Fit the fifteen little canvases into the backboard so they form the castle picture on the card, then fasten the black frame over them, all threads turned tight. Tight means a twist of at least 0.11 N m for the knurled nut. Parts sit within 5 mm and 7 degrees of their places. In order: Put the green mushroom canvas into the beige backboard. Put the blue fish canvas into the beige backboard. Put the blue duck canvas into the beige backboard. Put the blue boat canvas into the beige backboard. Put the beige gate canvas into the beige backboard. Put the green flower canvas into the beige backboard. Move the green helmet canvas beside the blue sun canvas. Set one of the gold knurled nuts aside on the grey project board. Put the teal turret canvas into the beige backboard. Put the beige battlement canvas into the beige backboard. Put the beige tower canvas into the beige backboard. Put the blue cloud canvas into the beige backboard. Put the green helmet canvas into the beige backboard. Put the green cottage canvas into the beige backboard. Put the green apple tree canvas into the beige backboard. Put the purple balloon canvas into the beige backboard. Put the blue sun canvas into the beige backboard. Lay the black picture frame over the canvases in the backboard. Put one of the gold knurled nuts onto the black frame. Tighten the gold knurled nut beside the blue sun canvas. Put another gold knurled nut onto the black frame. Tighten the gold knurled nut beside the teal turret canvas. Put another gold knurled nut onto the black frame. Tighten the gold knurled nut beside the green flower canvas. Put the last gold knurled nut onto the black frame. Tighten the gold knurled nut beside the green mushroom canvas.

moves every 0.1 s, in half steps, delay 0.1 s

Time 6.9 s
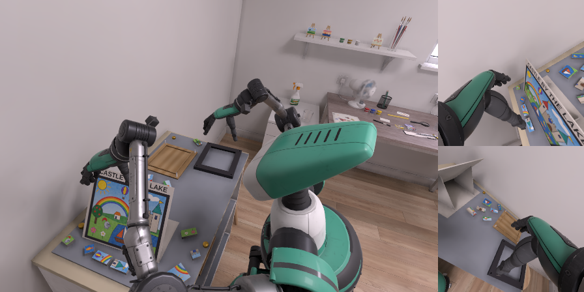C535 R513626448499600500403500525096t515488623i521606624m504606625r487607622l472604602e588626492 L438627376500600500597499475096t515512623i521394624m504394625r487393622l472396602e485618298

hold
Lm500502500
Li498500500m500519499r500511501l500502501
Li496500500m500544485r500542494l502524507
Li495500500m501556462r502564467l506554496
Lm502543456r503553447l507562468
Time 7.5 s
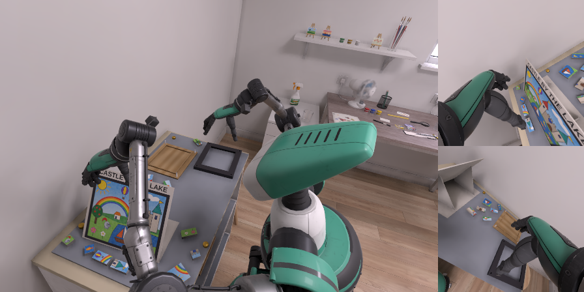C535 R513626448499600500403500525096t515488623i521606624m504606625r487607622l472604602e588626492 L438627376501600500597499475082t515512623i518394624m504437611r488435615l474421609e485618298

Li498500500m502520467r502525452l504540454
Lm501505486r501504475l502514464
Lm501501493
Lm500500495r500500498l501500497
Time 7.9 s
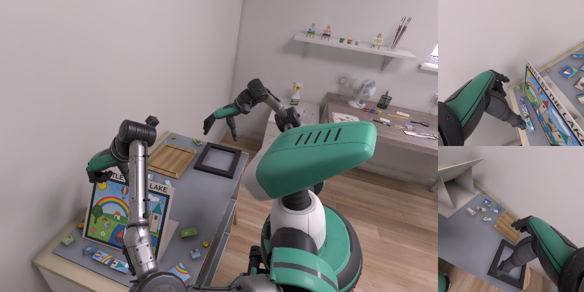C535 R513626448499600500403500525096t515488623i521606624m504606625r487607622l472604602e588626492 L438627376500600500597499475072t515512623i516395624m506457579r490460568l478462565e485618298

Lr500500498l501500498 B500498500
Ll501500498 B500492499
R501500502 B501483498
Ll500500498 B502474498
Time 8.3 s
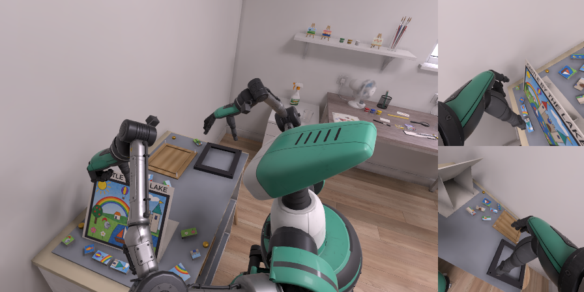C535 R513626451500600500403499525096t515488623i521606624m504606625r487607622l472604602e589626495 L439627379501600500597499475072t515512623i516395624m506457574r490460566l479462562e486618302

L502498508 B502467497
B502460497
Ll500499499 B502453496
B502447496
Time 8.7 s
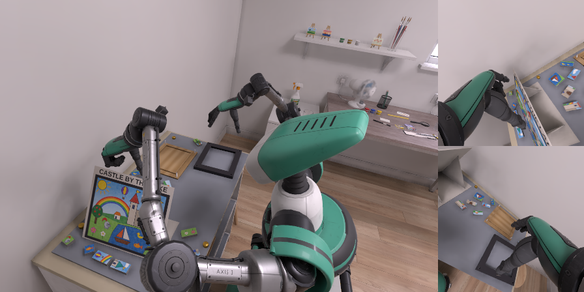C535 R518626468500600500404500526096t515488623i521606624m504606625r487607622l472604602e594626511 L442626397501600500596499474072t515512623i516395624m506457574r490460566l479462560e489618319

B503442495
B503438494
B503435494
B503434494
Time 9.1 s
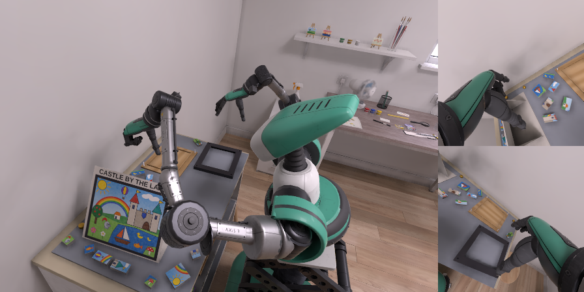C535 R525626496500600500404500528096t515488623i521606624m504606625r487607622l472604602e602626537 L449627426501600500596499472072t515512623i516395624m506457574r490460566l479461560e494618346

B503433494
B503434494
B503435495
B503438495
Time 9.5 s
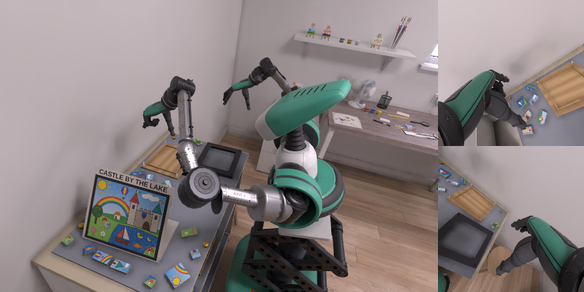C535 R533626521499600500404500529096t515488623i521606624m504606625r487607622l472604602e609626558 L455626452500600499596499471072t515512623i516395624m506457574r490460566l479461560e498618368

B503442495
B502448495
B502454496
B502460497
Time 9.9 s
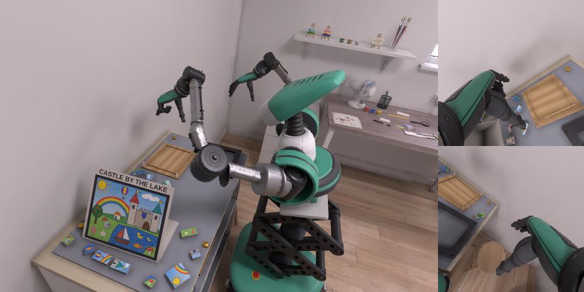C535 R541626548499600500405500531096t515488623i521606624m504606625r487607622l472604602e619626586 L462626480500600499595499469072t515512623i516395624m506457574r490460566l479461560e505618399

B502467497
B501475498
B501484498
B500493499
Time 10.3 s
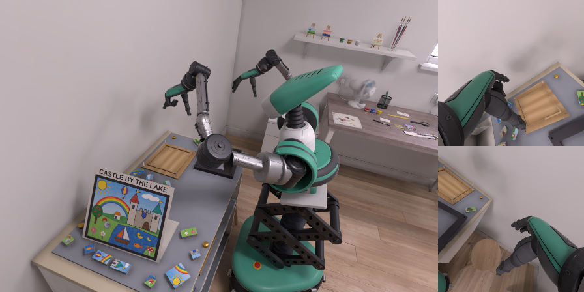C535 R545626559499600500405500532096t515488623i521606624m504606625r487607622l472604602e622626597 L465626492500600499595499469072t515512623i516395624m506457574r490460566l479461560e507618411

hold
hold
hold
hold
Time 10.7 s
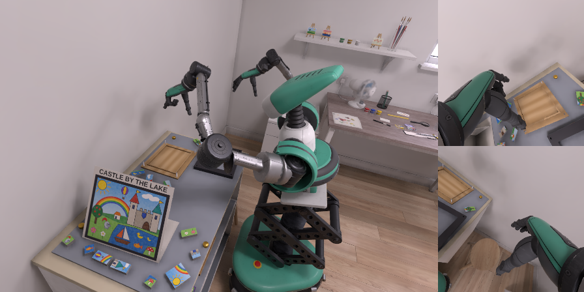C535 R545626559500600500405500532096t515488623i521606624m504606625r487607622l472604602e623626597 L465626491501600500595499468072t515512623i516395624m506457574r490460566l479461560e508618411

hold
hold
hold
E505500
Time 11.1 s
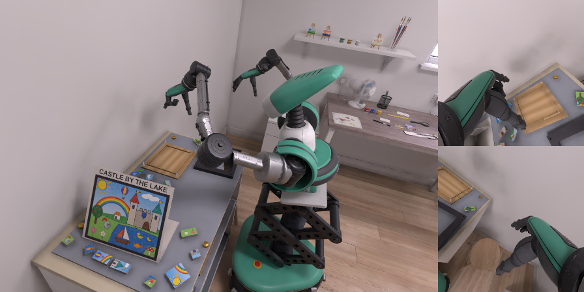C535 R545626559500600500405500532096t515488623i521606624m504606625r487607622l472604602e623626597 L465626492500600500595499468072t515512623i516395624m506457574r490460566l479461560e508618411

E525500
E556500
E591500
E617500
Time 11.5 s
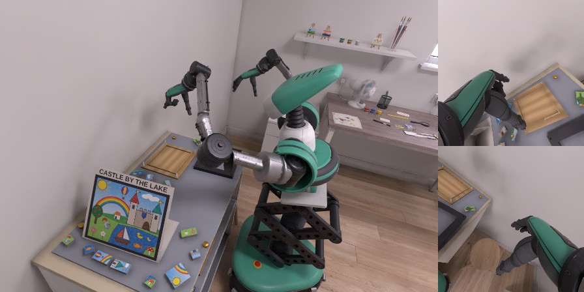C535 R545626559500600500405500532096t515488623i521606624m504606625r487607622l472604602e623626597 L465626492500600500595499468072t515512623i516395624m506457574r490460566l479461560e507618411

E630500
E625500
E606500
E572500
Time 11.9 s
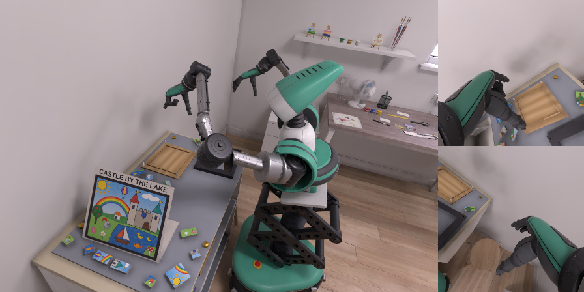C535 R545626559500600500405500532096t515488623i521606624m504606625r487607622l472604602e623626597 L465626492500600500595499468072t515512623i516395624m506457574r490460566l479461560e507618411

hold
hold
hold
hold
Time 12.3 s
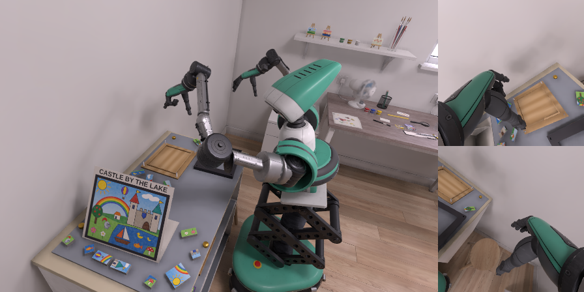C535 R545626559500600500405500532096t515488623i521606624m504606625r487607622l472604602e623626597 L465626492500600500595499468072t515512623i516395624m506457574r490460566l479461560e507618411

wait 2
L501500496
L502500484t500494501i500505501
L503500464t500489501i500511501
L503500431t500488501i500511501
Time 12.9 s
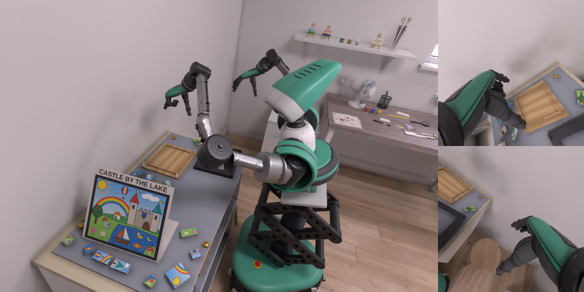C535 R545626559500600500405500532096t515488623i521606624m504606625r487607622l472604602e623626597 L466627490500600500595499468067t515509624i516398625m506457574r490460566l479461560e508618410

L504502400t500489499i499512496
L503502379t500490494i499513488
L505502371t500488487i501514483e541520399
L505502369t500488484i501511487
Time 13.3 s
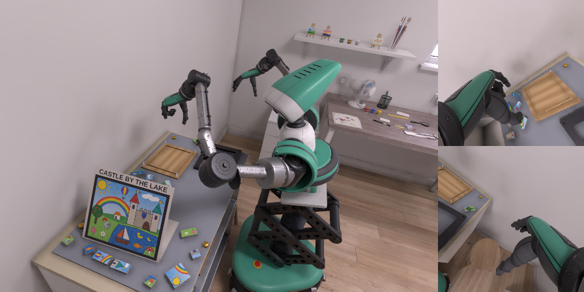C535 R545626559500600500405500532096t515488623i521606624m504606625r487607622l472604602e623626597 L466627464500600500595500468039t516492619i515419614m506457574r490460566l479461560e513624388

L507502370t501490487i502509493
L505502369i500503498
L505504369498496500500i500503500
L504502373500482500500t500498500i500501500
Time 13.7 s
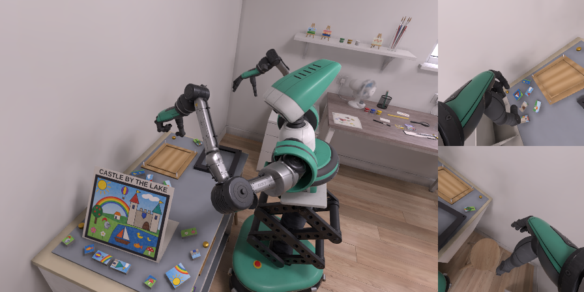C535 R545626559499600500405500532096t515488623i521606624m504606625r487607622l472604602e623626597 L466628436500600500595500469026t517482606i516426608m506457574r490460566l479461560e525629370

L505502378502466499500t500497500i501504499m500500499r500500499l500500499
L505502380502454499500t500499500i500501500m500500501r500499500l501500500
L504502382502450499500t500498499i500503499m501500500
L504502384502448499500t500495499i500505499m500500498r500499498l500500498
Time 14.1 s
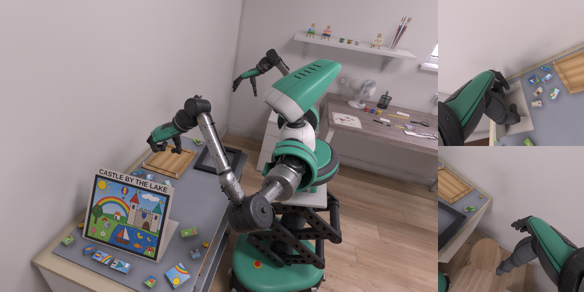C535 R545626559499600500405500532096t515488623i521606624m504606625r487607622l472604602e623626597 L467629410500600502600500499023t516480606i517428607m506457574r490460566l479461560e537633360

L506502384502448500500t500499500i500499500m500499500r500500501l500500501
L506504384502448500500m500500501l500500501
L504504384502446500500l500500501
L504502384502446500500
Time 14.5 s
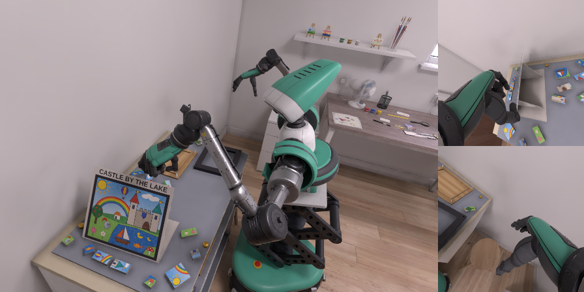C535 R545626559499600500405500532096t515488623i521606624m504606625r487607622l472604602e623626597 L467629385499600505593500537022t516478606i517428607m507456574r490460566l479461560e546634355

L506502384502448500500
L504502384501448502500
L504502382501448502500
L504504382501448502500
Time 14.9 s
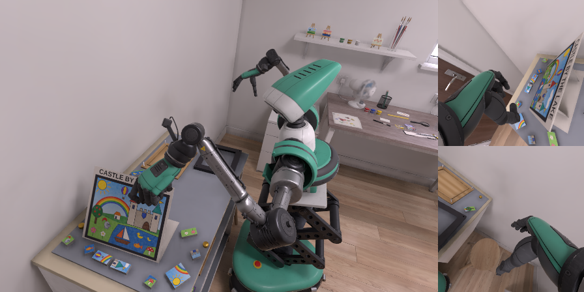C535 R545626559499600500405500532096t515488623i521606624m504606625r487607622l472604602e623626597 L468630360496600506572499569022t516479606i517428607m507456575r490460566l478461560e550635353

L504510390501450502500
L502540414500460502500
L502574441498472501500e536512486
L499606469498486501500e551518484
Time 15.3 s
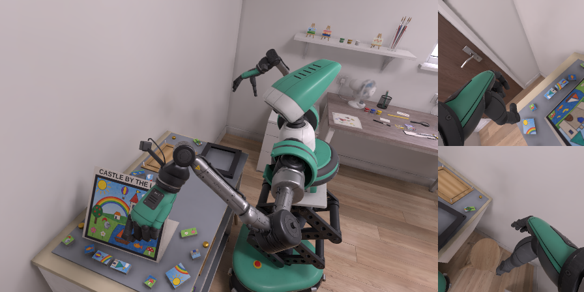C535 R545626559499600500405500532096t515488623i521606624m504606625r487607622l472604602e623626597 L468636342493600505551499586022t516479606i517428607m507456575r490460566l478461560e553636352

L498622491e553518486
L500628502
L500630502500500500500
L500622500
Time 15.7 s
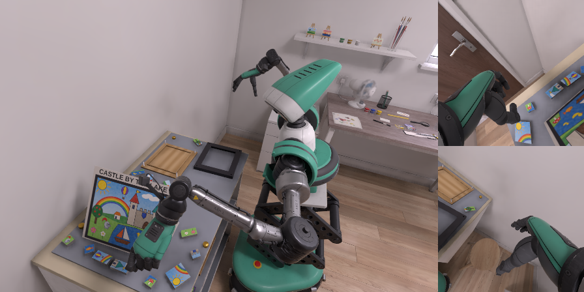C535 R545626559499600500405500532096t515488623i521606624m504606625r487607622l472604602e623626597 L468665340493600504547500588022t516479606i517428607m507456575r490460566l478461560e566639349

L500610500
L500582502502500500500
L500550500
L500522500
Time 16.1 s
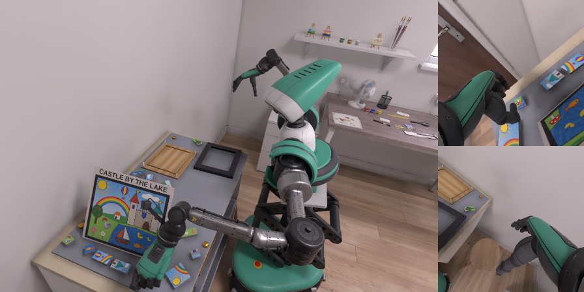C535 R545626559500600500405500532096t515488623i521606624m504606625r487607622l472604602e623626597 L468684340493600504547499588022t516479606i517428607m507456575r490460566l478461560e569639348

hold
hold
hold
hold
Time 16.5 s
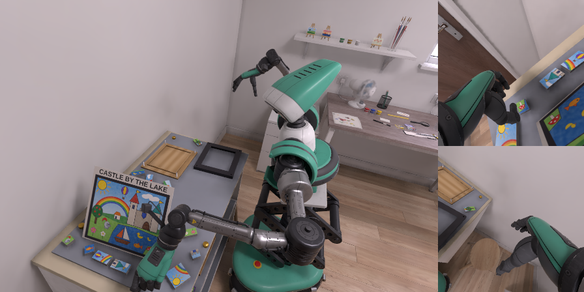C535 R545626559499600500405500532096t515488623i521606624m504606625r487607622l472604602e623626597 L468685340493600504547499588022t516479606i517428607m507456575r490460566l478461560e569639348

hold
hold
hold
L501482502t500499500i500501500r500500499
L501466502498506500500t500496499i500504499m500500498r500500498l501500499
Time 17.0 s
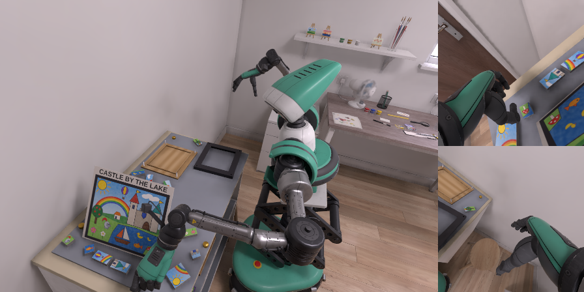C535 R545626559500600500405500532096t515488623i521606624m504606625r487607622l472604602e623626597 L468683340493600504547499588022t516479606i517428607m507456575r490460566l478461560e569639348

L499464504494532492500t500498500i500501500m500500499r500500499l501500500e506506499
L501476506489560485500t501495499i501504499m500500498r500500498l500500499e513506499
L500488510485576484500t501501501i500499501m500500501r500500501l500500501e521502499
L502496511481584487500t500501501e527500498
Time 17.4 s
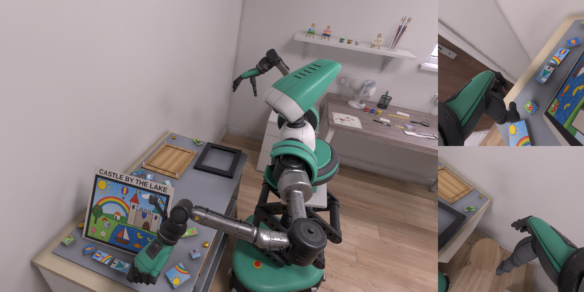C535 R545626559499600500405500532096t515488623i521606624m504606625r487607622l472604602e623626597 L468678341502600498576500565016t517475606i517431607m507456573r490460565l479461559e571639348

L503500513478588488500e523502499
L505498514477588492500e525502500
L507500514474588496500e527504500
L507500512475586500500e527506500
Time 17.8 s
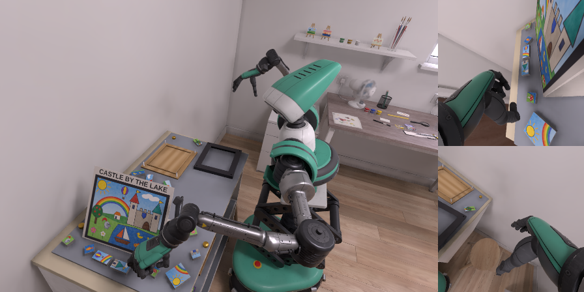C535 R545626559500600500405500532096t515488623i521606624m504606625r487607622l472604602e622626597 L469678343501598479600500506019t517477607i517429608m507456574r490460566l479461560e576640348

L508508510477582503500e529508501
L508518508480572505500e522510501
L505530505488546505500
L501536502
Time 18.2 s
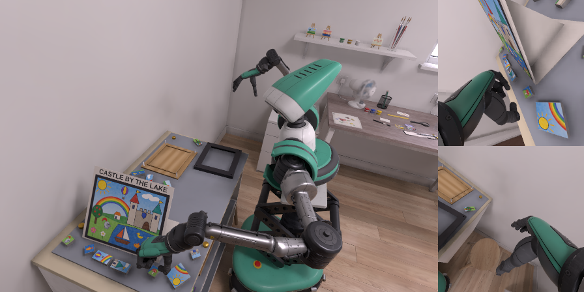C535 R545626559499600500405500532096t515488623i521606624m504606625r487607622l472604602e623626597 L470681345485594469590500457019t517477607i517429608m507456574r490460566l479461560e581642348

L500524500500504500500
L500508500
hold
hold
L493512504
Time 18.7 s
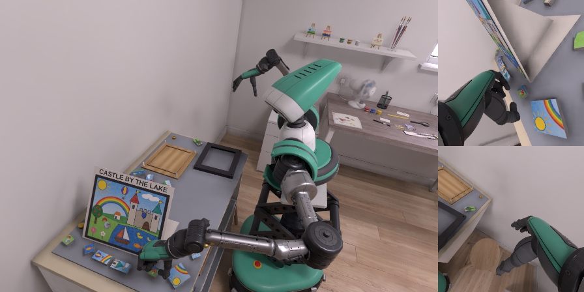C535 R545626559499600500405500532096t515488623i521606624m504606625r487607622l472604602e623626597 L470684345484594469590500456019t517477607i517429608m507456574r490460566l479461560e581642348

L486522507500502500500
L486528507
L491528504500502498500
L498526501
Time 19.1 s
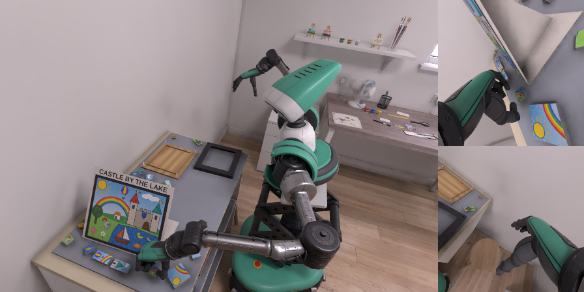C535 R545626559500600500405500532096t515488623i521606624m504606625r487607622l472604602e623626597 L467689346485594469589500455019t517477607i517429608m507456574r490460566l479461560e579641348

L500524502t500497500i500503500
L500518500t501495500i501505500
L500510500
Li501505500
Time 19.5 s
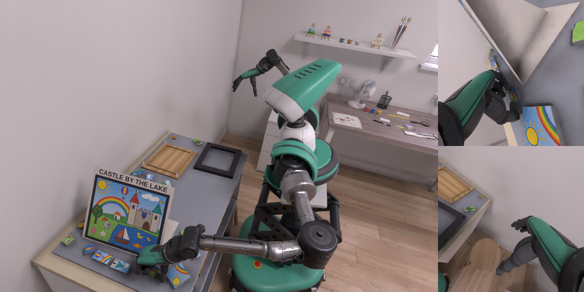C535 R545626559499600500405500532096t515488623i521606624m504606625r487607622l472604602e623626597 L467694346485594470589499454015t517474607i517432608m507456574r490460566l479461560e578641348

L500502500t500502499i500501499
Lt500499498i500503498m500500498r500500498l500500498
Lt500496497i500505497m500500497r500500497
Lt501494498i501506498l501500497
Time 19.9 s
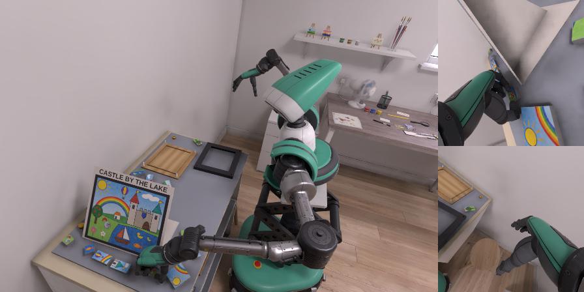C535 R545626559499600500405500532096t515488623i521606624m504606625r487607622l472604602e623626597 L467694346485594470589500454015t517474606i518434607m507456574r490460566l479461560e578641348

Lt500494498i501507498m500500497r500500497l501499497
L500490500m500500497r500500497
L500474500m500500497l501500498
L502446500t500494498m500500497r500500497l500500498e502504500
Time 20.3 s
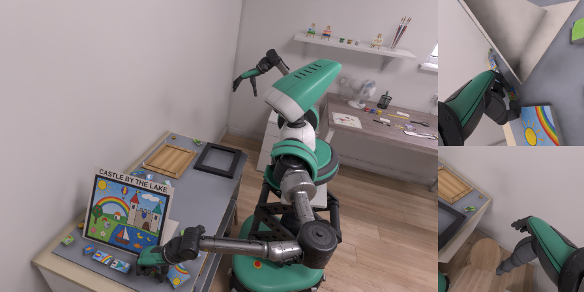C535 R545626559500600500405500532096t515488623i521606624m504606625r487607622l472604602e623626597 L467693346485594470589500454013t517473606i517434608m507456569r490460562l479460556e578641348

L502412500e500504500
L500388500m500500497r500500497l500500498e490500500
L500374500e480494499
L502370500m500500497r500499498l500499498e467492500
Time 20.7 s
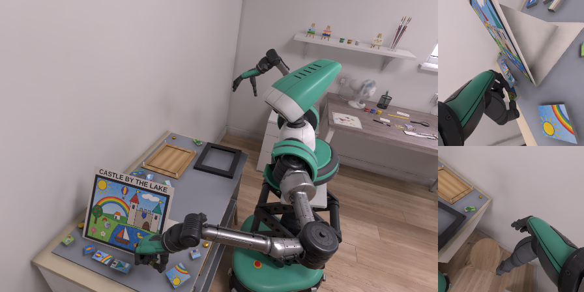C535 R545626559499600500405499532096t515488623i521606624m504606625r487607622l472604602e623626597 L467673346485594470589500454013t517472606i517434608m507456566r490460559l479460553e577641348

L500366500e461490501
L500368500498500500500e444488503
L500366500m500499498r499499499l500499499
L497390522500506500500
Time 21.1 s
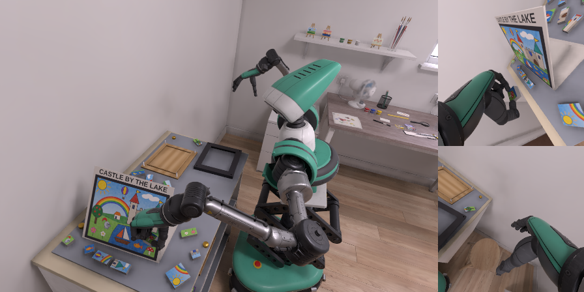C535 R545626559499600500405499532096t515488623i521606624m504606625r487607622l472604602e623626597 L467649346484594469589500454013t517472606i517434608m507456564r490459557l478459552e570640348

L486422558500518500500
L478456589498528500500i501508497r500499499
L475482609499534498500
L473496617500538498500
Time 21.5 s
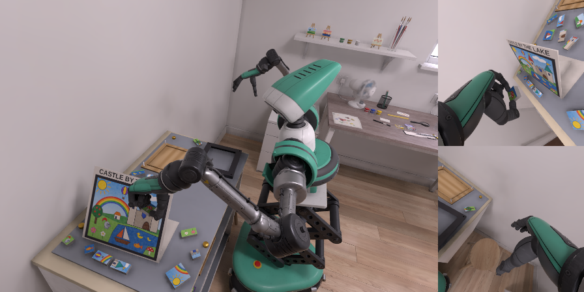C535 R545626559500600500405500532096t515488623i521606624m504606625r487607622l472604602e622626597 L464631360480594472581500442013t517472606i517434608m507455562r490458556l478458551e555636351

L473500621500538500500
L473500619500538500500
L473500619502538500500
L473500619502538500500
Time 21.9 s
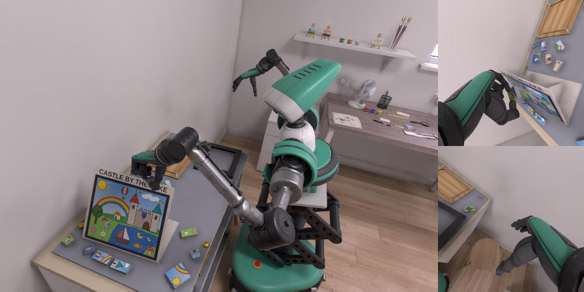C535 R545626559499600500405500532096t515488623i521606624m504606625r487607622l472604602e622626597 L459630383474594477564499424013t517472606i517434608m507455562r490458556l478458551e547635354

L473500619500538500500e441490531
L473500619500538500500e440484535
L473498619502538500500
L473500619502538500500
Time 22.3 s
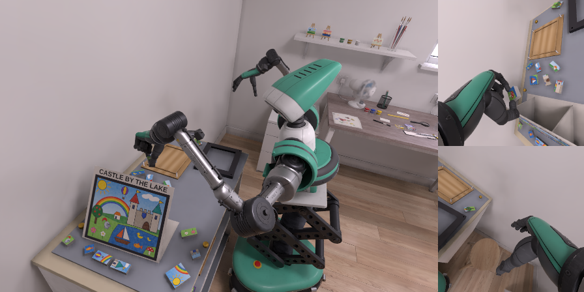C535 R545626559499600500405499532096t515488623i521606624m504606625r487607622l472604602e623626597 L454631409469594485540499409013t517472606i517434608m507455562r490458556l478458551e535633361

L471500619500538500500
L471500619500538500500
L473498619502538500500
L473498619501538502500e446484579
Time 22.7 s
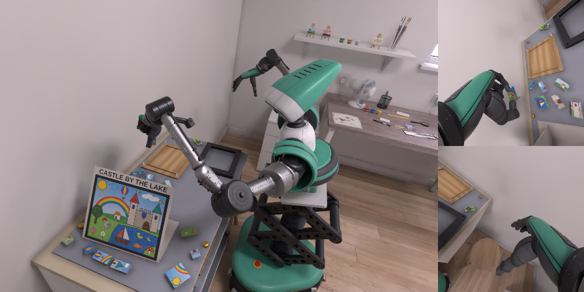C535 R545626559500600500405500532096t515488623i521606624m504606625r487607622l472604602e623626597 L447631439467594496509499400013t517472606i517434608m507455562r490458556l478458551e517630379

L471498619501538502500e447478592
L471498619500538502500e452478604
L471500619500538500500e461478616
L476524599500532500500e472492598
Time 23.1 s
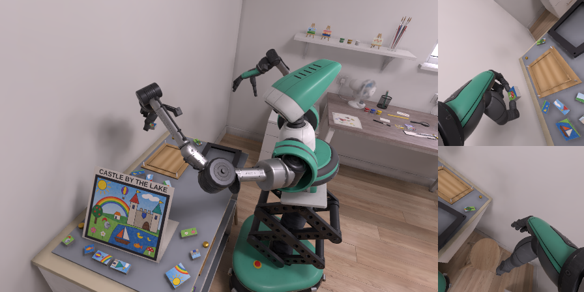C535 R545626559499600500405500532096t515488623i521606624m504606625r487607622l472604602e622626597 L442631465467594505481499402013t517472606i517434608m507455562r490458556l478458551e507625402

L485564568501522502500e485522546
L490602533501510502500e493552496
L494620507e497564468
L499630498e504568460
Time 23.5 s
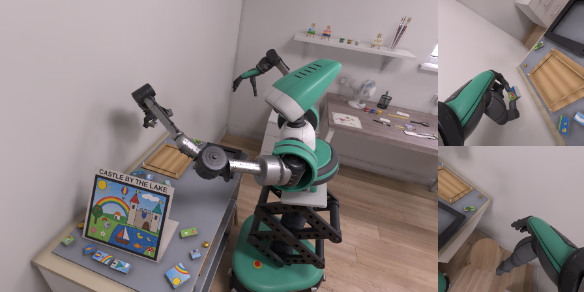C535 R545626559499600500405500532096t515488623i521606624m504606625r487607622l472604602e623626597 L439646478468594510468499405013t517472606i517434608m507455562r490458556l478458551e505633406

L500632498e507564465
L502626500e509558473
L500620500500500500500e509552482
L500598500
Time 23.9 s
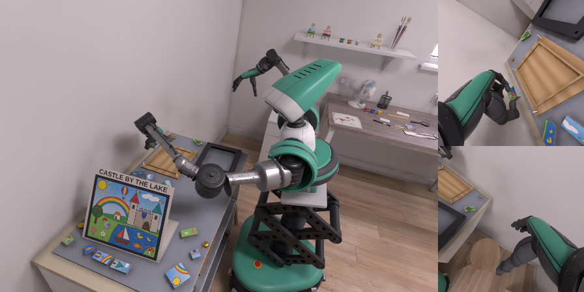C535 R545626559499600500405500532096t515488623i521606624m504606625r487607622l472604602e623626597 L439674478468594510468499405013t517472606i517434608m507455562r490458556l478458551e507646400

L500568498
L500534498
hold
hold
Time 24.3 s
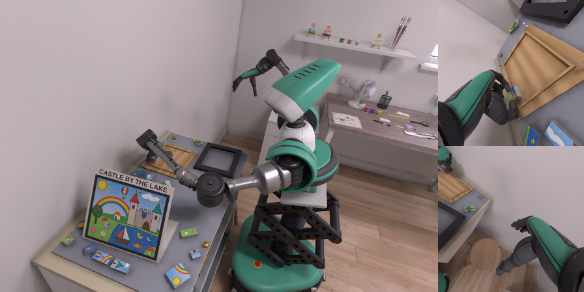C535 R544626559500600500405500532096t515488623i521606624m504606625r487607622l472604602e623626597 L439686477468594510468499405013t517472606i517434608m507455562r490458556l478458551e508650399

L500500500
hold
hold
L496506501500502500500
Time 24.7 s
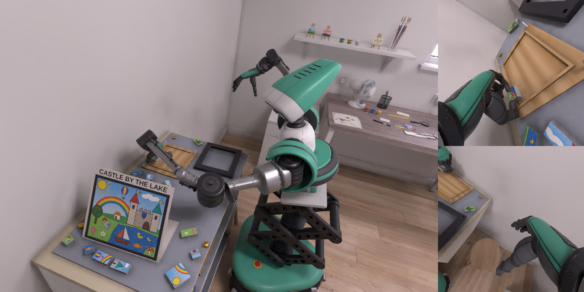C535 R545626559500600500405500532096t515488623i521606624m504606625r487607622l472604602e623626597 L439687477468594510468499405013t517472606i517434608m507455562r490458556l478458551e508650399

L491512502
L493514502
L496514499
L499514498
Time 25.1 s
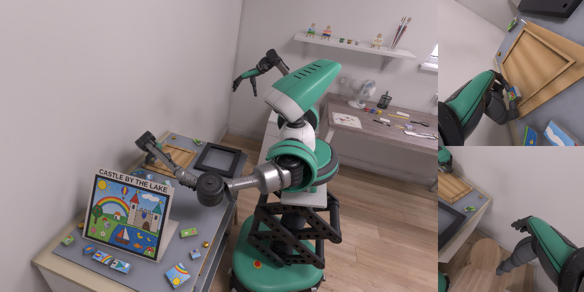C535 R545626559500600500405500532096t515488623i521606624m504606625r487607622l472604602e623626597 L438689478468594511467499406013t517472606i517434608m507455562r490458556l478458551e507651401

L498514500
L498510500
L498506500
L497502497
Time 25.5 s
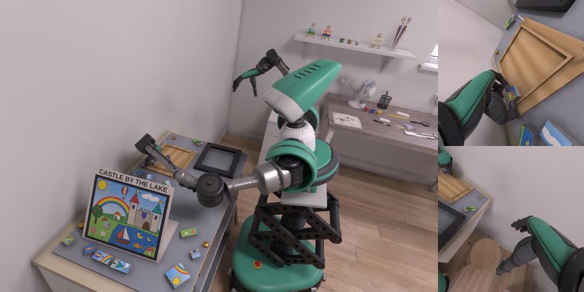C535 R545626559500600500405500532096t515488623i521606624m504606625r487607622l472604602e623626597 L437692478468594511467499406013t517472606i517434608m507455562r490458556l478458551e507652401

L495500497
hold
Lt499495498i502508496r500499500
hold
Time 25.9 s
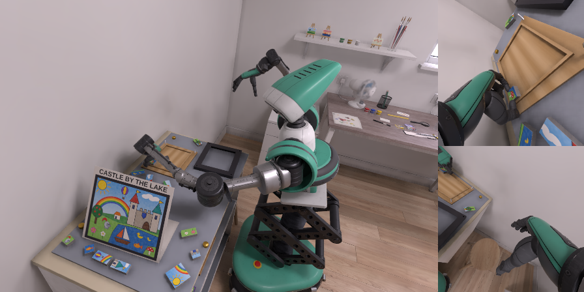C535 R545626559499600500405500532096t515488623i521606624m504606625r487607622l472604602e623626597 L436692477468594511467499406013t518472606i517434608m507455562r490458556l478458551e507652402

hold
Lt499497499i500504498
Lt501500500i499500500r500501500
L500498500t500501500i499499500
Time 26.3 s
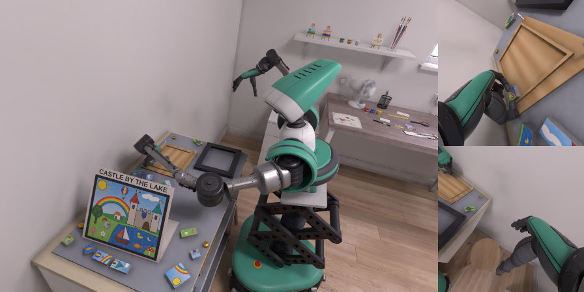C535 R545626559499600500405500532096t515488623i521606624m504606625r487607622l472604602e623626597 L436692477468594511467499406013t517472606i518434608m507455562r490457556l478458551e507652402

Lt500502500i500498500
L500498500t500503500i500498500
Lt500503500i500498500
Li500498500m500500501r500500501l500500501
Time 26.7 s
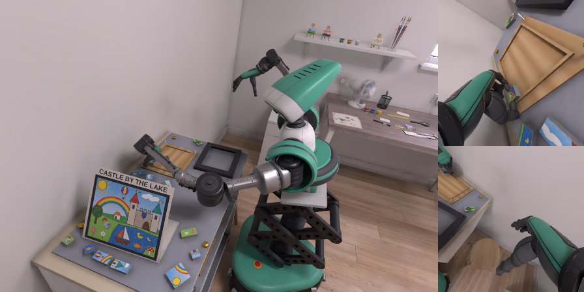C535 R545626559500600500405500532096t515488623i521606624m504606625r487607622l472604602e623626597 L436692477468594511467499406017t518475606i517432608m507455562r490458556l478458551e507652402

Lm500501506r500500503
Lm500500507r500501503l501502505
Lt499500500m500500507r500502507l500501503
L500488498m500500506l501502506
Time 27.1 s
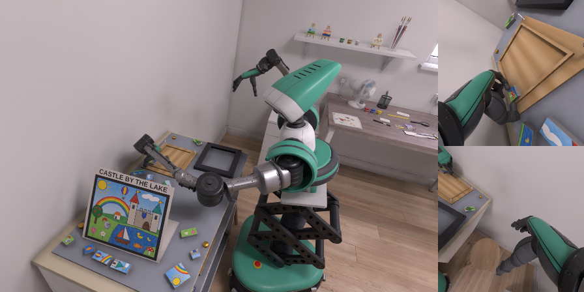C535 R545626559500600500405500532096t515488623i521606624m504606625r487607622l472604602e623626597 L436692477468594511467499406019t518476606i517430608m507456568r490459559l478460554e507652402

L500472498500496498500
L500450492500486498500m499501503r500500502
L499428485499472496500r500500502l500500502
L497416479499460494500t500503500i499497500e507458471
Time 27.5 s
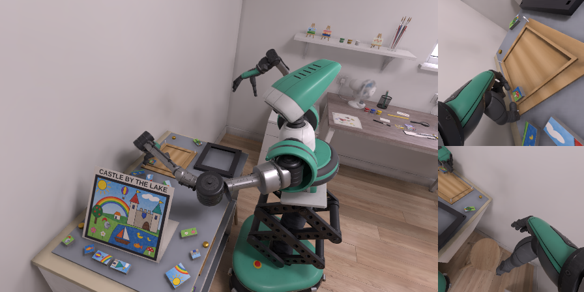C535 R545626559500600500405500532096t515488623i521606624m504606625r487607622l472604602e623626597 L436685476468594508474500404018t517476606i517430608m506457573r490460565l479461559e507649399

L496416472500452492500m500500501
L497420468500448492500t500502500
L498426465500446490500
L497428460503446488500
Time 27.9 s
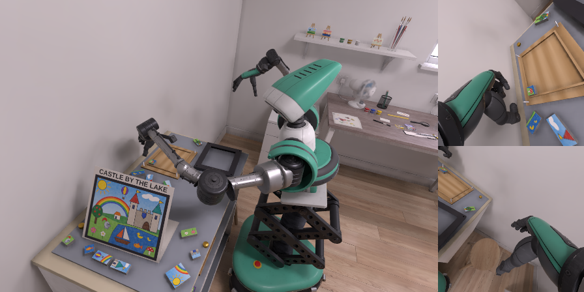C535 R545626559500600500405500532096t515488623i521606624m504606625r487607622l472604602e623626597 L435667470473596497509500400022t517479606i516427608m506457574r490460566l479461560e509640393

L498430456505446489500
L500432451505446489500
L502436443505448487500
L505442437508452485500e516470475
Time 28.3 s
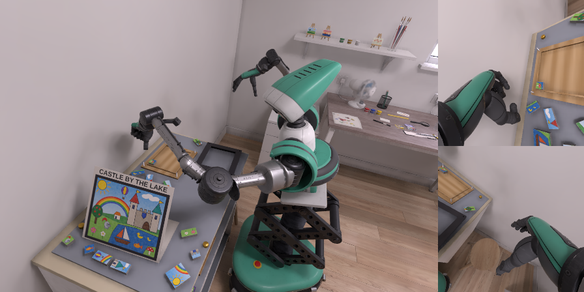C535 R545626559500600500405500532096t515488623i521606624m504606625r487607622l472604602e623626597 L435653459483598491547500412022t517479606i516427608m506457574r490460566l479461560e511634389

L507446430512454486500
L510452424514456487500
L514460419514460485500
L517466414516466485500
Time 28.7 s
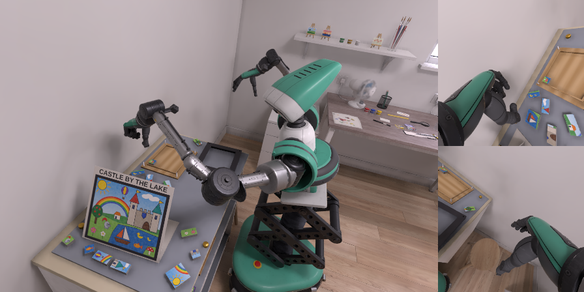C535 R545626559500600500405500532096t515488623i521606624m504606625r487607622l472604602e623626597 L437642444496600497574501433022t517479606i516427608m506457574r490460566l479461560e516631381

L518474408515470487500
L519480404512474493500
L521484404505476495500
L509478414498472500500
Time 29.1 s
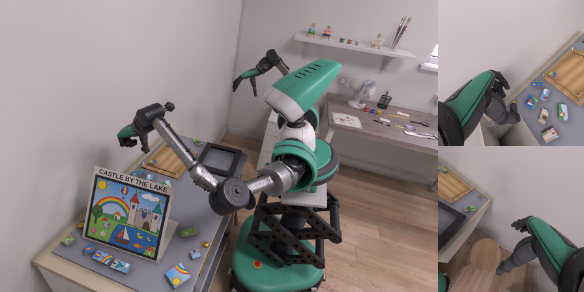C535 R545626559500600500405500532096t515488623i521606624m504606625r487607622l472604602e623626597 L440637427503600506586501449022t517479606i516427608m506457574r490460566l479461560e521631374

L487466427489464503500e510480492
L470468431487460503500
L462482427496458501500
L459508422504462499500
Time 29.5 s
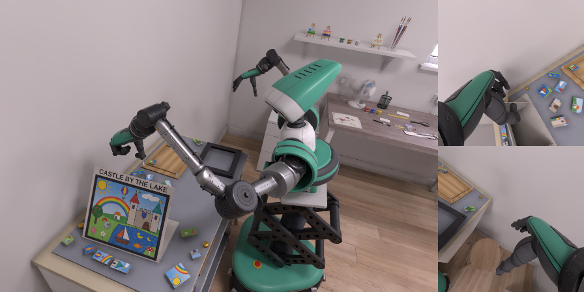C535 R545626559499600500405500532096t515488623i521606624m504606625r487607622l472604602e623626597 L437631408501600502597500475022t517479606i516427608m506457574r490460566l479461560e524628371

L462532421511466498500
L465552424513472499500
L468564430512478501500
L471572435514484501500
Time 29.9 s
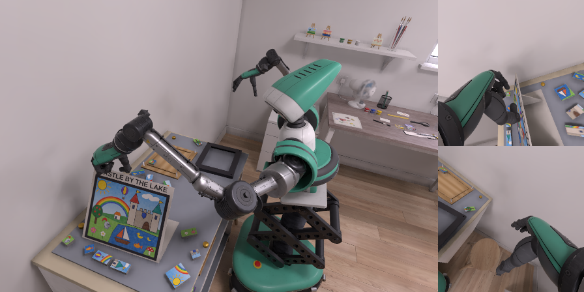C535 R545626559499600500405500532096t515488623i521606624m504606625r487607622l472604602e623626597 L429639392501599510600499498022t517479606i516427608m506457574r490460566l479461560e525631369

L474576438514486503500
L475580440514488503500
L476582445514490503500
L476582445512492501500
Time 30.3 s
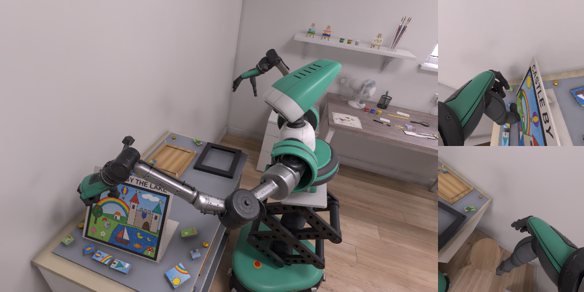C535 R545626559499600500405499532096t515488623i521606624m504606625r487607622l472604602e623626597 L423656380498598520600500508022t517479606i516427608m506457574r490460566l479461560e528637367

L478584447512492501500e502512500
L477586449512492503500e495516505
L480584448513492505500
L483576459512494503500
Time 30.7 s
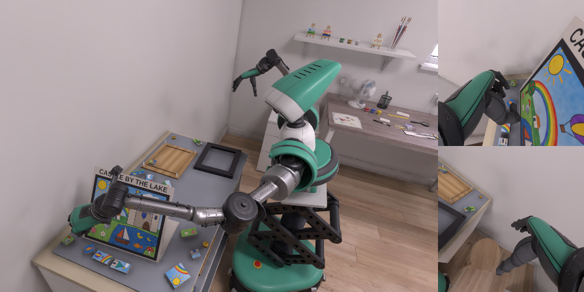C535 R545626559499600500405500532096t515488623i521606624m504606625r487607622l472604602e623626597 L418671370497596528599500513022t517479606i516427608m506457574r490460566l479461560e527639367

L488556472508496502500
L494534484
L498514493
hold
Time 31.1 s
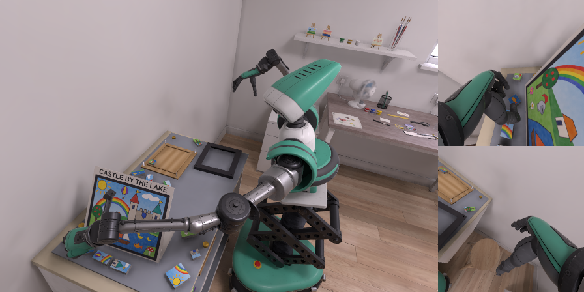C535 R544626559500600500405500532096t515488623i521606624m504606625r487607622l472604602e623626597 L415684364495594534599500516022t517479606i516427608m506457574r490460566l479461560e523643371

hold
hold
L500510500500490500500
L499522498500482500500
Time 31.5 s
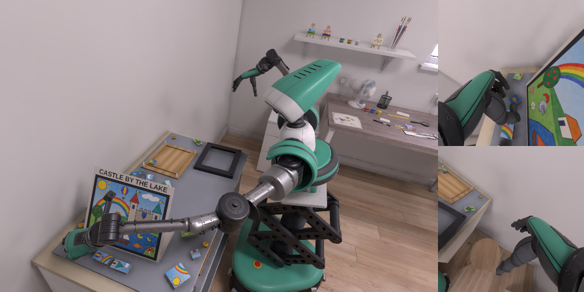C535 R545626559500600500405500532096t515488623i521606624m504606625r487607622l472604602e623626597 L415685364494594534598500519022t517479606i516427608m506457574r490460566l479461560e524644370

L499528498500484500500
L498528500500488500500
L499528498
L500524498t500497500i500503500
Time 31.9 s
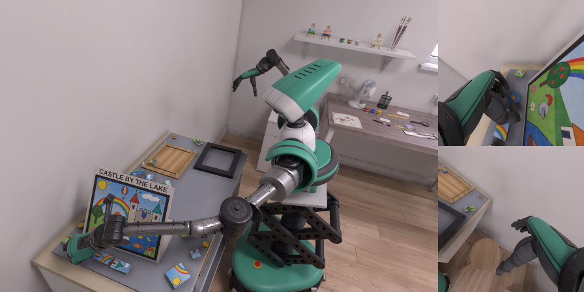C535 R545626559500600500405500532096t515488623i521606624m504606625r487607622l472604602e623626597 L415691363491594533596500527022t517479606i516427608m506457574r490460566l479461560e526645369

L500518500t501495500i501505500
L500510500i501505500
L500506500t500497500i501505500
Li501505500
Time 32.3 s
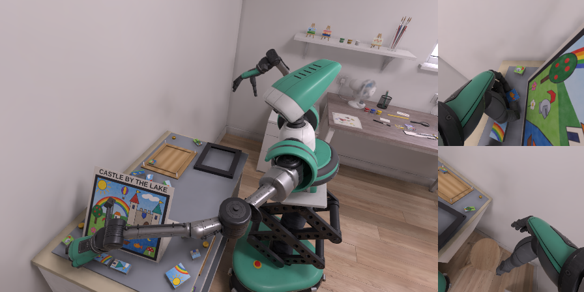C535 R545626559499600500405500532096t515488623i521606624m504606625r487607622l472604602e623626597 L415694363491594533596500528015t518474606i517432608m506457574r490460566l479461560e525647369

Lt500499500i500504500
Lt500502499i500501499
L502496500t500498499i500503498m500500498r500500499l500500499
L501482502t500495498i501505497m500500497r500500497l501500497
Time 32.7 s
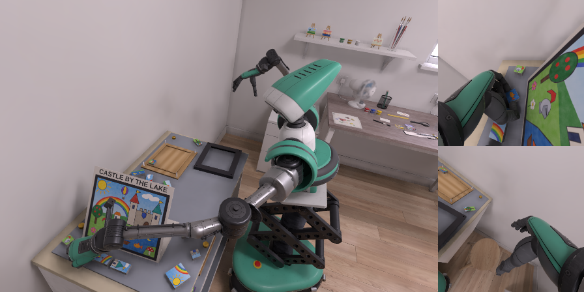C535 R545626559500600500405500532096t515488623i521606624m504606625r487607622l472604602e623626597 L415694363491594533596500527015t517475606i518435608m506457574r490460566l479461560e526647369

L501462504500498500500t500494498i501506497m500500497
L503434511t500493498i501507498m500500497r500500497
L503414521500496500500i501508498m500500497r500500497l501500497
L505404532500494500500m500500497
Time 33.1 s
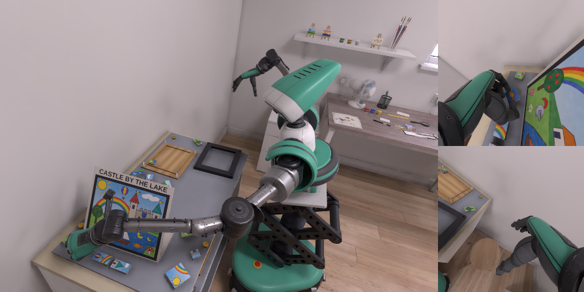C535 R545626559500600500405500532096t515488623i521606624m504606625r487607622l472604602e623626597 L415682366490594533596500529013t517473606i518435608m506457570r490460562l479461556e527643367

L506404536500494500500i501508497m500500497r500500497e503470495
L507406541500496500500m500500497r500500497l500500498e502470499
L506408545500496500500
L507412547500494500500m500500497r500499498l500500498
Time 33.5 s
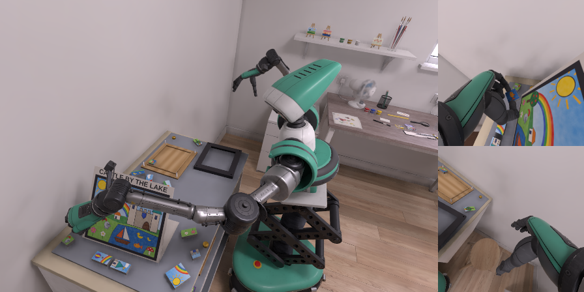C535 R545626559500600500405500532096t515488623i521606624m504606625r487607622l472604602e623626597 L416662374488594532594500533013t517473607i517435608m506457567r491460559l479461553e528637367

L509412549500494500500
L508412553
L509414556500498498500m500499498r499499499l500499499
L510418560500500498500
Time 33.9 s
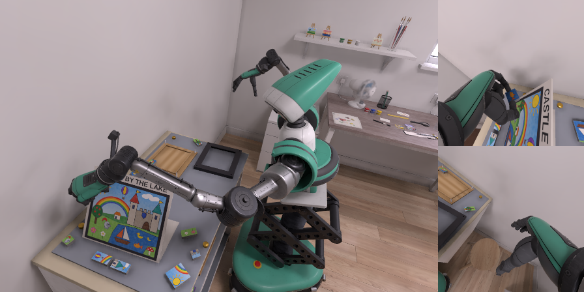C535 R545626559500600500405500532096t515488623i521606624m504606625r487607622l472604602e623626597 L418643385487594532593500537013t517473607i517435608m506456564r491459558l479460552e525633370

L511422564500504500500
L515432572500508500500m500499499r500499499l500499499e485472521
L520442577500512500500e489476518
L525462582500518500500e493486511
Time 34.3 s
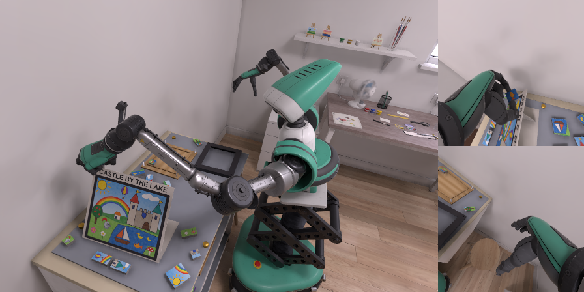C535 R545626559500600500405500532096t515488623i521606624m504606625r487607622l472604602e623626597 L421630398488594532594500533013t517473607i517435608m506455563r490458557l478459551e522628374

L530480590500522500500r500499499l500499500
L536498587500522498500
L541510586500522498500
L543520585500518500500
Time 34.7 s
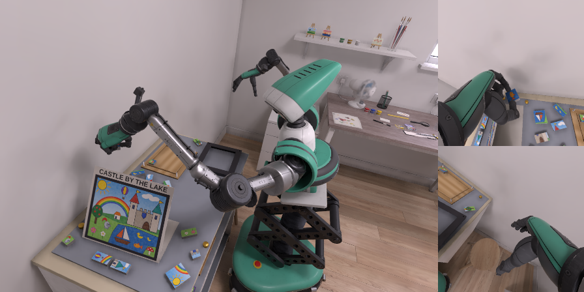C535 R545626559500600500405500532096t515488623i521606624m504606625r487607622l472604602e623626597 L429627419494594533599500517013t517473607i517435608m506455562r490457556l478458551e521628375

L547522586500512500500
L549522584500504498500e503504495
L549520584502494499500e500498500
L547516577502474499500
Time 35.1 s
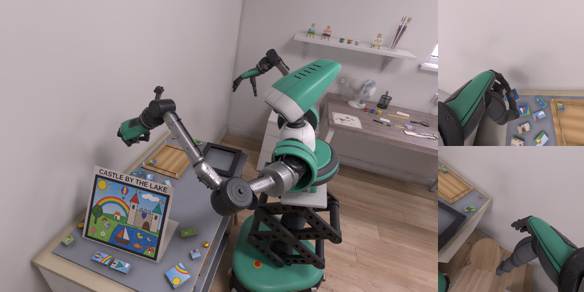C535 R545626559500600500405500532096t515488623i521606624m504606625r487607622l472604602e622626597 L440632437495594533599500514013t517473607i517435608m506455562r490457556l478458551e522629374

L548516563500458498500
L553534525500468500500
L557556487
L557568462500506498500
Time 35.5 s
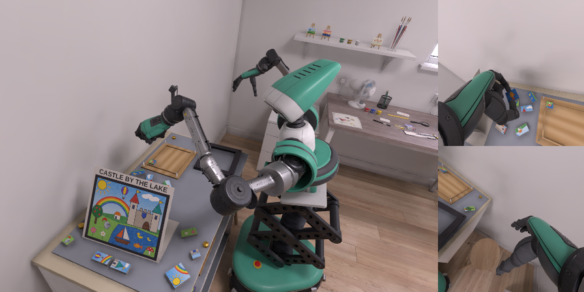C535 R545626559500600500405500532096t515488623i521606624m504606625r487607622l472604602e622626597 L451639443487594532594501534013t517473607i517435608m506455562r490457556l478458551e524631371

L552570455500520498500
L548570454500528498500
L548568456500532498500
L546568456500534500500
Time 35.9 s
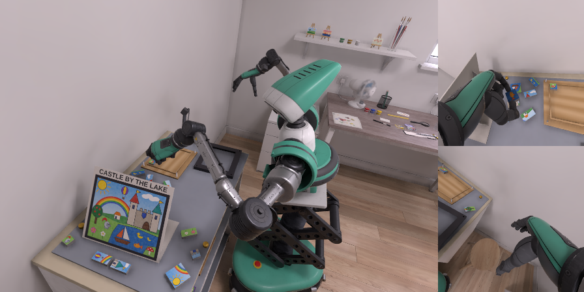C535 R545626559500600500405500532096t515488623i521606624m504606625r487607622l472604602e622626597 L462654434494594534599500517013t517473607i517435608m506455562r490457556l478458551e540637358

L544570455500534500500
L543570457500534500500
L541572459500534498500
L539574460500532498500e570504482
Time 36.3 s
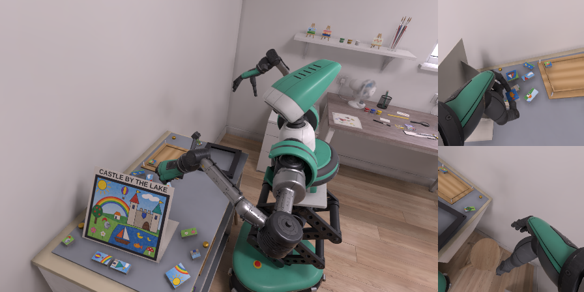C535 R545626559499600500405500532096t515488623i521606624m504606625r487607622l472604602e623626597 L471670425503594534600500492013t517473607i517435608m506455562r490457556l478458551e558638350

L537576460500532500500e561508488
L535578465500530500500e551504492
L530578470500526500500
L519566480500518500500
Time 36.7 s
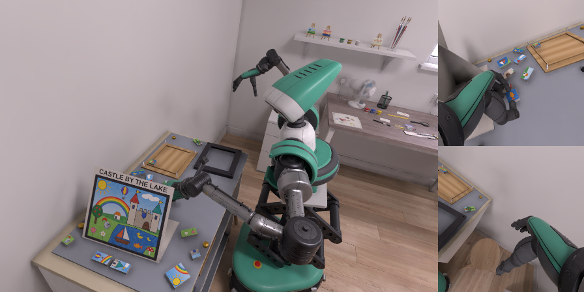C535 R545626559500600500405500532096t515488623i521606624m504606625r487607622l472604602e623626597 L478684418509594533596500473013t517473607i517435608m506455562r490457556l478458551e567638348

L509544490
L505528495500502500500
L502516499
L500508500
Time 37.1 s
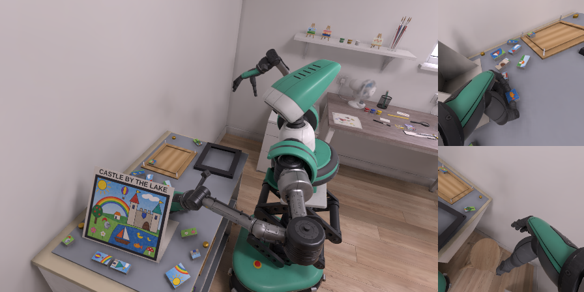C535 R545626559499600500405499532096t515488623i521606624m504606625r487607622l472604602e622626597 L480694415511594533594500467013t517473607i517435608m506455562r490457556l478458551e570638348

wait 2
Lt500496498i501506497
Lt500498499i500502499
Lt500501500i500499500
Lt500502500i500499500
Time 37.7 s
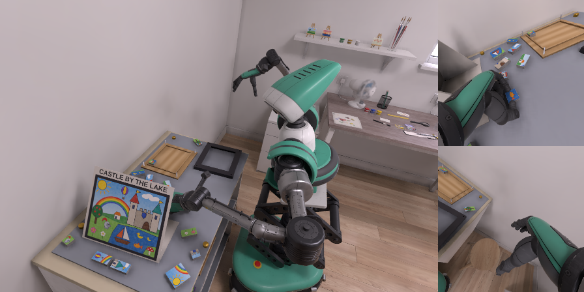C535 R545626559499600500405500532096t515488623i521606624m504606625r487607622l472604602e622626597 L480694415511594532594500467013t517473607i517435608m506455562r490457556l478458551e570638348

Lt500503500i500498500
L500498500t500503500i500498500
Lt499503500i499497500
Lt500501500i500497500m500501503r500501502l500501502
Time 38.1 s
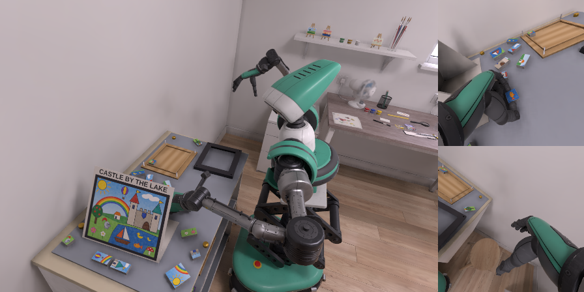C535 R545626559500600500405500532096t515488623i521606624m504606625r487607622l472604602e622626597 L480694415511594532594500467017t517476607i517432608m506455562r490457556l478458551e570638348

Li500498499m500502507r500501504l501502503
Lm500501508r500503505l501502506
L500496500m500501507r500501506l500501503
L500480500m500500505
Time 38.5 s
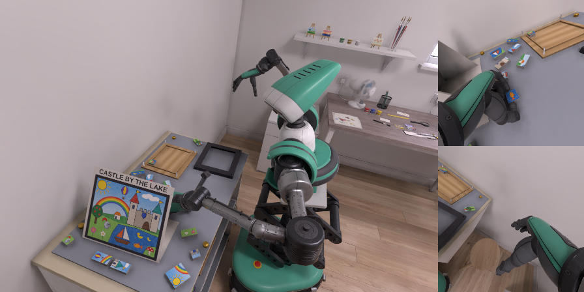C535 R545626559499600500405500532096t515488623i521606624m504606625r487607622l472604602e622626597 L480694415511594532594500467019t517477607i517430608m506457569r490460560l479460555e570638348

L502458500r500500504l500500502
L502424500m500500502
L502396500498498500500t499502500i499498500r500500502
L504398501496480499500l500500502e500504500
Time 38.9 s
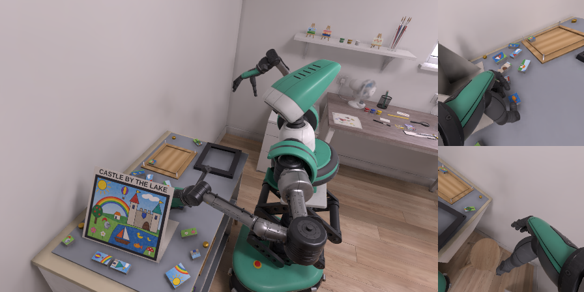C535 R545626559500600500405500532096t515488623i521606624m504606625r487607622l472604602e622626597 L480682415511594532595500467019t517477607i517430608m506457573r490460565l478460558e571638348

L505420503494458499500
L507454504490434500500t500501500i500499500
L509486506486416499500
L506498508484408496500l501501501
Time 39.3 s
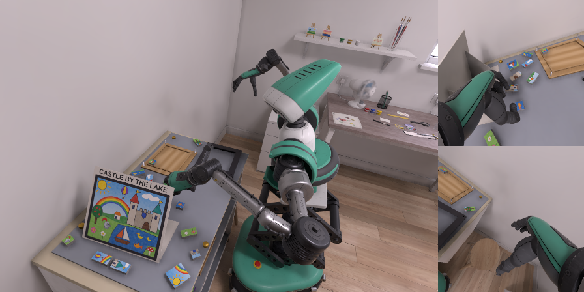C535 R545626559499600500405500532096t515488623i521606624m504606625r487607622l472604602e622626597 L481668416500596528600499503022t516479607i517427608m506457574r490460566l478460559e569637348

L502500509485408494500
L502500509487408493500
L502500509488412491500
L502500507491438494500
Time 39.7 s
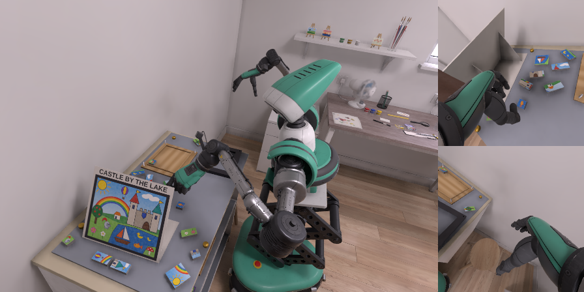C535 R545626559500600500405500532096t515488623i521606624m504606625r487607622l472604602e622626597 L482667417488598515576499565022t516479607i517427608m506457574r490460566l479461560e545638355

L501502504493468494500e447502524
L501504502497482495500e471488516
L501502502499484496500e481476510
Re505498497 L501502502499484496500e487468511
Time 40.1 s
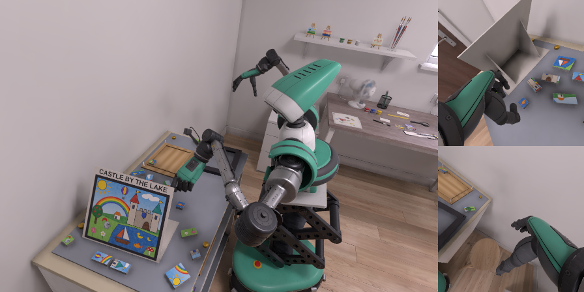C535 R545626559499600500405499532096t515488623i521606624m504606625r487607622l472604602e623626597 L482668417488599509556499583022t516479607i517427608m506457574r490460566l479461560e538636359

Re500498498 L501500502499484496500e489464510
Re496502499 L500500500499484498500e489466510
L500498500499484498500e491468512
L500500500499484498500e491468512
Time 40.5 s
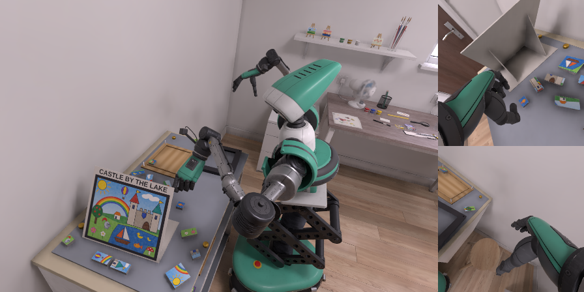C535 R545626559500600500405500532096t515488623i521606624m504606625r487607622l472604602e623626597 L482668417489599506546499589022t516479607i517427608m506457574r490460566l479461560e535629361

L500500500499484498500
L501498502499484498500e490470514
L501524502499484496500
L500566502499482498500
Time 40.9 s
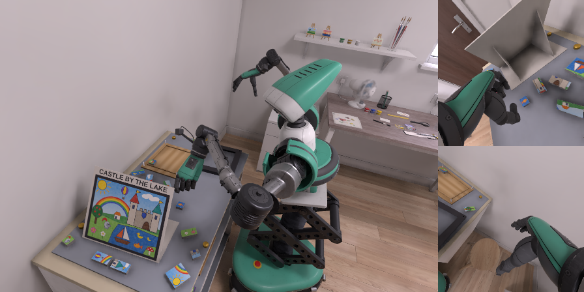C535 R545626559500600500405500532096t515488623i521606624m504606625r487607622l472604602e623626597 L482668418490599504535500594022t516479607i517427608m506457574r490460566l479461560e533624364

L500586500499486498500
L500568500
L500538498
hold
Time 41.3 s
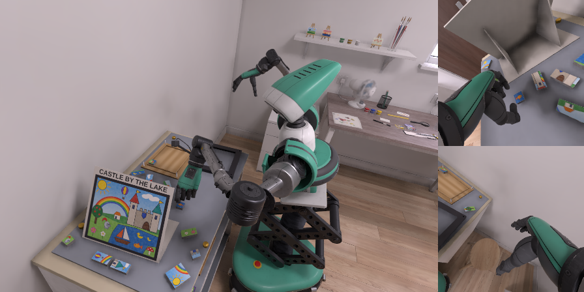C535 R544626559500600500405500532096t515488623i521606624m504606625r487607622l472604602e623626597 L482683418492600502528500596022t516479607i517427608m506457574r490460566l479461560e531627366

L502502500
hold
hold
L498510493
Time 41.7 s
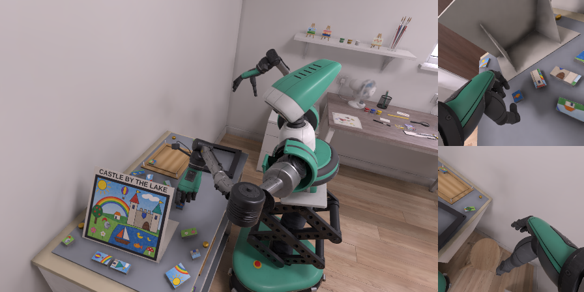C535 R545626559500600500405500532096t515488623i521606624m504606625r487607622l472604602e623626597 L482684418492600503528500596022t516479607i517427608m506457574r490460566l479461560e531627366

L495522486
L495528486502502499500
L498528491
L499526494
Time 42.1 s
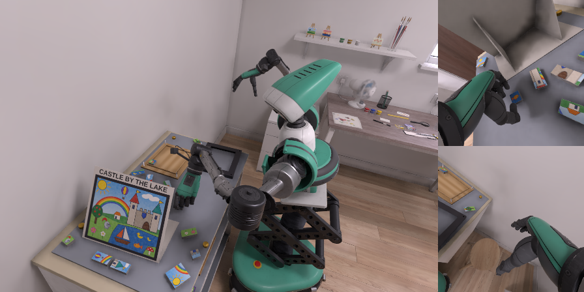C535 R545626559500600500405500532096t515488623i521606624m504606625r487607622l472604602e623626597 L481690415493600504529499596022t516479607i517427608m506457574r490460566l479461560e532629364

L500524498t500497500i500503500
L500518500t501495500i501505500
L500512500
Li501505500
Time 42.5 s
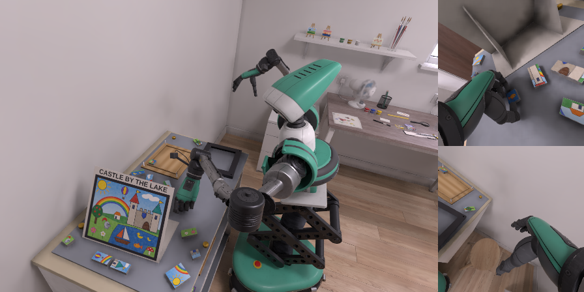C535 R545626559500600500405500532096t515488623i521606624m504606625r487607622l472604602e623626597 L481694415492600504529499596016t517475607i517431608m506457574r490460566l479461560e531630364

Lt500498500i500505500
hold
Lt500502499i500501499
L500496500t500499498i501503498m500500499r500500499l500499498
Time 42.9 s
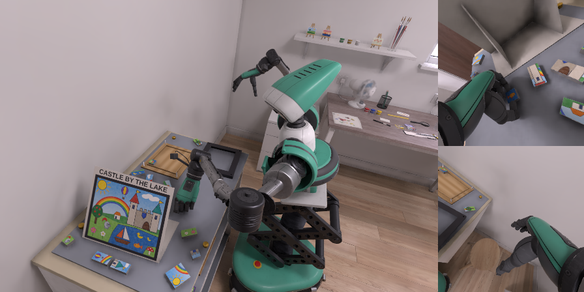C535 R545626559499600500405500532096t515488623i521606624m504606625r487607622l472604602e623626597 L481694415492600504529499596014t517475607i517434608m506457574r490460566l479461560e531630364

L500482500t500495498i501505498m500500497r500500497l501500497
L499464504500502500500t500494498i501505498
L491448518500514502500t501493499i501506498m500500497r500500497l501500497e498478508
L478440538500528502500i501508497m500500497r500500497
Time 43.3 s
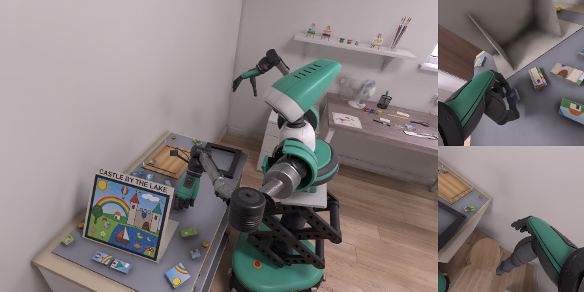C535 R545626559500600500405500532096t515488623i521606624m504606625r487607622l472604602e623626597 L480687416492600504533499595013t517473606i518435607m506457571r490460563l479461557e532628364

L462458565500544500500m500500497l500500497
L449484584500558500500m500500497r500500497l500500498
L442498593500566502500m500500497l500500498
L442500595501570502500m500500497r500499497l500499498e470480538
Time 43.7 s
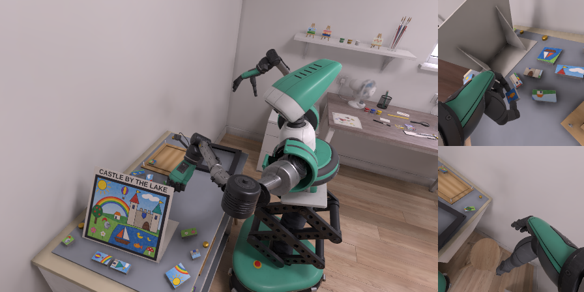C535 R545626559500600500405500532096t515488623i521606624m504606625r487607622l472604602e623626597 L471682433494600506566499575013t518473607i517435608m506457567r491460560l479461554e525623372

L443498597503570503500e472482538
L444498595503568503500t499494497m500499497l500499498e473490537
L442498595504568501500r499499498e473494537
L442498595504568501500e472498538
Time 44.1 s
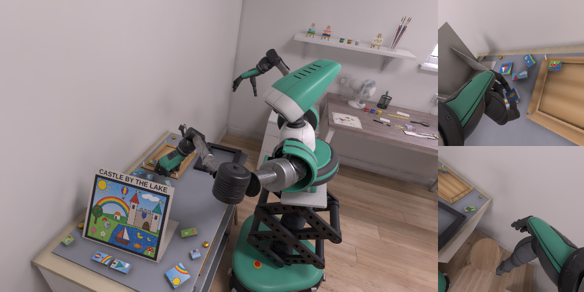C535 R545626559499600500405499532096t515488623i521606624m504606625r487607622l472604602e623626597 L461682451498600509592499539013t518473607i517435608m506456564r491459558l479460552e521620378

L441500597503568503500e470498546
L441500597503568503500m500499499r500498499l500499499
L443502591504566501500
L449504580504558501500
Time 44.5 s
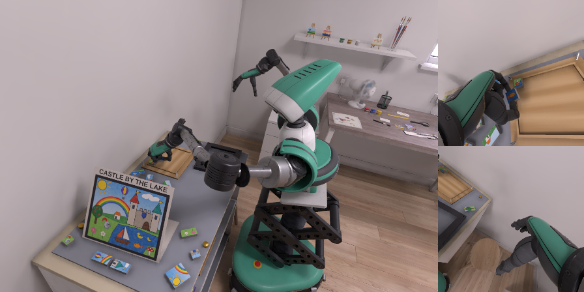C535 R545626559499600500405500532096t515488623i521606624m504606625r487607622l472604602e623626597 L448682474504599510599497485013t518473607i517435608m506455562r490457556l478459551e512620392

L466516554504538501500
L484526525503518503500
L494520507
L500508500502502500500
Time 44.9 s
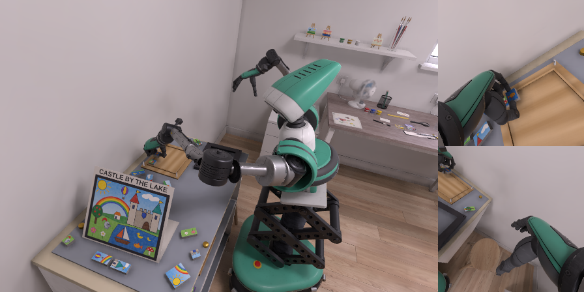C535 R545626559500600500405500532096t515488623i521606624m504606625r487607622l472604602e623626597 L443686482505599510594498467013t518473607i517435608m506455562r490457556l478459551e509623397

hold
hold
L498506500498500501500
L496514501497500503500
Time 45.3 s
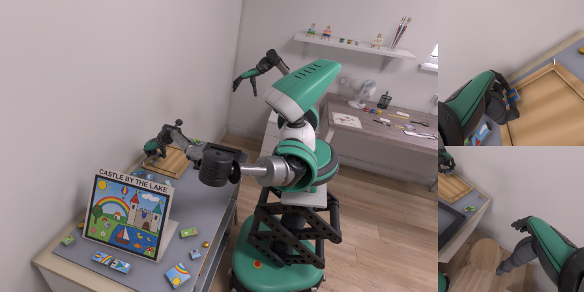C535 R545626559499600500405500532096t515488623i521606624m504606625r487607622l472604602e623626597 L443687482505599510594498466013t518473607i517435608m506455562r490457556l478459551e509624398

L498516501
L498514500
L499508496e500498502
L496502491498500500500
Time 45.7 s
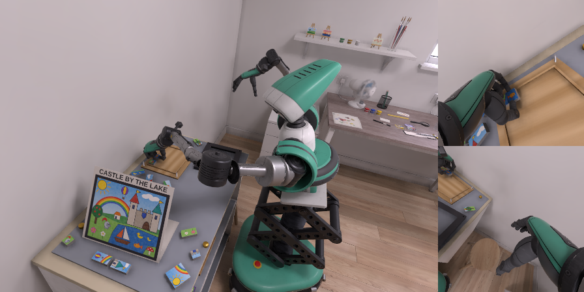C535 R545626559500600500405500532096t515488623i521606624m504606625r487607622l472604602e623626597 L442690482504599509594499466013t518473607i517435608m506455562r490457556l478459551e509625398

hold
L500504498
L500508500
L500512500
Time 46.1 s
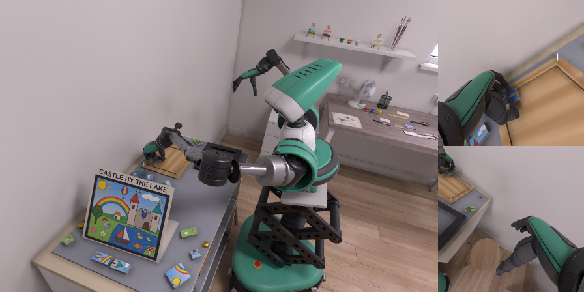C535 R545626559500600500405500532096t515488623i521606624m504606625r487607622l472604602e623626597 L442691481504600508594499466013t518473607i517435608m506455562r490457556l478459551e509625398

L500510500
hold
L498500501
L496498501
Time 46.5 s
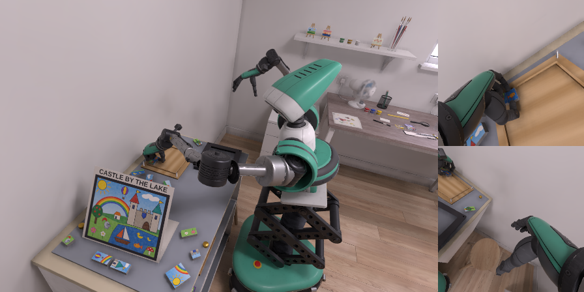C535 R545626559499600500405500532096t515488623i521606624m504606625r487607622l472604602e623626597 L442692481505600508594499466013t518473607i517435608m506455562r490457556l478459551e509625399

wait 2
L500500500
hold
Lt499496498i501506497
L500498500t500499499i501502499
Lt500501500i500499500
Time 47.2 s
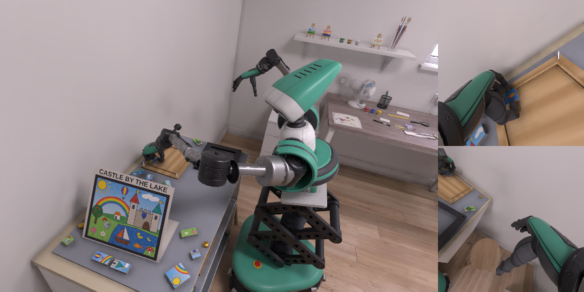C535 R545626559500600500405500532096t515488623i521606624m504606625r487607622l472604602e623626597 L441692481504600508594499466013t517473607i517435608m506455562r490457556l478459551e508625399

Lt500502500i500499500
Lt500503500i500498500
Lt500503500i500498500
Lt499503500i499497500
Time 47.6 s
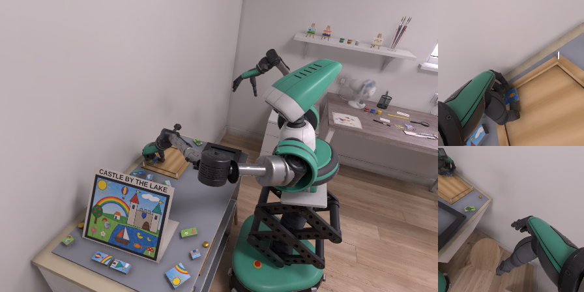C535 R545626559500600500405500532096t515488623i521606624m504606625r487607622l472604602e623626597 L441692481504600508594499466017t518475607i518433608m506455562r490457556l478459551e508625399

Lt499501500m500501504r500502504l500501503
Lm500502507
L500498500m500502508r500502507l501502506
L500494500m500501507l500501503
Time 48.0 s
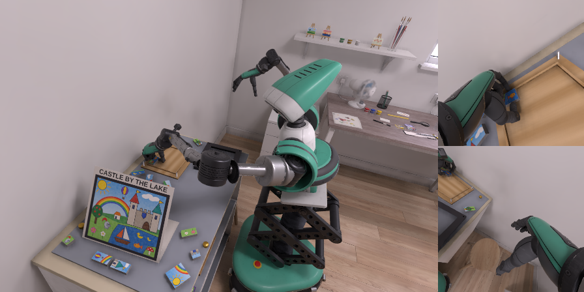C535 R545626559500600500405500532096t515488623i521606624m504606625r487607622l472604602e623626597 L441692481504600508594499466019t517477607i517430608m506456567r490459559l478460553e508625399

L500482500m500500505r500500504
L499466496500496500500r500500502l500500502
L493454478498482501500m500499502r500500502
L484454457496466501500t500502500i500497500r500500502e510470494
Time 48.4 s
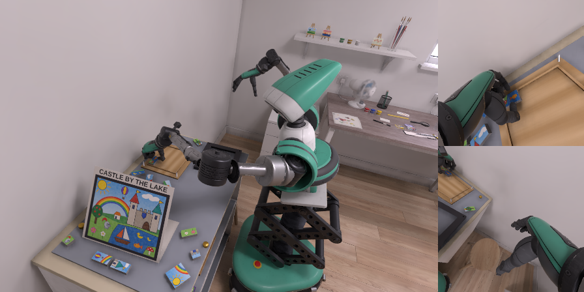C535 R545626559500600500405500532096t515488623i521606624m504606625r487607622l472604602e623626597 L441687480504600508595499469019t517477607i517430608m506457573r490459564l478461557e509623398

L474470436494446501500t499507500i499492499l501500502
L466488420492432500500t498513507i498487507r500501501
L463500417490430500500t498513512i498486512
L465502424490436498500t499509511e494492523
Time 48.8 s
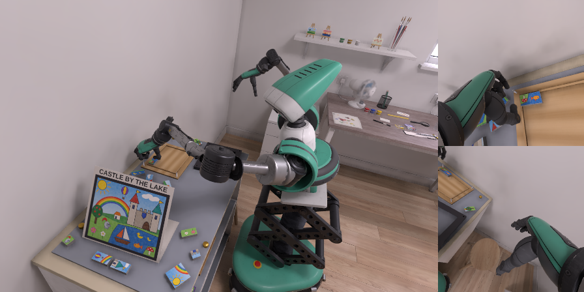C535 R545626559499600500405500532096t515488623i521606624m504606625r487607622l472604602e623626597 L435682468501600505600499503029t516483608i516423609m506456574r490459566l479461559e510620398

L475500442492452498500i500496506
L486498464494468499500t499501502
L494500482t500501501
L497502495498496500500
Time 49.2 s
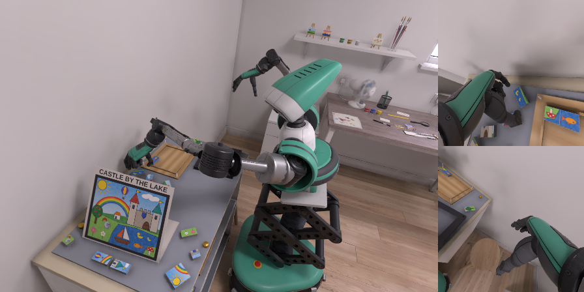C535 R545626559499600500405500532096t515488623i521606624m504606625r487607622l472604602e623626597 L429682455501600501592499540043t514492619i515413621m506456574r490460566l479461559e509619402

hold
L502500500t500501500
hold
L500500500
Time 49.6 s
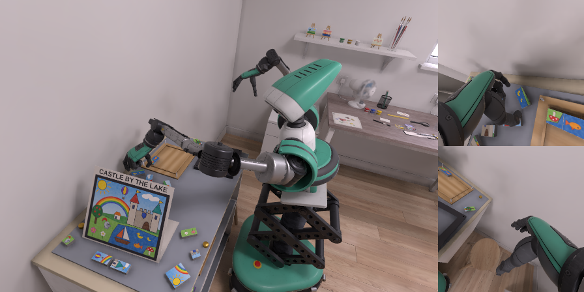C535 R545626559500600500405500532096t515488623i521606624m504606625r487607622l472604602e623626597 L429682455501600500591499540044t515493620i515413621m506456574r490460566l479461559e509619402

L496510499
L494522501500498502500
L494528501
L496526501
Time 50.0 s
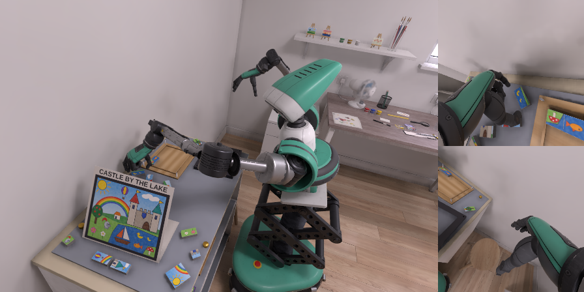C535 R545626559500600500405500532096t515488623i521606624m504606625r487607622l472604602e623626597 L428685455500600500591500541044t515493620i515413621m506456574r490460566l479461559e508621403

L498524500
L500520500t500498498i500502497
L500516498t500497500i500503500
L500514500t501493499i501507500m500500498r500499498l500500498
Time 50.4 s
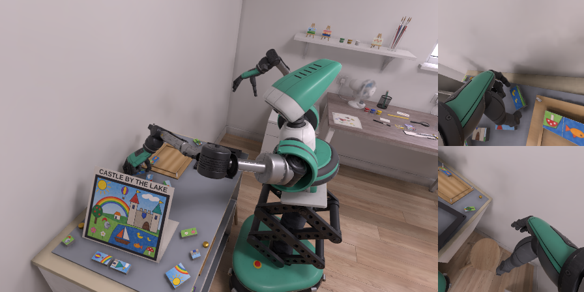C535 R545626559499600500405500532096t515488623i521606624m504606625r487607622l472604602e623626597 L428690455500600500591500541042t515492619i515415619m506456574r490460566l479461559e508623404

L500510500t500498495i500502495m500501500r500499500l500500501
L500506500t500499500i500502499l500501500
L500504498t500496500i500503499m500500498r500500499l500500499
L500504498t500490499i501509498m500500497r500500497
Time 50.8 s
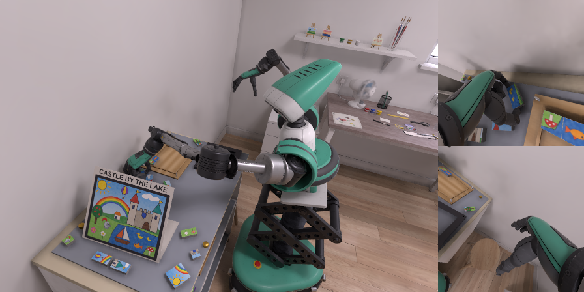C535 R545626559500600500405500532096t515488623i521606624m504606625r487607622l472604602e623626597 L428692455500600500591500541037t515489617i515418617m506457574r490459566l479461559e507624404

L500506500t501490497i502510497m500500497l501500497
L500508500i501508497m500500497r500500497l501499497e499498504
Lm500500497r500500497e500498502
Lm500500497l500500498
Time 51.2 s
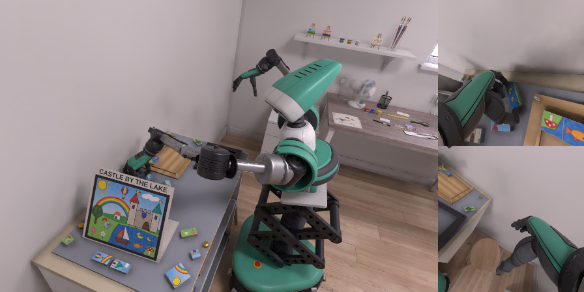C535 R545626559499600500405500532096t515488623i521606624m504606625r487607622l472604602e623626597 L428693455500600500591500541033t515486616i516421616m506457570r490459562l479460556e507623404

Lm500500497r500500497l500500498
Lm500500497l500500498
hold
L502504500t501492498i501507498m500500497r499499498l500499498
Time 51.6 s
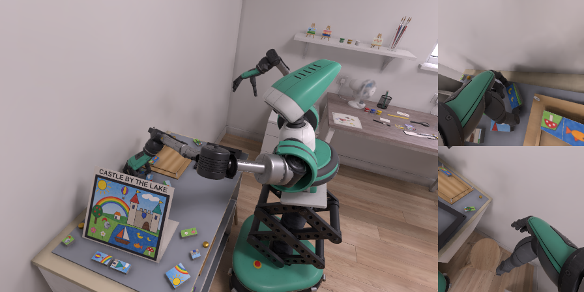C535 R545626559499600500405499532096t515488623i521606624m504606625r487607622l472604602e623626597 L428693455500600500591500541033t515487616i515421616m506457566r491460559l479460553e507624404

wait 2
L500502500i501508498m500499499r500499499l500499499
hold
L500498500
L500484500m500499499r500499499
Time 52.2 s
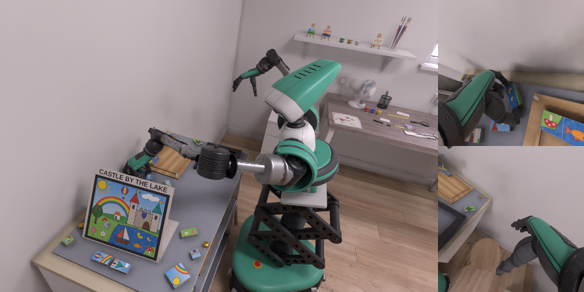C535 R545626559500600500405500532096t515488623i521606624m504606625r487607622l472604602e623626597 L428693455500600500591500541033t515486614i516421615m506456563r490458557l478458551e507624404

L503466503
L518446521
L532442539500504500500e506468508
L538460548500528500500e508474494
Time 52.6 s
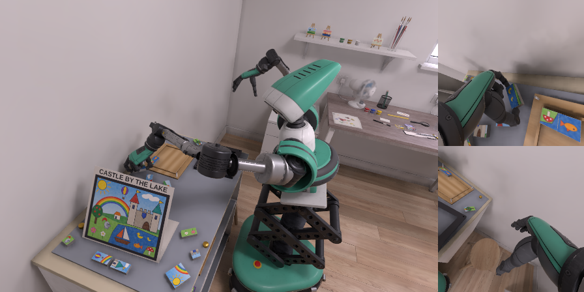C535 R545626559500600500405500532096t515488623i521606624m504606625r487607622l472604602e623626597 L431684459500600500591500540034t516486614i516421615m506455562r490457556l478458551e508619404

L538486546500556500500e513490470
L529500534500576500500e514506452
L519498523500586500500e517512447
L516498520500592500500e514520450
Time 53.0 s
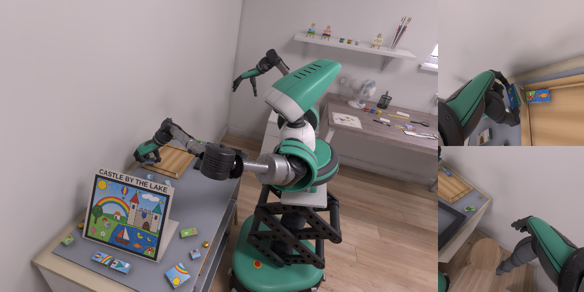C535 R544626559499600500405500532096t515488623i521606624m504606625r487607622l472604602e623626597 L438682467500600499600500491034t516486614i516421615m506455562r490457556l478458551e511619396

L516500520502594500500e512524458
L514500518502594500500
L512498517502592500500
L515500516502592500500
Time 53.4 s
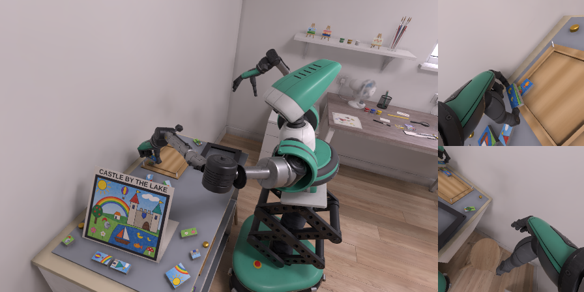C535 R545626559499600500405499532096t515488623i521606624m504606625r487607622l472604602e623626597 L441682471500600499572499430034t516486614i516421615m506455562r490457556l478458551e512625390

L514500518502594500500
L514500518502594500500
L516500518504592501500e476530550
L516502518502588500500e474520566
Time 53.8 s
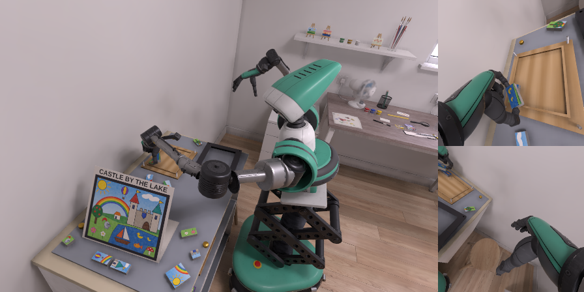C535 R545626559499600500405500532096t515488623i521606624m504606625r487607622l472604602e623626597 L445683475499600500511500401034t516486614i516421615m506455562r490457556l478458551e508633396

L515504516502580500500e473518576
L510516511500556498500
L505524505500530500500
L502520500500512500500
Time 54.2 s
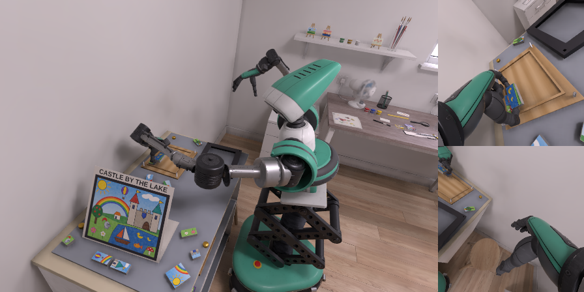C535 R545626559499600500405500532096t515488623i521606624m504606625r487607622l472604602e623626597 L447685477500600501469501405034t516486614i516421615m506455562r490457556l478458551e505637408

hold
hold
hold
L499506504500500502500
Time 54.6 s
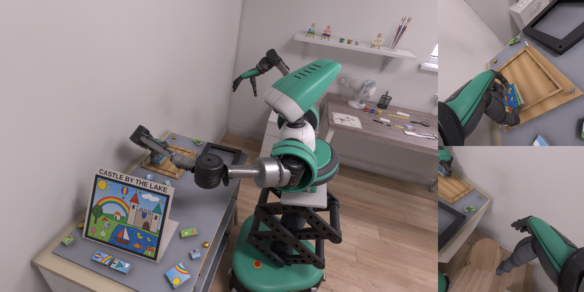C535 R545626559500600500405500532096t515488623i521606624m504606625r487607622l472604602e623626597 L447686477500600501468501405034t516486614i516421615m506455562r490457556l478458551e504637409

L498512508501500504500
L499514506
L498512500500498502500
L496508499
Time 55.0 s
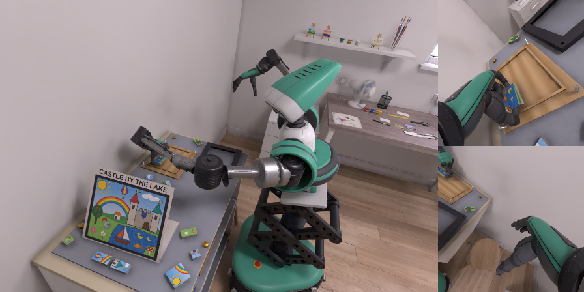C535 R545626559500600500405500532096t515488623i521606624m504606625r487607622l472604602e623626597 L446689478498600501468501405034t516486614i516421615m506455562r490457556l478458551e504639409

L494504501
hold
L498500500
L500502500
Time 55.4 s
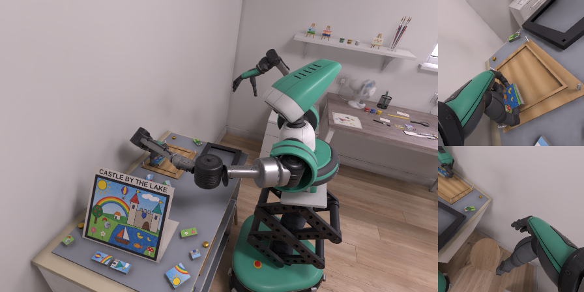C535 R545626559499600500405500532096t515488623i521606624m504606625r487607622l472604602e623626597 L445690478498600501468501405034t516486614i516421615m506455562r490457556l478458551e504639410

L500506500
hold
hold
L499502498
L499502496
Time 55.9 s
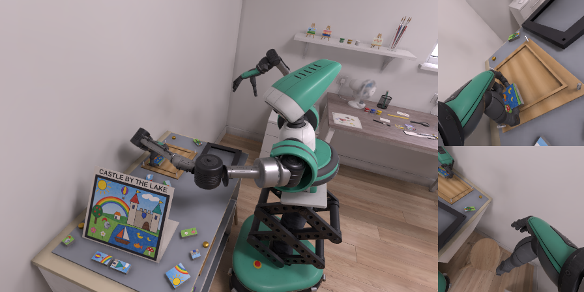C535 R545626559499600500405500532096t515488623i521606624m504606625r487607622l472604602e623626597 L445690478498600501468500405034t516486614i516421615m506455562r490457556l478458551e504639410

hold
L499502498
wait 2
Lt500496500i500504499
L499500498t500501500i500501500
L499498498t500501502i500499502
L499496498i500499503
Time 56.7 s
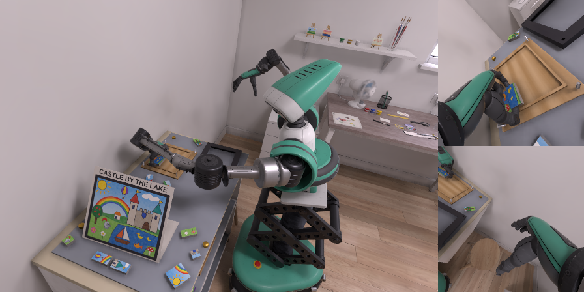C535 R545626559499600500405500532096t515488623i521606624m504606625r487607622l472604602e623626597 L445690478498600501468500405034t516486614i516419615m506455562r490457556l478458551e504639410

L500494500t500502505i500499505
L500492500i500499504
L500482500
L499472496500496500500t500502502
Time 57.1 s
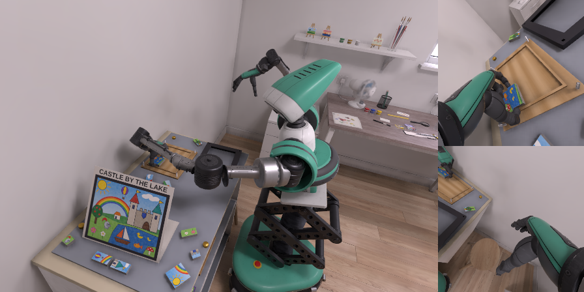C535 R545626559499600500405500532096t515488623i521606624m504606625r487607622l472604602e623626597 L445689478498600501469500405037t516488618i515417620m506455562r490457556l478458551e504639410

L497464481500478500500t500503501i500499500m500501505r500500503l500501504
L492466459500456500500t500504501i500497500m500502507r500501504l500501503e516472434
L484478438500436498500m500501508r500502507l501502506
L481490427500424498500m500500507r500501504l500501503
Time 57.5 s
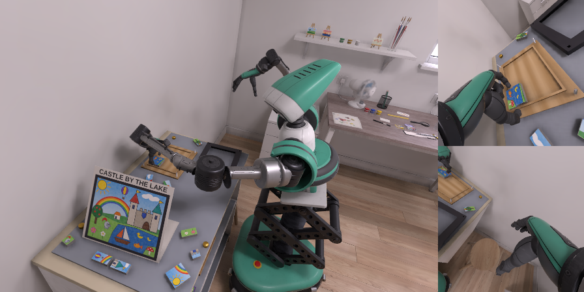C535 R545626559500600500405500532096t515488623i521606624m504606625r487607622l472604602e623626597 L443682472497600500490500400041t516491620i515415621m506457568r490458559l478459554e508634398

L481498425500418498500t499501499m500500505r500499503l500500503
L481498425500416498500t499501499r500500502l500500502
L482500423500416498500i500499500e539478440
L482500423500418498500t500501500m500500501e537478451
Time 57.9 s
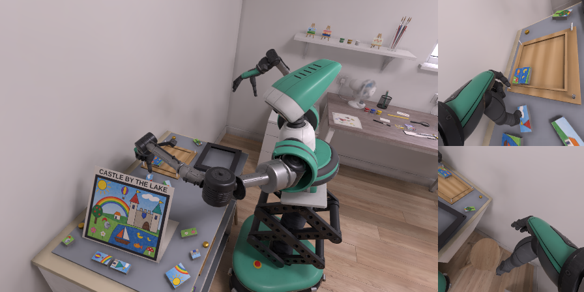C535 R545626559500600500405500532096t515488623i521606624m504606625r487607622l472604602e623626597 L439682456499600499549499413043t515493620i515414621m506457573r490459564l478460558e516631381

L482498423500418498500r500500502l501500501e535482459
L482500423500416498500r500500502e526488471
L481500427500420498500e519490480
L483498434500430498500r500501501l500501501e511492490
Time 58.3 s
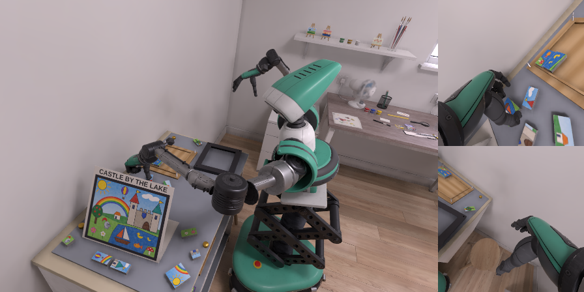C535 R545626559499600500405500532096t515488623i521606624m504606625r487607622l472604602e623626597 L434682440501600500590499456044t515493620i515413621m506457574r490459566l479460559e522628374

L489500452500448498500e505494495
L493498471498468500500
L497500487498484500500
L499498496
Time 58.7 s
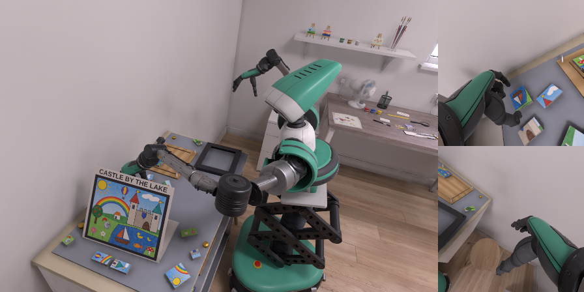C535 R545626559500600500405500532096t515488623i521606624m504606625r487607622l472604602e623626597 L432682431501600500599499488044t515493620i515413621m506457574r490460566l479461560e522627374

hold
hold
hold
hold
L497512505498500500500
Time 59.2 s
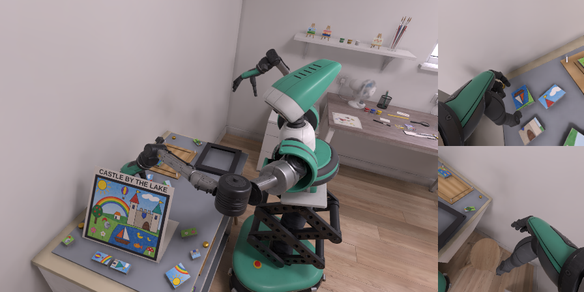C535 R545626559500600500405500532096t515488623i521606624m504606625r487607622l472604602e623626597 L432682430501600500599499489044t515493620i515413621m506457574r490460566l479461560e522627374

L494522509
L492528508
L495528505
L498524501
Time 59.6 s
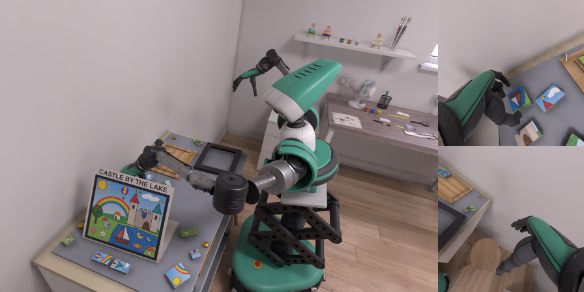C535 R545626559500600500405500532096t515488623i521606624m504606625r487607622l472604602e623626597 L431687432501600499599498489044t515493620i515413621m506457574r490460566l479461560e520628376

L500520500t500498497i500502497
L500518500t500497500i500503500r500500499
L500514502t500493500i500507500m500500497r500500497l500499498
L500510500t500498495i500502495m500499500r499500500l500499500
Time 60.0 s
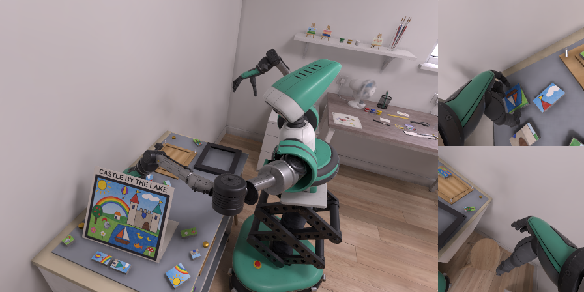C535 R545626559499600500405500532096t515488623i521606624m504606625r487607622l472604602e623626597 L431691432501600499599499489039t515491619i515416620m506457574r490460565l479461559e520629376

L502506500t500498499i500502499m500500499r499500500l501500500
L502506500t500496499i500504499m500500499r500499499l501500499
L500506500t501490498i501509498m500500497r500500497l501500497
L500506500t501490497i501510497m500500497
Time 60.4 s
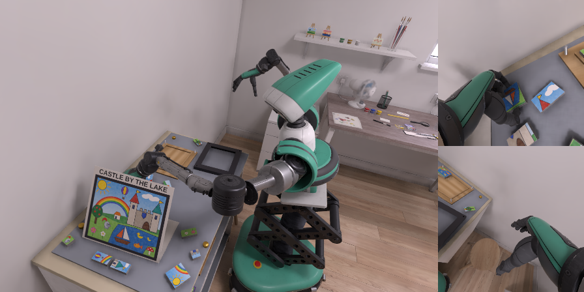C535 R545626559499600500405500532096t515488623i521606624m504606625r487607622l472604602e623626597 L431693432501600499599499489034t515487617i515420618m506456572r490460564l479461558e520630376

L500506500i501508497m500500497r500500497l501500497
Lm500500497r500500497
Lm500500497l500500498
Lt500492499m500500497r500499497l500500498
L500502500m500500497l500500498
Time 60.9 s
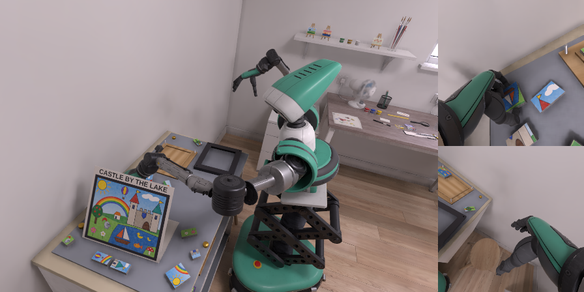C535 R545626559500600500405500532096t515488623i521606624m504606625r487607622l472604602e623626597 L431693432501600499599499489033t515487615i516421616m506456567r490460559l479461554e520630376

hold
Lt500492498m500500497r500499498l500499498
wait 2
L502486500i500507498m500499499r500499498l500499499
L503468503
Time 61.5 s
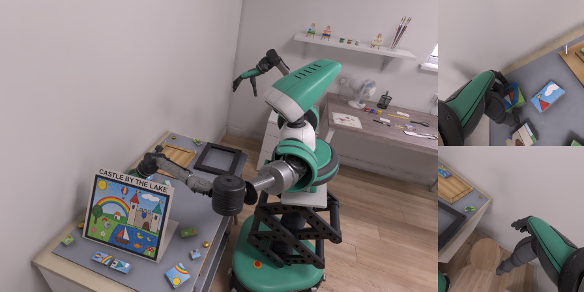C535 R545626559499600500405500532096t515488623i521606624m504606625r487607622l472604602e623626597 L431693432501600499599499489033t515486614i516421616m506456563r490458557l478460552e520630376

L506446524500502500500
L514440551500506500500e492472517
L524460586498510500500e482474531
L533484611498512500500e473478545
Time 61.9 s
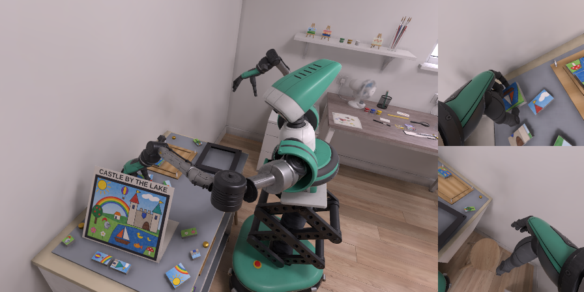C535 R545626559499600500405499532096t515488623i521606624m504606625r487607622l472604602e623626597 L434682442501600499599499485034t515486614i515420615m506455563r490458556l478459551e518625379

L536500624500514500500e468482554
L535498628500516500500
L535500626500516500500
L536500624500514500500e470490571
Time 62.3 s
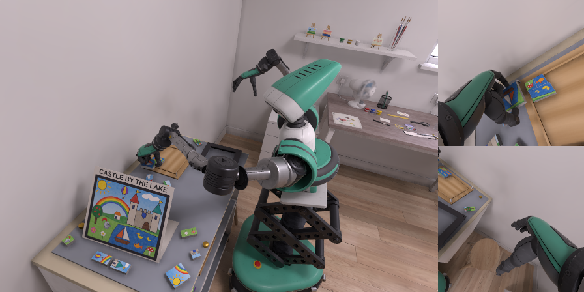C535 R545626559500600500405500532096t515488623i521606624m504606625r487607622l472604602e623626597 L442683469501600498597499475034t515486614i515420615m506455563r490458556l478459551e512622392

L535500618500514500500e474490574
L532504607502512500500e479492571
L520514571502508500500
L510522533
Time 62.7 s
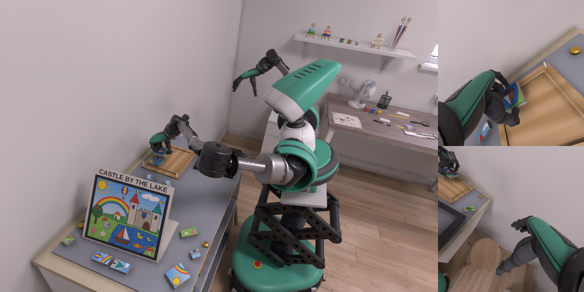C535 R545626559500600500405500532096t515488623i521606624m504606625r487607622l472604602e623626597 L448684491501600498594499467034t515486614i515420615m506455563r490458556l478459551e507621406

L504516509i502508498r499499500l500499500
L501506502
hold
hold
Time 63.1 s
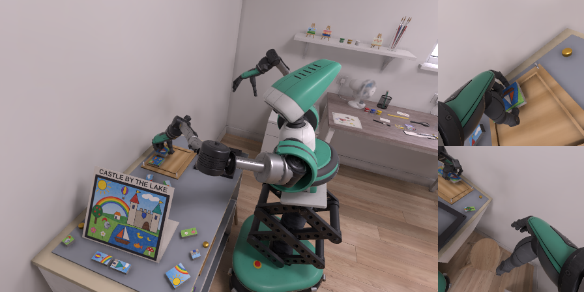C535 R545626559499600500405500532096t515488623i521606624m504606625r487607622l472604602e623626597 L449686492501600499594499466034t515486614i516421615m506455563r489457556l478458551e507622407

L503506497501500504500
L503512495501498506500
L503514497
L500512498
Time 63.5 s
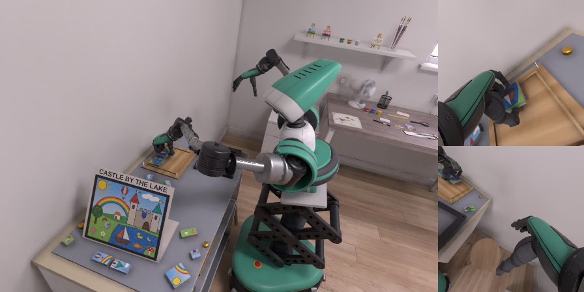C535 R545626559500600500405500532096t515488623i521606624m504606625r487607622l472604602e623626597 L449688492498600499594502467034t515486614i516421615m506455563r489457556l478458551e507623407

L497508495
L496504491
hold
hold
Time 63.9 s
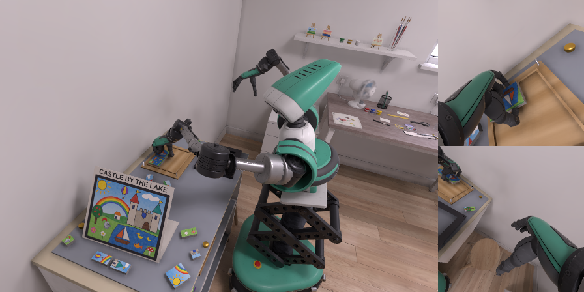C535 R545626559500600500405500532096t515488623i521606624m504606625r487607622l472604602e623626597 L449690490498600499594502467034t515486614i516421615m506455563r489457556l478458551e507623406

L500504500
L500508500
hold
hold
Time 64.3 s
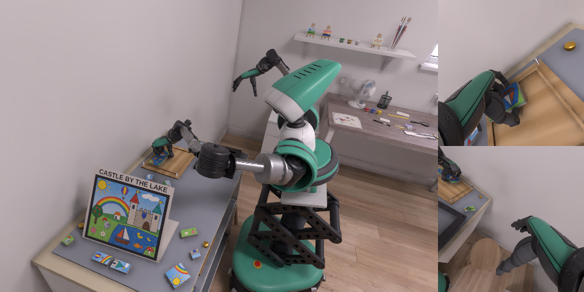C535 R545626559499600500405500532096t515488623i521606624m504606625r487607622l472604602e623626597 L449691490498600499594502467034t515486614i516421615m506455563r489457556l478458551e507624406

L498500500
hold
L498500500
L498500500
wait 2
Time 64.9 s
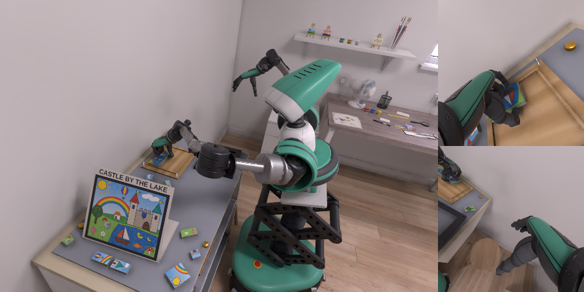C535 R545626559499600500405500532096t515488623i521606624m504606625r487607622l472604602e623626597 L448691491498600499594502467034t515487614i516421615m506455563r489457556l478458551e507624406

Lt501493499i500505499
L500498500t500498500i500502500
L500496500t500501501i500500501
L500494500t499502503i500499503
L500492500t500502504i501499504
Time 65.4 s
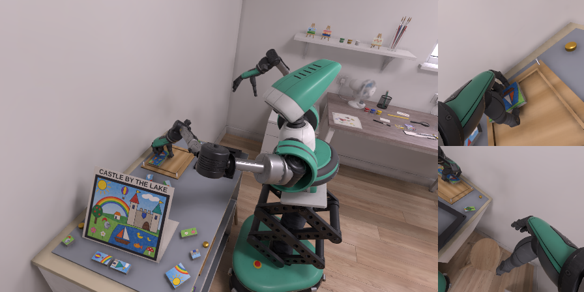C535 R545626559500600500405500532096t515488623i521606624m504606625r487607622l472604602e623626597 L448690491498600499594501467036t515488615i516420615m506455563r489457556l478458551e507624406

L500490500t500501504i500498504
L500478498t500501503i500499503
L501466494500496500500t500502501i499498501m500501505r500500503l500500502
L504464468500470500500t500502500i500497500m500502507r500500504l501502505e508476492
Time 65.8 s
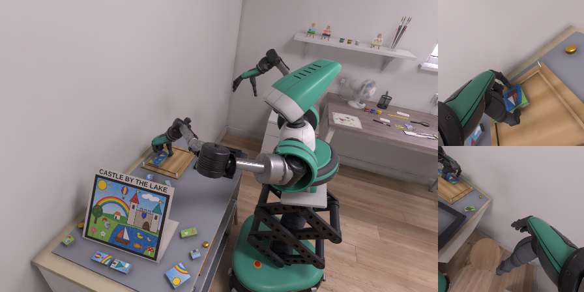C535 R545626559500600500405500532096t515488623i521606624m504606625r487607622l472604602e623626597 L448686490498600499595501468039t515490619i516418620m506455564r489457556l478458551e507622405

L505470437500444500500t500503501i499496501m500502508r501504505l501504505e512470486
L506484415500424498500m500500506r500502506l501502505
L507496405500414498500m500499504r500500503l500500503
L508502401499410498500t500501500m500499503r500499503l500499503e502496492
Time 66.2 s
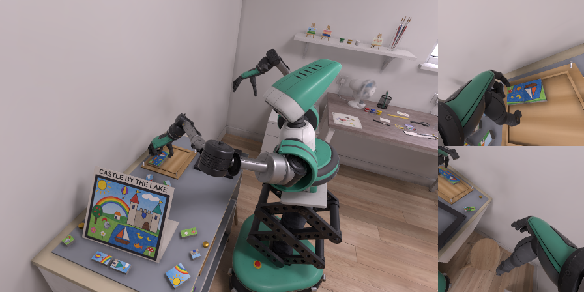C535 R545626559499600500405500532096t515488623i521606624m504606625r487607622l472604602e623626597 L449682474499600499598501518043t515493620i515413621m506457572r490459563l478461557e509618402

L510502401499410498500r500500502e501496496
L510500401500408498500e501498496
L510500401500408498500l501501501e499504496
L507500403499410498500r500501501e499506494
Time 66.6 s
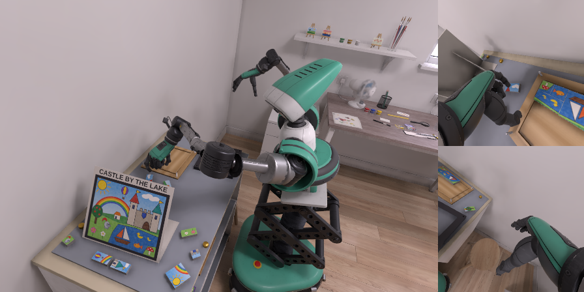C535 R545626559500600500405500532096t515488623i521606624m504606625r487607622l472604602e623625597 L450682453500600500566500575044t515493620i515413621m506456574r490459565l478460559e510618399

L509502403499410498500e500508492
L508500407500412498500e500510490
L508500416500420500500e501512488
L507500436498440500500e500512492
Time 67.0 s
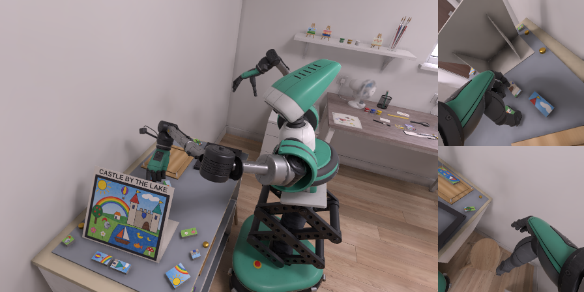C535 R544626559500600500405500532096t515488623i521606624m504606625r487607622l472604602e623626597 L451682436500600501516499599044t515493620i515413621m506456574r490460566l479461560e510619397

L506500458499462498500e499510494
L502500482500482498500e500502498
L501500496500494500500
L500498500
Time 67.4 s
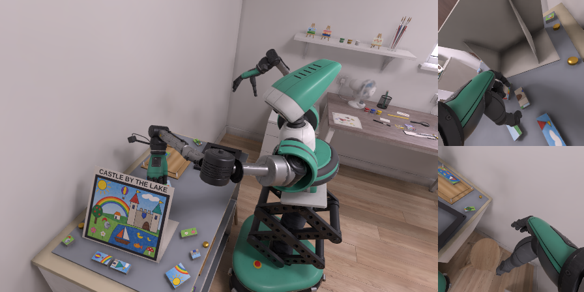C535 R545626559499600500405500532096t515488623i521606624m504606625r487607622l472604602e623626597 L452682429500600501491499600044t515493620i515413621m506456574r490460566l479461560e511621396

hold
L499502498
L497512495
L494522492
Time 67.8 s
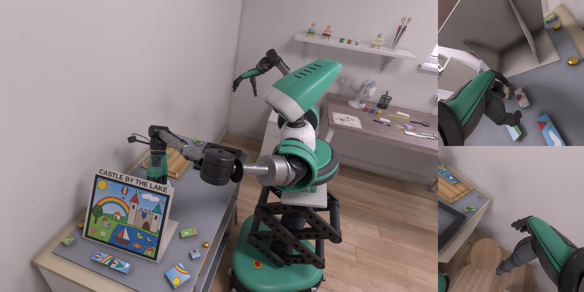C535 R545626559500600500405500532096t515488623i521606624m504606625r487607622l472604602e623626597 L452682428500600501491499600044t515493620i515413621m506456574r490460566l479461560e510621396

L494526492
L495528495500498500500
L499524498
L500520500t500498497i500502496
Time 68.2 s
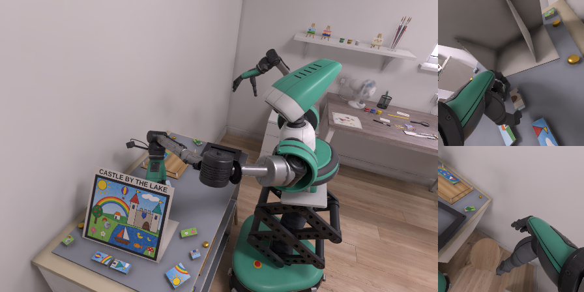C535 R545626559500600500405500532096t515488623i521606624m504606625r487607622l472604602e623626597 L451689427501600501490499600044t515493620i515413621m506456574r490460566l479461560e510624396

L500516500t500497500i500503500l500500499
L500514500t500493499i501506500m500500498r500499498l500500498
L502510500t500498495i500502495m500500501r500499500l500499500
L502506500t500498499i500502499m500501500
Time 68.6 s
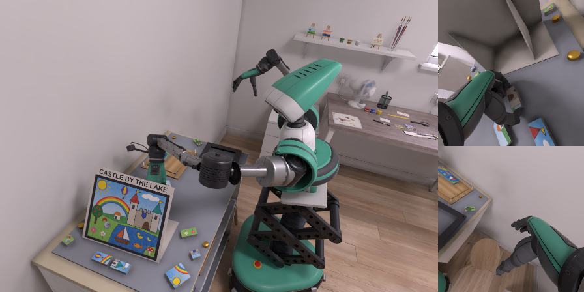C535 R545626559500600500405500532096t515488623i521606624m504606625r487607622l472604602e623626597 L451692427500600501490499600036t515488618i515419619m506456573r490459565l479461559e509625396

L500504500t500496500i500504499m500500498r500500499l500500499
L500506500t500490499i501509498m500500497r500500497l501500497
L500506500i501510496m500500497
L500506500i501508497m500500497r500500497l501499497
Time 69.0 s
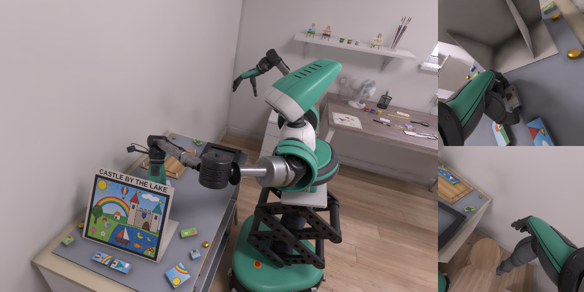C535 R545626559499600500405500532096t515488623i521606624m504606625r487607622l472604602e623626597 L451693427500600501491499600033t515487616i515421616m506457571r490459563l479461557e509626396

Lm500500497r500500497
L500504498t501492499m500500497l500500498
Li501507499m500500497r500500497l500500498
Lt501491499m500500497l500500498
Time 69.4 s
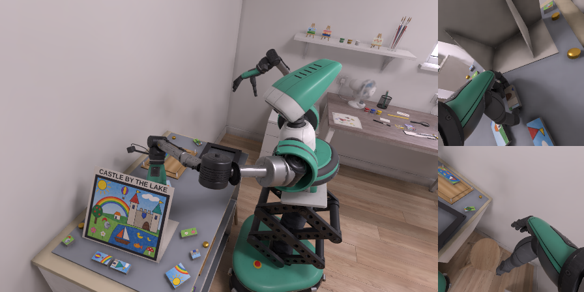C535 R545626559499600500405500532096t515488623i521606624m504606625r487607622l472604602e623626597 L451693427500600501491499600034t515487616i515421616m506457568r490459560l479460554e509626396

L500504500
Lt501491498i501506498m500500497r500499498l500499498
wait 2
Li501507498m500499499r500499499l500499499
L500500498
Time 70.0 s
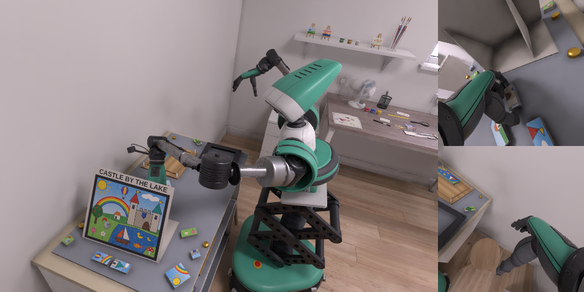C535 R545626559499600500405500532096t515488623i521606624m504606625r487607622l472604602e623626597 L451693427500600501491499600033t515486615i515420615m506456564r490459557l478459552e509626396

L500486498
L500466500500504500500t501492498r499499499
L500448508500520500500e510470492
L502442519500540500500
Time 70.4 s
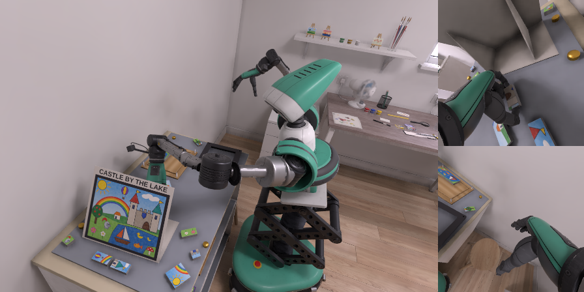C535 R544626559500600500405500532096t515488623i521606624m504606625r487607622l472604602e623626597 L451689427500600501493499600033t515486614i516420615m506456563r490458556l478458551e510623395

L501460529500564500500
L499484537500582500500
L501498539500590502500e521490466
L500500541500590502500
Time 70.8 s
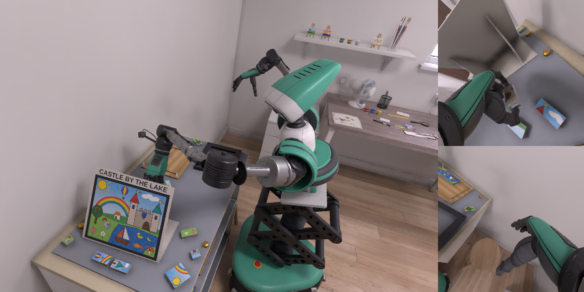C535 R545626559499600500405500532096t515488623i521606624m504606625r487607622l472604602e623626597 L451682434501600500542499591033t516486614i516420615m506456563r490457556l478458551e514619389

L502500544500590502500
L502498544500592500500
L502498544500592500500e527506457
L500498541501590502500e526508461
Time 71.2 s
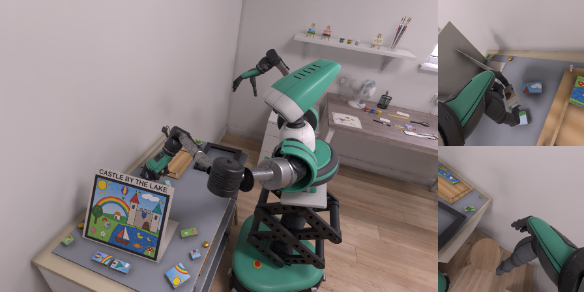C535 R545626559499600500405500532096t515488623i521606624m504606625r487607622l472604602e623626597 L451682443501600499590499544033t516486614i516420615m506456563r490457556l478458551e518621381

L502500544502590500500e523512464
L502502544502590500500e517516473
L502500544502592500500
L502498542502592500500
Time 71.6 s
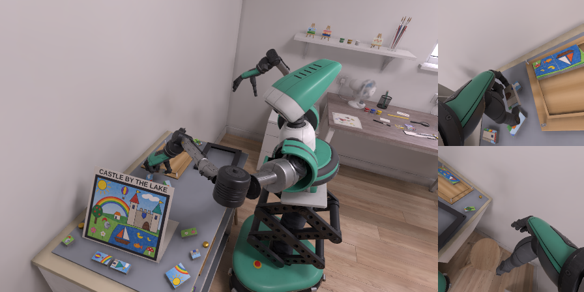C535 R545626559499600500405500532096t515488623i521606624m504606625r487607622l472604602e623626597 L452683453500600498598499479033t516486613i516420615m506456563r490457556l478458551e522623376

L502498542502590500500
L502498544504590501500
L502500544504590499500
L502500542502592499500e468518538
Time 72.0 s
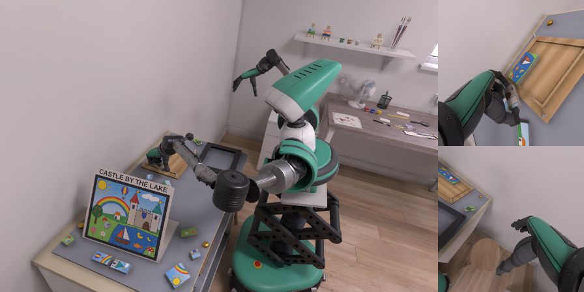C535 R545626559499600500405500532096t515488623i521606624m504606625r487607622l472604602e623626597 L453682461500600498569499428033t516486613i516420615m506456563r490457556l478458551e520626376

L504500542502592500500e461516552
L504498544502590500500
L504502542502586499500
L505504538502580499500
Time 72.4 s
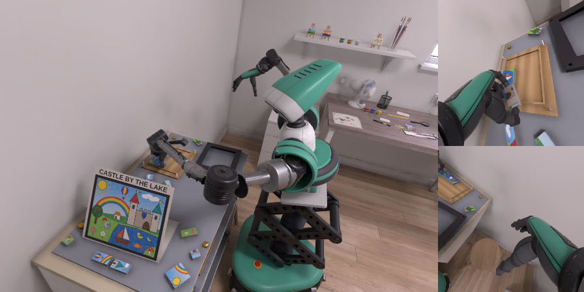C535 R545626559499600500405500532096t515488623i521606624m504606625r487607622l472604602e623626597 L453682470499600499509499400033t516486613i516420615m506456563r490457556l478458551e513630387

L504516526500554500500
L503526511500528500500
L501520502
hold
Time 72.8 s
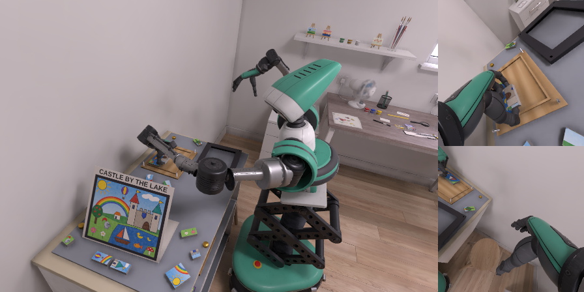C535 R545626559499600500405500532096t515488623i521606624m504606625r487607622l472604602e623626597 L455686475500600500467500406033t516486613i516420615m506456563r490457556l478458551e507635400

hold
hold
L500506498501500504500
L500514498
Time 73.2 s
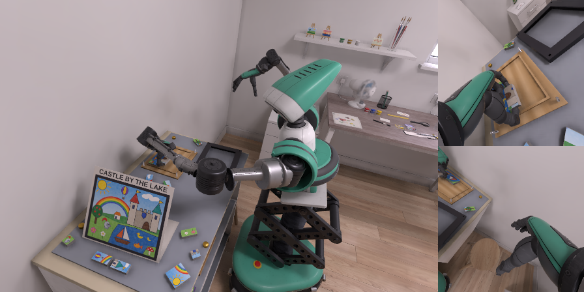C535 R545626559500600500405500532096t515488623i521606624m504606625r487607622l472604602e623626597 L454687475499600501467500406033t516486613i516420615m506456563r490457556l478458551e507635400

L500516498501500504500e501498494
L498512500
L496506499
L494502501
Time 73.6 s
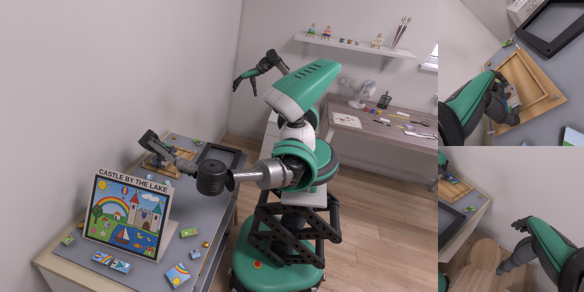C535 R545626559500600500405500532096t515488623i521606624m504606625r487607622l472604602e623626597 L454690475497600501467500406033t516486613i516420615m506456563r490457556l478458551e507635399

L494500501
L498502500
L500504500
L500506500
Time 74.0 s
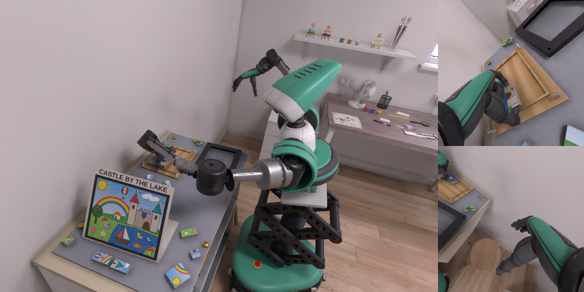C535 R545626559499600500405500532096t515488623i521606624m504606625r487607622l472604602e623626597 L453690475497600501467500406033t516486613i516420615m506456563r490457556l478458551e507636400

hold
Li500508498
L499502498
L499502496
hold
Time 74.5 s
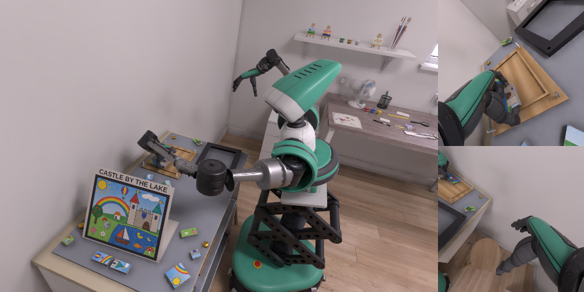C535 R545626559499600500405500532096t515488623i521606624m504606625r487607622l472604602e623626597 L453691475497600501467500406033t516485613i515420614m506456563r490457556l478458551e507636400

hold
hold
L498500500t500497500i500504499
L498498500t501500500i500501500
L500496500t500501502i500499502
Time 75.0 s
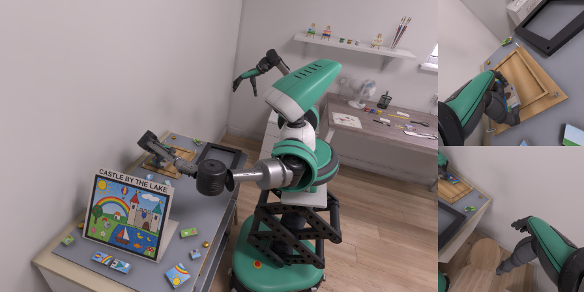C535 R545626559499600500405500532096t515488623i521606624m504606625r487607622l472604602e623626597 L453691475497600501467500406034t516486613i515419614m506456563r490457556l478458551e507636400

L500494500i500499503
L500494500t499502505i500498505
L500492500i500498505
L502480500
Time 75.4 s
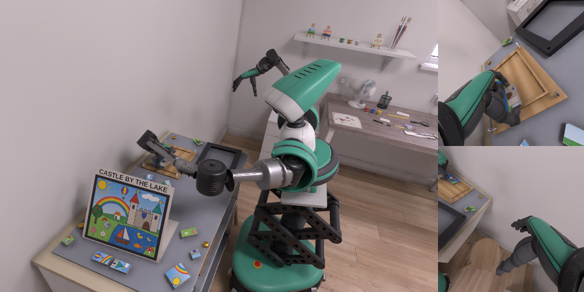C535 R545626559500600500405500532096t515488623i521606624m504606625r487607622l472604602e623626597 L453689475497600501467500406038t515488618i515416619m506456563r490457556l478458551e507636399

L505468497t500503502i500499501m500501504r500500503l501502502
L524458479500496498500t500503501i500499499m500500506r500501504l500501503
L545456458500490498500t499501497i500500495m500501511r500502510l501503508
L566470432499484498500t501492487i501506488m500500508e551484401
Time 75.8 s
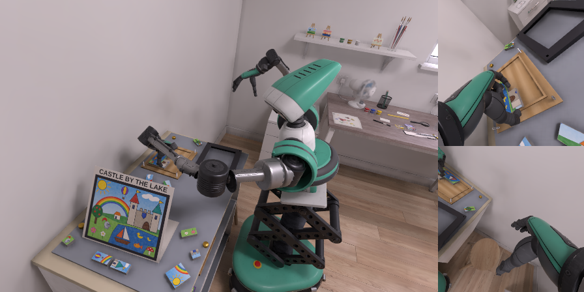C535 R544626559500600500405500532096t515488623i521606624m504606625r487607622l472604602e623626597 L456683472497600501469500405040t515491619i515415620m506456568r490458559l478459553e508634396

L582490417499482496500t501490487i502510488e565492392
L589500413499480496500t501491491i501510492e580504392
L591500413499480496500t499501501i500501500r500500499
L592500411499482494500t500499500i500502500r501500500
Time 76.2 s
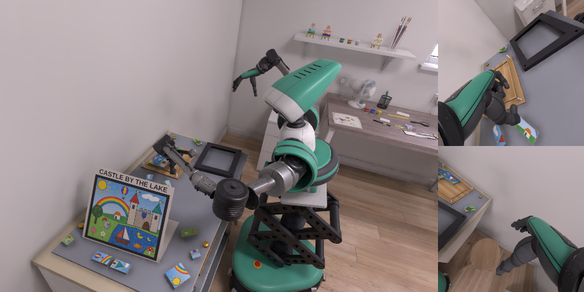C535 R545626559500600500405500532096t515488623i521606624m504606625r487607622l472604602e623626597 L475680452499600500484500401025t516481607i516426608m506456574r490459566l479461559e526633368

L592502411499482494500t500499499i500502499
L590502411498480493500t501494497i501506497m500500498r500500498l500499499
L590500411497480495500t500499499i500501500m500500501r499500500l500499500
L592500411499482496500t500499500i500502500m500501500e632540456
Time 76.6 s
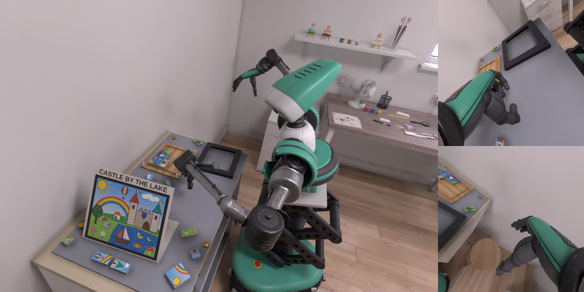C535 R545626559500600500405500532096t515488623i521606624m504606625r487607622l472604602e623626597 L494680433501600500499500400021t516478606i517429607m506456573r490459565l479461559e551640353

L586500410499482494500i500498501m500500501r500500501l500500501e633542469
L549500401499480494500i500499500e609536485
L508500391499478494500e575522496
L477502385500478492500e537512499
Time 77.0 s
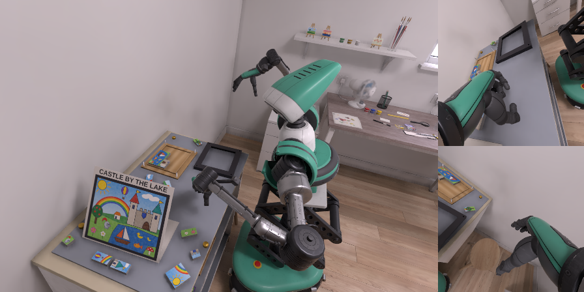C535 R545626559499600500405499532096t515488623i521606624m504606625r487607622l472604602e623626597 L505680415503600500512500401022t516479606i517428608m506456574r490459566l478461560e571646348

L458502385499478494500e510504500
L451504389499480494500e496498499
L456506401499482496500e490496500
L471516435499488498500e492496498
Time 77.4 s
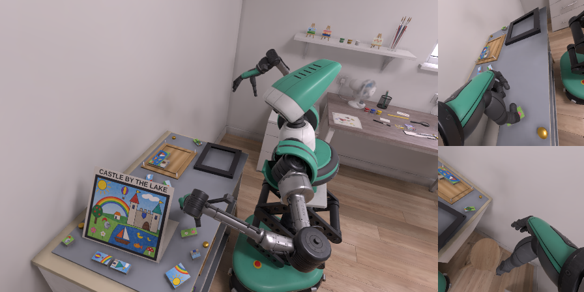C535 R545626559500600500405500532096t515488623i521606624m504606625r487607622l472604602e623626597 L495681390508600502528500404022t516479606i517427608m506456574r490459566l478461560e575648348

L485524468498494500500e498500500
L495518488
hold
L500500500
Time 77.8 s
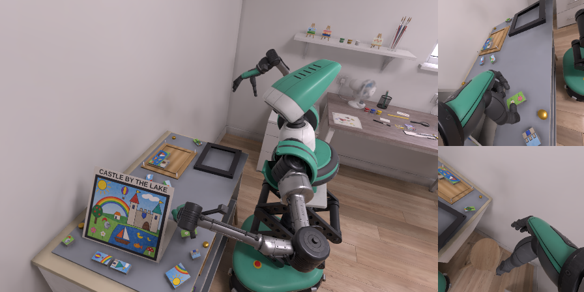C535 R545626559499600500405500532096t515488623i521606624m504606625r487607622l472604602e623626597 L493684386508600502531499405022t516479606i517427608m506456574r490459566l478461560e575648348

hold
L500502500
L498512501
L495522503
L497528503
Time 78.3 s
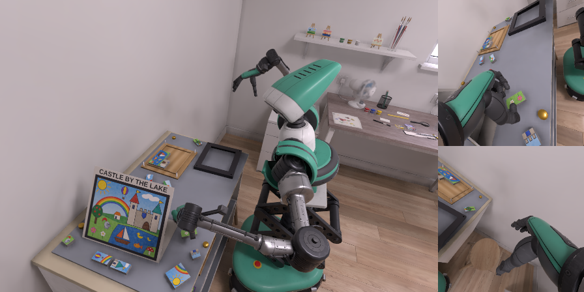C535 R545626559499600500405500532096t515488623i521606624m504606625r487607622l472604602e623626597 L493687386508600502531499405022t516479606i517427608m506456574r490459566l478461560e575648348

L498528501500498498500
L500526500
L500524500500500500500t501497500i500503500
L500518500t501495500i500505500
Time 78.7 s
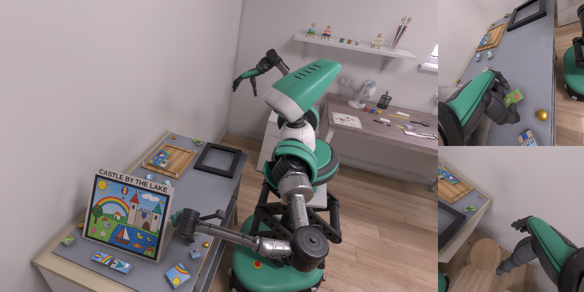C535 R545626559500600500405500532096t515488623i521606624m504606625r487607622l472604602e623626597 L493693386509600502531499405022t516478606i517428608m506456574r490459566l478461560e574647348

L500512500
Li501505500
Lt500498500i500505500
hold
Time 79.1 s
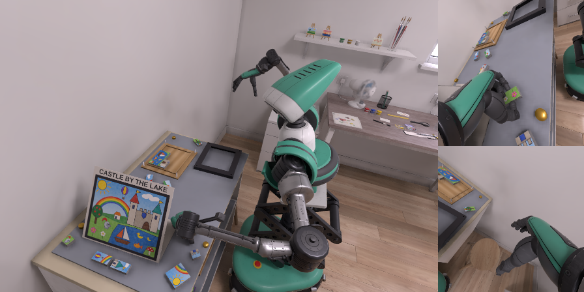C535 R545626559499600500405500532096t515488623i521606624m504606625r487607622l472604602e623626597 L493694386509600502531499405014t517474607i517434608m506456574r490459566l478461560e575647348

Lt500501499i500501499
L500496500t500498498i500503498m500500498r500500499l501500499
L502482500500498500500t500495498i501505497m500500497r500500497l501500497
L503464503500494500500m500500497
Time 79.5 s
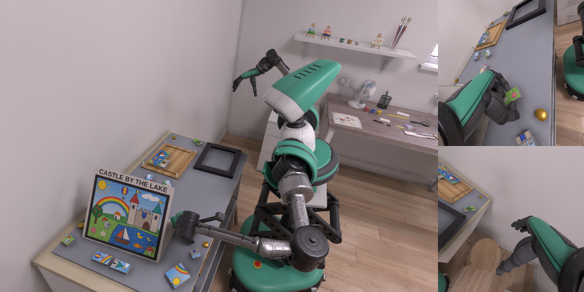C535 R545626559500600500405500532096t515488623i521606624m504606625r487607622l472604602e623626597 L493693386509600502532499405013t517474606i517435607m506456573r490459565l479461559e575647348

L508446508500478500500t501494499i501507498m500500497r500500497e525510500
L515436516500458500500t501494498i501508498m500500497r500500497l501500498
L513444530500444500500m500500497l501500498
L506464545500436500500m500500497r500500497l500500498
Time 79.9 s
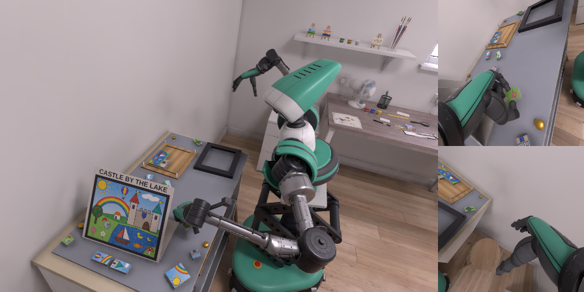C535 R545626559500600500405500532096t515488623i521606624m504606625r487607622l472604602e623626597 L495681390508600504556499417013t518473606i517435608m506456569r490460561l479461556e582649348

L492480560500438500500t500494497m500500497r500500497l500500498e516496502
L479488569500442500500
L467492576502450500500m500500497r500499497l500499498
L460498579502458500500
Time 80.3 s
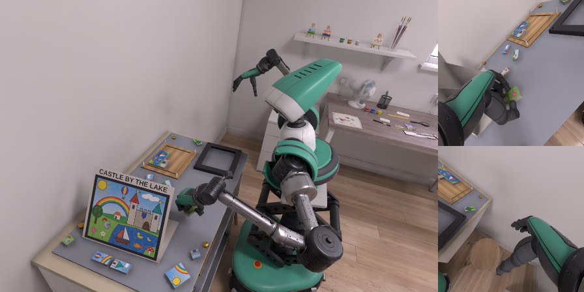C535 R545626559500600500405500532096t515488623i521606624m504606625r487607622l472604602e623626597 L492678402506600506583498444013t518473606i517435608m506456566r490460559l479461554e583647348

L455500582502462500500
L453500583502466500500t500494498i502508496m500499498r500499499l500499499
L451500583500470500500
L449500582500472500500
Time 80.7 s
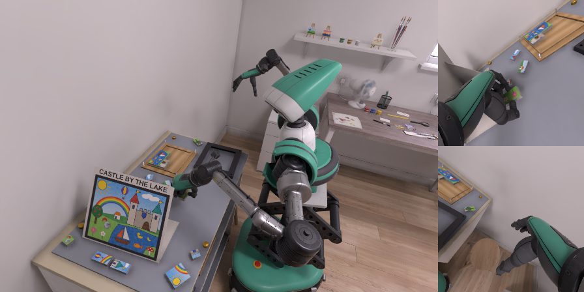C535 R545626559499600500405499532096t515488623i521606624m504606625r487607622l472604602e623626597 L481678422504600507595498470013t518473607i518435608m506455563r490458557l478459552e561641349

L449502582502474500500r499499499l500499499
L449502582502474500500
L451502583500476500500
L450500585500478500500
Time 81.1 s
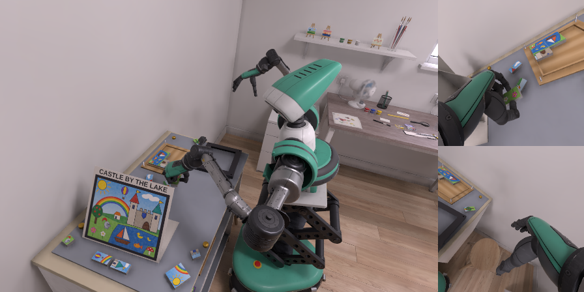C535 R545626559499600500405499532096t515488623i521606624m504606625r487607622l472604602e623626597 L472679437503600509599498487013t518473607i518435608m506455563r490458556l478458551e544638356

L452500585500480502500e404484573
L454500588500480502500e413480578
L456498588500480502500
L460496589500482500500
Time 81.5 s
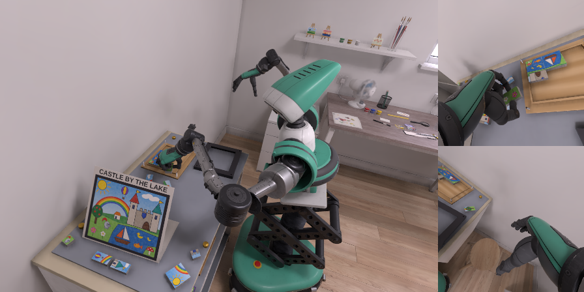C535 R545626559499600500405500532096t515488623i521606624m504606625r487607622l472604602e623626597 L462679456502600509600498502013t518473607i518435608m506455563r490458556l478458551e523635371

L466494590502484500500
L471492594502484500500
L481488596500486502500e458484597
L492486599500490502500e466484599
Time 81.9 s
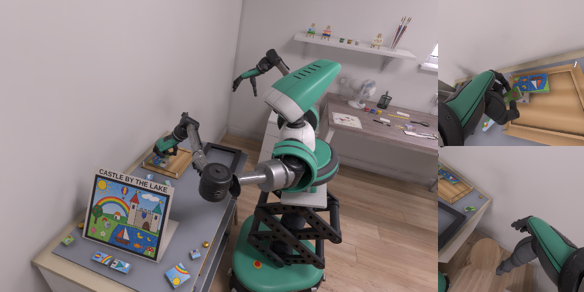C535 R544626559500600500405500532096t515488623i521606624m504606625r487607622l472604602e623626597 L455677479501600509599498515013t518473607i518435608m506455563r490458556l478458551e508632397

L507484598501498502500e476484589
L516492595502508500500
L507508582502526500500
L492532566502544500500
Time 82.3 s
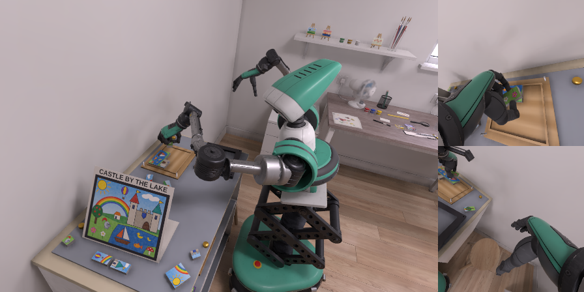C535 R545626559499600500405500532096t515488623i521606624m504606625r487607622l472604602e623626597 L457676499501600509600498508013t518473607i518435608m506455563r490458556l478458551e504631413

L470538546504556501500
L458536529506560501500
L466532514506546501500
L481530503504526501500
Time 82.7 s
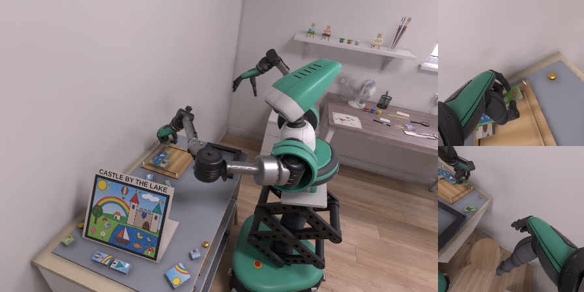C535 R544626559500600500405500532096t515488623i521606624m504606625r487607622l472604602e623626597 L451684507505599510596498471013t518473607i518435608m506455563r490458556l478458551e504637414

L492518498
L497506497502502500500
L499500498
hold
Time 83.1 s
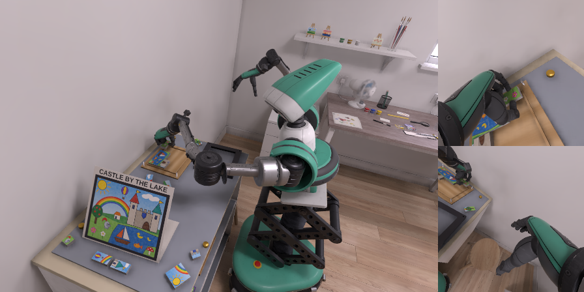C535 R545626559499600500405500532096t515488623i521606624m504606625r487607622l472604602e623626597 L450687507506599511594498466013t518473607i518435608m506455563r490458556l478458551e504639414

hold
hold
L506504501497500503500e499492504
L509510504493500504500
L509514504
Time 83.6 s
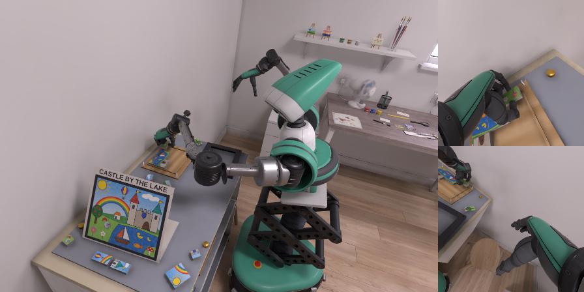C535 R545626559500600500405500532096t515488623i521606624m504606625r487607622l472604602e623626597 L450688507504599510594499466013t518473607i518435608m506455563r490458556l478458551e504638414

L504514501498500501500
L499508496
L496502493
L498500493
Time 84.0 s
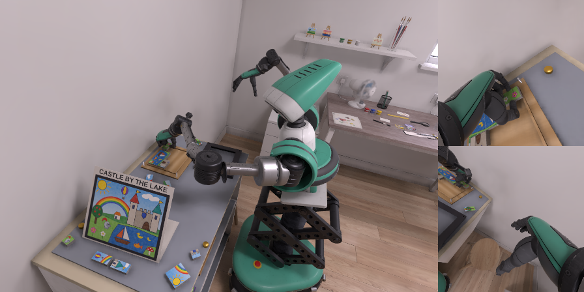C535 R545626559500600500405500532096t515488623i521606624m504606625r487607622l472604602e623626597 L451690507503600508594500466013t518473607i518435608m506455563r490458556l478458551e504638414

L499502498
L500506500
L500512500
L500510500
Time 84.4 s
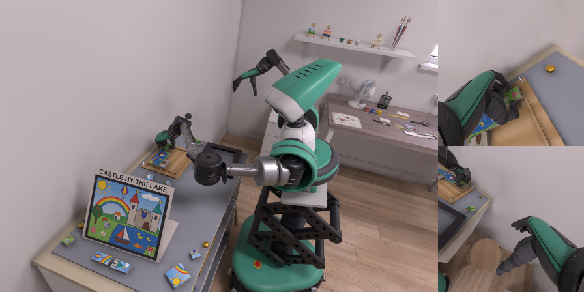C535 R545626559500600500405500532096t515488623i521606624m504606625r487607622l472604602e623626597 L450691506503600508594500466013t518473607i518435608m506455563r490458556l478458551e504639414

L500504500
L498500501
L496500501
hold
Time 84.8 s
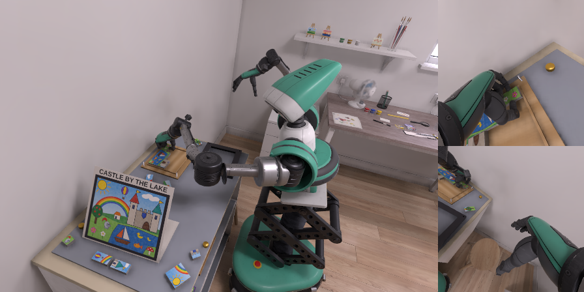C535 R545626559500600500405500532096t515488623i521606624m504606625r487607622l472604602e623626597 L450692506503600508594500466013t518473607i518435608m506455563r490458556l478458551e504640414

hold
Lt500495498i500506497
Lt500498499i500503499
L500498500t500501500i500499500
hold
Lt500502500i500498500
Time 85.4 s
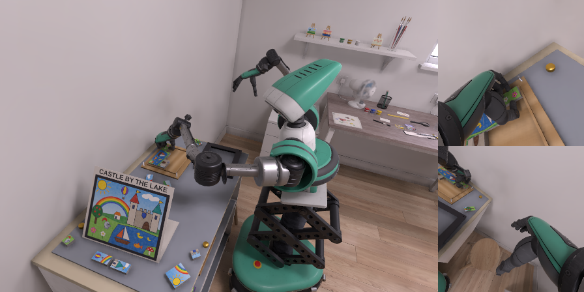C535 R545626559499600500405500532096t515488623i521606624m504606625r487607622l472604602e623626597 L450692506503600508594500466014t518474607i518434608m506455563r490458556l478458551e504640414

Lt500503500i500498500
Lt500504500i500497499
Li500497500m500500501r500500501l500500501
L500498500t499500500m500501505r500502503l500500503
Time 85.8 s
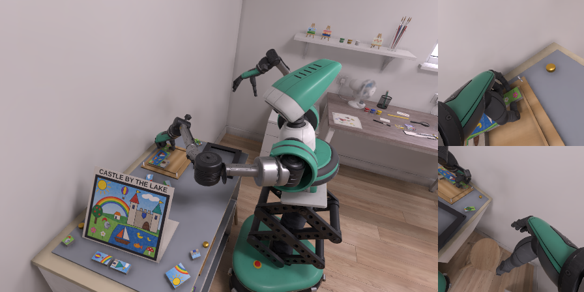C535 R545626559500600500405500532096t515488623i521606624m504606625r487607622l472604602e623626597 L449692506503600508594500466019t518477607i518431608m506455563r490458556l478458551e504640414

Li499499500m500500506r500502506l501502505
L500496500m500500506r500501504l501502506
L500482500m500500506r500500503
L501464496m500501505r500500502l500500502
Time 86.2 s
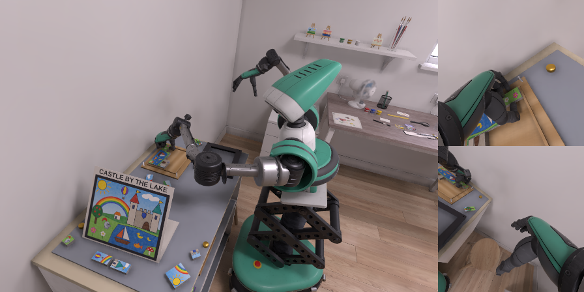C535 R545626559500600500405500532096t515488623i521606624m504606625r487607622l472604602e623626597 L449692506503600508594499466019t517477607i517430608m506456569r490459561l478460556e504639414

L503436478498504500500m500501504r500500502l500500502
L503414453498508501500r500500502e509462457
L505406427498512501500m500500501r500500502l501501502e517458432
L508410409496514501500r500500502l501501501
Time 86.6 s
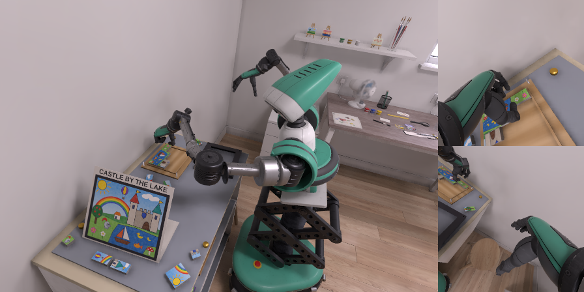C535 R545626559500600500405500532096t515488623i521606624m504606625r487607622l472604602e623626597 L449680502503600507593500464019t517477607i517430608m506457574r490459563l478460559e505635410

L508412401496516501500r500500502
L506410399496518501500
L507410397496518499500
L508410399496518499500
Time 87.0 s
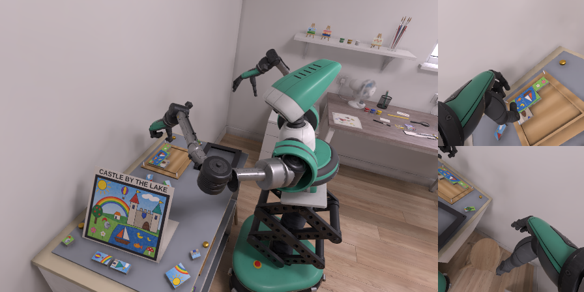C535 R545626559499600500405500532096t515488623i521606624m504606625r487607622l472604602e623626597 L450661481502600504589500454019t517477607i517430608m506457574r490460566l479461560e510629393

L508410399496516501500e533482448
L508412399496516501500e534482453
L507414403496516501500e529482464
L505420411496516501500e522486477
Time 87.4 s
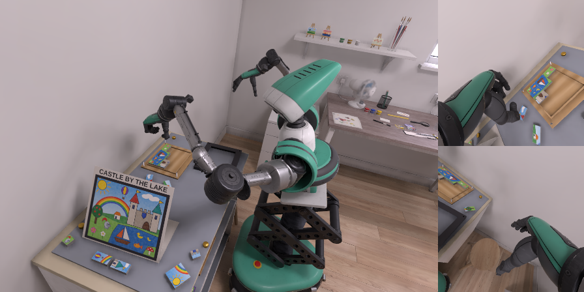C535 R545626559500600500405500532096t515488623i521606624m504606625r487607622l472604602e623626597 L452642460501600502582500443019t517477607i517430608m506457574r490459566l479461560e517626381

L504440431498512501500e516488483
L503464455498506500500
L501480480498504500500
hold
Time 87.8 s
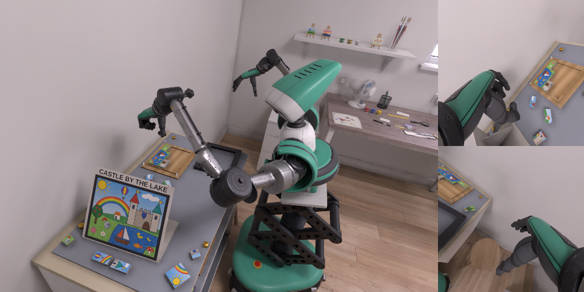C535 R545626559500600500405500532096t515488623i521606624m504606625r487607622l472604602e623626597 L452628444500600500577500436019t517477607i517430608m506457574r490459566l479461560e521623377

hold
hold
hold
B500504500
B500513500
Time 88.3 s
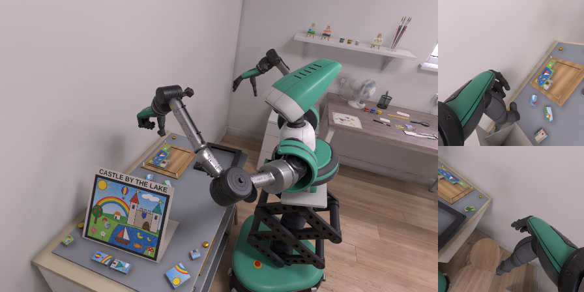C535 R545626559499600500405500532096t515488623i521606624m504606625r487607622l472604602e623626597 L452628444500600499576499436019t517477607i517430608m506457574r490459566l479461560e520623377

B500524499
L498502489 B500534499
B500542500
B500550500
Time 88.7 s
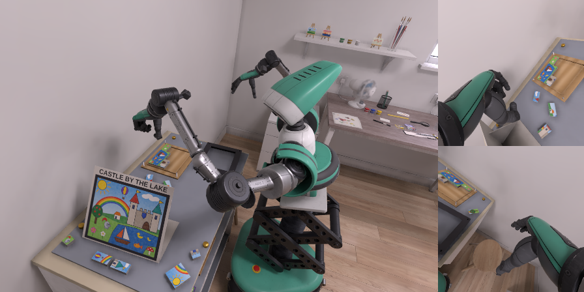C535 R541626548499600500405500532096t515488623i521606624m504606625r487607622l472604602e619626584 L449628434500600499576499436019t517477607i517430608m506457574r490459566l479461560e516623364

B500556499
B500560499
B500563500
B500564499
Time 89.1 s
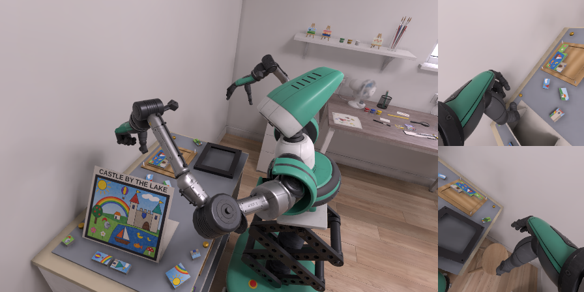C535 R533626525499600500405500532096t515488623i521606624m504606625r487607622l472604602e611626560 L441628411500600499576499435019t517477607i517430608m506457574r490459566l479461560e508623340

B500563499
B500560500
B500556500
B500550499
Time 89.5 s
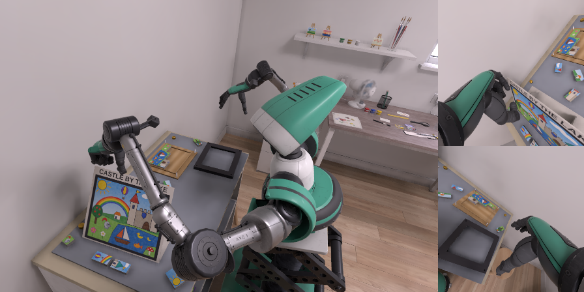C535 R525626500500600500405500532096t515488623i521606624m504606625r487607622l472604602e603626536 L432628386501600500576499435019t517477607i517430608m506457574r490459566l479461560e499623316

B500542499
B500532500
B499523500
B499513500
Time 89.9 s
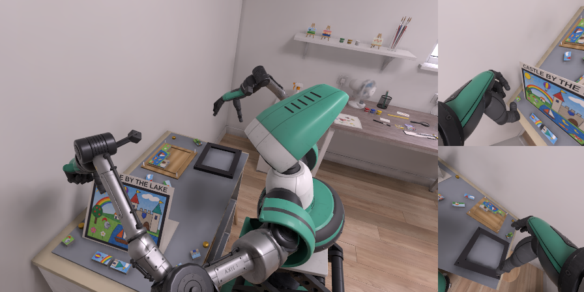C535 R520626485500600500405500532096t515488623i521606624m504606625r487607622l472604602e599626524 L427628371501600500576499435019t517477607i517430608m506457574r490459566l479461560e495623304

hold
hold
hold
hold
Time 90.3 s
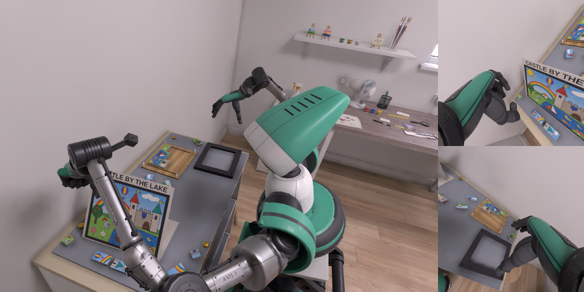C535 R519626483499600500405500532096t515488623i521606624m504606625r487607622l472604602e598626521 L426628369500600499576499435019t517477607i517430608m506457574r490459566l479461560e494623301

hold
hold
hold
hold
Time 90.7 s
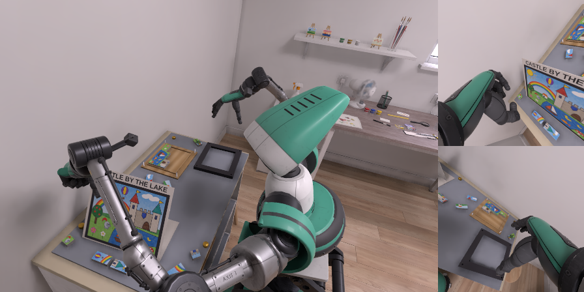C535 R519626483500600500405500532096t515488623i521606624m504606625r487607622l472604602e598626521 L426628368501600499576499435019t517477607i517430608m506457574r490459566l479461560e494623301

L494512501498506501500t499505500i499495500
L484528500497514503500t499506500i499494500
L468552503494524507500
L456574502489536510500
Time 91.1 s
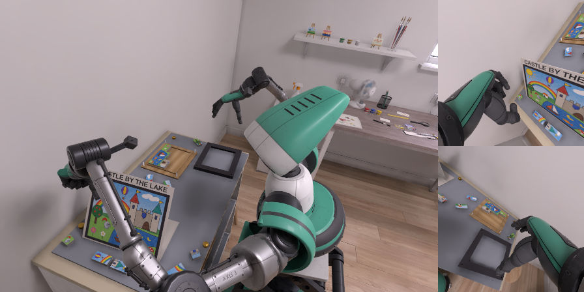C535 R519626483499600500405500532096t515488623i521606624m504606625r487607622l472604602e598626521 L424632369499600498571499430025t516481607i516425608m506457574r490459566l479461560e493625302

L448588504489544512500
L444594503490546514500
L444598503492546517500e487530513
L444598501491548519500
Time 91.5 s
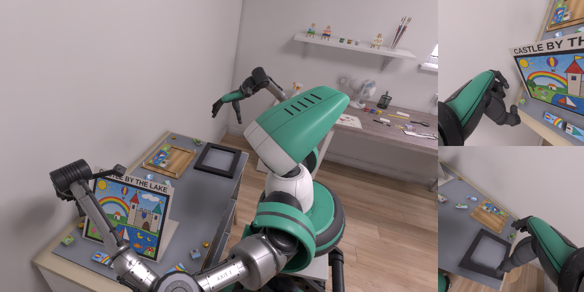C535 R519626483499600500405500532096t515488623i521606624m504606625r487607622l472604602e598626521 L414648370490599493549499413027t516482607i516424608m506457574r490459566l479461560e491630304

L444598501493548519500
L445598499495546519500
L447592498498544518500
L453584499498540516500
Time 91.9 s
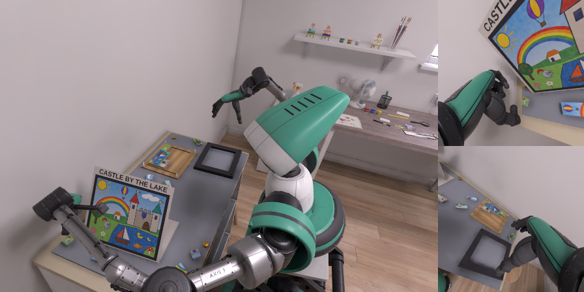C535 R519626483499600500405499532096t515488623i521606624m504606625r487607622l472604602e598626521 L400672370473596495513499401027t516482607i516424608m506457574r490459566l479461560e485640312

L469564499499528512500
L484540500500516508500
L492518498499508506500
hold
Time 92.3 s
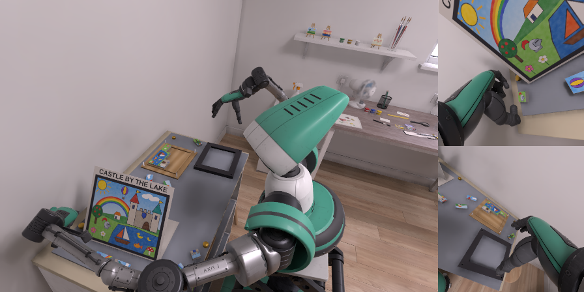C535 R519626483500600500405500532096t515488623i521606624m504606625r487607622l472604602e598626521 L394684370466594501494499400027t516482607i516424608m506457574r490459566l479461560e483644317

L502500500500500500500
hold
L500500500
L500510502
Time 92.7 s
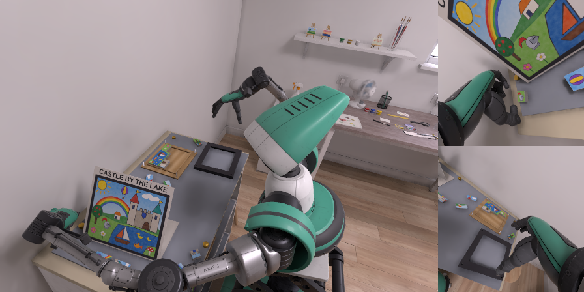C535 R519626483500600500405500532096t515488623i521606624m504606625r487607622l472604602e598626521 L394685370466594501494499400027t516482607i516424608m506457574r490459566l479461560e483644317

L499520506
L497526505
L497526503e499502504
L500524502
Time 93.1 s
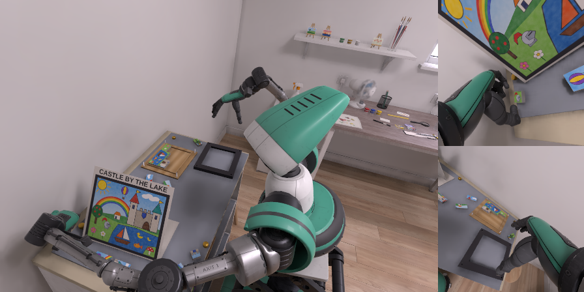C535 R519626483500600500405500532096t515488623i521606624m504606625r487607622l472604602e598626521 L393690371466594501494499400027t516482607i516424608m506457574r490459566l479461560e483646319

L500520498
L500518498
L500512500
L500506502
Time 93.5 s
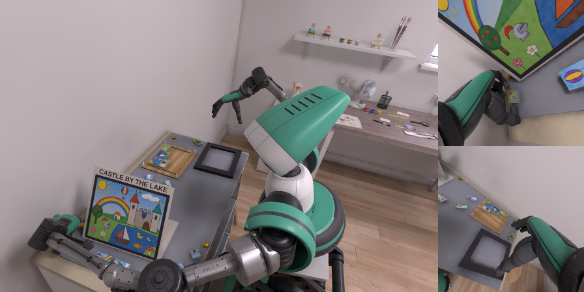C535 R519626483500600500405500532096t515488623i521606624m504606625r487607622l472604602e598626521 L393694371466594501494499400027t516482607i516424608m506457574r490459566l479461560e483647319

hold
hold
Lt501497500i501503500
Lt501491500i501509500
Lt501488500i501512500
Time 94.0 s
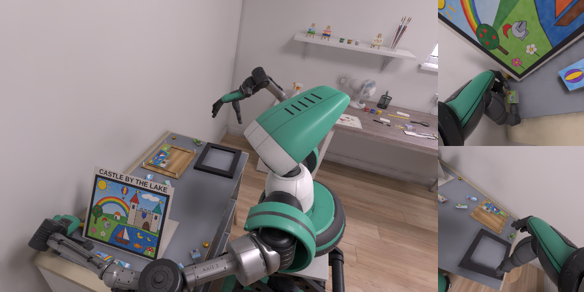C535 R519626483500600500405500532096t515488623i521606624m504606625r487607622l472604602e598626521 L393694371466594501494499400026t516481607i516425608m506457574r490459566l479461560e483647319

Li500505500
Li501505500
Lt500505499i501503498m500500499l500500499
Lt500502498i502508496m500500497r500500497l500500497
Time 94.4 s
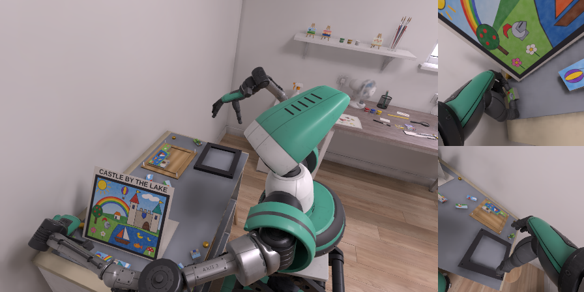C535 R519626483499600500405500532096t515488623i521606624m504606625r487607622l472604602e598626521 L393694371466594501494499400014t517473607i517433608m506457574r490459566l479461560e483647319

Lt500497497i502510495l501500497
Li501507497m500500497r500500497
Lt501490497i501509498m500500497r500500497l501499497
Lt500491497i501511497m500500497
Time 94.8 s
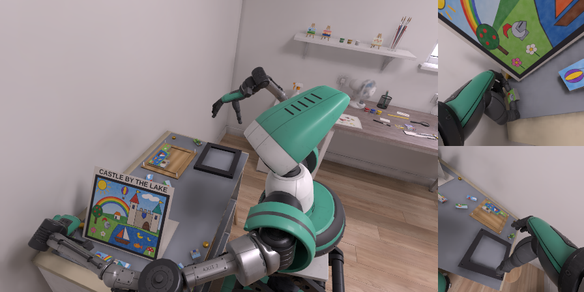C535 R519626483500600500405500532096t515488623i521606624m504606625r487607622l472604602e598626521 L393694371466594501494499400013t518474606i518435607m506457570r490460562l479461556e483647319

Lt500491497i502512496m500500497r500500497
Li502512495m500500497r500499497l500500498
hold
Lt500493497i502511495m500500497r500499497l500500498
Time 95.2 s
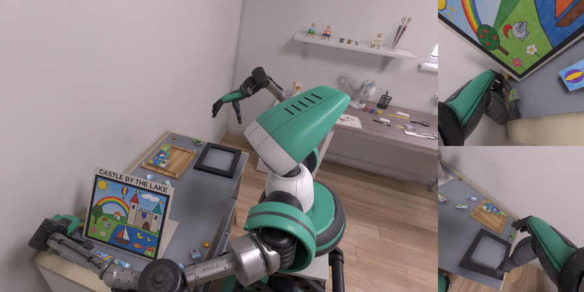C535 R519626483499600500405500532096t515488623i521606624m504606625r487607622l472604602e598626521 L393694371466594501494499400013t518473607i518435609m506456567r490459559l479460553e483647319

Lm500500497l500499498
Lt499494497i501510495r500499498
L500498498m500499498
L502486499t499495497r500499499l500499499
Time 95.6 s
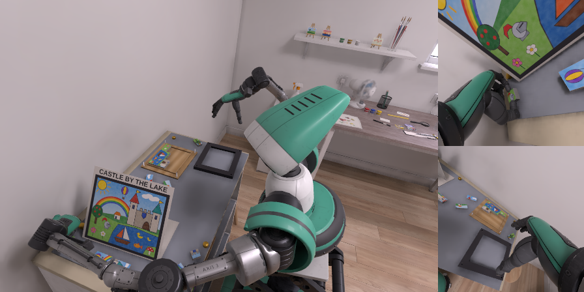C535 R519626483500600500405500532096t515488623i521606624m504606625r487607622l472604602e598626521 L393694371466594501494499400013t518473607i517435609m506456564r490458557l478459551e483647319

L504468499r500499499
L520448492500504500500i502509496
L541438483500506500500
L575456471500512500500
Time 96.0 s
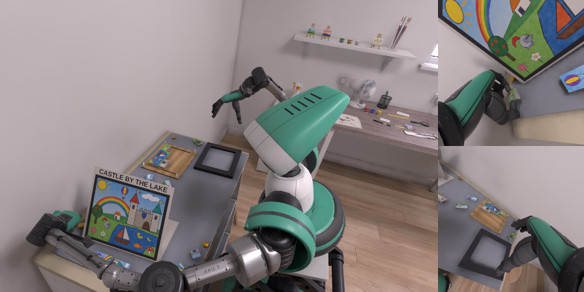C535 R519626483500600500405500532096t515488623i521606624m504606625r487607622l472604602e598626521 L397684370466594501492498400013t518473607i518435609m506455563r490457556l478458551e485644313

L602484459500516500500e562496402
L616500454500518498500e575496401
L620502455500518498500e581490410
L620502455500520498500
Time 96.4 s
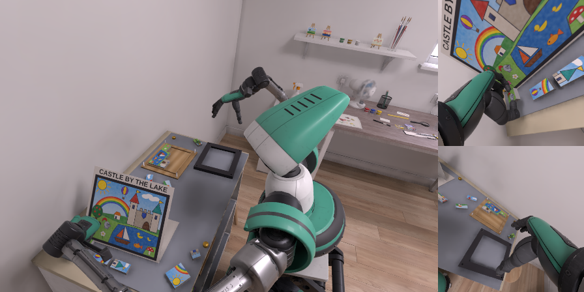C535 R519626483500600500405500532096t515488623i521606624m504606625r487607622l472604602e598626521 L417682362465594505481498402013t518473607i518435609m506455563r490457556l478458551e495644297

L620500453501520496500t499496498
L620502453501520496500
L618502454500520498500
L618502454500518498500
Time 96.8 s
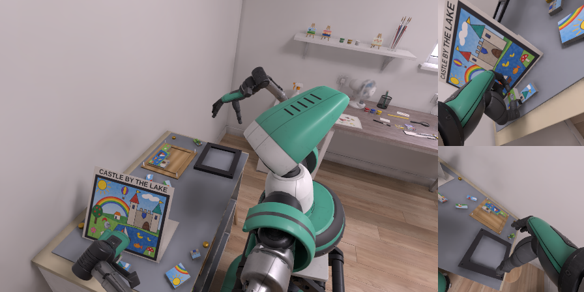C535 R519626483500600500405500532096t515488623i521606624m504606625r487607622l472604602e598626521 L445682350466594510466498406013t518473607i518435609m506455563r490457556l478458551e520639279

L615504456500518498500
L597522464499516496500
L570542474499512496500
L536548486500506498500
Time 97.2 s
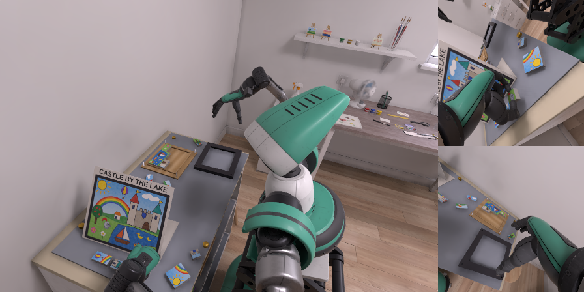C535 R520626483499600500405500532096t515488623i521606624m504606625r487607622l472604602e598626521 L465687342468594514456498410013t518473607i518435609m506455563r490457556l478458551e538634273

L512540495
L502526499500502498500
L500516500
hold
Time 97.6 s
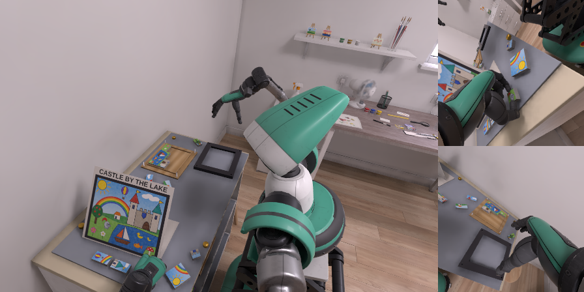C535 R519626483500600500405500532096t515488623i521606624m504606625r487607622l472604602e598626521 L467693341469594514455499411013t518473607i518435609m506455563r490457556l478458551e538634273

L500502500
hold
hold
hold
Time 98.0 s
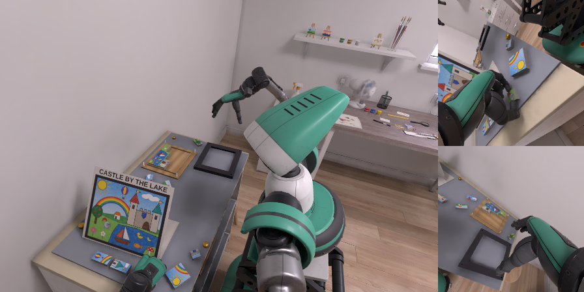C535 R519626483499600500405500532096t515488623i521606624m504606625r487607622l472604602e598626521 L467693341469594514455499411013t518473607i518435609m506455563r490457556l478458551e538634273

hold
L500502498
hold
hold
Lt499498499i501507497
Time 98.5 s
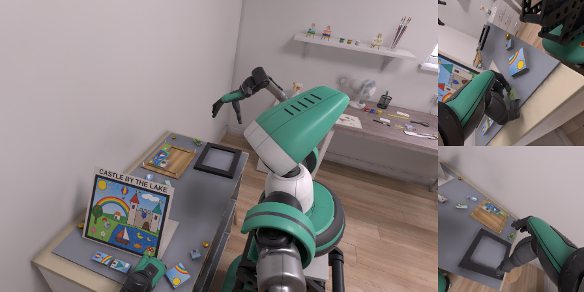C535 R519626483499600500405500532096t515488623i521606624m504606625r487607622l472604602e598626521 L467693341469594514455499411013t518473607i518435609m506455563r490457556l478458551e538634273

L500500498t499499500i500502499
Lt500501500i500499500
Lt500502500
Lt500503500i500498500
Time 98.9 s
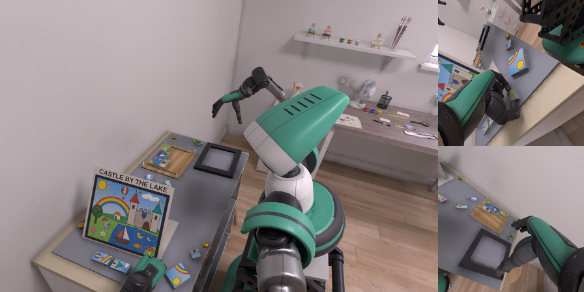C535 R519626483500600500405500532096t515488623i521606624m504606625r487607622l472604602e598626521 L467693341469594514455499411015t518474607i518434609m506455563r490457556l478458551e538634273

Lt500503500i500498500
Lt500504500i500496500
Lt499501499i499496499m500501503r500501502l500501502
Lt499499499m500501507r500501504l500501503
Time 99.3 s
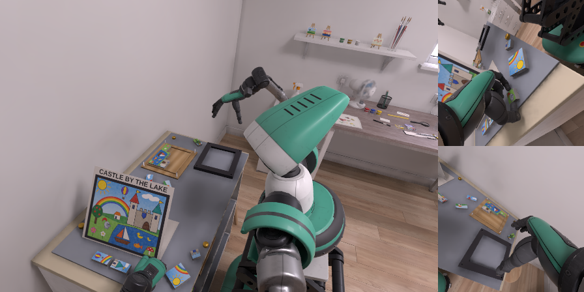C535 R519626483499600500405500532096t515488623i521606624m504606625r487607622l472604602e598626521 L467694341469594514455499411021t518478607i518430609m506456563r490457556l478458551e538634273

Li499499499m500501509r500503505l501503504
Lr500501506l501501505
L502498500m500500505
L502494500r500500504l500500503
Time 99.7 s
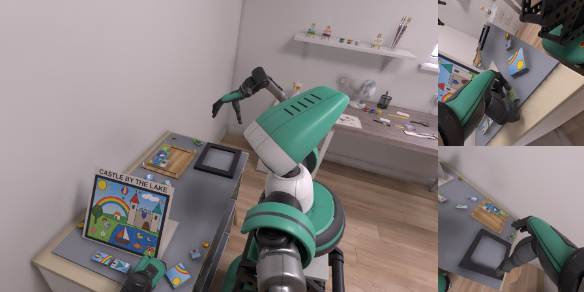C535 R519626483500600500405500532096t515488623i521606624m504606625r487607622l472604602e598626521 L467693341469594514455499411019t517476606i517429608m506457572r490459563l479461557e538634273

L500482500
L498466501500498500500r500500502l500500502e500508500
L481448510499492498500
L458442519497486493500t500503500i500498500
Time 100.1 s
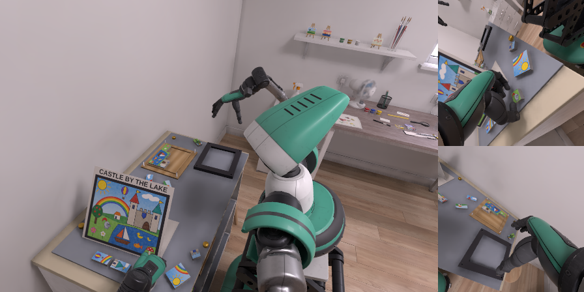C535 R519626483499600500405499532096t515488623i521606624m504606625r487607622l472604602e598626521 L465686342469594513457499410019t517476606i517429608m506457574r490460565l478461559e538635273

L425462531496474489500t499509501i499492500
L397484543495464485500t498510503i498491502
L386496549496460483500
L384498548498460483500i499497502
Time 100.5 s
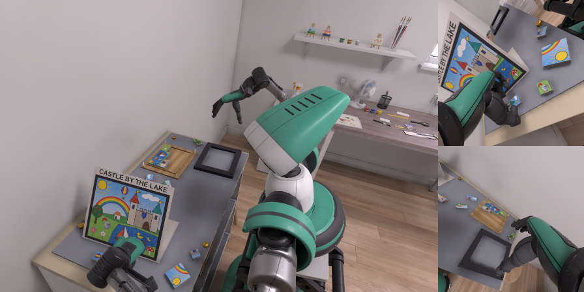C535 R519626483499600500405500532096t515488623i521606624m504606625r487607622l472604602e598626521 L446682350478597504479499402032t515486609i515421610m506457574r490459566l478460559e518640280

L386500547497460485500
L386498547499460485500e405514570
L384498546502458484500e411506580
L384498546502458484500e419504588
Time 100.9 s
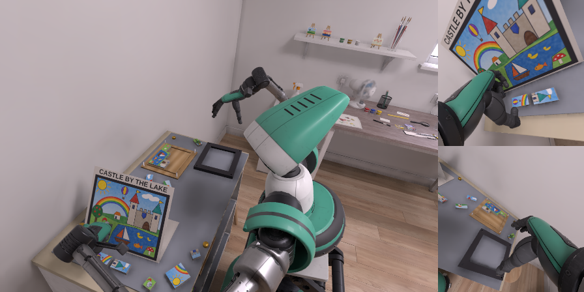C535 R519626483499600500405499532096t515488623i521606624m504606625r487607622l472604602e598626521 L426682359489599499504499400033t515486609i515420610m506457574r490459566l478460559e502643291

L391500544503462486500e426498593
L402502538503466488500
L426500528502474492500
L455502516501482496500
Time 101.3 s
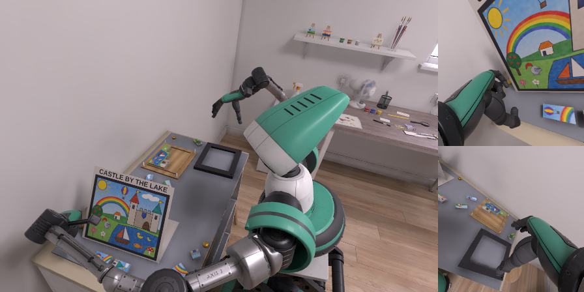C535 R519626483500600500405500532096t515488623i521606624m504606625r487607622l472604602e598626521 L403682369502600500532499405033t515486609i515420610m506457574r490459566l478460559e484643315

L478502505
hold
hold
hold
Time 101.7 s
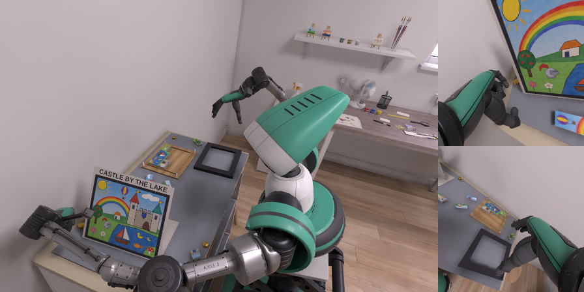C535 R519626483499600500405500532096t515488623i521606624m504606625r487607622l472604602e598626521 L400682370502600500535499406033t515486609i515420610m506457574r490459566l478460559e483642318

hold
Lt501502504i500497505m500500505
Lt502508511i502489512m499495523
Lt501517514i504480514m498473544
Lt500522510i505479508m499448545
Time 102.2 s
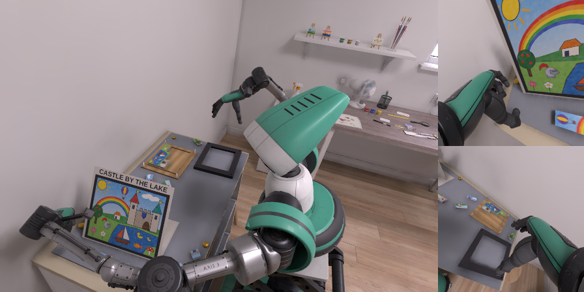C535 R519626483500600500405500532096t515488623i521606624m504606625r487607622l472604602e598626521 L400682370502600500535499406050t517494620i516408622m505453597r490459566l478460559e483643318

Lt499517504i506490503m499444528
Li505495500m502464508
Lt499503499m502481500
hold
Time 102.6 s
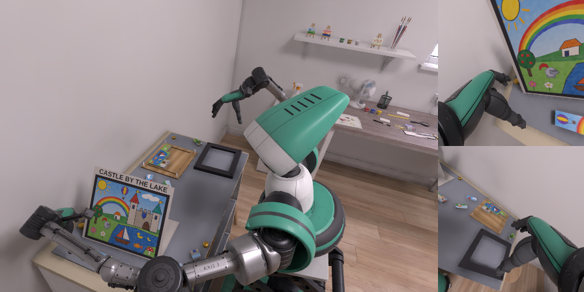C535 R519626483500600500405500532096t515488623i521606624m504606625r487607622l472604602e598626521 L400682370502600500535499406096t516511623i523396625m506398625r490459566l478460559e483643318

hold
Lt500501500m500499500
hold
hold
L499500504
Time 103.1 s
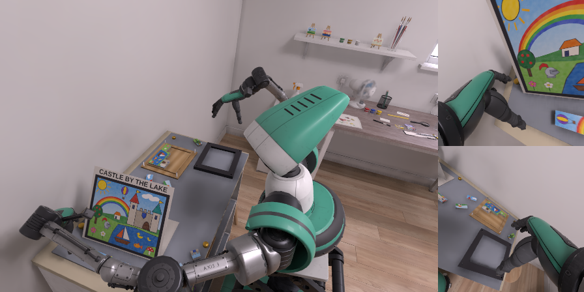C535 R519626483500600500405500532096t515488623i521606624m504606625r487607622l472604602e598626521 L400682370502600500535499406096t515513623i523396625m506394625r490459566l478460559e483643318

L500502508
L501506513500502502500
L502508519
L502512527500502502500
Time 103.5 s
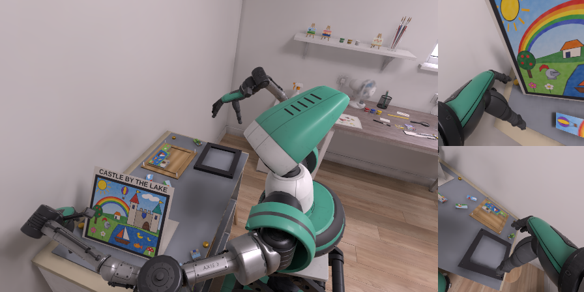C535 R519626483500600500405500532096t515488623i521606624m504606625r487607622l472604602e598626521 L400683372501600500535499406096t515512623i523396625m506394625r490459566l478460559e482643319

L501516529500502502500
L500524525500502502500
L500528516500502502500
L500528508
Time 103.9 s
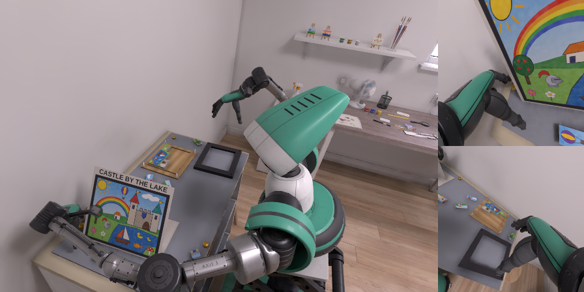C535 R519626483500600500405500532096t515488623i521606624m504606625r487607622l472604602e598626521 L401687377500600499533499406096t515512623i523396625m506394625r490459566l478460559e482645321

L501524502
L500516500
L500510500
hold
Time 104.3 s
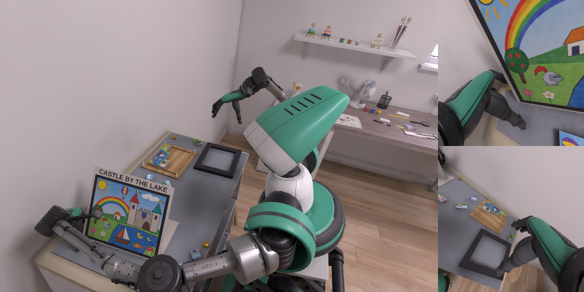C535 R519626483500600500405500532096t515488623i521606624m504606625r487607622l472604602e598626521 L401692378500600499533499406096t515512623i523396625m506394625r490459566l478460559e482647321

hold
Lt500497501i501500500m500503500
Lt500494502i500502501
Lt500489503i500505502m500505501r500500498l501500498
Lt500486503i500507502m500506501r500500497
Lt500487503i500508502l501500497
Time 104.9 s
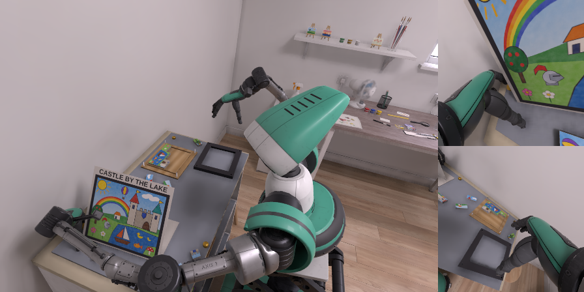C535 R519626483499600500405500532096t515488623i521606624m504606625r487607622l472604602e598626521 L401692378500600499533499406095t515507625i523398626m506397626r490459565l479460558e482647321

L500502500t500489502m500505500r500500497
L500502500i500503500r500500497l500500498
L501502496l500500498
L499502494t500495501r500500497l500500498
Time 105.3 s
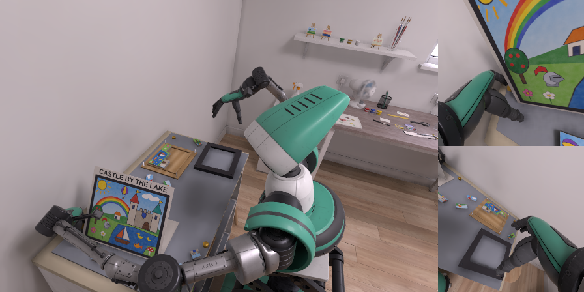C535 R519626483499600500405500532096t515488623i521606624m504606625r487607622l472604602e598626521 L401692378500600499533499406080t515499626i523406628m506401626r491459562l479460556e482647321

L500502492l500499498
L498502491r499499497l500499498
L498502491t500501500i500496499m500502500l500499498
L497502493t499500500i500497499m500501500
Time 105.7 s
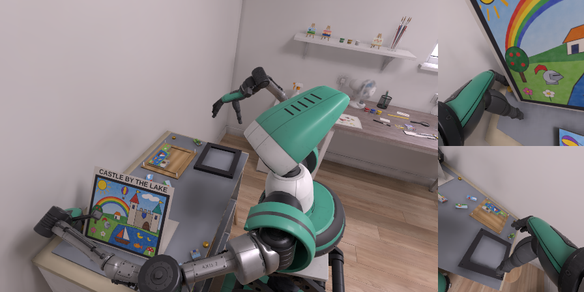C535 R520626483499600500405500532096t515488623i521606624m504606625r487607622l472604602e598626521 L400691377500600499533499406074t516494627i523408628m506402626r490459558l479459553e482647321

L497502493t500499500i500498499m500502500r500499499l500499499
L497502493r500499499l500499499
L497500493
L497500493t499499500r500499499
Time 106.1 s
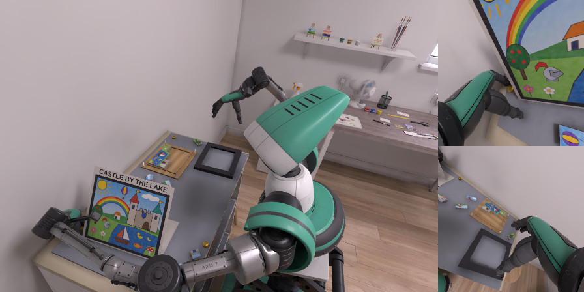C535 R519626483499600500405500532096t515488623i521606624m504606625r487607622l472604602e598626521 L400691376500600499533499406072t516493627i523409628m506404626r490458557l478458552e482647321

L497502493i500498499
L497500493i500497499m500501500r500499499
L498500491
hold
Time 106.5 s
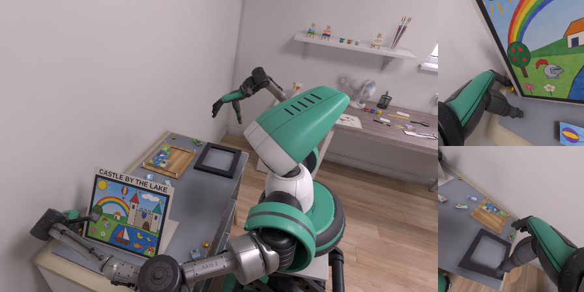C535 R519626483499600500405500532096t515488623i521606624m504606625r487607622l472604602e598626521 L400691375500600499533499406070t516492627i523410628m506404626r490457556l478458551e482647321

L499502494
L499500494
L497500493
L497502493i501497499
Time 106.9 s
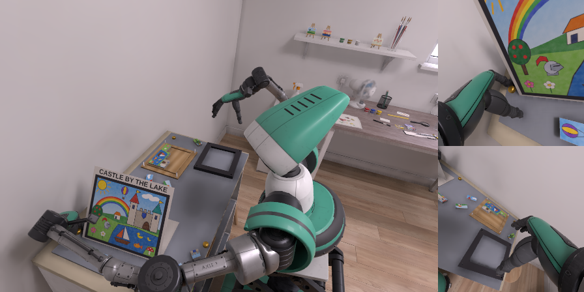C535 R519626483499600500405500532096t515488623i521606624m504606625r487607622l472604602e598626521 L399691374500600499533499406070t516492627i523410628m506405626r490457556l478458551e482647321

L499502494i501497499
L499502494i500497499
L497502493
L497502493
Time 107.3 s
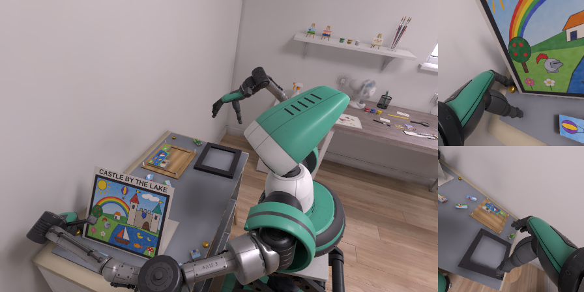C535 R519626483499600500405500532096t515488623i521606624m504606625r487607622l472604602e598626521 L399691373500600499533499406069t516492627i523411628m506405626r490457556l478458551e482647321

L497504493
L497504493
L497504493
L498506491i501497498
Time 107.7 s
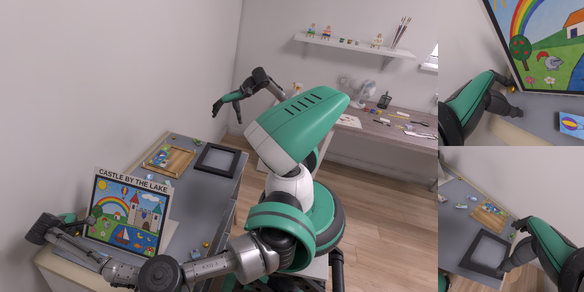C535 R520626483499600500405499532096t515488623i521606624m504606625r487607622l472604602e598626521 L399691372500600499533499406068t517490628i523411628m506405626r490457556l478458551e482647321

L498506491
L498506491t498502499
L497508493t498502499i500499499m500501500
Lt498502499i500501500m500502500
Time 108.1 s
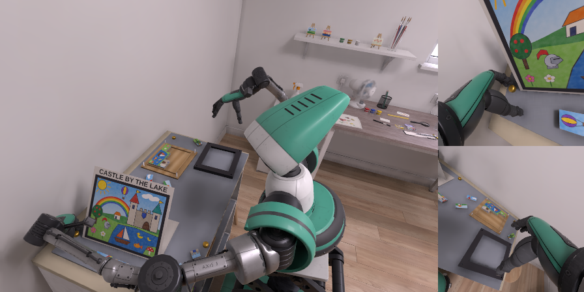C535 R520626483499600500405499532096t515488623i521606624m504606625r487607622l472604602e598626521 L398691371500600499533499406067t518488628i524408627m506405626r490457556l478458551e482647321

Lt497501499i500502500m500503500
Lt497504499i500501500m500501500l500500499
Lt497501499i500502500m500502500
Lt497498499i500503500m500503500
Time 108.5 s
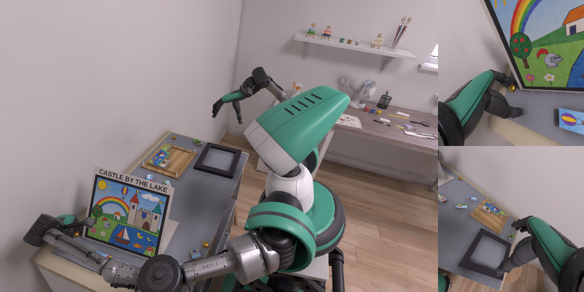C535 R520626483499600500405499532096t515488623i521606624m504606625r487607622l472604602e598626521 L398691370500600499533499406065t518488626i524409627m506407626r490457556l478458551e482647321

Li500504499m500504499
Lt497496499i500504499m500505499
Lt497494499i500505499m500507499
Lt497492499i500506500m500507500l500500501
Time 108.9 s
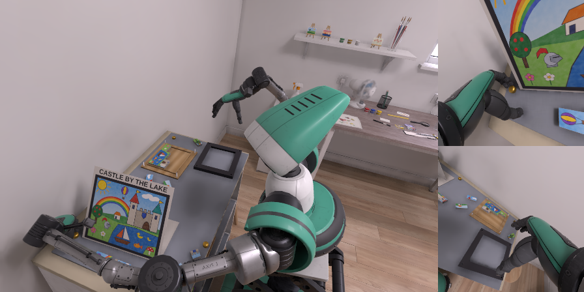C535 R520626483499600500405499532096t515488623i521606624m504606625r487607622l472604602e598626521 L398691370500600499533499406061t518488626i523413626m506411625r490457556l478458550e482647321

Lt497491499i500507500m500507500
Lt497489498i500507499m500507499
L498504501i500506499m500505499
L500502498t498495499i500503500m500502500r500501502l501500501
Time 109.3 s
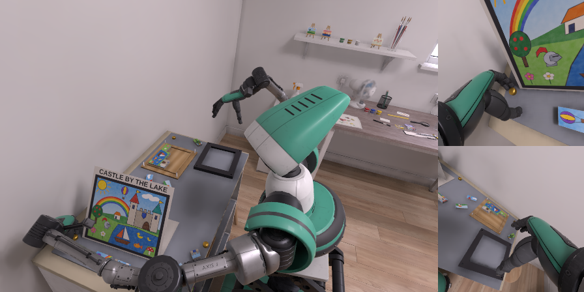C535 R520626483499600500405499532096t515488623i521606624m504606625r487607622l472604602e598626521 L398691370500600499533499406050t517484625i524420625m506419625r490457556l478458551e482647321

L502500492500500500500t499505501i500498501m500498501r500502506l501503503
L503498486t499512501i500495500m500495501r500501506l501502505e505492487
L505500481r500502508l501502507
L505500479i500498500r500501505
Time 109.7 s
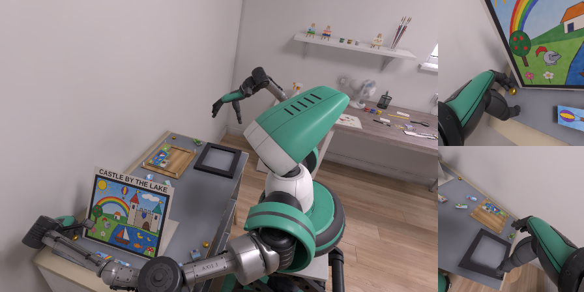C535 R519626483499600500405500532096t515488623i521606624m504606625r487607622l472604602e598626521 L399691368500600499533499406053t515485625i524417625m506418625r490459561l478460555e483646318

L505500479
L505500479r500500501
L504500482i500501500r500500501l500500501
L503500486
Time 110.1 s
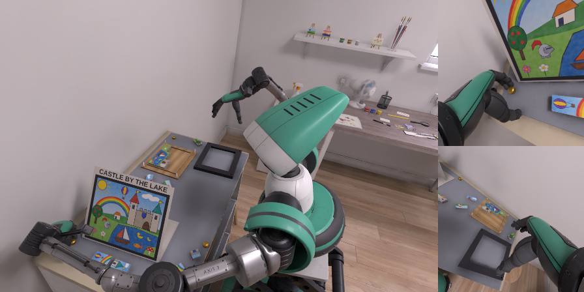C535 R519626483499600500405499532096t515488623i521606624m504606625r487607622l472604602e598626521 L400691364500600499533499406059t515489625i524415626m506416625r490460565l479461559e484646315

L502498492
L500496498i500502500
L500490502i500501500
L499480504
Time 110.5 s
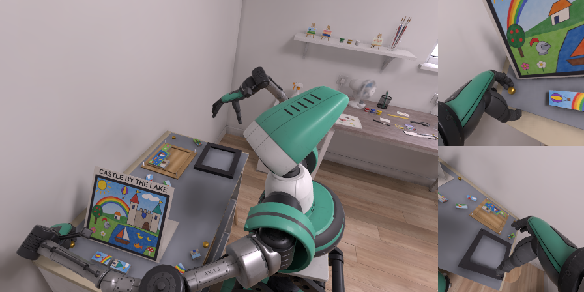C535 R519626483500600500405500532096t515488623i521606624m504606625r487607622l472604602e598626521 L400691362500600499533499406059t515490625i524417626m506416625r490460566l479461560e484646315

L499472504
L501470502
L502472499
L501478496
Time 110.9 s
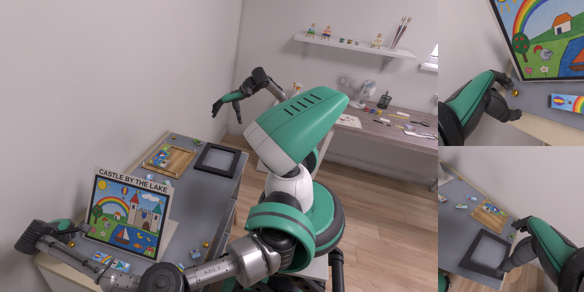C535 R519626483499600500405500532096t515488623i521606624m504606625r487607622l472604602e598626521 L400686363500600499533499406058t515490625i524417626m506416625r490460566l479461560e484644315

L501486496
L501494496
L500498498
hold
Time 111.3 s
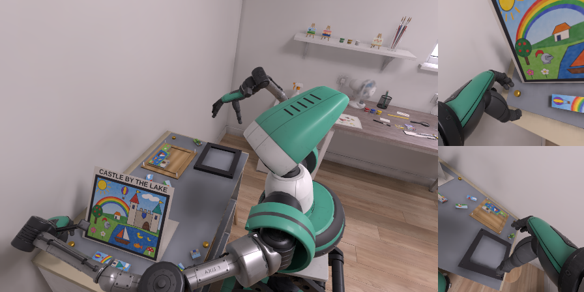C535 R519626483500600500405500532096t515488623i521606624m504606625r487607622l472604602e598626521 L400683362500600499533499406058t515490625i524417626m506416625r490460566l479461560e484643315

hold
Lt500501500i499499500m500501500
Lt500506501i498493501m499511497
Lt500513500i495485500m499532479
Lt500519499i494483499m500538460
Lt501517498i494485498m501527455
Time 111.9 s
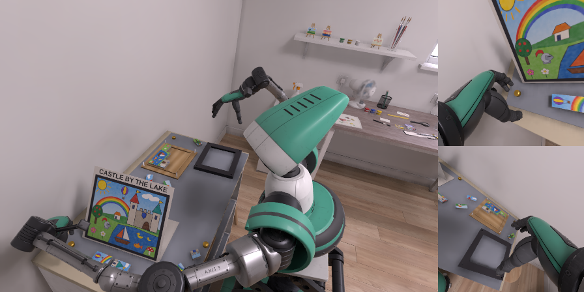C535 R519626483500600500405500532096t515488623i521606624m504606625r487607622l472604602e598626521 L400683362500600499533499406061t515498625i521406626m505438614r490460566l479461560e484643315

Li496491498m501511473
hold
Lm500500495
hold
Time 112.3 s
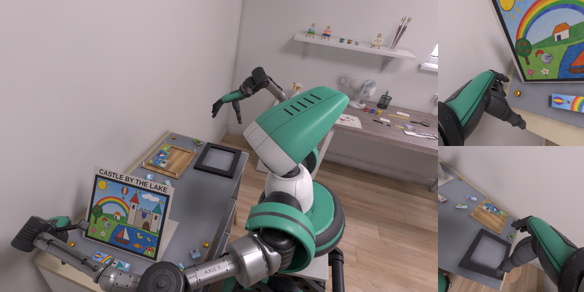C535 R519626483500600500405500532096t515488623i521606624m504606625r487607622l472604602e598626521 L400683362500600499533499406072t515512623i516394624m506457578r490460566l479461560e484643315

L500498502500494500500t500495501i500505501
L497498503500484500500t500489502i500511502
L492500508500470500500t499487501i499511501
L487500513500454500500t500488499i500512497
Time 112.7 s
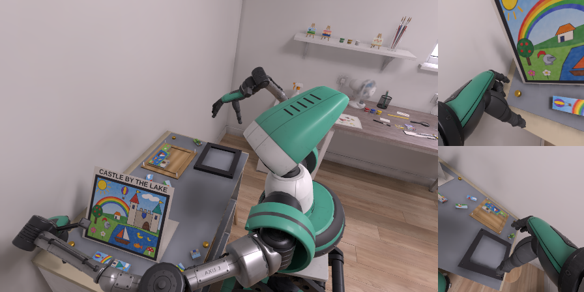C535 R519626483500600500405500532096t515488623i521606624m504606625r487607622l472604602e598626521 L399683363501600499541499409061t516505625i516402625m506456574r490460566l479461560e485643313

L487504513502454500500t500490494i500512491
L491514510502468500500t500489487i500513485
L495518505500484500500t501489484i501511486e505498495
L498510501t500491487i501510491
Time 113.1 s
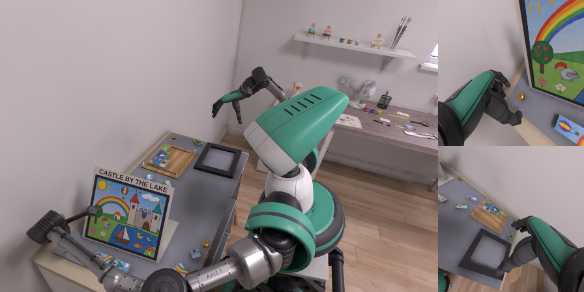C535 R519626483499600500405500532096t515488623i521606624m504606625r487607622l472604602e598626521 L397685365501600499564499423037t516490616i515419614m506456574r490460566l479461560e486643311

Lt501489493i502509496
Lt499499499i499499500
Lt500494498i500503498m500500498r500500498l500500498
Lt500497500i500503500m500500501r499500500l501500500
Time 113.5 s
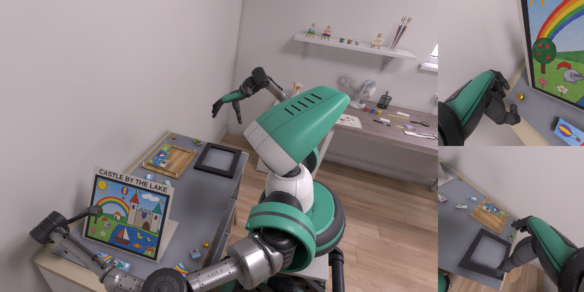C535 R519626483500600500405500532096t515488623i521606624m504606625r487607622l472604602e598626521 L397686365501600499565499424025t516481607i516426608m506456574r490460566l479461560e486643311

Lt501496499m500500501r500500501
Lt501498500m500500501r500500501l500500501
Lt500500499i500501500
Lt500498499i500503499m500500498r500500498l500500499
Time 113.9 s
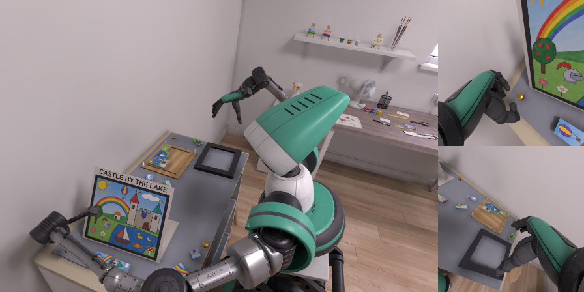C535 R519626483500600500405500532096t515488623i521606624m504606625r487607622l472604602e598626521 L397686365501600499565499424018t516476606i517432607m506456573r490460565l479461559e486643311

Lt500501500i500500499m501500500r500500499l501500500
Lt500499500i500502499m500500499l500500499
L500500500i500499501m500500501r500500501l500500501
L499510504500498500500i500499501
L498524510
L498530510
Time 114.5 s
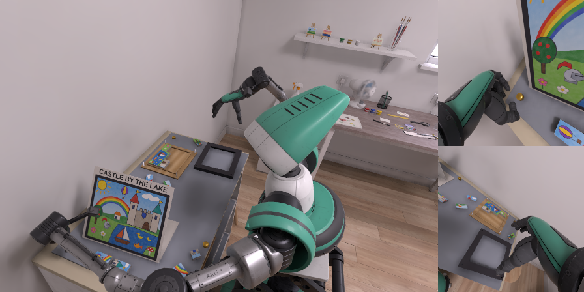C535 R519626483499600500405500532096t515488623i521606624m504606625r487607622l472604602e598626521 L397688366501600499565499424017t516476606i517431608m506456574r490460566l479461560e486644312

L497528505
L500526502
L500524500t501498501i500503500
L500518498t501493501i501508500
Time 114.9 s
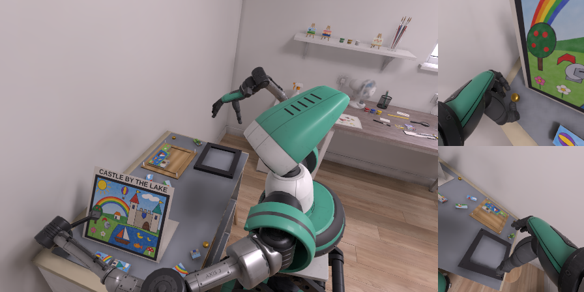C535 R519626483500600500405500532096t515488623i521606624m504606625r487607622l472604602e598626521 L396694367501600499565499424018t516476606i517431608m506456574r490460566l479461560e485646312

L500514500t501489500i501511500
Lt500496500i500501499
Lt500499498i500502498m500500499r500500499l500500498
Lt501498497i501503497m500500497r500500497l501500497
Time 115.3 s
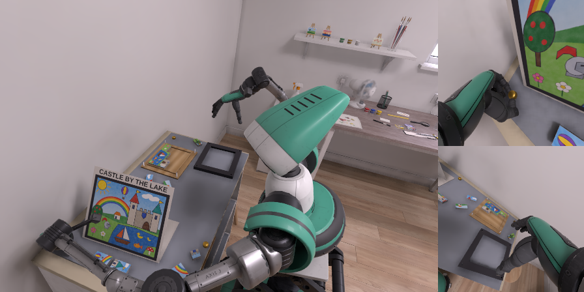C535 R519626483499600500405500532096t515488623i521606624m504606625r487607622l472604602e598626521 L396696367501600499565499424008t517469606i518437607m506456574r490460566l479461560e486647312

Lt501496497i501506497
Li501505499m500500497r500500497l501499497
L500482500t500498500i500503500m500500497r500500497
L502462499i500502500m500500497l500500498
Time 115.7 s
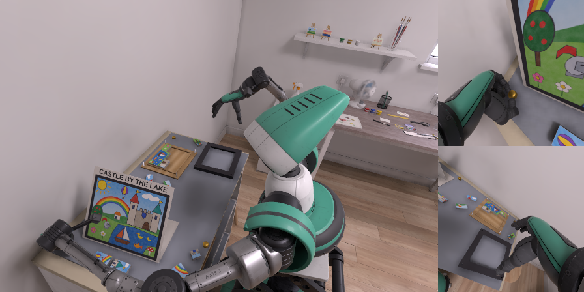C535 R519626483500600500405500532096t515488623i521606624m504606625r487607622l472604602e598626521 L396695367501600499565499424006t518468605i518439607m506456570r490460562l479460556e485647312

L515432497500498502500m500500497r500500497l500500498
L534410494500496500500m500500497r500499498
L567406485500494500500t500497499i501504499l500499498e540464437
L600420479500492500500m500499498r500499498e559468417
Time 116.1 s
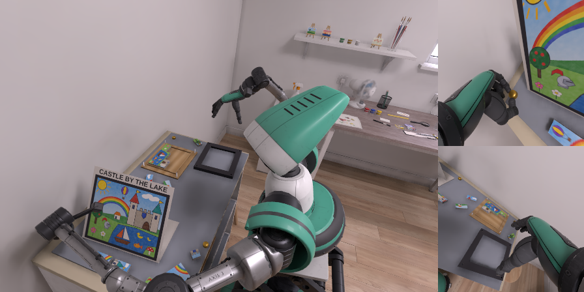C535 R519626483500600500405500532096t515488623i521606624m504606625r487607622l472604602e598626521 L403678366500600499567499426005t518468606i518439607m506456566r490459560l479460554e490641304

L617430474500490498500t500496499i501505498m500499498l500499498
L617434474500490498500t500495498i501506497m500499498r500499498
L608424487500490498500m500500498
L594416504501490496500t500494497i501507496m500500498r499499498l500499499
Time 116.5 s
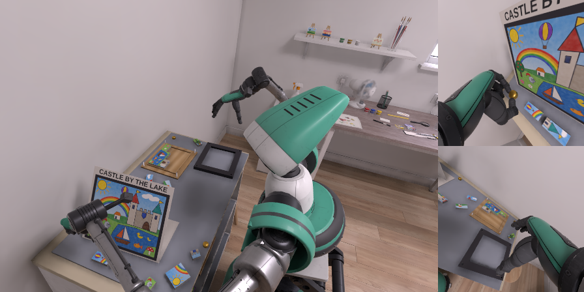C535 R519626483500600500405500532096t515488623i521606624m504606625r487607622l472604602e598626521 L427663360499600499573500432006t518468606i518439608m506455564r490458558l478459552e504637289

L564404534501490496500
L537394562499492498500t500493497i501508496r499499499
L521388577499492498500r500499499e444458554
L518390580500490498500e443446567
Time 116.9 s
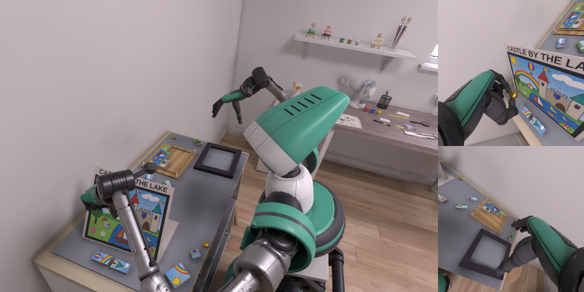C535 R519626483500600500405500532096t515488623i521606624m504606625r487607622l472604602e598626521 L437641371500600499578499437006t517468606i518439608m506455563r490458556l478458551e499631294

L524408590500490498500e448446570
L528436605500490498500e455450578
L529466618500490500500
L531488629500490500500
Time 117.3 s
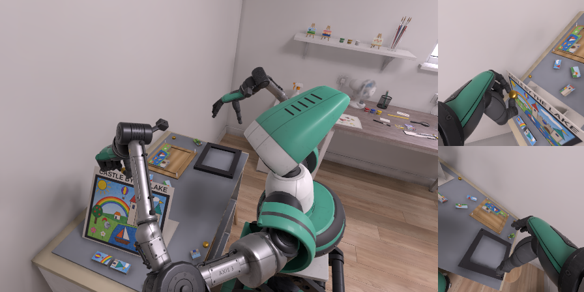C535 R519626483500600500405500532096t515488623i521606624m504606625r487607622l472604602e598626521 L443627393501600499582499443006t517468606i518439608m506455563r490457556l478458551e489621310

L531510629500490500500
L532526625500490500500
L530550616500490500500e477492579
L525572609502488500500e480504573
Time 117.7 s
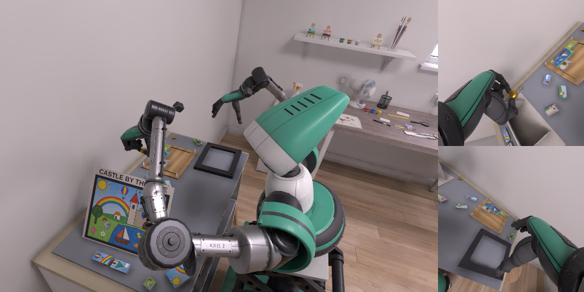C535 R519626483499600500405500532096t515488623i521606624m504606625r487607622l472604602e598626521 L450632419501600498586498450006t517468606i518439608m506455563r490457556l478458551e483617329

L525584603502490500500e482514574
L526588597500490500500e486516577
L546586558501490502500e491520539
L568594510501490502500e492530498
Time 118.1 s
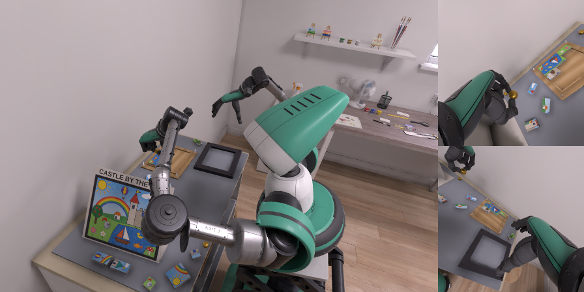C535 R519626483500600500405500532096t515488623i521606624m504606625r487607622l472604602e598625521 L455648437501600499590498456006t517468606i518439608m506455563r490457556l478458551e481619342

L581594472502490500500e494532472
L585592454500490498500e497530462
L586594449500490498500e498530465
L584594450500490500500
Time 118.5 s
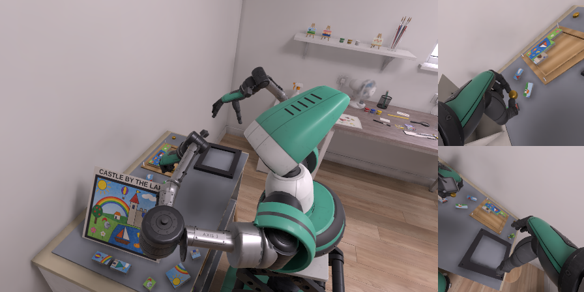C535 R519626483500600500405500532096t515488623i521606624m504606625r487607622l472604602e598626521 L475671430501600500593499464006t517468606i518439608m506455563r490457556l478458551e479627337

L567598460498492500500
L546600472499494498500
L524580485e498532501
L507552496
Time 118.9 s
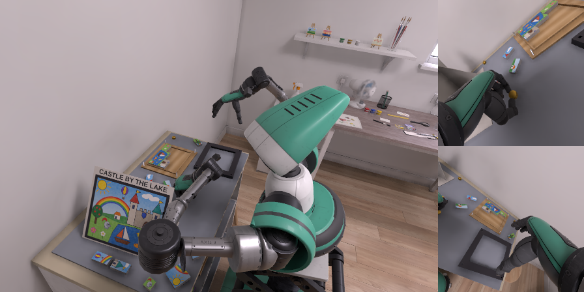C535 R519626483499600500405500532096t515488623i521606624m504606625r487607622l472604602e598626521 L485689423501600500595499468006t517468606i518439608m506455563r490457556l478458551e478634335

L500528500
L500518500
L502510500
L500506500
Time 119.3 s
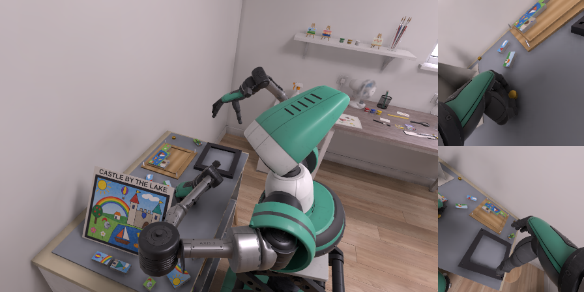C535 R519626483499600500405500532096t515488623i521606624m504606625r487607622l472604602e598626521 L485695423501600500595499468006t517468606i518439608m506455563r490457556l478458551e478637335

L500504500
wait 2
L500502500t501494498i501506498
L500500500t500498499i500502499
Lt500501500i500499500
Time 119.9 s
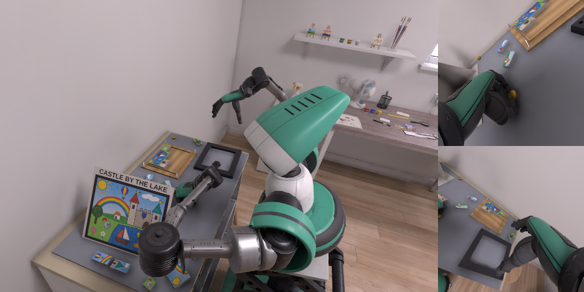C535 R519626483500600500405500532096t515488623i521606624m504606625r487607622l472604602e598626521 L485696423501600500595499468006t517468606i518439608m506455563r490457556l478458551e478637335

L500498500
L500496500t500503500i500498500
L500490500t500503500i500497500
L500478498t500506501i499494500m500500501r500500501l500500501
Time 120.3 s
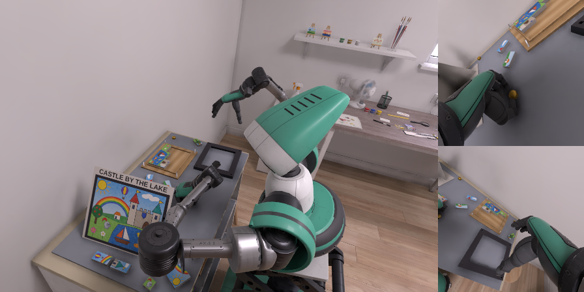C535 R519626483500600500405500532096t515488623i521606624m504606625r487607622l472604602e598626521 L485695423501600500595499468009t517470606i518437608m506455563r490457556l478458551e478637335

L500462500t500506500i499493500m500501505r500500503l501502503
L488434507500504500500m500502507r500501504l501503504
L474412516500510500500t500501500i500498500m500502508r500502507l500501504e505460497
L450404529500518500500t499503500i499496500m500500506l500501502e505456495
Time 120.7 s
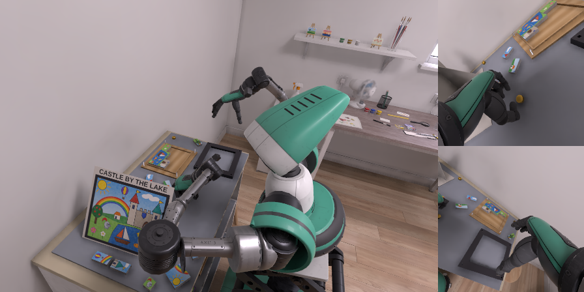C535 R519626483500600500405500532096t515488623i521606624m504606625r487607622l472604602e598626521 L483682425501600500594499465017t517476606i517430608m506457570r490458560l478461555e479631334

L431408541500526500500m500499504r500500503l500500502e504466499
L421412545502528499500r500500502e503476507
L421412547502530499500t500501500i500499500m500500502r500500502l501500502e502476517
L419412547502530500500m500500501
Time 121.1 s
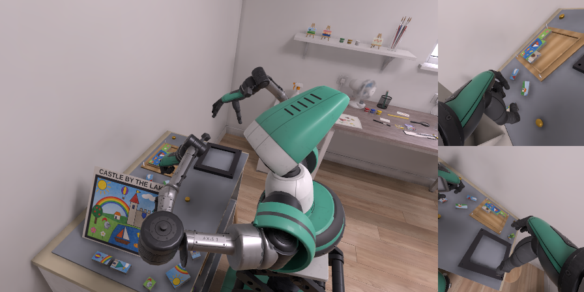C535 R519626483500600500405500532096t515488623i521606624m504606625r487607622l472604602e598626521 L467663434502600500585498447022t516479606i516427608m506456574r490459565l478461557e479625336

L423410537504530501500l500500502
L440414492504530501500l500500502
L458414443504530501500
L470416411502530500500
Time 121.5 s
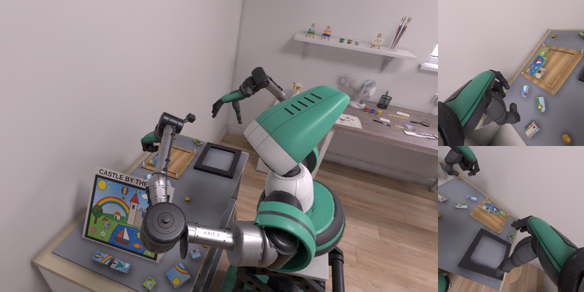C535 R519626483500600500405500532096t515488623i521606624m504606625r487607622l472604602e598626521 L454644434503600501571499429022t516479607i517427608m506457574r490459566l478461559e480622335

L476420402502530500500
L477426400500530498500e519494437
L475436399500532498500
L473460391500532498500
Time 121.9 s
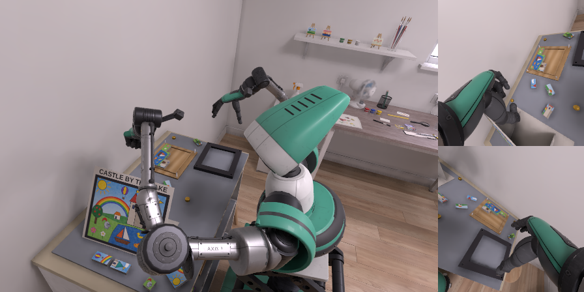C535 R519626483499600500405500532096t515488623i521606624m504606625r487607622l472604602e598626521 L448628413503600501553499415022t516479607i517427608m506457574r490459566l478461560e484621322

L471486382500532498500
L470500376500532498500
L471508378499532498500e522520450
L474536393499532498500e521524456
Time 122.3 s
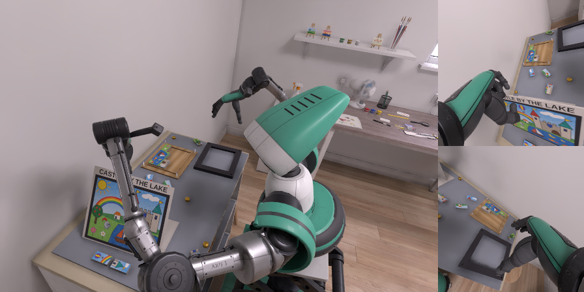C535 R519626483499600500405500532096t515488623i521606624m504606625r487607622l472604602e598626521 L442627388505600501531500405022t516479607i517427608m506457574r490459566l478461560e488626310

L477566408499530498500e520534458
L480590419499530498500e522540460
L481602426499530498500e520540466
L482602430500530498500
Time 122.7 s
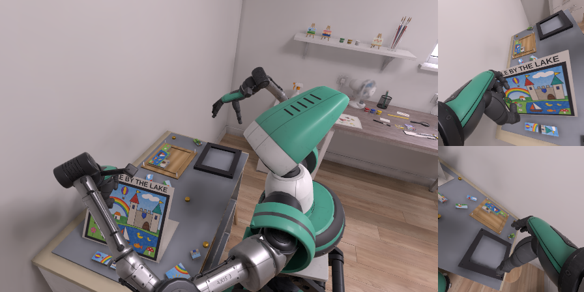C535 R519626483499600500405499532096t515488623i521606624m504606625r487607622l472604602e598626521 L437644370506600500509500400022t516479607i517427608m506457574r490459566l478461560e492634301

L487606433499530498500
L500608440498532500500
L516610450498532500500
L528606461500532498500
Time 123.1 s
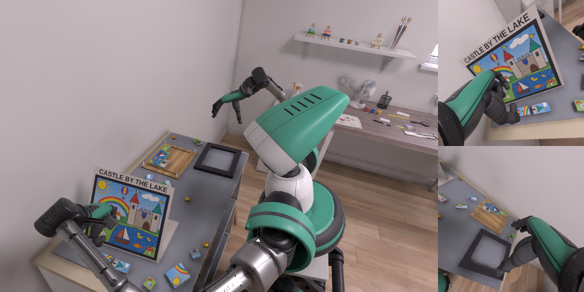C535 R519626483500600500405500532096t515488623i521606624m504606625r487607622l472604602e598626521 L437668357507600498486499401022t516479607i517427608m506457574r490459566l478461560e496642296

L530596468500528498500
L522572478499520498500e515512487
L511546488498512500500e508502494
L505520497
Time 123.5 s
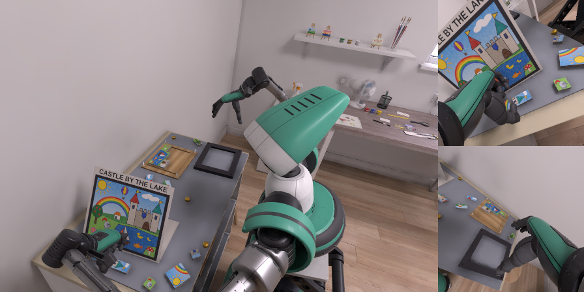C535 R519626483499600500405500532096t515488623i521606624m504606625r487607622l472604602e598626521 L441684351508600497471499404022t516479607i517427608m506457574r490459566l478461560e499645293

L502506499
hold
hold
L503510503
L504522507
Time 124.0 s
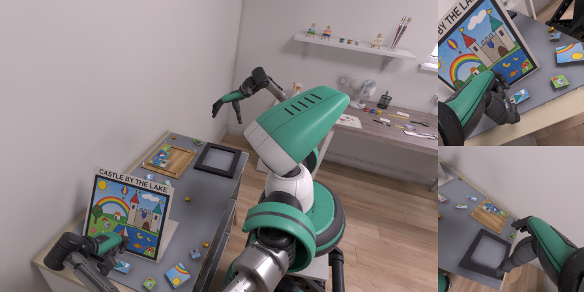C535 R519626483500600500405500532096t515488623i521606624m504606625r487607622l472604602e598626521 L441685351508600497470499405022t516479607i517427608m506457574r490459566l478461560e500645293

L505528505
L503528503
L501526502
L501524502t500497500i500503500
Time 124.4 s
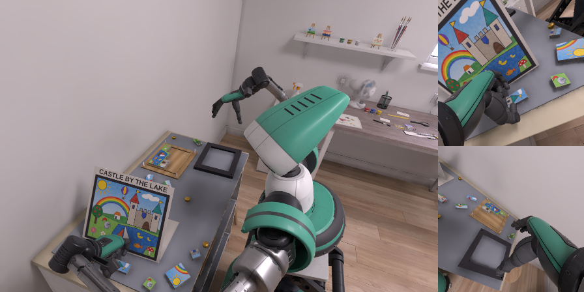C535 R519626483500600500405500532096t515488623i521606624m504606625r487607622l472604602e598626521 L442691352508600497470499404022t516479607i517427608m506457574r490459566l478461560e500647292

L502520500t501495500i501505500
L500512500
Li501505500
L500502500i500505500
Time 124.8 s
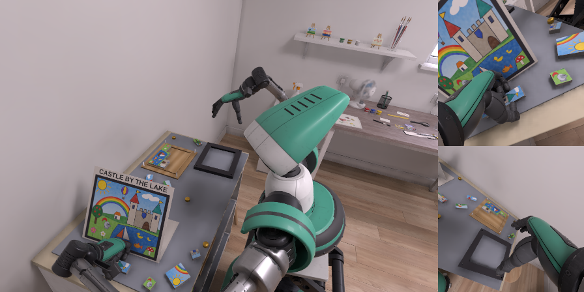C535 R519626483500600500405500532096t515488623i521606624m504606625r487607622l472604602e598626521 L442694353508600497470499405016t517474607i517432608m506457574r490459566l478461560e500648292

Lt500499500
L500500498500500498500t500502500i500501500
Lt500498499i501502499m500500499r500500499l501500499
L500500500t500495498i501505497m500500497r500500497l501500497
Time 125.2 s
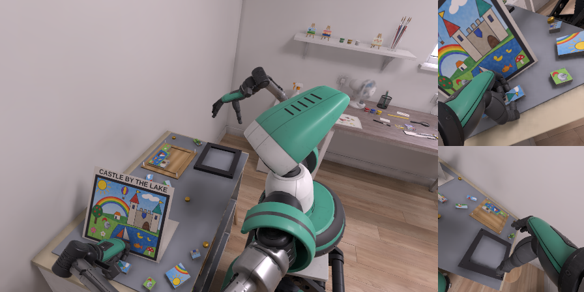C535 R519626483499600500405500532096t515488623i521606624m504606625r487607622l472604602e598626521 L442694352508600497470500405015t517475607i517434608m506457574r490459566l478461560e500648292

L500496500t500494498i501506497
L502480500t500494498i501508497m500500497r500500497
L502456500t500493498m500500497r500500497l501500498
L501420504501502502500m500500497l501500498
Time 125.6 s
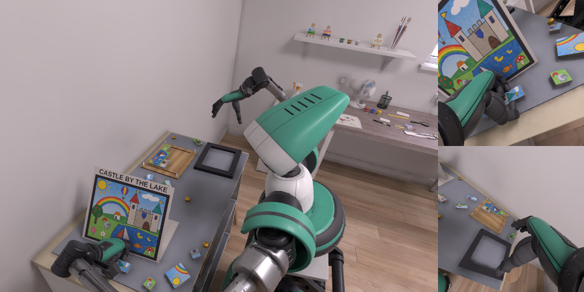C535 R519626483500600500405500532096t515488623i521606624m504606625r487607622l472604602e598626521 L442692352509600497470500404013t517473606i518435608m506456571r490459562l479461557e500647292

L504388509m500500497r500500497l500500498
L507370514501502504500m500500497r500500497l500500498e487468509
L508362518501502506500e482464516
L509360521501502506500m500500497r500499497l500499498e476462523
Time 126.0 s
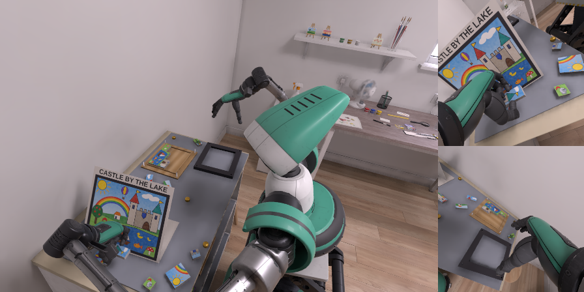C535 R519626483500600500405500532096t515488623i521606624m504606625r487607622l472604602e598625521 L443668355505600498469500405013t517473607i518435608m506456567r490460559l479461554e498641294

L511362521501502504500e472462530
L510368519501502504500e468460538
L508378518501504504500m500499498r499499499l500499499e472458541
L507408514501502504500e478462534
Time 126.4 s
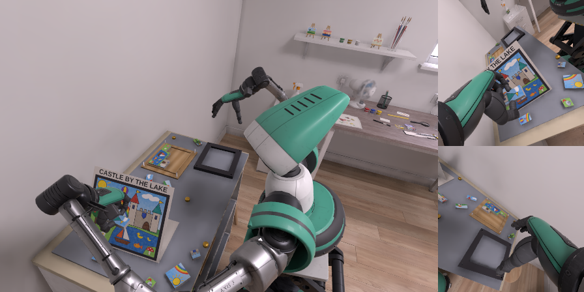C535 R519626483499600500405500532096t515488623i521606624m504606625r487607622l472604602e598626521 L445639359501600499468499405013t517473607i518435608m506456565r490459557l479460552e492632302

L504440509e486474523
L501472502r500499499l500499499e498488508
hold
hold
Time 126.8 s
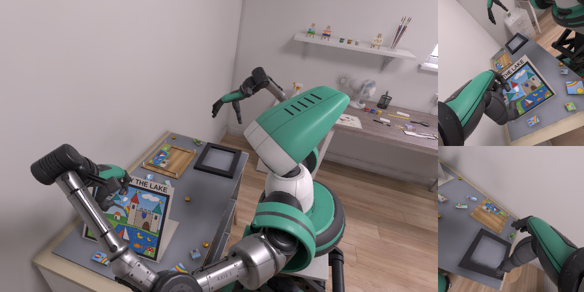C535 R519626483500600500405500532096t515488623i521606624m504606625r487607622l472604602e598626521 L446628361500600499467499406013t517473607i518435608m506455563r490458556l478459551e490629305

hold
hold
B500495500
B500486500
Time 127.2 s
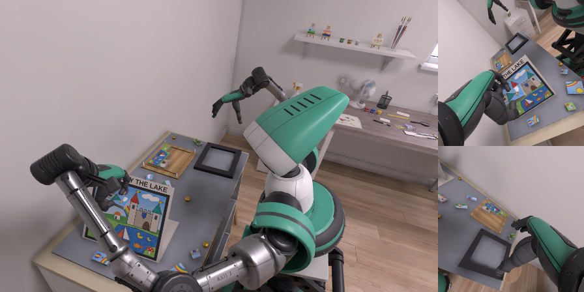C535 R519626483499600500405500532096t515488623i521606624m504606625r487607622l472604602e598626521 L445628361500600499467499406013t517473607i518435608m506455563r490457556l478458551e491629305

B500476501
B500467500
B500458500
B500450501
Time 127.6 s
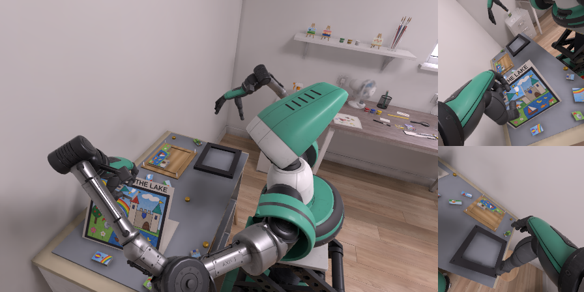C535 R524626496500600500405500532096t515488623i521606624m504606625r487607622l472604602e602626534 L450628374500600500467500405013t517473607i518435608m506455563r490457556l478458551e495629318

B501444501
B501439501
B500436501
B500435501
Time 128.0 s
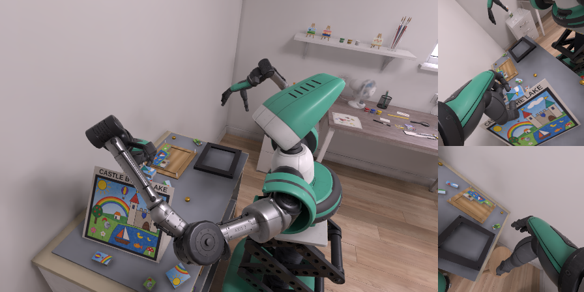C535 R530626517500600500405500532096t515488623i521606624m504606625r487607622l472604602e608626552 L457628394500600500468500405013t517473607i518435608m506455563r490457556l478458551e501629335

B500435500
B500437500
B500441501
B500446501
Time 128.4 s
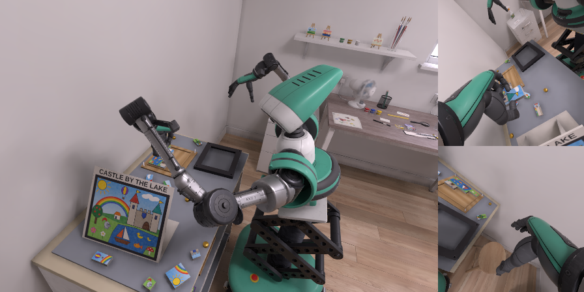C535 R540626546499600500405500532096t515488623i521606624m504606625r487607622l472604602e618626583 L467628423500600499468499405013t517473607i518435608m506455563r490457556l478458551e512629367

B500453501
B500461500
B500470500
B500480500
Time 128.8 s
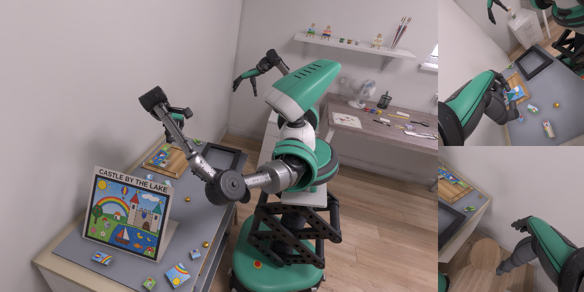C535 R546626562499600500405500532096t515488623i521606624m504606625r487607622l472604602e624626600 L473628439500600499468499405013t517473607i518435608m506455563r490457556l478458551e518629383

B501490500
hold
hold
hold
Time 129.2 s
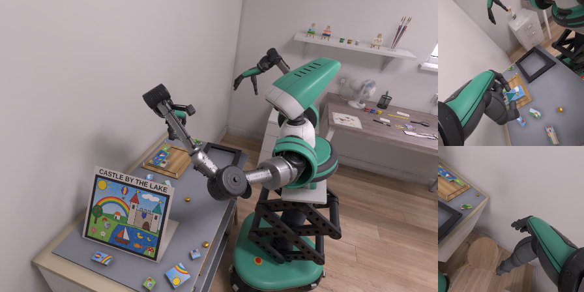C535 R546626564500600500405500532096t515488623i521606624m504606625r487607622l472604602e624626602 L473628441500600499468499405013t517473607i518435608m506455563r490457556l478458551e518629386

hold
hold
hold
hold
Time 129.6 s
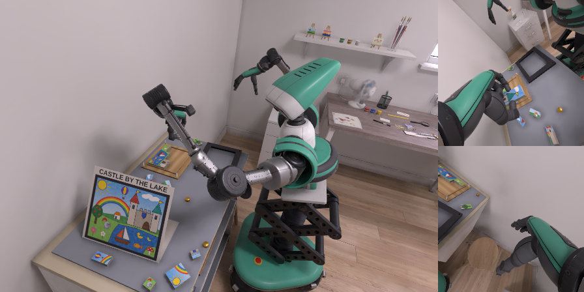C535 R546626564499600500405500532096t515488623i521606624m504606625r487607622l472604602e624626602 L473628441500600499468499405013t517473607i518435608m506455563r490457556l478458551e518629386

L496516507
L493536519499500498500
L485568535499500496500
L480596549499500494500
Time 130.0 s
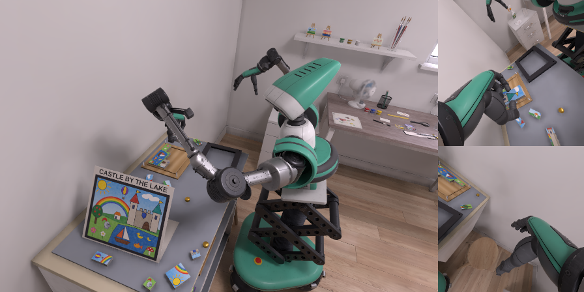C535 R546626564499600500405499532096t515488623i521606624m504606625r487607622l472604602e624626602 L472636445501600499468499405013t517473607i518435608m506455563r490457556l478458551e518632386

L476614558498500493500
L475618562498500493500e485534521
L475620562499500494500e484534525
L475620560499500494500e482538533
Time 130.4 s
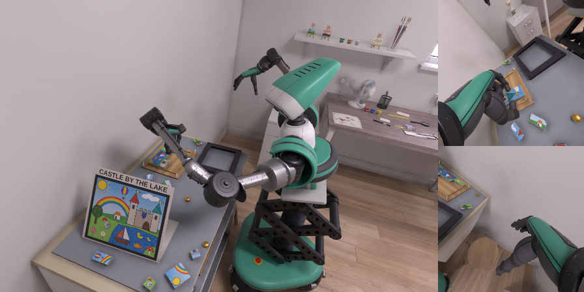C535 R546626564499600500405499532096t515488623i521606624m504606625r487607622l472604602e624626602 L467661458507600497468499405013t517473607i518435608m506455563r490457556l478458551e514640390

L476618558499500494500e480540540
L479608552499500494500e482536541
L486582534
L494554515
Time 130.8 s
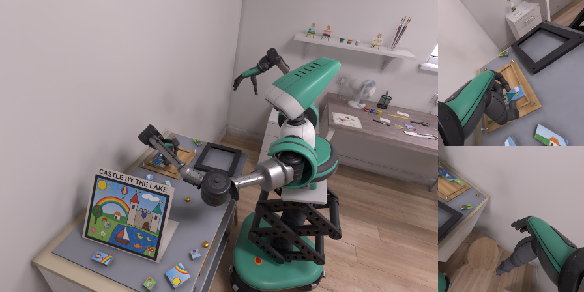C535 R546626564500600500405500532096t515488623i521606624m504606625r487607622l472604602e624626602 L463684468512599496467500406013t517473607i518435608m506455563r490457556l478458551e511647399

L497524503
L500508500500500500500
hold
hold
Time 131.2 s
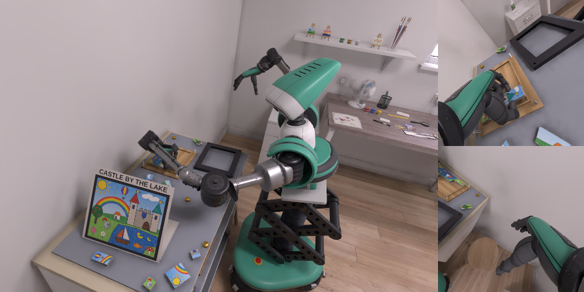C535 R546626564499600500405499532096t515488623i521606624m504606625r487607622l472604602e624626602 L463687469512599496467500405013t517473607i518435608m506455563r490457556l478458551e511649399

hold
hold
L502498500
hold
L500498500
L500498500
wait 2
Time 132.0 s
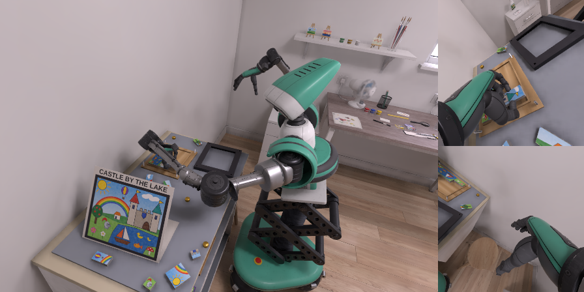C535 R546626564500600500405500532096t515488623i521606624m504606625r487607622l472604602e624626602 L463687469512599496467500405013t517473607i518435608m506455563r490457556l478458551e511649399

L500506500501500504500
L502514499501500506500
L500516498
L498512500
L496508501
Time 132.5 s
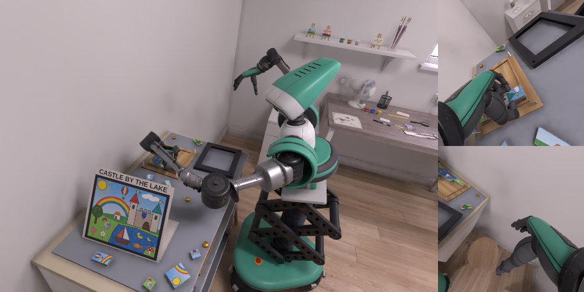C535 R546626564500600500405500532096t515488623i521606624m504606625r487607622l472604602e624626602 L463689469509600496468499405013t517473607i518435608m506455563r490457556l478458551e511650398

L492502500
L494500501
L498500500
L500508500
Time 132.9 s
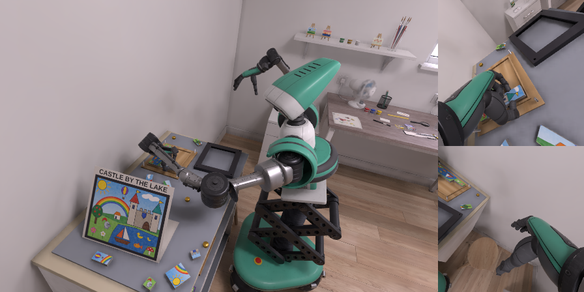C535 R546626564500600500405500532096t515488623i521606624m504606625r487607622l472604602e624626602 L461690469509600496467499405013t517473607i518435608m506455563r490457556l478458551e511650399

L500512500
L500510500
hold
L500500498
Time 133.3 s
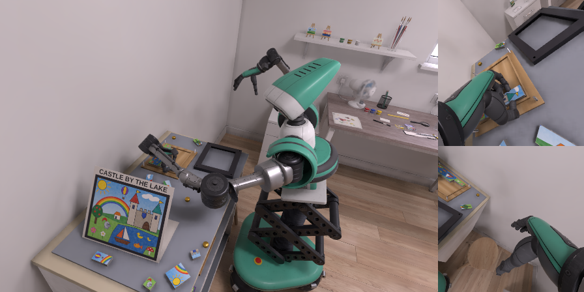C535 R546626564500600500405500532096t515488623i521606624m504606625r487607622l472604602e624626602 L461692469509599496467499405013t517473607i518435608m506455563r490457556l478458551e511651399

L499500496
L499500496
hold
hold
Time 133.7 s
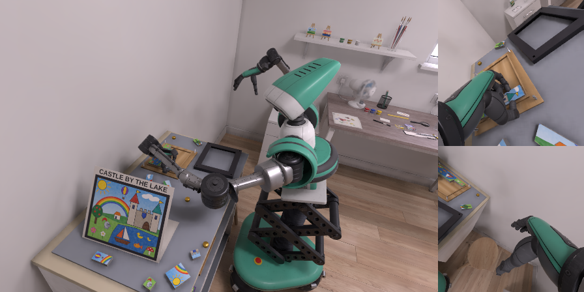C535 R546626564500600500405500532096t515488623i521606624m504606625r487607622l472604602e624626602 L461692468509600496467499405013t517473607i518435608m506455563r490457556l478458551e511651399

L500498498t500497499i500504499
Lt500501500i500501500
Li500499500
L500498500t500502500i500498500
Lt500502500i500498500
Lt500503500i500497500
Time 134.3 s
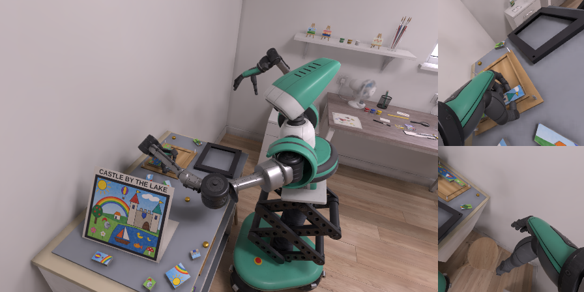C535 R546626564500600500405500532096t515488623i521606624m504606625r487607622l472604602e624626602 L461692468509600496467499405016t517475607i517432608m506455563r490457556l478458551e511651399

hold
Lm500501503r500501502l500501502
Li500499499m500500506r500501504
L500498500m500500506r500503505l501502506
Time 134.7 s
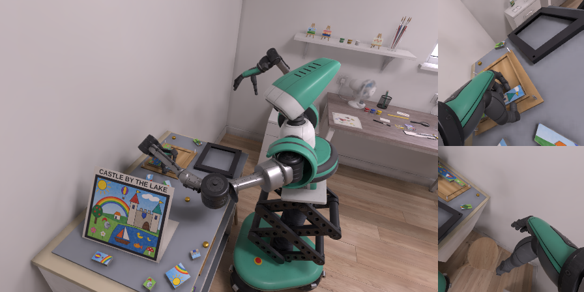C535 R546626564500600500405500532096t515488623i521606624m504606625r487607622l472604602e624626602 L461692468509600496467499405019t517477607i517430608m506456566r490458557l478459552e511651399

L500488500m500500506r500501506l501501503
L502472499t500499500m500501505l501502504
L514456493500496500500m500501504r500500504l501501503
L534444479500492500500m500500503r500500502e519478455
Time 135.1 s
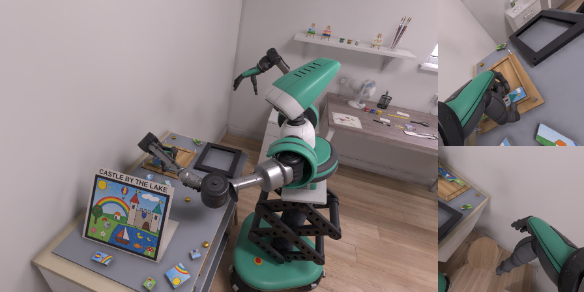C535 R546626564500600500405500532096t515488623i521606624m504606625r487607622l472604602e624626602 L462687468509600496468499405019t517476607i517430607m506457573r490460563l479461557e512649397

L561450459500488500500t499502499i499498500r500500502l500500502e539480423
L589474441500484500500e566488397
L605496431500480500500r500500501l500500501e590490386
L610500430500480498500i500499500r500500501e602482393
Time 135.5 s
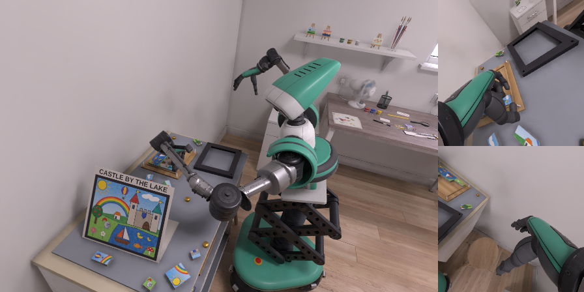C535 R546626564500600500405500532096t515488623i521606624m504606625r487607622l472604602e624626602 L478680457508600497480499402021t516478606i517428608m506456574r490460565l478461559e524646377

L612500431500480498500
L612500431500478498500
L612502429500478498500
L609502426500478498500
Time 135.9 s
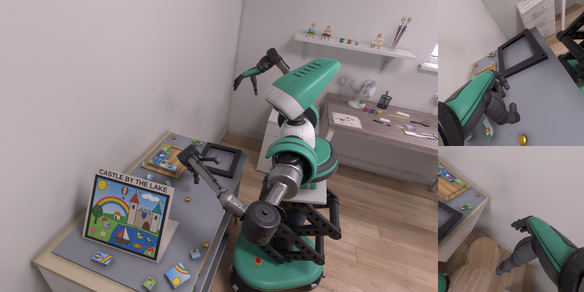C535 R546626564500600500405500532096t515488623i521606624m504606625r487607622l472604602e624626602 L501680441508600499495499400022t516478606i517427608m506456574r490460566l479461559e551638358

L581500413500478498500e650456469
L533500393500478498500
L493500377500480498500
L477500369500480498500
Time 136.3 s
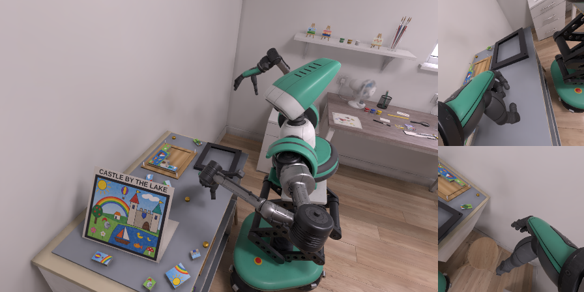C535 R546626564499600500405500532096t515488623i521606624m504606625r487607622l472604602e624626602 L510680420508600501511500401022t516478606i517427608m506456574r490460566l479461559e578631354

L475500368500478498500
L475500368498478500500
L474500370498480500500
L474500370498480500500
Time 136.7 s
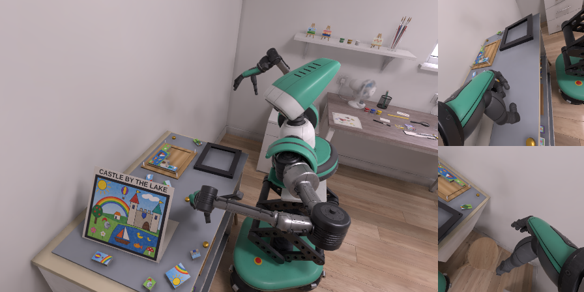C535 R546626564499600500405499532096t515488623i521606624m504606625r487607622l472604602e624626602 L504680392508600502527500404022t516478606i517427608m506456574r490460566l479461559e585629354

L474502372498480500500
L476502379498480500500e488510497
L482510407498486500500
L489524446498492501500
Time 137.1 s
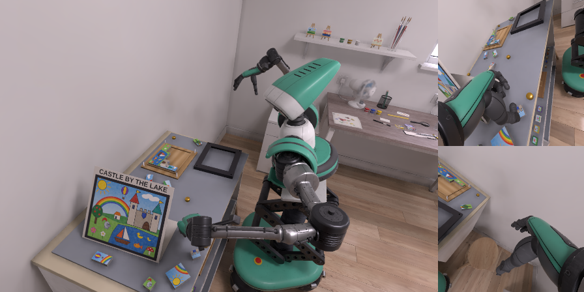C535 R546626564499600500405499532096t515488623i521606624m504606625r487607622l472604602e624626602 L499681368508600504539500408022t516478606i517427608m506456574r490460566l479461559e584630354

L496526476
hold
hold
hold
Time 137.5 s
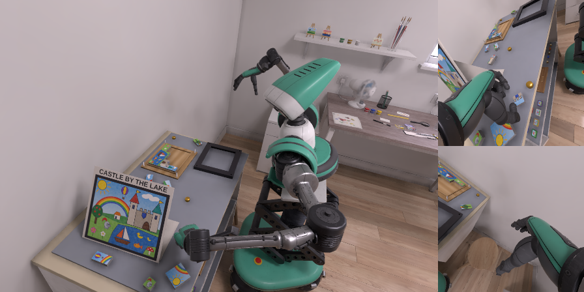C535 R546626564499600500405500532096t515488623i521606624m504606625r487607622l472604602e624626602 L499684365508600503541499409022t516478606i517427608m506456574r490460566l479461559e583631354

L498512501
L498524501500498500500
L498528501
L500528500
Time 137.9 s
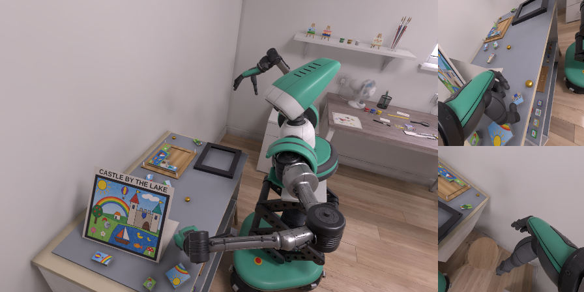C535 R546626564500600500405500532096t515488623i521606624m504606625r487607622l472604602e624626602 L498688365508600503541499409022t516478606i517427608m506456574r490460566l479461559e583631354

L500526500
L500524500t500498500i500503500
L500518500t501496500i501505500
L500512500
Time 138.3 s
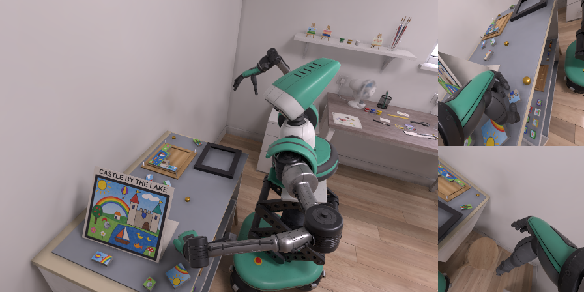C535 R546626564499600500405500532096t515488623i521606624m504606625r487607622l472604602e624626602 L498693366508600503541499409020t516478606i517429608m506456574r490460566l479461559e582631353

Lt501497500i501505500
Li500505500
Lt500498500
Lt500501500i500501500
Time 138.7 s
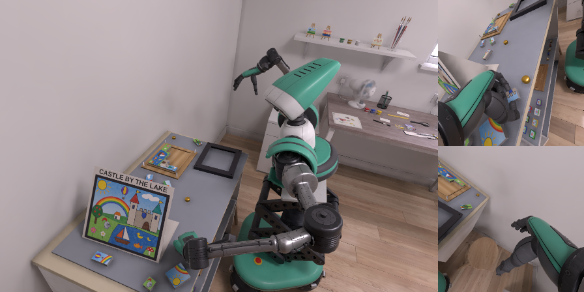C535 R546626564499600500405500532096t515488623i521606624m504606625r487607622l472604602e624626602 L498694366508600503541499409014t517474606i517435608m506456574r490460566l479461559e582632353

L500496500t500498499i501502498m500500498r500500498l500500499
L502482500t500495498i501505497m500500497r500500497l501500497
L501462502i501506497m500500497
L498438518500496498500t500494499i501507498m500500497r500500497
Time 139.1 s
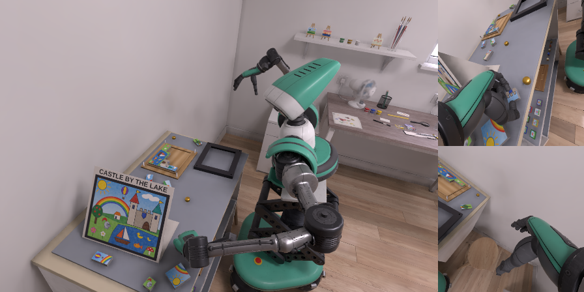C535 R546626564500600500405500532096t515488623i521606624m504606625r487607622l472604602e624626602 L498690366508600503541499409013t517473606i518435607m506456572r490460564l479461557e582631354

L492424541500492498500t500494498m500500497r500500497l501500497
L484448581500486498500i501508497m500500497
L476480614500478500500m500500497r500500497
L472498629502474500500m500500497r500500497l500500498
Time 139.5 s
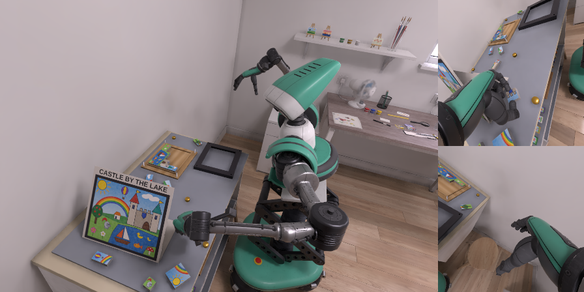C535 R546626564499600500405499532096t515488623i521606624m504606625r487607622l472604602e624626602 L496680378509600503548499413013t517473606i517435608m506456568r490460561l479461555e583629354

L472500631502474500500
L473500634502474499500m500500497r500499497l500499498
L473500634502474500500
L473500634502474500500e438510499
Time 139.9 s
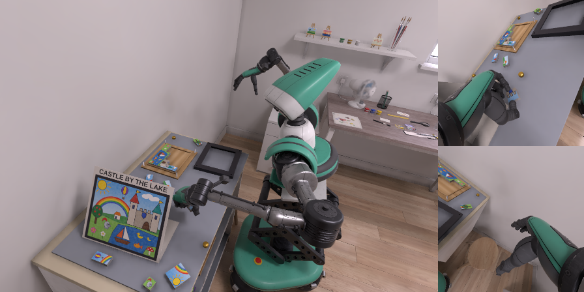C535 R546626564500600500405500532096t515488623i521606624m504606625r487607622l472604602e624626602 L490680409508600505566498425013t517473606i517435608m506456565r490459557l479460552e577627354

L472500633502474500500m500499498r499499499l500499499
L466498632504472501500
L458500628504472501500
L445498622502472500500r500498499l500499499
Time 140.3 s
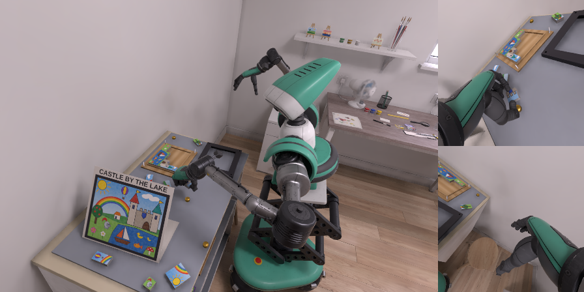C535 R546626564499600500405499532096t515488623i521606624m504606625r487607622l472604602e624626602 L483680437508599508579498439013t517473606i517435608m506455563r490459557l479459551e556634357

L432498617501472502500
L425498613501470502500
L425500611501470502500e380560596
L429506606502472500500
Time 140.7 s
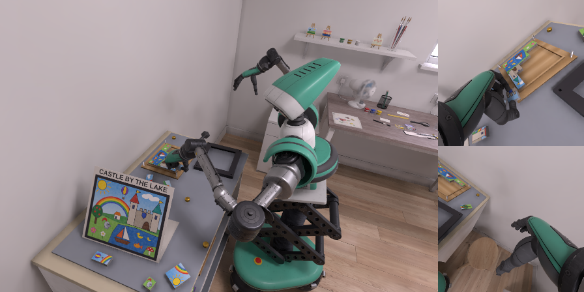C535 R546626564500600500405499532096t515488623i521606624m504606625r487607622l472604602e624626602 L469680462506599510590499457013t517473606i517435608m506455563r490457556l478458550e529650373

L438516592500476502500
L463530557500486502500
L486536523500494502500
L498528501
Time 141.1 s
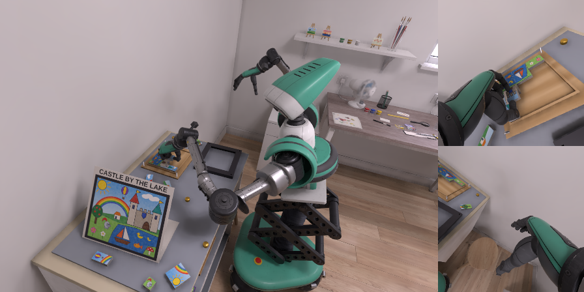C535 R546626564500600500405500532096t515488623i521606624m504606625r487607622l472604602e624626602 L461685475505599511595499468013t517472606i517435608m506455563r490457556l478458550e519656386

hold
hold
hold
hold
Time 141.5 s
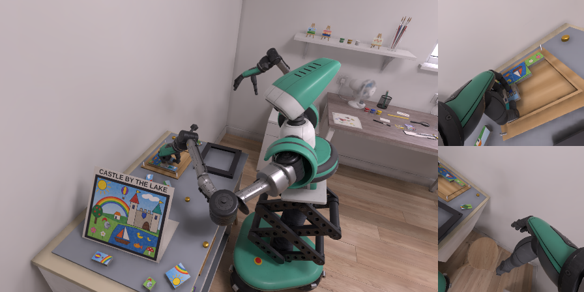C535 R546626564499600500405500532096t515488623i521606624m504606625r487607622l472604602e624626602 L461687475505599511595499468013t517472606i517435608m506455563r490457556l478458550e519656386

L506506501500500502500
L511514505498502501500
L509516504
L502512500
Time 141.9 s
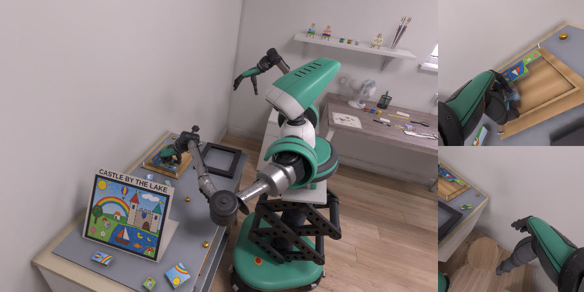C535 R546626564500600500405500532096t515488623i521606624m504606625r487607622l472604602e624626602 L462689475504599510594499467013t517472606i517435608m506455563r490457556l478458550e519657386

L495508497
L491504494
L493500494
L497500497
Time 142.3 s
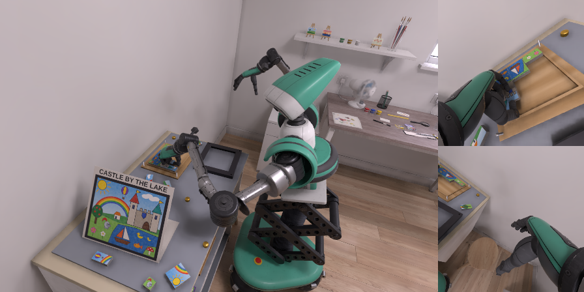C535 R546626564500600500405500532096t515488623i521606624m504606625r487607622l472604602e624626602 L461690475504599510594499467013t517472606i517435608m506455563r490457556l478458550e520657386

L500502500
L500506500
hold
hold
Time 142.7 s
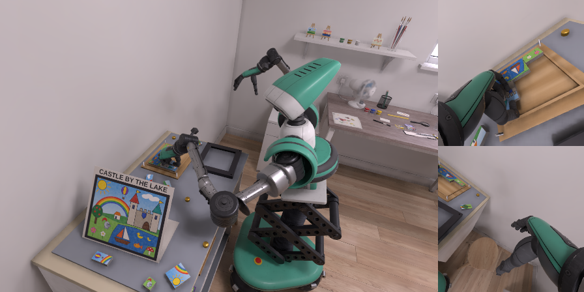C535 R546626564499600500405500532096t515488623i521606624m504606625r487607622l472604602e624626602 L461691475504599510594500467013t518473607i517435607m506455563r490457556l478458550e520657386

Lt500496498i501506498
Lt500499499i500502499
L500500500t500501500i500499500
Lt500502500
Lt500502500i500498500
Lt500503500i500497500
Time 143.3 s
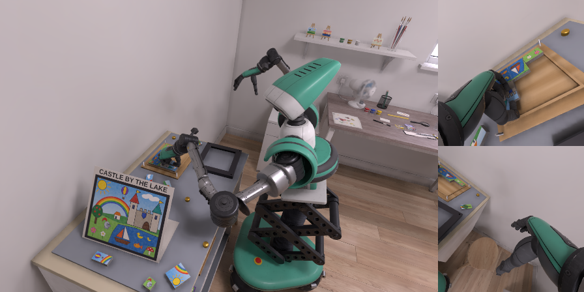C535 R546626564500600500405500532096t515488623i521606624m504606625r487607622l472604602e624626602 L461691475504599510594500467015t518474607i517434607m506455563r490457556l478458550e520657386

Lt499503500
Li499497501
Lt499500500
Li499498501
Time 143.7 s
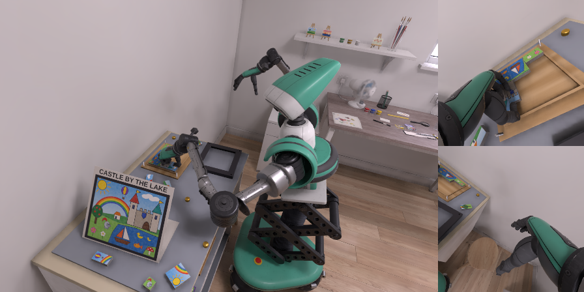C535 R546626564499600500405500532096t515488623i521606624m504606625r487607622l472604602e624626602 L461691475504599510594499467019t517477607i517431607m506455563r490457556l478458550e520657386

L500496500t500499500
L500482500
L500466492i500499500m500500501r500501501l500500501
L502462457500498502500m500501505r500502504l501503503
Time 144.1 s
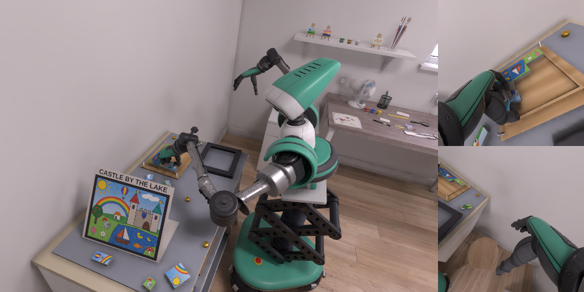C535 R546626564500600500405500532096t515488623i521606624m504606625r487607622l472604602e624626602 L461687474504599510594499467019t517476607i517430608m506455563r490457556l478458551e519656386

L504468418t500503500i500498500m500501506l500501504
L505482386498496500500i500498500m500500506r500501507l501502506e559462426
L505492371t500502500m500500506r500501505
L506498368498496500500m500500505r500501504l500501504
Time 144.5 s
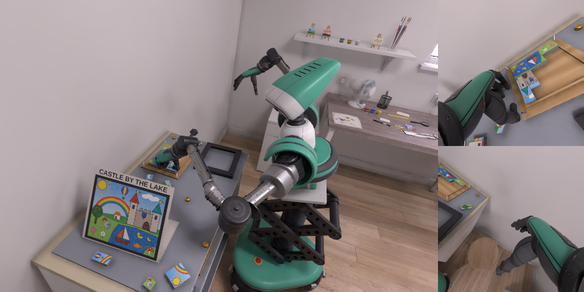C535 R546626564499600500405500532096t515488623i521606624m504606625r487607622l472604602e624626602 L461683452503600509595500469023t517479607i517428608m506456570r490459563l479461557e531649371

L506500368m500501504r500500502l500500502
L504498373500496500500r500500502l500500502
L504500384r500500502
L503504414498498500500
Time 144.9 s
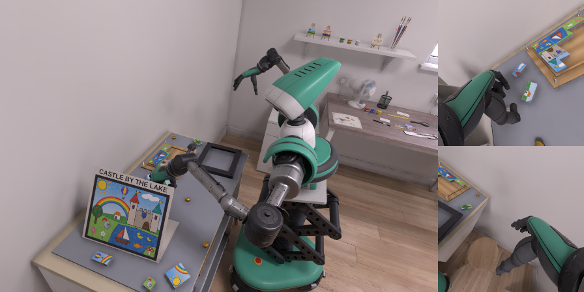C535 R546626564500600500405500532096t515488623i521606624m504606625r487607622l472604602e624626602 L461683425502600509596500472022t517479607i517427608m506457574r490460565l478461559e549639359

L502510449
L501508478
hold
hold
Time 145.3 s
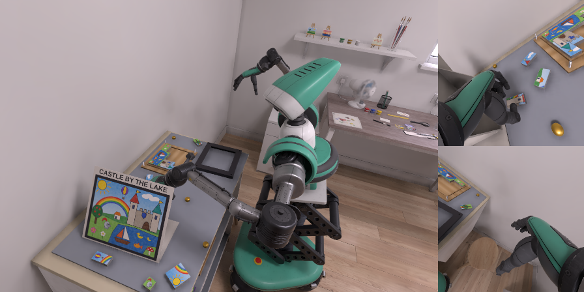C535 R546626564500600500405500532096t515488623i521606624m504606625r487607622l472604602e624626602 L462684418503600508596500472022t517479607i517427608m506457574r490460566l478461559e553636358

L500500500
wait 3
L500500500
hold
hold
L498512500
L498524500
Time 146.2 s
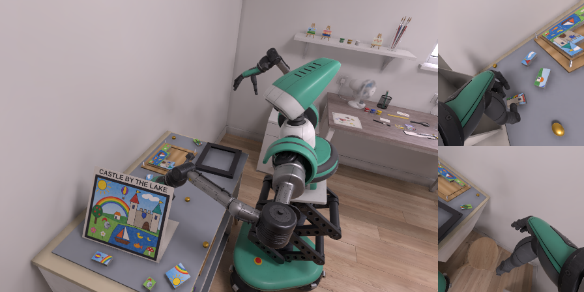C535 R546626564499600500405500532096t515488623i521606624m504606625r487607622l472604602e624626602 L461685418503600508596500472022t517479607i517427608m506457574r490460566l478461559e553636358

L498528500500498500500
L499526498
L498524500
L500524500t500497500i500503500
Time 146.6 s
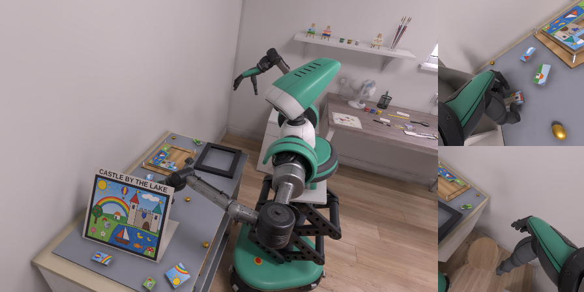C535 R546626564499600500405500532096t515488623i521606624m504606625r487607622l472604602e624626602 L461691418503600508596499473022t517479607i517427608m506457574r490460566l478461559e552637358

L500518500t500495500i500505500
L500512500i500505500
Li501505500
Li501505500
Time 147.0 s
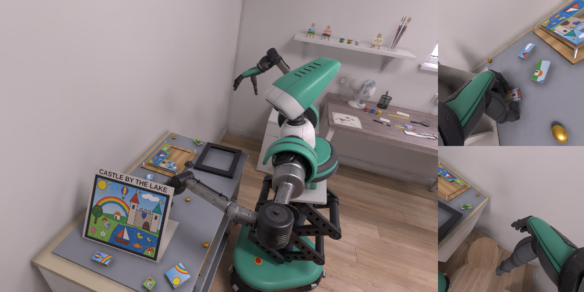C535 R546626564500600500405500532096t515488623i521606624m504606625r487607622l472604602e624626602 L461694418503600508596499473015t517475607i517432608m506457574r490460566l478461559e552637358

Li500501500
Lt500500499i500502499r500500499
L500498500t500497498i500504497m500500497r500500497l500499498
L500482500500496500500t501495498i501507497l501500497
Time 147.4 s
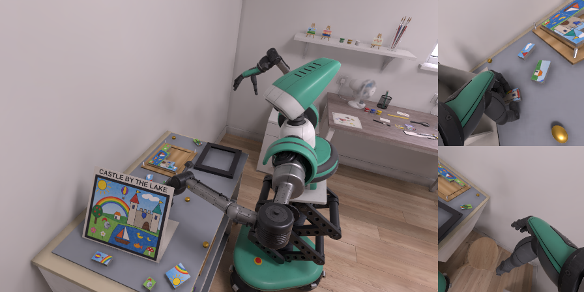C535 R546626564500600500405500532096t515488623i521606624m504606625r487607622l472604602e624626602 L461694418503600508596499473015t517475606i517434608m506457574r490460566l478461559e552637358

L500464500500490500500i501506497m500500497r500500497l501499497
L500446498500470500500t500494498i501508497m500500497r500500497l501499498
L500438498500448500500m500500497r500500497l501499498
L498444500500436500500m500500497r500500497l500500498
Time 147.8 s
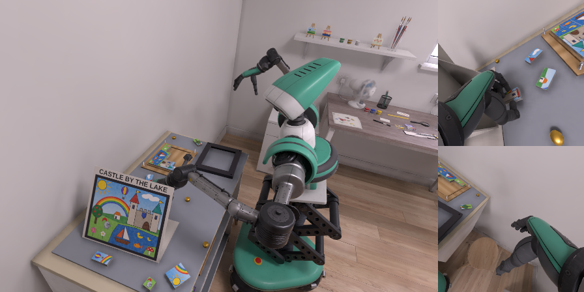C535 R546626564500600500405500532096t515488623i521606624m504606625r487607622l472604602e624626602 L461686418501600508599499489013t518473606i517434608m507457570r490460562l479460556e552637358

L496458501500430500500m500500497r500500497l500500498
L493468502500428500500
L488476505500428500500m500500497r500499497l500499498e431534537
L474478512500432500500
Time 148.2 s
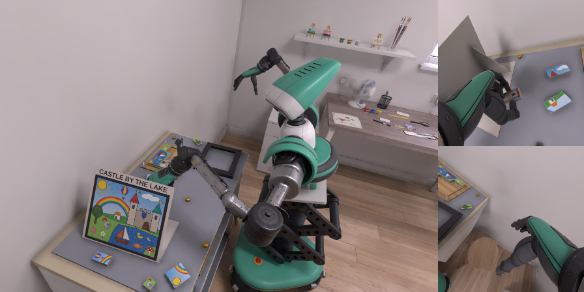C535 R546626564500600500405500532096t515488623i521606624m504606625r487607622l472604602e624626602 L460677418497600508592500538013t518473606i517434608m507457566r490460559l479460554e545641361

L458480521500442500500
L441492531500478498500m500499498r499499499l500499498
L435502538500514500500
L471496526501520502500
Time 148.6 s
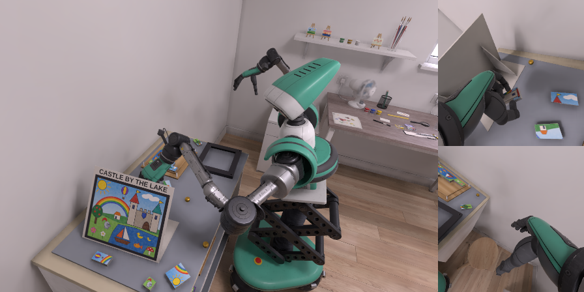C535 R546626564500600500405500532096t515488623i521606624m504606625r487607622l472604602e624626602 L449674423495600508578499562013t518473606i517434608m507456564r490459557l478458552e529648373

L512490511503504505500m500499499r500498499
L517508504503480505500
L503538505502460500500
L495570505500456498500
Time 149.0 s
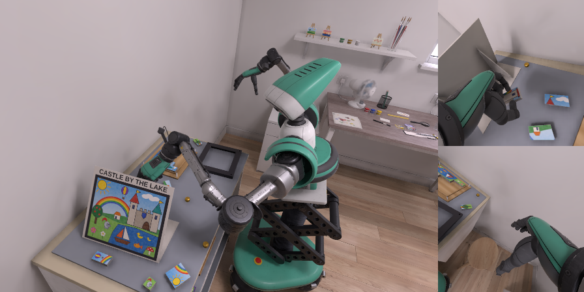C535 R547626564499600500405499532096t515488623i521606624m504606625r487607622l472604602e624626602 L449677426492599509572499569014t518473606i517434608m507455563r490457556l478458551e526651376

L498582501498462500500
L502572499498476500500
L504550499500490500500
L502530499
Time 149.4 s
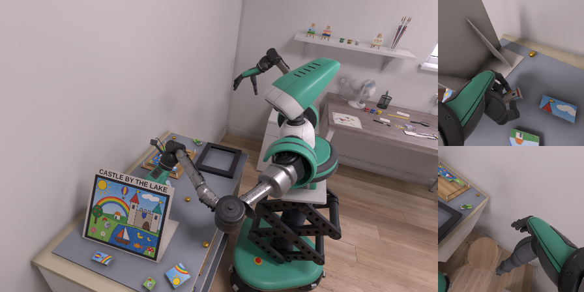C535 R546626564500600500405500532096t515488623i521606624m504606625r487607622l472604602e624626602 L449691426491599507558500581014t518473606i517434608m507455563r490457556l478458551e524655380

L500516500
L500508500
hold
hold
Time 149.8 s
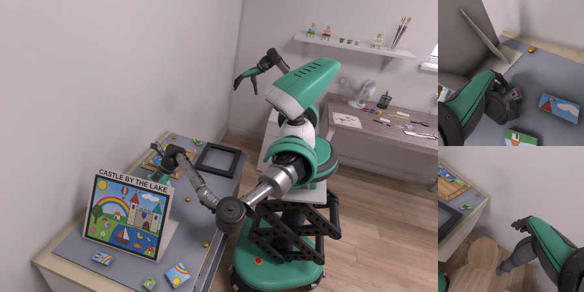C535 R546626564500600500405500532096t515488623i521606624m504606625r487607622l472604602e624626602 L449694426491599507558500582014t518473606i517434608m507455563r490457556l478458551e524657379

hold
Lt500497499i501505498
Lt501500500i500501500
L500498500t500501500i500499500
Lt500502500i500498500
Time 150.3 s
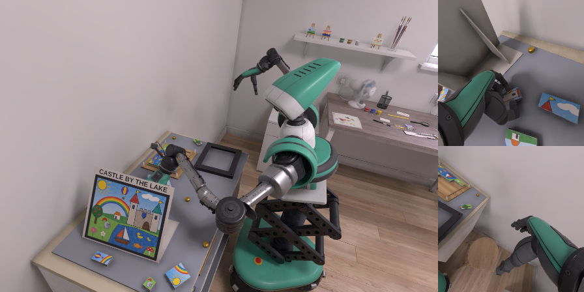C535 R546626564500600500405500532096t515488623i521606624m504606625r487607622l472604602e624626602 L449694426491599507558500582014t518473607i517434608m507455563r490457556l478458551e524657379

Lt499503500i500497500
Lt499503500
Li499497500m500501502r500501501l500501501
Lm500501506r500501502
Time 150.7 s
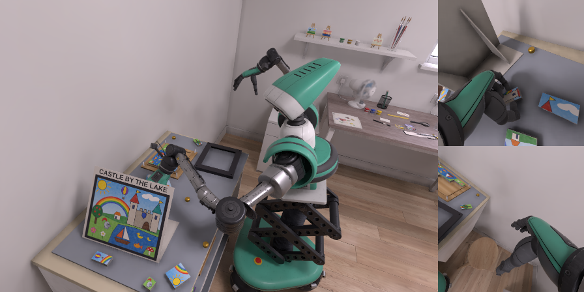C535 R546626564500600500405500532096t515488623i521606624m504606625r487607622l472604602e624626602 L449694426491599507558500582019t517476607i517431608m507455563r490457556l478458551e524657379

Lm500502507r500502506l501502505
Lt500499500m500501507r500501504l501501504
L500490500i500501500m500500506r500502507l501501506e498490500
L500476500r500501505l500501504
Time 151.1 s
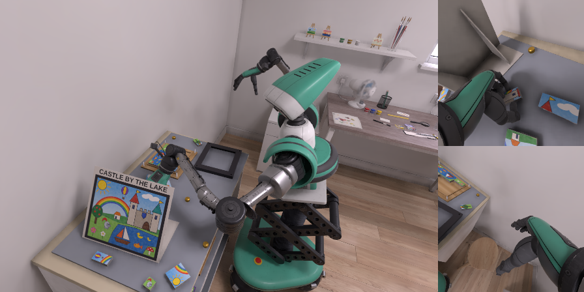C535 R546626564500600500405500532096t515488623i521606624m504606625r487607622l472604602e624626602 L449694426491599507558500582019t517477607i517429608m507457570r490459561l479460555e524656379

L505458497500504500500l500501504
L511444497499516498500m500500501r500500502l500500502
L512452495497524497500t500503500i500497500
L512482495497524497500
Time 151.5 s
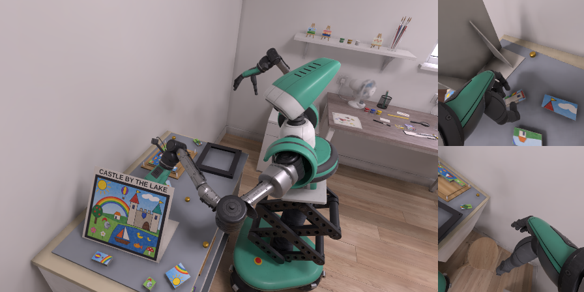C535 R546626564500600500405500532096t515488623i521606624m504606625r487607622l472604602e624626602 L450686426492599507562500579018t517476607i517430608m507456573r490460565l478461559e525653378

L509504496499518498500
hold
hold
hold
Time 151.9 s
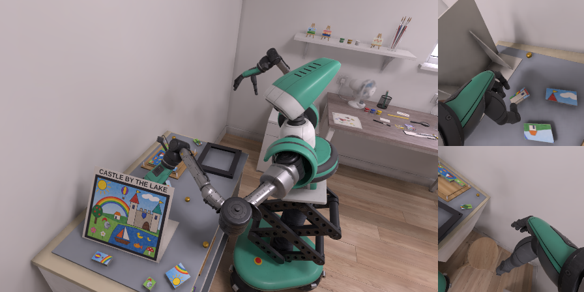C535 R546626564500600500405500532096t515488623i521606624m504606625r487607622l472604602e624626602 L452685425494600506571500570022t517479607i517427608m507457574r490460566l479461559e527652375

L496510499500494498500t499500500
L492522498499486498500
L492528498498486500500
L494526501500490500500
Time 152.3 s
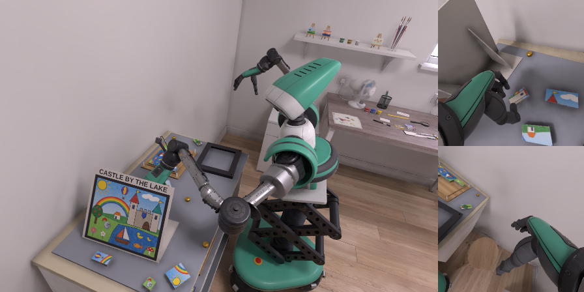C535 R546626564499600500405500532096t515488623i521606624m504606625r487607622l472604602e624626602 L451688425495600506567499574022t516479607i517427608m507457574r490460566l479461559e526654377

L498524500
L500524500t500497500i500503500
L500518500t501495500i501506500
L500512500
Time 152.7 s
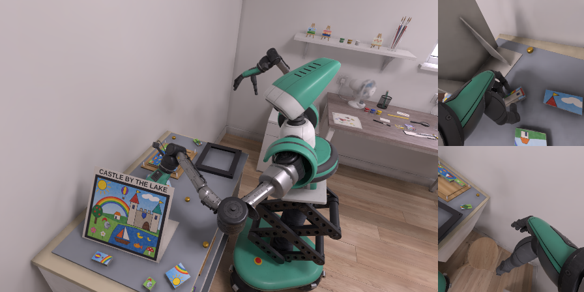C535 R546626564499600500405500532096t515488623i521606624m504606625r487607622l472604602e624626602 L450692425495600506565499576022t516478607i517428608m507457574r490460566l479461559e526655378

Li501506500
Li500504500
Li500501500
L500500500t500500499i500502498
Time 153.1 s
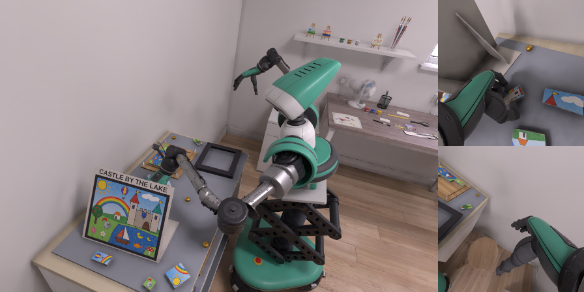C535 R546626564499600500405500532096t515488623i521606624m504606625r487607622l472604602e624626602 L450694425495600506565499576014t517474607i518434609m507457574r490460566l479461559e526655377

L500498500t500497498i501505497m500500497r500500497l500500498
L500484500t500495498i501507497l501500497
L501464502500502500500m500500497r500500497
L503446511500516500500t500494498i501508498m500500497r500500497l501499497
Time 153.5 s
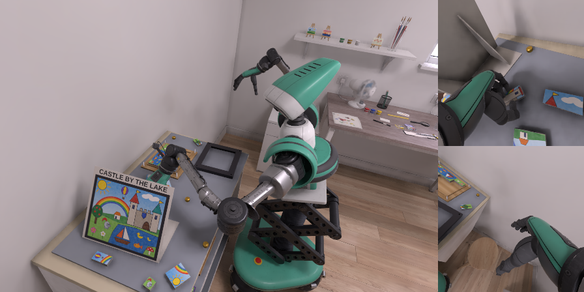C535 R546626564500600500405500532096t515488623i521606624m504606625r487607622l472604602e624626602 L450691425495600506565499576013t517474606i518435608m507457571r490460563l479461557e525655378

L503438523500534500500m500500497r500500497e502476490
L504458542500558502500t500494497m500500497l500500498e510478484
L506484559500578502500i502509496m500500497r500500497l500500498e517486480
L509498566502588500500
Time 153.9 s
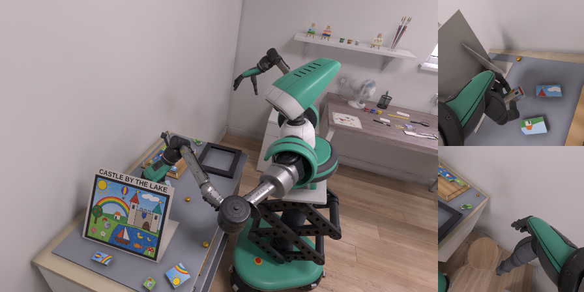C535 R546626564500600500405500532096t515488623i521606624m504606625r487607622l472604602e624626602 L451682434497600507589500545013t518473607i517435609m507457567r490460560l479460554e527651375

L509500566502590500500m500500497r500499497l500499498
L509500566502590500500
L508498568502590500500
L508500568502590500500m500499498r500499499l500499498
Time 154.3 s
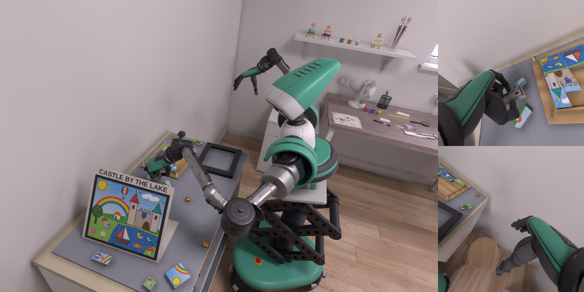C535 R546626564499600500405500532096t515488623i521606624m504606625r487607622l472604602e624626602 L454682448503600507598499481013t518473607i518435609m507457565r490459557l479459552e529651373

L508500568504590501500
L508500568502590499500
L510500570502590499500m500499499r499499499
L510500570502588499500e455514559
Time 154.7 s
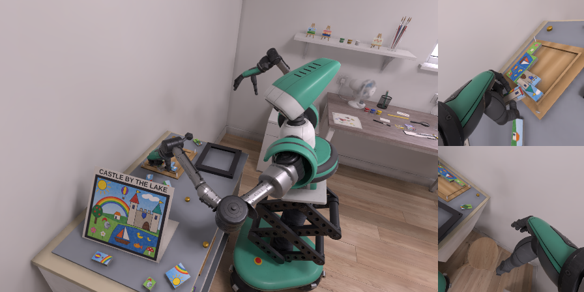C535 R546626564499600500405499532096t515488623i521606624m504606625r487607622l472604602e624626602 L456682462508600505565498424013t518473607i518435609m507455563r490458556l478458551e522654381

L512500569502588500500e452510571
L512498569502590500500e450506587
L512500567500590500500
L511502563500584500500
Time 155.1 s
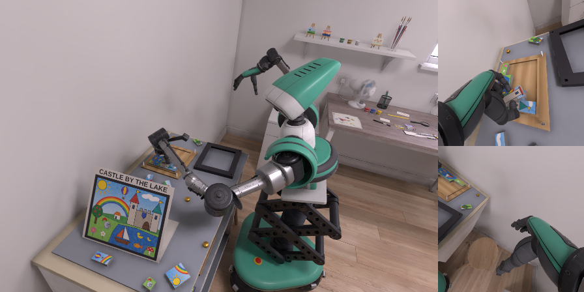C535 R546626564499600500405499532096t515488623i521606624m504606625r487607622l472604602e624626602 L459682476511599499505499400013t518473607i518435609m507455562r490458556l478458551e512656399

L510504558500574500500
L507514539500550500500
L504524517500524500500
L501520502500508500500
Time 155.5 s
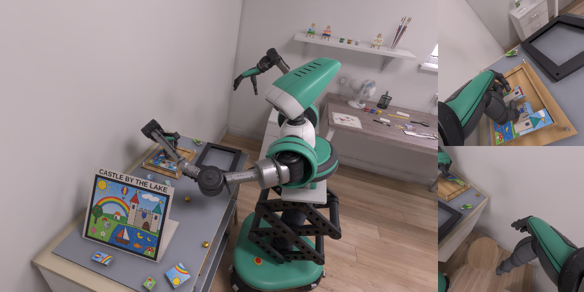C535 R546626564500600500405500532096t515488623i521606624m504606625r487607622l472604602e624626602 L461685485510599496467499406013t518473607i518435609m507455562r490458556l478458551e508655415

hold
hold
hold
L502506500
L502514499498498500500
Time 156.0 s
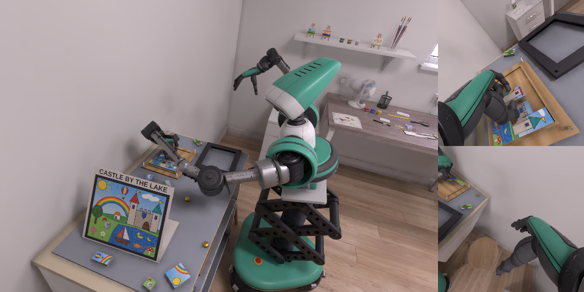C535 R546626564499600500405500532096t515488623i521606624m504606625r487607622l472604602e624626602 L461686485510599496466499406013t518473607i518435609m507455562r490458556l478458551e508655415

L500516498
L499512498
L495508497
L491502494
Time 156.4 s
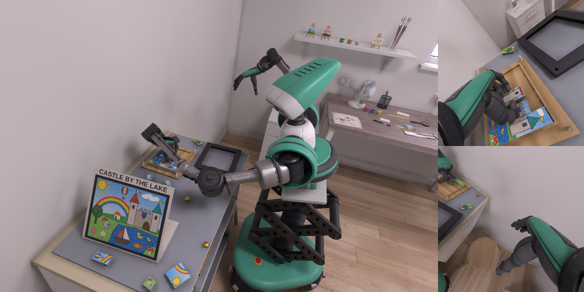C535 R546626564500600500405500532096t515488623i521606624m504606625r487607622l472604602e624626602 L461689485511599495467499406013t518473607i518435609m507455562r490458556l478458551e508656415

L493500496
hold
L500504500
L500508500
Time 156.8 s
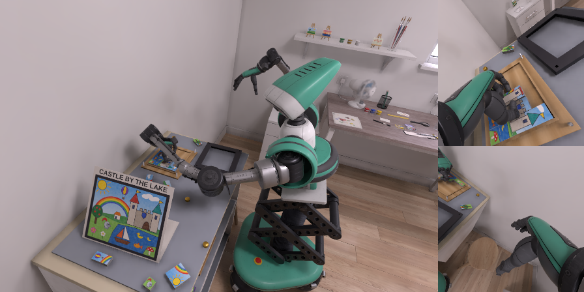C535 R546626564499600500405500532096t515488623i521606624m504606625r487607622l472604602e624626602 L459690484511599495467499406013t518473607i518435609m507455562r490458556l478458551e508656416

hold
hold
Lt500496498i501507497r500499500
Lt500499499i500502499
L500500500t500501500i500499500r500501500
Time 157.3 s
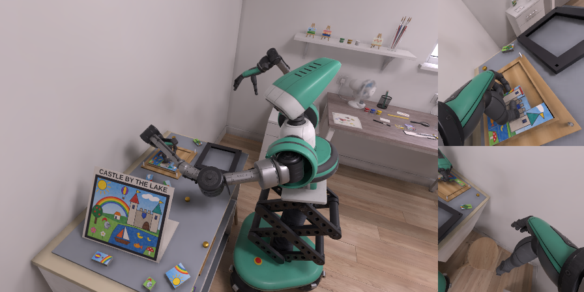C535 R546626564499600500405500532096t515488623i521606624m504606625r487607622l472604602e624626602 L459691484510599495467498406013t518473607i518435609m507455562r490458556l478458551e508657416

Lt500502500r500501500
Lt500503500i500498500
Lt500503500i500497500
Lt499504501i499496500
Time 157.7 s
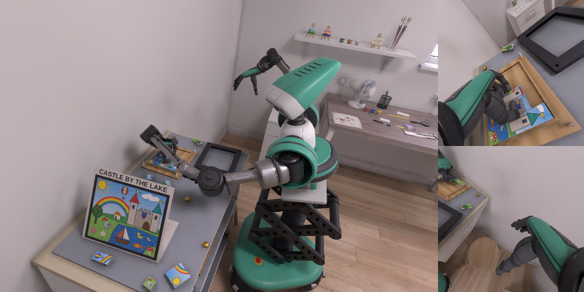C535 R546626564500600500405500532096t515488623i521606624m504606625r487607622l472604602e624626602 L459691484511599495467498406015t518474606i518434609m507455562r490458556l478458551e508657416

Li500497500
Lt499503501
L500498498
L500496498t500502500
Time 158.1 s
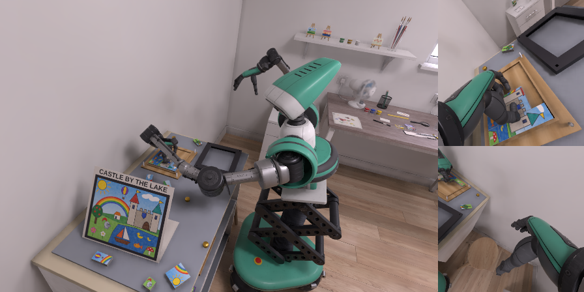C535 R546626564499600500405500532096t515488623i521606624m504606625r487607622l472604602e624626602 L459691484511599495467498406021t517478607i518430609m507455562r490458556l478458551e508656416

L500482498
L499466498500496500500t500499500i499499500m500501503r500501502l500501501
L492462482500472502500t500498499i499500499m500501506r500501506l501502505
L484468463500444502500t499500500i499497499m500500507l500501504e516496428
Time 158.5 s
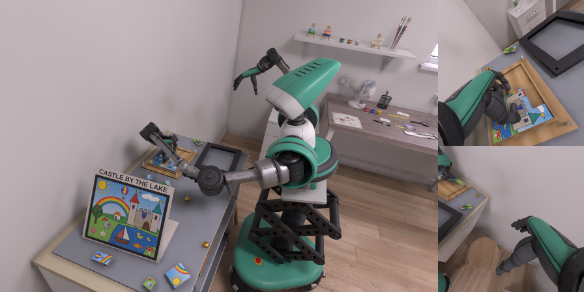C535 R546626564500600500405500532096t515488623i521606624m504606625r487607622l472604602e624626602 L459685483510599495475498403021t517478607i517429609m507456565r490459558l478459552e508655413

L480480448502424500500i499498499m500500506l501502504e527502406
L477492443502414500500m500500505r500500502l500501504e538504404
L475500440502410500500m500501504r500500502l501501504e543500410
L477498441501410502500m500501503r500500502
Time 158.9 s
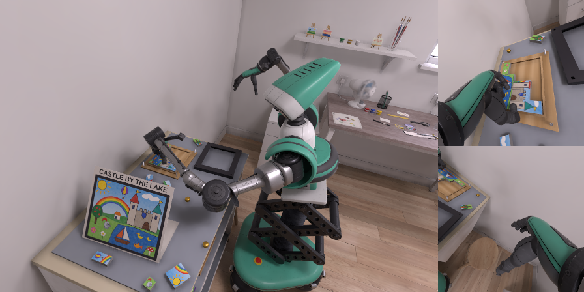C535 R546626564499600500405500531096t515488623i521606624m504606625r487607622l472604602e624626602 L454683473511599501527498404023t516479607i517427608m507456572r490459563l478461557e513655398

L477500441500410502500r500500502
L477498441500410500500r500500502l500500501
L478500439500410500500
L479500441500410500500
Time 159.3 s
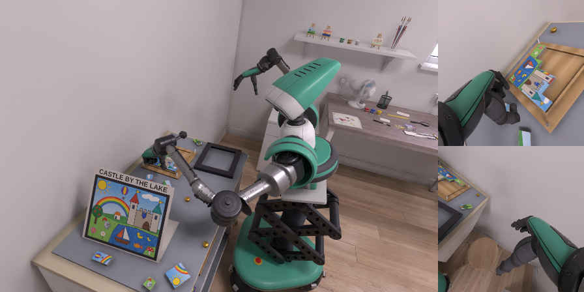C535 R546626564500600500405500532096t515488623i521606624m504606625r487607622l472604602e624626602 L448683459506600507585499448022t516479607i517427608m507457574r490459565l479461559e522653381

L479500443500412500500
L481500450498420500500
L487506462498440500500
L491510477498464500500
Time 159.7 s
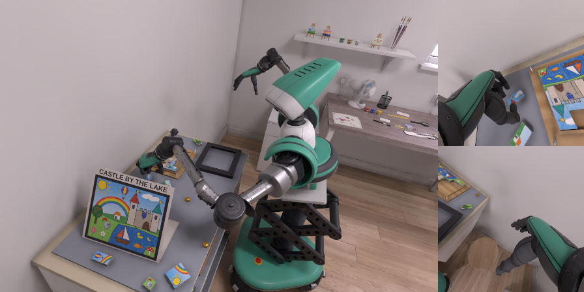C535 R546626564500600500405500532096t515488623i521606624m504606625r487607622l472604602e624626602 L444683448501600509600499501022t516479607i517427608m507457574r490459565l479461559e523653380

L496508491498482500500
hold
hold
hold
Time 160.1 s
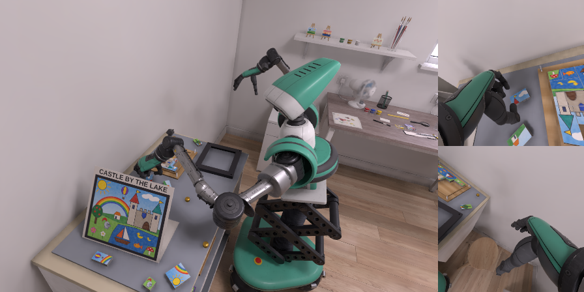C535 R546626564500600500405500532096t515488623i521606624m504606625r487607622l472604602e624626602 L443684447500600508600499509022t516479607i517427608m507457574r490459565l479461559e522653381

L496512501e498496501
L493524504500502500500
L493528504
L495528503
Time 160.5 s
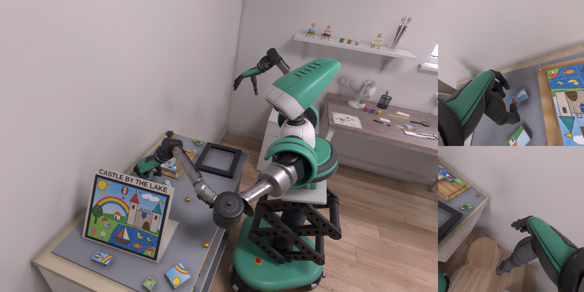C535 R546626564500600500405500532096t515488623i521606624m504606625r487607622l472604602e624626602 L442688448500600508600499508022t516479607i517427608m507457574r490459565l479461559e522653381

L498526501
L500524500t501497500i501503500
L500518500t501495499i501505500
L500512500
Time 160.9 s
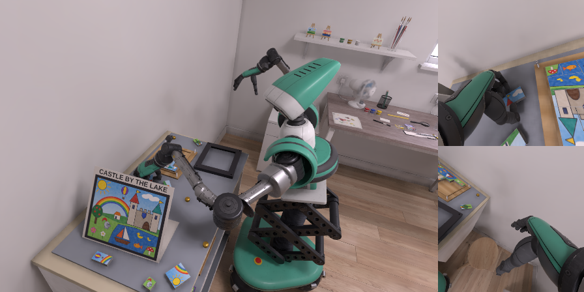C535 R546626564499600500405500532096t515488623i521606624m504606625r487607622l472604602e624626602 L442693448500600508600499508019t517477607i517430608m507457574r490459565l479461559e522655381

Li500505500
Lt500498500i500505500
hold
Lt500502500i500501500
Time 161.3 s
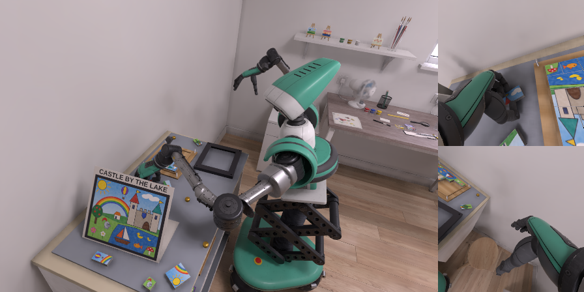C535 R546626564499600500405500532096t515488623i521606624m504606625r487607622l472604602e624626602 L442694448500600508600499508014t517474606i517434608m507457574r490459565l479461559e522655381

L500498498t500499499i500502498m500500499l500500499
L500484498t500496498i501505497m500500497r500500497l501500497
L502464500500504500500t500494498i501506497
L506444508500518500500i501505498m500500497r500500497l501499497
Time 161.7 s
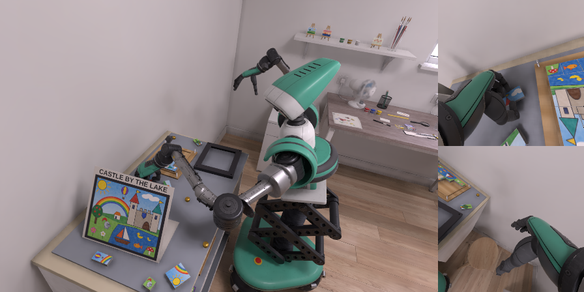C535 R546626564500600500405500532096t515488623i521606624m504606625r487607622l472604602e624626602 L442691448500600508600499507013t517474606i518435607m507457571r490459563l479461557e522654381

L511438513500538500500t500493498i501507498m500500497r500500497l501499497
L516460520500562500500m500500497
L519484525500582500500m500500497r500500497l500500498
L522498528500590500500i501508497m500500497r500499497l500500498
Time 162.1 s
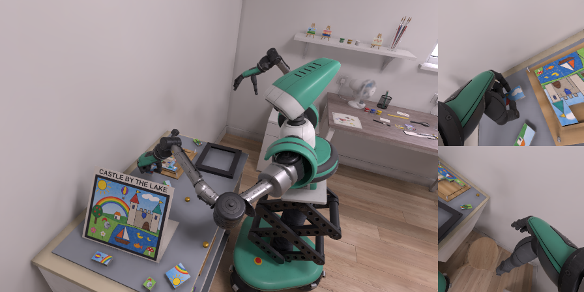C535 R546626564499600500405500532096t515488623i521606624m504606625r487607622l472604602e624626602 L445682452504600507594499466013t517473607i517435608m507457568r490459560l479460554e523652380

L523500530502592500500e494500507
L523502530502592499500m500500497r500499497l500499498
L523500530502592499500
L525500531502592499500
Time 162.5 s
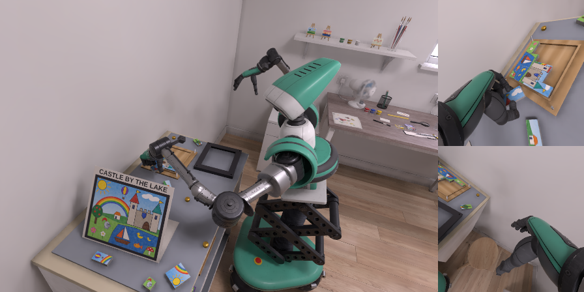C535 R546626564499600500405499532096t515488623i521606624m504606625r487607622l472604602e624626602 L450682458508600503552499414013t517473607i517435608m507457565r490458557l479459552e520653384

L525500531500592500500m500499498r499499499l500499499
L528500529500592500500
L528500529500592500500
L528500529500592500500
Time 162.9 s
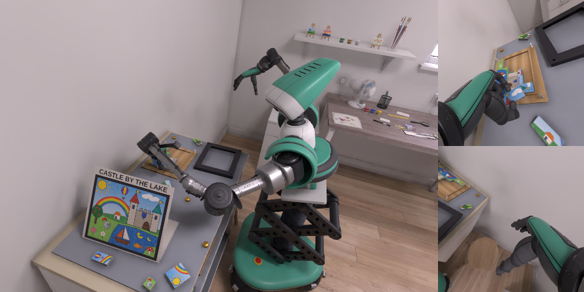C535 R546626564500600500405500532096t515488623i521606624m504606625r487607622l472604602e624626602 L456682464509600498487499401013t517473607i517435608m507456563r490458556l478458551e512655398

L528500529498594500500e464478588
L528500528496594499500e468472589
L526500527498590500500e475468586
L525500525498582500500e482458572
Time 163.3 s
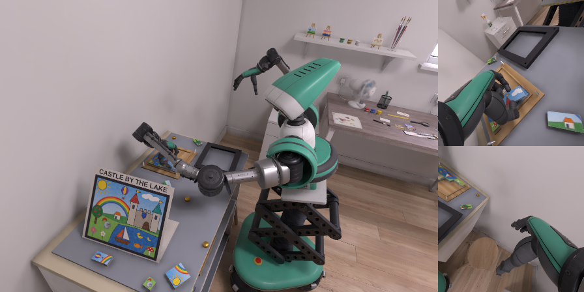C535 R546626564500600500405500532096t515488623i521606624m504606625r487607622l472604602e624626602 L462683470507600493427500432013t517473607i517435608m507456563r490458556l478458551e506650416

L523498522498576501500e488438557
L524500520498574501500e493426552
L524500520498574500500e499422553
L522500520498574500500e505426557
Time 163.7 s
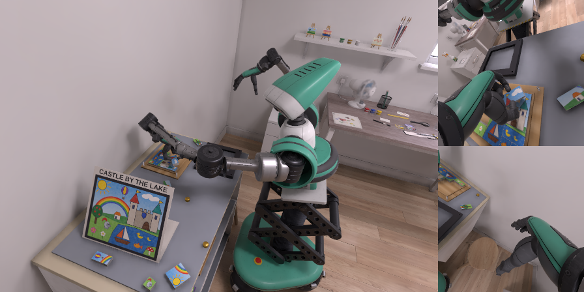C535 R546626564500600500405500532096t515488623i521606624m504606625r487607622l472604602e624626602 L467682474501599490402499481013t517473607i517435608m507456563r490458556l478458551e505635427

L520502517498576500500e511436554
L521504515498574501500e509452546
L516516510498554500500e508480527
L509528506498528500500
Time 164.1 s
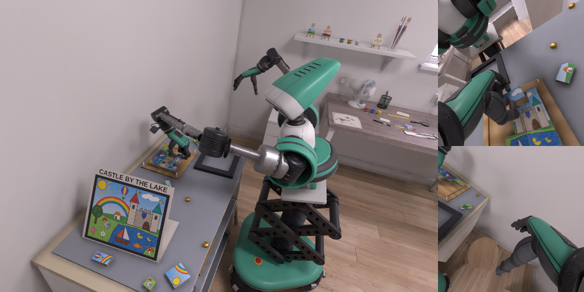C535 R546626564499600500405500532096t515488623i521606624m504606625r487607622l472604602e624626602 L471684478496599490405499530013t517473607i517435608m507456563r490458556l478458551e507625436

L501522502
L500508500
hold
hold
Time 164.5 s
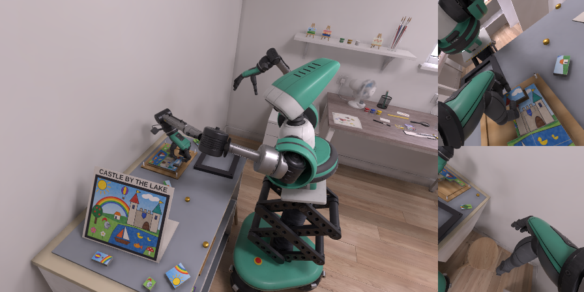C535 R546626564500600500405500532096t515488623i521606624m504606625r487607622l472604602e624626602 L471687478495599489406499534013t517473607i517435608m507456563r490458556l478458551e507626437

hold
L500506500
L502514500498500501500
L502516500
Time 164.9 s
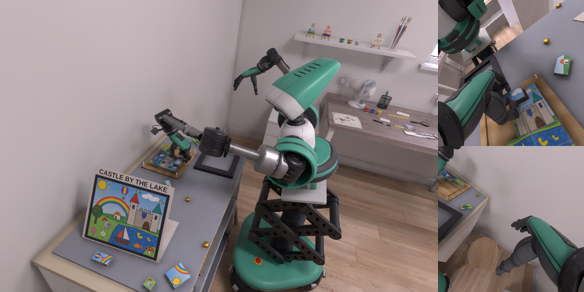C535 R546626564500600500405500532096t515488623i521606624m504606625r487607622l472604602e624626602 L471688478495599489406499534013t517473607i517435608m507456563r490458556l478458551e507627437

L500512500
L495506497
L491502494
L493500496
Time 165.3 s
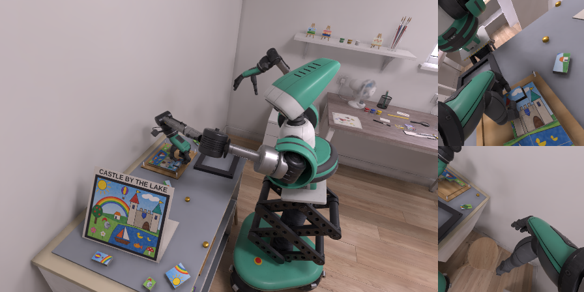C535 R546626564500600500405500532096t515488623i521606624m504606625r487607622l472604602e624626602 L470690477495599488406499534013t517473607i517435608m507456563r490458556l478458551e507628438

L496502499
L500504500
L500506500
hold
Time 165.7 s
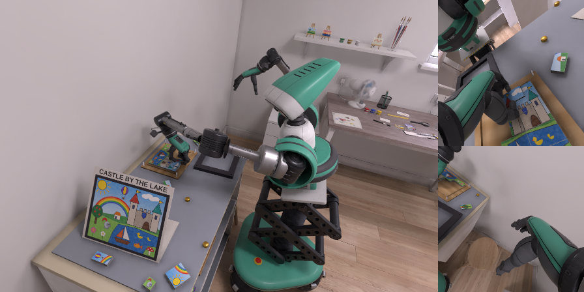C535 R546626564499600500405500532096t515488623i521606624m504606625r487607622l472604602e624626602 L470690477495599488406499534013t517473607i517435608m507456563r490458556l478458551e507629438

hold
hold
Lt500497499i500504499
Lt500500501i500501500
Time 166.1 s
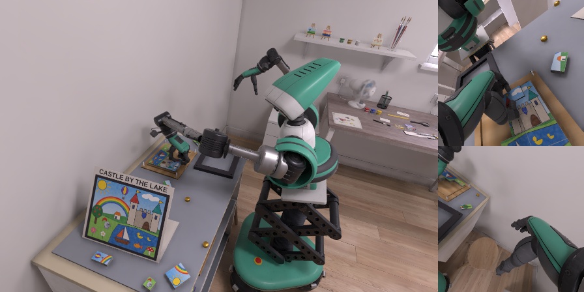C535 R546626564499600500405500532096t515488623i521606624m504606625r487607622l472604602e624626602 L470690477494599488406499534013t517473606i517435608m507456563r490458556l478458551e507629438

Lt500501500i500499500
Lt500502500i500498499
Lt500503500i500497499
Lt499504501i499497500
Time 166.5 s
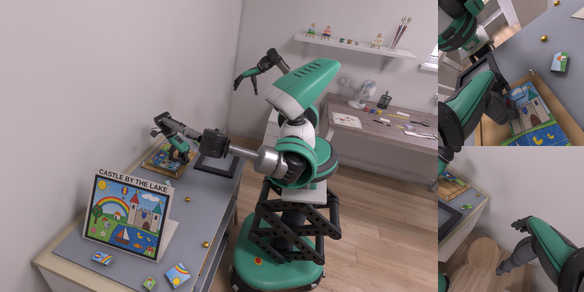C535 R546626564499600500405500532096t515488623i521606624m504606625r487607622l472604602e624626602 L470691477494599488406499534014t517473606i517433608m507456563r490458556l478458551e507629438

Lt499505501
Lt499505501
L500500500i500499500
Lt499504502
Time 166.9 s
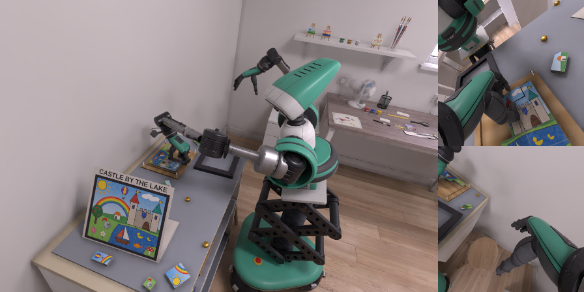C535 R546626564499600500405500532096t515488623i521606624m504606625r487607622l472604602e624626602 L470691477494599488406499534020t517478606i517430608m507456563r490458556l478458551e507629438

L500490500
L500474498t500502501
L501452486500488500500t500499500m500501503r500501502l500501501e505472481
L503432464500470500500t501497499m500501506r500501504l501503503e504458458
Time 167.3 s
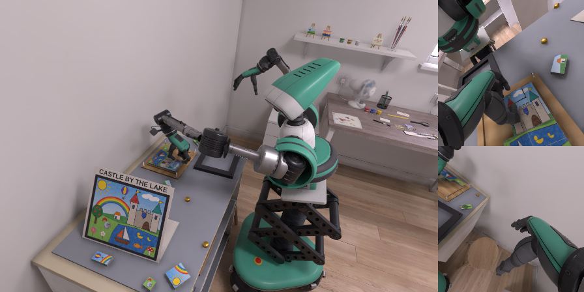C535 R546626564500600500405500532096t515488623i521606624m504606625r487607622l472604602e624626602 L470685476495599488405499531022t516480607i517430608m507456563r490458557l478459551e507626436

L501420438500452500500t500499499i499497499l501502505e506454432
L501422422500440498500i500497499m500500506r500501506e509464412
L500426416500434498500m500500506l500500502e516468403
L502428416500434498500r500501505l500500502e524474403
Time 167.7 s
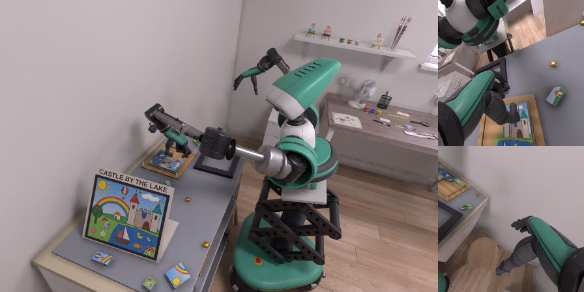C535 R546626564500600500405500532096t515488623i521606624m504606625r487607622l472604602e624626602 L470669461500599487400498491022t516478606i517427607m507457571r490460563l479461556e509617419

L502426416500434498500r500500502e531474407
L501426414502432500500m500500501r500500502l501500502e537478406
L497426413502432500500e539484415
L492428414500430498500l501500502e537494427
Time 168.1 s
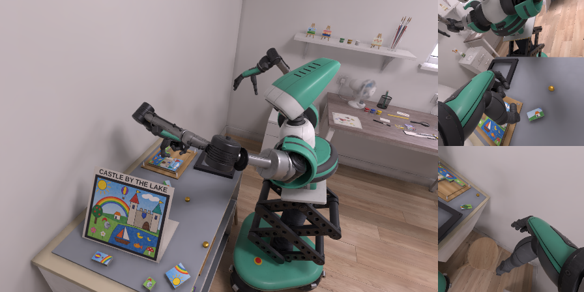C535 R546626564499600500405500532096t515488623i521606624m504606625r487607622l472604602e624626602 L469653443505599490417498444022t516479606i517427607m507457574r490460566l479461558e516613399

L486432416500430498500e534500438
L479432417500428500500
L477432416500428500500l500500501
L479430417500428500500
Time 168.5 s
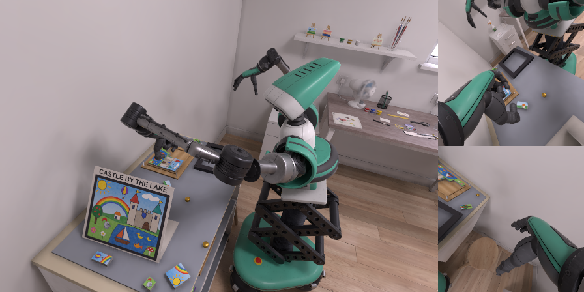C535 R546626564500600500405500532096t515488623i521606624m504606625r487607622l472604602e624626602 L466640428510599494451499413022t516479606i517427607m507457574r490460566l479461559e521613389

L478436414500428500500
L476444412500426502500
L476460406500426502500e525510465
L475480399500424502500
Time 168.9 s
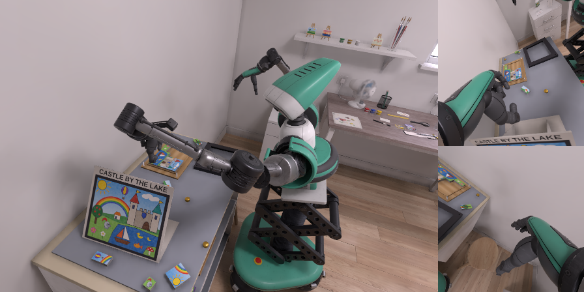C535 R546626564499600500405500532096t515488623i521606624m504606625r487607622l472604602e624626602 L460627407511599501511500401022t516479606i517427607m507457574r490460566l479461560e529612380

L472496394498424500500
L472500394498424501500
L475510399498424501500e527530464
L478524406498424501500e530546460
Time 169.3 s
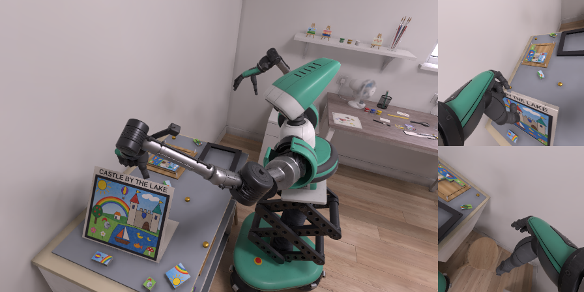C535 R546626564499600500405500532096t515488623i521606624m504606625r487607622l472604602e624626602 L454627385509599507563499422022t516479606i517427607m507457574r490460566l479461560e535617372

L478548414498426501500e535556457
L481570425498428501500e544564455
L486586433498428501500
L487590437498430501500
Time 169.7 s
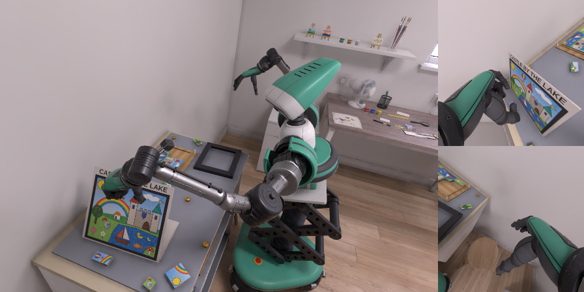C535 R546626564500600500405500532096t515488623i521606624m504606625r487607622l472604602e624626602 L449641368505599510594499466022t516479606i517427607m507457574r490460566l479461560e543630363

L486590439498430501500
L488590439498428501500
L506586442498428500500
L537580449498426500500
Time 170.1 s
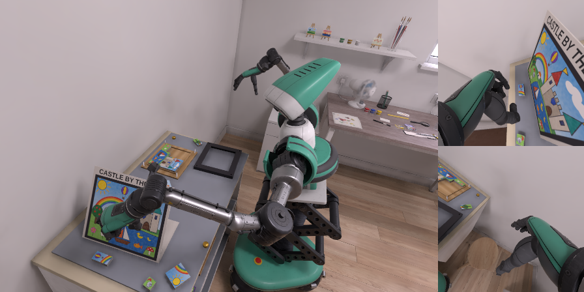C535 R546626564500600500405500532096t515488623i521606624m504606625r487607622l472604602e624626602 L447660355499600510598499518022t516479606i517427607m507457574r490460566l479461560e551639358

L562574456498426500500
L574568460498426500500e567550488
L573566462500428500500e555542493
L570564466500430498500e546532497
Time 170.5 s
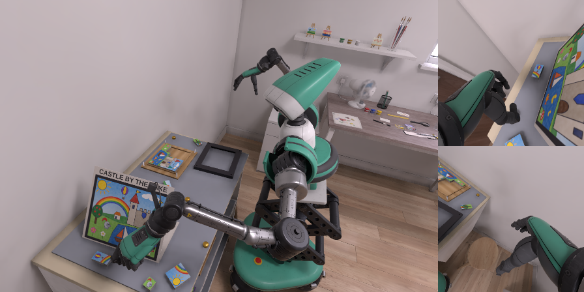C535 R546626564500600500405500532096t515488623i521606624m504606625r487607622l472604602e624626602 L460673347495600507579500562022t516479606i517427607m507457574r490460566l479461560e562647355

L557556471500442498500e531522499
L537542482499464498500e516510500
L518528492499482498500
hold
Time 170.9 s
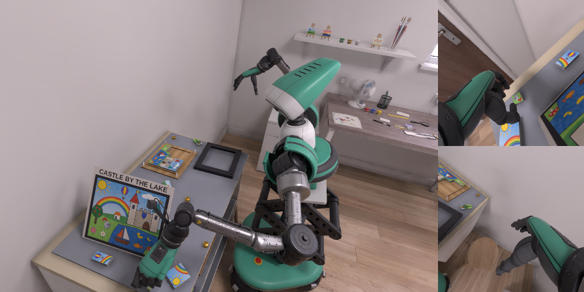C535 R546626564499600500405500532096t515488623i521606624m504606625r487607622l472604602e624626602 L470683341492600504552500585022t516479606i517427607m507457574r490460566l479461560e570653355

L502502499500498498500
hold
hold
L497512495
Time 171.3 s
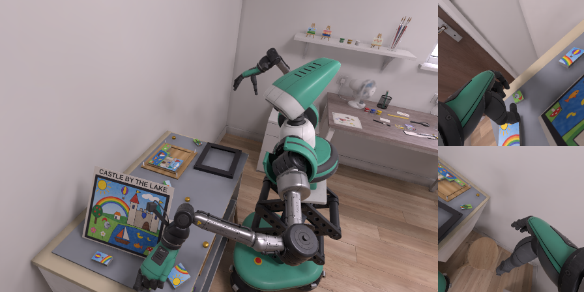C535 R546626564500600500405500532096t515488623i521606624m504606625r487607622l472604602e624626602 L470684341493600504550500586022t516479606i517427607m507457574r490460566l479461560e571653354

L494524490
L494528490502500499500
L495526495
L499526498
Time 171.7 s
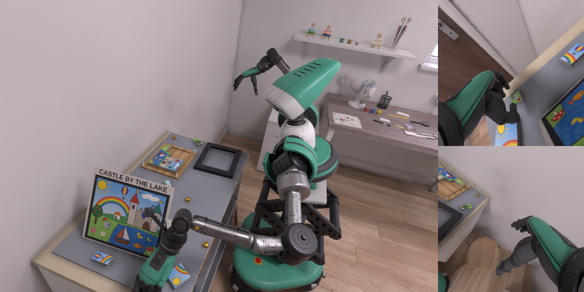C535 R546626564500600500405500532096t515488623i521606624m504606625r487607622l472604602e624626602 L469690339494600505550498586022t516479606i517427607m507457574r490460566l479461560e570652354

L500524500t501497500i500503500
L500518500t501495500i501508500
L500512500i500505500
Li500505500
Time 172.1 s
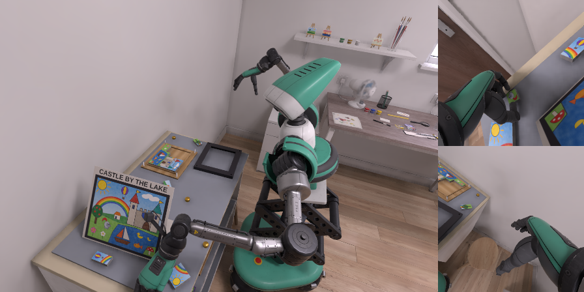C535 R546626564499600500405500532096t515488623i521606624m504606625r487607622l472604602e624626602 L469694339494600505550499586015t517475606i517433607m507457574r490460566l479461560e570652354

Li500504500
L500500500
Lt499501499i500501499l500500499
L500498500t500498498i501503498m500500497r500500497l500500498
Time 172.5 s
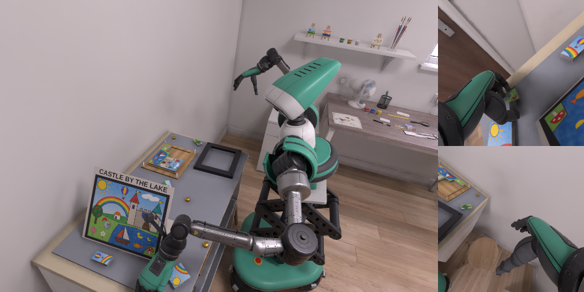C535 R546626564499600500405500532096t515488623i521606624m504606625r487607622l472604602e624626602 L469694339494600505550499586014t517475606i517435608m507457574r490460566l479461560e570652354

L502482500t500495498i501505497l501500497
L498462501m500500497r500500497
L481434510500504500500t501494499i501507498m500500497r500500497l501499497e473492502
L460414519500510500500t500494498m500500497r500500497
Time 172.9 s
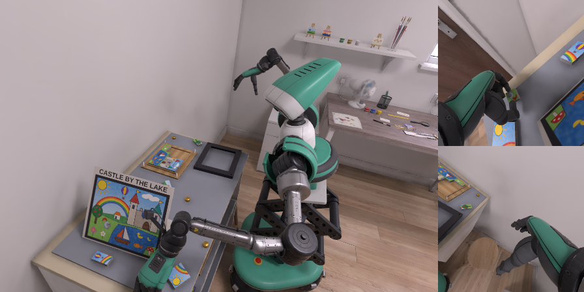C535 R546626564500600500405500532096t515488623i521606624m504606625r487607622l472604602e624626602 L468689339494600505551498586013t517473606i518435607m507457571r490460563l479461557e570652354

L430414534500516500500i501508498m500500497l501500498
L406426547500522500500m500500497r500499497l500500498
L395432550500524502500
L399432551500524502500t500494497m500500497r500499497l500500498
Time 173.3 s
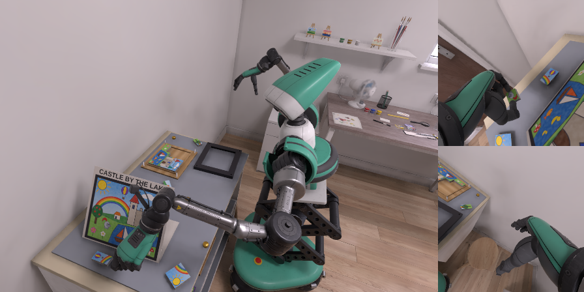C535 R546626564499600500405499532096t515488623i521606624m504606625r487607622l472604602e624626602 L450670349495600507563498577013t518473607i517435608m507457566r490459559l479460554e552640358

L414424557500524502500
L435414562500524502500m500499498r500499498l500499498
L471402567500524502500e467458527
L503394573500524502500e486462515
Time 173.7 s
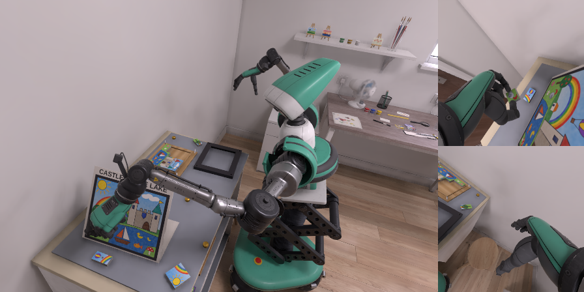C535 R546626564500600500405500532096t515488623i521606624m504606625r487607622l472604602e624626602 L436652362496600508576498565013t518473607i517435608m507456564r490458557l478460552e538630365

L517388574500524502500m500499499r500499499l500499499
L520394577500526500500
L522414588502526500500
L524438603502526500500
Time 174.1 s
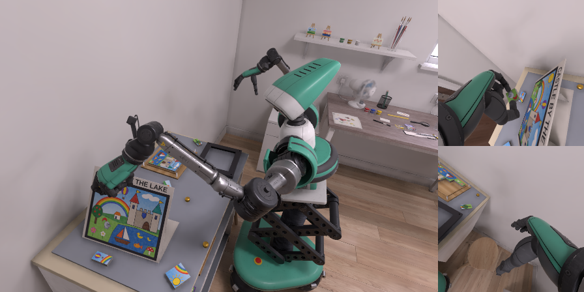C535 R546626564500600500405500532096t515488623i521606624m504606625r487607622l472604602e624626602 L440631380496600509587499550013t518473607i517435608m507455563r490458556l478459551e537623368

L529468616500526500500
L531490625500526500500e497488505
L531510627502526499500e497490505
L529524625502526499500
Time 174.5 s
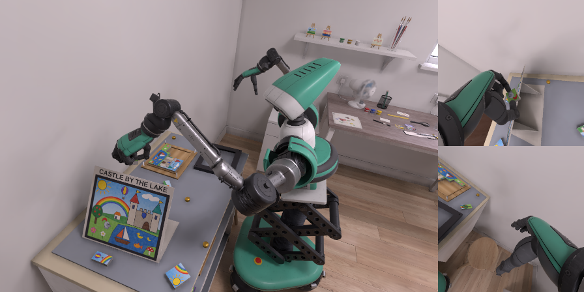C535 R546626564500600500405500532096t515488623i521606624m504606625r487607622l472604602e624626602 L446626402497600509594500535013t518473607i517435608m507455563r490458556l478459551e536621369

L527552616502526499500
L525572607502526499500
L525584601502524499500
L522584602502524499500e490506506
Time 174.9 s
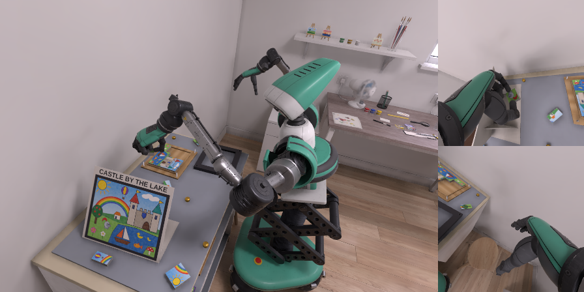C535 R546626564500600500405500532096t515488623i521606624m504606625r487607622l472604602e624626602 L453640429500600510599499514013t518473607i517435608m507455563r490458556l478459551e534623370

L517580607502524500500
L510574612502524500500
L502572616502524499500
L496568618502522499500
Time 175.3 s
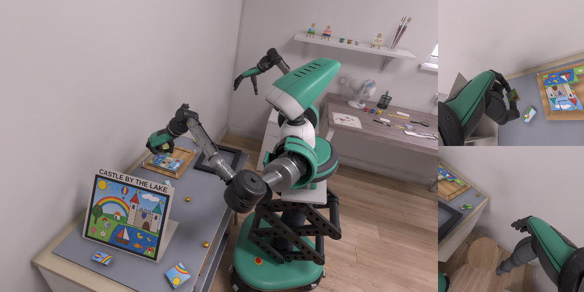C535 R546626564499600500405499532096t515488623i521606624m504606625r487607622l472604602e624626602 L457656452502600510600498496013t518473607i517435608m507455563r490458556l478459551e528623376

L493568620502522500500e448490561
L493566620502522500500e451490566
L496566618502524500500
L494568616502522500500
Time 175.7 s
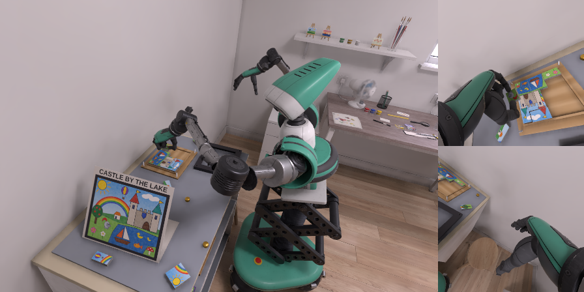C535 R546626564500600500405500532096t515488623i521606624m504606625r487607622l472604602e624626602 L456671477505599509598497480013t518473607i517435608m507455563r490458556l478459551e517621391

L493564612504520501500
L496562600504518501500e463518575
L496554567502512500500e476516554
L496542532501506502500e489510526
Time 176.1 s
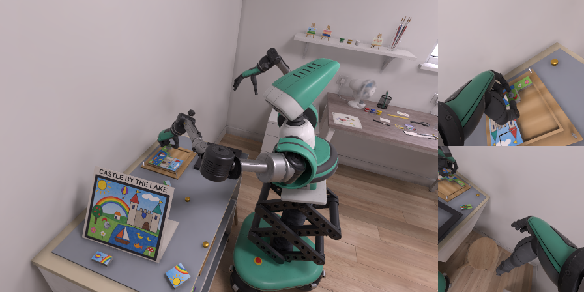C535 R546626564499600500405500532096t515488623i521606624m504606625r487607622l472604602e624626602 L456683498506599509594497467013t518473607i517435608m507455563r490458556l478459551e509624406

L498524508e496508507
Lt499494498i502509496r499499500
L500502500502500500500
L500500500
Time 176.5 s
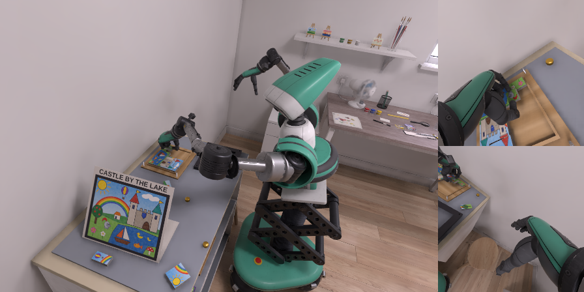C535 R546626564500600500405500532096t515488623i521606624m504606625r487607622l472604602e624626602 L456686499505599510594498466013t517473607i518435608m507455563r490457556l478459551e509625407

L500500500
L500506502
L499514504
L500516502
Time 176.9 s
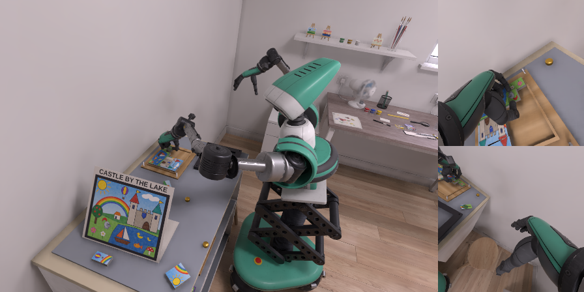C535 R546626564499600500405500532096t515488623i521606624m504606625r487607622l472604602e624626602 L456688499505599510594498466013t517473607i518435608m507455563r489457556l478459551e509626407

L498512500
L495506497
L491502496
hold
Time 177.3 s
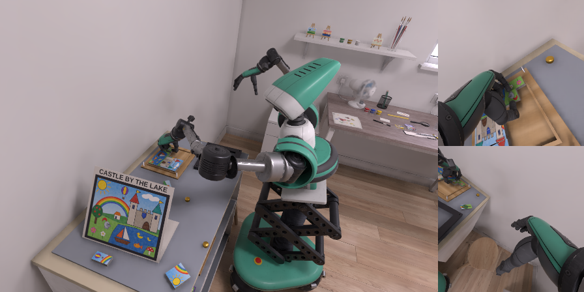C535 R546626564499600500405500532096t515488623i521606624m504606625r487607622l472604602e624626602 L454690499505599510594498466013t517473607i518435608m507455563r489457556l478459551e509627408

L498502500
L498506500
L498508500
hold
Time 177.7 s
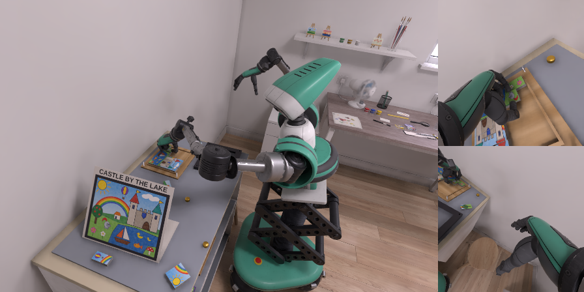C535 R546626564499600500405499532096t515488623i521606624m504606625r487607622l472604602e624626602 L454691499505599510594499466014t517474608i518436608m507455563r489457556l478459551e508628408

hold
Lt500495497i500505498
Lt500498499i500502499
Lt500501500i500499500
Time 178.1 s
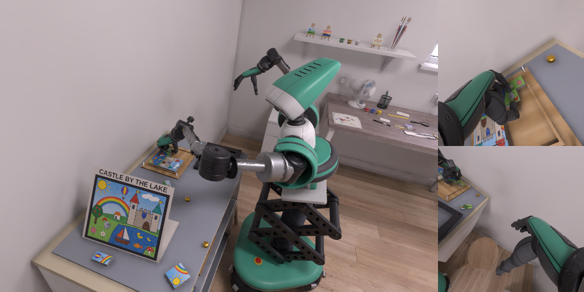C535 R546626564499600500405500532096t515488623i521606624m504606625r487607622l472604602e624626602 L454691499505599510594499466014t517474608i518436608m507455563r489457556l478459551e508628408

Lt500502500
Lt500503500i500497500
L500500500t500503500
Lt499503500i499495501
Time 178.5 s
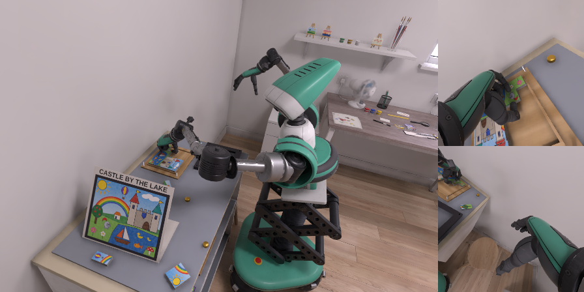C535 R546626564500600500405500532096t515488623i521606624m504606625r487607622l472604602e624626602 L454691499505599510594499466017t517477608i518435607m507455563r489457556l478459551e508628408

Lt499501500i499495501
Li500495501
Li500496501
hold
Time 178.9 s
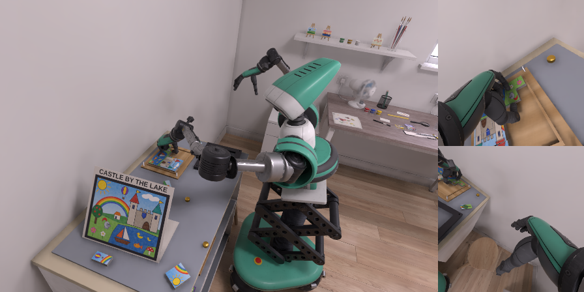C535 R546626564499600500405500532096t515488623i521606624m504606625r487607622l472604602e624626602 L454691499505599510594499466021t517478608i518430608m507455563r489457556l478459551e508628408

hold
L500496500
L500484500
L501470494500498500500m500500501
L508464467500488500500t500499499i499501500m500501505r500500503l500501501
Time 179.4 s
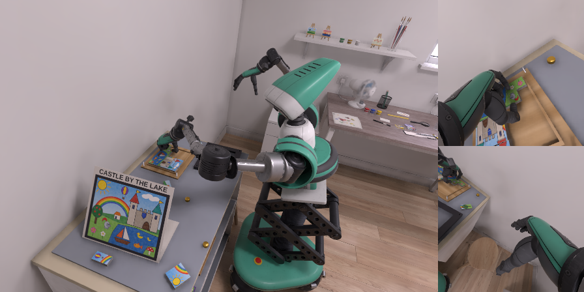C535 R546626564500600500405500532096t515488623i521606624m504606625r487607622l472604602e624626602 L454689499505599510594498466021t517478608i518429608m507455563r489457556l478459551e509627407

L513466437498476500500t500501499i499499500m500502507r500502506l501502505e522476452
L520478410498468500500m500502508r500501504
L524492393498462500500m500500506r500502506
L525500383498460500500r501502503l500500504
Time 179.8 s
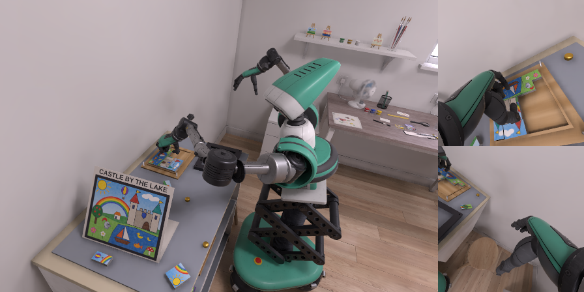C535 R546626564500600500405500532096t515488623i521606624m504606625r487607622l472604602e624626602 L457683481503599511599499488021t517479607i517428608m507457572r490458562l478461555e514624394

L525500383498458500500m500499502r501502503l500500504e545506425
L524500384498458500500t500500499r500500502e548508431
L526500387496458499500i500500499r500500502e546512437
L525502391496460499500e547518444
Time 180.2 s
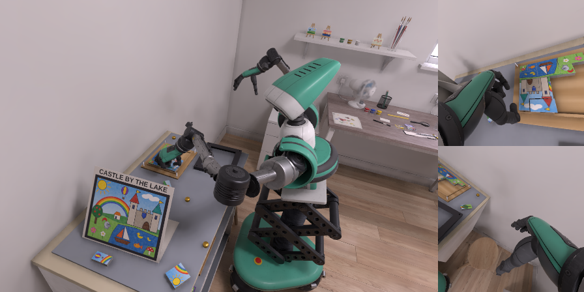C535 R546626564499600500405500532096t515488623i521606624m504606625r487607622l472604602e624626602 L462683456499599510598499518022t517479606i517428608m507456574r490460565l478461559e524627378

L522502402496466499500
L515506430499476498500
L508510459499484498500
L505508481
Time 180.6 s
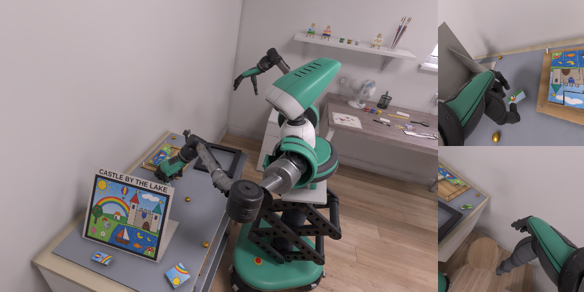C535 R546626564499600500405500532096t515488623i521606624m504606625r487607622l472604602e624626602 L465684441498600509593499537022t517479606i517428607m507456574r490460566l478461559e532630371

L501504494498498500500m500500501
hold
hold
L494510501
L489522502
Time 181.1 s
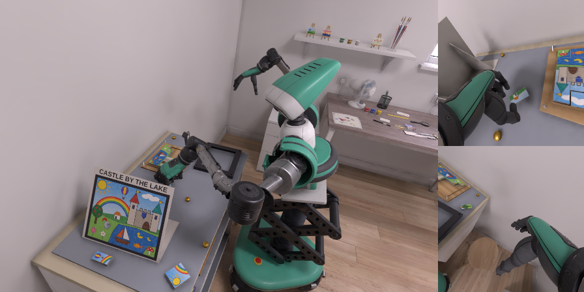C535 R546626564499600500405500532096t515488623i521606624m504606625r487607622l472604602e624626602 L465685440498600508593499538022t517479606i517428607m507456574r490460566l478461559e531631371

L489528502498498500500
L492526500
L496526501
L500524500t500498500i500502500
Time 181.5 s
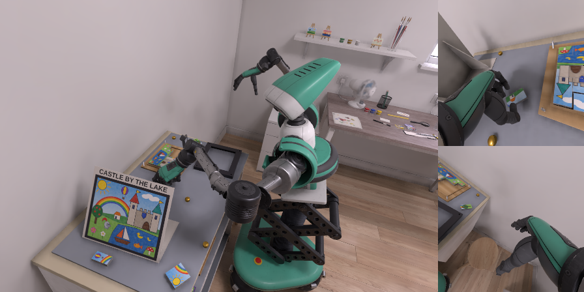C535 R546626564500600500405500532096t515488623i521606624m504606625r487607622l472604602e624626602 L463690440498600507592499538022t517479606i517428607m507456574r490460566l478461559e529632372

L502518500t501495500i501505500
L500512498
Li500504500
L500500500i500504500
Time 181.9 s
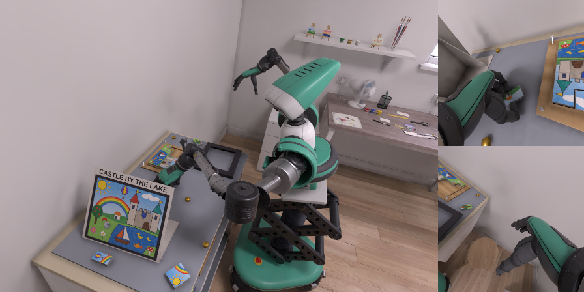C535 R546626564499600500405500532096t515488623i521606624m504606625r487607622l472604602e624626602 L463694440498600507592499538016t517474606i518432607m507456575r490460566l478461559e529632372

Lt500499500i500504500
Lt499502500i500501500
L500498500t499499499i500502499m500500498r500500499l501500499
L500484500t500496498i501504498m500500497r500500497l501500497
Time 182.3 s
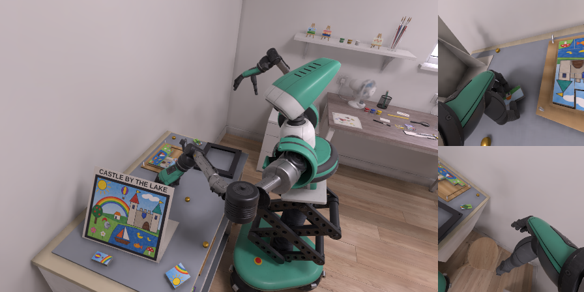C535 R546626564500600500405500532096t515488623i521606624m504606625r487607622l472604602e624626602 L463694440498600507592499538015t517475606i517434608m507456574r490460566l478461559e529632372

L500468502t501494498i501505498
L500448516500506502500t501494499i501507498m500500497r500500497e497478503
L499438537500516500500t501493498m500500497r500500497l501500498
L495454571502528500500m500500497l501500498
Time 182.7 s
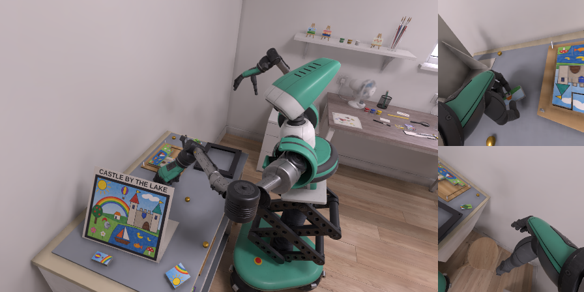C535 R546626564500600500405500532096t515488623i521606624m504606625r487607622l472604602e624626602 L463686443497600508594500535013t518473606i518435608m507456571r490460563l479461556e529629373

L494482601502538500500m500500497r500500497l500500498
L492498615502544500500t500493497m500500497r500500497l500500498
L492500617502546500500e454482561
L492500617504546501500m500500497r500499498l500499498e460482560
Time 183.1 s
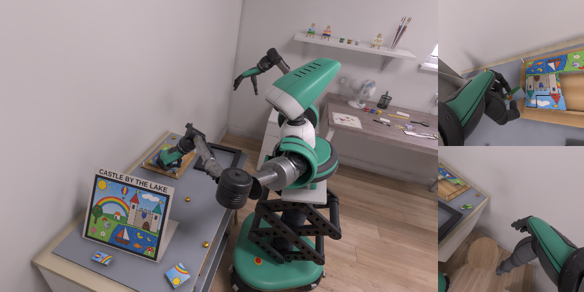C535 R546626564500600500405500532096t515488623i521606624m504606625r487607622l472604602e624626602 L462682464500600509600499508013t518473607i517435608m507456567r491460559l479460554e520625385

L492500615504546501500e461488565
L494502608504542501500m500500497r499499498l500499498e466494562
L495506596502536500500
L497516563502524500500
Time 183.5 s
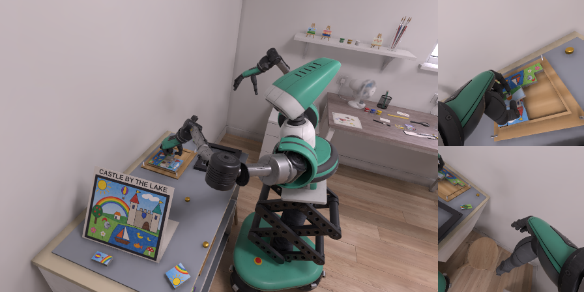C535 R546626564500600500405500532096t515488623i521606624m504606625r487607622l472604602e624625602 L461682488503599510597499476013t518473607i517435608m507456564r490459557l479459552e513623399

L499528529502512500500m500499499r500498499l500499499
L499520506
hold
hold
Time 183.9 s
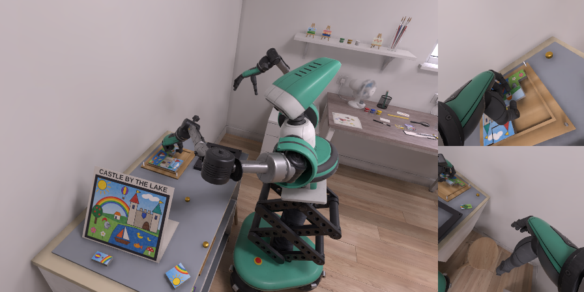C535 R546626564500600500405500532096t515488623i521606624m504606625r487607622l472604602e624626602 L461686494504599510595499468013t518473607i517435608m507455563r490458556l478458551e511625401

hold
L502506500
L504514501498500500500
L502516500
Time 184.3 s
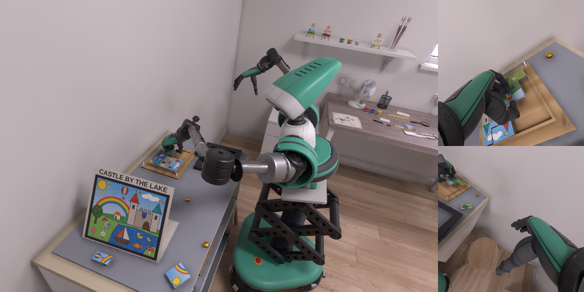C535 R546626564499600500405500532096t515488623i521606624m504606625r487607622l472604602e625626602 L461687494504599510595499468013t518473607i517435608m507455563r490458556l478458551e511625401

L500512500
L495508497
L491502494
L493500494
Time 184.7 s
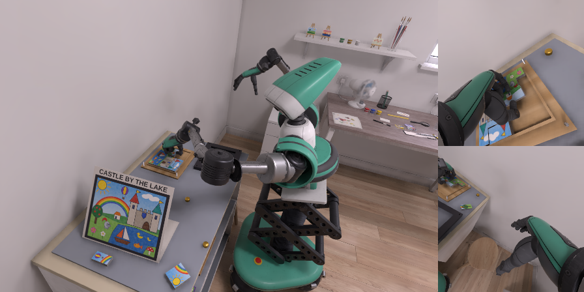C535 R546626564500600500405500532096t515488623i521606624m504606625r487607622l472604602e624626602 L460690493504599509595499468013t518473607i517435608m507455563r490458556l478458551e511626401

L499500498
L498504500500500500500
L498506500
hold
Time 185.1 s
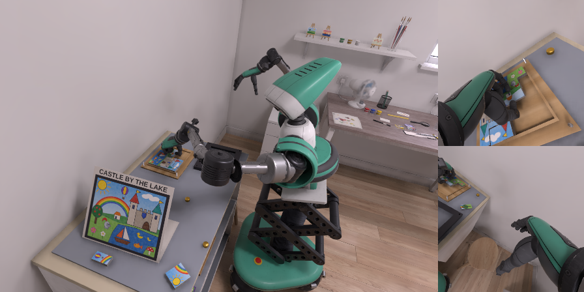C535 R546626564499600500405499532096t515488623i521606624m504606625r487607622l472604602e625626602 L460690493504599509595499468013t518473607i517435608m507455563r490458556l478458551e511627401

hold
L500502500
hold
Lt500495498i501506498
Lt500498499i500502499
Lt500501500i500499500
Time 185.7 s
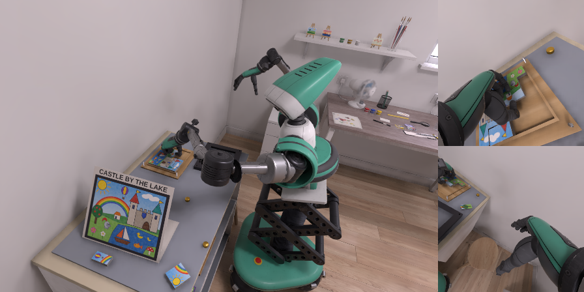C535 R546626564499600500405500532096t515488623i521606624m504606625r487607622l472604602e624626602 L460691493504599509595499468013t518473607i517435608m507455563r490458556l478458551e511627401

L498500500t500502500i500498500
Lt500503500i500497500
Lt500503500i500496500
Li499496501
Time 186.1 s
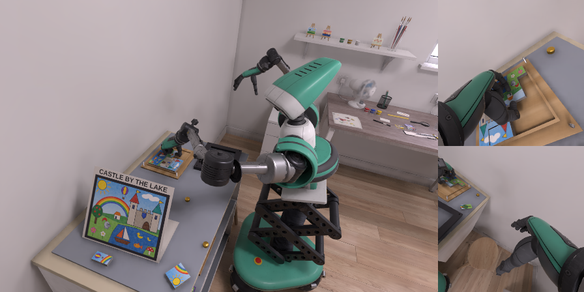C535 R546626564500600500405500532096t515488623i521606624m504606625r487607622l472604602e624626602 L459691493504599509595499468017t518475607i518433607m507455563r490458556l478458551e511627401

Li499497501
Li499497501
hold
L500496500
L502482500
L505468505500498500500m500500501r500500501l500500501
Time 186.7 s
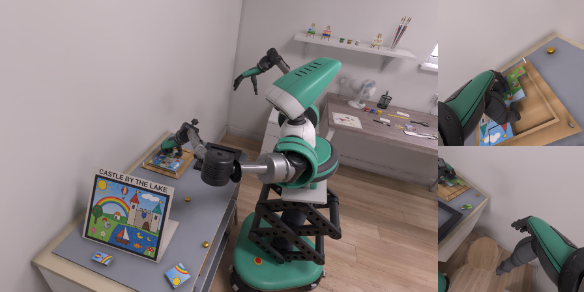C535 R546626564500600500405500532096t515488623i521606624m504606625r487607622l472604602e624626602 L460690493504599509595499468020t518477607i517429608m507455563r490458556l478458551e511626401

L523462524500482500500i500501499m500501505r500500503l500501504e496474526
L544468548500462500500t499502499i500498499m500501506r500501504l500501503e489466555
L559480568498446500500m500500506r500502507l501502505e482470590
L569492581498438500500i500498500m500500506l500501503e484472616
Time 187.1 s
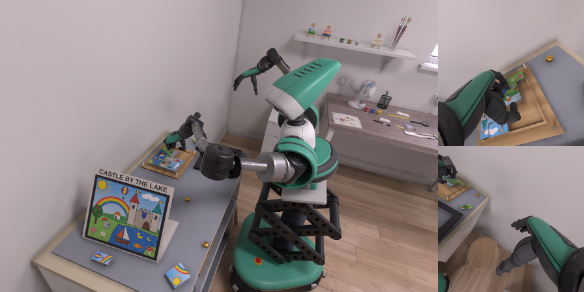C535 R546626564500600500405500532096t515488623i521606624m504606625r487607622l472604602e624626602 L466683500503599510599499486021t517478607i517428608m507456568r490458559l478459554e509621411

L574498586498436500500m500500505r500500504l500500503e491478636
L576500585498436500500m500501504r500500502l500500502
L573502580498438500500r500500502
L564502573498444500500
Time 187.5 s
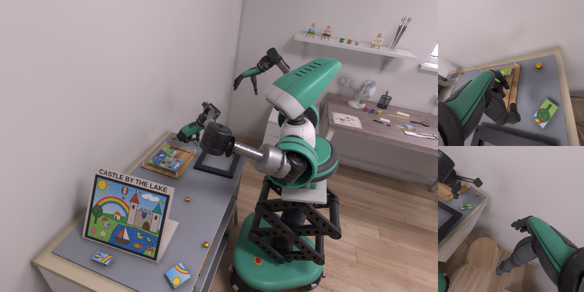C535 R546626564500600500405500532096t515488623i521606624m504606625r487607622l472604602e624626602 L482683517498600509594499533022t517479606i517427608m507456573r490459564l478460558e509619440

L547506553498460500500l501500501
L529510532498476500500
L511506513500488500500
L503502503l500501501
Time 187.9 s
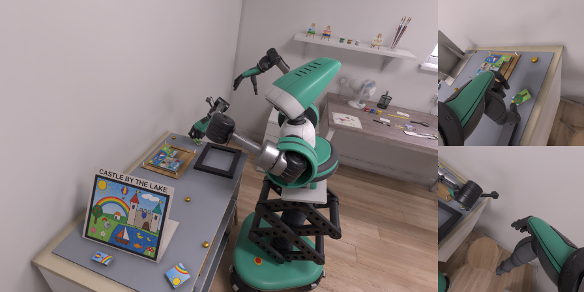C535 R546626564500600500405500532096t515488623i521606624m504606625r487607622l472604602e624626602 L490684526496600507583500556022t517479606i517427608m507457574r490460566l479460558e513621453

hold
hold
L494512499e500498500
L488522499
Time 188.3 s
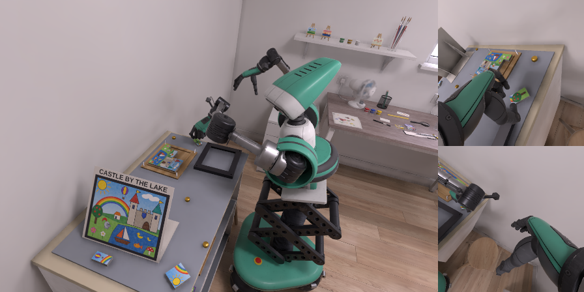C535 R546626564499600500405500532096t515488623i521606624m504606625r487607622l472604602e624626602 L490684527496600508582499557022t517479606i517427608m507457574r490460566l479461559e513622454

L486528499498502500500
L490526500
L499526498
L500522498t500497500i500503500
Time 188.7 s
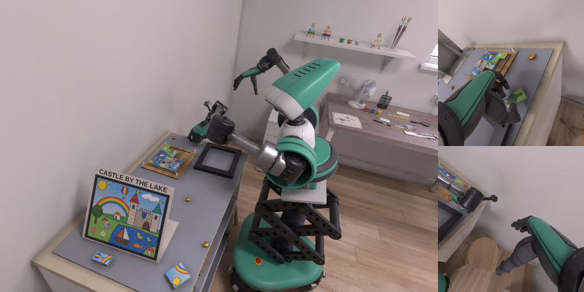C535 R546626564499600500405500532096t515488623i521606624m504606625r487607622l472604602e624626602 L488691527496600507583500556022t517479606i517427608m507457574r490460566l479461559e512624455

L500518500t500495500i500505500
L500514500
L500506500i500505500
Li500505500
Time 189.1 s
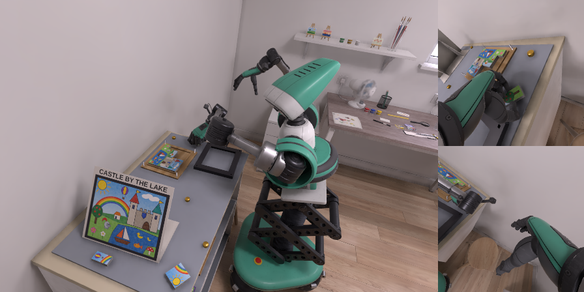C535 R546626564500600500405500532096t515488623i521606624m504606625r487607622l472604602e624626602 L488694527496600507583500556015t517474606i517432608m507457574r490460566l479461559e512626455

Lt500499500
Lt500502500i500501500
L500496500t500499499i500502498m500500499r500500499l500500499
L500486500t500496498i501505497m500500497r500500497l501500497
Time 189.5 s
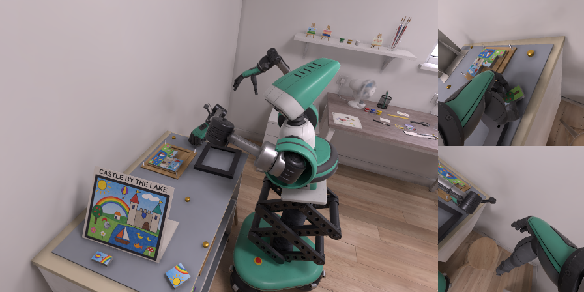C535 R546626564500600500405500532096t515488623i521606624m504606625r487607622l472604602e624626602 L488694527496600507583500556015t517475606i517434608m507457574r490460566l479461559e512626455

L499470498500498500500t501494498i501506497
L494448492500494500500i501505498m500500497r500500497l501499497
L481436483502486500500t500494498i501507498m500500497r500500497l501499497e503470488
L458454463502470500500m500500497e500480484
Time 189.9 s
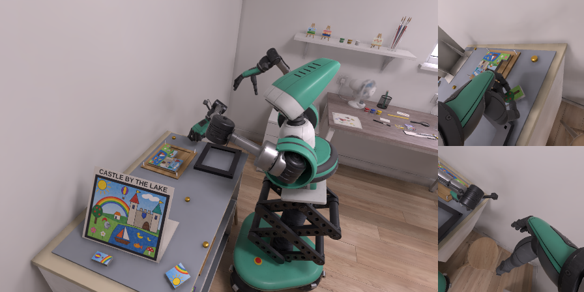C535 R546626564500600500405500532096t515488623i521606624m504606625r487607622l472604602e624626602 L487686526495600507581500559013t518473606i518435607m507457570r490460562l479461556e512623454

L438482444502454500500m500500497r500500497l500500498e495498486
L425498434501446502500i501508497m500500497r500500497l500500498
L425504434501446502500
L432504440500448502500m500500497r500499498l500499498
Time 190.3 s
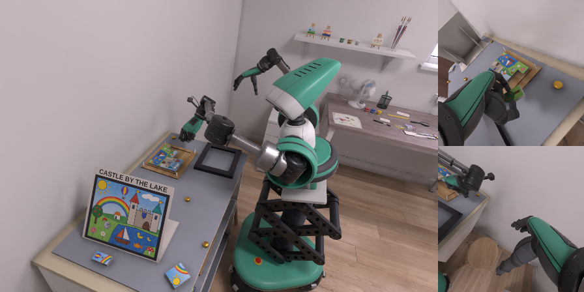C535 R546626564500600500405500532096t515488623i521606624m504606625r487607622l472604602e624626602 L471682512492599506553499585012t517473606i517434608m507457566r491460559l479460553e511623450

L443508449500456502500
L464518469500474502500
L485524486500488502500m500499498r499499499l500499499
L497516497
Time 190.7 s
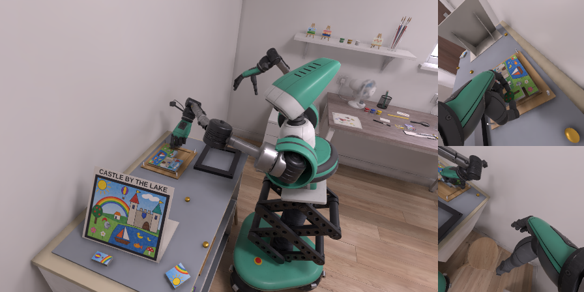C535 R546626564499600500405500532096t515488623i521606624m504606625r487607622l472604602e624626602 L462686505490599504533500594013t517473606i517434608m507456564r490459557l479459552e510627451

hold
Lm500499500r500499499
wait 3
L500506500499500498500
L501514502499502496500
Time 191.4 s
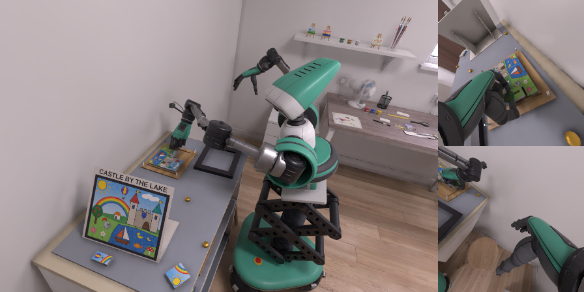C535 R546626564500600500405500532096t515488623i521606624m504606625r487607622l472604602e624626602 L462686505489599504533500595013t517473606i517434608m507455563r490458556l478459551e510628451

L500516502
L498514500500500498500
L495508495
L493502494
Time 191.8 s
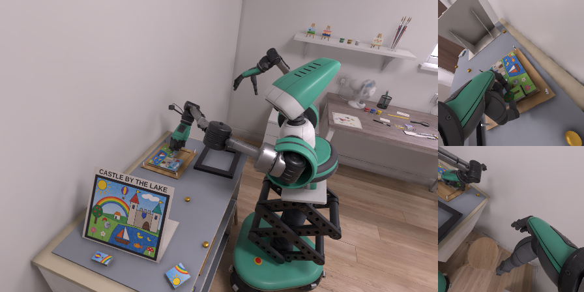C535 R546626564500600500405500532096t515488623i521606624m504606625r487607622l472604602e624626602 L462690505492600503533499594013t517473606i517434608m507455563r490458556l478459551e510630452

L493500496
hold
L500502500
L500504500
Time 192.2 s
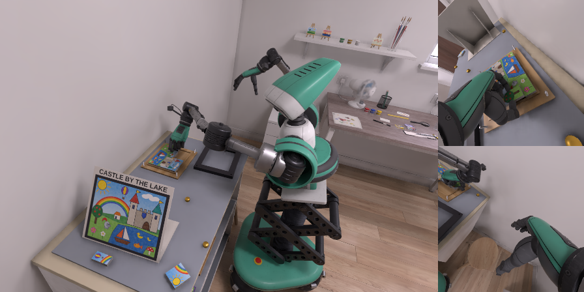C535 R546626564499600500405500532096t515488623i521606624m504606625r487607622l472604602e624626602 L461690505492600503533499594013t517473606i517434608m507455563r490458556l478459551e510630452

hold
hold
Lt500497499i501504499
Lt499500500i500501500
Lt500501500i500499500
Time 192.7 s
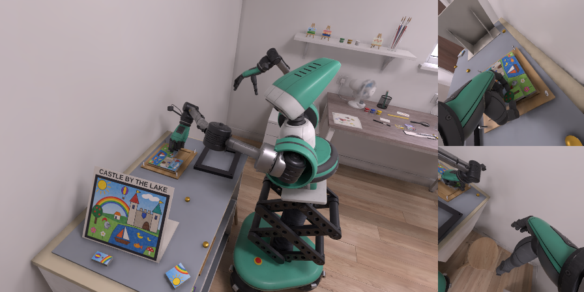C535 R546626564499600500405500532096t515488623i521606624m504606625r487607622l472604602e624626602 L461690505492600503533500594013t517473607i517434608m507455563r490458556l478459551e510630452

Lt500502500i500498500
Lt500503500i500497500
Lt500503500i500496500
Li499496501
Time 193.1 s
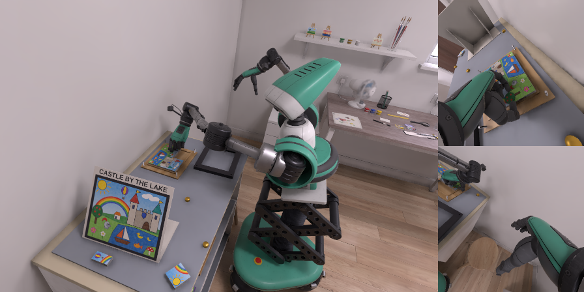C535 R546626564500600500405500532096t515488623i521606624m504606625r487607622l472604602e624626602 L461690505492600503533500594017t517476607i518433607m507455563r490458556l478459551e510630452

Li499496501
hold
L500500498
L500490498
L499474498e502482500
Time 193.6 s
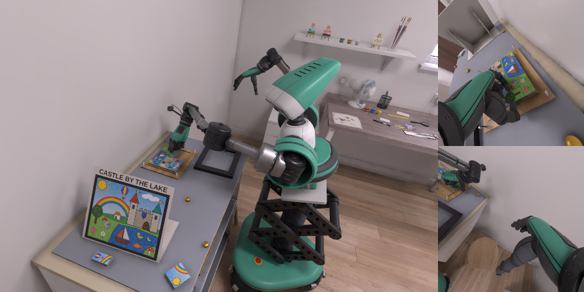C535 R546626564500600500405500532096t515488623i521606624m504606625r487607622l472604602e624626602 L461690505492600503533500594020t517477607i517429608m507455563r490458556l478459551e510630452

L498454481500502500500m500501503r500501502l500501501e498466481
L499438452500504500500i500501500m500501507r500503503l501503503
L499432419500506500500t499505500i499495500m500502507r500501506l500502505e492442414
L497434396500506500500t499506500m500501507r500501504e504422398
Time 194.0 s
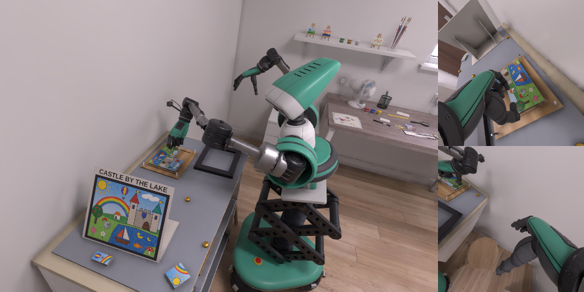C535 R546626564500600500405500532096t515488623i521606624m504606625r487607622l472604602e624626602 L460678495491600504535500593021t517478607i517429608m507456569r490460559l479461554e509621441

L497438386500508500500m499500505r500500503l500500502e514428394
L498440384499508498500r500500502l500499503e518450391
L496442382499508498500r500500502e524470386
L494440381499508498500m500500501r500500502e531476390
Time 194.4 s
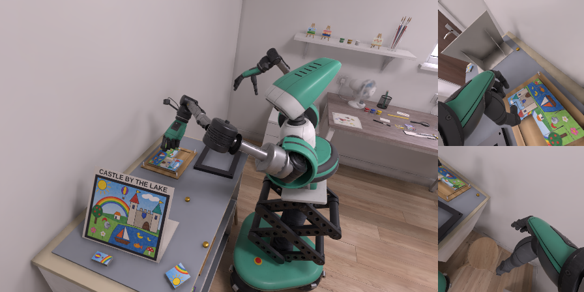C535 R546626564500600500405500532096t515488623i521606624m504606625r487607622l472604602e624626602 L459667474492600504540500592028t516483607i516424608m506456574r490460563l478461557e511610423

L496440382498508500500r500500502l501500501e536484396
L498440384500508500500r500500502e540492403
L495438386500508500500r500500502l500501501e542498412
L490434390498508500500l500501501e541504424
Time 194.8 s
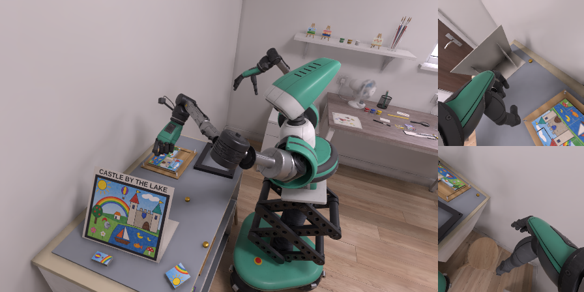C535 R546626564500600500405500532096t515488623i521606624m504606625r487607622l472604602e624626602 L458653446492600505547499588028t516483607i516424608m506457574r490460565l479460559e521607395

L483426395498508500500e536508439
L478424398498508500500
L475420399498506500500
L477420400498508501500
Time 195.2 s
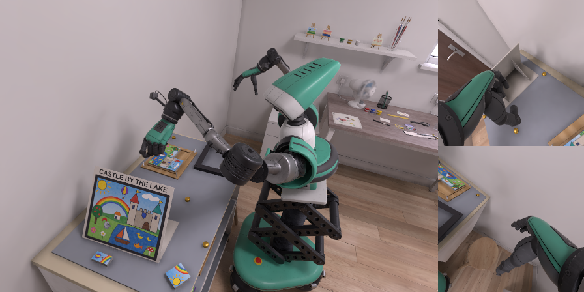C535 R546626564500600500405500532096t515488623i521606624m504606625r487607622l472604602e624626602 L453636424494600505552499586028t516483607i516424608m506457574r490460566l478461559e527608384

L476432395500508502500e526500471
L472458386500508502500
L468480379500508502500
L467496375498508500500
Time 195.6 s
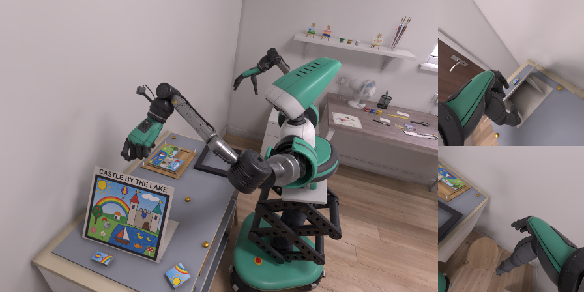C535 R546626564499600500405500532096t515488623i521606624m504606625r487607622l472604602e624626602 L446626400493600506557499582028t516483607i516424608m506457574r490460566l478461559e532611377

L468514379498508500500
L472536388500508502500
L475564401500508502500
L477588416498508501500
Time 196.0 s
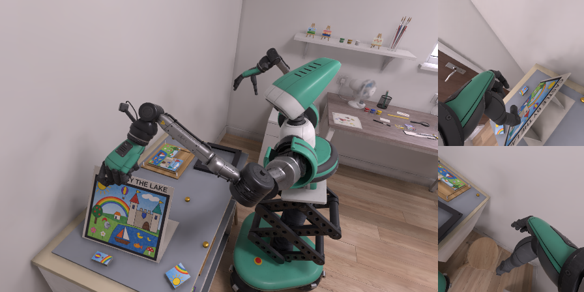C535 R546626564499600500405500532096t515488623i521606624m504606625r487607622l472604602e624626602 L440633376495600506562498578028t516483607i516424608m506457574r490460566l478461559e535618372

L479604425498508501500
L480608429500508502500
L480612438500508502500
L481618452500510502500
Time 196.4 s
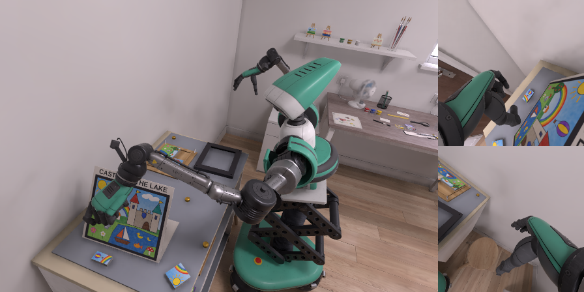C535 R546626564499600500405500532096t515488623i521606624m504606625r487607622l472604602e624626602 L435656361495600506567499574028t516483607i516424608m506457574r490460566l478461559e538628366

L481620467500508502500
L482616481500508502500
L483598492500506502500
L490568498501504502500
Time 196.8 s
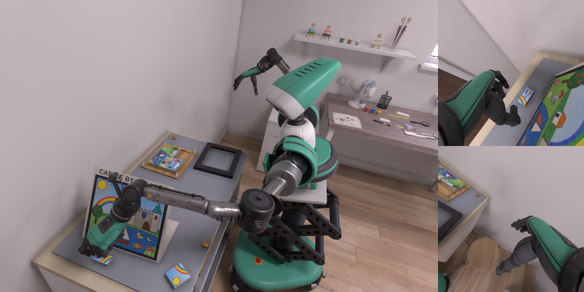C535 R546626564499600500405500532096t515488623i521606624m504606625r487607622l472604602e624626602 L432679355495600506571500570028t516483607i516424608m506457574r490460566l478461559e538633365

L495538503
L500516502
L500504502500500500500
hold
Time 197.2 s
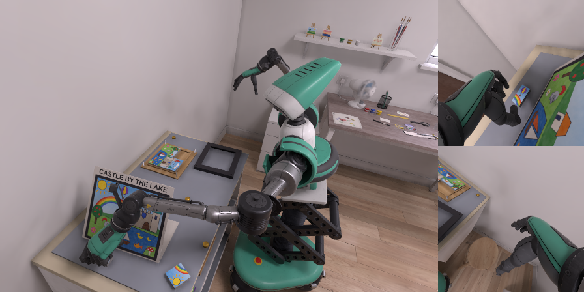C535 R546626564499600500405500532096t515488623i521606624m504606625r487607622l472604602e624626602 L431684355494600506572500570028t516483607i516424608m506457574r490460566l478461559e538634366

hold
L494510499
L491522496
L491528494
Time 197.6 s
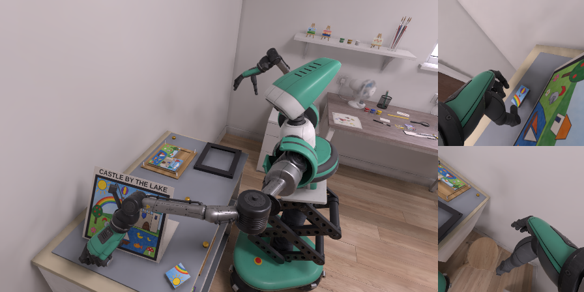C535 R546626564499600500405500532096t515488623i521606624m504606625r487607622l472604602e624626602 L430686355495600506572499570028t516483607i516424608m506457574r490460566l478461559e537634366

L495528497500498500500
L498526500
L500524500
L500518500
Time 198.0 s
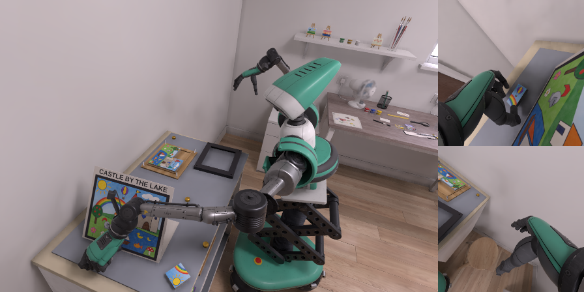C535 R546626564500600500405500532096t515488623i521606624m504606625r487607622l472604602e624626602 L429692355495600506571499570028t516483607i516424608m506457574r490460566l478461559e535635367

L500512500
hold
hold
Lt500497500i500503500
Lt501491500i501509500
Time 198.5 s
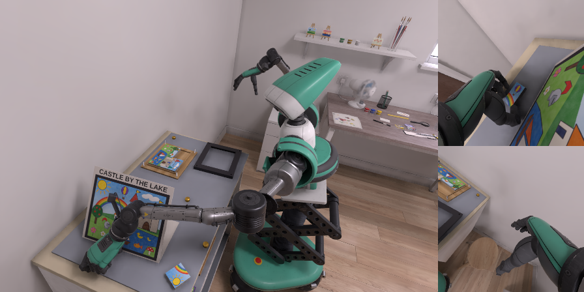C535 R546626564500600500405500532096t515488623i521606624m504606625r487607622l472604602e624626602 L429694355495600506571499570028t516483607i516424608m506457574r490460566l478461559e535636367

Lt502488500i502512500
Li501506500
Lt501494499i501505499
Lt499505499i500503498
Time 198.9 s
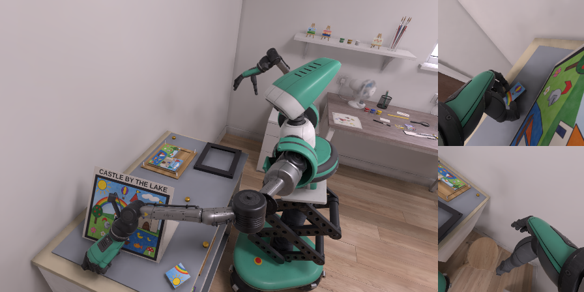C535 R546626564500600500405500532096t515488623i521606624m504606625r487607622l472604602e624626602 L429694355495600506571499570014t518473607i517433609m506457574r490460566l478461559e535636367

Lt499502498i501507496m500500497r500500497l501499498
Lt499497497i501510495
Lt500494498i501507497m500500497r500500497l501500497
Lt501490497i501509498m500500497r500500497l500500498
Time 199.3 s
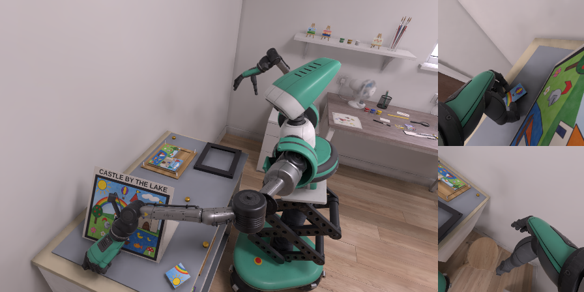C535 R546626564500600500405500532096t515488623i521606624m504606625r487607622l472604602e624626602 L429694355495600506571499570014t517475606i518436606m506457572r490460564l479460558e535636367

Lm500500497r500500497l500500498
Li502511496m500500497r500500497l500500498
Li502512495m500500497r500500497l501499498
Lm500500497l501499498
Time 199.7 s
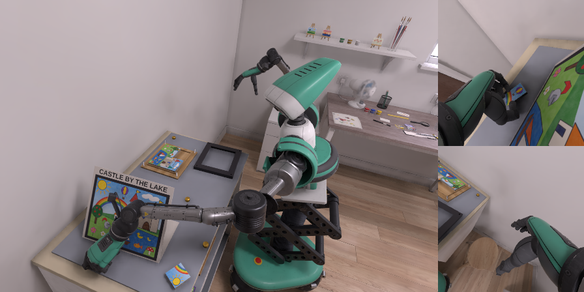C535 R546626564499600500405500532096t515488623i521606624m504606625r487607622l472604602e624626602 L429694355495600506571499570013t517474607i517435608m506456569r490460561l479460555e535636367

Lm500500497r500499497l500499498
hold
Li502511495m500499498l500500498
L500500500
L500486500t501493497m500499498r499499499l500499499
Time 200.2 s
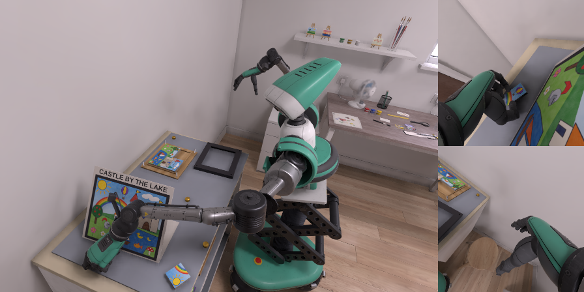C535 R546626564499600500405500532096t515488623i521606624m504606625r487607622l472604602e624626602 L429694355495600506571499570013t517473607i517436608m506456564r491459557l479459552e535636367

L500466500500502500500t501494497l500499499
L502432500500508500500i502510496
L507406504500518500500r500498499
L517390508500534500500t500494496i501509496
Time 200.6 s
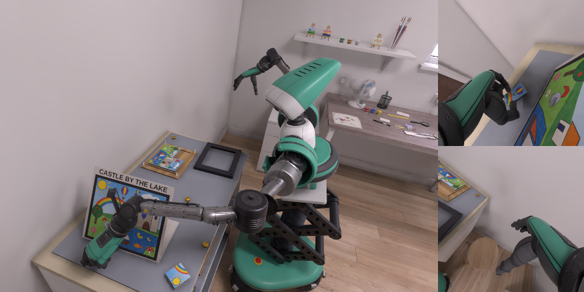C535 R546626564500600500405500532096t515488623i521606624m504606625r487607622l472604602e624626602 L429686355495600506573499568013t517474607i518436608m506455563r490459557l478458551e536635367

L522390512500550500500t500495496i501509496
L523392522500556500500
L521396534500556500500t500495497
L519400550500552500500i501508497
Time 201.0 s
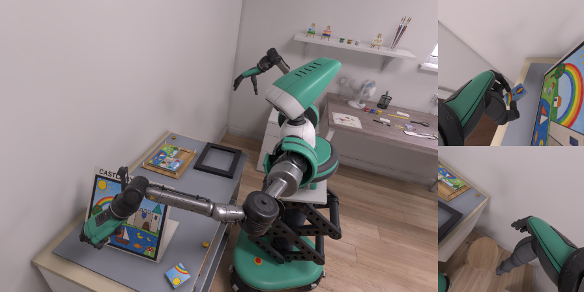C535 R546626564500600500405500532096t515488623i521606624m504606625r487607622l472604602e624626602 L434660359497600508593500537013t517474607i517436608m506455563r490457556l478458551e541632364

L516402562500550500500e493468513
L514402567500550500500t500496497
L516402568502548500500
L517410572502548499500
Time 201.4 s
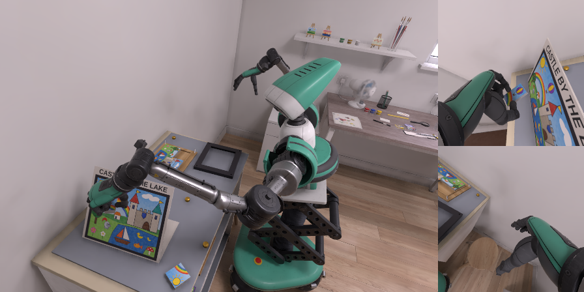C535 R546626564500600500405500532096t515488623i521606624m504606625r487607622l472604602e624626602 L438639372500600509600500501013t517474607i517436609m506455563r490457556l478458551e538625367

L518422579500550498500
L522452594500552500500
L525482607500552500500
L528498612502550499500e494496507
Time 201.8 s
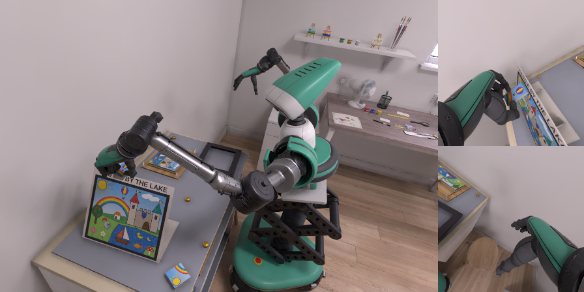C535 R546626564499600500405500532096t515488623i521606624m504606625r487607622l472604602e624626602 L442626387503600508595500469013t517474607i517436609m506455563r490457556l478458551e534621371

L528506614502550499500e492496508
L526520611502552499500e489498510
L525538607500552498500e487506509
L523558598500550498500
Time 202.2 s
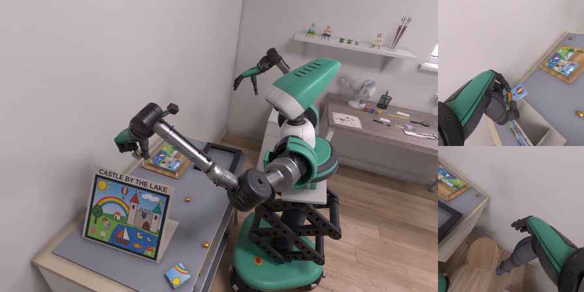C535 R546626564499600500405500532096t515488623i521606624m504606625r487607622l472604602e624626602 L448627411506600507576499435013t518474607i517436609m506455563r490457556l478458551e532620373

L522570594502548499500
L523576592502548499500
L523574592502548499500
L522574594502548499500e473510524
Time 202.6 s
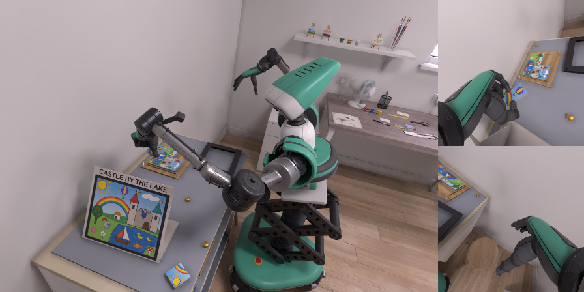C535 R546626564500600500405500532096t515488623i521606624m504606625r487607622l472604602e624626602 L454643434509600503544499410013t518474607i517436609m506455563r490457556l478458551e527624376

L522572596500546498500e468506531
L522570596500544500500e464508538
L523568598502544500500e458510547
L523568598500544498500e460514552
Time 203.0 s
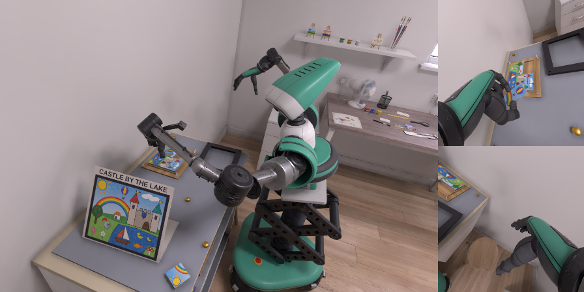C535 R546626564499600500405499532096t515488623i521606624m504606625r487607622l472604602e624626602 L459658454511599500510499401013t518474607i517436609m506455563r490457556l478458551e520626384

L521566600500544498500e455514565
L521566600500544500500e458518570
L523566598502542500500e459522576
L523564592502540500500e464520580
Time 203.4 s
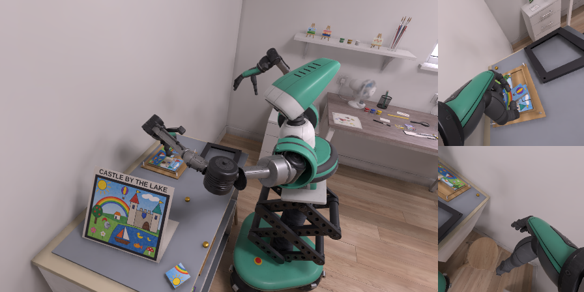C535 R546626564500600500405500532096t515488623i521606624m504606625r487607622l472604602e624626602 L464671472511599497481499402013t518474607i517436609m506455563r490457556l478458551e513628396

L520560579500536500500
L512550550500522500500
L505538522502510500500
L501520504
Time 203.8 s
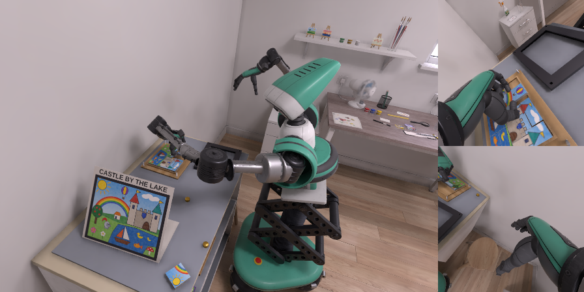C535 R546626564500600500405500532096t515488623i521606624m504606625r487607622l472604602e624626602 L468684489511599494457499410013t518474607i517436609m506455563r490457556l478458551e507634411

L502506500
hold
hold
hold
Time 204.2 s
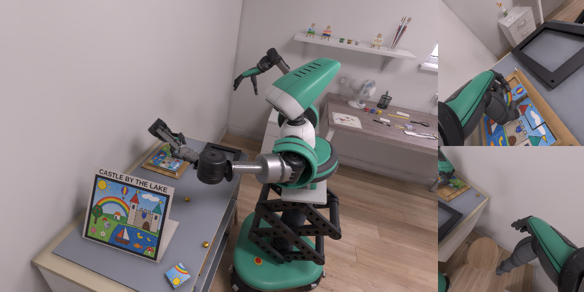C535 R546626564499600500405500532096t515488623i521606624m504606625r487607622l472604602e624626602 L469686489510599495456500410013t518474607i517436609m506455563r490457556l478458551e507634411

hold
hold
L500496498
hold
L500498500
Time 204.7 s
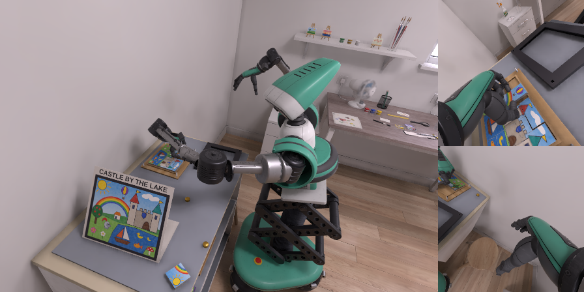C535 R546626564500600500405500532096t515488623i521606624m504606625r487607622l472604602e624626602 L468686489510599495457500410013t518474607i517436609m506455563r490457556l478458551e507634411

hold
hold
L500508502498500501500
L499516504495500503500
L500518502
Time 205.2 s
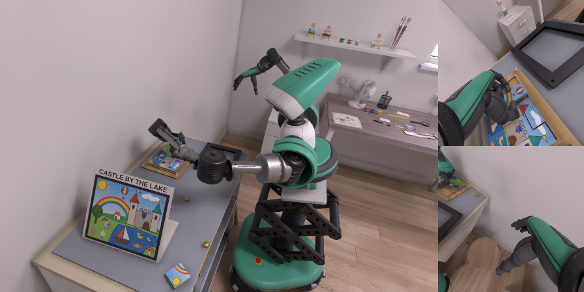C535 R546626564499600500405500532096t515488623i521606624m504606625r487607622l472604602e624626602 L468687489510599494456499410013t518474607i517436609m506455563r490457556l478458551e507634412

L498514500
L493508496
L489502493
L493500494
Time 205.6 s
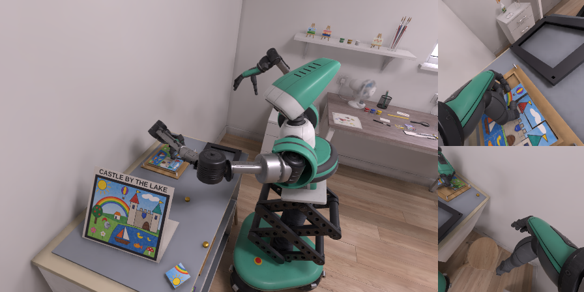C535 R546626564500600500405500532096t515488623i521606624m504606625r487607622l472604602e624626602 L467690489509599493457497410013t518474607i517436609m506455563r490457556l478458551e506636413

L499502498
L500504500
L500508500
hold
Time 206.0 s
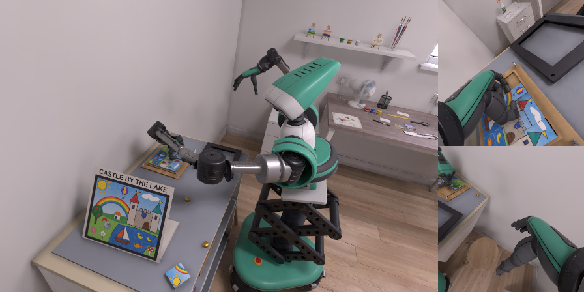C535 R546626564499600500405500532096t515488623i521606624m504606625r487607622l472604602e624626602 L467691489509599493457498410013t518473607i517435609m506455563r490457556l478458551e506636413

hold
Lt499498499i501506497
Lt500499499i501502499
Lt500501500i500499500
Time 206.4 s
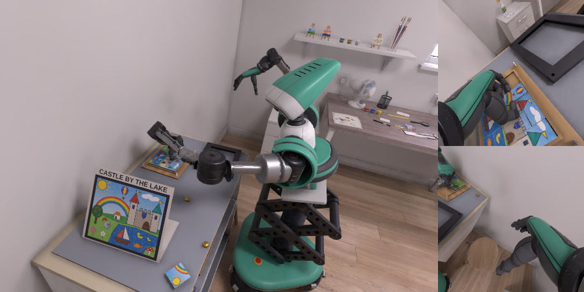C535 R546626564499600500405500532096t515488623i521606624m504606625r487607622l472604602e624626602 L467691489509599493457497410013t517473607i517435609m506455563r490457556l478458551e506636413

Lt500502500i500499500
L500500500t500503500i500498500
Lt499503500i499497500
Lt499505501i499496500
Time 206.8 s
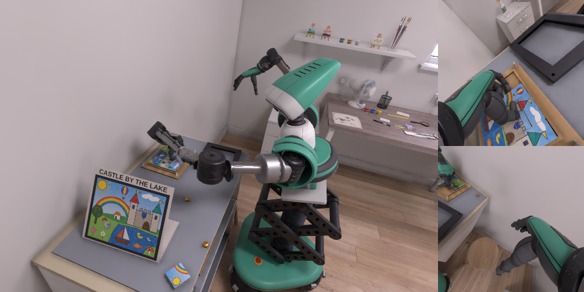C535 R546626564500600500405500532096t515488623i521606624m504606625r487607622l472604602e624626602 L467691489509599493457497410017t517476606i517433609m506455563r490457556l478458551e506636413

hold
Lt500504501
hold
L500496500
L500482500
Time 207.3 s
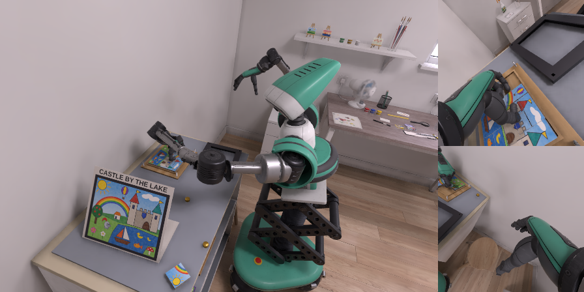C535 R546626564499600500405500532096t515488623i521606624m504606625r487607622l472604602e624626602 L467691489509599493457497410022t517480607i517430609m506455563r490457556l478458551e506636413

L501462494t500499500i500499500m500500502r500501501l500501501
L510440469500496502500t500497499i500499499m500501506r500500503l501502503e511468464
L519426439500490502500t500500499i500496499r500501504l500502505e523462432
L528424412500484500500t499506501i499491500m500500506r500503504e537468406
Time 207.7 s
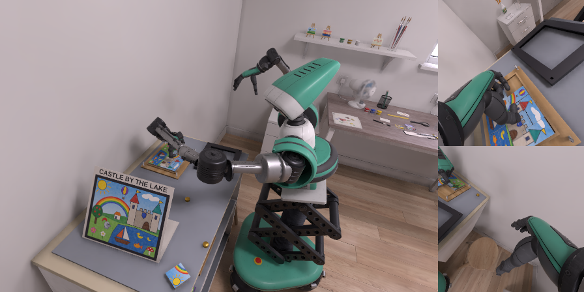C535 R546626564500600500405500532096t515488623i521606624m504606625r487607622l472604602e624626602 L467681485508599493458497409021t517479607i517429608m506456566r490458558l479460553e509631405

L532428395502482500500t498512509i498487509m500500506r500502506e548478396
L533434389502482500500t498512512i498488512l501500502e558486397
L533432389500482500500t499508510r500500504l501500502
L535432389500480500500t498503505i500497504
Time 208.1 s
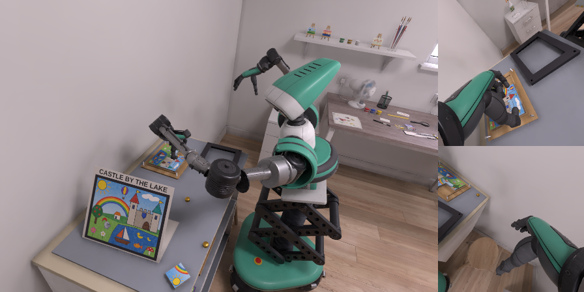C535 R546626564500600500405500532096t515488623i521606624m504606625r487607622l472604602e624626602 L473668466508600495469497405038t515489614i515416616m506456573r490460563l478461556e517628388

L534432387500480500500t500501501m500500501r500500502l500500502
L528432387500480500500t500501501r500500501
L519428389500480500500l500500502
L502424391498480500500
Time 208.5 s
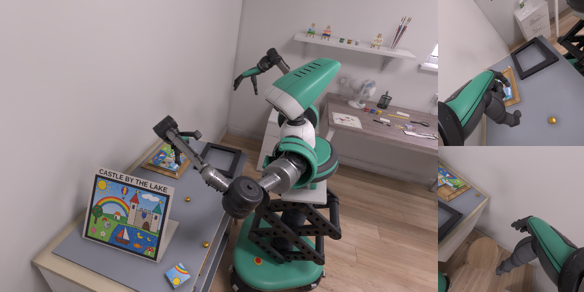C535 R546626564499600500405500532096t515488623i521606624m504606625r487607622l472604602e624626602 L479654442507600497484498401043t515492619i515413620m506456574r490460566l479461559e531629371

L485418393498480500500t500501500
L476416397500480500500e508478500
L474420397500480500500
L471436390498480501500
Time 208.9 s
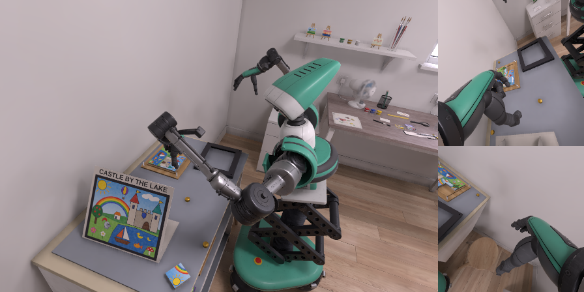C535 R546626564500600500405500532096t515488623i521606624m504606625r487607622l472604602e624626602 L476635417507600499501499400044t515493620i515413620m506456574r490460566l479461560e536626368

L469456381498480501500
L469476375498478501500
L467494373498478501500
L469514375497478503500
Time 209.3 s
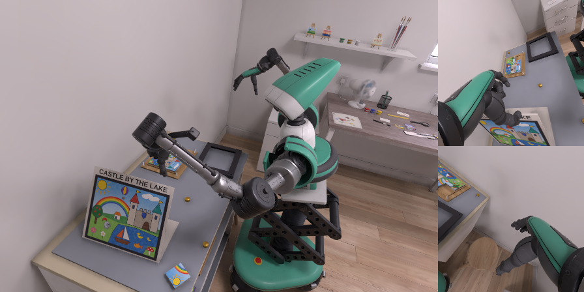C535 R546626564499600500405500532096t515488623i521606624m504606625r487607622l472604602e624626602 L470627395506600500514499401044t515493620i515413620m506456574r490460566l479461560e535624369

L469534381497478503500e491486510
L473566399498480501500
L478592414498480501500
L480610421498478501500
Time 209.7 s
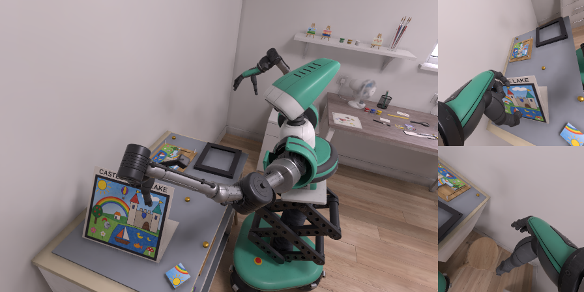C535 R546626564499600500405500532096t515488623i521606624m504606625r487607622l472604602e624626602 L462637369504600501531499405044t515493620i515413620m506456574r490460566l479461560e534625370

L486608424497478503500
L506604434497478503500
L532598444497478503500
L568588457499478504500
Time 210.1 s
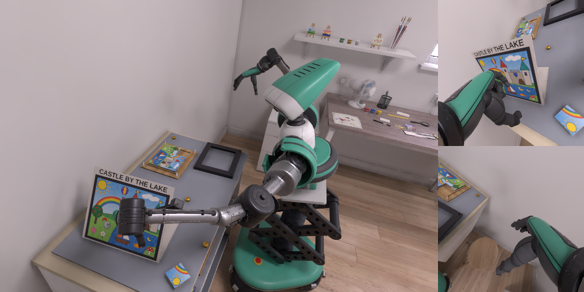C535 R546626564500600500405500532096t515488623i521606624m504606625r487607622l472604602e624626602 L461660354503600500546498411044t515493620i515413620m506456574r490460566l479461560e542634363

L596576470499480504500
Re500498500 L604570478500480502500e634566465
L597562483500482502500
L571548489501486502500
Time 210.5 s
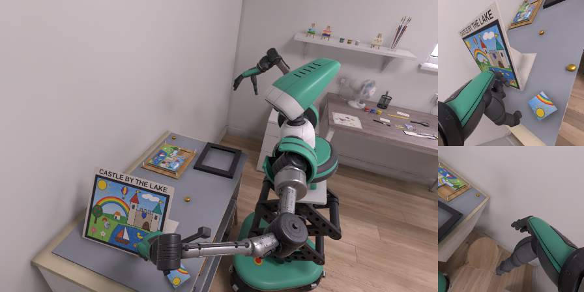C535 R546626564500600500405500531096t515488623i521606624m504606625r487607622l472604602e624626602 L478674347502600498558498418044t515493620i515413620m506456574r490460566l479461560e563645355

L545532493502492500500
L519514497
hold
hold
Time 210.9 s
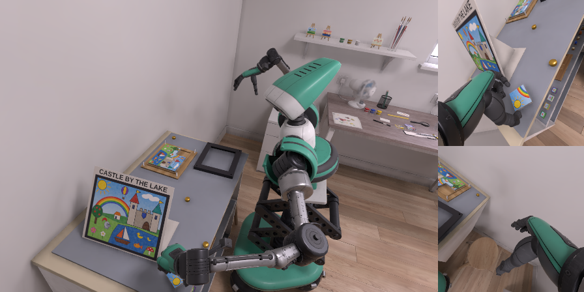C535 R546626564500600500405500532096t515488623i521606624m504606625r487607622l472604602e624626602 L489682345500600499563499422044t515493620i515413620m506456574r490460566l479461560e576651354

hold
L497510505
L494522509498498500500
L494526509
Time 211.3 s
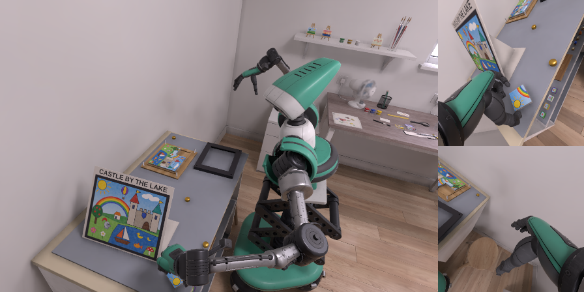C535 R546626564499600500405500532096t515488623i521606624m504606625r487607622l472604602e624626602 L488683346501600499563499422044t515493620i515413620m506456574r490460566l479461560e576651354

L495526505
L497524503
L500520502t500498497i500502497
L502516500t500496500i500503500
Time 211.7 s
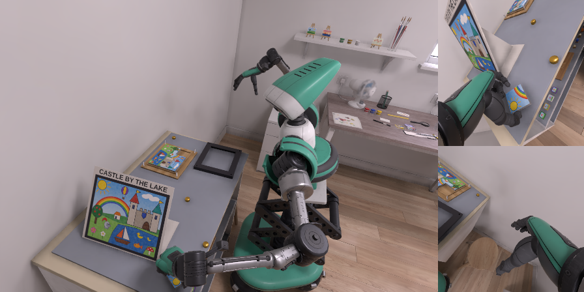C535 R546626564500600500405500532096t515488623i521606624m504606625r487607622l472604602e624626602 L487689347501600499564498423044t515493620i515413620m506456574r490460566l479461560e577651354

L500514500t501493500i501507500m500500498r500500498l500500498
L500510500t500498496i500502496m500501500r499500500l501500500
L500506500t500498499i500502499m500500499r500500499
L500504500t500496499i500504499m500500498r500499498l500500498
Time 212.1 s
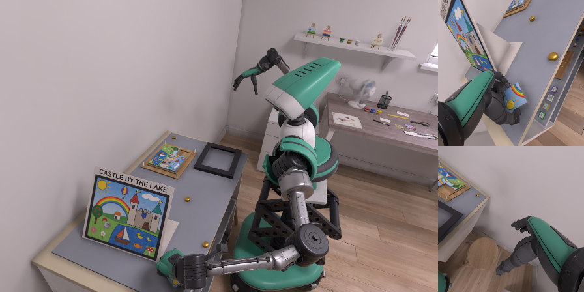C535 R546626564500600500405500532096t515488623i521606624m504606625r487607622l472604602e624626602 L487692347501600499564498423036t515488617i515418617m506457573r490460565l479461559e577652354

L500504500t500490499i501509499m500500497r500500497l500500497
L500506500i502509497m500500497r500500497
L500508500i501508497m500500497r500500497l501499498
Lm500500497r500500497l501499498
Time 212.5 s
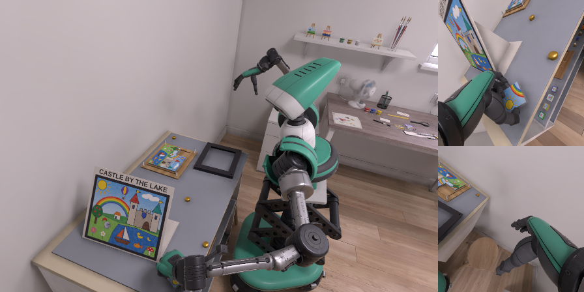C535 R546626564499600500405500532096t515488623i521606624m504606625r487607622l472604602e624626602 L487693347501600498564498423033t515486616i515420617m506457571r490460563l479461557e577652354

Lm500500497l501499498
Lt501492498i501507499m500500497r500500497l500500498
Lm500500497l500500498
L500504500
Li501507498m500500497r500499498l500499498
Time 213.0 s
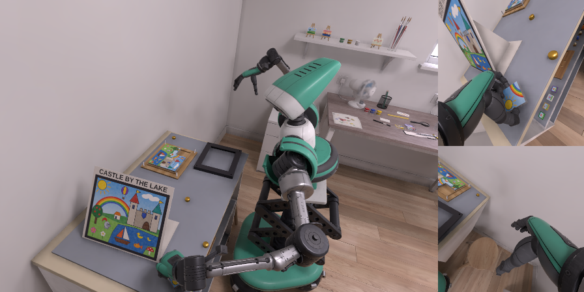C535 R546626564500600500405500532096t515488623i521606624m504606625r487607622l472604602e624626602 L487693347501600499564498423033t515486615i515421616m506456566r490460559l479460553e577652354

hold
hold
L500486500m500499499r500499499l500499499
L498464500
L479438503500494500500e478490499
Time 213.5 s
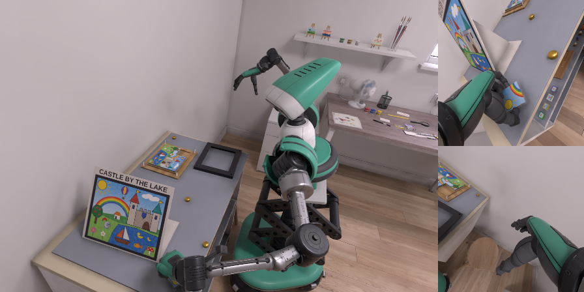C535 R546626564500600500405500532096t515488623i521606624m504606625r487607622l472604602e624626602 L487691347501600499564498423033t515486615i515421615m506456563r490458557l478458551e577651354

L454424509500488500500t501492498r499499499e457486500
L422430516500480500500
L396444520500472500500
L384452521500468500500
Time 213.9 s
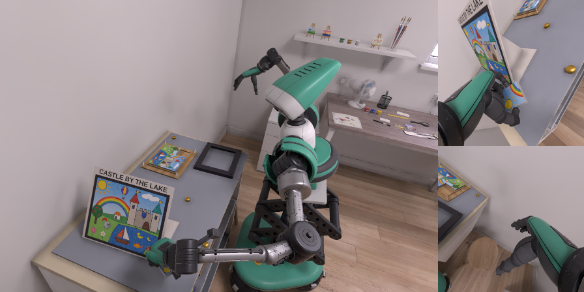C535 R546626564499600500405499532096t515488623i521606624m504606625r487607622l472604602e624626602 L475677350501600499572499430033t516486614i515420615m506455563r490458556l478458551e564646354

L381452522500468500500
L381452522500470500500
L383452523500468502500
L387448524500466502500
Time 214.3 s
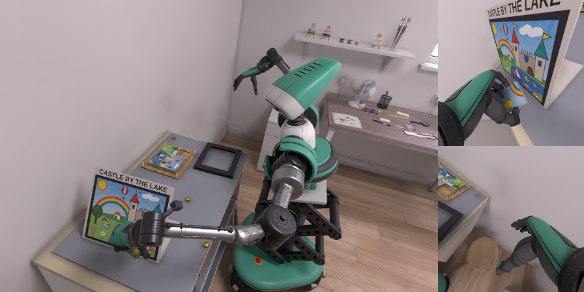C535 R546626564499600500405499532096t515488623i521606624m504606625r487607622l472604602e624626602 L450667355502600500586498448033t516486614i515420615m506455563r490458556l478458551e544636362

L400442529498466501500
L443424546498466501500
L489404561498466501500e505472503
L514392567500466502500e516472494
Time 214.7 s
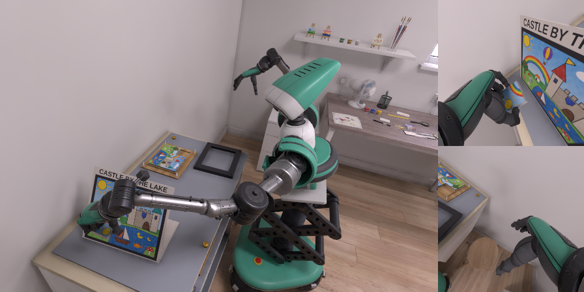C535 R546626564500600500405500532096t515488623i521606624m504606625r487607622l472604602e624626602 L434653364502600500596498471033t516486614i515420615m506455563r490458556l478458551e534628369

L520394569500466502500e508472500
L519402573500464500500e496470509
L519412581500464500500e490468514
L523444598500464498500e493478513
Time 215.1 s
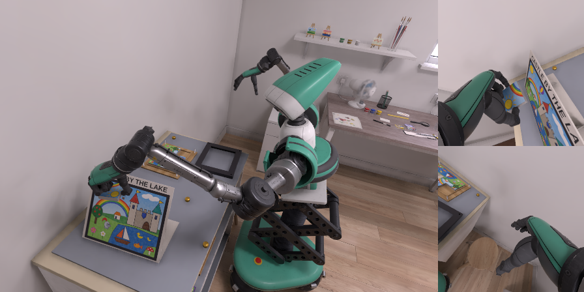C535 R546626564500600500405500532096t515488623i521606624m504606625r487607622l472604602e624626602 L438631379501600500600499497033t516486614i515420615m506455563r490458556l478458551e535622370

L530478614500464498500e496484509
L532498621500464498500
L530504621500464498500
L527524616500464498500
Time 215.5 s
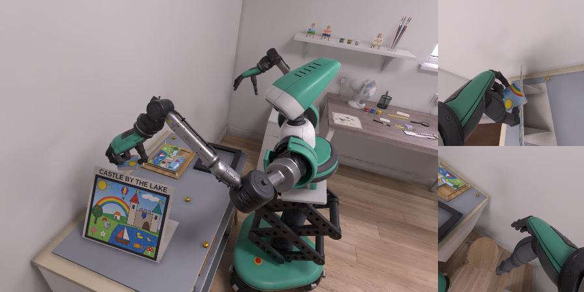C535 R546626564500600500405500532096t515488623i521606624m504606625r487607622l472604602e624626602 L444626403501600500597499524033t516486614i515420615m506455563r490458556l478458551e533619373

L527548608500464498500
L527566601500466498500e475492527
L526574597502466499500e471488534
L524578596502466499500e465490543
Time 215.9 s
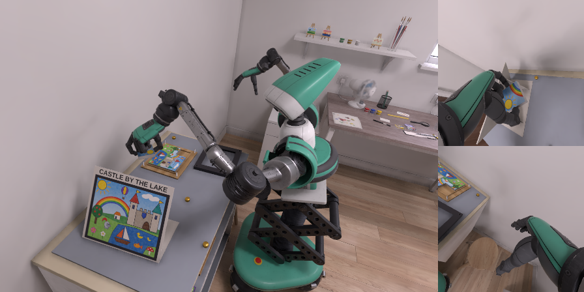C535 R546626564500600500405500532096t515488623i521606624m504606625r487607622l472604602e624626602 L451637425501600500588499548033t516486614i515420615m506455563r490458556l478458551e527617379

L526578597500466498500e458492554
L527572601500466498500i501508498r500499500e455490565
L528564606500468500500e452492577
L529560608502470500500e458482588
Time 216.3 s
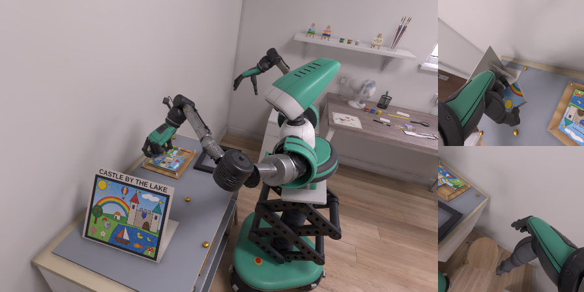C535 R546626564500600500405500532096t515488623i521606624m504606625r487607622l472604602e624626602 L457653446501600500573499568033t516486614i515420615m506455563r490457556l478458551e518615393

L531560609502470499500e469464600
L531560609500470498500e472470613
L531558609500468500500e477482618
L531560609502468500500e478508616
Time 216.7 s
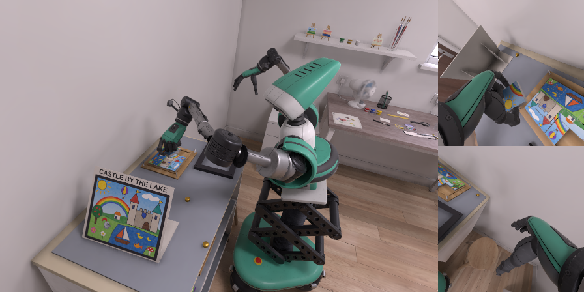C535 R546626564499600500405500532096t515488623i521606624m504606625r487607622l472604602e624626602 L463665467501600500559499581033t516486614i515420615m506455563r490457556l478458551e513610410

L530558606502470500500e485520614
L529558602500472498500e497520614
L525554591500476500500e504522608
L518548560502484500500
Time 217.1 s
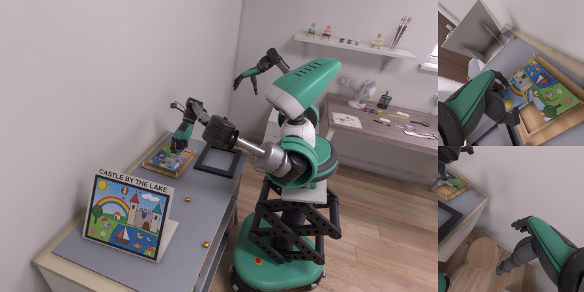C535 R546626564500600500405500532096t515488623i521606624m504606625r487607622l472604602e624626602 L470679492501600500536499593033t516486614i515420615m506455563r490457556l478458551e511614441

L508538527502492500500
L501518506
hold
hold
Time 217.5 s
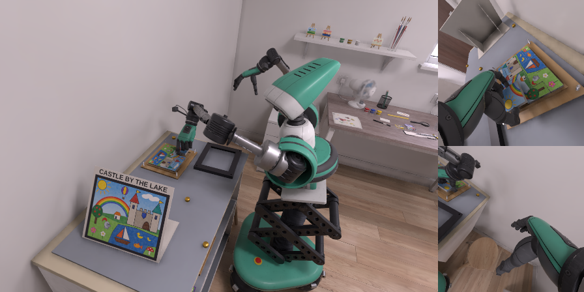C535 R546626564500600500405500532096t515488623i521606624m504606625r487607622l472604602e624626602 L472686498501600501531499595033t516486614i515420615m506455563r490457556l478458551e511617445

hold
L510506502499502498500
L516514502495502497500
L512514501
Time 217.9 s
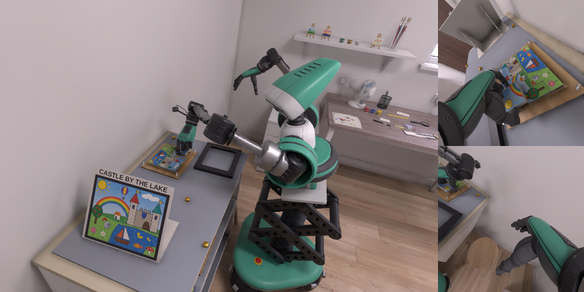C535 R546626564500600500405500532096t515488623i521606624m504606625r487607622l472604602e624626602 L474687498502600500532499595033t516486614i515420615m506455563r490457556l478458551e511618446

L504508499
L495502497
L489502493
hold
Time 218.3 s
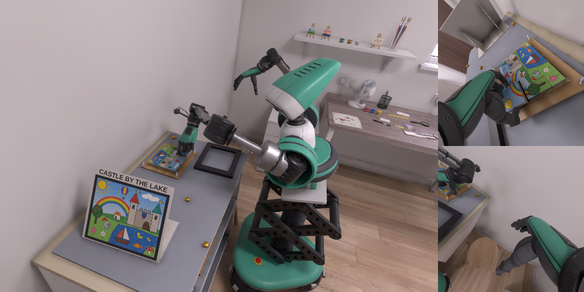C535 R546626564499600500405500532096t515488623i521606624m504606625r487607622l472604602e624626602 L474688498502600499532501595033t516486614i516421615m506455563r490457556l478458551e511619446

hold
L500502500
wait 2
Lt500493499i500506499
L500500500t500497500i500502500
L500498500t500500501i500500501
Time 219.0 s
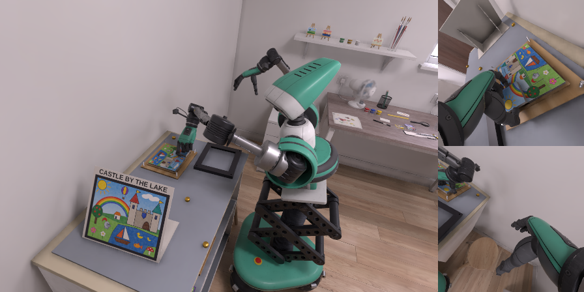C535 R546626564499600500405500532096t515488623i521606624m504606625r487607622l472604602e624626602 L473688497502600498532501595034t516487614i515421614m506455563r490457556l478458551e511619446

L500496500t500501502i500499502
L500494500t500501503i500498504
L500492500t500502504i500498505
L502482499t500501503
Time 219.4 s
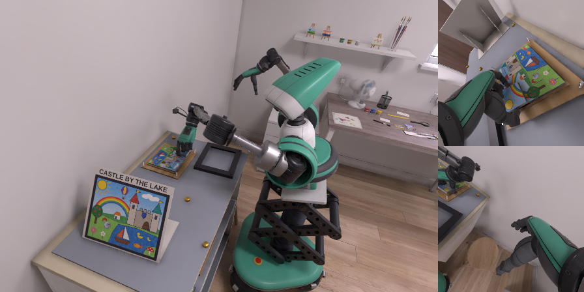C535 R546626564500600500405500532096t515488623i521606624m504606625r487607622l472604602e624626602 L473687497502600499532501595037t515489617i515418618m506455563r490457556l478458551e511618446

L502470499t500501502i500499503
L500462500t500502501i500498500m500501504r500502503l501502502
L500464500i500497500m500502507r500501503l500501503
L500478500t500503500i500497499m500502508r500502507l501502506
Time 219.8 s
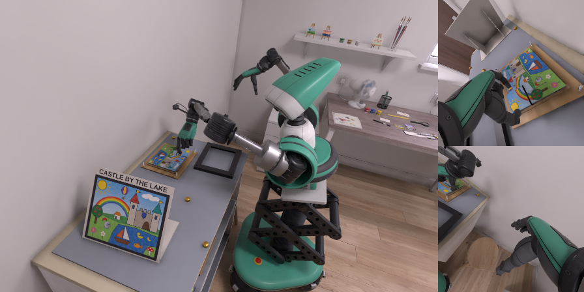C535 R546626564499600500405500532096t515488623i521606624m504606625r487607622l472604602e624626602 L473680497502600499532501595040t515491619i515416620m506457566r490458558l478459553e512616445

Lm500500506r500500504l500501504
Lm500499505r500501503
Li500499500r500500502l500500502
Lt499498497i500502496r500501504l501501503
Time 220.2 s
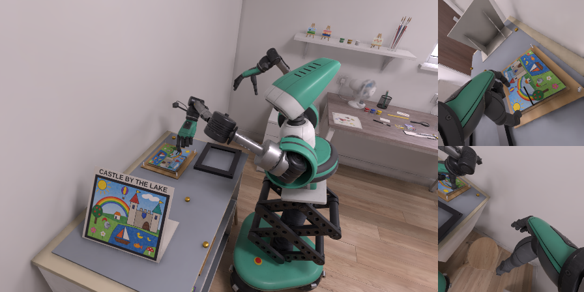C535 R546626564500600500405500532096t515488623i521606624m504606625r487607622l472604602e624626602 L473680497502600499532501595043t515493619i515414620m506457573r490459563l478460557e512615445

L505500497t500492488i501508488e502490499
L508502494t501489488i501511489
L515506491502502500500t501490491i501511493
L522510487t501491497i501510498
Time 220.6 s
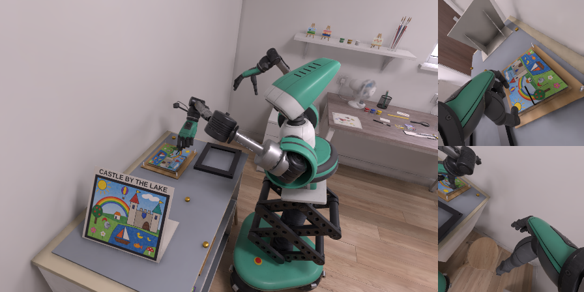C535 R546626564500600500405500532096t515488623i521606624m504606625r487607622l472604602e624626602 L475680496502600499533500595027t516482607i516425608m506457574r490460566l479461560e512614443

L530512480502502500500t501489499i501510499
L534512479502502500500t501490499i501512499e502482474
L531512481i501505500e507476479
L525512483i501505500e507480487
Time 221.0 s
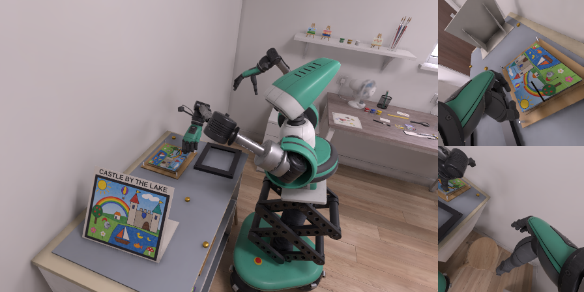C535 R546626564499600500405500532096t515488623i521606624m504606625r487607622l472604602e624626602 L481683492501600501534499594009t517471606i518437608m506457574r490460566l479461560e512611438

L517512490500500500500t500495500i500503500e500496490
L509506496t500505500i500503499e499500496
L505504497t500501499i501506498m500500498r500500498l500499498
Lt500499500i500501500m500500501r501500500l500499500
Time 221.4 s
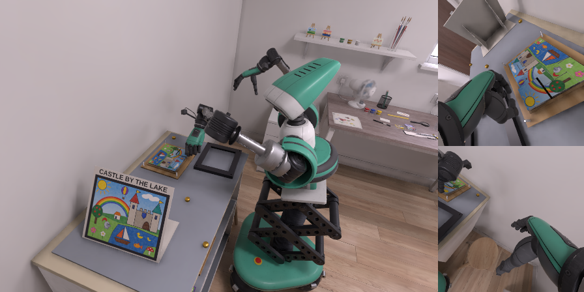C535 R546626564500600500405500532096t515488623i521606624m504606625r487607622l472604602e624626602 L483685490501600501534499594007t517470606i518440608m506457574r490460566l479461560e512610437

Lt500497500m500500501r500500501
Lt500496501r500500501l500500501
Lt500499500i500501500
Lt501497498i501504498m500500498r500500498l500500498
L500502500t500500499i500501500m500499500r499500500l501500500
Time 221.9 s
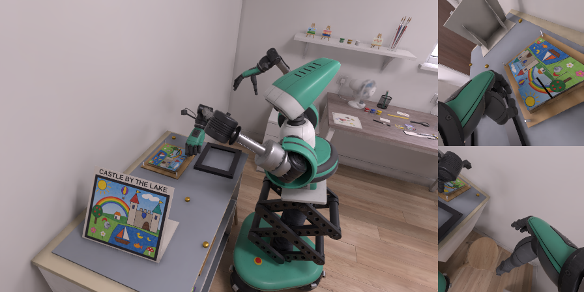C535 R546626564500600500405500532096t515488623i521606624m504606625r487607622l472604602e624626602 L483685490501600501534499594004t517467607i518440608m506457574r490460566l478461559e512610437

L498512500t500499500i500499500r500500501
L498522500500502502500m500500501r500500501l500500501
L498524500
L500522500
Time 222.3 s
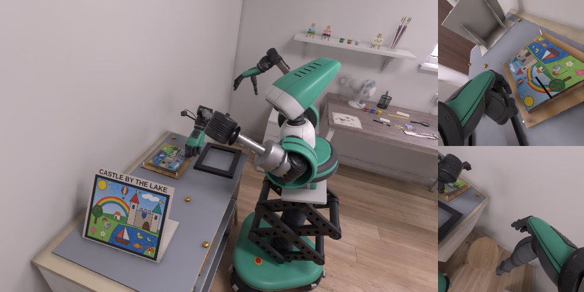C535 R546626564500600500405500532096t515488623i521606624m504606625r487607622l472604602e624626602 L483688490500600500535500594003t517466606i518441607m506456574r490460566l479461559e511612437

L500516500
L500510500
L500504500
L498502501
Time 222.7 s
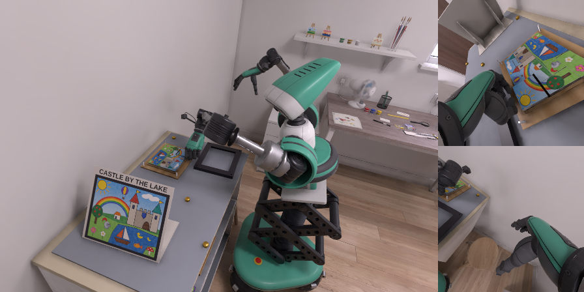C535 R546626564500600500405500532096t515488623i521606624m504606625r487607622l472604602e624626602 L483691490500600500535500594002t517466606i518441607m506457574r490460566l478461559e511613438

L496500501
L493498502
L493498502
L493500502
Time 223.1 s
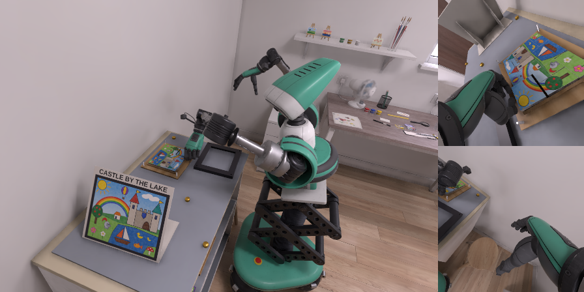C535 R546626564500600500405500532096t515488623i521606624m504606625r487607622l472604602e624626602 L482691491500600500535500594002t517466606i518441607m506457574r490460566l478461559e511614438

L496500501
L496498501
hold
hold
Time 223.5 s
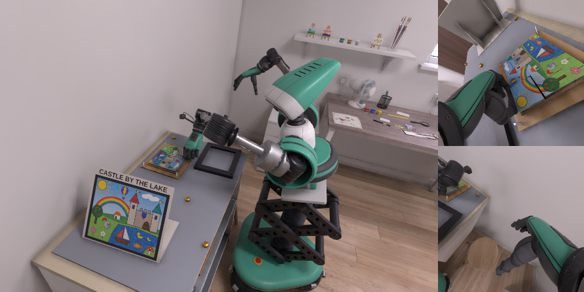C535 R546626564500600500405500532096t515488623i521606624m504606625r487607622l472604602e624626602 L481691491500600500535500594002t517466606i518441607m506457574r490460566l478461559e511614439

hold
L500500500502496500500
L500500500502494500500
L498500500500494500500
L498500501500494500500
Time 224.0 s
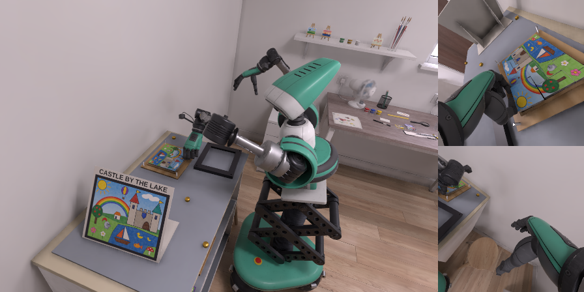C535 R546626564500600500405500532096t515488623i521606624m504606625r487607622l472604602e624626602 L480691491500600501532499595002t517466606i518441607m506457574r490460566l478461559e511614439

hold
L500500500500498500500
hold
hold
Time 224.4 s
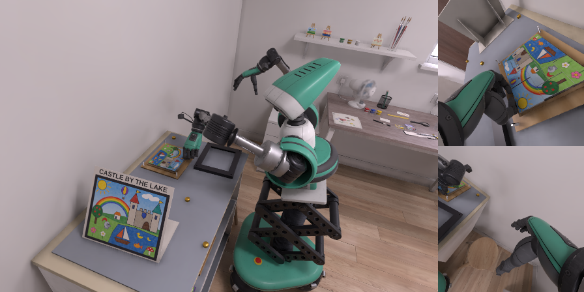C535 R546626564500600500405500532096t515488623i521606624m504606625r487607622l472604602e624626602 L480692491500600501530499595002t517466606i518441607m506457574r490460566l478461559e511615440

L502498499
L504494499
L502486499
L502478500
L500468500e508480502
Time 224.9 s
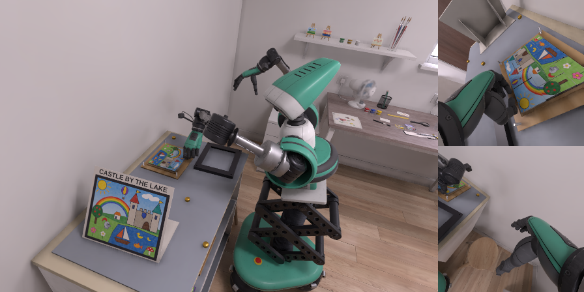C535 R546626564500600500405500532096t515488623i521606624m504606625r487607622l472604602e624626602 L481689491500600501530499595002t517466606i518441607m506457574r490460566l478461559e511613439

L500460500
L500456500
L502458499
L500474498
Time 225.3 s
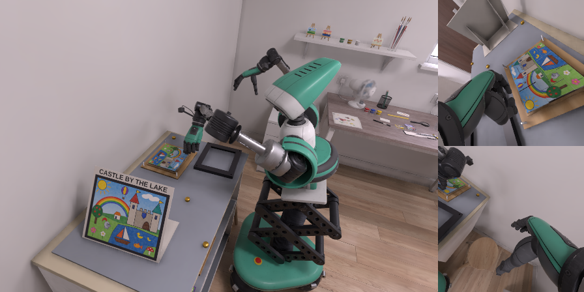C535 R546626564499600500405500532096t515488623i521606624m504606625r487607622l472604602e624626602 L481682491500600501530499595002t517466606i518441607m506457574r490460566l478461559e512610438

L500490500
hold
hold
hold
hold
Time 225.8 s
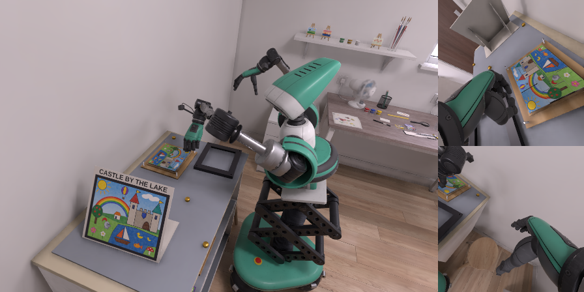C535 R546626564500600500405500532096t515488623i521606624m504606625r487607622l472604602e624626602 L481679491500600501530499595002t517466606i518441607m506457574r490460566l478461559e513609438

Lt500501502i499498502m500500501
Lt501508509i498489512m499502510
Lt501523517i499474518m498489532
Lt501535516i503461514m498460547
Lt499534509i506466505m500439539
Lt499524502i505483500m502447520
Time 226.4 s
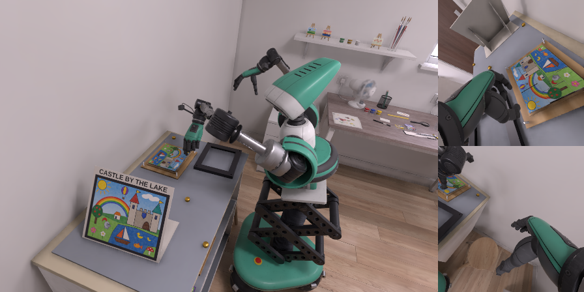C535 R546626564500600500405500532096t515488623i521606624m504606625r487607622l472604602e624626602 L481679491500600501530499595056t518493624i518408626m504437616r490460566l478461559e513609438

Lt497513498i504495499m502474504
Lt498506498i502498499m501490499
hold
hold
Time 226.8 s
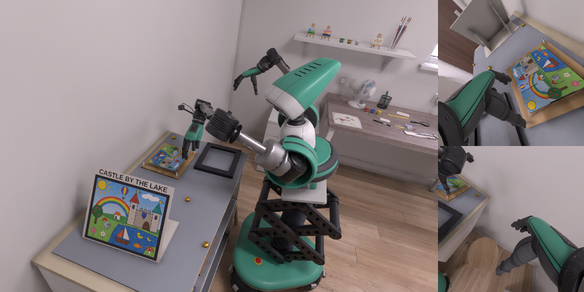C535 R546626564500600500405500532096t515488623i521606624m504606625r487607622l472604602e624626602 L481679491500600501530499595096t516511623i523396625m506396625r490460566l478461559e513609438

Li500499500m500499500
Lt500501500
hold
hold
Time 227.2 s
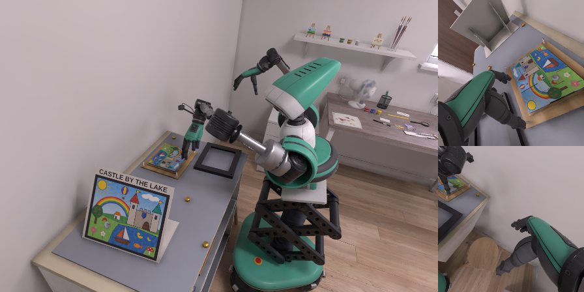C535 R546626564500600500405500532096t515488623i521606624m504606625r487607622l472604602e624626602 L481679491500600501530499595096t515513623i523394624m506394625r490460566l478461559e513609438

hold
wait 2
L504500499500510500500t500492502i500504501m500503500
L510500500500524500500t500486502i500510501m500508500
L519498498500546500500t500483501i500514501m500512500
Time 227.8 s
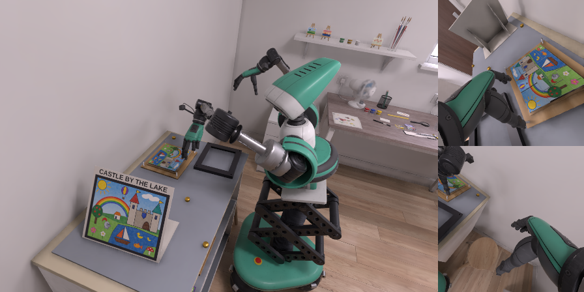C535 R546626564500600500405500532096t515488623i521606624m504606625r487607622l472604602e624626602 L482680491500600501537499593094t515506624i523399625m506397625r490460566l478461559e513608436

L527498498500566500500t500487500i500512500m500512500e509476457
L533498500500580500500t500490500i500511500m500512500e511474447
L535498500500586500500t499489500i500511500m500512500e511480439
L537498501500588500500i500511500m500512500e511486429
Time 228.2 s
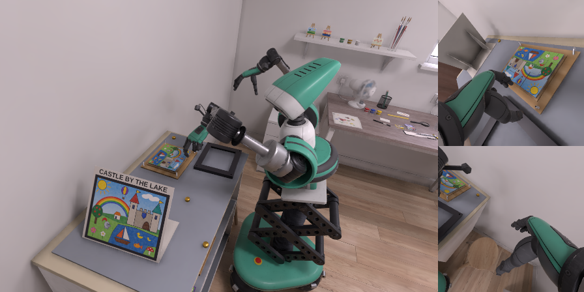C535 R546626564499600500405500532096t515488623i521606624m504606625r487607622l472604602e624626602 L488679491501600501581499559062t515491625i523415626m506412625r490460566l478461559e515603425

L537500501500588500500t500494500i500509500m500511500e512494427
L537500501500588500500t500497500m500505500e513502423
L537498501500588500500t500497500m500504500e514510419
L537498501500586500500t500499500m500501500e516516419
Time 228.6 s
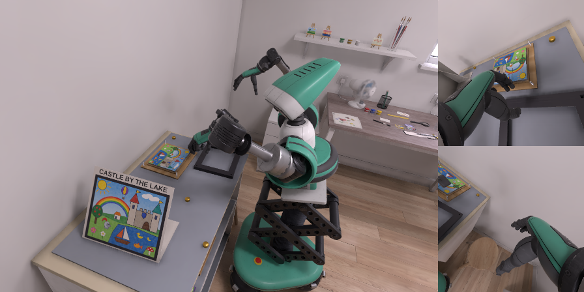C535 R546626564499600500405500532096t515488623i521606624m504606625r487607622l472604602e624626602 L496679491501600499600499497047t515484625i523423626m506422625r490460566l478461559e517603409

L536500503502586500500t501495499i500504499m500504499r500500499l501500499e518524420
L536500503502588500500t500499500i500501500m500501500r500500499l501500500e519532422
L537500501500588500500r500500501e520534429
L539500501500588500500i500498500r500500501e519532439
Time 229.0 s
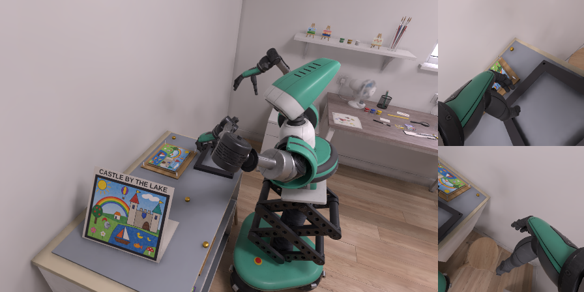C535 R546626564499600500405500532096t515488623i521606624m504606625r487607622l472604602e624626602 L504679492500600499578499437043t515482624i523425625m506424625r490460566l479461559e521609393

L539500501500588498500
L539500501500586498500
L537500501500586498500
L537500501500588498500
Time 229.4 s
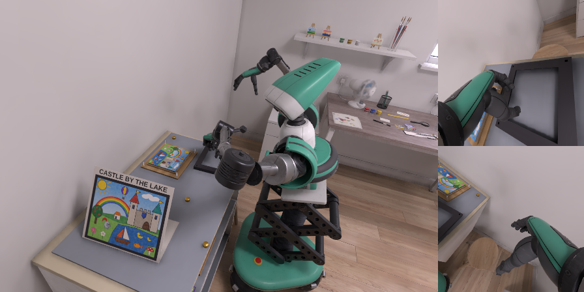C535 R546626564499600500405500532096t515488623i521606624m504606625r487607622l472604602e624626602 L512679492499600499524499403044t515483625i523424625m506424625r490460566l479461559e522616385

L539500501500588498500e484532504
L541500500500588498500e479524518
L541500500499588498500
L541500500499588498500
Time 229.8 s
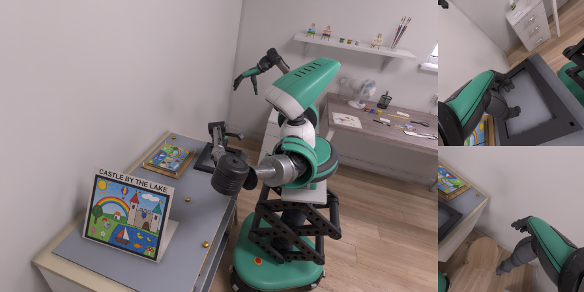C535 R546626564499600500405499532096t515488623i521606624m504606625r487607622l472604602e624626602 L521679492498600499460499408044t515483625i523424625m506424625r490460566l479461559e518621388

L541502500499588496500
L540500497499588496500e466516555
L540500497499588498500e467508566
L542498498498590500500e469504575
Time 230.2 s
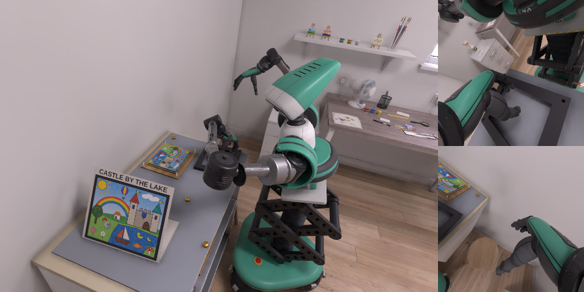C535 R546626564500600500405500531096t515488623i521606624m504606625r487607622l472604602e624626602 L529680491499600501413499451044t515483625i523424625m506424625r490460566l479461559e512625399

L542498498498588500500e474502574
L540500497499582498500e478504573
L533500498498576500500e483502568
L523500497498556500500e491498555
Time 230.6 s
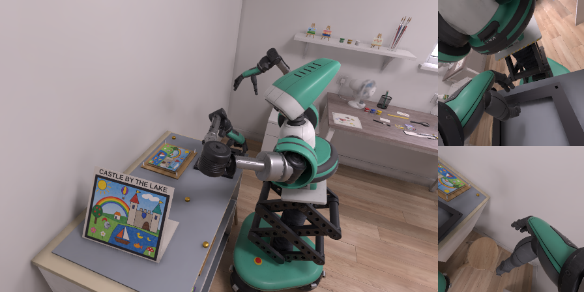C535 R546626564500600500405500532096t515488623i521606624m504606625r487607622l472604602e624626602 L538679491499600501401499511044t515483625i523424625m506424625r490460566l479461559e507626414

L515500498498534500500
L509500498498516500500
L504498499500506500500
L500498500
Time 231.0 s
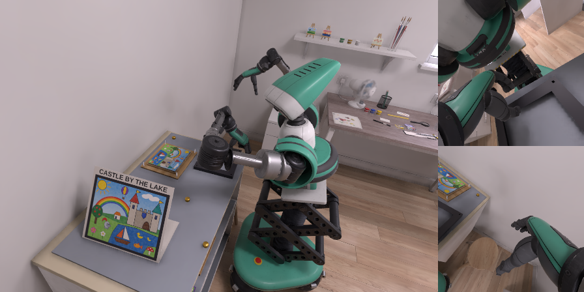C535 R546626564500600500405500532096t515488623i521606624m504606625r487607622l472604602e624626602 L540679490500600500404499527044t515483625i523424625m506424625r490460566l479461559e507625419

hold
L500502500
L498512500
L494520501498498500500
L494524501
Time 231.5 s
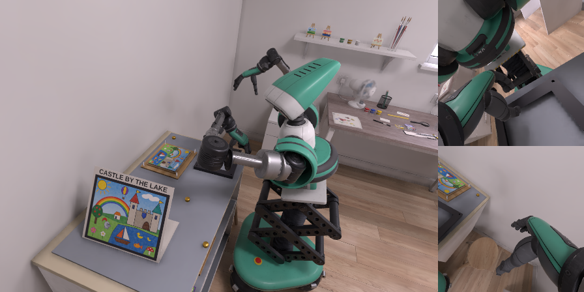C535 R546626564499600500405500532096t515488623i521606624m504606625r487607622l472604602e624626602 L539681490500600500404500527044t515483625i523424625m506424625r490460566l479461559e507627419

L496526501
L498530500
L500530500e499506504
L500524500
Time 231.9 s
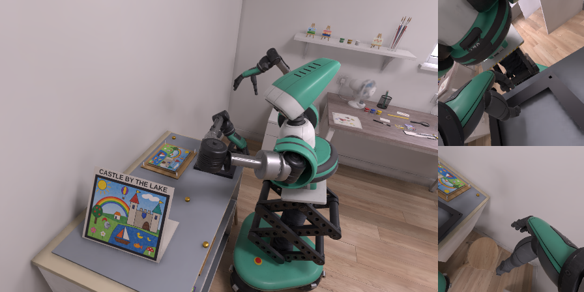C535 R546626564499600500405500532096t515488623i521606624m504606625r487607622l472604602e624626602 L538687490500600500404500526044t515483625i523424625m506424625r490460566l479461559e506629420

L500514500
L500508500
L500502500
hold
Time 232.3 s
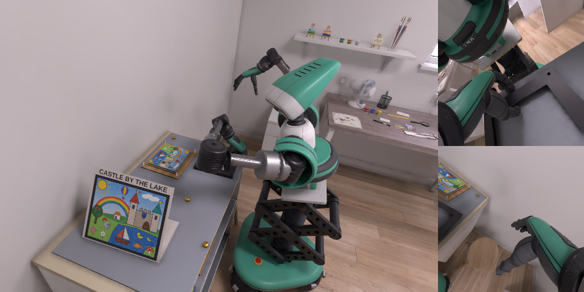C535 R546626564500600500405500532096t515488623i521606624m504606625r487607622l472604602e624626602 L538690490500600500404500526044t515483625i523424625m506424625r490460566l479461559e506630420

Lt500497500i500502500m500502500
Lt500494500i500504500m500505500
Li500504500
Lt500495500i500504500m500505500
Lt500495500i500504500m500505500
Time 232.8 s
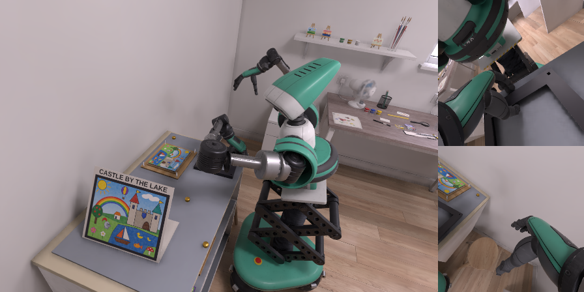C535 R546626564500600500405500532096t515488623i521606624m504606625r487607622l472604602e624626602 L538690490500600500404500526035t515478625i523428625m506428625r490460566l479461559e506630420

Li500504500m500505500
Lt500495500i500504500m500505500
Lt500501500i500504500m500505500
Li500504500m500505500
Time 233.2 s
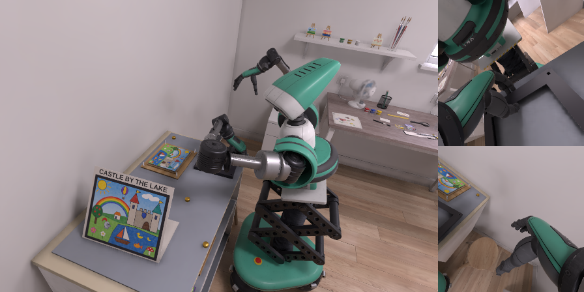C535 R546626564500600500405500532096t515488623i521606624m504606625r487607622l472604602e624626602 L538690490500600500404500526027t515475625i523432625m506433625r490460566l479461559e506630420

Li500504500m500499500
Li500504500
Li500502500
Lt501485497i499505499m500508498r500500498l500500499
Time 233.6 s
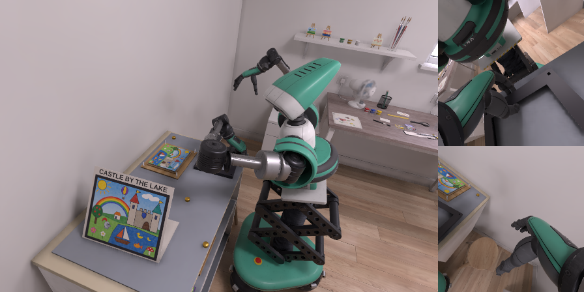C535 R546626564499600500405500532096t515488623i521606624m504606625r487607622l472604602e624626602 L539690490500600500404500526027t515477625i524436626m506434625r490460566l479461559e506630420

Lt502472491i498511496m500515495r500500497l500500497
Lt504464485i498517493m499519492
Lt504465486r500500497
Li498517494r500500497l501499498
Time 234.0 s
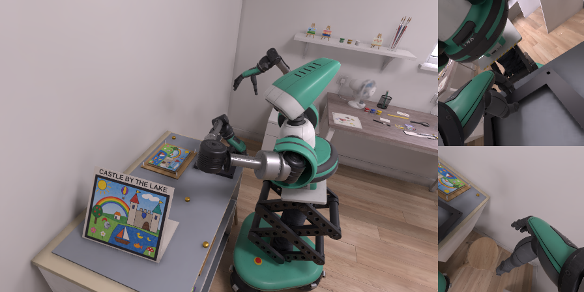C535 R546626564500600500405500532096t515488623i521606624m504606625r487607622l472604602e624626602 L538690490500600500404500526015t516469623i523438624m506439624r490460563l479461557e506630420

Lt502471488l501499498
Lr500500497l501499498
Lt501474490i498513496m500513495r500500497l500500498
Lt501480493i499509497m500510496l500500498
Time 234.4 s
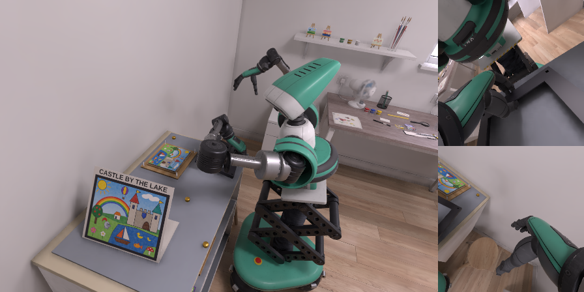C535 R546626564500600500405500532096t515488623i521606624m504606625r487607622l472604602e624626602 L538690490500600500404500526016t516469623i523438625m505439624r490460560l479460554e506630420

Lt500487496i499506498m500507497
Lt500496499i500502499m500503499r500500501l500500501
Lt500500499i500501500m500500499
Lt500501500i500499500m500499500
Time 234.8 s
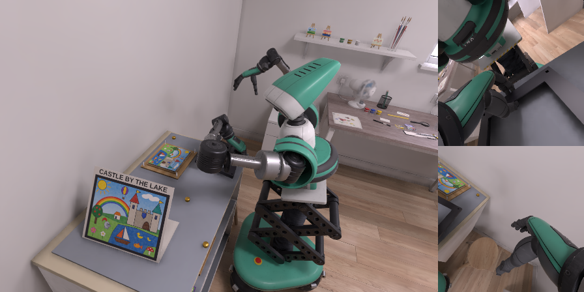C535 R546626564500600500405500532096t515488623i521606624m504606625r487607622l472604602e624626602 L538690490500600500404500526019t516471624i523437625m506438625r490460560l479460554e506630420

Lt500499500i500500499m500500499
Lt500498500i500500499m499500500
Lt500501500i500497500m500497500
Lt501501499i500496500m500496500
hold
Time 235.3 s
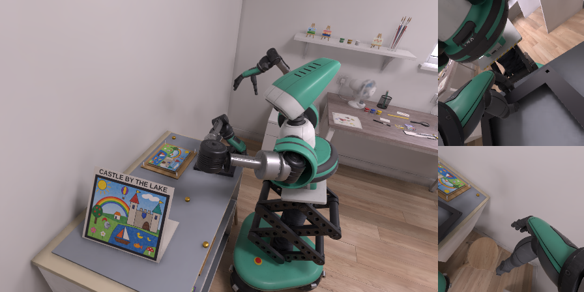C535 R546626564500600500405500532096t515488623i521606624m504606625r487607622l472604602e624626602 L538690490500600500404500526024t515474624i523435625m505435625r490460560l479460554e506630420

Li500499500
Lt500502499i500498500m500497500r500500502l501500501
Lt499503501i500498501l501501503
Lt499505501i500495501m501495501l500501504
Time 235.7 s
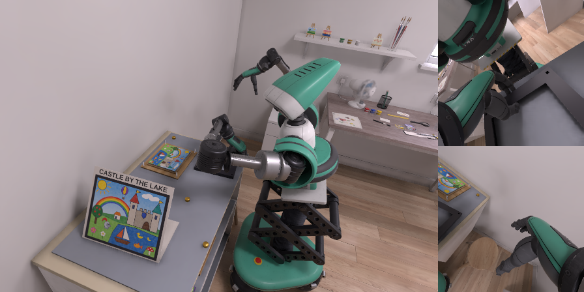C535 R546626564500600500405500532096t515488623i521606624m504606625r487607622l472604602e624626602 L538690490500600500404500526031t516476623i523431625m505431625r491460562l479460555e506630420

L500498500r500500502
Li500496500m501496500r500500502
Lt500503500i500496500m500496500l500500502
Lr500500502
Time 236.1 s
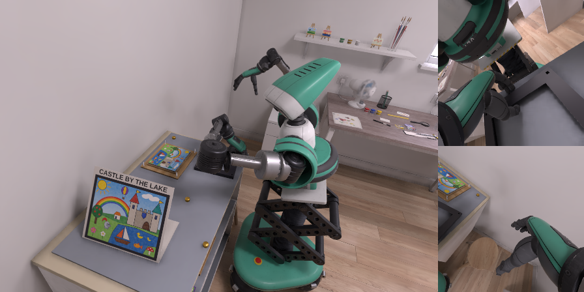C535 R546626564500600500405500532096t515488623i521606624m504606625r487607622l472604602e624626602 L538690490500600500404500526039t515480624i523426625m506426625r491460564l478461559e506630420

hold
Lm500499500
Lr499500501
L500498500
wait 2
L502498499
hold
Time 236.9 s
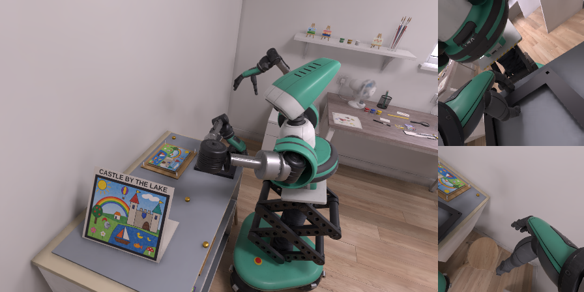C535 R546626564500600500405500532096t515488623i521606624m504606625r487607622l472604602e624626602 L538690490500600500404500526043t515482624i523424625m506424625r490460566l478461560e506630420

L500498500
L496500501500498500500
L494500501500496500500
L496500501500496500500
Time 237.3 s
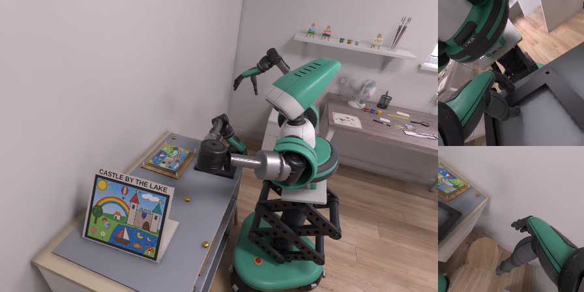C535 R546626564500600500405500532096t515488623i521606624m504606625r487607622l472604602e624626602 L538690490500600500403500525043t515482624i523424625m506424625r490460566l478461560e506630420

hold
hold
Lt500498500i500503500m500503500
Lt500496500i500505500m500505500
hold
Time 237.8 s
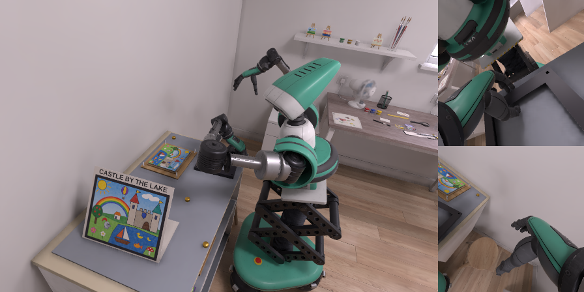C535 R546626564500600500405500532096t515488623i521606624m504606625r487607622l472604602e624626602 L538690491500600500403500524039t515481624i523427625m506426625r490460566l478461560e506630419

Lt500496500i500505500m500505500
Lt500496500i500505500m500505500
Li500505500m500505500
Lt500497500i501500500m501500500
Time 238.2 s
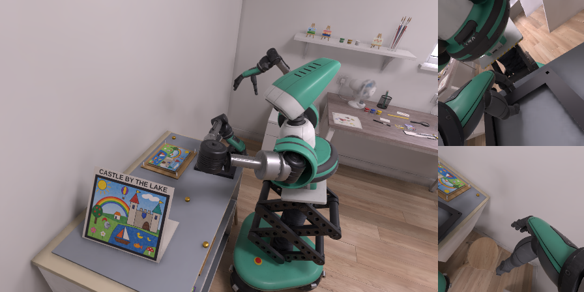C535 R546626564499600500405500532096t515488623i521606624m504606625r487607622l472604602e624626602 L538690491500600500403500524030t515476624i523432626m506432625r490460566l478461560e506630419

Lt500497500i500499500m500499500
Lt500497500m500498500
Lt500496500
hold
Li500503499m500502499
Lt501486496i499508498m500508497r500499498l501500498
Lt502474491i499515496m499513495r500500497
Lt503467486i498517495m499516494l501500497
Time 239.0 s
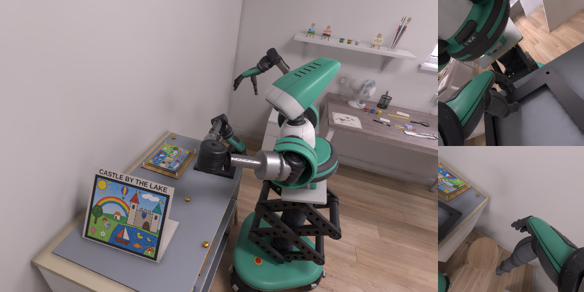C535 R546626564500600500405500532096t515488623i521606624m504606625r487607622l472604602e624626602 L538690491500600500403500524023t515471624i524433625m506433624r490460564l479461558e506630419

Lr500500497
Lt503468486i498517494m500515494r500500497l501500497
Li498518494
Lm499516494r500500497l500500498
Lr500499497l500500498
L500494500
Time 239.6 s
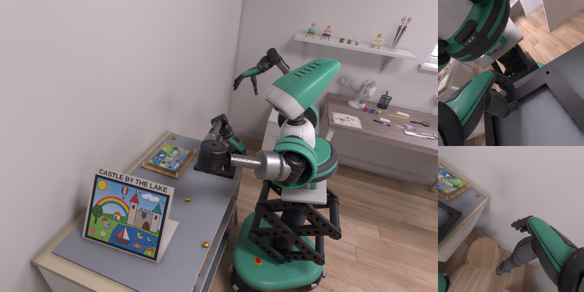C535 R546626564500600500405500532096t515488623i521606624m504606625r487607622l472604602e624626602 L538690491500600500403500524022t515470624i524433625m506433625r490460560l479460555e506630419

L500490500r500499498l500499498
L500484500
L500480498
L500478498r500499499l500499498
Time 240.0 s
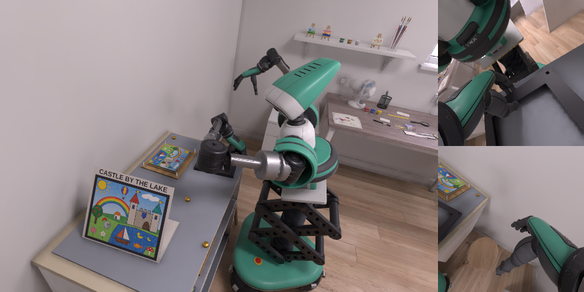C535 R546626564500600500405500532096t515488623i521606624m504606625r487607622l472604602e624626602 L538687491500600500403500524022t515471624i524434625m506434625r490459558l478460553e506629419

L502478500
L502486500
Lr500499499
hold
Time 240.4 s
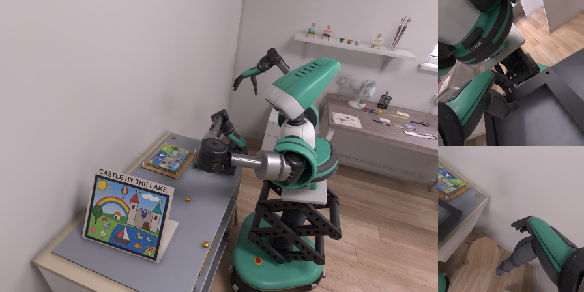C535 R546626564500600500405500532096t515488623i521606624m504606625r487607622l472604602e624626602 L538684491500600500403500524022t515471624i524434625m506434625r490459557l478459551e506628419

hold
L500490500
L498478500
L488464497501500502500e505478497
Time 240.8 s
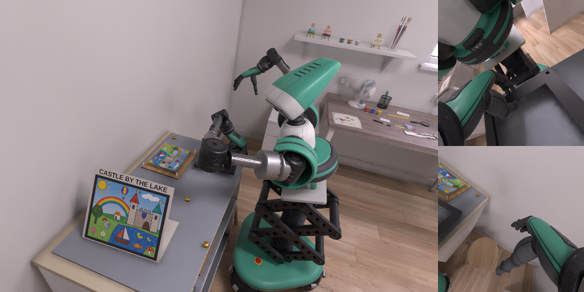C535 R546626564500600500405500532096t515488623i521606624m504606625r487607622l472604602e624626602 L537682491500600500403500524022t515471624i524434625m506434625r490458556l478459551e506628419

L474456496e506476493
L449468492500502502500e504486493
L425486486500504502500e501498494
L414498483501504502500e500506492
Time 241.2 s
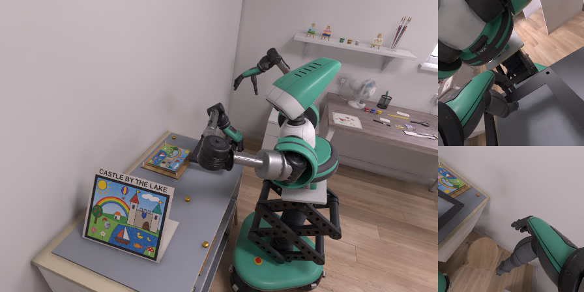C535 R546626564499600500405499532096t515488623i521606624m504606625r487607622l472604602e624626602 L530676489499600500403499525022t515471624i524434625m506434625r490458556l478459551e507625417

L411500484501504502500e499508496
L411500484501504504500e500502502
L412498482501504504500e498502508
L412498482501506504500e497502512
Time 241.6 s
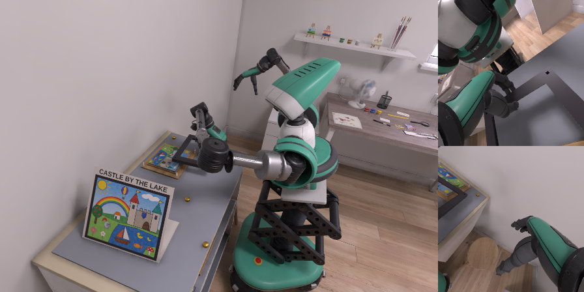C535 R546626564499600500405500532096t515488623i521606624m504606625r487607622l472604602e624626602 L510676486499600501404498528022t515471624i524434625m506434625r490458556l478459551e507626416

L411500484e495506519
L411500484499504504500e496502524
L413498485501504504500e498498526
L423502485501504504500e499490529
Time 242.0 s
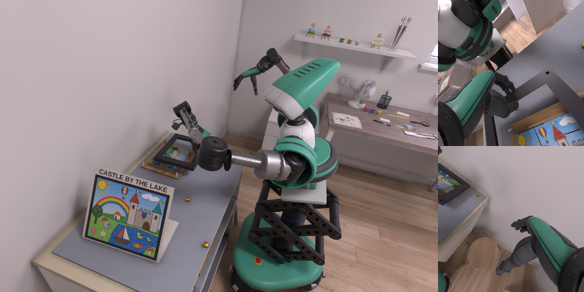C535 R546626564500600500405500532096t515488623i521606624m504606625r487607622l472604602e624626602 L489676483498600502405497531022t515471624i524434625m505434625r490458556l478459551e506627421

L435506488499504504500e501488531
L456510493499504504500e501494523
L478512497
L492510498
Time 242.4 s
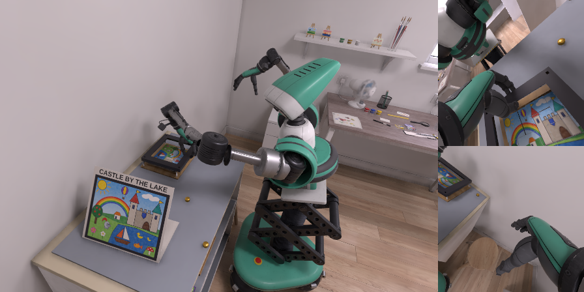C535 R546626564500600500405500532096t515488623i521606624m504606625r487607622l472604602e624626602 L479678481497600502406496533022t515471624i524434625m505434625r490458556l478459551e506626426

hold
hold
hold
hold
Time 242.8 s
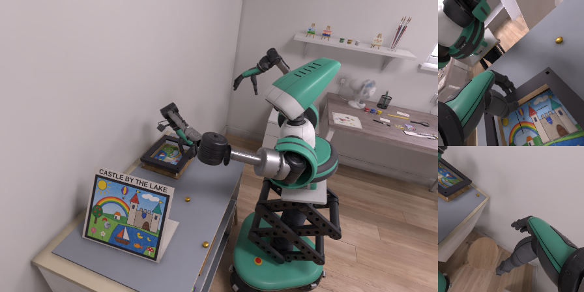C535 R546626564500600500405500532096t515488623i521606624m504606625r487607622l472604602e624626602 L479679481496600502406496533022t515471624i524434625m505434625r490458556l478459551e506626426

L500500502501500502500
L497504503
L497506503499500504500
L498506501
hold
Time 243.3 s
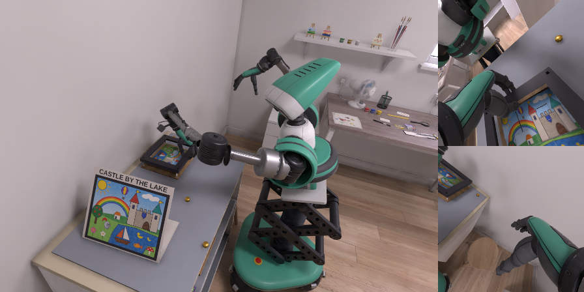C535 R546626564500600500405500532096t515488623i521606624m504606625r487607622l472604602e624626602 L478680482495600502406494533022t515471624i524434625m505434625r490458556l478459551e506627427

L500500500
hold
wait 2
L500500500500502500500
hold
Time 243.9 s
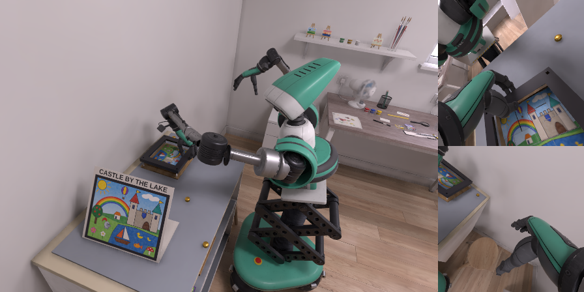C535 R546626564500600500405500532096t515488623i521606624m504606625r487607622l472604602e624626602 L478681482495600502406494533022t515471624i524434625m505434625r490458556l478459551e506627427

L500500500
L500500500
L502502500
L502502500
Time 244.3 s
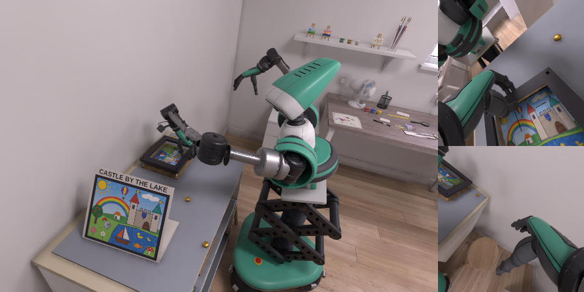C535 R546626564500600500405500532096t515488623i521606624m504606625r487607622l472604602e624626602 L478681482495600502406495534022t515471624i524434625m505434625r490458556l478459551e506627427

L500502500
L500502500
L500502500
L500502500500500500500
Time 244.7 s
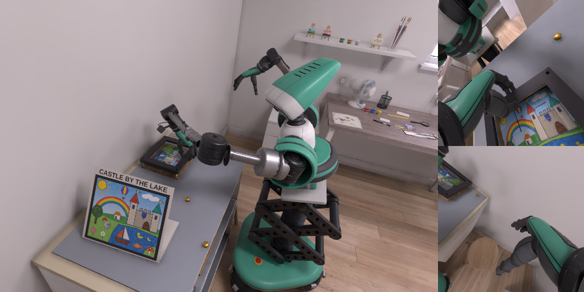C535 R546626564500600500405500532096t515488623i521606624m504606625r487607622l472604602e624626602 L478682482495600502406495534022t515471624i524434625m505434625r490458556l478459551e506628427

hold
hold
L500496500500500500500
hold
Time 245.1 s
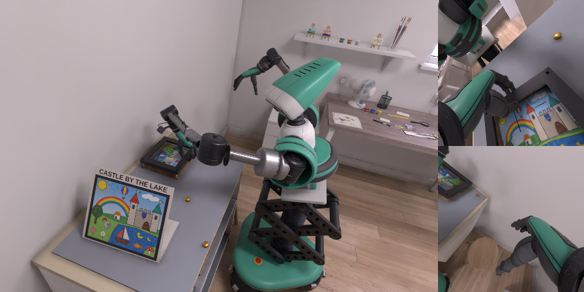C535 R546626564500600500405500532096t515488623i521606624m504606625r487607622l472604602e624626602 L478682482496600502406495534022t515471624i524434625m505434625r490458556l478459551e506628427

hold
L500502498
L500504500500502500500
L500508500
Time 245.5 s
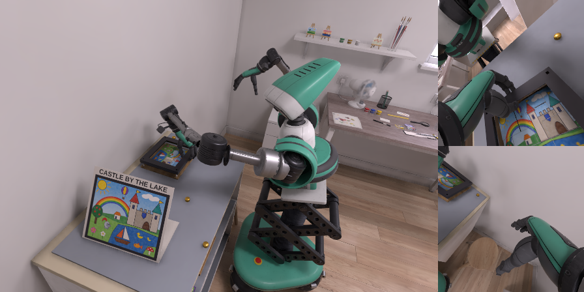C535 R546626564500600500405500532096t515488623i521606624m504606625r487607622l472604602e624626602 L478683482496600502406496534022t515471624i524434625m505434625r490458556l478459551e506628428

L500508500500500500500
L500508500
L500508500500500500500
L500508500
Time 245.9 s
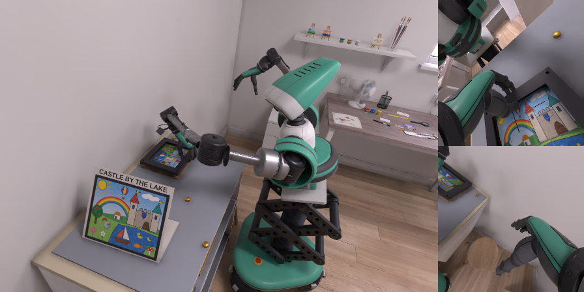C535 R546626564500600500405500532096t515488623i521606624m504606625r487607622l472604602e624626602 L478684482497600501406496535022t515471624i524434625m505434625r490458556l478459551e506629428

L500508500500500500500
L500506500
L500502500500500500500
L500504500
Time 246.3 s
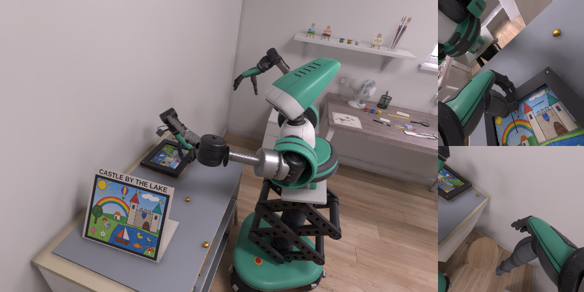C535 R546626564499600500405500532096t515488623i521606624m504606625r487607622l472604602e624626602 L478686482497600501406497535022t515471624i524434625m505434625r490458556l478459551e506630428

L500504500499500498500t502475491i498514496m500511496r500499500
Lt500491498i499505499m500504499
Lt500501500i500499500m500499500r500501500
Lt500501500i500499500m500499500r500501500
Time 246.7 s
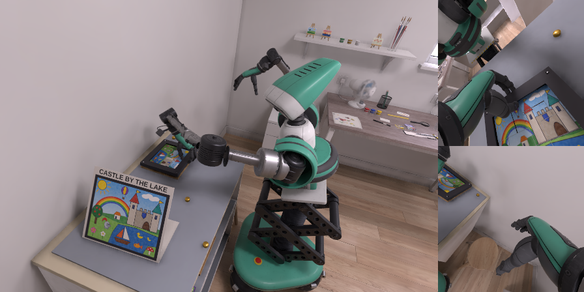C535 R546626564499600500405500532096t515488623i521606624m504606625r487607622l472604602e624626602 L478686482498600501406498535024t515471624i523433625m506433625r490457556l478459551e506630429

L500504500t500502500i500498500m500498500
Lt500503500i500498500m500498500
Lt500503500i500498500m500498500
Lt500504500m500499500
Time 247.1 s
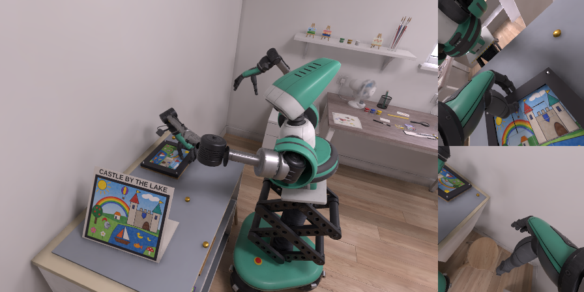C535 R546626564500600500405500532096t515488623i521606624m504606625r487607622l472604602e624626602 L478686482498600501406498535027t516472624i523430625m506431625r490458556l478459551e506630429

L500502498500500500500t500507501i500498500m500498500r500500501l500500501
Lt499509501i500499500r500500503l500501503
L498500500t499510501i500498500m500497500r500501503
Lt499512500i500496500m500495500r500501507l501502505
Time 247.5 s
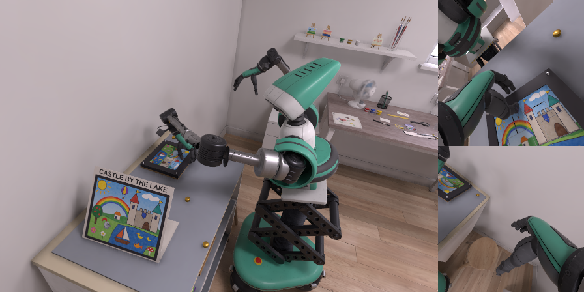C535 R546626564499600500405500532096t515488623i521606624m504606625r487607622l472604602e624626602 L478686482497600501406497535032t515476624i523429625m506429625r490458557l478459552e506630429

L500498500t500510500i500496500l501501504
Lt500508500l501500502
Lt500501500r500500502l500500502
Lt500496500m501500500r500500502l500500502
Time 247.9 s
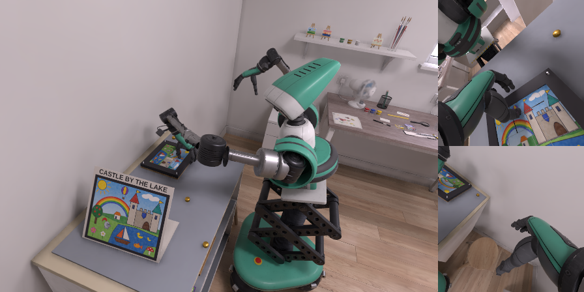C535 R546626564500600500405500532096t515488623i521606624m504606625r487607622l472604602e624626602 L478686482498600501406498535049t515488624i523425625m506424625r490459564l479460557e506630429

Lt500494500
Ll500500502
hold
hold
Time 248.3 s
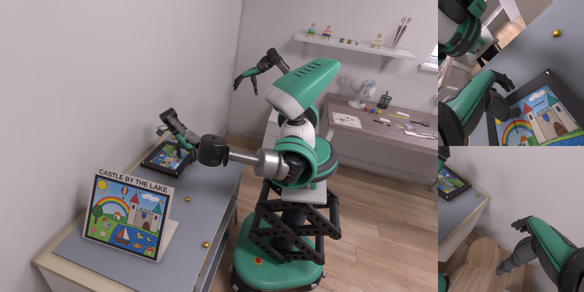C535 R546626564499600500405500532096t515488623i521606624m504606625r487607622l472604602e624626602 L478686482498600501406498535044t515483624i523424625m507424625r490459566l478461559e506630429

L500496500
L500490500
L500482500500500498500
L500478500
L500476500
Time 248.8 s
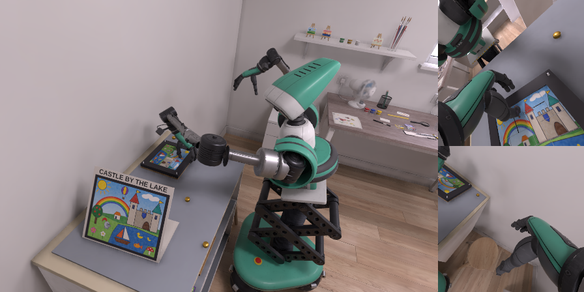C535 R546626564500600500405500532096t515488623i521606624m504606625r487607622l472604602e624626602 L478683482499600501406498535044t515483624i523424625m507424625r490459566l478461560e506629429

L502476499e501482502
hold
L500494500
L500500500
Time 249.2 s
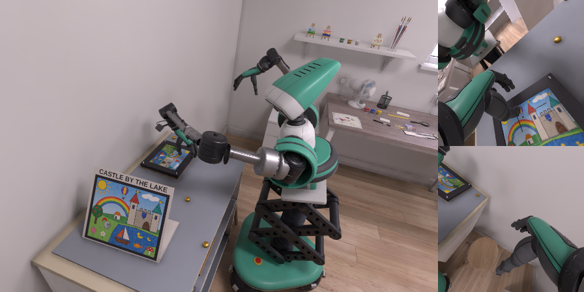C535 R546626564499600500405500532096t515488623i521606624m504606625r487607622l472604602e624626602 L478679482499600501406498535044t515483624i523424625m507424625r490459566l478461560e506627429

hold
Li500499500
Lt500503501i499495501m499504498
Lt500512502i497486502m498519487
Lt500522500i495479500m499528471
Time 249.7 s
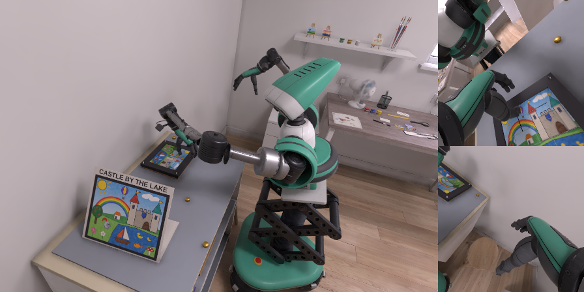C535 R546626564499600500405500532096t515488623i521606624m504606625r487607622l472604602e624626602 L478680482499600501406498535047t515486625i522419627m506430622r490459566l478461560e506627429

Lt500525498i494476497m500527458
Lt500519497i494483496m502514464
Lm501505481
Lm500502493
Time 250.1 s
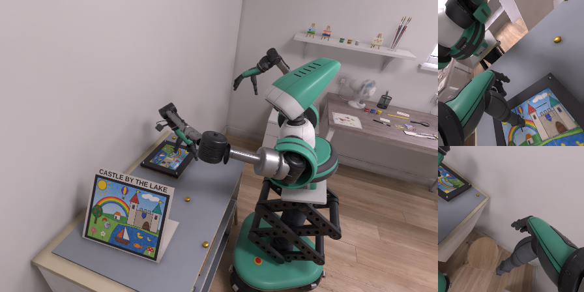C535 R546626564500600500405500532096t515488623i521606624m504606625r487607622l472604602e624626602 L478680482499600501406498535071t515511623i515395624m506456578r490459566l478461560e506627429

Lm500500496
hold
hold
L496500507500490500500t500494502i500506502
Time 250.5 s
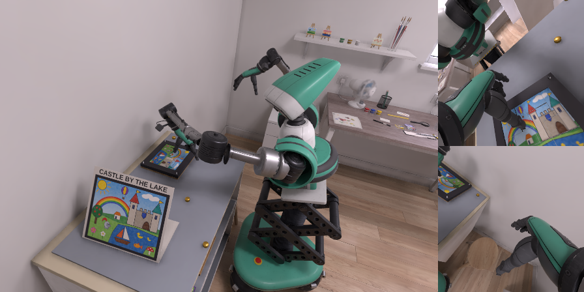C535 R546626564500600500405500532096t515488623i521606624m504606625r487607622l472604602e624626602 L478680482499600501406498535072t515512623i515394623m506456574r490459566l478461560e506627429

L492500517500476500500t500488502i500514502
L486500534500454500500t500485501i500518498
L480502547500434500500t500488499i500513495
L476504554500422498500t500492495i500510488e499510520
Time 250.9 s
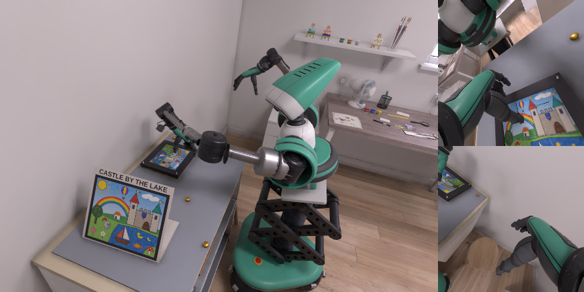C535 R546626564499600500405500532096t515488623i521606624m504606625r487607622l472604602e624626602 L475680488498600500400498504048t515498625i515413623m506456574r490459566l478461560e506629433

L474502557500416498500t500492489i501511485e500506510
L471500561502414500500t501489484i501511488e498504500
L471504561502412500500t501491486i501510493e497502487
L469500558502412500500t501489491i501507498
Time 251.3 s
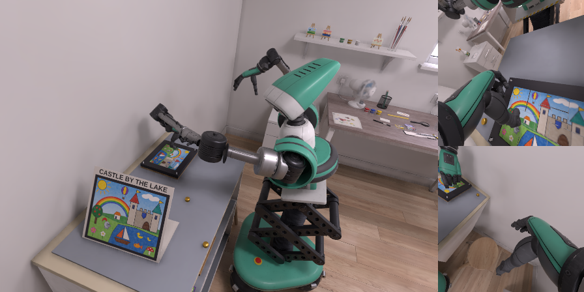C535 R546626564499600500405500532096t515488623i521606624m504606625r487607622l472604602e624626602 L469681501500600499417499445030t516485610i516426608m506456574r490459566l478461560e506630434

L469502558502412500500t501490497
L471502559502412500500t500498499i500504499e500488473
L471502559502412500500t500494498i501509497m500500498r500500498l501500498e501478480
L469500558502412500500t500499500i500500501m500500501r499500500l501500500e505472487
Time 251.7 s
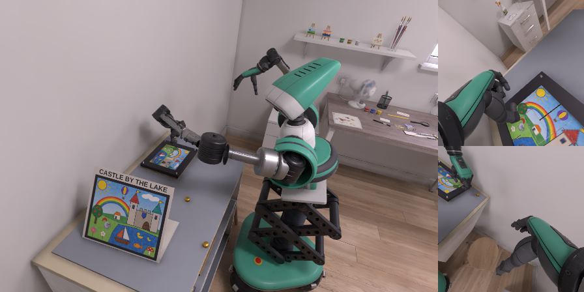C535 R546626564500600500405500532096t515488623i521606624m504606625r487607622l472604602e624626602 L463681514501600498467498406019t516478606i517432606m506456574r490459565l478461559e506628430

L470502556503412503500m500500501r500500501e505466497
L472500557503412503500t501500501m500500501e511452513
L474504557501414502500i500498500e517446539
L475502553501418502500e522448553
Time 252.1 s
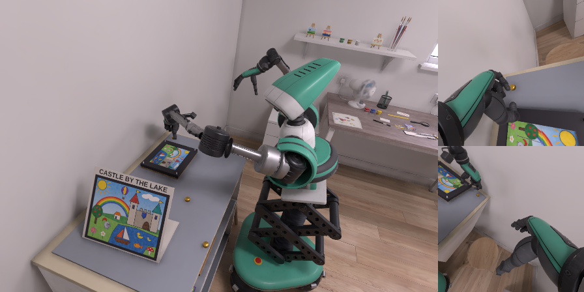C535 R546626564500600500405500532096t515488623i521606624m504606625r487607622l472604602e624626602 L457682526502600499530499405018t517476607i517430608m506456574r490459566l479461559e508619435

L476504548501426502500e519470556
L484512533501450502500e512490542
L492522517501472502500e501508523
L495514505e500504510
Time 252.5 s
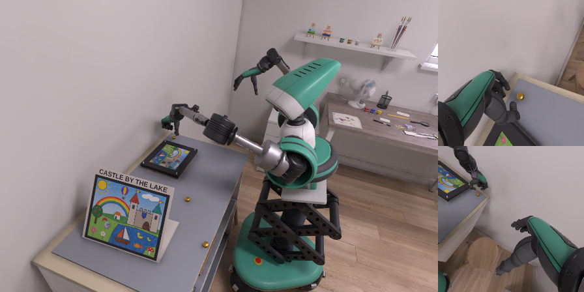C535 R546626564499600500405500532096t515488623i521606624m504606625r487607622l472604602e624626602 L454685533501600500564500423018t517476606i517430607m506456574r490459566l479461560e511617443

Le499502506
hold
hold
hold
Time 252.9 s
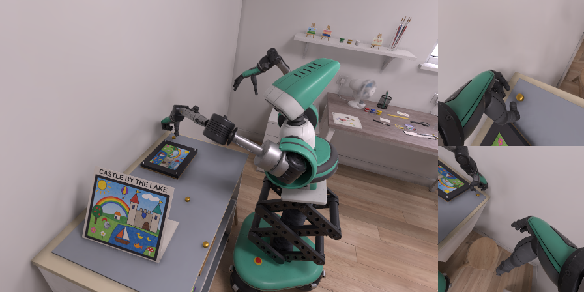C535 R546626564500600500405500532096t515488623i521606624m504606625r487607622l472604602e624626602 L453686534500600501565500424018t517476606i517430607m506456574r490459566l479461560e511617444

hold
L499510504498500500500e495518505
L498522508e492530506
L496530507e493532504
L497530503e491530502
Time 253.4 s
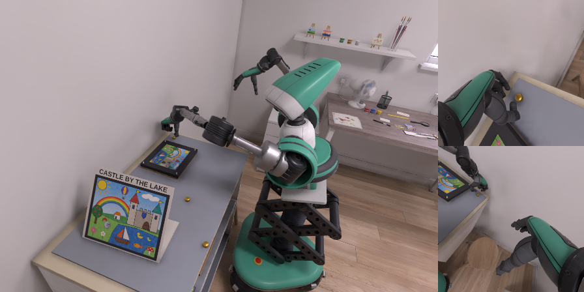C535 R546626564499600500405500532096t515488623i521606624m504606625r487607622l472604602e624626602 L453689535501600500565499424018t517476607i517430607m506456574r490459566l479461560e510622445

L498526501e494526499
L500522500t500497500i500503500e494522499
L500516500t500492500i500508500
L502516499t500488500i501512501
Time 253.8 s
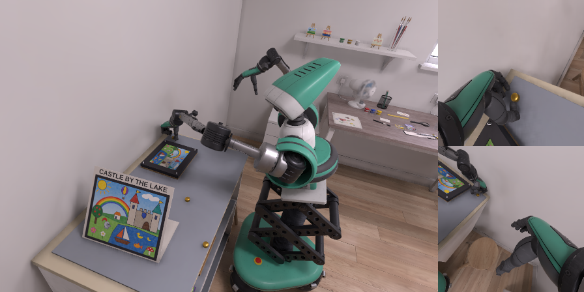C535 R546626564499600500405499532096t515488623i521606624m504606625r487607622l472604602e624626602 L453694535501600500565499424016t517475607i517432607m506456574r490459566l479461560e509627444

Lt500499499i500501499r500500499
Lt501498498i501502498m500500497r500500497l500500498
Lt501497497i501502496
Li501503499m500500497r500500497l501500497
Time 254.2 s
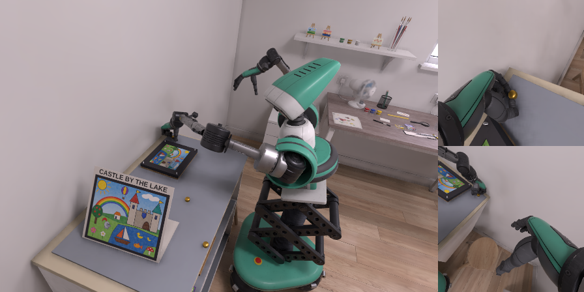C535 R546626564500600500405500532096t515488623i521606624m504606625r487607622l472604602e624626602 L453696535501600500565499424008t517469606i518437607m506456574r490459565l479461559e508627444

L500496500t500499500i500501500m500500497r499500497
L500482500t500499500i500502500m500500497l500500498
L500462500500498500500t500498500m500500497r500500497l500500498
L505436497500490500500i500502500m500500497l500500498
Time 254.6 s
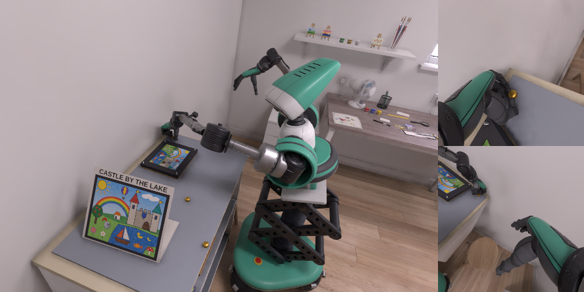C535 R546626564500600500405500532096t515488623i521606624m504606625r487607622l472604602e624626602 L453693535501600500565499424005t518467605i518439606m506456569r490460561l479461556e509625444

L513420491500480500500t500498500i500502500m500500497r500499498l500499498
L524442479498456500500t500500502i500500502m500500507r500500506l500500505
L535480467499432498500t500501501i500499501e520440493
L543500461498418500500i500500501e510470492
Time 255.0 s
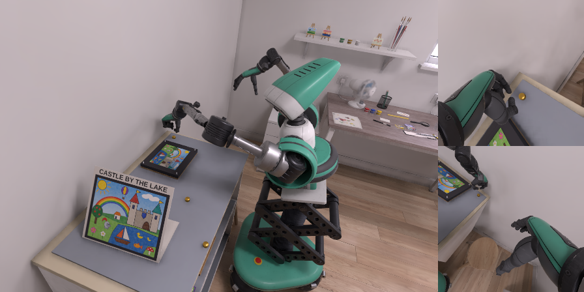C535 R546626564500600500405500532096t515488623i521606624m504606625r487607622l472604602e624626602 L455681533501600500577499436002t518465605i518440607m506457567r490459560l479460555e511616442

L543502459500412500500t500500499e499500498
L537502466500424500500t500497499i500504499m500500499r500500499l500500499e499506504
L519502482498460500500t500498500i500502500m499500500r499500500l500501500
L505498497498488500500i500501499m500500499
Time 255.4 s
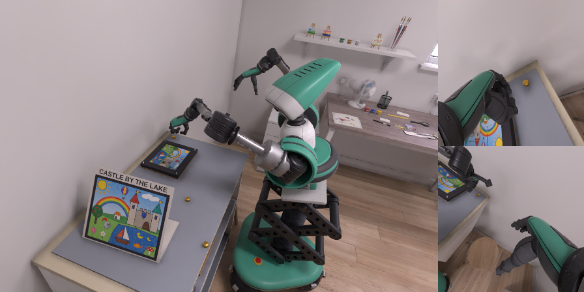C535 R546626564500600500405500532096t515488623i521606624m504606625r487607622l472604602e624626602 L464681524500600501600500493001t518465605i518441607m506457574r490460566l479461559e512612441

Lt500497499i500503499m500500498r500500498l500500499
Lt500502500i500501500m500500501r501500500l501500500
L500500500500500500500t500499499i500502499m500500501l501499499
L497500503500508500500t500502500i500499500m500500501r500500501
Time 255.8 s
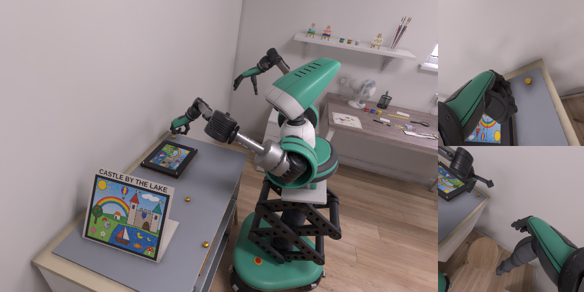C535 R546626564500600500405500532096t515488623i521606624m504606625r487607622l472604602e624626602 L464681524501600500600499495000t518464605i519443607m506457573r490460565l479461559e512613442

L492500508500520500500t499505501i499494500l500499500
L482500516500542500500t499510501i498489501l500500501
L471502528500566500500t499510502i498489501m500500501
L463504534500580500500t500508502e485540486
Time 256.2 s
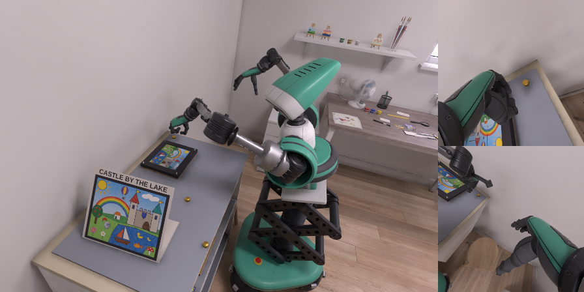C535 R546626564499600500405500532096t515488623i521606624m504606625r487607622l472604602e624626602 L461681527501600500596499473010t517471606i518436607m506457574r490460566l479460559e510617439

L462506536501586502500t500504500e485550494
L471510528503570503500i500499500e487548501
L480520516502542500500t500500499
L490518508502520500500
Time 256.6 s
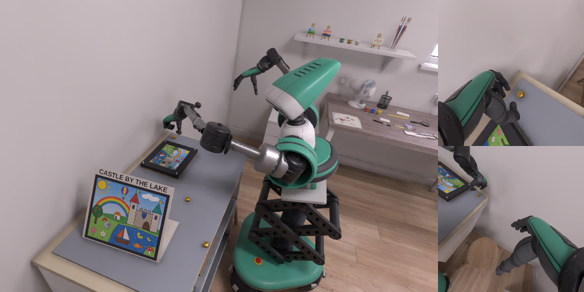C535 R546626564499600500405500532096t515488623i521606624m504606625r487607622l472604602e624626602 L455684533501600499569499428018t517476606i517431608m506457575r490460566l479461559e508626440

hold
hold
L502502500
L499512506
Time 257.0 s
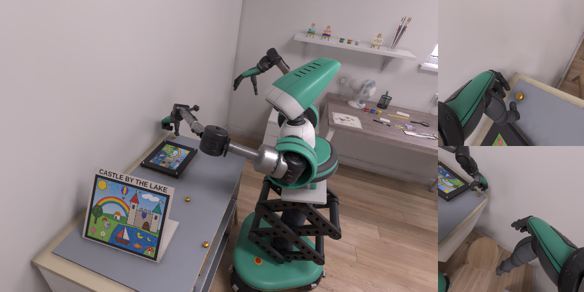C535 R546626564499600500405500532096t515488623i521606624m504606625r487607622l472604602e624626602 L454685534500600500565500424017t517476606i517431608m506457575r490460566l479461559e507627440

L495524511500502500500
L495528511
L497528505
L498526501
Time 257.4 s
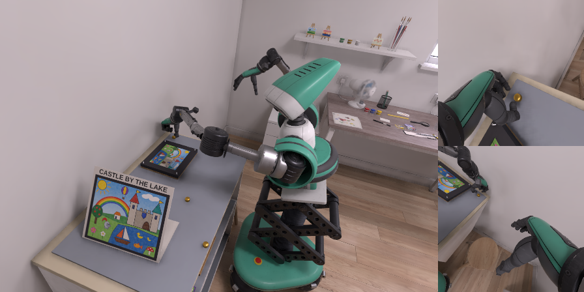C535 R546626564500600500405500532096t515488623i521606624m504606625r487607622l472604602e624626602 L453690536501600500564499423017t517476606i517431608m506457575r490460566l479461559e507631443

L500524500t500497500i500503500
L502518500t500492500i501508500
L500512500t500492500i500505500
Lt500498499i500502499m500500499r500500499l500500499
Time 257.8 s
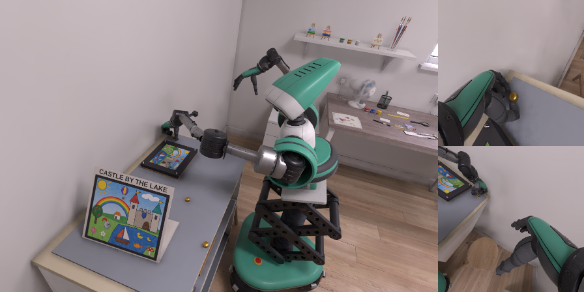C535 R546626564500600500405500532096t515488623i521606624m504606625r487607622l472604602e624626602 L453695536500600500564500423011t517471606i517435608m506457575r490460566l479461559e507633443

Lt501497498i501503498m500500497r500500497l500500497
Lt501496497i501505497
Lt501495498i501505498m500500497r500500497
L502496500t500498500i500502500m500500497r500500497l501499498
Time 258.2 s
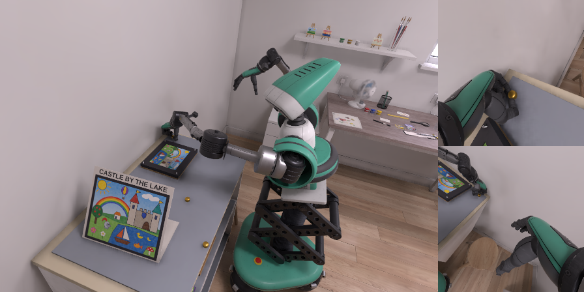C535 R546626564500600500405500532096t515488623i521606624m504606625r487607622l472604602e624626602 L453696536500600500564500423006t518468605i518438606m506457572r490460563l479461557e507633443

L502482500m500500497l501499498
L500464498500498500500i500503500m500500497r500500497l501499498
L503436495500492500500t500497499m500500497r500500497l500500498e504460493
L511420490500480500500i501504499m500500497r500499498l500500498
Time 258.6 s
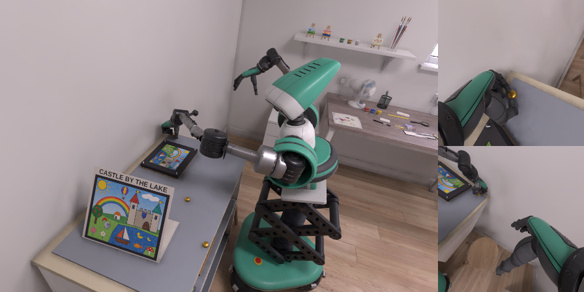C535 R546626564500600500405500532096t515488623i521606624m504606625r487607622l472604602e624626602 L453691536501600500565500424006t517468606i518438607m506457568r490460560l479460555e508629442

L524442479500456500500t501496499i501504498m500500497r500499498l500500498
L537478466500432500500t501495498i501505497l500499498
L543498461500418500500t501494498i501506497m500499498r499499498e516444500
L543502459499412498500i501507497m500499498e520450517
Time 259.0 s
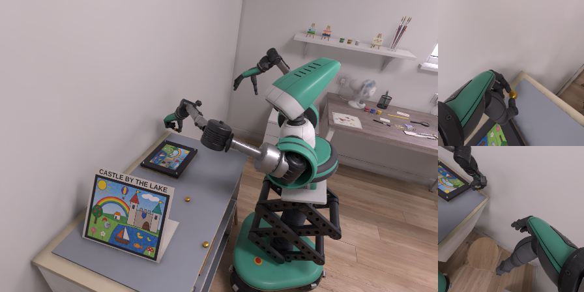C535 R546626564500600500405500532096t515488623i521606624m504606625r487607622l472604602e624626602 L459681531500600501589500453005t518468606i518438607m506457565r490459558l479459552e510616439

L545500458499410498500t500493497r499499499l500499499e515474522
L545500458498410500500m500499499r500499499e508494525
L547506458497410497500e508502533
L545498460499410498500e511496538
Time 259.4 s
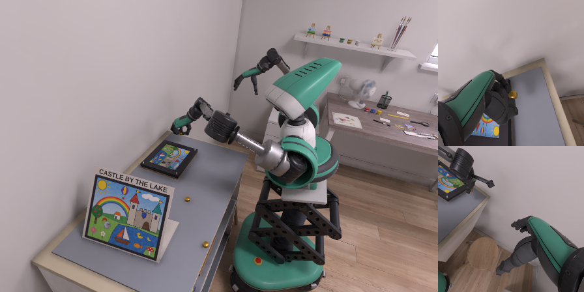C535 R546626564500600500405500532096t515488623i521606624m504606625r487607622l472604602e624626602 L468681521500600501599500517006t517467606i518438608m506455563r490458556l478458551e513613444

L549500459496410499500e511502538
L551500459496410499500e512502536
L549502460499410498500e511502531
L547500460499412498500e504508524
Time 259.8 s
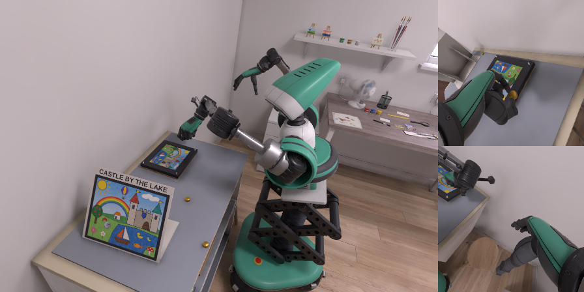C535 R546626564499600500405500532096t515488623i521606624m504606625r487607622l472604602e624626602 L478681512499600501567500574006t517467606i518438608m506455563r490458556l478458551e515612451

L546504462499416496500e497514512
L544508465499420496500e495516505
L530518477499444498500
L515532489499474498500
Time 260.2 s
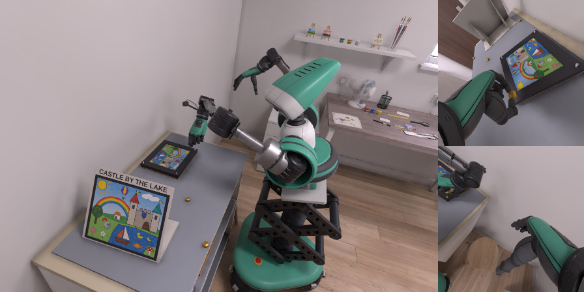C535 R546626564500600500405500532096t515488623i521606624m504606625r487607622l472604602e624626602 L486682505499600501515499599006t517467606i518438608m506455563r490458556l478458551e514615452

L505526497t501494498r500499500
Lt501497499i501504498
Lm500500501l500501501
Lr500500501
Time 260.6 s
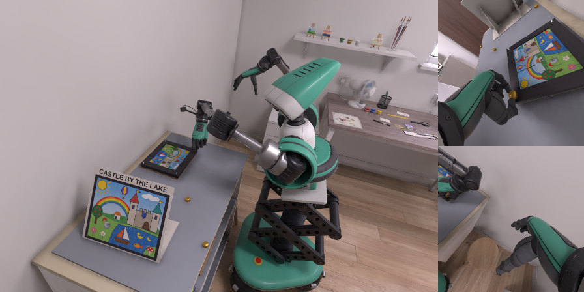C535 R546626564500600500405500532096t515488623i521606624m504606625r487607622l472604602e624626602 L487686504500600500509500600006t517467606i518438608m506455563r490457556l478458551e514617452

L502500500m500501502r500501502l501501502
L504502501
L510502500500498500500
L508502500
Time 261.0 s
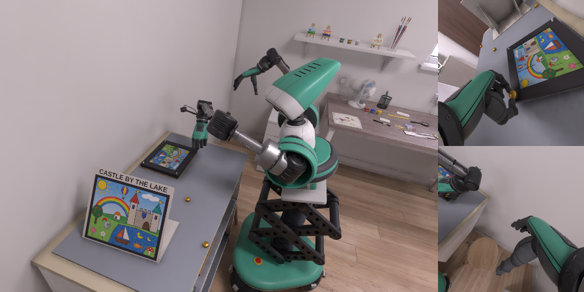C535 R546626564500600500405500532096t515488623i521606624m504606625r487607622l472604602e624626602 L488686504500600500508500600006t517468606i518438608m506456565r490458558l479459553e514617452

L504502499
L500504500
L500506498
hold
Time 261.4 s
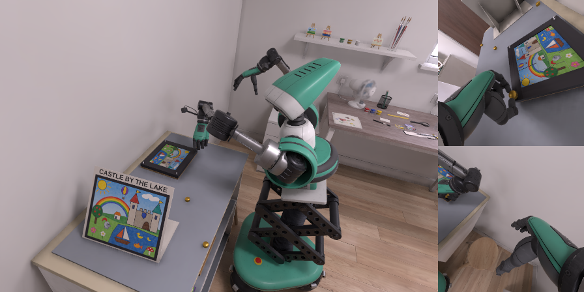C535 R546626564499600500405500532096t515488623i521606624m504606625r487607622l472604602e624626602 L489687504500600500508500600006t517468606i518439608m506456565r490458558l479459553e513617452

L502504499
L502504499
L500506498m500500501
L498504500t501496499
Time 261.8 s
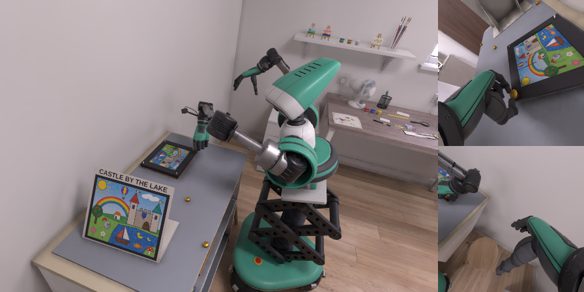C535 R546626564499600500405500532096t515488623i521606624m504606625r487607622l472604602e624626602 L489688504500600500508500600005t517467606i518440607m506456565r490458558l479459553e513618452

L498504500t501495499i500503499m500499500
Lt501495498m500499498r500499499l500500499
Lt501494498i501504498r500499498
Li501505498m500500498l500499498
Lt501493498
L498502500500502498500t502493497i501506498
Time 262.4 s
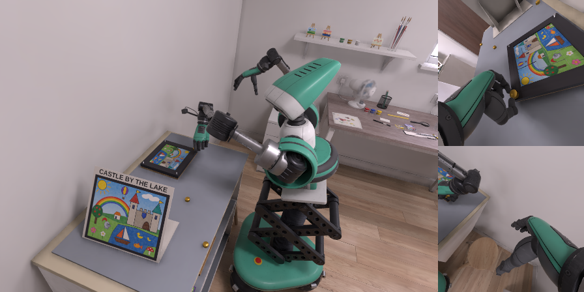C535 R546626564499600500405500532096t515488623i521606624m504606625r487607622l472604602e624626602 L489688504500600500508500600004t517467606i518440607m506455564r490457557l478459551e513618452

L497502497500516498500
L497502497500538500500t502492496
L493502494500570500500
L491502494500598500500e501460447
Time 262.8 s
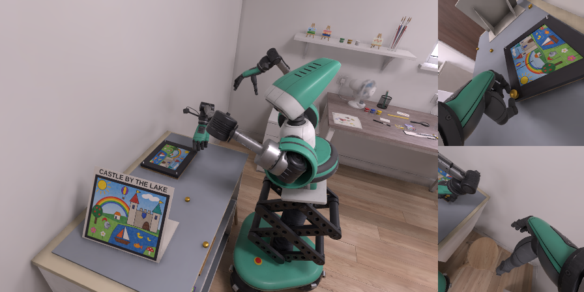C535 R546626564499600500405499532096t515488623i521606624m504606625r487607622l472604602e624626602 L489688503500600500527500596004t517466606i518440607m506455563r490457556l478458551e513616448

L489502493502612500500e500458432
L489502495500616500500e499468419
L488502499500618500500e500478409
L490500500500618500500i501505498e501490403
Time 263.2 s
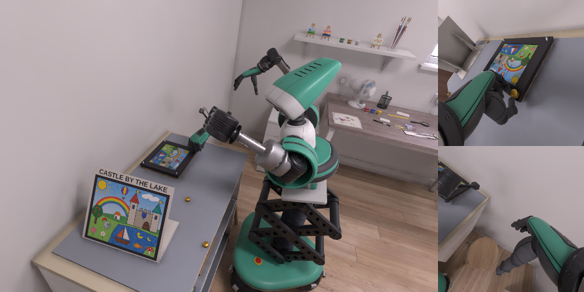C535 R546626564499600500405500532096t515488623i521606624m504606625r487607622l472604602e624626602 L487689502501600500589499546000t518462604i519444606m506455563r490457556l478458551e512609432

L491496502502616500500t500496499i500504499e503502396
L493496502502614500500t500498500e506512399
L495498505500610502500t499505503i499496502m500501508r500502507l501502506
L496498507501604502500i499495503e508526426
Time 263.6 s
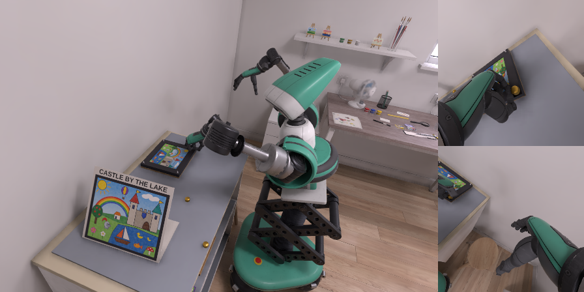C535 R546626564499600500405499532096t515488623i521606624m504606625r487607622l472604602e624626602 L485689502501600499593499464000t518458603i519446606m506455563r490457556l478458551e513610411

L498500508502594500500t499505503e507522448
L497498505502562500500
Li500498501m500500502r500500502l500500502
Lm500500502
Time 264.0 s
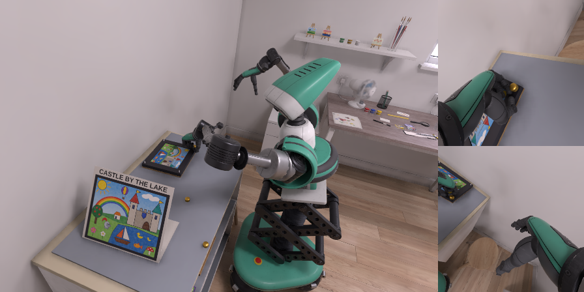C535 R546626564500600500405500532096t515488623i521606624m504606625r487607622l472604602e624626602 L484689503500600500560500420000t517464606i518442608m506456571r490459563l479460557e514614404

L503500503m500500502r500500502
L502500500m500500502l500500501
Lr500501501l500501501
hold
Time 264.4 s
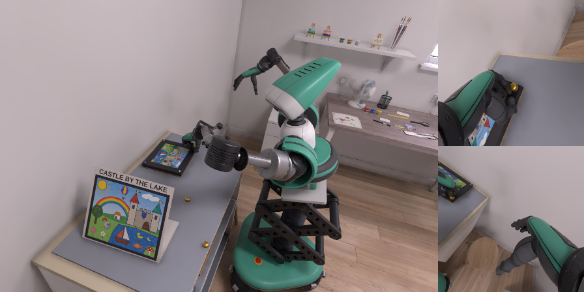C535 R546626564500600500405500532096t515488623i521606624m504606625r487607622l472604602e624626602 L484689503500600500560500420000t517464607i518441609m507457573r490459565l479460559e514614404

Li499500500
hold
Lt500506500i499494499
Lt500511501i498488498
Li498486498
Li498489499
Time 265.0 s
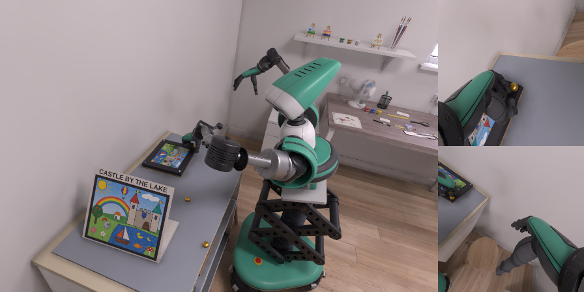C535 R546626564500600500405500532096t515488623i521606624m504606625r487607622l472604602e624626602 L484689503500600500560500420008t517469607i518436608m507457574r490460566l479461559e514614404

L500498500t500502499i499496500
Li500503501
hold
Li501504501
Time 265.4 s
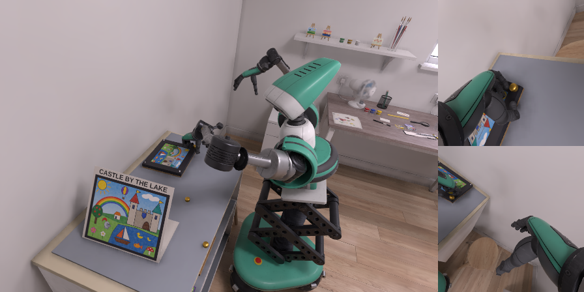C535 R546626564500600500405500532096t515488623i521606624m504606625r487607622l472604602e624626602 L484689503500600500560500420018t517475606i517428607m507457574r490460566l479461559e514614404

Li500502500
L500500500
L500496500
L500488500
L500480500
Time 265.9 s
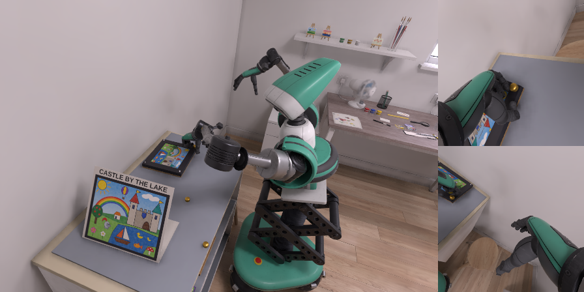C535 R546626564500600500405500532096t515488623i521606624m504606625r487607622l472604602e624626602 L484688503500600500560500420016t517475606i517431608m507457574r490460566l479461559e514613404

L500478500
L500484500
L502492500
hold
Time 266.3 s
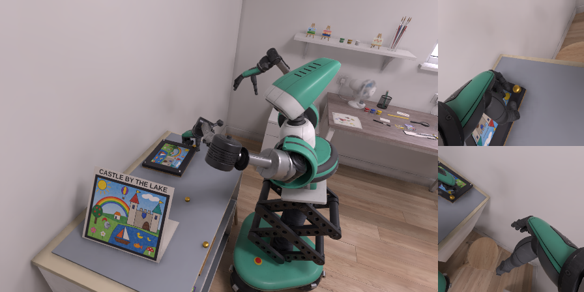C535 R546626564499600500405500532096t515488623i521606624m504606625r487607622l472604602e624626602 L484684503500600500560500420016t517475606i517431608m507457574r490460566l479461559e514613403

hold
L500500498
L500500500500494500500
L500500500500484500500
L500498502500466500500
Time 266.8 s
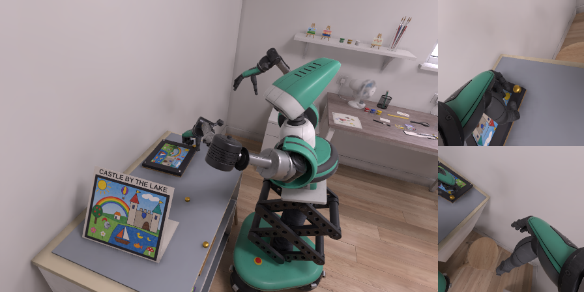C535 R546626564500600500405500532096t515488623i521606624m504606625r487607622l472604602e624626602 L484684503500600500563500422016t517475606i517431608m507457574r490460566l479461559e514612404

L501498504500444500500e499474537
L503498505500426500500
L503500505500416500500e496472573
L501500506500412500500
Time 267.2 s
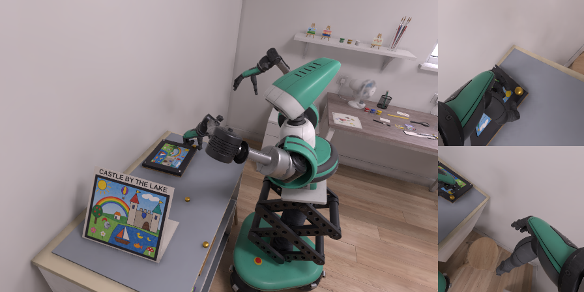C535 R546626564500600500405500532096t515488623i521606624m504606625r487607622l472604602e624626602 L484684504501600500590500456016t517475606i517431608m507457574r490460566l479461559e514607414

L501498506498410500500
L503498505498410500500e500490593
L505498505498410500500
L504498507498410500500
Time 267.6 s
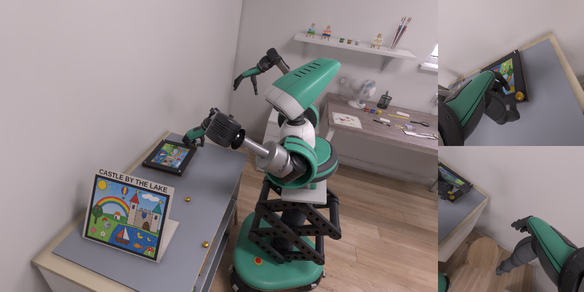C535 R546626564500600500405500532096t515488623i521606624m504606625r487607622l472604602e624626602 L484684505500600501598500520016t517475606i517431608m507457574r490460566l479461559e514605432

L504500507499410498500e505514581
L504500507499410498500
L504500507498412500500
L506500508498414500500
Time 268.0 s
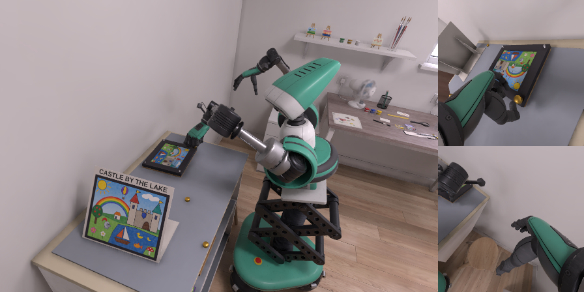C535 R546626564500600500405500532096t515488623i521606624m504606625r487607622l472604602e624626602 L485684506500600500564500577016t517475606i517431608m507457574r490460566l479461559e515610448

L504500507500418500500e506532553
L502500507500434500500
L503498505500456500500
L504504501500474498500e496522509
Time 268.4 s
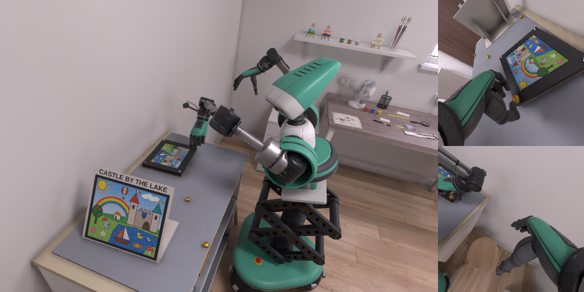C535 R546626564499600500405500532096t515488623i521606624m504606625r487607622l472604602e624626602 L486684508500600500516500599016t517475606i517431608m507457574r490460566l479461559e516616457

L500514500
L498520500
L500518500e494516501
L502512500t501495500i501505500e495514497
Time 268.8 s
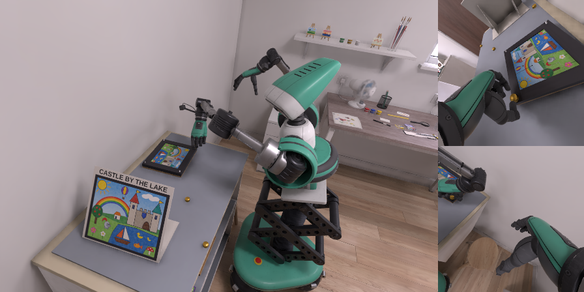C535 R546626564500600500405500532096t515488623i521606624m504606625r487607622l472604602e624626602 L486687508500600500508500600016t517475606i517431608m507457574r490460566l479461559e515619457

Lt500490500i501511500e497508497
Lt500499500i500502500
Lt500498498i500501498m500500498r500499498l500499498
Lt500496497i500501497m500500497r500500497l501500497
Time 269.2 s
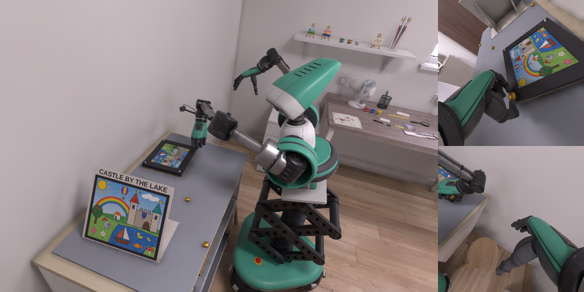C535 R546626564500600500405500532096t515488623i521606624m504606625r487607622l472604602e624626602 L486688509500600500508500600010t517471607i518437608m507457574r490460566l479461559e514620457

Li501504497m500500497l501500497
Lt501492498i501506499m500500497r500500497l501499497
Lt501493498i501505499m500500497r500500497l501500498
Lm500500497l500500498
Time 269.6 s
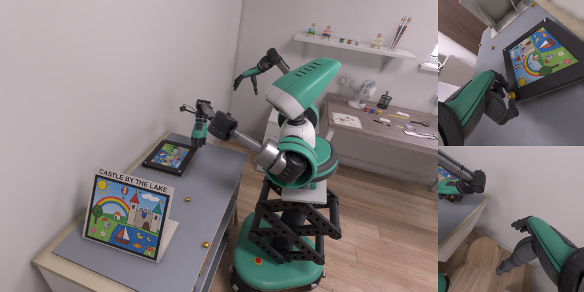C535 R546626564499600500405500532096t515488623i521606624m504606625r487607622l472604602e624626602 L486688509500600500509500600007t517469605i518439606m507456570r490460562l479460556e515620457

Lt501492497i501505498m500500497r500500497l500500498
Lm500500497l500500498
Lm500500497r499499497l500499498
Lm500500497l500499498
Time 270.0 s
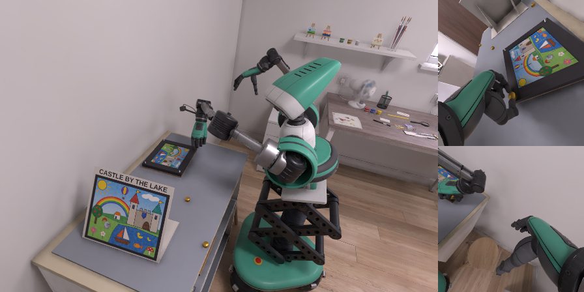C535 R546626564499600500405500532096t515488623i521606624m504606625r487607622l472604602e624626602 L486687509500600500509500600006t517469606i519439606m507456566r491460559l479460553e515620457

L499502496500512500500
L497500495500532500500m500499498r500499499l500499499
L495500495500560500500
L495500495500592500500e495460453
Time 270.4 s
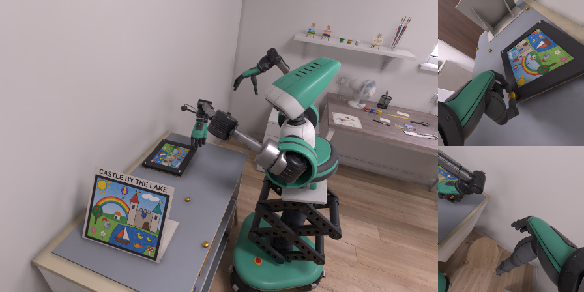C535 R546626564499600500405500532096t515488623i521606624m504606625r487607622l472604602e624626602 L486687508501600500524500597007t517469606i518439606m507456563r490459557l478459552e514618454

L493502494500612502500i501506498r500499499l500499499
L493500496500618502500
L492500498500620500500e494470408
L492502500500622500500e498476401
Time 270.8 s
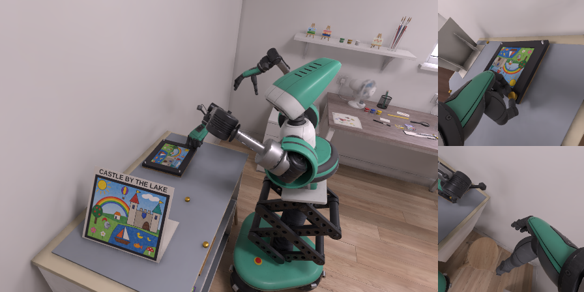C535 R546626564499600500405499531096t515488623i521606624m504606625r487607622l472604602e624626602 L486687508500600500587500550007t517469606i518439607m507455563r490458556l478458551e512610438

L493502502500622500500e497494394
L495502503500620500500
L497500503502616500500e502520402
L499500504502608500500
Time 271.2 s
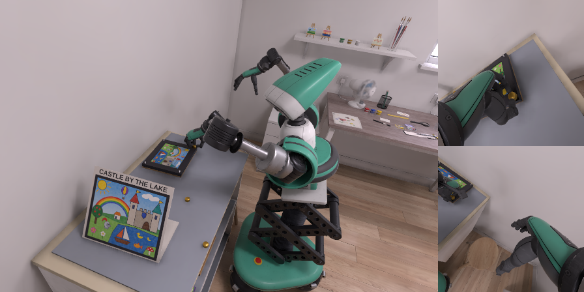C535 R546626564499600500405499531096t515488623i521606624m504606625r487607622l472604602e624626602 L485688508501600499594499465007t517468606i518439607m507455563r490458556l478458551e512611416

L499500506502598500500e504522441
L501500506502588500500
L501500506502582500500
L502500507502580500500e486562482
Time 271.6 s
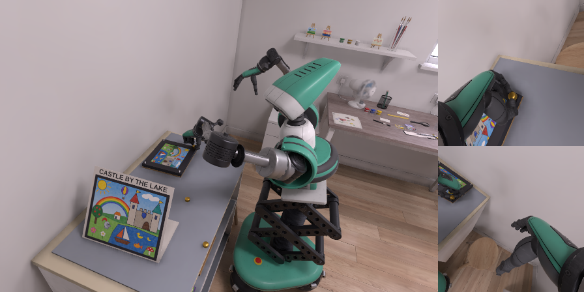C535 R546626564499600500405500532096t515488623i521606624m504606625r487607622l472604602e624626602 L484688509500600499550499413007t517468606i518438607m507455563r490458556l478458551e511617407

L502500507502580500500e480590491
L503500505500584500500e480598507
L503500503500596500500e479598534
L505500503500608500500
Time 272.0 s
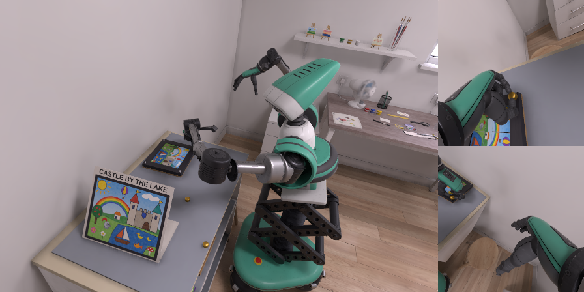C535 R546626564499600500405499532096t515488623i521606624m504606625r487607622l472604602e624626602 L484688510499600499491499400007t518468606i518438607m507455563r490458556l478458551e507636409

L506502501500614500500t501492496i501508496r500499500
L506502501500616500500t501493497i501507497
L506502499500596498500t500497499i500503499
L506502499499566498500t500501500i501500500r500501500
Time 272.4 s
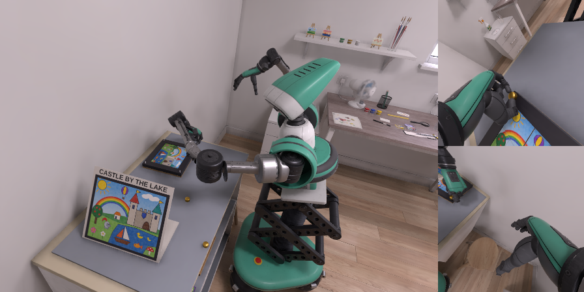C535 R546626564499600500405500532096t515488623i521606624m504606625r487607622l472604602e624626602 L485688510499600501421500438007t517468606i518438607m507455563r490457556l478458551e505643428

L504502499498524500500i500499500r500501500e502494527
L502502499498486501500t500502500i500498500
L500502498498446501500t500503500i499497500
L499500498498416500500i500497500e504498415
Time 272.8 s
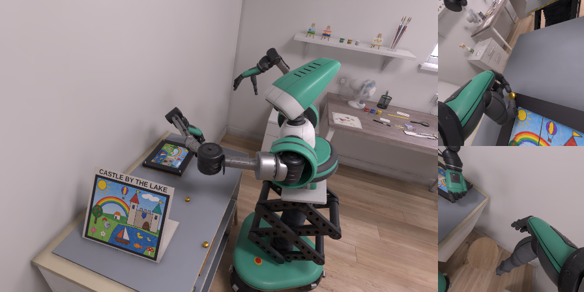C535 R546626564499600500405500532096t515488623i521606624m504606625r487607622l472604602e624626602 L485688510499600500416500445009t517470606i518437607m507455563r490458556l478458551e505642427

L497500495500400500500t501502500
L497498495502392500500m500500501r500500501l500500501e515476405
L499498498502394499500m500501505r500501504l500502504
L499496498502402499500m500500506l501503504
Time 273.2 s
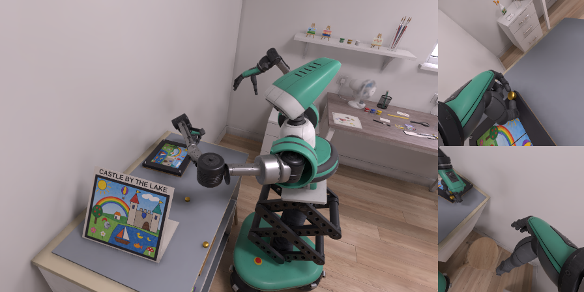C535 R546626564500600500405500532096t515488623i521606624m504606625r487607622l472604602e624626602 L485688509499600499474499403012t518472606i518435607m507455563r490458557l478458551e507638408

L499496498502408500500i499500500m500500506r500501507l500501503
L500498498502410500500m500500506l501502503
L503500497500408500500m500501505r500501504l501502503
L501500496500404500500r500500502l501502503e496488517
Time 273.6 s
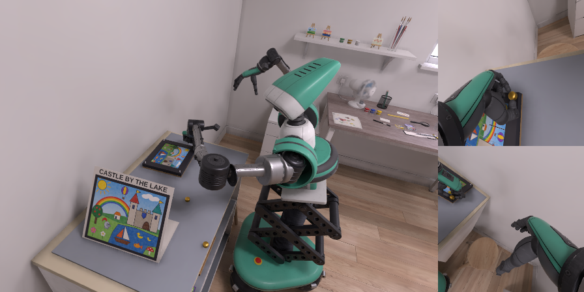C535 R546626564500600500405500532096t515488623i521606624m504606625r487607622l472604602e624626602 L484688509501600500541499409012t518472606i517435607m507456571r490459564l478461556e509631404

L500498498500398502500r500500502l500500502
L502498499500394502500
L502498499500390502500l500499501e484486581
L502498499498388500500l500499501
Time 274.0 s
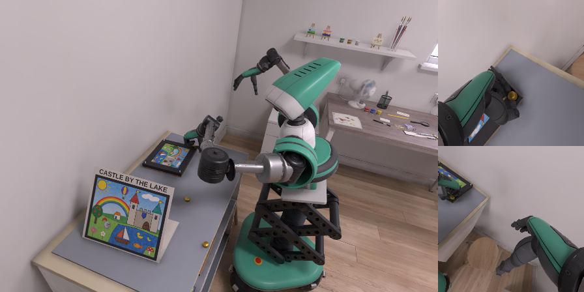C535 R546626564500600500405500532096t515488623i521606624m504606625r487607622l472604602e624626602 L485688508501600501592500461012t518472606i517435607m507457574r490460566l479462558e507630415

L504498499498386500500e493482605
L504500499496386499500m500500501
L504500499496388499500e509480605
L506500499496388499500e520466602
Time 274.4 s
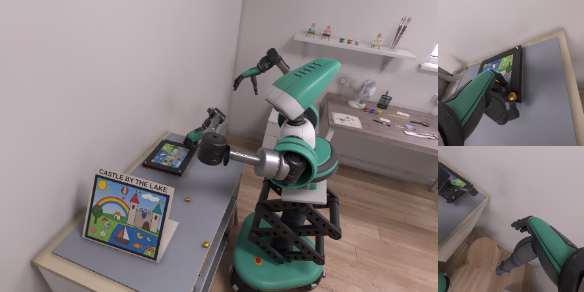C535 R546626564500600500405500532096t515488623i521606624m504606625r487607622l472604602e624626602 L485688508500600501595499532012t518472606i517435607m507457574r490460566l479461559e506628431

L506498499496388499500e526466595
L506498501497390497500e532468586
L503498503499402498500i501504500e530478571
L501496502500426500500
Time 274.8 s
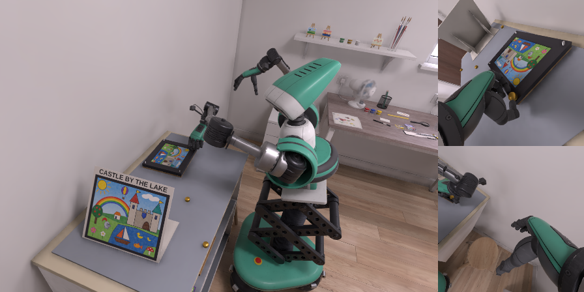C535 R546626564500600500405500532096t515488623i521606624m504606625r487607622l472604602e624626602 L486688508500600500533500594012t517472606i517435607m507457574r490460566l479461559e513621453

L502500500498456500500i501505500e511504530
L500500500499480498500i500504500
Lt500498500i500501500m500500499
Lt500495498i500502498m500500497r500500497l500500498
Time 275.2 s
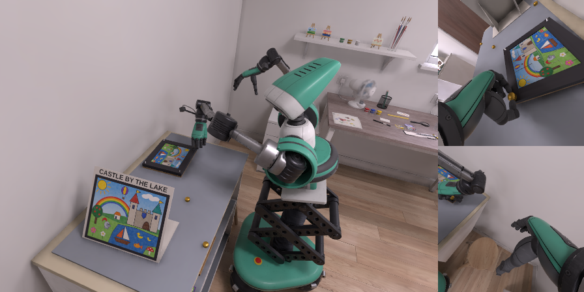C535 R546626564499600500405500532096t515488623i521606624m504606625r487607622l472604602e624626602 L486688508500600500505500600009t517472606i518440608m507457574r490460566l479461559e514621457

Lt500494498i500503498l501500497
L500500498500510500500m500500497
L499500496500530500500t501495498i501504498m500500497r500500497l501499497
L497500495502558500500i501505498m500500497
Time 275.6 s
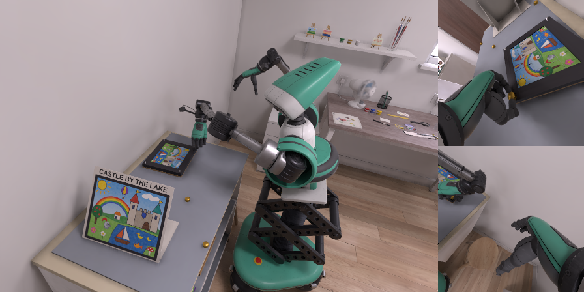C535 R546626564500600500405500532096t515488623i521606624m504606625r487607622l472604602e624626602 L487688509500600500510500599007t518470606i518439607m507457571r491460563l479461556e514620456

L495500495502590500500i501506497m500500497r500500497l500500498e495458453
L495500495500612500500m500500497r499500497l500500498
L493500496500620502500m500500497l500500498
L492500498500620500500t499495497m500500497r500499497l500499498e495464410
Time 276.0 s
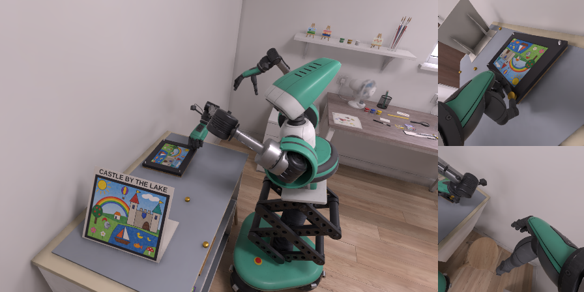C535 R546626564499600500405500532096t515488623i521606624m504606625r487607622l472604602e624626602 L486688508501600500562500578006t518469606i518439607m507457568r490460560l479460554e513614448

L492500498500620500500e497474404
L494500501500622500500m500499498r500499498l500499499e497490396
L495498503502622500500
L497498503502618500500e502514400
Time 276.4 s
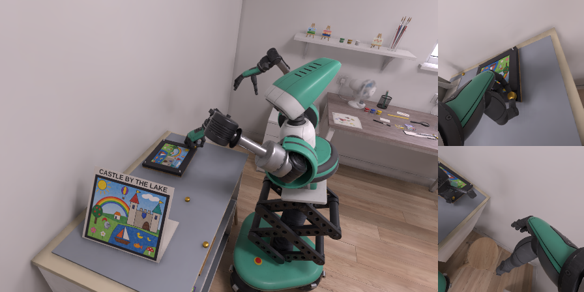C535 R546626564499600500405499531096t515488623i521606624m504606625r487607622l472604602e624626602 L485688508501600499600499502006t518469606i518439607m507457565r490459557l479459552e512609429

L497498503501610502500m500499499r500499499l500499499
L499498504501602502500
L501498504502592500500
L501498506502582500500e499528471
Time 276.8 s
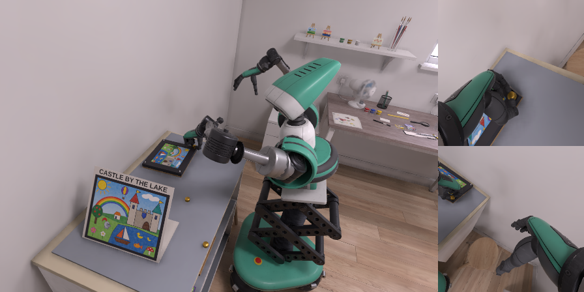C535 R546626564499600500405500532096t515488623i521606624m504606625r487607622l472604602e624626602 L484688509500600499564499424007t517468606i518438607m507455563r490458556l478458551e511615409

L501498506502578500500e490548481
L502498507502578500500e483582484
L501498504502582500500e480606497
L501498502500594502500e482604522
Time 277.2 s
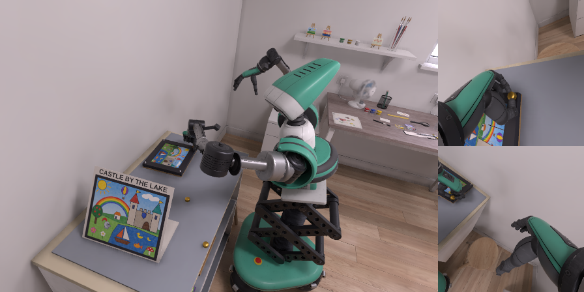C535 R546626564500600500405500532096t515488623i521606624m504606625r487607622l472604602e624626602 L485688510500600499519499402007t517468606i518438608m507455563r490458556l478458551e509625406

L504502501500606502500
L504502501500614500500
L506502501500616500500t500497498r499499500
L506502499500598500500t500499499i500503498r500499500
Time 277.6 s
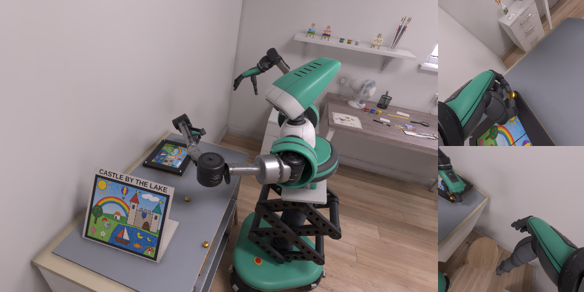C535 R546626564499600500405500532096t515488623i521606624m504606625r487607622l472604602e624626602 L485688510500600500439500421007t517468606i518438608m507455563r490458556l478458551e505642422

L504500499500570500500t500501500i500499500r500501500e499496570
L502500499498528501500r500501500
L500500498498488501500t500502500i500498500
L499500498498446501500t500503500i500498500
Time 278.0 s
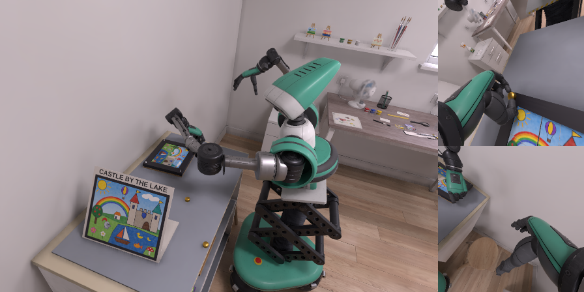C535 R546626564500600500405500532096t515488623i521606624m504606625r487607622l472604602e624626602 L486688510500600500413500450008t517469606i518437608m507455563r490458556l478458551e505642430

L497500497500414502500i500497500e504494410
L497498497500396500500t500502500
L497496495502390500500m500501504r500501502l500501501
L497496497502394500500m500500506r500501506l501502505e518462426
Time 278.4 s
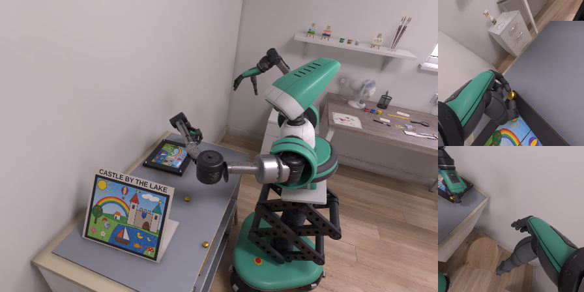C535 R546626564500600500405500532096t515488623i521606624m504606625r487607622l472604602e624626602 L485689510500600499460499408013t517472606i518434608m507455563r490458556l478458551e506640411

L499498498502404500500m500500506r500501506l500502504
L500496498502410500500m499500506l501502506
L501498496502412500500m499501505r500500502
L501498496502414500500m500501504r500500502l501501504
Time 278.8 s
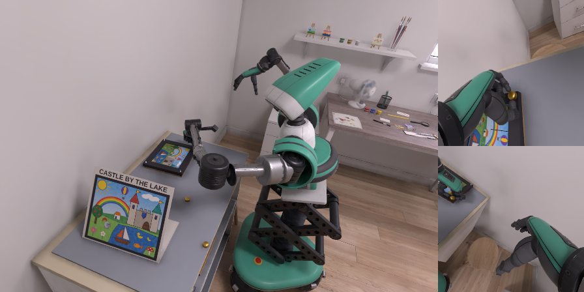C535 R546626564500600500405500532096t515488623i521606624m504606625r487607622l472604602e624626602 L485688509500600499529499404013t517472606i518434608m506456571r490460562l478461556e509631404

L500500498500410500500r500500502
L502500499500402500500m500500501r500500502
L502500499500394502500r500500502
L503498497498386501500
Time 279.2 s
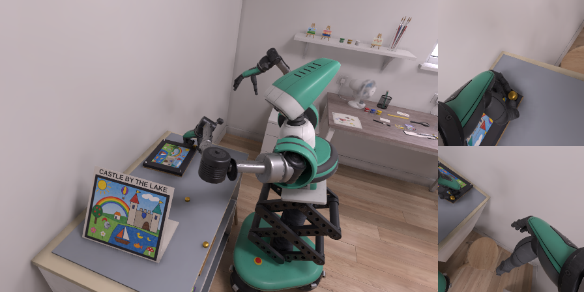C535 R546626564500600500405500532096t515488623i521606624m504606625r487607622l472604602e624626602 L485688509501600500583499444012t517472606i518434608m506456574r490460565l479461559e508628411

L502498499498382500500e487490602
L504500499498380500500
L504500499496380499500e501500615
L506502499496380499500e512484612
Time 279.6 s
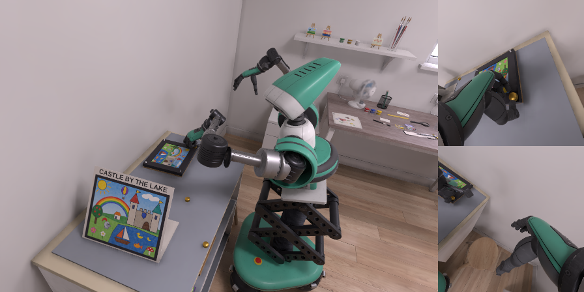C535 R546626564499600500405500532096t515488623i521606624m504606625r487607622l472604602e624626602 L485688508501600501596499527012t517472606i518434608m506456574r490460566l479461560e506627432

L506500501496380499500t501500501e523468607
L504498501496380499500e531466598
L504498501498396500500i500505500e528480579
L501498502498424500500e524488555
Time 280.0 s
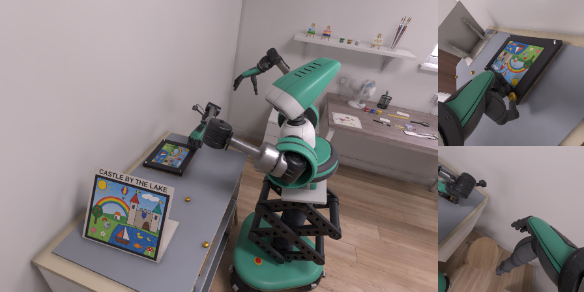C535 R546626564499600500405500532096t515488623i521606624m504606625r487607622l472604602e624626602 L486688508500600500542500591013t517473607i518434608m506456574r490460566l479461560e512621452

L500502500499456498500t500500499i500505500e515494530
L500500500500482498500t500499499
Lt500496499i500502499
Lt501493498i501504498m500500497r500500497l500499498
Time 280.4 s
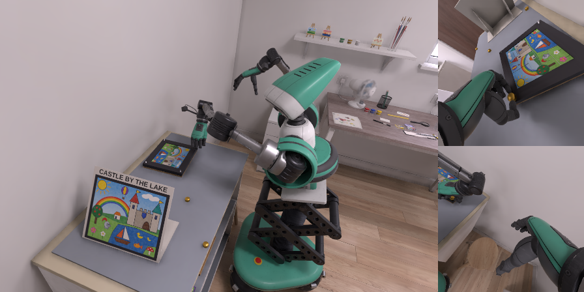C535 R546626564499600500405500532096t515488623i521606624m504606625r487607622l472604602e624626602 L486688509500600500515500599011t517473607i518439608m506456574r490460566l479461560e514621456

Lt501491497i501506497l501500497
Li501505497m500500497r500500497l501500497
Lt501491496i501506497m500500497r500500497l501500497
L499498496500516500500m500500497r500500497
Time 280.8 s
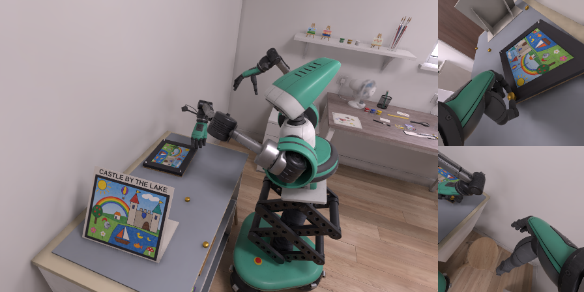C535 R546626564500600500405500532096t515488623i521606624m504606625r487607622l472604602e624626602 L487689509500600500516500599007t517471607i518440607m506456571r490460563l479461557e514621456

L497498495500540500500i501507497m500500497l500500498
L495498497500572500500m500500497r500500497l500500498e496468464
L493498496500600500500m500500497l500500498
L492498498500616500500e494458424
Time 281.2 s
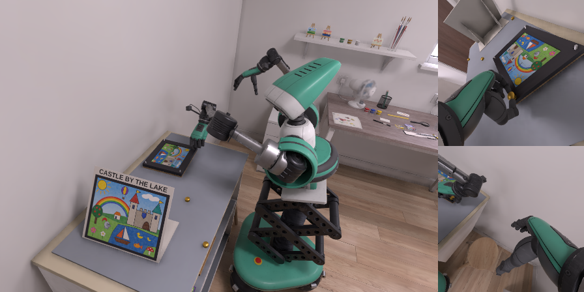C535 R546626564499600500405500532096t515488623i521606624m504606625r487607622l472604602e624626602 L486688509500600500551500586007t518469607i518439607m506456567r490460559l479461554e513615449

L492498500500620500500m500500497r500499498l500499498e495462412
L494498501500620500500e494476406
L495498503500622500500
L497498503502622500500t500493497m500499499r499499499l500499499e498502390
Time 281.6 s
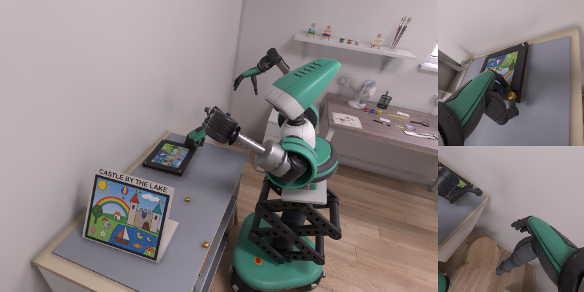C535 R546626564499600500405499531096t515488623i521606624m504606625r487607622l472604602e624626602 L485688509500600499599500517006t518469607i518439608m506456564r490459557l479460552e511610430

L499498506502620500500
L501498506502610500500e504518417
L502498507502600500500m500499500r500498499l500499500
L503498505502592500500
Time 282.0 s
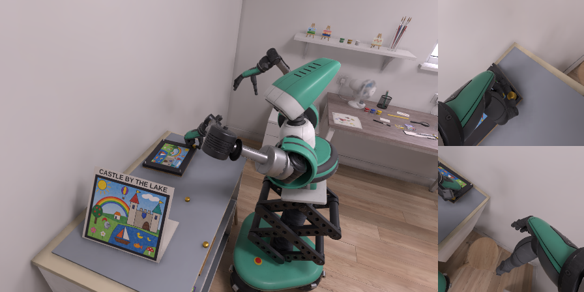C535 R546626564500600500405500531096t515488623i521606624m504606625r487607622l472604602e624626602 L484689509500600499578499438007t517469607i518439608m506455563r490458557l478459551e511614412

L503498505502586500500
L503498505501580502500
L503498505500580502500e484574488
L503498503500584502500e482598500
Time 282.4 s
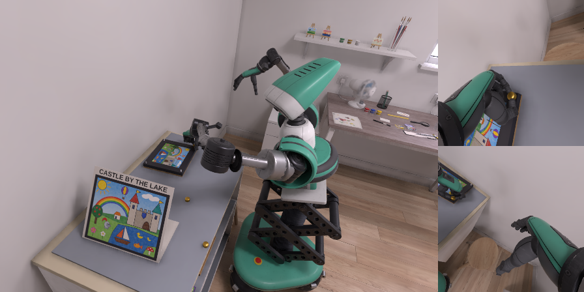C535 R546626564499600500405500532096t515488623i521606624m504606625r487607622l472604602e624626602 L485689510500600500527500404007t517469607i518439608m506455563r490457556l478458551e509625407

L502498500500590500500e480602522
L504498501500604500500
L504500501500614500500
L506500499500618500500
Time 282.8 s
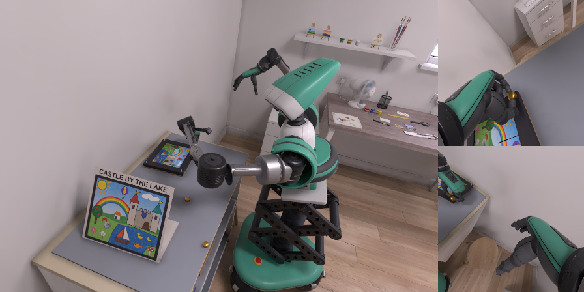C535 R546626564500600500405500532096t515488623i521606624m504606625r487607622l472604602e624626602 L486689511500600500458500409007t518469607i518439608m506455563r490457556l478458551e506641417

L506500499500610502500t500496498i501506497
L504500499500584502500t500499499i500502499
L504500499500550500500t500501500i500499500
L502498499498508500500t500502500i500498500
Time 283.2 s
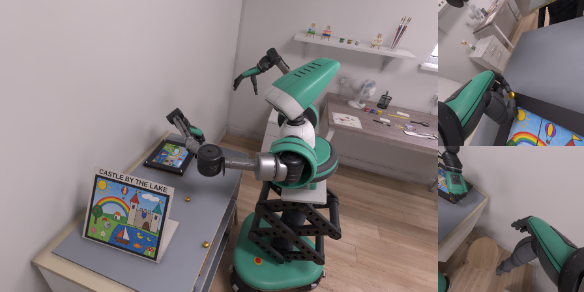C535 R546626564500600500405500532096t515488623i521606624m504606625r487607622l472604602e624626602 L486689511500600501410501457008t518469607i518438608m506455563r490457556l478458551e505643434

L500498498498470501500t500503500i500498500e499492469
L497498497498434501500t500503500i500498500
L495498497500410502500t500503500i500497500
L495500497500396502500t500501500m500501503r500502502l500501502e509488397
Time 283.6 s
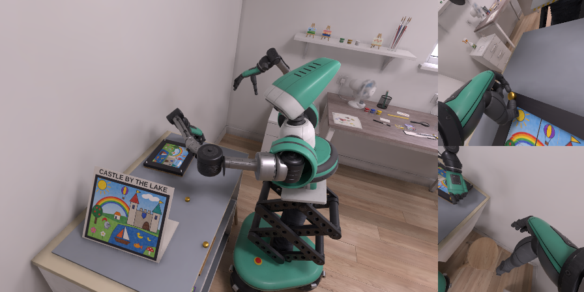C535 R546626564499600500405500532096t515488623i521606624m504606625r487607622l472604602e624626602 L486688511500600499426500433012t518472607i518436608m506455563r490457556l478458551e505643422

L495498497502390500500m500502507r500503504l501502503
L497496497502396500500m500502507r500502507l501503504
L499496498502402500500m500501507l501501505e515460446
L501498496502406500500m500500505r500500503
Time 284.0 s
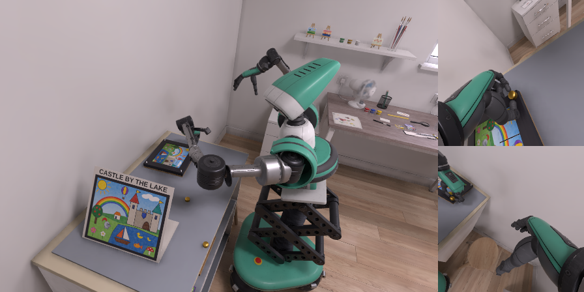C535 R546626564500600500405500532096t515488623i521606624m504606625r487607622l472604602e624626602 L485688510500600499493499400013t518473607i518434608m506457570r490459561l479461555e508637407

L501500496502410500500t500499500r500500502l500500503
L501500496502410500500r500500502e502484499
L500498498500404500500r500500502l500500502
L502498499500398502500m500500501r500500502
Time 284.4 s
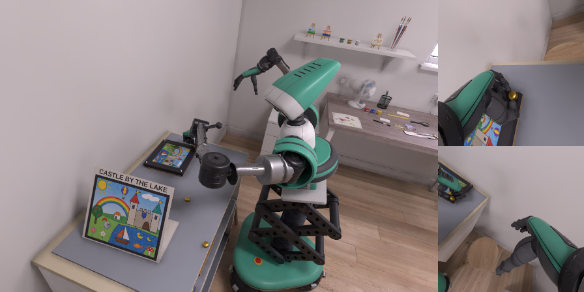C535 R546626564500600500405500532096t515488623i521606624m504606625r487607622l472604602e624626602 L485688509501600500557499418012t518472607i518434608m506457574r490459564l478461558e508632406

L502500499500392502500
L503500497500388502500
L502500499498388500500e488482598
L504500499498388500500t500500499e495480604
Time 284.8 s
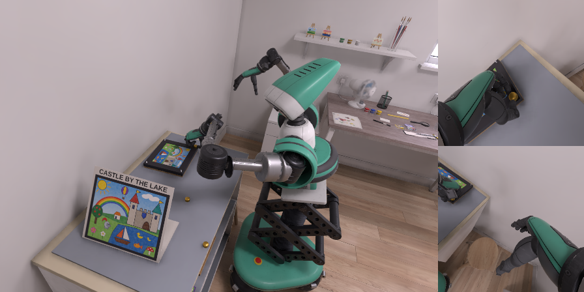C535 R546626564500600500405500532096t515488623i521606624m504606625r487607622l472604602e624626602 L485688509501600501599499483012t517472607i518434608m506457574r490459566l478461559e506630421

L504498499496388499500
L504500501496388499500e510486603
L504502501496388499500e520466602
L504500501496388499500e530458598
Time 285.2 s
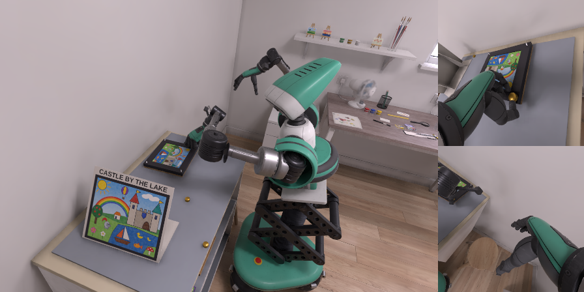C535 R546626564500600500405500532096t515488623i521606624m504606625r487607622l472604602e624626602 L486688509501600501586499552013t517473606i518434608m506457574r490459566l478461559e507628437

L504500501499390498500i500502499e532466586
L501500502499412498500t501500500i500506499e529478567
L500500502498438500500e520494546
L500500500498466500500i500505500
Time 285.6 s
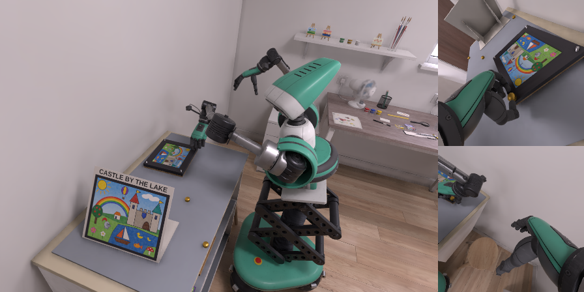C535 R546626564500600500405500532096t515488623i521606624m504606625r487607622l472604602e624626602 L487689509500600500522500598011t517473606i518437608m506457574r490459566l478461559e514621456

L500500498500488498500t500499500i500500499
Lt500496499i500501499m500500498r500500499l501500499
Lt501493498i501504498m500500497r500500497l501500497
L500498498500500500500t501492497i501506498m500500497
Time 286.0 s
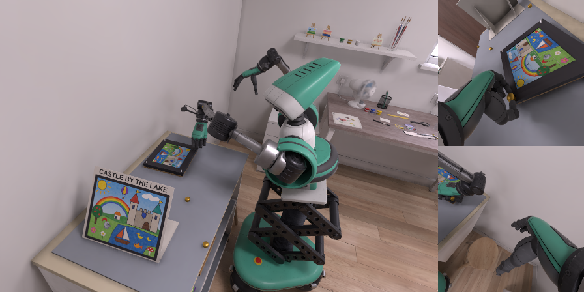C535 R546626564499600500405500532096t515488623i521606624m504606625r487607622l472604602e624626602 L487689509500600500512500599010t517472606i518439607m506457574r490459566l479461559e514621457

L500498498m500500497r500500497
L500500498500506500500t500492496i501507497m500500497r500500497l500500498
L499500498500526500500t500492497m500500497l501500498
L499500498500552500500m500500497r500500497l501499498e499474479
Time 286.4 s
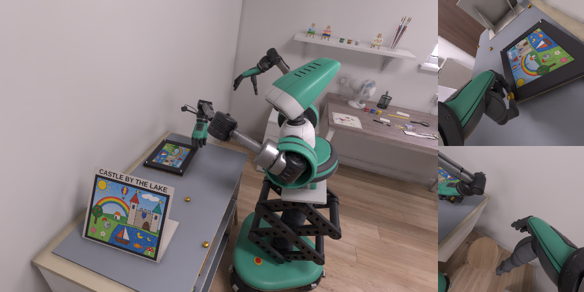C535 R546626564500600500405500532096t515488623i521606624m504606625r487607622l472604602e624626602 L487689509500600500516500599007t518470607i518440607m506457569r490460562l479461556e514621456

L497500497500584500500m500500497r500500497l500499498
L495500497500608500500
L495500497500618500500t500493496m500500497r500499497l500500498e492460422
L494500499500620500500
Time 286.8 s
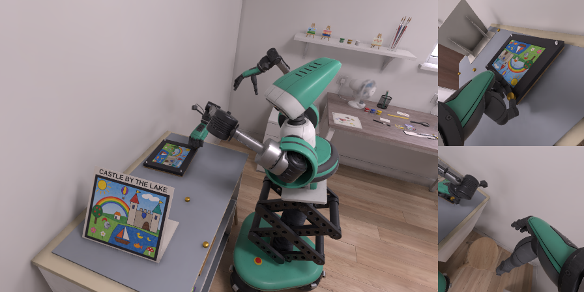C535 R546626564499600500405500532096t515488623i521606624m504606625r487607622l472604602e624626602 L487688509500600500572500569007t518470607i518439608m506457566r490460559l479460553e513613444

L496500501500620500500m500499498l500499498e494478406
L496500501500620500500
L497500503500622500500m500499499r499499499e500500393
L497500503502618500500
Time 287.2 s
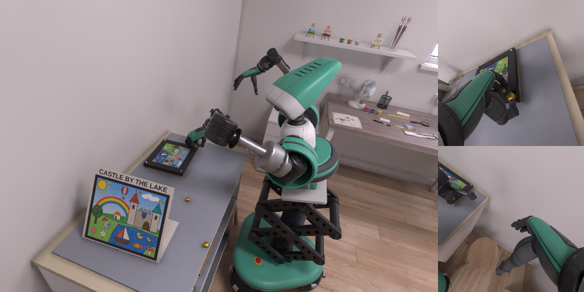C535 R546626564499600500405499531096t515488623i521606624m504606625r487607622l472604602e624626602 L486689509501600499600499500007t518470607i518439608m506456564r490459557l478459552e511610429

L499500504502608500500e503522414
L499498504502600500500
L501498504502592500500
L501498504502582500500
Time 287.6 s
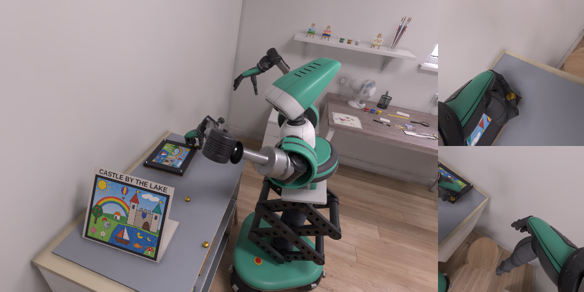C535 R546626564499600500405499532096t515488623i521606624m504606625r487607622l472604602e624626602 L486689510500600499563499422007t518469607i518439608m506456563r490458556l478459551e511616409

L501498504502578500500
L501498504502578500500e484574488
L501498502502580500500e481594502
L502500500500588502500e483592520
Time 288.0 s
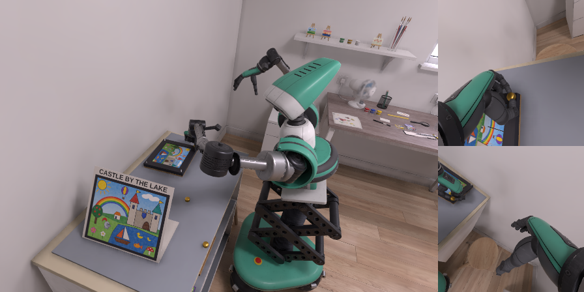C535 R546626564499600500405500532096t515488623i521606624m504606625r487607622l472604602e624626602 L486689511500600500510500400007t518469607i518439608m506456563r490458556l478459551e508630407

L504500501500602502500
L504500501500612500500
L504500499500618500500e485522601
L504500499500606500500t500497498i501505497
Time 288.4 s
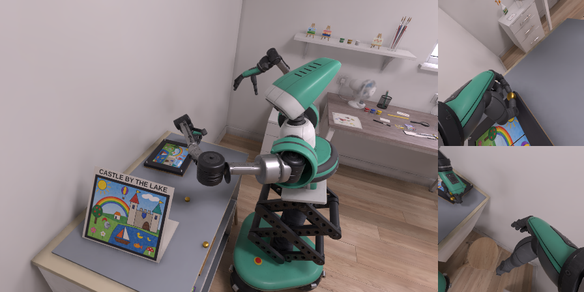C535 R546626564500600500405500532096t515488623i521606624m504606625r487607622l472604602e624626602 L487689511500600500439500421007t518469607i518439608m506456563r490458556l478459551e505641422

L504500499498578500500t500499500i500501500
L504500499498542501500t500501500i500499500
L502500499498502501500t500502500i500498500
L500500498498462501500t500502500i500497500e497494460
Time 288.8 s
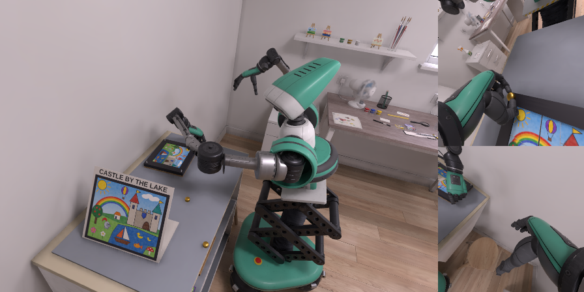C535 R546626564500600500405500531096t515488623i521606624m504606625r487607622l472604602e624626602 L487689511500600501410501457009t518470607i518438608m506456563r490458556l478459551e505642432

L498500500498428501500t500503500i500497500
L496498499500406502500t500503500
L495496497502394500500e514478402
L497496495502392500500t499500500i499499500m500501505r500500503l500501501
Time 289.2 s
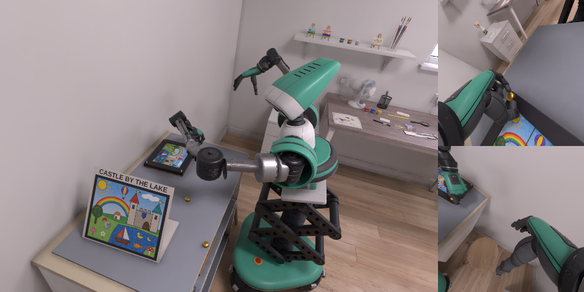C535 R546626564500600500405500532096t515488623i521606624m504606625r487607622l472604602e624626602 L486689511500600499445499416013t518473607i518435608m506456563r490458556l478459551e506639415

L499496498502400500500t499499499m500501507r500501504l500502505
L500498498502408500500m500501507r501503505
L500498498502412500500m500500506r500501506l501501503e512450476
L500498498500414500500t500499500l501500502
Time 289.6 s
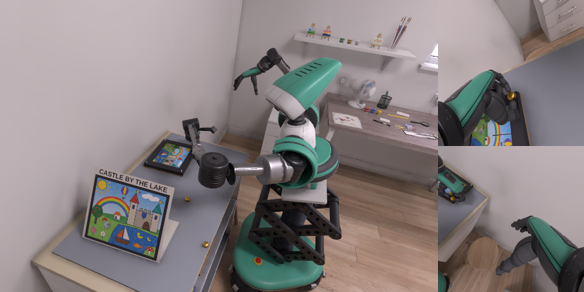C535 R546626564500600500405500532096t515488623i521606624m504606625r487607622l472604602e624626602 L486688510500600499514499401013t517473606i517434608m506457570r490460561l478461556e509630405

L501500496500412500500m500500503r500499503l501500502e501482502
L501498496500408500500r500500502
L501500496500400500500r500500502l500500502
L500498498500394502500l500500502e488478567
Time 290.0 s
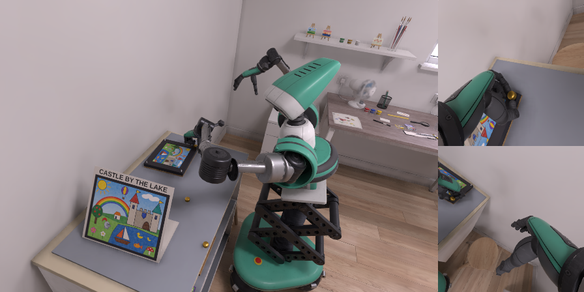C535 R546626564499600500405500532096t515488623i521606624m504606625r487607622l472604602e624626602 L486688509501600500572499431012t517472606i517434608m506457574r490460565l479461558e508627409

L502498499498390501500
L502498499498388501500
L504500499498388500500e497488606
L506500499498388500500
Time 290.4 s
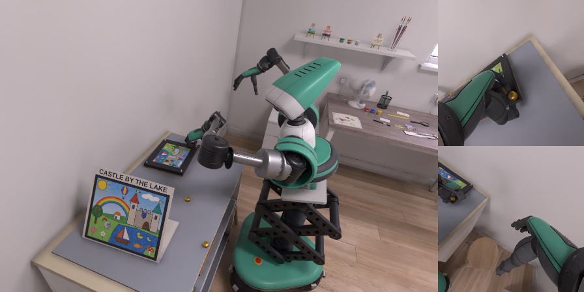C535 R546626564500600500405500532096t515488623i521606624m504606625r487607622l472604602e624626602 L486688509501600501600499504012t517472606i517434608m506457574r490460566l479461559e507624427

L506500499496386499500e508504603
L506502499497388497500e515496596
L506500501497388497500e525482591
L506498501498390500500i500502499e530478588
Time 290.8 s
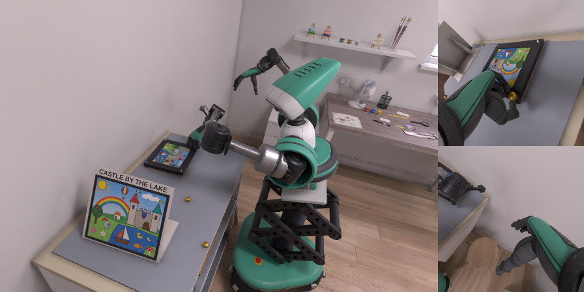C535 R546626564500600500405500532096t515488623i521606624m504606625r487607622l472604602e624626602 L487689509500600501565499576012t517472606i517434608m506457574r490460566l479461559e510623447

L503498503498410500500i501506500e527486566
L501500502499436498500e520494544
L502500500500462498500i501505500
Lt501498499i500501499
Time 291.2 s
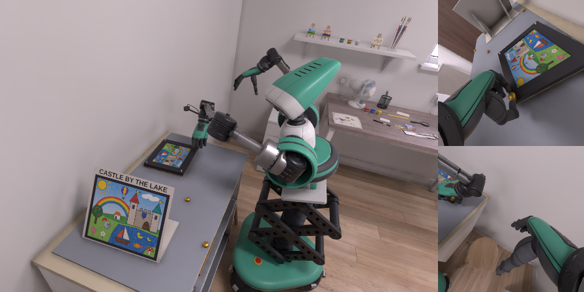C535 R546626564499600500405500532096t515488623i521606624m504606625r487607622l472604602e624626602 L488689509500600500512500599010t517472607i518439608m506457574r490460566l479461559e515621457

Lt501495499i500502498m500500499r500500498l500500499
Lt501493498i500504497m500500497r500500497l501500497
Lt501492497i501506497
L499500498500516500500i501505497m500500497r500500497
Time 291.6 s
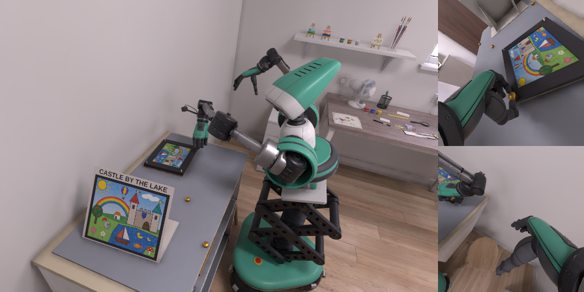C535 R546626564499600500405500532096t515488623i521606624m504606625r487607622l472604602e624626602 L488689510500600500509500600007t517470606i518440607m506457572r490460564l479461558e515621457

L497500495500538500500t501492496i501507497m500500497r500500497l501500498
L495500495500568500500m500500497l501500498e496470466
L493500494500598500500m500500497r500500497l500500498
L491500494500614500500m500500497l500500498e492460432
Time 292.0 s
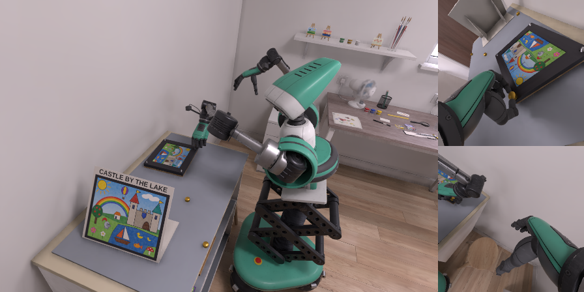C535 R546626564499600500405500532096t515488623i521606624m504606625r487607622l472604602e624626602 L488689509500600500535500594006t517469607i518440607m506457569r490460561l479461555e514618454

L491500496498620500500e493462418
L490500498498622500500m500500497r500499497l500499498e495470412
L492500500500622500500e494484398
L493500502500622500500e497496396
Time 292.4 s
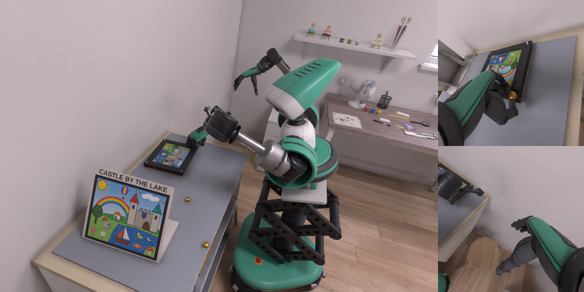C535 R546626564499600500405499531096t515488623i521606624m504606625r487607622l472604602e624626602 L486689509500600500597500524006t517469607i518440608m506457565r490459558l479460553e512609432

L495500503500620500500m500499498r500499499l500499499
L497500505502614500500e502518410
L499500506502604500500
L501500506502596500500t501493497m500499499r499499499l500499499
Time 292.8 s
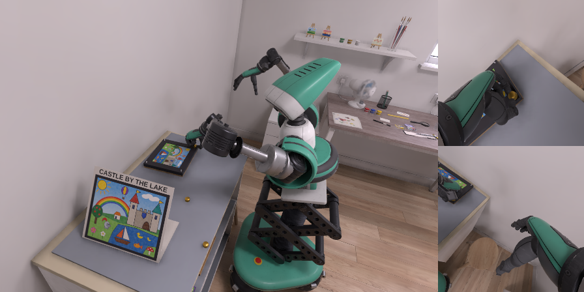C535 R546626564499600500405500531096t515488623i521606624m504606625r487607622l472604602e624626602 L485689509501600499582499443006t517468606i518439608m506456563r490458557l478459552e512612413

L501500506502588500500
L502500507501580502500
L502498507501578502500e487558486
L502498507500580500500e481590495
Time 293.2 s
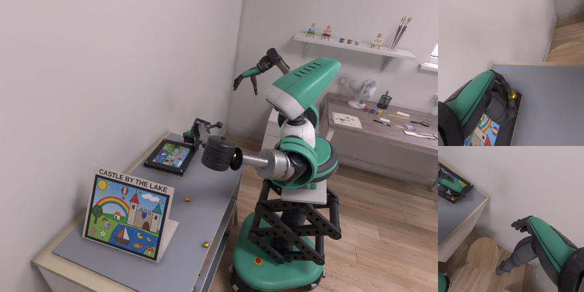C535 R546626564500600500405500532096t515488623i521606624m504606625r487607622l472604602e624626602 L485689510500600500533500406007t517468607i518439608m506455562r490458556l478458551e510622407

L503500505500582500500e482596508
L503500503500594500500e480594538
L505500503500608502500
L506502501500614500500
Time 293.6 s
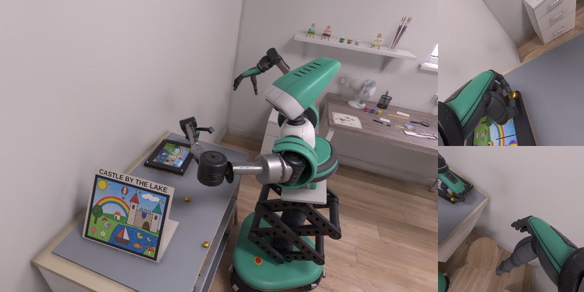C535 R546626564500600500405500532096t515488623i521606624m504606625r487607622l472604602e624626602 L486689512500600500469500405006t518468606i518439608m506455562r490458556l478458551e506640415

L508500502500614500500t500495497i501507496
L508500500500592500500t500498499i501503499
L506500499500562502500t500501500i500499500
L503500497498520501500e501492523
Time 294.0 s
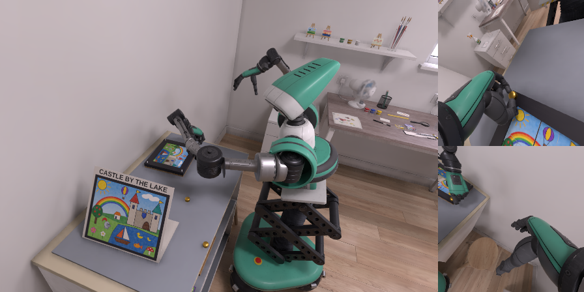C535 R546626564500600500405500532096t515488623i521606624m504606625r487607622l472604602e624626602 L487689512500600501414501449007t517468607i518439608m506455562r490458556l478458551e505643432

L500500498498482501500t500502500i500498500
L499500496498444501500t500503500i500498499
L497500495500416502500t500504501i499497500e503494412
L495498495500398500500t500504500
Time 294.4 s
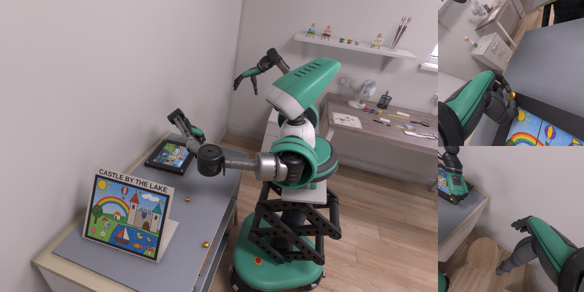C535 R546626564500600500405500532096t515488623i521606624m504606625r487607622l472604602e624626602 L487689512500600500421500439010t517471607i518437608m506455562r490458556l478458551e505643428

L497496495500390500500t500501499i499498500m500501503r500501502l500501501
L499498496502394500500t500499499i500499500m500501506r501503503l501502505e515466423
L499496496502404500500r500502506l500501503
L499498496502408500500m500500506l501502506
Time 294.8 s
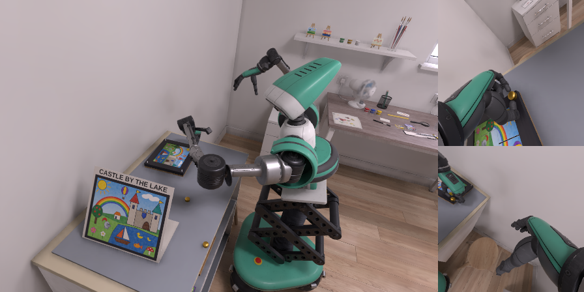C535 R546626564500600500405500532096t515488623i521606624m504606625r487607622l472604602e624626602 L486689511500600499485499401013t517473606i517434608m506456565r490459558l478459552e507638409

L501498496502410500500m500500506r500500503
L503498497502410500500m500500505r500500502e503482497
L501498496500404500500m500500504r500500502l500500502
L500500498500398502500r500500502
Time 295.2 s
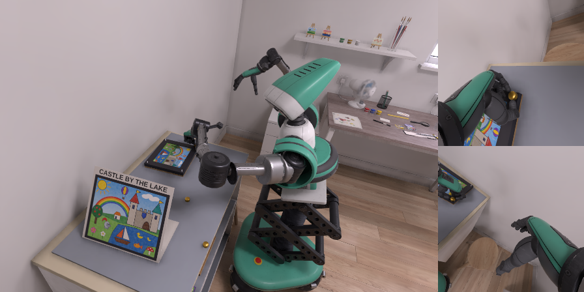C535 R546626564499600500405500532096t515488623i521606624m504606625r487607622l472604602e624626602 L486689510501600500549499413012t517472606i517434608m506456572r490460563l479461558e509632405

L500500498498392501500r500500502
L502498499498390501500r500500502l501500501
L502498499498388500500e489488596
L505500497498388500500e497480606
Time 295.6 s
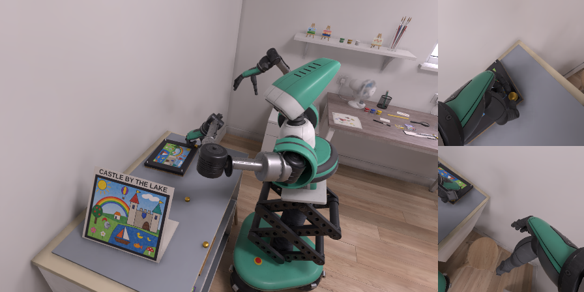C535 R546626564500600500405500532096t515488623i521606624m504606625r487607622l472604602e624626602 L486689510501600500596499472012t517472606i517434608m506456574r490460565l478461559e506630417

L504500499498386501500
L504500499496388499500e511484606
L506502501497388497500e522464602
L504498501496388499500e531456598
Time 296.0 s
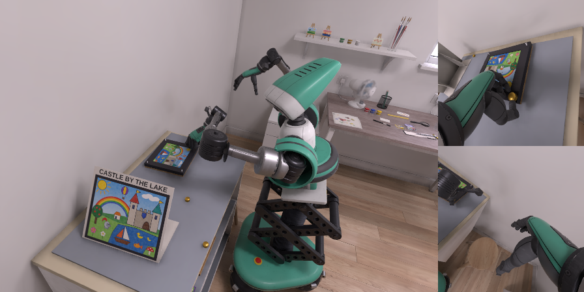C535 R546626564500600500405500532096t515488623i521606624m504606625r487607622l472604602e624626602 L487689509501600501586499552013t517472606i517434608m506456574r490460566l479461560e507628437

L504498501496388499500t501499500e534470589
L501496502498404500500t501500500i501505500e528486569
L501500502500430498500
L500500500500458498500i500506500
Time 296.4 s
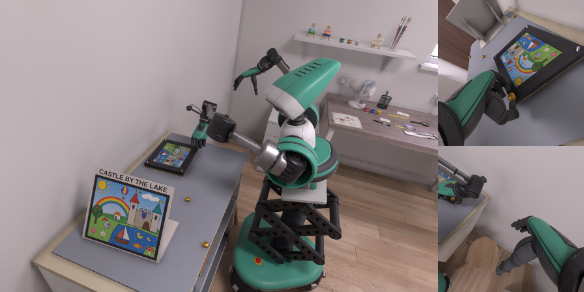C535 R546626564500600500405500532096t515488623i521606624m504606625r487607622l472604602e624626602 L488689510499600500519500598012t517473607i518436608m506456574r490460566l479461560e514622456

Lt500498499i500501499
L502500499500496500500t500496499i500502498m500500499r500499499l500500499
Lt501493498i501504497m500500497r500500497l500500497
Lt501492497i501506497
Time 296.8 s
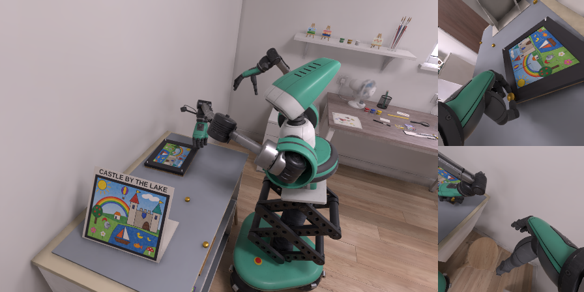C535 R546626564499600500405500532096t515488623i521606624m504606625r487607622l472604602e624626602 L488689510500600500506500600009t517471607i518440607m507456574r490460565l479461559e514623457

L499500498500512500500t501491496i501507497m500500497r500500497
L499498498500532500500m500500497r500500497l501499497e502478492
L497500497500558500500t500491496m500500497
L495500497500588500500i502508496m500500497r500500497e497458462
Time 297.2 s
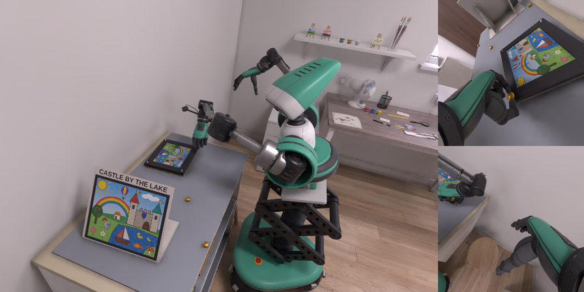C535 R546626564499600500405500532096t515488623i521606624m504606625r487607622l472604602e624626602 L488689510500600500521500598007t518470607i518440607m507456570r490460561l479460556e514620455

L495500497500608500500m500500497r500499497l500500498
L495500497500616500500m500500497l500500498
L494500499500616500500
L494500501500616500500m500500497r500499498l500499498
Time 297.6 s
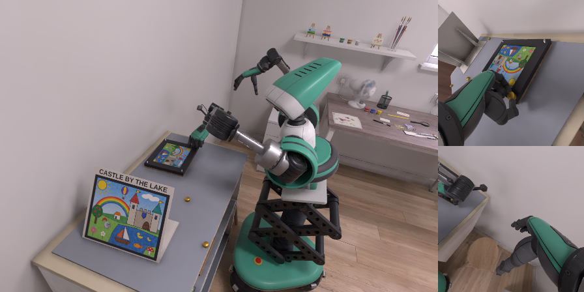C535 R546626564499600500405499531096t515488623i521606624m504606625r487607622l472604602e624626602 L487689510500600500584500555007t518469607i519439607m507456566r490459558l479460553e512612441

L493500502500618500500e495488402
L495500503500618500500
L497500503500616500500m500499498r499499499l500499499e502508402
L499500504500614500500
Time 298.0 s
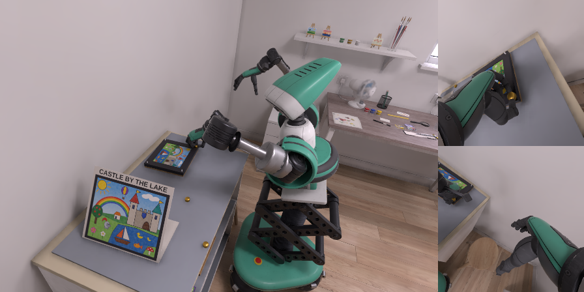C535 R546626564499600500405500531096t515488623i521606624m504606625r487607622l472604602e624626602 L486689510501600499596499474007t517469607i519439608m507456564r490459557l478459552e511612420

L501500504502606500500
L503498505504592501500e503526447
L503498505502582500500
L503498505502578500500
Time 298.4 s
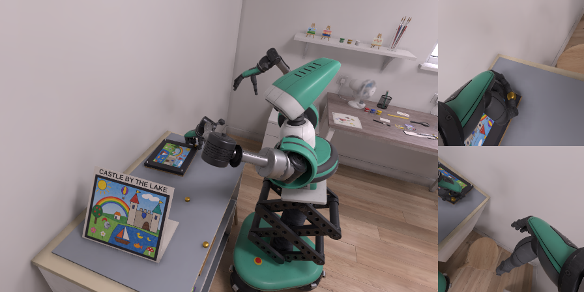C535 R546626564500600500405500531096t515488623i521606624m504606625r487607622l472604602e624626602 L486689511500600499554499416007t517469606i519439608m507455562r490458556l478458551e511617409

L503498505501576502500e487562485
L501498502501580502500e483590496
L502498500500590502500e479606518
L502498499500596500500
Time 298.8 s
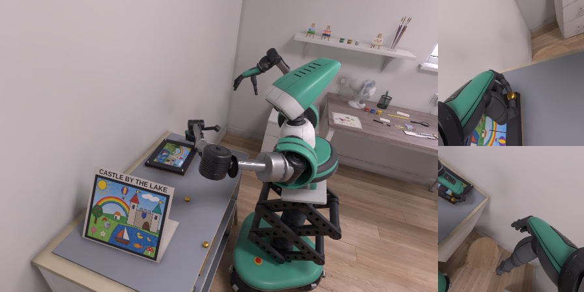C535 R546626564499600500405500532096t515488623i521606624m504606625r487607622l472604602e624626602 L487689512500600500499500400007t517469606i519439608m507455562r490458556l478458551e507634408

L504500499500602500500
L504500501500606500500
L504500501500596500500
L504500499500578502500
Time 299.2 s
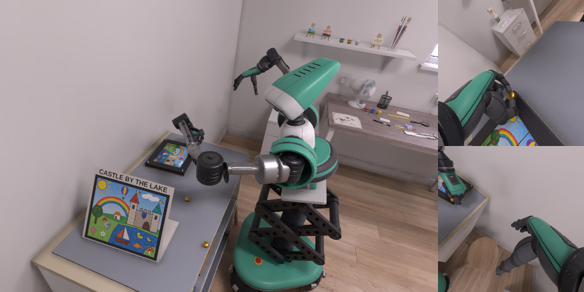C535 R546626564499600500405499532096t515488623i521606624m504606625r487607622l472604602e624626602 L487689512500600500438500421007t518468606i519438608m507455562r490458556l478458551e505642419

L502500499498554501500e500494558
L502500499498532501500
L502500499498516501500
hold
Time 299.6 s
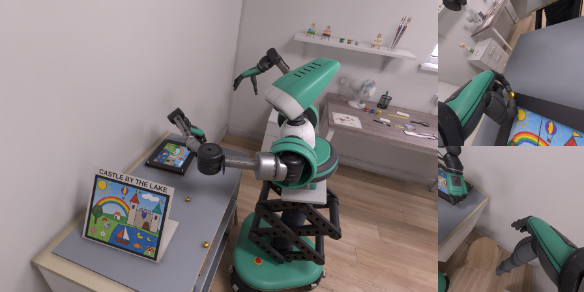C535 R546626564500600500405500532096t515488623i521606624m504606625r487607622l472604602e624626602 L488689512500600501411500455007t517468606i519439608m507455562r490458556l478458551e505642432

hold
Lt501495498i501507495r500499500
Lt500498499i500503498
Lt500501500i500499500r500501500
L500498498t500501500r500501500
Lt500502500i500498500
Lt500503500i500498500
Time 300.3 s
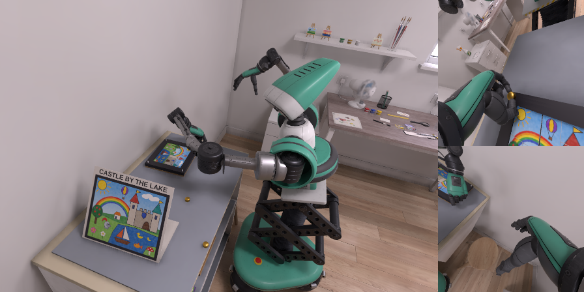C535 R546626564500600500405500532096t515488623i521606624m504606625r487607622l472604602e624626602 L488689512500600500410500456009t518470607i519437608m507455562r490458556l478458551e505642433

Lt499505500i499495500m500501502r500500501l500501501
Lm500501506r500502503
Lt500502500i499497500m500502507r500501506l501502505
Lm500501507r500501504l501501503
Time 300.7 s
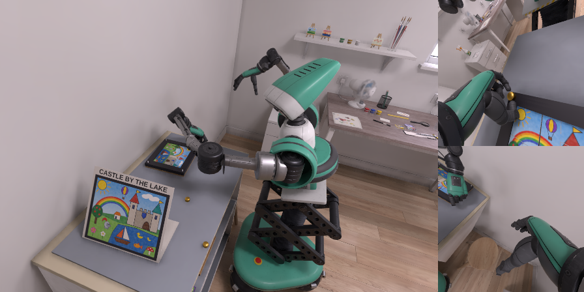C535 R546626564500600500405500532096t515488623i521606624m504606625r487607622l472604602e624626602 L488689511500600500410500456016t517475607i518432608m507457567r490460559l478459553e505642433

Lt500499500m500500506r500500503l500500504
L500498500r500500502l500501504
L500496500500498500500m500499503r500500502
L500496500500488500500r500500502l501501503
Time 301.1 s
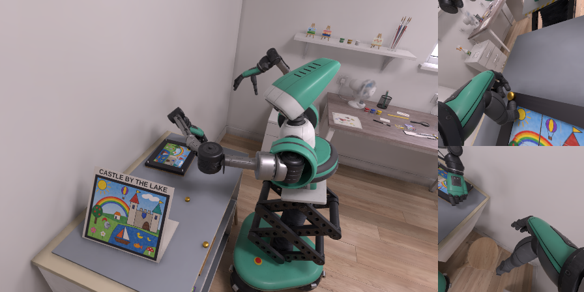C535 R546626564500600500405500532096t515488623i521606624m504606625r487607622l472604602e624626602 L488689512500600500411500455015t517474607i518432608m507457573r490460563l478461558e505642433

L500498500500476500500r500500502
L500500500500454500500r500500502
L498500500500434500500r500500502e502496433
L499498498502424500500
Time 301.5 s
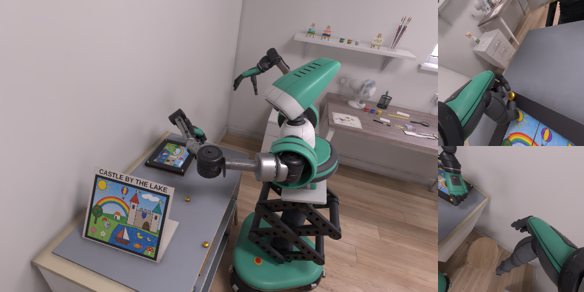C535 R546626564500600500405500532096t515488623i521606624m504606625r487607622l472604602e624626602 L488689512500600499424499435015t517474607i518432608m507456574r490460565l479461559e505642427

L499498498502424500500
L500500498502438499500e509486447
L502502500502458499500
L504504501500478500500
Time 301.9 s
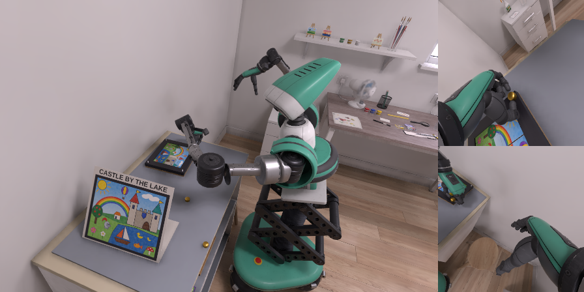C535 R546626564499600500405500532096t515488623i521606624m504606625r487607622l472604602e624626602 L488689511500600500467500406015t517474607i518432608m507456574r490460566l479461559e506639412

L502506500t501497500i500503500
L500502500t500495500i500505500
Li500505500
Lt500499500i501505500
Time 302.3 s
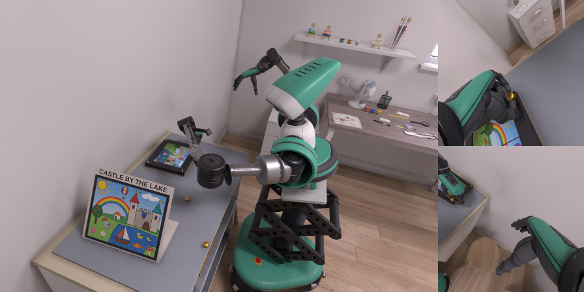C535 R546626564500600500405500532096t515488623i521606624m504606625r487607622l472604602e624626602 L488690511500600500470500405010t517470607i518436608m507456574r490460566l479461559e507639411

Lt500503500i501505500
Lt501497498i501505498m500500499r500500499
Lt501489494i502510493m500500497r500500497l500500498
Lt502481491i503516489l501500497
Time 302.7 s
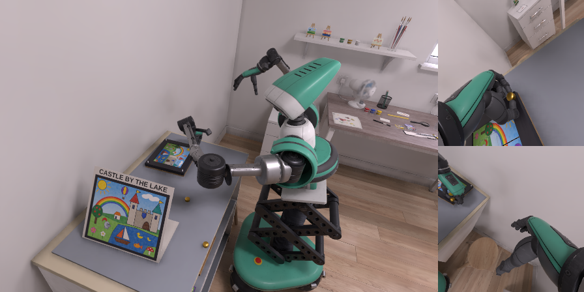C535 R546626564500600500405500532096t515488623i521606624m504606625r487607622l472604602e624626602 L488690512500600500470500405008t518471606i518440608m507456574r490460565l479461559e507639411

L500498498500502500500t502482491m500500497r500500497
L502498500500512500500t502480490i503519489m500500497r500500497l501499497
L502498500500528500500t502481490m500500497
L502498500500550500500m500500497r500500497l500500498
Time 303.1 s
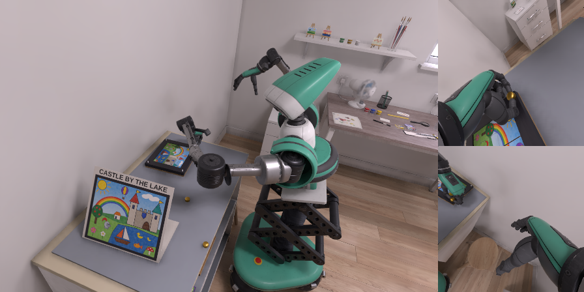C535 R546626564499600500405500532096t515488623i521606624m504606625r487607622l472604602e624626602 L488690511500600500461500408007t518469607i519439608m507456569r490460561l479460555e506641413

L504500501500570500500t501482490i502518489m500500497r500500497l500500498
L504500501500578500500t501484491i502517490m500500497l500500498e493506572
L504500499500576502500i502516490m500500497r500499498l500499498
L502500499500558502500t501485492i501515491m500500497r500499498l500499498
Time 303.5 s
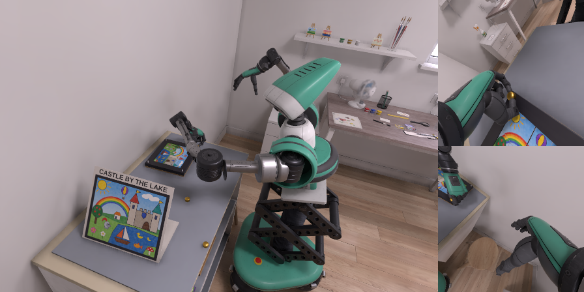C535 R546626564500600500405500532096t515488623i521606624m504606625r487607622l472604602e624626602 L488690512500600501419500441007t518469607i520439608m507456565r490460558l479460553e505643427

L502500499498538500500t501486492
L500500500498518500500m500499498r500499499l500499499
Lt501486493l500499499
L500500498t501487493i499514492r499499499
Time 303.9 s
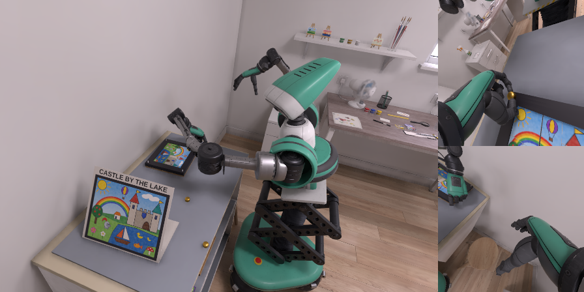C535 R546626564500600500405500532096t515488623i521606624m504606625r487607622l472604602e624626602 L488689512501600500410501456007t518469607i522439608m507455563r490459557l478459551e505643433

Lr499499499
L500500498500500502500t501490495i499512493
Lt500497498i501504498r501500500
Lt500501500i503500500
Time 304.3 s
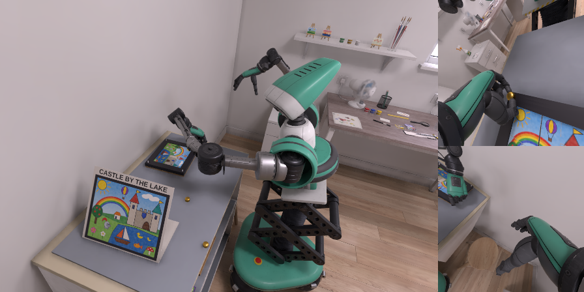C535 R546626564499600500405500532096t515488623i521606624m504606625r487607622l472604602e624626602 L488690511500600500410500456007t518469607i518439608m507455563r490458556l478458551e505643432

Lt500502500i503499500
Lt500503500i502498500
Lt500503500i501498500
Lt499505500i500494500m500501502r500501502l500501501
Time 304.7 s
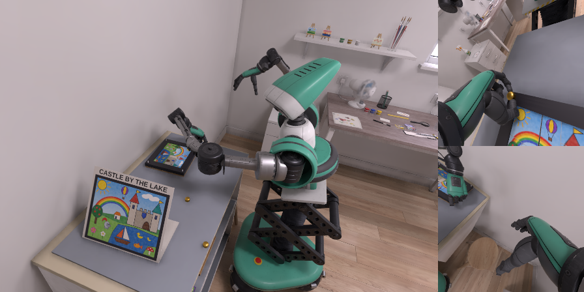C535 R546626564500600500405500532096t515488623i521606624m504606625r487607622l472604602e624626602 L488690511500600500410500456011t518472607i521437608m507455563r491458556l478458551e505643432

Lt499503500i498495500m500501506r499501504l500501503
Lt499501500l500501503
Li498499500m500500506r499501506l501502506
Li498500499m500500506l500500504
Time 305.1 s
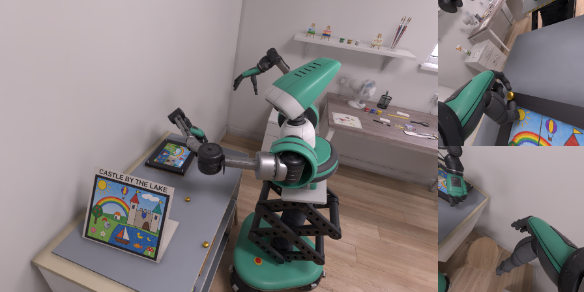C535 R546626564500600500405500532096t515488623i521606624m504606625r487607622l472604602e624626602 L488690511500600500410500456016t517474607i519432608m507456569r490460561l478460554e505643432

L500498500r500500504
L500496500500498500500m499500504r500500502l500500502
L500496500500488500500i499500500r500500502
L500498500500476500500
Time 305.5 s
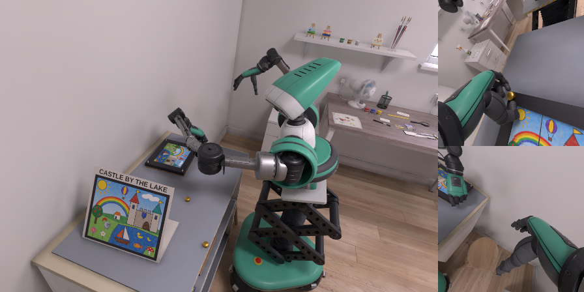C535 R546626564500600500405500532096t515488623i521606624m504606625r487607622l472604602e624626602 L488689512500600500411500454015t517474607i518432608m506456574r490460565l478460558e505643432

L498498500500454500500l501500501e499494452
L498498500500434500500l501500501
L499496498502424500500
L499498498502424499500e510488426
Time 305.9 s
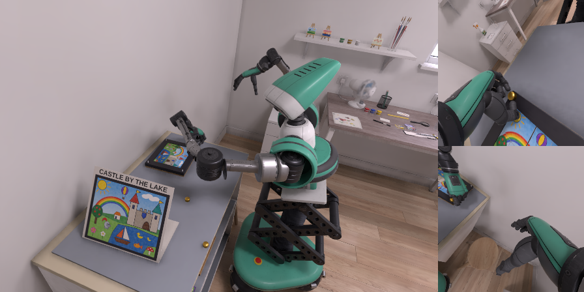C535 R546626564500600500405500532096t515488623i521606624m504606625r487607622l472604602e624626602 L488689511500600499440499420015t517474607i517432608m506456574r490460566l479461559e505642419

L500500498502438499500
L504502499502458500500
L504504499500480500500
L500504498500494500500t500497499i500503500
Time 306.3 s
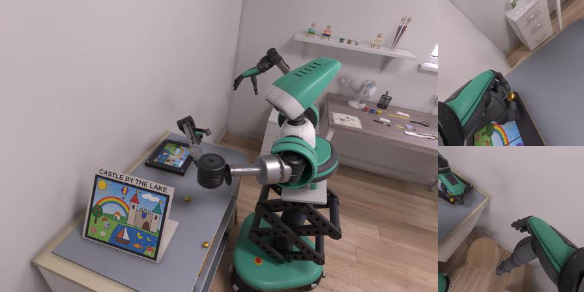C535 R546626564499600500405500532096t515488623i521606624m504606625r487607622l472604602e624626602 L488689511500600500469500405015t517474607i517432608m506456574r490460566l479461559e507639411

Lt500495499i500505500
hold
L500498500500500500500i501505500
Lt500503500i501505500
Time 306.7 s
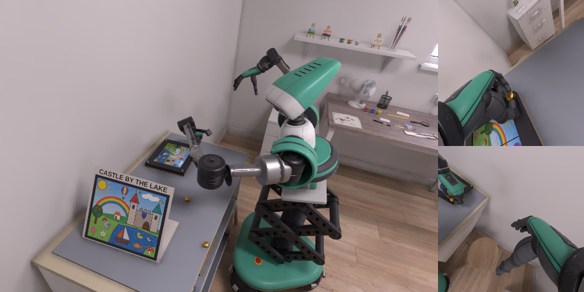C535 R546626564500600500405500532096t515488623i521606624m504606625r487607622l472604602e624626602 L488690511500600500469500405009t517470606i518436608m506456574r490460566l479461559e507640411

Lt500503500i500503500
Lt501495497i501506496m500500499r500499499l500500499
Lt501486494i502512492m501500497r500500497l500500497
Lt502481491i504517489
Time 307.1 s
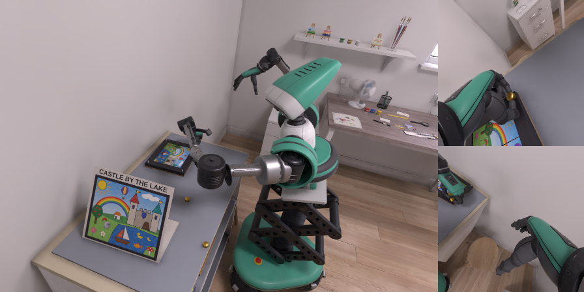C535 R546626564500600500405500532096t515488623i521606624m504606625r487607622l472604602e624626602 L488690511500600500469500405007t517470605i518439607m506456573r490460565l479461558e507640411

Lt502483492m500500497r500500497
L500500500500502500500t502481491i504519489m500500497r500500497l501499498
L502500500500512500500m500500497l501499498
L502500500500526500500m500500497r500500497l501499498
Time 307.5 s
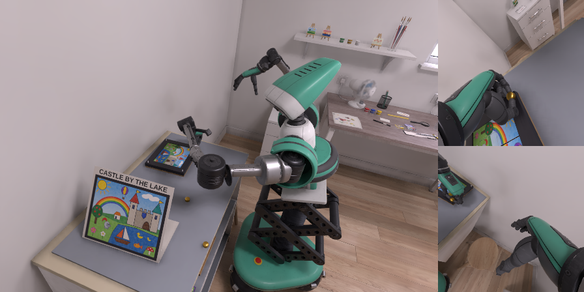C535 R546626564499600500405499532096t515488623i521606624m504606625r487607622l472604602e624626602 L488689511500600500466500406006t518469606i518439608m506456569r490460561l479460555e507640411

L502502500500550500500t502482491i504518489m500500497r500500497l500500498
L502502500500570500500t502483491m500500497l500500498e490508559
L502502500500578500500t501484492i503517490m500500497r500499497l500500498
L504502501498576501500t501485492m500500497l500499498
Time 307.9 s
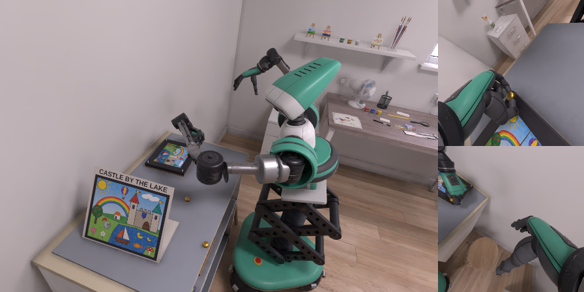C535 R546626564500600500405500532096t515488623i521606624m504606625r487607622l472604602e624626602 L488689511500600501429500430006t518469606i518439608m507456565r490460558l479460553e505642422

L504502499498560501500i503516490m500499498
L505502497498538500500m500499498r500499499l500499499
L503502497500518500500t500486493i500515491
Lt501486493r500498499
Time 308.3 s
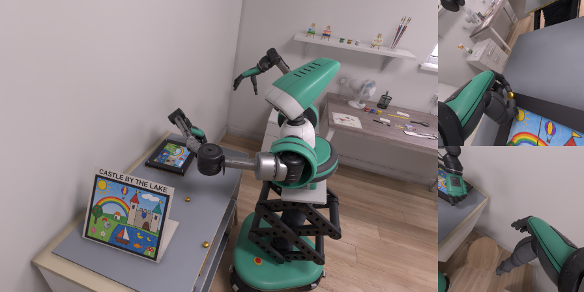C535 R546626564499600500405500532096t515488623i521606624m504606625r487607622l472604602e624626602 L489689511500600501411500455007t518469606i518439608m506455563r490459557l478458551e505643431

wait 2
Lt500493497i501508496
Lt499500500i500501500r500501500
Lt500501500i500499500
Lt500502500i500498500
Lt500503500i500497500
Lt500503501i500497500
Lt499505500i499493500m500501504r500502502l500502502
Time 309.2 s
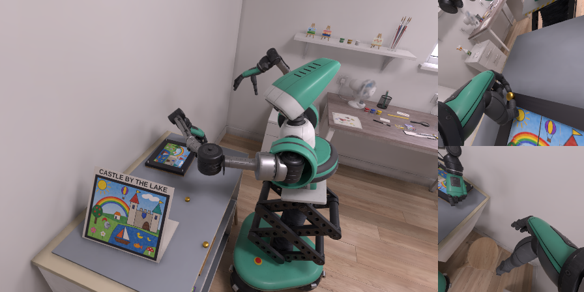C535 R546626564500600500405500532096t515488623i521606624m504606625r487607622l472604602e624626602 L489690511500600500410500455011t518471607i518437608m506455563r490458556l478458551e505643432

Lm500501506r500501506l501503503
Ll500502505
Li500500499m500500506r500500504
L500498500m500500506r500500502l500500502
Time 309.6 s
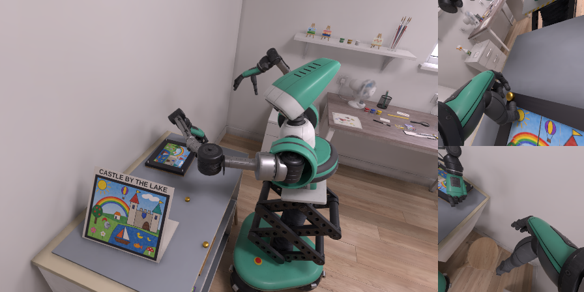C535 R546626564500600500405500532096t515488623i521606624m504606625r487607622l472604602e624626602 L489690511500600500411500455017t517475606i517431608m506456569r491459562l478461556e505643431

L500496500i500502500r500500502l501500502
L500496500500494500500t501499500
L500496500500484500500t501498500r500500502
L498498500500464500500t500498500r499500502l500500502e501494463
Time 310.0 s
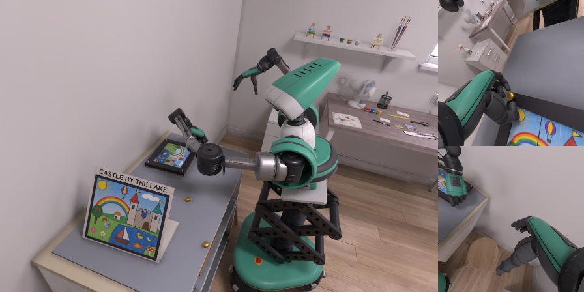C535 R546626564500600500405500532096t515488623i521606624m504606625r487607622l472604602e624626602 L489689511500600500413500451016t517475606i517432608m506456574r491460564l479461558e505643430

L498498500500440500500
L498498500500436500500r500500502
L502500499500450498500r500500501l500500501
L502502500502468499500
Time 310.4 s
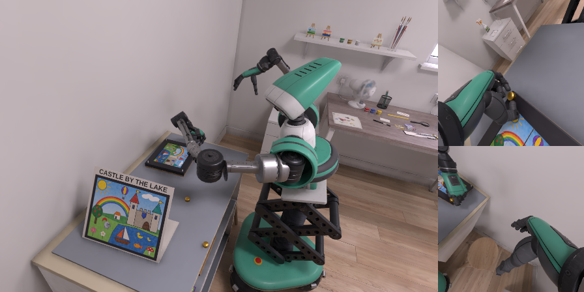C535 R546626564500600500405500532096t515488623i521606624m504606625r487607622l472604602e624626602 L488689511500600499439500420014t517473607i517433608m506456574r490460566l479461559e506642419

L500504500e502494484
Lt501495500i501505500e499494496
L500500500500500500500
Li500505500
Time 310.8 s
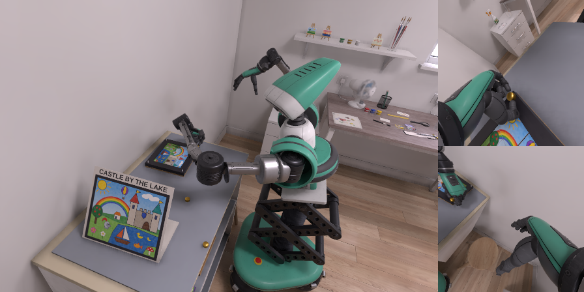C535 R546626564500600500405500532096t515488623i521606624m504606625r487607622l472604602e624626602 L488690511500600500445500417010t517471607i518436608m506456574r490460566l479461560e506641417

Lt500502500i500505500
Lt500499498i500504498
Lt501491495i502510494m500500498r500500497l500500498
Lt501483492i503515490m500500497l501500497
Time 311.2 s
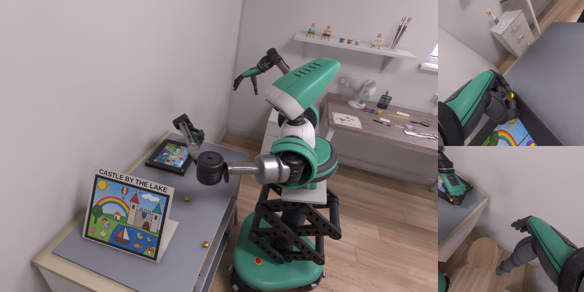C535 R546626564499600500405500532096t515488623i521606624m504606625r487607622l472604602e624626602 L488690511500600500445500417008t518471606i518439608m507456573r490460566l478461559e506641417

L500498498t501488496i502511494m500500497r500500497
L502498499500508500500t500493497i501508496m500500497r500500497l501499497
L502498500500520500500t501491496i502510494m500500497r500500497
L502500500500540502500t501490495i503512493m500500497l501499498
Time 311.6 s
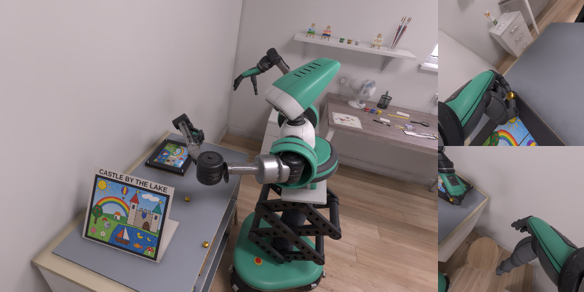C535 R546626564500600500405500532096t515488623i521606624m504606625r487607622l472604602e624626602 L488690511500600500441500419008t518469606i518438608m507456570r490460562l479461556e506641417

L502500500500562502500t500488494i503514492m500500497r500500497l500500498
L502500499498564500500t499486493i503516490m500500497l500500498
L502500499498548500500t498484491i503518488m500500497r500499497l500500498e500496551
L502500499500530500500t499483491i503518488m500500497l500499498
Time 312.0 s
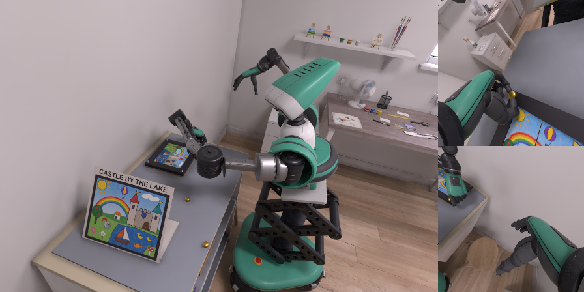C535 R546626564500600500405500532096t515488623i521606624m504606625r487607622l472604602e624626602 L489690512501600500413501451008t519469606i521438608m507456566r490460559l479460553e505643430

Lt500481490i501521487r500499498
Lt501490496i501509497m500499498r500499498l500499499
Lt501492498i501507499l500499499
Lt499506504i498493505m500500511r500501509l501502508
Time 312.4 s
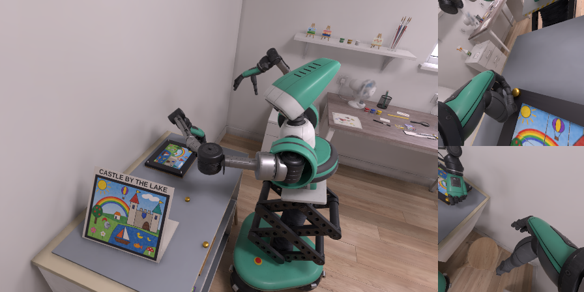C535 R546626564499600500405500532096t515488623i521606624m504606625r487607622l472604602e624626602 L489690511500600500410501456000t518460603i520448604m507455563r490458556l478459551e505642432

Lt500505502i499495503m500501511
Lt500504502i499495503m500501508r500501507l500501506
Lt500502501i499497501m499500502r500500502l500500502
Lt500506502i499493501m499500501r500500501
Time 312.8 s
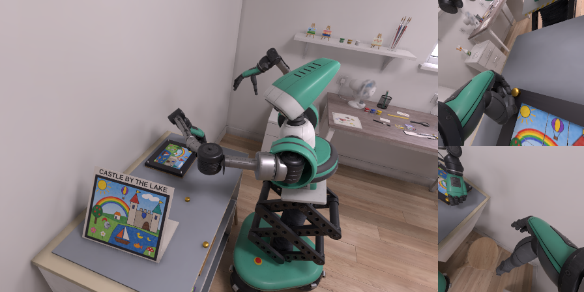C535 R546626564500600500405500532096t515488623i521606624m504606625r487607622l472604602e624626602 L489690511500600500410500456000t518464606i519443608m507457573r490460565l479461559e505642432

Lt500510501i499489500
Li499491500m500500501
Lt499507500
hold
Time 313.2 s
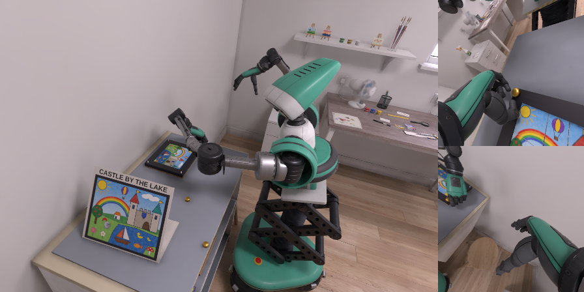C535 R546626564499600500405500532096t515488623i521606624m504606625r487607622l472604602e624626602 L489690511500600500410500456014t518473606i517433608m506457574r490460566l479461559e505642432

hold
Lt500502500
L500496500t500501500
L500494500t500499500
L500494500
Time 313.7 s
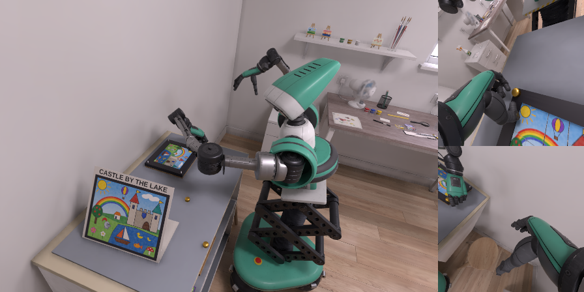C535 R546626564500600500405500532096t515488623i521606624m504606625r487607622l472604602e624626602 L489689511500600500410500456016t517475606i517432608m506457574r490460566l479461559e505642432

hold
hold
L502498500
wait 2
L500500498500488500500
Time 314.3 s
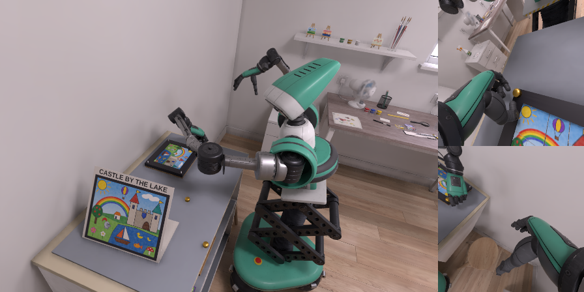C535 R546626564500600500405500532096t515488623i521606624m504606625r487607622l472604602e624626602 L489689511500600500410500456015t517474606i517432608m506457574r490460566l479461559e505642432

L499500498500474500500
L499498494500452500500
L504498491500436500500e504494425
L511500482500442500500
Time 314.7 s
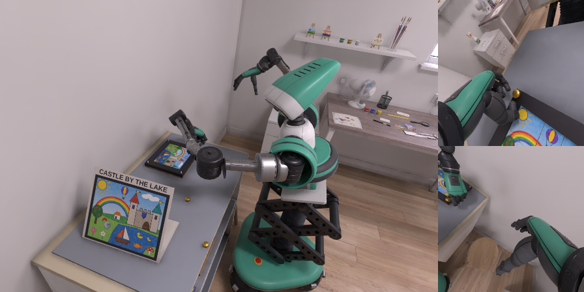C535 R546626564500600500405500532096t515488623i521606624m504606625r487607622l472604602e624626602 L489689511500600500425500434015t517474606i517432608m506457574r490460566l479461559e505643426

L515502479500458500500
L512506486500478500500
L503504495502492500500t500497500i500503500
Lt501492500i501505500
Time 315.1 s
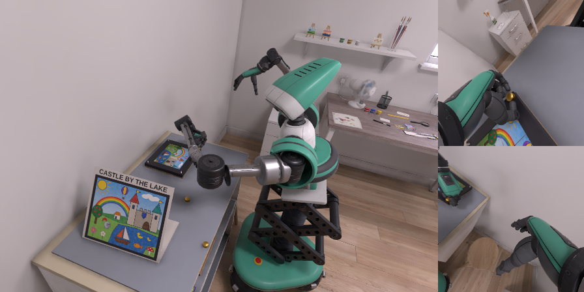C535 R546626564500600500405500532096t515488623i521606624m504606625r487607622l472604602e624626602 L491690507500600500445500417014t517474606i517433608m506457574r490460566l479461559e506642412

L500500500t501495500
Li501505500
Lt500503500i500505500
Lt500500499i500503499
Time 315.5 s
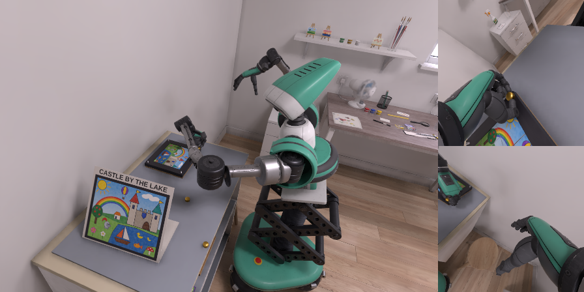C535 R546626564500600500405500532096t515488623i521606624m504606625r487607622l472604602e624626602 L491690507500600500445500417008t517470607i518437608m506457574r490460566l479461559e506642412

Lt501491495i502509494m500500497r500500498l500500498
Lt502483492i503514491r500500497
L500500498500502500500t501488495i502510494m500500497l501500497
L502500499500514500500t501487494i502514493m500500497r500500497l501499497
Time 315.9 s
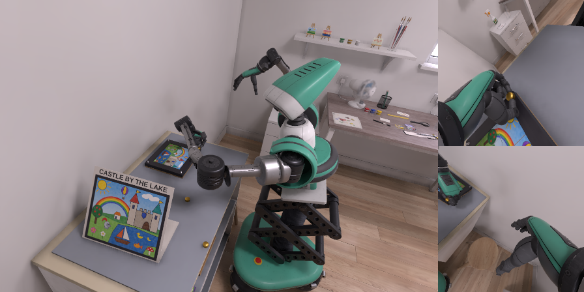C535 R546626564500600500405500532096t515488623i521606624m504606625r487607622l472604602e624626602 L491690508500600500444500417008t518470606i519438608m506457571r490460563l479461557e506642412

L502500499498530500500t501485493i502516491m500500497r500500497
L502500500498552500500t501483492i503517490m500500497l500500498
L502502499500566500500t500481490i503519488m500500497r500500497l500500498e491500562
L502502499500558500500i501520487m500500497l500500498
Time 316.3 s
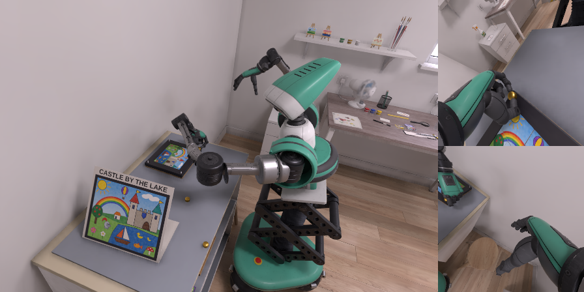C535 R546626564500600500405500532096t515488623i521606624m504606625r487607622l472604602e624626602 L491690508500600500424500435008t521470607i521437609m506457568r490460561l479460555e506643418

L503502497498542501500m500500497r500499497l500499498
L503502497498522501500m500500497l500499498
Lt496481490m500499498r499499498
L500502498500504500500
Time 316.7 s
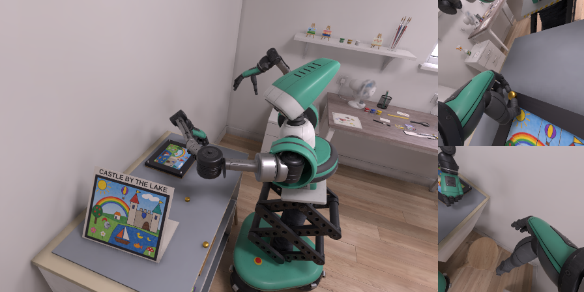C535 R546626564499600500405500532096t515488623i521606624m504606625r487607622l472604602e624626602 L491690508500600500411500455008t522470607i518437609m506457564r491459558l479459552e505643426

hold
Lm500499499r500499499l500499499
Lt498486493i503516491
Lt499495498i501506498l501500500
Lt500501500i500499500m500501501r500501501l500501501
Lt500502500m500501501
Lt500502500i500498500
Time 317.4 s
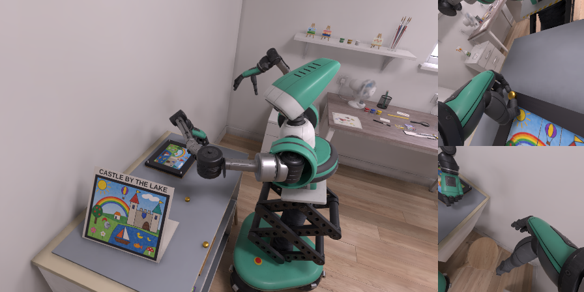C535 R546626564500600500405500532096t515488623i521606624m504606625r487607622l472604602e624626602 L491690508501600500410501456009t521470607i518437609m506456563r490459557l478459552e505643427

L500500498t500503501i500497500
Lt500505501i499496500
Lt500505501
hold
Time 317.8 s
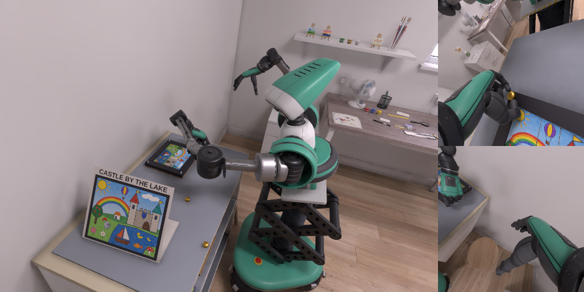C535 R546626564499600500405500532096t515488623i521606624m504606625r487607622l472604602e624626602 L491690507500600500410500456015t521474607i517433609m506456564r490459557l478459552e505643427

Lt500503500
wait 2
L500498500500498500500
L500496500500488500500
L500496500500474500500t500499500
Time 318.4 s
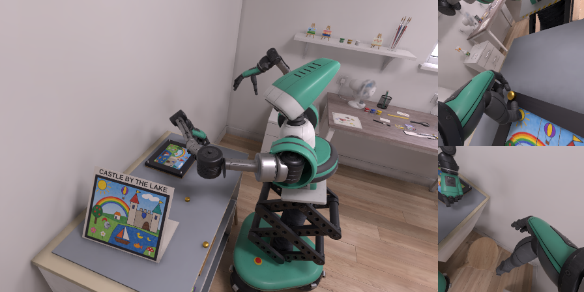C535 R546626564500600500405500532096t515488623i521606624m504606625r487607622l472604602e624626602 L491690507500600500411500455018t521477606i517432609m506456564r490459557l478459552e505643426

L499498498500452500500t498497500i500500499m500501505r500500503l500500502
L499498498500436500500t497497500m500501507r500501504l501501505e507494436
L503498495502440499500m500501507
L508498494502458499500m500500506r500500505
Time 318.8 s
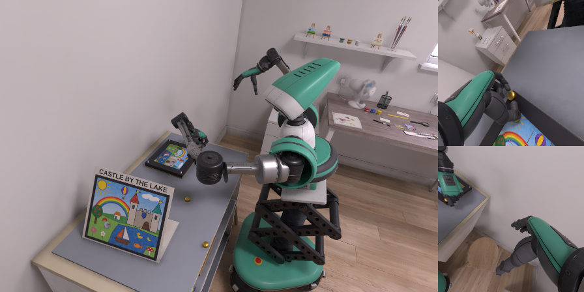C535 R546626564500600500405500532096t515488623i521606624m504606625r487607622l472604602e624626602 L491689507500600499433499426015t519475607i517432608m506457569r490460561l478460555e506642414

L507502496500478500500m500499504l500500502
L502504499t499498500i500503500r500500504l500500503
Lt500493500i501505500
Lt500495500i501505500
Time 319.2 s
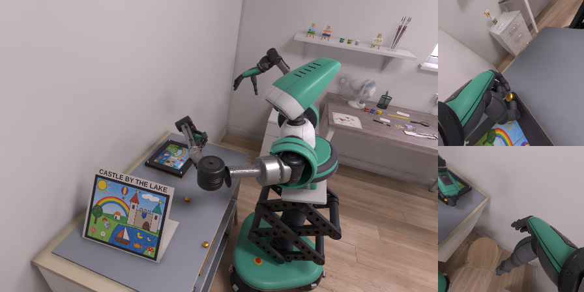C535 R546626564500600500405500532096t515488623i521606624m504606625r487607622l472604602e624626602 L492690506500600499445500417014t518473606i517433608m506456574r490460565l478461559e507642411

Li501505500
Lt500503500i501505500
Lt500501499i500502499
Lt500493496i501508495m500500498r500499498l500500498
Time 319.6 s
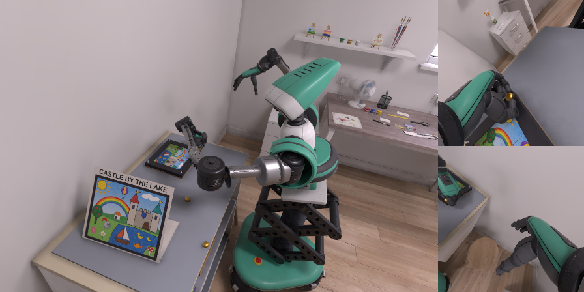C535 R546626564500600500405500532096t515488623i521606624m504606625r487607622l472604602e624626602 L492690506500600500444500417009t518471607i518438609m506456574r490460566l478461560e507642411

Lt501484493i502514491m500500497r500500497
L500500498500502500500t502481491i504517489m500500497l501500497
L500500500500514500500m500500497r500500497
L502500500500530500500t502480490i504520488m500500497r500500497l501499498
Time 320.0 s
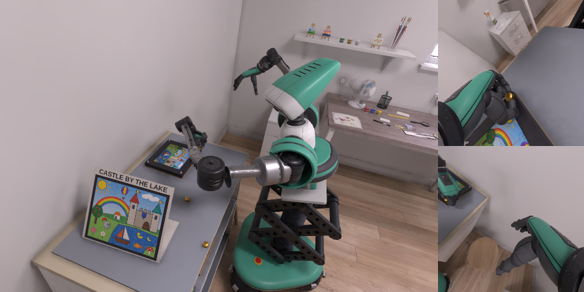C535 R546626564499600500405500532096t515488623i521606624m504606625r487607622l472604602e624626602 L492690506500600500443500418008t518470606i518438608m506456571r490460563l479461557e506642412

L502500500500552500500m500500497l501500498e494500542
L502502499500566500500m500500497r500500497l500500498
L503502497500558500500m500500497l500500498
L503502497498542500500t495481489m500500497r500499497l500500498
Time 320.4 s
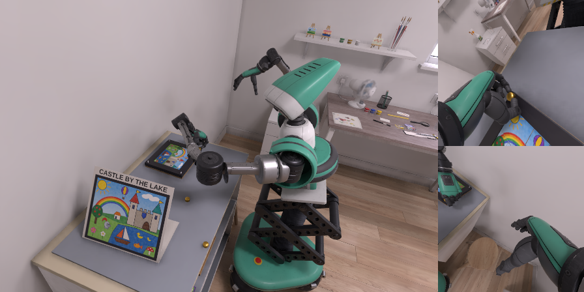C535 R546626564500600500405500532096t515488623i521606624m504606625r487607622l472604602e624626602 L492690507500600500417500444008t525470607i517437609m506456567r490460560l479460555e505643422

L501502496498524500500t493482490m500500497l500499498
Lt491483490i504520487m500500497r500499498l500499498
Lm500499498
Lt490484490r499499499l500499499
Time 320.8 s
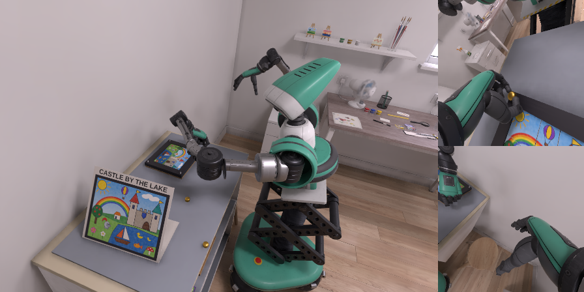C535 R546626564500600500405500532096t515488623i521606624m504606625r487607622l472604602e624626602 L492689507501600500411501455008t527469607i517437610m506456563r490459557l478459552e505643425

Ll500499499
Lt489484491r499499499
Lr500499499
Lt488484491r500498499
L501504496
hold
Lt494489494i503514492
Lt498497499i501504499r500501500
Lt500501500i500499500
Lt500502500i500498500
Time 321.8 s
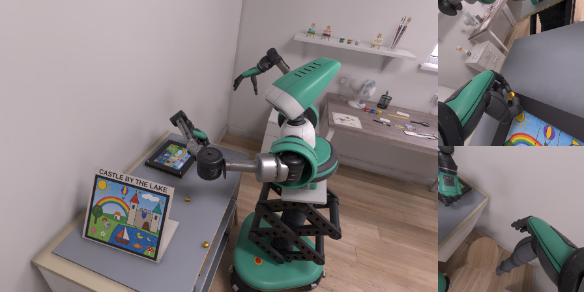C535 R546626564499600500405500532096t515488623i521606624m504606625r487607622l472604602e624626602 L492690507501600500411501455009t527469607i517436610m506455563r490458556l478458551e505643425

L501502496t500503500i500498499
Lt500504501i500498500
Lt498507502i500495499m500501503r500501502l500501501
Lt496507502i499497499m500500506r500501506l500500503
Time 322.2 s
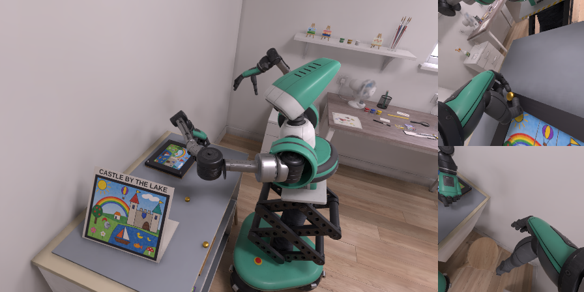C535 R546626564499600500405500532096t515488623i521606624m504606625r487607622l472604602e624626602 L492690506501600500410500456013t526472606i517433609m506455563r490458556l478458551e505643425

Lt494506501m500500506r500500505l500501503
Lt492504500i500501499m500500506r500501503l501502506
Lt491503499m500501505r500500502
L500500500t491501499m500501504r500500502l500500503
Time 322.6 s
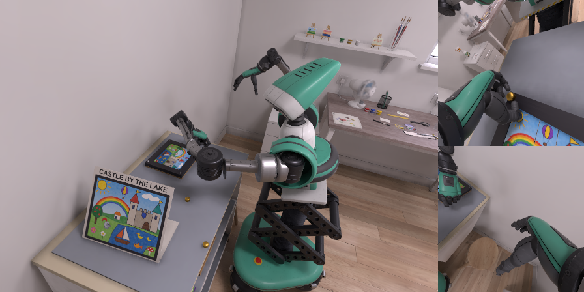C535 R546626564499600500405500532096t515488623i521606624m504606625r487607622l472604602e624626602 L492690506501600500410500456019t518477607i517432608m506456571r490459561l479461557e505643425

L500498500500496500500m500500503r500500502l500500502
L500496500500484502500t498498500r500500502
L500498500500468502500t503497500m500500501r500500502e502492467
L498498500500440502500t504497501r500500502
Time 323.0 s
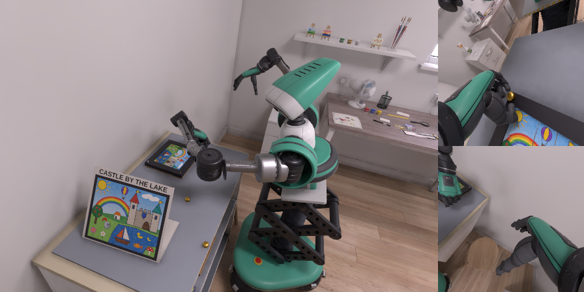C535 R546626564500600500405500532096t515488623i521606624m504606625r487607622l472604602e624626602 L492690506500600499416499445017t513476606i517432608m506456574r490459564l478461559e505642422

L499500498500426500500l501500501
L503502495500436498500t502498500r500501501
L506504493502456499500r500501501e509492453
L505504495502478500500
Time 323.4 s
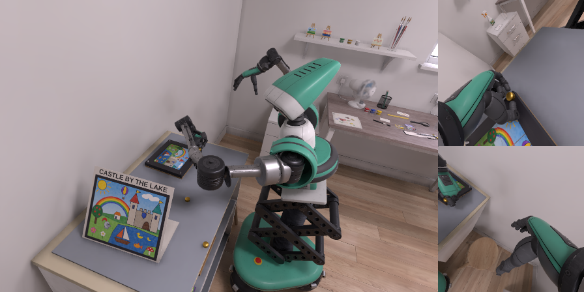C535 R546626564499600500405500532096t515488623i521606624m504606625r487607622l472604602e624626602 L492690505500600499448499415014t517473606i517432608m506457574r490460566l479461560e507641410

L502504499500492500500t501498500i501504500
L500504500t501492501i501505500
Lt501493501i501505500
Lt500497501i500505500
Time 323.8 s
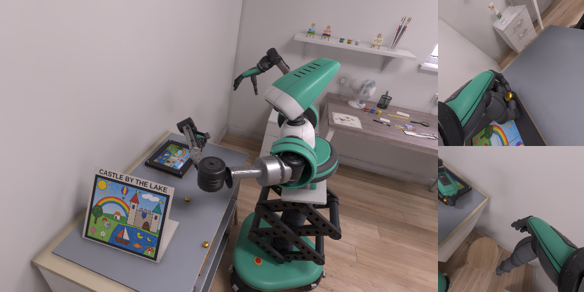C535 R546626564499600500405499532096t515488623i521606624m504606625r487607622l472604602e624626602 L492690505500600499451499413009t517470606i518436608m506457574r490460566l479461560e507641408

Lt500504500
Lt501496497i501508496m500500498r500500498l500500498
Lt502487493i503514491m500500497r500500497
Lt502482491i504517489m500500497l500500497
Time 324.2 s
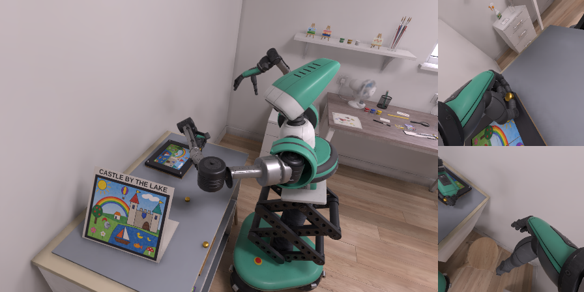C535 R546626564500600500405500532096t515488623i521606624m504606625r487607622l472604602e624626602 L492690505500600499451499413008t517470605i518438608m506457573r490460564l479461558e507641408

L500504498500506500500m500500497r500500497
L500504498500520500500t502481491i504520488m500500497r500500497l501500498
L500504498500540500500m500500497l501499498
L500504498500566500500m500500497r500500497l501499498
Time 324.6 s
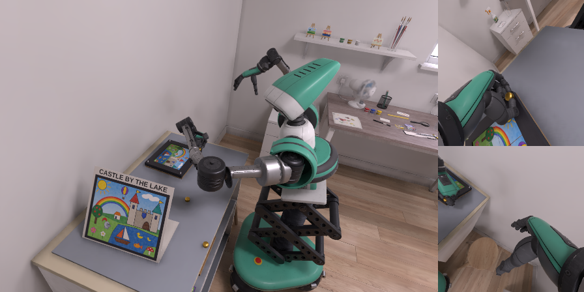C535 R546626564499600500405499532096t515488623i521606624m504606625r487607622l472604602e624626602 L492690505500600499440499420007t520469606i518437609m506457569r490460561l479460556e506642411

L503506497498580500500e489506571
L503506495498568500500t497482490m500500497r500499497l500500498
L504508493498546500500t493485492i504519488m500500497l500500498
L504508493498524500500m500500497r500499498l500500498
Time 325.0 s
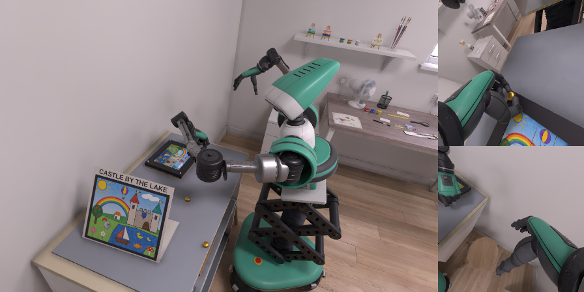C535 R546626564499600500405500532096t515488623i521606624m504606625r487607622l472604602e624626602 L492690506500600500412499453007t528468606i517437610m506456565r490459558l479460553e505642423

Lt489485492m500499498r499499498l500499498
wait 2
Lt494490495i503513493r500499500
Lt498498499i501503499r501500500
Lt500501500i500499500
Lt500502500i500498500
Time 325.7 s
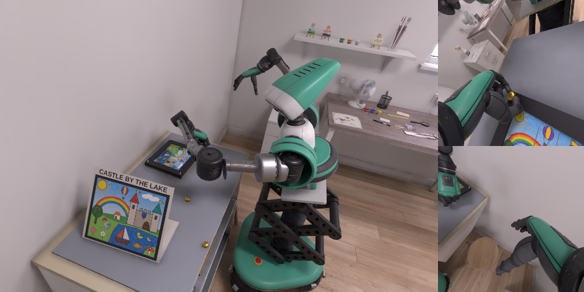C535 R546626564500600500405500532096t515488623i521606624m504606625r487607622l472604602e624626602 L492690506500600499411499455008t528468606i517436610m506456563r490458557l479459551e505642424

Lt501503501i500498500l500500501
Lt500504501i500498500
Lt498507503i499496499m500501503r499501502l500501502
Lt496508501m500500506r499501504l500502504
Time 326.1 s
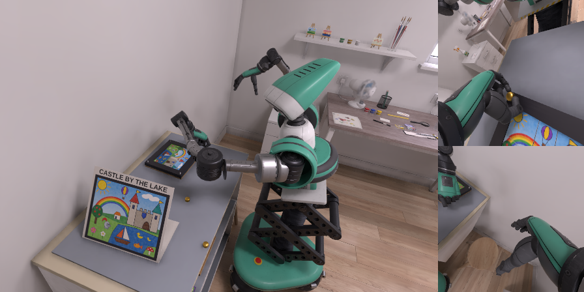C535 R546626564499600500405500532096t515488623i521606624m504606625r487607622l472604602e624626602 L493690505500600499410499456010t527469605i517434610m506456563r491459557l478459552e505643424

Lt495509503i500498498m500500506l500500503
Lt492508502i500501499m500500506r500500506l500500503
L498504500t491506501m500501505l500500503
L498504500t490504501r500500504l500500502
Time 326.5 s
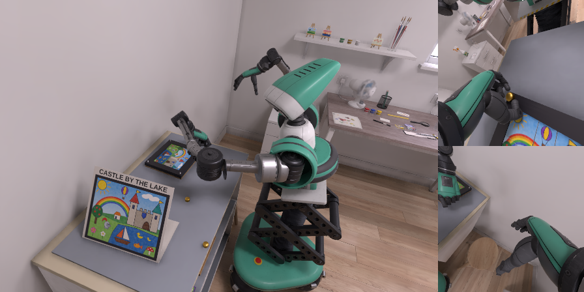C535 R546626564499600500405499532096t515488623i521606624m504606625r487607622l472604602e624626602 L493690505499600499410499456018t521476606i517432608m506456571r490460562l478460556e505642424

L498502500500498500500t491502500m500500502r500500502l500500502
L498500500500488500500t494500501r500500502
L498500500500472498500t497499501m500500501
L498500500502448499500t500499501m500500501l501501501e506498450
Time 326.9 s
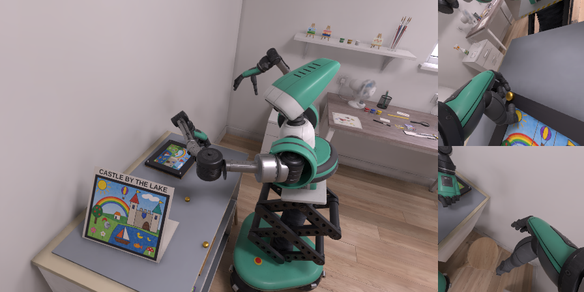C535 R546626564500600500405500532096t515488623i521606624m504606625r487607622l472604602e624626602 L492690505499600498413498450019t512478606i517432608m506457574r490460565l478460558e505643421

L499500498502436500500t502499501
L503500495500444500500t503499501
L507502496500462498500t504498500
L505504497502482499500t504498500
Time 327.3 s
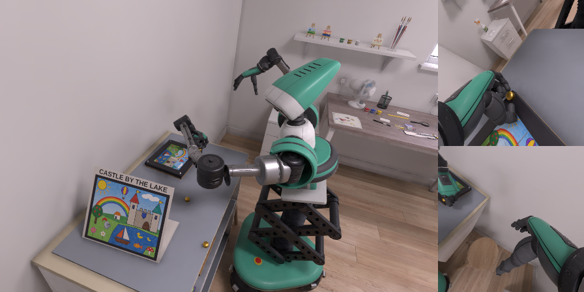C535 R546626564499600500405500532096t515488623i521606624m504606625r487607622l472604602e624626602 L492690504500600498439498420017t512476607i517432608m506457574r490460566l479461559e507642410

L502506499t504496500i500504500
L500506500500500500500t504491500i501505500
Lt503490500i501505500
Li501505500
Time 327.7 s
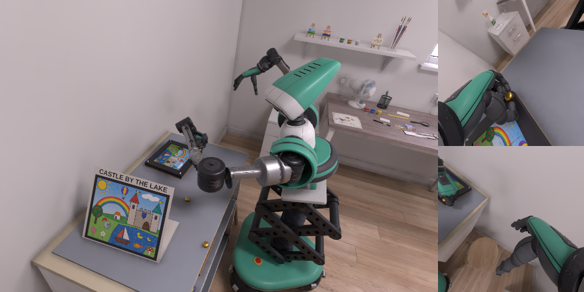C535 R546626564499600500405500532096t515488623i521606624m504606625r487607622l472604602e624626602 L493690504500600499444499417013t515473606i517435608m506457574r490460566l479461559e507642409

Lt501498500i500502499
Lt501497497i501509495m500500498r500500498l500500499
Lt502490494i503516491m500500497r500500497l500500497
Lt503485492i504519488m500500497l501500497
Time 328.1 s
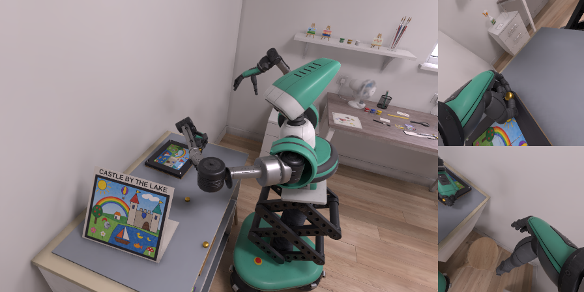C535 R546626564500600500405500532096t515488623i521606624m504606625r487607622l472604602e624626602 L493690504500600499444499417008t517469605i518437608m506457573r490460565l479461559e507642409

L500502498500504500500i504518489m500500497r500500497
L502504499500518500500t502482491i504521488m500500497r500500497l501499498
L502504499500536500500m500500497l500500498e493500529
L502504499500556500500m500500497r500500497l500500498
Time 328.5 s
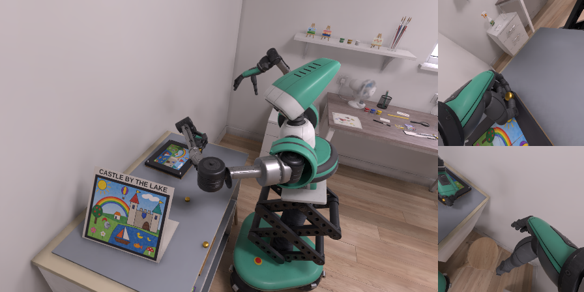C535 R546626564499600500405500532096t515488623i521606624m504606625r487607622l472604602e624626602 L493690504500600499438499422008t518469606i518437608m507457569r490460562l479460555e506642412

L503506497498568500500m500500497r500500497l500500498
L503506495498558500500m500500497l500499498
L504506493498540500500i505522486m500500497r500499497l500499498
L504506493498522500500t493482490m500500497l500499498
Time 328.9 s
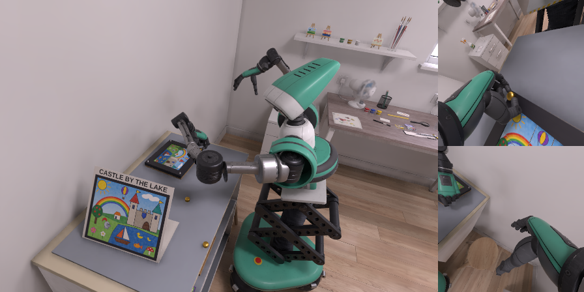C535 R546626564499600500405500532096t515488623i521606624m504606625r487607622l472604602e624626602 L493690505500600499413499451008t525469606i517436609m507457566r490460559l479460553e505643422

Lm500499498
Lr499499499l500499499
Lt491483490m500499499
Lt496488495i503516492r500499500
Lt498497499i501504499r501500500
Lt500501500i500499500m500501501r501501500l500501500
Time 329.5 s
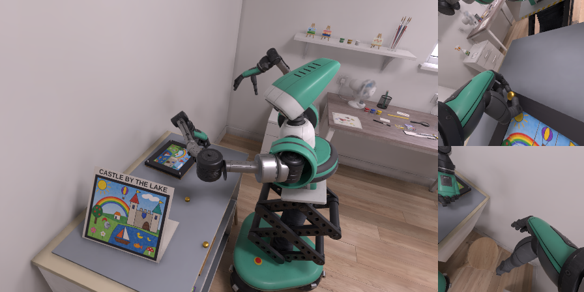C535 R546626564499600500405500532096t515488623i521606624m504606625r487607622l472604602e624626602 L493690505500600499411499455008t526469606i517436609m507455563r490458557l478458551e505643423

Lt500502500i500498500
Lt500503501i499498500
Lt500504502i499498500
Lt500506503i499497500
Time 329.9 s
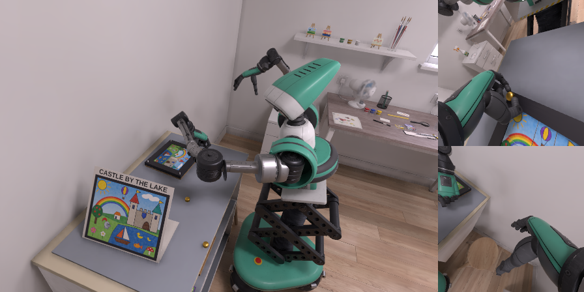C535 R546626564499600500405500532096t515488623i521606624m504606625r487607622l472604602e624626602 L493690504500600499410499456010t525470605i517434609m507456564r491459557l478459551e505643423

Lt501506502i500497499
Lt501507502
Lt501506501
hold
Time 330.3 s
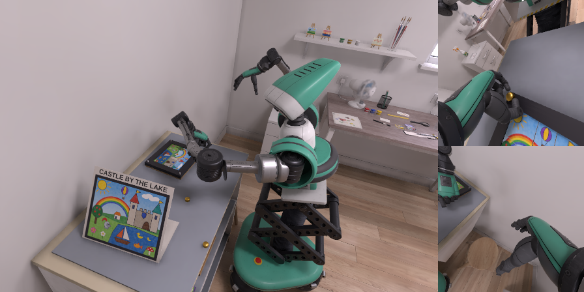C535 R546626564499600500405499532096t515488623i521606624m504606625r487607622l472604602e624626602 L493690504499600499410499456015t525473606i517431609m507456564r491460557l478459551e505643423

L499500498t501505501
L499494498
L498484500t501503501
L498476500502500500500t499499500m500500502r500500502l501500501e500484498
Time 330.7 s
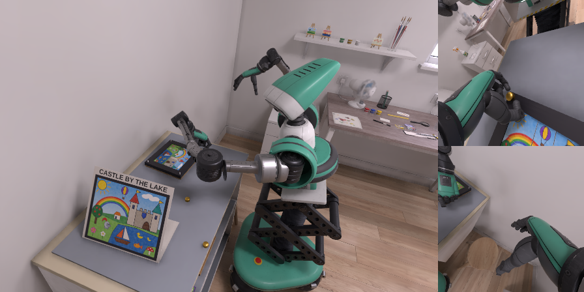C535 R546626564500600500405500532096t515488623i521606624m504606625r487607622l472604602e624626602 L493689504500600498410499456020t526478606i517431608m507456564r491460557l478459551e505643423

L495470495500494500500t495496500i500501500m500500506r499501503l501502503
L483472484499480498500t493496500m500500506r499500507l501501505
L463484464497454497500t493497500i500501499m500500506
L444494443495430495500t496501500i500499499m500500505r500500504l500500502
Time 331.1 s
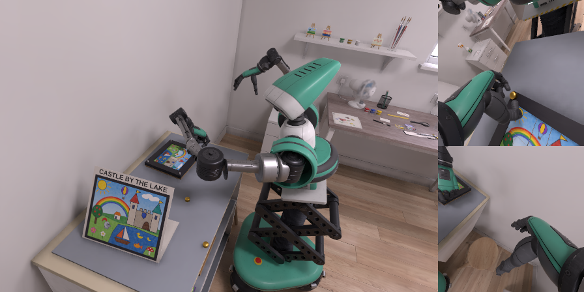C535 R546626564499600500405499532096t515488623i521606624m504606625r487607622l472604602e624626602 L490684502500600498415499447016t521475607i517432608m507457569r490460561l479461555e505640421

L434498432496418493500t497502500r500500502l500500502e519494412
L433500430498414493500r500500502e526490412
L431498429498412493500m500500501r500500502l500500502e531492415
L431498428498412491500l500500502e533494424
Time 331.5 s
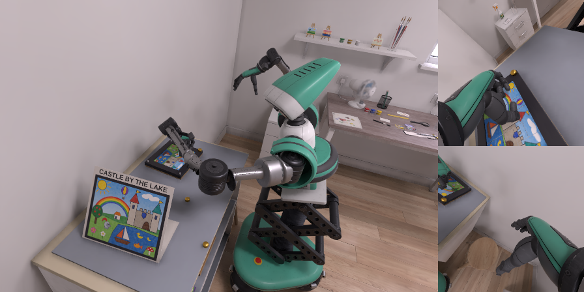C535 R546626564499600500405500532096t515488623i521606624m504606625r487607622l472604602e624626602 L476684488507600497461500408018t517476607i517430608m507457573r490460565l479461557e509639404

L432500426500412492500r500500501e534496430
L430500425500412492500e536494437
L432500424502412492500e537494443
L434498424504414493500e535492451
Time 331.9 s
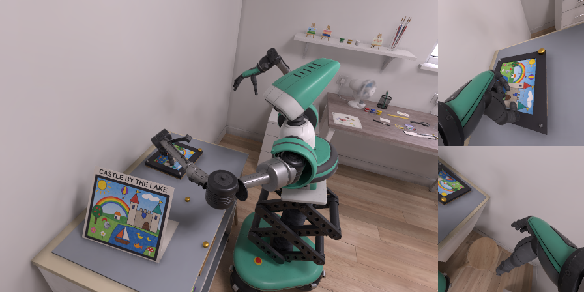C535 R546626564499600500405500532096t515488623i521606624m504606625r487607622l472604602e624626602 L459684470514599504533499406018t517476607i517430608m507457574r490460566l478461559e517637386

L434500424506414493500e536492455
L434500424505412495500
L436498425505412495500
L439500423507412496500
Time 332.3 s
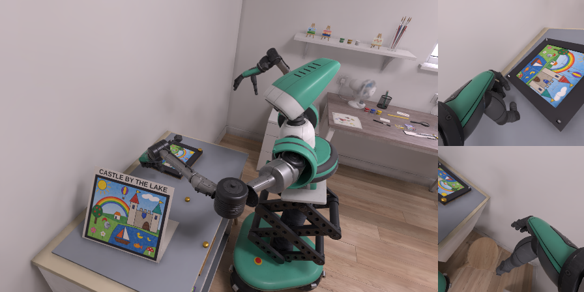C535 R546626564499600500405500532096t515488623i521606624m504606625r487607622l472604602e624626602 L445684455512598518583500445018t517476607i517430608m507457574r490460566l478461559e523636378

L438500425507412498500
L438500425506412499500
L440500426506412499500e500490502
L440502426506410501500
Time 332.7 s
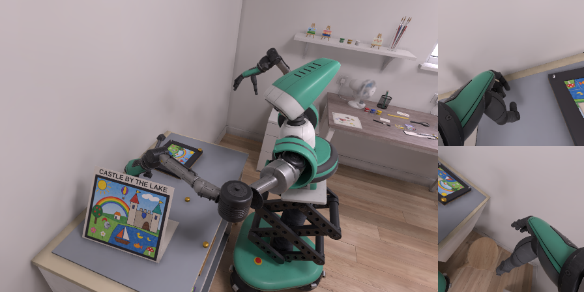C535 R546626564500600500405500532096t515488623i521606624m504606625r487607622l472604602e624626602 L431684439499596527600499506018t517476607i517430608m507457574r490460566l478461559e525635376

L440500428505410503500
L443500430505412503500
L446502435505416505500
L452506445503426505500e463494549
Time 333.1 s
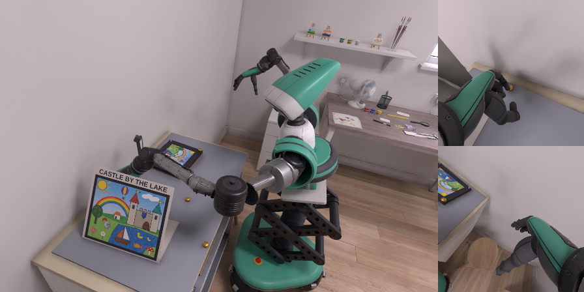C535 R546626564499600500405499532096t515488623i521606624m504606625r487607622l472604602e624626602 L418684424479594526576500565018t517476607i517430608m507457574r490460566l478461559e520635382

L468514463501450502500
L484516482500474502500
L495514495
L499504498498496500500
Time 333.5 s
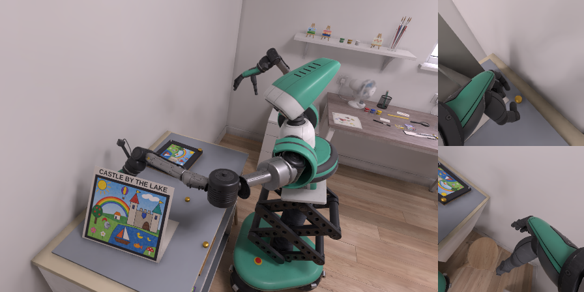C535 R546626564500600500405500532096t515488623i521606624m504606625r487607622l472604602e624626602 L413687419472594521559500581018t517476607i517430608m507457574r490460566l478461559e516635388

L500500500l501501501
hold
L500502502
L495512505
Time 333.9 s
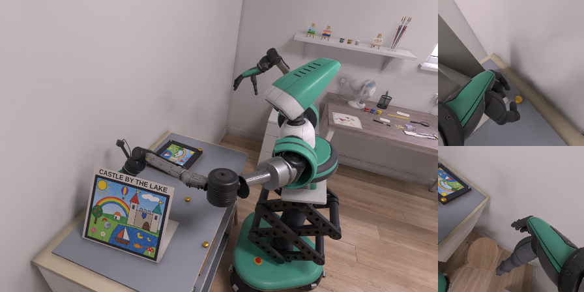C535 R546626564499600500405500532096t515488623i521606624m504606625r487607622l472604602e624626602 L412687419472594520558500581018t517476607i517430608m507457574r490460566l479461560e516635388

L490522508500498502500
L490526506
L495526505
L498524501
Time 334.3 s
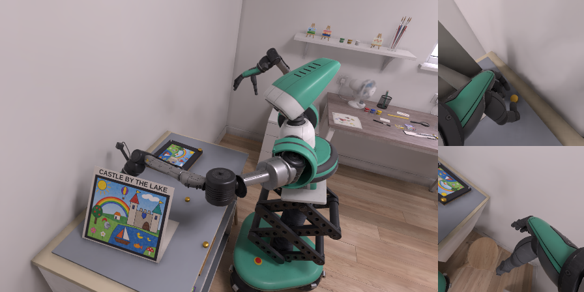C535 R546626564500600500405500532096t515488623i521606624m504606625r487607622l472604602e624626602 L411692420471594519557501582018t517476607i517430608m507457574r490460566l479461560e514637391

L500520500t500496500i500504500
L502516500t500490500i501509500
L500510500t500493500i500502500
Lt500498499i500502499m500500499r500500499l500499499
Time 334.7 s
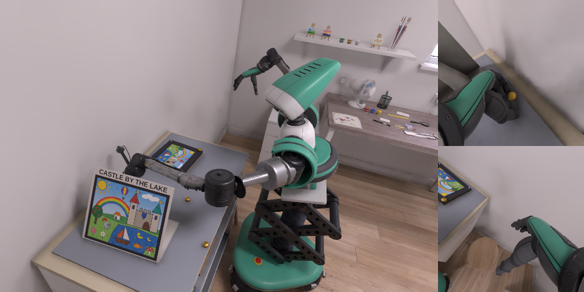C535 R546626564499600500405500532096t515488623i521606624m504606625r487607622l472604602e624626602 L411696420471594519557501582008t517470607i518436608m507457574r490460566l479461560e514638391

L500502498t501497498i501503498m500500497r500500497l500500497
Lt501495497i501506497l501500497
Lm500500497r500500497l501500497
Lt500497499i500504499m500500497r500500497l501499497
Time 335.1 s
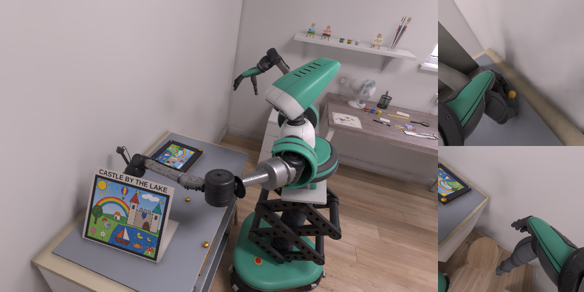C535 R546626564500600500405500532096t515488623i521606624m504606625r487607622l472604602e624626602 L411696420471594519557501582006t518468605i518438606m507457571r490460563l479461557e514639391

Lt500499500i500501500m500500497r500500497
L500488500m500500497r500500497l500500498
L502470500t500498500i500502500m500500497r500499498l500499498
L511442507500498500500m500499498
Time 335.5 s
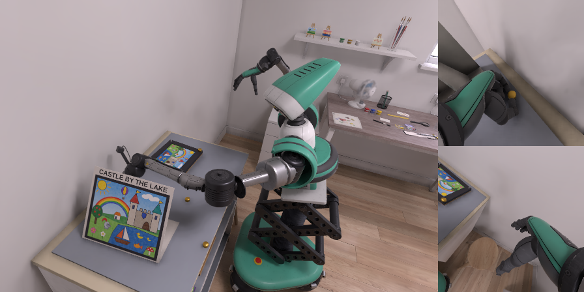C535 R546626564500600500405500532096t515488623i521606624m504606625r487607622l472604602e624626602 L411695420471594519557501582006t518468606i518437607m507457568r490460560l479460554e514638391

L523420514500496500500l500499499e509468488
L555436534500494500500t500497499i500503499r499499499e515468479
L589472557500490498500t500496499i501504499m500500499
L609496568500486498500t500496498i501505498m500500498r500499498l500499499
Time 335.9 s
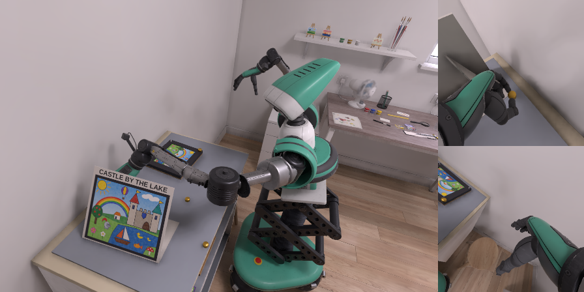C535 R546626564500600500405500532096t515488623i521606624m504606625r487607622l472604602e624626602 L419682425470594518554501584006t518468606i518438607m507456566r490459559l479459553e516633388

L614500571500486498500t501495498r500499498l500499498
L616500574500486498500t501494497i501506497m500499498e503496497
L616502574500486498500r500499498e496490507
L616504574500488498500e490490516
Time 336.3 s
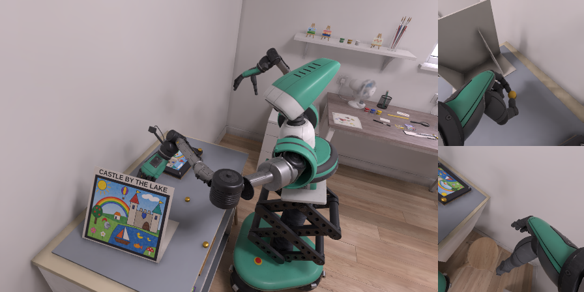C535 R546626564500600500405500532096t515488623i521606624m504606625r487607622l472604602e624626602 L446681441467593515544501590007t518468606i518438607m507455564r490458557l478458551e518632385

L614502573500488498500t500493497i501507497m500500499r500499499
L610504570499486498500
L604506565499486498500
L575516547
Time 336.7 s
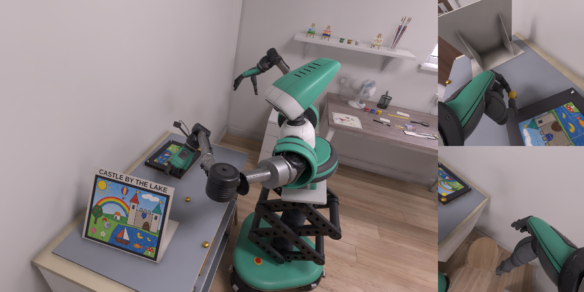C535 R546626564500600500405500532096t515488623i521606624m504606625r487607622l472604602e624626602 L470682455466593512535501594006t517468606i518438607m507455563r490457556l478458551e514631392

L539530524501496496500e488502524
L514528510e494506509
Lt501496498i501504498e498506501
Lt501497499i501503499m500500501r500500501
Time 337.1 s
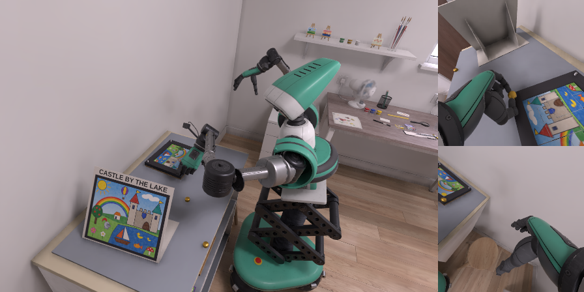C535 R546626564500600500405500532096t515488623i521606624m504606625r487607622l472604602e624626602 L475687458467594511534501594006t517468606i518438607m507455563r490457556l478458551e512633395

Lm500500502l500501501
Lr500500502l500501502
Lm500501502
L500502500
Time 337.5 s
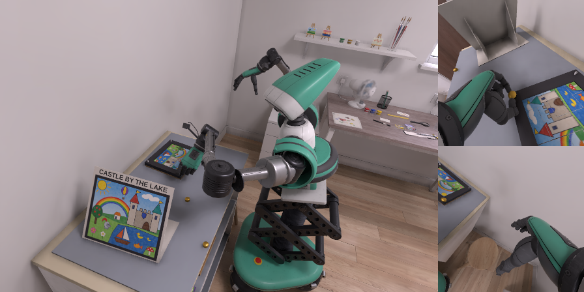C535 R546626564499600500405500532096t515488623i521606624m504606625r487607622l472604602e624626602 L475686459467594511534500594007t518468606i518438608m507455564r490457558l478459552e512632395

hold
L501502502
L500504500
L500504498
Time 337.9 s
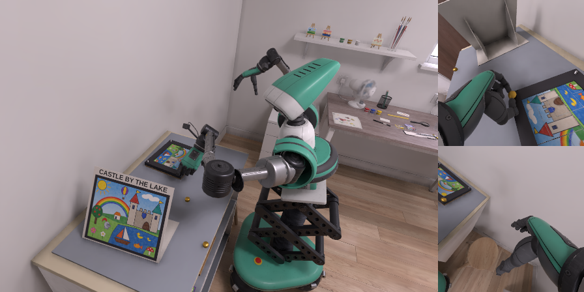C535 R546626564500600500405500532096t515488623i521606624m504606625r487607622l472604602e624626602 L475687459467594511534500594006t518468606i518438608m507456565r490457558l478459553e512633395

L500504498
L500504498
L500506498m500500501r500501501
L500508498i500504498r500501500
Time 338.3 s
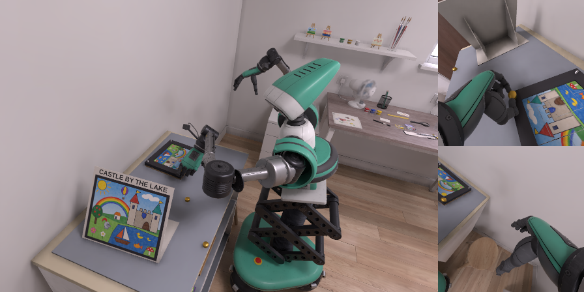C535 R546626564499600500405500532096t515488623i521606624m504606625r487607622l472604602e624626602 L475688458467594511534500594006t518468606i519438607m507456565r490458558l478459553e512633395

L500508500t500495498i500505498m500499499r500500499l501500499
Lm500499498r499499498l500499499
L500506500t500494498i501506498l500499498
Lt500493498m500500498r500499498
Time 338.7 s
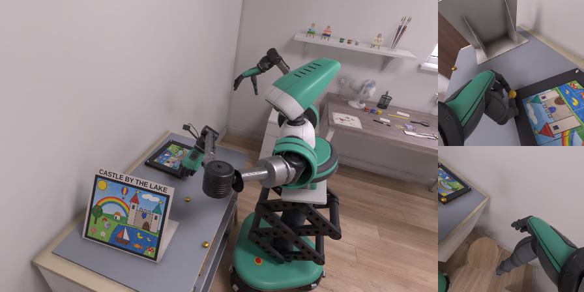C535 R546626564499600500405500532096t515488623i521606624m504606625r487607622l472604602e624626602 L475688458467594511534500594007t518468606i518438607m507455564r490457557l478458552e512633395

hold
Li501505498
Lt501493497
L500502500498508500500i501506498
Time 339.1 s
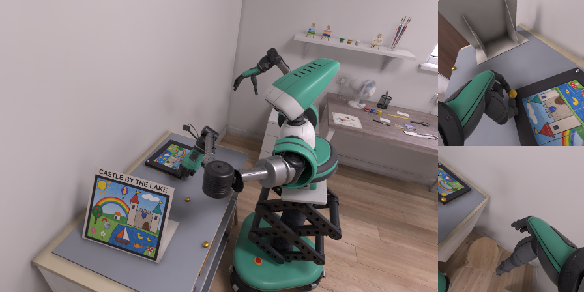C535 R546626564499600500405500532096t515488623i521606624m504606625r487607622l472604602e624626602 L475689459467594511534500594005t518467606i518440606m507455563r490457556l478458551e512634395

L499502498498520500500t501492496
L499502496500536500500
L499502494500550500500e534492445
L498502493500560500500
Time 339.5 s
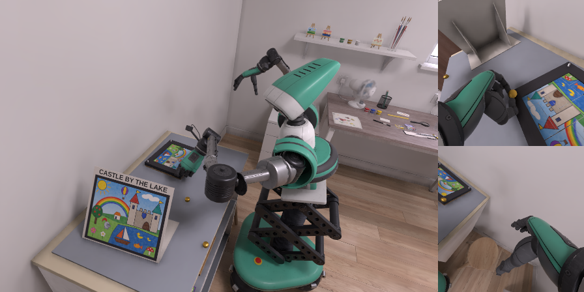C535 R546626564499600500405500532096t515488623i521606624m504606625r487607622l472604602e624626602 L475689458471594518555501583004t518467606i518440606m507455563r490457556l478458551e516633388

L498502493500562500500
L498502493500562500500
L496502493500562500500t500493497i501505499
L498500493500552500500t500497499i500502500
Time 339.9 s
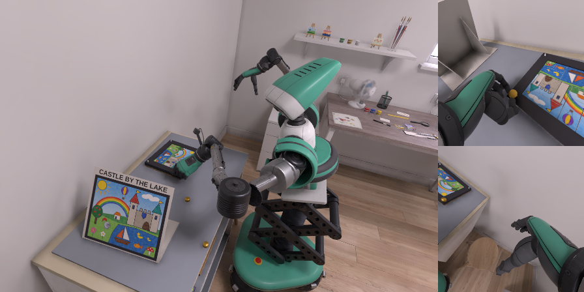C535 R546626564499600500405500532096t515488623i521606624m504606625r487607622l472604602e624626602 L475689458480594528583501556004t518467606i518440606m507455563r490457556l478458551e524634377

L497500495500536500500t500501500i500499500
L500502498502514500500t500503500m500500501
L502500500502494500500t500508502i499493501m500501505r500501502l500501501
L501498502496472499500t499506501i499494501m500500506r500502506l501502505
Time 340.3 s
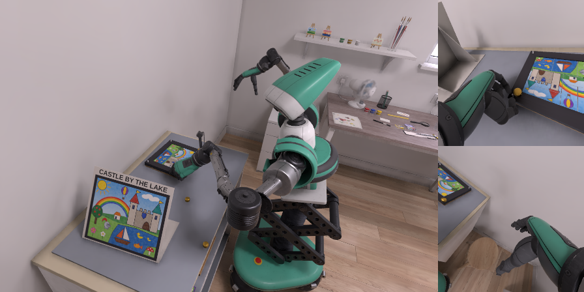C535 R546626564500600500405500532096t515488623i521606624m504606625r487607622l472604602e624626602 L475689457486594532592500540007t518468606i518439606m507456564r490457556l478458551e531636370

L501496502491452494500m500500506r500502504l500502504e443478554
L499496504484440488500m500500506r500501507l501501506
L497496505480436481500i500499501m500501505r500501505
L495496505480436474500l501500504e434480599
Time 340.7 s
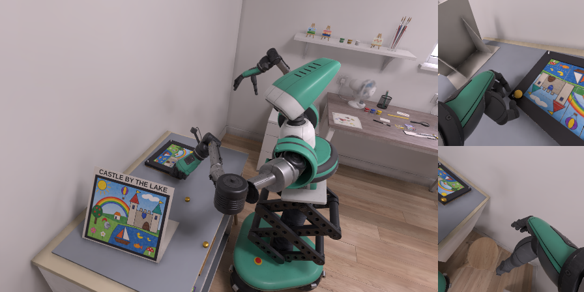C535 R546626564499600500405500532096t515488623i521606624m504606625r487607622l472604602e624626602 L474689457484597516569500572012t517472607i517434607m507456572r490459564l479461557e518632385

L495496505480436472500t500499500i500500501m500500502r500500502e448472596
L497496505485446476500t500495500i500505500e466464578
L499498504490462481500e482466555
L500500500495478488500i500505500
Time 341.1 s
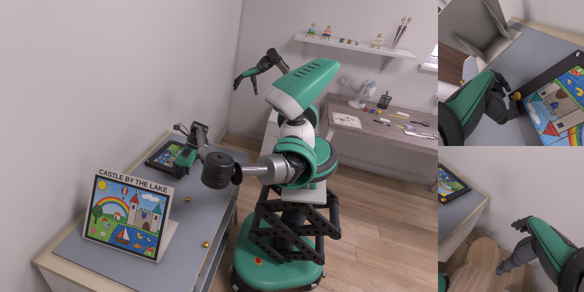C535 R546626564500600500405500532096t515488623i521606624m504606625r487607622l472604602e624626602 L474688458497600501537500593007t517469607i518437608m507456574r490459566l479461559e511626401

Lt500498500i500504500
hold
Lt500498500i500502500
Lt500497500
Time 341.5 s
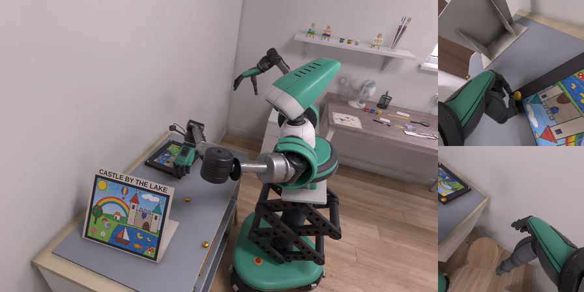C535 R546626564500600500405500532096t515488623i521606624m504606625r487607622l472604602e624626602 L474689457499600500534500594004t517467607i518441608m507456574r490459566l479461559e510625403

Lt500501499i500501499
Lt500504499i500499499
Lt500508500i499494500
Lt500508502i499490500
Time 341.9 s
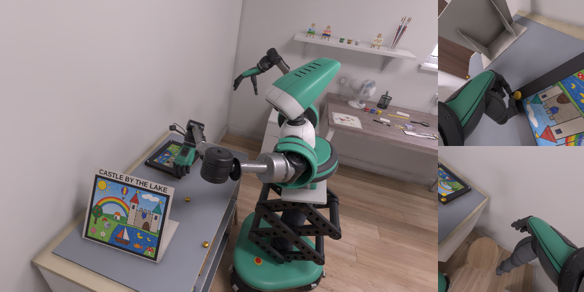C535 R546626564500600500405500532096t515488623i521606624m504606625r487607622l472604602e624626602 L474688457499600500534500594007t517469606i518440607m507456574r490459566l479461559e510625403

Lt500506500i499491500
hold
hold
hold
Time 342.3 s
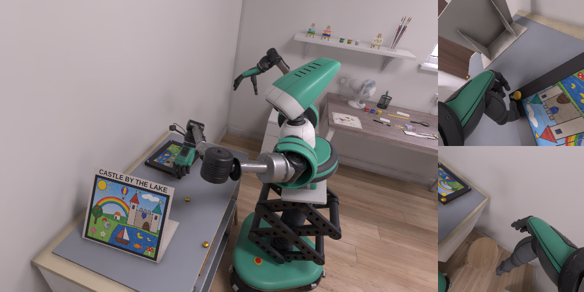C535 R546626564500600500405500532096t515488623i521606624m504606625r487607622l472604602e624626602 L474688457499600500534500594017t517475606i517431608m507456574r490459566l479461559e510625403

L502498500
L501496506e501488506
L500492510e499484514
L495494511e499484514
L490500508e499486514
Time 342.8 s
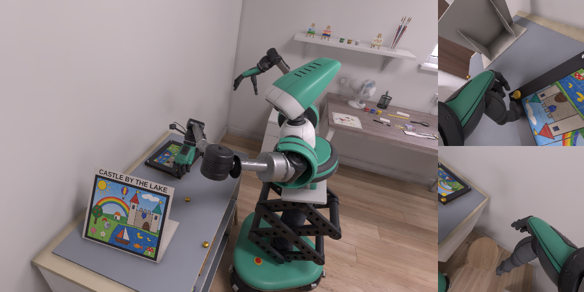C535 R546626564500600500405500532096t515488623i521606624m504606625r487607622l472604602e624626602 L474688459499600500534500594017t517475606i517431608m507456574r490459566l479461559e510623405

L484500504t500498499i500502499m500500499e499488514
L489502503t500499500i500502500m499500500e500490510
L496506501t500498500i500502500e500490508
L498504500t500495499i500504499m500500497r500500497l500500498e500490508
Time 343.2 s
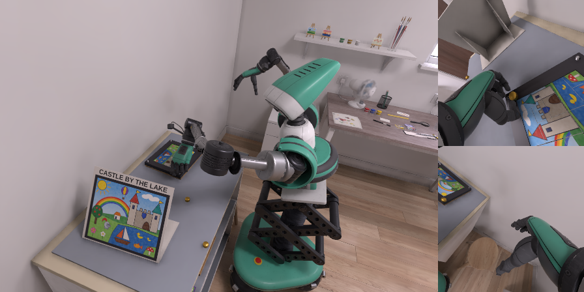C535 R546626564499600500405500532096t515488623i521606624m504606625r487607622l472604602e624626602 L471688460499600500534500594015t517474606i517433607m506456574r490459566l479461559e510620407

Lt500500501i500500501m500500501r500500501l500501500e501492506
Lm500500501r500500501
Li500498501
Lt500498500i500503500l500500501
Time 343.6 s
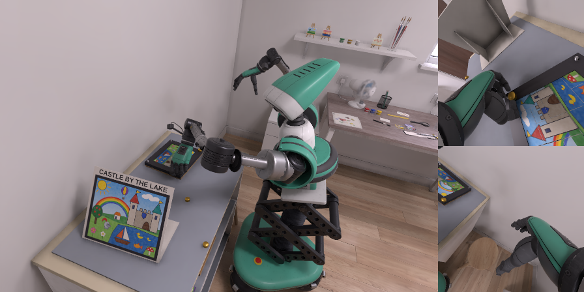C535 R546626564499600500405500532096t515488623i521606624m504606625r487607622l472604602e624626602 L471688460499600500534500594014t517473606i517433608m506456574r490460566l479461559e510619408

Lt500495500i500506500
L500500500500500498500
Li501506500
Lt500501500i500501499
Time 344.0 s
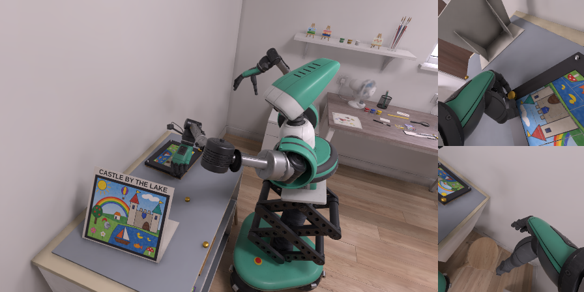C535 R546626564500600500405500532096t515488623i521606624m504606625r487607622l472604602e624626602 L471689460500600500534500594008t517469607i518437609m506456574r490459566l479461560e510619408

Lt501500499i501503498m500500499r500500499l500500499
Lt501497498i501505497m500500497r500500497l501500497
Lt501495497i501506497
Lm500500497r500500497l501499497
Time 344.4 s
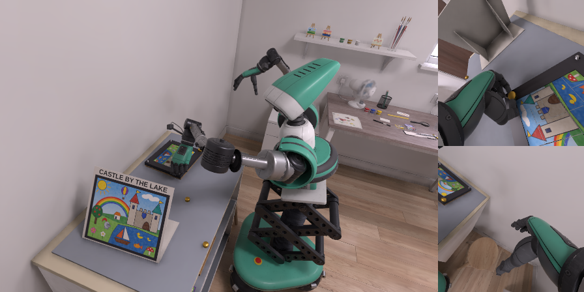C535 R546626564500600500405500532096t515488623i521606624m504606625r487607622l472604602e624626602 L471689460500600500534500594007t518469606i518439607m506456572r490459564l479461558e510619408

Lt500494498i501507498m500500497r500500497l501499497
Lm500500497
Lm500500497r499500497l500500498
Li501508496m500500497r499500497l500500498
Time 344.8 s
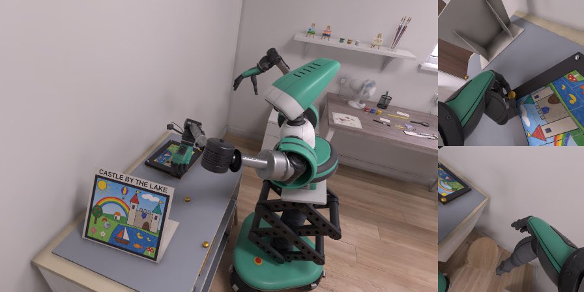C535 R546626564499600500405500532096t515488623i521606624m504606625r487607622l472604602e624626602 L471689460500600500534500594006t518468606i518439608m506456568r490459561l479460555e510619408

Lm500500497l500500498
L500496500m500500497r500499497l500499498
L500492500
L500484500m500499498l500499499
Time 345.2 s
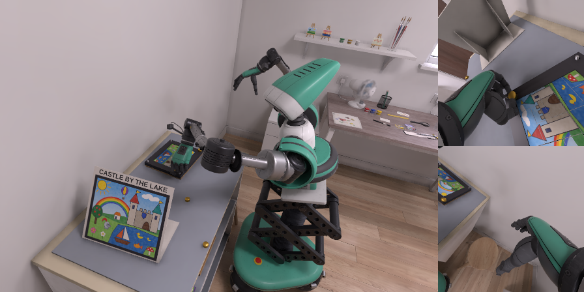C535 R546626564500600500405500532096t515488623i521606624m504606625r487607622l472604602e624626602 L471688460500600500534500594006t518468606i518439608m506456565r490459558l479460552e510619408

L502478500
L502474500500498500500m500499498r500499499l500499499
L502472499500492500500e505482505
L507478496500470500500e503474521
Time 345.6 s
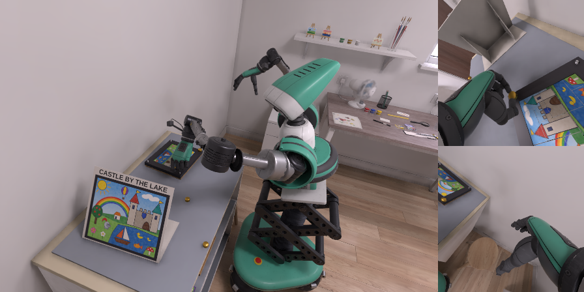C535 R546626564500600500405500532096t515488623i521606624m504606625r487607622l472604602e624626602 L472683460500600500531500595006t518468606i518439608m506455563r490458557l478458551e511617408

L514486493498448500500e503470532
L518496494498438500500e501478531
L516506494500440500500e500486527
L512518495500458500500e500492518
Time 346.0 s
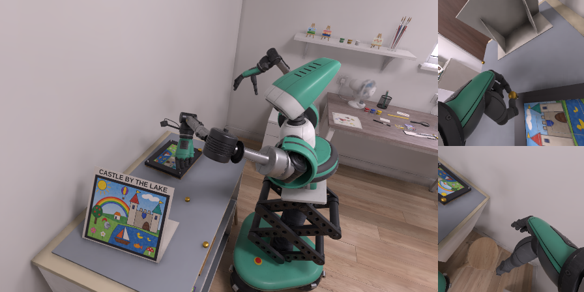C535 R546626564499600500405500532096t515488623i521606624m504606625r487607622l472604602e624626602 L475682458499600500491500600006t518468606i518439608m506455562r490458556l478458551e512612414

L504524499500480500500
L500514500
hold
hold
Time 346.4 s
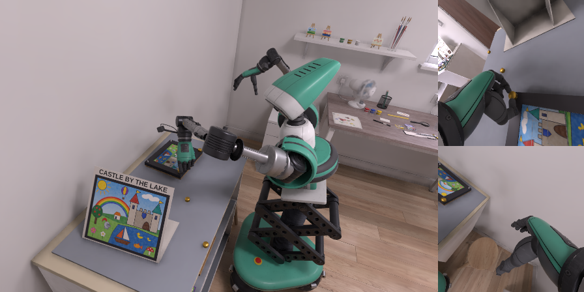C535 R546626564499600500405500532096t515488623i521606624m504606625r487607622l472604602e624626602 L475685458499600500482500598006t518468606i518439608m506455562r490458556l478458551e511612415

hold
L500502500
hold
L502504499
hold
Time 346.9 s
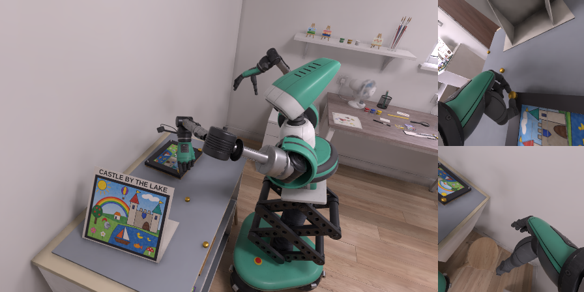C535 R546626564500600500405500532096t515488623i521606624m504606625r487607622l472604602e624626602 L475686458499600500482500598006t518468606i518439608m506455562r490458556l478458551e511613415

L500504498
L500504500
L502504499
L502504499
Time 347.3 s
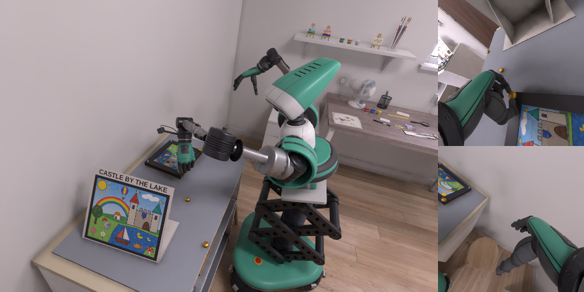C535 R546626564500600500405500532096t515488623i521606624m504606625r487607622l472604602e624626602 L476687458499600499482500598006t518468606i518439608m506455562r490458556l478458551e511613415

L502504499
L500504500
L500504500
L500504500
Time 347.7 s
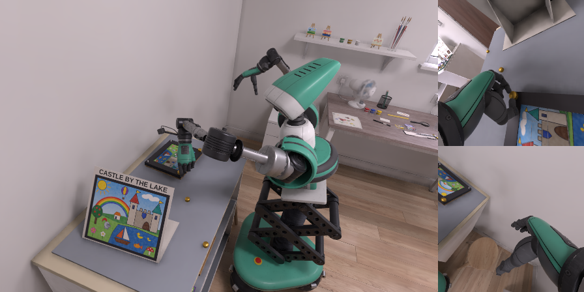C535 R546626564499600500405500532096t515488623i521606624m504606625r487607622l472604602e624626602 L476688458500600499482500598006t518468606i518439608m506455562r490458556l478458551e511613415

hold
hold
L500502500500520498500t500494497r500499499
L499502498500546500500
L497502495500576500500
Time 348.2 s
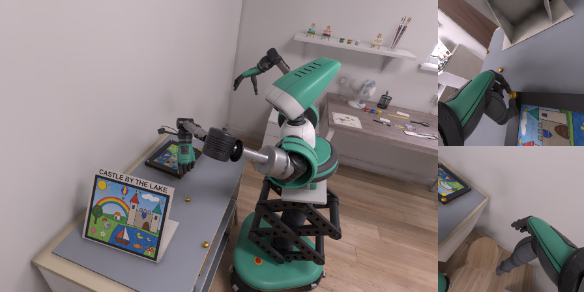C535 R546626564500600500405500532096t515488623i521606624m504606625r487607622l472604602e624626602 L476688458500600500492500600006t518468606i518439608m506455562r490458556l478458551e512613413

L496502493500600500500e524480446
L495502495500612500500
L493502494500616500500e531518407
L493502496500616500500e535548389
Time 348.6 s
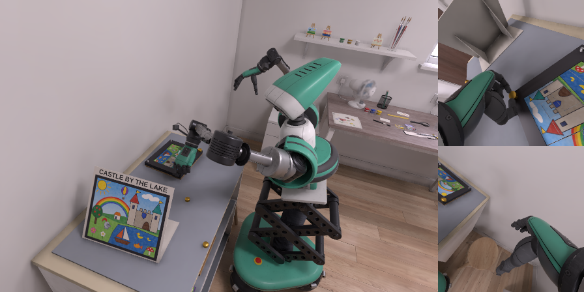C535 R546626564499600500405499532096t515488623i521606624m504606625r487607622l472604602e624626602 L475688457500600500560500580006t517468606i518439608m506455562r490457556l478458551e517612398

L492502500501616502500e545570385
L492500500501616502500
L491500502500614502500
L491500504500610502500
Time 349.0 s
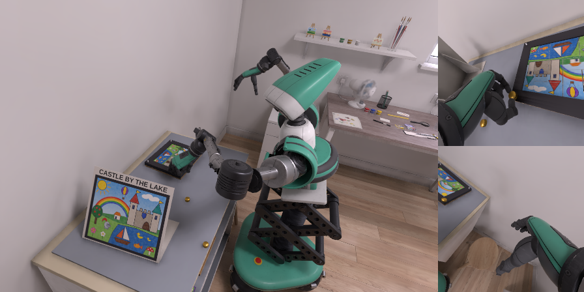C535 R546626564499600500405499531096t515488623i521606624m504606625r487607622l472604602e624626602 L474688456501600500600499507006t517468606i518439608m506455562r490457556l478458551e527625376

L493500504501604502500
L494500507501596502500e534524469
L494500507502590500500e517510488
L494500507502588500500
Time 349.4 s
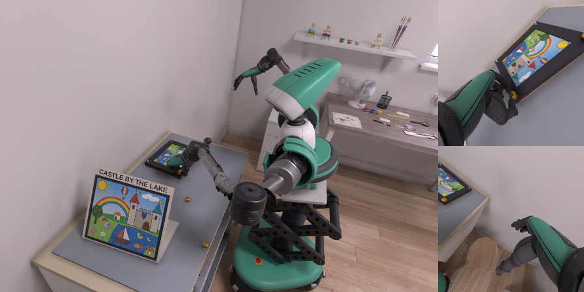C535 R546626564499600500405499531096t515488623i521606624m504606625r487607622l472604602e624626602 L473688457500600499583499444006t517468606i518439608m506455562r490457556l478458551e534630369

L496500507502586500500
L498500508502586500500
L498500508500592500500
L500500510500598500500
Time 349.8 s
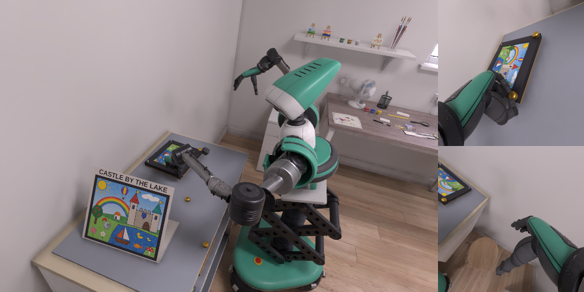C535 R546626564499600500405499532096t515488623i521606624m504606625r487607622l472604602e624626602 L472688458500600500525500403006t518468606i518439608m506455562r490457556l478458551e529631372

L502500511500606500500e440498561
L504500509500612500500e434496576
L506500510500616498500e435498587
L508500508499616498500e439496596
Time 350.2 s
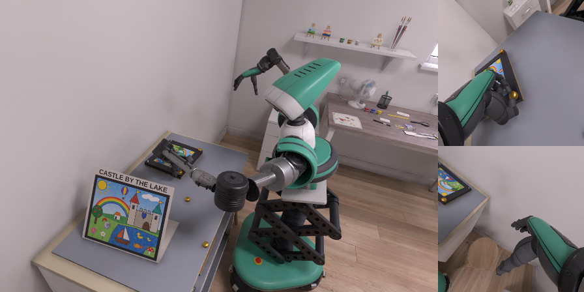C535 R546626564499600500405499532096t515488623i521606624m504606625r487607622l472604602e624626602 L472688459499600500449500414006t518468606i518439608m506455562r490457556l478458551e517630387

L509502506498616500500e448500596
L509502504498616500500e459500591
L510502502498616500500e469498583
L510502500496614499500e478494571
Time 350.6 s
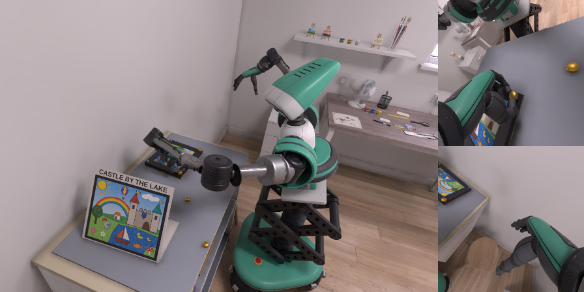C535 R546626564500600500405500532096t515488623i521606624m504606625r487607622l472604602e624626602 L474688460499600501402499481006t518468606i518439608m506455562r490457556l478458551e509630406

L509502498496598499500t500497498i501504498e488492551
L507502498496572499500t499500500i500501500e492494531
L504502499496536499500t500501500i500499500
L502500499498496500500t500502500i500498500
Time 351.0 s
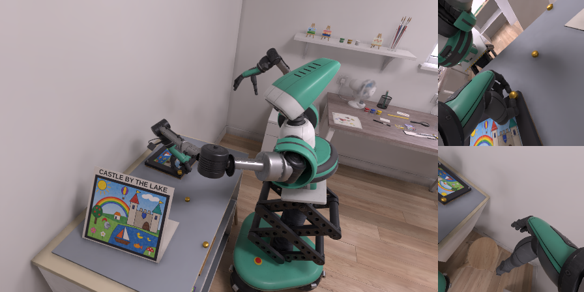C535 R546626564500600500405500532096t515488623i521606624m504606625r487607622l472604602e624626602 L475688460500600501408499539006t519468606i518439608m506455562r490457556l478458551e507629412

L500500500500456500500t500503501i500497500
L498500500500422500500t500504501i500497500e508508467
L497502497500400498500t500504501
L495500497500388498500t500503500i500498500e526504428
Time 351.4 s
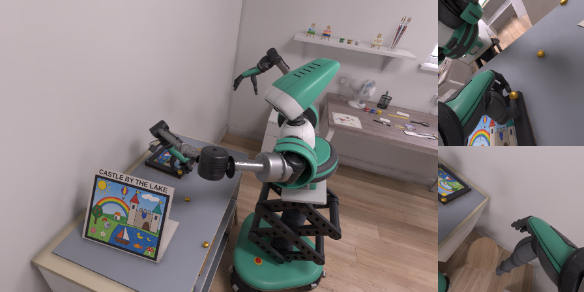C535 R546626564499600500405500532096t515488623i521606624m504606625r487607622l472604602e624626602 L475688460499600500400499505012t518472607i518436608m506455562r490457556l478458551e508630406

L495502497500382498500t499500499i499498500m500501504r500501504l500501503
L495500497500382500500t499498499m500501506e546500406
L497500495502382500500m500499507r500502507l501502506
L497496495502382500500m500500506e564498407
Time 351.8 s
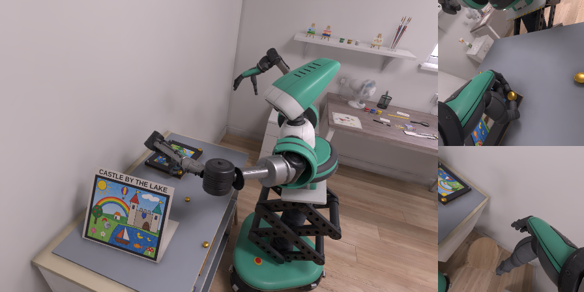C535 R546626564500600500405500532096t515488623i521606624m504606625r487607622l472604602e624626602 L473689459499600499430499428013t518473607i517434608m506456567r490458559l478459554e517631388

L499496496502384499500m500500506r499500504l500500503
L500496498502388500500r500500502l500500502
L500500498502394500500m500500502r500500502l500500502
L500498498504404501500m500500501e547498458
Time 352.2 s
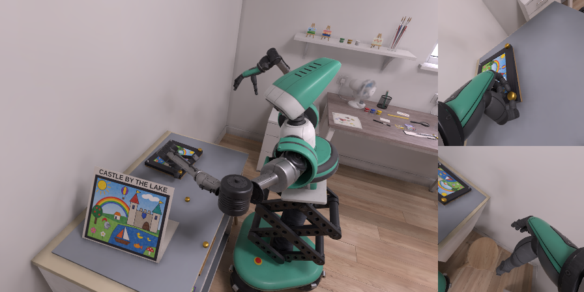C535 R546626564500600500405500532096t515488623i521606624m504606625r487607622l472604602e624626602 L473689458500600498506498400013t517472606i517434608m506456573r490459564l478460558e529631373

Re496500499 L500498498504412501500
L502496499502414500500r500501501
L502502499500414500500
Re500498500 L500496498500414502500e495506503
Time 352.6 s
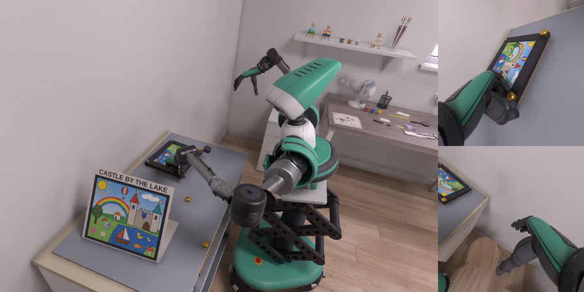C535 R546626564500600500405500532096t515488623i521606624m504606625r487607622l472604602e624626602 L473689458501600500560499420013t517472606i517433608m506456574r490459565l479460559e534632369

L503498497500406500500
L503500497500396500500
L502498499498388500500
L502498500498384500500
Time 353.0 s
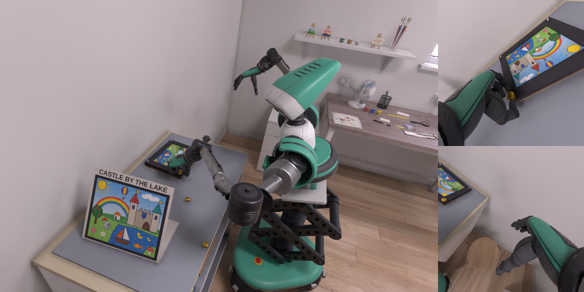C535 R546626564499600500405499532096t515488623i521606624m504606625r487607622l472604602e624626602 L473689457501600501599499486013t517472606i517433608m506456574r490460566l479460559e527630375

L504500501498382501500e429470590
L504500501498382501500
L504498501496382499500e443482599
L505500503497382497500e457464601
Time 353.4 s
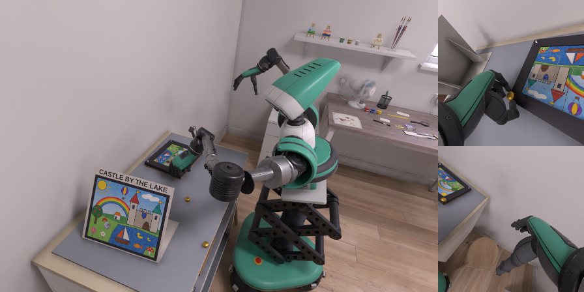C535 R546626564499600500405500532096t515488623i521606624m504606625r487607622l472604602e624626602 L474689457500600502576499565013t517472606i517433608m506456574r490460566l479460559e514626394

L503498503497382497500e472448598
L503494503498386500500t500498500i500503500e481458586
L503498503498410500500t500495500i501506500e489472561
L501502502498438500500e492486541
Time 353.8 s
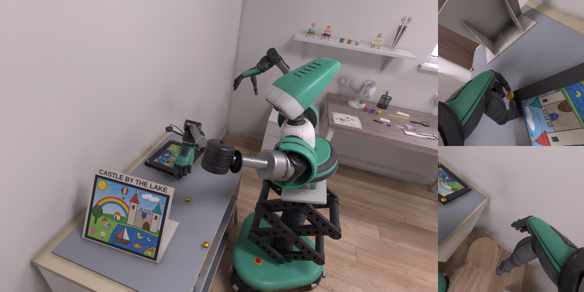C535 R546626564499600500405499532096t515488623i521606624m504606625r487607622l472604602e624626602 L475689458500600501511499599012t517472606i517434608m506456574r490460566l479460559e510619408

L500498502500468500500t500499500i501506499
L500500500500488498500i500502498
Lt501497498i500504497m500500498r500499498l500500499
Lt501493496i501506496m500500497r500500497l501500497
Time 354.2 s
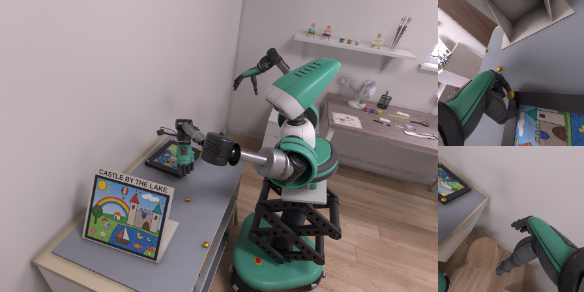C535 R546626564500600500405500532096t515488623i521606624m504606625r487607622l472604602e624626602 L475689458500600500482500598008t517470607i518438608m506456574r490460566l479460559e510617413

L500498500500504500500m500500497
L500498498500520502500t501493497i501508497m500500497r500500497
L499498498500540502500m500500497r500500497l500500498
L499498496500570500500m500500497l500500498e515478473
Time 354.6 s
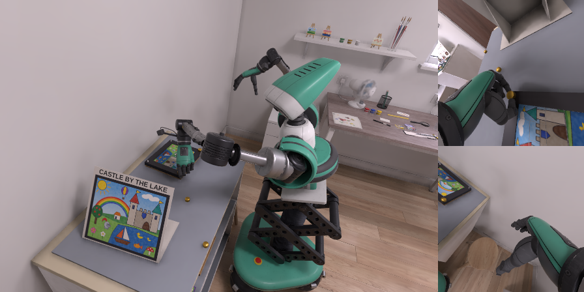C535 R546626564500600500405500532096t515488623i521606624m504606625r487607622l472604602e624626602 L475689458500600500492500600006t517468606i518439607m506456570r490460562l479460556e510617412

L497498495500598500500t501493497m500500497r500500497l500500498
L497498497500612502500m500500497l500499498
L497498497500614502500
L496498499500614500500m500500497r500499498l500499498
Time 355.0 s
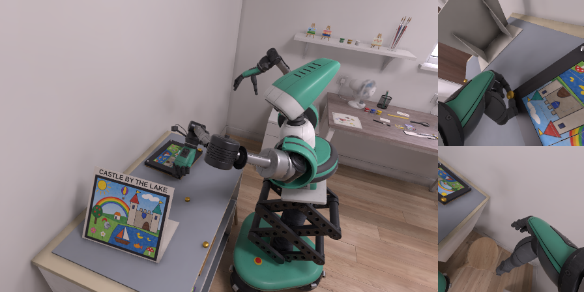C535 R546626564499600500405500531096t515488623i521606624m504606625r487607622l472604602e624626602 L474689457500600500559500581006t517468606i518439608m506456566r490460559l479460554e516614398

L496498501500614500500e544550396
L495498503500614502500
L496498501500614502500m500499498r499499498l500499499
L498498501500610502500
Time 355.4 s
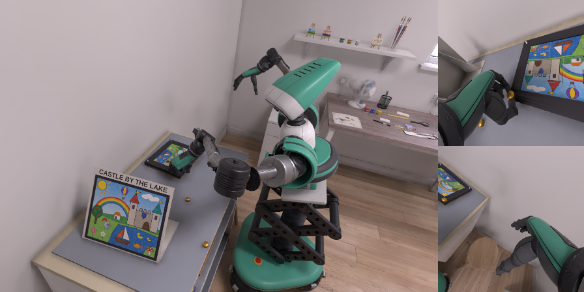C535 R546626564499600500405500532096t515488623i521606624m504606625r487607622l472604602e624626602 L473689457501600500600499509006t517468606i518439608m506456564r490459558l478459552e526624377

L497498503502604500500
L499498504502598500500r500498499e539524466
L499498504501592502500
L499498504501588502500
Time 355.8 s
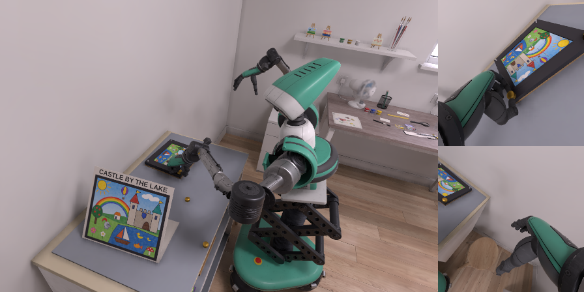C535 R546626564500600500405500532096t515488623i521606624m504606625r487607622l472604602e624626602 L473689458501600499579499439006t517468606i518439608m506455562r490458556l478458551e534630369

L499498504500586500500
L499498504500586500500
L499498504500592500500
L501498502500598500500
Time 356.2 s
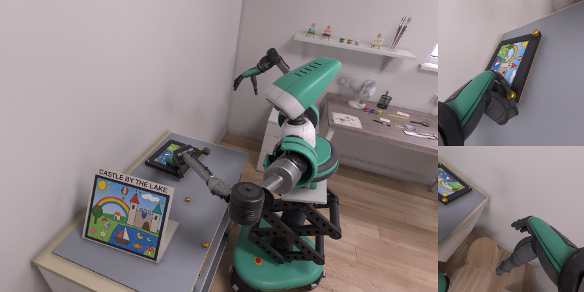C535 R546626564500600500405500532096t515488623i521606624m504606625r487607622l472604602e624626602 L473690458500600499535499406006t518468606i518439608m506455562r490457556l478458551e531631371

L503498503500606500500e445496555
L505498503500612500500
L505498503500616500500
L506498501500616500500e441496591
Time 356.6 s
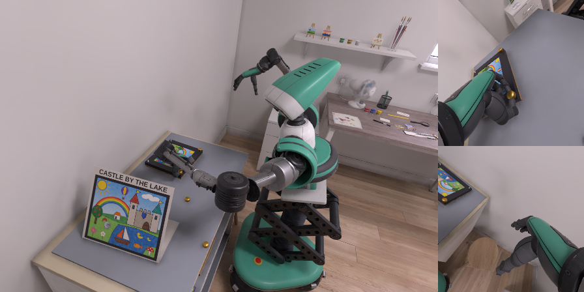C535 R546626564499600500405500532096t515488623i521606624m504606625r487607622l472604602e624626602 L473689459500600500451500413006t518468606i518439608m506455562r490457556l478458551e517631386

L506498499500616500500
L506498499498616501500e460496589
L507500498498614501500
L505500497498614501500e479490569
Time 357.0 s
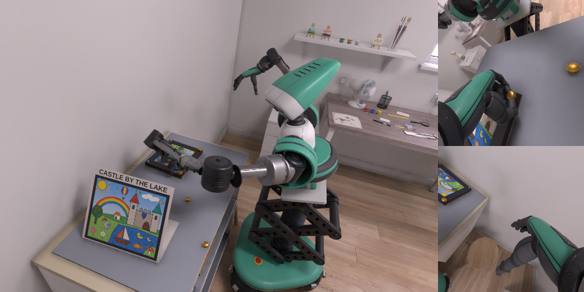C535 R546626564500600500405500532096t515488623i521606624m504606625r487607622l472604602e624626602 L474689459499600501402500479006t518468606i518439608m506455562r490457556l478458551e509631405

L505500497498600500500t501496498i501505498
L503498497498574500500t500499500i500501500
L501498496498538500500t500501500i500499500
L500500498498498501500t500502500i500498500
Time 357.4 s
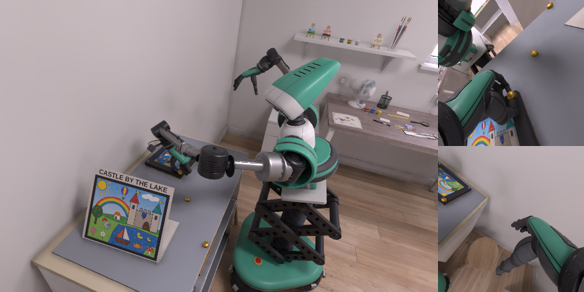C535 R546626564500600500405500532096t515488623i521606624m504606625r487607622l472604602e624626602 L475689459501600501409500542007t518469607i518438609m506455562r490457556l478458551e507629412

L500500500500460502500t500502499i500498499e503500486
L498498500502424500500t500503500i500498500
L496498499502400500500t500503500i500497500e512506449
L496498501500388498500
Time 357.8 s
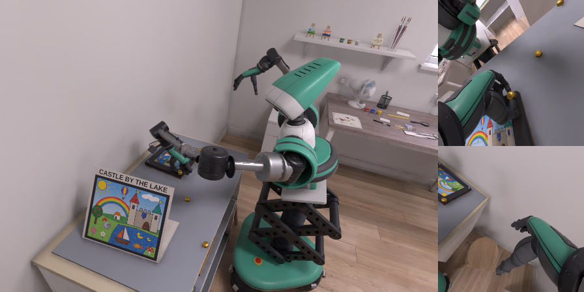C535 R546626564499600500405500532096t515488623i521606624m504606625r487607622l472604602e624626602 L474689459499600500400499507011t518471606i518436608m506455562r490457556l478458551e508630406

L496496501500382498500t500501500m500501505r500502504l501502502e532500419
L496496499502380500500t500499500m500501506l500501503
L497496497502380500500t500499500m500499507r500502507l501502506e555498402
L497498497504382501500m500500506r500500504
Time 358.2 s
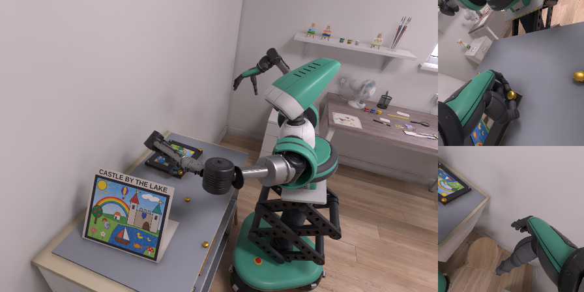C535 R546626564500600500405500532096t515488623i521606624m504606625r487607622l472604602e624626602 L473689459499600498429498430013t518473607i518434608m506456567r490459559l478460554e516630388

L497498497504384501500m500500505r500500504l500500503
L499496498504388501500m500501504r500500502l500500502e563500429
L500496498504392501500r500500502l500500502
L502496499504402501500r500500502
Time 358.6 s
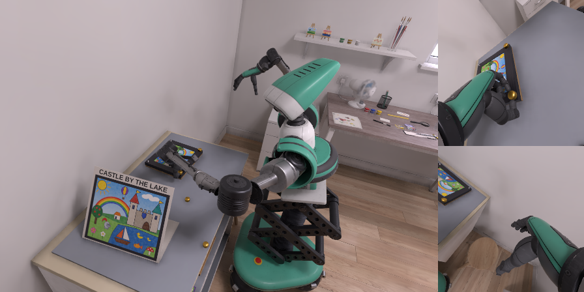C535 R546626564500600500405500531096t515488623i521606624m504606625r487607622l472604602e624626602 L473689458500600498494498400012t518472607i518434608m506456573r490459564l478460558e526631376

L502498499504410501500m500500501
L502498500502414500500r500501501
L502498500502416500500e510506492
Re496502501 L502498499502414500500e498512501
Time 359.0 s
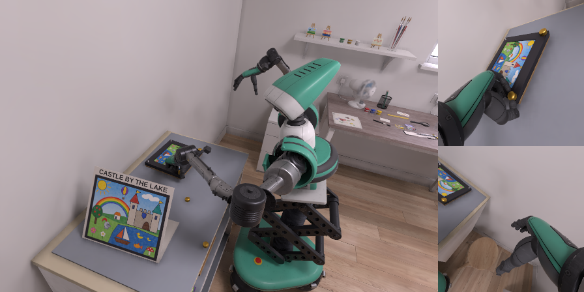C535 R546626564500600500405500532096t515488623i521606624m504606625r487607622l472604602e624626602 L473689458501600499559499419012t518472607i518434608m506456574r490459566l479460559e533631369

L502500499500406500500
L502498499500398500500
L504500499500390500500
L502500500498386500500
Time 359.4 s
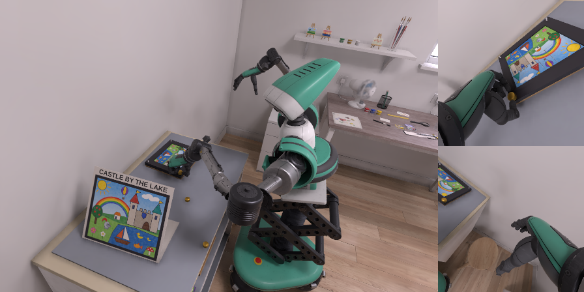C535 R546626564499600500405500532096t515488623i521606624m504606625r487607622l472604602e623626602 L473689457501600501599499484013t517472607i518434608m506456574r490460566l479460559e527630375

L504500501498384500500t500499499e429472590
L504500501498382500500e435468597
L504498501498382500500
L505500503499382498500e455472600
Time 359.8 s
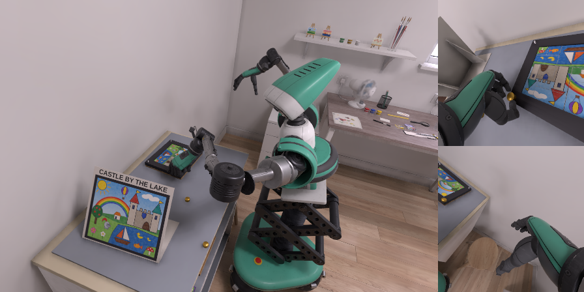C535 R546626564499600500405500532096t515488623i521606624m504606625r487607622l472604602e624626602 L474689457500600501577499564013t517472606i518434608m506456574r490460566l479460559e514625394

L505502505499382498500e470452598
L503498505497386497500i500502500e480452590
L503496503499408498500t500500501i500506499e488470567
L503500503500434498500e492486541
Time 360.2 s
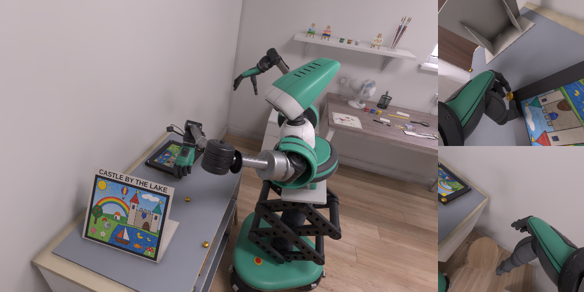C535 R546626564500600500405500532096t515488623i521606624m504606625r487607622l472604602e623626602 L475689458500600500505500600012t517472606i518435608m506456574r490460566l479460559e510618411

L502500500500464498500i500505500
Lt500499499i500501499
L500500500500498500500t500496498i500502498m500500498r500500499l500500499
Lt501493497i501505497m500500497r500500497l500500497
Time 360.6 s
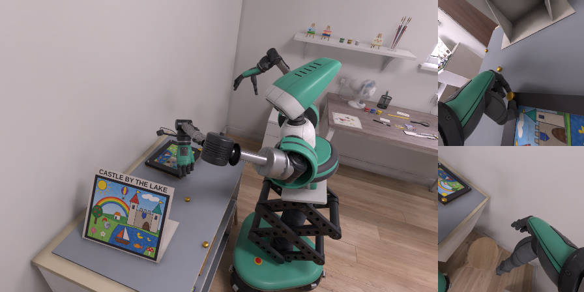C535 R546626564500600500405500531096t515488623i521606624m504606625r487607622l472604602e624626602 L475689458500600500482500598010t517472607i518439608m506456574r490460566l479460559e510617413

Lt501493497i501506497l501500497
L500498500500502500500t501493498i501507498m500500497r500500497
L500498500500518500500i501508497m500500497r500500497l501499498
L500498500500538500500m500500497l500500498
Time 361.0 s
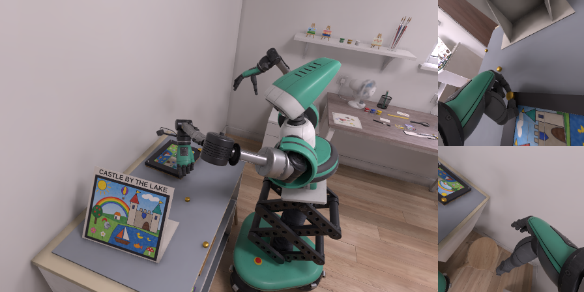C535 R546626564500600500405500532096t515488623i521606624m504606625r487607622l472604602e624626602 L475689458500600500482500598007t518469606i518439607m506456571r490460563l479460556e510617414

L499500498500568500500m500500497r500500497l500500498e512482476
L499500498500596500500m500500497r500500497l500500498
L498498500500610500500e527480439
L496500499500614500500m500500497r500499498l500499498
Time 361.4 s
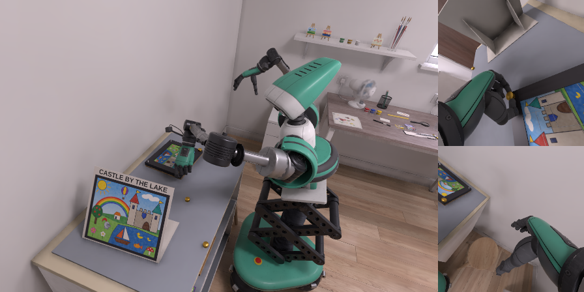C535 R546626564499600500405500531096t515488623i521606624m504606625r487607622l472604602e624626602 L475689458500600500539500592006t518469606i518439608m506456567r490460559l479460554e514613404

L498500501500614502500e536522404
L498498501500614502500e543548391
L498498501500614500500m500499498r500499499l500499499
L498498501500614500500
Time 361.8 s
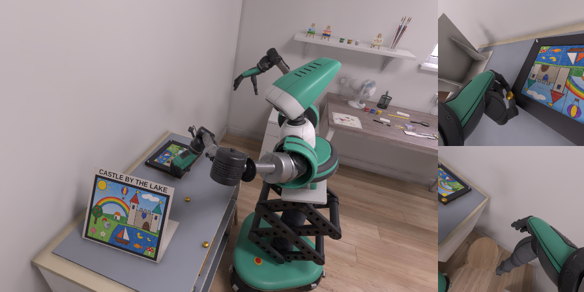C535 R546626564499600500405500531096t515488623i521606624m504606625r487607622l472604602e623627602 L474690458501600500595499532006t518469606i518439608m506456564r490459558l478459552e522621383

L499498504501610502500e559562418
L499498504501604502500t500494497r499499499
L500498502500598502500
L500498502500592502500
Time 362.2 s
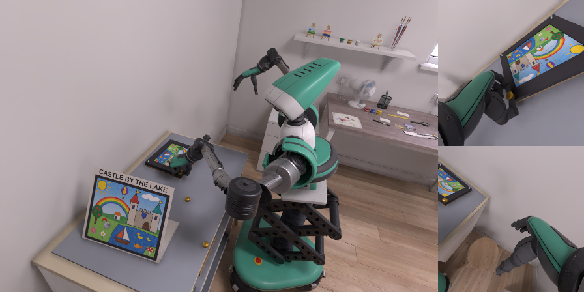C535 R546626564499600500405499531096t515488623i521606624m504606625r487607622l472604602e624626602 L474690458501600500593499463007t518469607i518439608m506455563r490458557l478458551e531629371

L500498502502588500500
L500498502502588500500e493496502
L500498502500586500500
L500498502500590502500
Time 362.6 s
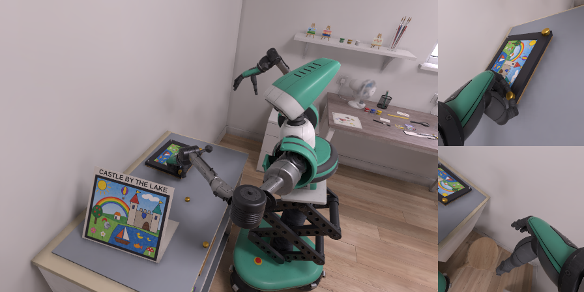C535 R546626564499600500405500532096t515488623i521606624m504606625r487607622l472604602e624626602 L474690458500600500544500410007t517469607i518439608m506455563r490458556l478458551e532631370

L501498502500598500500
L503498503500606500500e443492556
L503500503500612500500
L504498501498616500500
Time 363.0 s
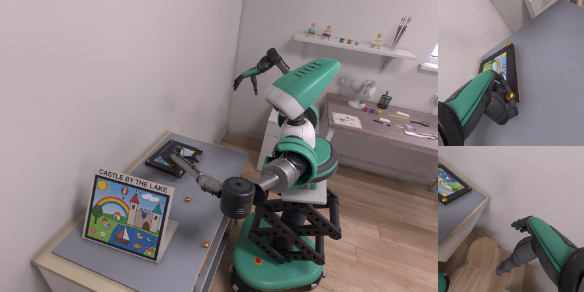C535 R546626564499600500405500532096t515488623i521606624m504606625r487607622l472604602e624626602 L474690459500600500483500401007t517469607i518439608m506455563r490458556l478458551e525631377

L506498501498618500500e439498590
L506500499498618500500
L506500499498616501500e455494592
L505500497496616501500
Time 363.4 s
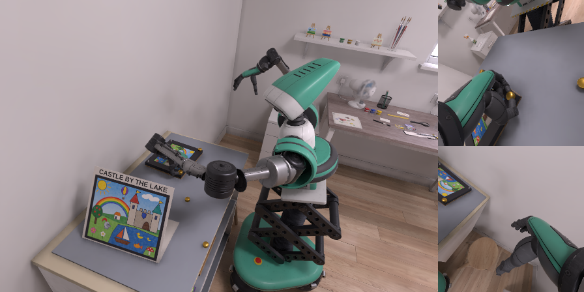C535 R546626564500600500405500532096t515488623i521606624m504606625r487607622l472604602e623626602 L474690459499600502410500457007t518469607i518439608m506455563r490458556l478458551e511630399

L505500497496616501500e475492576
L505500497496604501500t500496498i501505498
L503500497496578501500t500499500i500501500
L503500497496544501500t500501500i500499500
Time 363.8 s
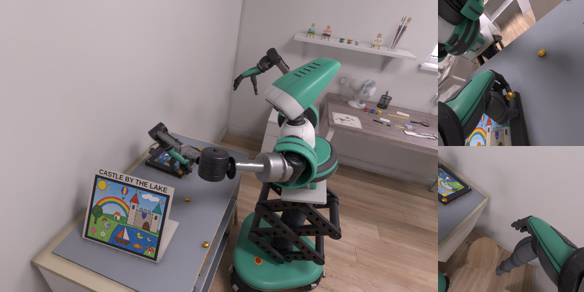C535 R546626564500600500405500531096t515488623i521606624m504606625r487607622l472604602e624626602 L475690459500600502405499532007t518469607i518439608m506455563r490458556l478458551e507629411

L501500496496504501500t500502500i500498500
L500500498496466499500t500502500i500498500e504498491
L500500500498428500500t500503500i500497500
L498498501500402500500t500503500e514504452
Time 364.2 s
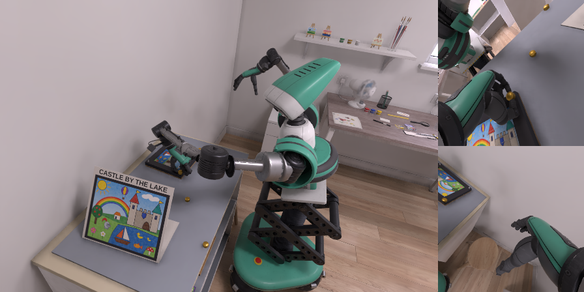C535 R546626564500600500405500531096t515488623i521606624m504606625r487607622l472604602e624626602 L475690459500600500405500532010t518471607i518437608m506455563r490458556l478458551e507629411

L498498500500390500500
L498496500500384500500e530504419
L498498500500382498500t500499500i500499500m500501505r500501504l501502502
L496496499502382499500m500502507l500501503e552496408
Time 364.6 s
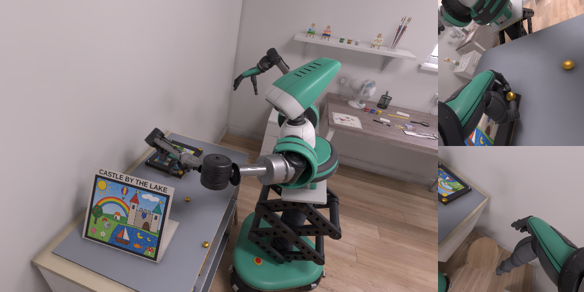C535 R546626564500600500405500531096t515488623i521606624m504606625r487607622l472604602e623627602 L474689459499600499414499448014t518474607i518435608m506455563r490458556l478458551e513631394

L497496497502382500500m500502507r500501503l501502506
L499498496502382500500m500500505r500500502
L501498496502386500500m500499504r500500502l501501504
L501498496502392500500m500499503l500500502e558496440
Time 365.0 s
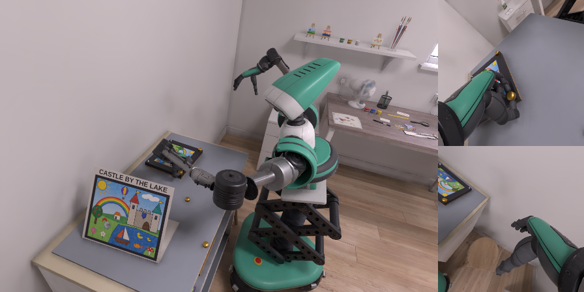C535 R546626564499600500405500531096t515488623i521606624m504606625r487607622l472604602e623626602 L473689459500600499483499401012t518473607i518434608m506457571r490459561l479461557e526631376

L501498496502402500500m500500502r500500502l500500502
L500498498502412500500r500500502
L502500499502416500500m500500501r500500502
Re502500500 L502500499501416502500r500500502e513514489
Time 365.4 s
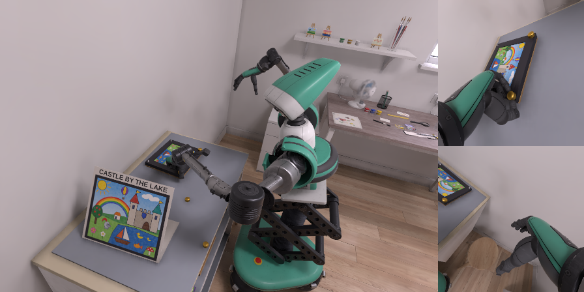C535 R546626564500600500405500532096t515488623i521606624m504606625r487607622l472604602e624626602 L473689458501600499550499414013t518473607i518434608m506457574r490459564l479461559e534631369

Re504500501 L502498499500414502500r500500502e498518500
L503500497498406500500
L503498497500398500500
L502498499500390500500
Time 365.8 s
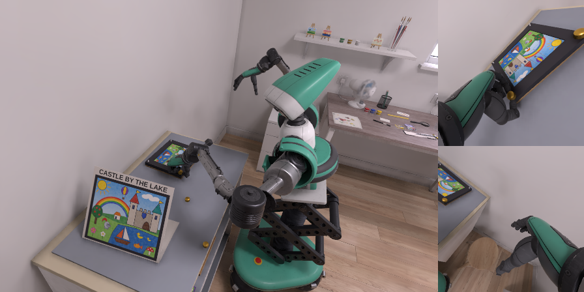C535 R546626564500600500405500532096t515488623i521606624m504606625r487607622l472604602e624626602 L474689458501600500589499454013t518473607i518434608m506456574r490459565l479461559e532632369

L502500499498386500500
L502500500498384500500e426472593
L504500501496382499500e432464601
L504498501496382499500
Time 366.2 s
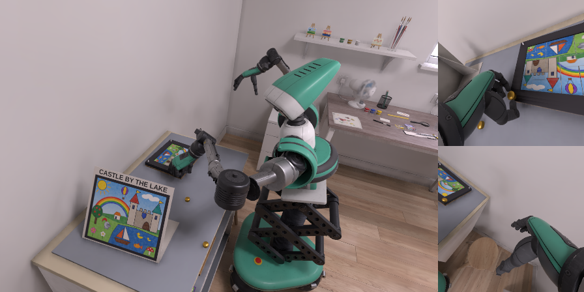C535 R546626564500600500405500531096t515488623i521606624m504606625r487607622l472604602e623627602 L474689457501600502590499544013t518472607i518434608m506456574r490459566l479461559e517626388

L506498501496382499500i499500500e455470600
L508502502497384497500e468460597
L505498503499386498500t500498500i500501500e480454588
L503498503499404498500t500495500i501505500e486472565
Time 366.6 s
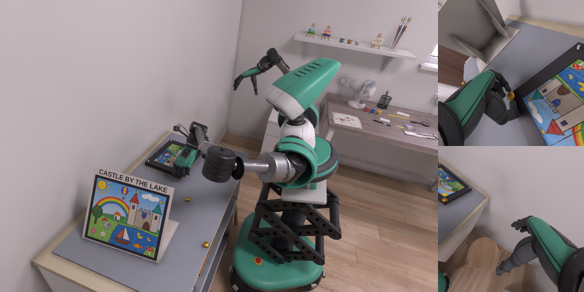C535 R546626564500600500405500532096t515488623i521606624m504606625r487607622l472604602e624626602 L475689458500600501526499597013t518473607i517434608m506456574r490459566l479461559e511619407

L501500502499432498500e493482544
L500502500499462498500t500500499i501505500
L500500500i499500500
Lt501498498i500502498m500500499r500500499l500500499
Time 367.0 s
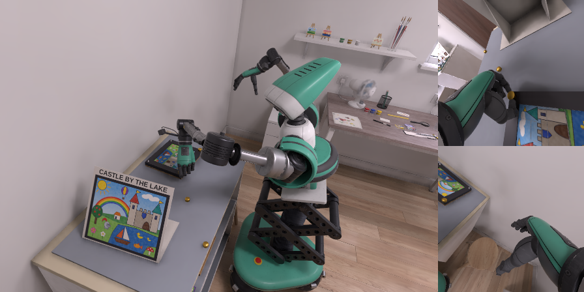C535 R546626564499600500405500532096t515488623i521606624m504606625r487607622l472604602e624626602 L476689458500600500482500598009t517471607i518439608m506456574r490459566l479461559e510617414

L500500500500500500500t501493497i500504497m500500497r500500497l500500497
Lt501492497i501506497l501500497
Lm500500497r500500497
L500498498500514500500t501493498i501507498m500500497r500500497l501499498e504492499
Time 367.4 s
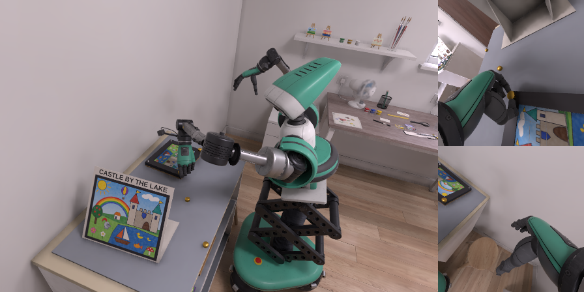C535 R546626564500600500405500532096t515488623i521606624m504606625r487607622l472604602e624626602 L476690458500600500482500598007t517469606i518439607m507456571r490459563l479461557e510617414

L499498496500536500500m500500497l501499498
L497500495500566500500t501493497i501507497m500500497r500500497l500500498
L495500495500594500500m500500497l500500498e519482455
L495500495500610500500m500500497r500499497l500500498
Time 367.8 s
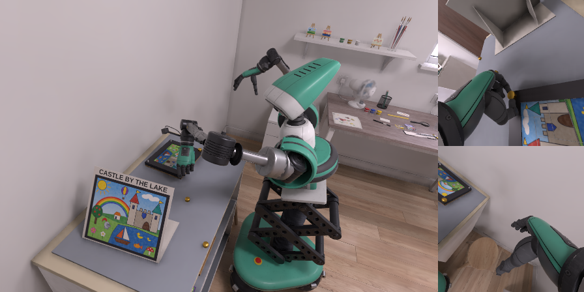C535 R546626564499600500405500531096t515488623i521606624m504606625r487607622l472604602e624626602 L475690458500600500517500599006t517468606i518440607m507456568r490459560l479460554e512614408

L495500497500614500500
L494500499502614500500m500500497r500499498l500499498e536524406
L494500501502614500500e543550391
L493498502500616502500m500499498r500499498
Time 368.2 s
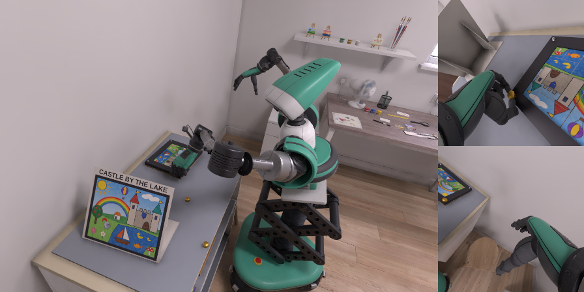C535 R546626564499600500405499531096t515488623i521606624m504606625r487607622l472604602e624626602 L474690457501600500585499553005t518468606i518439607m507456565r490458557l479459552e519618388

L495500505500616502500
L494498507500610502500
L497498505500604500500t500495497i501506497m500499499r499499499l500499499
L499498506502600500500t500494497i501507497
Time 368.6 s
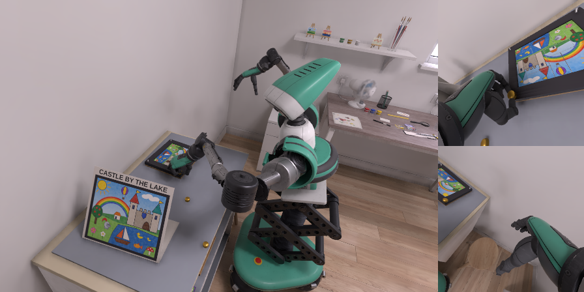C535 R546626564499600500405500531096t515488623i521606624m504606625r487607622l472604602e624626602 L473690457501600499599499483006t518468606i518439607m507455563r490458556l478459551e528626374

L499498506502594500500
L499498506501588502500
L499498506500586502500
L501498504500586500500e480494516
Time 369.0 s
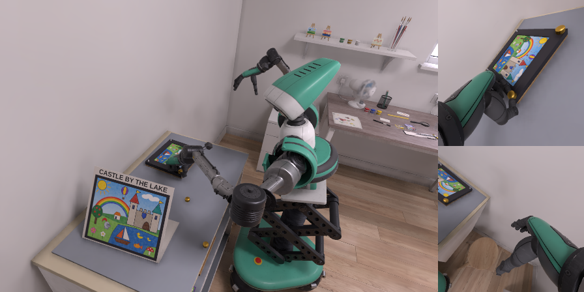C535 R546626564499600500405500532096t515488623i521606624m504606625r487607622l472604602e624626602 L473690459500600500559500419006t518468607i518439608m507455562r489457555l478458550e533631369

L501498504500590500500
L503500505500598500500
L505500503500604500500
L505500503500610500500t500492496i501509496e438496569
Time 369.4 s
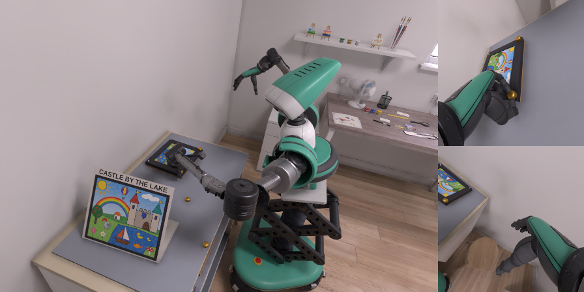C535 R546626564499600500405500532096t515488623i521606624m504606625r487607622l472604602e624626602 L473690460500600499494499400006t518468606i518439608m507455562r489457555l478458550e524631378

L507500504500614500500
L508500502500616502500
L508500500500616502500t500494498i501507497e447500590
L507500496498616501500e457490590
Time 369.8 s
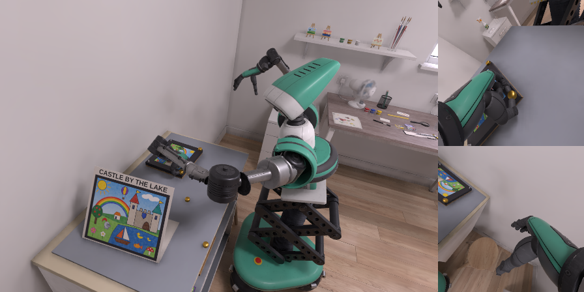C535 R546626564500600500405500532096t515488623i521606624m504606625r487607622l472604602e624626602 L474690461499600501422500437006t517468606i518439608m507455562r489457555l478458550e512631395

L508502494498616501500t500496498i501506497
L506502493498614500500
L506502493498604500500t501497499i501504499e484492556
L503500495498580501500t500499500i500501500e494486533
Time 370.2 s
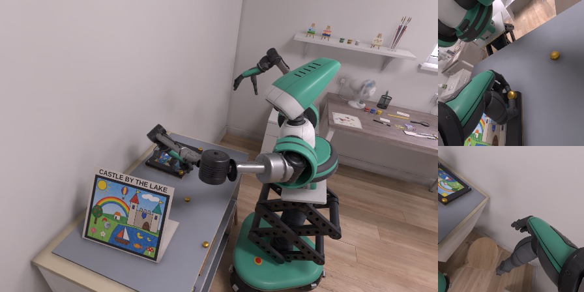C535 R546626564499600500405500532096t515488623i521606624m504606625r487607622l472604602e624626602 L475690460500600501401500516007t517468607i518439608m507455562r489457555l478458550e507630410

L501500494498548501500t500501500i500499500
L499502496500506500500t500501500i500498500
L499502498500466500500t500502500i500498500
L498500500500430500500t500503501i499498500e507504471
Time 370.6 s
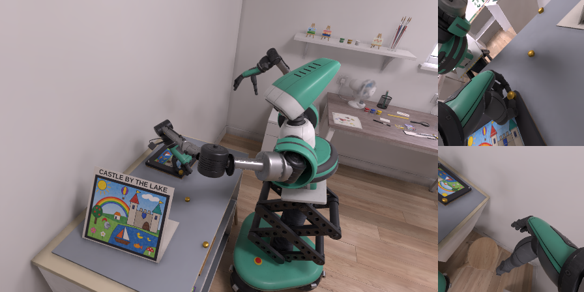C535 R546626564499600500405500531096t515488623i521606624m504606625r487607622l472604602e624626602 L476690460500600500408500539009t516469607i518437608m507455562r489457555l478458550e507629411

L496500499500404500500t501504501i500497500
L496498501502388500500t501504500e521504433
L496498501502382500500
L494498499502380500500t501503500e541502409
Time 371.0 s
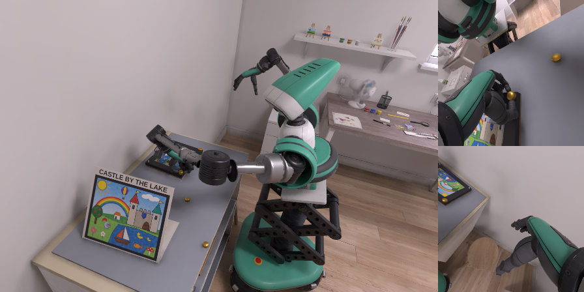C535 R546626564499600500405500531096t515488623i521606624m504606625r487607622l472604602e624626602 L475690460499600499405499470014t517473607i518434608m507455562r489457555l478458550e511630399

L494498499502380499500t500499500i499500500
L496498499504380499500e563500404
L497498497504382501500
L499496498504386501500i499499501
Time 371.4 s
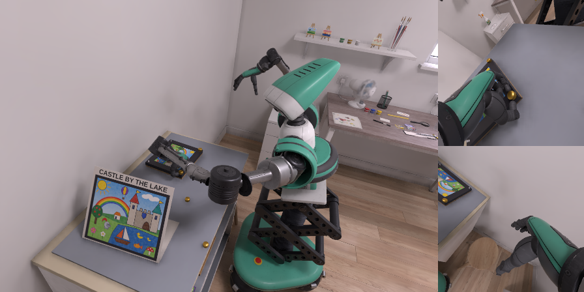C535 R546626564500600500405500531096t515488623i521606624m504606625r487607622l472604602e624626602 L474690459500600498460498408014t517473607i518435607m507455562r489457555l478458550e522630380

L499498498504390501500e561500437
L500498498504400501500i499499501
L500498500504410501500
L502498500502414500500i499499501
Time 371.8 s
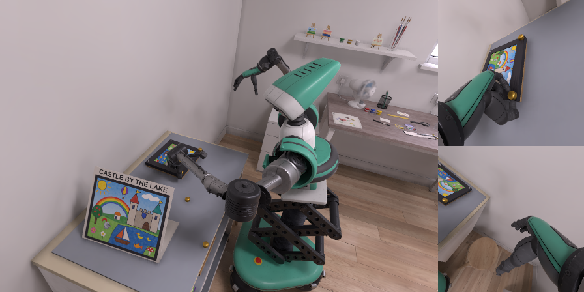C535 R546626564500600500405500532096t515488623i521606624m504606625r487607622l472604602e624626602 L473690458500600499527499404013t517473607i517435608m507455562r489457555l478458550e531630371

L502498499502416500500e513510489
Re502498500 L500498498502414500500e499514496
L500500498500408500500
L503500497500402500500i500499500
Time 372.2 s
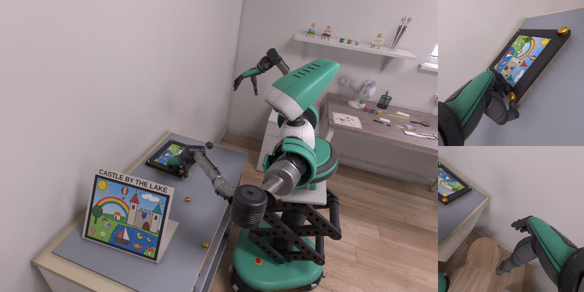C535 R546626564499600500405499532096t515488623i521606624m504606625r487607622l472604602e624626602 L473689458501600500584499445014t517473607i517434609m507455562r489457555l478458550e532632370

L504500499500396500500
L502500500499388498500i500500499e433470570
L502500500499384498500m500500501
L504500499498382500500e433470595
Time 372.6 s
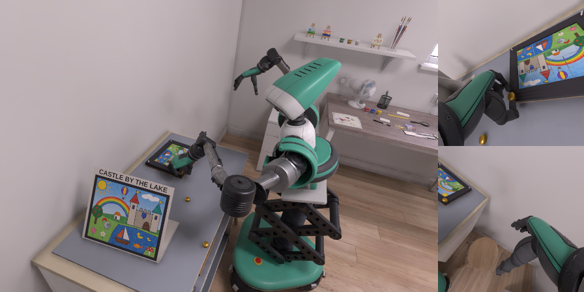C535 R546626564500600500405500532096t515488623i521606624m504606625r487607622l472604602e624626602 L474689458501600501598499520014t517473607i517434608m507455562r489457555l478458550e521627382

L506500501498382500500
L505500503497382497500e450478601
L505500505497384495500t501499499e466462597
L505500505499384496500e477456593
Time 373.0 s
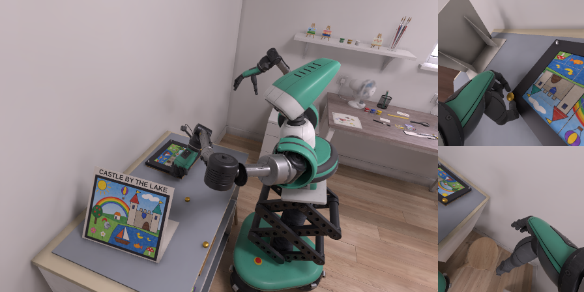C535 R546626564499600500405499532096t515488623i521606624m504606625r487607622l472604602e624626602 L475690458499600501549499587014t516473607i517434607m507455563r489457555l478458550e511622403

L503500503499398498500i501505500m500502511r501503511l501503509e487470571
L503500503499426498500e491482547
L503500503500456498500e501484529
L501500502500482498500i500502500
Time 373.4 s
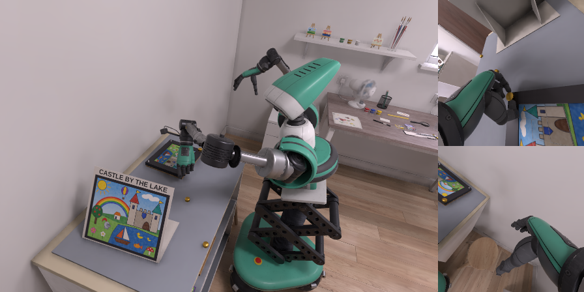C535 R546626564500600500405500532096t515488623i521606624m504606625r487607622l472604602e624626602 L475690458499600500490500600011t517472606i518437607m507457571r490460563l479461557e510617412

Lt501497499i500502499r500499500
L502500500500500498500t501493498i501505498m500500497r500500497l500500498
Lt501492497i501507497l501500497
L500500500500510500500t500491497i501508497m500500497r500500497
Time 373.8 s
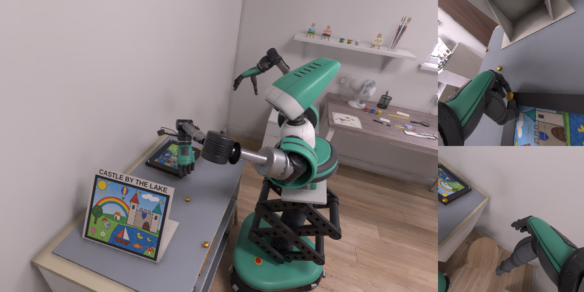C535 R546626564500600500405500532096t515488623i521606624m504606625r487607622l472604602e624626602 L476690458500600500482500598008t518470606i518439607m507457574r490460565l479461559e510616414

L500500500500530500500i501508496m500500497r500500497l501499497
L500500498500558500500t501490497i502510496m500500497
L499500498500586500500m500500497r500500497l500500498e516484461
L496502499500604500500t500492496m500500497r499500497l500500498
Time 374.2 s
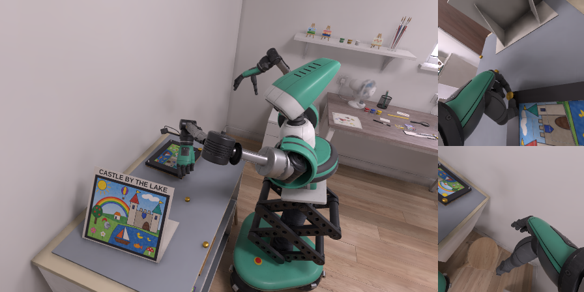C535 R546626564499600500405500532096t515488623i521606624m504606625r487607622l472604602e624626602 L475690458500600500513500599007t518469606i518439607m507457569r491460561l479460555e512614409

L496502499502610500500t500491495m500500497l500500498e529488433
L496502501502612500500m500500497r500499497l500499498e534508414
L495502503500612500500m500500497r500499498l500499498e537536398
L495502503500610502500m500499498r500499498
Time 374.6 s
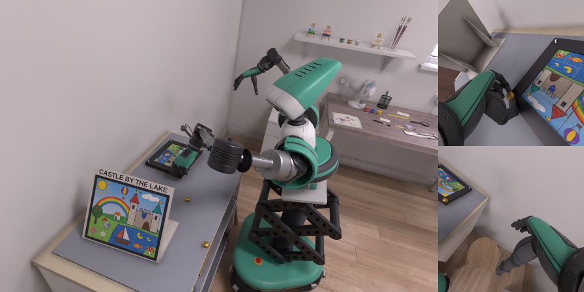C535 R546626564499600500405500531096t515488623i521606624m504606625r487607622l472604602e624626602 L475689458501600500581499559006t518469606i518439608m507456565r490460558l479460553e518616392

L497502503502610500500
L497502505502610500500e560562406
L497502505500608500500m500499499r500499499l500499499
L499502504500604500500
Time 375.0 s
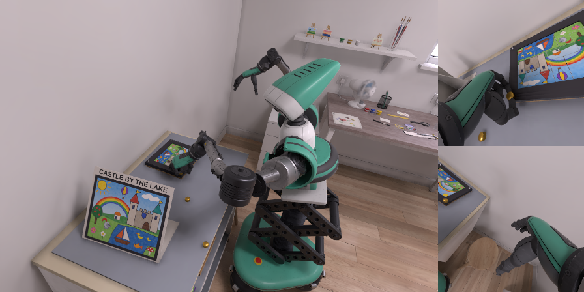C535 R546626564499600500405499531096t515488623i521606624m504606625r487607622l472604602e624626602 L474690458500600500598500482007t517469606i518439608m507456564r490459557l479459552e529627373

L499500506502596500500
L499500506502588499500r499498499
L499500504500586498500
L501500504500584500500e485496511
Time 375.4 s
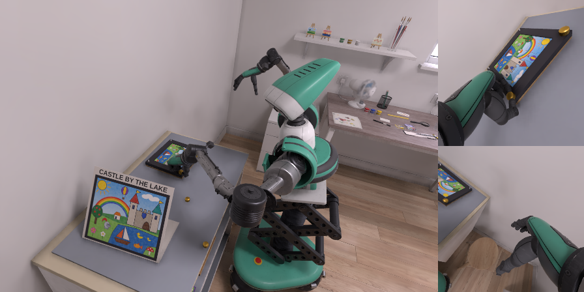C535 R546626564499600500405499532096t515488623i521606624m504606625r487607622l472604602e624626602 L474690459500600499564500423007t518469607i518439608m507455563r490457556l478458551e533632369

L501500504500588500500
L501500504500592500500
L503502505500598498500e452496544
L503502503499606498500
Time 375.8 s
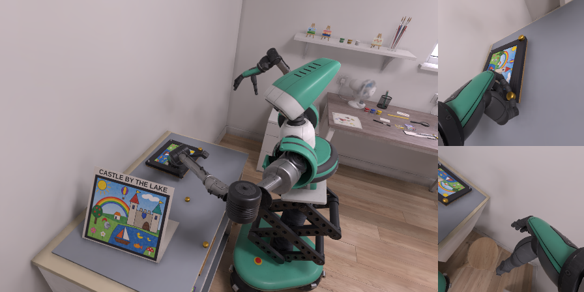C535 R546626564499600500405500532096t515488623i521606624m504606625r487607622l472604602e624626602 L474690459499600500504500400007t518469607i519439608m507455563r490457555l478458551e527631375

L505502503498610500500e437494573
L506502501498612500500
L506502499498614500500
L506502499496614499500e449498592
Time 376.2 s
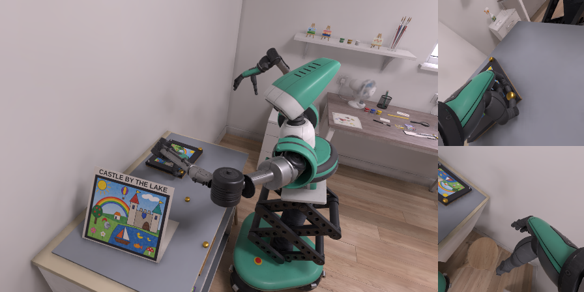C535 R546626564499600500405500532096t515488623i521606624m504606625r487607622l472604602e624626602 L475690460499600501431500427007t518469607i518439608m507455563r490457555l478458551e515631391

L506502499496612499500
L505502497496610501500e468494581
L505502495496604501500
L503502495496590501500e485492552
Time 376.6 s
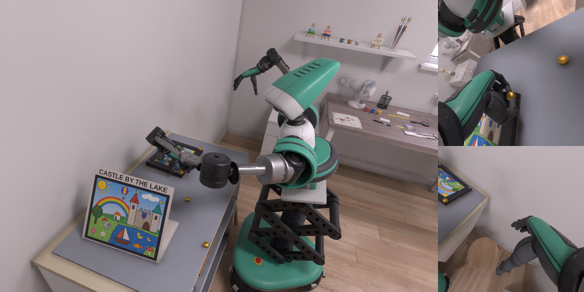C535 R546626564500600500405500532096t515488623i521606624m504606625r487607622l472604602e624626602 L475690460499600501400499500007t519469607i518439608m507455563r490457555l478458551e508630407

L503502495496572499500
L503502495496548499500
L501502496498528500500
L500502498498514501500
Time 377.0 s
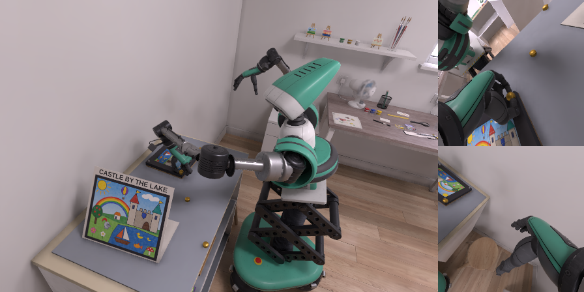C535 R546626564500600500405500532096t515488623i521606624m504606625r487607622l472604602e624626602 L476690459500600501410500544008t520469607i518439608m507455563r490457555l478458551e507629412

L502502499498504501500
hold
Lt496491495i502511494
Lt497494497i501507496
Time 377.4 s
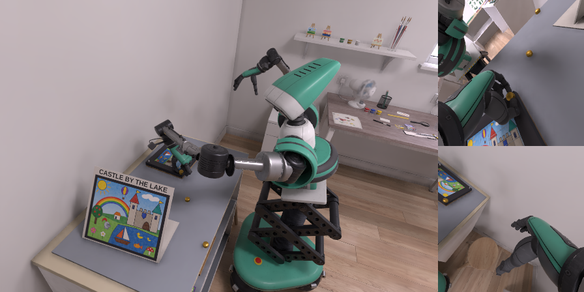C535 R546626564500600500405500532096t515488623i521606624m504606625r487607622l472604602e624626602 L476690459500600501412499547008t520469606i518438608m507455563r490457555l478458551e507629412

Lt499499499i500502499
Lt500501500i500499500
Lt500502500i500498500
Lt500503500i500497500
Lt500504501i500497500
Lt499505501i500495500m500501503r500501502l500501501
Lt497505501i499496500m500501506r501504503l501503503
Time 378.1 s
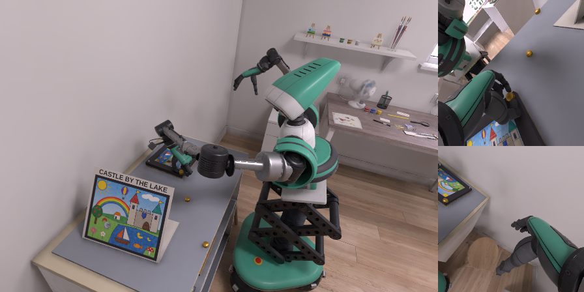C535 R546626564499600500405500532096t515488623i521606624m504606625r487607622l472604602e624626602 L476690459500600500412500547013t521472606i518435608m507455563r490457556l478458551e507629412

Lt496504501r500501505l500501504
Lt496503501m500500506r500501504l500501503
Lm500500506r500500507l501500506
L500498500
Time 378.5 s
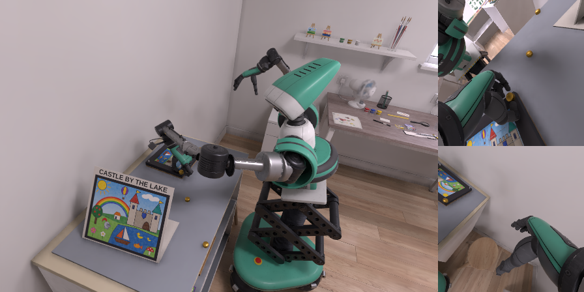C535 R546626564499600500405500532096t515488623i521606624m504606625r487607622l472604602e624626602 L476690459500600500412500547017t517476606i517432608m507456571r490459562l478460555e507629412

L500498500500496500500t498501500
L500498500500484500500
L500498500500466500500t501498500r500500501e502498490
L500498502500440500500t502497500
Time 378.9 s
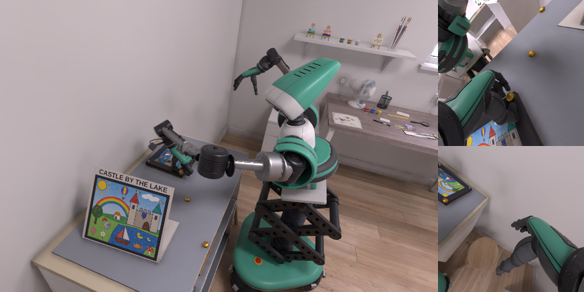C535 R546626564500600500405500532096t515488623i521606624m504606625r487607622l472604602e624626602 L476689459500600500406500535018t515476607i517432608m507456574r490460566l479461559e507629411

L497498503500424500500
L500502500500434498500i500501500e508508467
L502504499502456499500
L502502499502478500500
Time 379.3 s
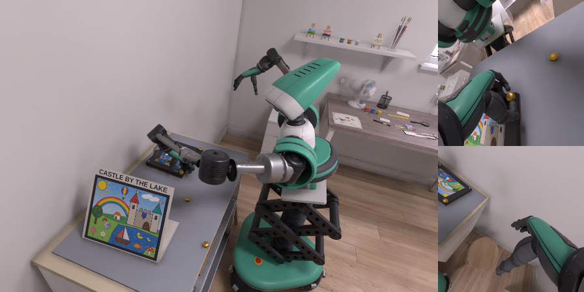C535 R546626564499600500405500532096t515488623i521606624m504606625r487607622l472604602e624626602 L476690460500600500400500491015t517474606i517432608m507456574r490460566l479460559e509630405

L500504498t501498500i501504500
Lt501492500i501505500
Lt501491501i501505500
Lt500497501i500505500
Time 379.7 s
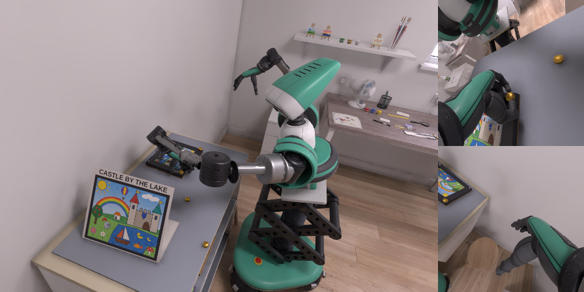C535 R546626564499600500405500532096t515488623i521606624m504606625r487607622l472604602e624626602 L476690459499600500401499487009t517470606i518436609m507456574r490460566l479460559e509630404

Lt501499498i501505497r500500499
Lt501492495i502513493m500501498r500500497l500500498
Lt503483491i504518488m500500497
Lt502482492r500500497l500500497
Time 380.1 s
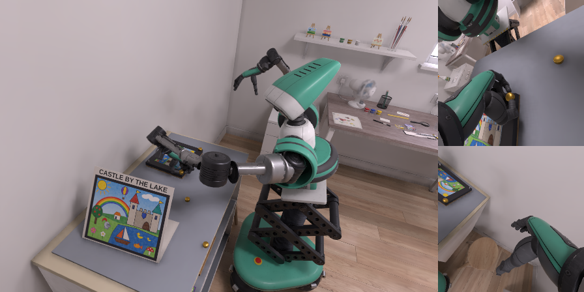C535 R546626564499600500405500532096t515488623i521606624m504606625r487607622l472604602e624626602 L476690459500600500401500487009t517470606i518437608m507456572r490460564l479460558e509630404

L500502500500506500500t503480491i504520488m500500497r500500497
L500502500500520500500m500500497r500500497l501499498
L500504500500538500500m500500497r500500497l501499498e492496525
L500504500500564500500t503481490m500500497r500500497l500499498
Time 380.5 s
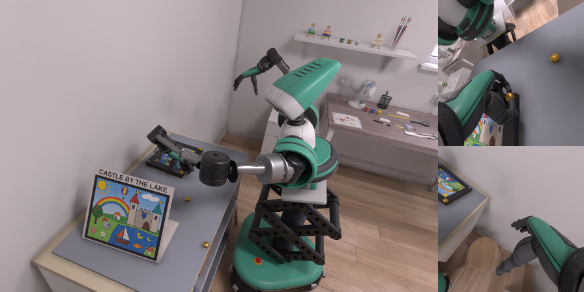C535 R546626564499600500405500532096t515488623i521606624m504606625r487607622l472604602e624626602 L476690459500600500400500497008t517470606i519438608m507456569r490460561l479460555e509630405

L500504500498576500500
L500504500498564500500m500500497r500499497l500500498e495492530
L500504500498544500500
Lm500500497l500499498
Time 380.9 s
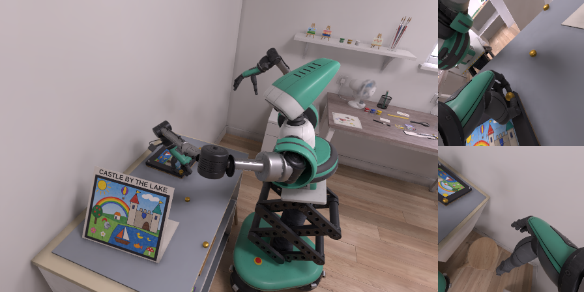C535 R546626564499600500405499532096t515488623i521606624m504606625r487607622l472604602e624626602 L476690459500600500410500544007t522469606i519439608m507456565r490459558l479459553e507629412

L500504498500508500500t497483491i503518489m500499498r499499499
hold
Lt496484492i503517489m500499499r499499499l500500499
Lt497490496i502512494
L502504500t500498499i501503499l501500500
Lt500501500i500499500m500501501r501501501l500500501
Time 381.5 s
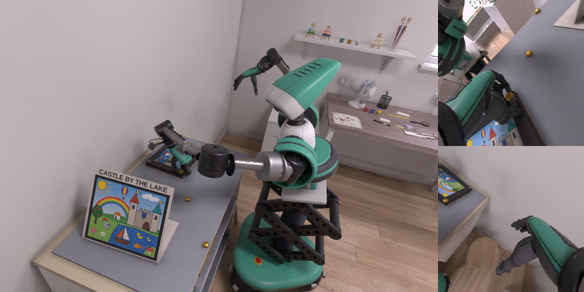C535 R546626564499600500405500532096t515488623i521606624m504606625r487607622l472604602e624626602 L475690459499600500411499546007t522468606i518439608m507455563r490458556l478458551e507629412

Lt500502500i500498500
Lt500503501i500497500
Lt500504501i500497500
Lt498506503i499495500m500500502r500500502l500500501
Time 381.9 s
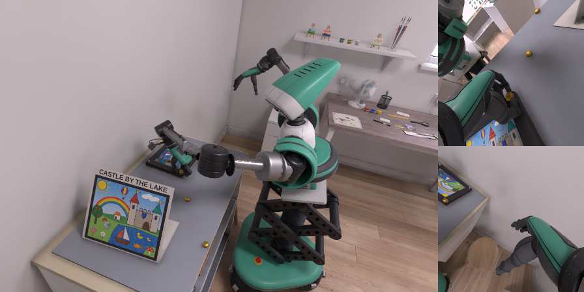C535 R546626564499600500405500532096t515488623i521606624m504606625r487607622l472604602e624626602 L476690459499600500412499547009t522470605i518436608m507456564r491459557l478458552e507629412

Lt496507502m500500506r499500504l501502503
Lt494506502m500501507r500501503l500501503
Lt494505501m500501507r500501506l501502505
Lt495504501m499500505
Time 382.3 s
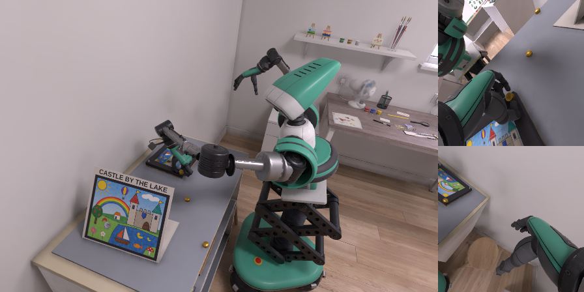C535 R546626564499600500405499532096t515488623i521606624m504606625r487607622l472604602e624626602 L476690459499600501411499547015t519474606i517432608m507457570r490460561l478460555e507629412

L500502500i500501499l501501504
L500500500498498500500r500500502
L500500500499486498500m500500501
L500500502500470498500
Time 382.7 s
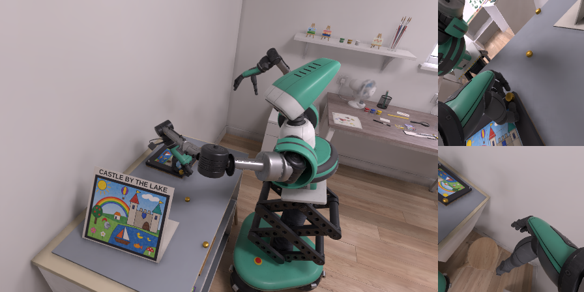C535 R546626564499600500405500532096t515488623i521606624m504606625r487607622l472604602e624626602 L476690459500600500410500543018t515477606i517432607m506457574r490460565l479461559e507629412

L500500502500448500500t500500501
L500500502500436500500t501500501e506502475
L500500500500444498500t502499501
L501500496500462498500
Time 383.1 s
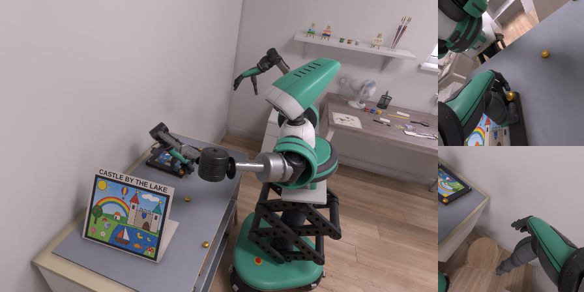C535 R546626564499600500405499532096t515488623i521606624m504606625r487607622l472604602e624626602 L476690460500600500400500504017t515476607i517433607m506457574r490460566l479461559e508630407

L501502496500482500500t502499500
L500504498t502496500i500504501
L500504500t502491500
Lt502489500i501505500
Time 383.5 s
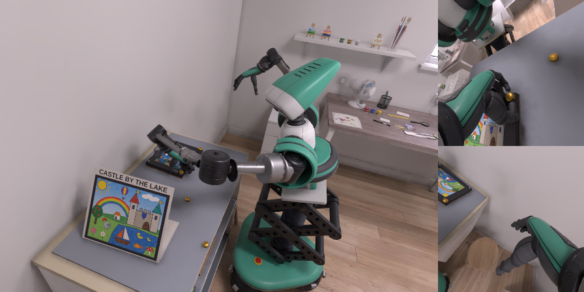C535 R546626564499600500405500532096t515488623i521606624m504606625r487607622l472604602e624626602 L476690459500600499400500496015t516475606i517434608m506457574r490460566l479461559e509630406

Li501506499
Lt500502500i500502499
Lt501498497i501507496m500500499r500499499l500500499
Lt502490494i503514492m500500497r500500497l500500497
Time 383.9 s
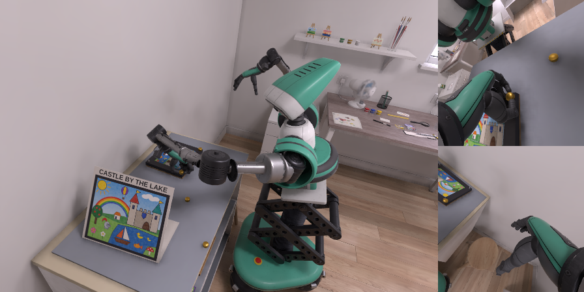C535 R546626564499600500405500532096t515488623i521606624m504606625r487607622l472604602e624626602 L476690459500600499400500496009t517470606i518437608m506457574r490460566l479461559e509630406

Lt503483492i504518489l501500497
L500502500502504500500m500500497r500500497
L500502498502516500500t502482491i503520489m500500497r500500497l501499498
L500502500500534500500t503482491m500500497l500500498
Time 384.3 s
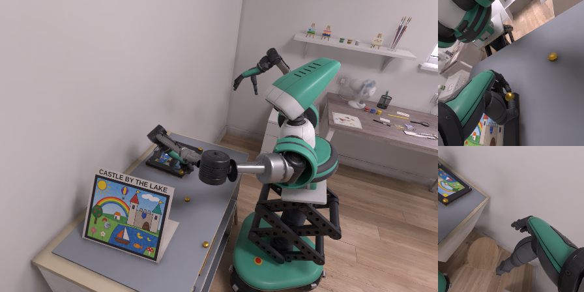C535 R546626564499600500405499532096t515488623i521606624m504606625r487607622l472604602e624626602 L476690459499600500400499501008t517470606i518438608m506457570r491460562l479461556e509630406

L500502500498556500500m500500497r500500497l500500498e492494531
L500504500500566500500m500500497r500500497l500500498
L500504500500556500500
L500504498498536500500m500500497r499499498l500499498
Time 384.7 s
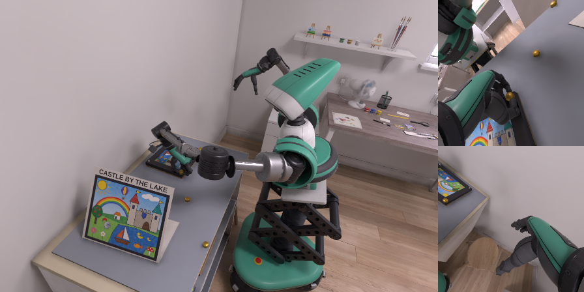C535 R546626564499600500405500532096t515488623i521606624m504606625r487607622l472604602e624626602 L476690459500600501408500540007t521469606i518439608m506457566r491460559l479460553e507629411

L500504498498518500500t498484492i504518489m500500497l500499498
hold
Lt497485492i504517489m500499498r500499499l500499499
L500504500500502500500t497486493
L502504499t496487493i503516490m500498499r500499499l500499499
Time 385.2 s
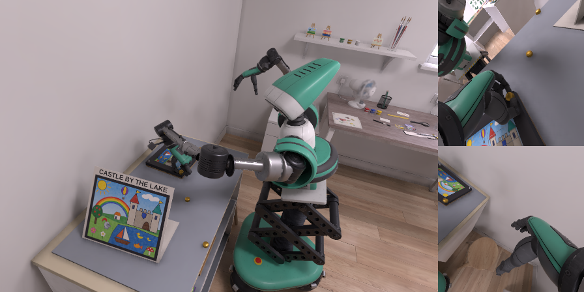C535 R546626564499600500405500532096t515488623i521606624m504606625r487607622l472604602e624626602 L476690459500600500411500546007t521469606i518439608m506456563r490459557l478459552e507629412

L505504495t496488494i503515491r500499499
L510504492
L520504486i499515491r500498499e507490481
L527504482t496488494i500514491e508492475
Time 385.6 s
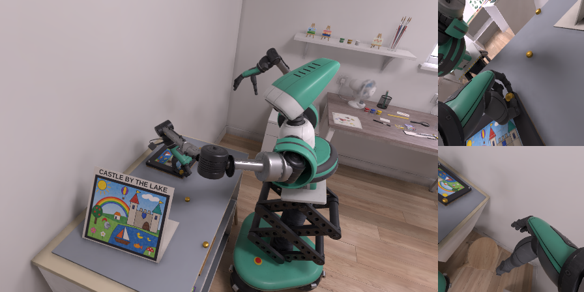C535 R546626564500600500405500532096t515488623i521606624m504606625r487607622l472604602e624626602 L477690458499600500411499546008t520469606i519439609m506455562r490458556l478458551e508628410

L525504483
L517504488
hold
hold
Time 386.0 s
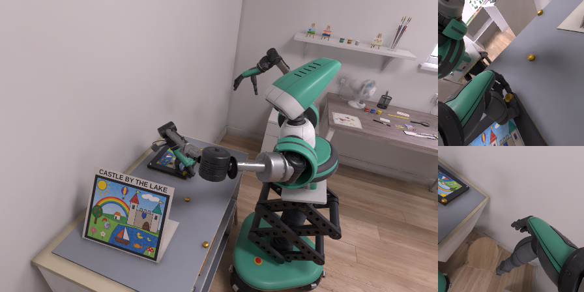C535 R546626564500600500405500532096t515488623i521606624m504606625r487607622l472604602e624626602 L480690456499600500411499546008t519469607i518439609m506454562r490457556l478458551e509628407

hold
Lt498490495i503512493
Lt499495498i501506497
Lt500501500i500499500
hold
Lt500502500i500498500
Lt500502500i499497500
Lt500504500i499495500
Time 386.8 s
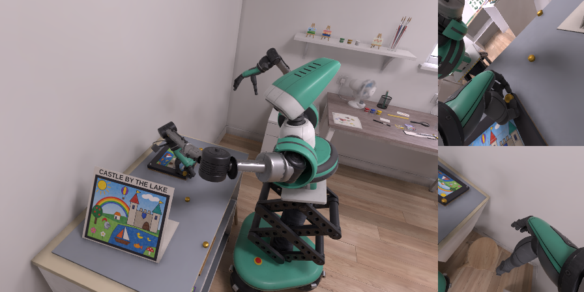C535 R546626564499600500405500532096t515488623i521606624m504606625r487607622l472604602e624626602 L480690456500600500411500546011t519472606i518438609m506454562r490457556l478458551e509628407

Lt499505500i499495499m500501505r500502504l500501504
Lm500501506l500501503
Lt499503501r500502507l501502506
Lt499502501m500500506l500500503
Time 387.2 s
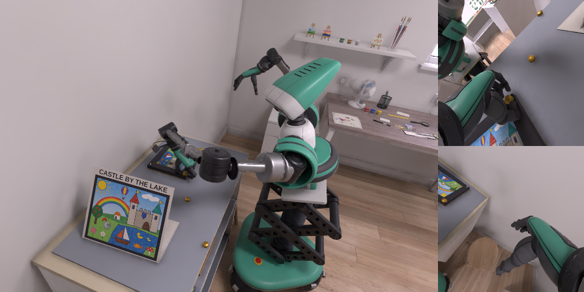C535 R546626564499600500405499531096t515488623i521606624m504606625r487607622l472604602e624626602 L480690455500600500411500546016t518475605i517432608m506456567r490458559l478459554e509628406

L500500502m500500505l500500503
L500496502t499502502m500501505r500500502l500500502
L500488500r500500502
L500478500
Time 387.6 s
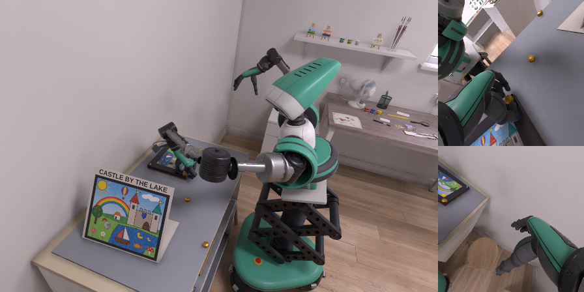C535 R546626564500600500405500532096t515488623i521606624m504606625r487607622l472604602e624626602 L480689456500600500412500547018t517477607i517432608m506456573r490459564l478460557e509628406

L502472499500496500500t500497500m500500501r500500502l500500501
L503470497500490500500r500501501
L503478488500468500500t501497499r500501501
L505488481500442500500t500501499i500498500e513498462
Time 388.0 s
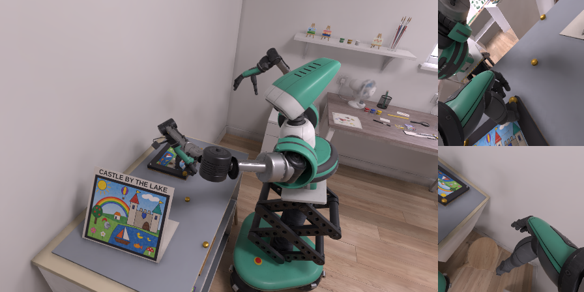C535 R546626564499600500405500532096t515488623i521606624m504606625r487607622l472604602e624626602 L480684455500600500410500544016t517475607i517432608m506457574r490459565l478460559e509626405

L507496473500422500500l501501501e522502444
L507498471500414498500e531506431
L506498468500412498500e538506427
L506500468502410500500
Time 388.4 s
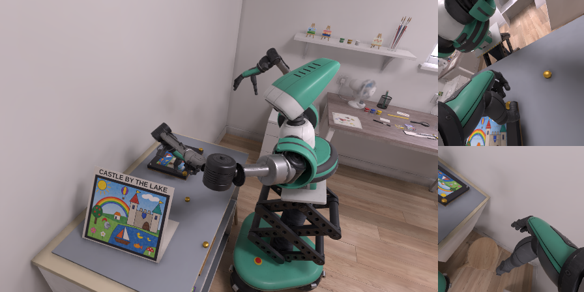C535 R546626564499600500405500531096t515488623i521606624m504606625r487607622l472604602e624626602 L482683450500600499401500485018t517476606i517430608m506457574r490460566l479461560e516627391

L506498468502410500500
L508500467500412498500
L506498468500412498500
L506500468502410500500
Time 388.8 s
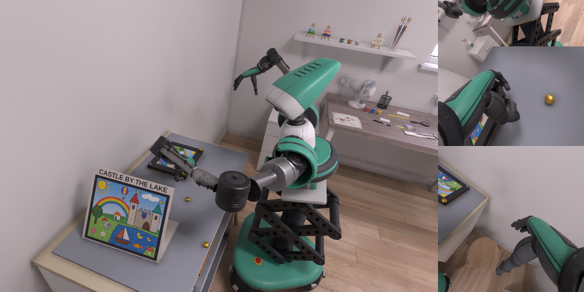C535 R546626564500600500405500532096t515488623i521606624m504606625r487607622l472604602e624626602 L483683443500600499431500428018t517476606i517430608m506457574r490460566l479461560e528631373

L506500467502410500500
L506498467500412500500
L506498467500412500500
L506500467502410500500
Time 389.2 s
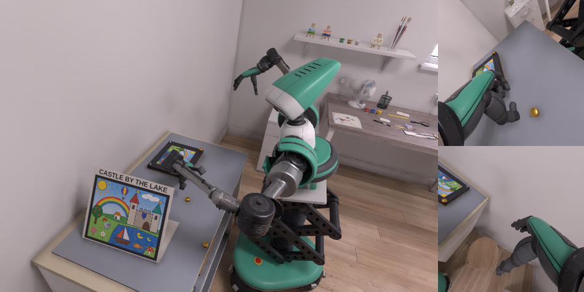C535 R546626564500600500405500532096t515488623i521606624m504606625r487607622l472604602e624626602 L484683436500600499490499400018t517476606i517430608m506457574r490460566l479461560e546638361

L507500465502410499500e585544471
L507500465500412498500e575542479
L506500467500416500500e565538487
L507498471500420500500
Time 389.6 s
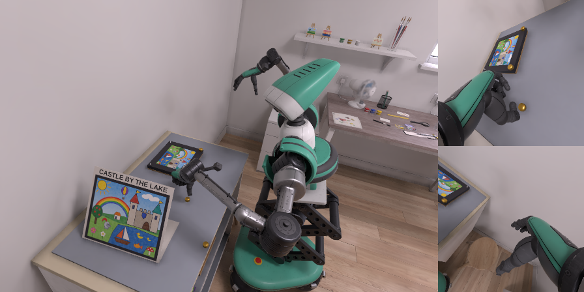C535 R546626564500600500405500531096t515488623i521606624m504606625r487607622l472604602e624626602 L485683428501600500553500415018t517476606i517430608m506457574r490460566l479461560e562647355

L506508477500438500500
L503518486500462500500
L501518494500484500500
hold
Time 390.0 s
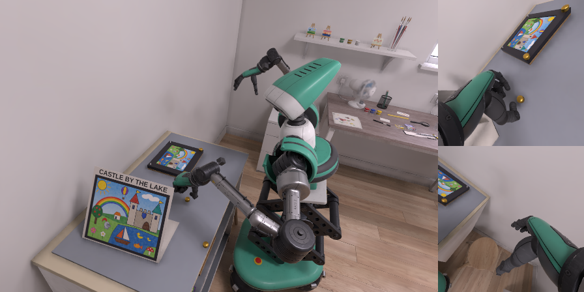C535 R546626564500600500405500532096t515488623i521606624m504606625r487607622l472604602e624626602 L486685424500600501581500442018t517476606i517430608m506457574r490460566l479461560e568649354

hold
L500500500500500500500
hold
L500508500
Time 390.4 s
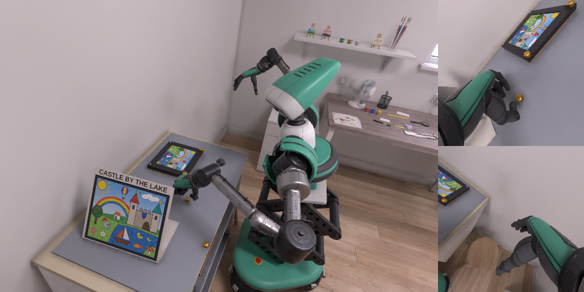C535 R546626564499600500405500532096t515488623i521606624m504606625r487607622l472604602e624626602 L486686424500600501582500442018t517476606i517430608m506457574r490460566l479461560e568649354

L500518502499498498500
L499526504
L499528504
L500526500
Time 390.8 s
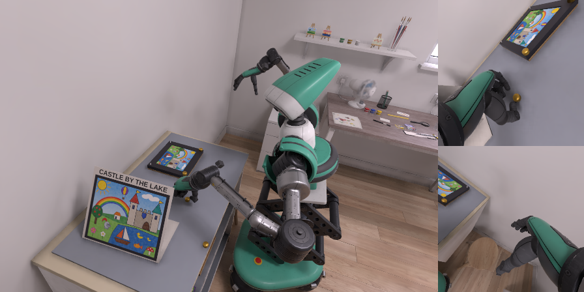C535 R546626564499600500405500532096t515488623i521606624m504606625r487607622l472604602e624626602 L485691425501600500582499443018t517476606i517430608m506457574r490460566l479461560e567648354

L500526500t500499500i500501500
L500520500t501494500i501507500
L500514500t501488500i501512500
Lt500494500i500502500
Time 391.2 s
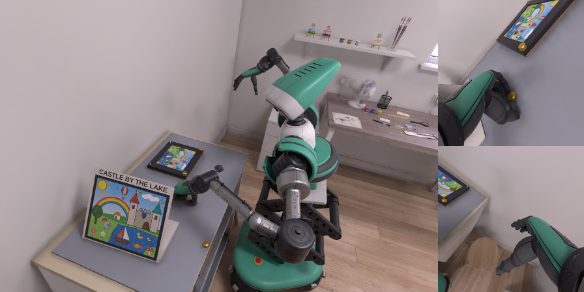C535 R546626564499600500405500532096t515488623i521606624m504606625r487607622l472604602e624626602 L485695425501600500582499443010t517471606i518436608m506457574r490460566l479461560e568648354

L500502500t500499499i500501499m500500499r500500499l500500499
Lt500499498i500502497m500500497r500500497l500500497
Lt501497497i501505497l501500497
Lm500500497r500500497
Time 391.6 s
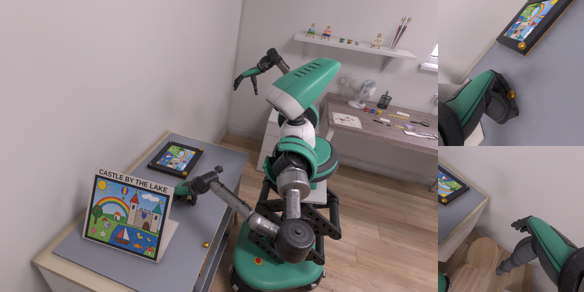C535 R546626564500600500405500532096t515488623i521606624m504606625r487607622l472604602e624626602 L485696425501600500582499443007t517469605i518438606m506456572r490460564l479461557e568648354

L502486500t501494499i501505499m500500497r500500497l501499497
L502468500m500500497
L498442510500494500500i501506499m500500497r500500497
L492422525500488500500t500494498m500500497r500500497l500500498e464490505
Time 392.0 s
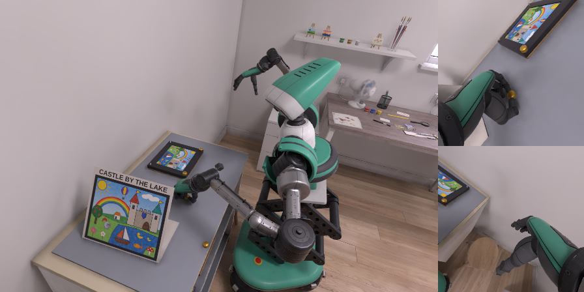C535 R546626564499600500405500532096t515488623i521606624m504606625r487607622l472604602e624626602 L485689425501600500583499445006t518468606i518438607m506456568r491460561l479460554e567647354

L477436558500476500500i501507497m500500497l500500498
L463472592500462500500t500493497m500500497r500499497l500500498
L456496613500454500500m500500497l500499498
L456500619500452500500
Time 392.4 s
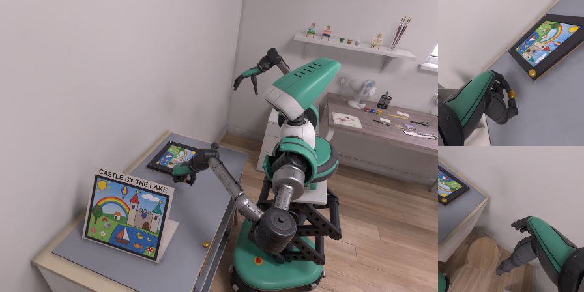C535 R546626564499600500405499532096t515488623i521606624m504606625r487607622l472604602e624626602 L480681439501600500593499462006t517467606i518438608m506456565r491460558l479460552e553642357

L456500619500452500500m500499498r499499499e361428598
L457500617500452500500
L455498617500450502500
L457500617501450502500r500498499l500499500
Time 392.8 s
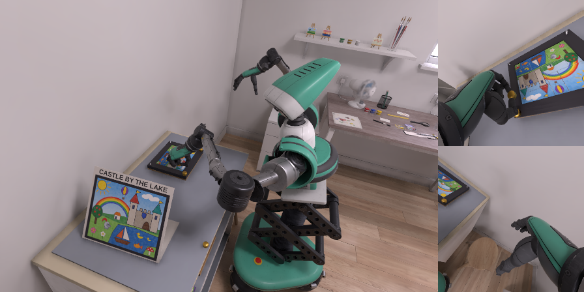C535 R546626564499600500405499532096t515488623i521606624m504606625r487607622l472604602e624626602 L471681464502600500600498497006t517467606i518438608m506455563r490459557l479459551e525627378

L457500617502452500500e427476653
L457500617500452500500e446482660
L457498617500452502500e463496666
L457498617500452502500e481512668
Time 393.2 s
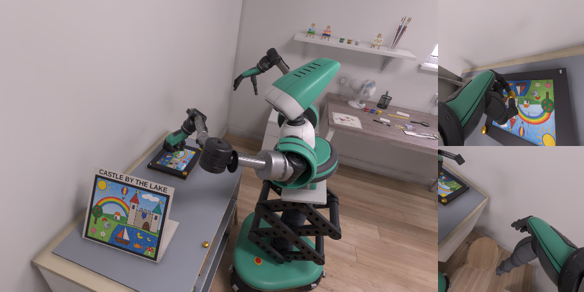C535 R546626564500600500405500532096t515488623i521606624m504606625r487607622l472604602e624626602 L461681493501600501593499537006t517467606i518438608m506455563r490457556l478458551e507622420

L461502608500456500500e499520663
L466506597502460500500e516526652
L473510576501468502500
L485522544501482502500
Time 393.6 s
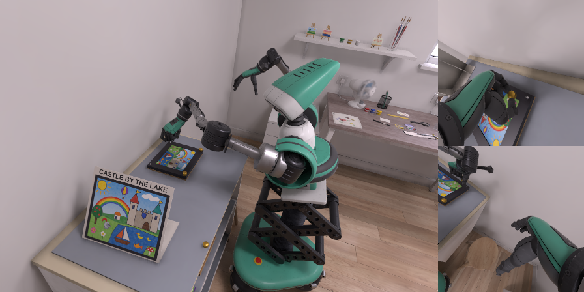C535 R546626564499600500405500532096t515488623i521606624m504606625r487607622l472604602e624626602 L454682514501600501578499563006t517467606i518438608m506455563r490457556l478458551e511627452

L492530515500494502500
L494518499
hold
hold
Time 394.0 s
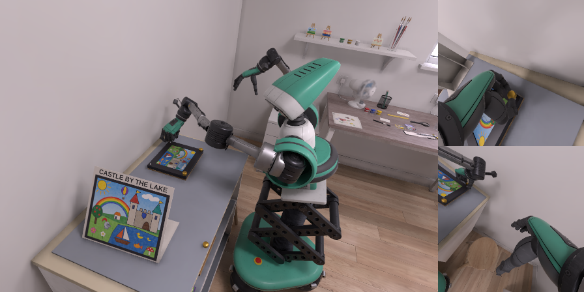C535 R546626564500600500405500532096t515488623i521606624m504606625r487607622l472604602e624626602 L453686516500600501576499565006t517467606i518438608m506455563r490457556l478458551e512630456

hold
L506502501
L510504502
L508504500
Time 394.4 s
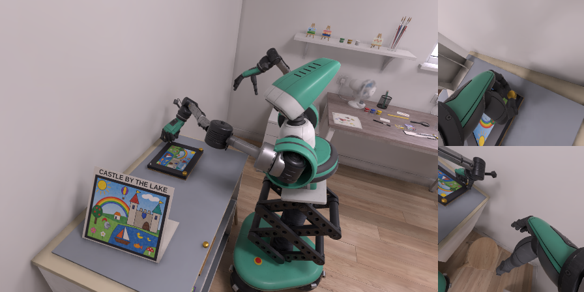C535 R546626564499600500405500532096t515488623i521606624m504606625r487607622l472604602e624626602 L454687516500600501576500565006t517467606i518438608m506455563r490457556l478458551e512630456

hold
L500502498
L500504498
L500504498
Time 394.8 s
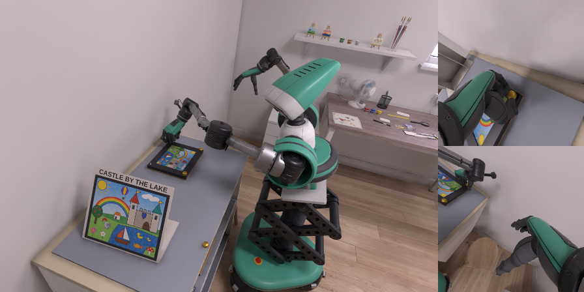C535 R546626564499600500405500532096t515488623i521606624m504606625r487607622l472604602e624626602 L454687516500600501576499565006t517467606i518438608m506455563r490457556l478458551e511630455

L500504498
L500506498
L500506500
hold
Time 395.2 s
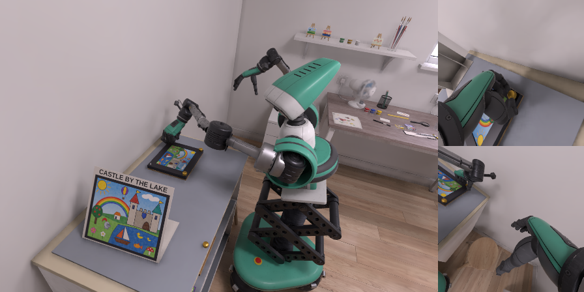C535 R546626564499600500405500532096t515488623i521606624m504606625r487607622l472604602e624626602 L454689516500600501576499565006t517467606i518438607m506455563r490457556l478458551e511631455

L500502500
hold
hold
L500500500500518500500
L498500500500540500500t501493497i501508497
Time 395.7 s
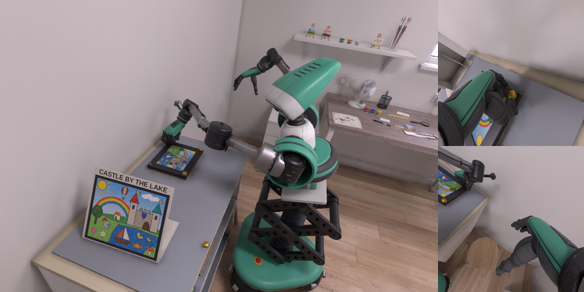C535 R546626564499600500405500532096t515488623i521606624m504606625r487607622l472604602e624626602 L454689516500600501579500561006t517467606i518438607m506455563r490457556l478458551e511631453

L496500499500568500500e481482427
L494500499502590500500t502493497
L494500501502600500500e485490404
L496500501500602500500
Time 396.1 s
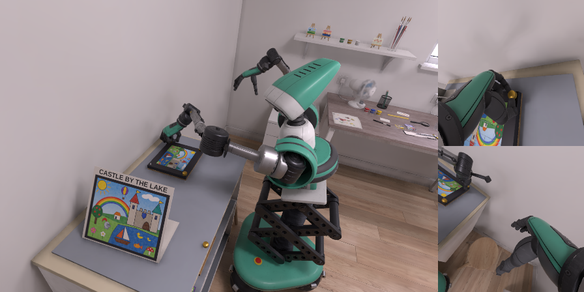C535 R546626564499600500405500531096t515488623i521606624m504606625r487607622l472604602e624626602 L453689515500600501599500515006t517467606i518439608m506455563r490457556l478458551e507628441

L497500503500602500500e496508423
L497500505500602500500
L499500506502596500500
L497500503502590500500
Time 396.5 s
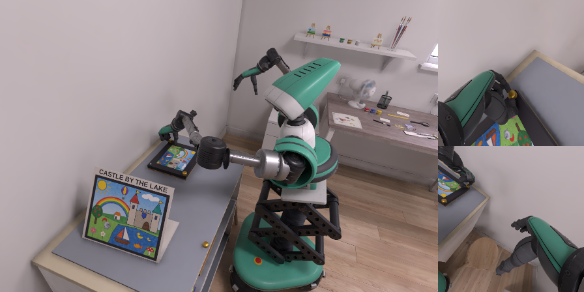C535 R546626564499600500405500532096t515488623i521606624m504606625r487607622l472604602e624626602 L452689516501600500578499437006t518467606i518439608m506455563r490457556l478458551e505632423

L497500503501586502500
L497498505500584502500
L499498506500588502500
L499500506500592500500
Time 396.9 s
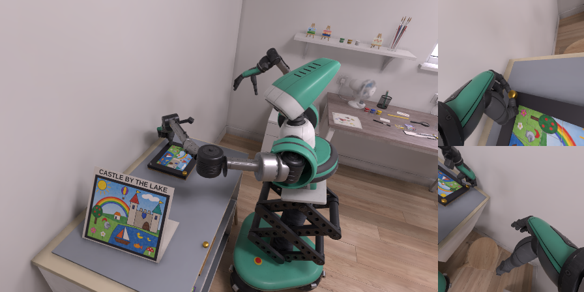C535 R546626564499600500405500532096t515488623i521606624m504606625r487607622l472604602e624626602 L452689517501600499533499406006t518468606i518439608m506455563r490457556l478458551e505638423

L501500504500584500500t500496498i501504498
L501500502500566502500t499500500i500501500
L502500500500536502500t500501500i500499500
L500500498500498500500t500502500i500498500e499494494
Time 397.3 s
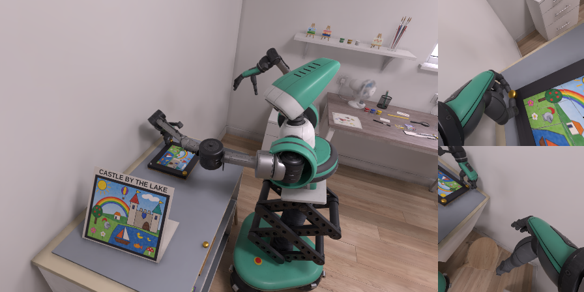C535 R546626564499600500405500532096t515488623i521606624m504606625r487607622l472604602e624626602 L452689518501600500478500402007t518468606i518438608m506455563r490457556l478458551e507643442

L499498496500462500500t500503500i500497500e491492438
L499496496500430500500t500503500i500497500
L503496497500414500500t500503500
L505496497502412500500i500498500m500501504r500501504l500502502
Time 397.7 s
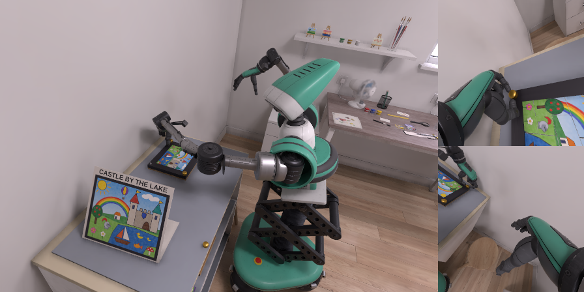C535 R546626564500600500405500531096t515488623i521606624m504606625r487607622l472604602e624626602 L452689517501600499522499402012t518471606i518435608m506455563r490457556l478458551e505640427

L504496499502412500500m500502507l501502503e505452462
L504496499502414500500t499500500m500502508r500502507l501502505
L504496499500414500500m500500506l500500504e502468509
L505500497500408498500m500499505r500500503l500501503
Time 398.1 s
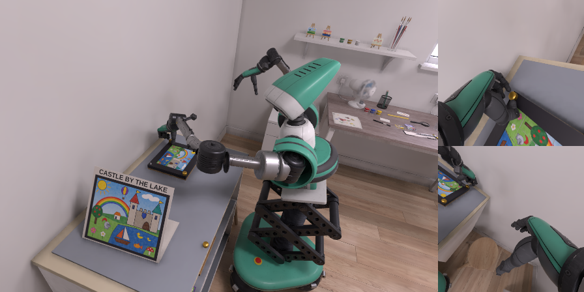C535 R546626564499600500405500532096t515488623i521606624m504606625r487607622l472604602e624626602 L453688516500600500575500434012t518472606i518434608m506458571r490459562l479460556e506631423

L502500499500398498500r500500502l500500502
L502498499500392500500r500500502l500500502
L504498499498390500500l500500502
L504498499498392500500r500500502e514496602
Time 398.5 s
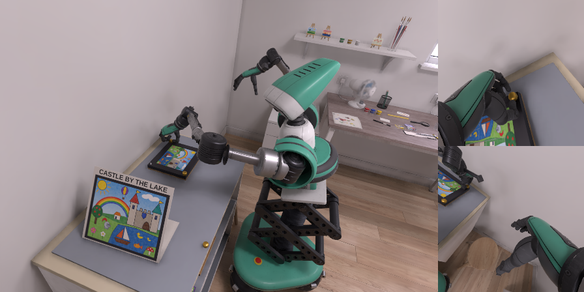C535 R546626564500600500405500532096t515488623i521606624m504606625r487607622l472604602e624626602 L453688516500600502600500494012t517472606i518434608m506456574r490459565l478461558e506629431

L504500501499394498500i500502499r500501501
L504500501498410500500i500506500
L504506501499436498500
L504506499499464498500i500505500
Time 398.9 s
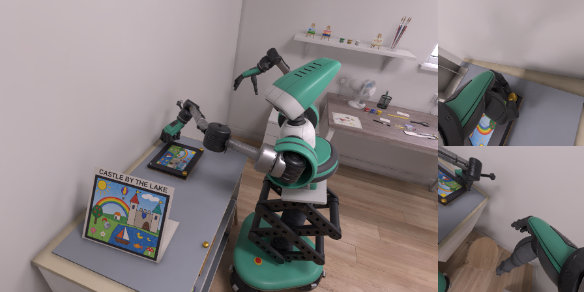C535 R546626564500600500405500532096t515488623i521606624m504606625r487607622l472604602e624626602 L454688516499600501578500563011t517472606i518438608m506456574r490460566l478461559e511632454

Lt501498500i500501499
Lt501495499i501502498m500500499r500499499l501500499
Lt501493498i501504497m500500497r500500497l501500497
Lt501492497i501506497
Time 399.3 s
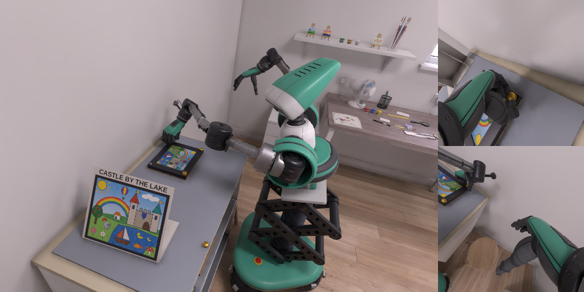C535 R546626564499600500405500532096t515488623i521606624m504606625r487607622l472604602e624626602 L454688516499600501574500567008t517470607i518440607m506456573r490460565l479461558e512632456

L498500500500514500500t501492497i501507497m500500497r500500497
L496500499500536500500m500500497r500500497l501499498
L494500501500568500500t501492497m500500497r500500497l501499498e479480427
L492500500500598498500m500500497r500500497l500499498
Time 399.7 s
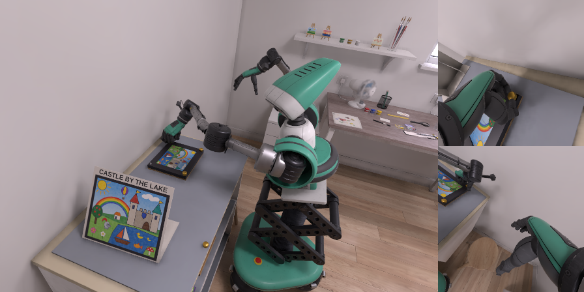C535 R546626564499600500405499531096t515488623i521606624m504606625r487607622l472604602e624626602 L454688516499600500589501546007t518469607i518440607m506456569r490460561l479460555e509630448

L493500502500616498500m500500497r500500497l500500498e480490390
L495500503500622500500
L497498505502616500500m500500497r500499498l500500498e494510414
L499498506502606500500
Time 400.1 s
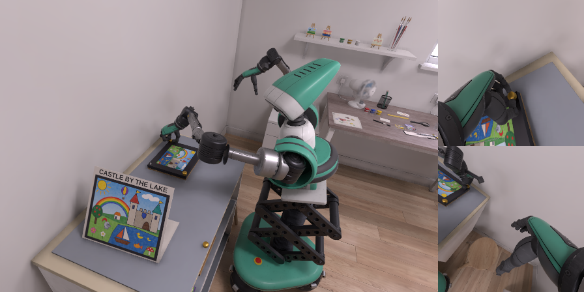C535 R546626564499600500405499531096t515488623i521606624m504606625r487607622l472604602e624626602 L453689516500600500593500464007t518469607i518440607m506456566r491460558l479460553e506630428

L500498508502598500500
L502498509502594500500m500499498r499499499l500499499
L502498507502590500500
L501498504500590500500
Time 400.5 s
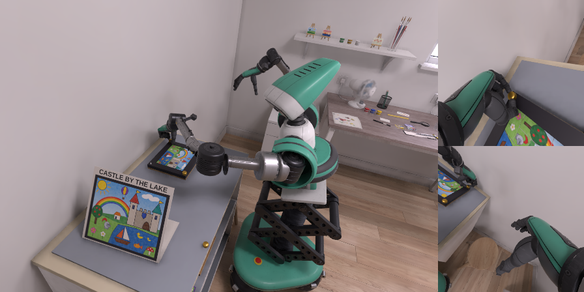C535 R546626564500600500405500532096t515488623i521606624m504606625r487607622l472604602e624626602 L453689518501600500548500412007t518469607i518439608m506455563r490459557l478459551e505638423

L503498505500592500500r500499499l500499499
L505498505502588500500t500495498i501505498
L505500503501572502500t500499499i500501499l500501500
L504500501500546502500t500501500i500499500r500501501l500501501
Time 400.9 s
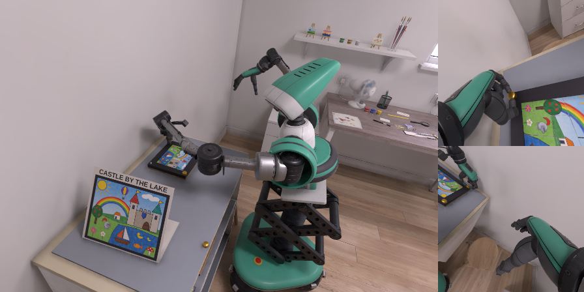C535 R546626564500600500405500532096t515488623i521606624m504606625r487607622l472604602e624626602 L453689519501600500489501401007t518469607i518439608m506455563r490458556l478458551e506644436

L502500500498508501500t500502500i500499500e501492513
L500498498498472501500t500503500i500498500
L499498496500438500500t500503500i500497499
L499498494500416500500t500503500i500497500e497476421
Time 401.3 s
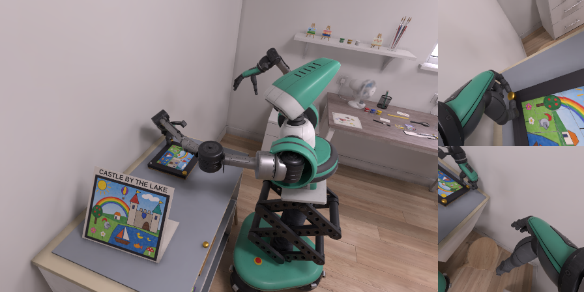C535 R546626564499600500405500532096t515488623i521606624m504606625r487607622l472604602e624626602 L453689519501600500497500400011t517472607i518437608m506455563r490459557l478459552e506643435

L499498494500410500500t500501500i500497500m500501503r500500502l501500502
L501498494502412500500t500499499m500501507r500501504
L501498496502412499500m500502507l501501505
L501498496500410498500m500501507
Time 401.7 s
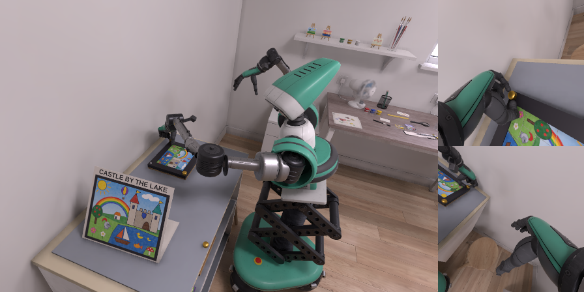C535 R546626564500600500405500532096t515488623i521606624m504606625r487607622l472604602e624626602 L453689517501600500564500424013t518472606i518434608m506457569r490460561l479460554e505634422

L503498497500404500500m500500505r500500502l500500503e499482531
L503498497500398500500r500500502l500500502
L502498499500394500500m500499502r500500502l500500502e503486571
L502498499498392500500r500500502
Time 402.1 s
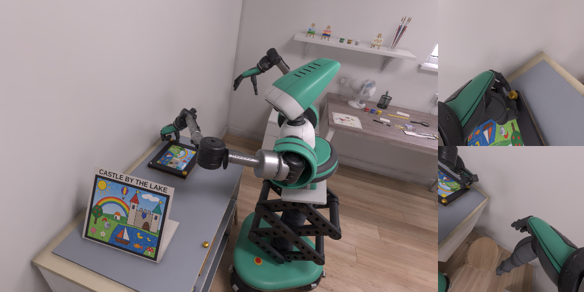C535 R546626564500600500405500532096t515488623i521606624m504606625r487607622l472604602e624626602 L453688516500600502599500486012t518472606i518434608m506457573r490460563l478460558e506631431

L504500499498392500500r500500502
L506502499499394498500i500501500r500500503l500501501e520510610
L506502501499414498500i500505500r500500502
L504502501498438500500
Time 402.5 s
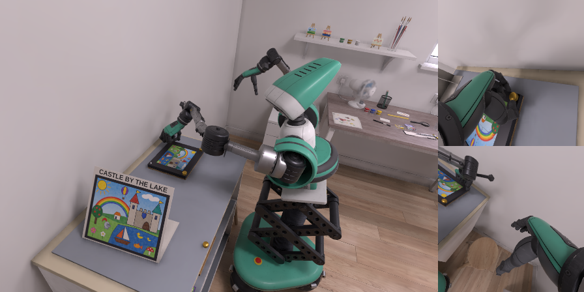C535 R546626564500600500405500532096t515488623i521606624m504606625r487607622l472604602e624626602 L454688516499600502584500555012t517472606i518435608m506456574r490460566l478461559e510632451

L502504499499464498500i500505500
Li500501500
L500502498499496498500t501497499i501502498m500500499r500500499l501500499
Lt501494498i501504497m500500497r500500497l501499497
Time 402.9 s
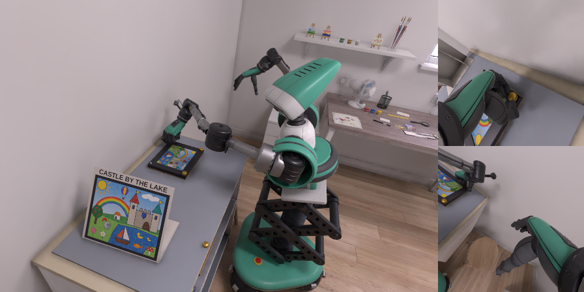C535 R546626564499600500405499532096t515488623i521606624m504606625r487607622l472604602e624626602 L454688516499600501574500567010t517472606i518439608m506456574r490460566l478461559e512633456

Lt501492497i501506496
Lm500500497r500500497
L499500498500502500500t501492497i501506498m500500497r500500497l500500498
L497500497500520500500m500500497l500500498
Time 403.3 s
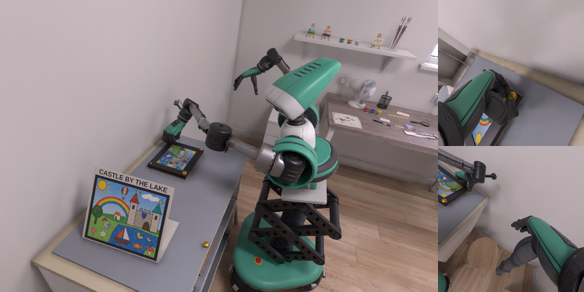C535 R546626564499600500405499532096t515488623i521606624m504606625r487607622l472604602e624626602 L455688517499600501574500567007t517470606i518440606m507456570r490460563l479460556e512634457

L495502497499546498500m500500497r500500497l500500498
L492502498499578498500m500500497r500500497l500499498e477482418
L490502500500604498500e476484395
L491502502500618498500m500500497r500499497l500499498e482496390
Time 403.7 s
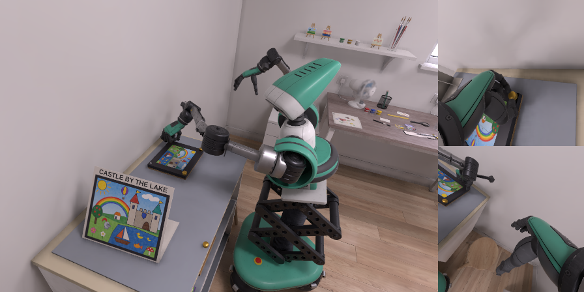C535 R546626564499600500405499531096t515488623i521606624m504606625r487607622l472604602e624626602 L454688517499600500595501531006t517469607i518440607m507456567r490460559l479460554e508631447

L491502504500620500500e491506403
L494502507500612500500e496516425
L496502507500602500500m500499498r499499499l500499498e498524448
L498502508502596500500e497534468
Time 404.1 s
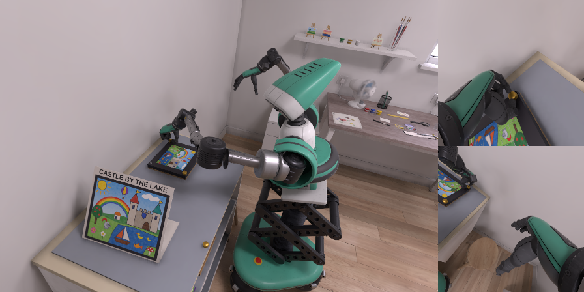C535 R546626564499600500405499531096t515488623i521606624m504606625r487607622l472604602e624626602 L453688517500600500587500451006t517469606i518439607m507456564r490459557l478459552e505632427

L498500510502594500500e499536489
L500500510502592500500t501494497r500498499e496538516
L501500511500592500500
L503500511500592498500
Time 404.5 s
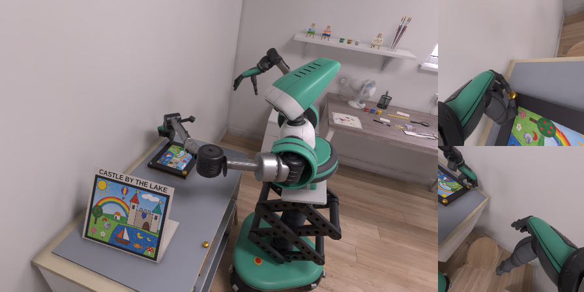C535 R546626564499600500405499532096t515488623i521606624m504606625r487607622l472604602e624626602 L452689518500600499529499404007t517469607i518439607m507455563r490457556l478458551e505640426

L504500509502584499500t500497498i500504498r500501500
L504502507502568499500t499500500i500501500
L505502505502536500500t500501500i500499500
L505500505502498500500t500502500i500498500
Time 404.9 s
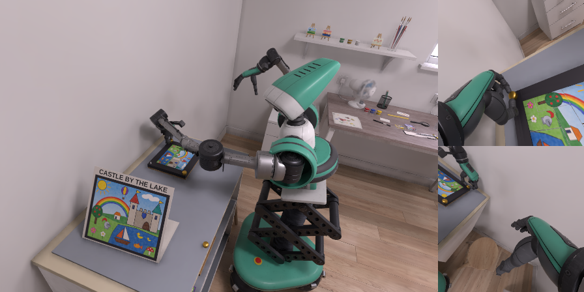C535 R546626564500600500405500532096t515488623i521606624m504606625r487607622l472604602e624626602 L452689519500600499484499401007t517469607i518439608m507455563r490458556l478458550e506643439

L504500501500462498500t500502500i500497500
L502500499500432498500t500503500i500497500e494486422
L503500497500414498500
L505498495502410499500
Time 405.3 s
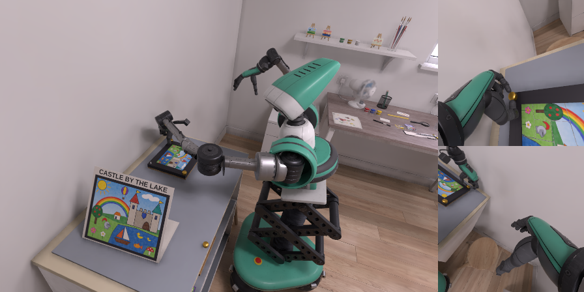C535 R546626564500600500405500532096t515488623i521606624m504606625r487607622l472604602e624626602 L453689519501600499526499403013t517473607i518436608m507455563r490458556l478458550e505641427

L505498495502410500500
L503498495500410500500t500499499i499499500m500501505r500500503l500500503
L501498496500410498500m500501506r500501504l500501503e501480513
L502498499500404498500m500500506r500501508l501502506
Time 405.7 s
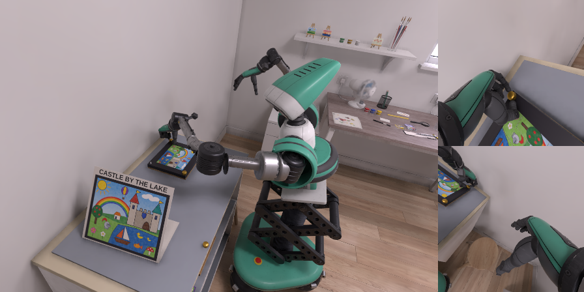C535 R546626564500600500405500532096t515488623i521606624m504606625r487607622l472604602e624626602 L453689518501600500579500439012t517473606i517435608m507456567r490459558l478458553e505634424

L502500499500396500500i500499500m500500506l500501503
L504498499500392500500m500500505l501502505
L504498499498392500500m500500504r500500502e510488593
L504500499498394500500r500500502
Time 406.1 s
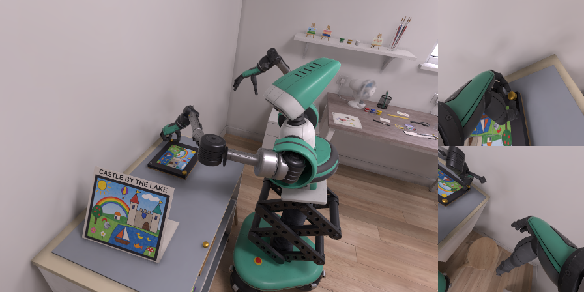C535 R546626564500600500405500532096t515488623i521606624m504606625r487607622l472604602e624626602 L454688517500600502599500511012t517472606i517434608m507456573r490459564l479461558e506632438

L504500499498398500500t500497500i500503500m500500501l500500502
L506500499499420498500t501495500i501505500l500500501
L506502499499446498500t501500500
L504502499499472498500i501505500
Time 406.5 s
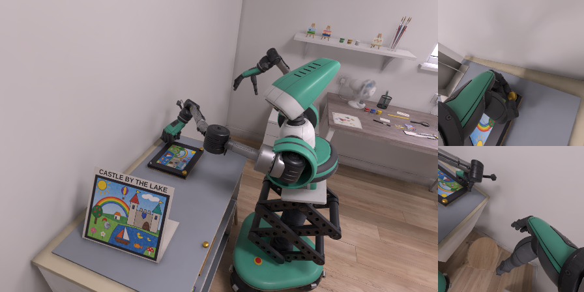C535 R546626564499600500405500532096t515488623i521606624m504606625r487607622l472604602e624626602 L454688517499600501577500564009t517470606i518438608m507456574r490459566l478461560e511635455

Lt501500499i500501499
L500502500t500496498i500503498m500500498r500500498l500500498
Lt500496499i500501499m500500497r500500497l501500497
Lt500496499i500502499
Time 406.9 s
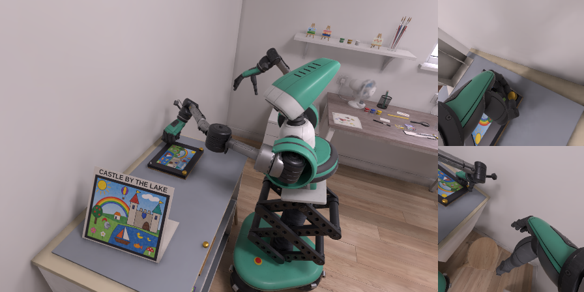C535 R546626564500600500405500532096t515488623i521606624m504606625r487607622l472604602e624626602 L455689517500600501574500567008t517470606i518439607m507456573r490459565l478461559e512635457

L500500500500502500500i501503499m500500497r500500497l501499497
L498500500500520500500i501504499m500500497r500500497
L496500499500546500500m500500497l500500498e482484448
L494500499500578500500t501497499i501505498m500500497r500500497l500500498
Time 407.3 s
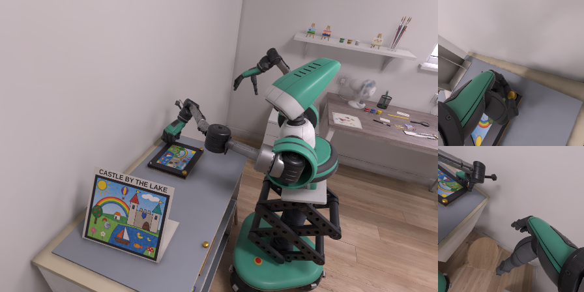C535 R546626564499600500405500532096t515488623i521606624m504606625r487607622l472604602e624626602 L454689517500600501584500555007t517469606i518439608m507456569r490459561l479460555e510634452

L494500501500604500500t501496498i501506497m500500497l500499498
L494500501500618500500t501495498i501507497m500500497r500499497l500499498e480496388
L495500503502620500500t501494497m500500497r500499497l500499498
L497498505502612500500
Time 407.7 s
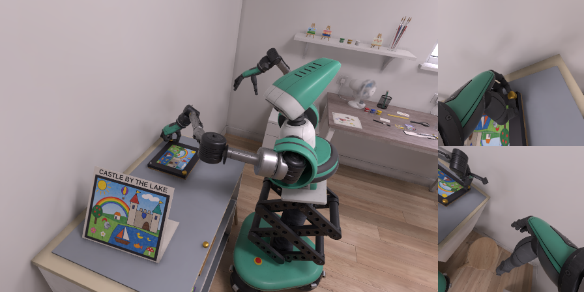C535 R546626564499600500405500531096t515488623i521606624m504606625r487607622l472604602e624626602 L453689517500600500597500477006t518469606i518439608m507456565r490459558l479459552e505633430

L499498506502606500500m500499498r500499498e498510448
L498498508502600500500l500499499
L500498508502594500500
L501498506502590500500
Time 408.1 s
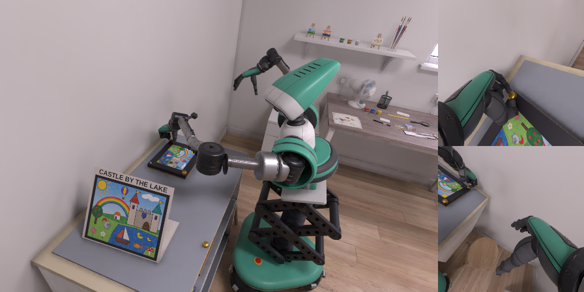C535 R546626564499600500405499531096t515488623i521606624m504606625r487607622l472604602e624626602 L453689518501600500563499423007t518469606i518439608m507455563r490458556l478459551e505635423

L501498506500590502500
L501500504500592502500i501507496r499499500
L503500505502582500500t500497498i501503498r500499500
L503500503500564500500t499500500i501500500r500501500
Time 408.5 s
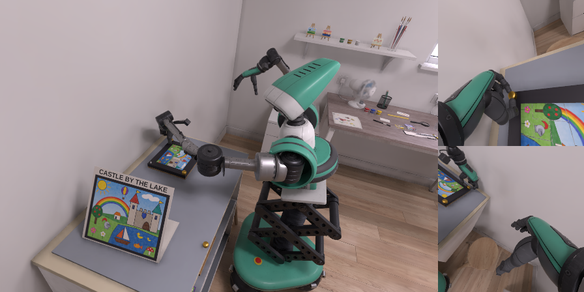C535 R546626564499600500405500532096t515488623i521606624m504606625r487607622l472604602e624626602 L453689519501600500496500400007t518468606i518439608m507455563r490457556l478458551e505644435

Lt500501500i500499500r500501500
L502498500500496502500t500503500i500498500e498492491
L500498498498458500500t500503500i499498500
L499498494498426500500t500503500i500497500
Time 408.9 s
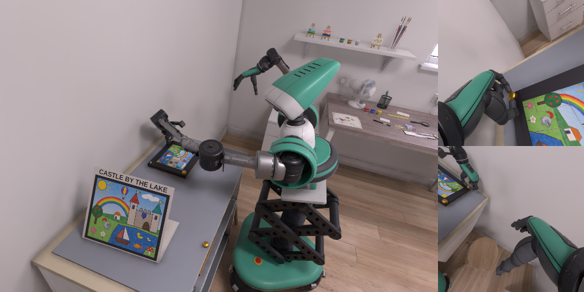C535 R546626564499600500405500532096t515488623i521606624m504606625r487607622l472604602e624626602 L453689520501600500496500400010t518471607i518437608m507455563r490458556l478458551e506643435

L501500494500412500500t500503500
L501498496502410500500t500501500i500498500m500501503r500500502l500501502e501462445
L502498499502410500500i499499500m500501507r500501504l500501503
L503498497500410500500t499499500m500502507l501502506e501470494
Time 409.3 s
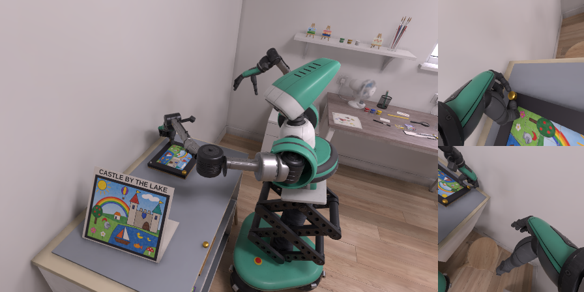C535 R546626564500600500405500532096t515488623i521606624m504606625r487607622l472604602e624626602 L453689519500600500557500418013t518473607i518434608m507456566r490459558l478459552e505636423

L503500497500408498500m500501507r500501506l500501504
L500500498500402498500m500500505l500500503
L500498498500396500500r500500504l500500502
L504498499498394500500r500500502
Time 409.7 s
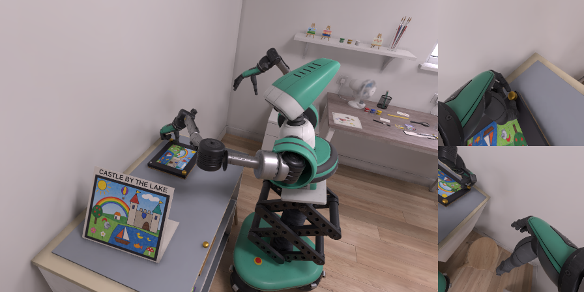C535 R546626564500600500405500532096t515488623i521606624m504606625r487607622l472604602e624626602 L453689518501600502597500475012t517473607i517434608m507457573r490460564l478460557e505633430

L504500499498394500500r500500502e512494596
L504500499498394500500l501500501
L504500499498400500500i500504500l501501502
L506504499499422498500i501505500
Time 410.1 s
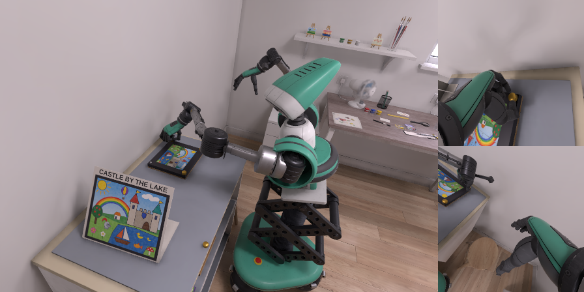C535 R546626564500600500405500532096t515488623i521606624m504606625r487607622l472604602e624626602 L454688518499600502588500548013t517473607i517435608m507457574r490460566l479460559e509634450

L504504499499448498500i501506500
L502502499499474498500t501499499i500501499
L502500499t501496498i500501498m500500499r500500499l500500499
L502500499498498500500t501494498i500503498m500500497r500500497l500500497
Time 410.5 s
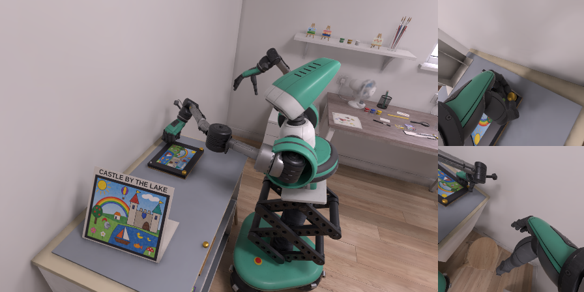C535 R546626564500600500405500532096t515488623i521606624m504606625r487607622l472604602e624626602 L455689518499600501574500567010t517472606i518439607m507457574r490460566l479461560e512635458

Lt501494498i501504498l501500497
Lt501494498i501504498m500500497r500500497
L498498500500506500500t501494497i501505497m500500497r500500497l501499497
L496498499500524500500m500500497
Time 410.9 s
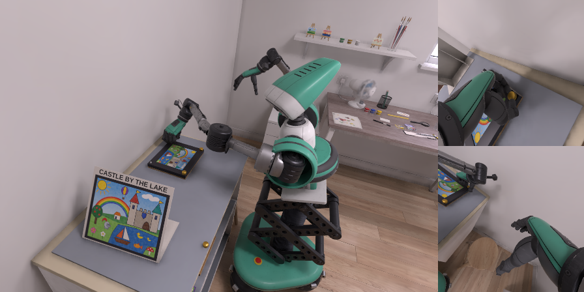C535 R546626564499600500405500532096t515488623i521606624m504606625r487607622l472604602e624626602 L455689518499600500575501566007t518469606i518439607m507457570r490460562l479461556e512635458

L494498499500548500500m500500497r500500497e479484443
L494498501500580498500m500500497r500500497l500500498
L495500503500606498500m500500497l500500498e475484393
L495498503502618500500
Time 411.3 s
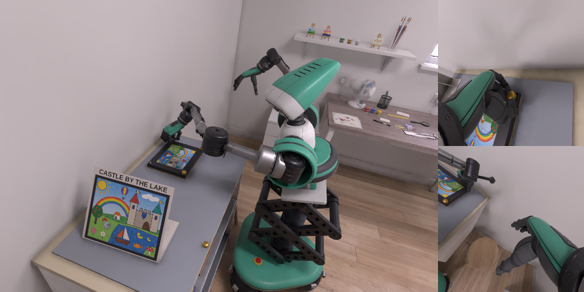C535 R546626564499600500405499531096t515488623i521606624m504606625r487607622l472604602e624626602 L454689518500600500598500519006t518468606i518439607m507456566r490460559l479460553e507633442

L497498505502620500500t500496498i501507497m500500497r500499498l500499498
L500498508500614500500e496512425
L502498509502606500500e498508448
L502498509502598500500m500498499r499499499l500499499e499518469
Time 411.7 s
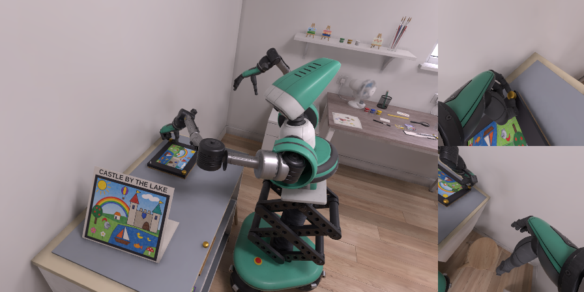C535 R546626564499600500405500532096t515488623i521606624m504606625r487607622l472604602e624626602 L453689519501600500580499440006t517468606i518438607m507456563r491459557l479459551e505634425

L501498504502592500500e498532489
L501496504501590502500
L501498504500592502500r500498499
L503498505500592502500i501506497r500499500
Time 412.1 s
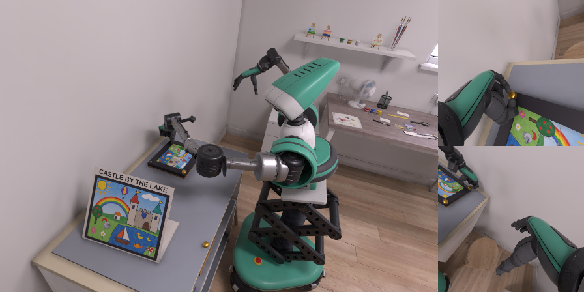C535 R546626564499600500405500532096t515488623i521606624m504606625r487607622l472604602e624626602 L453689520501600500533500406007t518468606i518439607m507455563r490458556l478458551e505639425

L503498503502580500500t500498499i501503499
L504500501500562500500t500501500i500499500r500501500
L504500499500528500500r500501500
L502498499500490502500t500502500i500498499
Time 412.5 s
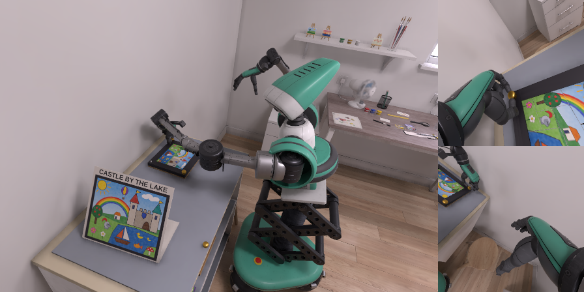C535 R546626564500600500405500532096t515488623i521606624m504606625r487607622l472604602e624626602 L454689521501600500482500402009t518469607i518437608m507454563r490458556l478458551e506644440

L499498496500452502500t500503500i500498499e491492436
L498498493500424500500
L499498494500412498500
L501498496500410500500
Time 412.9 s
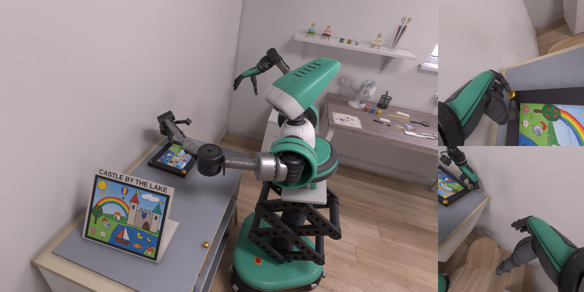C535 R546626564500600500405500532096t515488623i521606624m504606625r487607622l472604602e624626602 L454689520501600500530499404013t518472606i518435607m507454563r490458556l478458551e505641427

L501498496500412500500
L501498496502412500500i500499501m500501502r500500502l500501501
L501498496502408500500m500502506l500501503
L502498499500400498500m500502507r500501506l500501503
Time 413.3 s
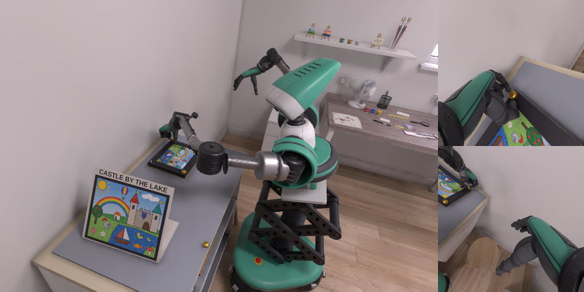C535 R546626564500600500405500532096t515488623i521606624m504606625r487607622l472604602e624626602 L454689519500600501582500442013t518472607i518435608m507456565r490459558l478459552e505634425

L502500499500396498500m500501507r500501504l501501506
L502500499498394500500m499500506l500500504
L502500499498392500500r500500502l500500502
L504500499498394500500r500500502l500500502
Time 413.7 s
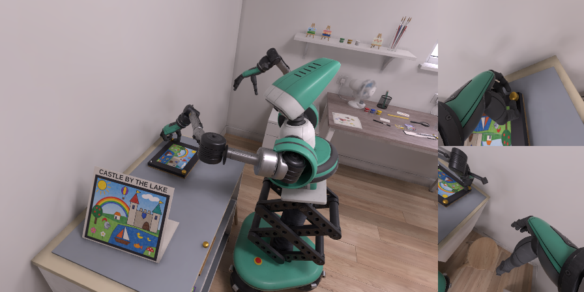C535 R546626564500600500405500532096t515488623i521606624m504606625r487607622l472604602e624626602 L454688518500600502599500515013t517473607i518434608m506457573r490460562l478460557e507633440

L506502501498402500500i500504500m500500501r500500504l501501503e527512608
L505502503499424498500i500505500
L502502500499452498500i500505500
L502502499499476498500t501499499i500501499
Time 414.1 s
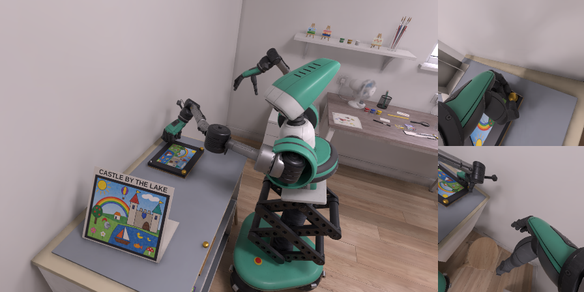C535 R546626564500600500405500532096t515488623i521606624m504606625r487607622l472604602e624626602 L455689519499600501576500565011t517473607i518438608m506457574r490460566l479461560e512635457

Lt501496499i500501499l500500499
L500502498t501493498i501504498m500500497r500500497l500500497
Lt501491497i501506497
Lm500500497r500500497l501500497
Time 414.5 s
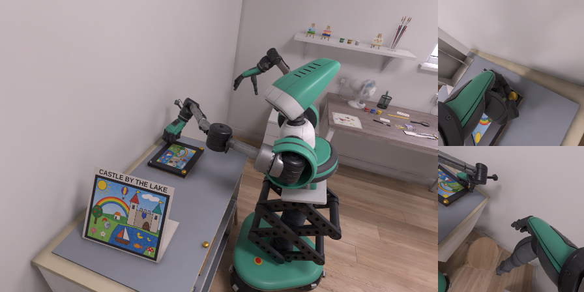C535 R546626564499600500405500532096t515488623i521606624m504606625r487607622l472604602e624626602 L455689519499600501574501567007t517470606i518440607m506457571r490460564l479461557e513635459

Lt501491497i501506498m500500497r500500497l501499497
L499500498499512498500m500500497r500500497
L497502497499532498500m500500497l500500498
L494502499500560498500i501507497m500500497r500500497l500500498
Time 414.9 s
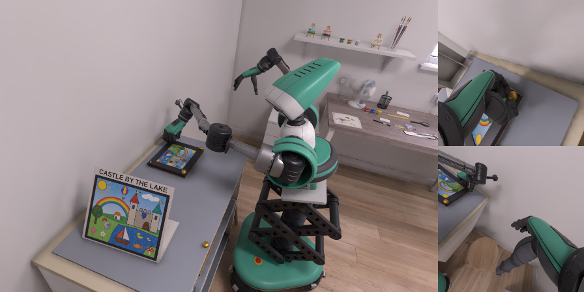C535 R546626564499600500405499532096t515488623i521606624m504606625r487607622l472604602e624626602 L455688519499600500581501559006t517469607i518440607m506457568r490460560l479460555e511635455

L492502498500592498500m500500497l500500498
L492502500500612500500e474494387
L491502502500620500500m500499497r500499498l500499498e485498393
L493502504500618498500
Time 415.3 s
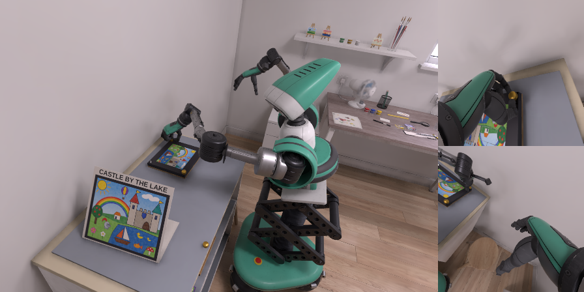C535 R546626564499600500405499531096t515488623i521606624m504606625r487607622l472604602e624626602 L453689519500600500599501488006t517469607i518440608m506456565r490460558l479460552e506634434

L494502507500610498500e497514435
L496502507502602500500t501493496m500499499r499499499l500499499e498516458
L498500508502596500500e498524481
L500500508502592500500
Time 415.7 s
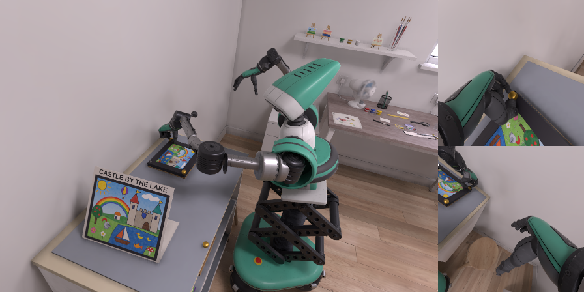C535 R546626564499600500405500531096t515488623i521606624m504606625r487607622l472604602e624626602 L453689520500600500564500423007t517469607i518440608m506455563r490458556l478458551e505637425

L500500508502592500500r500498499
L502500509500592500500
L504500509500588500500t501495497i501505497r500499500
L504500509502572499500t500499499i500502499r500501500
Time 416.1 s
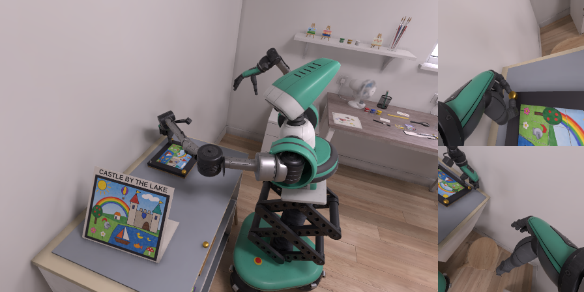C535 R546626564500600500405500532096t515488623i521606624m504606625r487607622l472604602e624626602 L452689521500600499503499400007t518469607i518440608m506455563r490457556l478458551e506644435

L504500507502550499500t500501500i500499500
L505500505500514500500t500502500i500498500r500501500
L504500501498476500500t500502500i500498500
L502500499498440500500t500502500i500497500e490494421
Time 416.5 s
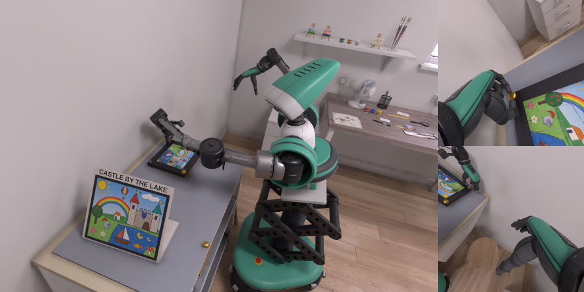C535 R546626564499600500405500531096t515488623i521606624m504606625r487607622l472604602e624626602 L453689521500600500486500401009t517471607i518439608m506455563r490458556l478458551e507644443

L501498496500416500500t500503500i499497500
L503498497502408499500
L503498497502410499500t500502499e500460457
L503498497502412500500t500500499i500499500m500500501r500500501l500500501
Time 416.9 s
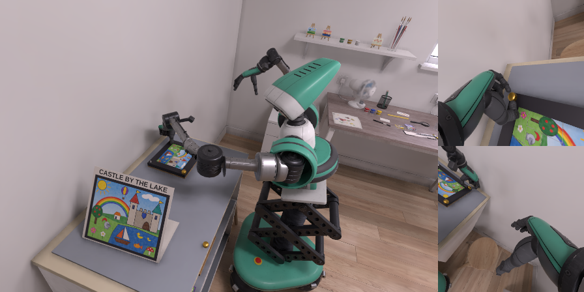C535 R546626564500600500405500532096t515488623i521606624m504606625r487607622l472604602e624626602 L453689521501600500550500414014t517474607i518435608m506455563r490458556l478458551e505639426

L503498497500410500500t500499500i500499500m500501505r500501502l501502502e502480500
L502500499500404498500t500498500m500500506r500501506l501502505
L502500499500398500500m500500506r500501505l500501503
L502498499500394500500m500500506l500501503
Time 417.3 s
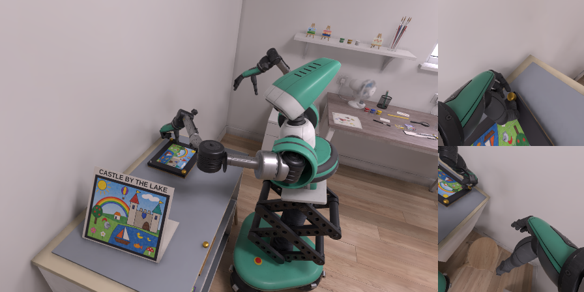C535 R546626564500600500405500532096t515488623i521606624m504606625r487607622l472604602e624626602 L453689520500600501594500466013t517473607i517434608m506455568r490459561l479460555e505635430

L504498499498394500500m500501505r500500502l500501504e509490589
L504500499498394500500r500500502
L504500499498394500500m500501502r500500504l501500504
L506502499499410498500i500505500
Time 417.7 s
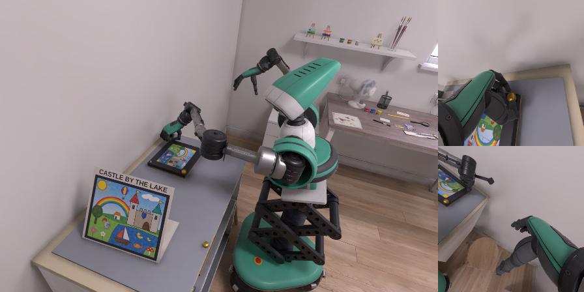C535 R546626564500600500405500532096t515488623i521606624m504606625r487607622l472604602e624626602 L454689520499600502595500532013t517473607i518434608m506456573r490459563l478461558e507634444

L506504499499436498500m500500501
L504504499499462498500
Lt500499499i500501499
Lt501495498i501503498m500500499r500500499l500500499
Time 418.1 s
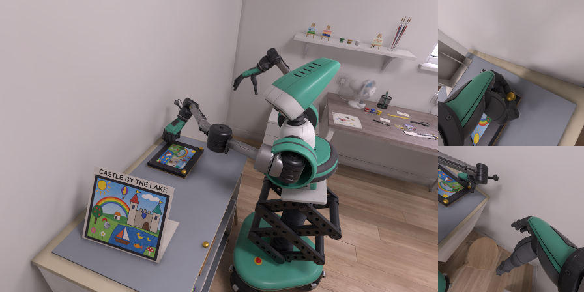C535 R546626564500600500405500532096t515488623i521606624m504606625r487607622l472604602e624626602 L454689520499600501574500568010t517472607i518438608m506457574r490459566l479461560e513637461

Lt501492497i501505497m500500497r500500497l500500497
Lt501491497i501507497
L500498500500514500500m500500497r500500497e492490484
L500498500500534500500i501507497m500500497r500500497l501499497
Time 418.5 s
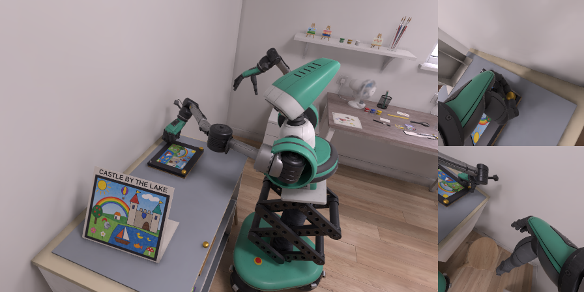C535 R546626564500600500405500532096t515488623i521606624m504606625r487607622l472604602e624626602 L454689520500600500576500565007t518469606i518439607m506457571r490459563l479461557e513637459

L498498500500564500500m500500497
L496498501500594500500m500500497r500500497e469484398
L496498501502614500500m500500497r500500497l500500498
L498498501502620500500
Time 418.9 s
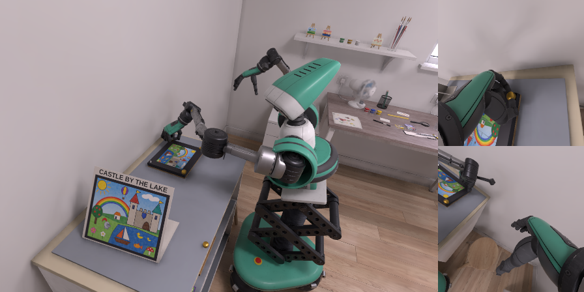C535 R546626564499600500405499532096t515488623i521606624m504606625r487607622l472604602e624626602 L454689520500600500600500508006t518469606i518439608m506457567r490459560l479460554e507634440

L499498504502616500500m500500497r500499497l500500498e489512409
L501498504502608500500
L501498504502600500500
L501496504502594500500i502509496m500499498r499499499l500499499
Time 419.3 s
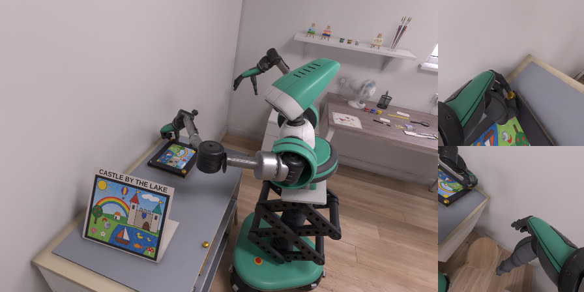C535 R546626564500600500405500531096t515488623i521606624m504606625r487607622l472604602e624626602 L454689520501600500575499434006t518469606i518438608m506457564r491459557l479460552e505638425

L501496504501592502500
L500496502500592502500e500526525
L500498502500592502500
L501498502502586500500t500496498i501505497r500499499
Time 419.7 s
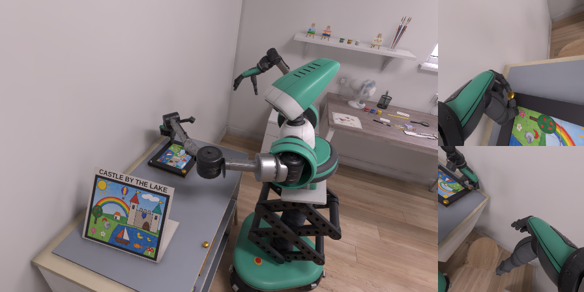C535 R546626564499600500405499532096t515488623i521606624m504606625r487607622l472604602e624626602 L454689521500600500517499401007t518469606i519439608m506456563r490458556l478459552e505644430

L502498500502570500500t500499499i500501499r500499500
L502498500500546500500t500501500i500499500r500501500
L502498500498510500500t500502500i500499500r500501500
L500498498498474500500t500503501i500498500
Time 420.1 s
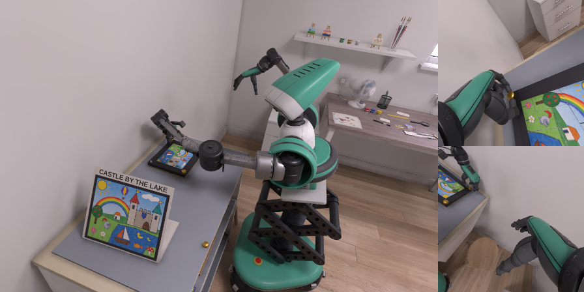C535 R546626564499600500405500532096t515488623i521606624m504606625r487607622l472604602e624626602 L454689521501600500484500401009t519470607i518437608m506456563r490458556l478459552e506645440

L499498496500438500500t500503500i500497500e491492426
L497498495500416500500
L499498496500410500500t499501499m500500502r500500502l500501501
L500500498500410500500i499499499m500501506r500501504l500501504
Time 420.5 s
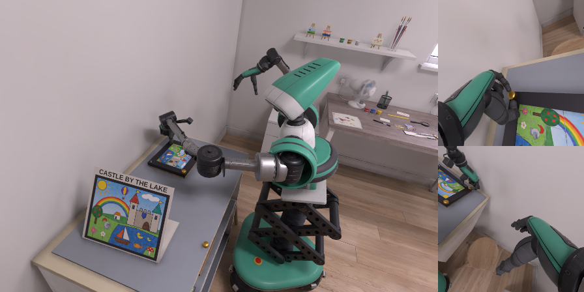C535 R546626564500600500405500532096t515488623i521606624m504606625r487607622l472604602e624626602 L453689520501600500537499407013t519473607i518435608m506456563r490459557l478459552e505642426

L500498498502410500500m500502507l500501503
L500498498502410500500m500501507r500501506l501501506e501484506
L500498498500404498500m500500506
L502498499500398498500r500500504
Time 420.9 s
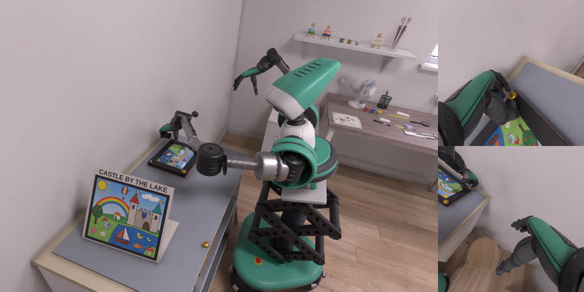C535 R546626564500600500405500532096t515488623i521606624m504606625r487607622l472604602e624626602 L453689520501600501587500450012t518473606i517434607m506457572r490460563l479461558e505637427

L502500499498394500500r500500502l500500502
L502500499498394500500r500500502e509488591
L504500499498394500500t500499500
L504500499498396500500t500500501i500501500e526502613
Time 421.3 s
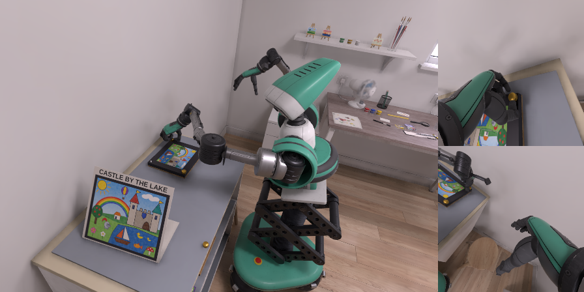C535 R546626564500600500405500532096t515488623i521606624m504606625r487607622l472604602e624626602 L454689519499600502597500525013t517473606i517434607m506457574r490460566l479461560e507636444

L504502501498412500500t501500500i500505500
L504502501499438498500t501500500e531502582
L504504499499464498500i501505500
Li500502500
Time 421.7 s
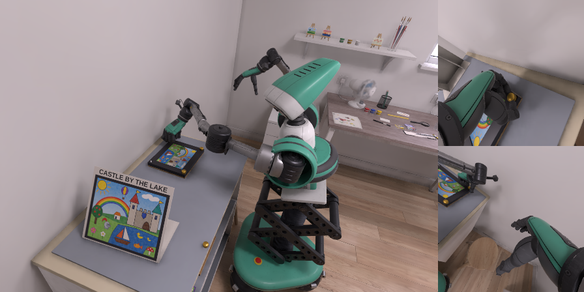C535 R546626564499600500405500532096t515488623i521606624m504606625r487607622l472604602e624626602 L454689520499600501575500567011t517473607i518438608m506457574r490460566l479461560e513636460

Lt500497498i500501499l500500499
Lt500494498i500503498m500500497r500500497l501500497
Lt500491497i501505497
Lm500500497r500500497
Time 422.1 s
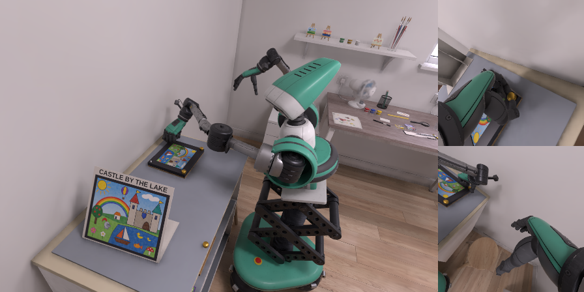C535 R546626564500600500405500532096t515488623i521606624m504606625r487607622l472604602e624626602 L455689520499600501574500567008t518471606i518440607m506457572r490460564l479461557e514637460

L499498498500504500500t501492497i501506498m500500497r500500497l501500497
L497498497500520500500m500500497
L494500499500544500500i501507497m500500497r500500497
L494500501500578500500m500500497r500500497l500500498
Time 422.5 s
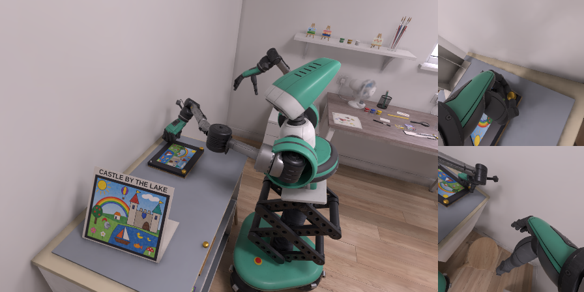C535 R546626564499600500405500532096t515488623i521606624m504606625r487607622l472604602e624626602 L455689520499600500580501559007t518469607i518439607m507457569r490460561l479461555e512636458

L494500501500604498500m500500497l500500498e469486391
L495500503500618498500
L497500505500620500500m500500497r500499498l500499498
L499498506502614500500e491512420
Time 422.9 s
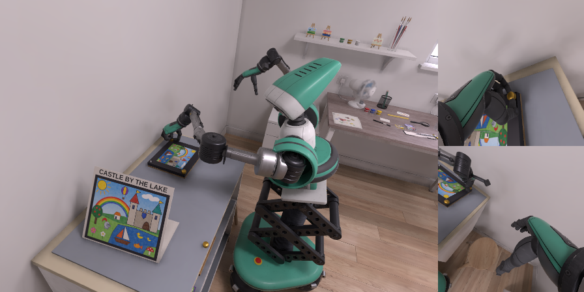C535 R546626564499600500405499531096t515488623i521606624m504606625r487607622l472604602e624626602 L454689520500600500598500478007t518469607i518439607m507457565r490460558l479461553e506635433

L501498506502606500500e497508444
L500498508502600500500m500499499r499499499l500499499
L502498509502594500500
L501498504502590500500
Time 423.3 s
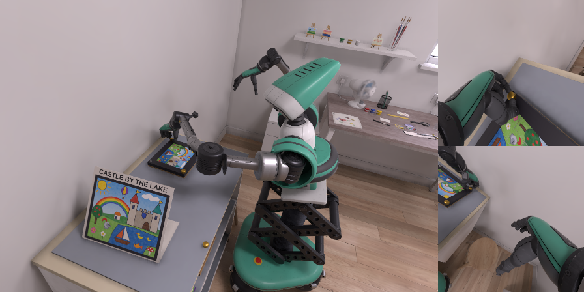C535 R546626564499600500405500532096t515488623i521606624m504606625r487607622l472604602e624626602 L454689522501600500557499418007t518469607i518439608m507456563r490459557l478459551e505639426

L503498503501592502500t500494497m500499500r500498499l500499500
L503498503500592502500r500499500
L503498503500582500500t500497498i501504498
L503498503500564500500t500501500i500501500m500501500r500501500l500501500
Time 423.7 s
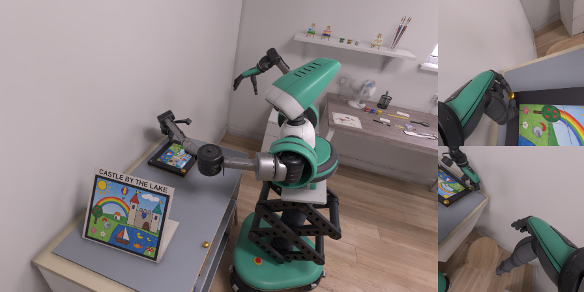C535 R546626564500600500405500532096t515488623i521606624m504606625r487607622l472604602e624626602 L454689522501600500496500400007t518469607i518439608m507455563r490458556l478458551e506645437

L504498501i500499500r500501500
L502498499500494502500t500502500i500498500e496494484
L499500496500456502500t500502500i500497500e489494437
L498498493500428500500t500503500
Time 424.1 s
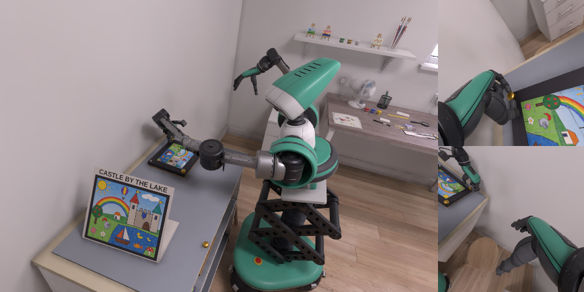C535 R546626564500600500405500532096t515488623i521606624m504606625r487607622l472604602e624626602 L454689522501600500496500400010t518471607i518437608m507456563r490459557l478459551e506644436

L499496494500414500500i500498500
L501498496500410500500t500500499m500500503r500501502l501500501
L501498496502410500500i500499499
L501500496502410500500e500478492
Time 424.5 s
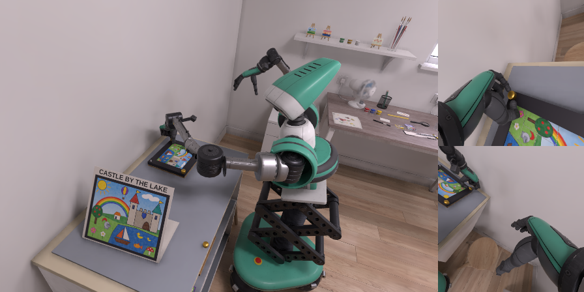C535 R546626564500600500405500532096t515488623i521606624m504606625r487607622l472604602e624626602 L454689521500600500557500418012t518473606i518435608m507456565r490460558l478459552e505638425

L501498496500408498500t499500500m500500505r500500503l501502503
L500498498500402498500m500500506r500501504l500501505
L502498499500396500500m500500506l500501505
L504500499498394500500m500500504r500499504l500501503e507486582
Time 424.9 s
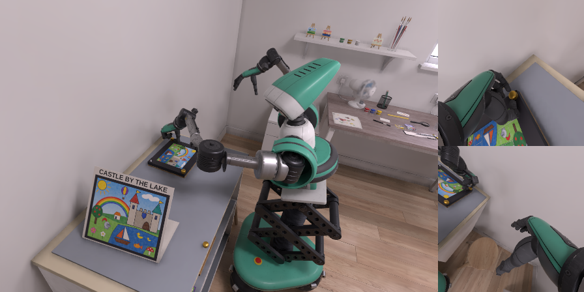C535 R546626564500600500405500532096t515488623i521606624m504606625r487607622l472604602e624626602 L454689520501600501594500466012t518472606i518434607m507456570r490460561l479461555e505636428

L504500499498394500500m500500503r500499504l501501502
L504498499498394500500l500500502
L506500499499400498500i500503501
L506502501499422498500i500504501
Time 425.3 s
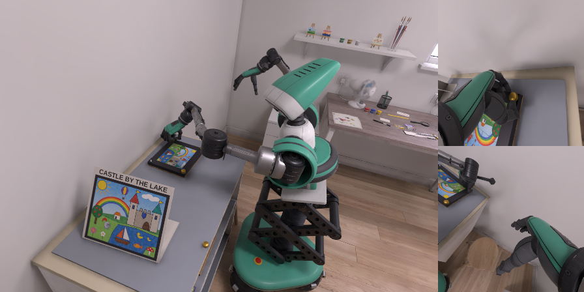C535 R546626564499600500405500532096t515488623i521606624m504606625r487607622l472604602e624626602 L455689520499600502588500548013t517473607i518435607m507456574r490460566l478461559e510636452

L504504501499448498500i500504501
L502504499498474500500i501505500
Lt501497499i500502499l501500500
L500500498498498500500t501495498i501503497m500500498r500500498l501500499
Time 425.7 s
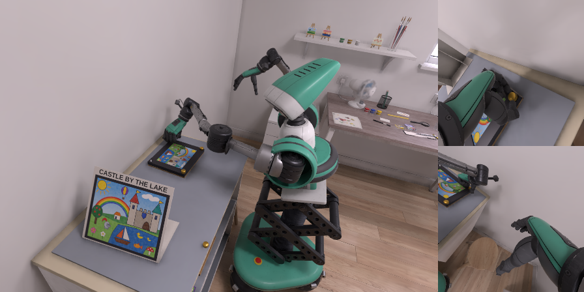C535 R546626564499600500405500532096t515488623i521606624m504606625r487607622l472604602e624626602 L455689520499600501574501567010t517473607i518440608m507456574r490460566l478461559e513638460

Lt501492497i501504496m500500497r500500497l501500497
Lt501493497i501505497m500500497
Lt501492497i501506498m500500497r500500497
L499500498500510498500m500500497r500500497l501499498e495490486
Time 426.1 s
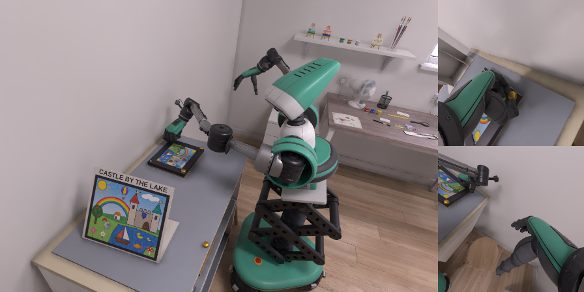C535 R546626564499600500405500532096t515488623i521606624m504606625r487607622l472604602e624626602 L456689520499600500574501568007t517469606i519440607m507456571r490460563l479461556e514638461

L497500497500530498500m500500497l501499498
L494500499500558500500i501507497m500500497r500500497l500499498
L492500500500590500500m500500497l500500498
L491500502500610500500m500500497r500499497l500500498e472490386
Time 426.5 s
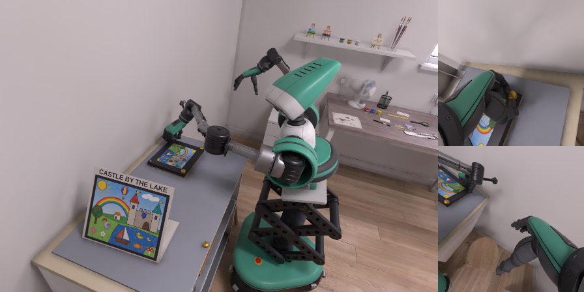C535 R546626564499600500405499531096t515488623i521606624m504606625r487607622l472604602e624626602 L455689520499600500594501533006t518469607i518440607m507456567r490460559l479460554e508635448

L493500502500620498500e480496390
L495500505500618498500m500500497l500499498
L497500505502610500500m500499498r499499498e495516429
L498500508502604500500e499512452
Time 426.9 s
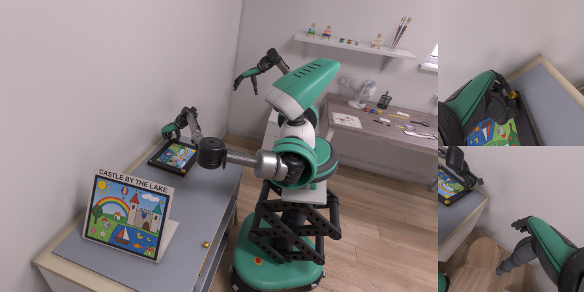C535 R546626564499600500405500531096t515488623i521606624m504606625r487607622l472604602e624626602 L453689520501600500592499461006t518469607i518439607m507456564r490459557l479460552e505636432

L500500508502596500500e499518477
L502498509502590500500t500494497m500499499r500498499l500499500e500530498
L502498509502588500500e501534521
L502498507502590500500e501530546
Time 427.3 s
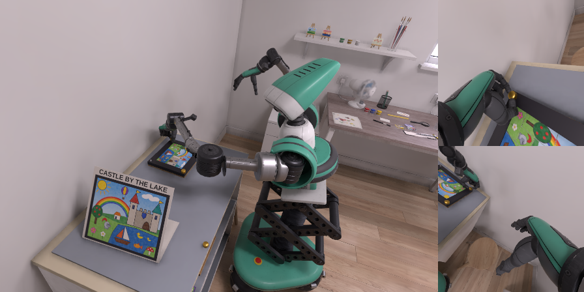C535 R546626564499600500405500532096t515488623i521606624m504606625r487607622l472604602e624626602 L453689522501600500538500407007t517468607i518439608m507455562r490457556l478458551e505641428

L502500507501590502500t500495498i501506497
L503500505500576502500t500498499i500503499
L503500503500556500500t500501500i500499500r500501500
L504500501500520500500
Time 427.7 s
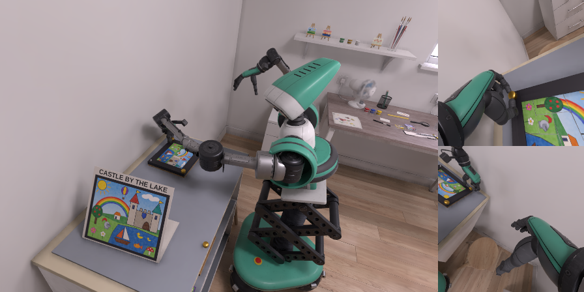C535 R546626564500600500405500532096t515488623i521606624m504606625r487607622l472604602e624626602 L454689523501600501484501401007t517469607i518439608m507455562r490457556l478458551e507644443

L502498499498484501500t500502500i500498500
L499498496498448501500t500503500i500497500
L499498496500422500500t500504501i499497500e490486415
L501498496500410500500t501503500
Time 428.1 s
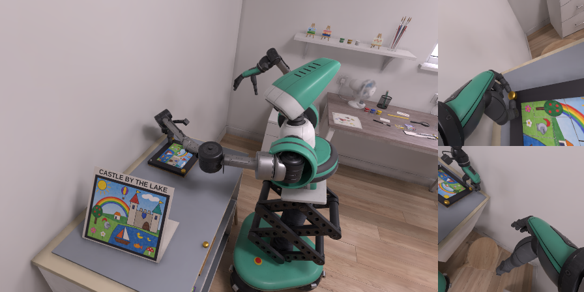C535 R546626564500600500405500532096t515488623i521606624m504606625r487607622l472604602e624626602 L454689523501600500508500400011t517472607i518437608m507455562r490458556l478458551e506645437

L501498494500410500500t501500500i500498500m500501504r500501502l500501502
L503498497502410500500t500499499m500501506r500501504
L501498496502408500500l501502506e500482498
L501498496500406498500m500500506r500501506l500501504
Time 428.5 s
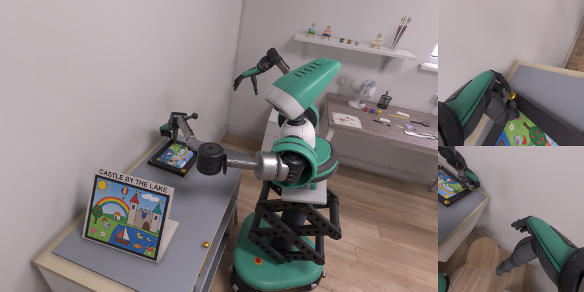C535 R546626564500600500405500532096t515488623i521606624m504606625r487607622l472604602e624626602 L454689522500600501573500432013t517473607i518434608m507456567r490459559l478459554e505637426

L502500499500400498500m500500505l500500503
L502498499500396500500m500501505r500501505l500500502
L504500499498394500500r500500502e510486587
L504500499498394500500r500500502
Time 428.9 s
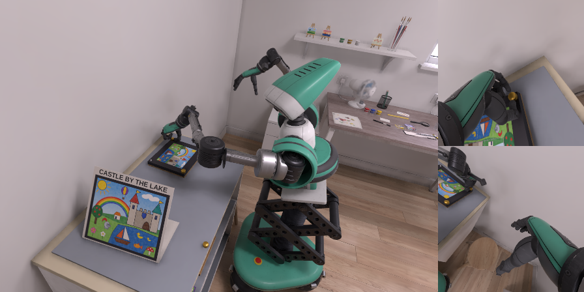C535 R546626564500600500405500532096t515488623i521606624m504606625r487607622l472604602e624626602 L454689521500600502600500500013t517473607i518434608m507457573r490460565l478460558e506635438

L504498499498394500500l501500501
L504500499499406498500i500505500m500500501l501501502
L504502501497430497500
L504504499497456497500i500505500
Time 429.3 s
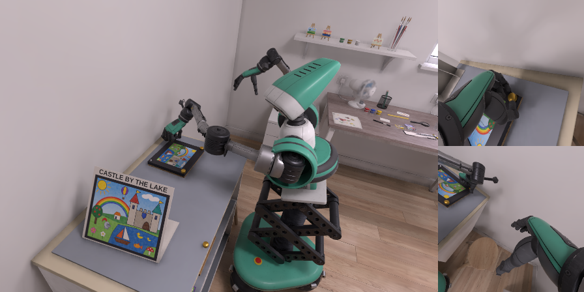C535 R546626564499600500405500532096t515488623i521606624m504606625r487607622l472604602e624626602 L455689521499600501580500561011t516473607i518437608m507457574r490460566l479461559e512637459

L502504499498480500500t501499499i500501499
Lt501496499i500502499m500500499r500500499l500500499
L500500498t501493498i501504498m500500497r500500497l500500497
Lt501492497i501506497l501500497
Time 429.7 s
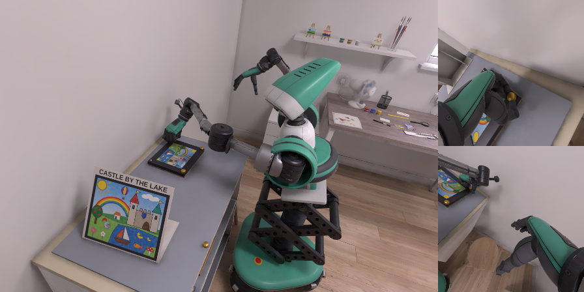C535 R546626564499600500405500532096t515488623i521606624m504606625r487607622l472604602e624626602 L455689521499600500574501567008t517471606i518440607m507457573r490460565l479461559e514638462

Lm500500497r500500497
L499500498500516500500t501492497i501507497m500500497r500500497l501499497
L496498499500540500500t501492497m500500497e477486449
L494498499500572498500m500500497r500500497
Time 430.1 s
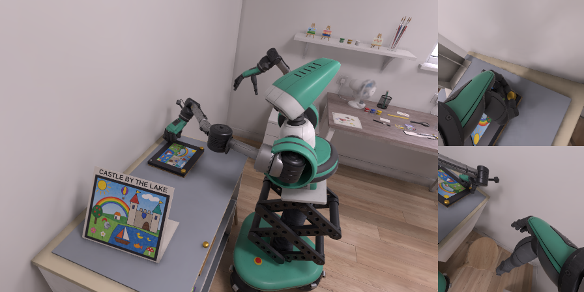C535 R546626564499600500405500532096t515488623i521606624m504606625r487607622l472604602e624626602 L455689521498600500582501557006t518469607i518439608m507457569r490460561l479460555e512637457

L494500501500600498500m500500497r500500497l500500498
L495500503500616500500m500500497l500500498e472494386
L497500505500620500500
L499500506500614500500m500500497r499499498l500499498
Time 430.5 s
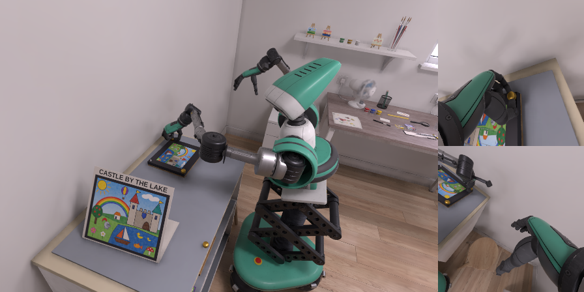C535 R546626564499600500405499531096t515488623i521606624m504606625r487607622l472604602e624626602 L454689521500600500598500482006t517469607i518439608m507457566r491460558l479460553e506635436

L500500508502608499500e495510437
L502498509502602499500e500508459
L502498509502596500500m500499499r500499499l500499499e500522484
L502498507501592502500e498532508
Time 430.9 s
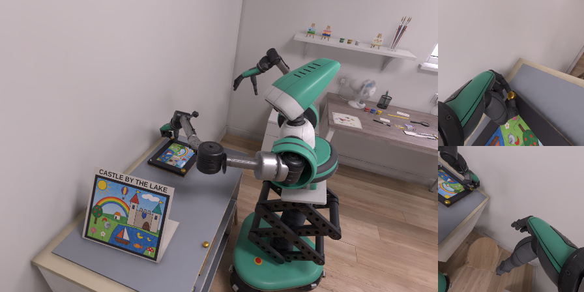C535 R546626564499600500405499532096t515488623i521606624m504606625r487607622l472604602e624626602 L454689523501600500559499419006t517469607i518439608m507456563r490459557l479459551e505639427

L501498504501590502500
L503498503500592500500m500499499r500498499
L503498503500584500500t500496498i501505498r500499500
L504498501500568500500t500499500i500501500m500501500r500501500
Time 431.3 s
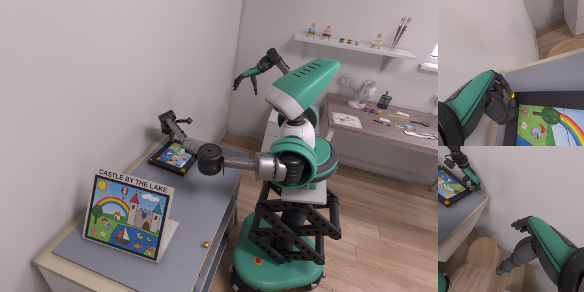C535 R546626564500600500405500532096t515488623i521606624m504606625r487607622l472604602e624626602 L455689524501600500499500400007t518469607i518439608m507455562r490457556l478458551e506645437

L504498501500538502500t500501500i500499500m500501501
L502500499500502502500t500502500i500499500r500501500
L501498496500464500500t500503499i500498499
L499498496500432500500t500503499i500497499e489490419
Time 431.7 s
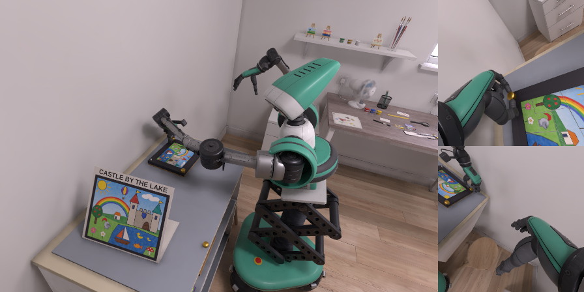C535 R546626564499600500405500532096t515488623i521606624m504606625r487607622l472604602e624626602 L455689524501600500488500401009t517470607i518437609m507456563r490459556l478458551e507645442

L498498493500414500500t500503500
L499498494500410500500t500501500
L501498496502410500500i500499500m500500503r500501502l500501502
L501498496502410500500t500499500m500500504l501502502e500476492
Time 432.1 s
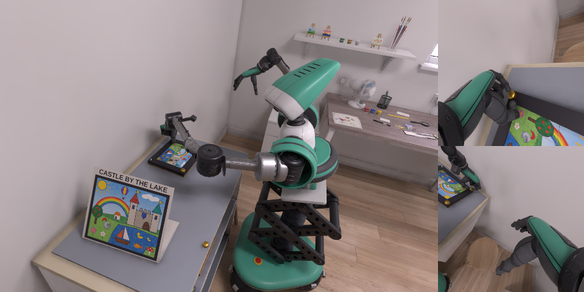C535 R546626564500600500405500532096t515488623i521606624m504606625r487607622l472604602e624626602 L455689523500600500555500416013t518473606i518435608m507456564r490459557l478459551e505639426

L499498496500410498500m500500506r500500504l500502505
L500498498500404498500m500500506r500500504
L502500499500396500500m499500506
L504500499498394500500r500499504l501500502
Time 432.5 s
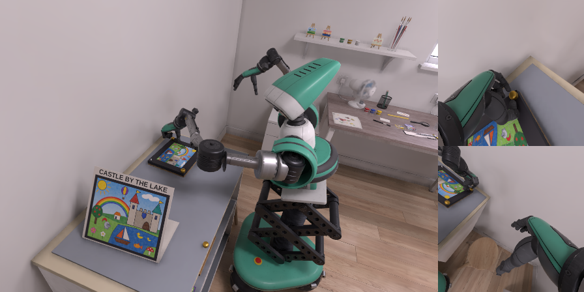C535 R546626564500600500405500532096t515488623i521606624m504606625r487607622l472604602e624626602 L455689522500600502596500471013t518473607i518434608m507456571r490460561l478461556e505636432

L502500499498394500500m500500503l501500502e514492594
L504500499498394500500r500500503
L504498499498396500500i500502500m500500501r500501503l500500503
L504500501499418498500i500505500
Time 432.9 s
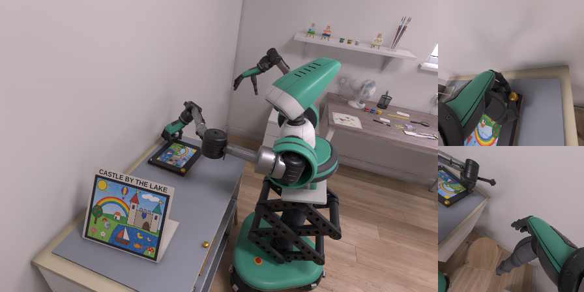C535 R546626564499600500405499532096t515488623i521606624m504606625r487607622l472604602e624626602 L455689522499600502589500546013t517473607i518434608m506456574r490459565l479461558e510636452

L504504501497444497500
L502504499497470497500i501505500
L503502497498488500500t501498499i500501499
Lt501495498i501502498m500500499r500500498l500500499
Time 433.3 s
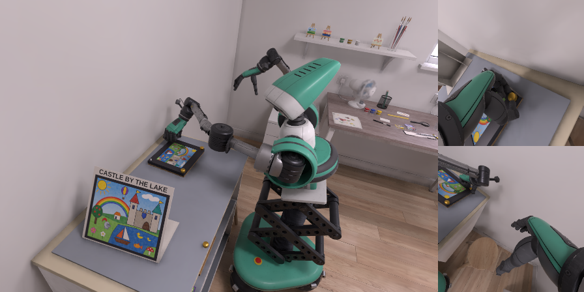C535 R546626564500600500405500532096t515488623i521606624m504606625r487607622l472604602e624626602 L456689522499600500574501567010t517473607i518439608m506456574r490460566l479461560e515638462

Lt501493497i501504497m500500497r500500497l501500497
Lt501492497i501505498
Lm500500497r500500497
L498500500500504498500t501492497i501506498m500500497r500500497l501500497
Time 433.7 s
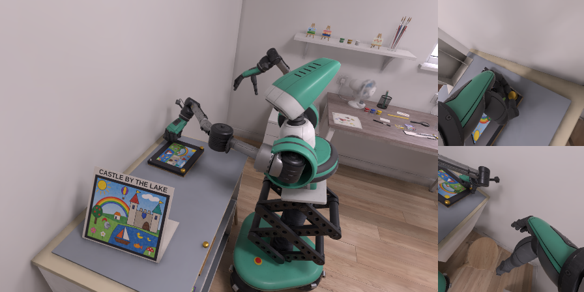C535 R546626564499600500405500532096t515488623i521606624m504606625r487607622l472604602e624626602 L456689522499600500574501567007t518470606i519440607m506456571r491460563l479461557e514638462

L498500500500518498500m500500497
L496500499500538498500m500500497r500500497e479488452
L494500499500564500500i501507497m500500497r499500497l500500498
L492502498500584500500
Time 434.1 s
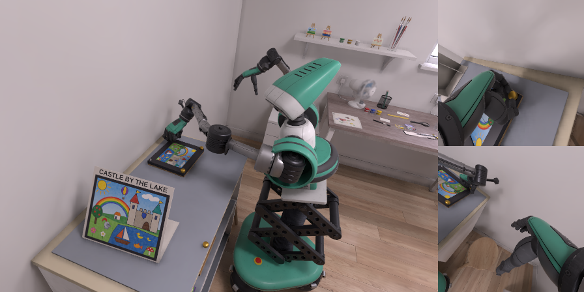C535 R546626564499600500405499531096t515488623i521606624m504606625r487607622l472604602e624626602 L455689522499600500589501545006t518469607i519440607m506456567r491460560l479461554e510636453

L494500501500594498500m500500497r500499497l500500498e472496403
L493500502500598498500
L495500505500598500500e489502419
L497500505502590500500t500495498i500505498l500499499
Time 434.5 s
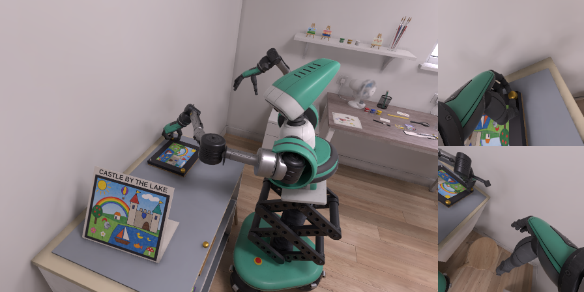C535 R546626564499600500405500531096t515488623i521606624m504606625r487607622l472604602e624626602 L454689522500600500599500486006t518469607i519440607m506456565r491459557l479461552e506636438

L499500506502570500500t500499499i500502499r500500501l500499500
L499500504500544500500t500501500i500499500m500500501l500500501
L501500502500508500500t500502500
L501498502500474500500t500503500i500498500
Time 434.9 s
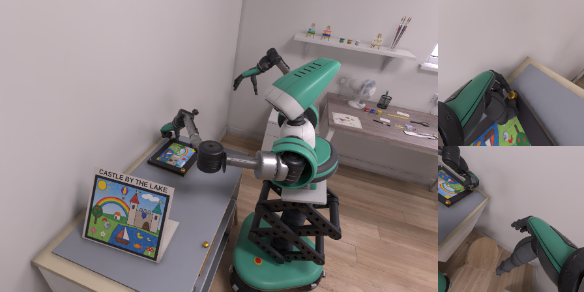C535 R546626564500600500405500532096t515488623i521606624m504606625r487607622l472604602e624626602 L454689522500600500584500446007t517470607i518439607m506456565r491459558l479460553e505638429

L504498501500442500500t500503500i500497500e502486533
L504500499500420498500t501503500
L502500499500406500500t501501500
L502498500498400500500i500498500m500500504r500500502l500500502e518494595
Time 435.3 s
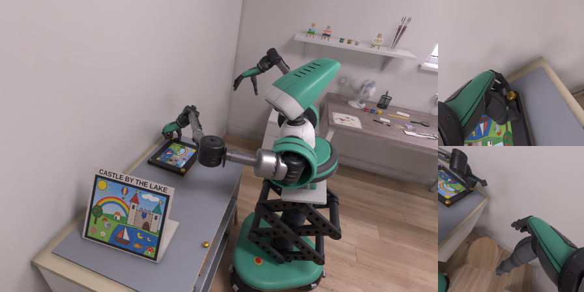C535 R546626564500600500405500532096t515488623i521606624m504606625r487607622l472604602e624626602 L454689523500600501600500497013t518473607i518436608m506456565r491459558l479460553e506636439

L504498501498398500500t500499499m500500506r499500504l500500503
L506496501498404501500t500496499i500503500m500500508r499500508l500500506
L506500499498424501500t499494499i500505500
L504502499498450500500r500500504
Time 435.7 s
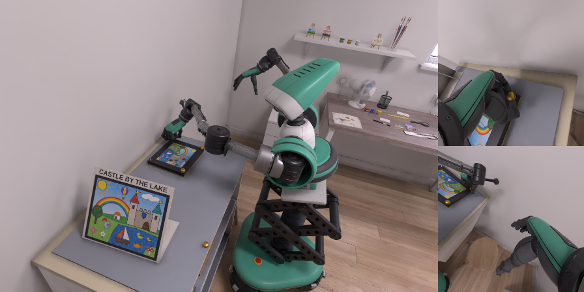C535 R546626564500600500405500532096t515488623i521606624m504606625r487607622l472604602e624626602 L455689523499600501581500559009t518470606i518437608m506457573r490460565l478461558e513637460

L502502499500474500500t500499500i499500500
Lt500499499i500502498r500500499
Lt501497498i501505497m500500497r500500497l501500498
Lt501494497i502508496
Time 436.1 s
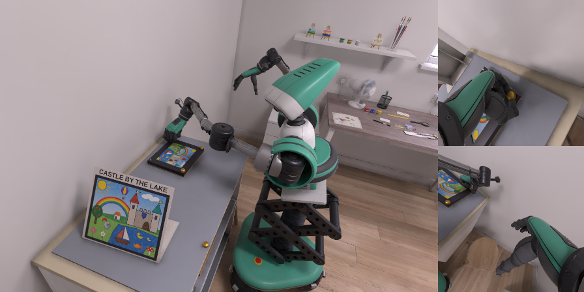C535 R546626564500600500405500532096t515488623i521606624m504606625r487607622l472604602e624626602 L455689523499600501574500568007t518469606i518438607m506456573r490460565l479461559e515638464

L500498500498506500500t501493497m500500497r500500497l501500497
L500498500500522500500t500493497i501508497m500500497r500500497e486490472
L498498500500546500500t500491497i501510496m500500497l501500498
L496498499500576500500m500500497r500500497l500500498
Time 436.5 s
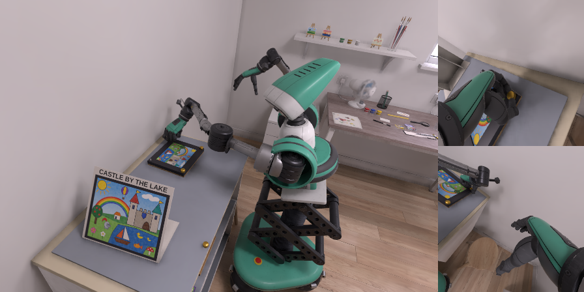C535 R546626564499600500405499532096t515488623i521606624m504606625r487607622l472604602e624626602 L455689523499600500584500554006t518468606i518438607m506456569r490460562l479460556e512637458

L496500499500600500500t501491496m500500497l500500498e464486388
L498500501502610500500i502510495m500500497r500500497l500500498
L498498501502608500500
L500498502502592500500m500500497r500499497l500499498
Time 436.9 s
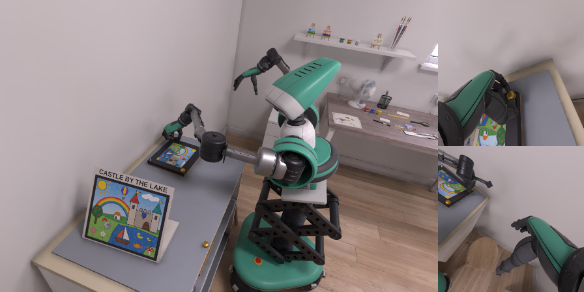C535 R546626564499600500405500531096t515488623i521606624m504606625r487607622l472604602e624626602 L455689523500600500598500482006t518468606i518438608m506456565r490460559l479460553e506636436

L500498502502574500500e496508450
L500498502500550500500
L501498502500530500500m500499499r500499499l500499499
hold
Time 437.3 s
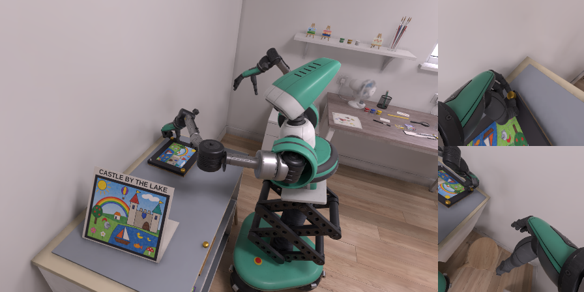C535 R546626564499600500405500532096t515488623i521606624m504606625r487607622l472604602e624626602 L454690523500600500583500445006t518468606i518438608m506456563r490459557l478459552e505637429

L502498500502504500500
Lr499498499
hold
Lt500493497i501508496r500499500
Lt500498499i500502499r500501500
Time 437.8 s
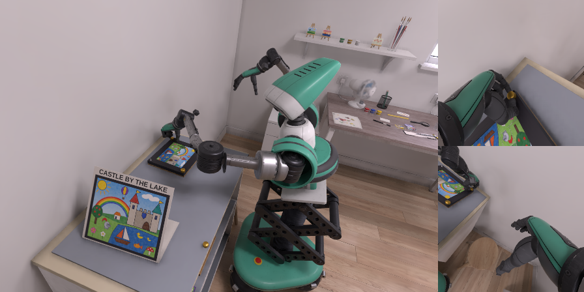C535 R546626564500600500405500532096t515488623i521606624m504606625r487607622l472604602e624626602 L454690523500600501582501443007t518468606i518438608m506455563r490458556l478459551e505637428

Lt500501500i500499500
Lt500502500r500501500
Lt500503501i500498500
Lt500503501i500498500
Lt500504500i500496500
Lt500502499m500500501r500500501
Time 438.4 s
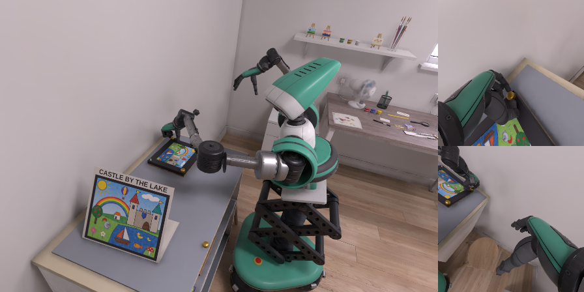C535 R546626564500600500405500532096t515488623i521606624m504606625r487607622l472604602e624626602 L455689523500600501582501443012t518472607i518435608m506455563r490458556l478459551e505637428

Lm500501505r500502503l500500503
Lt499500500m500500506r500501506l500501503
Lm500500506l501502506
L500498500m500500506r500500503
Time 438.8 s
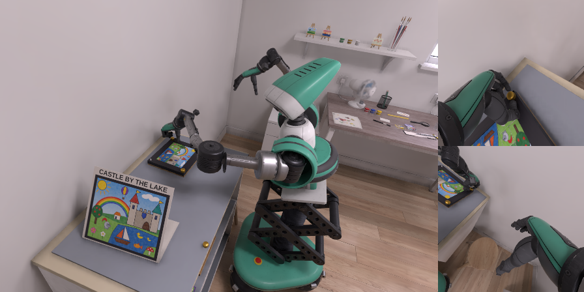C535 R546626564500600500405500532096t515488623i521606624m504606625r487607622l472604602e624626602 L455689523500600501582501443014t518473606i518432608m506456569r490460561l478460555e505637428

L500496500500498500500m500501505r500500502l500500503
L500496500500488500500r500500502l500500502
L500498500500472500500m500500502r500500502l500500502
L502500499500452500500r500500502
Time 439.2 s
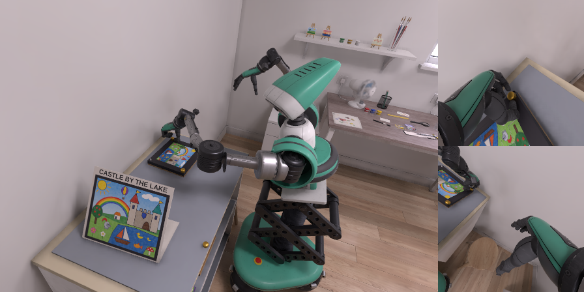C535 R546626564500600500405500532096t515488623i521606624m504606625r487607622l472604602e624626602 L454689523500600501588501452014t517473606i518432608m506457573r490460564l478460559e505637430

L502500499500434500500r500500502e502486544
L502498499498424500500
L502500500498424500500
L502500507500440500500
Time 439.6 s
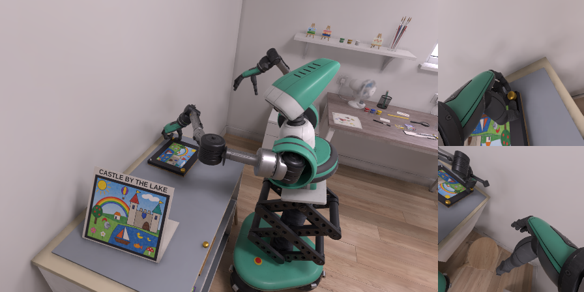C535 R546626564500600500405500531096t515488623i521606624m504606625r487607622l472604602e624626602 L455689523500600501600500501014t517473606i518432608m506456574r490460566l478460559e506635440

L502504509500460500500
L501504504498480500500
L500504502t500497500i500504499
Lt500495500i500506500
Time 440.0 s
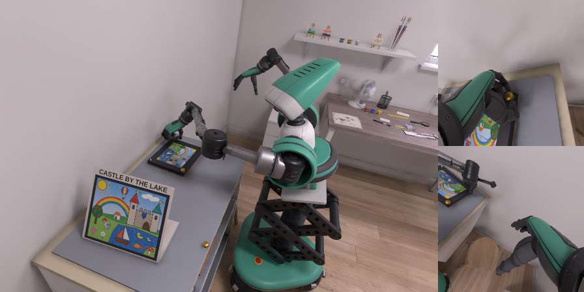C535 R546626564499600500405500532096t515488623i521606624m504606625r487607622l472604602e624626602 L455690524500600501598500520014t517473606i518432608m506456574r490460566l478460559e508636447

hold
Li500505500
Lt500501500i500503500
Lt501495497i502507496m500500499r500500499l500500499
Lt502488493i503513492m500500497r500500497l500500497
Lt502482491i504517489l501500497
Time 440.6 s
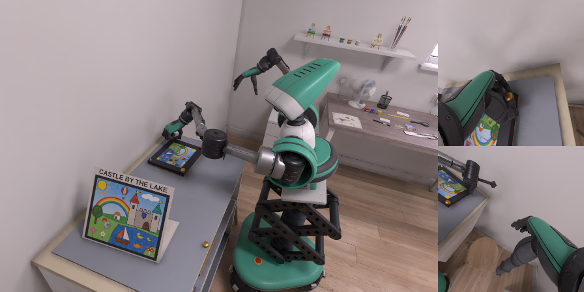C535 R546626564500600500405500532096t515488623i521606624m504606625r487607622l472604602e624626602 L455690524500600500598500520008t517470606i518439608m506456574r490460566l478460559e508636447

L502500500500502500500m500500497r500500497
L500500500500514500500t502481490i504519489m500500497r500500497l501499498
L500500500500530500500m500500497l501499498e493494469
L502500500500552500500m500500497r500500497l500500498
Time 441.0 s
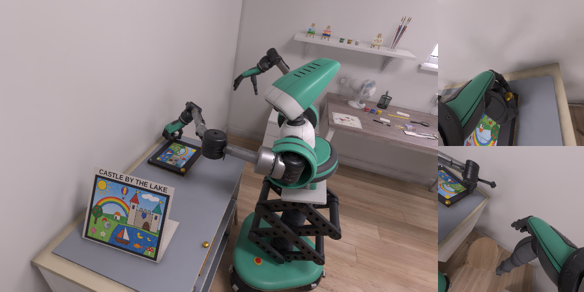C535 R546626564499600500405500532096t515488623i521606624m504606625r487607622l472604602e624626602 L455690524500600500599500513007t519469606i518438608m506456569r490460561l479460556e507636444

L501500502500570500500t500482490m500500497r500500497l500500498
L501500502502578500500e491504436
L501500502502576500500t498483491i504518489m500500497r500499497l500499498
L501500502502558500500t498484492i504517490m500500497l500499498
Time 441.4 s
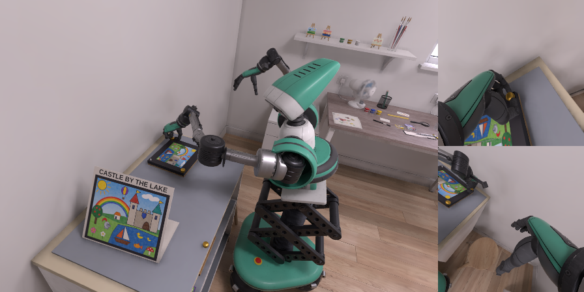C535 R546626564499600500405500531096t515488623i521606624m504606625r487607622l472604602e624626602 L455690524500600501593500464006t521468606i518439608m506456566r490460558l479460553e505636432

L502500500500536500500t497485491
L502500500500516500500t496485492i503516491m500499498r499499499l500499499
Lt495486492
Lt495487492i503515491r499498499
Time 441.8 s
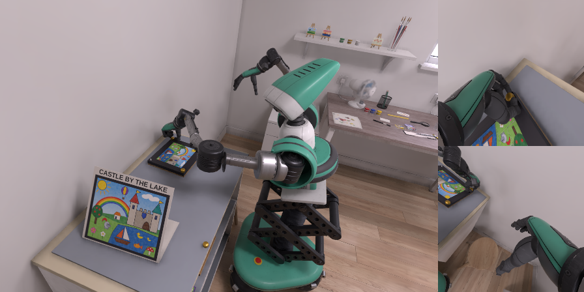C535 R546626564500600500405500532096t515488623i521606624m504606625r487607622l472604602e624626602 L455690524500600501582500443005t521468606i520440608m506456563r490459556l478458551e505638430

L499500498t500490495i500510495
Lt499508504i497490505m500501511r500502510l501503508
Lt499513505i497484505
Lt499512503i497484504
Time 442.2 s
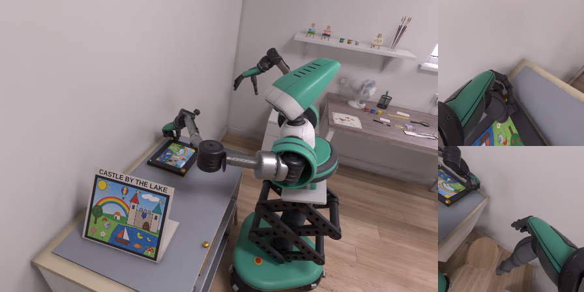C535 R546626564499600500405500532096t515488623i521606624m504606625r487607622l472604602e624626602 L455690524500600501583500444000t518462604i521446606m506457568r490459561l479460555e505638430

Lt499510503i497490501r500500502l500500502
Lt499505501m500500501r500500501l500500501
Lt500504500
hold
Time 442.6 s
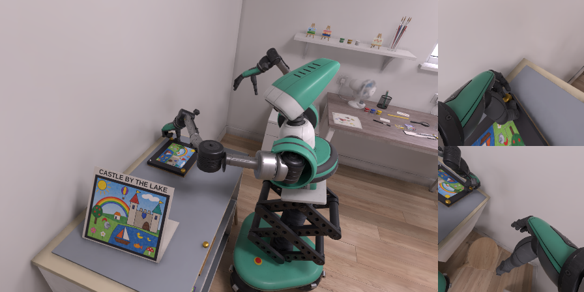C535 R546626564499600500405500532096t515488623i521606624m504606625r487607622l472604602e624626602 L455690524500600501583500444014t517473607i517432608m506456574r490460566l479461559e505638430

hold
L500496500
L500494500
L500494500t500499500
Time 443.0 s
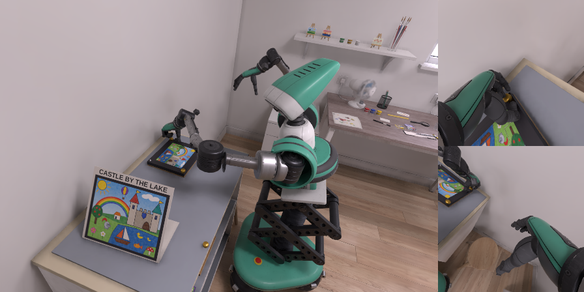C535 R546626564500600500405500532096t515488623i521606624m504606625r487607622l472604602e624626602 L455689524500600501583500444017t517476606i517432608m506456574r490460566l479461560e505637430

Lt500498500
hold
hold
L502498499500490500500
L500498498500476500500
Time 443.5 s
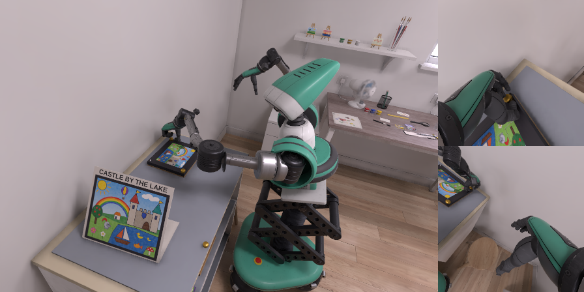C535 R546626564500600500405500532096t515488623i521606624m504606625r487607622l472604602e624626602 L455689524500600501583500444015t517474606i517432608m506456574r490460566l479461560e505637430

L499500496500454500500
L498500493500434500500e505484538
L498500491500424500500
L498498493500422500500
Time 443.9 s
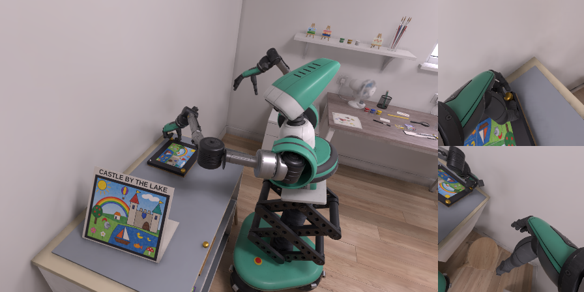C535 R546626564500600500405500532096t515488623i521606624m504606625r487607622l472604602e624626602 L455689523500600501598500479015t517474606i517432608m506456574r490460566l479461560e506635437

L497502495498438500500
L496502501498458500500
L496504501498478500500
L498504500t500498500i500503500
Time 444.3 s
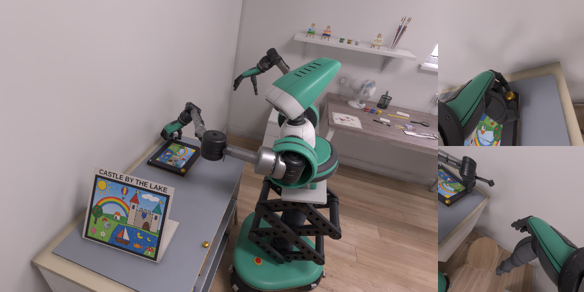C535 R546626564500600500405500532096t515488623i521606624m504606625r487607622l472604602e624626602 L454689523500600501598500519015t517474606i517432608m506456574r490460566l479461560e508636446

Lt500493500i501505500
Lt500491500i501505500
Lt500497500i501505500
Lt500504500i500505500
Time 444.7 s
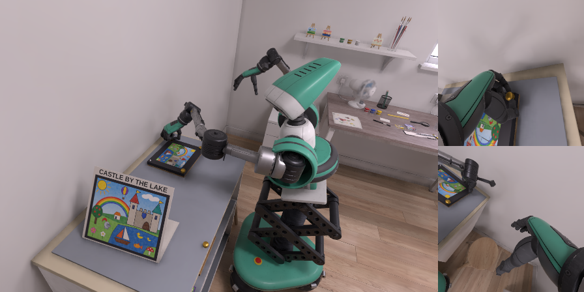C535 R546626564499600500405499532096t515488623i521606624m504606625r487607622l472604602e624626602 L454690523500600500598500520007t517468607i518436608m506456574r490460566l479461560e508636446

Lt500501498i500504498r500500499
Lt501492495i502509494m500500498r500500497l500499498
Lt502483492i503515490m500500497l501500497
L502498500502502500500t502482492i504516490m500500497r500500497
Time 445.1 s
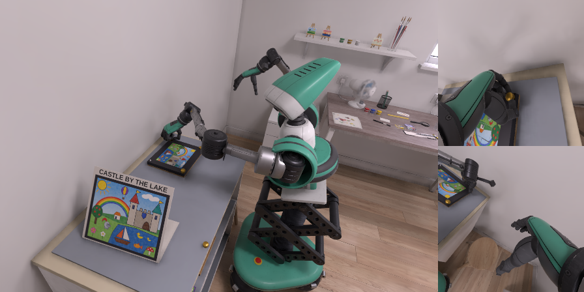C535 R546626564500600500405500532096t515488623i521606624m504606625r487607622l472604602e624626602 L453690522500600500598500520007t518470605i518439607m506456573r490460565l478461559e508636446

L501498502502512500500t501481491i502519489m500500497r500500497l501499497
L501500502500528500500m500500497r500500497l501500497e494492474
L500500498500550500500m500500497r500500497
L500500500500570500500m500500497r500499497l500500498
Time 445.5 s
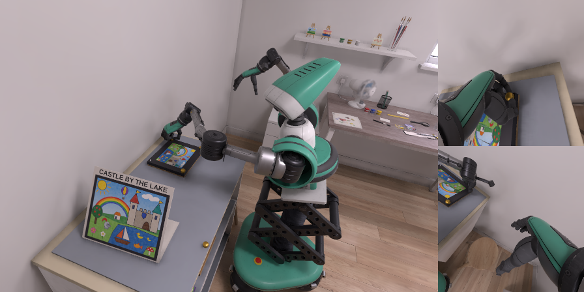C535 R546626564500600500405500532096t515488623i521606624m504606625r487607622l472604602e624626602 L454690523500600501599500510007t518469606i518438608m506456570r490460561l479460555e507635443

L500500502500578500500
L501500502500576502500t498484491i503518489m500500497r500499497l500499498e494508447
L501500502501558502500i503517490m500500497l500499498
L500500500502538500500t497485492i503516490r500499498
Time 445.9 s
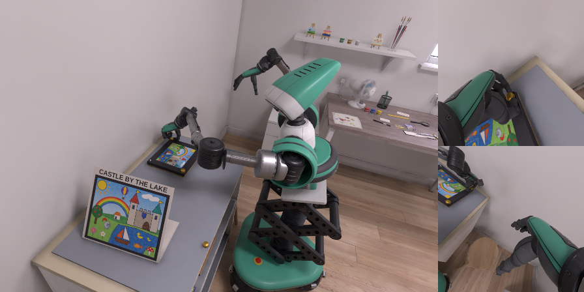C535 R546626564500600500405500532096t515488623i521606624m504606625r487607622l472604602e624626602 L454690523499600500589501454006t522468606i519439608m506456566r490459558l479460553e505637430

L500500500500520500500m500499498l500499499
Lt496487493i503515491r500499499l500499499
Lt495487493m500499499r500499499
hold
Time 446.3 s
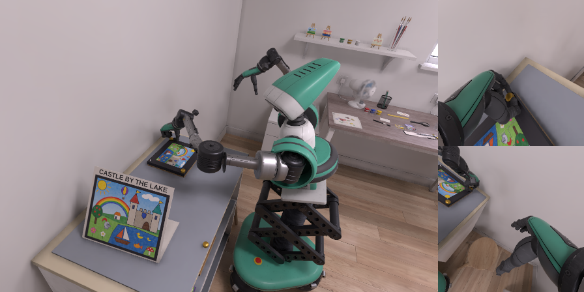C535 R546626564499600500405500532096t515488623i521606624m504606625r487607622l472604602e624626602 L454690523500600500582501443005t521467606i520440608m506455563r490458557l478459551e505638429

Lt500491496i499507497r499498499
Lt499504504i497492505m500501511r500502510l501502509
Lt499510505i497489505
Lt499514503i498484503l501502507
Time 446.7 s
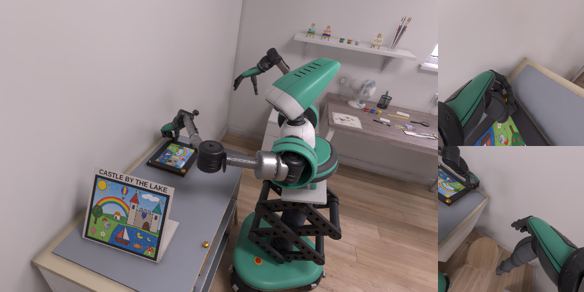C535 R546626564499600500405500532096t515488623i521606624m504606625r487607622l472604602e624626602 L454690523499600500582501443000t518460603i520448604m507456565r490458557l478459552e505638429

Lt499513502i497485502r500500502l500500502
Lt500507500i498492500r500500501
Lt500504500i499498500
Lt500502500
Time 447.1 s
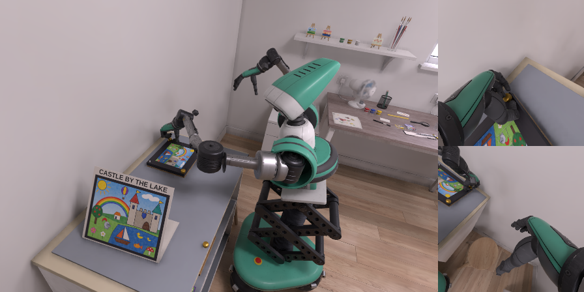C535 R546626564500600500405500531096t515488623i521606624m504606625r487607622l472604602e624626602 L453690523500600500582501443016t517474607i517431608m506456574r490460566l479461559e505638429

Lt499500500
L500498500t500499500i500501500
L500496500t500498500
L502494500
L502494500
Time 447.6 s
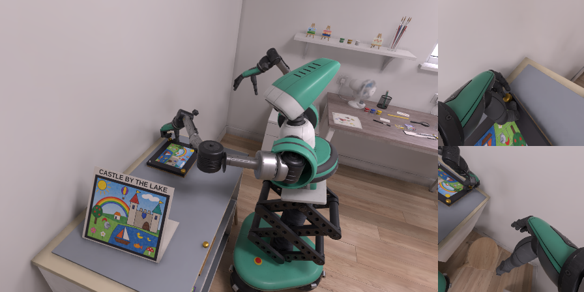C535 R546626564500600500405500532096t515488623i521606624m504606625r487607622l472604602e624626602 L454689523500600500582501443015t517474606i517432608m506456574r490460566l479461560e505637429

hold
hold
hold
L500500498500488500500
L500500498500474498500
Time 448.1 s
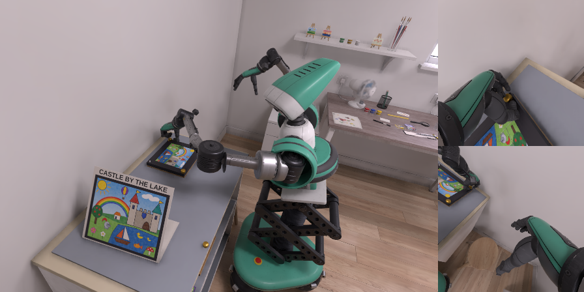C535 R546626564500600500405500532096t515488623i521606624m504606625r487607622l472604602e624626602 L454689523500600500583501444015t517474606i517432608m506456574r490460566l479461560e505637429

L499498496500454498500e503486523
L498500493500436500500
L498498493500424500500
L498502493498422500500
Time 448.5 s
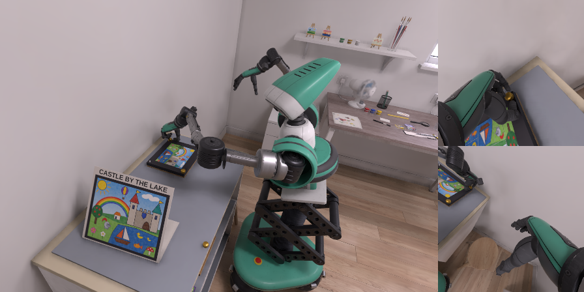C535 R546626564500600500405500532096t515488623i521606624m504606625r487607622l472604602e624626602 L453689522500600501598500479015t517474606i517432608m506456574r490460566l479461560e506635436

L495502497498438500500
L496504499498458501500e510494544
L499502498500478502500
L500502500t500498500i500503500
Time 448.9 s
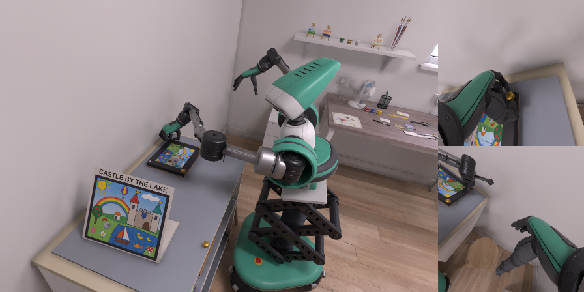C535 R546626564500600500405500532096t515488623i521606624m504606625r487607622l472604602e624626602 L452690521499600500598501519015t517474606i517432608m506456574r490460566l479461560e508635445

Lt500493500i500505500
L500502500t500491500
Lt501497500i501505500
Lt500504500i500505500
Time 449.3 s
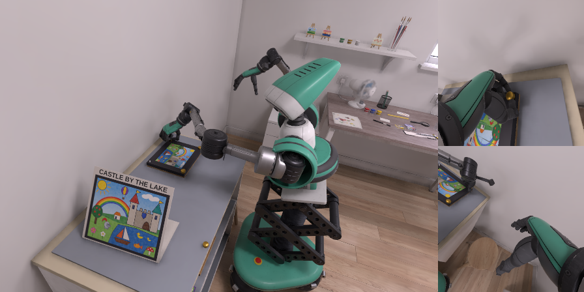C535 R546626564499600500405499532096t515488623i521606624m504606625r487607622l472604602e624626602 L452690521499600501598501520008t517469606i518436608m506456574r490460566l479461560e508635445

Lt501498498i501507497m500500499r500500499l500500499
Lt501489494i502512493m500500497r500500497l500500497
Lt502481490i503516489
L502500500500502500500t502482491i503515490m500500497r500500497
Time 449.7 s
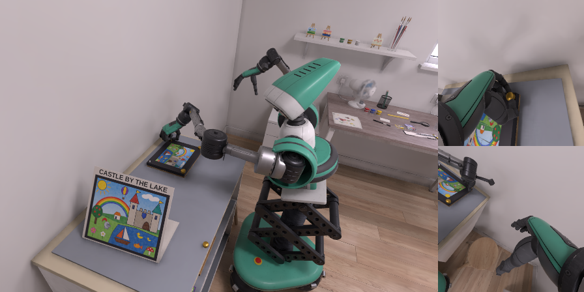C535 R546626564500600500405500532096t515488623i521606624m504606625r487607622l472604602e624626602 L452690521499600500598501520007t518469606i518439607m507456572r490460565l479461558e508635445

L502500500500512500500t502480490i503518489m500500497r500500497l501499498
L500500502500528500500m500500497r500500497l501499498
L499500504500552500500i500519489m500500497r500500497l501499498
L500500502500570500500m500500497r500500497l500500498
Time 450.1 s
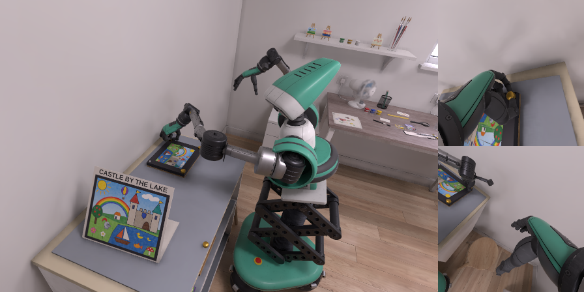C535 R546626564499600500405500531096t515488623i521606624m504606625r487607622l472604602e624626602 L452690521499600500600501506006t519468606i520439608m507456569r490460561l479460555e506635440

L500500502500580500500
L499500504500578500500t498483490i503518489m500500497r500499497l500500498e496508450
L499500504500560500500t497484491i504517490m500500497l500499498
L500500502502538500500t496484491i503516490
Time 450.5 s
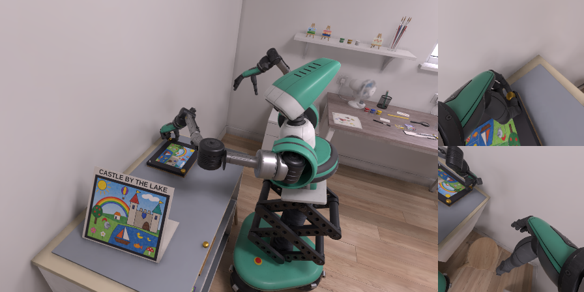C535 R546626564499600500405500532096t515488623i521606624m504606625r487607622l472604602e624626602 L452690521500600500589500454006t522468607i519439608m507456565r491460558l479460553e505637430

L500500500502518500500t496485492i503515491m500499498r499499499
Lt495486492l500499499
Li503514491r499499499
Lt495487492r500498499
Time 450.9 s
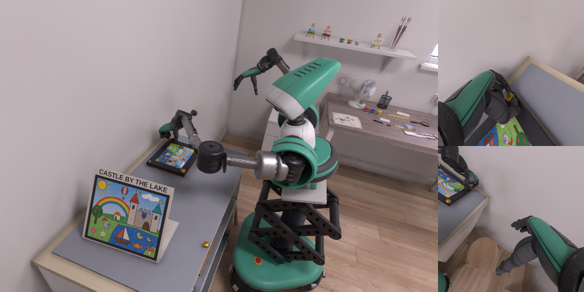C535 R546626564499600500405500532096t515488623i521606624m504606625r487607622l472604602e624626602 L452690522500600501583501444006t522468607i518439608m507455563r490458556l478458551e505638428

Li503514492
Lt494487493
L500502498
L499502496i501513492
hold
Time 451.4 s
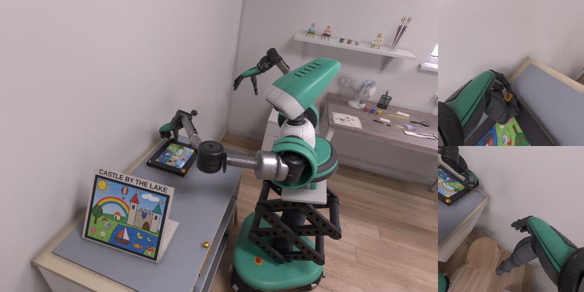C535 R546626564499600500405500532096t515488623i521606624m504606625r487607622l472604602e624626602 L452690522500600501583501444006t520468607i520440608m507455563r490457556l478458551e505638428

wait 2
Lt499494497i502507497
Lt501500500i500501500
Lt500501500i500499500
Lt499502500i499498500
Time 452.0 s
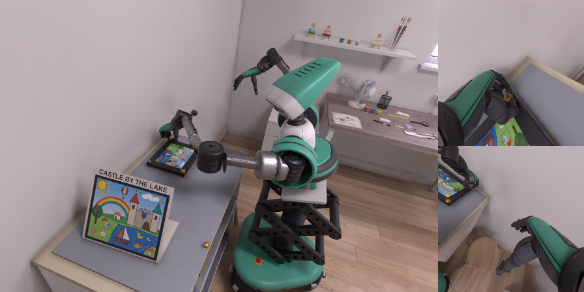C535 R546626564499600500405500532096t515488623i521606624m504606625r487607622l472604602e624626602 L452690522500600501582501443006t520468607i518439608m507455563r490457556l478458551e505638428

Lt499503500i499497500
Lt499504500i499496500
Lt499506502i499493500m500501504r500501504l501502502
Lt498506501i499493500m500501506l500501503
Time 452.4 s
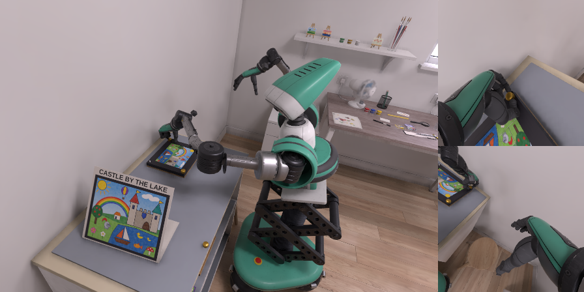C535 R546626564499600500405500531096t515488623i521606624m504606625r487607622l472604602e624626602 L452690521500600501583501444012t519472606i517435608m507455563r490457557l478458551e505638428

Lt498505500i500496500r500502507l501502506
Lt498504500i500501500m500500506l500501504
Li500502500m500500506r500500503
L500498500r500500502l500500502
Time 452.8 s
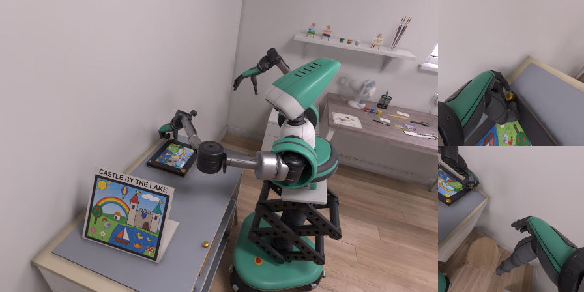C535 R546626564499600500405500532096t515488623i521606624m504606625r487607622l472604602e624626602 L452690521500600501583501444017t517476606i517432608m507456571r490459563l478460557e505638428

L500496500500494500500r500500502
L500496498500484500500l500500502
L500498498500466500500t500498500r500500502
L502498499500444500500r500501501e503482532
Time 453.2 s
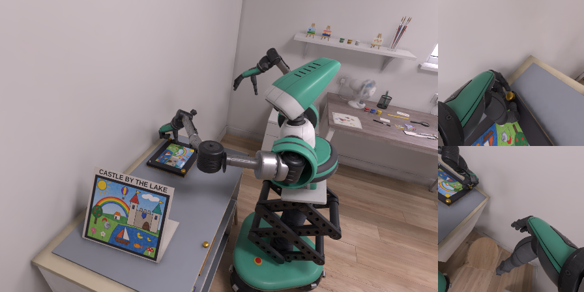C535 R546626564500600500405500532096t515488623i521606624m504606625r487607622l472604602e624626602 L452690521500600501589500455018t517477607i517432608m507456574r490459565l478460559e505637429

L502498499500428500500t501497500
L501498496500422500500l501501501
L501500496498430500500
L500500498498448500500
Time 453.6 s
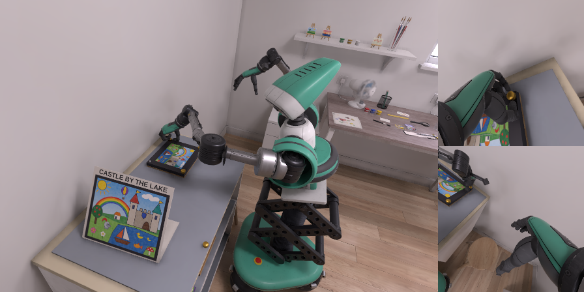C535 R546626564500600500405500532096t515488623i521606624m504606625r487607622l472604602e624626602 L452690520500600501600500506015t517474607i517432608m507456574r490460566l479461560e506635440

L500502500498468500500
hold
L502502500t500495500i501505500
L500502500500500500500t500491500
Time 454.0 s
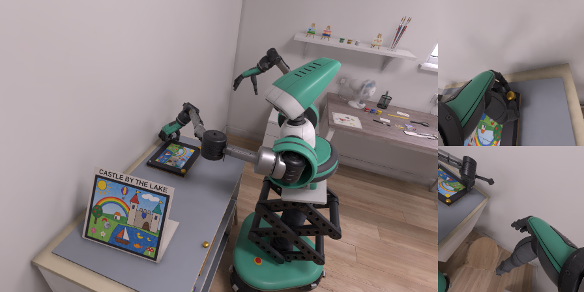C535 R546626564500600500405500532096t515488623i521606624m504606625r487607622l472604602e624626602 L452690520500600500598500520014t517474606i517433608m507456574r490460566l479461560e507636445

L500502500t500493500i501505500
Lt500499500i500505500
Lt500501499i500503499
Lt501493496i502510495m500500498r500499498l500500498
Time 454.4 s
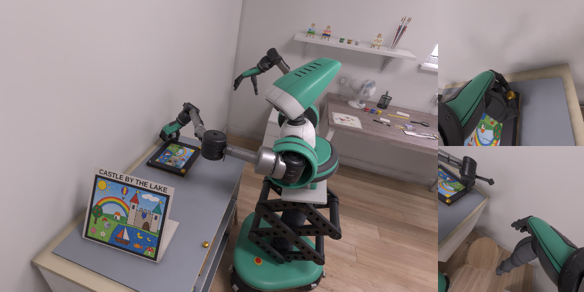C535 R546626564499600500405499532096t515488623i521606624m504606625r487607622l472604602e624626602 L452690520500600500598500520008t517469607i518437608m507456574r490460566l479461560e508636445

Lt502485492i503515491m500500497r500500497
Lt502482491i503516491m500500497l501500497
L500500500500506500500t503481490i504518490m500500497r500500497l501499497
L500500500500518500500m500500497r500500497
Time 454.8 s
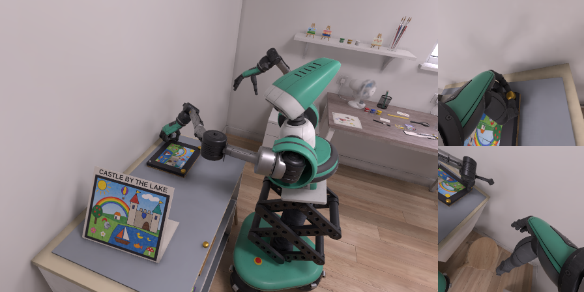C535 R546626564499600500405500532096t515488623i521606624m504606625r487607622l472604602e624626602 L452690520500600500598500518006t518469606i519439607m507456570r490460563l479461557e507636444

L500502502500540500500m500500497r500500497l500500498e493494463
L500502502500562500500m500500497r500500497l500500498
L500502502500576500500
L499502504500580500500t498482490i504518490m500500497r500499497l500499498
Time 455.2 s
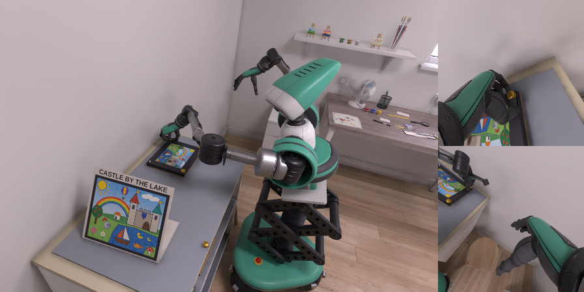C535 R546626564499600500405499531096t515488623i521606624m504606625r487607622l472604602e624626602 L452690520500600500598500479006t522468606i518439608m507456567r490460559l479460554e506636434

L499502504502570500500e496508458
L501502504502550500500t496484491i504517490m500500497l500499498
L503502505500530500500m500499498r499499498
Lt496485492i503516491m500499498
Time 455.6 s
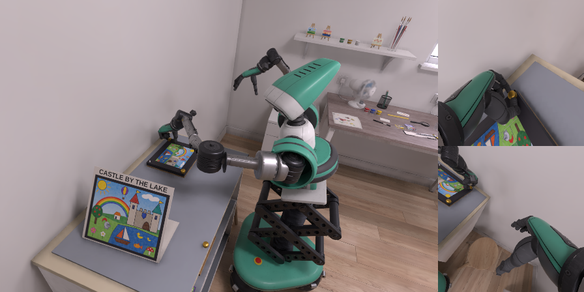C535 R546626564499600500405500531096t515488623i521606624m504606625r487607622l472604602e624626602 L451690520499600500585501447006t522468606i518439608m507456564r490459557l479459552e505637428

Lr499499499l500499499
Li503515491r500498499
Lt496486492
L503502505t498492496i498509495r500499500
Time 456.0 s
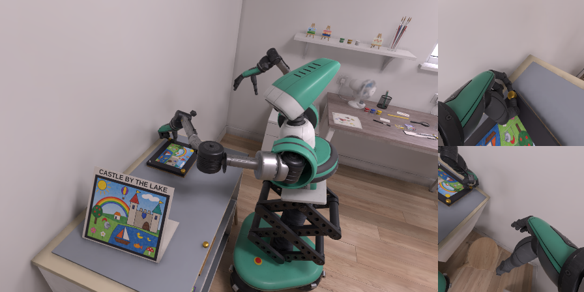C535 R546626564499600500405500532096t515488623i521606624m504606625r487607622l472604602e624626602 L451690520500600500583501444007t519468606i523439608m507455563r490457556l478458551e505637427

Lt501500500i498501500r500501500l500501500
Lt502501500i499499500
Lt503502500i500498500r500501500
Lt502503500i500497500
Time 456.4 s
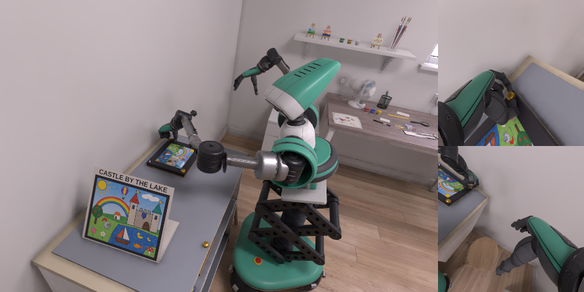C535 R546626564499600500405500532096t515488623i521606624m504606625r487607622l472604602e624626602 L451690521500600500583501444008t520469607i522438608m507455563r490458556l478459551e505637428

Lt501504500i500497500
Lt499506501i498494500m500501504r500502502l501500501
Lt498505501i497494500m500501506r500501506l501501505
Lt497504500r500501505
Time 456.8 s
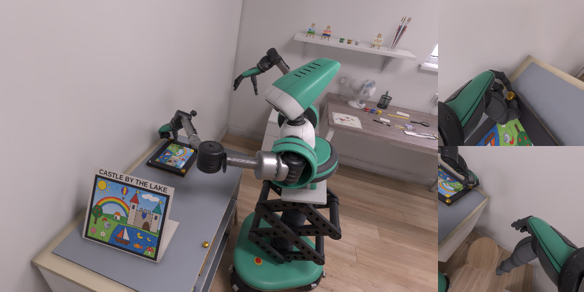C535 R546626564499600500405500532096t515488623i521606624m504606625r487607622l472604602e624626602 L451690521500600500583500444015t519474606i520432608m507456566r490460558l478460552e505637428

Lt496503500i497499500m500500506
L500500498i499501500m500500506r500499504l500500502
L500498498r500500504l500500502
L500496498502494500500i500501500r500499503
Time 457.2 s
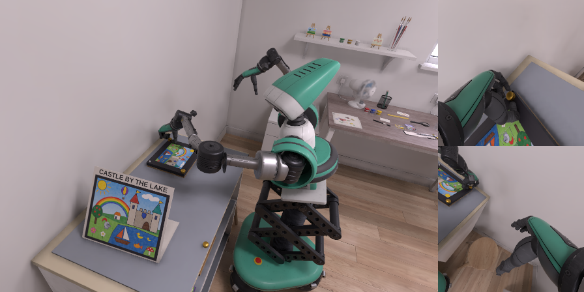C535 R546626564499600500405500532096t515488623i521606624m504606625r487607622l472604602e624626602 L452690521500600500583500444017t516476606i518432608m507456572r490460563l478460556e505637428

L500496500502484500500r500500502l500500502
L500498500500464500500t501498501
L502498499498442500500
L502498499500436500500
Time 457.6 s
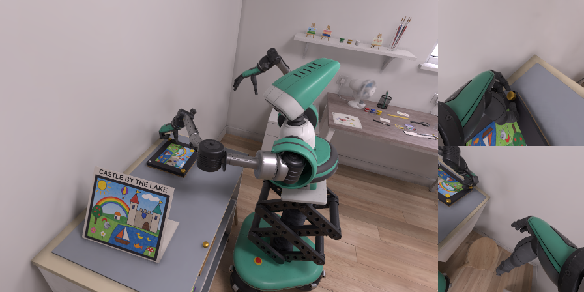C535 R546626564500600500405500532096t515488623i521606624m504606625r487607622l472604602e624626602 L451690520500600501592500461017t516476607i517432608m507456574r490459566l478460559e505637429

L501500502500448500500t501498500l501501501e505490540
L501502502500468500500
L501502502
Lt500496499i500505500
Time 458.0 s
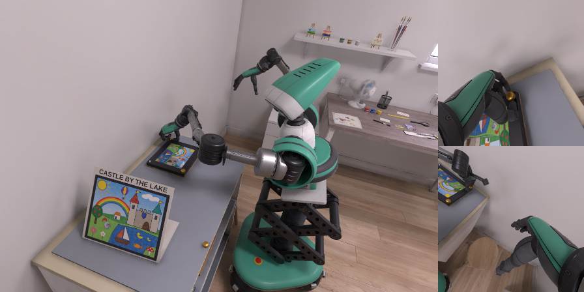C535 R546626564500600500405500532096t515488623i521606624m504606625r487607622l472604602e624626602 L452690521500600501600501492015t517474607i517432608m507456574r490460566l479461560e506635437

L500502498498500500500t500491500
Li500505500
L500502500t501498500i501505500
Lt501502498i501504498
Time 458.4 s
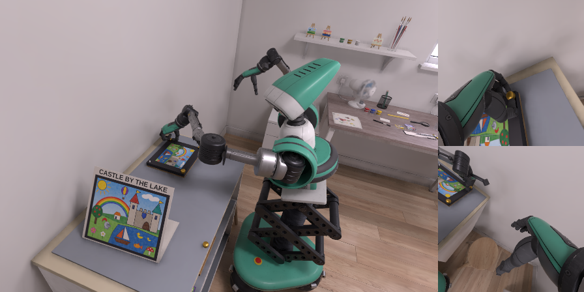C535 R546626564499600500405499532096t515488623i521606624m504606625r487607622l472604602e624626602 L452690521500600500600500492007t517468607i518436608m507456574r490460566l479461560e506635437

Lt501494495i502511494m500500498r500500498l500499498
Lt502485492i503516491m500500497r500500497l500500497
Lt502483492i503516491l501500497
L500500500500508500500t502481491i503518490m500500497r500500497l501500497
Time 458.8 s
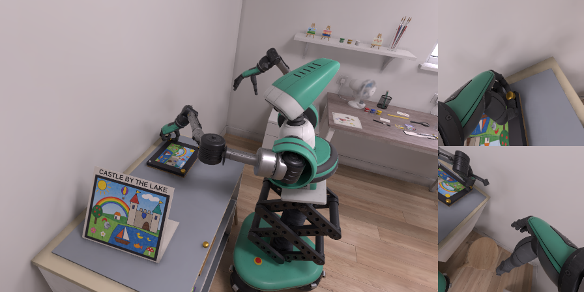C535 R546626564499600500405500532096t515488623i521606624m504606625r487607622l472604602e624626602 L452690521500600500600500492007t518469606i518439607m507456571r490460563l479461557e506635437

L500500500500520500500i503519489m500500497r500500497
L500500502500540500500t501481490m500500497l500500498
L499502504500562500500m500500497r500500497l500500498
L501502504500564500500e500508459
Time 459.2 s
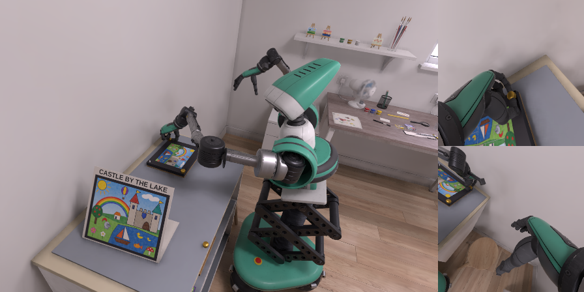C535 R546626564499600500405499531096t515488623i521606624m504606625r487607622l472604602e624626602 L451690520500600500594500466007t521469606i520439608m507456568r490460560l479461554e505636431

L501502504502550500500t498482491i502517490m500500497r500499497l500499498
L501502504502532500500t497483491m500500497l500499498
Lt497484491
Li503516490m500499498r499499498l500499499
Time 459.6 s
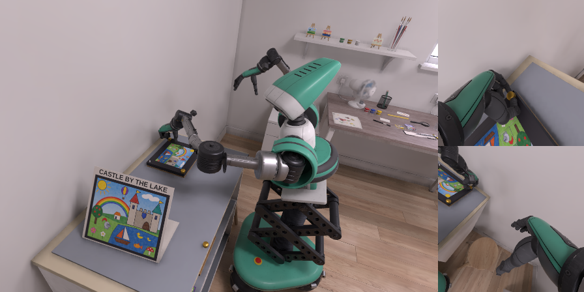C535 R546626564500600500405500532096t515488623i521606624m504606625r487607622l472604602e624626602 L451690521500600501583501444006t522469606i518439608m507456564r491459558l479460552e505637428

Lt497485492i504516491l500499499
Li503516491m500499499
Li502515491r500498499l500499499
L501502494t498486493i503515492
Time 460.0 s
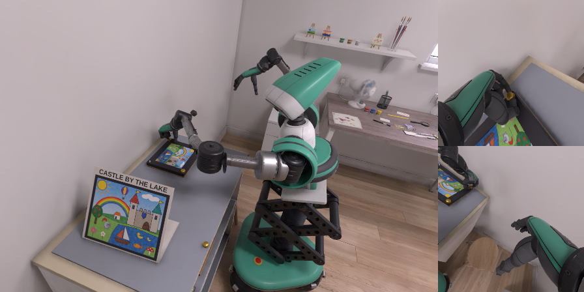C535 R546626564499600500405500532096t515488623i521606624m504606625r487607622l472604602e624626602 L452690521500600501583501444007t520469607i518439608m507455563r490458556l478459551e505637428

L506502491
L511502482t498487493i503514492
L517502473498500500500
L515502471
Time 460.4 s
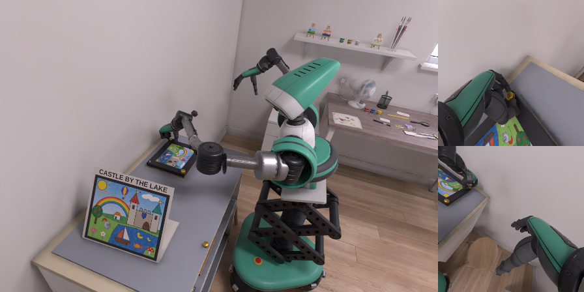C535 R546626564500600500405500532096t515488623i521606624m504606625r487607622l472604602e624626602 L453690520500600501582501443007t520468607i518438608m507455563r490457556l478458551e505637426

L510502478
L506502485
hold
hold
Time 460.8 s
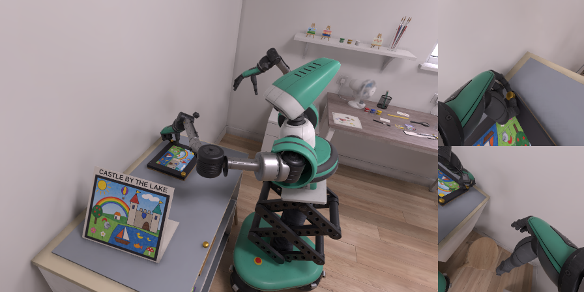C535 R546626564500600500405500532096t515488623i521606624m504606625r487607622l472604602e624626602 L455690517500600501582501443007t520468607i519438608m507455563r490457556l478458551e505637422

hold
Lt498493496i501509496
L499502494t500499499i500502499
Lt500501500i500499500
Lt500502500i500498500
Lt500503501i500498500
Lt500503500i500498500
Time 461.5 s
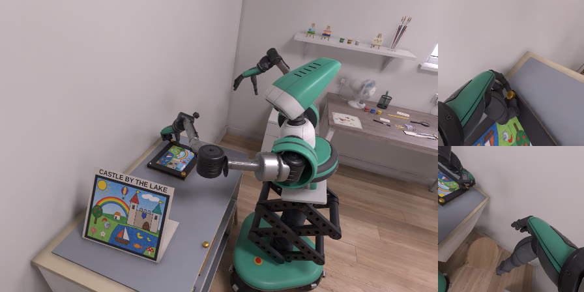C535 R546626564499600500405500531096t515488623i521606624m504606625r487607622l472604602e624626602 L455690516500600501582500443010t520470606i519436608m507455563r490457556l478458551e505637422

Lt499505500i499496500m500501503r500502502l500501502
Lt498505500i499496500m500500506r500501504l500501503
Lt497505500i498496500m500500506r500502507l501502506
Lt497503501i499499500m500500506l500501504
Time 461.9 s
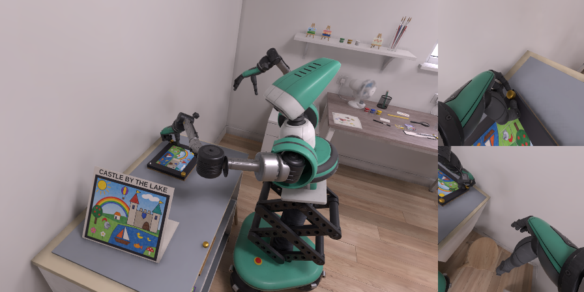C535 R546626564499600500405500531096t515488623i521606624m504606625r487607622l472604602e624626602 L455690516500600500582500443016t518474606i518432608m507455568r490458560l478459554e505637421

Lt497502501i499501500m499501505r500500504
L500496500i500501500m499501504r500500502l500500502
L500490500i500501500m500501503r500500502
L500480500
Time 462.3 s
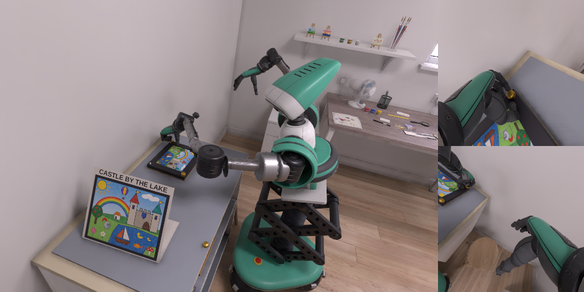C535 R546626564500600500405500532096t515488623i521606624m504606625r487607622l472604602e624626602 L455689516500600500583500443017t516476607i517432608m506457573r490459564l478460557e505637421

L501472494t501498500m500500501r500500502l501500501
L506470485r500501501l501500501e502480484
L515474465r500501501
L530484429t501499500l500501501
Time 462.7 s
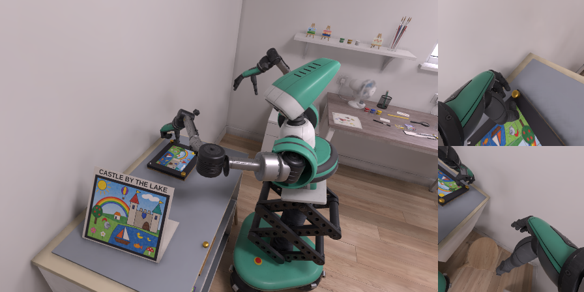C535 R546626564500600500405500531096t515488623i521606624m504606625r487607622l472604602e624626602 L456684512500600500582500443015t517474607i517432608m506457574r490460566l479460558e506634417

L542492395t501502500i500498500
L549498376t500502500
L552500371e558500374
L552500371498502500500
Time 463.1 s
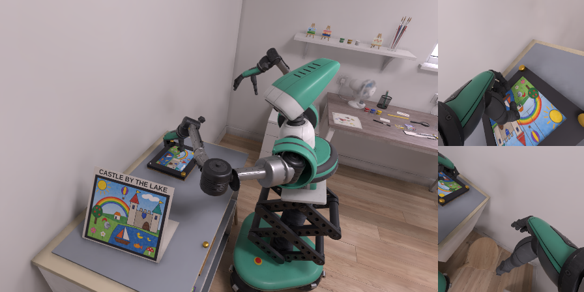C535 R546626564500600500405500531096t515488623i521606624m504606625r487607622l472604602e624626602 L465683488499600501583501444017t517476607i517430608m506457574r490460566l478461559e514634392

L552500371
L552502371
L552502371
L552502371
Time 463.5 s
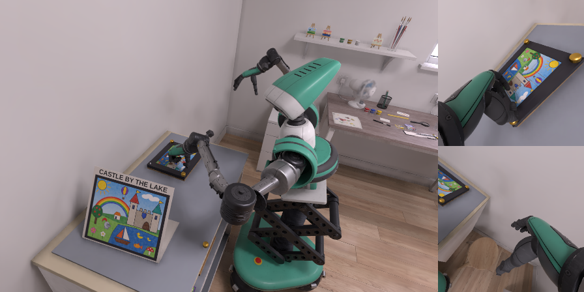C535 R546626564500600500405500532096t515488623i521606624m504606625r487607622l472604602e624626602 L476683460499600501582502443018t517476607i517430608m506457574r490460566l478461559e533637369

L552500371
L552500371
L552500371e642524457
L553500369e646530474
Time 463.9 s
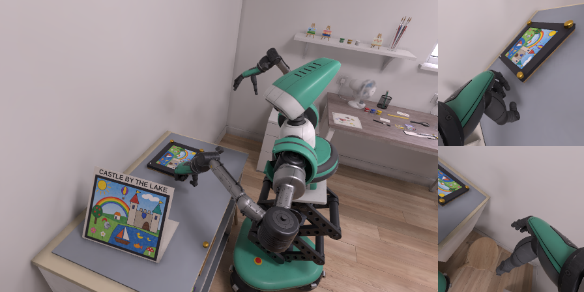C535 R546626564500600500405500531096t515488623i521606624m504606625r487607622l472604602e624626602 L486683433499600501582501443018t517476607i517430608m506457574r490460566l478461559e562641355

L553500369e642530492
L553500369e632524506
L550500370e616522516
L550498370498500500500e599524524
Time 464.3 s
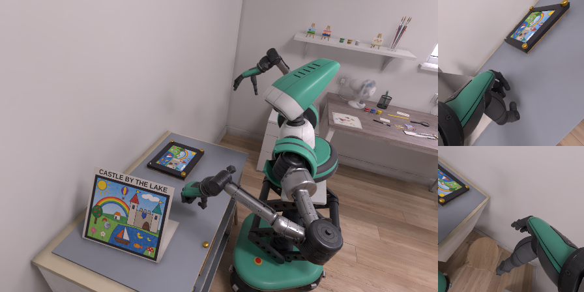C535 R546626564499600500405500531096t515488623i521606624m504606625r487607622l472604602e624627602 L495683409499600501582501443018t517476607i517430608m506457574r490460566l478461559e585646353

L552502371e582524528
L549502374e569522527
L541504393e546514522
L528516429
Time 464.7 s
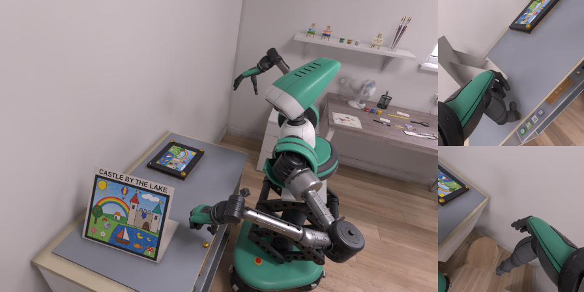C535 R546626564499600500405499532096t515488623i521606624m504606625r487607622l472604602e624626602 L506683380499600501582501443018t517476607i517430608m506457574r490460566l478461559e607652360

L513520462
L504512484
hold
L500500498498500500500
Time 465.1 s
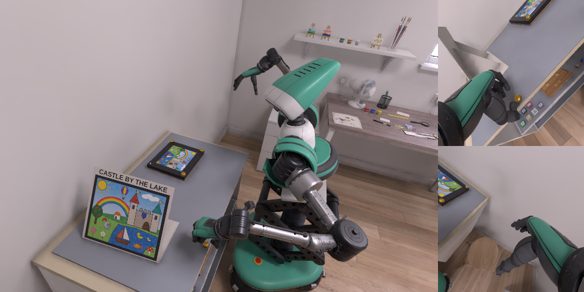C535 R546626564499600500405500532096t515488623i521606624m504606625r487607622l472604602e624626602 L508686375499600500582501443018t517476607i517430608m506457574r490460566l478461559e609653361

hold
L500502500
L496514501
L492524500
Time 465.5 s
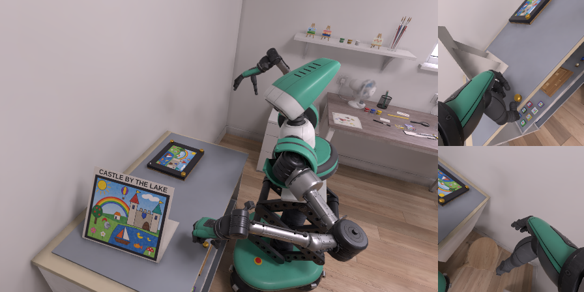C535 R546626564499600500405500532096t515488623i521606624m504606625r487607622l472604602e624626602 L508687375500600500582500443018t517476607i517430608m506457574r490460566l478461559e608652361

L492528498
L496528499
L498526500498500500500
L500522500t500495500i500504500
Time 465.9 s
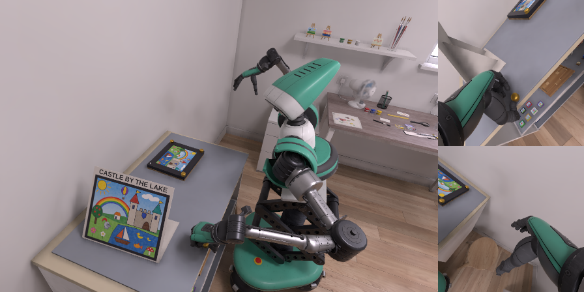C535 R546626564499600500405500532096t515488623i521606624m504606625r487607622l472604602e624626602 L507693375500600499582500443018t517476607i517430608m506457574r490460566l478461559e608652360

L500516500500500500500t501490500i501510500
L500510500t501494500i500501500
Lt500498499i500502499m500500499r500500499l501500499
Lt500506500i501503500m500499500r500500501l500500501
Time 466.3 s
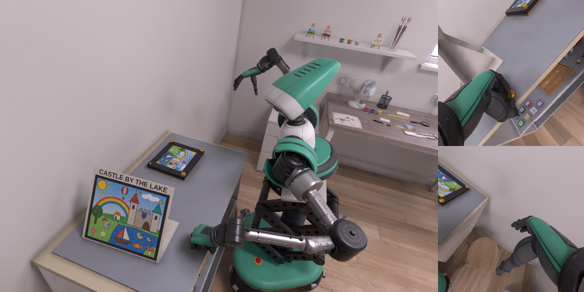C535 R546626564499600500405500532096t515488623i521606624m504606625r487607622l472604602e624626602 L507696375500600499582500443008t517469606i518435607m506457574r490460566l479461559e608652360

hold
Lm500500501r500500501l500500501
Li500505500
Lt500497499i500502499m500501500r500500499l501500499
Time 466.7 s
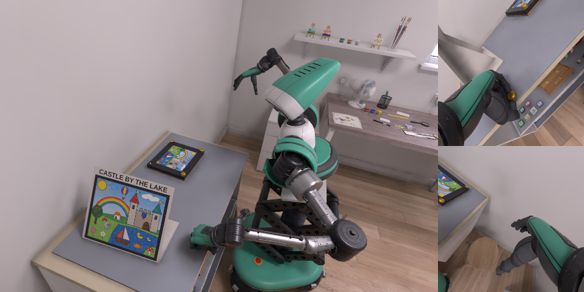C535 R546626564499600500405500532096t515488623i521606624m504606625r487607622l472604602e624626602 L506696375500600499582500443012t517475607i519439608m506456574r490460567l479461560e608652360

Lt500493498i500504498m500500497r500500497l501500498
Lt501491497i501505497m500500497l501500497
Lm500500497r500500497
L500492500i501505498m500500497r500500497l501500497e500504500
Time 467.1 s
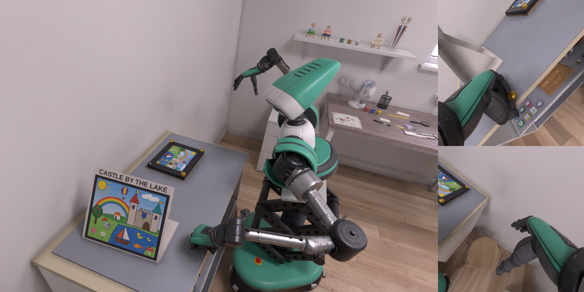C535 R546626564499600500405500532096t515488623i521606624m504606625r487607622l472604602e624626602 L507696375500600499582500443007t518470606i518441607m506456572r490460564l479461557e608652360

L500478500t500495498i501506498m500500497r500500497e498504500
L497454503500498500500i501507497m500500497r500500497l500500498e493496496
L493428511500496500500m500500497r500500497l500500498e485490492
L478426532500488498500i501508496m500500497l500500498e475484486
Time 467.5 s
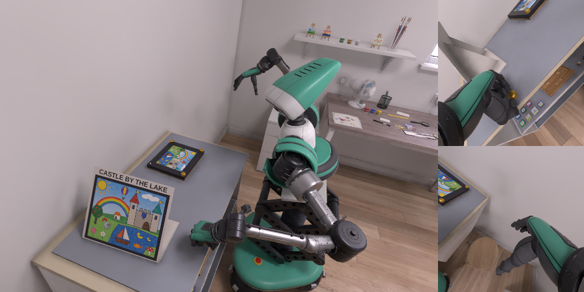C535 R546626564500600500405500532096t515488623i521606624m504606625r487607622l472604602e624626602 L506689375500600499583500444006t518469606i518440608m506457568r490460561l479461555e607653360

L452458562500474498500m500500497r500499497l500499498e454476478
L433486587500466500500m500500497l500499498e438470475
L427498595500462500500e422468473
L425500597502462500500m500499498r499499499l500499499e401470476
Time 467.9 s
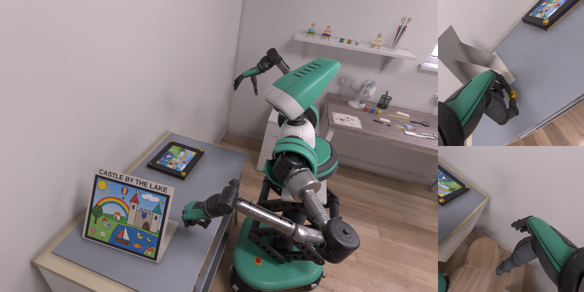C535 R546626564499600500405500532096t515488623i521606624m504606625r487607622l472604602e624626602 L494681392501600499593498464006t518468606i518440608m506456564r491459558l479460552e594646355

L425500595501462502500e387474483
L427500595500460502500e370480493
L427498597500460502500m500499499r500499499l500499499
L425498597500460502500
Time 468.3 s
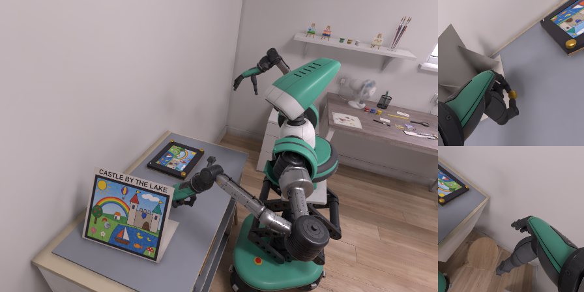C535 R546626564499600500405499532096t515488623i521606624m504606625r487607622l472604602e624626602 L479681412501600500600499492006t518468606i518440608m506455563r490459557l478459551e566641354

L427502597500460502500
L427500597500460502500
L427498595500462500500
L427498595500462500500
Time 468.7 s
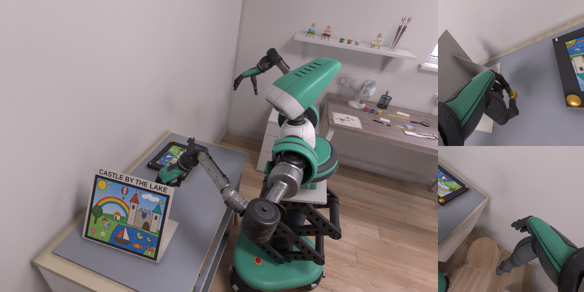C535 R546626564499600500405500532096t515488623i521606624m504606625r487607622l472604602e624626602 L463681433501600500598499521007t518468606i518440608m506455562r490458556l478458551e535638367

L427500595500462502500
L427500595500460502500e397490617
L427500595500460502500e411488627
L430500592498462500500
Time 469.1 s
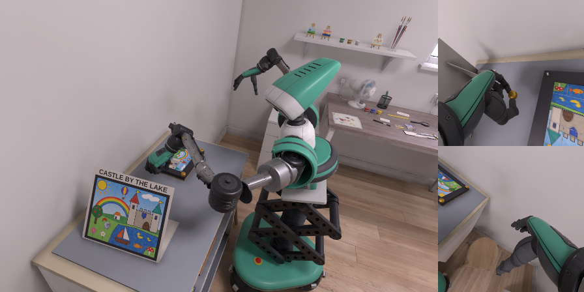C535 R546626564500600500405500532096t515488623i521606624m504606625r487607622l472604602e624626602 L448681454501600501588499548007t518468606i518440608m506455562r490458556l478458551e514636392

L435504587498466500500
L450512568500472502500
L473524537
L489526510500494502500t498496498r500499499
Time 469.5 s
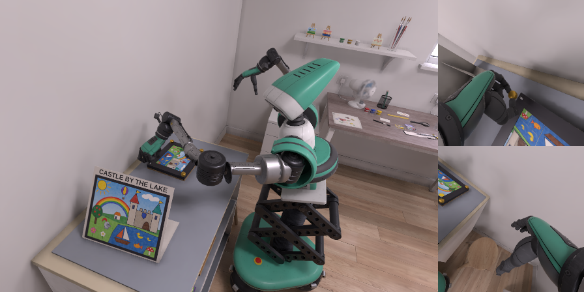C535 R546626564499600500405500532096t515488623i521606624m504606625r487607622l472604602e624626602 L438684469501600500577499564007t518468606i518440608m506455562r490458556l478458551e506637414

hold
hold
hold
hold
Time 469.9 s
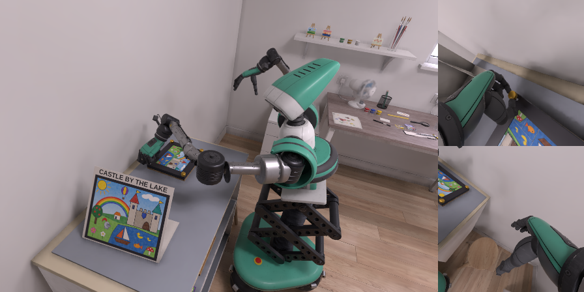C535 R546626564499600500405500532096t515488623i521606624m504606625r487607622l472604602e624626602 L438686469501600500576500565006t517468607i518440608m506455562r490457556l478458551e506638414

hold
L503502503
L509502506500500502500
L507502506
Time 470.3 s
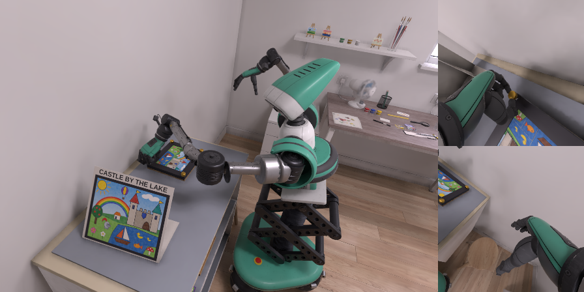C535 R546626564500600500405500532096t515488623i521606624m504606625r487607622l472604602e624626602 L439686469500600500576500565006t516468607i518440608m506455562r490457556l478458551e506638414

L504502501
L502504500
L500504498
L500504498
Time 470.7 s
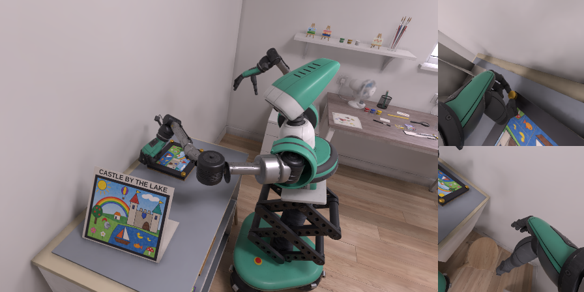C535 R546626564500600500405500532096t515488623i521606624m504606625r487607622l472604602e624626602 L439687469500600500576500565006t516468607i518440608m506455562r490457556l478458551e506639414

L500504498
L500504498
L500504500
L500504500
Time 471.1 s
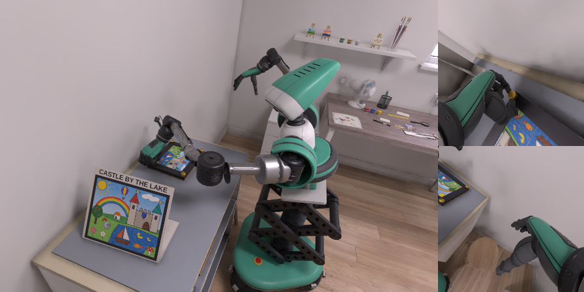C535 R546626564499600500405500532096t515488623i521606624m504606625r487607622l472604602e624626602 L439688469500600500576500565006t517468607i518440608m506455562r490457556l478458551e506639414

L500506500
L500502500
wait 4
L500498502
hold
hold
L500500502
L500502502
hold
hold
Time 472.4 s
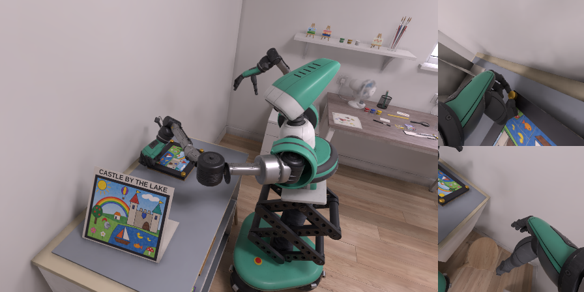C535 R546626564499600500405499531096t515488623i521606624m504606625r487607622l472604602e624626602 L439689469500600500576500565007t516469607i518440608m506455562r490457556l478458551e506639414

L500502502500522500500t502495497i502508496e505494481
L498500501500546500500
L496500501500578500500
L494500501500602500500i501509495e526502420
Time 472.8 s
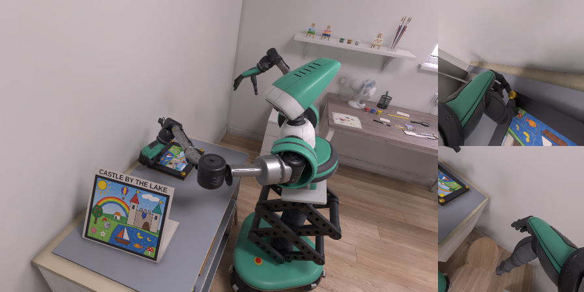C535 R546626564499600500405500532096t515488623i521606624m504606625r487607622l472604602e624626602 L438689469500600500593500537007t517469607i519440608m506455562r490457556l478458551e508639406

L495500503500614500500
L495500503500616500500
L497500505502608500500
L499500506502598500500e511508482
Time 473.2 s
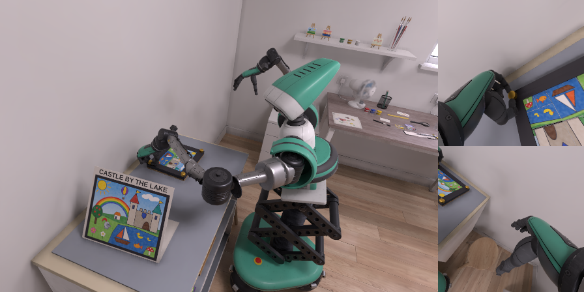C535 R546626564500600500405500532096t515488623i521606624m504606625r487607622l472604602e624626602 L437689470501600500590499457007t517469607i518440608m506455562r490457556l478458551e513641393

L499498506501592502500
L499498506500590502500
L501500506500592500500
L501500506500598500500
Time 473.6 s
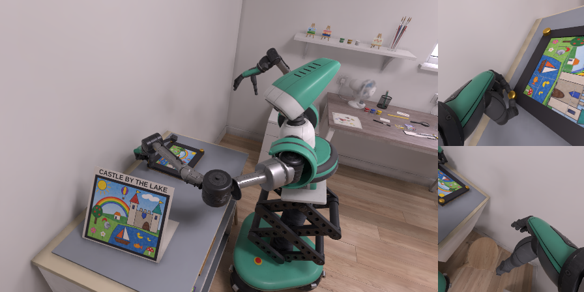C535 R546626564500600500405500532096t515488623i521606624m504606625r487607622l472604602e624626602 L436689471501600500544499410007t517469607i518440608m506455562r490457556l478458551e511644398

L502500507500600502500t500496498i502507496
L502500507501586502500t500498499i501503499
L503500505500562500500t500501500i500499500
L503500503498524500500
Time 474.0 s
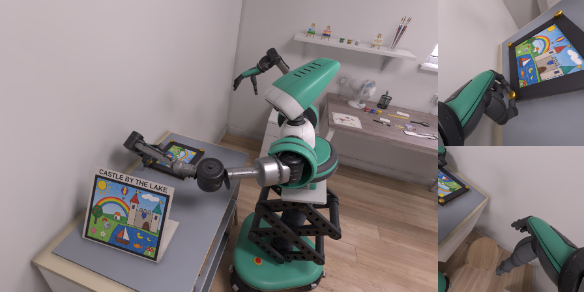C535 R546626564500600500405500532096t515488623i521606624m504606625r487607622l472604602e624626602 L436689472501600501485501401007t517469607i518439608m506455562r490457556l478458551e506645417

L502500500498486501500t500502500i499498500
L501498496498450501500t500502500i499497500e516502417
L501496494498424500500t500504500i499496500
L503496495500410500500
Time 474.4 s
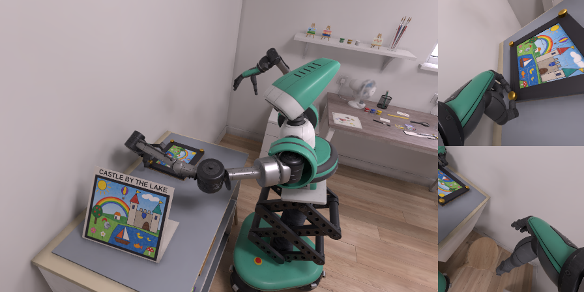C535 R546626564500600500405500532096t515488623i521606624m504606625r487607622l472604602e624626602 L437689472501600499514499401012t517472607i518436608m506455562r490457556l478458551e508645406

L503498495502404500500
L505496495501404502500t501499500i500499500m500501504r500501504l500501503
L505496497500406502500m500502507r500501503e517472465
L505498497500406500500t500498499m500501508r500502507l501502506e504486491
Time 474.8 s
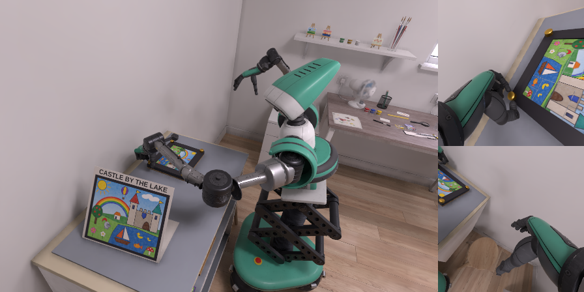C535 R546626564500600500405500532096t515488623i521606624m504606625r487607622l472604602e624626602 L437688471500600499574499433013t517473607i517434608m506456566r490458558l478459553e513641393

L503498497500400498500t500499499m500501507r500501504l500501503
L503500497500394500500m500500505
L502498499500392502500r500500502l500500502
L502500499500394500500r500500502
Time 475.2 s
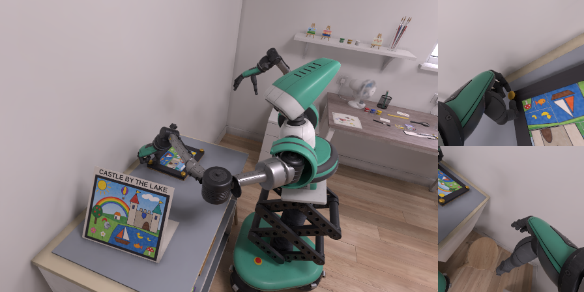C535 R546626564500600500405500532096t515488623i521606624m504606625r487607622l472604602e624626602 L438688470500600501600500502012t517472606i517434608m506457573r490459562l478460556e510640398

L504500499498394500500m500500501e471490584
L504502501499404498500t500496500i500505500r500500503l501500502
L504500501498428500500t500495500e482490572
L504504499497454497500t500497500i501505500
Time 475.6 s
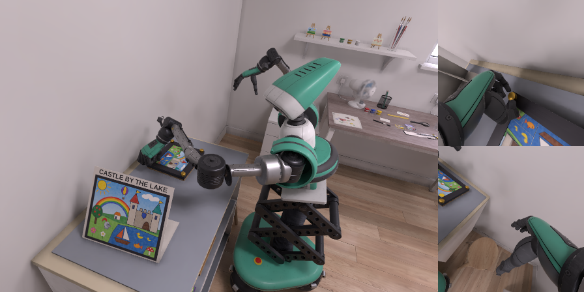C535 R546626564500600500405500532096t515488623i521606624m504606625r487607622l472604602e624626602 L438688470500600501580499559010t517471606i518436608m506457574r490459565l479461558e507639411

L500500498498478500500t500501500i500501499
Lt501498499i501503498m500500499r500500499
Lt501495498i501505497m500500497r500500497l500500497
Lt501492497i501506497
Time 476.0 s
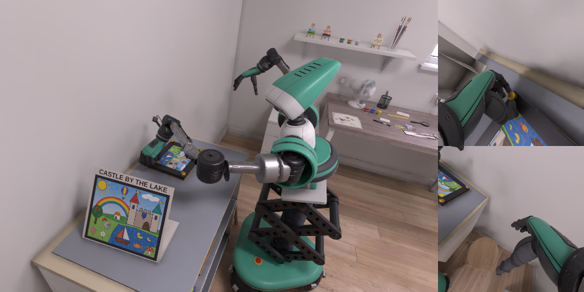C535 R546626564500600500405500532096t515488623i521606624m504606625r487607622l472604602e624626602 L439689470499600500571500571008t517470606i518439607m506457573r490459566l479461559e506639417

L500500500499508498500m500500497r500500497
L498500500500528500500t501492497i501507497m500500497r500500497l501499498
L496500499500554500500m500500497l501499498
L494500499500586500500m500500497r500500497l501499498
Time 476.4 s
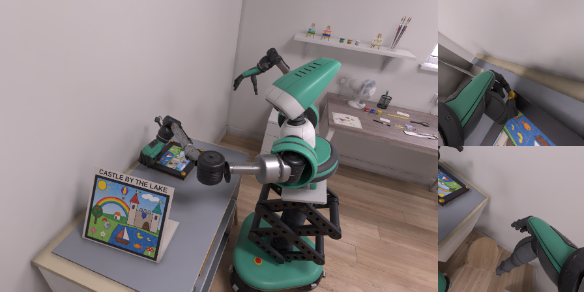C535 R546626564499600500405500531096t515488623i521606624m504606625r487607622l472604602e624626602 L439689470500600500584500555006t517469606i518439607m506457569r490459561l479460555e507639411

L492500500500608500500m500500497r500500497l500500498e528500412
L493500502500618500500e530500419
L493498504500618500500m500500497r500499497l500500498
L495498505502608500500
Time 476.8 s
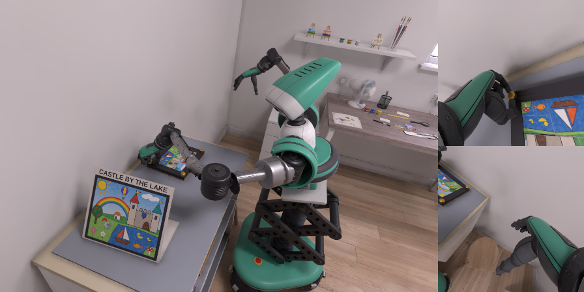C535 R546626564499600500405500531096t515488623i521606624m504606625r487607622l472604602e624626602 L437689470501600499597499476006t517469607i518439607m506457566r491459559l479460553e512640396

L496498507501600502500
L496498507501596502500m500499498r499499498l500499499
L498498508502592500500
L499498506502594500500
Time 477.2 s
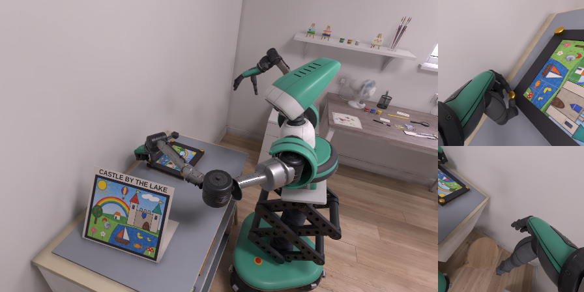C535 R546626564499600500405499532096t515488623i521606624m504606625r487607622l472604602e624626602 L437689471501600499558499419006t517468606i518439608m506456563r490458556l479459551e512644396

L501498506500600500500e473510568
L502500507500600502500t500495498i501506498m500499500r500499500
L504500507501580502500t500499499i500502499m500499500r500499500
L505500505500552500500t500501500i500499500m500501500r500501500
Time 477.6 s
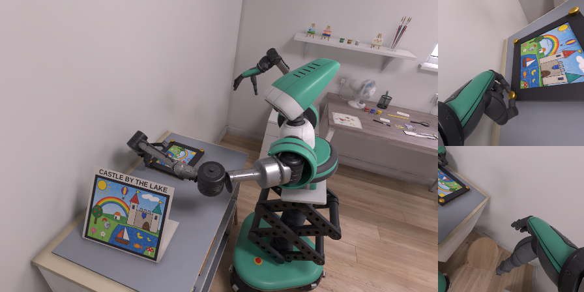C535 R546626564500600500405500531096t515488623i521606624m504606625r487607622l472604602e624626602 L436689472500600500495500400007t517469607i518439608m506455563r490457556l478458551e506645412

L503500503498514500500t500502500i500498500m500501500r500501500
L502498500498476500500t500502500i500498500
L501498496498440500500t500502500i500497500e520500418
L501498496500418500500t500502500
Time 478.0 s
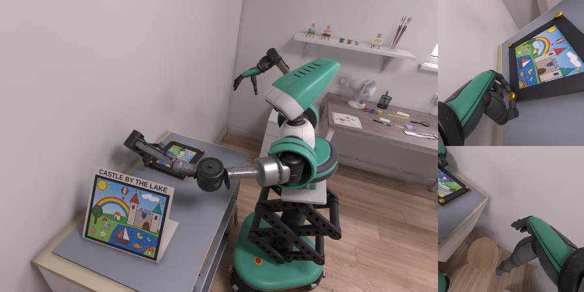C535 R546626564500600500405500532096t515488623i521606624m504606625r487607622l472604602e624626602 L437689472501600500507500400010t517471607i518437608m506456563r490459556l478458551e507645408

L503498495500408500500t500502499
L503498495500406500500
L503498497500406500500t500500499i499499500m500500503r500501502l500501501
L503498497502406500500t500499500m500500506r500501504l501503503e512474476
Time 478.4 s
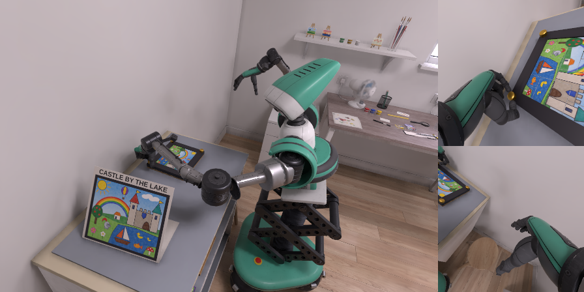C535 R546626564500600500405500532096t515488623i521606624m504606625r487607622l472604602e624626602 L437688471501600499562499421013t517473606i518435608m506456563r490459556l478458551e511643396

L503498497502406500500m500499507l500502505
L503498497500402500500m500500506r500500506l500501503
L502500499498398500500m500500505r500500505l500500502
L502500499498396500500m500501504r500500504l501500502e476488558
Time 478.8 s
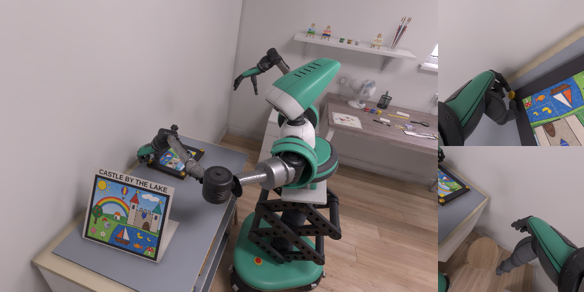C535 R546626564500600500405500532096t515488623i521606624m504606625r487607622l472604602e624626602 L438688471501600501598500480012t517472606i517434608m506456570r490460562l478461556e512639395

L504500499498396500500
L504498499498396500500i500501500m500500502r500500502l500500503
L504500501498410500500t501495500i501505500e478498583
L504502501498436500500l500500502
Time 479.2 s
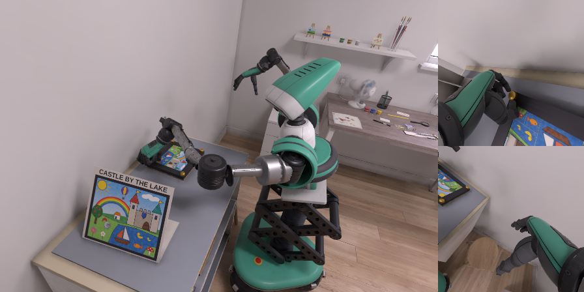C535 R546626564500600500405500532096t515488623i521606624m504606625r487607622l472604602e624626602 L438688471499600501582500558011t517472606i517435608m506457574r490460566l478461559e506638413

L502502500499462498500i501506500
L502500499499484498500t500501499i500501499
Lt500498498i500503497m500500498r500500498l500500499
Lt501495497i501506496m500500497r500500497l501500497
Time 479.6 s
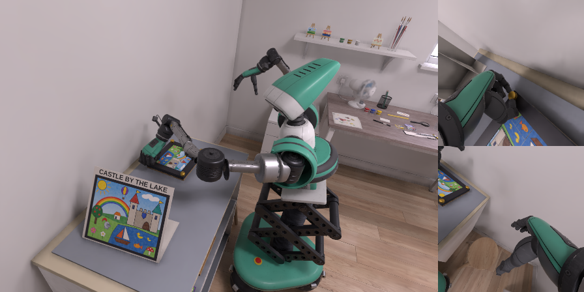C535 R546626564499600500405500531096t515488623i521606624m504606625r487607622l472604602e624626602 L439688471500600500571500571008t517470606i518438608m506456574r490460566l479461559e505638418

L500500500t501493498
L500500500500514500500t501493498i501507498m500500497r500500497l501499497
L498500500500534500500m500500497r500500497l501499497
L494500499500564500500t501493497m500500497
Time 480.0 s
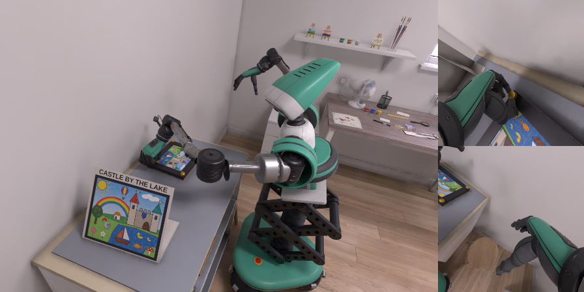C535 R546626564499600500405500531096t515488623i521606624m504606625r487607622l472604602e624626602 L438688471500600500578500562006t518468606i518439608m506456570r490460562l479460556e506638414

L492500498500594500500i502508497m500500497r500500497l500500498e522496419
L492500500500614500500e530498411
L491500502500620500500m500500497r500499497l500500498e529506425
L493500504502612500500e524512444
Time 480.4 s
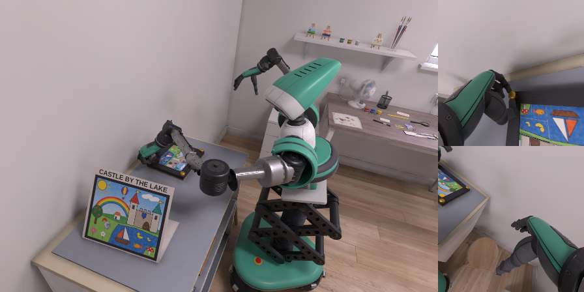C535 R546626564499600500405499532096t515488623i521606624m504606625r487607622l472604602e624626602 L437689470501600499599499490006t518468606i519439608m507456567r490460559l479460553e511638398

L494500507501602502500i501508496m500500497r500499498l500499498
L494500507501594502500
L496500507502592500500m500499498r499499498
L496500507502590500500
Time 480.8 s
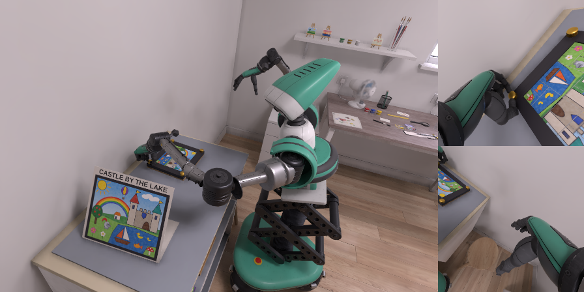C535 R546626564499600500405499532096t515488623i521606624m504606625r487607622l472604602e624626602 L436689471501600500568499427006t518468606i519439608m507456564r490459557l479459551e512642395

L498500508500594502500
L500500508500602502500
L502500509500598500500t500495498i500505498r500499500l500499500
L502500507500576500500t500499500i500501500r501500500l500499500
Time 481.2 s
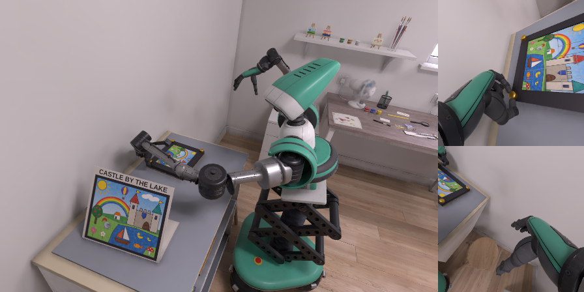C535 R546626564499600500405499532096t515488623i521606624m504606625r487607622l472604602e624626602 L436689473500600500505500400006t518468606i519439608m506455563r490458556l478459551e507645410

L503500505500544500500t500501500i500499500r500501500l500501500
L503500503500506500500t500502500i501498500r500501500l500501500e498492510
L502500500499468498500t500503500i500497499e510498453
L502500499499434498500t500503500i500497500
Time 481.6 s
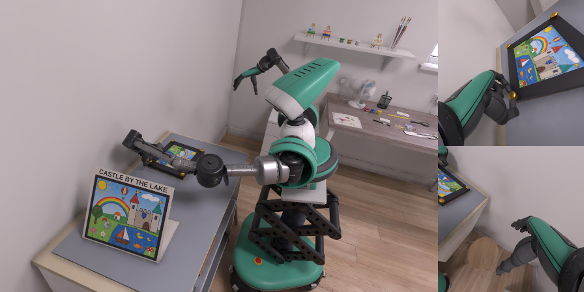C535 R546626564499600500405500532096t515488623i521606624m504606625r487607622l472604602e624626602 L436688473500600500496500400010t518471607i519437608m506455563r490459556l478459551e506644413

L503500497498414500500t500503500i500497500
L503498497500408500500t500502499i500498500
L505496497502406500500e525476440
L505498497502408500500i499499500m500501502r500500501l501500501
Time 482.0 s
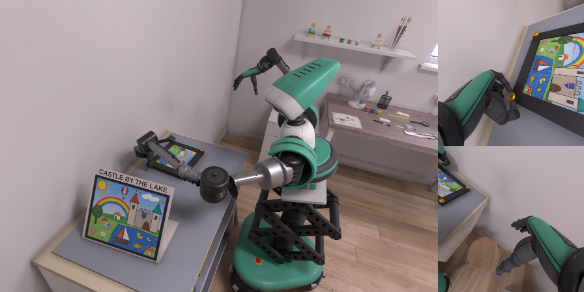C535 R546626564500600500405500532096t515488623i521606624m504606625r487607622l472604602e624626602 L436689473500600499558499418014t518474606i519434608m506455563r490459556l478459551e511642397

L503498497502408500500t499499500m500501505r500501504l501502502
L503500497500404500500m500501507l501501505
L502500499500400500500t500498500m500501507r500501506e488480524
L502498499500398500500t500499500m500500506r500500505l500500503
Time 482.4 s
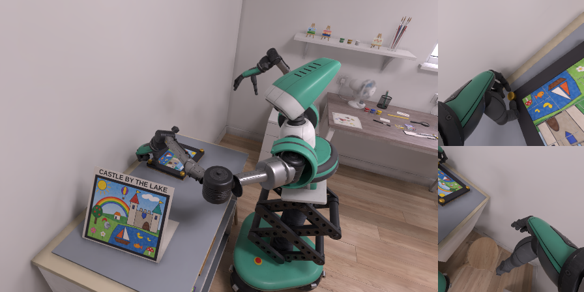C535 R546626564500600500405500532096t515488623i521606624m504606625r487607622l472604602e624626602 L437689472500600501597500475013t517473606i518434608m506457570r490460561l479461555e511638396

L502498499499396498500r500500504l500500502
L502498499499394498500r500500502l500500502e472492582
L504500499498396500500t500499500i500502499m500500501r500500502l501500503
L504500499498416500500t500495500i500506499
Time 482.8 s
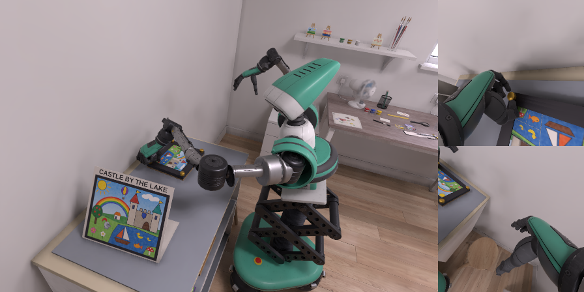C535 R546626564499600500405500532096t515488623i521606624m504606625r487607622l472604602e624626602 L437688472499600501588500548012t517472606i518434608m506457574r490460565l478461558e507636411

L504502501499440498500i500505500
L502502500499466498500t500497500i500505500
Lt500501500i500501500
Lt501498499i501503498m500500499r500500499l500500499
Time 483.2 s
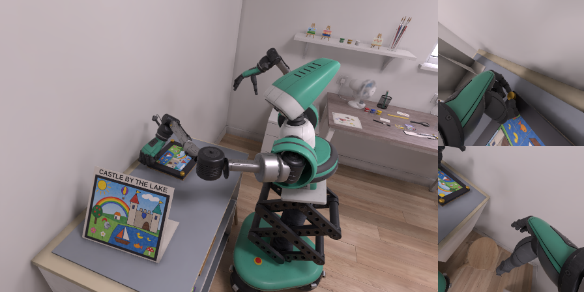C535 R546626564499600500405500532096t515488623i521606624m504606625r487607622l472604602e624626602 L438688472500600501571500571008t517470607i518438608m507457574r490460566l479461559e505637419

Lt501495497i501506496m500500497r500500497l500500497
Lt501493497
Lt501492497i501508497m500500497r500500497
L500500498500508500500m500500497r500500497l501499498
L500500498500528500500m500500497l501499498e505492472
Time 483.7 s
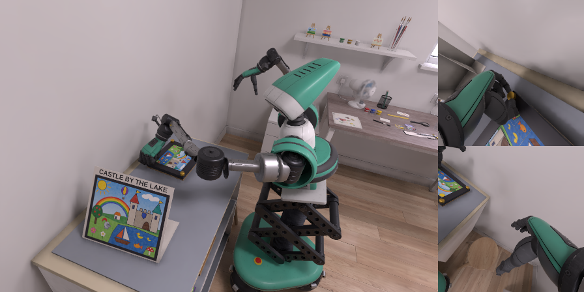C535 R546626564500600500405500532096t515488623i521606624m504606625r487607622l472604602e624626602 L438689472500600500571500571007t517469606i518439607m507457571r490460563l479461557e505637419

L498500500500554500500m500500497r500500497l501499498
L496500499500586500500m500500497r500500497l500500498
L494500501500610500500e524502411
L493500502500618500500m500500497r500499497l500500498
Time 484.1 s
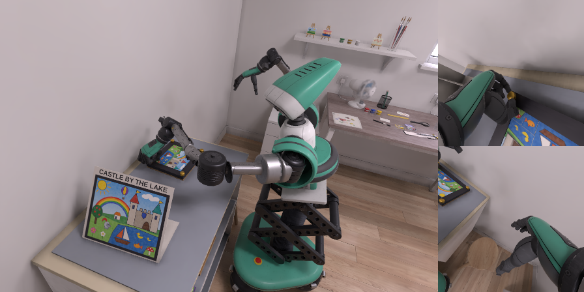C535 R546626564499600500405500532096t515488623i521606624m504606625r487607622l472604602e624626602 L437689472500600500596500529006t518469606i518439608m507457567r490460559l479460554e508637404

L495500503501616502500
L495500505501604502500
L495500505502596500500m500499498r499499499l500499499e509510482
L496500507502592500500
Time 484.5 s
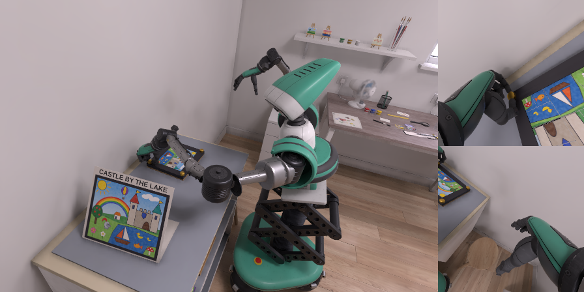C535 R546626564499600500405499531096t515488623i521606624m504606625r487607622l472604602e624626602 L437689472500600499587499451006t518469606i518439608m507457564r490459557l479460552e512639395

L496498507502590500500
L496498507502592500500m500499499r500498499l500499499
L498500508500598500500
L500500508500598500500t500494497i501506497r500499499
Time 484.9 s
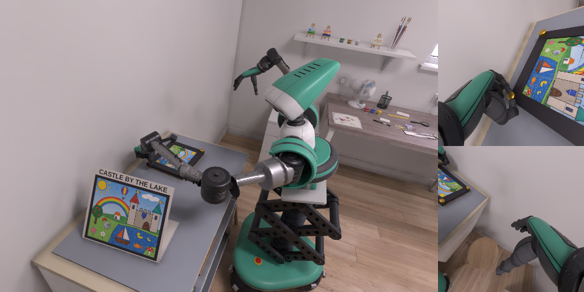C535 R546626564499600500405499532096t515488623i521606624m504606625r487607622l472604602e624626602 L436689473500600499545499411007t518469607i518439608m507456563r490458557l478459551e510643398

L502500509502582499500t500498499i501502499r500501500
L502500507502558499500t500501500i500499500m500501501l500501501
L503500505500522500500r500501501
L503498503498484500500t499502500i499498500e504496476
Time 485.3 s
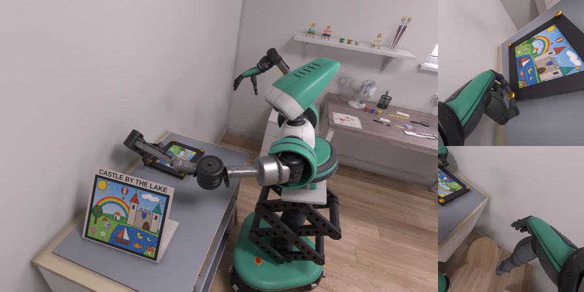C535 R546626564499600500405500532096t515488623i521606624m504606625r487607622l472604602e624626602 L436689473500600501486500401008t519470607i518438608m507455563r490458556l478458551e506644417

L502498500499446498500t499503500i499497500
L502498500500420498500t499503500
L502498499502410500500i500498500e530488411
L501496496502406500500t500502500
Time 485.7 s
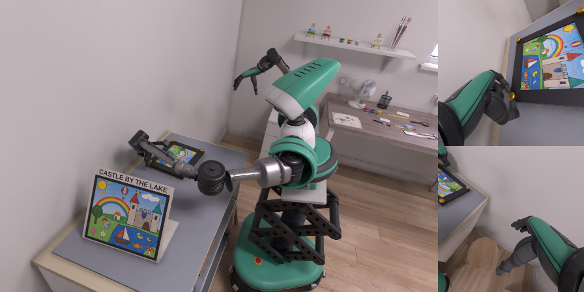C535 R546626564500600500405500532096t515488623i521606624m504606625r487607622l472604602e624626602 L436689473500600499529499404013t518473607i517435608m507456563r490459557l478459552e510643401

L501496496502406500500t500501500
L502498499502408499500t500499500i500499500m500500503r500501502l501501502
L502498499502406499500m500500506r500501504l501502503
L503500497500400500500m500500506l501501505
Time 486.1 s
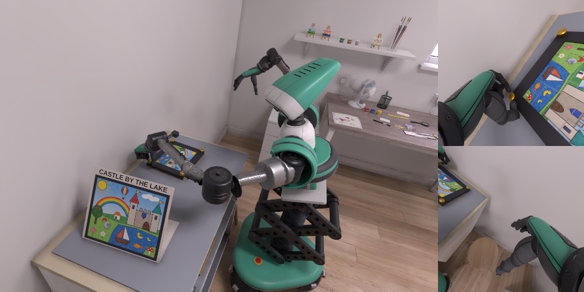C535 R546626564500600500405500532096t515488623i521606624m504606625r487607622l472604602e624626602 L436689473500600500583500444014t518474607i518434608m507456565r490459558l478460553e512638395

L502500499498396500500m500500506r500500506l500501504
L502498500500394500500m500500505l500500504
L502500499500394500500m500500504r500500504l501501502
L504500499499394498500l501500502
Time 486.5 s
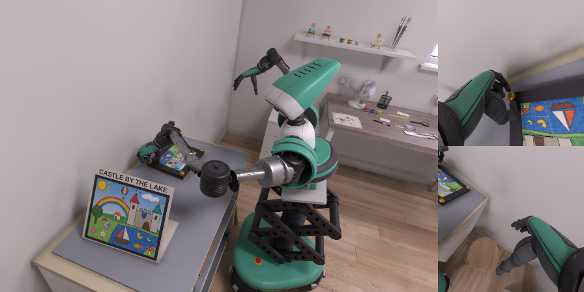C535 R546626564500600500405500532096t515488623i521606624m504606625r487607622l472604602e624626602 L437688472499600501599500516013t518473607i518434608m507456572r490460564l478461558e508637405

L504502499497408497500t500495500i501505500r500500502
L506502501497432497500r500500501l500500501
L504502501499460498500i501505500
L502500500498482500500t500501499i500501499
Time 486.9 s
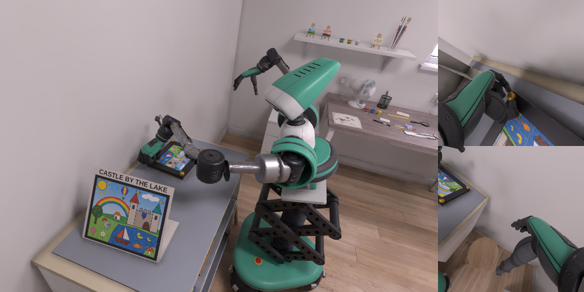C535 R546626564500600500405500532096t515488623i521606624m504606625r487607622l472604602e624626602 L438688472499600500574500568008t518470607i518437608m507456574r490460566l479461559e505638419

Lt500498498i500503498m500500499r500500499l500500499
Lt501495497i501506497m500500497r500500497l501500497
Lt501493497i501507497
L500500498500510498500m500500497r500500497
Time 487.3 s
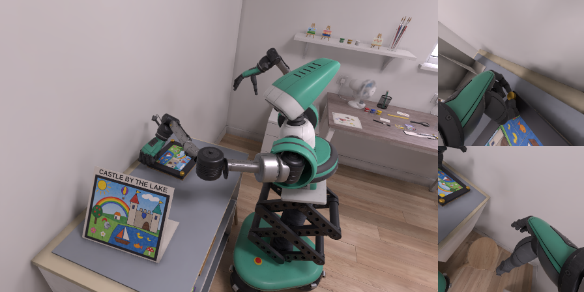C535 R546626564500600500405500532096t515488623i521606624m504606625r487607622l472604602e624626602 L438689472499600500571501571007t517469606i518439608m507456572r490460564l479461558e505638420

L500500500500528500500t501493497i501508496m500500497r500500497l501500497e505492470
L498500500500554500500m500500497
L496500499500582500500m500500497r500500497
L496500499502598500500m500500497r500500497l500500498
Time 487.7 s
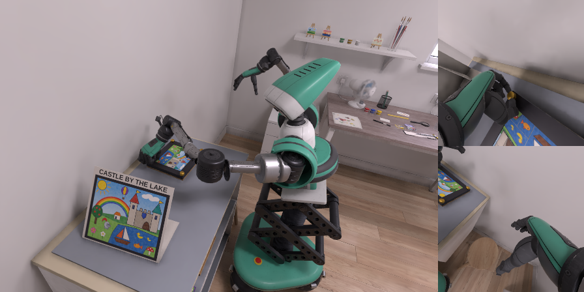C535 R546626564499600500405500532096t515488623i521606624m504606625r487607622l472604602e624626602 L437689472500600499588500548007t518469606i518439608m507456568r490460561l480461555e507638410

L496500501502604500500e526502420
L495498503500606500500m500500497r500499497l500499498
L497498503500604500500
L497498505502600500500
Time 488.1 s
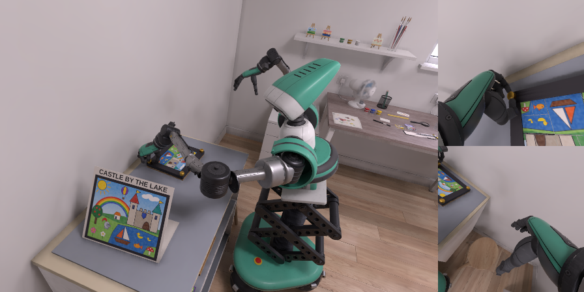C535 R546626564499600500405500531096t515488623i521606624m504606625r487607622l472604602e624626602 L437689472501600499596499474007t518469606i518439608m507456565r491460558l479461552e511639396

L497498505501596502500t500493497m500499498r499499499l500499499
L497498505501592502500
L499498504501592502500e486516532
L499498504500590502500t500495498i501506497r500499499l500499500
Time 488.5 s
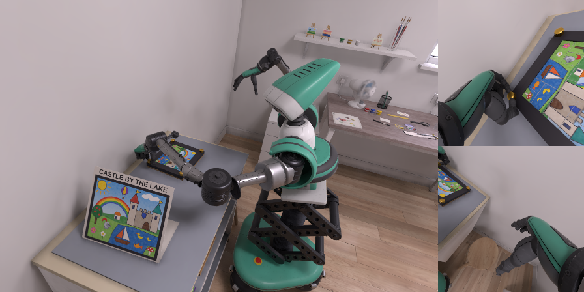C535 R546626564499600500405499532096t515488623i521606624m504606625r487607622l472604602e624626602 L436689473500600500557500418007t518469606i518439608m507455563r490459557l479459551e511643398

L499498504500572500500t500498499i500502499r501500500l501500500
L501500502500548500500t500501500i500499500m500500501l500501500
L502500500500512500500t500502500r500501500l500501500
L502500500500478500500t500502500i500498500
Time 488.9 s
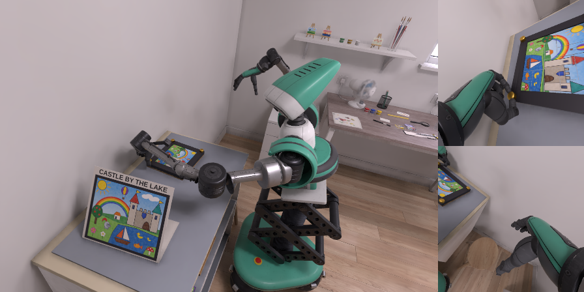C535 R546626564500600500405500532096t515488623i521606624m504606625r487607622l472604602e624626602 L436689474500600501515501401009t518470607i518438608m507455563r491459557l479460551e508645406

L500500498498442500500t500503500i500497500e518488451
L501498496498418500500
L503496497500408500500
L503498497502408500500t499500500m500501504r500501502l501501502
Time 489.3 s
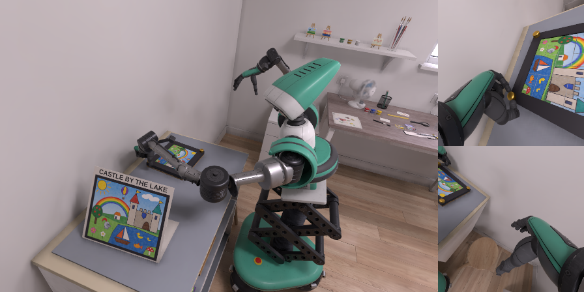C535 R546626564500600500405500532096t515488623i521606624m504606625r487607622l472604602e624626602 L436689473500600499558499418013t518473607i518435608m507455563r490459557l478460551e511642396

L502498499502404500500m500502507r500499505l501501505
L502498499500400498500m500502508r500500505l500500504
L502498499500394498500m500500506r500500503l500500503
L502500499498392500500m500500504r500500502l500500502
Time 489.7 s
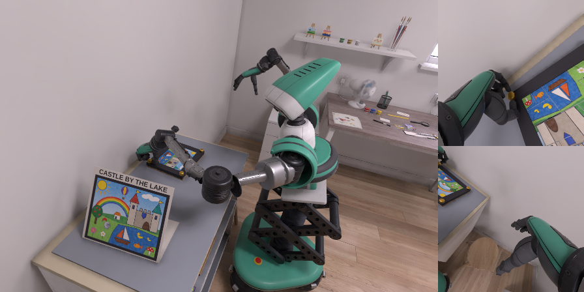C535 R546626564500600500405500532096t515488623i521606624m504606625r487607622l472604602e624626602 L437689473500600501594500467012t517473607i518434608m507457570r490459561l479461555e511639396

L502500499498390500500r500500502
L504500499498390500500t500499500i500501500r500500504l500500503
L504502501498408500500t500495500i500505500l500500503e479492587
L504502501499434498500
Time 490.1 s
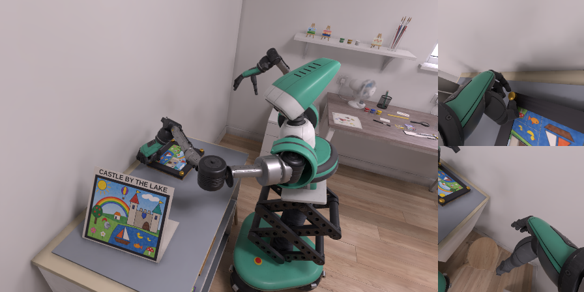C535 R546626564500600500405500532096t515488623i521606624m504606625r487607622l472604602e624626602 L437689473499600501586500551012t517472607i518435608m507457574r490460564l479461558e506638415

L504500499499460498500i500505500
L502500499t500500499i500501499
Lt501497498i501503498m500499499r500500499l501500499
Lt501494496i501506496m500500497r500500497l501500497
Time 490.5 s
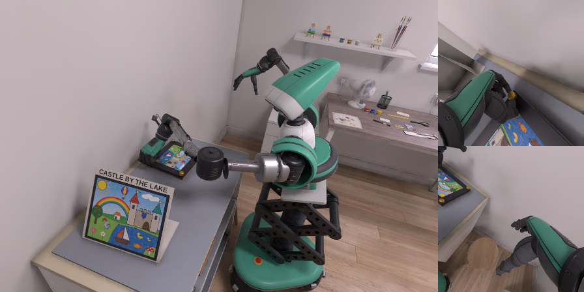C535 R546626564499600500405500532096t515488623i521606624m504606625r487607622l472604602e624626602 L437689473499600501571500571008t517470607i518438608m507457574r490460566l478461560e505638420

Lt501493497
L500498500498512500500t501492497i501508497m500500497r500500497
L498498500500530500500m500500497r500500497l500500497
L496498499500556500500m500500497
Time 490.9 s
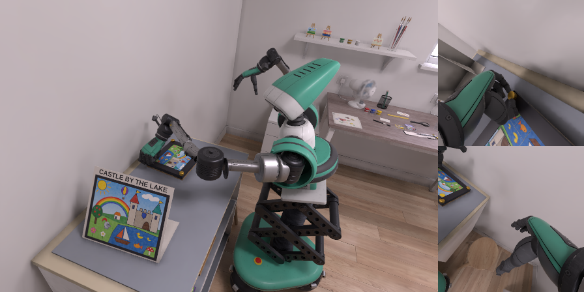C535 R546626564499600500405500532096t515488623i521606624m504606625r487607622l472604602e624626602 L437689473500600499575500566006t517469606i518439608m507457570r491460563l479461557e505638417

L496500499500584500500m500500497r500500497e517496424
L494500501500600500500m500500497r499500497l501499498
L494498501502606500500
L495498503502604500500m500500497r500499497l500499498e526508434
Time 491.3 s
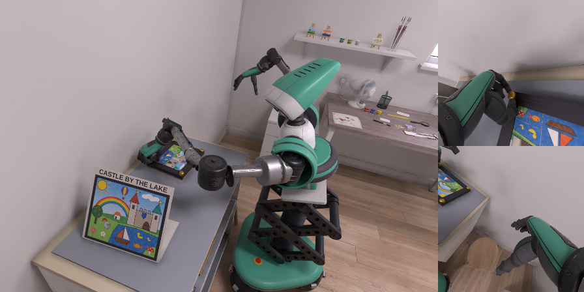C535 R546626564499600500405499531096t515488623i521606624m504606625r487607622l472604602e624626602 L437689472500600499598500520006t517469607i518439608m507457567r490460559l479461554e508638405

L495500505501602502500
L495498505501600502500
L497498505502596500500m500499499r499499499l500499499
L497498505502592500500
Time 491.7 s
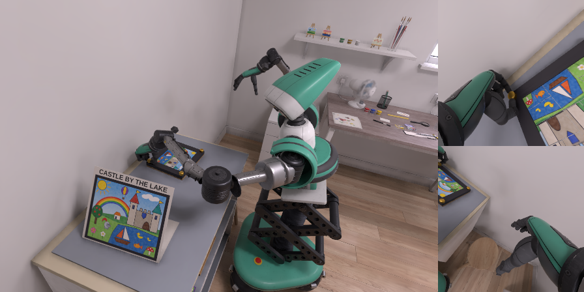C535 R546626564499600500405500532096t515488623i521606624m504606625r487607622l472604602e624626602 L436689473500600499585500447006t518469607i518439608m507457564r491459557l479460552e512641396

L499498506500592502500
L501498506500588502500t500495498i501506497
L501498506502572500500t500499499i500502499
L501498504502546500500t500501500i500499500e485498544
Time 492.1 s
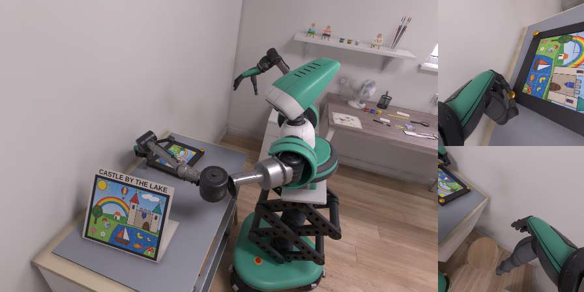C535 R546626564500600500405500532096t515488623i521606624m504606625r487607622l472604602e624626602 L435689474500600500528500404006t518469607i518439608m507456563r490458556l478459551e508646406

L501498502500510500500t500502500i500498500
L502498500498474500500t500502500i500498500
L501500496498438500500t500503500i500497500
L503500497498414500500t500503500
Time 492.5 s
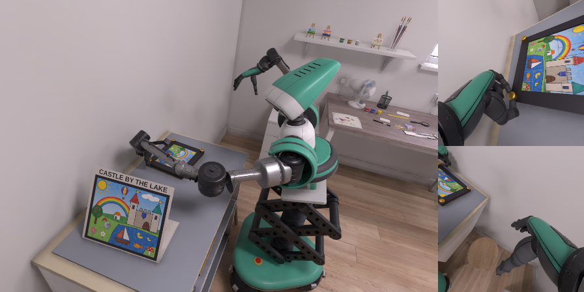C535 R546626564500600500405500532096t515488623i521606624m504606625r487607622l472604602e624626602 L435689474500600500529500404010t518471607i518437608m507456563r490458556l478459551e509644402

L505498497500408500500
L502496499502408500500t500500499i500498499m500501504r500500503l500501501
L502498499500404500500m500500506r500501504l501503503
L504500499500400500500m500500506r501503505l501502505
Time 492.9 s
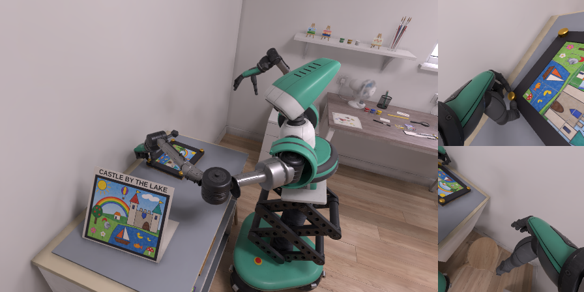C535 R546626564500600500405500532096t515488623i521606624m504606625r487607622l472604602e624626602 L436689474500600500583500444013t518473607i518434608m507456565r490458558l478459552e511640396

L502498499500394500500m499500506r500501506l500501503
L502500499500390500500m499500505l500500502
L504500499498390500500r500499503l500500502
L504500499499392498500t500499500i500501500m500500502r500500502l501500504
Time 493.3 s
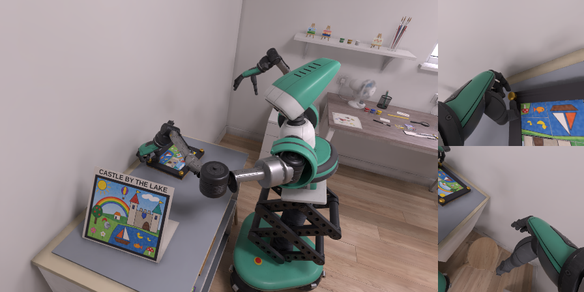C535 R546626564500600500405500532096t515488623i521606624m504606625r487607622l472604602e624626602 L436689473499600501598500518013t518473606i518434608m506456573r490460564l478461556e508640407

L504500501499410498500t500495500i500505500r500500502e481496586
L504502501499436498500
L504502499496464499500i500505500
L502502499498486500500t500502500i501505500
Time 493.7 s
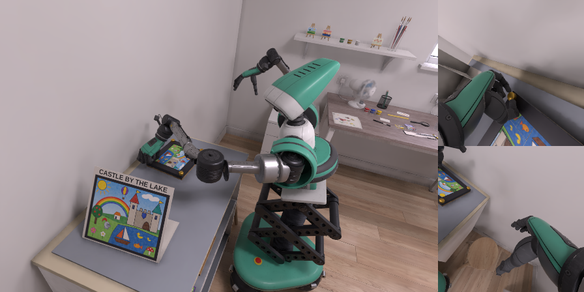C535 R546626564500600500405500532096t515488623i521606624m504606625r487607622l472604602e624626602 L437689474499600501573500568008t517470607i518437608m506456574r490460566l479461560e505639420

Lt500500499i500502499r500500499l500500499
Lt501496498i501504498m500500497r500500497l500500498
Lt501492497i501505497l501500497
Li501505497m500500497r500500497
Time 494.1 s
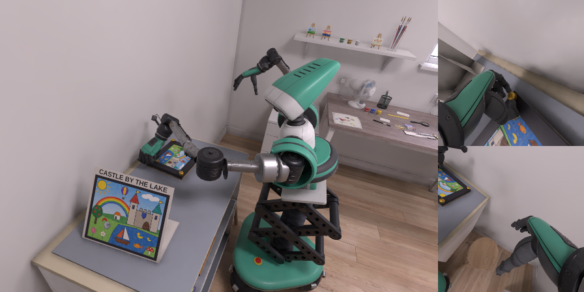C535 R546626564499600500405500531096t515488623i521606624m504606625r487607622l472604602e624626602 L437689473499600500571500570007t518470606i518439607m506456572r490460565l479461558e505640421

L500498500500504500500t501492497i501507497m500500497r500500497l501499497
L498498500500522500500i501508497m500500497r500500497
L496498499500546500500m500500497r500500497l500500498
L494500499500574500500m500500497r500500497l500500498
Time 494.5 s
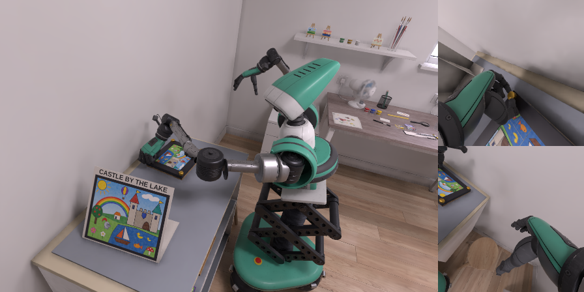C535 R546626564500600500405500532096t515488623i521606624m504606625r487607622l472604602e624626602 L437689473499600500576500566006t518469606i518439608m506456569r490460562l479460555e505640419

L494500499500594500500e520498418
L494500501500604500500m500500497r500499497l500499498
L493500502500606500500
L495500505501604502500
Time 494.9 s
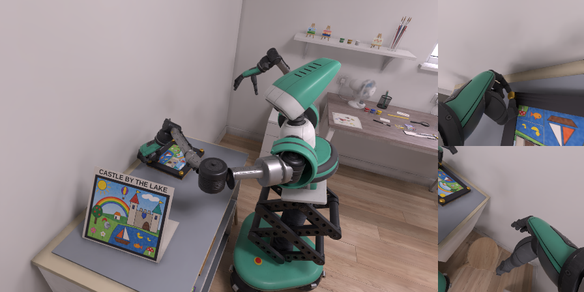C535 R546626564499600500405499532096t515488623i521606624m504606625r487607622l472604602e624626602 L436689473501600499600499499006t518469606i518439608m506456565r490460558l479460553e510640401

L495500505501602502500m500499498r500499499l500499499e514508466
L496500507502598500500
L496500507502594500500
L498500508502594500500r499499499l500499499
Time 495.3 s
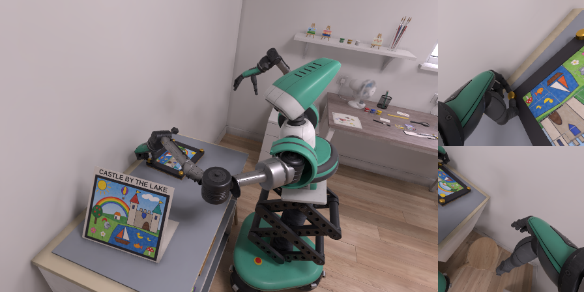C535 R546626564499600500405499532096t515488623i521606624m504606625r487607622l472604602e624626602 L435689474501600499573499432007t518469606i518439608m506455563r490459557l478459552e511643397

L498500508501594502500t500494497i501507496
L500500508502580500500t500497499i501503499r500499500
L501500506502556500500t499500500i500499500r501501501l500501501
L503500505500520500500t500501500
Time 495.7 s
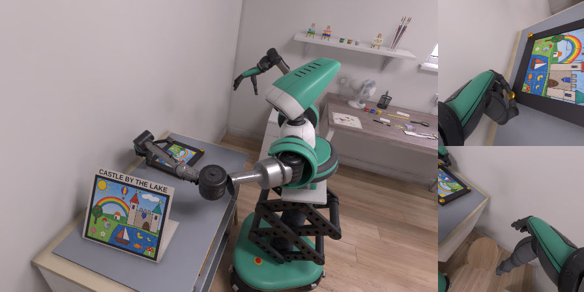C535 R546626564499600500405499532096t515488623i521606624m504606625r487607622l472604602e624626602 L435689475500600500521500402007t518469607i518439608m506455563r490458556l478458551e508646408

L501500502500486500500t500502500i500498500
L502500500499448498500t500503500i500497500e513488454
L500500498499420498500t500503500
L502498499500408500500t500503500
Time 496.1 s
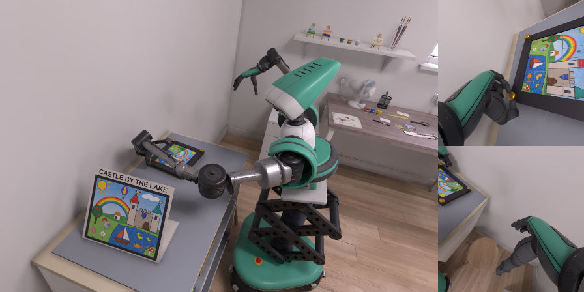C535 R546626564500600500405500532096t515488623i521606624m504606625r487607622l472604602e624626602 L435689475500600499540499408011t518472607i518436608m506455563r491459557l478459552e510644401

L502496499502408500500
L505498497502406500500t500500499i500498499m500501502r500500501l501500501e505492489
L503498497500400500500t499498499m500501506r499500503l500500503
L502500499500394500500i499499500r499501504l500500503
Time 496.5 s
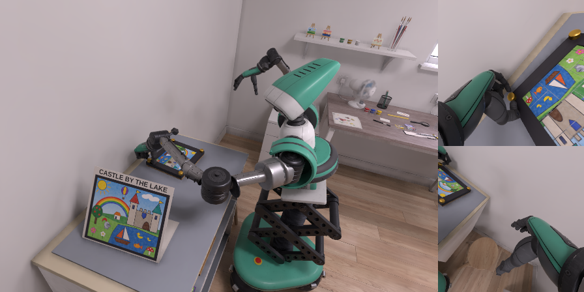C535 R546626564499600500405500532096t515488623i521606624m504606625r487607622l472604602e624626602 L436689475500600500584500446014t518474607i518435608m506456563r491459557l478459552e511642397

L502498499500392500500m500500506l500500503
L504500499499390498500m500500506r500499504l501502504
L504500499499390498500r500499504e473492594
L504500501498404500500t501495501i501505500r500500504l501502504e480486592
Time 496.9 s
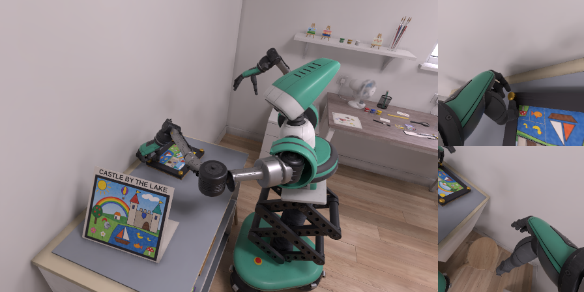C535 R546626564500600500405500532096t515488623i521606624m504606625r487607622l472604602e624626602 L436689474500600501595500531012t517472606i517434608m506457572r490459563l478460557e506641411

L504500501498428500500
L504502499499456498500i501506499m500500501l500500501
L502502499499480498500t500502499i500501499
Lt500499498i500503498m500500499r500500499l500499499
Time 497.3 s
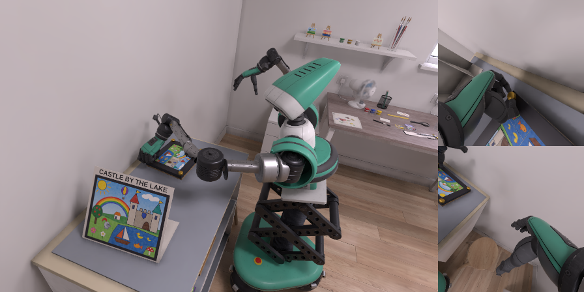C535 R546626564499600500405500532096t515488623i521606624m504606625r487607622l472604602e624626602 L437689474499600501572500570007t518469607i518438608m506457574r490460566l479461560e505640422

Lt501496497i501506497m500500497r500500497l501500497
Lt501493497i501507497
L500500500500508500500m500500497r500500497l501500497
L498500500500526500500t500495498i501505498m500500497r500500497l501500497
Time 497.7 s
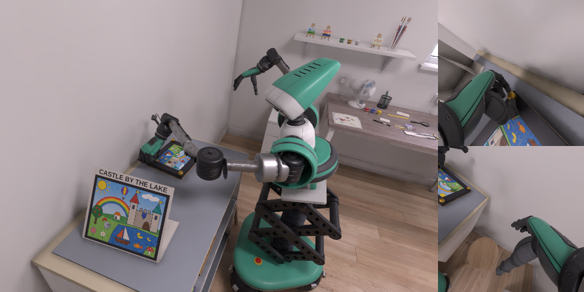C535 R546626564500600500405500532096t515488623i521606624m504606625r487607622l472604602e624626602 L437689474500600500571500570007t518469606i518439607m506457571r490460563l479461557e505640421

L498500500500550500500i501506498m500500497
L496500499500578500500t500494498m500500497r500500497l500500498e512494427
L496500501500598500500i501508497m500500497r500499497l500500498
L496500501500604502500t500493497m500500497l500499498
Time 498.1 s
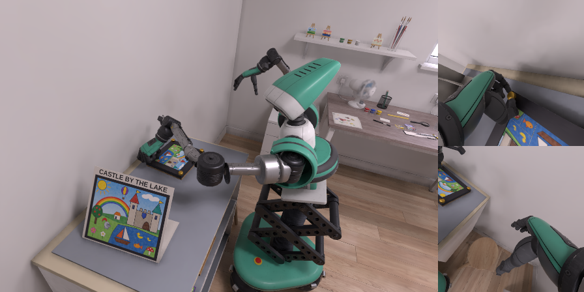C535 R546626564499600500405500531096t515488623i521606624m504606625r487607622l472604602e624626602 L436689474500600500594500533006t518468606i518438608m506457568r490460560l479461554e507640408

L495500503500604502500m500500497r500499498l500499498e524506434
L495500503502604500500m500500497r500499498
L495500505502602500500m500499498l500499499
L495500505502596500500
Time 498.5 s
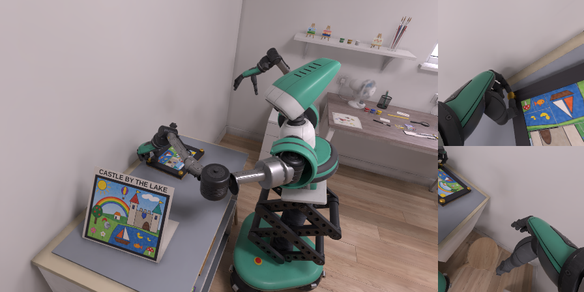C535 R546626564499600500405499532096t515488623i521606624m504606625r487607622l472604602e624626602 L436689474500600499594500467006t517469606i518439608m506457564r490459558l479460552e511641398

L497500505502594500500m500499499r499499499l500499499
L497500505502592500500
L498500508502590500500t500495498i501506497
L500500508502574500500t500498499i501502499r501500500
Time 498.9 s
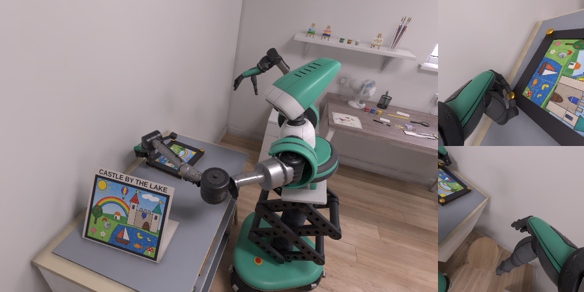C535 R546626564499600500405499532096t515488623i521606624m504606625r487607622l472604602e624626602 L435689475500600500544500410007t518469606i518439608m506455563r490458556l478459551e509646403

L501500506502552500500t500501500i500499500m500500501l500500501e484498550
L501500504500518500500
L501500502500482500500t499502500i499498500
L502500500500444498500t499502500i499497500
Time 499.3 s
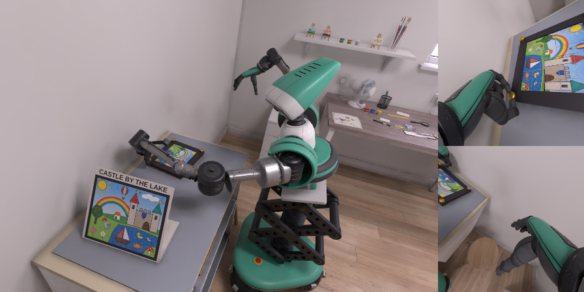C535 R546626564499600500405499532096t515488623i521606624m504606625r487607622l472604602e624626602 L435689476499600501516501401009t519470607i518438608m506455563r491458556l478459552e507646409

L500500498500418498500t499503500
L502498499500408498500t500503500i500498500e518476451
L502498500500408500500
L502498499500404500500t500499500i500499500m500501503r499501502l500500501e501492494
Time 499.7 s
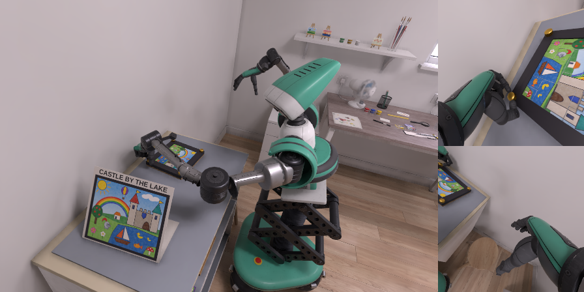C535 R546626564500600500405500532096t515488623i521606624m504606625r487607622l472604602e624626602 L435689475500600500563500422013t517473607i517435608m506455564r491458556l478459552e511643398

L502498499500400498500m500501507r499502506l501503503
L502500499500396498500m500501507l501502504
L502498499500392500500i500500499m500500506l500501502
L504500499498390500500m500500504r500500502l500500502
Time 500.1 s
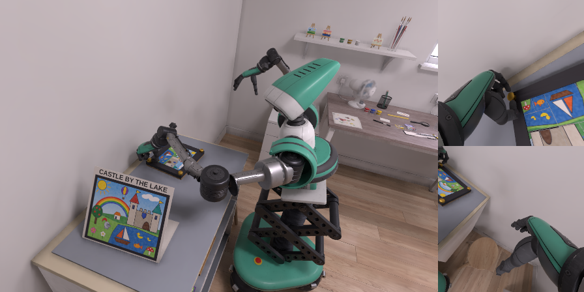C535 R546626564500600500405500532096t515488623i521606624m504606625r487607622l472604602e624626602 L435689475500600501599500483012t518472607i517434608m506457569r490460561l479461555e510642400

L504500501498390500500m500500503r500500502l500500502e478490591
L504500501498404500500t500495499i501505500m500500502r500500504l501500504
L504500501498430500500e488490573
L504504499499458498500t500496500
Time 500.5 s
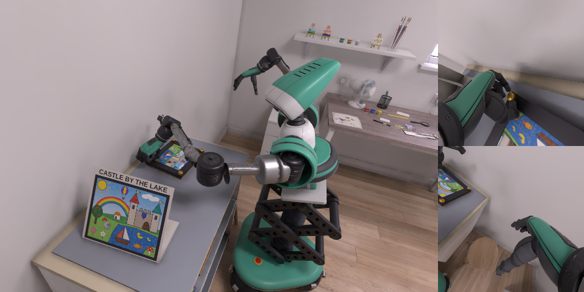C535 R546626564500600500405500532096t515488623i521606624m504606625r487607622l472604602e624626602 L436689475499600501579501561009t517470606i518436608m506457574r490460565l479461558e505640420

L502502499499482498500t500502500i500501500
Lt500499499i500503498m500500499r500500499l500500499
Lt501495497i501506497m500500497r500500497l500500497
Lt501495498i501504498
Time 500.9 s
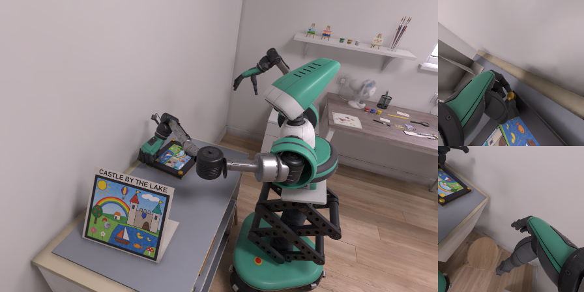C535 R546626564500600500405500532096t515488623i521606624m504606625r487607622l472604602e624626602 L436689475499600500571500571008t517470606i518438608m506457574r490460566l479461559e505640423

Lt500497499i500503499m500500497r500500497
L500498500500504500500m500500497r500500497l501499498
L500498500500518500500m500500497l501499498
L498498500500540500500m500500497r500500497l501499498
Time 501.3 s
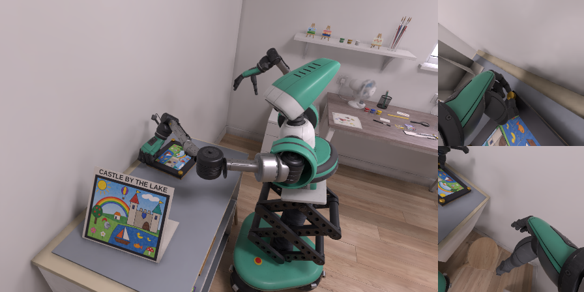C535 R546626564500600500405500532096t515488623i521606624m504606625r487607622l472604602e624626602 L436689475500600500573500569007t518469606i518438608m506457569r490460562l479460556e505640421

L498500500500568500500m500500497r500499497l500500498
L498500500500590500500e519498414
L496500499500602500500i501505498m500499498l500499498
L496498501500606500500t500497499m500499498r500499498
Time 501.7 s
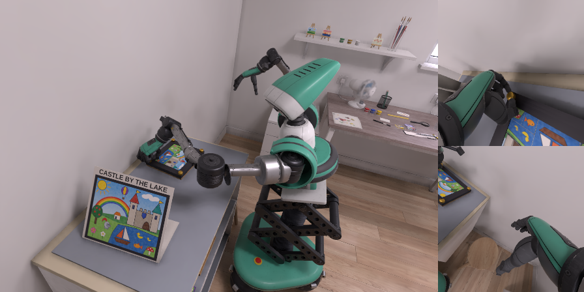C535 R546626564499600500405500532096t515488623i521606624m504606625r487607622l472604602e624626602 L436689475500600500595500531007t518468606i518438608m506457566r490459559l479460553e507640410

L498500501502604500500t500495498i501506497m500499498e523508438
L498500501502602500500i501507497m500499498r500499498l500499499
L497498503502598500500t500493497i501508497
L497498503502594500500m500500499r500499499l500500499
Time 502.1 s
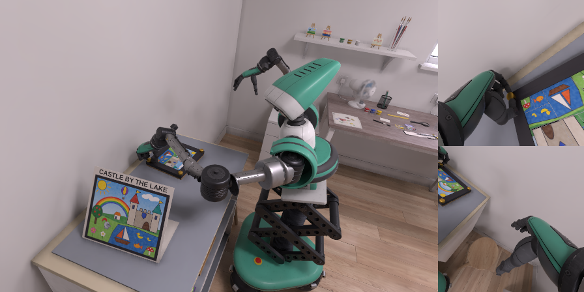C535 R546626564499600500405500532096t515488623i521606624m504606625r487607622l472604602e624626602 L436689475501600499586499449007t518469606i518438608m506455564r490458557l478458552e511642398

L497498503502594500500
L497500503502594500500
L497500505504582501500t500496498i501504498
L499500506502562500500t499500500i500500499
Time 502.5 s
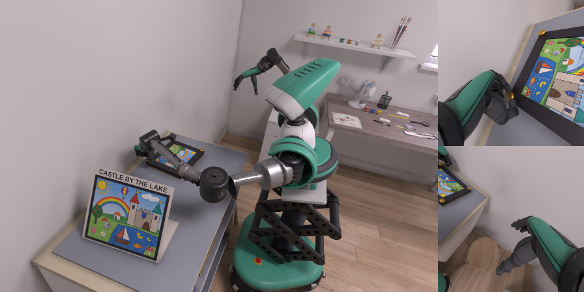C535 R546626564499600500405499532096t515488623i521606624m504606625r487607622l472604602e624626602 L435689476500600499535499406007t518469607i518439608m506455563r490458556l478458551e508646405

Lt500501500i500499500
L501500502500496500500t499502500i499498500e501494494
L500498500500460500500t499503500i499497500e511490462
L500498498500428498500t499503500i500497500
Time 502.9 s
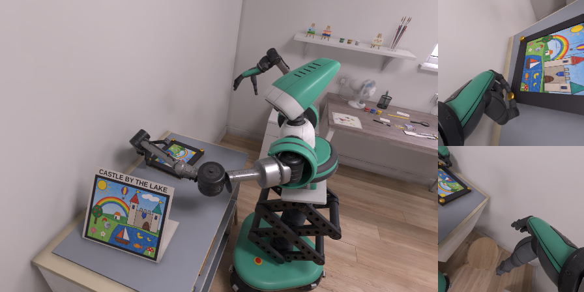C535 R546626564500600500405500531096t515488623i521606624m504606625r487607622l472604602e624626602 L435689476499600500523500403010t518471607i518437608m506455563r490457556l478458551e508646405

L500498498502410499500
L500498498502406500500i500498500m500500502r500501502l500500501
L502498499502406500500t500499500m500501506r500503503l501503503
L502498499500402498500m500502507r500502506l501502505e496494507
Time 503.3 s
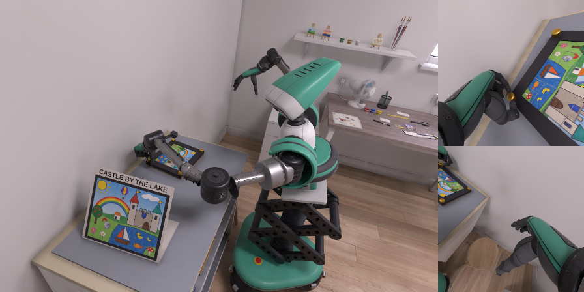C535 R546626564500600500405500532096t515488623i521606624m504606625r487607622l472604602e624626602 L435689475500600500576500436014t517473607i518434608m506455564r490458557l478458552e511642397

L500500498500398498500m500501507r500500505l500501503
L500500500500392500500m500500505r500500503l500500502
L502498499498390500500m500499504r500500502l500500502
L504498499498390500500r500500502e475490586
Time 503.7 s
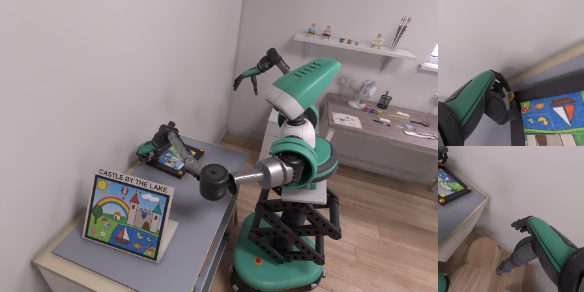C535 R546626564500600500405500532096t515488623i521606624m504606625r487607622l472604602e624626602 L435689475500600501600500506012t518472607i518434608m506457572r490460563l478460556e508642406

L506500499499398498500t500497500i500504500r500500503l500500504e480484592
L504502501499420498500t500495500i500505500
L504500501498446500500i501505500
L504502499499472498500t500500499
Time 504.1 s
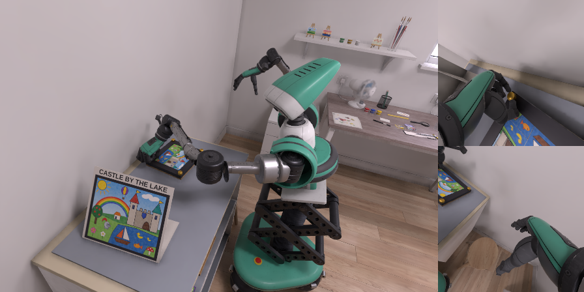C535 R546626564499600500405500532096t515488623i521606624m504606625r487607622l472604602e624626602 L436689475499600501576500565008t517470607i518437608m506456574r490460566l478461559e505641422

Lt500499498i500503498l501500499
Lt501496497i501506496m500500497r500500497l501500497
Lt501493497i501507496
L502500500498504500500m500500497
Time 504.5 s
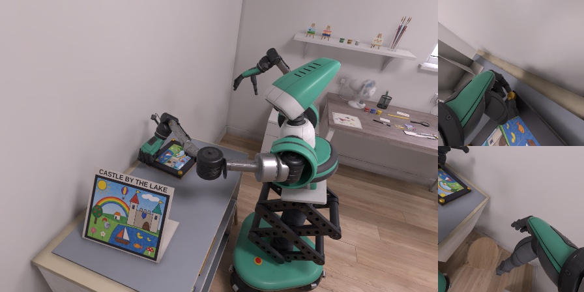C535 R546626564500600500405500532096t515488623i521606624m504606625r487607622l472604602e624626602 L436689475500600500571500571007t518469606i518438607m507456573r490460564l479461558e505641423

L500498500498522500500t500493498i501508497m500500497r500500497l500500498
L498498500500544500500m500500497l500500498
L498500500501570502500m500500497r500500497l501500498e509494428
L498500500501592502500m500500497r500500497l501499498
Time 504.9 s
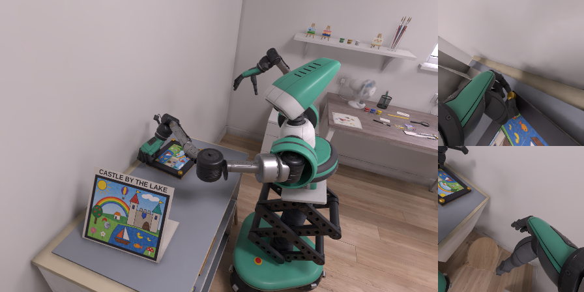C535 R546626564499600500405500531096t515488623i521606624m504606625r487607622l472604602e624626602 L436689475500600500585500553007t517468606i518438608m507456569r491460561l479460555e506640415

L496500499500602500500
L496500501500604500500m500500497r499499497l500500498
L498500501500604500500t501493497m500500497l500500498e519506447
L497500503502602500500
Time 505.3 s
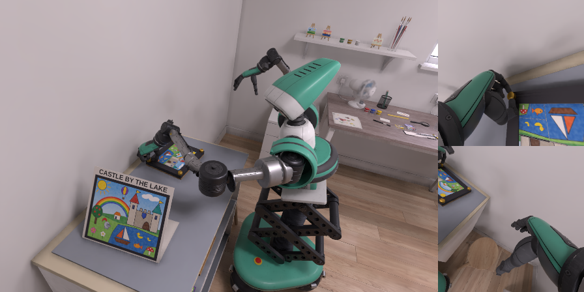C535 R546626564499600500405499531096t515488623i521606624m504606625r487607622l472604602e624626602 L436689475500600500600500491007t517469606i518439608m507456566r491460559l479460553e509641402

L497500503501598502500
L497498503501594502500m500499499r500499499l500499499
L497498505500592500500
L497500505500592500500
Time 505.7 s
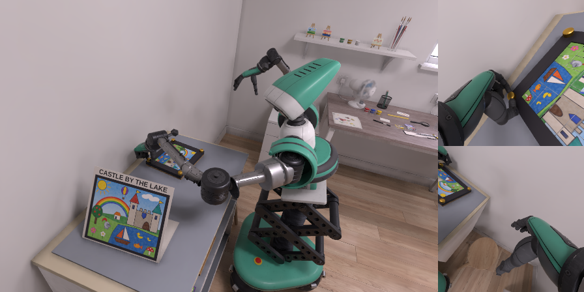C535 R546626564499600500405499532096t515488623i521606624m504606625r487607622l472604602e624626602 L435689475500600500569500427007t518469606i518439608m507456564r490459557l479459552e511644398

L499500504502580500500t500497498i501504498
L499500504502560500500t499500500i500499500m500501501r500501501l500501501
Lt499501500
L501498502500492500500t499502500i499498500e502494490
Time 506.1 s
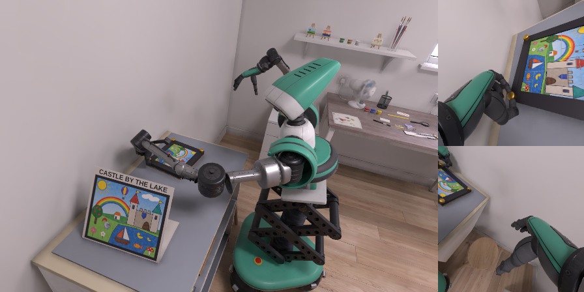C535 R546626564499600500405499532096t515488623i521606624m504606625r487607622l472604602e624626602 L435689476500600501516501401008t518469607i518438608m507455564r490459557l478459552e507647410

L500500498498454500500t499503500i499498500e513490454
L501500496498424500500i500497500
L500500498500410500500t500502500
L502496499502408500500i500498500m500500502r500500502l501500501
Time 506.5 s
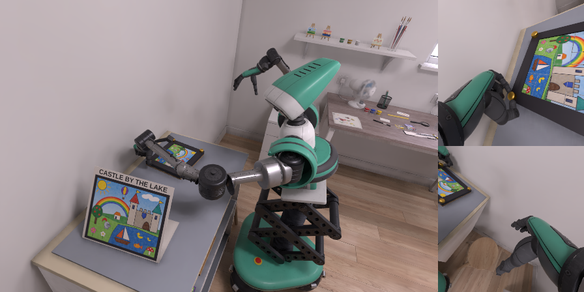C535 R546626564500600500405500532096t515488623i521606624m504606625r487607622l472604602e624626602 L435689476500600500552500415012t517472607i518435608m507456564r490460557l478460552e510644400

L502498499502406500500t500500499m500501506r500500504l500500503
L502498499500402500500m500500506r500501504e496496507
L502498499500396498500t500499500m500500506r500500506l500501502
L502498499500392498500m500500505l500500502
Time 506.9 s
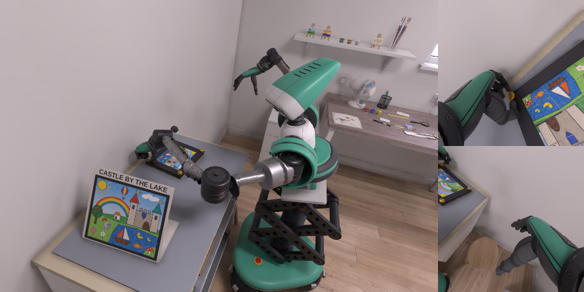C535 R546626564500600500405500532096t515488623i521606624m504606625r487607622l472604602e624626602 L435689475500600500591500460013t518473606i518434608m507457569r490460561l478460555e511642398

L502498499498390500500e476490572
L504500499498390500500r500500502l500500502
L504500501498398500500t500496500i501505500l501501503e481488594
L504502501499422498500t500495500
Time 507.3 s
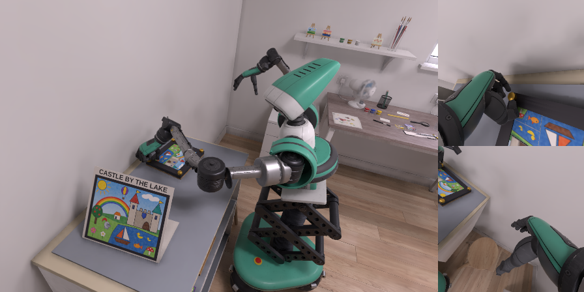C535 R546626564499600500405500532096t515488623i521606624m504606625r487607622l472604602e624626602 L435689475499600501589500545012t518472607i518434608m507457574r490460565l478460557e506641416

L504500501499450498500i501506500
L502504499499476498500t500501499i500501499
Lt500498498i500503498m500500499r500500499l500500499
Lt501495497i501506496m500500497r500500497l500500497
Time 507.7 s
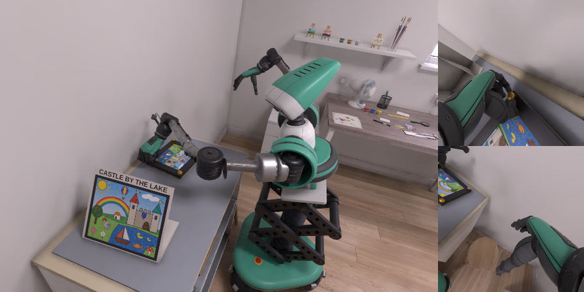C535 R546626564500600500405500532096t515488623i521606624m504606625r487607622l472604602e624626602 L436689475499600500571500571008t517470607i518438608m507457574r490460566l479461559e505641424

L502500499498500500500t501493497i501507497l501500497
Lt501493497i501508497m500500497r500500497
Lm500500497r500500497l501499498
L500500500500506500500m500500497l500500498
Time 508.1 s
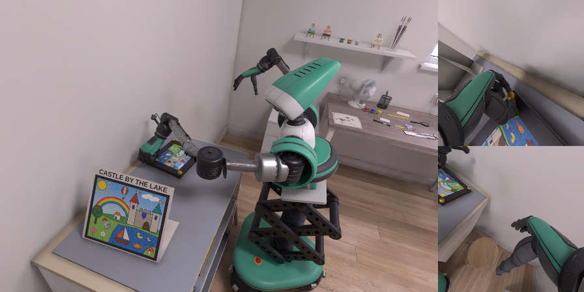C535 R546626564500600500405500532096t515488623i521606624m504606625r487607622l472604602e624626602 L436689475499600500571501571007t518469606i518439608m507457571r490460563l479461556e505641424

L500500500500522500500t500493497m500500497r500500497l500500498
L498500500500546500500m500500497r500500497l500500498
L496500499500574500500e512494425
L496500499500594500500m500500497r500499497l500499498
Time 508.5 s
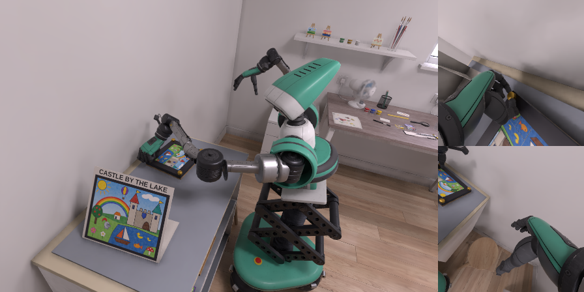C535 R546626564499600500405500531096t515488623i521606624m504606625r487607622l472604602e624626602 L436689475500600499586501552006t518468606i518438608m507457566r491460559l479461554e506641415

L496500501500602500500
L496500501502604500500
L495500503502604500500m500499498r499499499l500499499e520506445
L495500505502602500500
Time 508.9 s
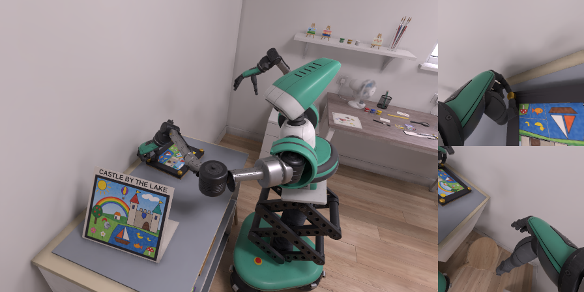C535 R546626564499600500405500531096t515488623i521606624m504606625r487607622l472604602e624626602 L435689475500600500598500480006t518468606i518439608m507457564r491459557l479460552e510642400

L495500505502598500500
L497500505501594502500m500499500r500498499l500499499
L496500507501594502500
L496500507502594500500t500494497
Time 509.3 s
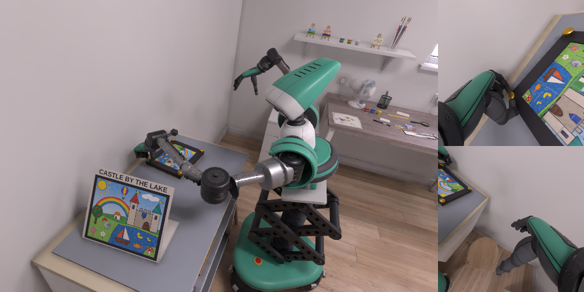C535 R546626564499600500405499532096t515488623i521606624m504606625r487607622l472604602e624626602 L435689476500600499561500421007t518469606i518439608m507455563r490458556l478458551e510645401

L498500508502578500500t500497499i501503499r500501500
L501500506502558500500t499500500i500499500m500501500l500501501
L501500504502524500500t500501500
L501500504500488498500t499502500i499498500e502494490
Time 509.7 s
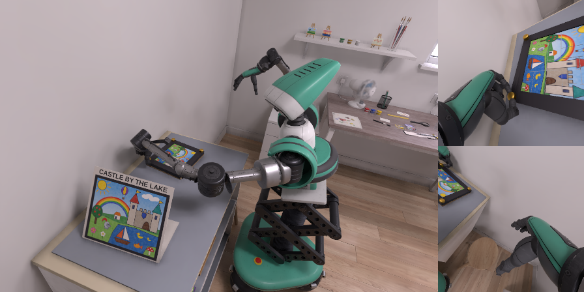C535 R546626564499600500405499532096t515488623i521606624m504606625r487607622l472604602e624626602 L435689476499600500518500402008t518469607i518438608m507455563r490458556l478458551e507647409

L500498502500452498500t499503500i499498499
L500498500500422500500t499503501i499497500
L503498497500408500500t500503500i500498500
L503496497502408500500t500502499
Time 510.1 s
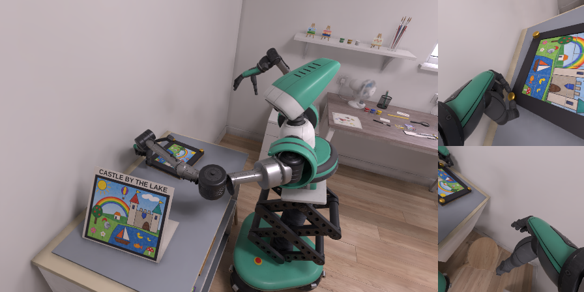C535 R546626564500600500405500532096t515488623i521606624m504606625r487607622l472604602e624626602 L434689476500600500546500411012t517472607i518436608m507456563r490458556l478459551e509646403

L502498499502406499500t500499499i500499500m500500504r500500503l501501502
L502500499500400498500m500500506r500501504l501501503
L502498499500396500500m500501508r500499505
L502498499500392500500m500500506r500501505l501501505
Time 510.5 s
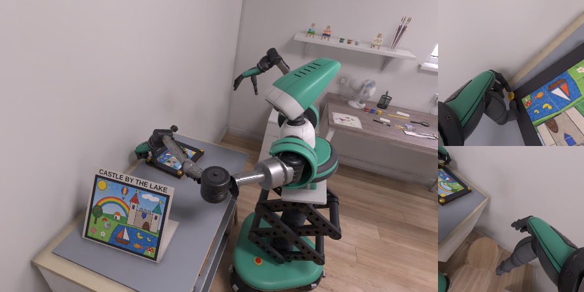C535 R546626564500600500405500532096t515488623i521606624m504606625r487607622l472604602e624626602 L435689476500600500596500471013t517473606i517434608m507456567r490459559l478460554e510642401

L502500499498390500500m500500505r500501504
L504500501499390498500r500502504l500501504
L506500501499402498500t500496500i500505500m499500502r500500503l500500503e481490594
L506502501499426498500t500495500
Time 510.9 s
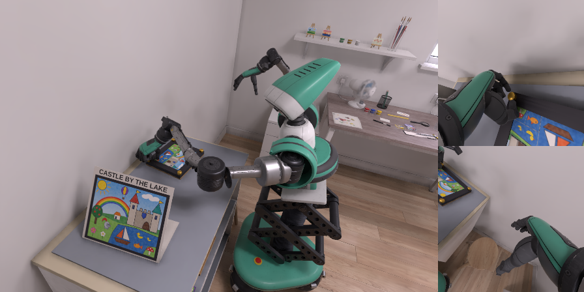C535 R546626564500600500405500532096t515488623i521606624m504606625r487607622l472604602e624626602 L435689476499600501588500547012t517472606i517434608m507456573r490460565l479461558e506641417

L502500499498452500500i501506500
L502502499t500499500i500501499
L502502500498494500500t501499499i501503498r500500499l500500499
Lt501496497i501506496m500500497r500500497l500500497
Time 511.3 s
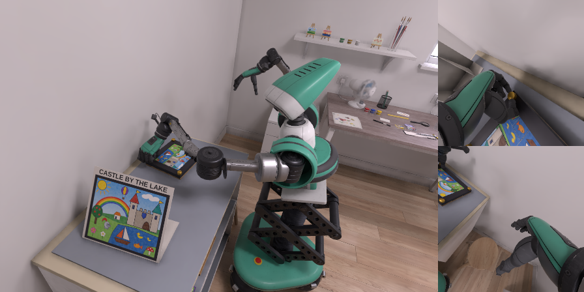C535 R546626564500600500405500532096t515488623i521606624m504606625r487607622l472604602e624626602 L436689476499600500571501570008t517469607i518437609m506457574r490460566l479461560e505641424

Lt501494497i501508496l501500497
L500500500500508498500t501492497i502509496r500500497
L500498500500528500500i502509496m501500497r500500497l501499497
L498498500500554500500t501491497i502511496m501500497
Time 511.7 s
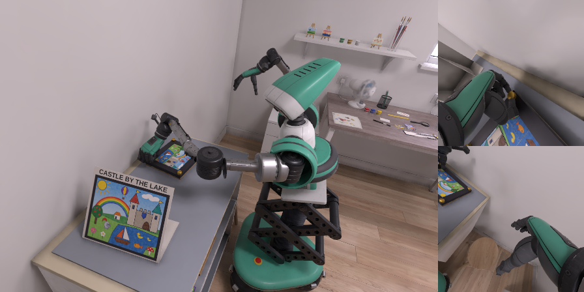C535 R546626564500600500405500532096t515488623i521606624m504606625r487607622l472604602e624626602 L436689475500600500574500567006t518468606i518438608m506457571r490460563l479461557e505641421

L496500499500584500500t501491496i501511495m500500497r500500497e511496420
L496500501500606500500m500500497r500500497l500500498
L496500501500616500500
L495500503500614500500m500500497r500499497l500500498e525506432
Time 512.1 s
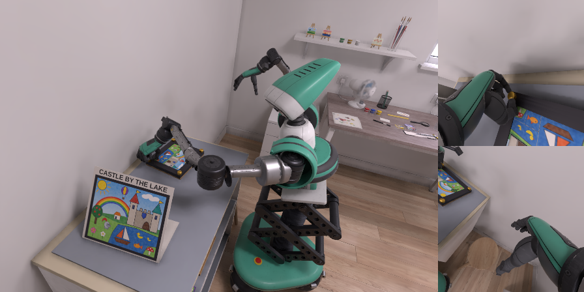C535 R546626564499600500405499531096t515488623i521606624m504606625r487607622l472604602e624626602 L435689475500600500600500509006t517468606i518439608m506456567r490460559l479460554e508642404

L495500503501604502500
L497500505501596502500
L497500505501594502500m500499498r499499499l500499499
L497500505500592500500
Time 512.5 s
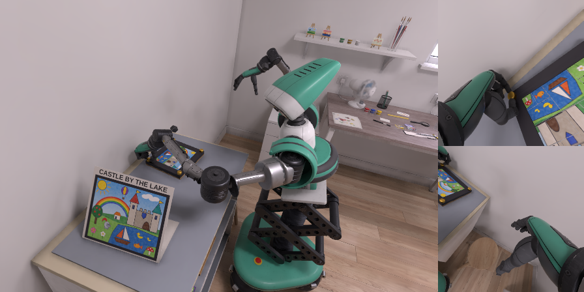C535 R546626564499600500405499532096t515488623i521606624m504606625r487607622l472604602e624626602 L434689476500600500578500438006t518468606i518439608m506456565r490459557l479460552e510644399

L497500505500588502500
L499500506501580502500m500499499r500499499l500499499
L501500504502566500500
L501500502500546500500
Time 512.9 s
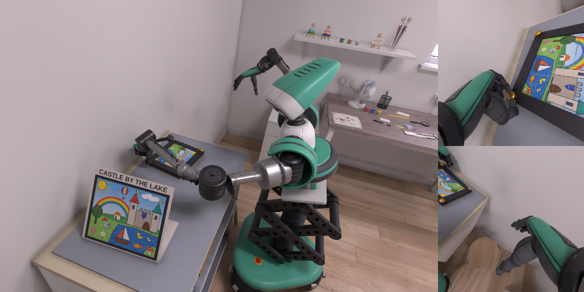C535 R546626564499600500405500532096t515488623i521606624m504606625r487607622l472604602e624626602 L434689477500600501528501404007t519469606i518439608m506455563r490458556l478459551e507647409

L501500502498526500500
hold
hold
Lt500492497i502509496
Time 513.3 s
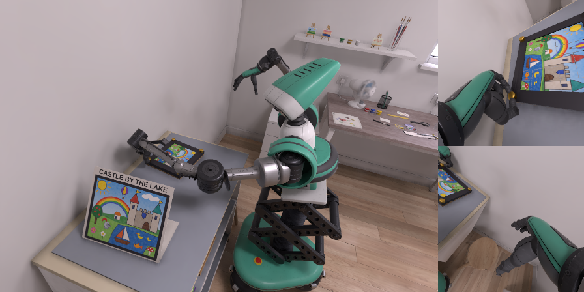C535 R546626564499600500405500532096t515488623i521606624m504606625r487607622l472604602e624626602 L434689477500600501512501401007t519469606i518439608m506455562r490458556l478458551e507647413

Lt500497499i501503499
L502500500500502500500t500501500i500499500
hold
Lt500502500i499498499
Lt500503500i500498500
Lt500506501i499494500m500500501r500500501l500500501
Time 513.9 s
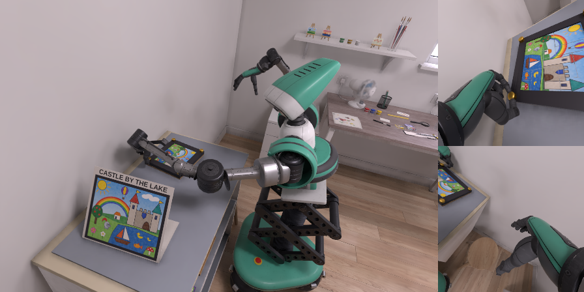C535 R546626564500600500405500532096t515488623i521606624m504606625r487607622l472604602e624626602 L434689477500600501511501401009t519470607i518437608m506455562r490458556l478458551e507647413

Lt499506501i500495500m500501505r500500503l500502504
Lt499502500m500502507r500501504l500501503
Lt499499499i500500499m500502507r500502507l501502505
L500498500t499498499m500501507r500500504l500500503
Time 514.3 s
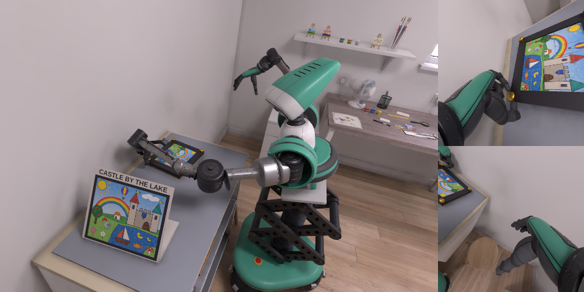C535 R546626564500600500405500532096t515488623i521606624m504606625r487607622l472604602e624626602 L434689477500600501511501401017t518476607i518432608m506456568r490458559l478460554e506647413

L500496500m500500505r500500504l500500503
L500496500500498500500r500500502l500500502
L500496498500490500500r500500502e501492486
L500498498500478500500r500500502
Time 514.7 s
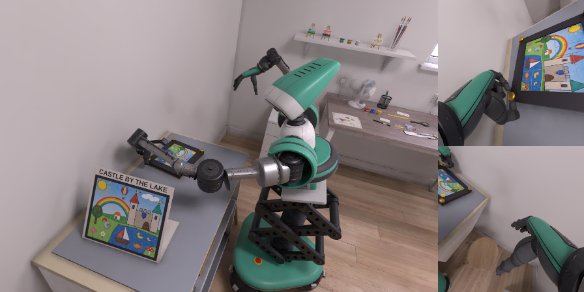C535 R546626564500600500405500532096t515488623i521606624m504606625r487607622l472604602e624626602 L434689477500600501513501401015t517474606i517432608m506457574r490459564l478460558e507646412

L500498498500458500500r500501501l501500501
L502500499500438500500r500501501
L503500497500426500500
L503500497500424500500l500501501
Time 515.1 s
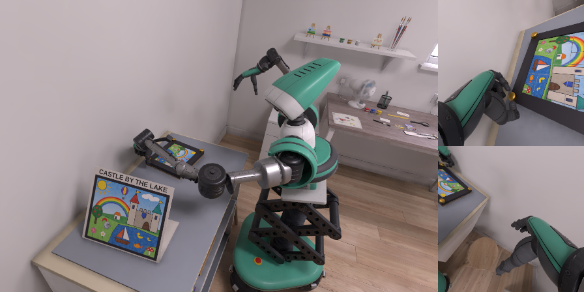C535 R546626564500600500405500531096t515488623i521606624m504606625r487607622l472604602e624626602 L434689477500600500547500411015t517474606i517432608m506457574r490460566l479460559e509645401

L504500501502438500500
L503502505502456500500e502486490
L501504502500476498500
L502504500t500498500i500502500
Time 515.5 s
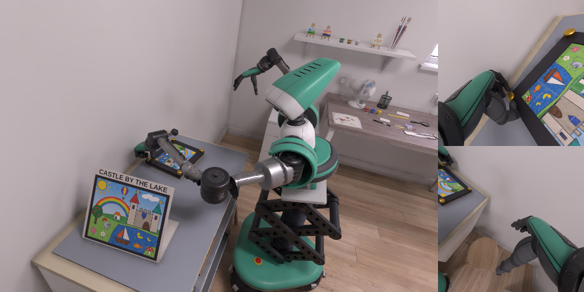C535 R546626564500600500405500532096t515488623i521606624m504606625r487607622l472604602e624626602 L435689477499600500578501437015t517474606i517432608m506457574r490460566l478461560e510643398

Lt500495500i500505500
hold
L500500500i500505500
Lt500499500i500505500
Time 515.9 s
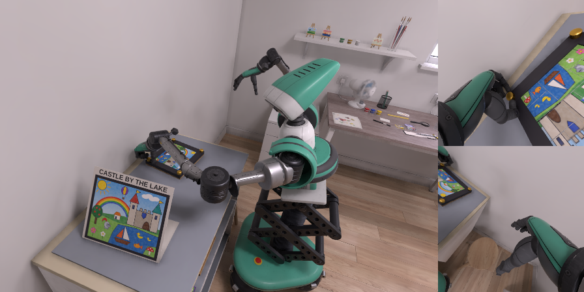C535 R546626564499600500405500532096t515488623i521606624m504606625r487607622l472604602e624626602 L435690477500600500579500438009t517470607i518437608m506457574r490460566l478461560e510643398

Lt500501499i500502499
Lt501493496i502508495m500500498r500500498l501499498
Lt502485492i503514491m500500497r500500497
L500498500500502500500t502482491i503516490m500500497l501500497
L500498500500512502500m500500497r500500497l500500497
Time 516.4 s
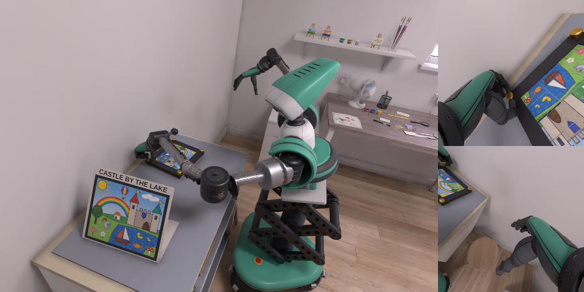C535 R546626564500600500405500532096t515488623i521606624m504606625r487607622l472604602e624626602 L435690477500600500578500438007t518469606i519439607m506457571r490460563l479460557e510643399

L500498502500524502500t501485493i502516492m500500497r500500497
L501498502500546500500m500500497l500500498
L503500505500568500500m500500497r500500497l501499498
L501500502500578500500t502484491i495514491m500500497l501499498
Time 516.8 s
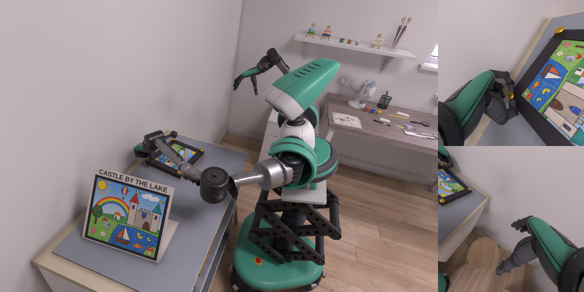C535 R546626564499600500405500532096t515488623i521606624m504606625r487607622l472604602e624626602 L435690477500600500555500416005t517468606i527442607m506457568r490460560l479460555e510645401

L501500502500578500500t503485492m500500497r500499497l500499498
L500500502500562500500
L498502501500540500500t503486492i498514491m500499498l500500498
L498502500500520500500t502488493i499513492m500499498r499499498l500499498
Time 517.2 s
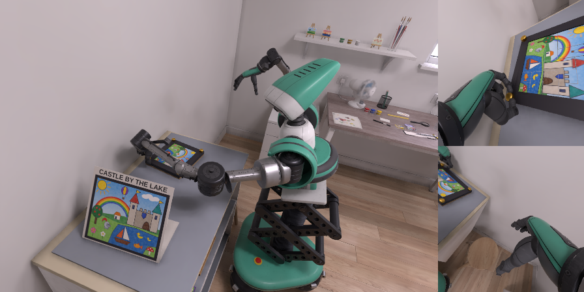C535 R546626564499600500405499532096t515488623i521606624m504606625r487607622l472604602e624626602 L435690477500600501513501401005t519468607i522439609m506456565r490459558l479459552e507647411

Lt501489493
Lt501489494i499512492m500499499
Lt501490494i501512493r500498499
Lt501492496i502509495r500499500
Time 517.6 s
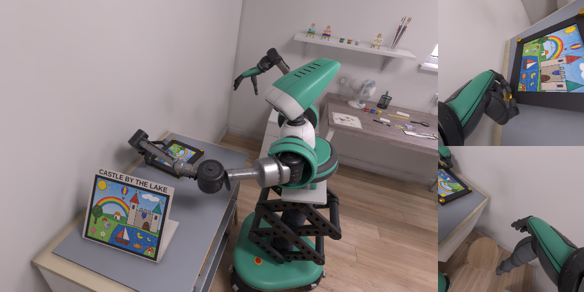C535 R546626564499600500405499532096t515488623i521606624m504606625r487607622l472604602e624626602 L435690478500600501509501400007t520468607i518439609m506455563r490458556l478458551e507647412

Lt500497498i500504498
Lt499500500i500499500m500501500r500501500
Lt499501500i500498500r500501500
Lt499502500i500497500
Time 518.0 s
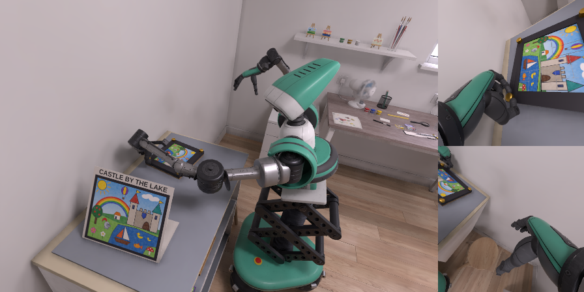C535 R546626564499600500405500532096t515488623i521606624m504606625r487607622l472604602e624626602 L435690478500600501509501400007t520469607i518439609m506455563r490458556l478458551e506647412

Lt499503500
Lt499506501i499494500m500500501r500500501l500500501
L500500500t499505500i499493500m500501506r500501504l500501504
Lt499502500m500501508l500501503
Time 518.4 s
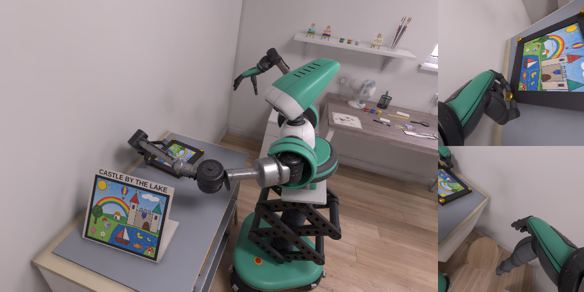C535 R546626564499600500405500532096t515488623i521606624m504606625r487607622l472604602e624626602 L435690477500600501510501400015t519474607i518433608m506456564r490459557l478459552e506647412

Lt499500499i499496499m500500508r500501507l501502505
Lm500500506l500501503
L500498500t499499500i499500500r500500504l500500503
L500496500i500502500r500500502l500500502
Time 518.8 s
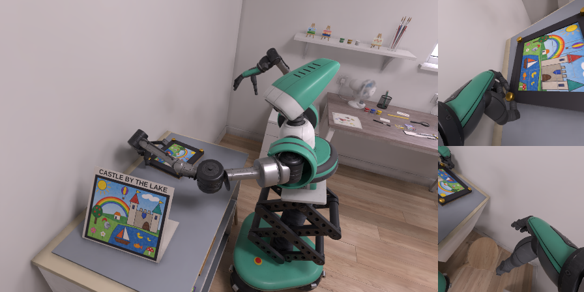C535 R546626564500600500405500532096t515488623i521606624m504606625r487607622l472604602e624626602 L435690477500600501510501400016t518474606i517429607m506457573r490460564l478460557e506647413

L500494500i500503500r500500502
L500494500
Ll501500501
hold
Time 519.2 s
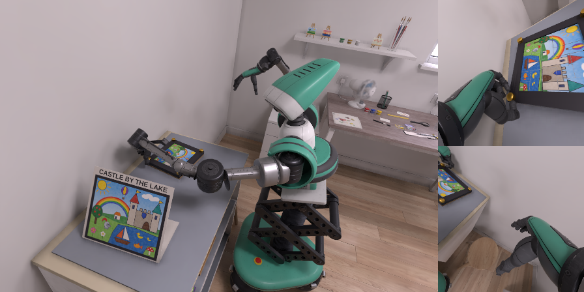C535 R546626564499600500405500532096t515488623i521606624m504606625r487607622l472604602e624626602 L435689478500600501510501400014t517473607i517432607m506457574r490460566l479460558e506647413

hold
L502498499500490500500l500501501e504494484
L502498499498474500500
L499498498500454500500
L499500498500436500500
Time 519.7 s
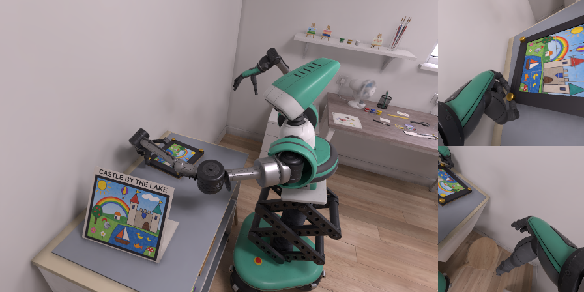C535 R546626564499600500405500532096t515488623i521606624m504606625r487607622l472604602e624626602 L435689477500600500519500402014t517473607i517432607m506457574r490460566l479461559e507646410

L499500498500426500500
L498498500500424500500e513478464
L500500502502440500500
L501502502502460500500
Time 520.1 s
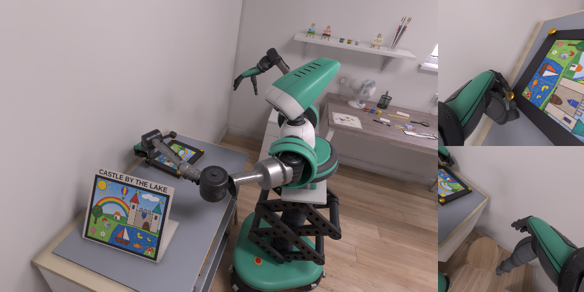C535 R546626564500600500405500532096t515488623i521606624m504606625r487607622l472604602e624626602 L434689477500600499568500427014t517473607i517432607m506457574r490460566l479461560e510643399

L502504500500480500500
L500504500t500497499i500502500
Lt500495500i500505501
hold
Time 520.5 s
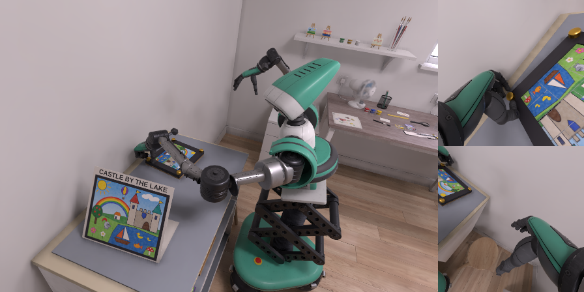C535 R546626564500600500405500532096t515488623i521606624m504606625r487607622l472604602e624626602 L434690477500600500577500436012t517472606i517433607m506457574r490460566l479461560e510642399

Li500505500
Lt500503500i501506500
Lt500498498i501506497r500500499l500500499
Lt501489495i502512493m500500497r500500497l501499498
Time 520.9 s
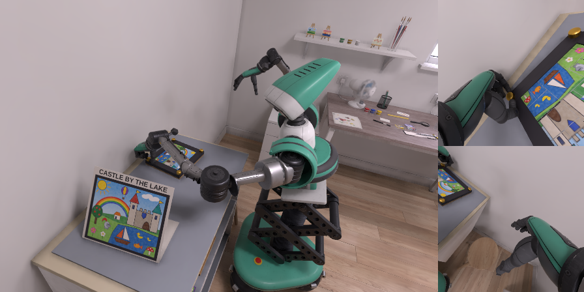C535 R546626564499600500405500532096t515488623i521606624m504606625r487607622l472604602e624626602 L434690477500600500577500436009t517470607i518437609m506457574r490460566l479461560e510642399

Lt502481490i504517488l501500497
Lt502481490i504518488m500500497r500500497l501499497
Lt502480490i504520488m500500497r500500497
Lm500500497r500500497l501500498
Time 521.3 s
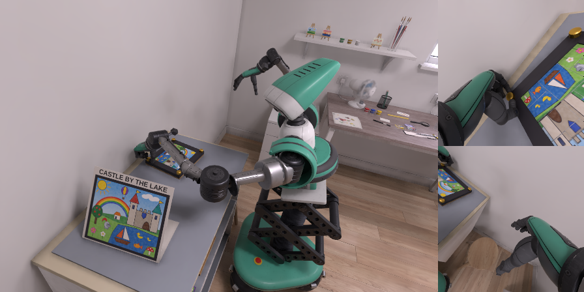C535 R546626564500600500405500532096t515488623i521606624m504606625r487607622l472604602e624626602 L434690477500600500577500437008t517470606i518437608m507457571r490460563l479461556e510642399

L502500500500500500500i504520487m500500497r500500497l500500498
L502500500i504521487m500500497r500500497l500500498
Lm500500497l500500498
Lm500500497r500499497l500499498
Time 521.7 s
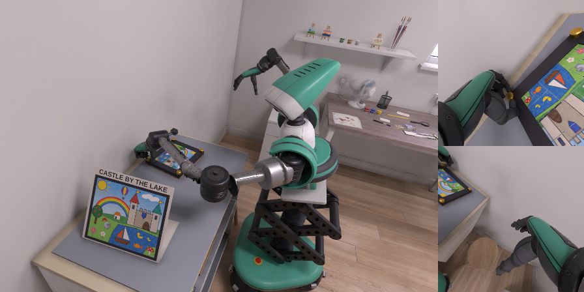C535 R546626564500600500405500532096t515488623i521606624m504606625r487607622l472604602e624626602 L434690477499600500578501437008t517470607i518437609m507457567r490460559l479460554e510642399

Li504520487m500500497l500499498
Lm500499498
Lt503481490r499499499l500499499
Lm500498499l500499499
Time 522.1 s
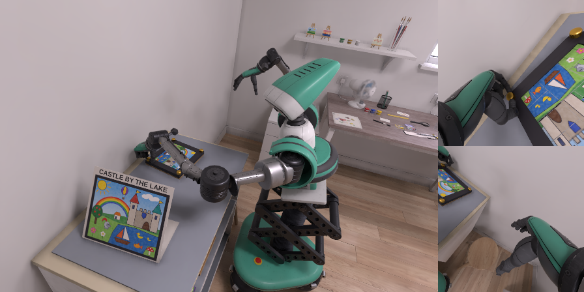C535 R546626564500600500405500532096t515488623i521606624m504606625r487607622l472604602e624626602 L434690477499600500578500437009t518470607i518437609m507455563r490458556l478458551e510642399

Lr499498499
Lt502481490
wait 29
L502500500500502500500
L502500500500514500500
L502500500500528500500
L501500502498550500500
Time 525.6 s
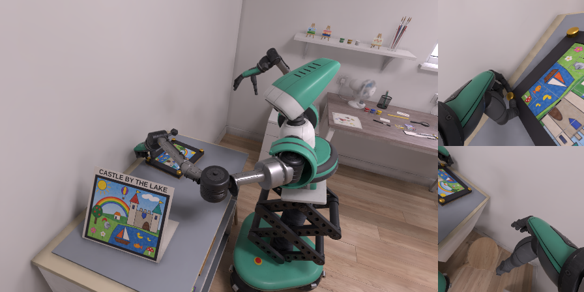C535 R546626564500600500405500532096t515488623i521606624m504606625r487607622l472604602e624626602 L434690477499600500572501430009t519470607i518437609m507455563r490457556l478458551e510643399

L501500502498570500500i504521486
L503500503500582500500t499481490
L505502503500580500500
L507502504500562500500t495482490
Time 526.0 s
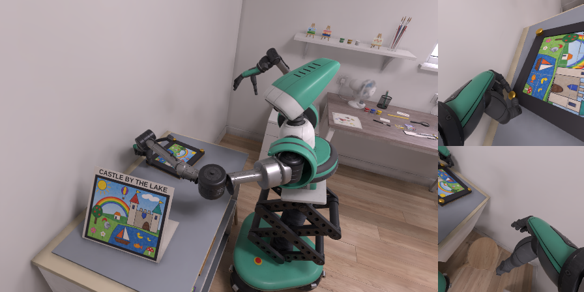C535 R546626564500600500405500532096t515488623i521606624m504606625r487607622l472604602e624626602 L433690477499600500534500406009t526469607i517437610m507455563r490457556l478458551e508646405

L509502504500542498500t491482491
L508502502500524498500t490483491i504519486
L504498501500510500500t496488494i503513492m500500499r500499499
Lt497487494i503514492
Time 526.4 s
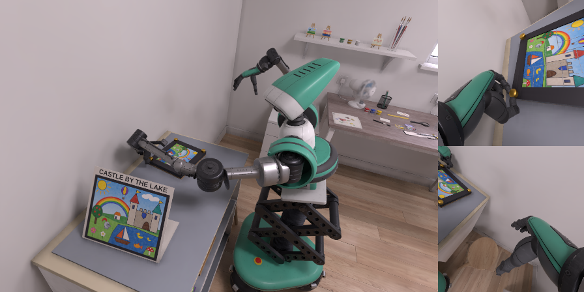C535 R546626564500600500405500532096t515488623i521606624m504606625r487607622l472604602e624626602 L434690478500600500509500400003t518466606i519442607m507455563r490457556l478458551e506646414

Lt500488494
Lt500493496i502509495
Lt500498498i501503498
Lt500501500i500499500
Lt500502501i500498500
Lt500503500i499497500
Lt500504501i499497499
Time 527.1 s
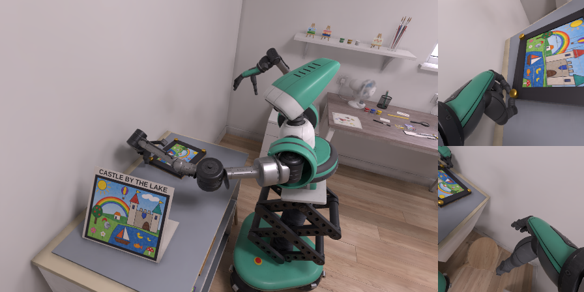C535 R546626564500600500405500532096t515488623i521606624m504606625r487607622l472604602e624626602 L434690478500600500508500400004t517466606i518441607m507455562r490457555l478458551e506646414

Lt500506501i499493500m500501502r500501502l500501501
Li499491500m500502507r500503503
Lt500503500i499491501m500501508r500502507l501502505
Lt500501499i499492501m500501509r500502506l501501504
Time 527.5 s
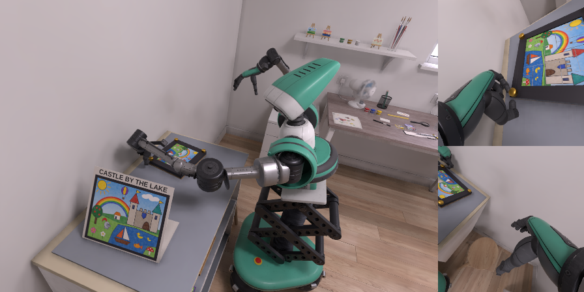C535 R546626564500600500405500531096t515488623i521606624m504606625r487607622l472604602e624626602 L434690477500600500508500400013t517473607i518435607m507456566r490459558l478459552e506646414

Li499494501r500500503
L501496502m500500504r500500502l501502503
L501494502r500500502l501501503
L501492504i499496502
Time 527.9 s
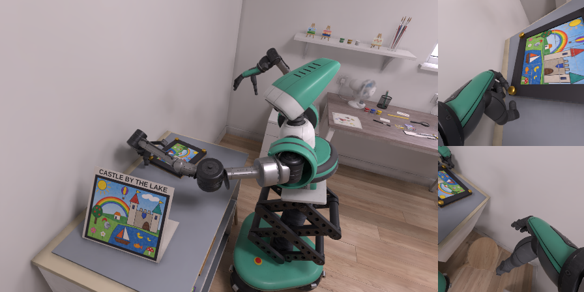C535 R546626564500600500405500532096t515488623i521606624m504606625r487607622l472604602e624626602 L434690477500600500508500400015t517473606i517431607m507457573r490459563l479461556e506646414

L501490502i499497502r500500502
Li499499501r500500502l500500501
Ll500500501
Li500501500
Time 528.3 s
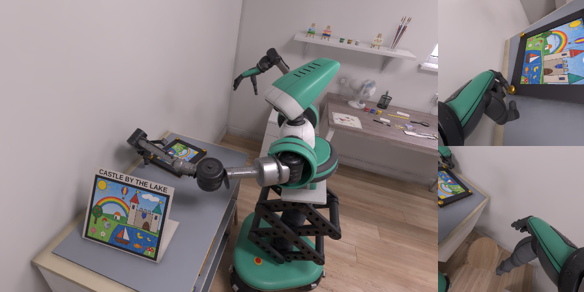C535 R546626564500600500405500532096t515488623i521606624m504606625r487607622l472604602e624626602 L434689478500600500508500400016t517473606i517429609m507456574r490460566l479462559e506646414

Li500501500
L500496502500498500500i500502500
L500496500500490500500i500502499e503494486
L502496500500478502500e506494468
L502496500501456502500i500502499
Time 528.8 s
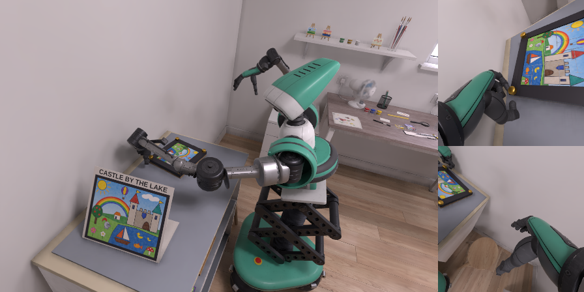C535 R546626564500600500405500532096t515488623i521606624m504606625r487607622l472604602e624626602 L434689478500600499513499401015t517473606i517431609m507456574r490460566l479461559e507645411

L503496505502436500500
L504500507500426500500
L506500510500424500500
L509502513502438500500e507480481
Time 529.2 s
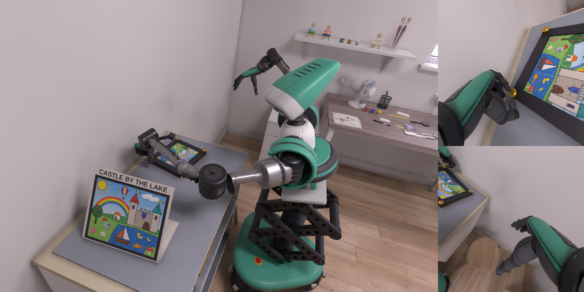C535 R546626564499600500405500531096t515488623i521606624m504606625r487607622l472604602e624626602 L435689479500600499550499414014t517473606i517433608m507456574r490460566l479461559e509644403

L509502515502458500500e501484494
L506504510502478500500e498492501
L503506505500492498500t500498500i500503500
Lt501496500i501505500
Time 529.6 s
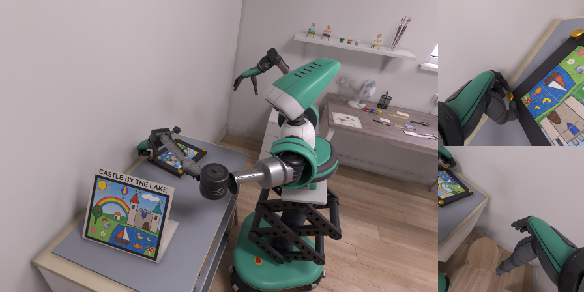C535 R546626564500600500405500532096t515488623i521606624m504606625r487607622l472604602e624626602 L436690481499600500576500435014t517473606i517433608m507456574r490460566l479461559e510641401

Li501505500
Lt500501500i500505500
Li500503500
Lt500496498i500504498m500500499r500500499l500499500
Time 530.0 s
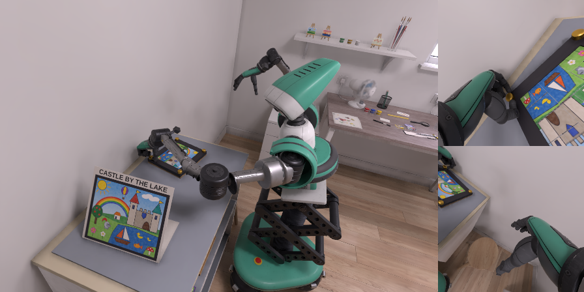C535 R546626564499600500405500532096t515488623i521606624m504606625r487607622l472604602e624626602 L436690481500600500576500436010t517473607i518439608m507456574r490460566l479461559e510641401

Lt501487495i502510494m500500497r500500497l500499498
Lt502484494i503512493l501500497
L500500500500502500500t501488495i502510495m500500497r500500497l501499497
L500500500500514500500t501487494i502512494m500500497r500500497l501499498
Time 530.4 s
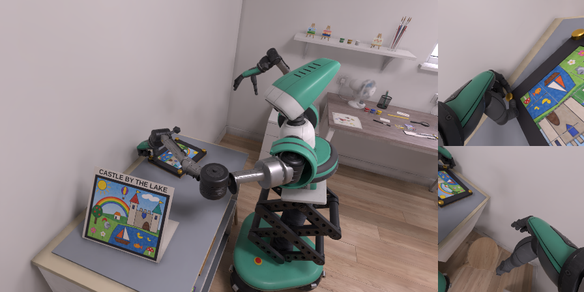C535 R546626564499600500405500531096t515488623i521606624m504606625r487607622l472604602e624626602 L436690481500600500576500435007t518470607i520440607m507456571r490460563l479461557e510641401

L501500502500528500500t501486493i501513493m500500497l501500498
L500500502500550500500t501484492i502515491m500500497r500500497l500500498
L501502502500570500500t500484491i503516490m500500497l500500498
L501502502500580502500t499483491i502517490m500500497r500499497l500500498
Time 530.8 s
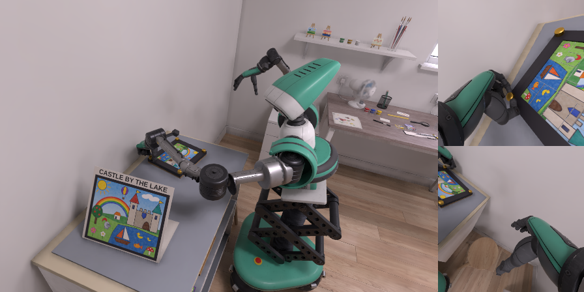C535 R546626564499600500405500531096t515488623i521606624m504606625r487607622l472604602e624626602 L436690481500600500556500417007t520469607i521440608m507456567r490460560l479460554e509643402

L501502502500578502500t499484491i500516490m500500497r500499497l500499498
L501502502500558500500i502515490m500500497l500499498
L501502502500536500500t497485492i502514491m500499498r500499498
L500502502500518500500t496486493l500499499
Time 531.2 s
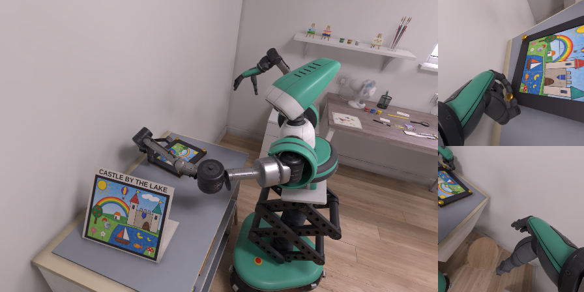C535 R546626564499600500405499532096t515488623i521606624m504606625r487607622l472604602e624626602 L437690482500600500512500401005t521469607i522441608m507456564r490459557l478459552e507646411

Lt498487494i499512494m500499499r500499499
Lt500495499i498503501r499499499l500499499
Lt500497500i498502501
Lt499507503i496491504m500501508r500502507l501502506
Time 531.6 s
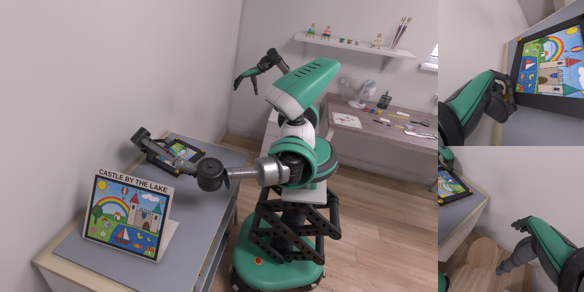C535 R546626564499600500405499532096t515488623i521606624m504606625r487607622l472604602e624626602 L437690482500600501506501400000t518460604i520449605m507455563r490458556l478458551e506646414

Lt499512503i498484503
Lt499515504i497480503
Li497483501
Lt499505500i498493500m500500504r500500502l500500502
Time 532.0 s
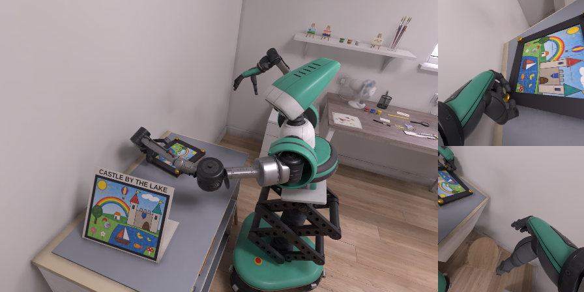C535 R546626564500600500405500532096t515488623i521606624m504606625r487607622l472604602e624626602 L437690482499600501506501400015t517473607i517431608m507456570r490460563l479460557e506646414

Li500499500r500500502
Lt500498498i500503499r500500502l500501502
Lt501492498i501508498m500500499r500500499l500500499
Lt501488496i502511496m500500497r500500497l500500497
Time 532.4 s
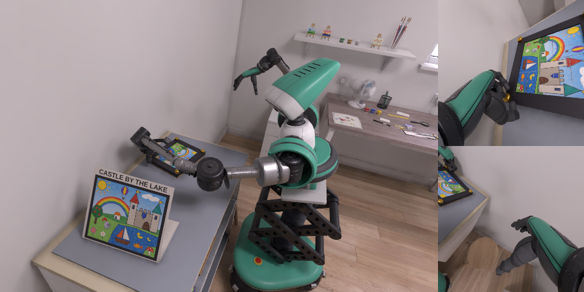C535 R546626564500600500405500532096t515488623i521606624m504606625r487607622l472604602e624626602 L437690482500600500507500400016t517474606i517430607m507456574r490460565l479461559e506646414

Lt501488496i502511496l501500497
Lt501494498i501506498m500500497r500500497l501499498
L500496500t500510503i499494503m499500502r500499503l500501503
L500494498t499513504i498491504l500500504
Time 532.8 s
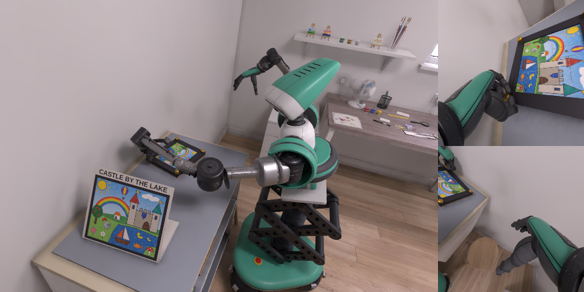C535 R546626564499600500405500532096t515488623i521606624m504606625r487607622l472604602e624626602 L437690482500600500507500400002t518464604i519439605m507456570r490460562l479460556e506646414

L500494500i498490504m500500502
L500494500t499504501i499497501m500500502r500500502
L500496500t500499500i500501500
hold
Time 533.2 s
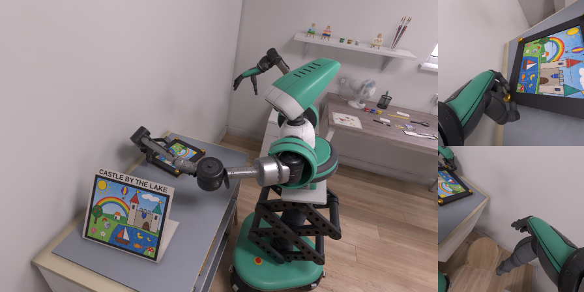C535 R546626564499600500405500532096t515488623i521606624m504606625r487607622l472604602e624626602 L437689482500600500507500400016t517475607i517431608m506457574r490459566l479461560e506646414

hold
hold
L500500500500490500500
L500498500500474500500e507492471
L497498497498452500500
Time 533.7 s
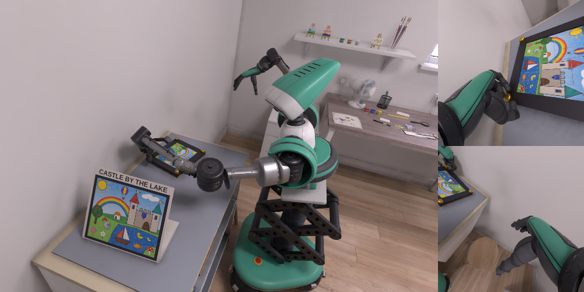C535 R546626564500600500405500532096t515488623i521606624m504606625r487607622l472604602e624626602 L436689482500600500515500401015t517474607i517432608m506457574r490459566l479461560e507645411

L494498499500434500500
L494502499500424500500
L492500500502424500500
L493498504502440500500
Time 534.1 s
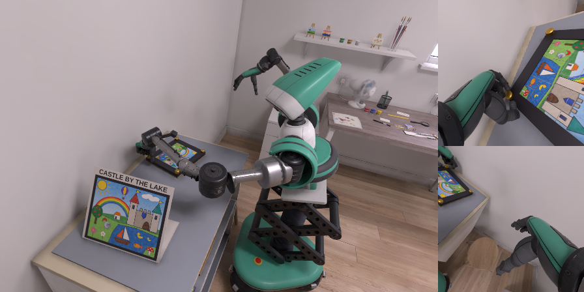C535 R546626564500600500405500532096t515488623i521606624m504606625r487607622l472604602e624626602 L435689481500600499562500422015t517474607i517432608m506457574r490459566l479461560e509643403

L495502505502460500500e499484498
L499502504500478500500
L500504500t500498500i501503500
Lt500492500i501505500
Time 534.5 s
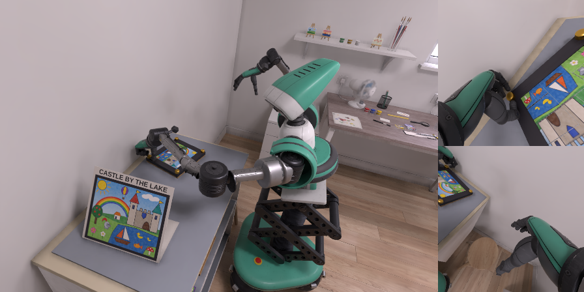C535 R546626564500600500405500531096t515488623i521606624m504606625r487607622l472604602e624626602 L434690482499600499576500436014t517473607i517432608m506457574r490459566l479461560e509640403

Li501505500
Lt500497500i500505500
Lt500504500i500505500
Lt501497497i501507497m500500499r500500499l500500499
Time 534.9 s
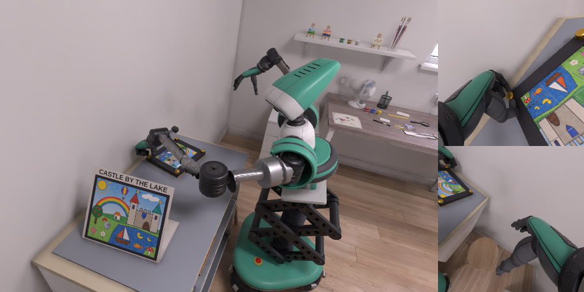C535 R546626564499600500405499531096t515488623i521606624m504606625r487607622l472604602e624626602 L434690482499600500576500435008t517470607i518438609m506457574r490459566l479461560e509640403

Lt501488493i502512492m500500497r500500497l500500497
Lt502481490i504517488
L502498500500502500500m500500497r500500497
L500498500500512500500t502480490i504519489m500500497r500500497l501499498
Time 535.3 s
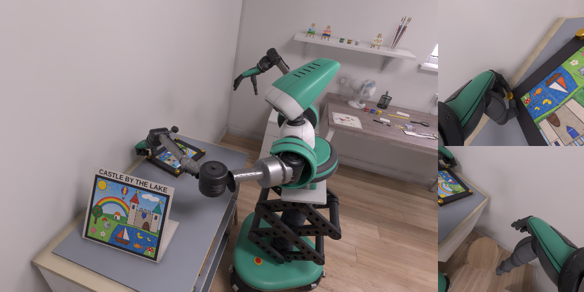C535 R546626564500600500405500532096t515488623i521606624m504606625r487607622l472604602e624626602 L434690482500600499576500435007t518469606i518439608m506457571r490460563l479461557e509641403

L500498500500526500500m500500497l501499498
L500500502500550500500t501485492i503516491m500500497r500500497l501499498
L501500502500568500500t499489495i502512494m500500497r500500497l500500498
L503500503500578500500t498491495i502510494m500500497l500500498
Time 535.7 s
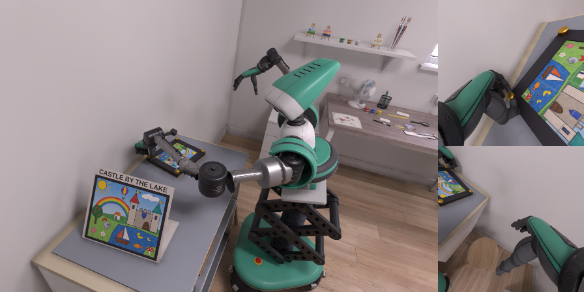C535 R546626564499600500405500531096t515488623i521606624m504606625r487607622l472604602e624626602 L434690482500600499551499414006t520469607i520439609m506456567r490459560l479460554e508643406

L501500502500578502500t498490495i500511494m500500497r500499497l500500498
L500500500501560502500t498489494i502512493m500500497l500499498
L500500500500538500500t497488494i502513493m500499498l500499498
L499500498500520500500t497487493i503513492m500499498r499499498
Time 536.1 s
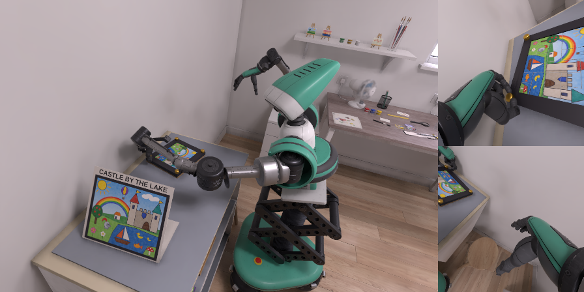C535 R546626564499600500405499532096t515488623i521606624m504606625r487607622l472604602e624626602 L435690483500600500509500400006t521469607i518440608m506456564r491459557l479459552e506646417

Lt497486493i503514492l500499499
Lt497487493m500499499r499499499
Li500512493r500499500
Lt498491496i500509495r500499500
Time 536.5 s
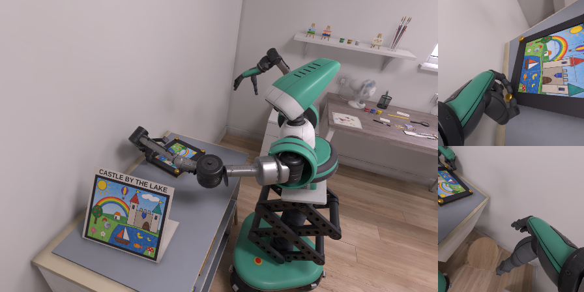C535 R546626564499600500405499532096t515488623i521606624m504606625r487607622l472604602e624626602 L435690483500600501506501400006t520468607i520441608m506455562r490458556l478458551e506646418

Lt500497498i501503498r500500499
Lt502501500i502500500m500501500r500501500
Lt501502500i501499500
L498500500t500503501i500498500
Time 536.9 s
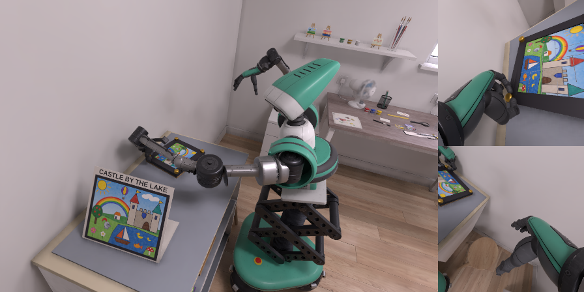C535 R546626564499600500405500532096t515488623i521606624m504606625r487607622l472604602e624626602 L435690483500600501506501400006t520468607i520440608m506455562r490458556l478458551e506646418

Lt500504501i500497500
Lt499506500i500492500m500500502r500500501l500501501
Lt498506500i499494500m500501506r500501504l500502503
Lt497505499i498496499m500499507l501502505
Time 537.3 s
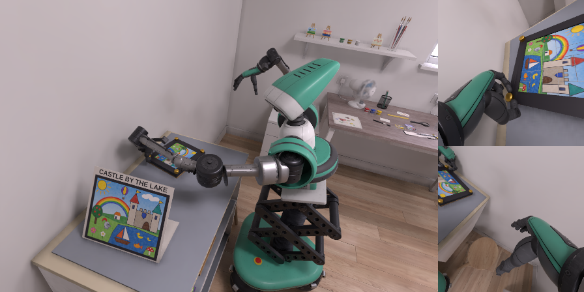C535 R546626564500600500405500532096t515488623i521606624m504606625r487607622l472604602e624626602 L434690483500600500506500400015t520475607i520433608m506456564r490459557l478459552e505645418

Lt498500500m500499507r500501507l500501503
Lt499498500i498500500m500500506l501502503
L500498498r500500504l501502503
L500496498m500501503r500500502
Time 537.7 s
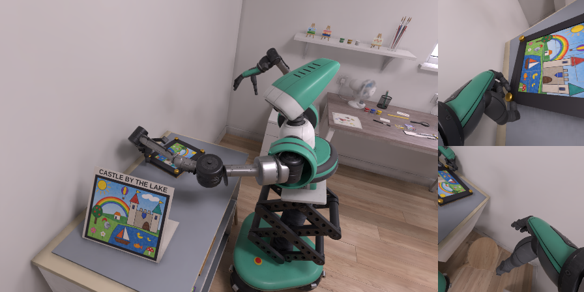C535 R546626564500600500405500532096t515488623i521606624m504606625r487607622l472604602e624626602 L434690482500600500506500400016t518475607i518433608m506456573r490460564l479461557e505645418

L500494500r500500502
L500494500l500499501
hold
Ll500499501
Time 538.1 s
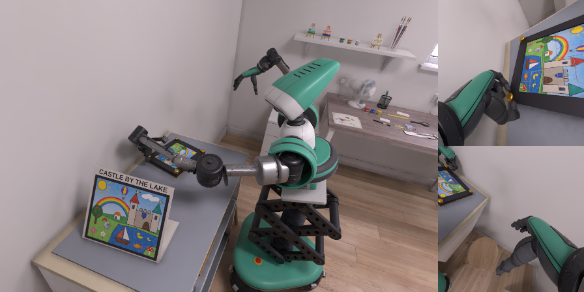C535 R546626564500600500405500532096t515488623i521606624m504606625r487607622l472604602e624626602 L434689482500600500506500400015t518474607i517433608m506457574r490460566l479461559e505645418

hold
Ll500500501
L502498500500498500500
L502498500500488500500
L500500500500474500500e506494467
L497500497498452500500
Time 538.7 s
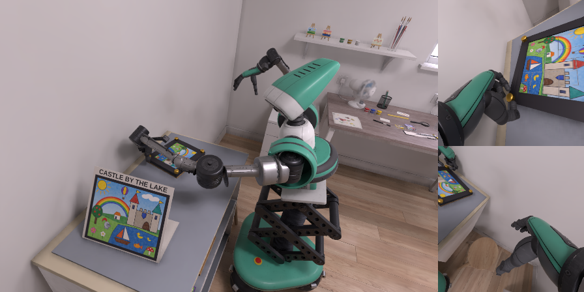C535 R546626564500600500405500532096t515488623i521606624m504606625r487607622l472604602e624626602 L434689483500600500516500401015t518474607i517433608m506457574r490460566l479461560e506645415

L497498497500434500500
L499498498500424500500
L499498498502424500500
L500500502502440500500
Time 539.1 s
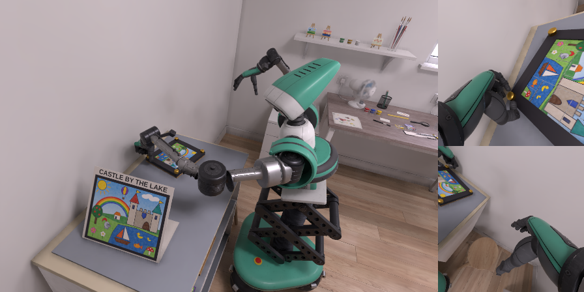C535 R546626564500600500405500532096t515488623i521606624m504606625r487607622l472604602e624626602 L434689482500600499557499418015t518474607i517433608m506457574r490460566l479461560e508643406

L499502504500460500500
L500504502500478500500
Lt500497500i500503500
L502502499t500495500i500505500
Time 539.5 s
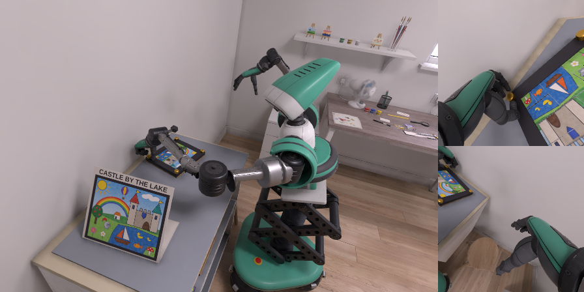C535 R546626564500600500405500532096t515488623i521606624m504606625r487607622l472604602e624626602 L433690482500600499576500436015t518474607i517433608m506457574r490460566l479461560e508641404

hold
L500500500i501505500
Lt500498500i501505500
Lt500499498i501504498
Lt501491495i502510494m500500497r500500498l500499498
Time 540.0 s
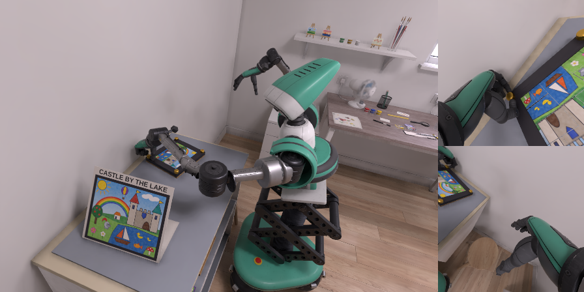C535 R546626564499600500405500532096t515488623i521606624m504606625r487607622l472604602e624626602 L434690482500600499576500436008t518470607i518439608m506457574r490460566l479461560e509641403

Lt502483491i503515490r500500497l501500497
L500498500500502500500t502482491i503516490m500500497
L500498500500512500500t502480490i503519489m500500497r500500497l501499497e500496502
L500498500500526500500m500500497r500500497l501500498
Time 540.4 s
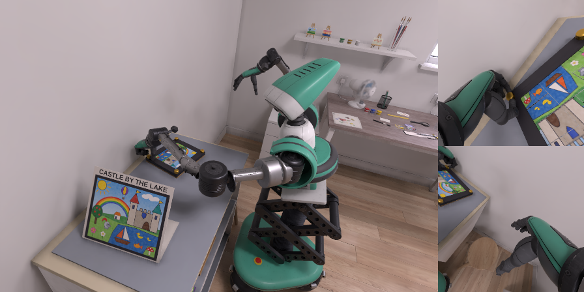C535 R546626564499600500405500532096t515488623i521606624m504606625r487607622l472604602e624626602 L434690482500600499574500433007t518469606i518439608m506456570r490460563l479461556e509641404

L501500502500550500500m500500497l500500498
L501500502500568500500t500482490i503518489m500500497r500500497l500500498
L503500503500578500500t499483490i503517489m500500497l500500498
L503502503500578502500t498484491i503516490m500500497r500499497l500499498
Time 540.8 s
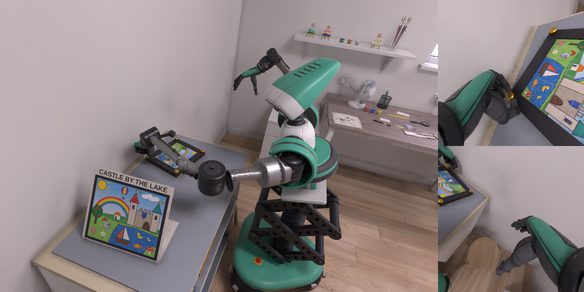C535 R546626564500600500405500532096t515488623i521606624m504606625r487607622l472604602e624626602 L433690482500600499538499408006t522469607i518439609m506456566r490460559l479460554e507644409

L503502503500562502500t496485492m500500497l500499498
L502500500500540500500t496486493i503515491m500499498
L500500500500520500500t495487493m500499498r499499498
Li503514491m500499499l500499499
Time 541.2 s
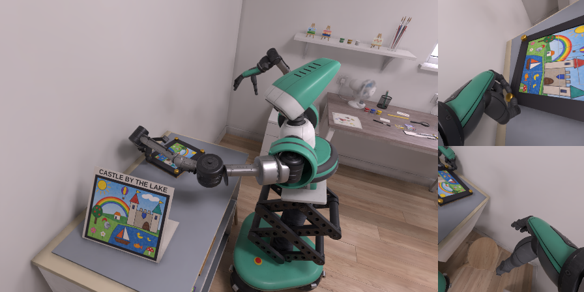C535 R546626564499600500405500532096t515488623i521606624m504606625r487607622l472604602e624626602 L434690483500600500506500400004t521468607i521442608m506456563r490459557l479459552e506645419

Li500513493
Lt500495499i499502501r500498499
Lt500497500i499501501r500499500
Lt499501500i498497501m500500502r500500501l500501501
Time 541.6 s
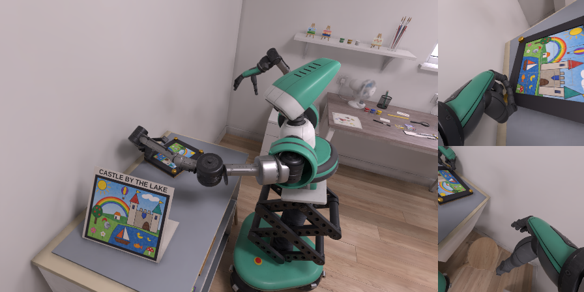C535 R546626564499600500405499532096t515488623i521606624m504606625r487607622l472604602e624626602 L434690483499600500506500400000t519460604i521449605m506455563r490458556l478458551e506645419

Lt499508502i498490502m500501507r500502506l500501503
Lt499512503i498485503m500501507l501503506
Lt499512503i497484503m500500506l501502507
Lt499508502i497489502m500500506r500500502
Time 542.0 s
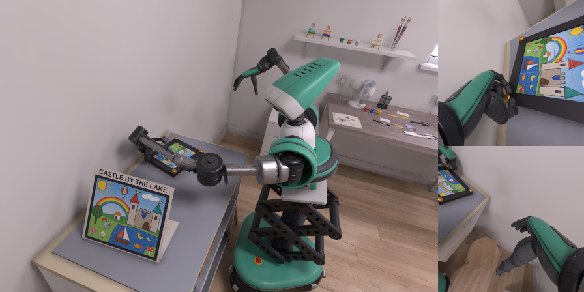C535 R546626564500600500405500532096t515488623i521606624m504606625r487607622l472604602e624626602 L434690483499600500506500400010t518471606i518435607m506456570r490460562l479461556e505645419

Lt500503500i499496500r500500502
Li500501500r500500502
Li500502500r500500502l500500501
Li500501500r500500502
L500496500r500500502
L500494500
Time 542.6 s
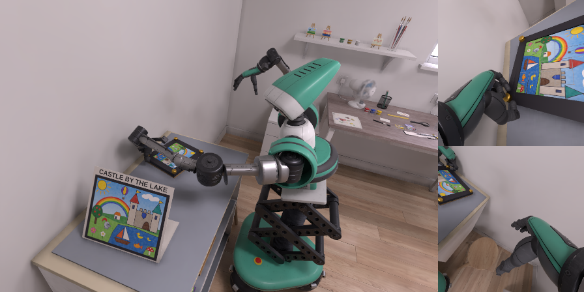C535 R546626564500600500405500532096t515488623i521606624m504606625r487607622l472604602e624626602 L434690483499600500506500400015t518474606i517432608m506456574r490460565l478461560e505645419

L500494500
hold
hold
hold
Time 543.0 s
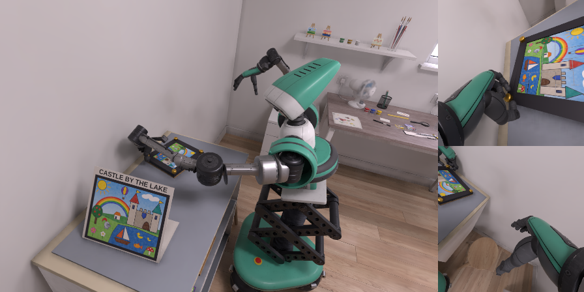C535 R546626564500600500405500532096t515488623i521606624m504606625r487607622l472604602e624626602 L434689483499600500506500400015t518474606i517432608m506456574r490460566l478461560e505645419

L500498498500488500500
L500498498500474500500e505494462
L497498497500452500500
L494498499500434500500
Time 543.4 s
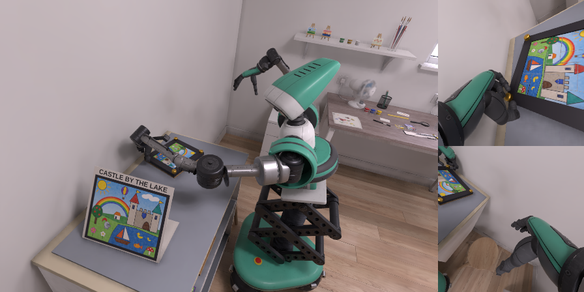C535 R546626564500600500405500532096t515488623i521606624m504606625r487607622l472604602e624626602 L433689482499600499526499403015t518474606i517432608m506456574r490460566l478461560e506644413

L494498499500424500500
L494498501502424500500
L493500502502440500500
L495502505500460500500
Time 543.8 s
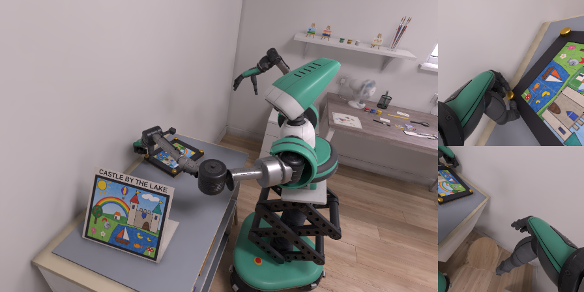C535 R546626564499600500405500532096t515488623i521606624m504606625r487607622l472604602e624626602 L432689482500600499570500428015t518474606i517432608m506456574r490460566l478461560e508641405

L497502503500478500500
L500504500t500497500i500502500
Lt500495500i501505500
Le500494502
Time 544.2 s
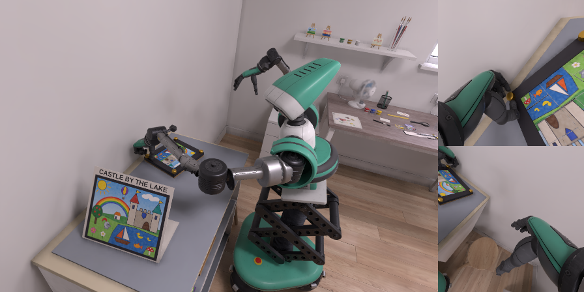C535 R546626564499600500405500532096t515488623i521606624m504606625r487607622l472604602e624626602 L432690483499600499576500435012t518472606i517434608m506456574r490460566l478461560e508640405

Li501505500
Lt500502500i500505500
Lt500496497i501506497m500500499r500500499l501500499
Lt501488494i502512493m500500497r500500497l501500497
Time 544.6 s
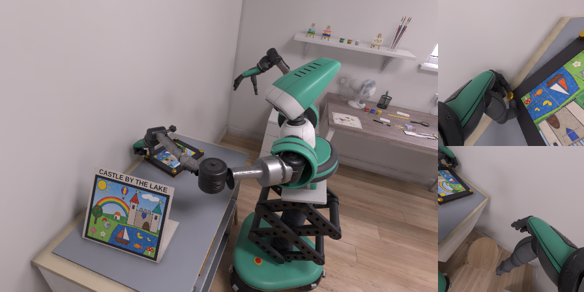C535 R546626564500600500405500532096t515488623i521606624m504606625r487607622l472604602e624626602 L431690483500600499576500435008t518471606i518439608m506456574r490460566l479461560e508640406

Lt502481490i504517488
L502498500500502500500t502483491i503517489m500500497r500500497
L500498500500512500500t502481490i504519488m500500497r500500497l501500497
L502498500500526500500m500500497
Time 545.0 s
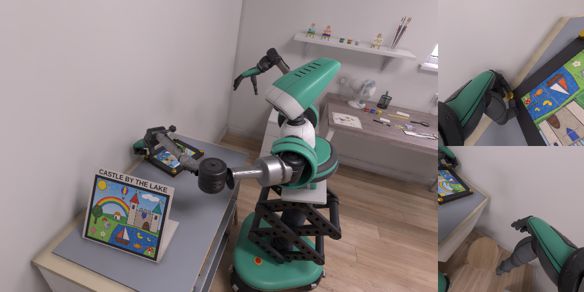C535 R546626564500600500405500532096t515488623i521606624m504606625r487607622l472604602e624626602 L431690483500600499574499433007t519469606i519439608m506456570r490460562l479461556e508640406

L503498503500548500500t501482490i503519488m500500497r500500497
L501500502500568500500t500483491i503519489m500500497r500499497l500500498
L503500505500580500500
L501500504500580502500i504518490m500500497r500499497l500499498
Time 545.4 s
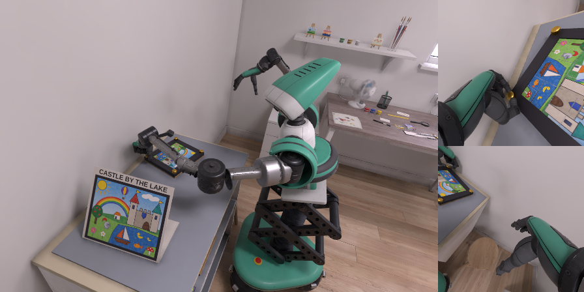C535 R546626564499600500405499531096t515488623i521606624m504606625r487607622l472604602e624626602 L432690482498600500539500408006t522468606i518438609m506456567r490459559l479461553e507644410

L498500508499564498500t498485492i504517489m500500497
L496502507497542495500t497486493i503517490l500499499
L496502507495522495500t497487493i504516490m500499498r499499499l500499499
Lt496488493i503515491
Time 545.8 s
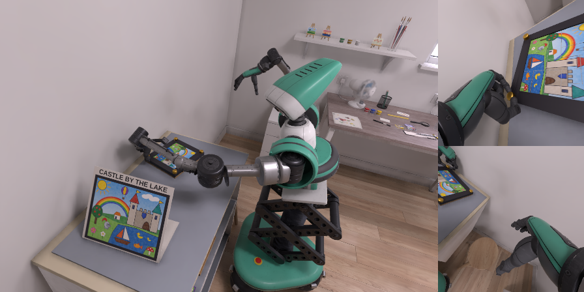C535 R547626564499600500405499531096t515488623i521606624m504606625r487607622l472604602e624626602 L432689483496600502508503400006t523468606i520439609m506456564r490459557l479460552e506645419

L497502505
Lt498488494i503514492r500499499l499499499
Li503513492
Lt498491496i502510494l500499500
Lt499497498i500504498l501501500
L495502505494502492500t500501500i499500500r500501501
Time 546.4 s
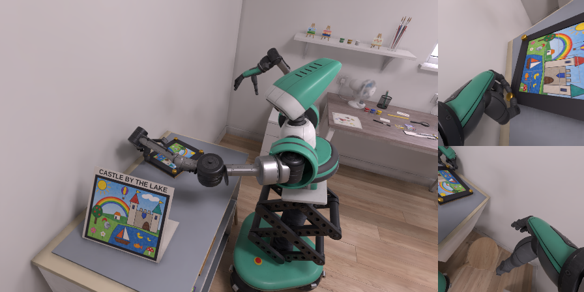C535 R547626564499600500405499532096t515488623i521606624m504606625r487607622l472604602e624626602 L432689483496600502507503400007t521468606i518439609m506455563r490458556l479458551e506645419

Lt500502500i500498500
Lt500503501i500497500
Lt500503500i500497500
Lt499505501i499494500m500500502r500500501l500500502
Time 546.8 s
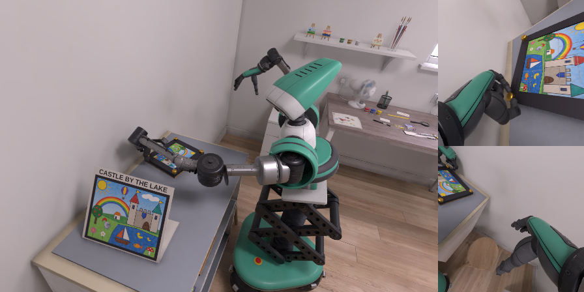C535 R547626564499600500405499532096t515488623i521606624m504606625r487607622l472604602e624626602 L432689483495600503507503400010t522471607i518437609m506455563r490459557l479459551e506645419

Lt497503500i499496499m500501505r500501502l500501504
Lm500500506r500501506l499500506
Lt497500500i500499499m500500506r500501504l500502507
Li500500499m500500506r500500503l499501506
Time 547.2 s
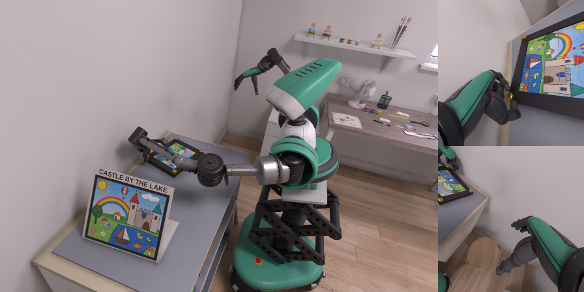C535 R547626564499600500405499532096t515488623i521606624m504606625r487607622l472604602e624626602 L432690483496600502507503400015t519474607i517432608m506456569r490460562l479460557e506645419

L497498505m500501505r500500502l500501505
L497496505r500500502l500500505
L497494505t499500499r500500502
Lr500500502
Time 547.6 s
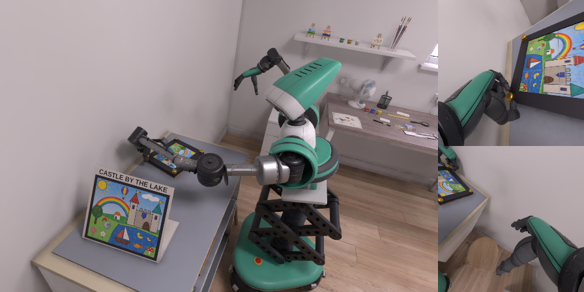C535 R546626564499600500405499532096t515488623i521606624m504606625r487607622l472604602e624626602 L432690483496600502506502400015t517474607i517432607m506457574r490460565l479461563e506645419

Ll500500502
hold
L495494505l499500500
Ll499499499
Ll499500498
L495494505495498495500l500500498
L495494505495488495500l500501498
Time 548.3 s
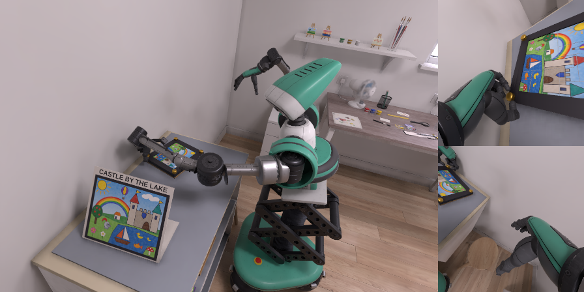C535 R546626564499600500405499531096t515488623i521606624m504606625r487607622l472604602e624626602 L432689483496600502507502400015t517474606i517432607m506457574r490460566l479461562e505645420

L495494505496474493500l500500498e501486488
L494494501496452493500
L491494494498432493500
L490496489499420494500l500500499
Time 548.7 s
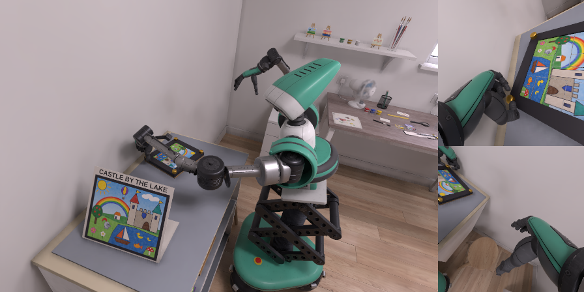C535 R547626564499600500405499532096t515488623i521606624m504606625r487607622l472604602e624626602 L432689484497600499537500407015t517474606i517432607m506457574r490460566l479461560e507643410

L496500493501422494500
L500502500503440497500
L503502503500460498500e504482493
L502504500500478500500
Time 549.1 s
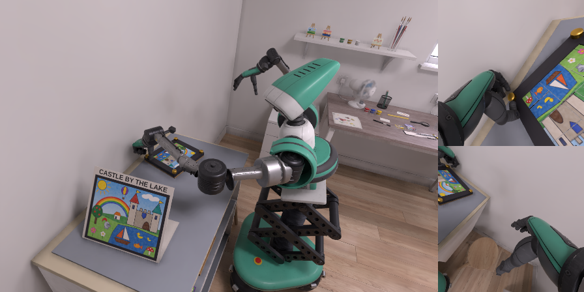C535 R546626564499600500405500532096t515488623i521606624m504606625r487607622l472604602e624626602 L432689483499600499574500433015t517474606i517433607m506457574r490460566l479461559e508640405

L500504498t500497500i500502500
Lt500492500i500505500
Lt501495500
Li501505500
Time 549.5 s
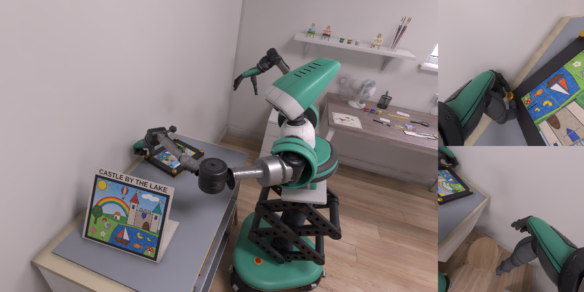C535 R546626564500600500405500532096t515488623i521606624m504606625r487607622l472604602e624626602 L432690482499600499576500436009t517470606i518436608m506457574r490460566l479461559e508639405

Lt500503500i500505500
Lt500500499i500503499
Lt501491496i502509495m500500498r500500498l500500498
Lt502483492i503515490m500500497r500500497
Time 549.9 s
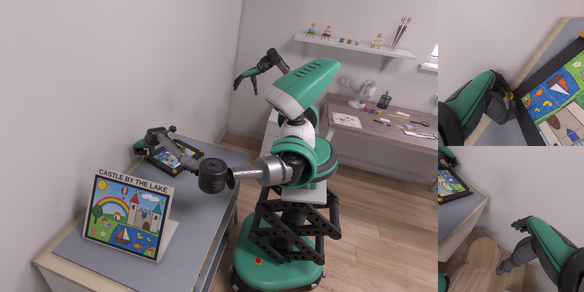C535 R546626564500600500405500532096t515488623i521606624m504606625r487607622l472604602e624626602 L432690483499600499576500435008t517470606i518439607m506457574r490460565l479461559e508639405

L500498500500502500500m500500497l501500497
L501498502500512500500m500500497r500500497
L501500502498528500500t501483491i499516490m500500497r500500497l501499498
L501500502498550500500m500500497l501499498
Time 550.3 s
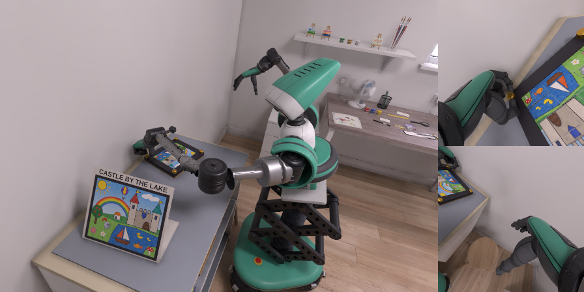C535 R546626564499600500405500531096t515488623i521606624m504606625r487607622l472604602e624626602 L432690482499600499570500428006t519469606i523439607m506457569r491460562l479461556e508640406

L500500502500568500500t501484491m500500497r500500497l500500498
L496500499500576500500i503516490m500500497l500500498
L498500501500576500500t500486491i503515490m500500497r499500497l500500498
L499500504500562500500t498487492m500500497r499499498l500499498
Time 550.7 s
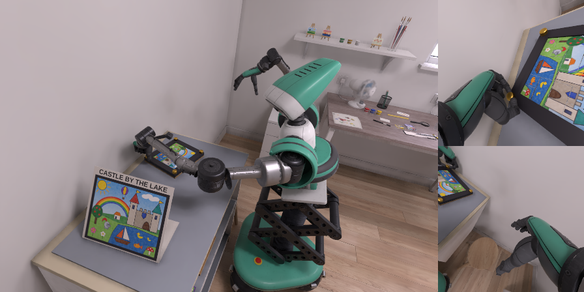C535 R546626563499600500405499531096t515488623i521606624m504606625r487607622l472604602e624626602 L432690482497600500526501403006t522468606i521439608m506456566r491460559l479460553e506644413

L498500508499542498500t497488493i500513491
L497500503497522495500t499490496i497507498m500499498r500499499l500499499
L497500503t500494499i498503501r500499499l500499499
Lt500495500r500499499
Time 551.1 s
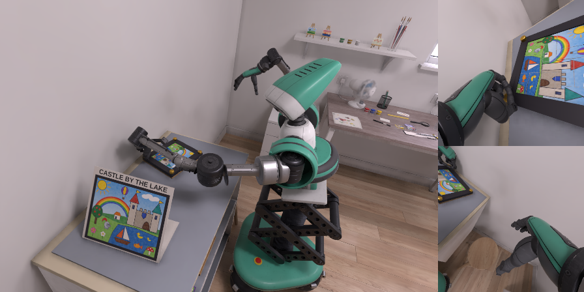C535 R547626564499600500405499532096t515488623i521606624m504606625r487607622l472604602e624626602 L432689483497600502507502400000t518460602i520449603m506456563r490459557l479459552e506645419

Lt500497500i500502501r500499499
Lt500499500
Lt499502502i499498502m500500502r500500501l500501501
Lt499508503i498489503m500501507r500501506l501503503
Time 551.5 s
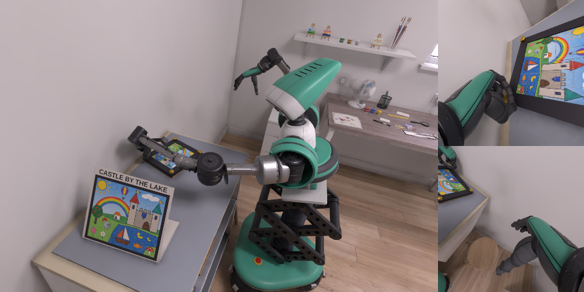C535 R547626564499600500405499532096t515488623i521606624m504606625r487607622l472604602e624626602 L433689483497600502507502400000t518461604i520449605m506456563r490458556l479458551e505645420

Lt499512502i497484503m500502508l500502507
Lt499510502i497483503m500501508l500501507
L493504502495500495500t499507502m500500506r500500502l500500506
L496502501t500503500i500497500r500500502
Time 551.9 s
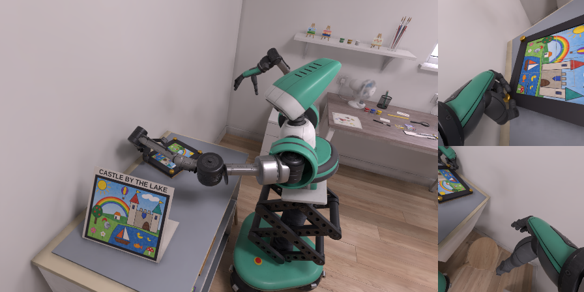C535 R547626564499600500405499532096t515488623i521606624m504606625r487607622l472604602e624626602 L432689483496600501506502400013t517472607i517432608m506457573r490459563l479461559e505645420

Ll500500503
Li500501500r500500502
Lr500500502
L496498501
L495496503l500501500
L495494503
Ll499501499
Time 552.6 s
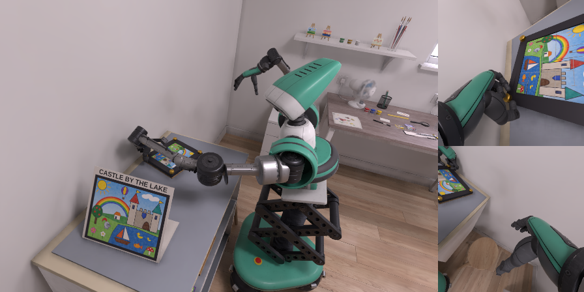C535 R546626564499600500405499531096t515488623i521606624m504606625r487607622l472604602e624626602 L432689483496600501506501400014t517473606i517432608m506457575r490459566l479462561e505645420

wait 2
L495494503498488493500l500500499
L495494503498474493500l499500499e502488482
L490496498498450493500
L485496494498430493500l500499499
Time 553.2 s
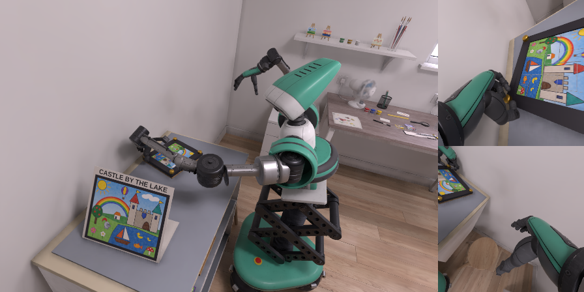C535 R547626564499600500405499532096t515488623i521606624m504606625r487607622l472604602e624626602 L433689484496600500518501402014t517473606i517432608m506457575r490459566l478462560e506644414

L482498489499420494500l500499500
L483500494501422494500
L486502499501438494500e504476493
L491502502501458496500l501500500
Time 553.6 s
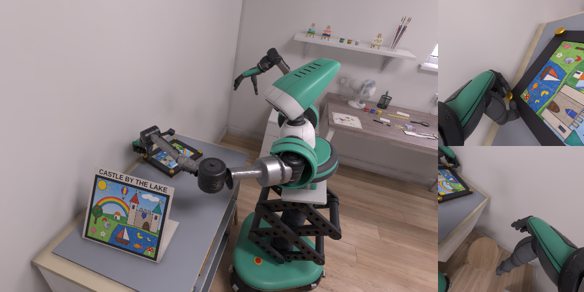C535 R546626564499600500405500532096t515488623i521606624m504606625r487607622l472604602e624626602 L430689483498600499566500425013t517473606i518434607m506457575r490459566l478461560e507639407

L487504495500476498500
L487508495t500497500i499501501
L485508492499494496500t500495500i499504501
Li499504500
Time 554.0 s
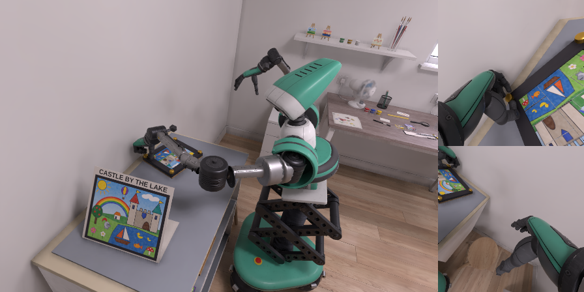C535 R547626564499600500405499532096t515488623i521606624m504606625r487607622l472604602e624626602 L431689484497600499575502434010t517472606i519438607m506457575r490459566l479461559e508639407

Lt500496500i499499500
Lt500498499i500503498m500500499
Lt501490495i501510494m500500497r500500498l500500498
Lt502484492i503516490r500500497
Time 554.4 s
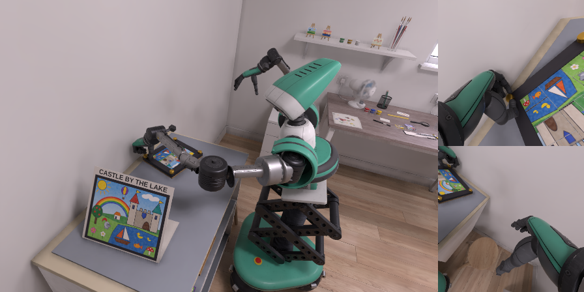C535 R547626564499600500405499532096t515488623i521606624m504606625r487607622l472604602e624626602 L430689484497600499575501434007t517470607i519440608m507457574r490459566l479461559e507639407

Lt502483491m500500497l501500497
L490506491499498496500t502485492i503516490m500500497r500500497
L490506491501508496500t502486492i503515491m500500497r500500497l501499498
L490508491500522498500t502488493i503514492m500500497l500500498
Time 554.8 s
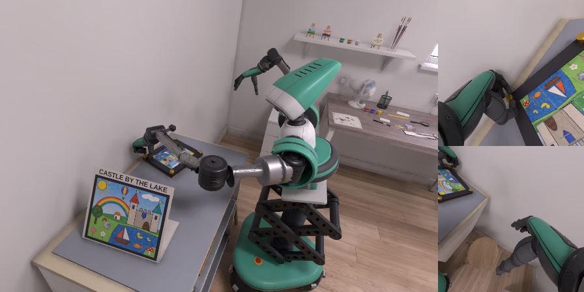C535 R547626564499600500405499532096t515488623i521606624m504606625r487607622l472604602e624626602 L430689484498600499573501432006t518469607i519441609m507457570r491459562l479460556e507639407

L493508494499544498500t500489493i501512492m500500497r499500497l500500498
L495508497499566498500t498490494i500511493m500500497l500500498
L493508502497580497500t497491495m500500497r500500497l500500498
L489506510493584494500m500500497r500499497l500500498
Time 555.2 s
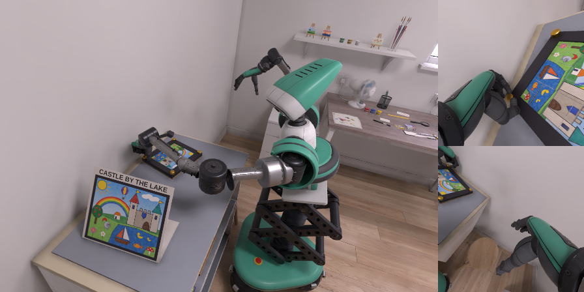C535 R547625563499600500405499531096t515488623i521606624m504606625r487607622l472604602e623626602 L430689481495600502541504409004t522468606i519440609m507457566r490460559l479460553e507644409

L488506514492568492500l500499498
L495506505497504495500t498493498i500505498m500499498 B500500501
Lt500495499r499499499
Ll500499499
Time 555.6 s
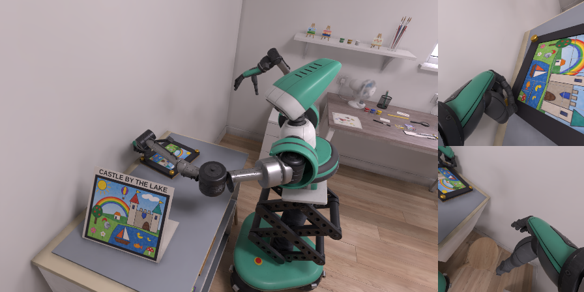C535 R546626564499600500405500531096t515488623i521606624m504606625r487607622l472604602e623626602 L430690482491599504534507406000t519461603i520449604m507456563r490459557l479459552e508645407

Lt500495498m500499499r500499499
Lt500495498r500498499
Lt499504503i499493503m500501511r500502510l501502509
L500500498r500502510l501503511
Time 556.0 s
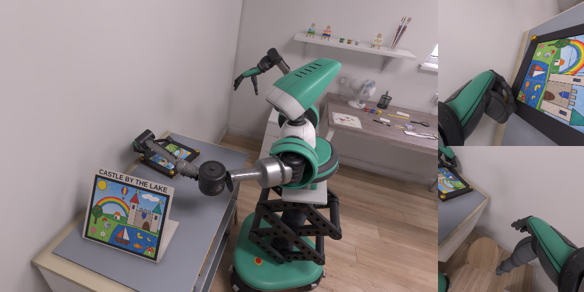C535 R546626564499600500405499531096t515488623i521606624m504606625r487607622l472604602e623626602 L430690482492600504534506406000t519460604i520448605m507455563r490457556l479458551e508645408

L507496496i499494503l501502511
L516486494496502491500t499503501m500500502r500500502l500500506
L525478492494500490500t499503501i499498501m500500501l500500501
L530472487492500490500t500508500i499493500l500500499
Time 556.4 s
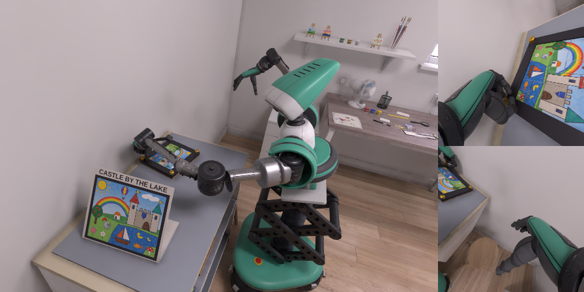C535 R546626564500600500405500531096t515488623i521606624m504606625r487607622l472604602e623626602 L432688481496600502533503406000t518464606i519442608m507457573r490460566l479461563e508644408

L532474481493500488500t500510502i499491500l500500498
L529478483496494491500l500500498
L525480483499486496500t500504500r500500501l500500498
L538488470499468498500t500501499
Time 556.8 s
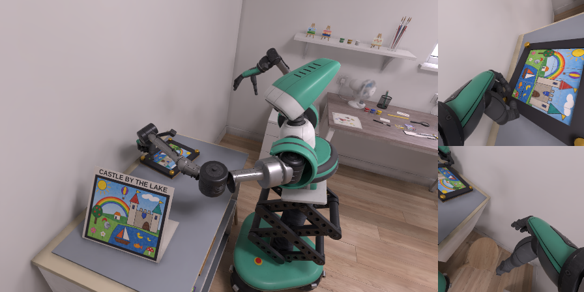C535 R546626564500600500405500531096t515488623i521606624m504606625r487607622l472604602e623626602 L439682476502600498538497408014t517474608i517433608m507457574r490460566l479461560e509641401

L557494454499448498500t500501499i500499500
L571498446500436500500e558482401
L579500441502432500500e562482410
L578500443502432499500
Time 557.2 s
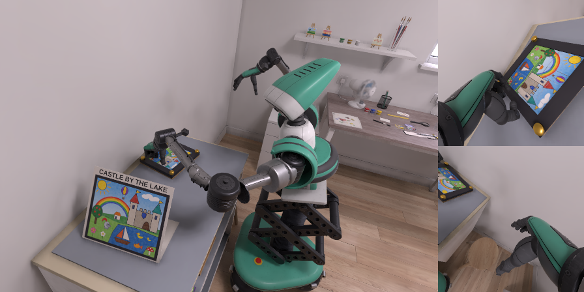C535 R546626563499600500405500531096t515488623i521606624m504606625r487607622l472604602e623626602 L453682465502600499574497432016t518475607i517432608m507457574r490460566l479461560e520638382

L572502450500438498500
L550508465499454498500
L528516478499474498500
L513514491499490498500
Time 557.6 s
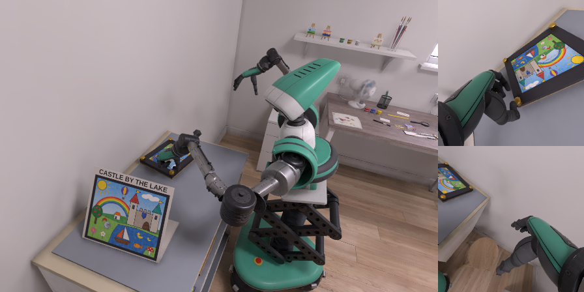C535 R546626564499600500405500531096t515488623i521606624m504606625r487607622l472604602e623626602 L464683457503600500592498461016t518475607i517432608m507457574r490460566l479461560e528638373

hold
hold
hold
L500504502
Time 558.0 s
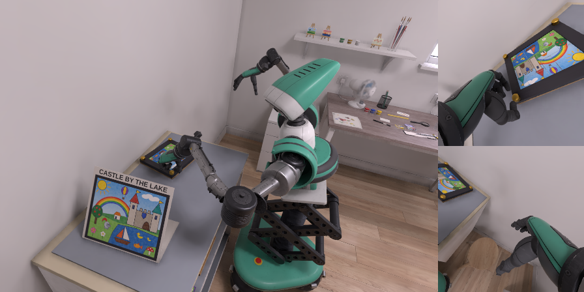C535 R546626564499600500405500531096t515488623i521606624m504606625r487607622l472604602e623626602 L464684456503600500593497462016t518475607i517432608m507457574r490460566l479461560e528638373

L500510502
L500518500
L500520500
L500518500
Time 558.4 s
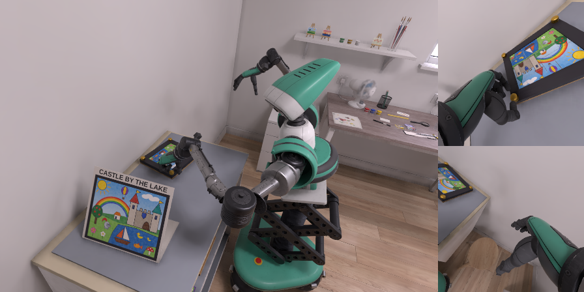C535 R546626564500600500405500531096t515488623i521606624m504606625r487607622l472604602e623626602 L464687457503600500593497462016t518475607i517432608m507457574r490460566l479461560e528639373

L500510500
L500504500
hold
Lt500497500i500503500
Lt500491500i501509500
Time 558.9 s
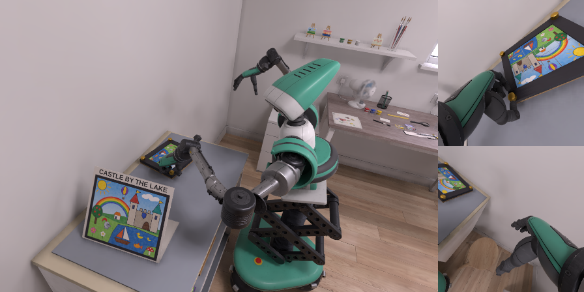C535 R546626564499600500405500531096t515488623i521606624m504606625r487607622l472604602e623626602 L464689457503600500592497462016t518475607i517432608m507457574r490460566l479461560e528639373

Lt500493499i500502499
Lt500495498i501504498m500500498r500500498l500500498
L500500500t501492496i501505496m500500497r500500497l500500497
Lt501489494i502510495m500500497r500500497l501500497
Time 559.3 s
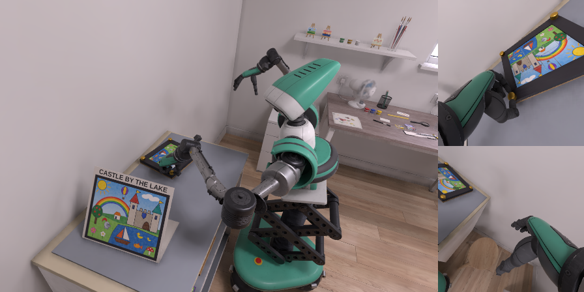C535 R546626563499600500405499531096t515488623i521606624m504606625r487607622l472604602e623626602 L464689457503600500592497462008t517470607i518437607m507457573r490460565l479461559e528640373

Lm500500497r500500497l501499497
Lt502487494i502510496m500500497r500500497
Lt501487494m500500497r500500497l500500498
L502500499i501511495m500500497r500500497l500500498
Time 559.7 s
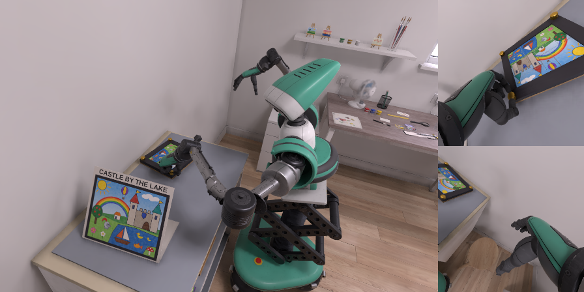C535 R546626563499600500405499531096t515488623i521606624m504606625r487607622l472604602e623626602 L464689457503600500592497462006t518469606i519439607m507457569r490460561l479460555e528639373

L509500498t501487494i501511495m500500497l500500498
L519500497m500500497r500499497l500499498
L531500493
L537502491m500500497l500499498
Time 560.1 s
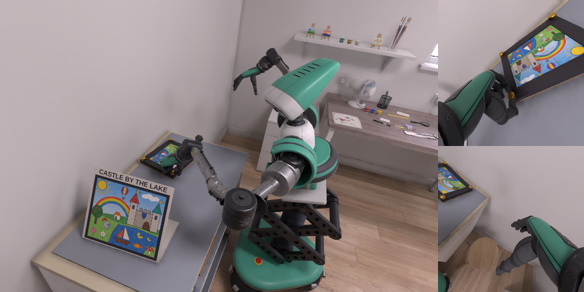C535 R546626564500600500405500531096t515488623i521606624m504606625r487607622l472604602e623626602 L467689456503600500593497462006t518468607i518438607m507457565r490459558l479460553e530640371

L540502489m500499498r500499498
L540502489
L535502490
L527502492500500498500i503513494m500499499r499498499l500499499
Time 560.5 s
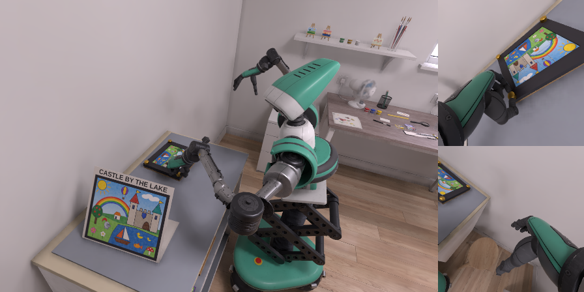C535 R546626564500600500405500531096t515488623i521606624m504606625r487607622l472604602e623626602 L474689454503600500593498462006t518467607i518438607m507456563r490459556l478459551e534640368

L518502494
L511502497
hold
L506502500
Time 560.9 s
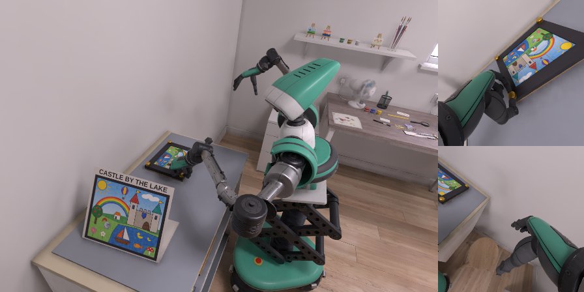C535 R546626564500600500405500531096t515488623i521606624m504606625r487607622l472604602e623626602 L476689453503600500593497462006t518467607i520438608m507455563r490457556l478458551e535640367

hold
Lt500491495i500510495
Lt500497499i500504499
Lt500501500i501500500
Lt501502500i501499500
Lt500503501i500498500
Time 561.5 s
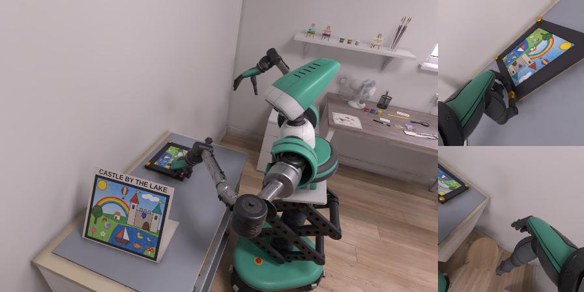C535 R546626564500600500405500531096t515488623i521606624m504606625r487607622l472604602e623626602 L476689453503600500593497462007t518467606i520436608m507455562r490457556l478458551e535640367

Lt500504500i500498500
Lt500504501i500497500
Lt500503500
hold
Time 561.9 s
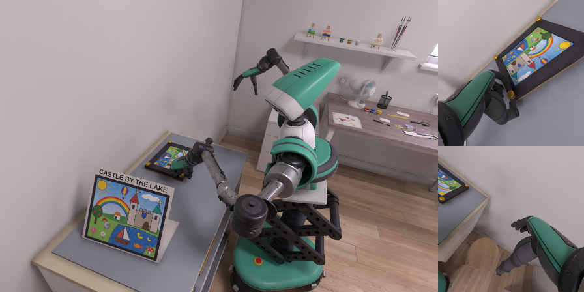C535 R546626564500600500405500531096t515488623i521606624m504606625r487607622l472604602e623626602 L477689453504600500593497462014t518472607i520432608m507455562r490457556l478458551e535640367

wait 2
L500496500i499501500m500501502r500501502l500501501
L500490500t499501500i498500500m500501506r500502504l500502504
L500482500m500501508r500501503l501503504
L500476500m500501507r500501506l501501505
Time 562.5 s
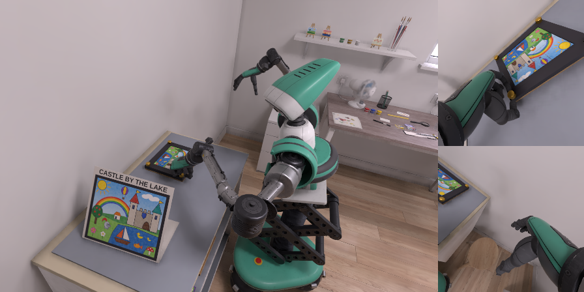C535 R546626564500600500405500531096t515488623i521606624m504606625r487607622l472604602e623626602 L477688453503600500593497462014t517473607i519432608m507456566r490459558l478460553e535640367

L498472501500498500500i499500500m500500505r500501505
L489472503500492500500m499500504r500500504l500500503
L462478511500476500500r500500502e464486528
L433488520500460500500t500501500r500500502l500500502
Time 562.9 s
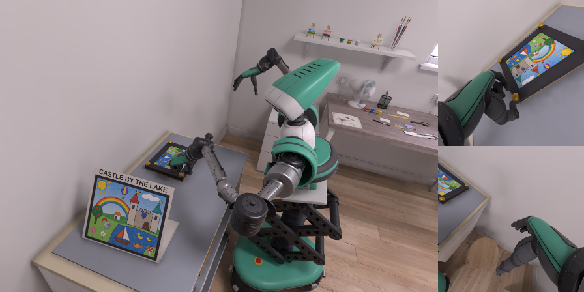C535 R546626563499600500405499531096t515488623i521606624m504606625r487607622l472604602e623626602 L475682454503600501594497467015t517474607i517432608m506456573r490459564l478460557e532638369

L413496526500448500500m500500501
L404502528500442500500r500500502
L402500529500440500500l501500501
L404500530500440500500e433488603
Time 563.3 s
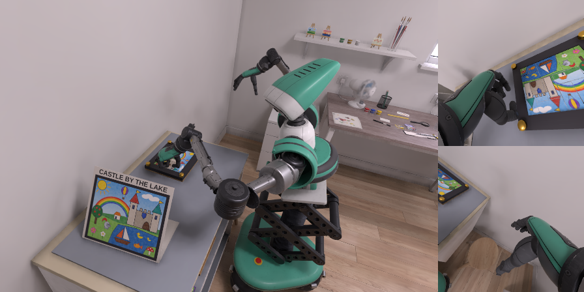C535 R546626564500600500405500531096t515488623i521606624m504606625r487607622l472604602e623626602 L456681460504600502600496504015t517474607i517432608m506457574r490459566l478460559e517637386

L408500529500444502500
L419500525500450502500
L446510517500464502500
L471516509500480502500
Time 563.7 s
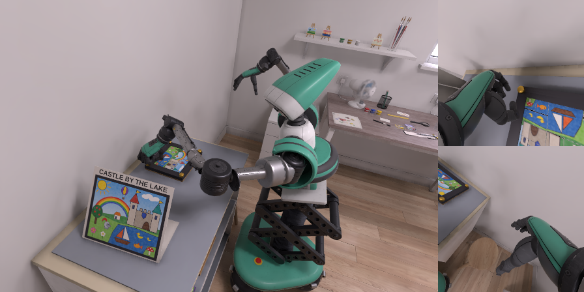C535 R546626564499600500405500531096t515488623i521606624m504606625r487607622l472604602e623626602 L438681466503600503591496542015t517474607i517432608m506457574r490459566l479460559e508635405

L489514501
L498504500500498502500
L500500500
hold
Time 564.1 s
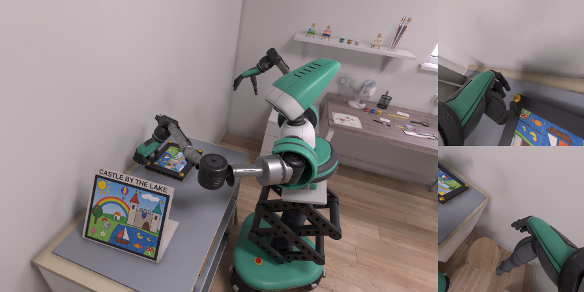C535 R546626563499600500405500531096t515488623i521606624m504606625r487607622l472604602e623626602 L436684466502600503588497547015t517474607i517432608m506457574r490459566l479460559e508636407

L500502502
L500510506496500501500
L503518511491500502500
L502524509
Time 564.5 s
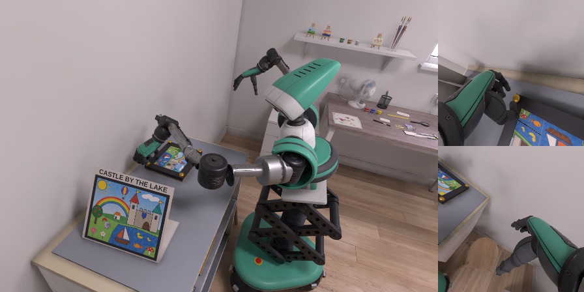C535 R546626563499600500405500531096t515488623i521606624m504606625r487607622l472604602e623626602 L436685467502600501588498547015t517474607i517432608m506457574r490459566l479460559e507637409

L501524504
L500518500
L500510500t500497500i500503500
Lt500495499i500505500
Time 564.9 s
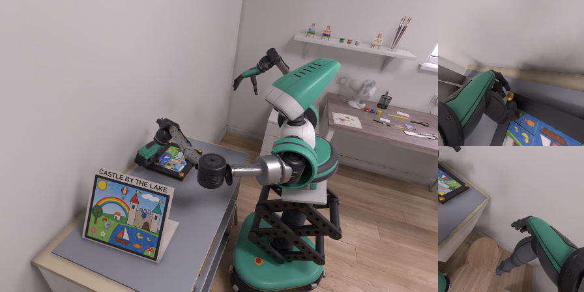C535 R546626564500600500405500531096t515488623i521606624m504606625r487607622l472604602e623626602 L436689468501600499588499547015t517474607i517432608m506457574r490459566l479460559e507638410

hold
Li500500499
Lt501500499i501504498
Lt501492496i502511494m500500497r500500498l500500498
Lt502485493i504518491r500500497
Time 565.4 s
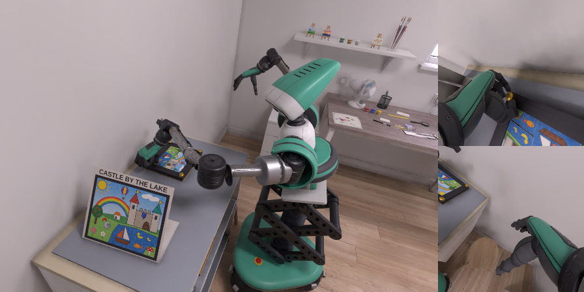C535 R546626564500600500405500531096t515488623i521606624m504606625r487607622l472604602e623626602 L436690468501600499588500547010t518470606i517434608m506457574r490459566l479460559e507639410

Lt502483492i504520489m500500497l501500497
Lt501482492i503521489m500500497r500500497
L501500502500500500500t500481491i502521488m500500497r500500497l501499498
Lm500500497l500500498
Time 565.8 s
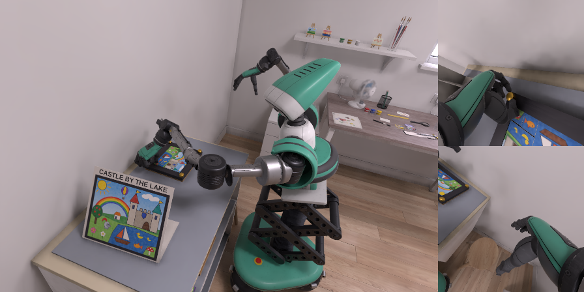C535 R546626563499600500405500531096t515488623i521606624m504606625r487607622l472604602e623626602 L436690468501600499588500548010t519470606i520435609m506456570r490459562l479460556e507639410

Lm500500497r500500497l500500498
Lm500500497l500500498
Lm500500497r500499497l500499498
Lm500500497r500499497l500499498
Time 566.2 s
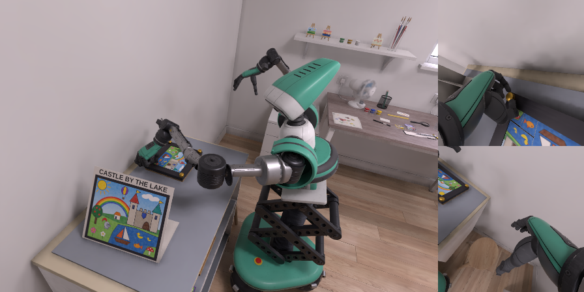C535 R546626564500600500405500531096t515488623i521606624m504606625r487607622l472604602e623626602 L436690468501600499588500548010t517470606i517435609m506456566r490459559l479460553e507639410

Ll500499498
Lm500499498r500499498l500499498
Lt503481491
hold
Lr499499499
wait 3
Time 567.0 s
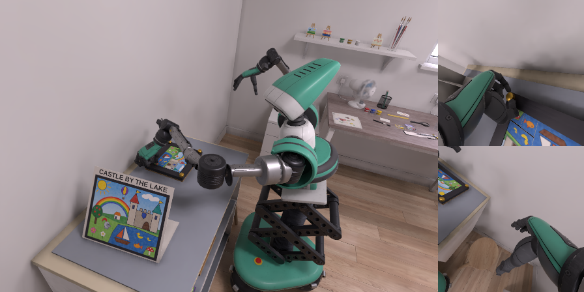C535 R546626564500600500405500531096t515488623i521606624m504606625r487607622l472604602e623626602 L436690468501600499588500547011t517470606i517435609m506455563r489457556l478458551e507639410

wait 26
Lt503482491
L502500500500502500500
L502500500500516500500
L502500500500534500500e507494471
L502500500500560500500
L500500502500576500500t500482491i505521487
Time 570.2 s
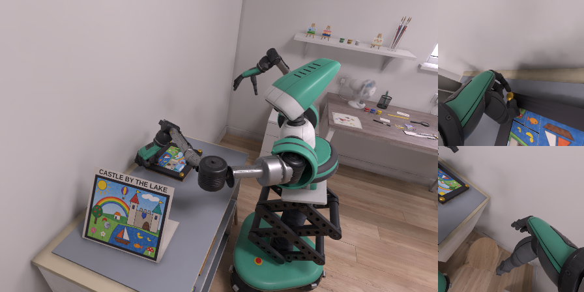C535 R546626563500600500405500531096t515488623i521606624m504606625r487607622l472604602e623626602 L436690468501600498597500525011t521470606i517435609m506455563r489457556l478458551e509638404

L499500504500568502500t498482491
L501500502500546502500t497482491
L500498500502522500500t499482491i504517490
L500500500502508500500t498482491
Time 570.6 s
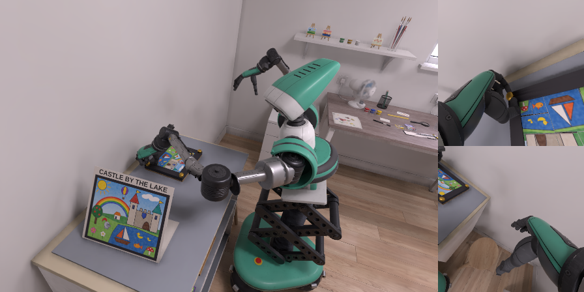C535 R546626564499600500405500531096t515488623i521606624m504606625r487607622l472604602e623626602 L436690468500600498599500489006t522468606i518439607m506455563r489457556l478458551e511639397

hold
Lt497483490
Lt498487494i503514492
Lt499495498i501505498
Lt500501500i500499500
Lt500502500
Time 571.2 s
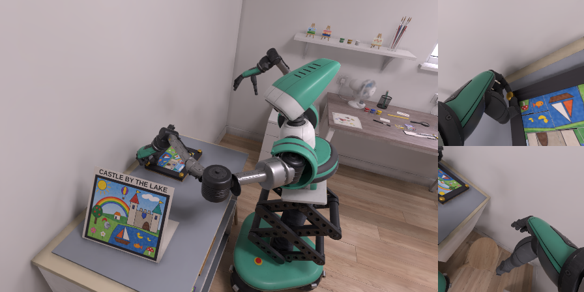C535 R546626564499600500405499531096t515488623i521606624m504606625r487607622l472604602e623626602 L436690468500600499599500488006t523467607i518438608m506455563r489457556l478458551e511639397

Lt500503501i499498500
L500500500t500503500i500497500
Lt500505502i500496500
Lt500505502
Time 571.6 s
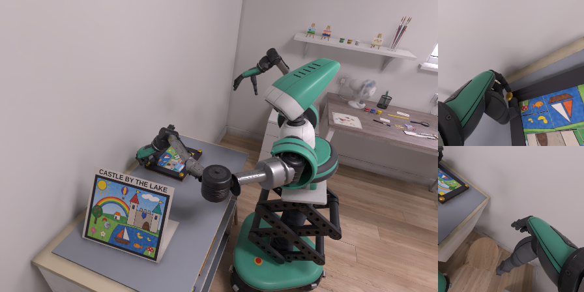C535 R546626564499600500405500531096t515488623i521606624m504606625r487607622l472604602e623626602 L436690469500600499599500488010t523470607i518435608m506455563r489457556l478458551e511640397

hold
Lt500504501
Lt500503500
L500500500t500503499
L500498500498498500500
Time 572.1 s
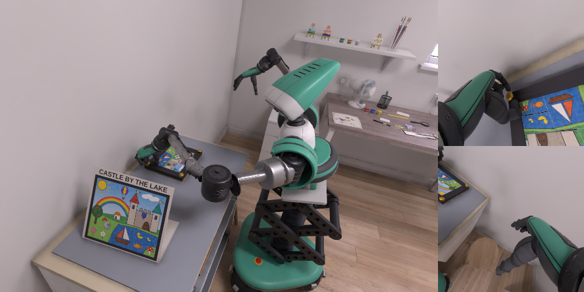C535 R546626564500600500405500531096t515488623i521606624m504606625r487607622l472604602e623626602 L436690469500600499599500488015t523474607i518433608m506455563r489457556l478458551e511640397

L500496498498488500500e495490511
L502496499500472500500t498499500i499499500m500501503r500501502l500501502
L502498499500448498500t496498500m500500506r500501504l500501503
L502500499500432498500m500500506r501503505l501502506
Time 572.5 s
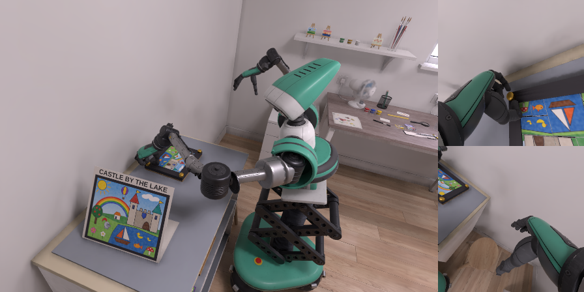C535 R546626563499600500405500531096t515488623i521606624m504606625r487607622l472604602e623626602 L436689468501600498600499510016t521475607i517432608m506456566r490458558l478459552e510638401

L500500500500438500500t497499500m500500506r500501506l500501504
L500500500500456502500m500501505r500500504l500500503e489494536
L500502500498476500500t499500500m500501504r500500504l500500502
L500502500t499497500i500503500m500500503r500500503l501501503
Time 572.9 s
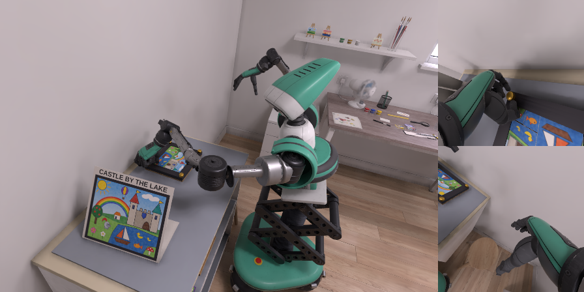C535 R546626564499600500405500531096t515488623i521606624m504606625r487607622l472604602e623626602 L436690468501600499591499542015t518474606i517432608m506457573r490459564l478460557e507638408

Lt500495500i501505500
Li501505500
Lt500497500i500501499
Lt500499499i501505498
Lt500492496i502512494m500500497r500500498l500499498
Lt502485492i504519490r500500497l501500497
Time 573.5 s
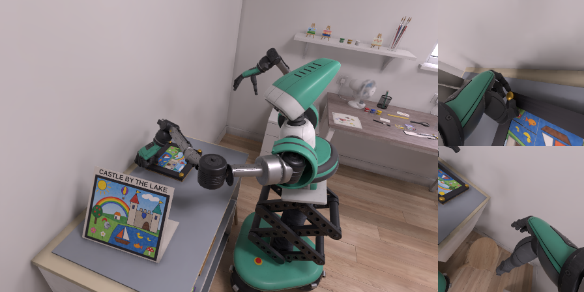C535 R546626564500600500405500531096t515488623i521606624m504606625r487607622l472604602e623626602 L436690468502600498590499543010t518470606i517434608m506456574r490460566l479461559e507638409

Lt502482491i504520488m500500497
L501500502502502500500t501481491i503521488m500500497r500500497l501499498
L501500504502514500500m500500497r500500497l501499498
L500500502500530500500m500500497l500500498
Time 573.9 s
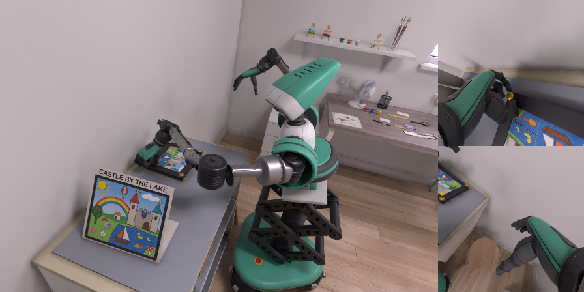C535 R546626564500600500405500531096t515488623i521606624m504606625r487607622l472604602e623626602 L436690468501600499592499540010t517470606i518434609m506456569r490460562l479460556e508638408

L500500500500552500500m500500497r500500497l500500498
L501500502500566500500
L501500502500558502500m500500497r500499497l500499498
L501500502500540502500e511498474
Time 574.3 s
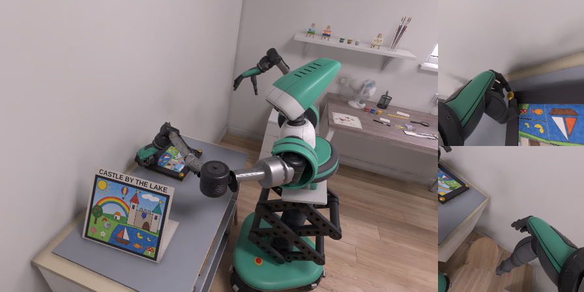C535 R546626563500600500405500531096t515488623i521606624m504606625r487607622l472604602e623626602 L436690468501600498600499501006t520468606i518438607m506456566r490460559l479460553e510639399

L500500500500520500500t499483491m500500497r500499498l500499498
Lm500499498r500499498
L500500500t499483490
Li504518489m500499499r500499499l500499499
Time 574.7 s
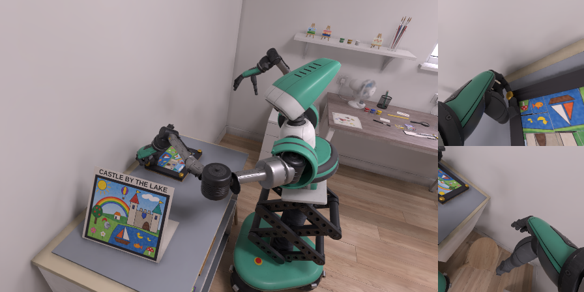C535 R546626564499600500405500531096t515488623i521606624m504606625r487607622l472604602e624626602 L436690468501600498600499492006t521467606i518438607m506455563r490458556l478459551e511638398

Lt499487493i503514492
Lt499495498i501505498
Lt500501500i500499500m500501501r500501500l500501501
Li499499500
Lt500502500i499498500
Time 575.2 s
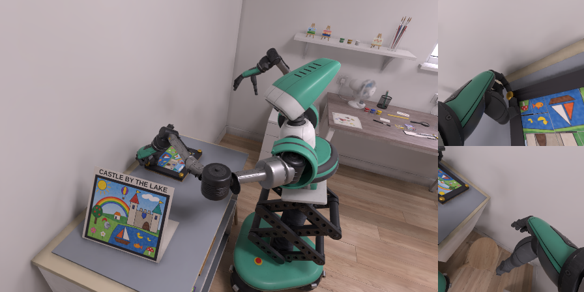C535 R546626564499600500405500531096t515488623i521606624m504606625r487607622l472604602e623626602 L436690468500600498600499492007t521468606i518438607m506456563r490458556l478459551e511638398

Lt500503500i500497500
Lt499504500i499496500
Lt499504500i499496500
Lt500503501i500498500
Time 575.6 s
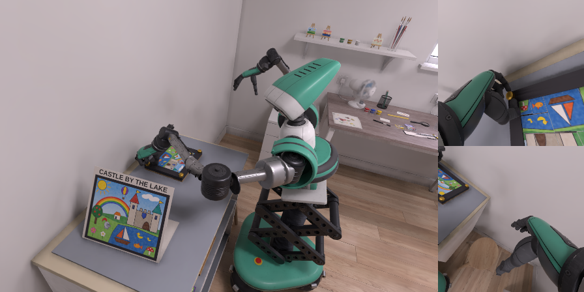C535 R546626564500600500405500531096t515488623i521606624m504606625r487607622l472604602e623626602 L436690468501600498600499492013t521472606i517433607m506456564r490459556l478459552e511639398

Lt500502501
hold
L500496500
L500492500
L500482500m500500501r500500502l501500501
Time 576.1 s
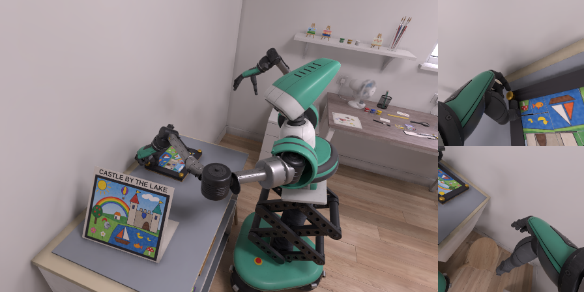C535 R546626564500600500405500531096t515488623i521606624m504606625r487607622l472604602e623626602 L436690468501600498600499492015t521474607i518432607m506456564r490459556l478459552e511638398

L500474500t498500500i499500500m500500505r500500504
L500464500m500501507r499499505l501502505
L502452499t497500499m500501507r500501506
L511422497m500500505l500501503
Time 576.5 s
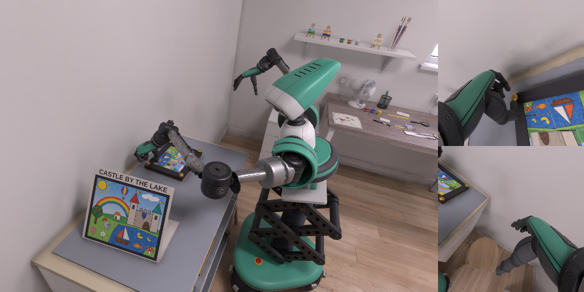C535 R546626564500600500405500531096t515488623i521606624m504606625r487607622l472604602e623626602 L436682468500600498600499492014t519474607i517432607m506457570r490459562l479461556e511636398

L524394494t499503500i500497500m500499503r500501503l500500502e509458490
L549388485t499508501i499492500m500499502r500500502l500500502
L567398480t498510502i499490500r500500502
L559426480t498508501m500500501l500500502
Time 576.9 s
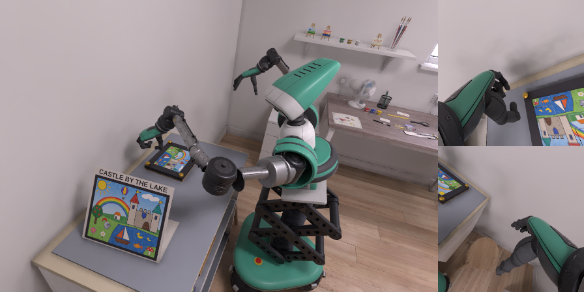C535 R546626564500600500405500531096t515488623i521606624m504606625r487607622l472604602e623626602 L445660465500600498600500492025t517480607i516426608m506456574r490460565l478461558e514628393

L538454487t499504500
L518480494
hold
hold
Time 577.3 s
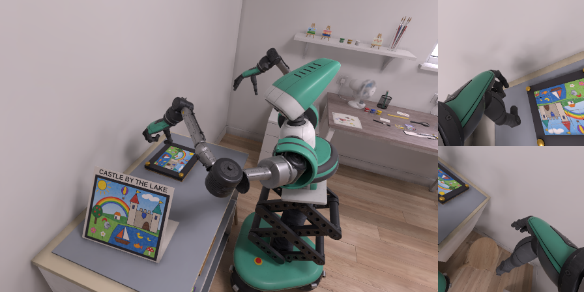C535 R546626564500600500405500531096t515488623i521606624m504606625r487607622l472604602e623626602 L450654464500600498600500492030t516484607i516422608m506456574r490460566l478461559e516627390

hold
hold
hold
hold
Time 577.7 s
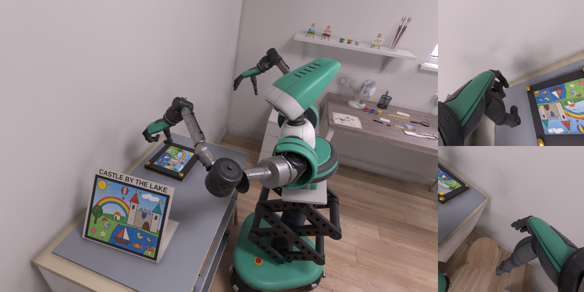C535 R546626564499600500405500531096t515488623i521606624m504606625r487607622l472604602e623626602 L450654464501600498600499492030t516484607i516422608m506456574r490460566l478461559e516627390

hold
hold
hold
hold
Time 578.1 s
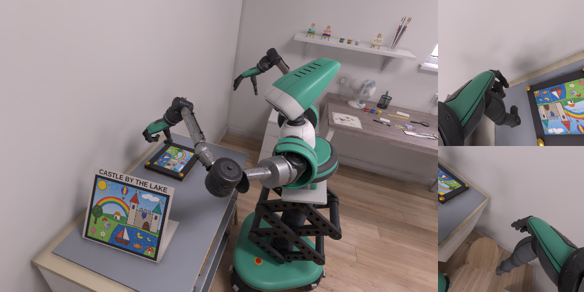C535 R546626564499600500405500531096t515488623i521606624m504606625r487607622l472604602e623626602 L450654464501600498600499492030t516484607i516422608m506456574r490460566l478461559e516627390

done
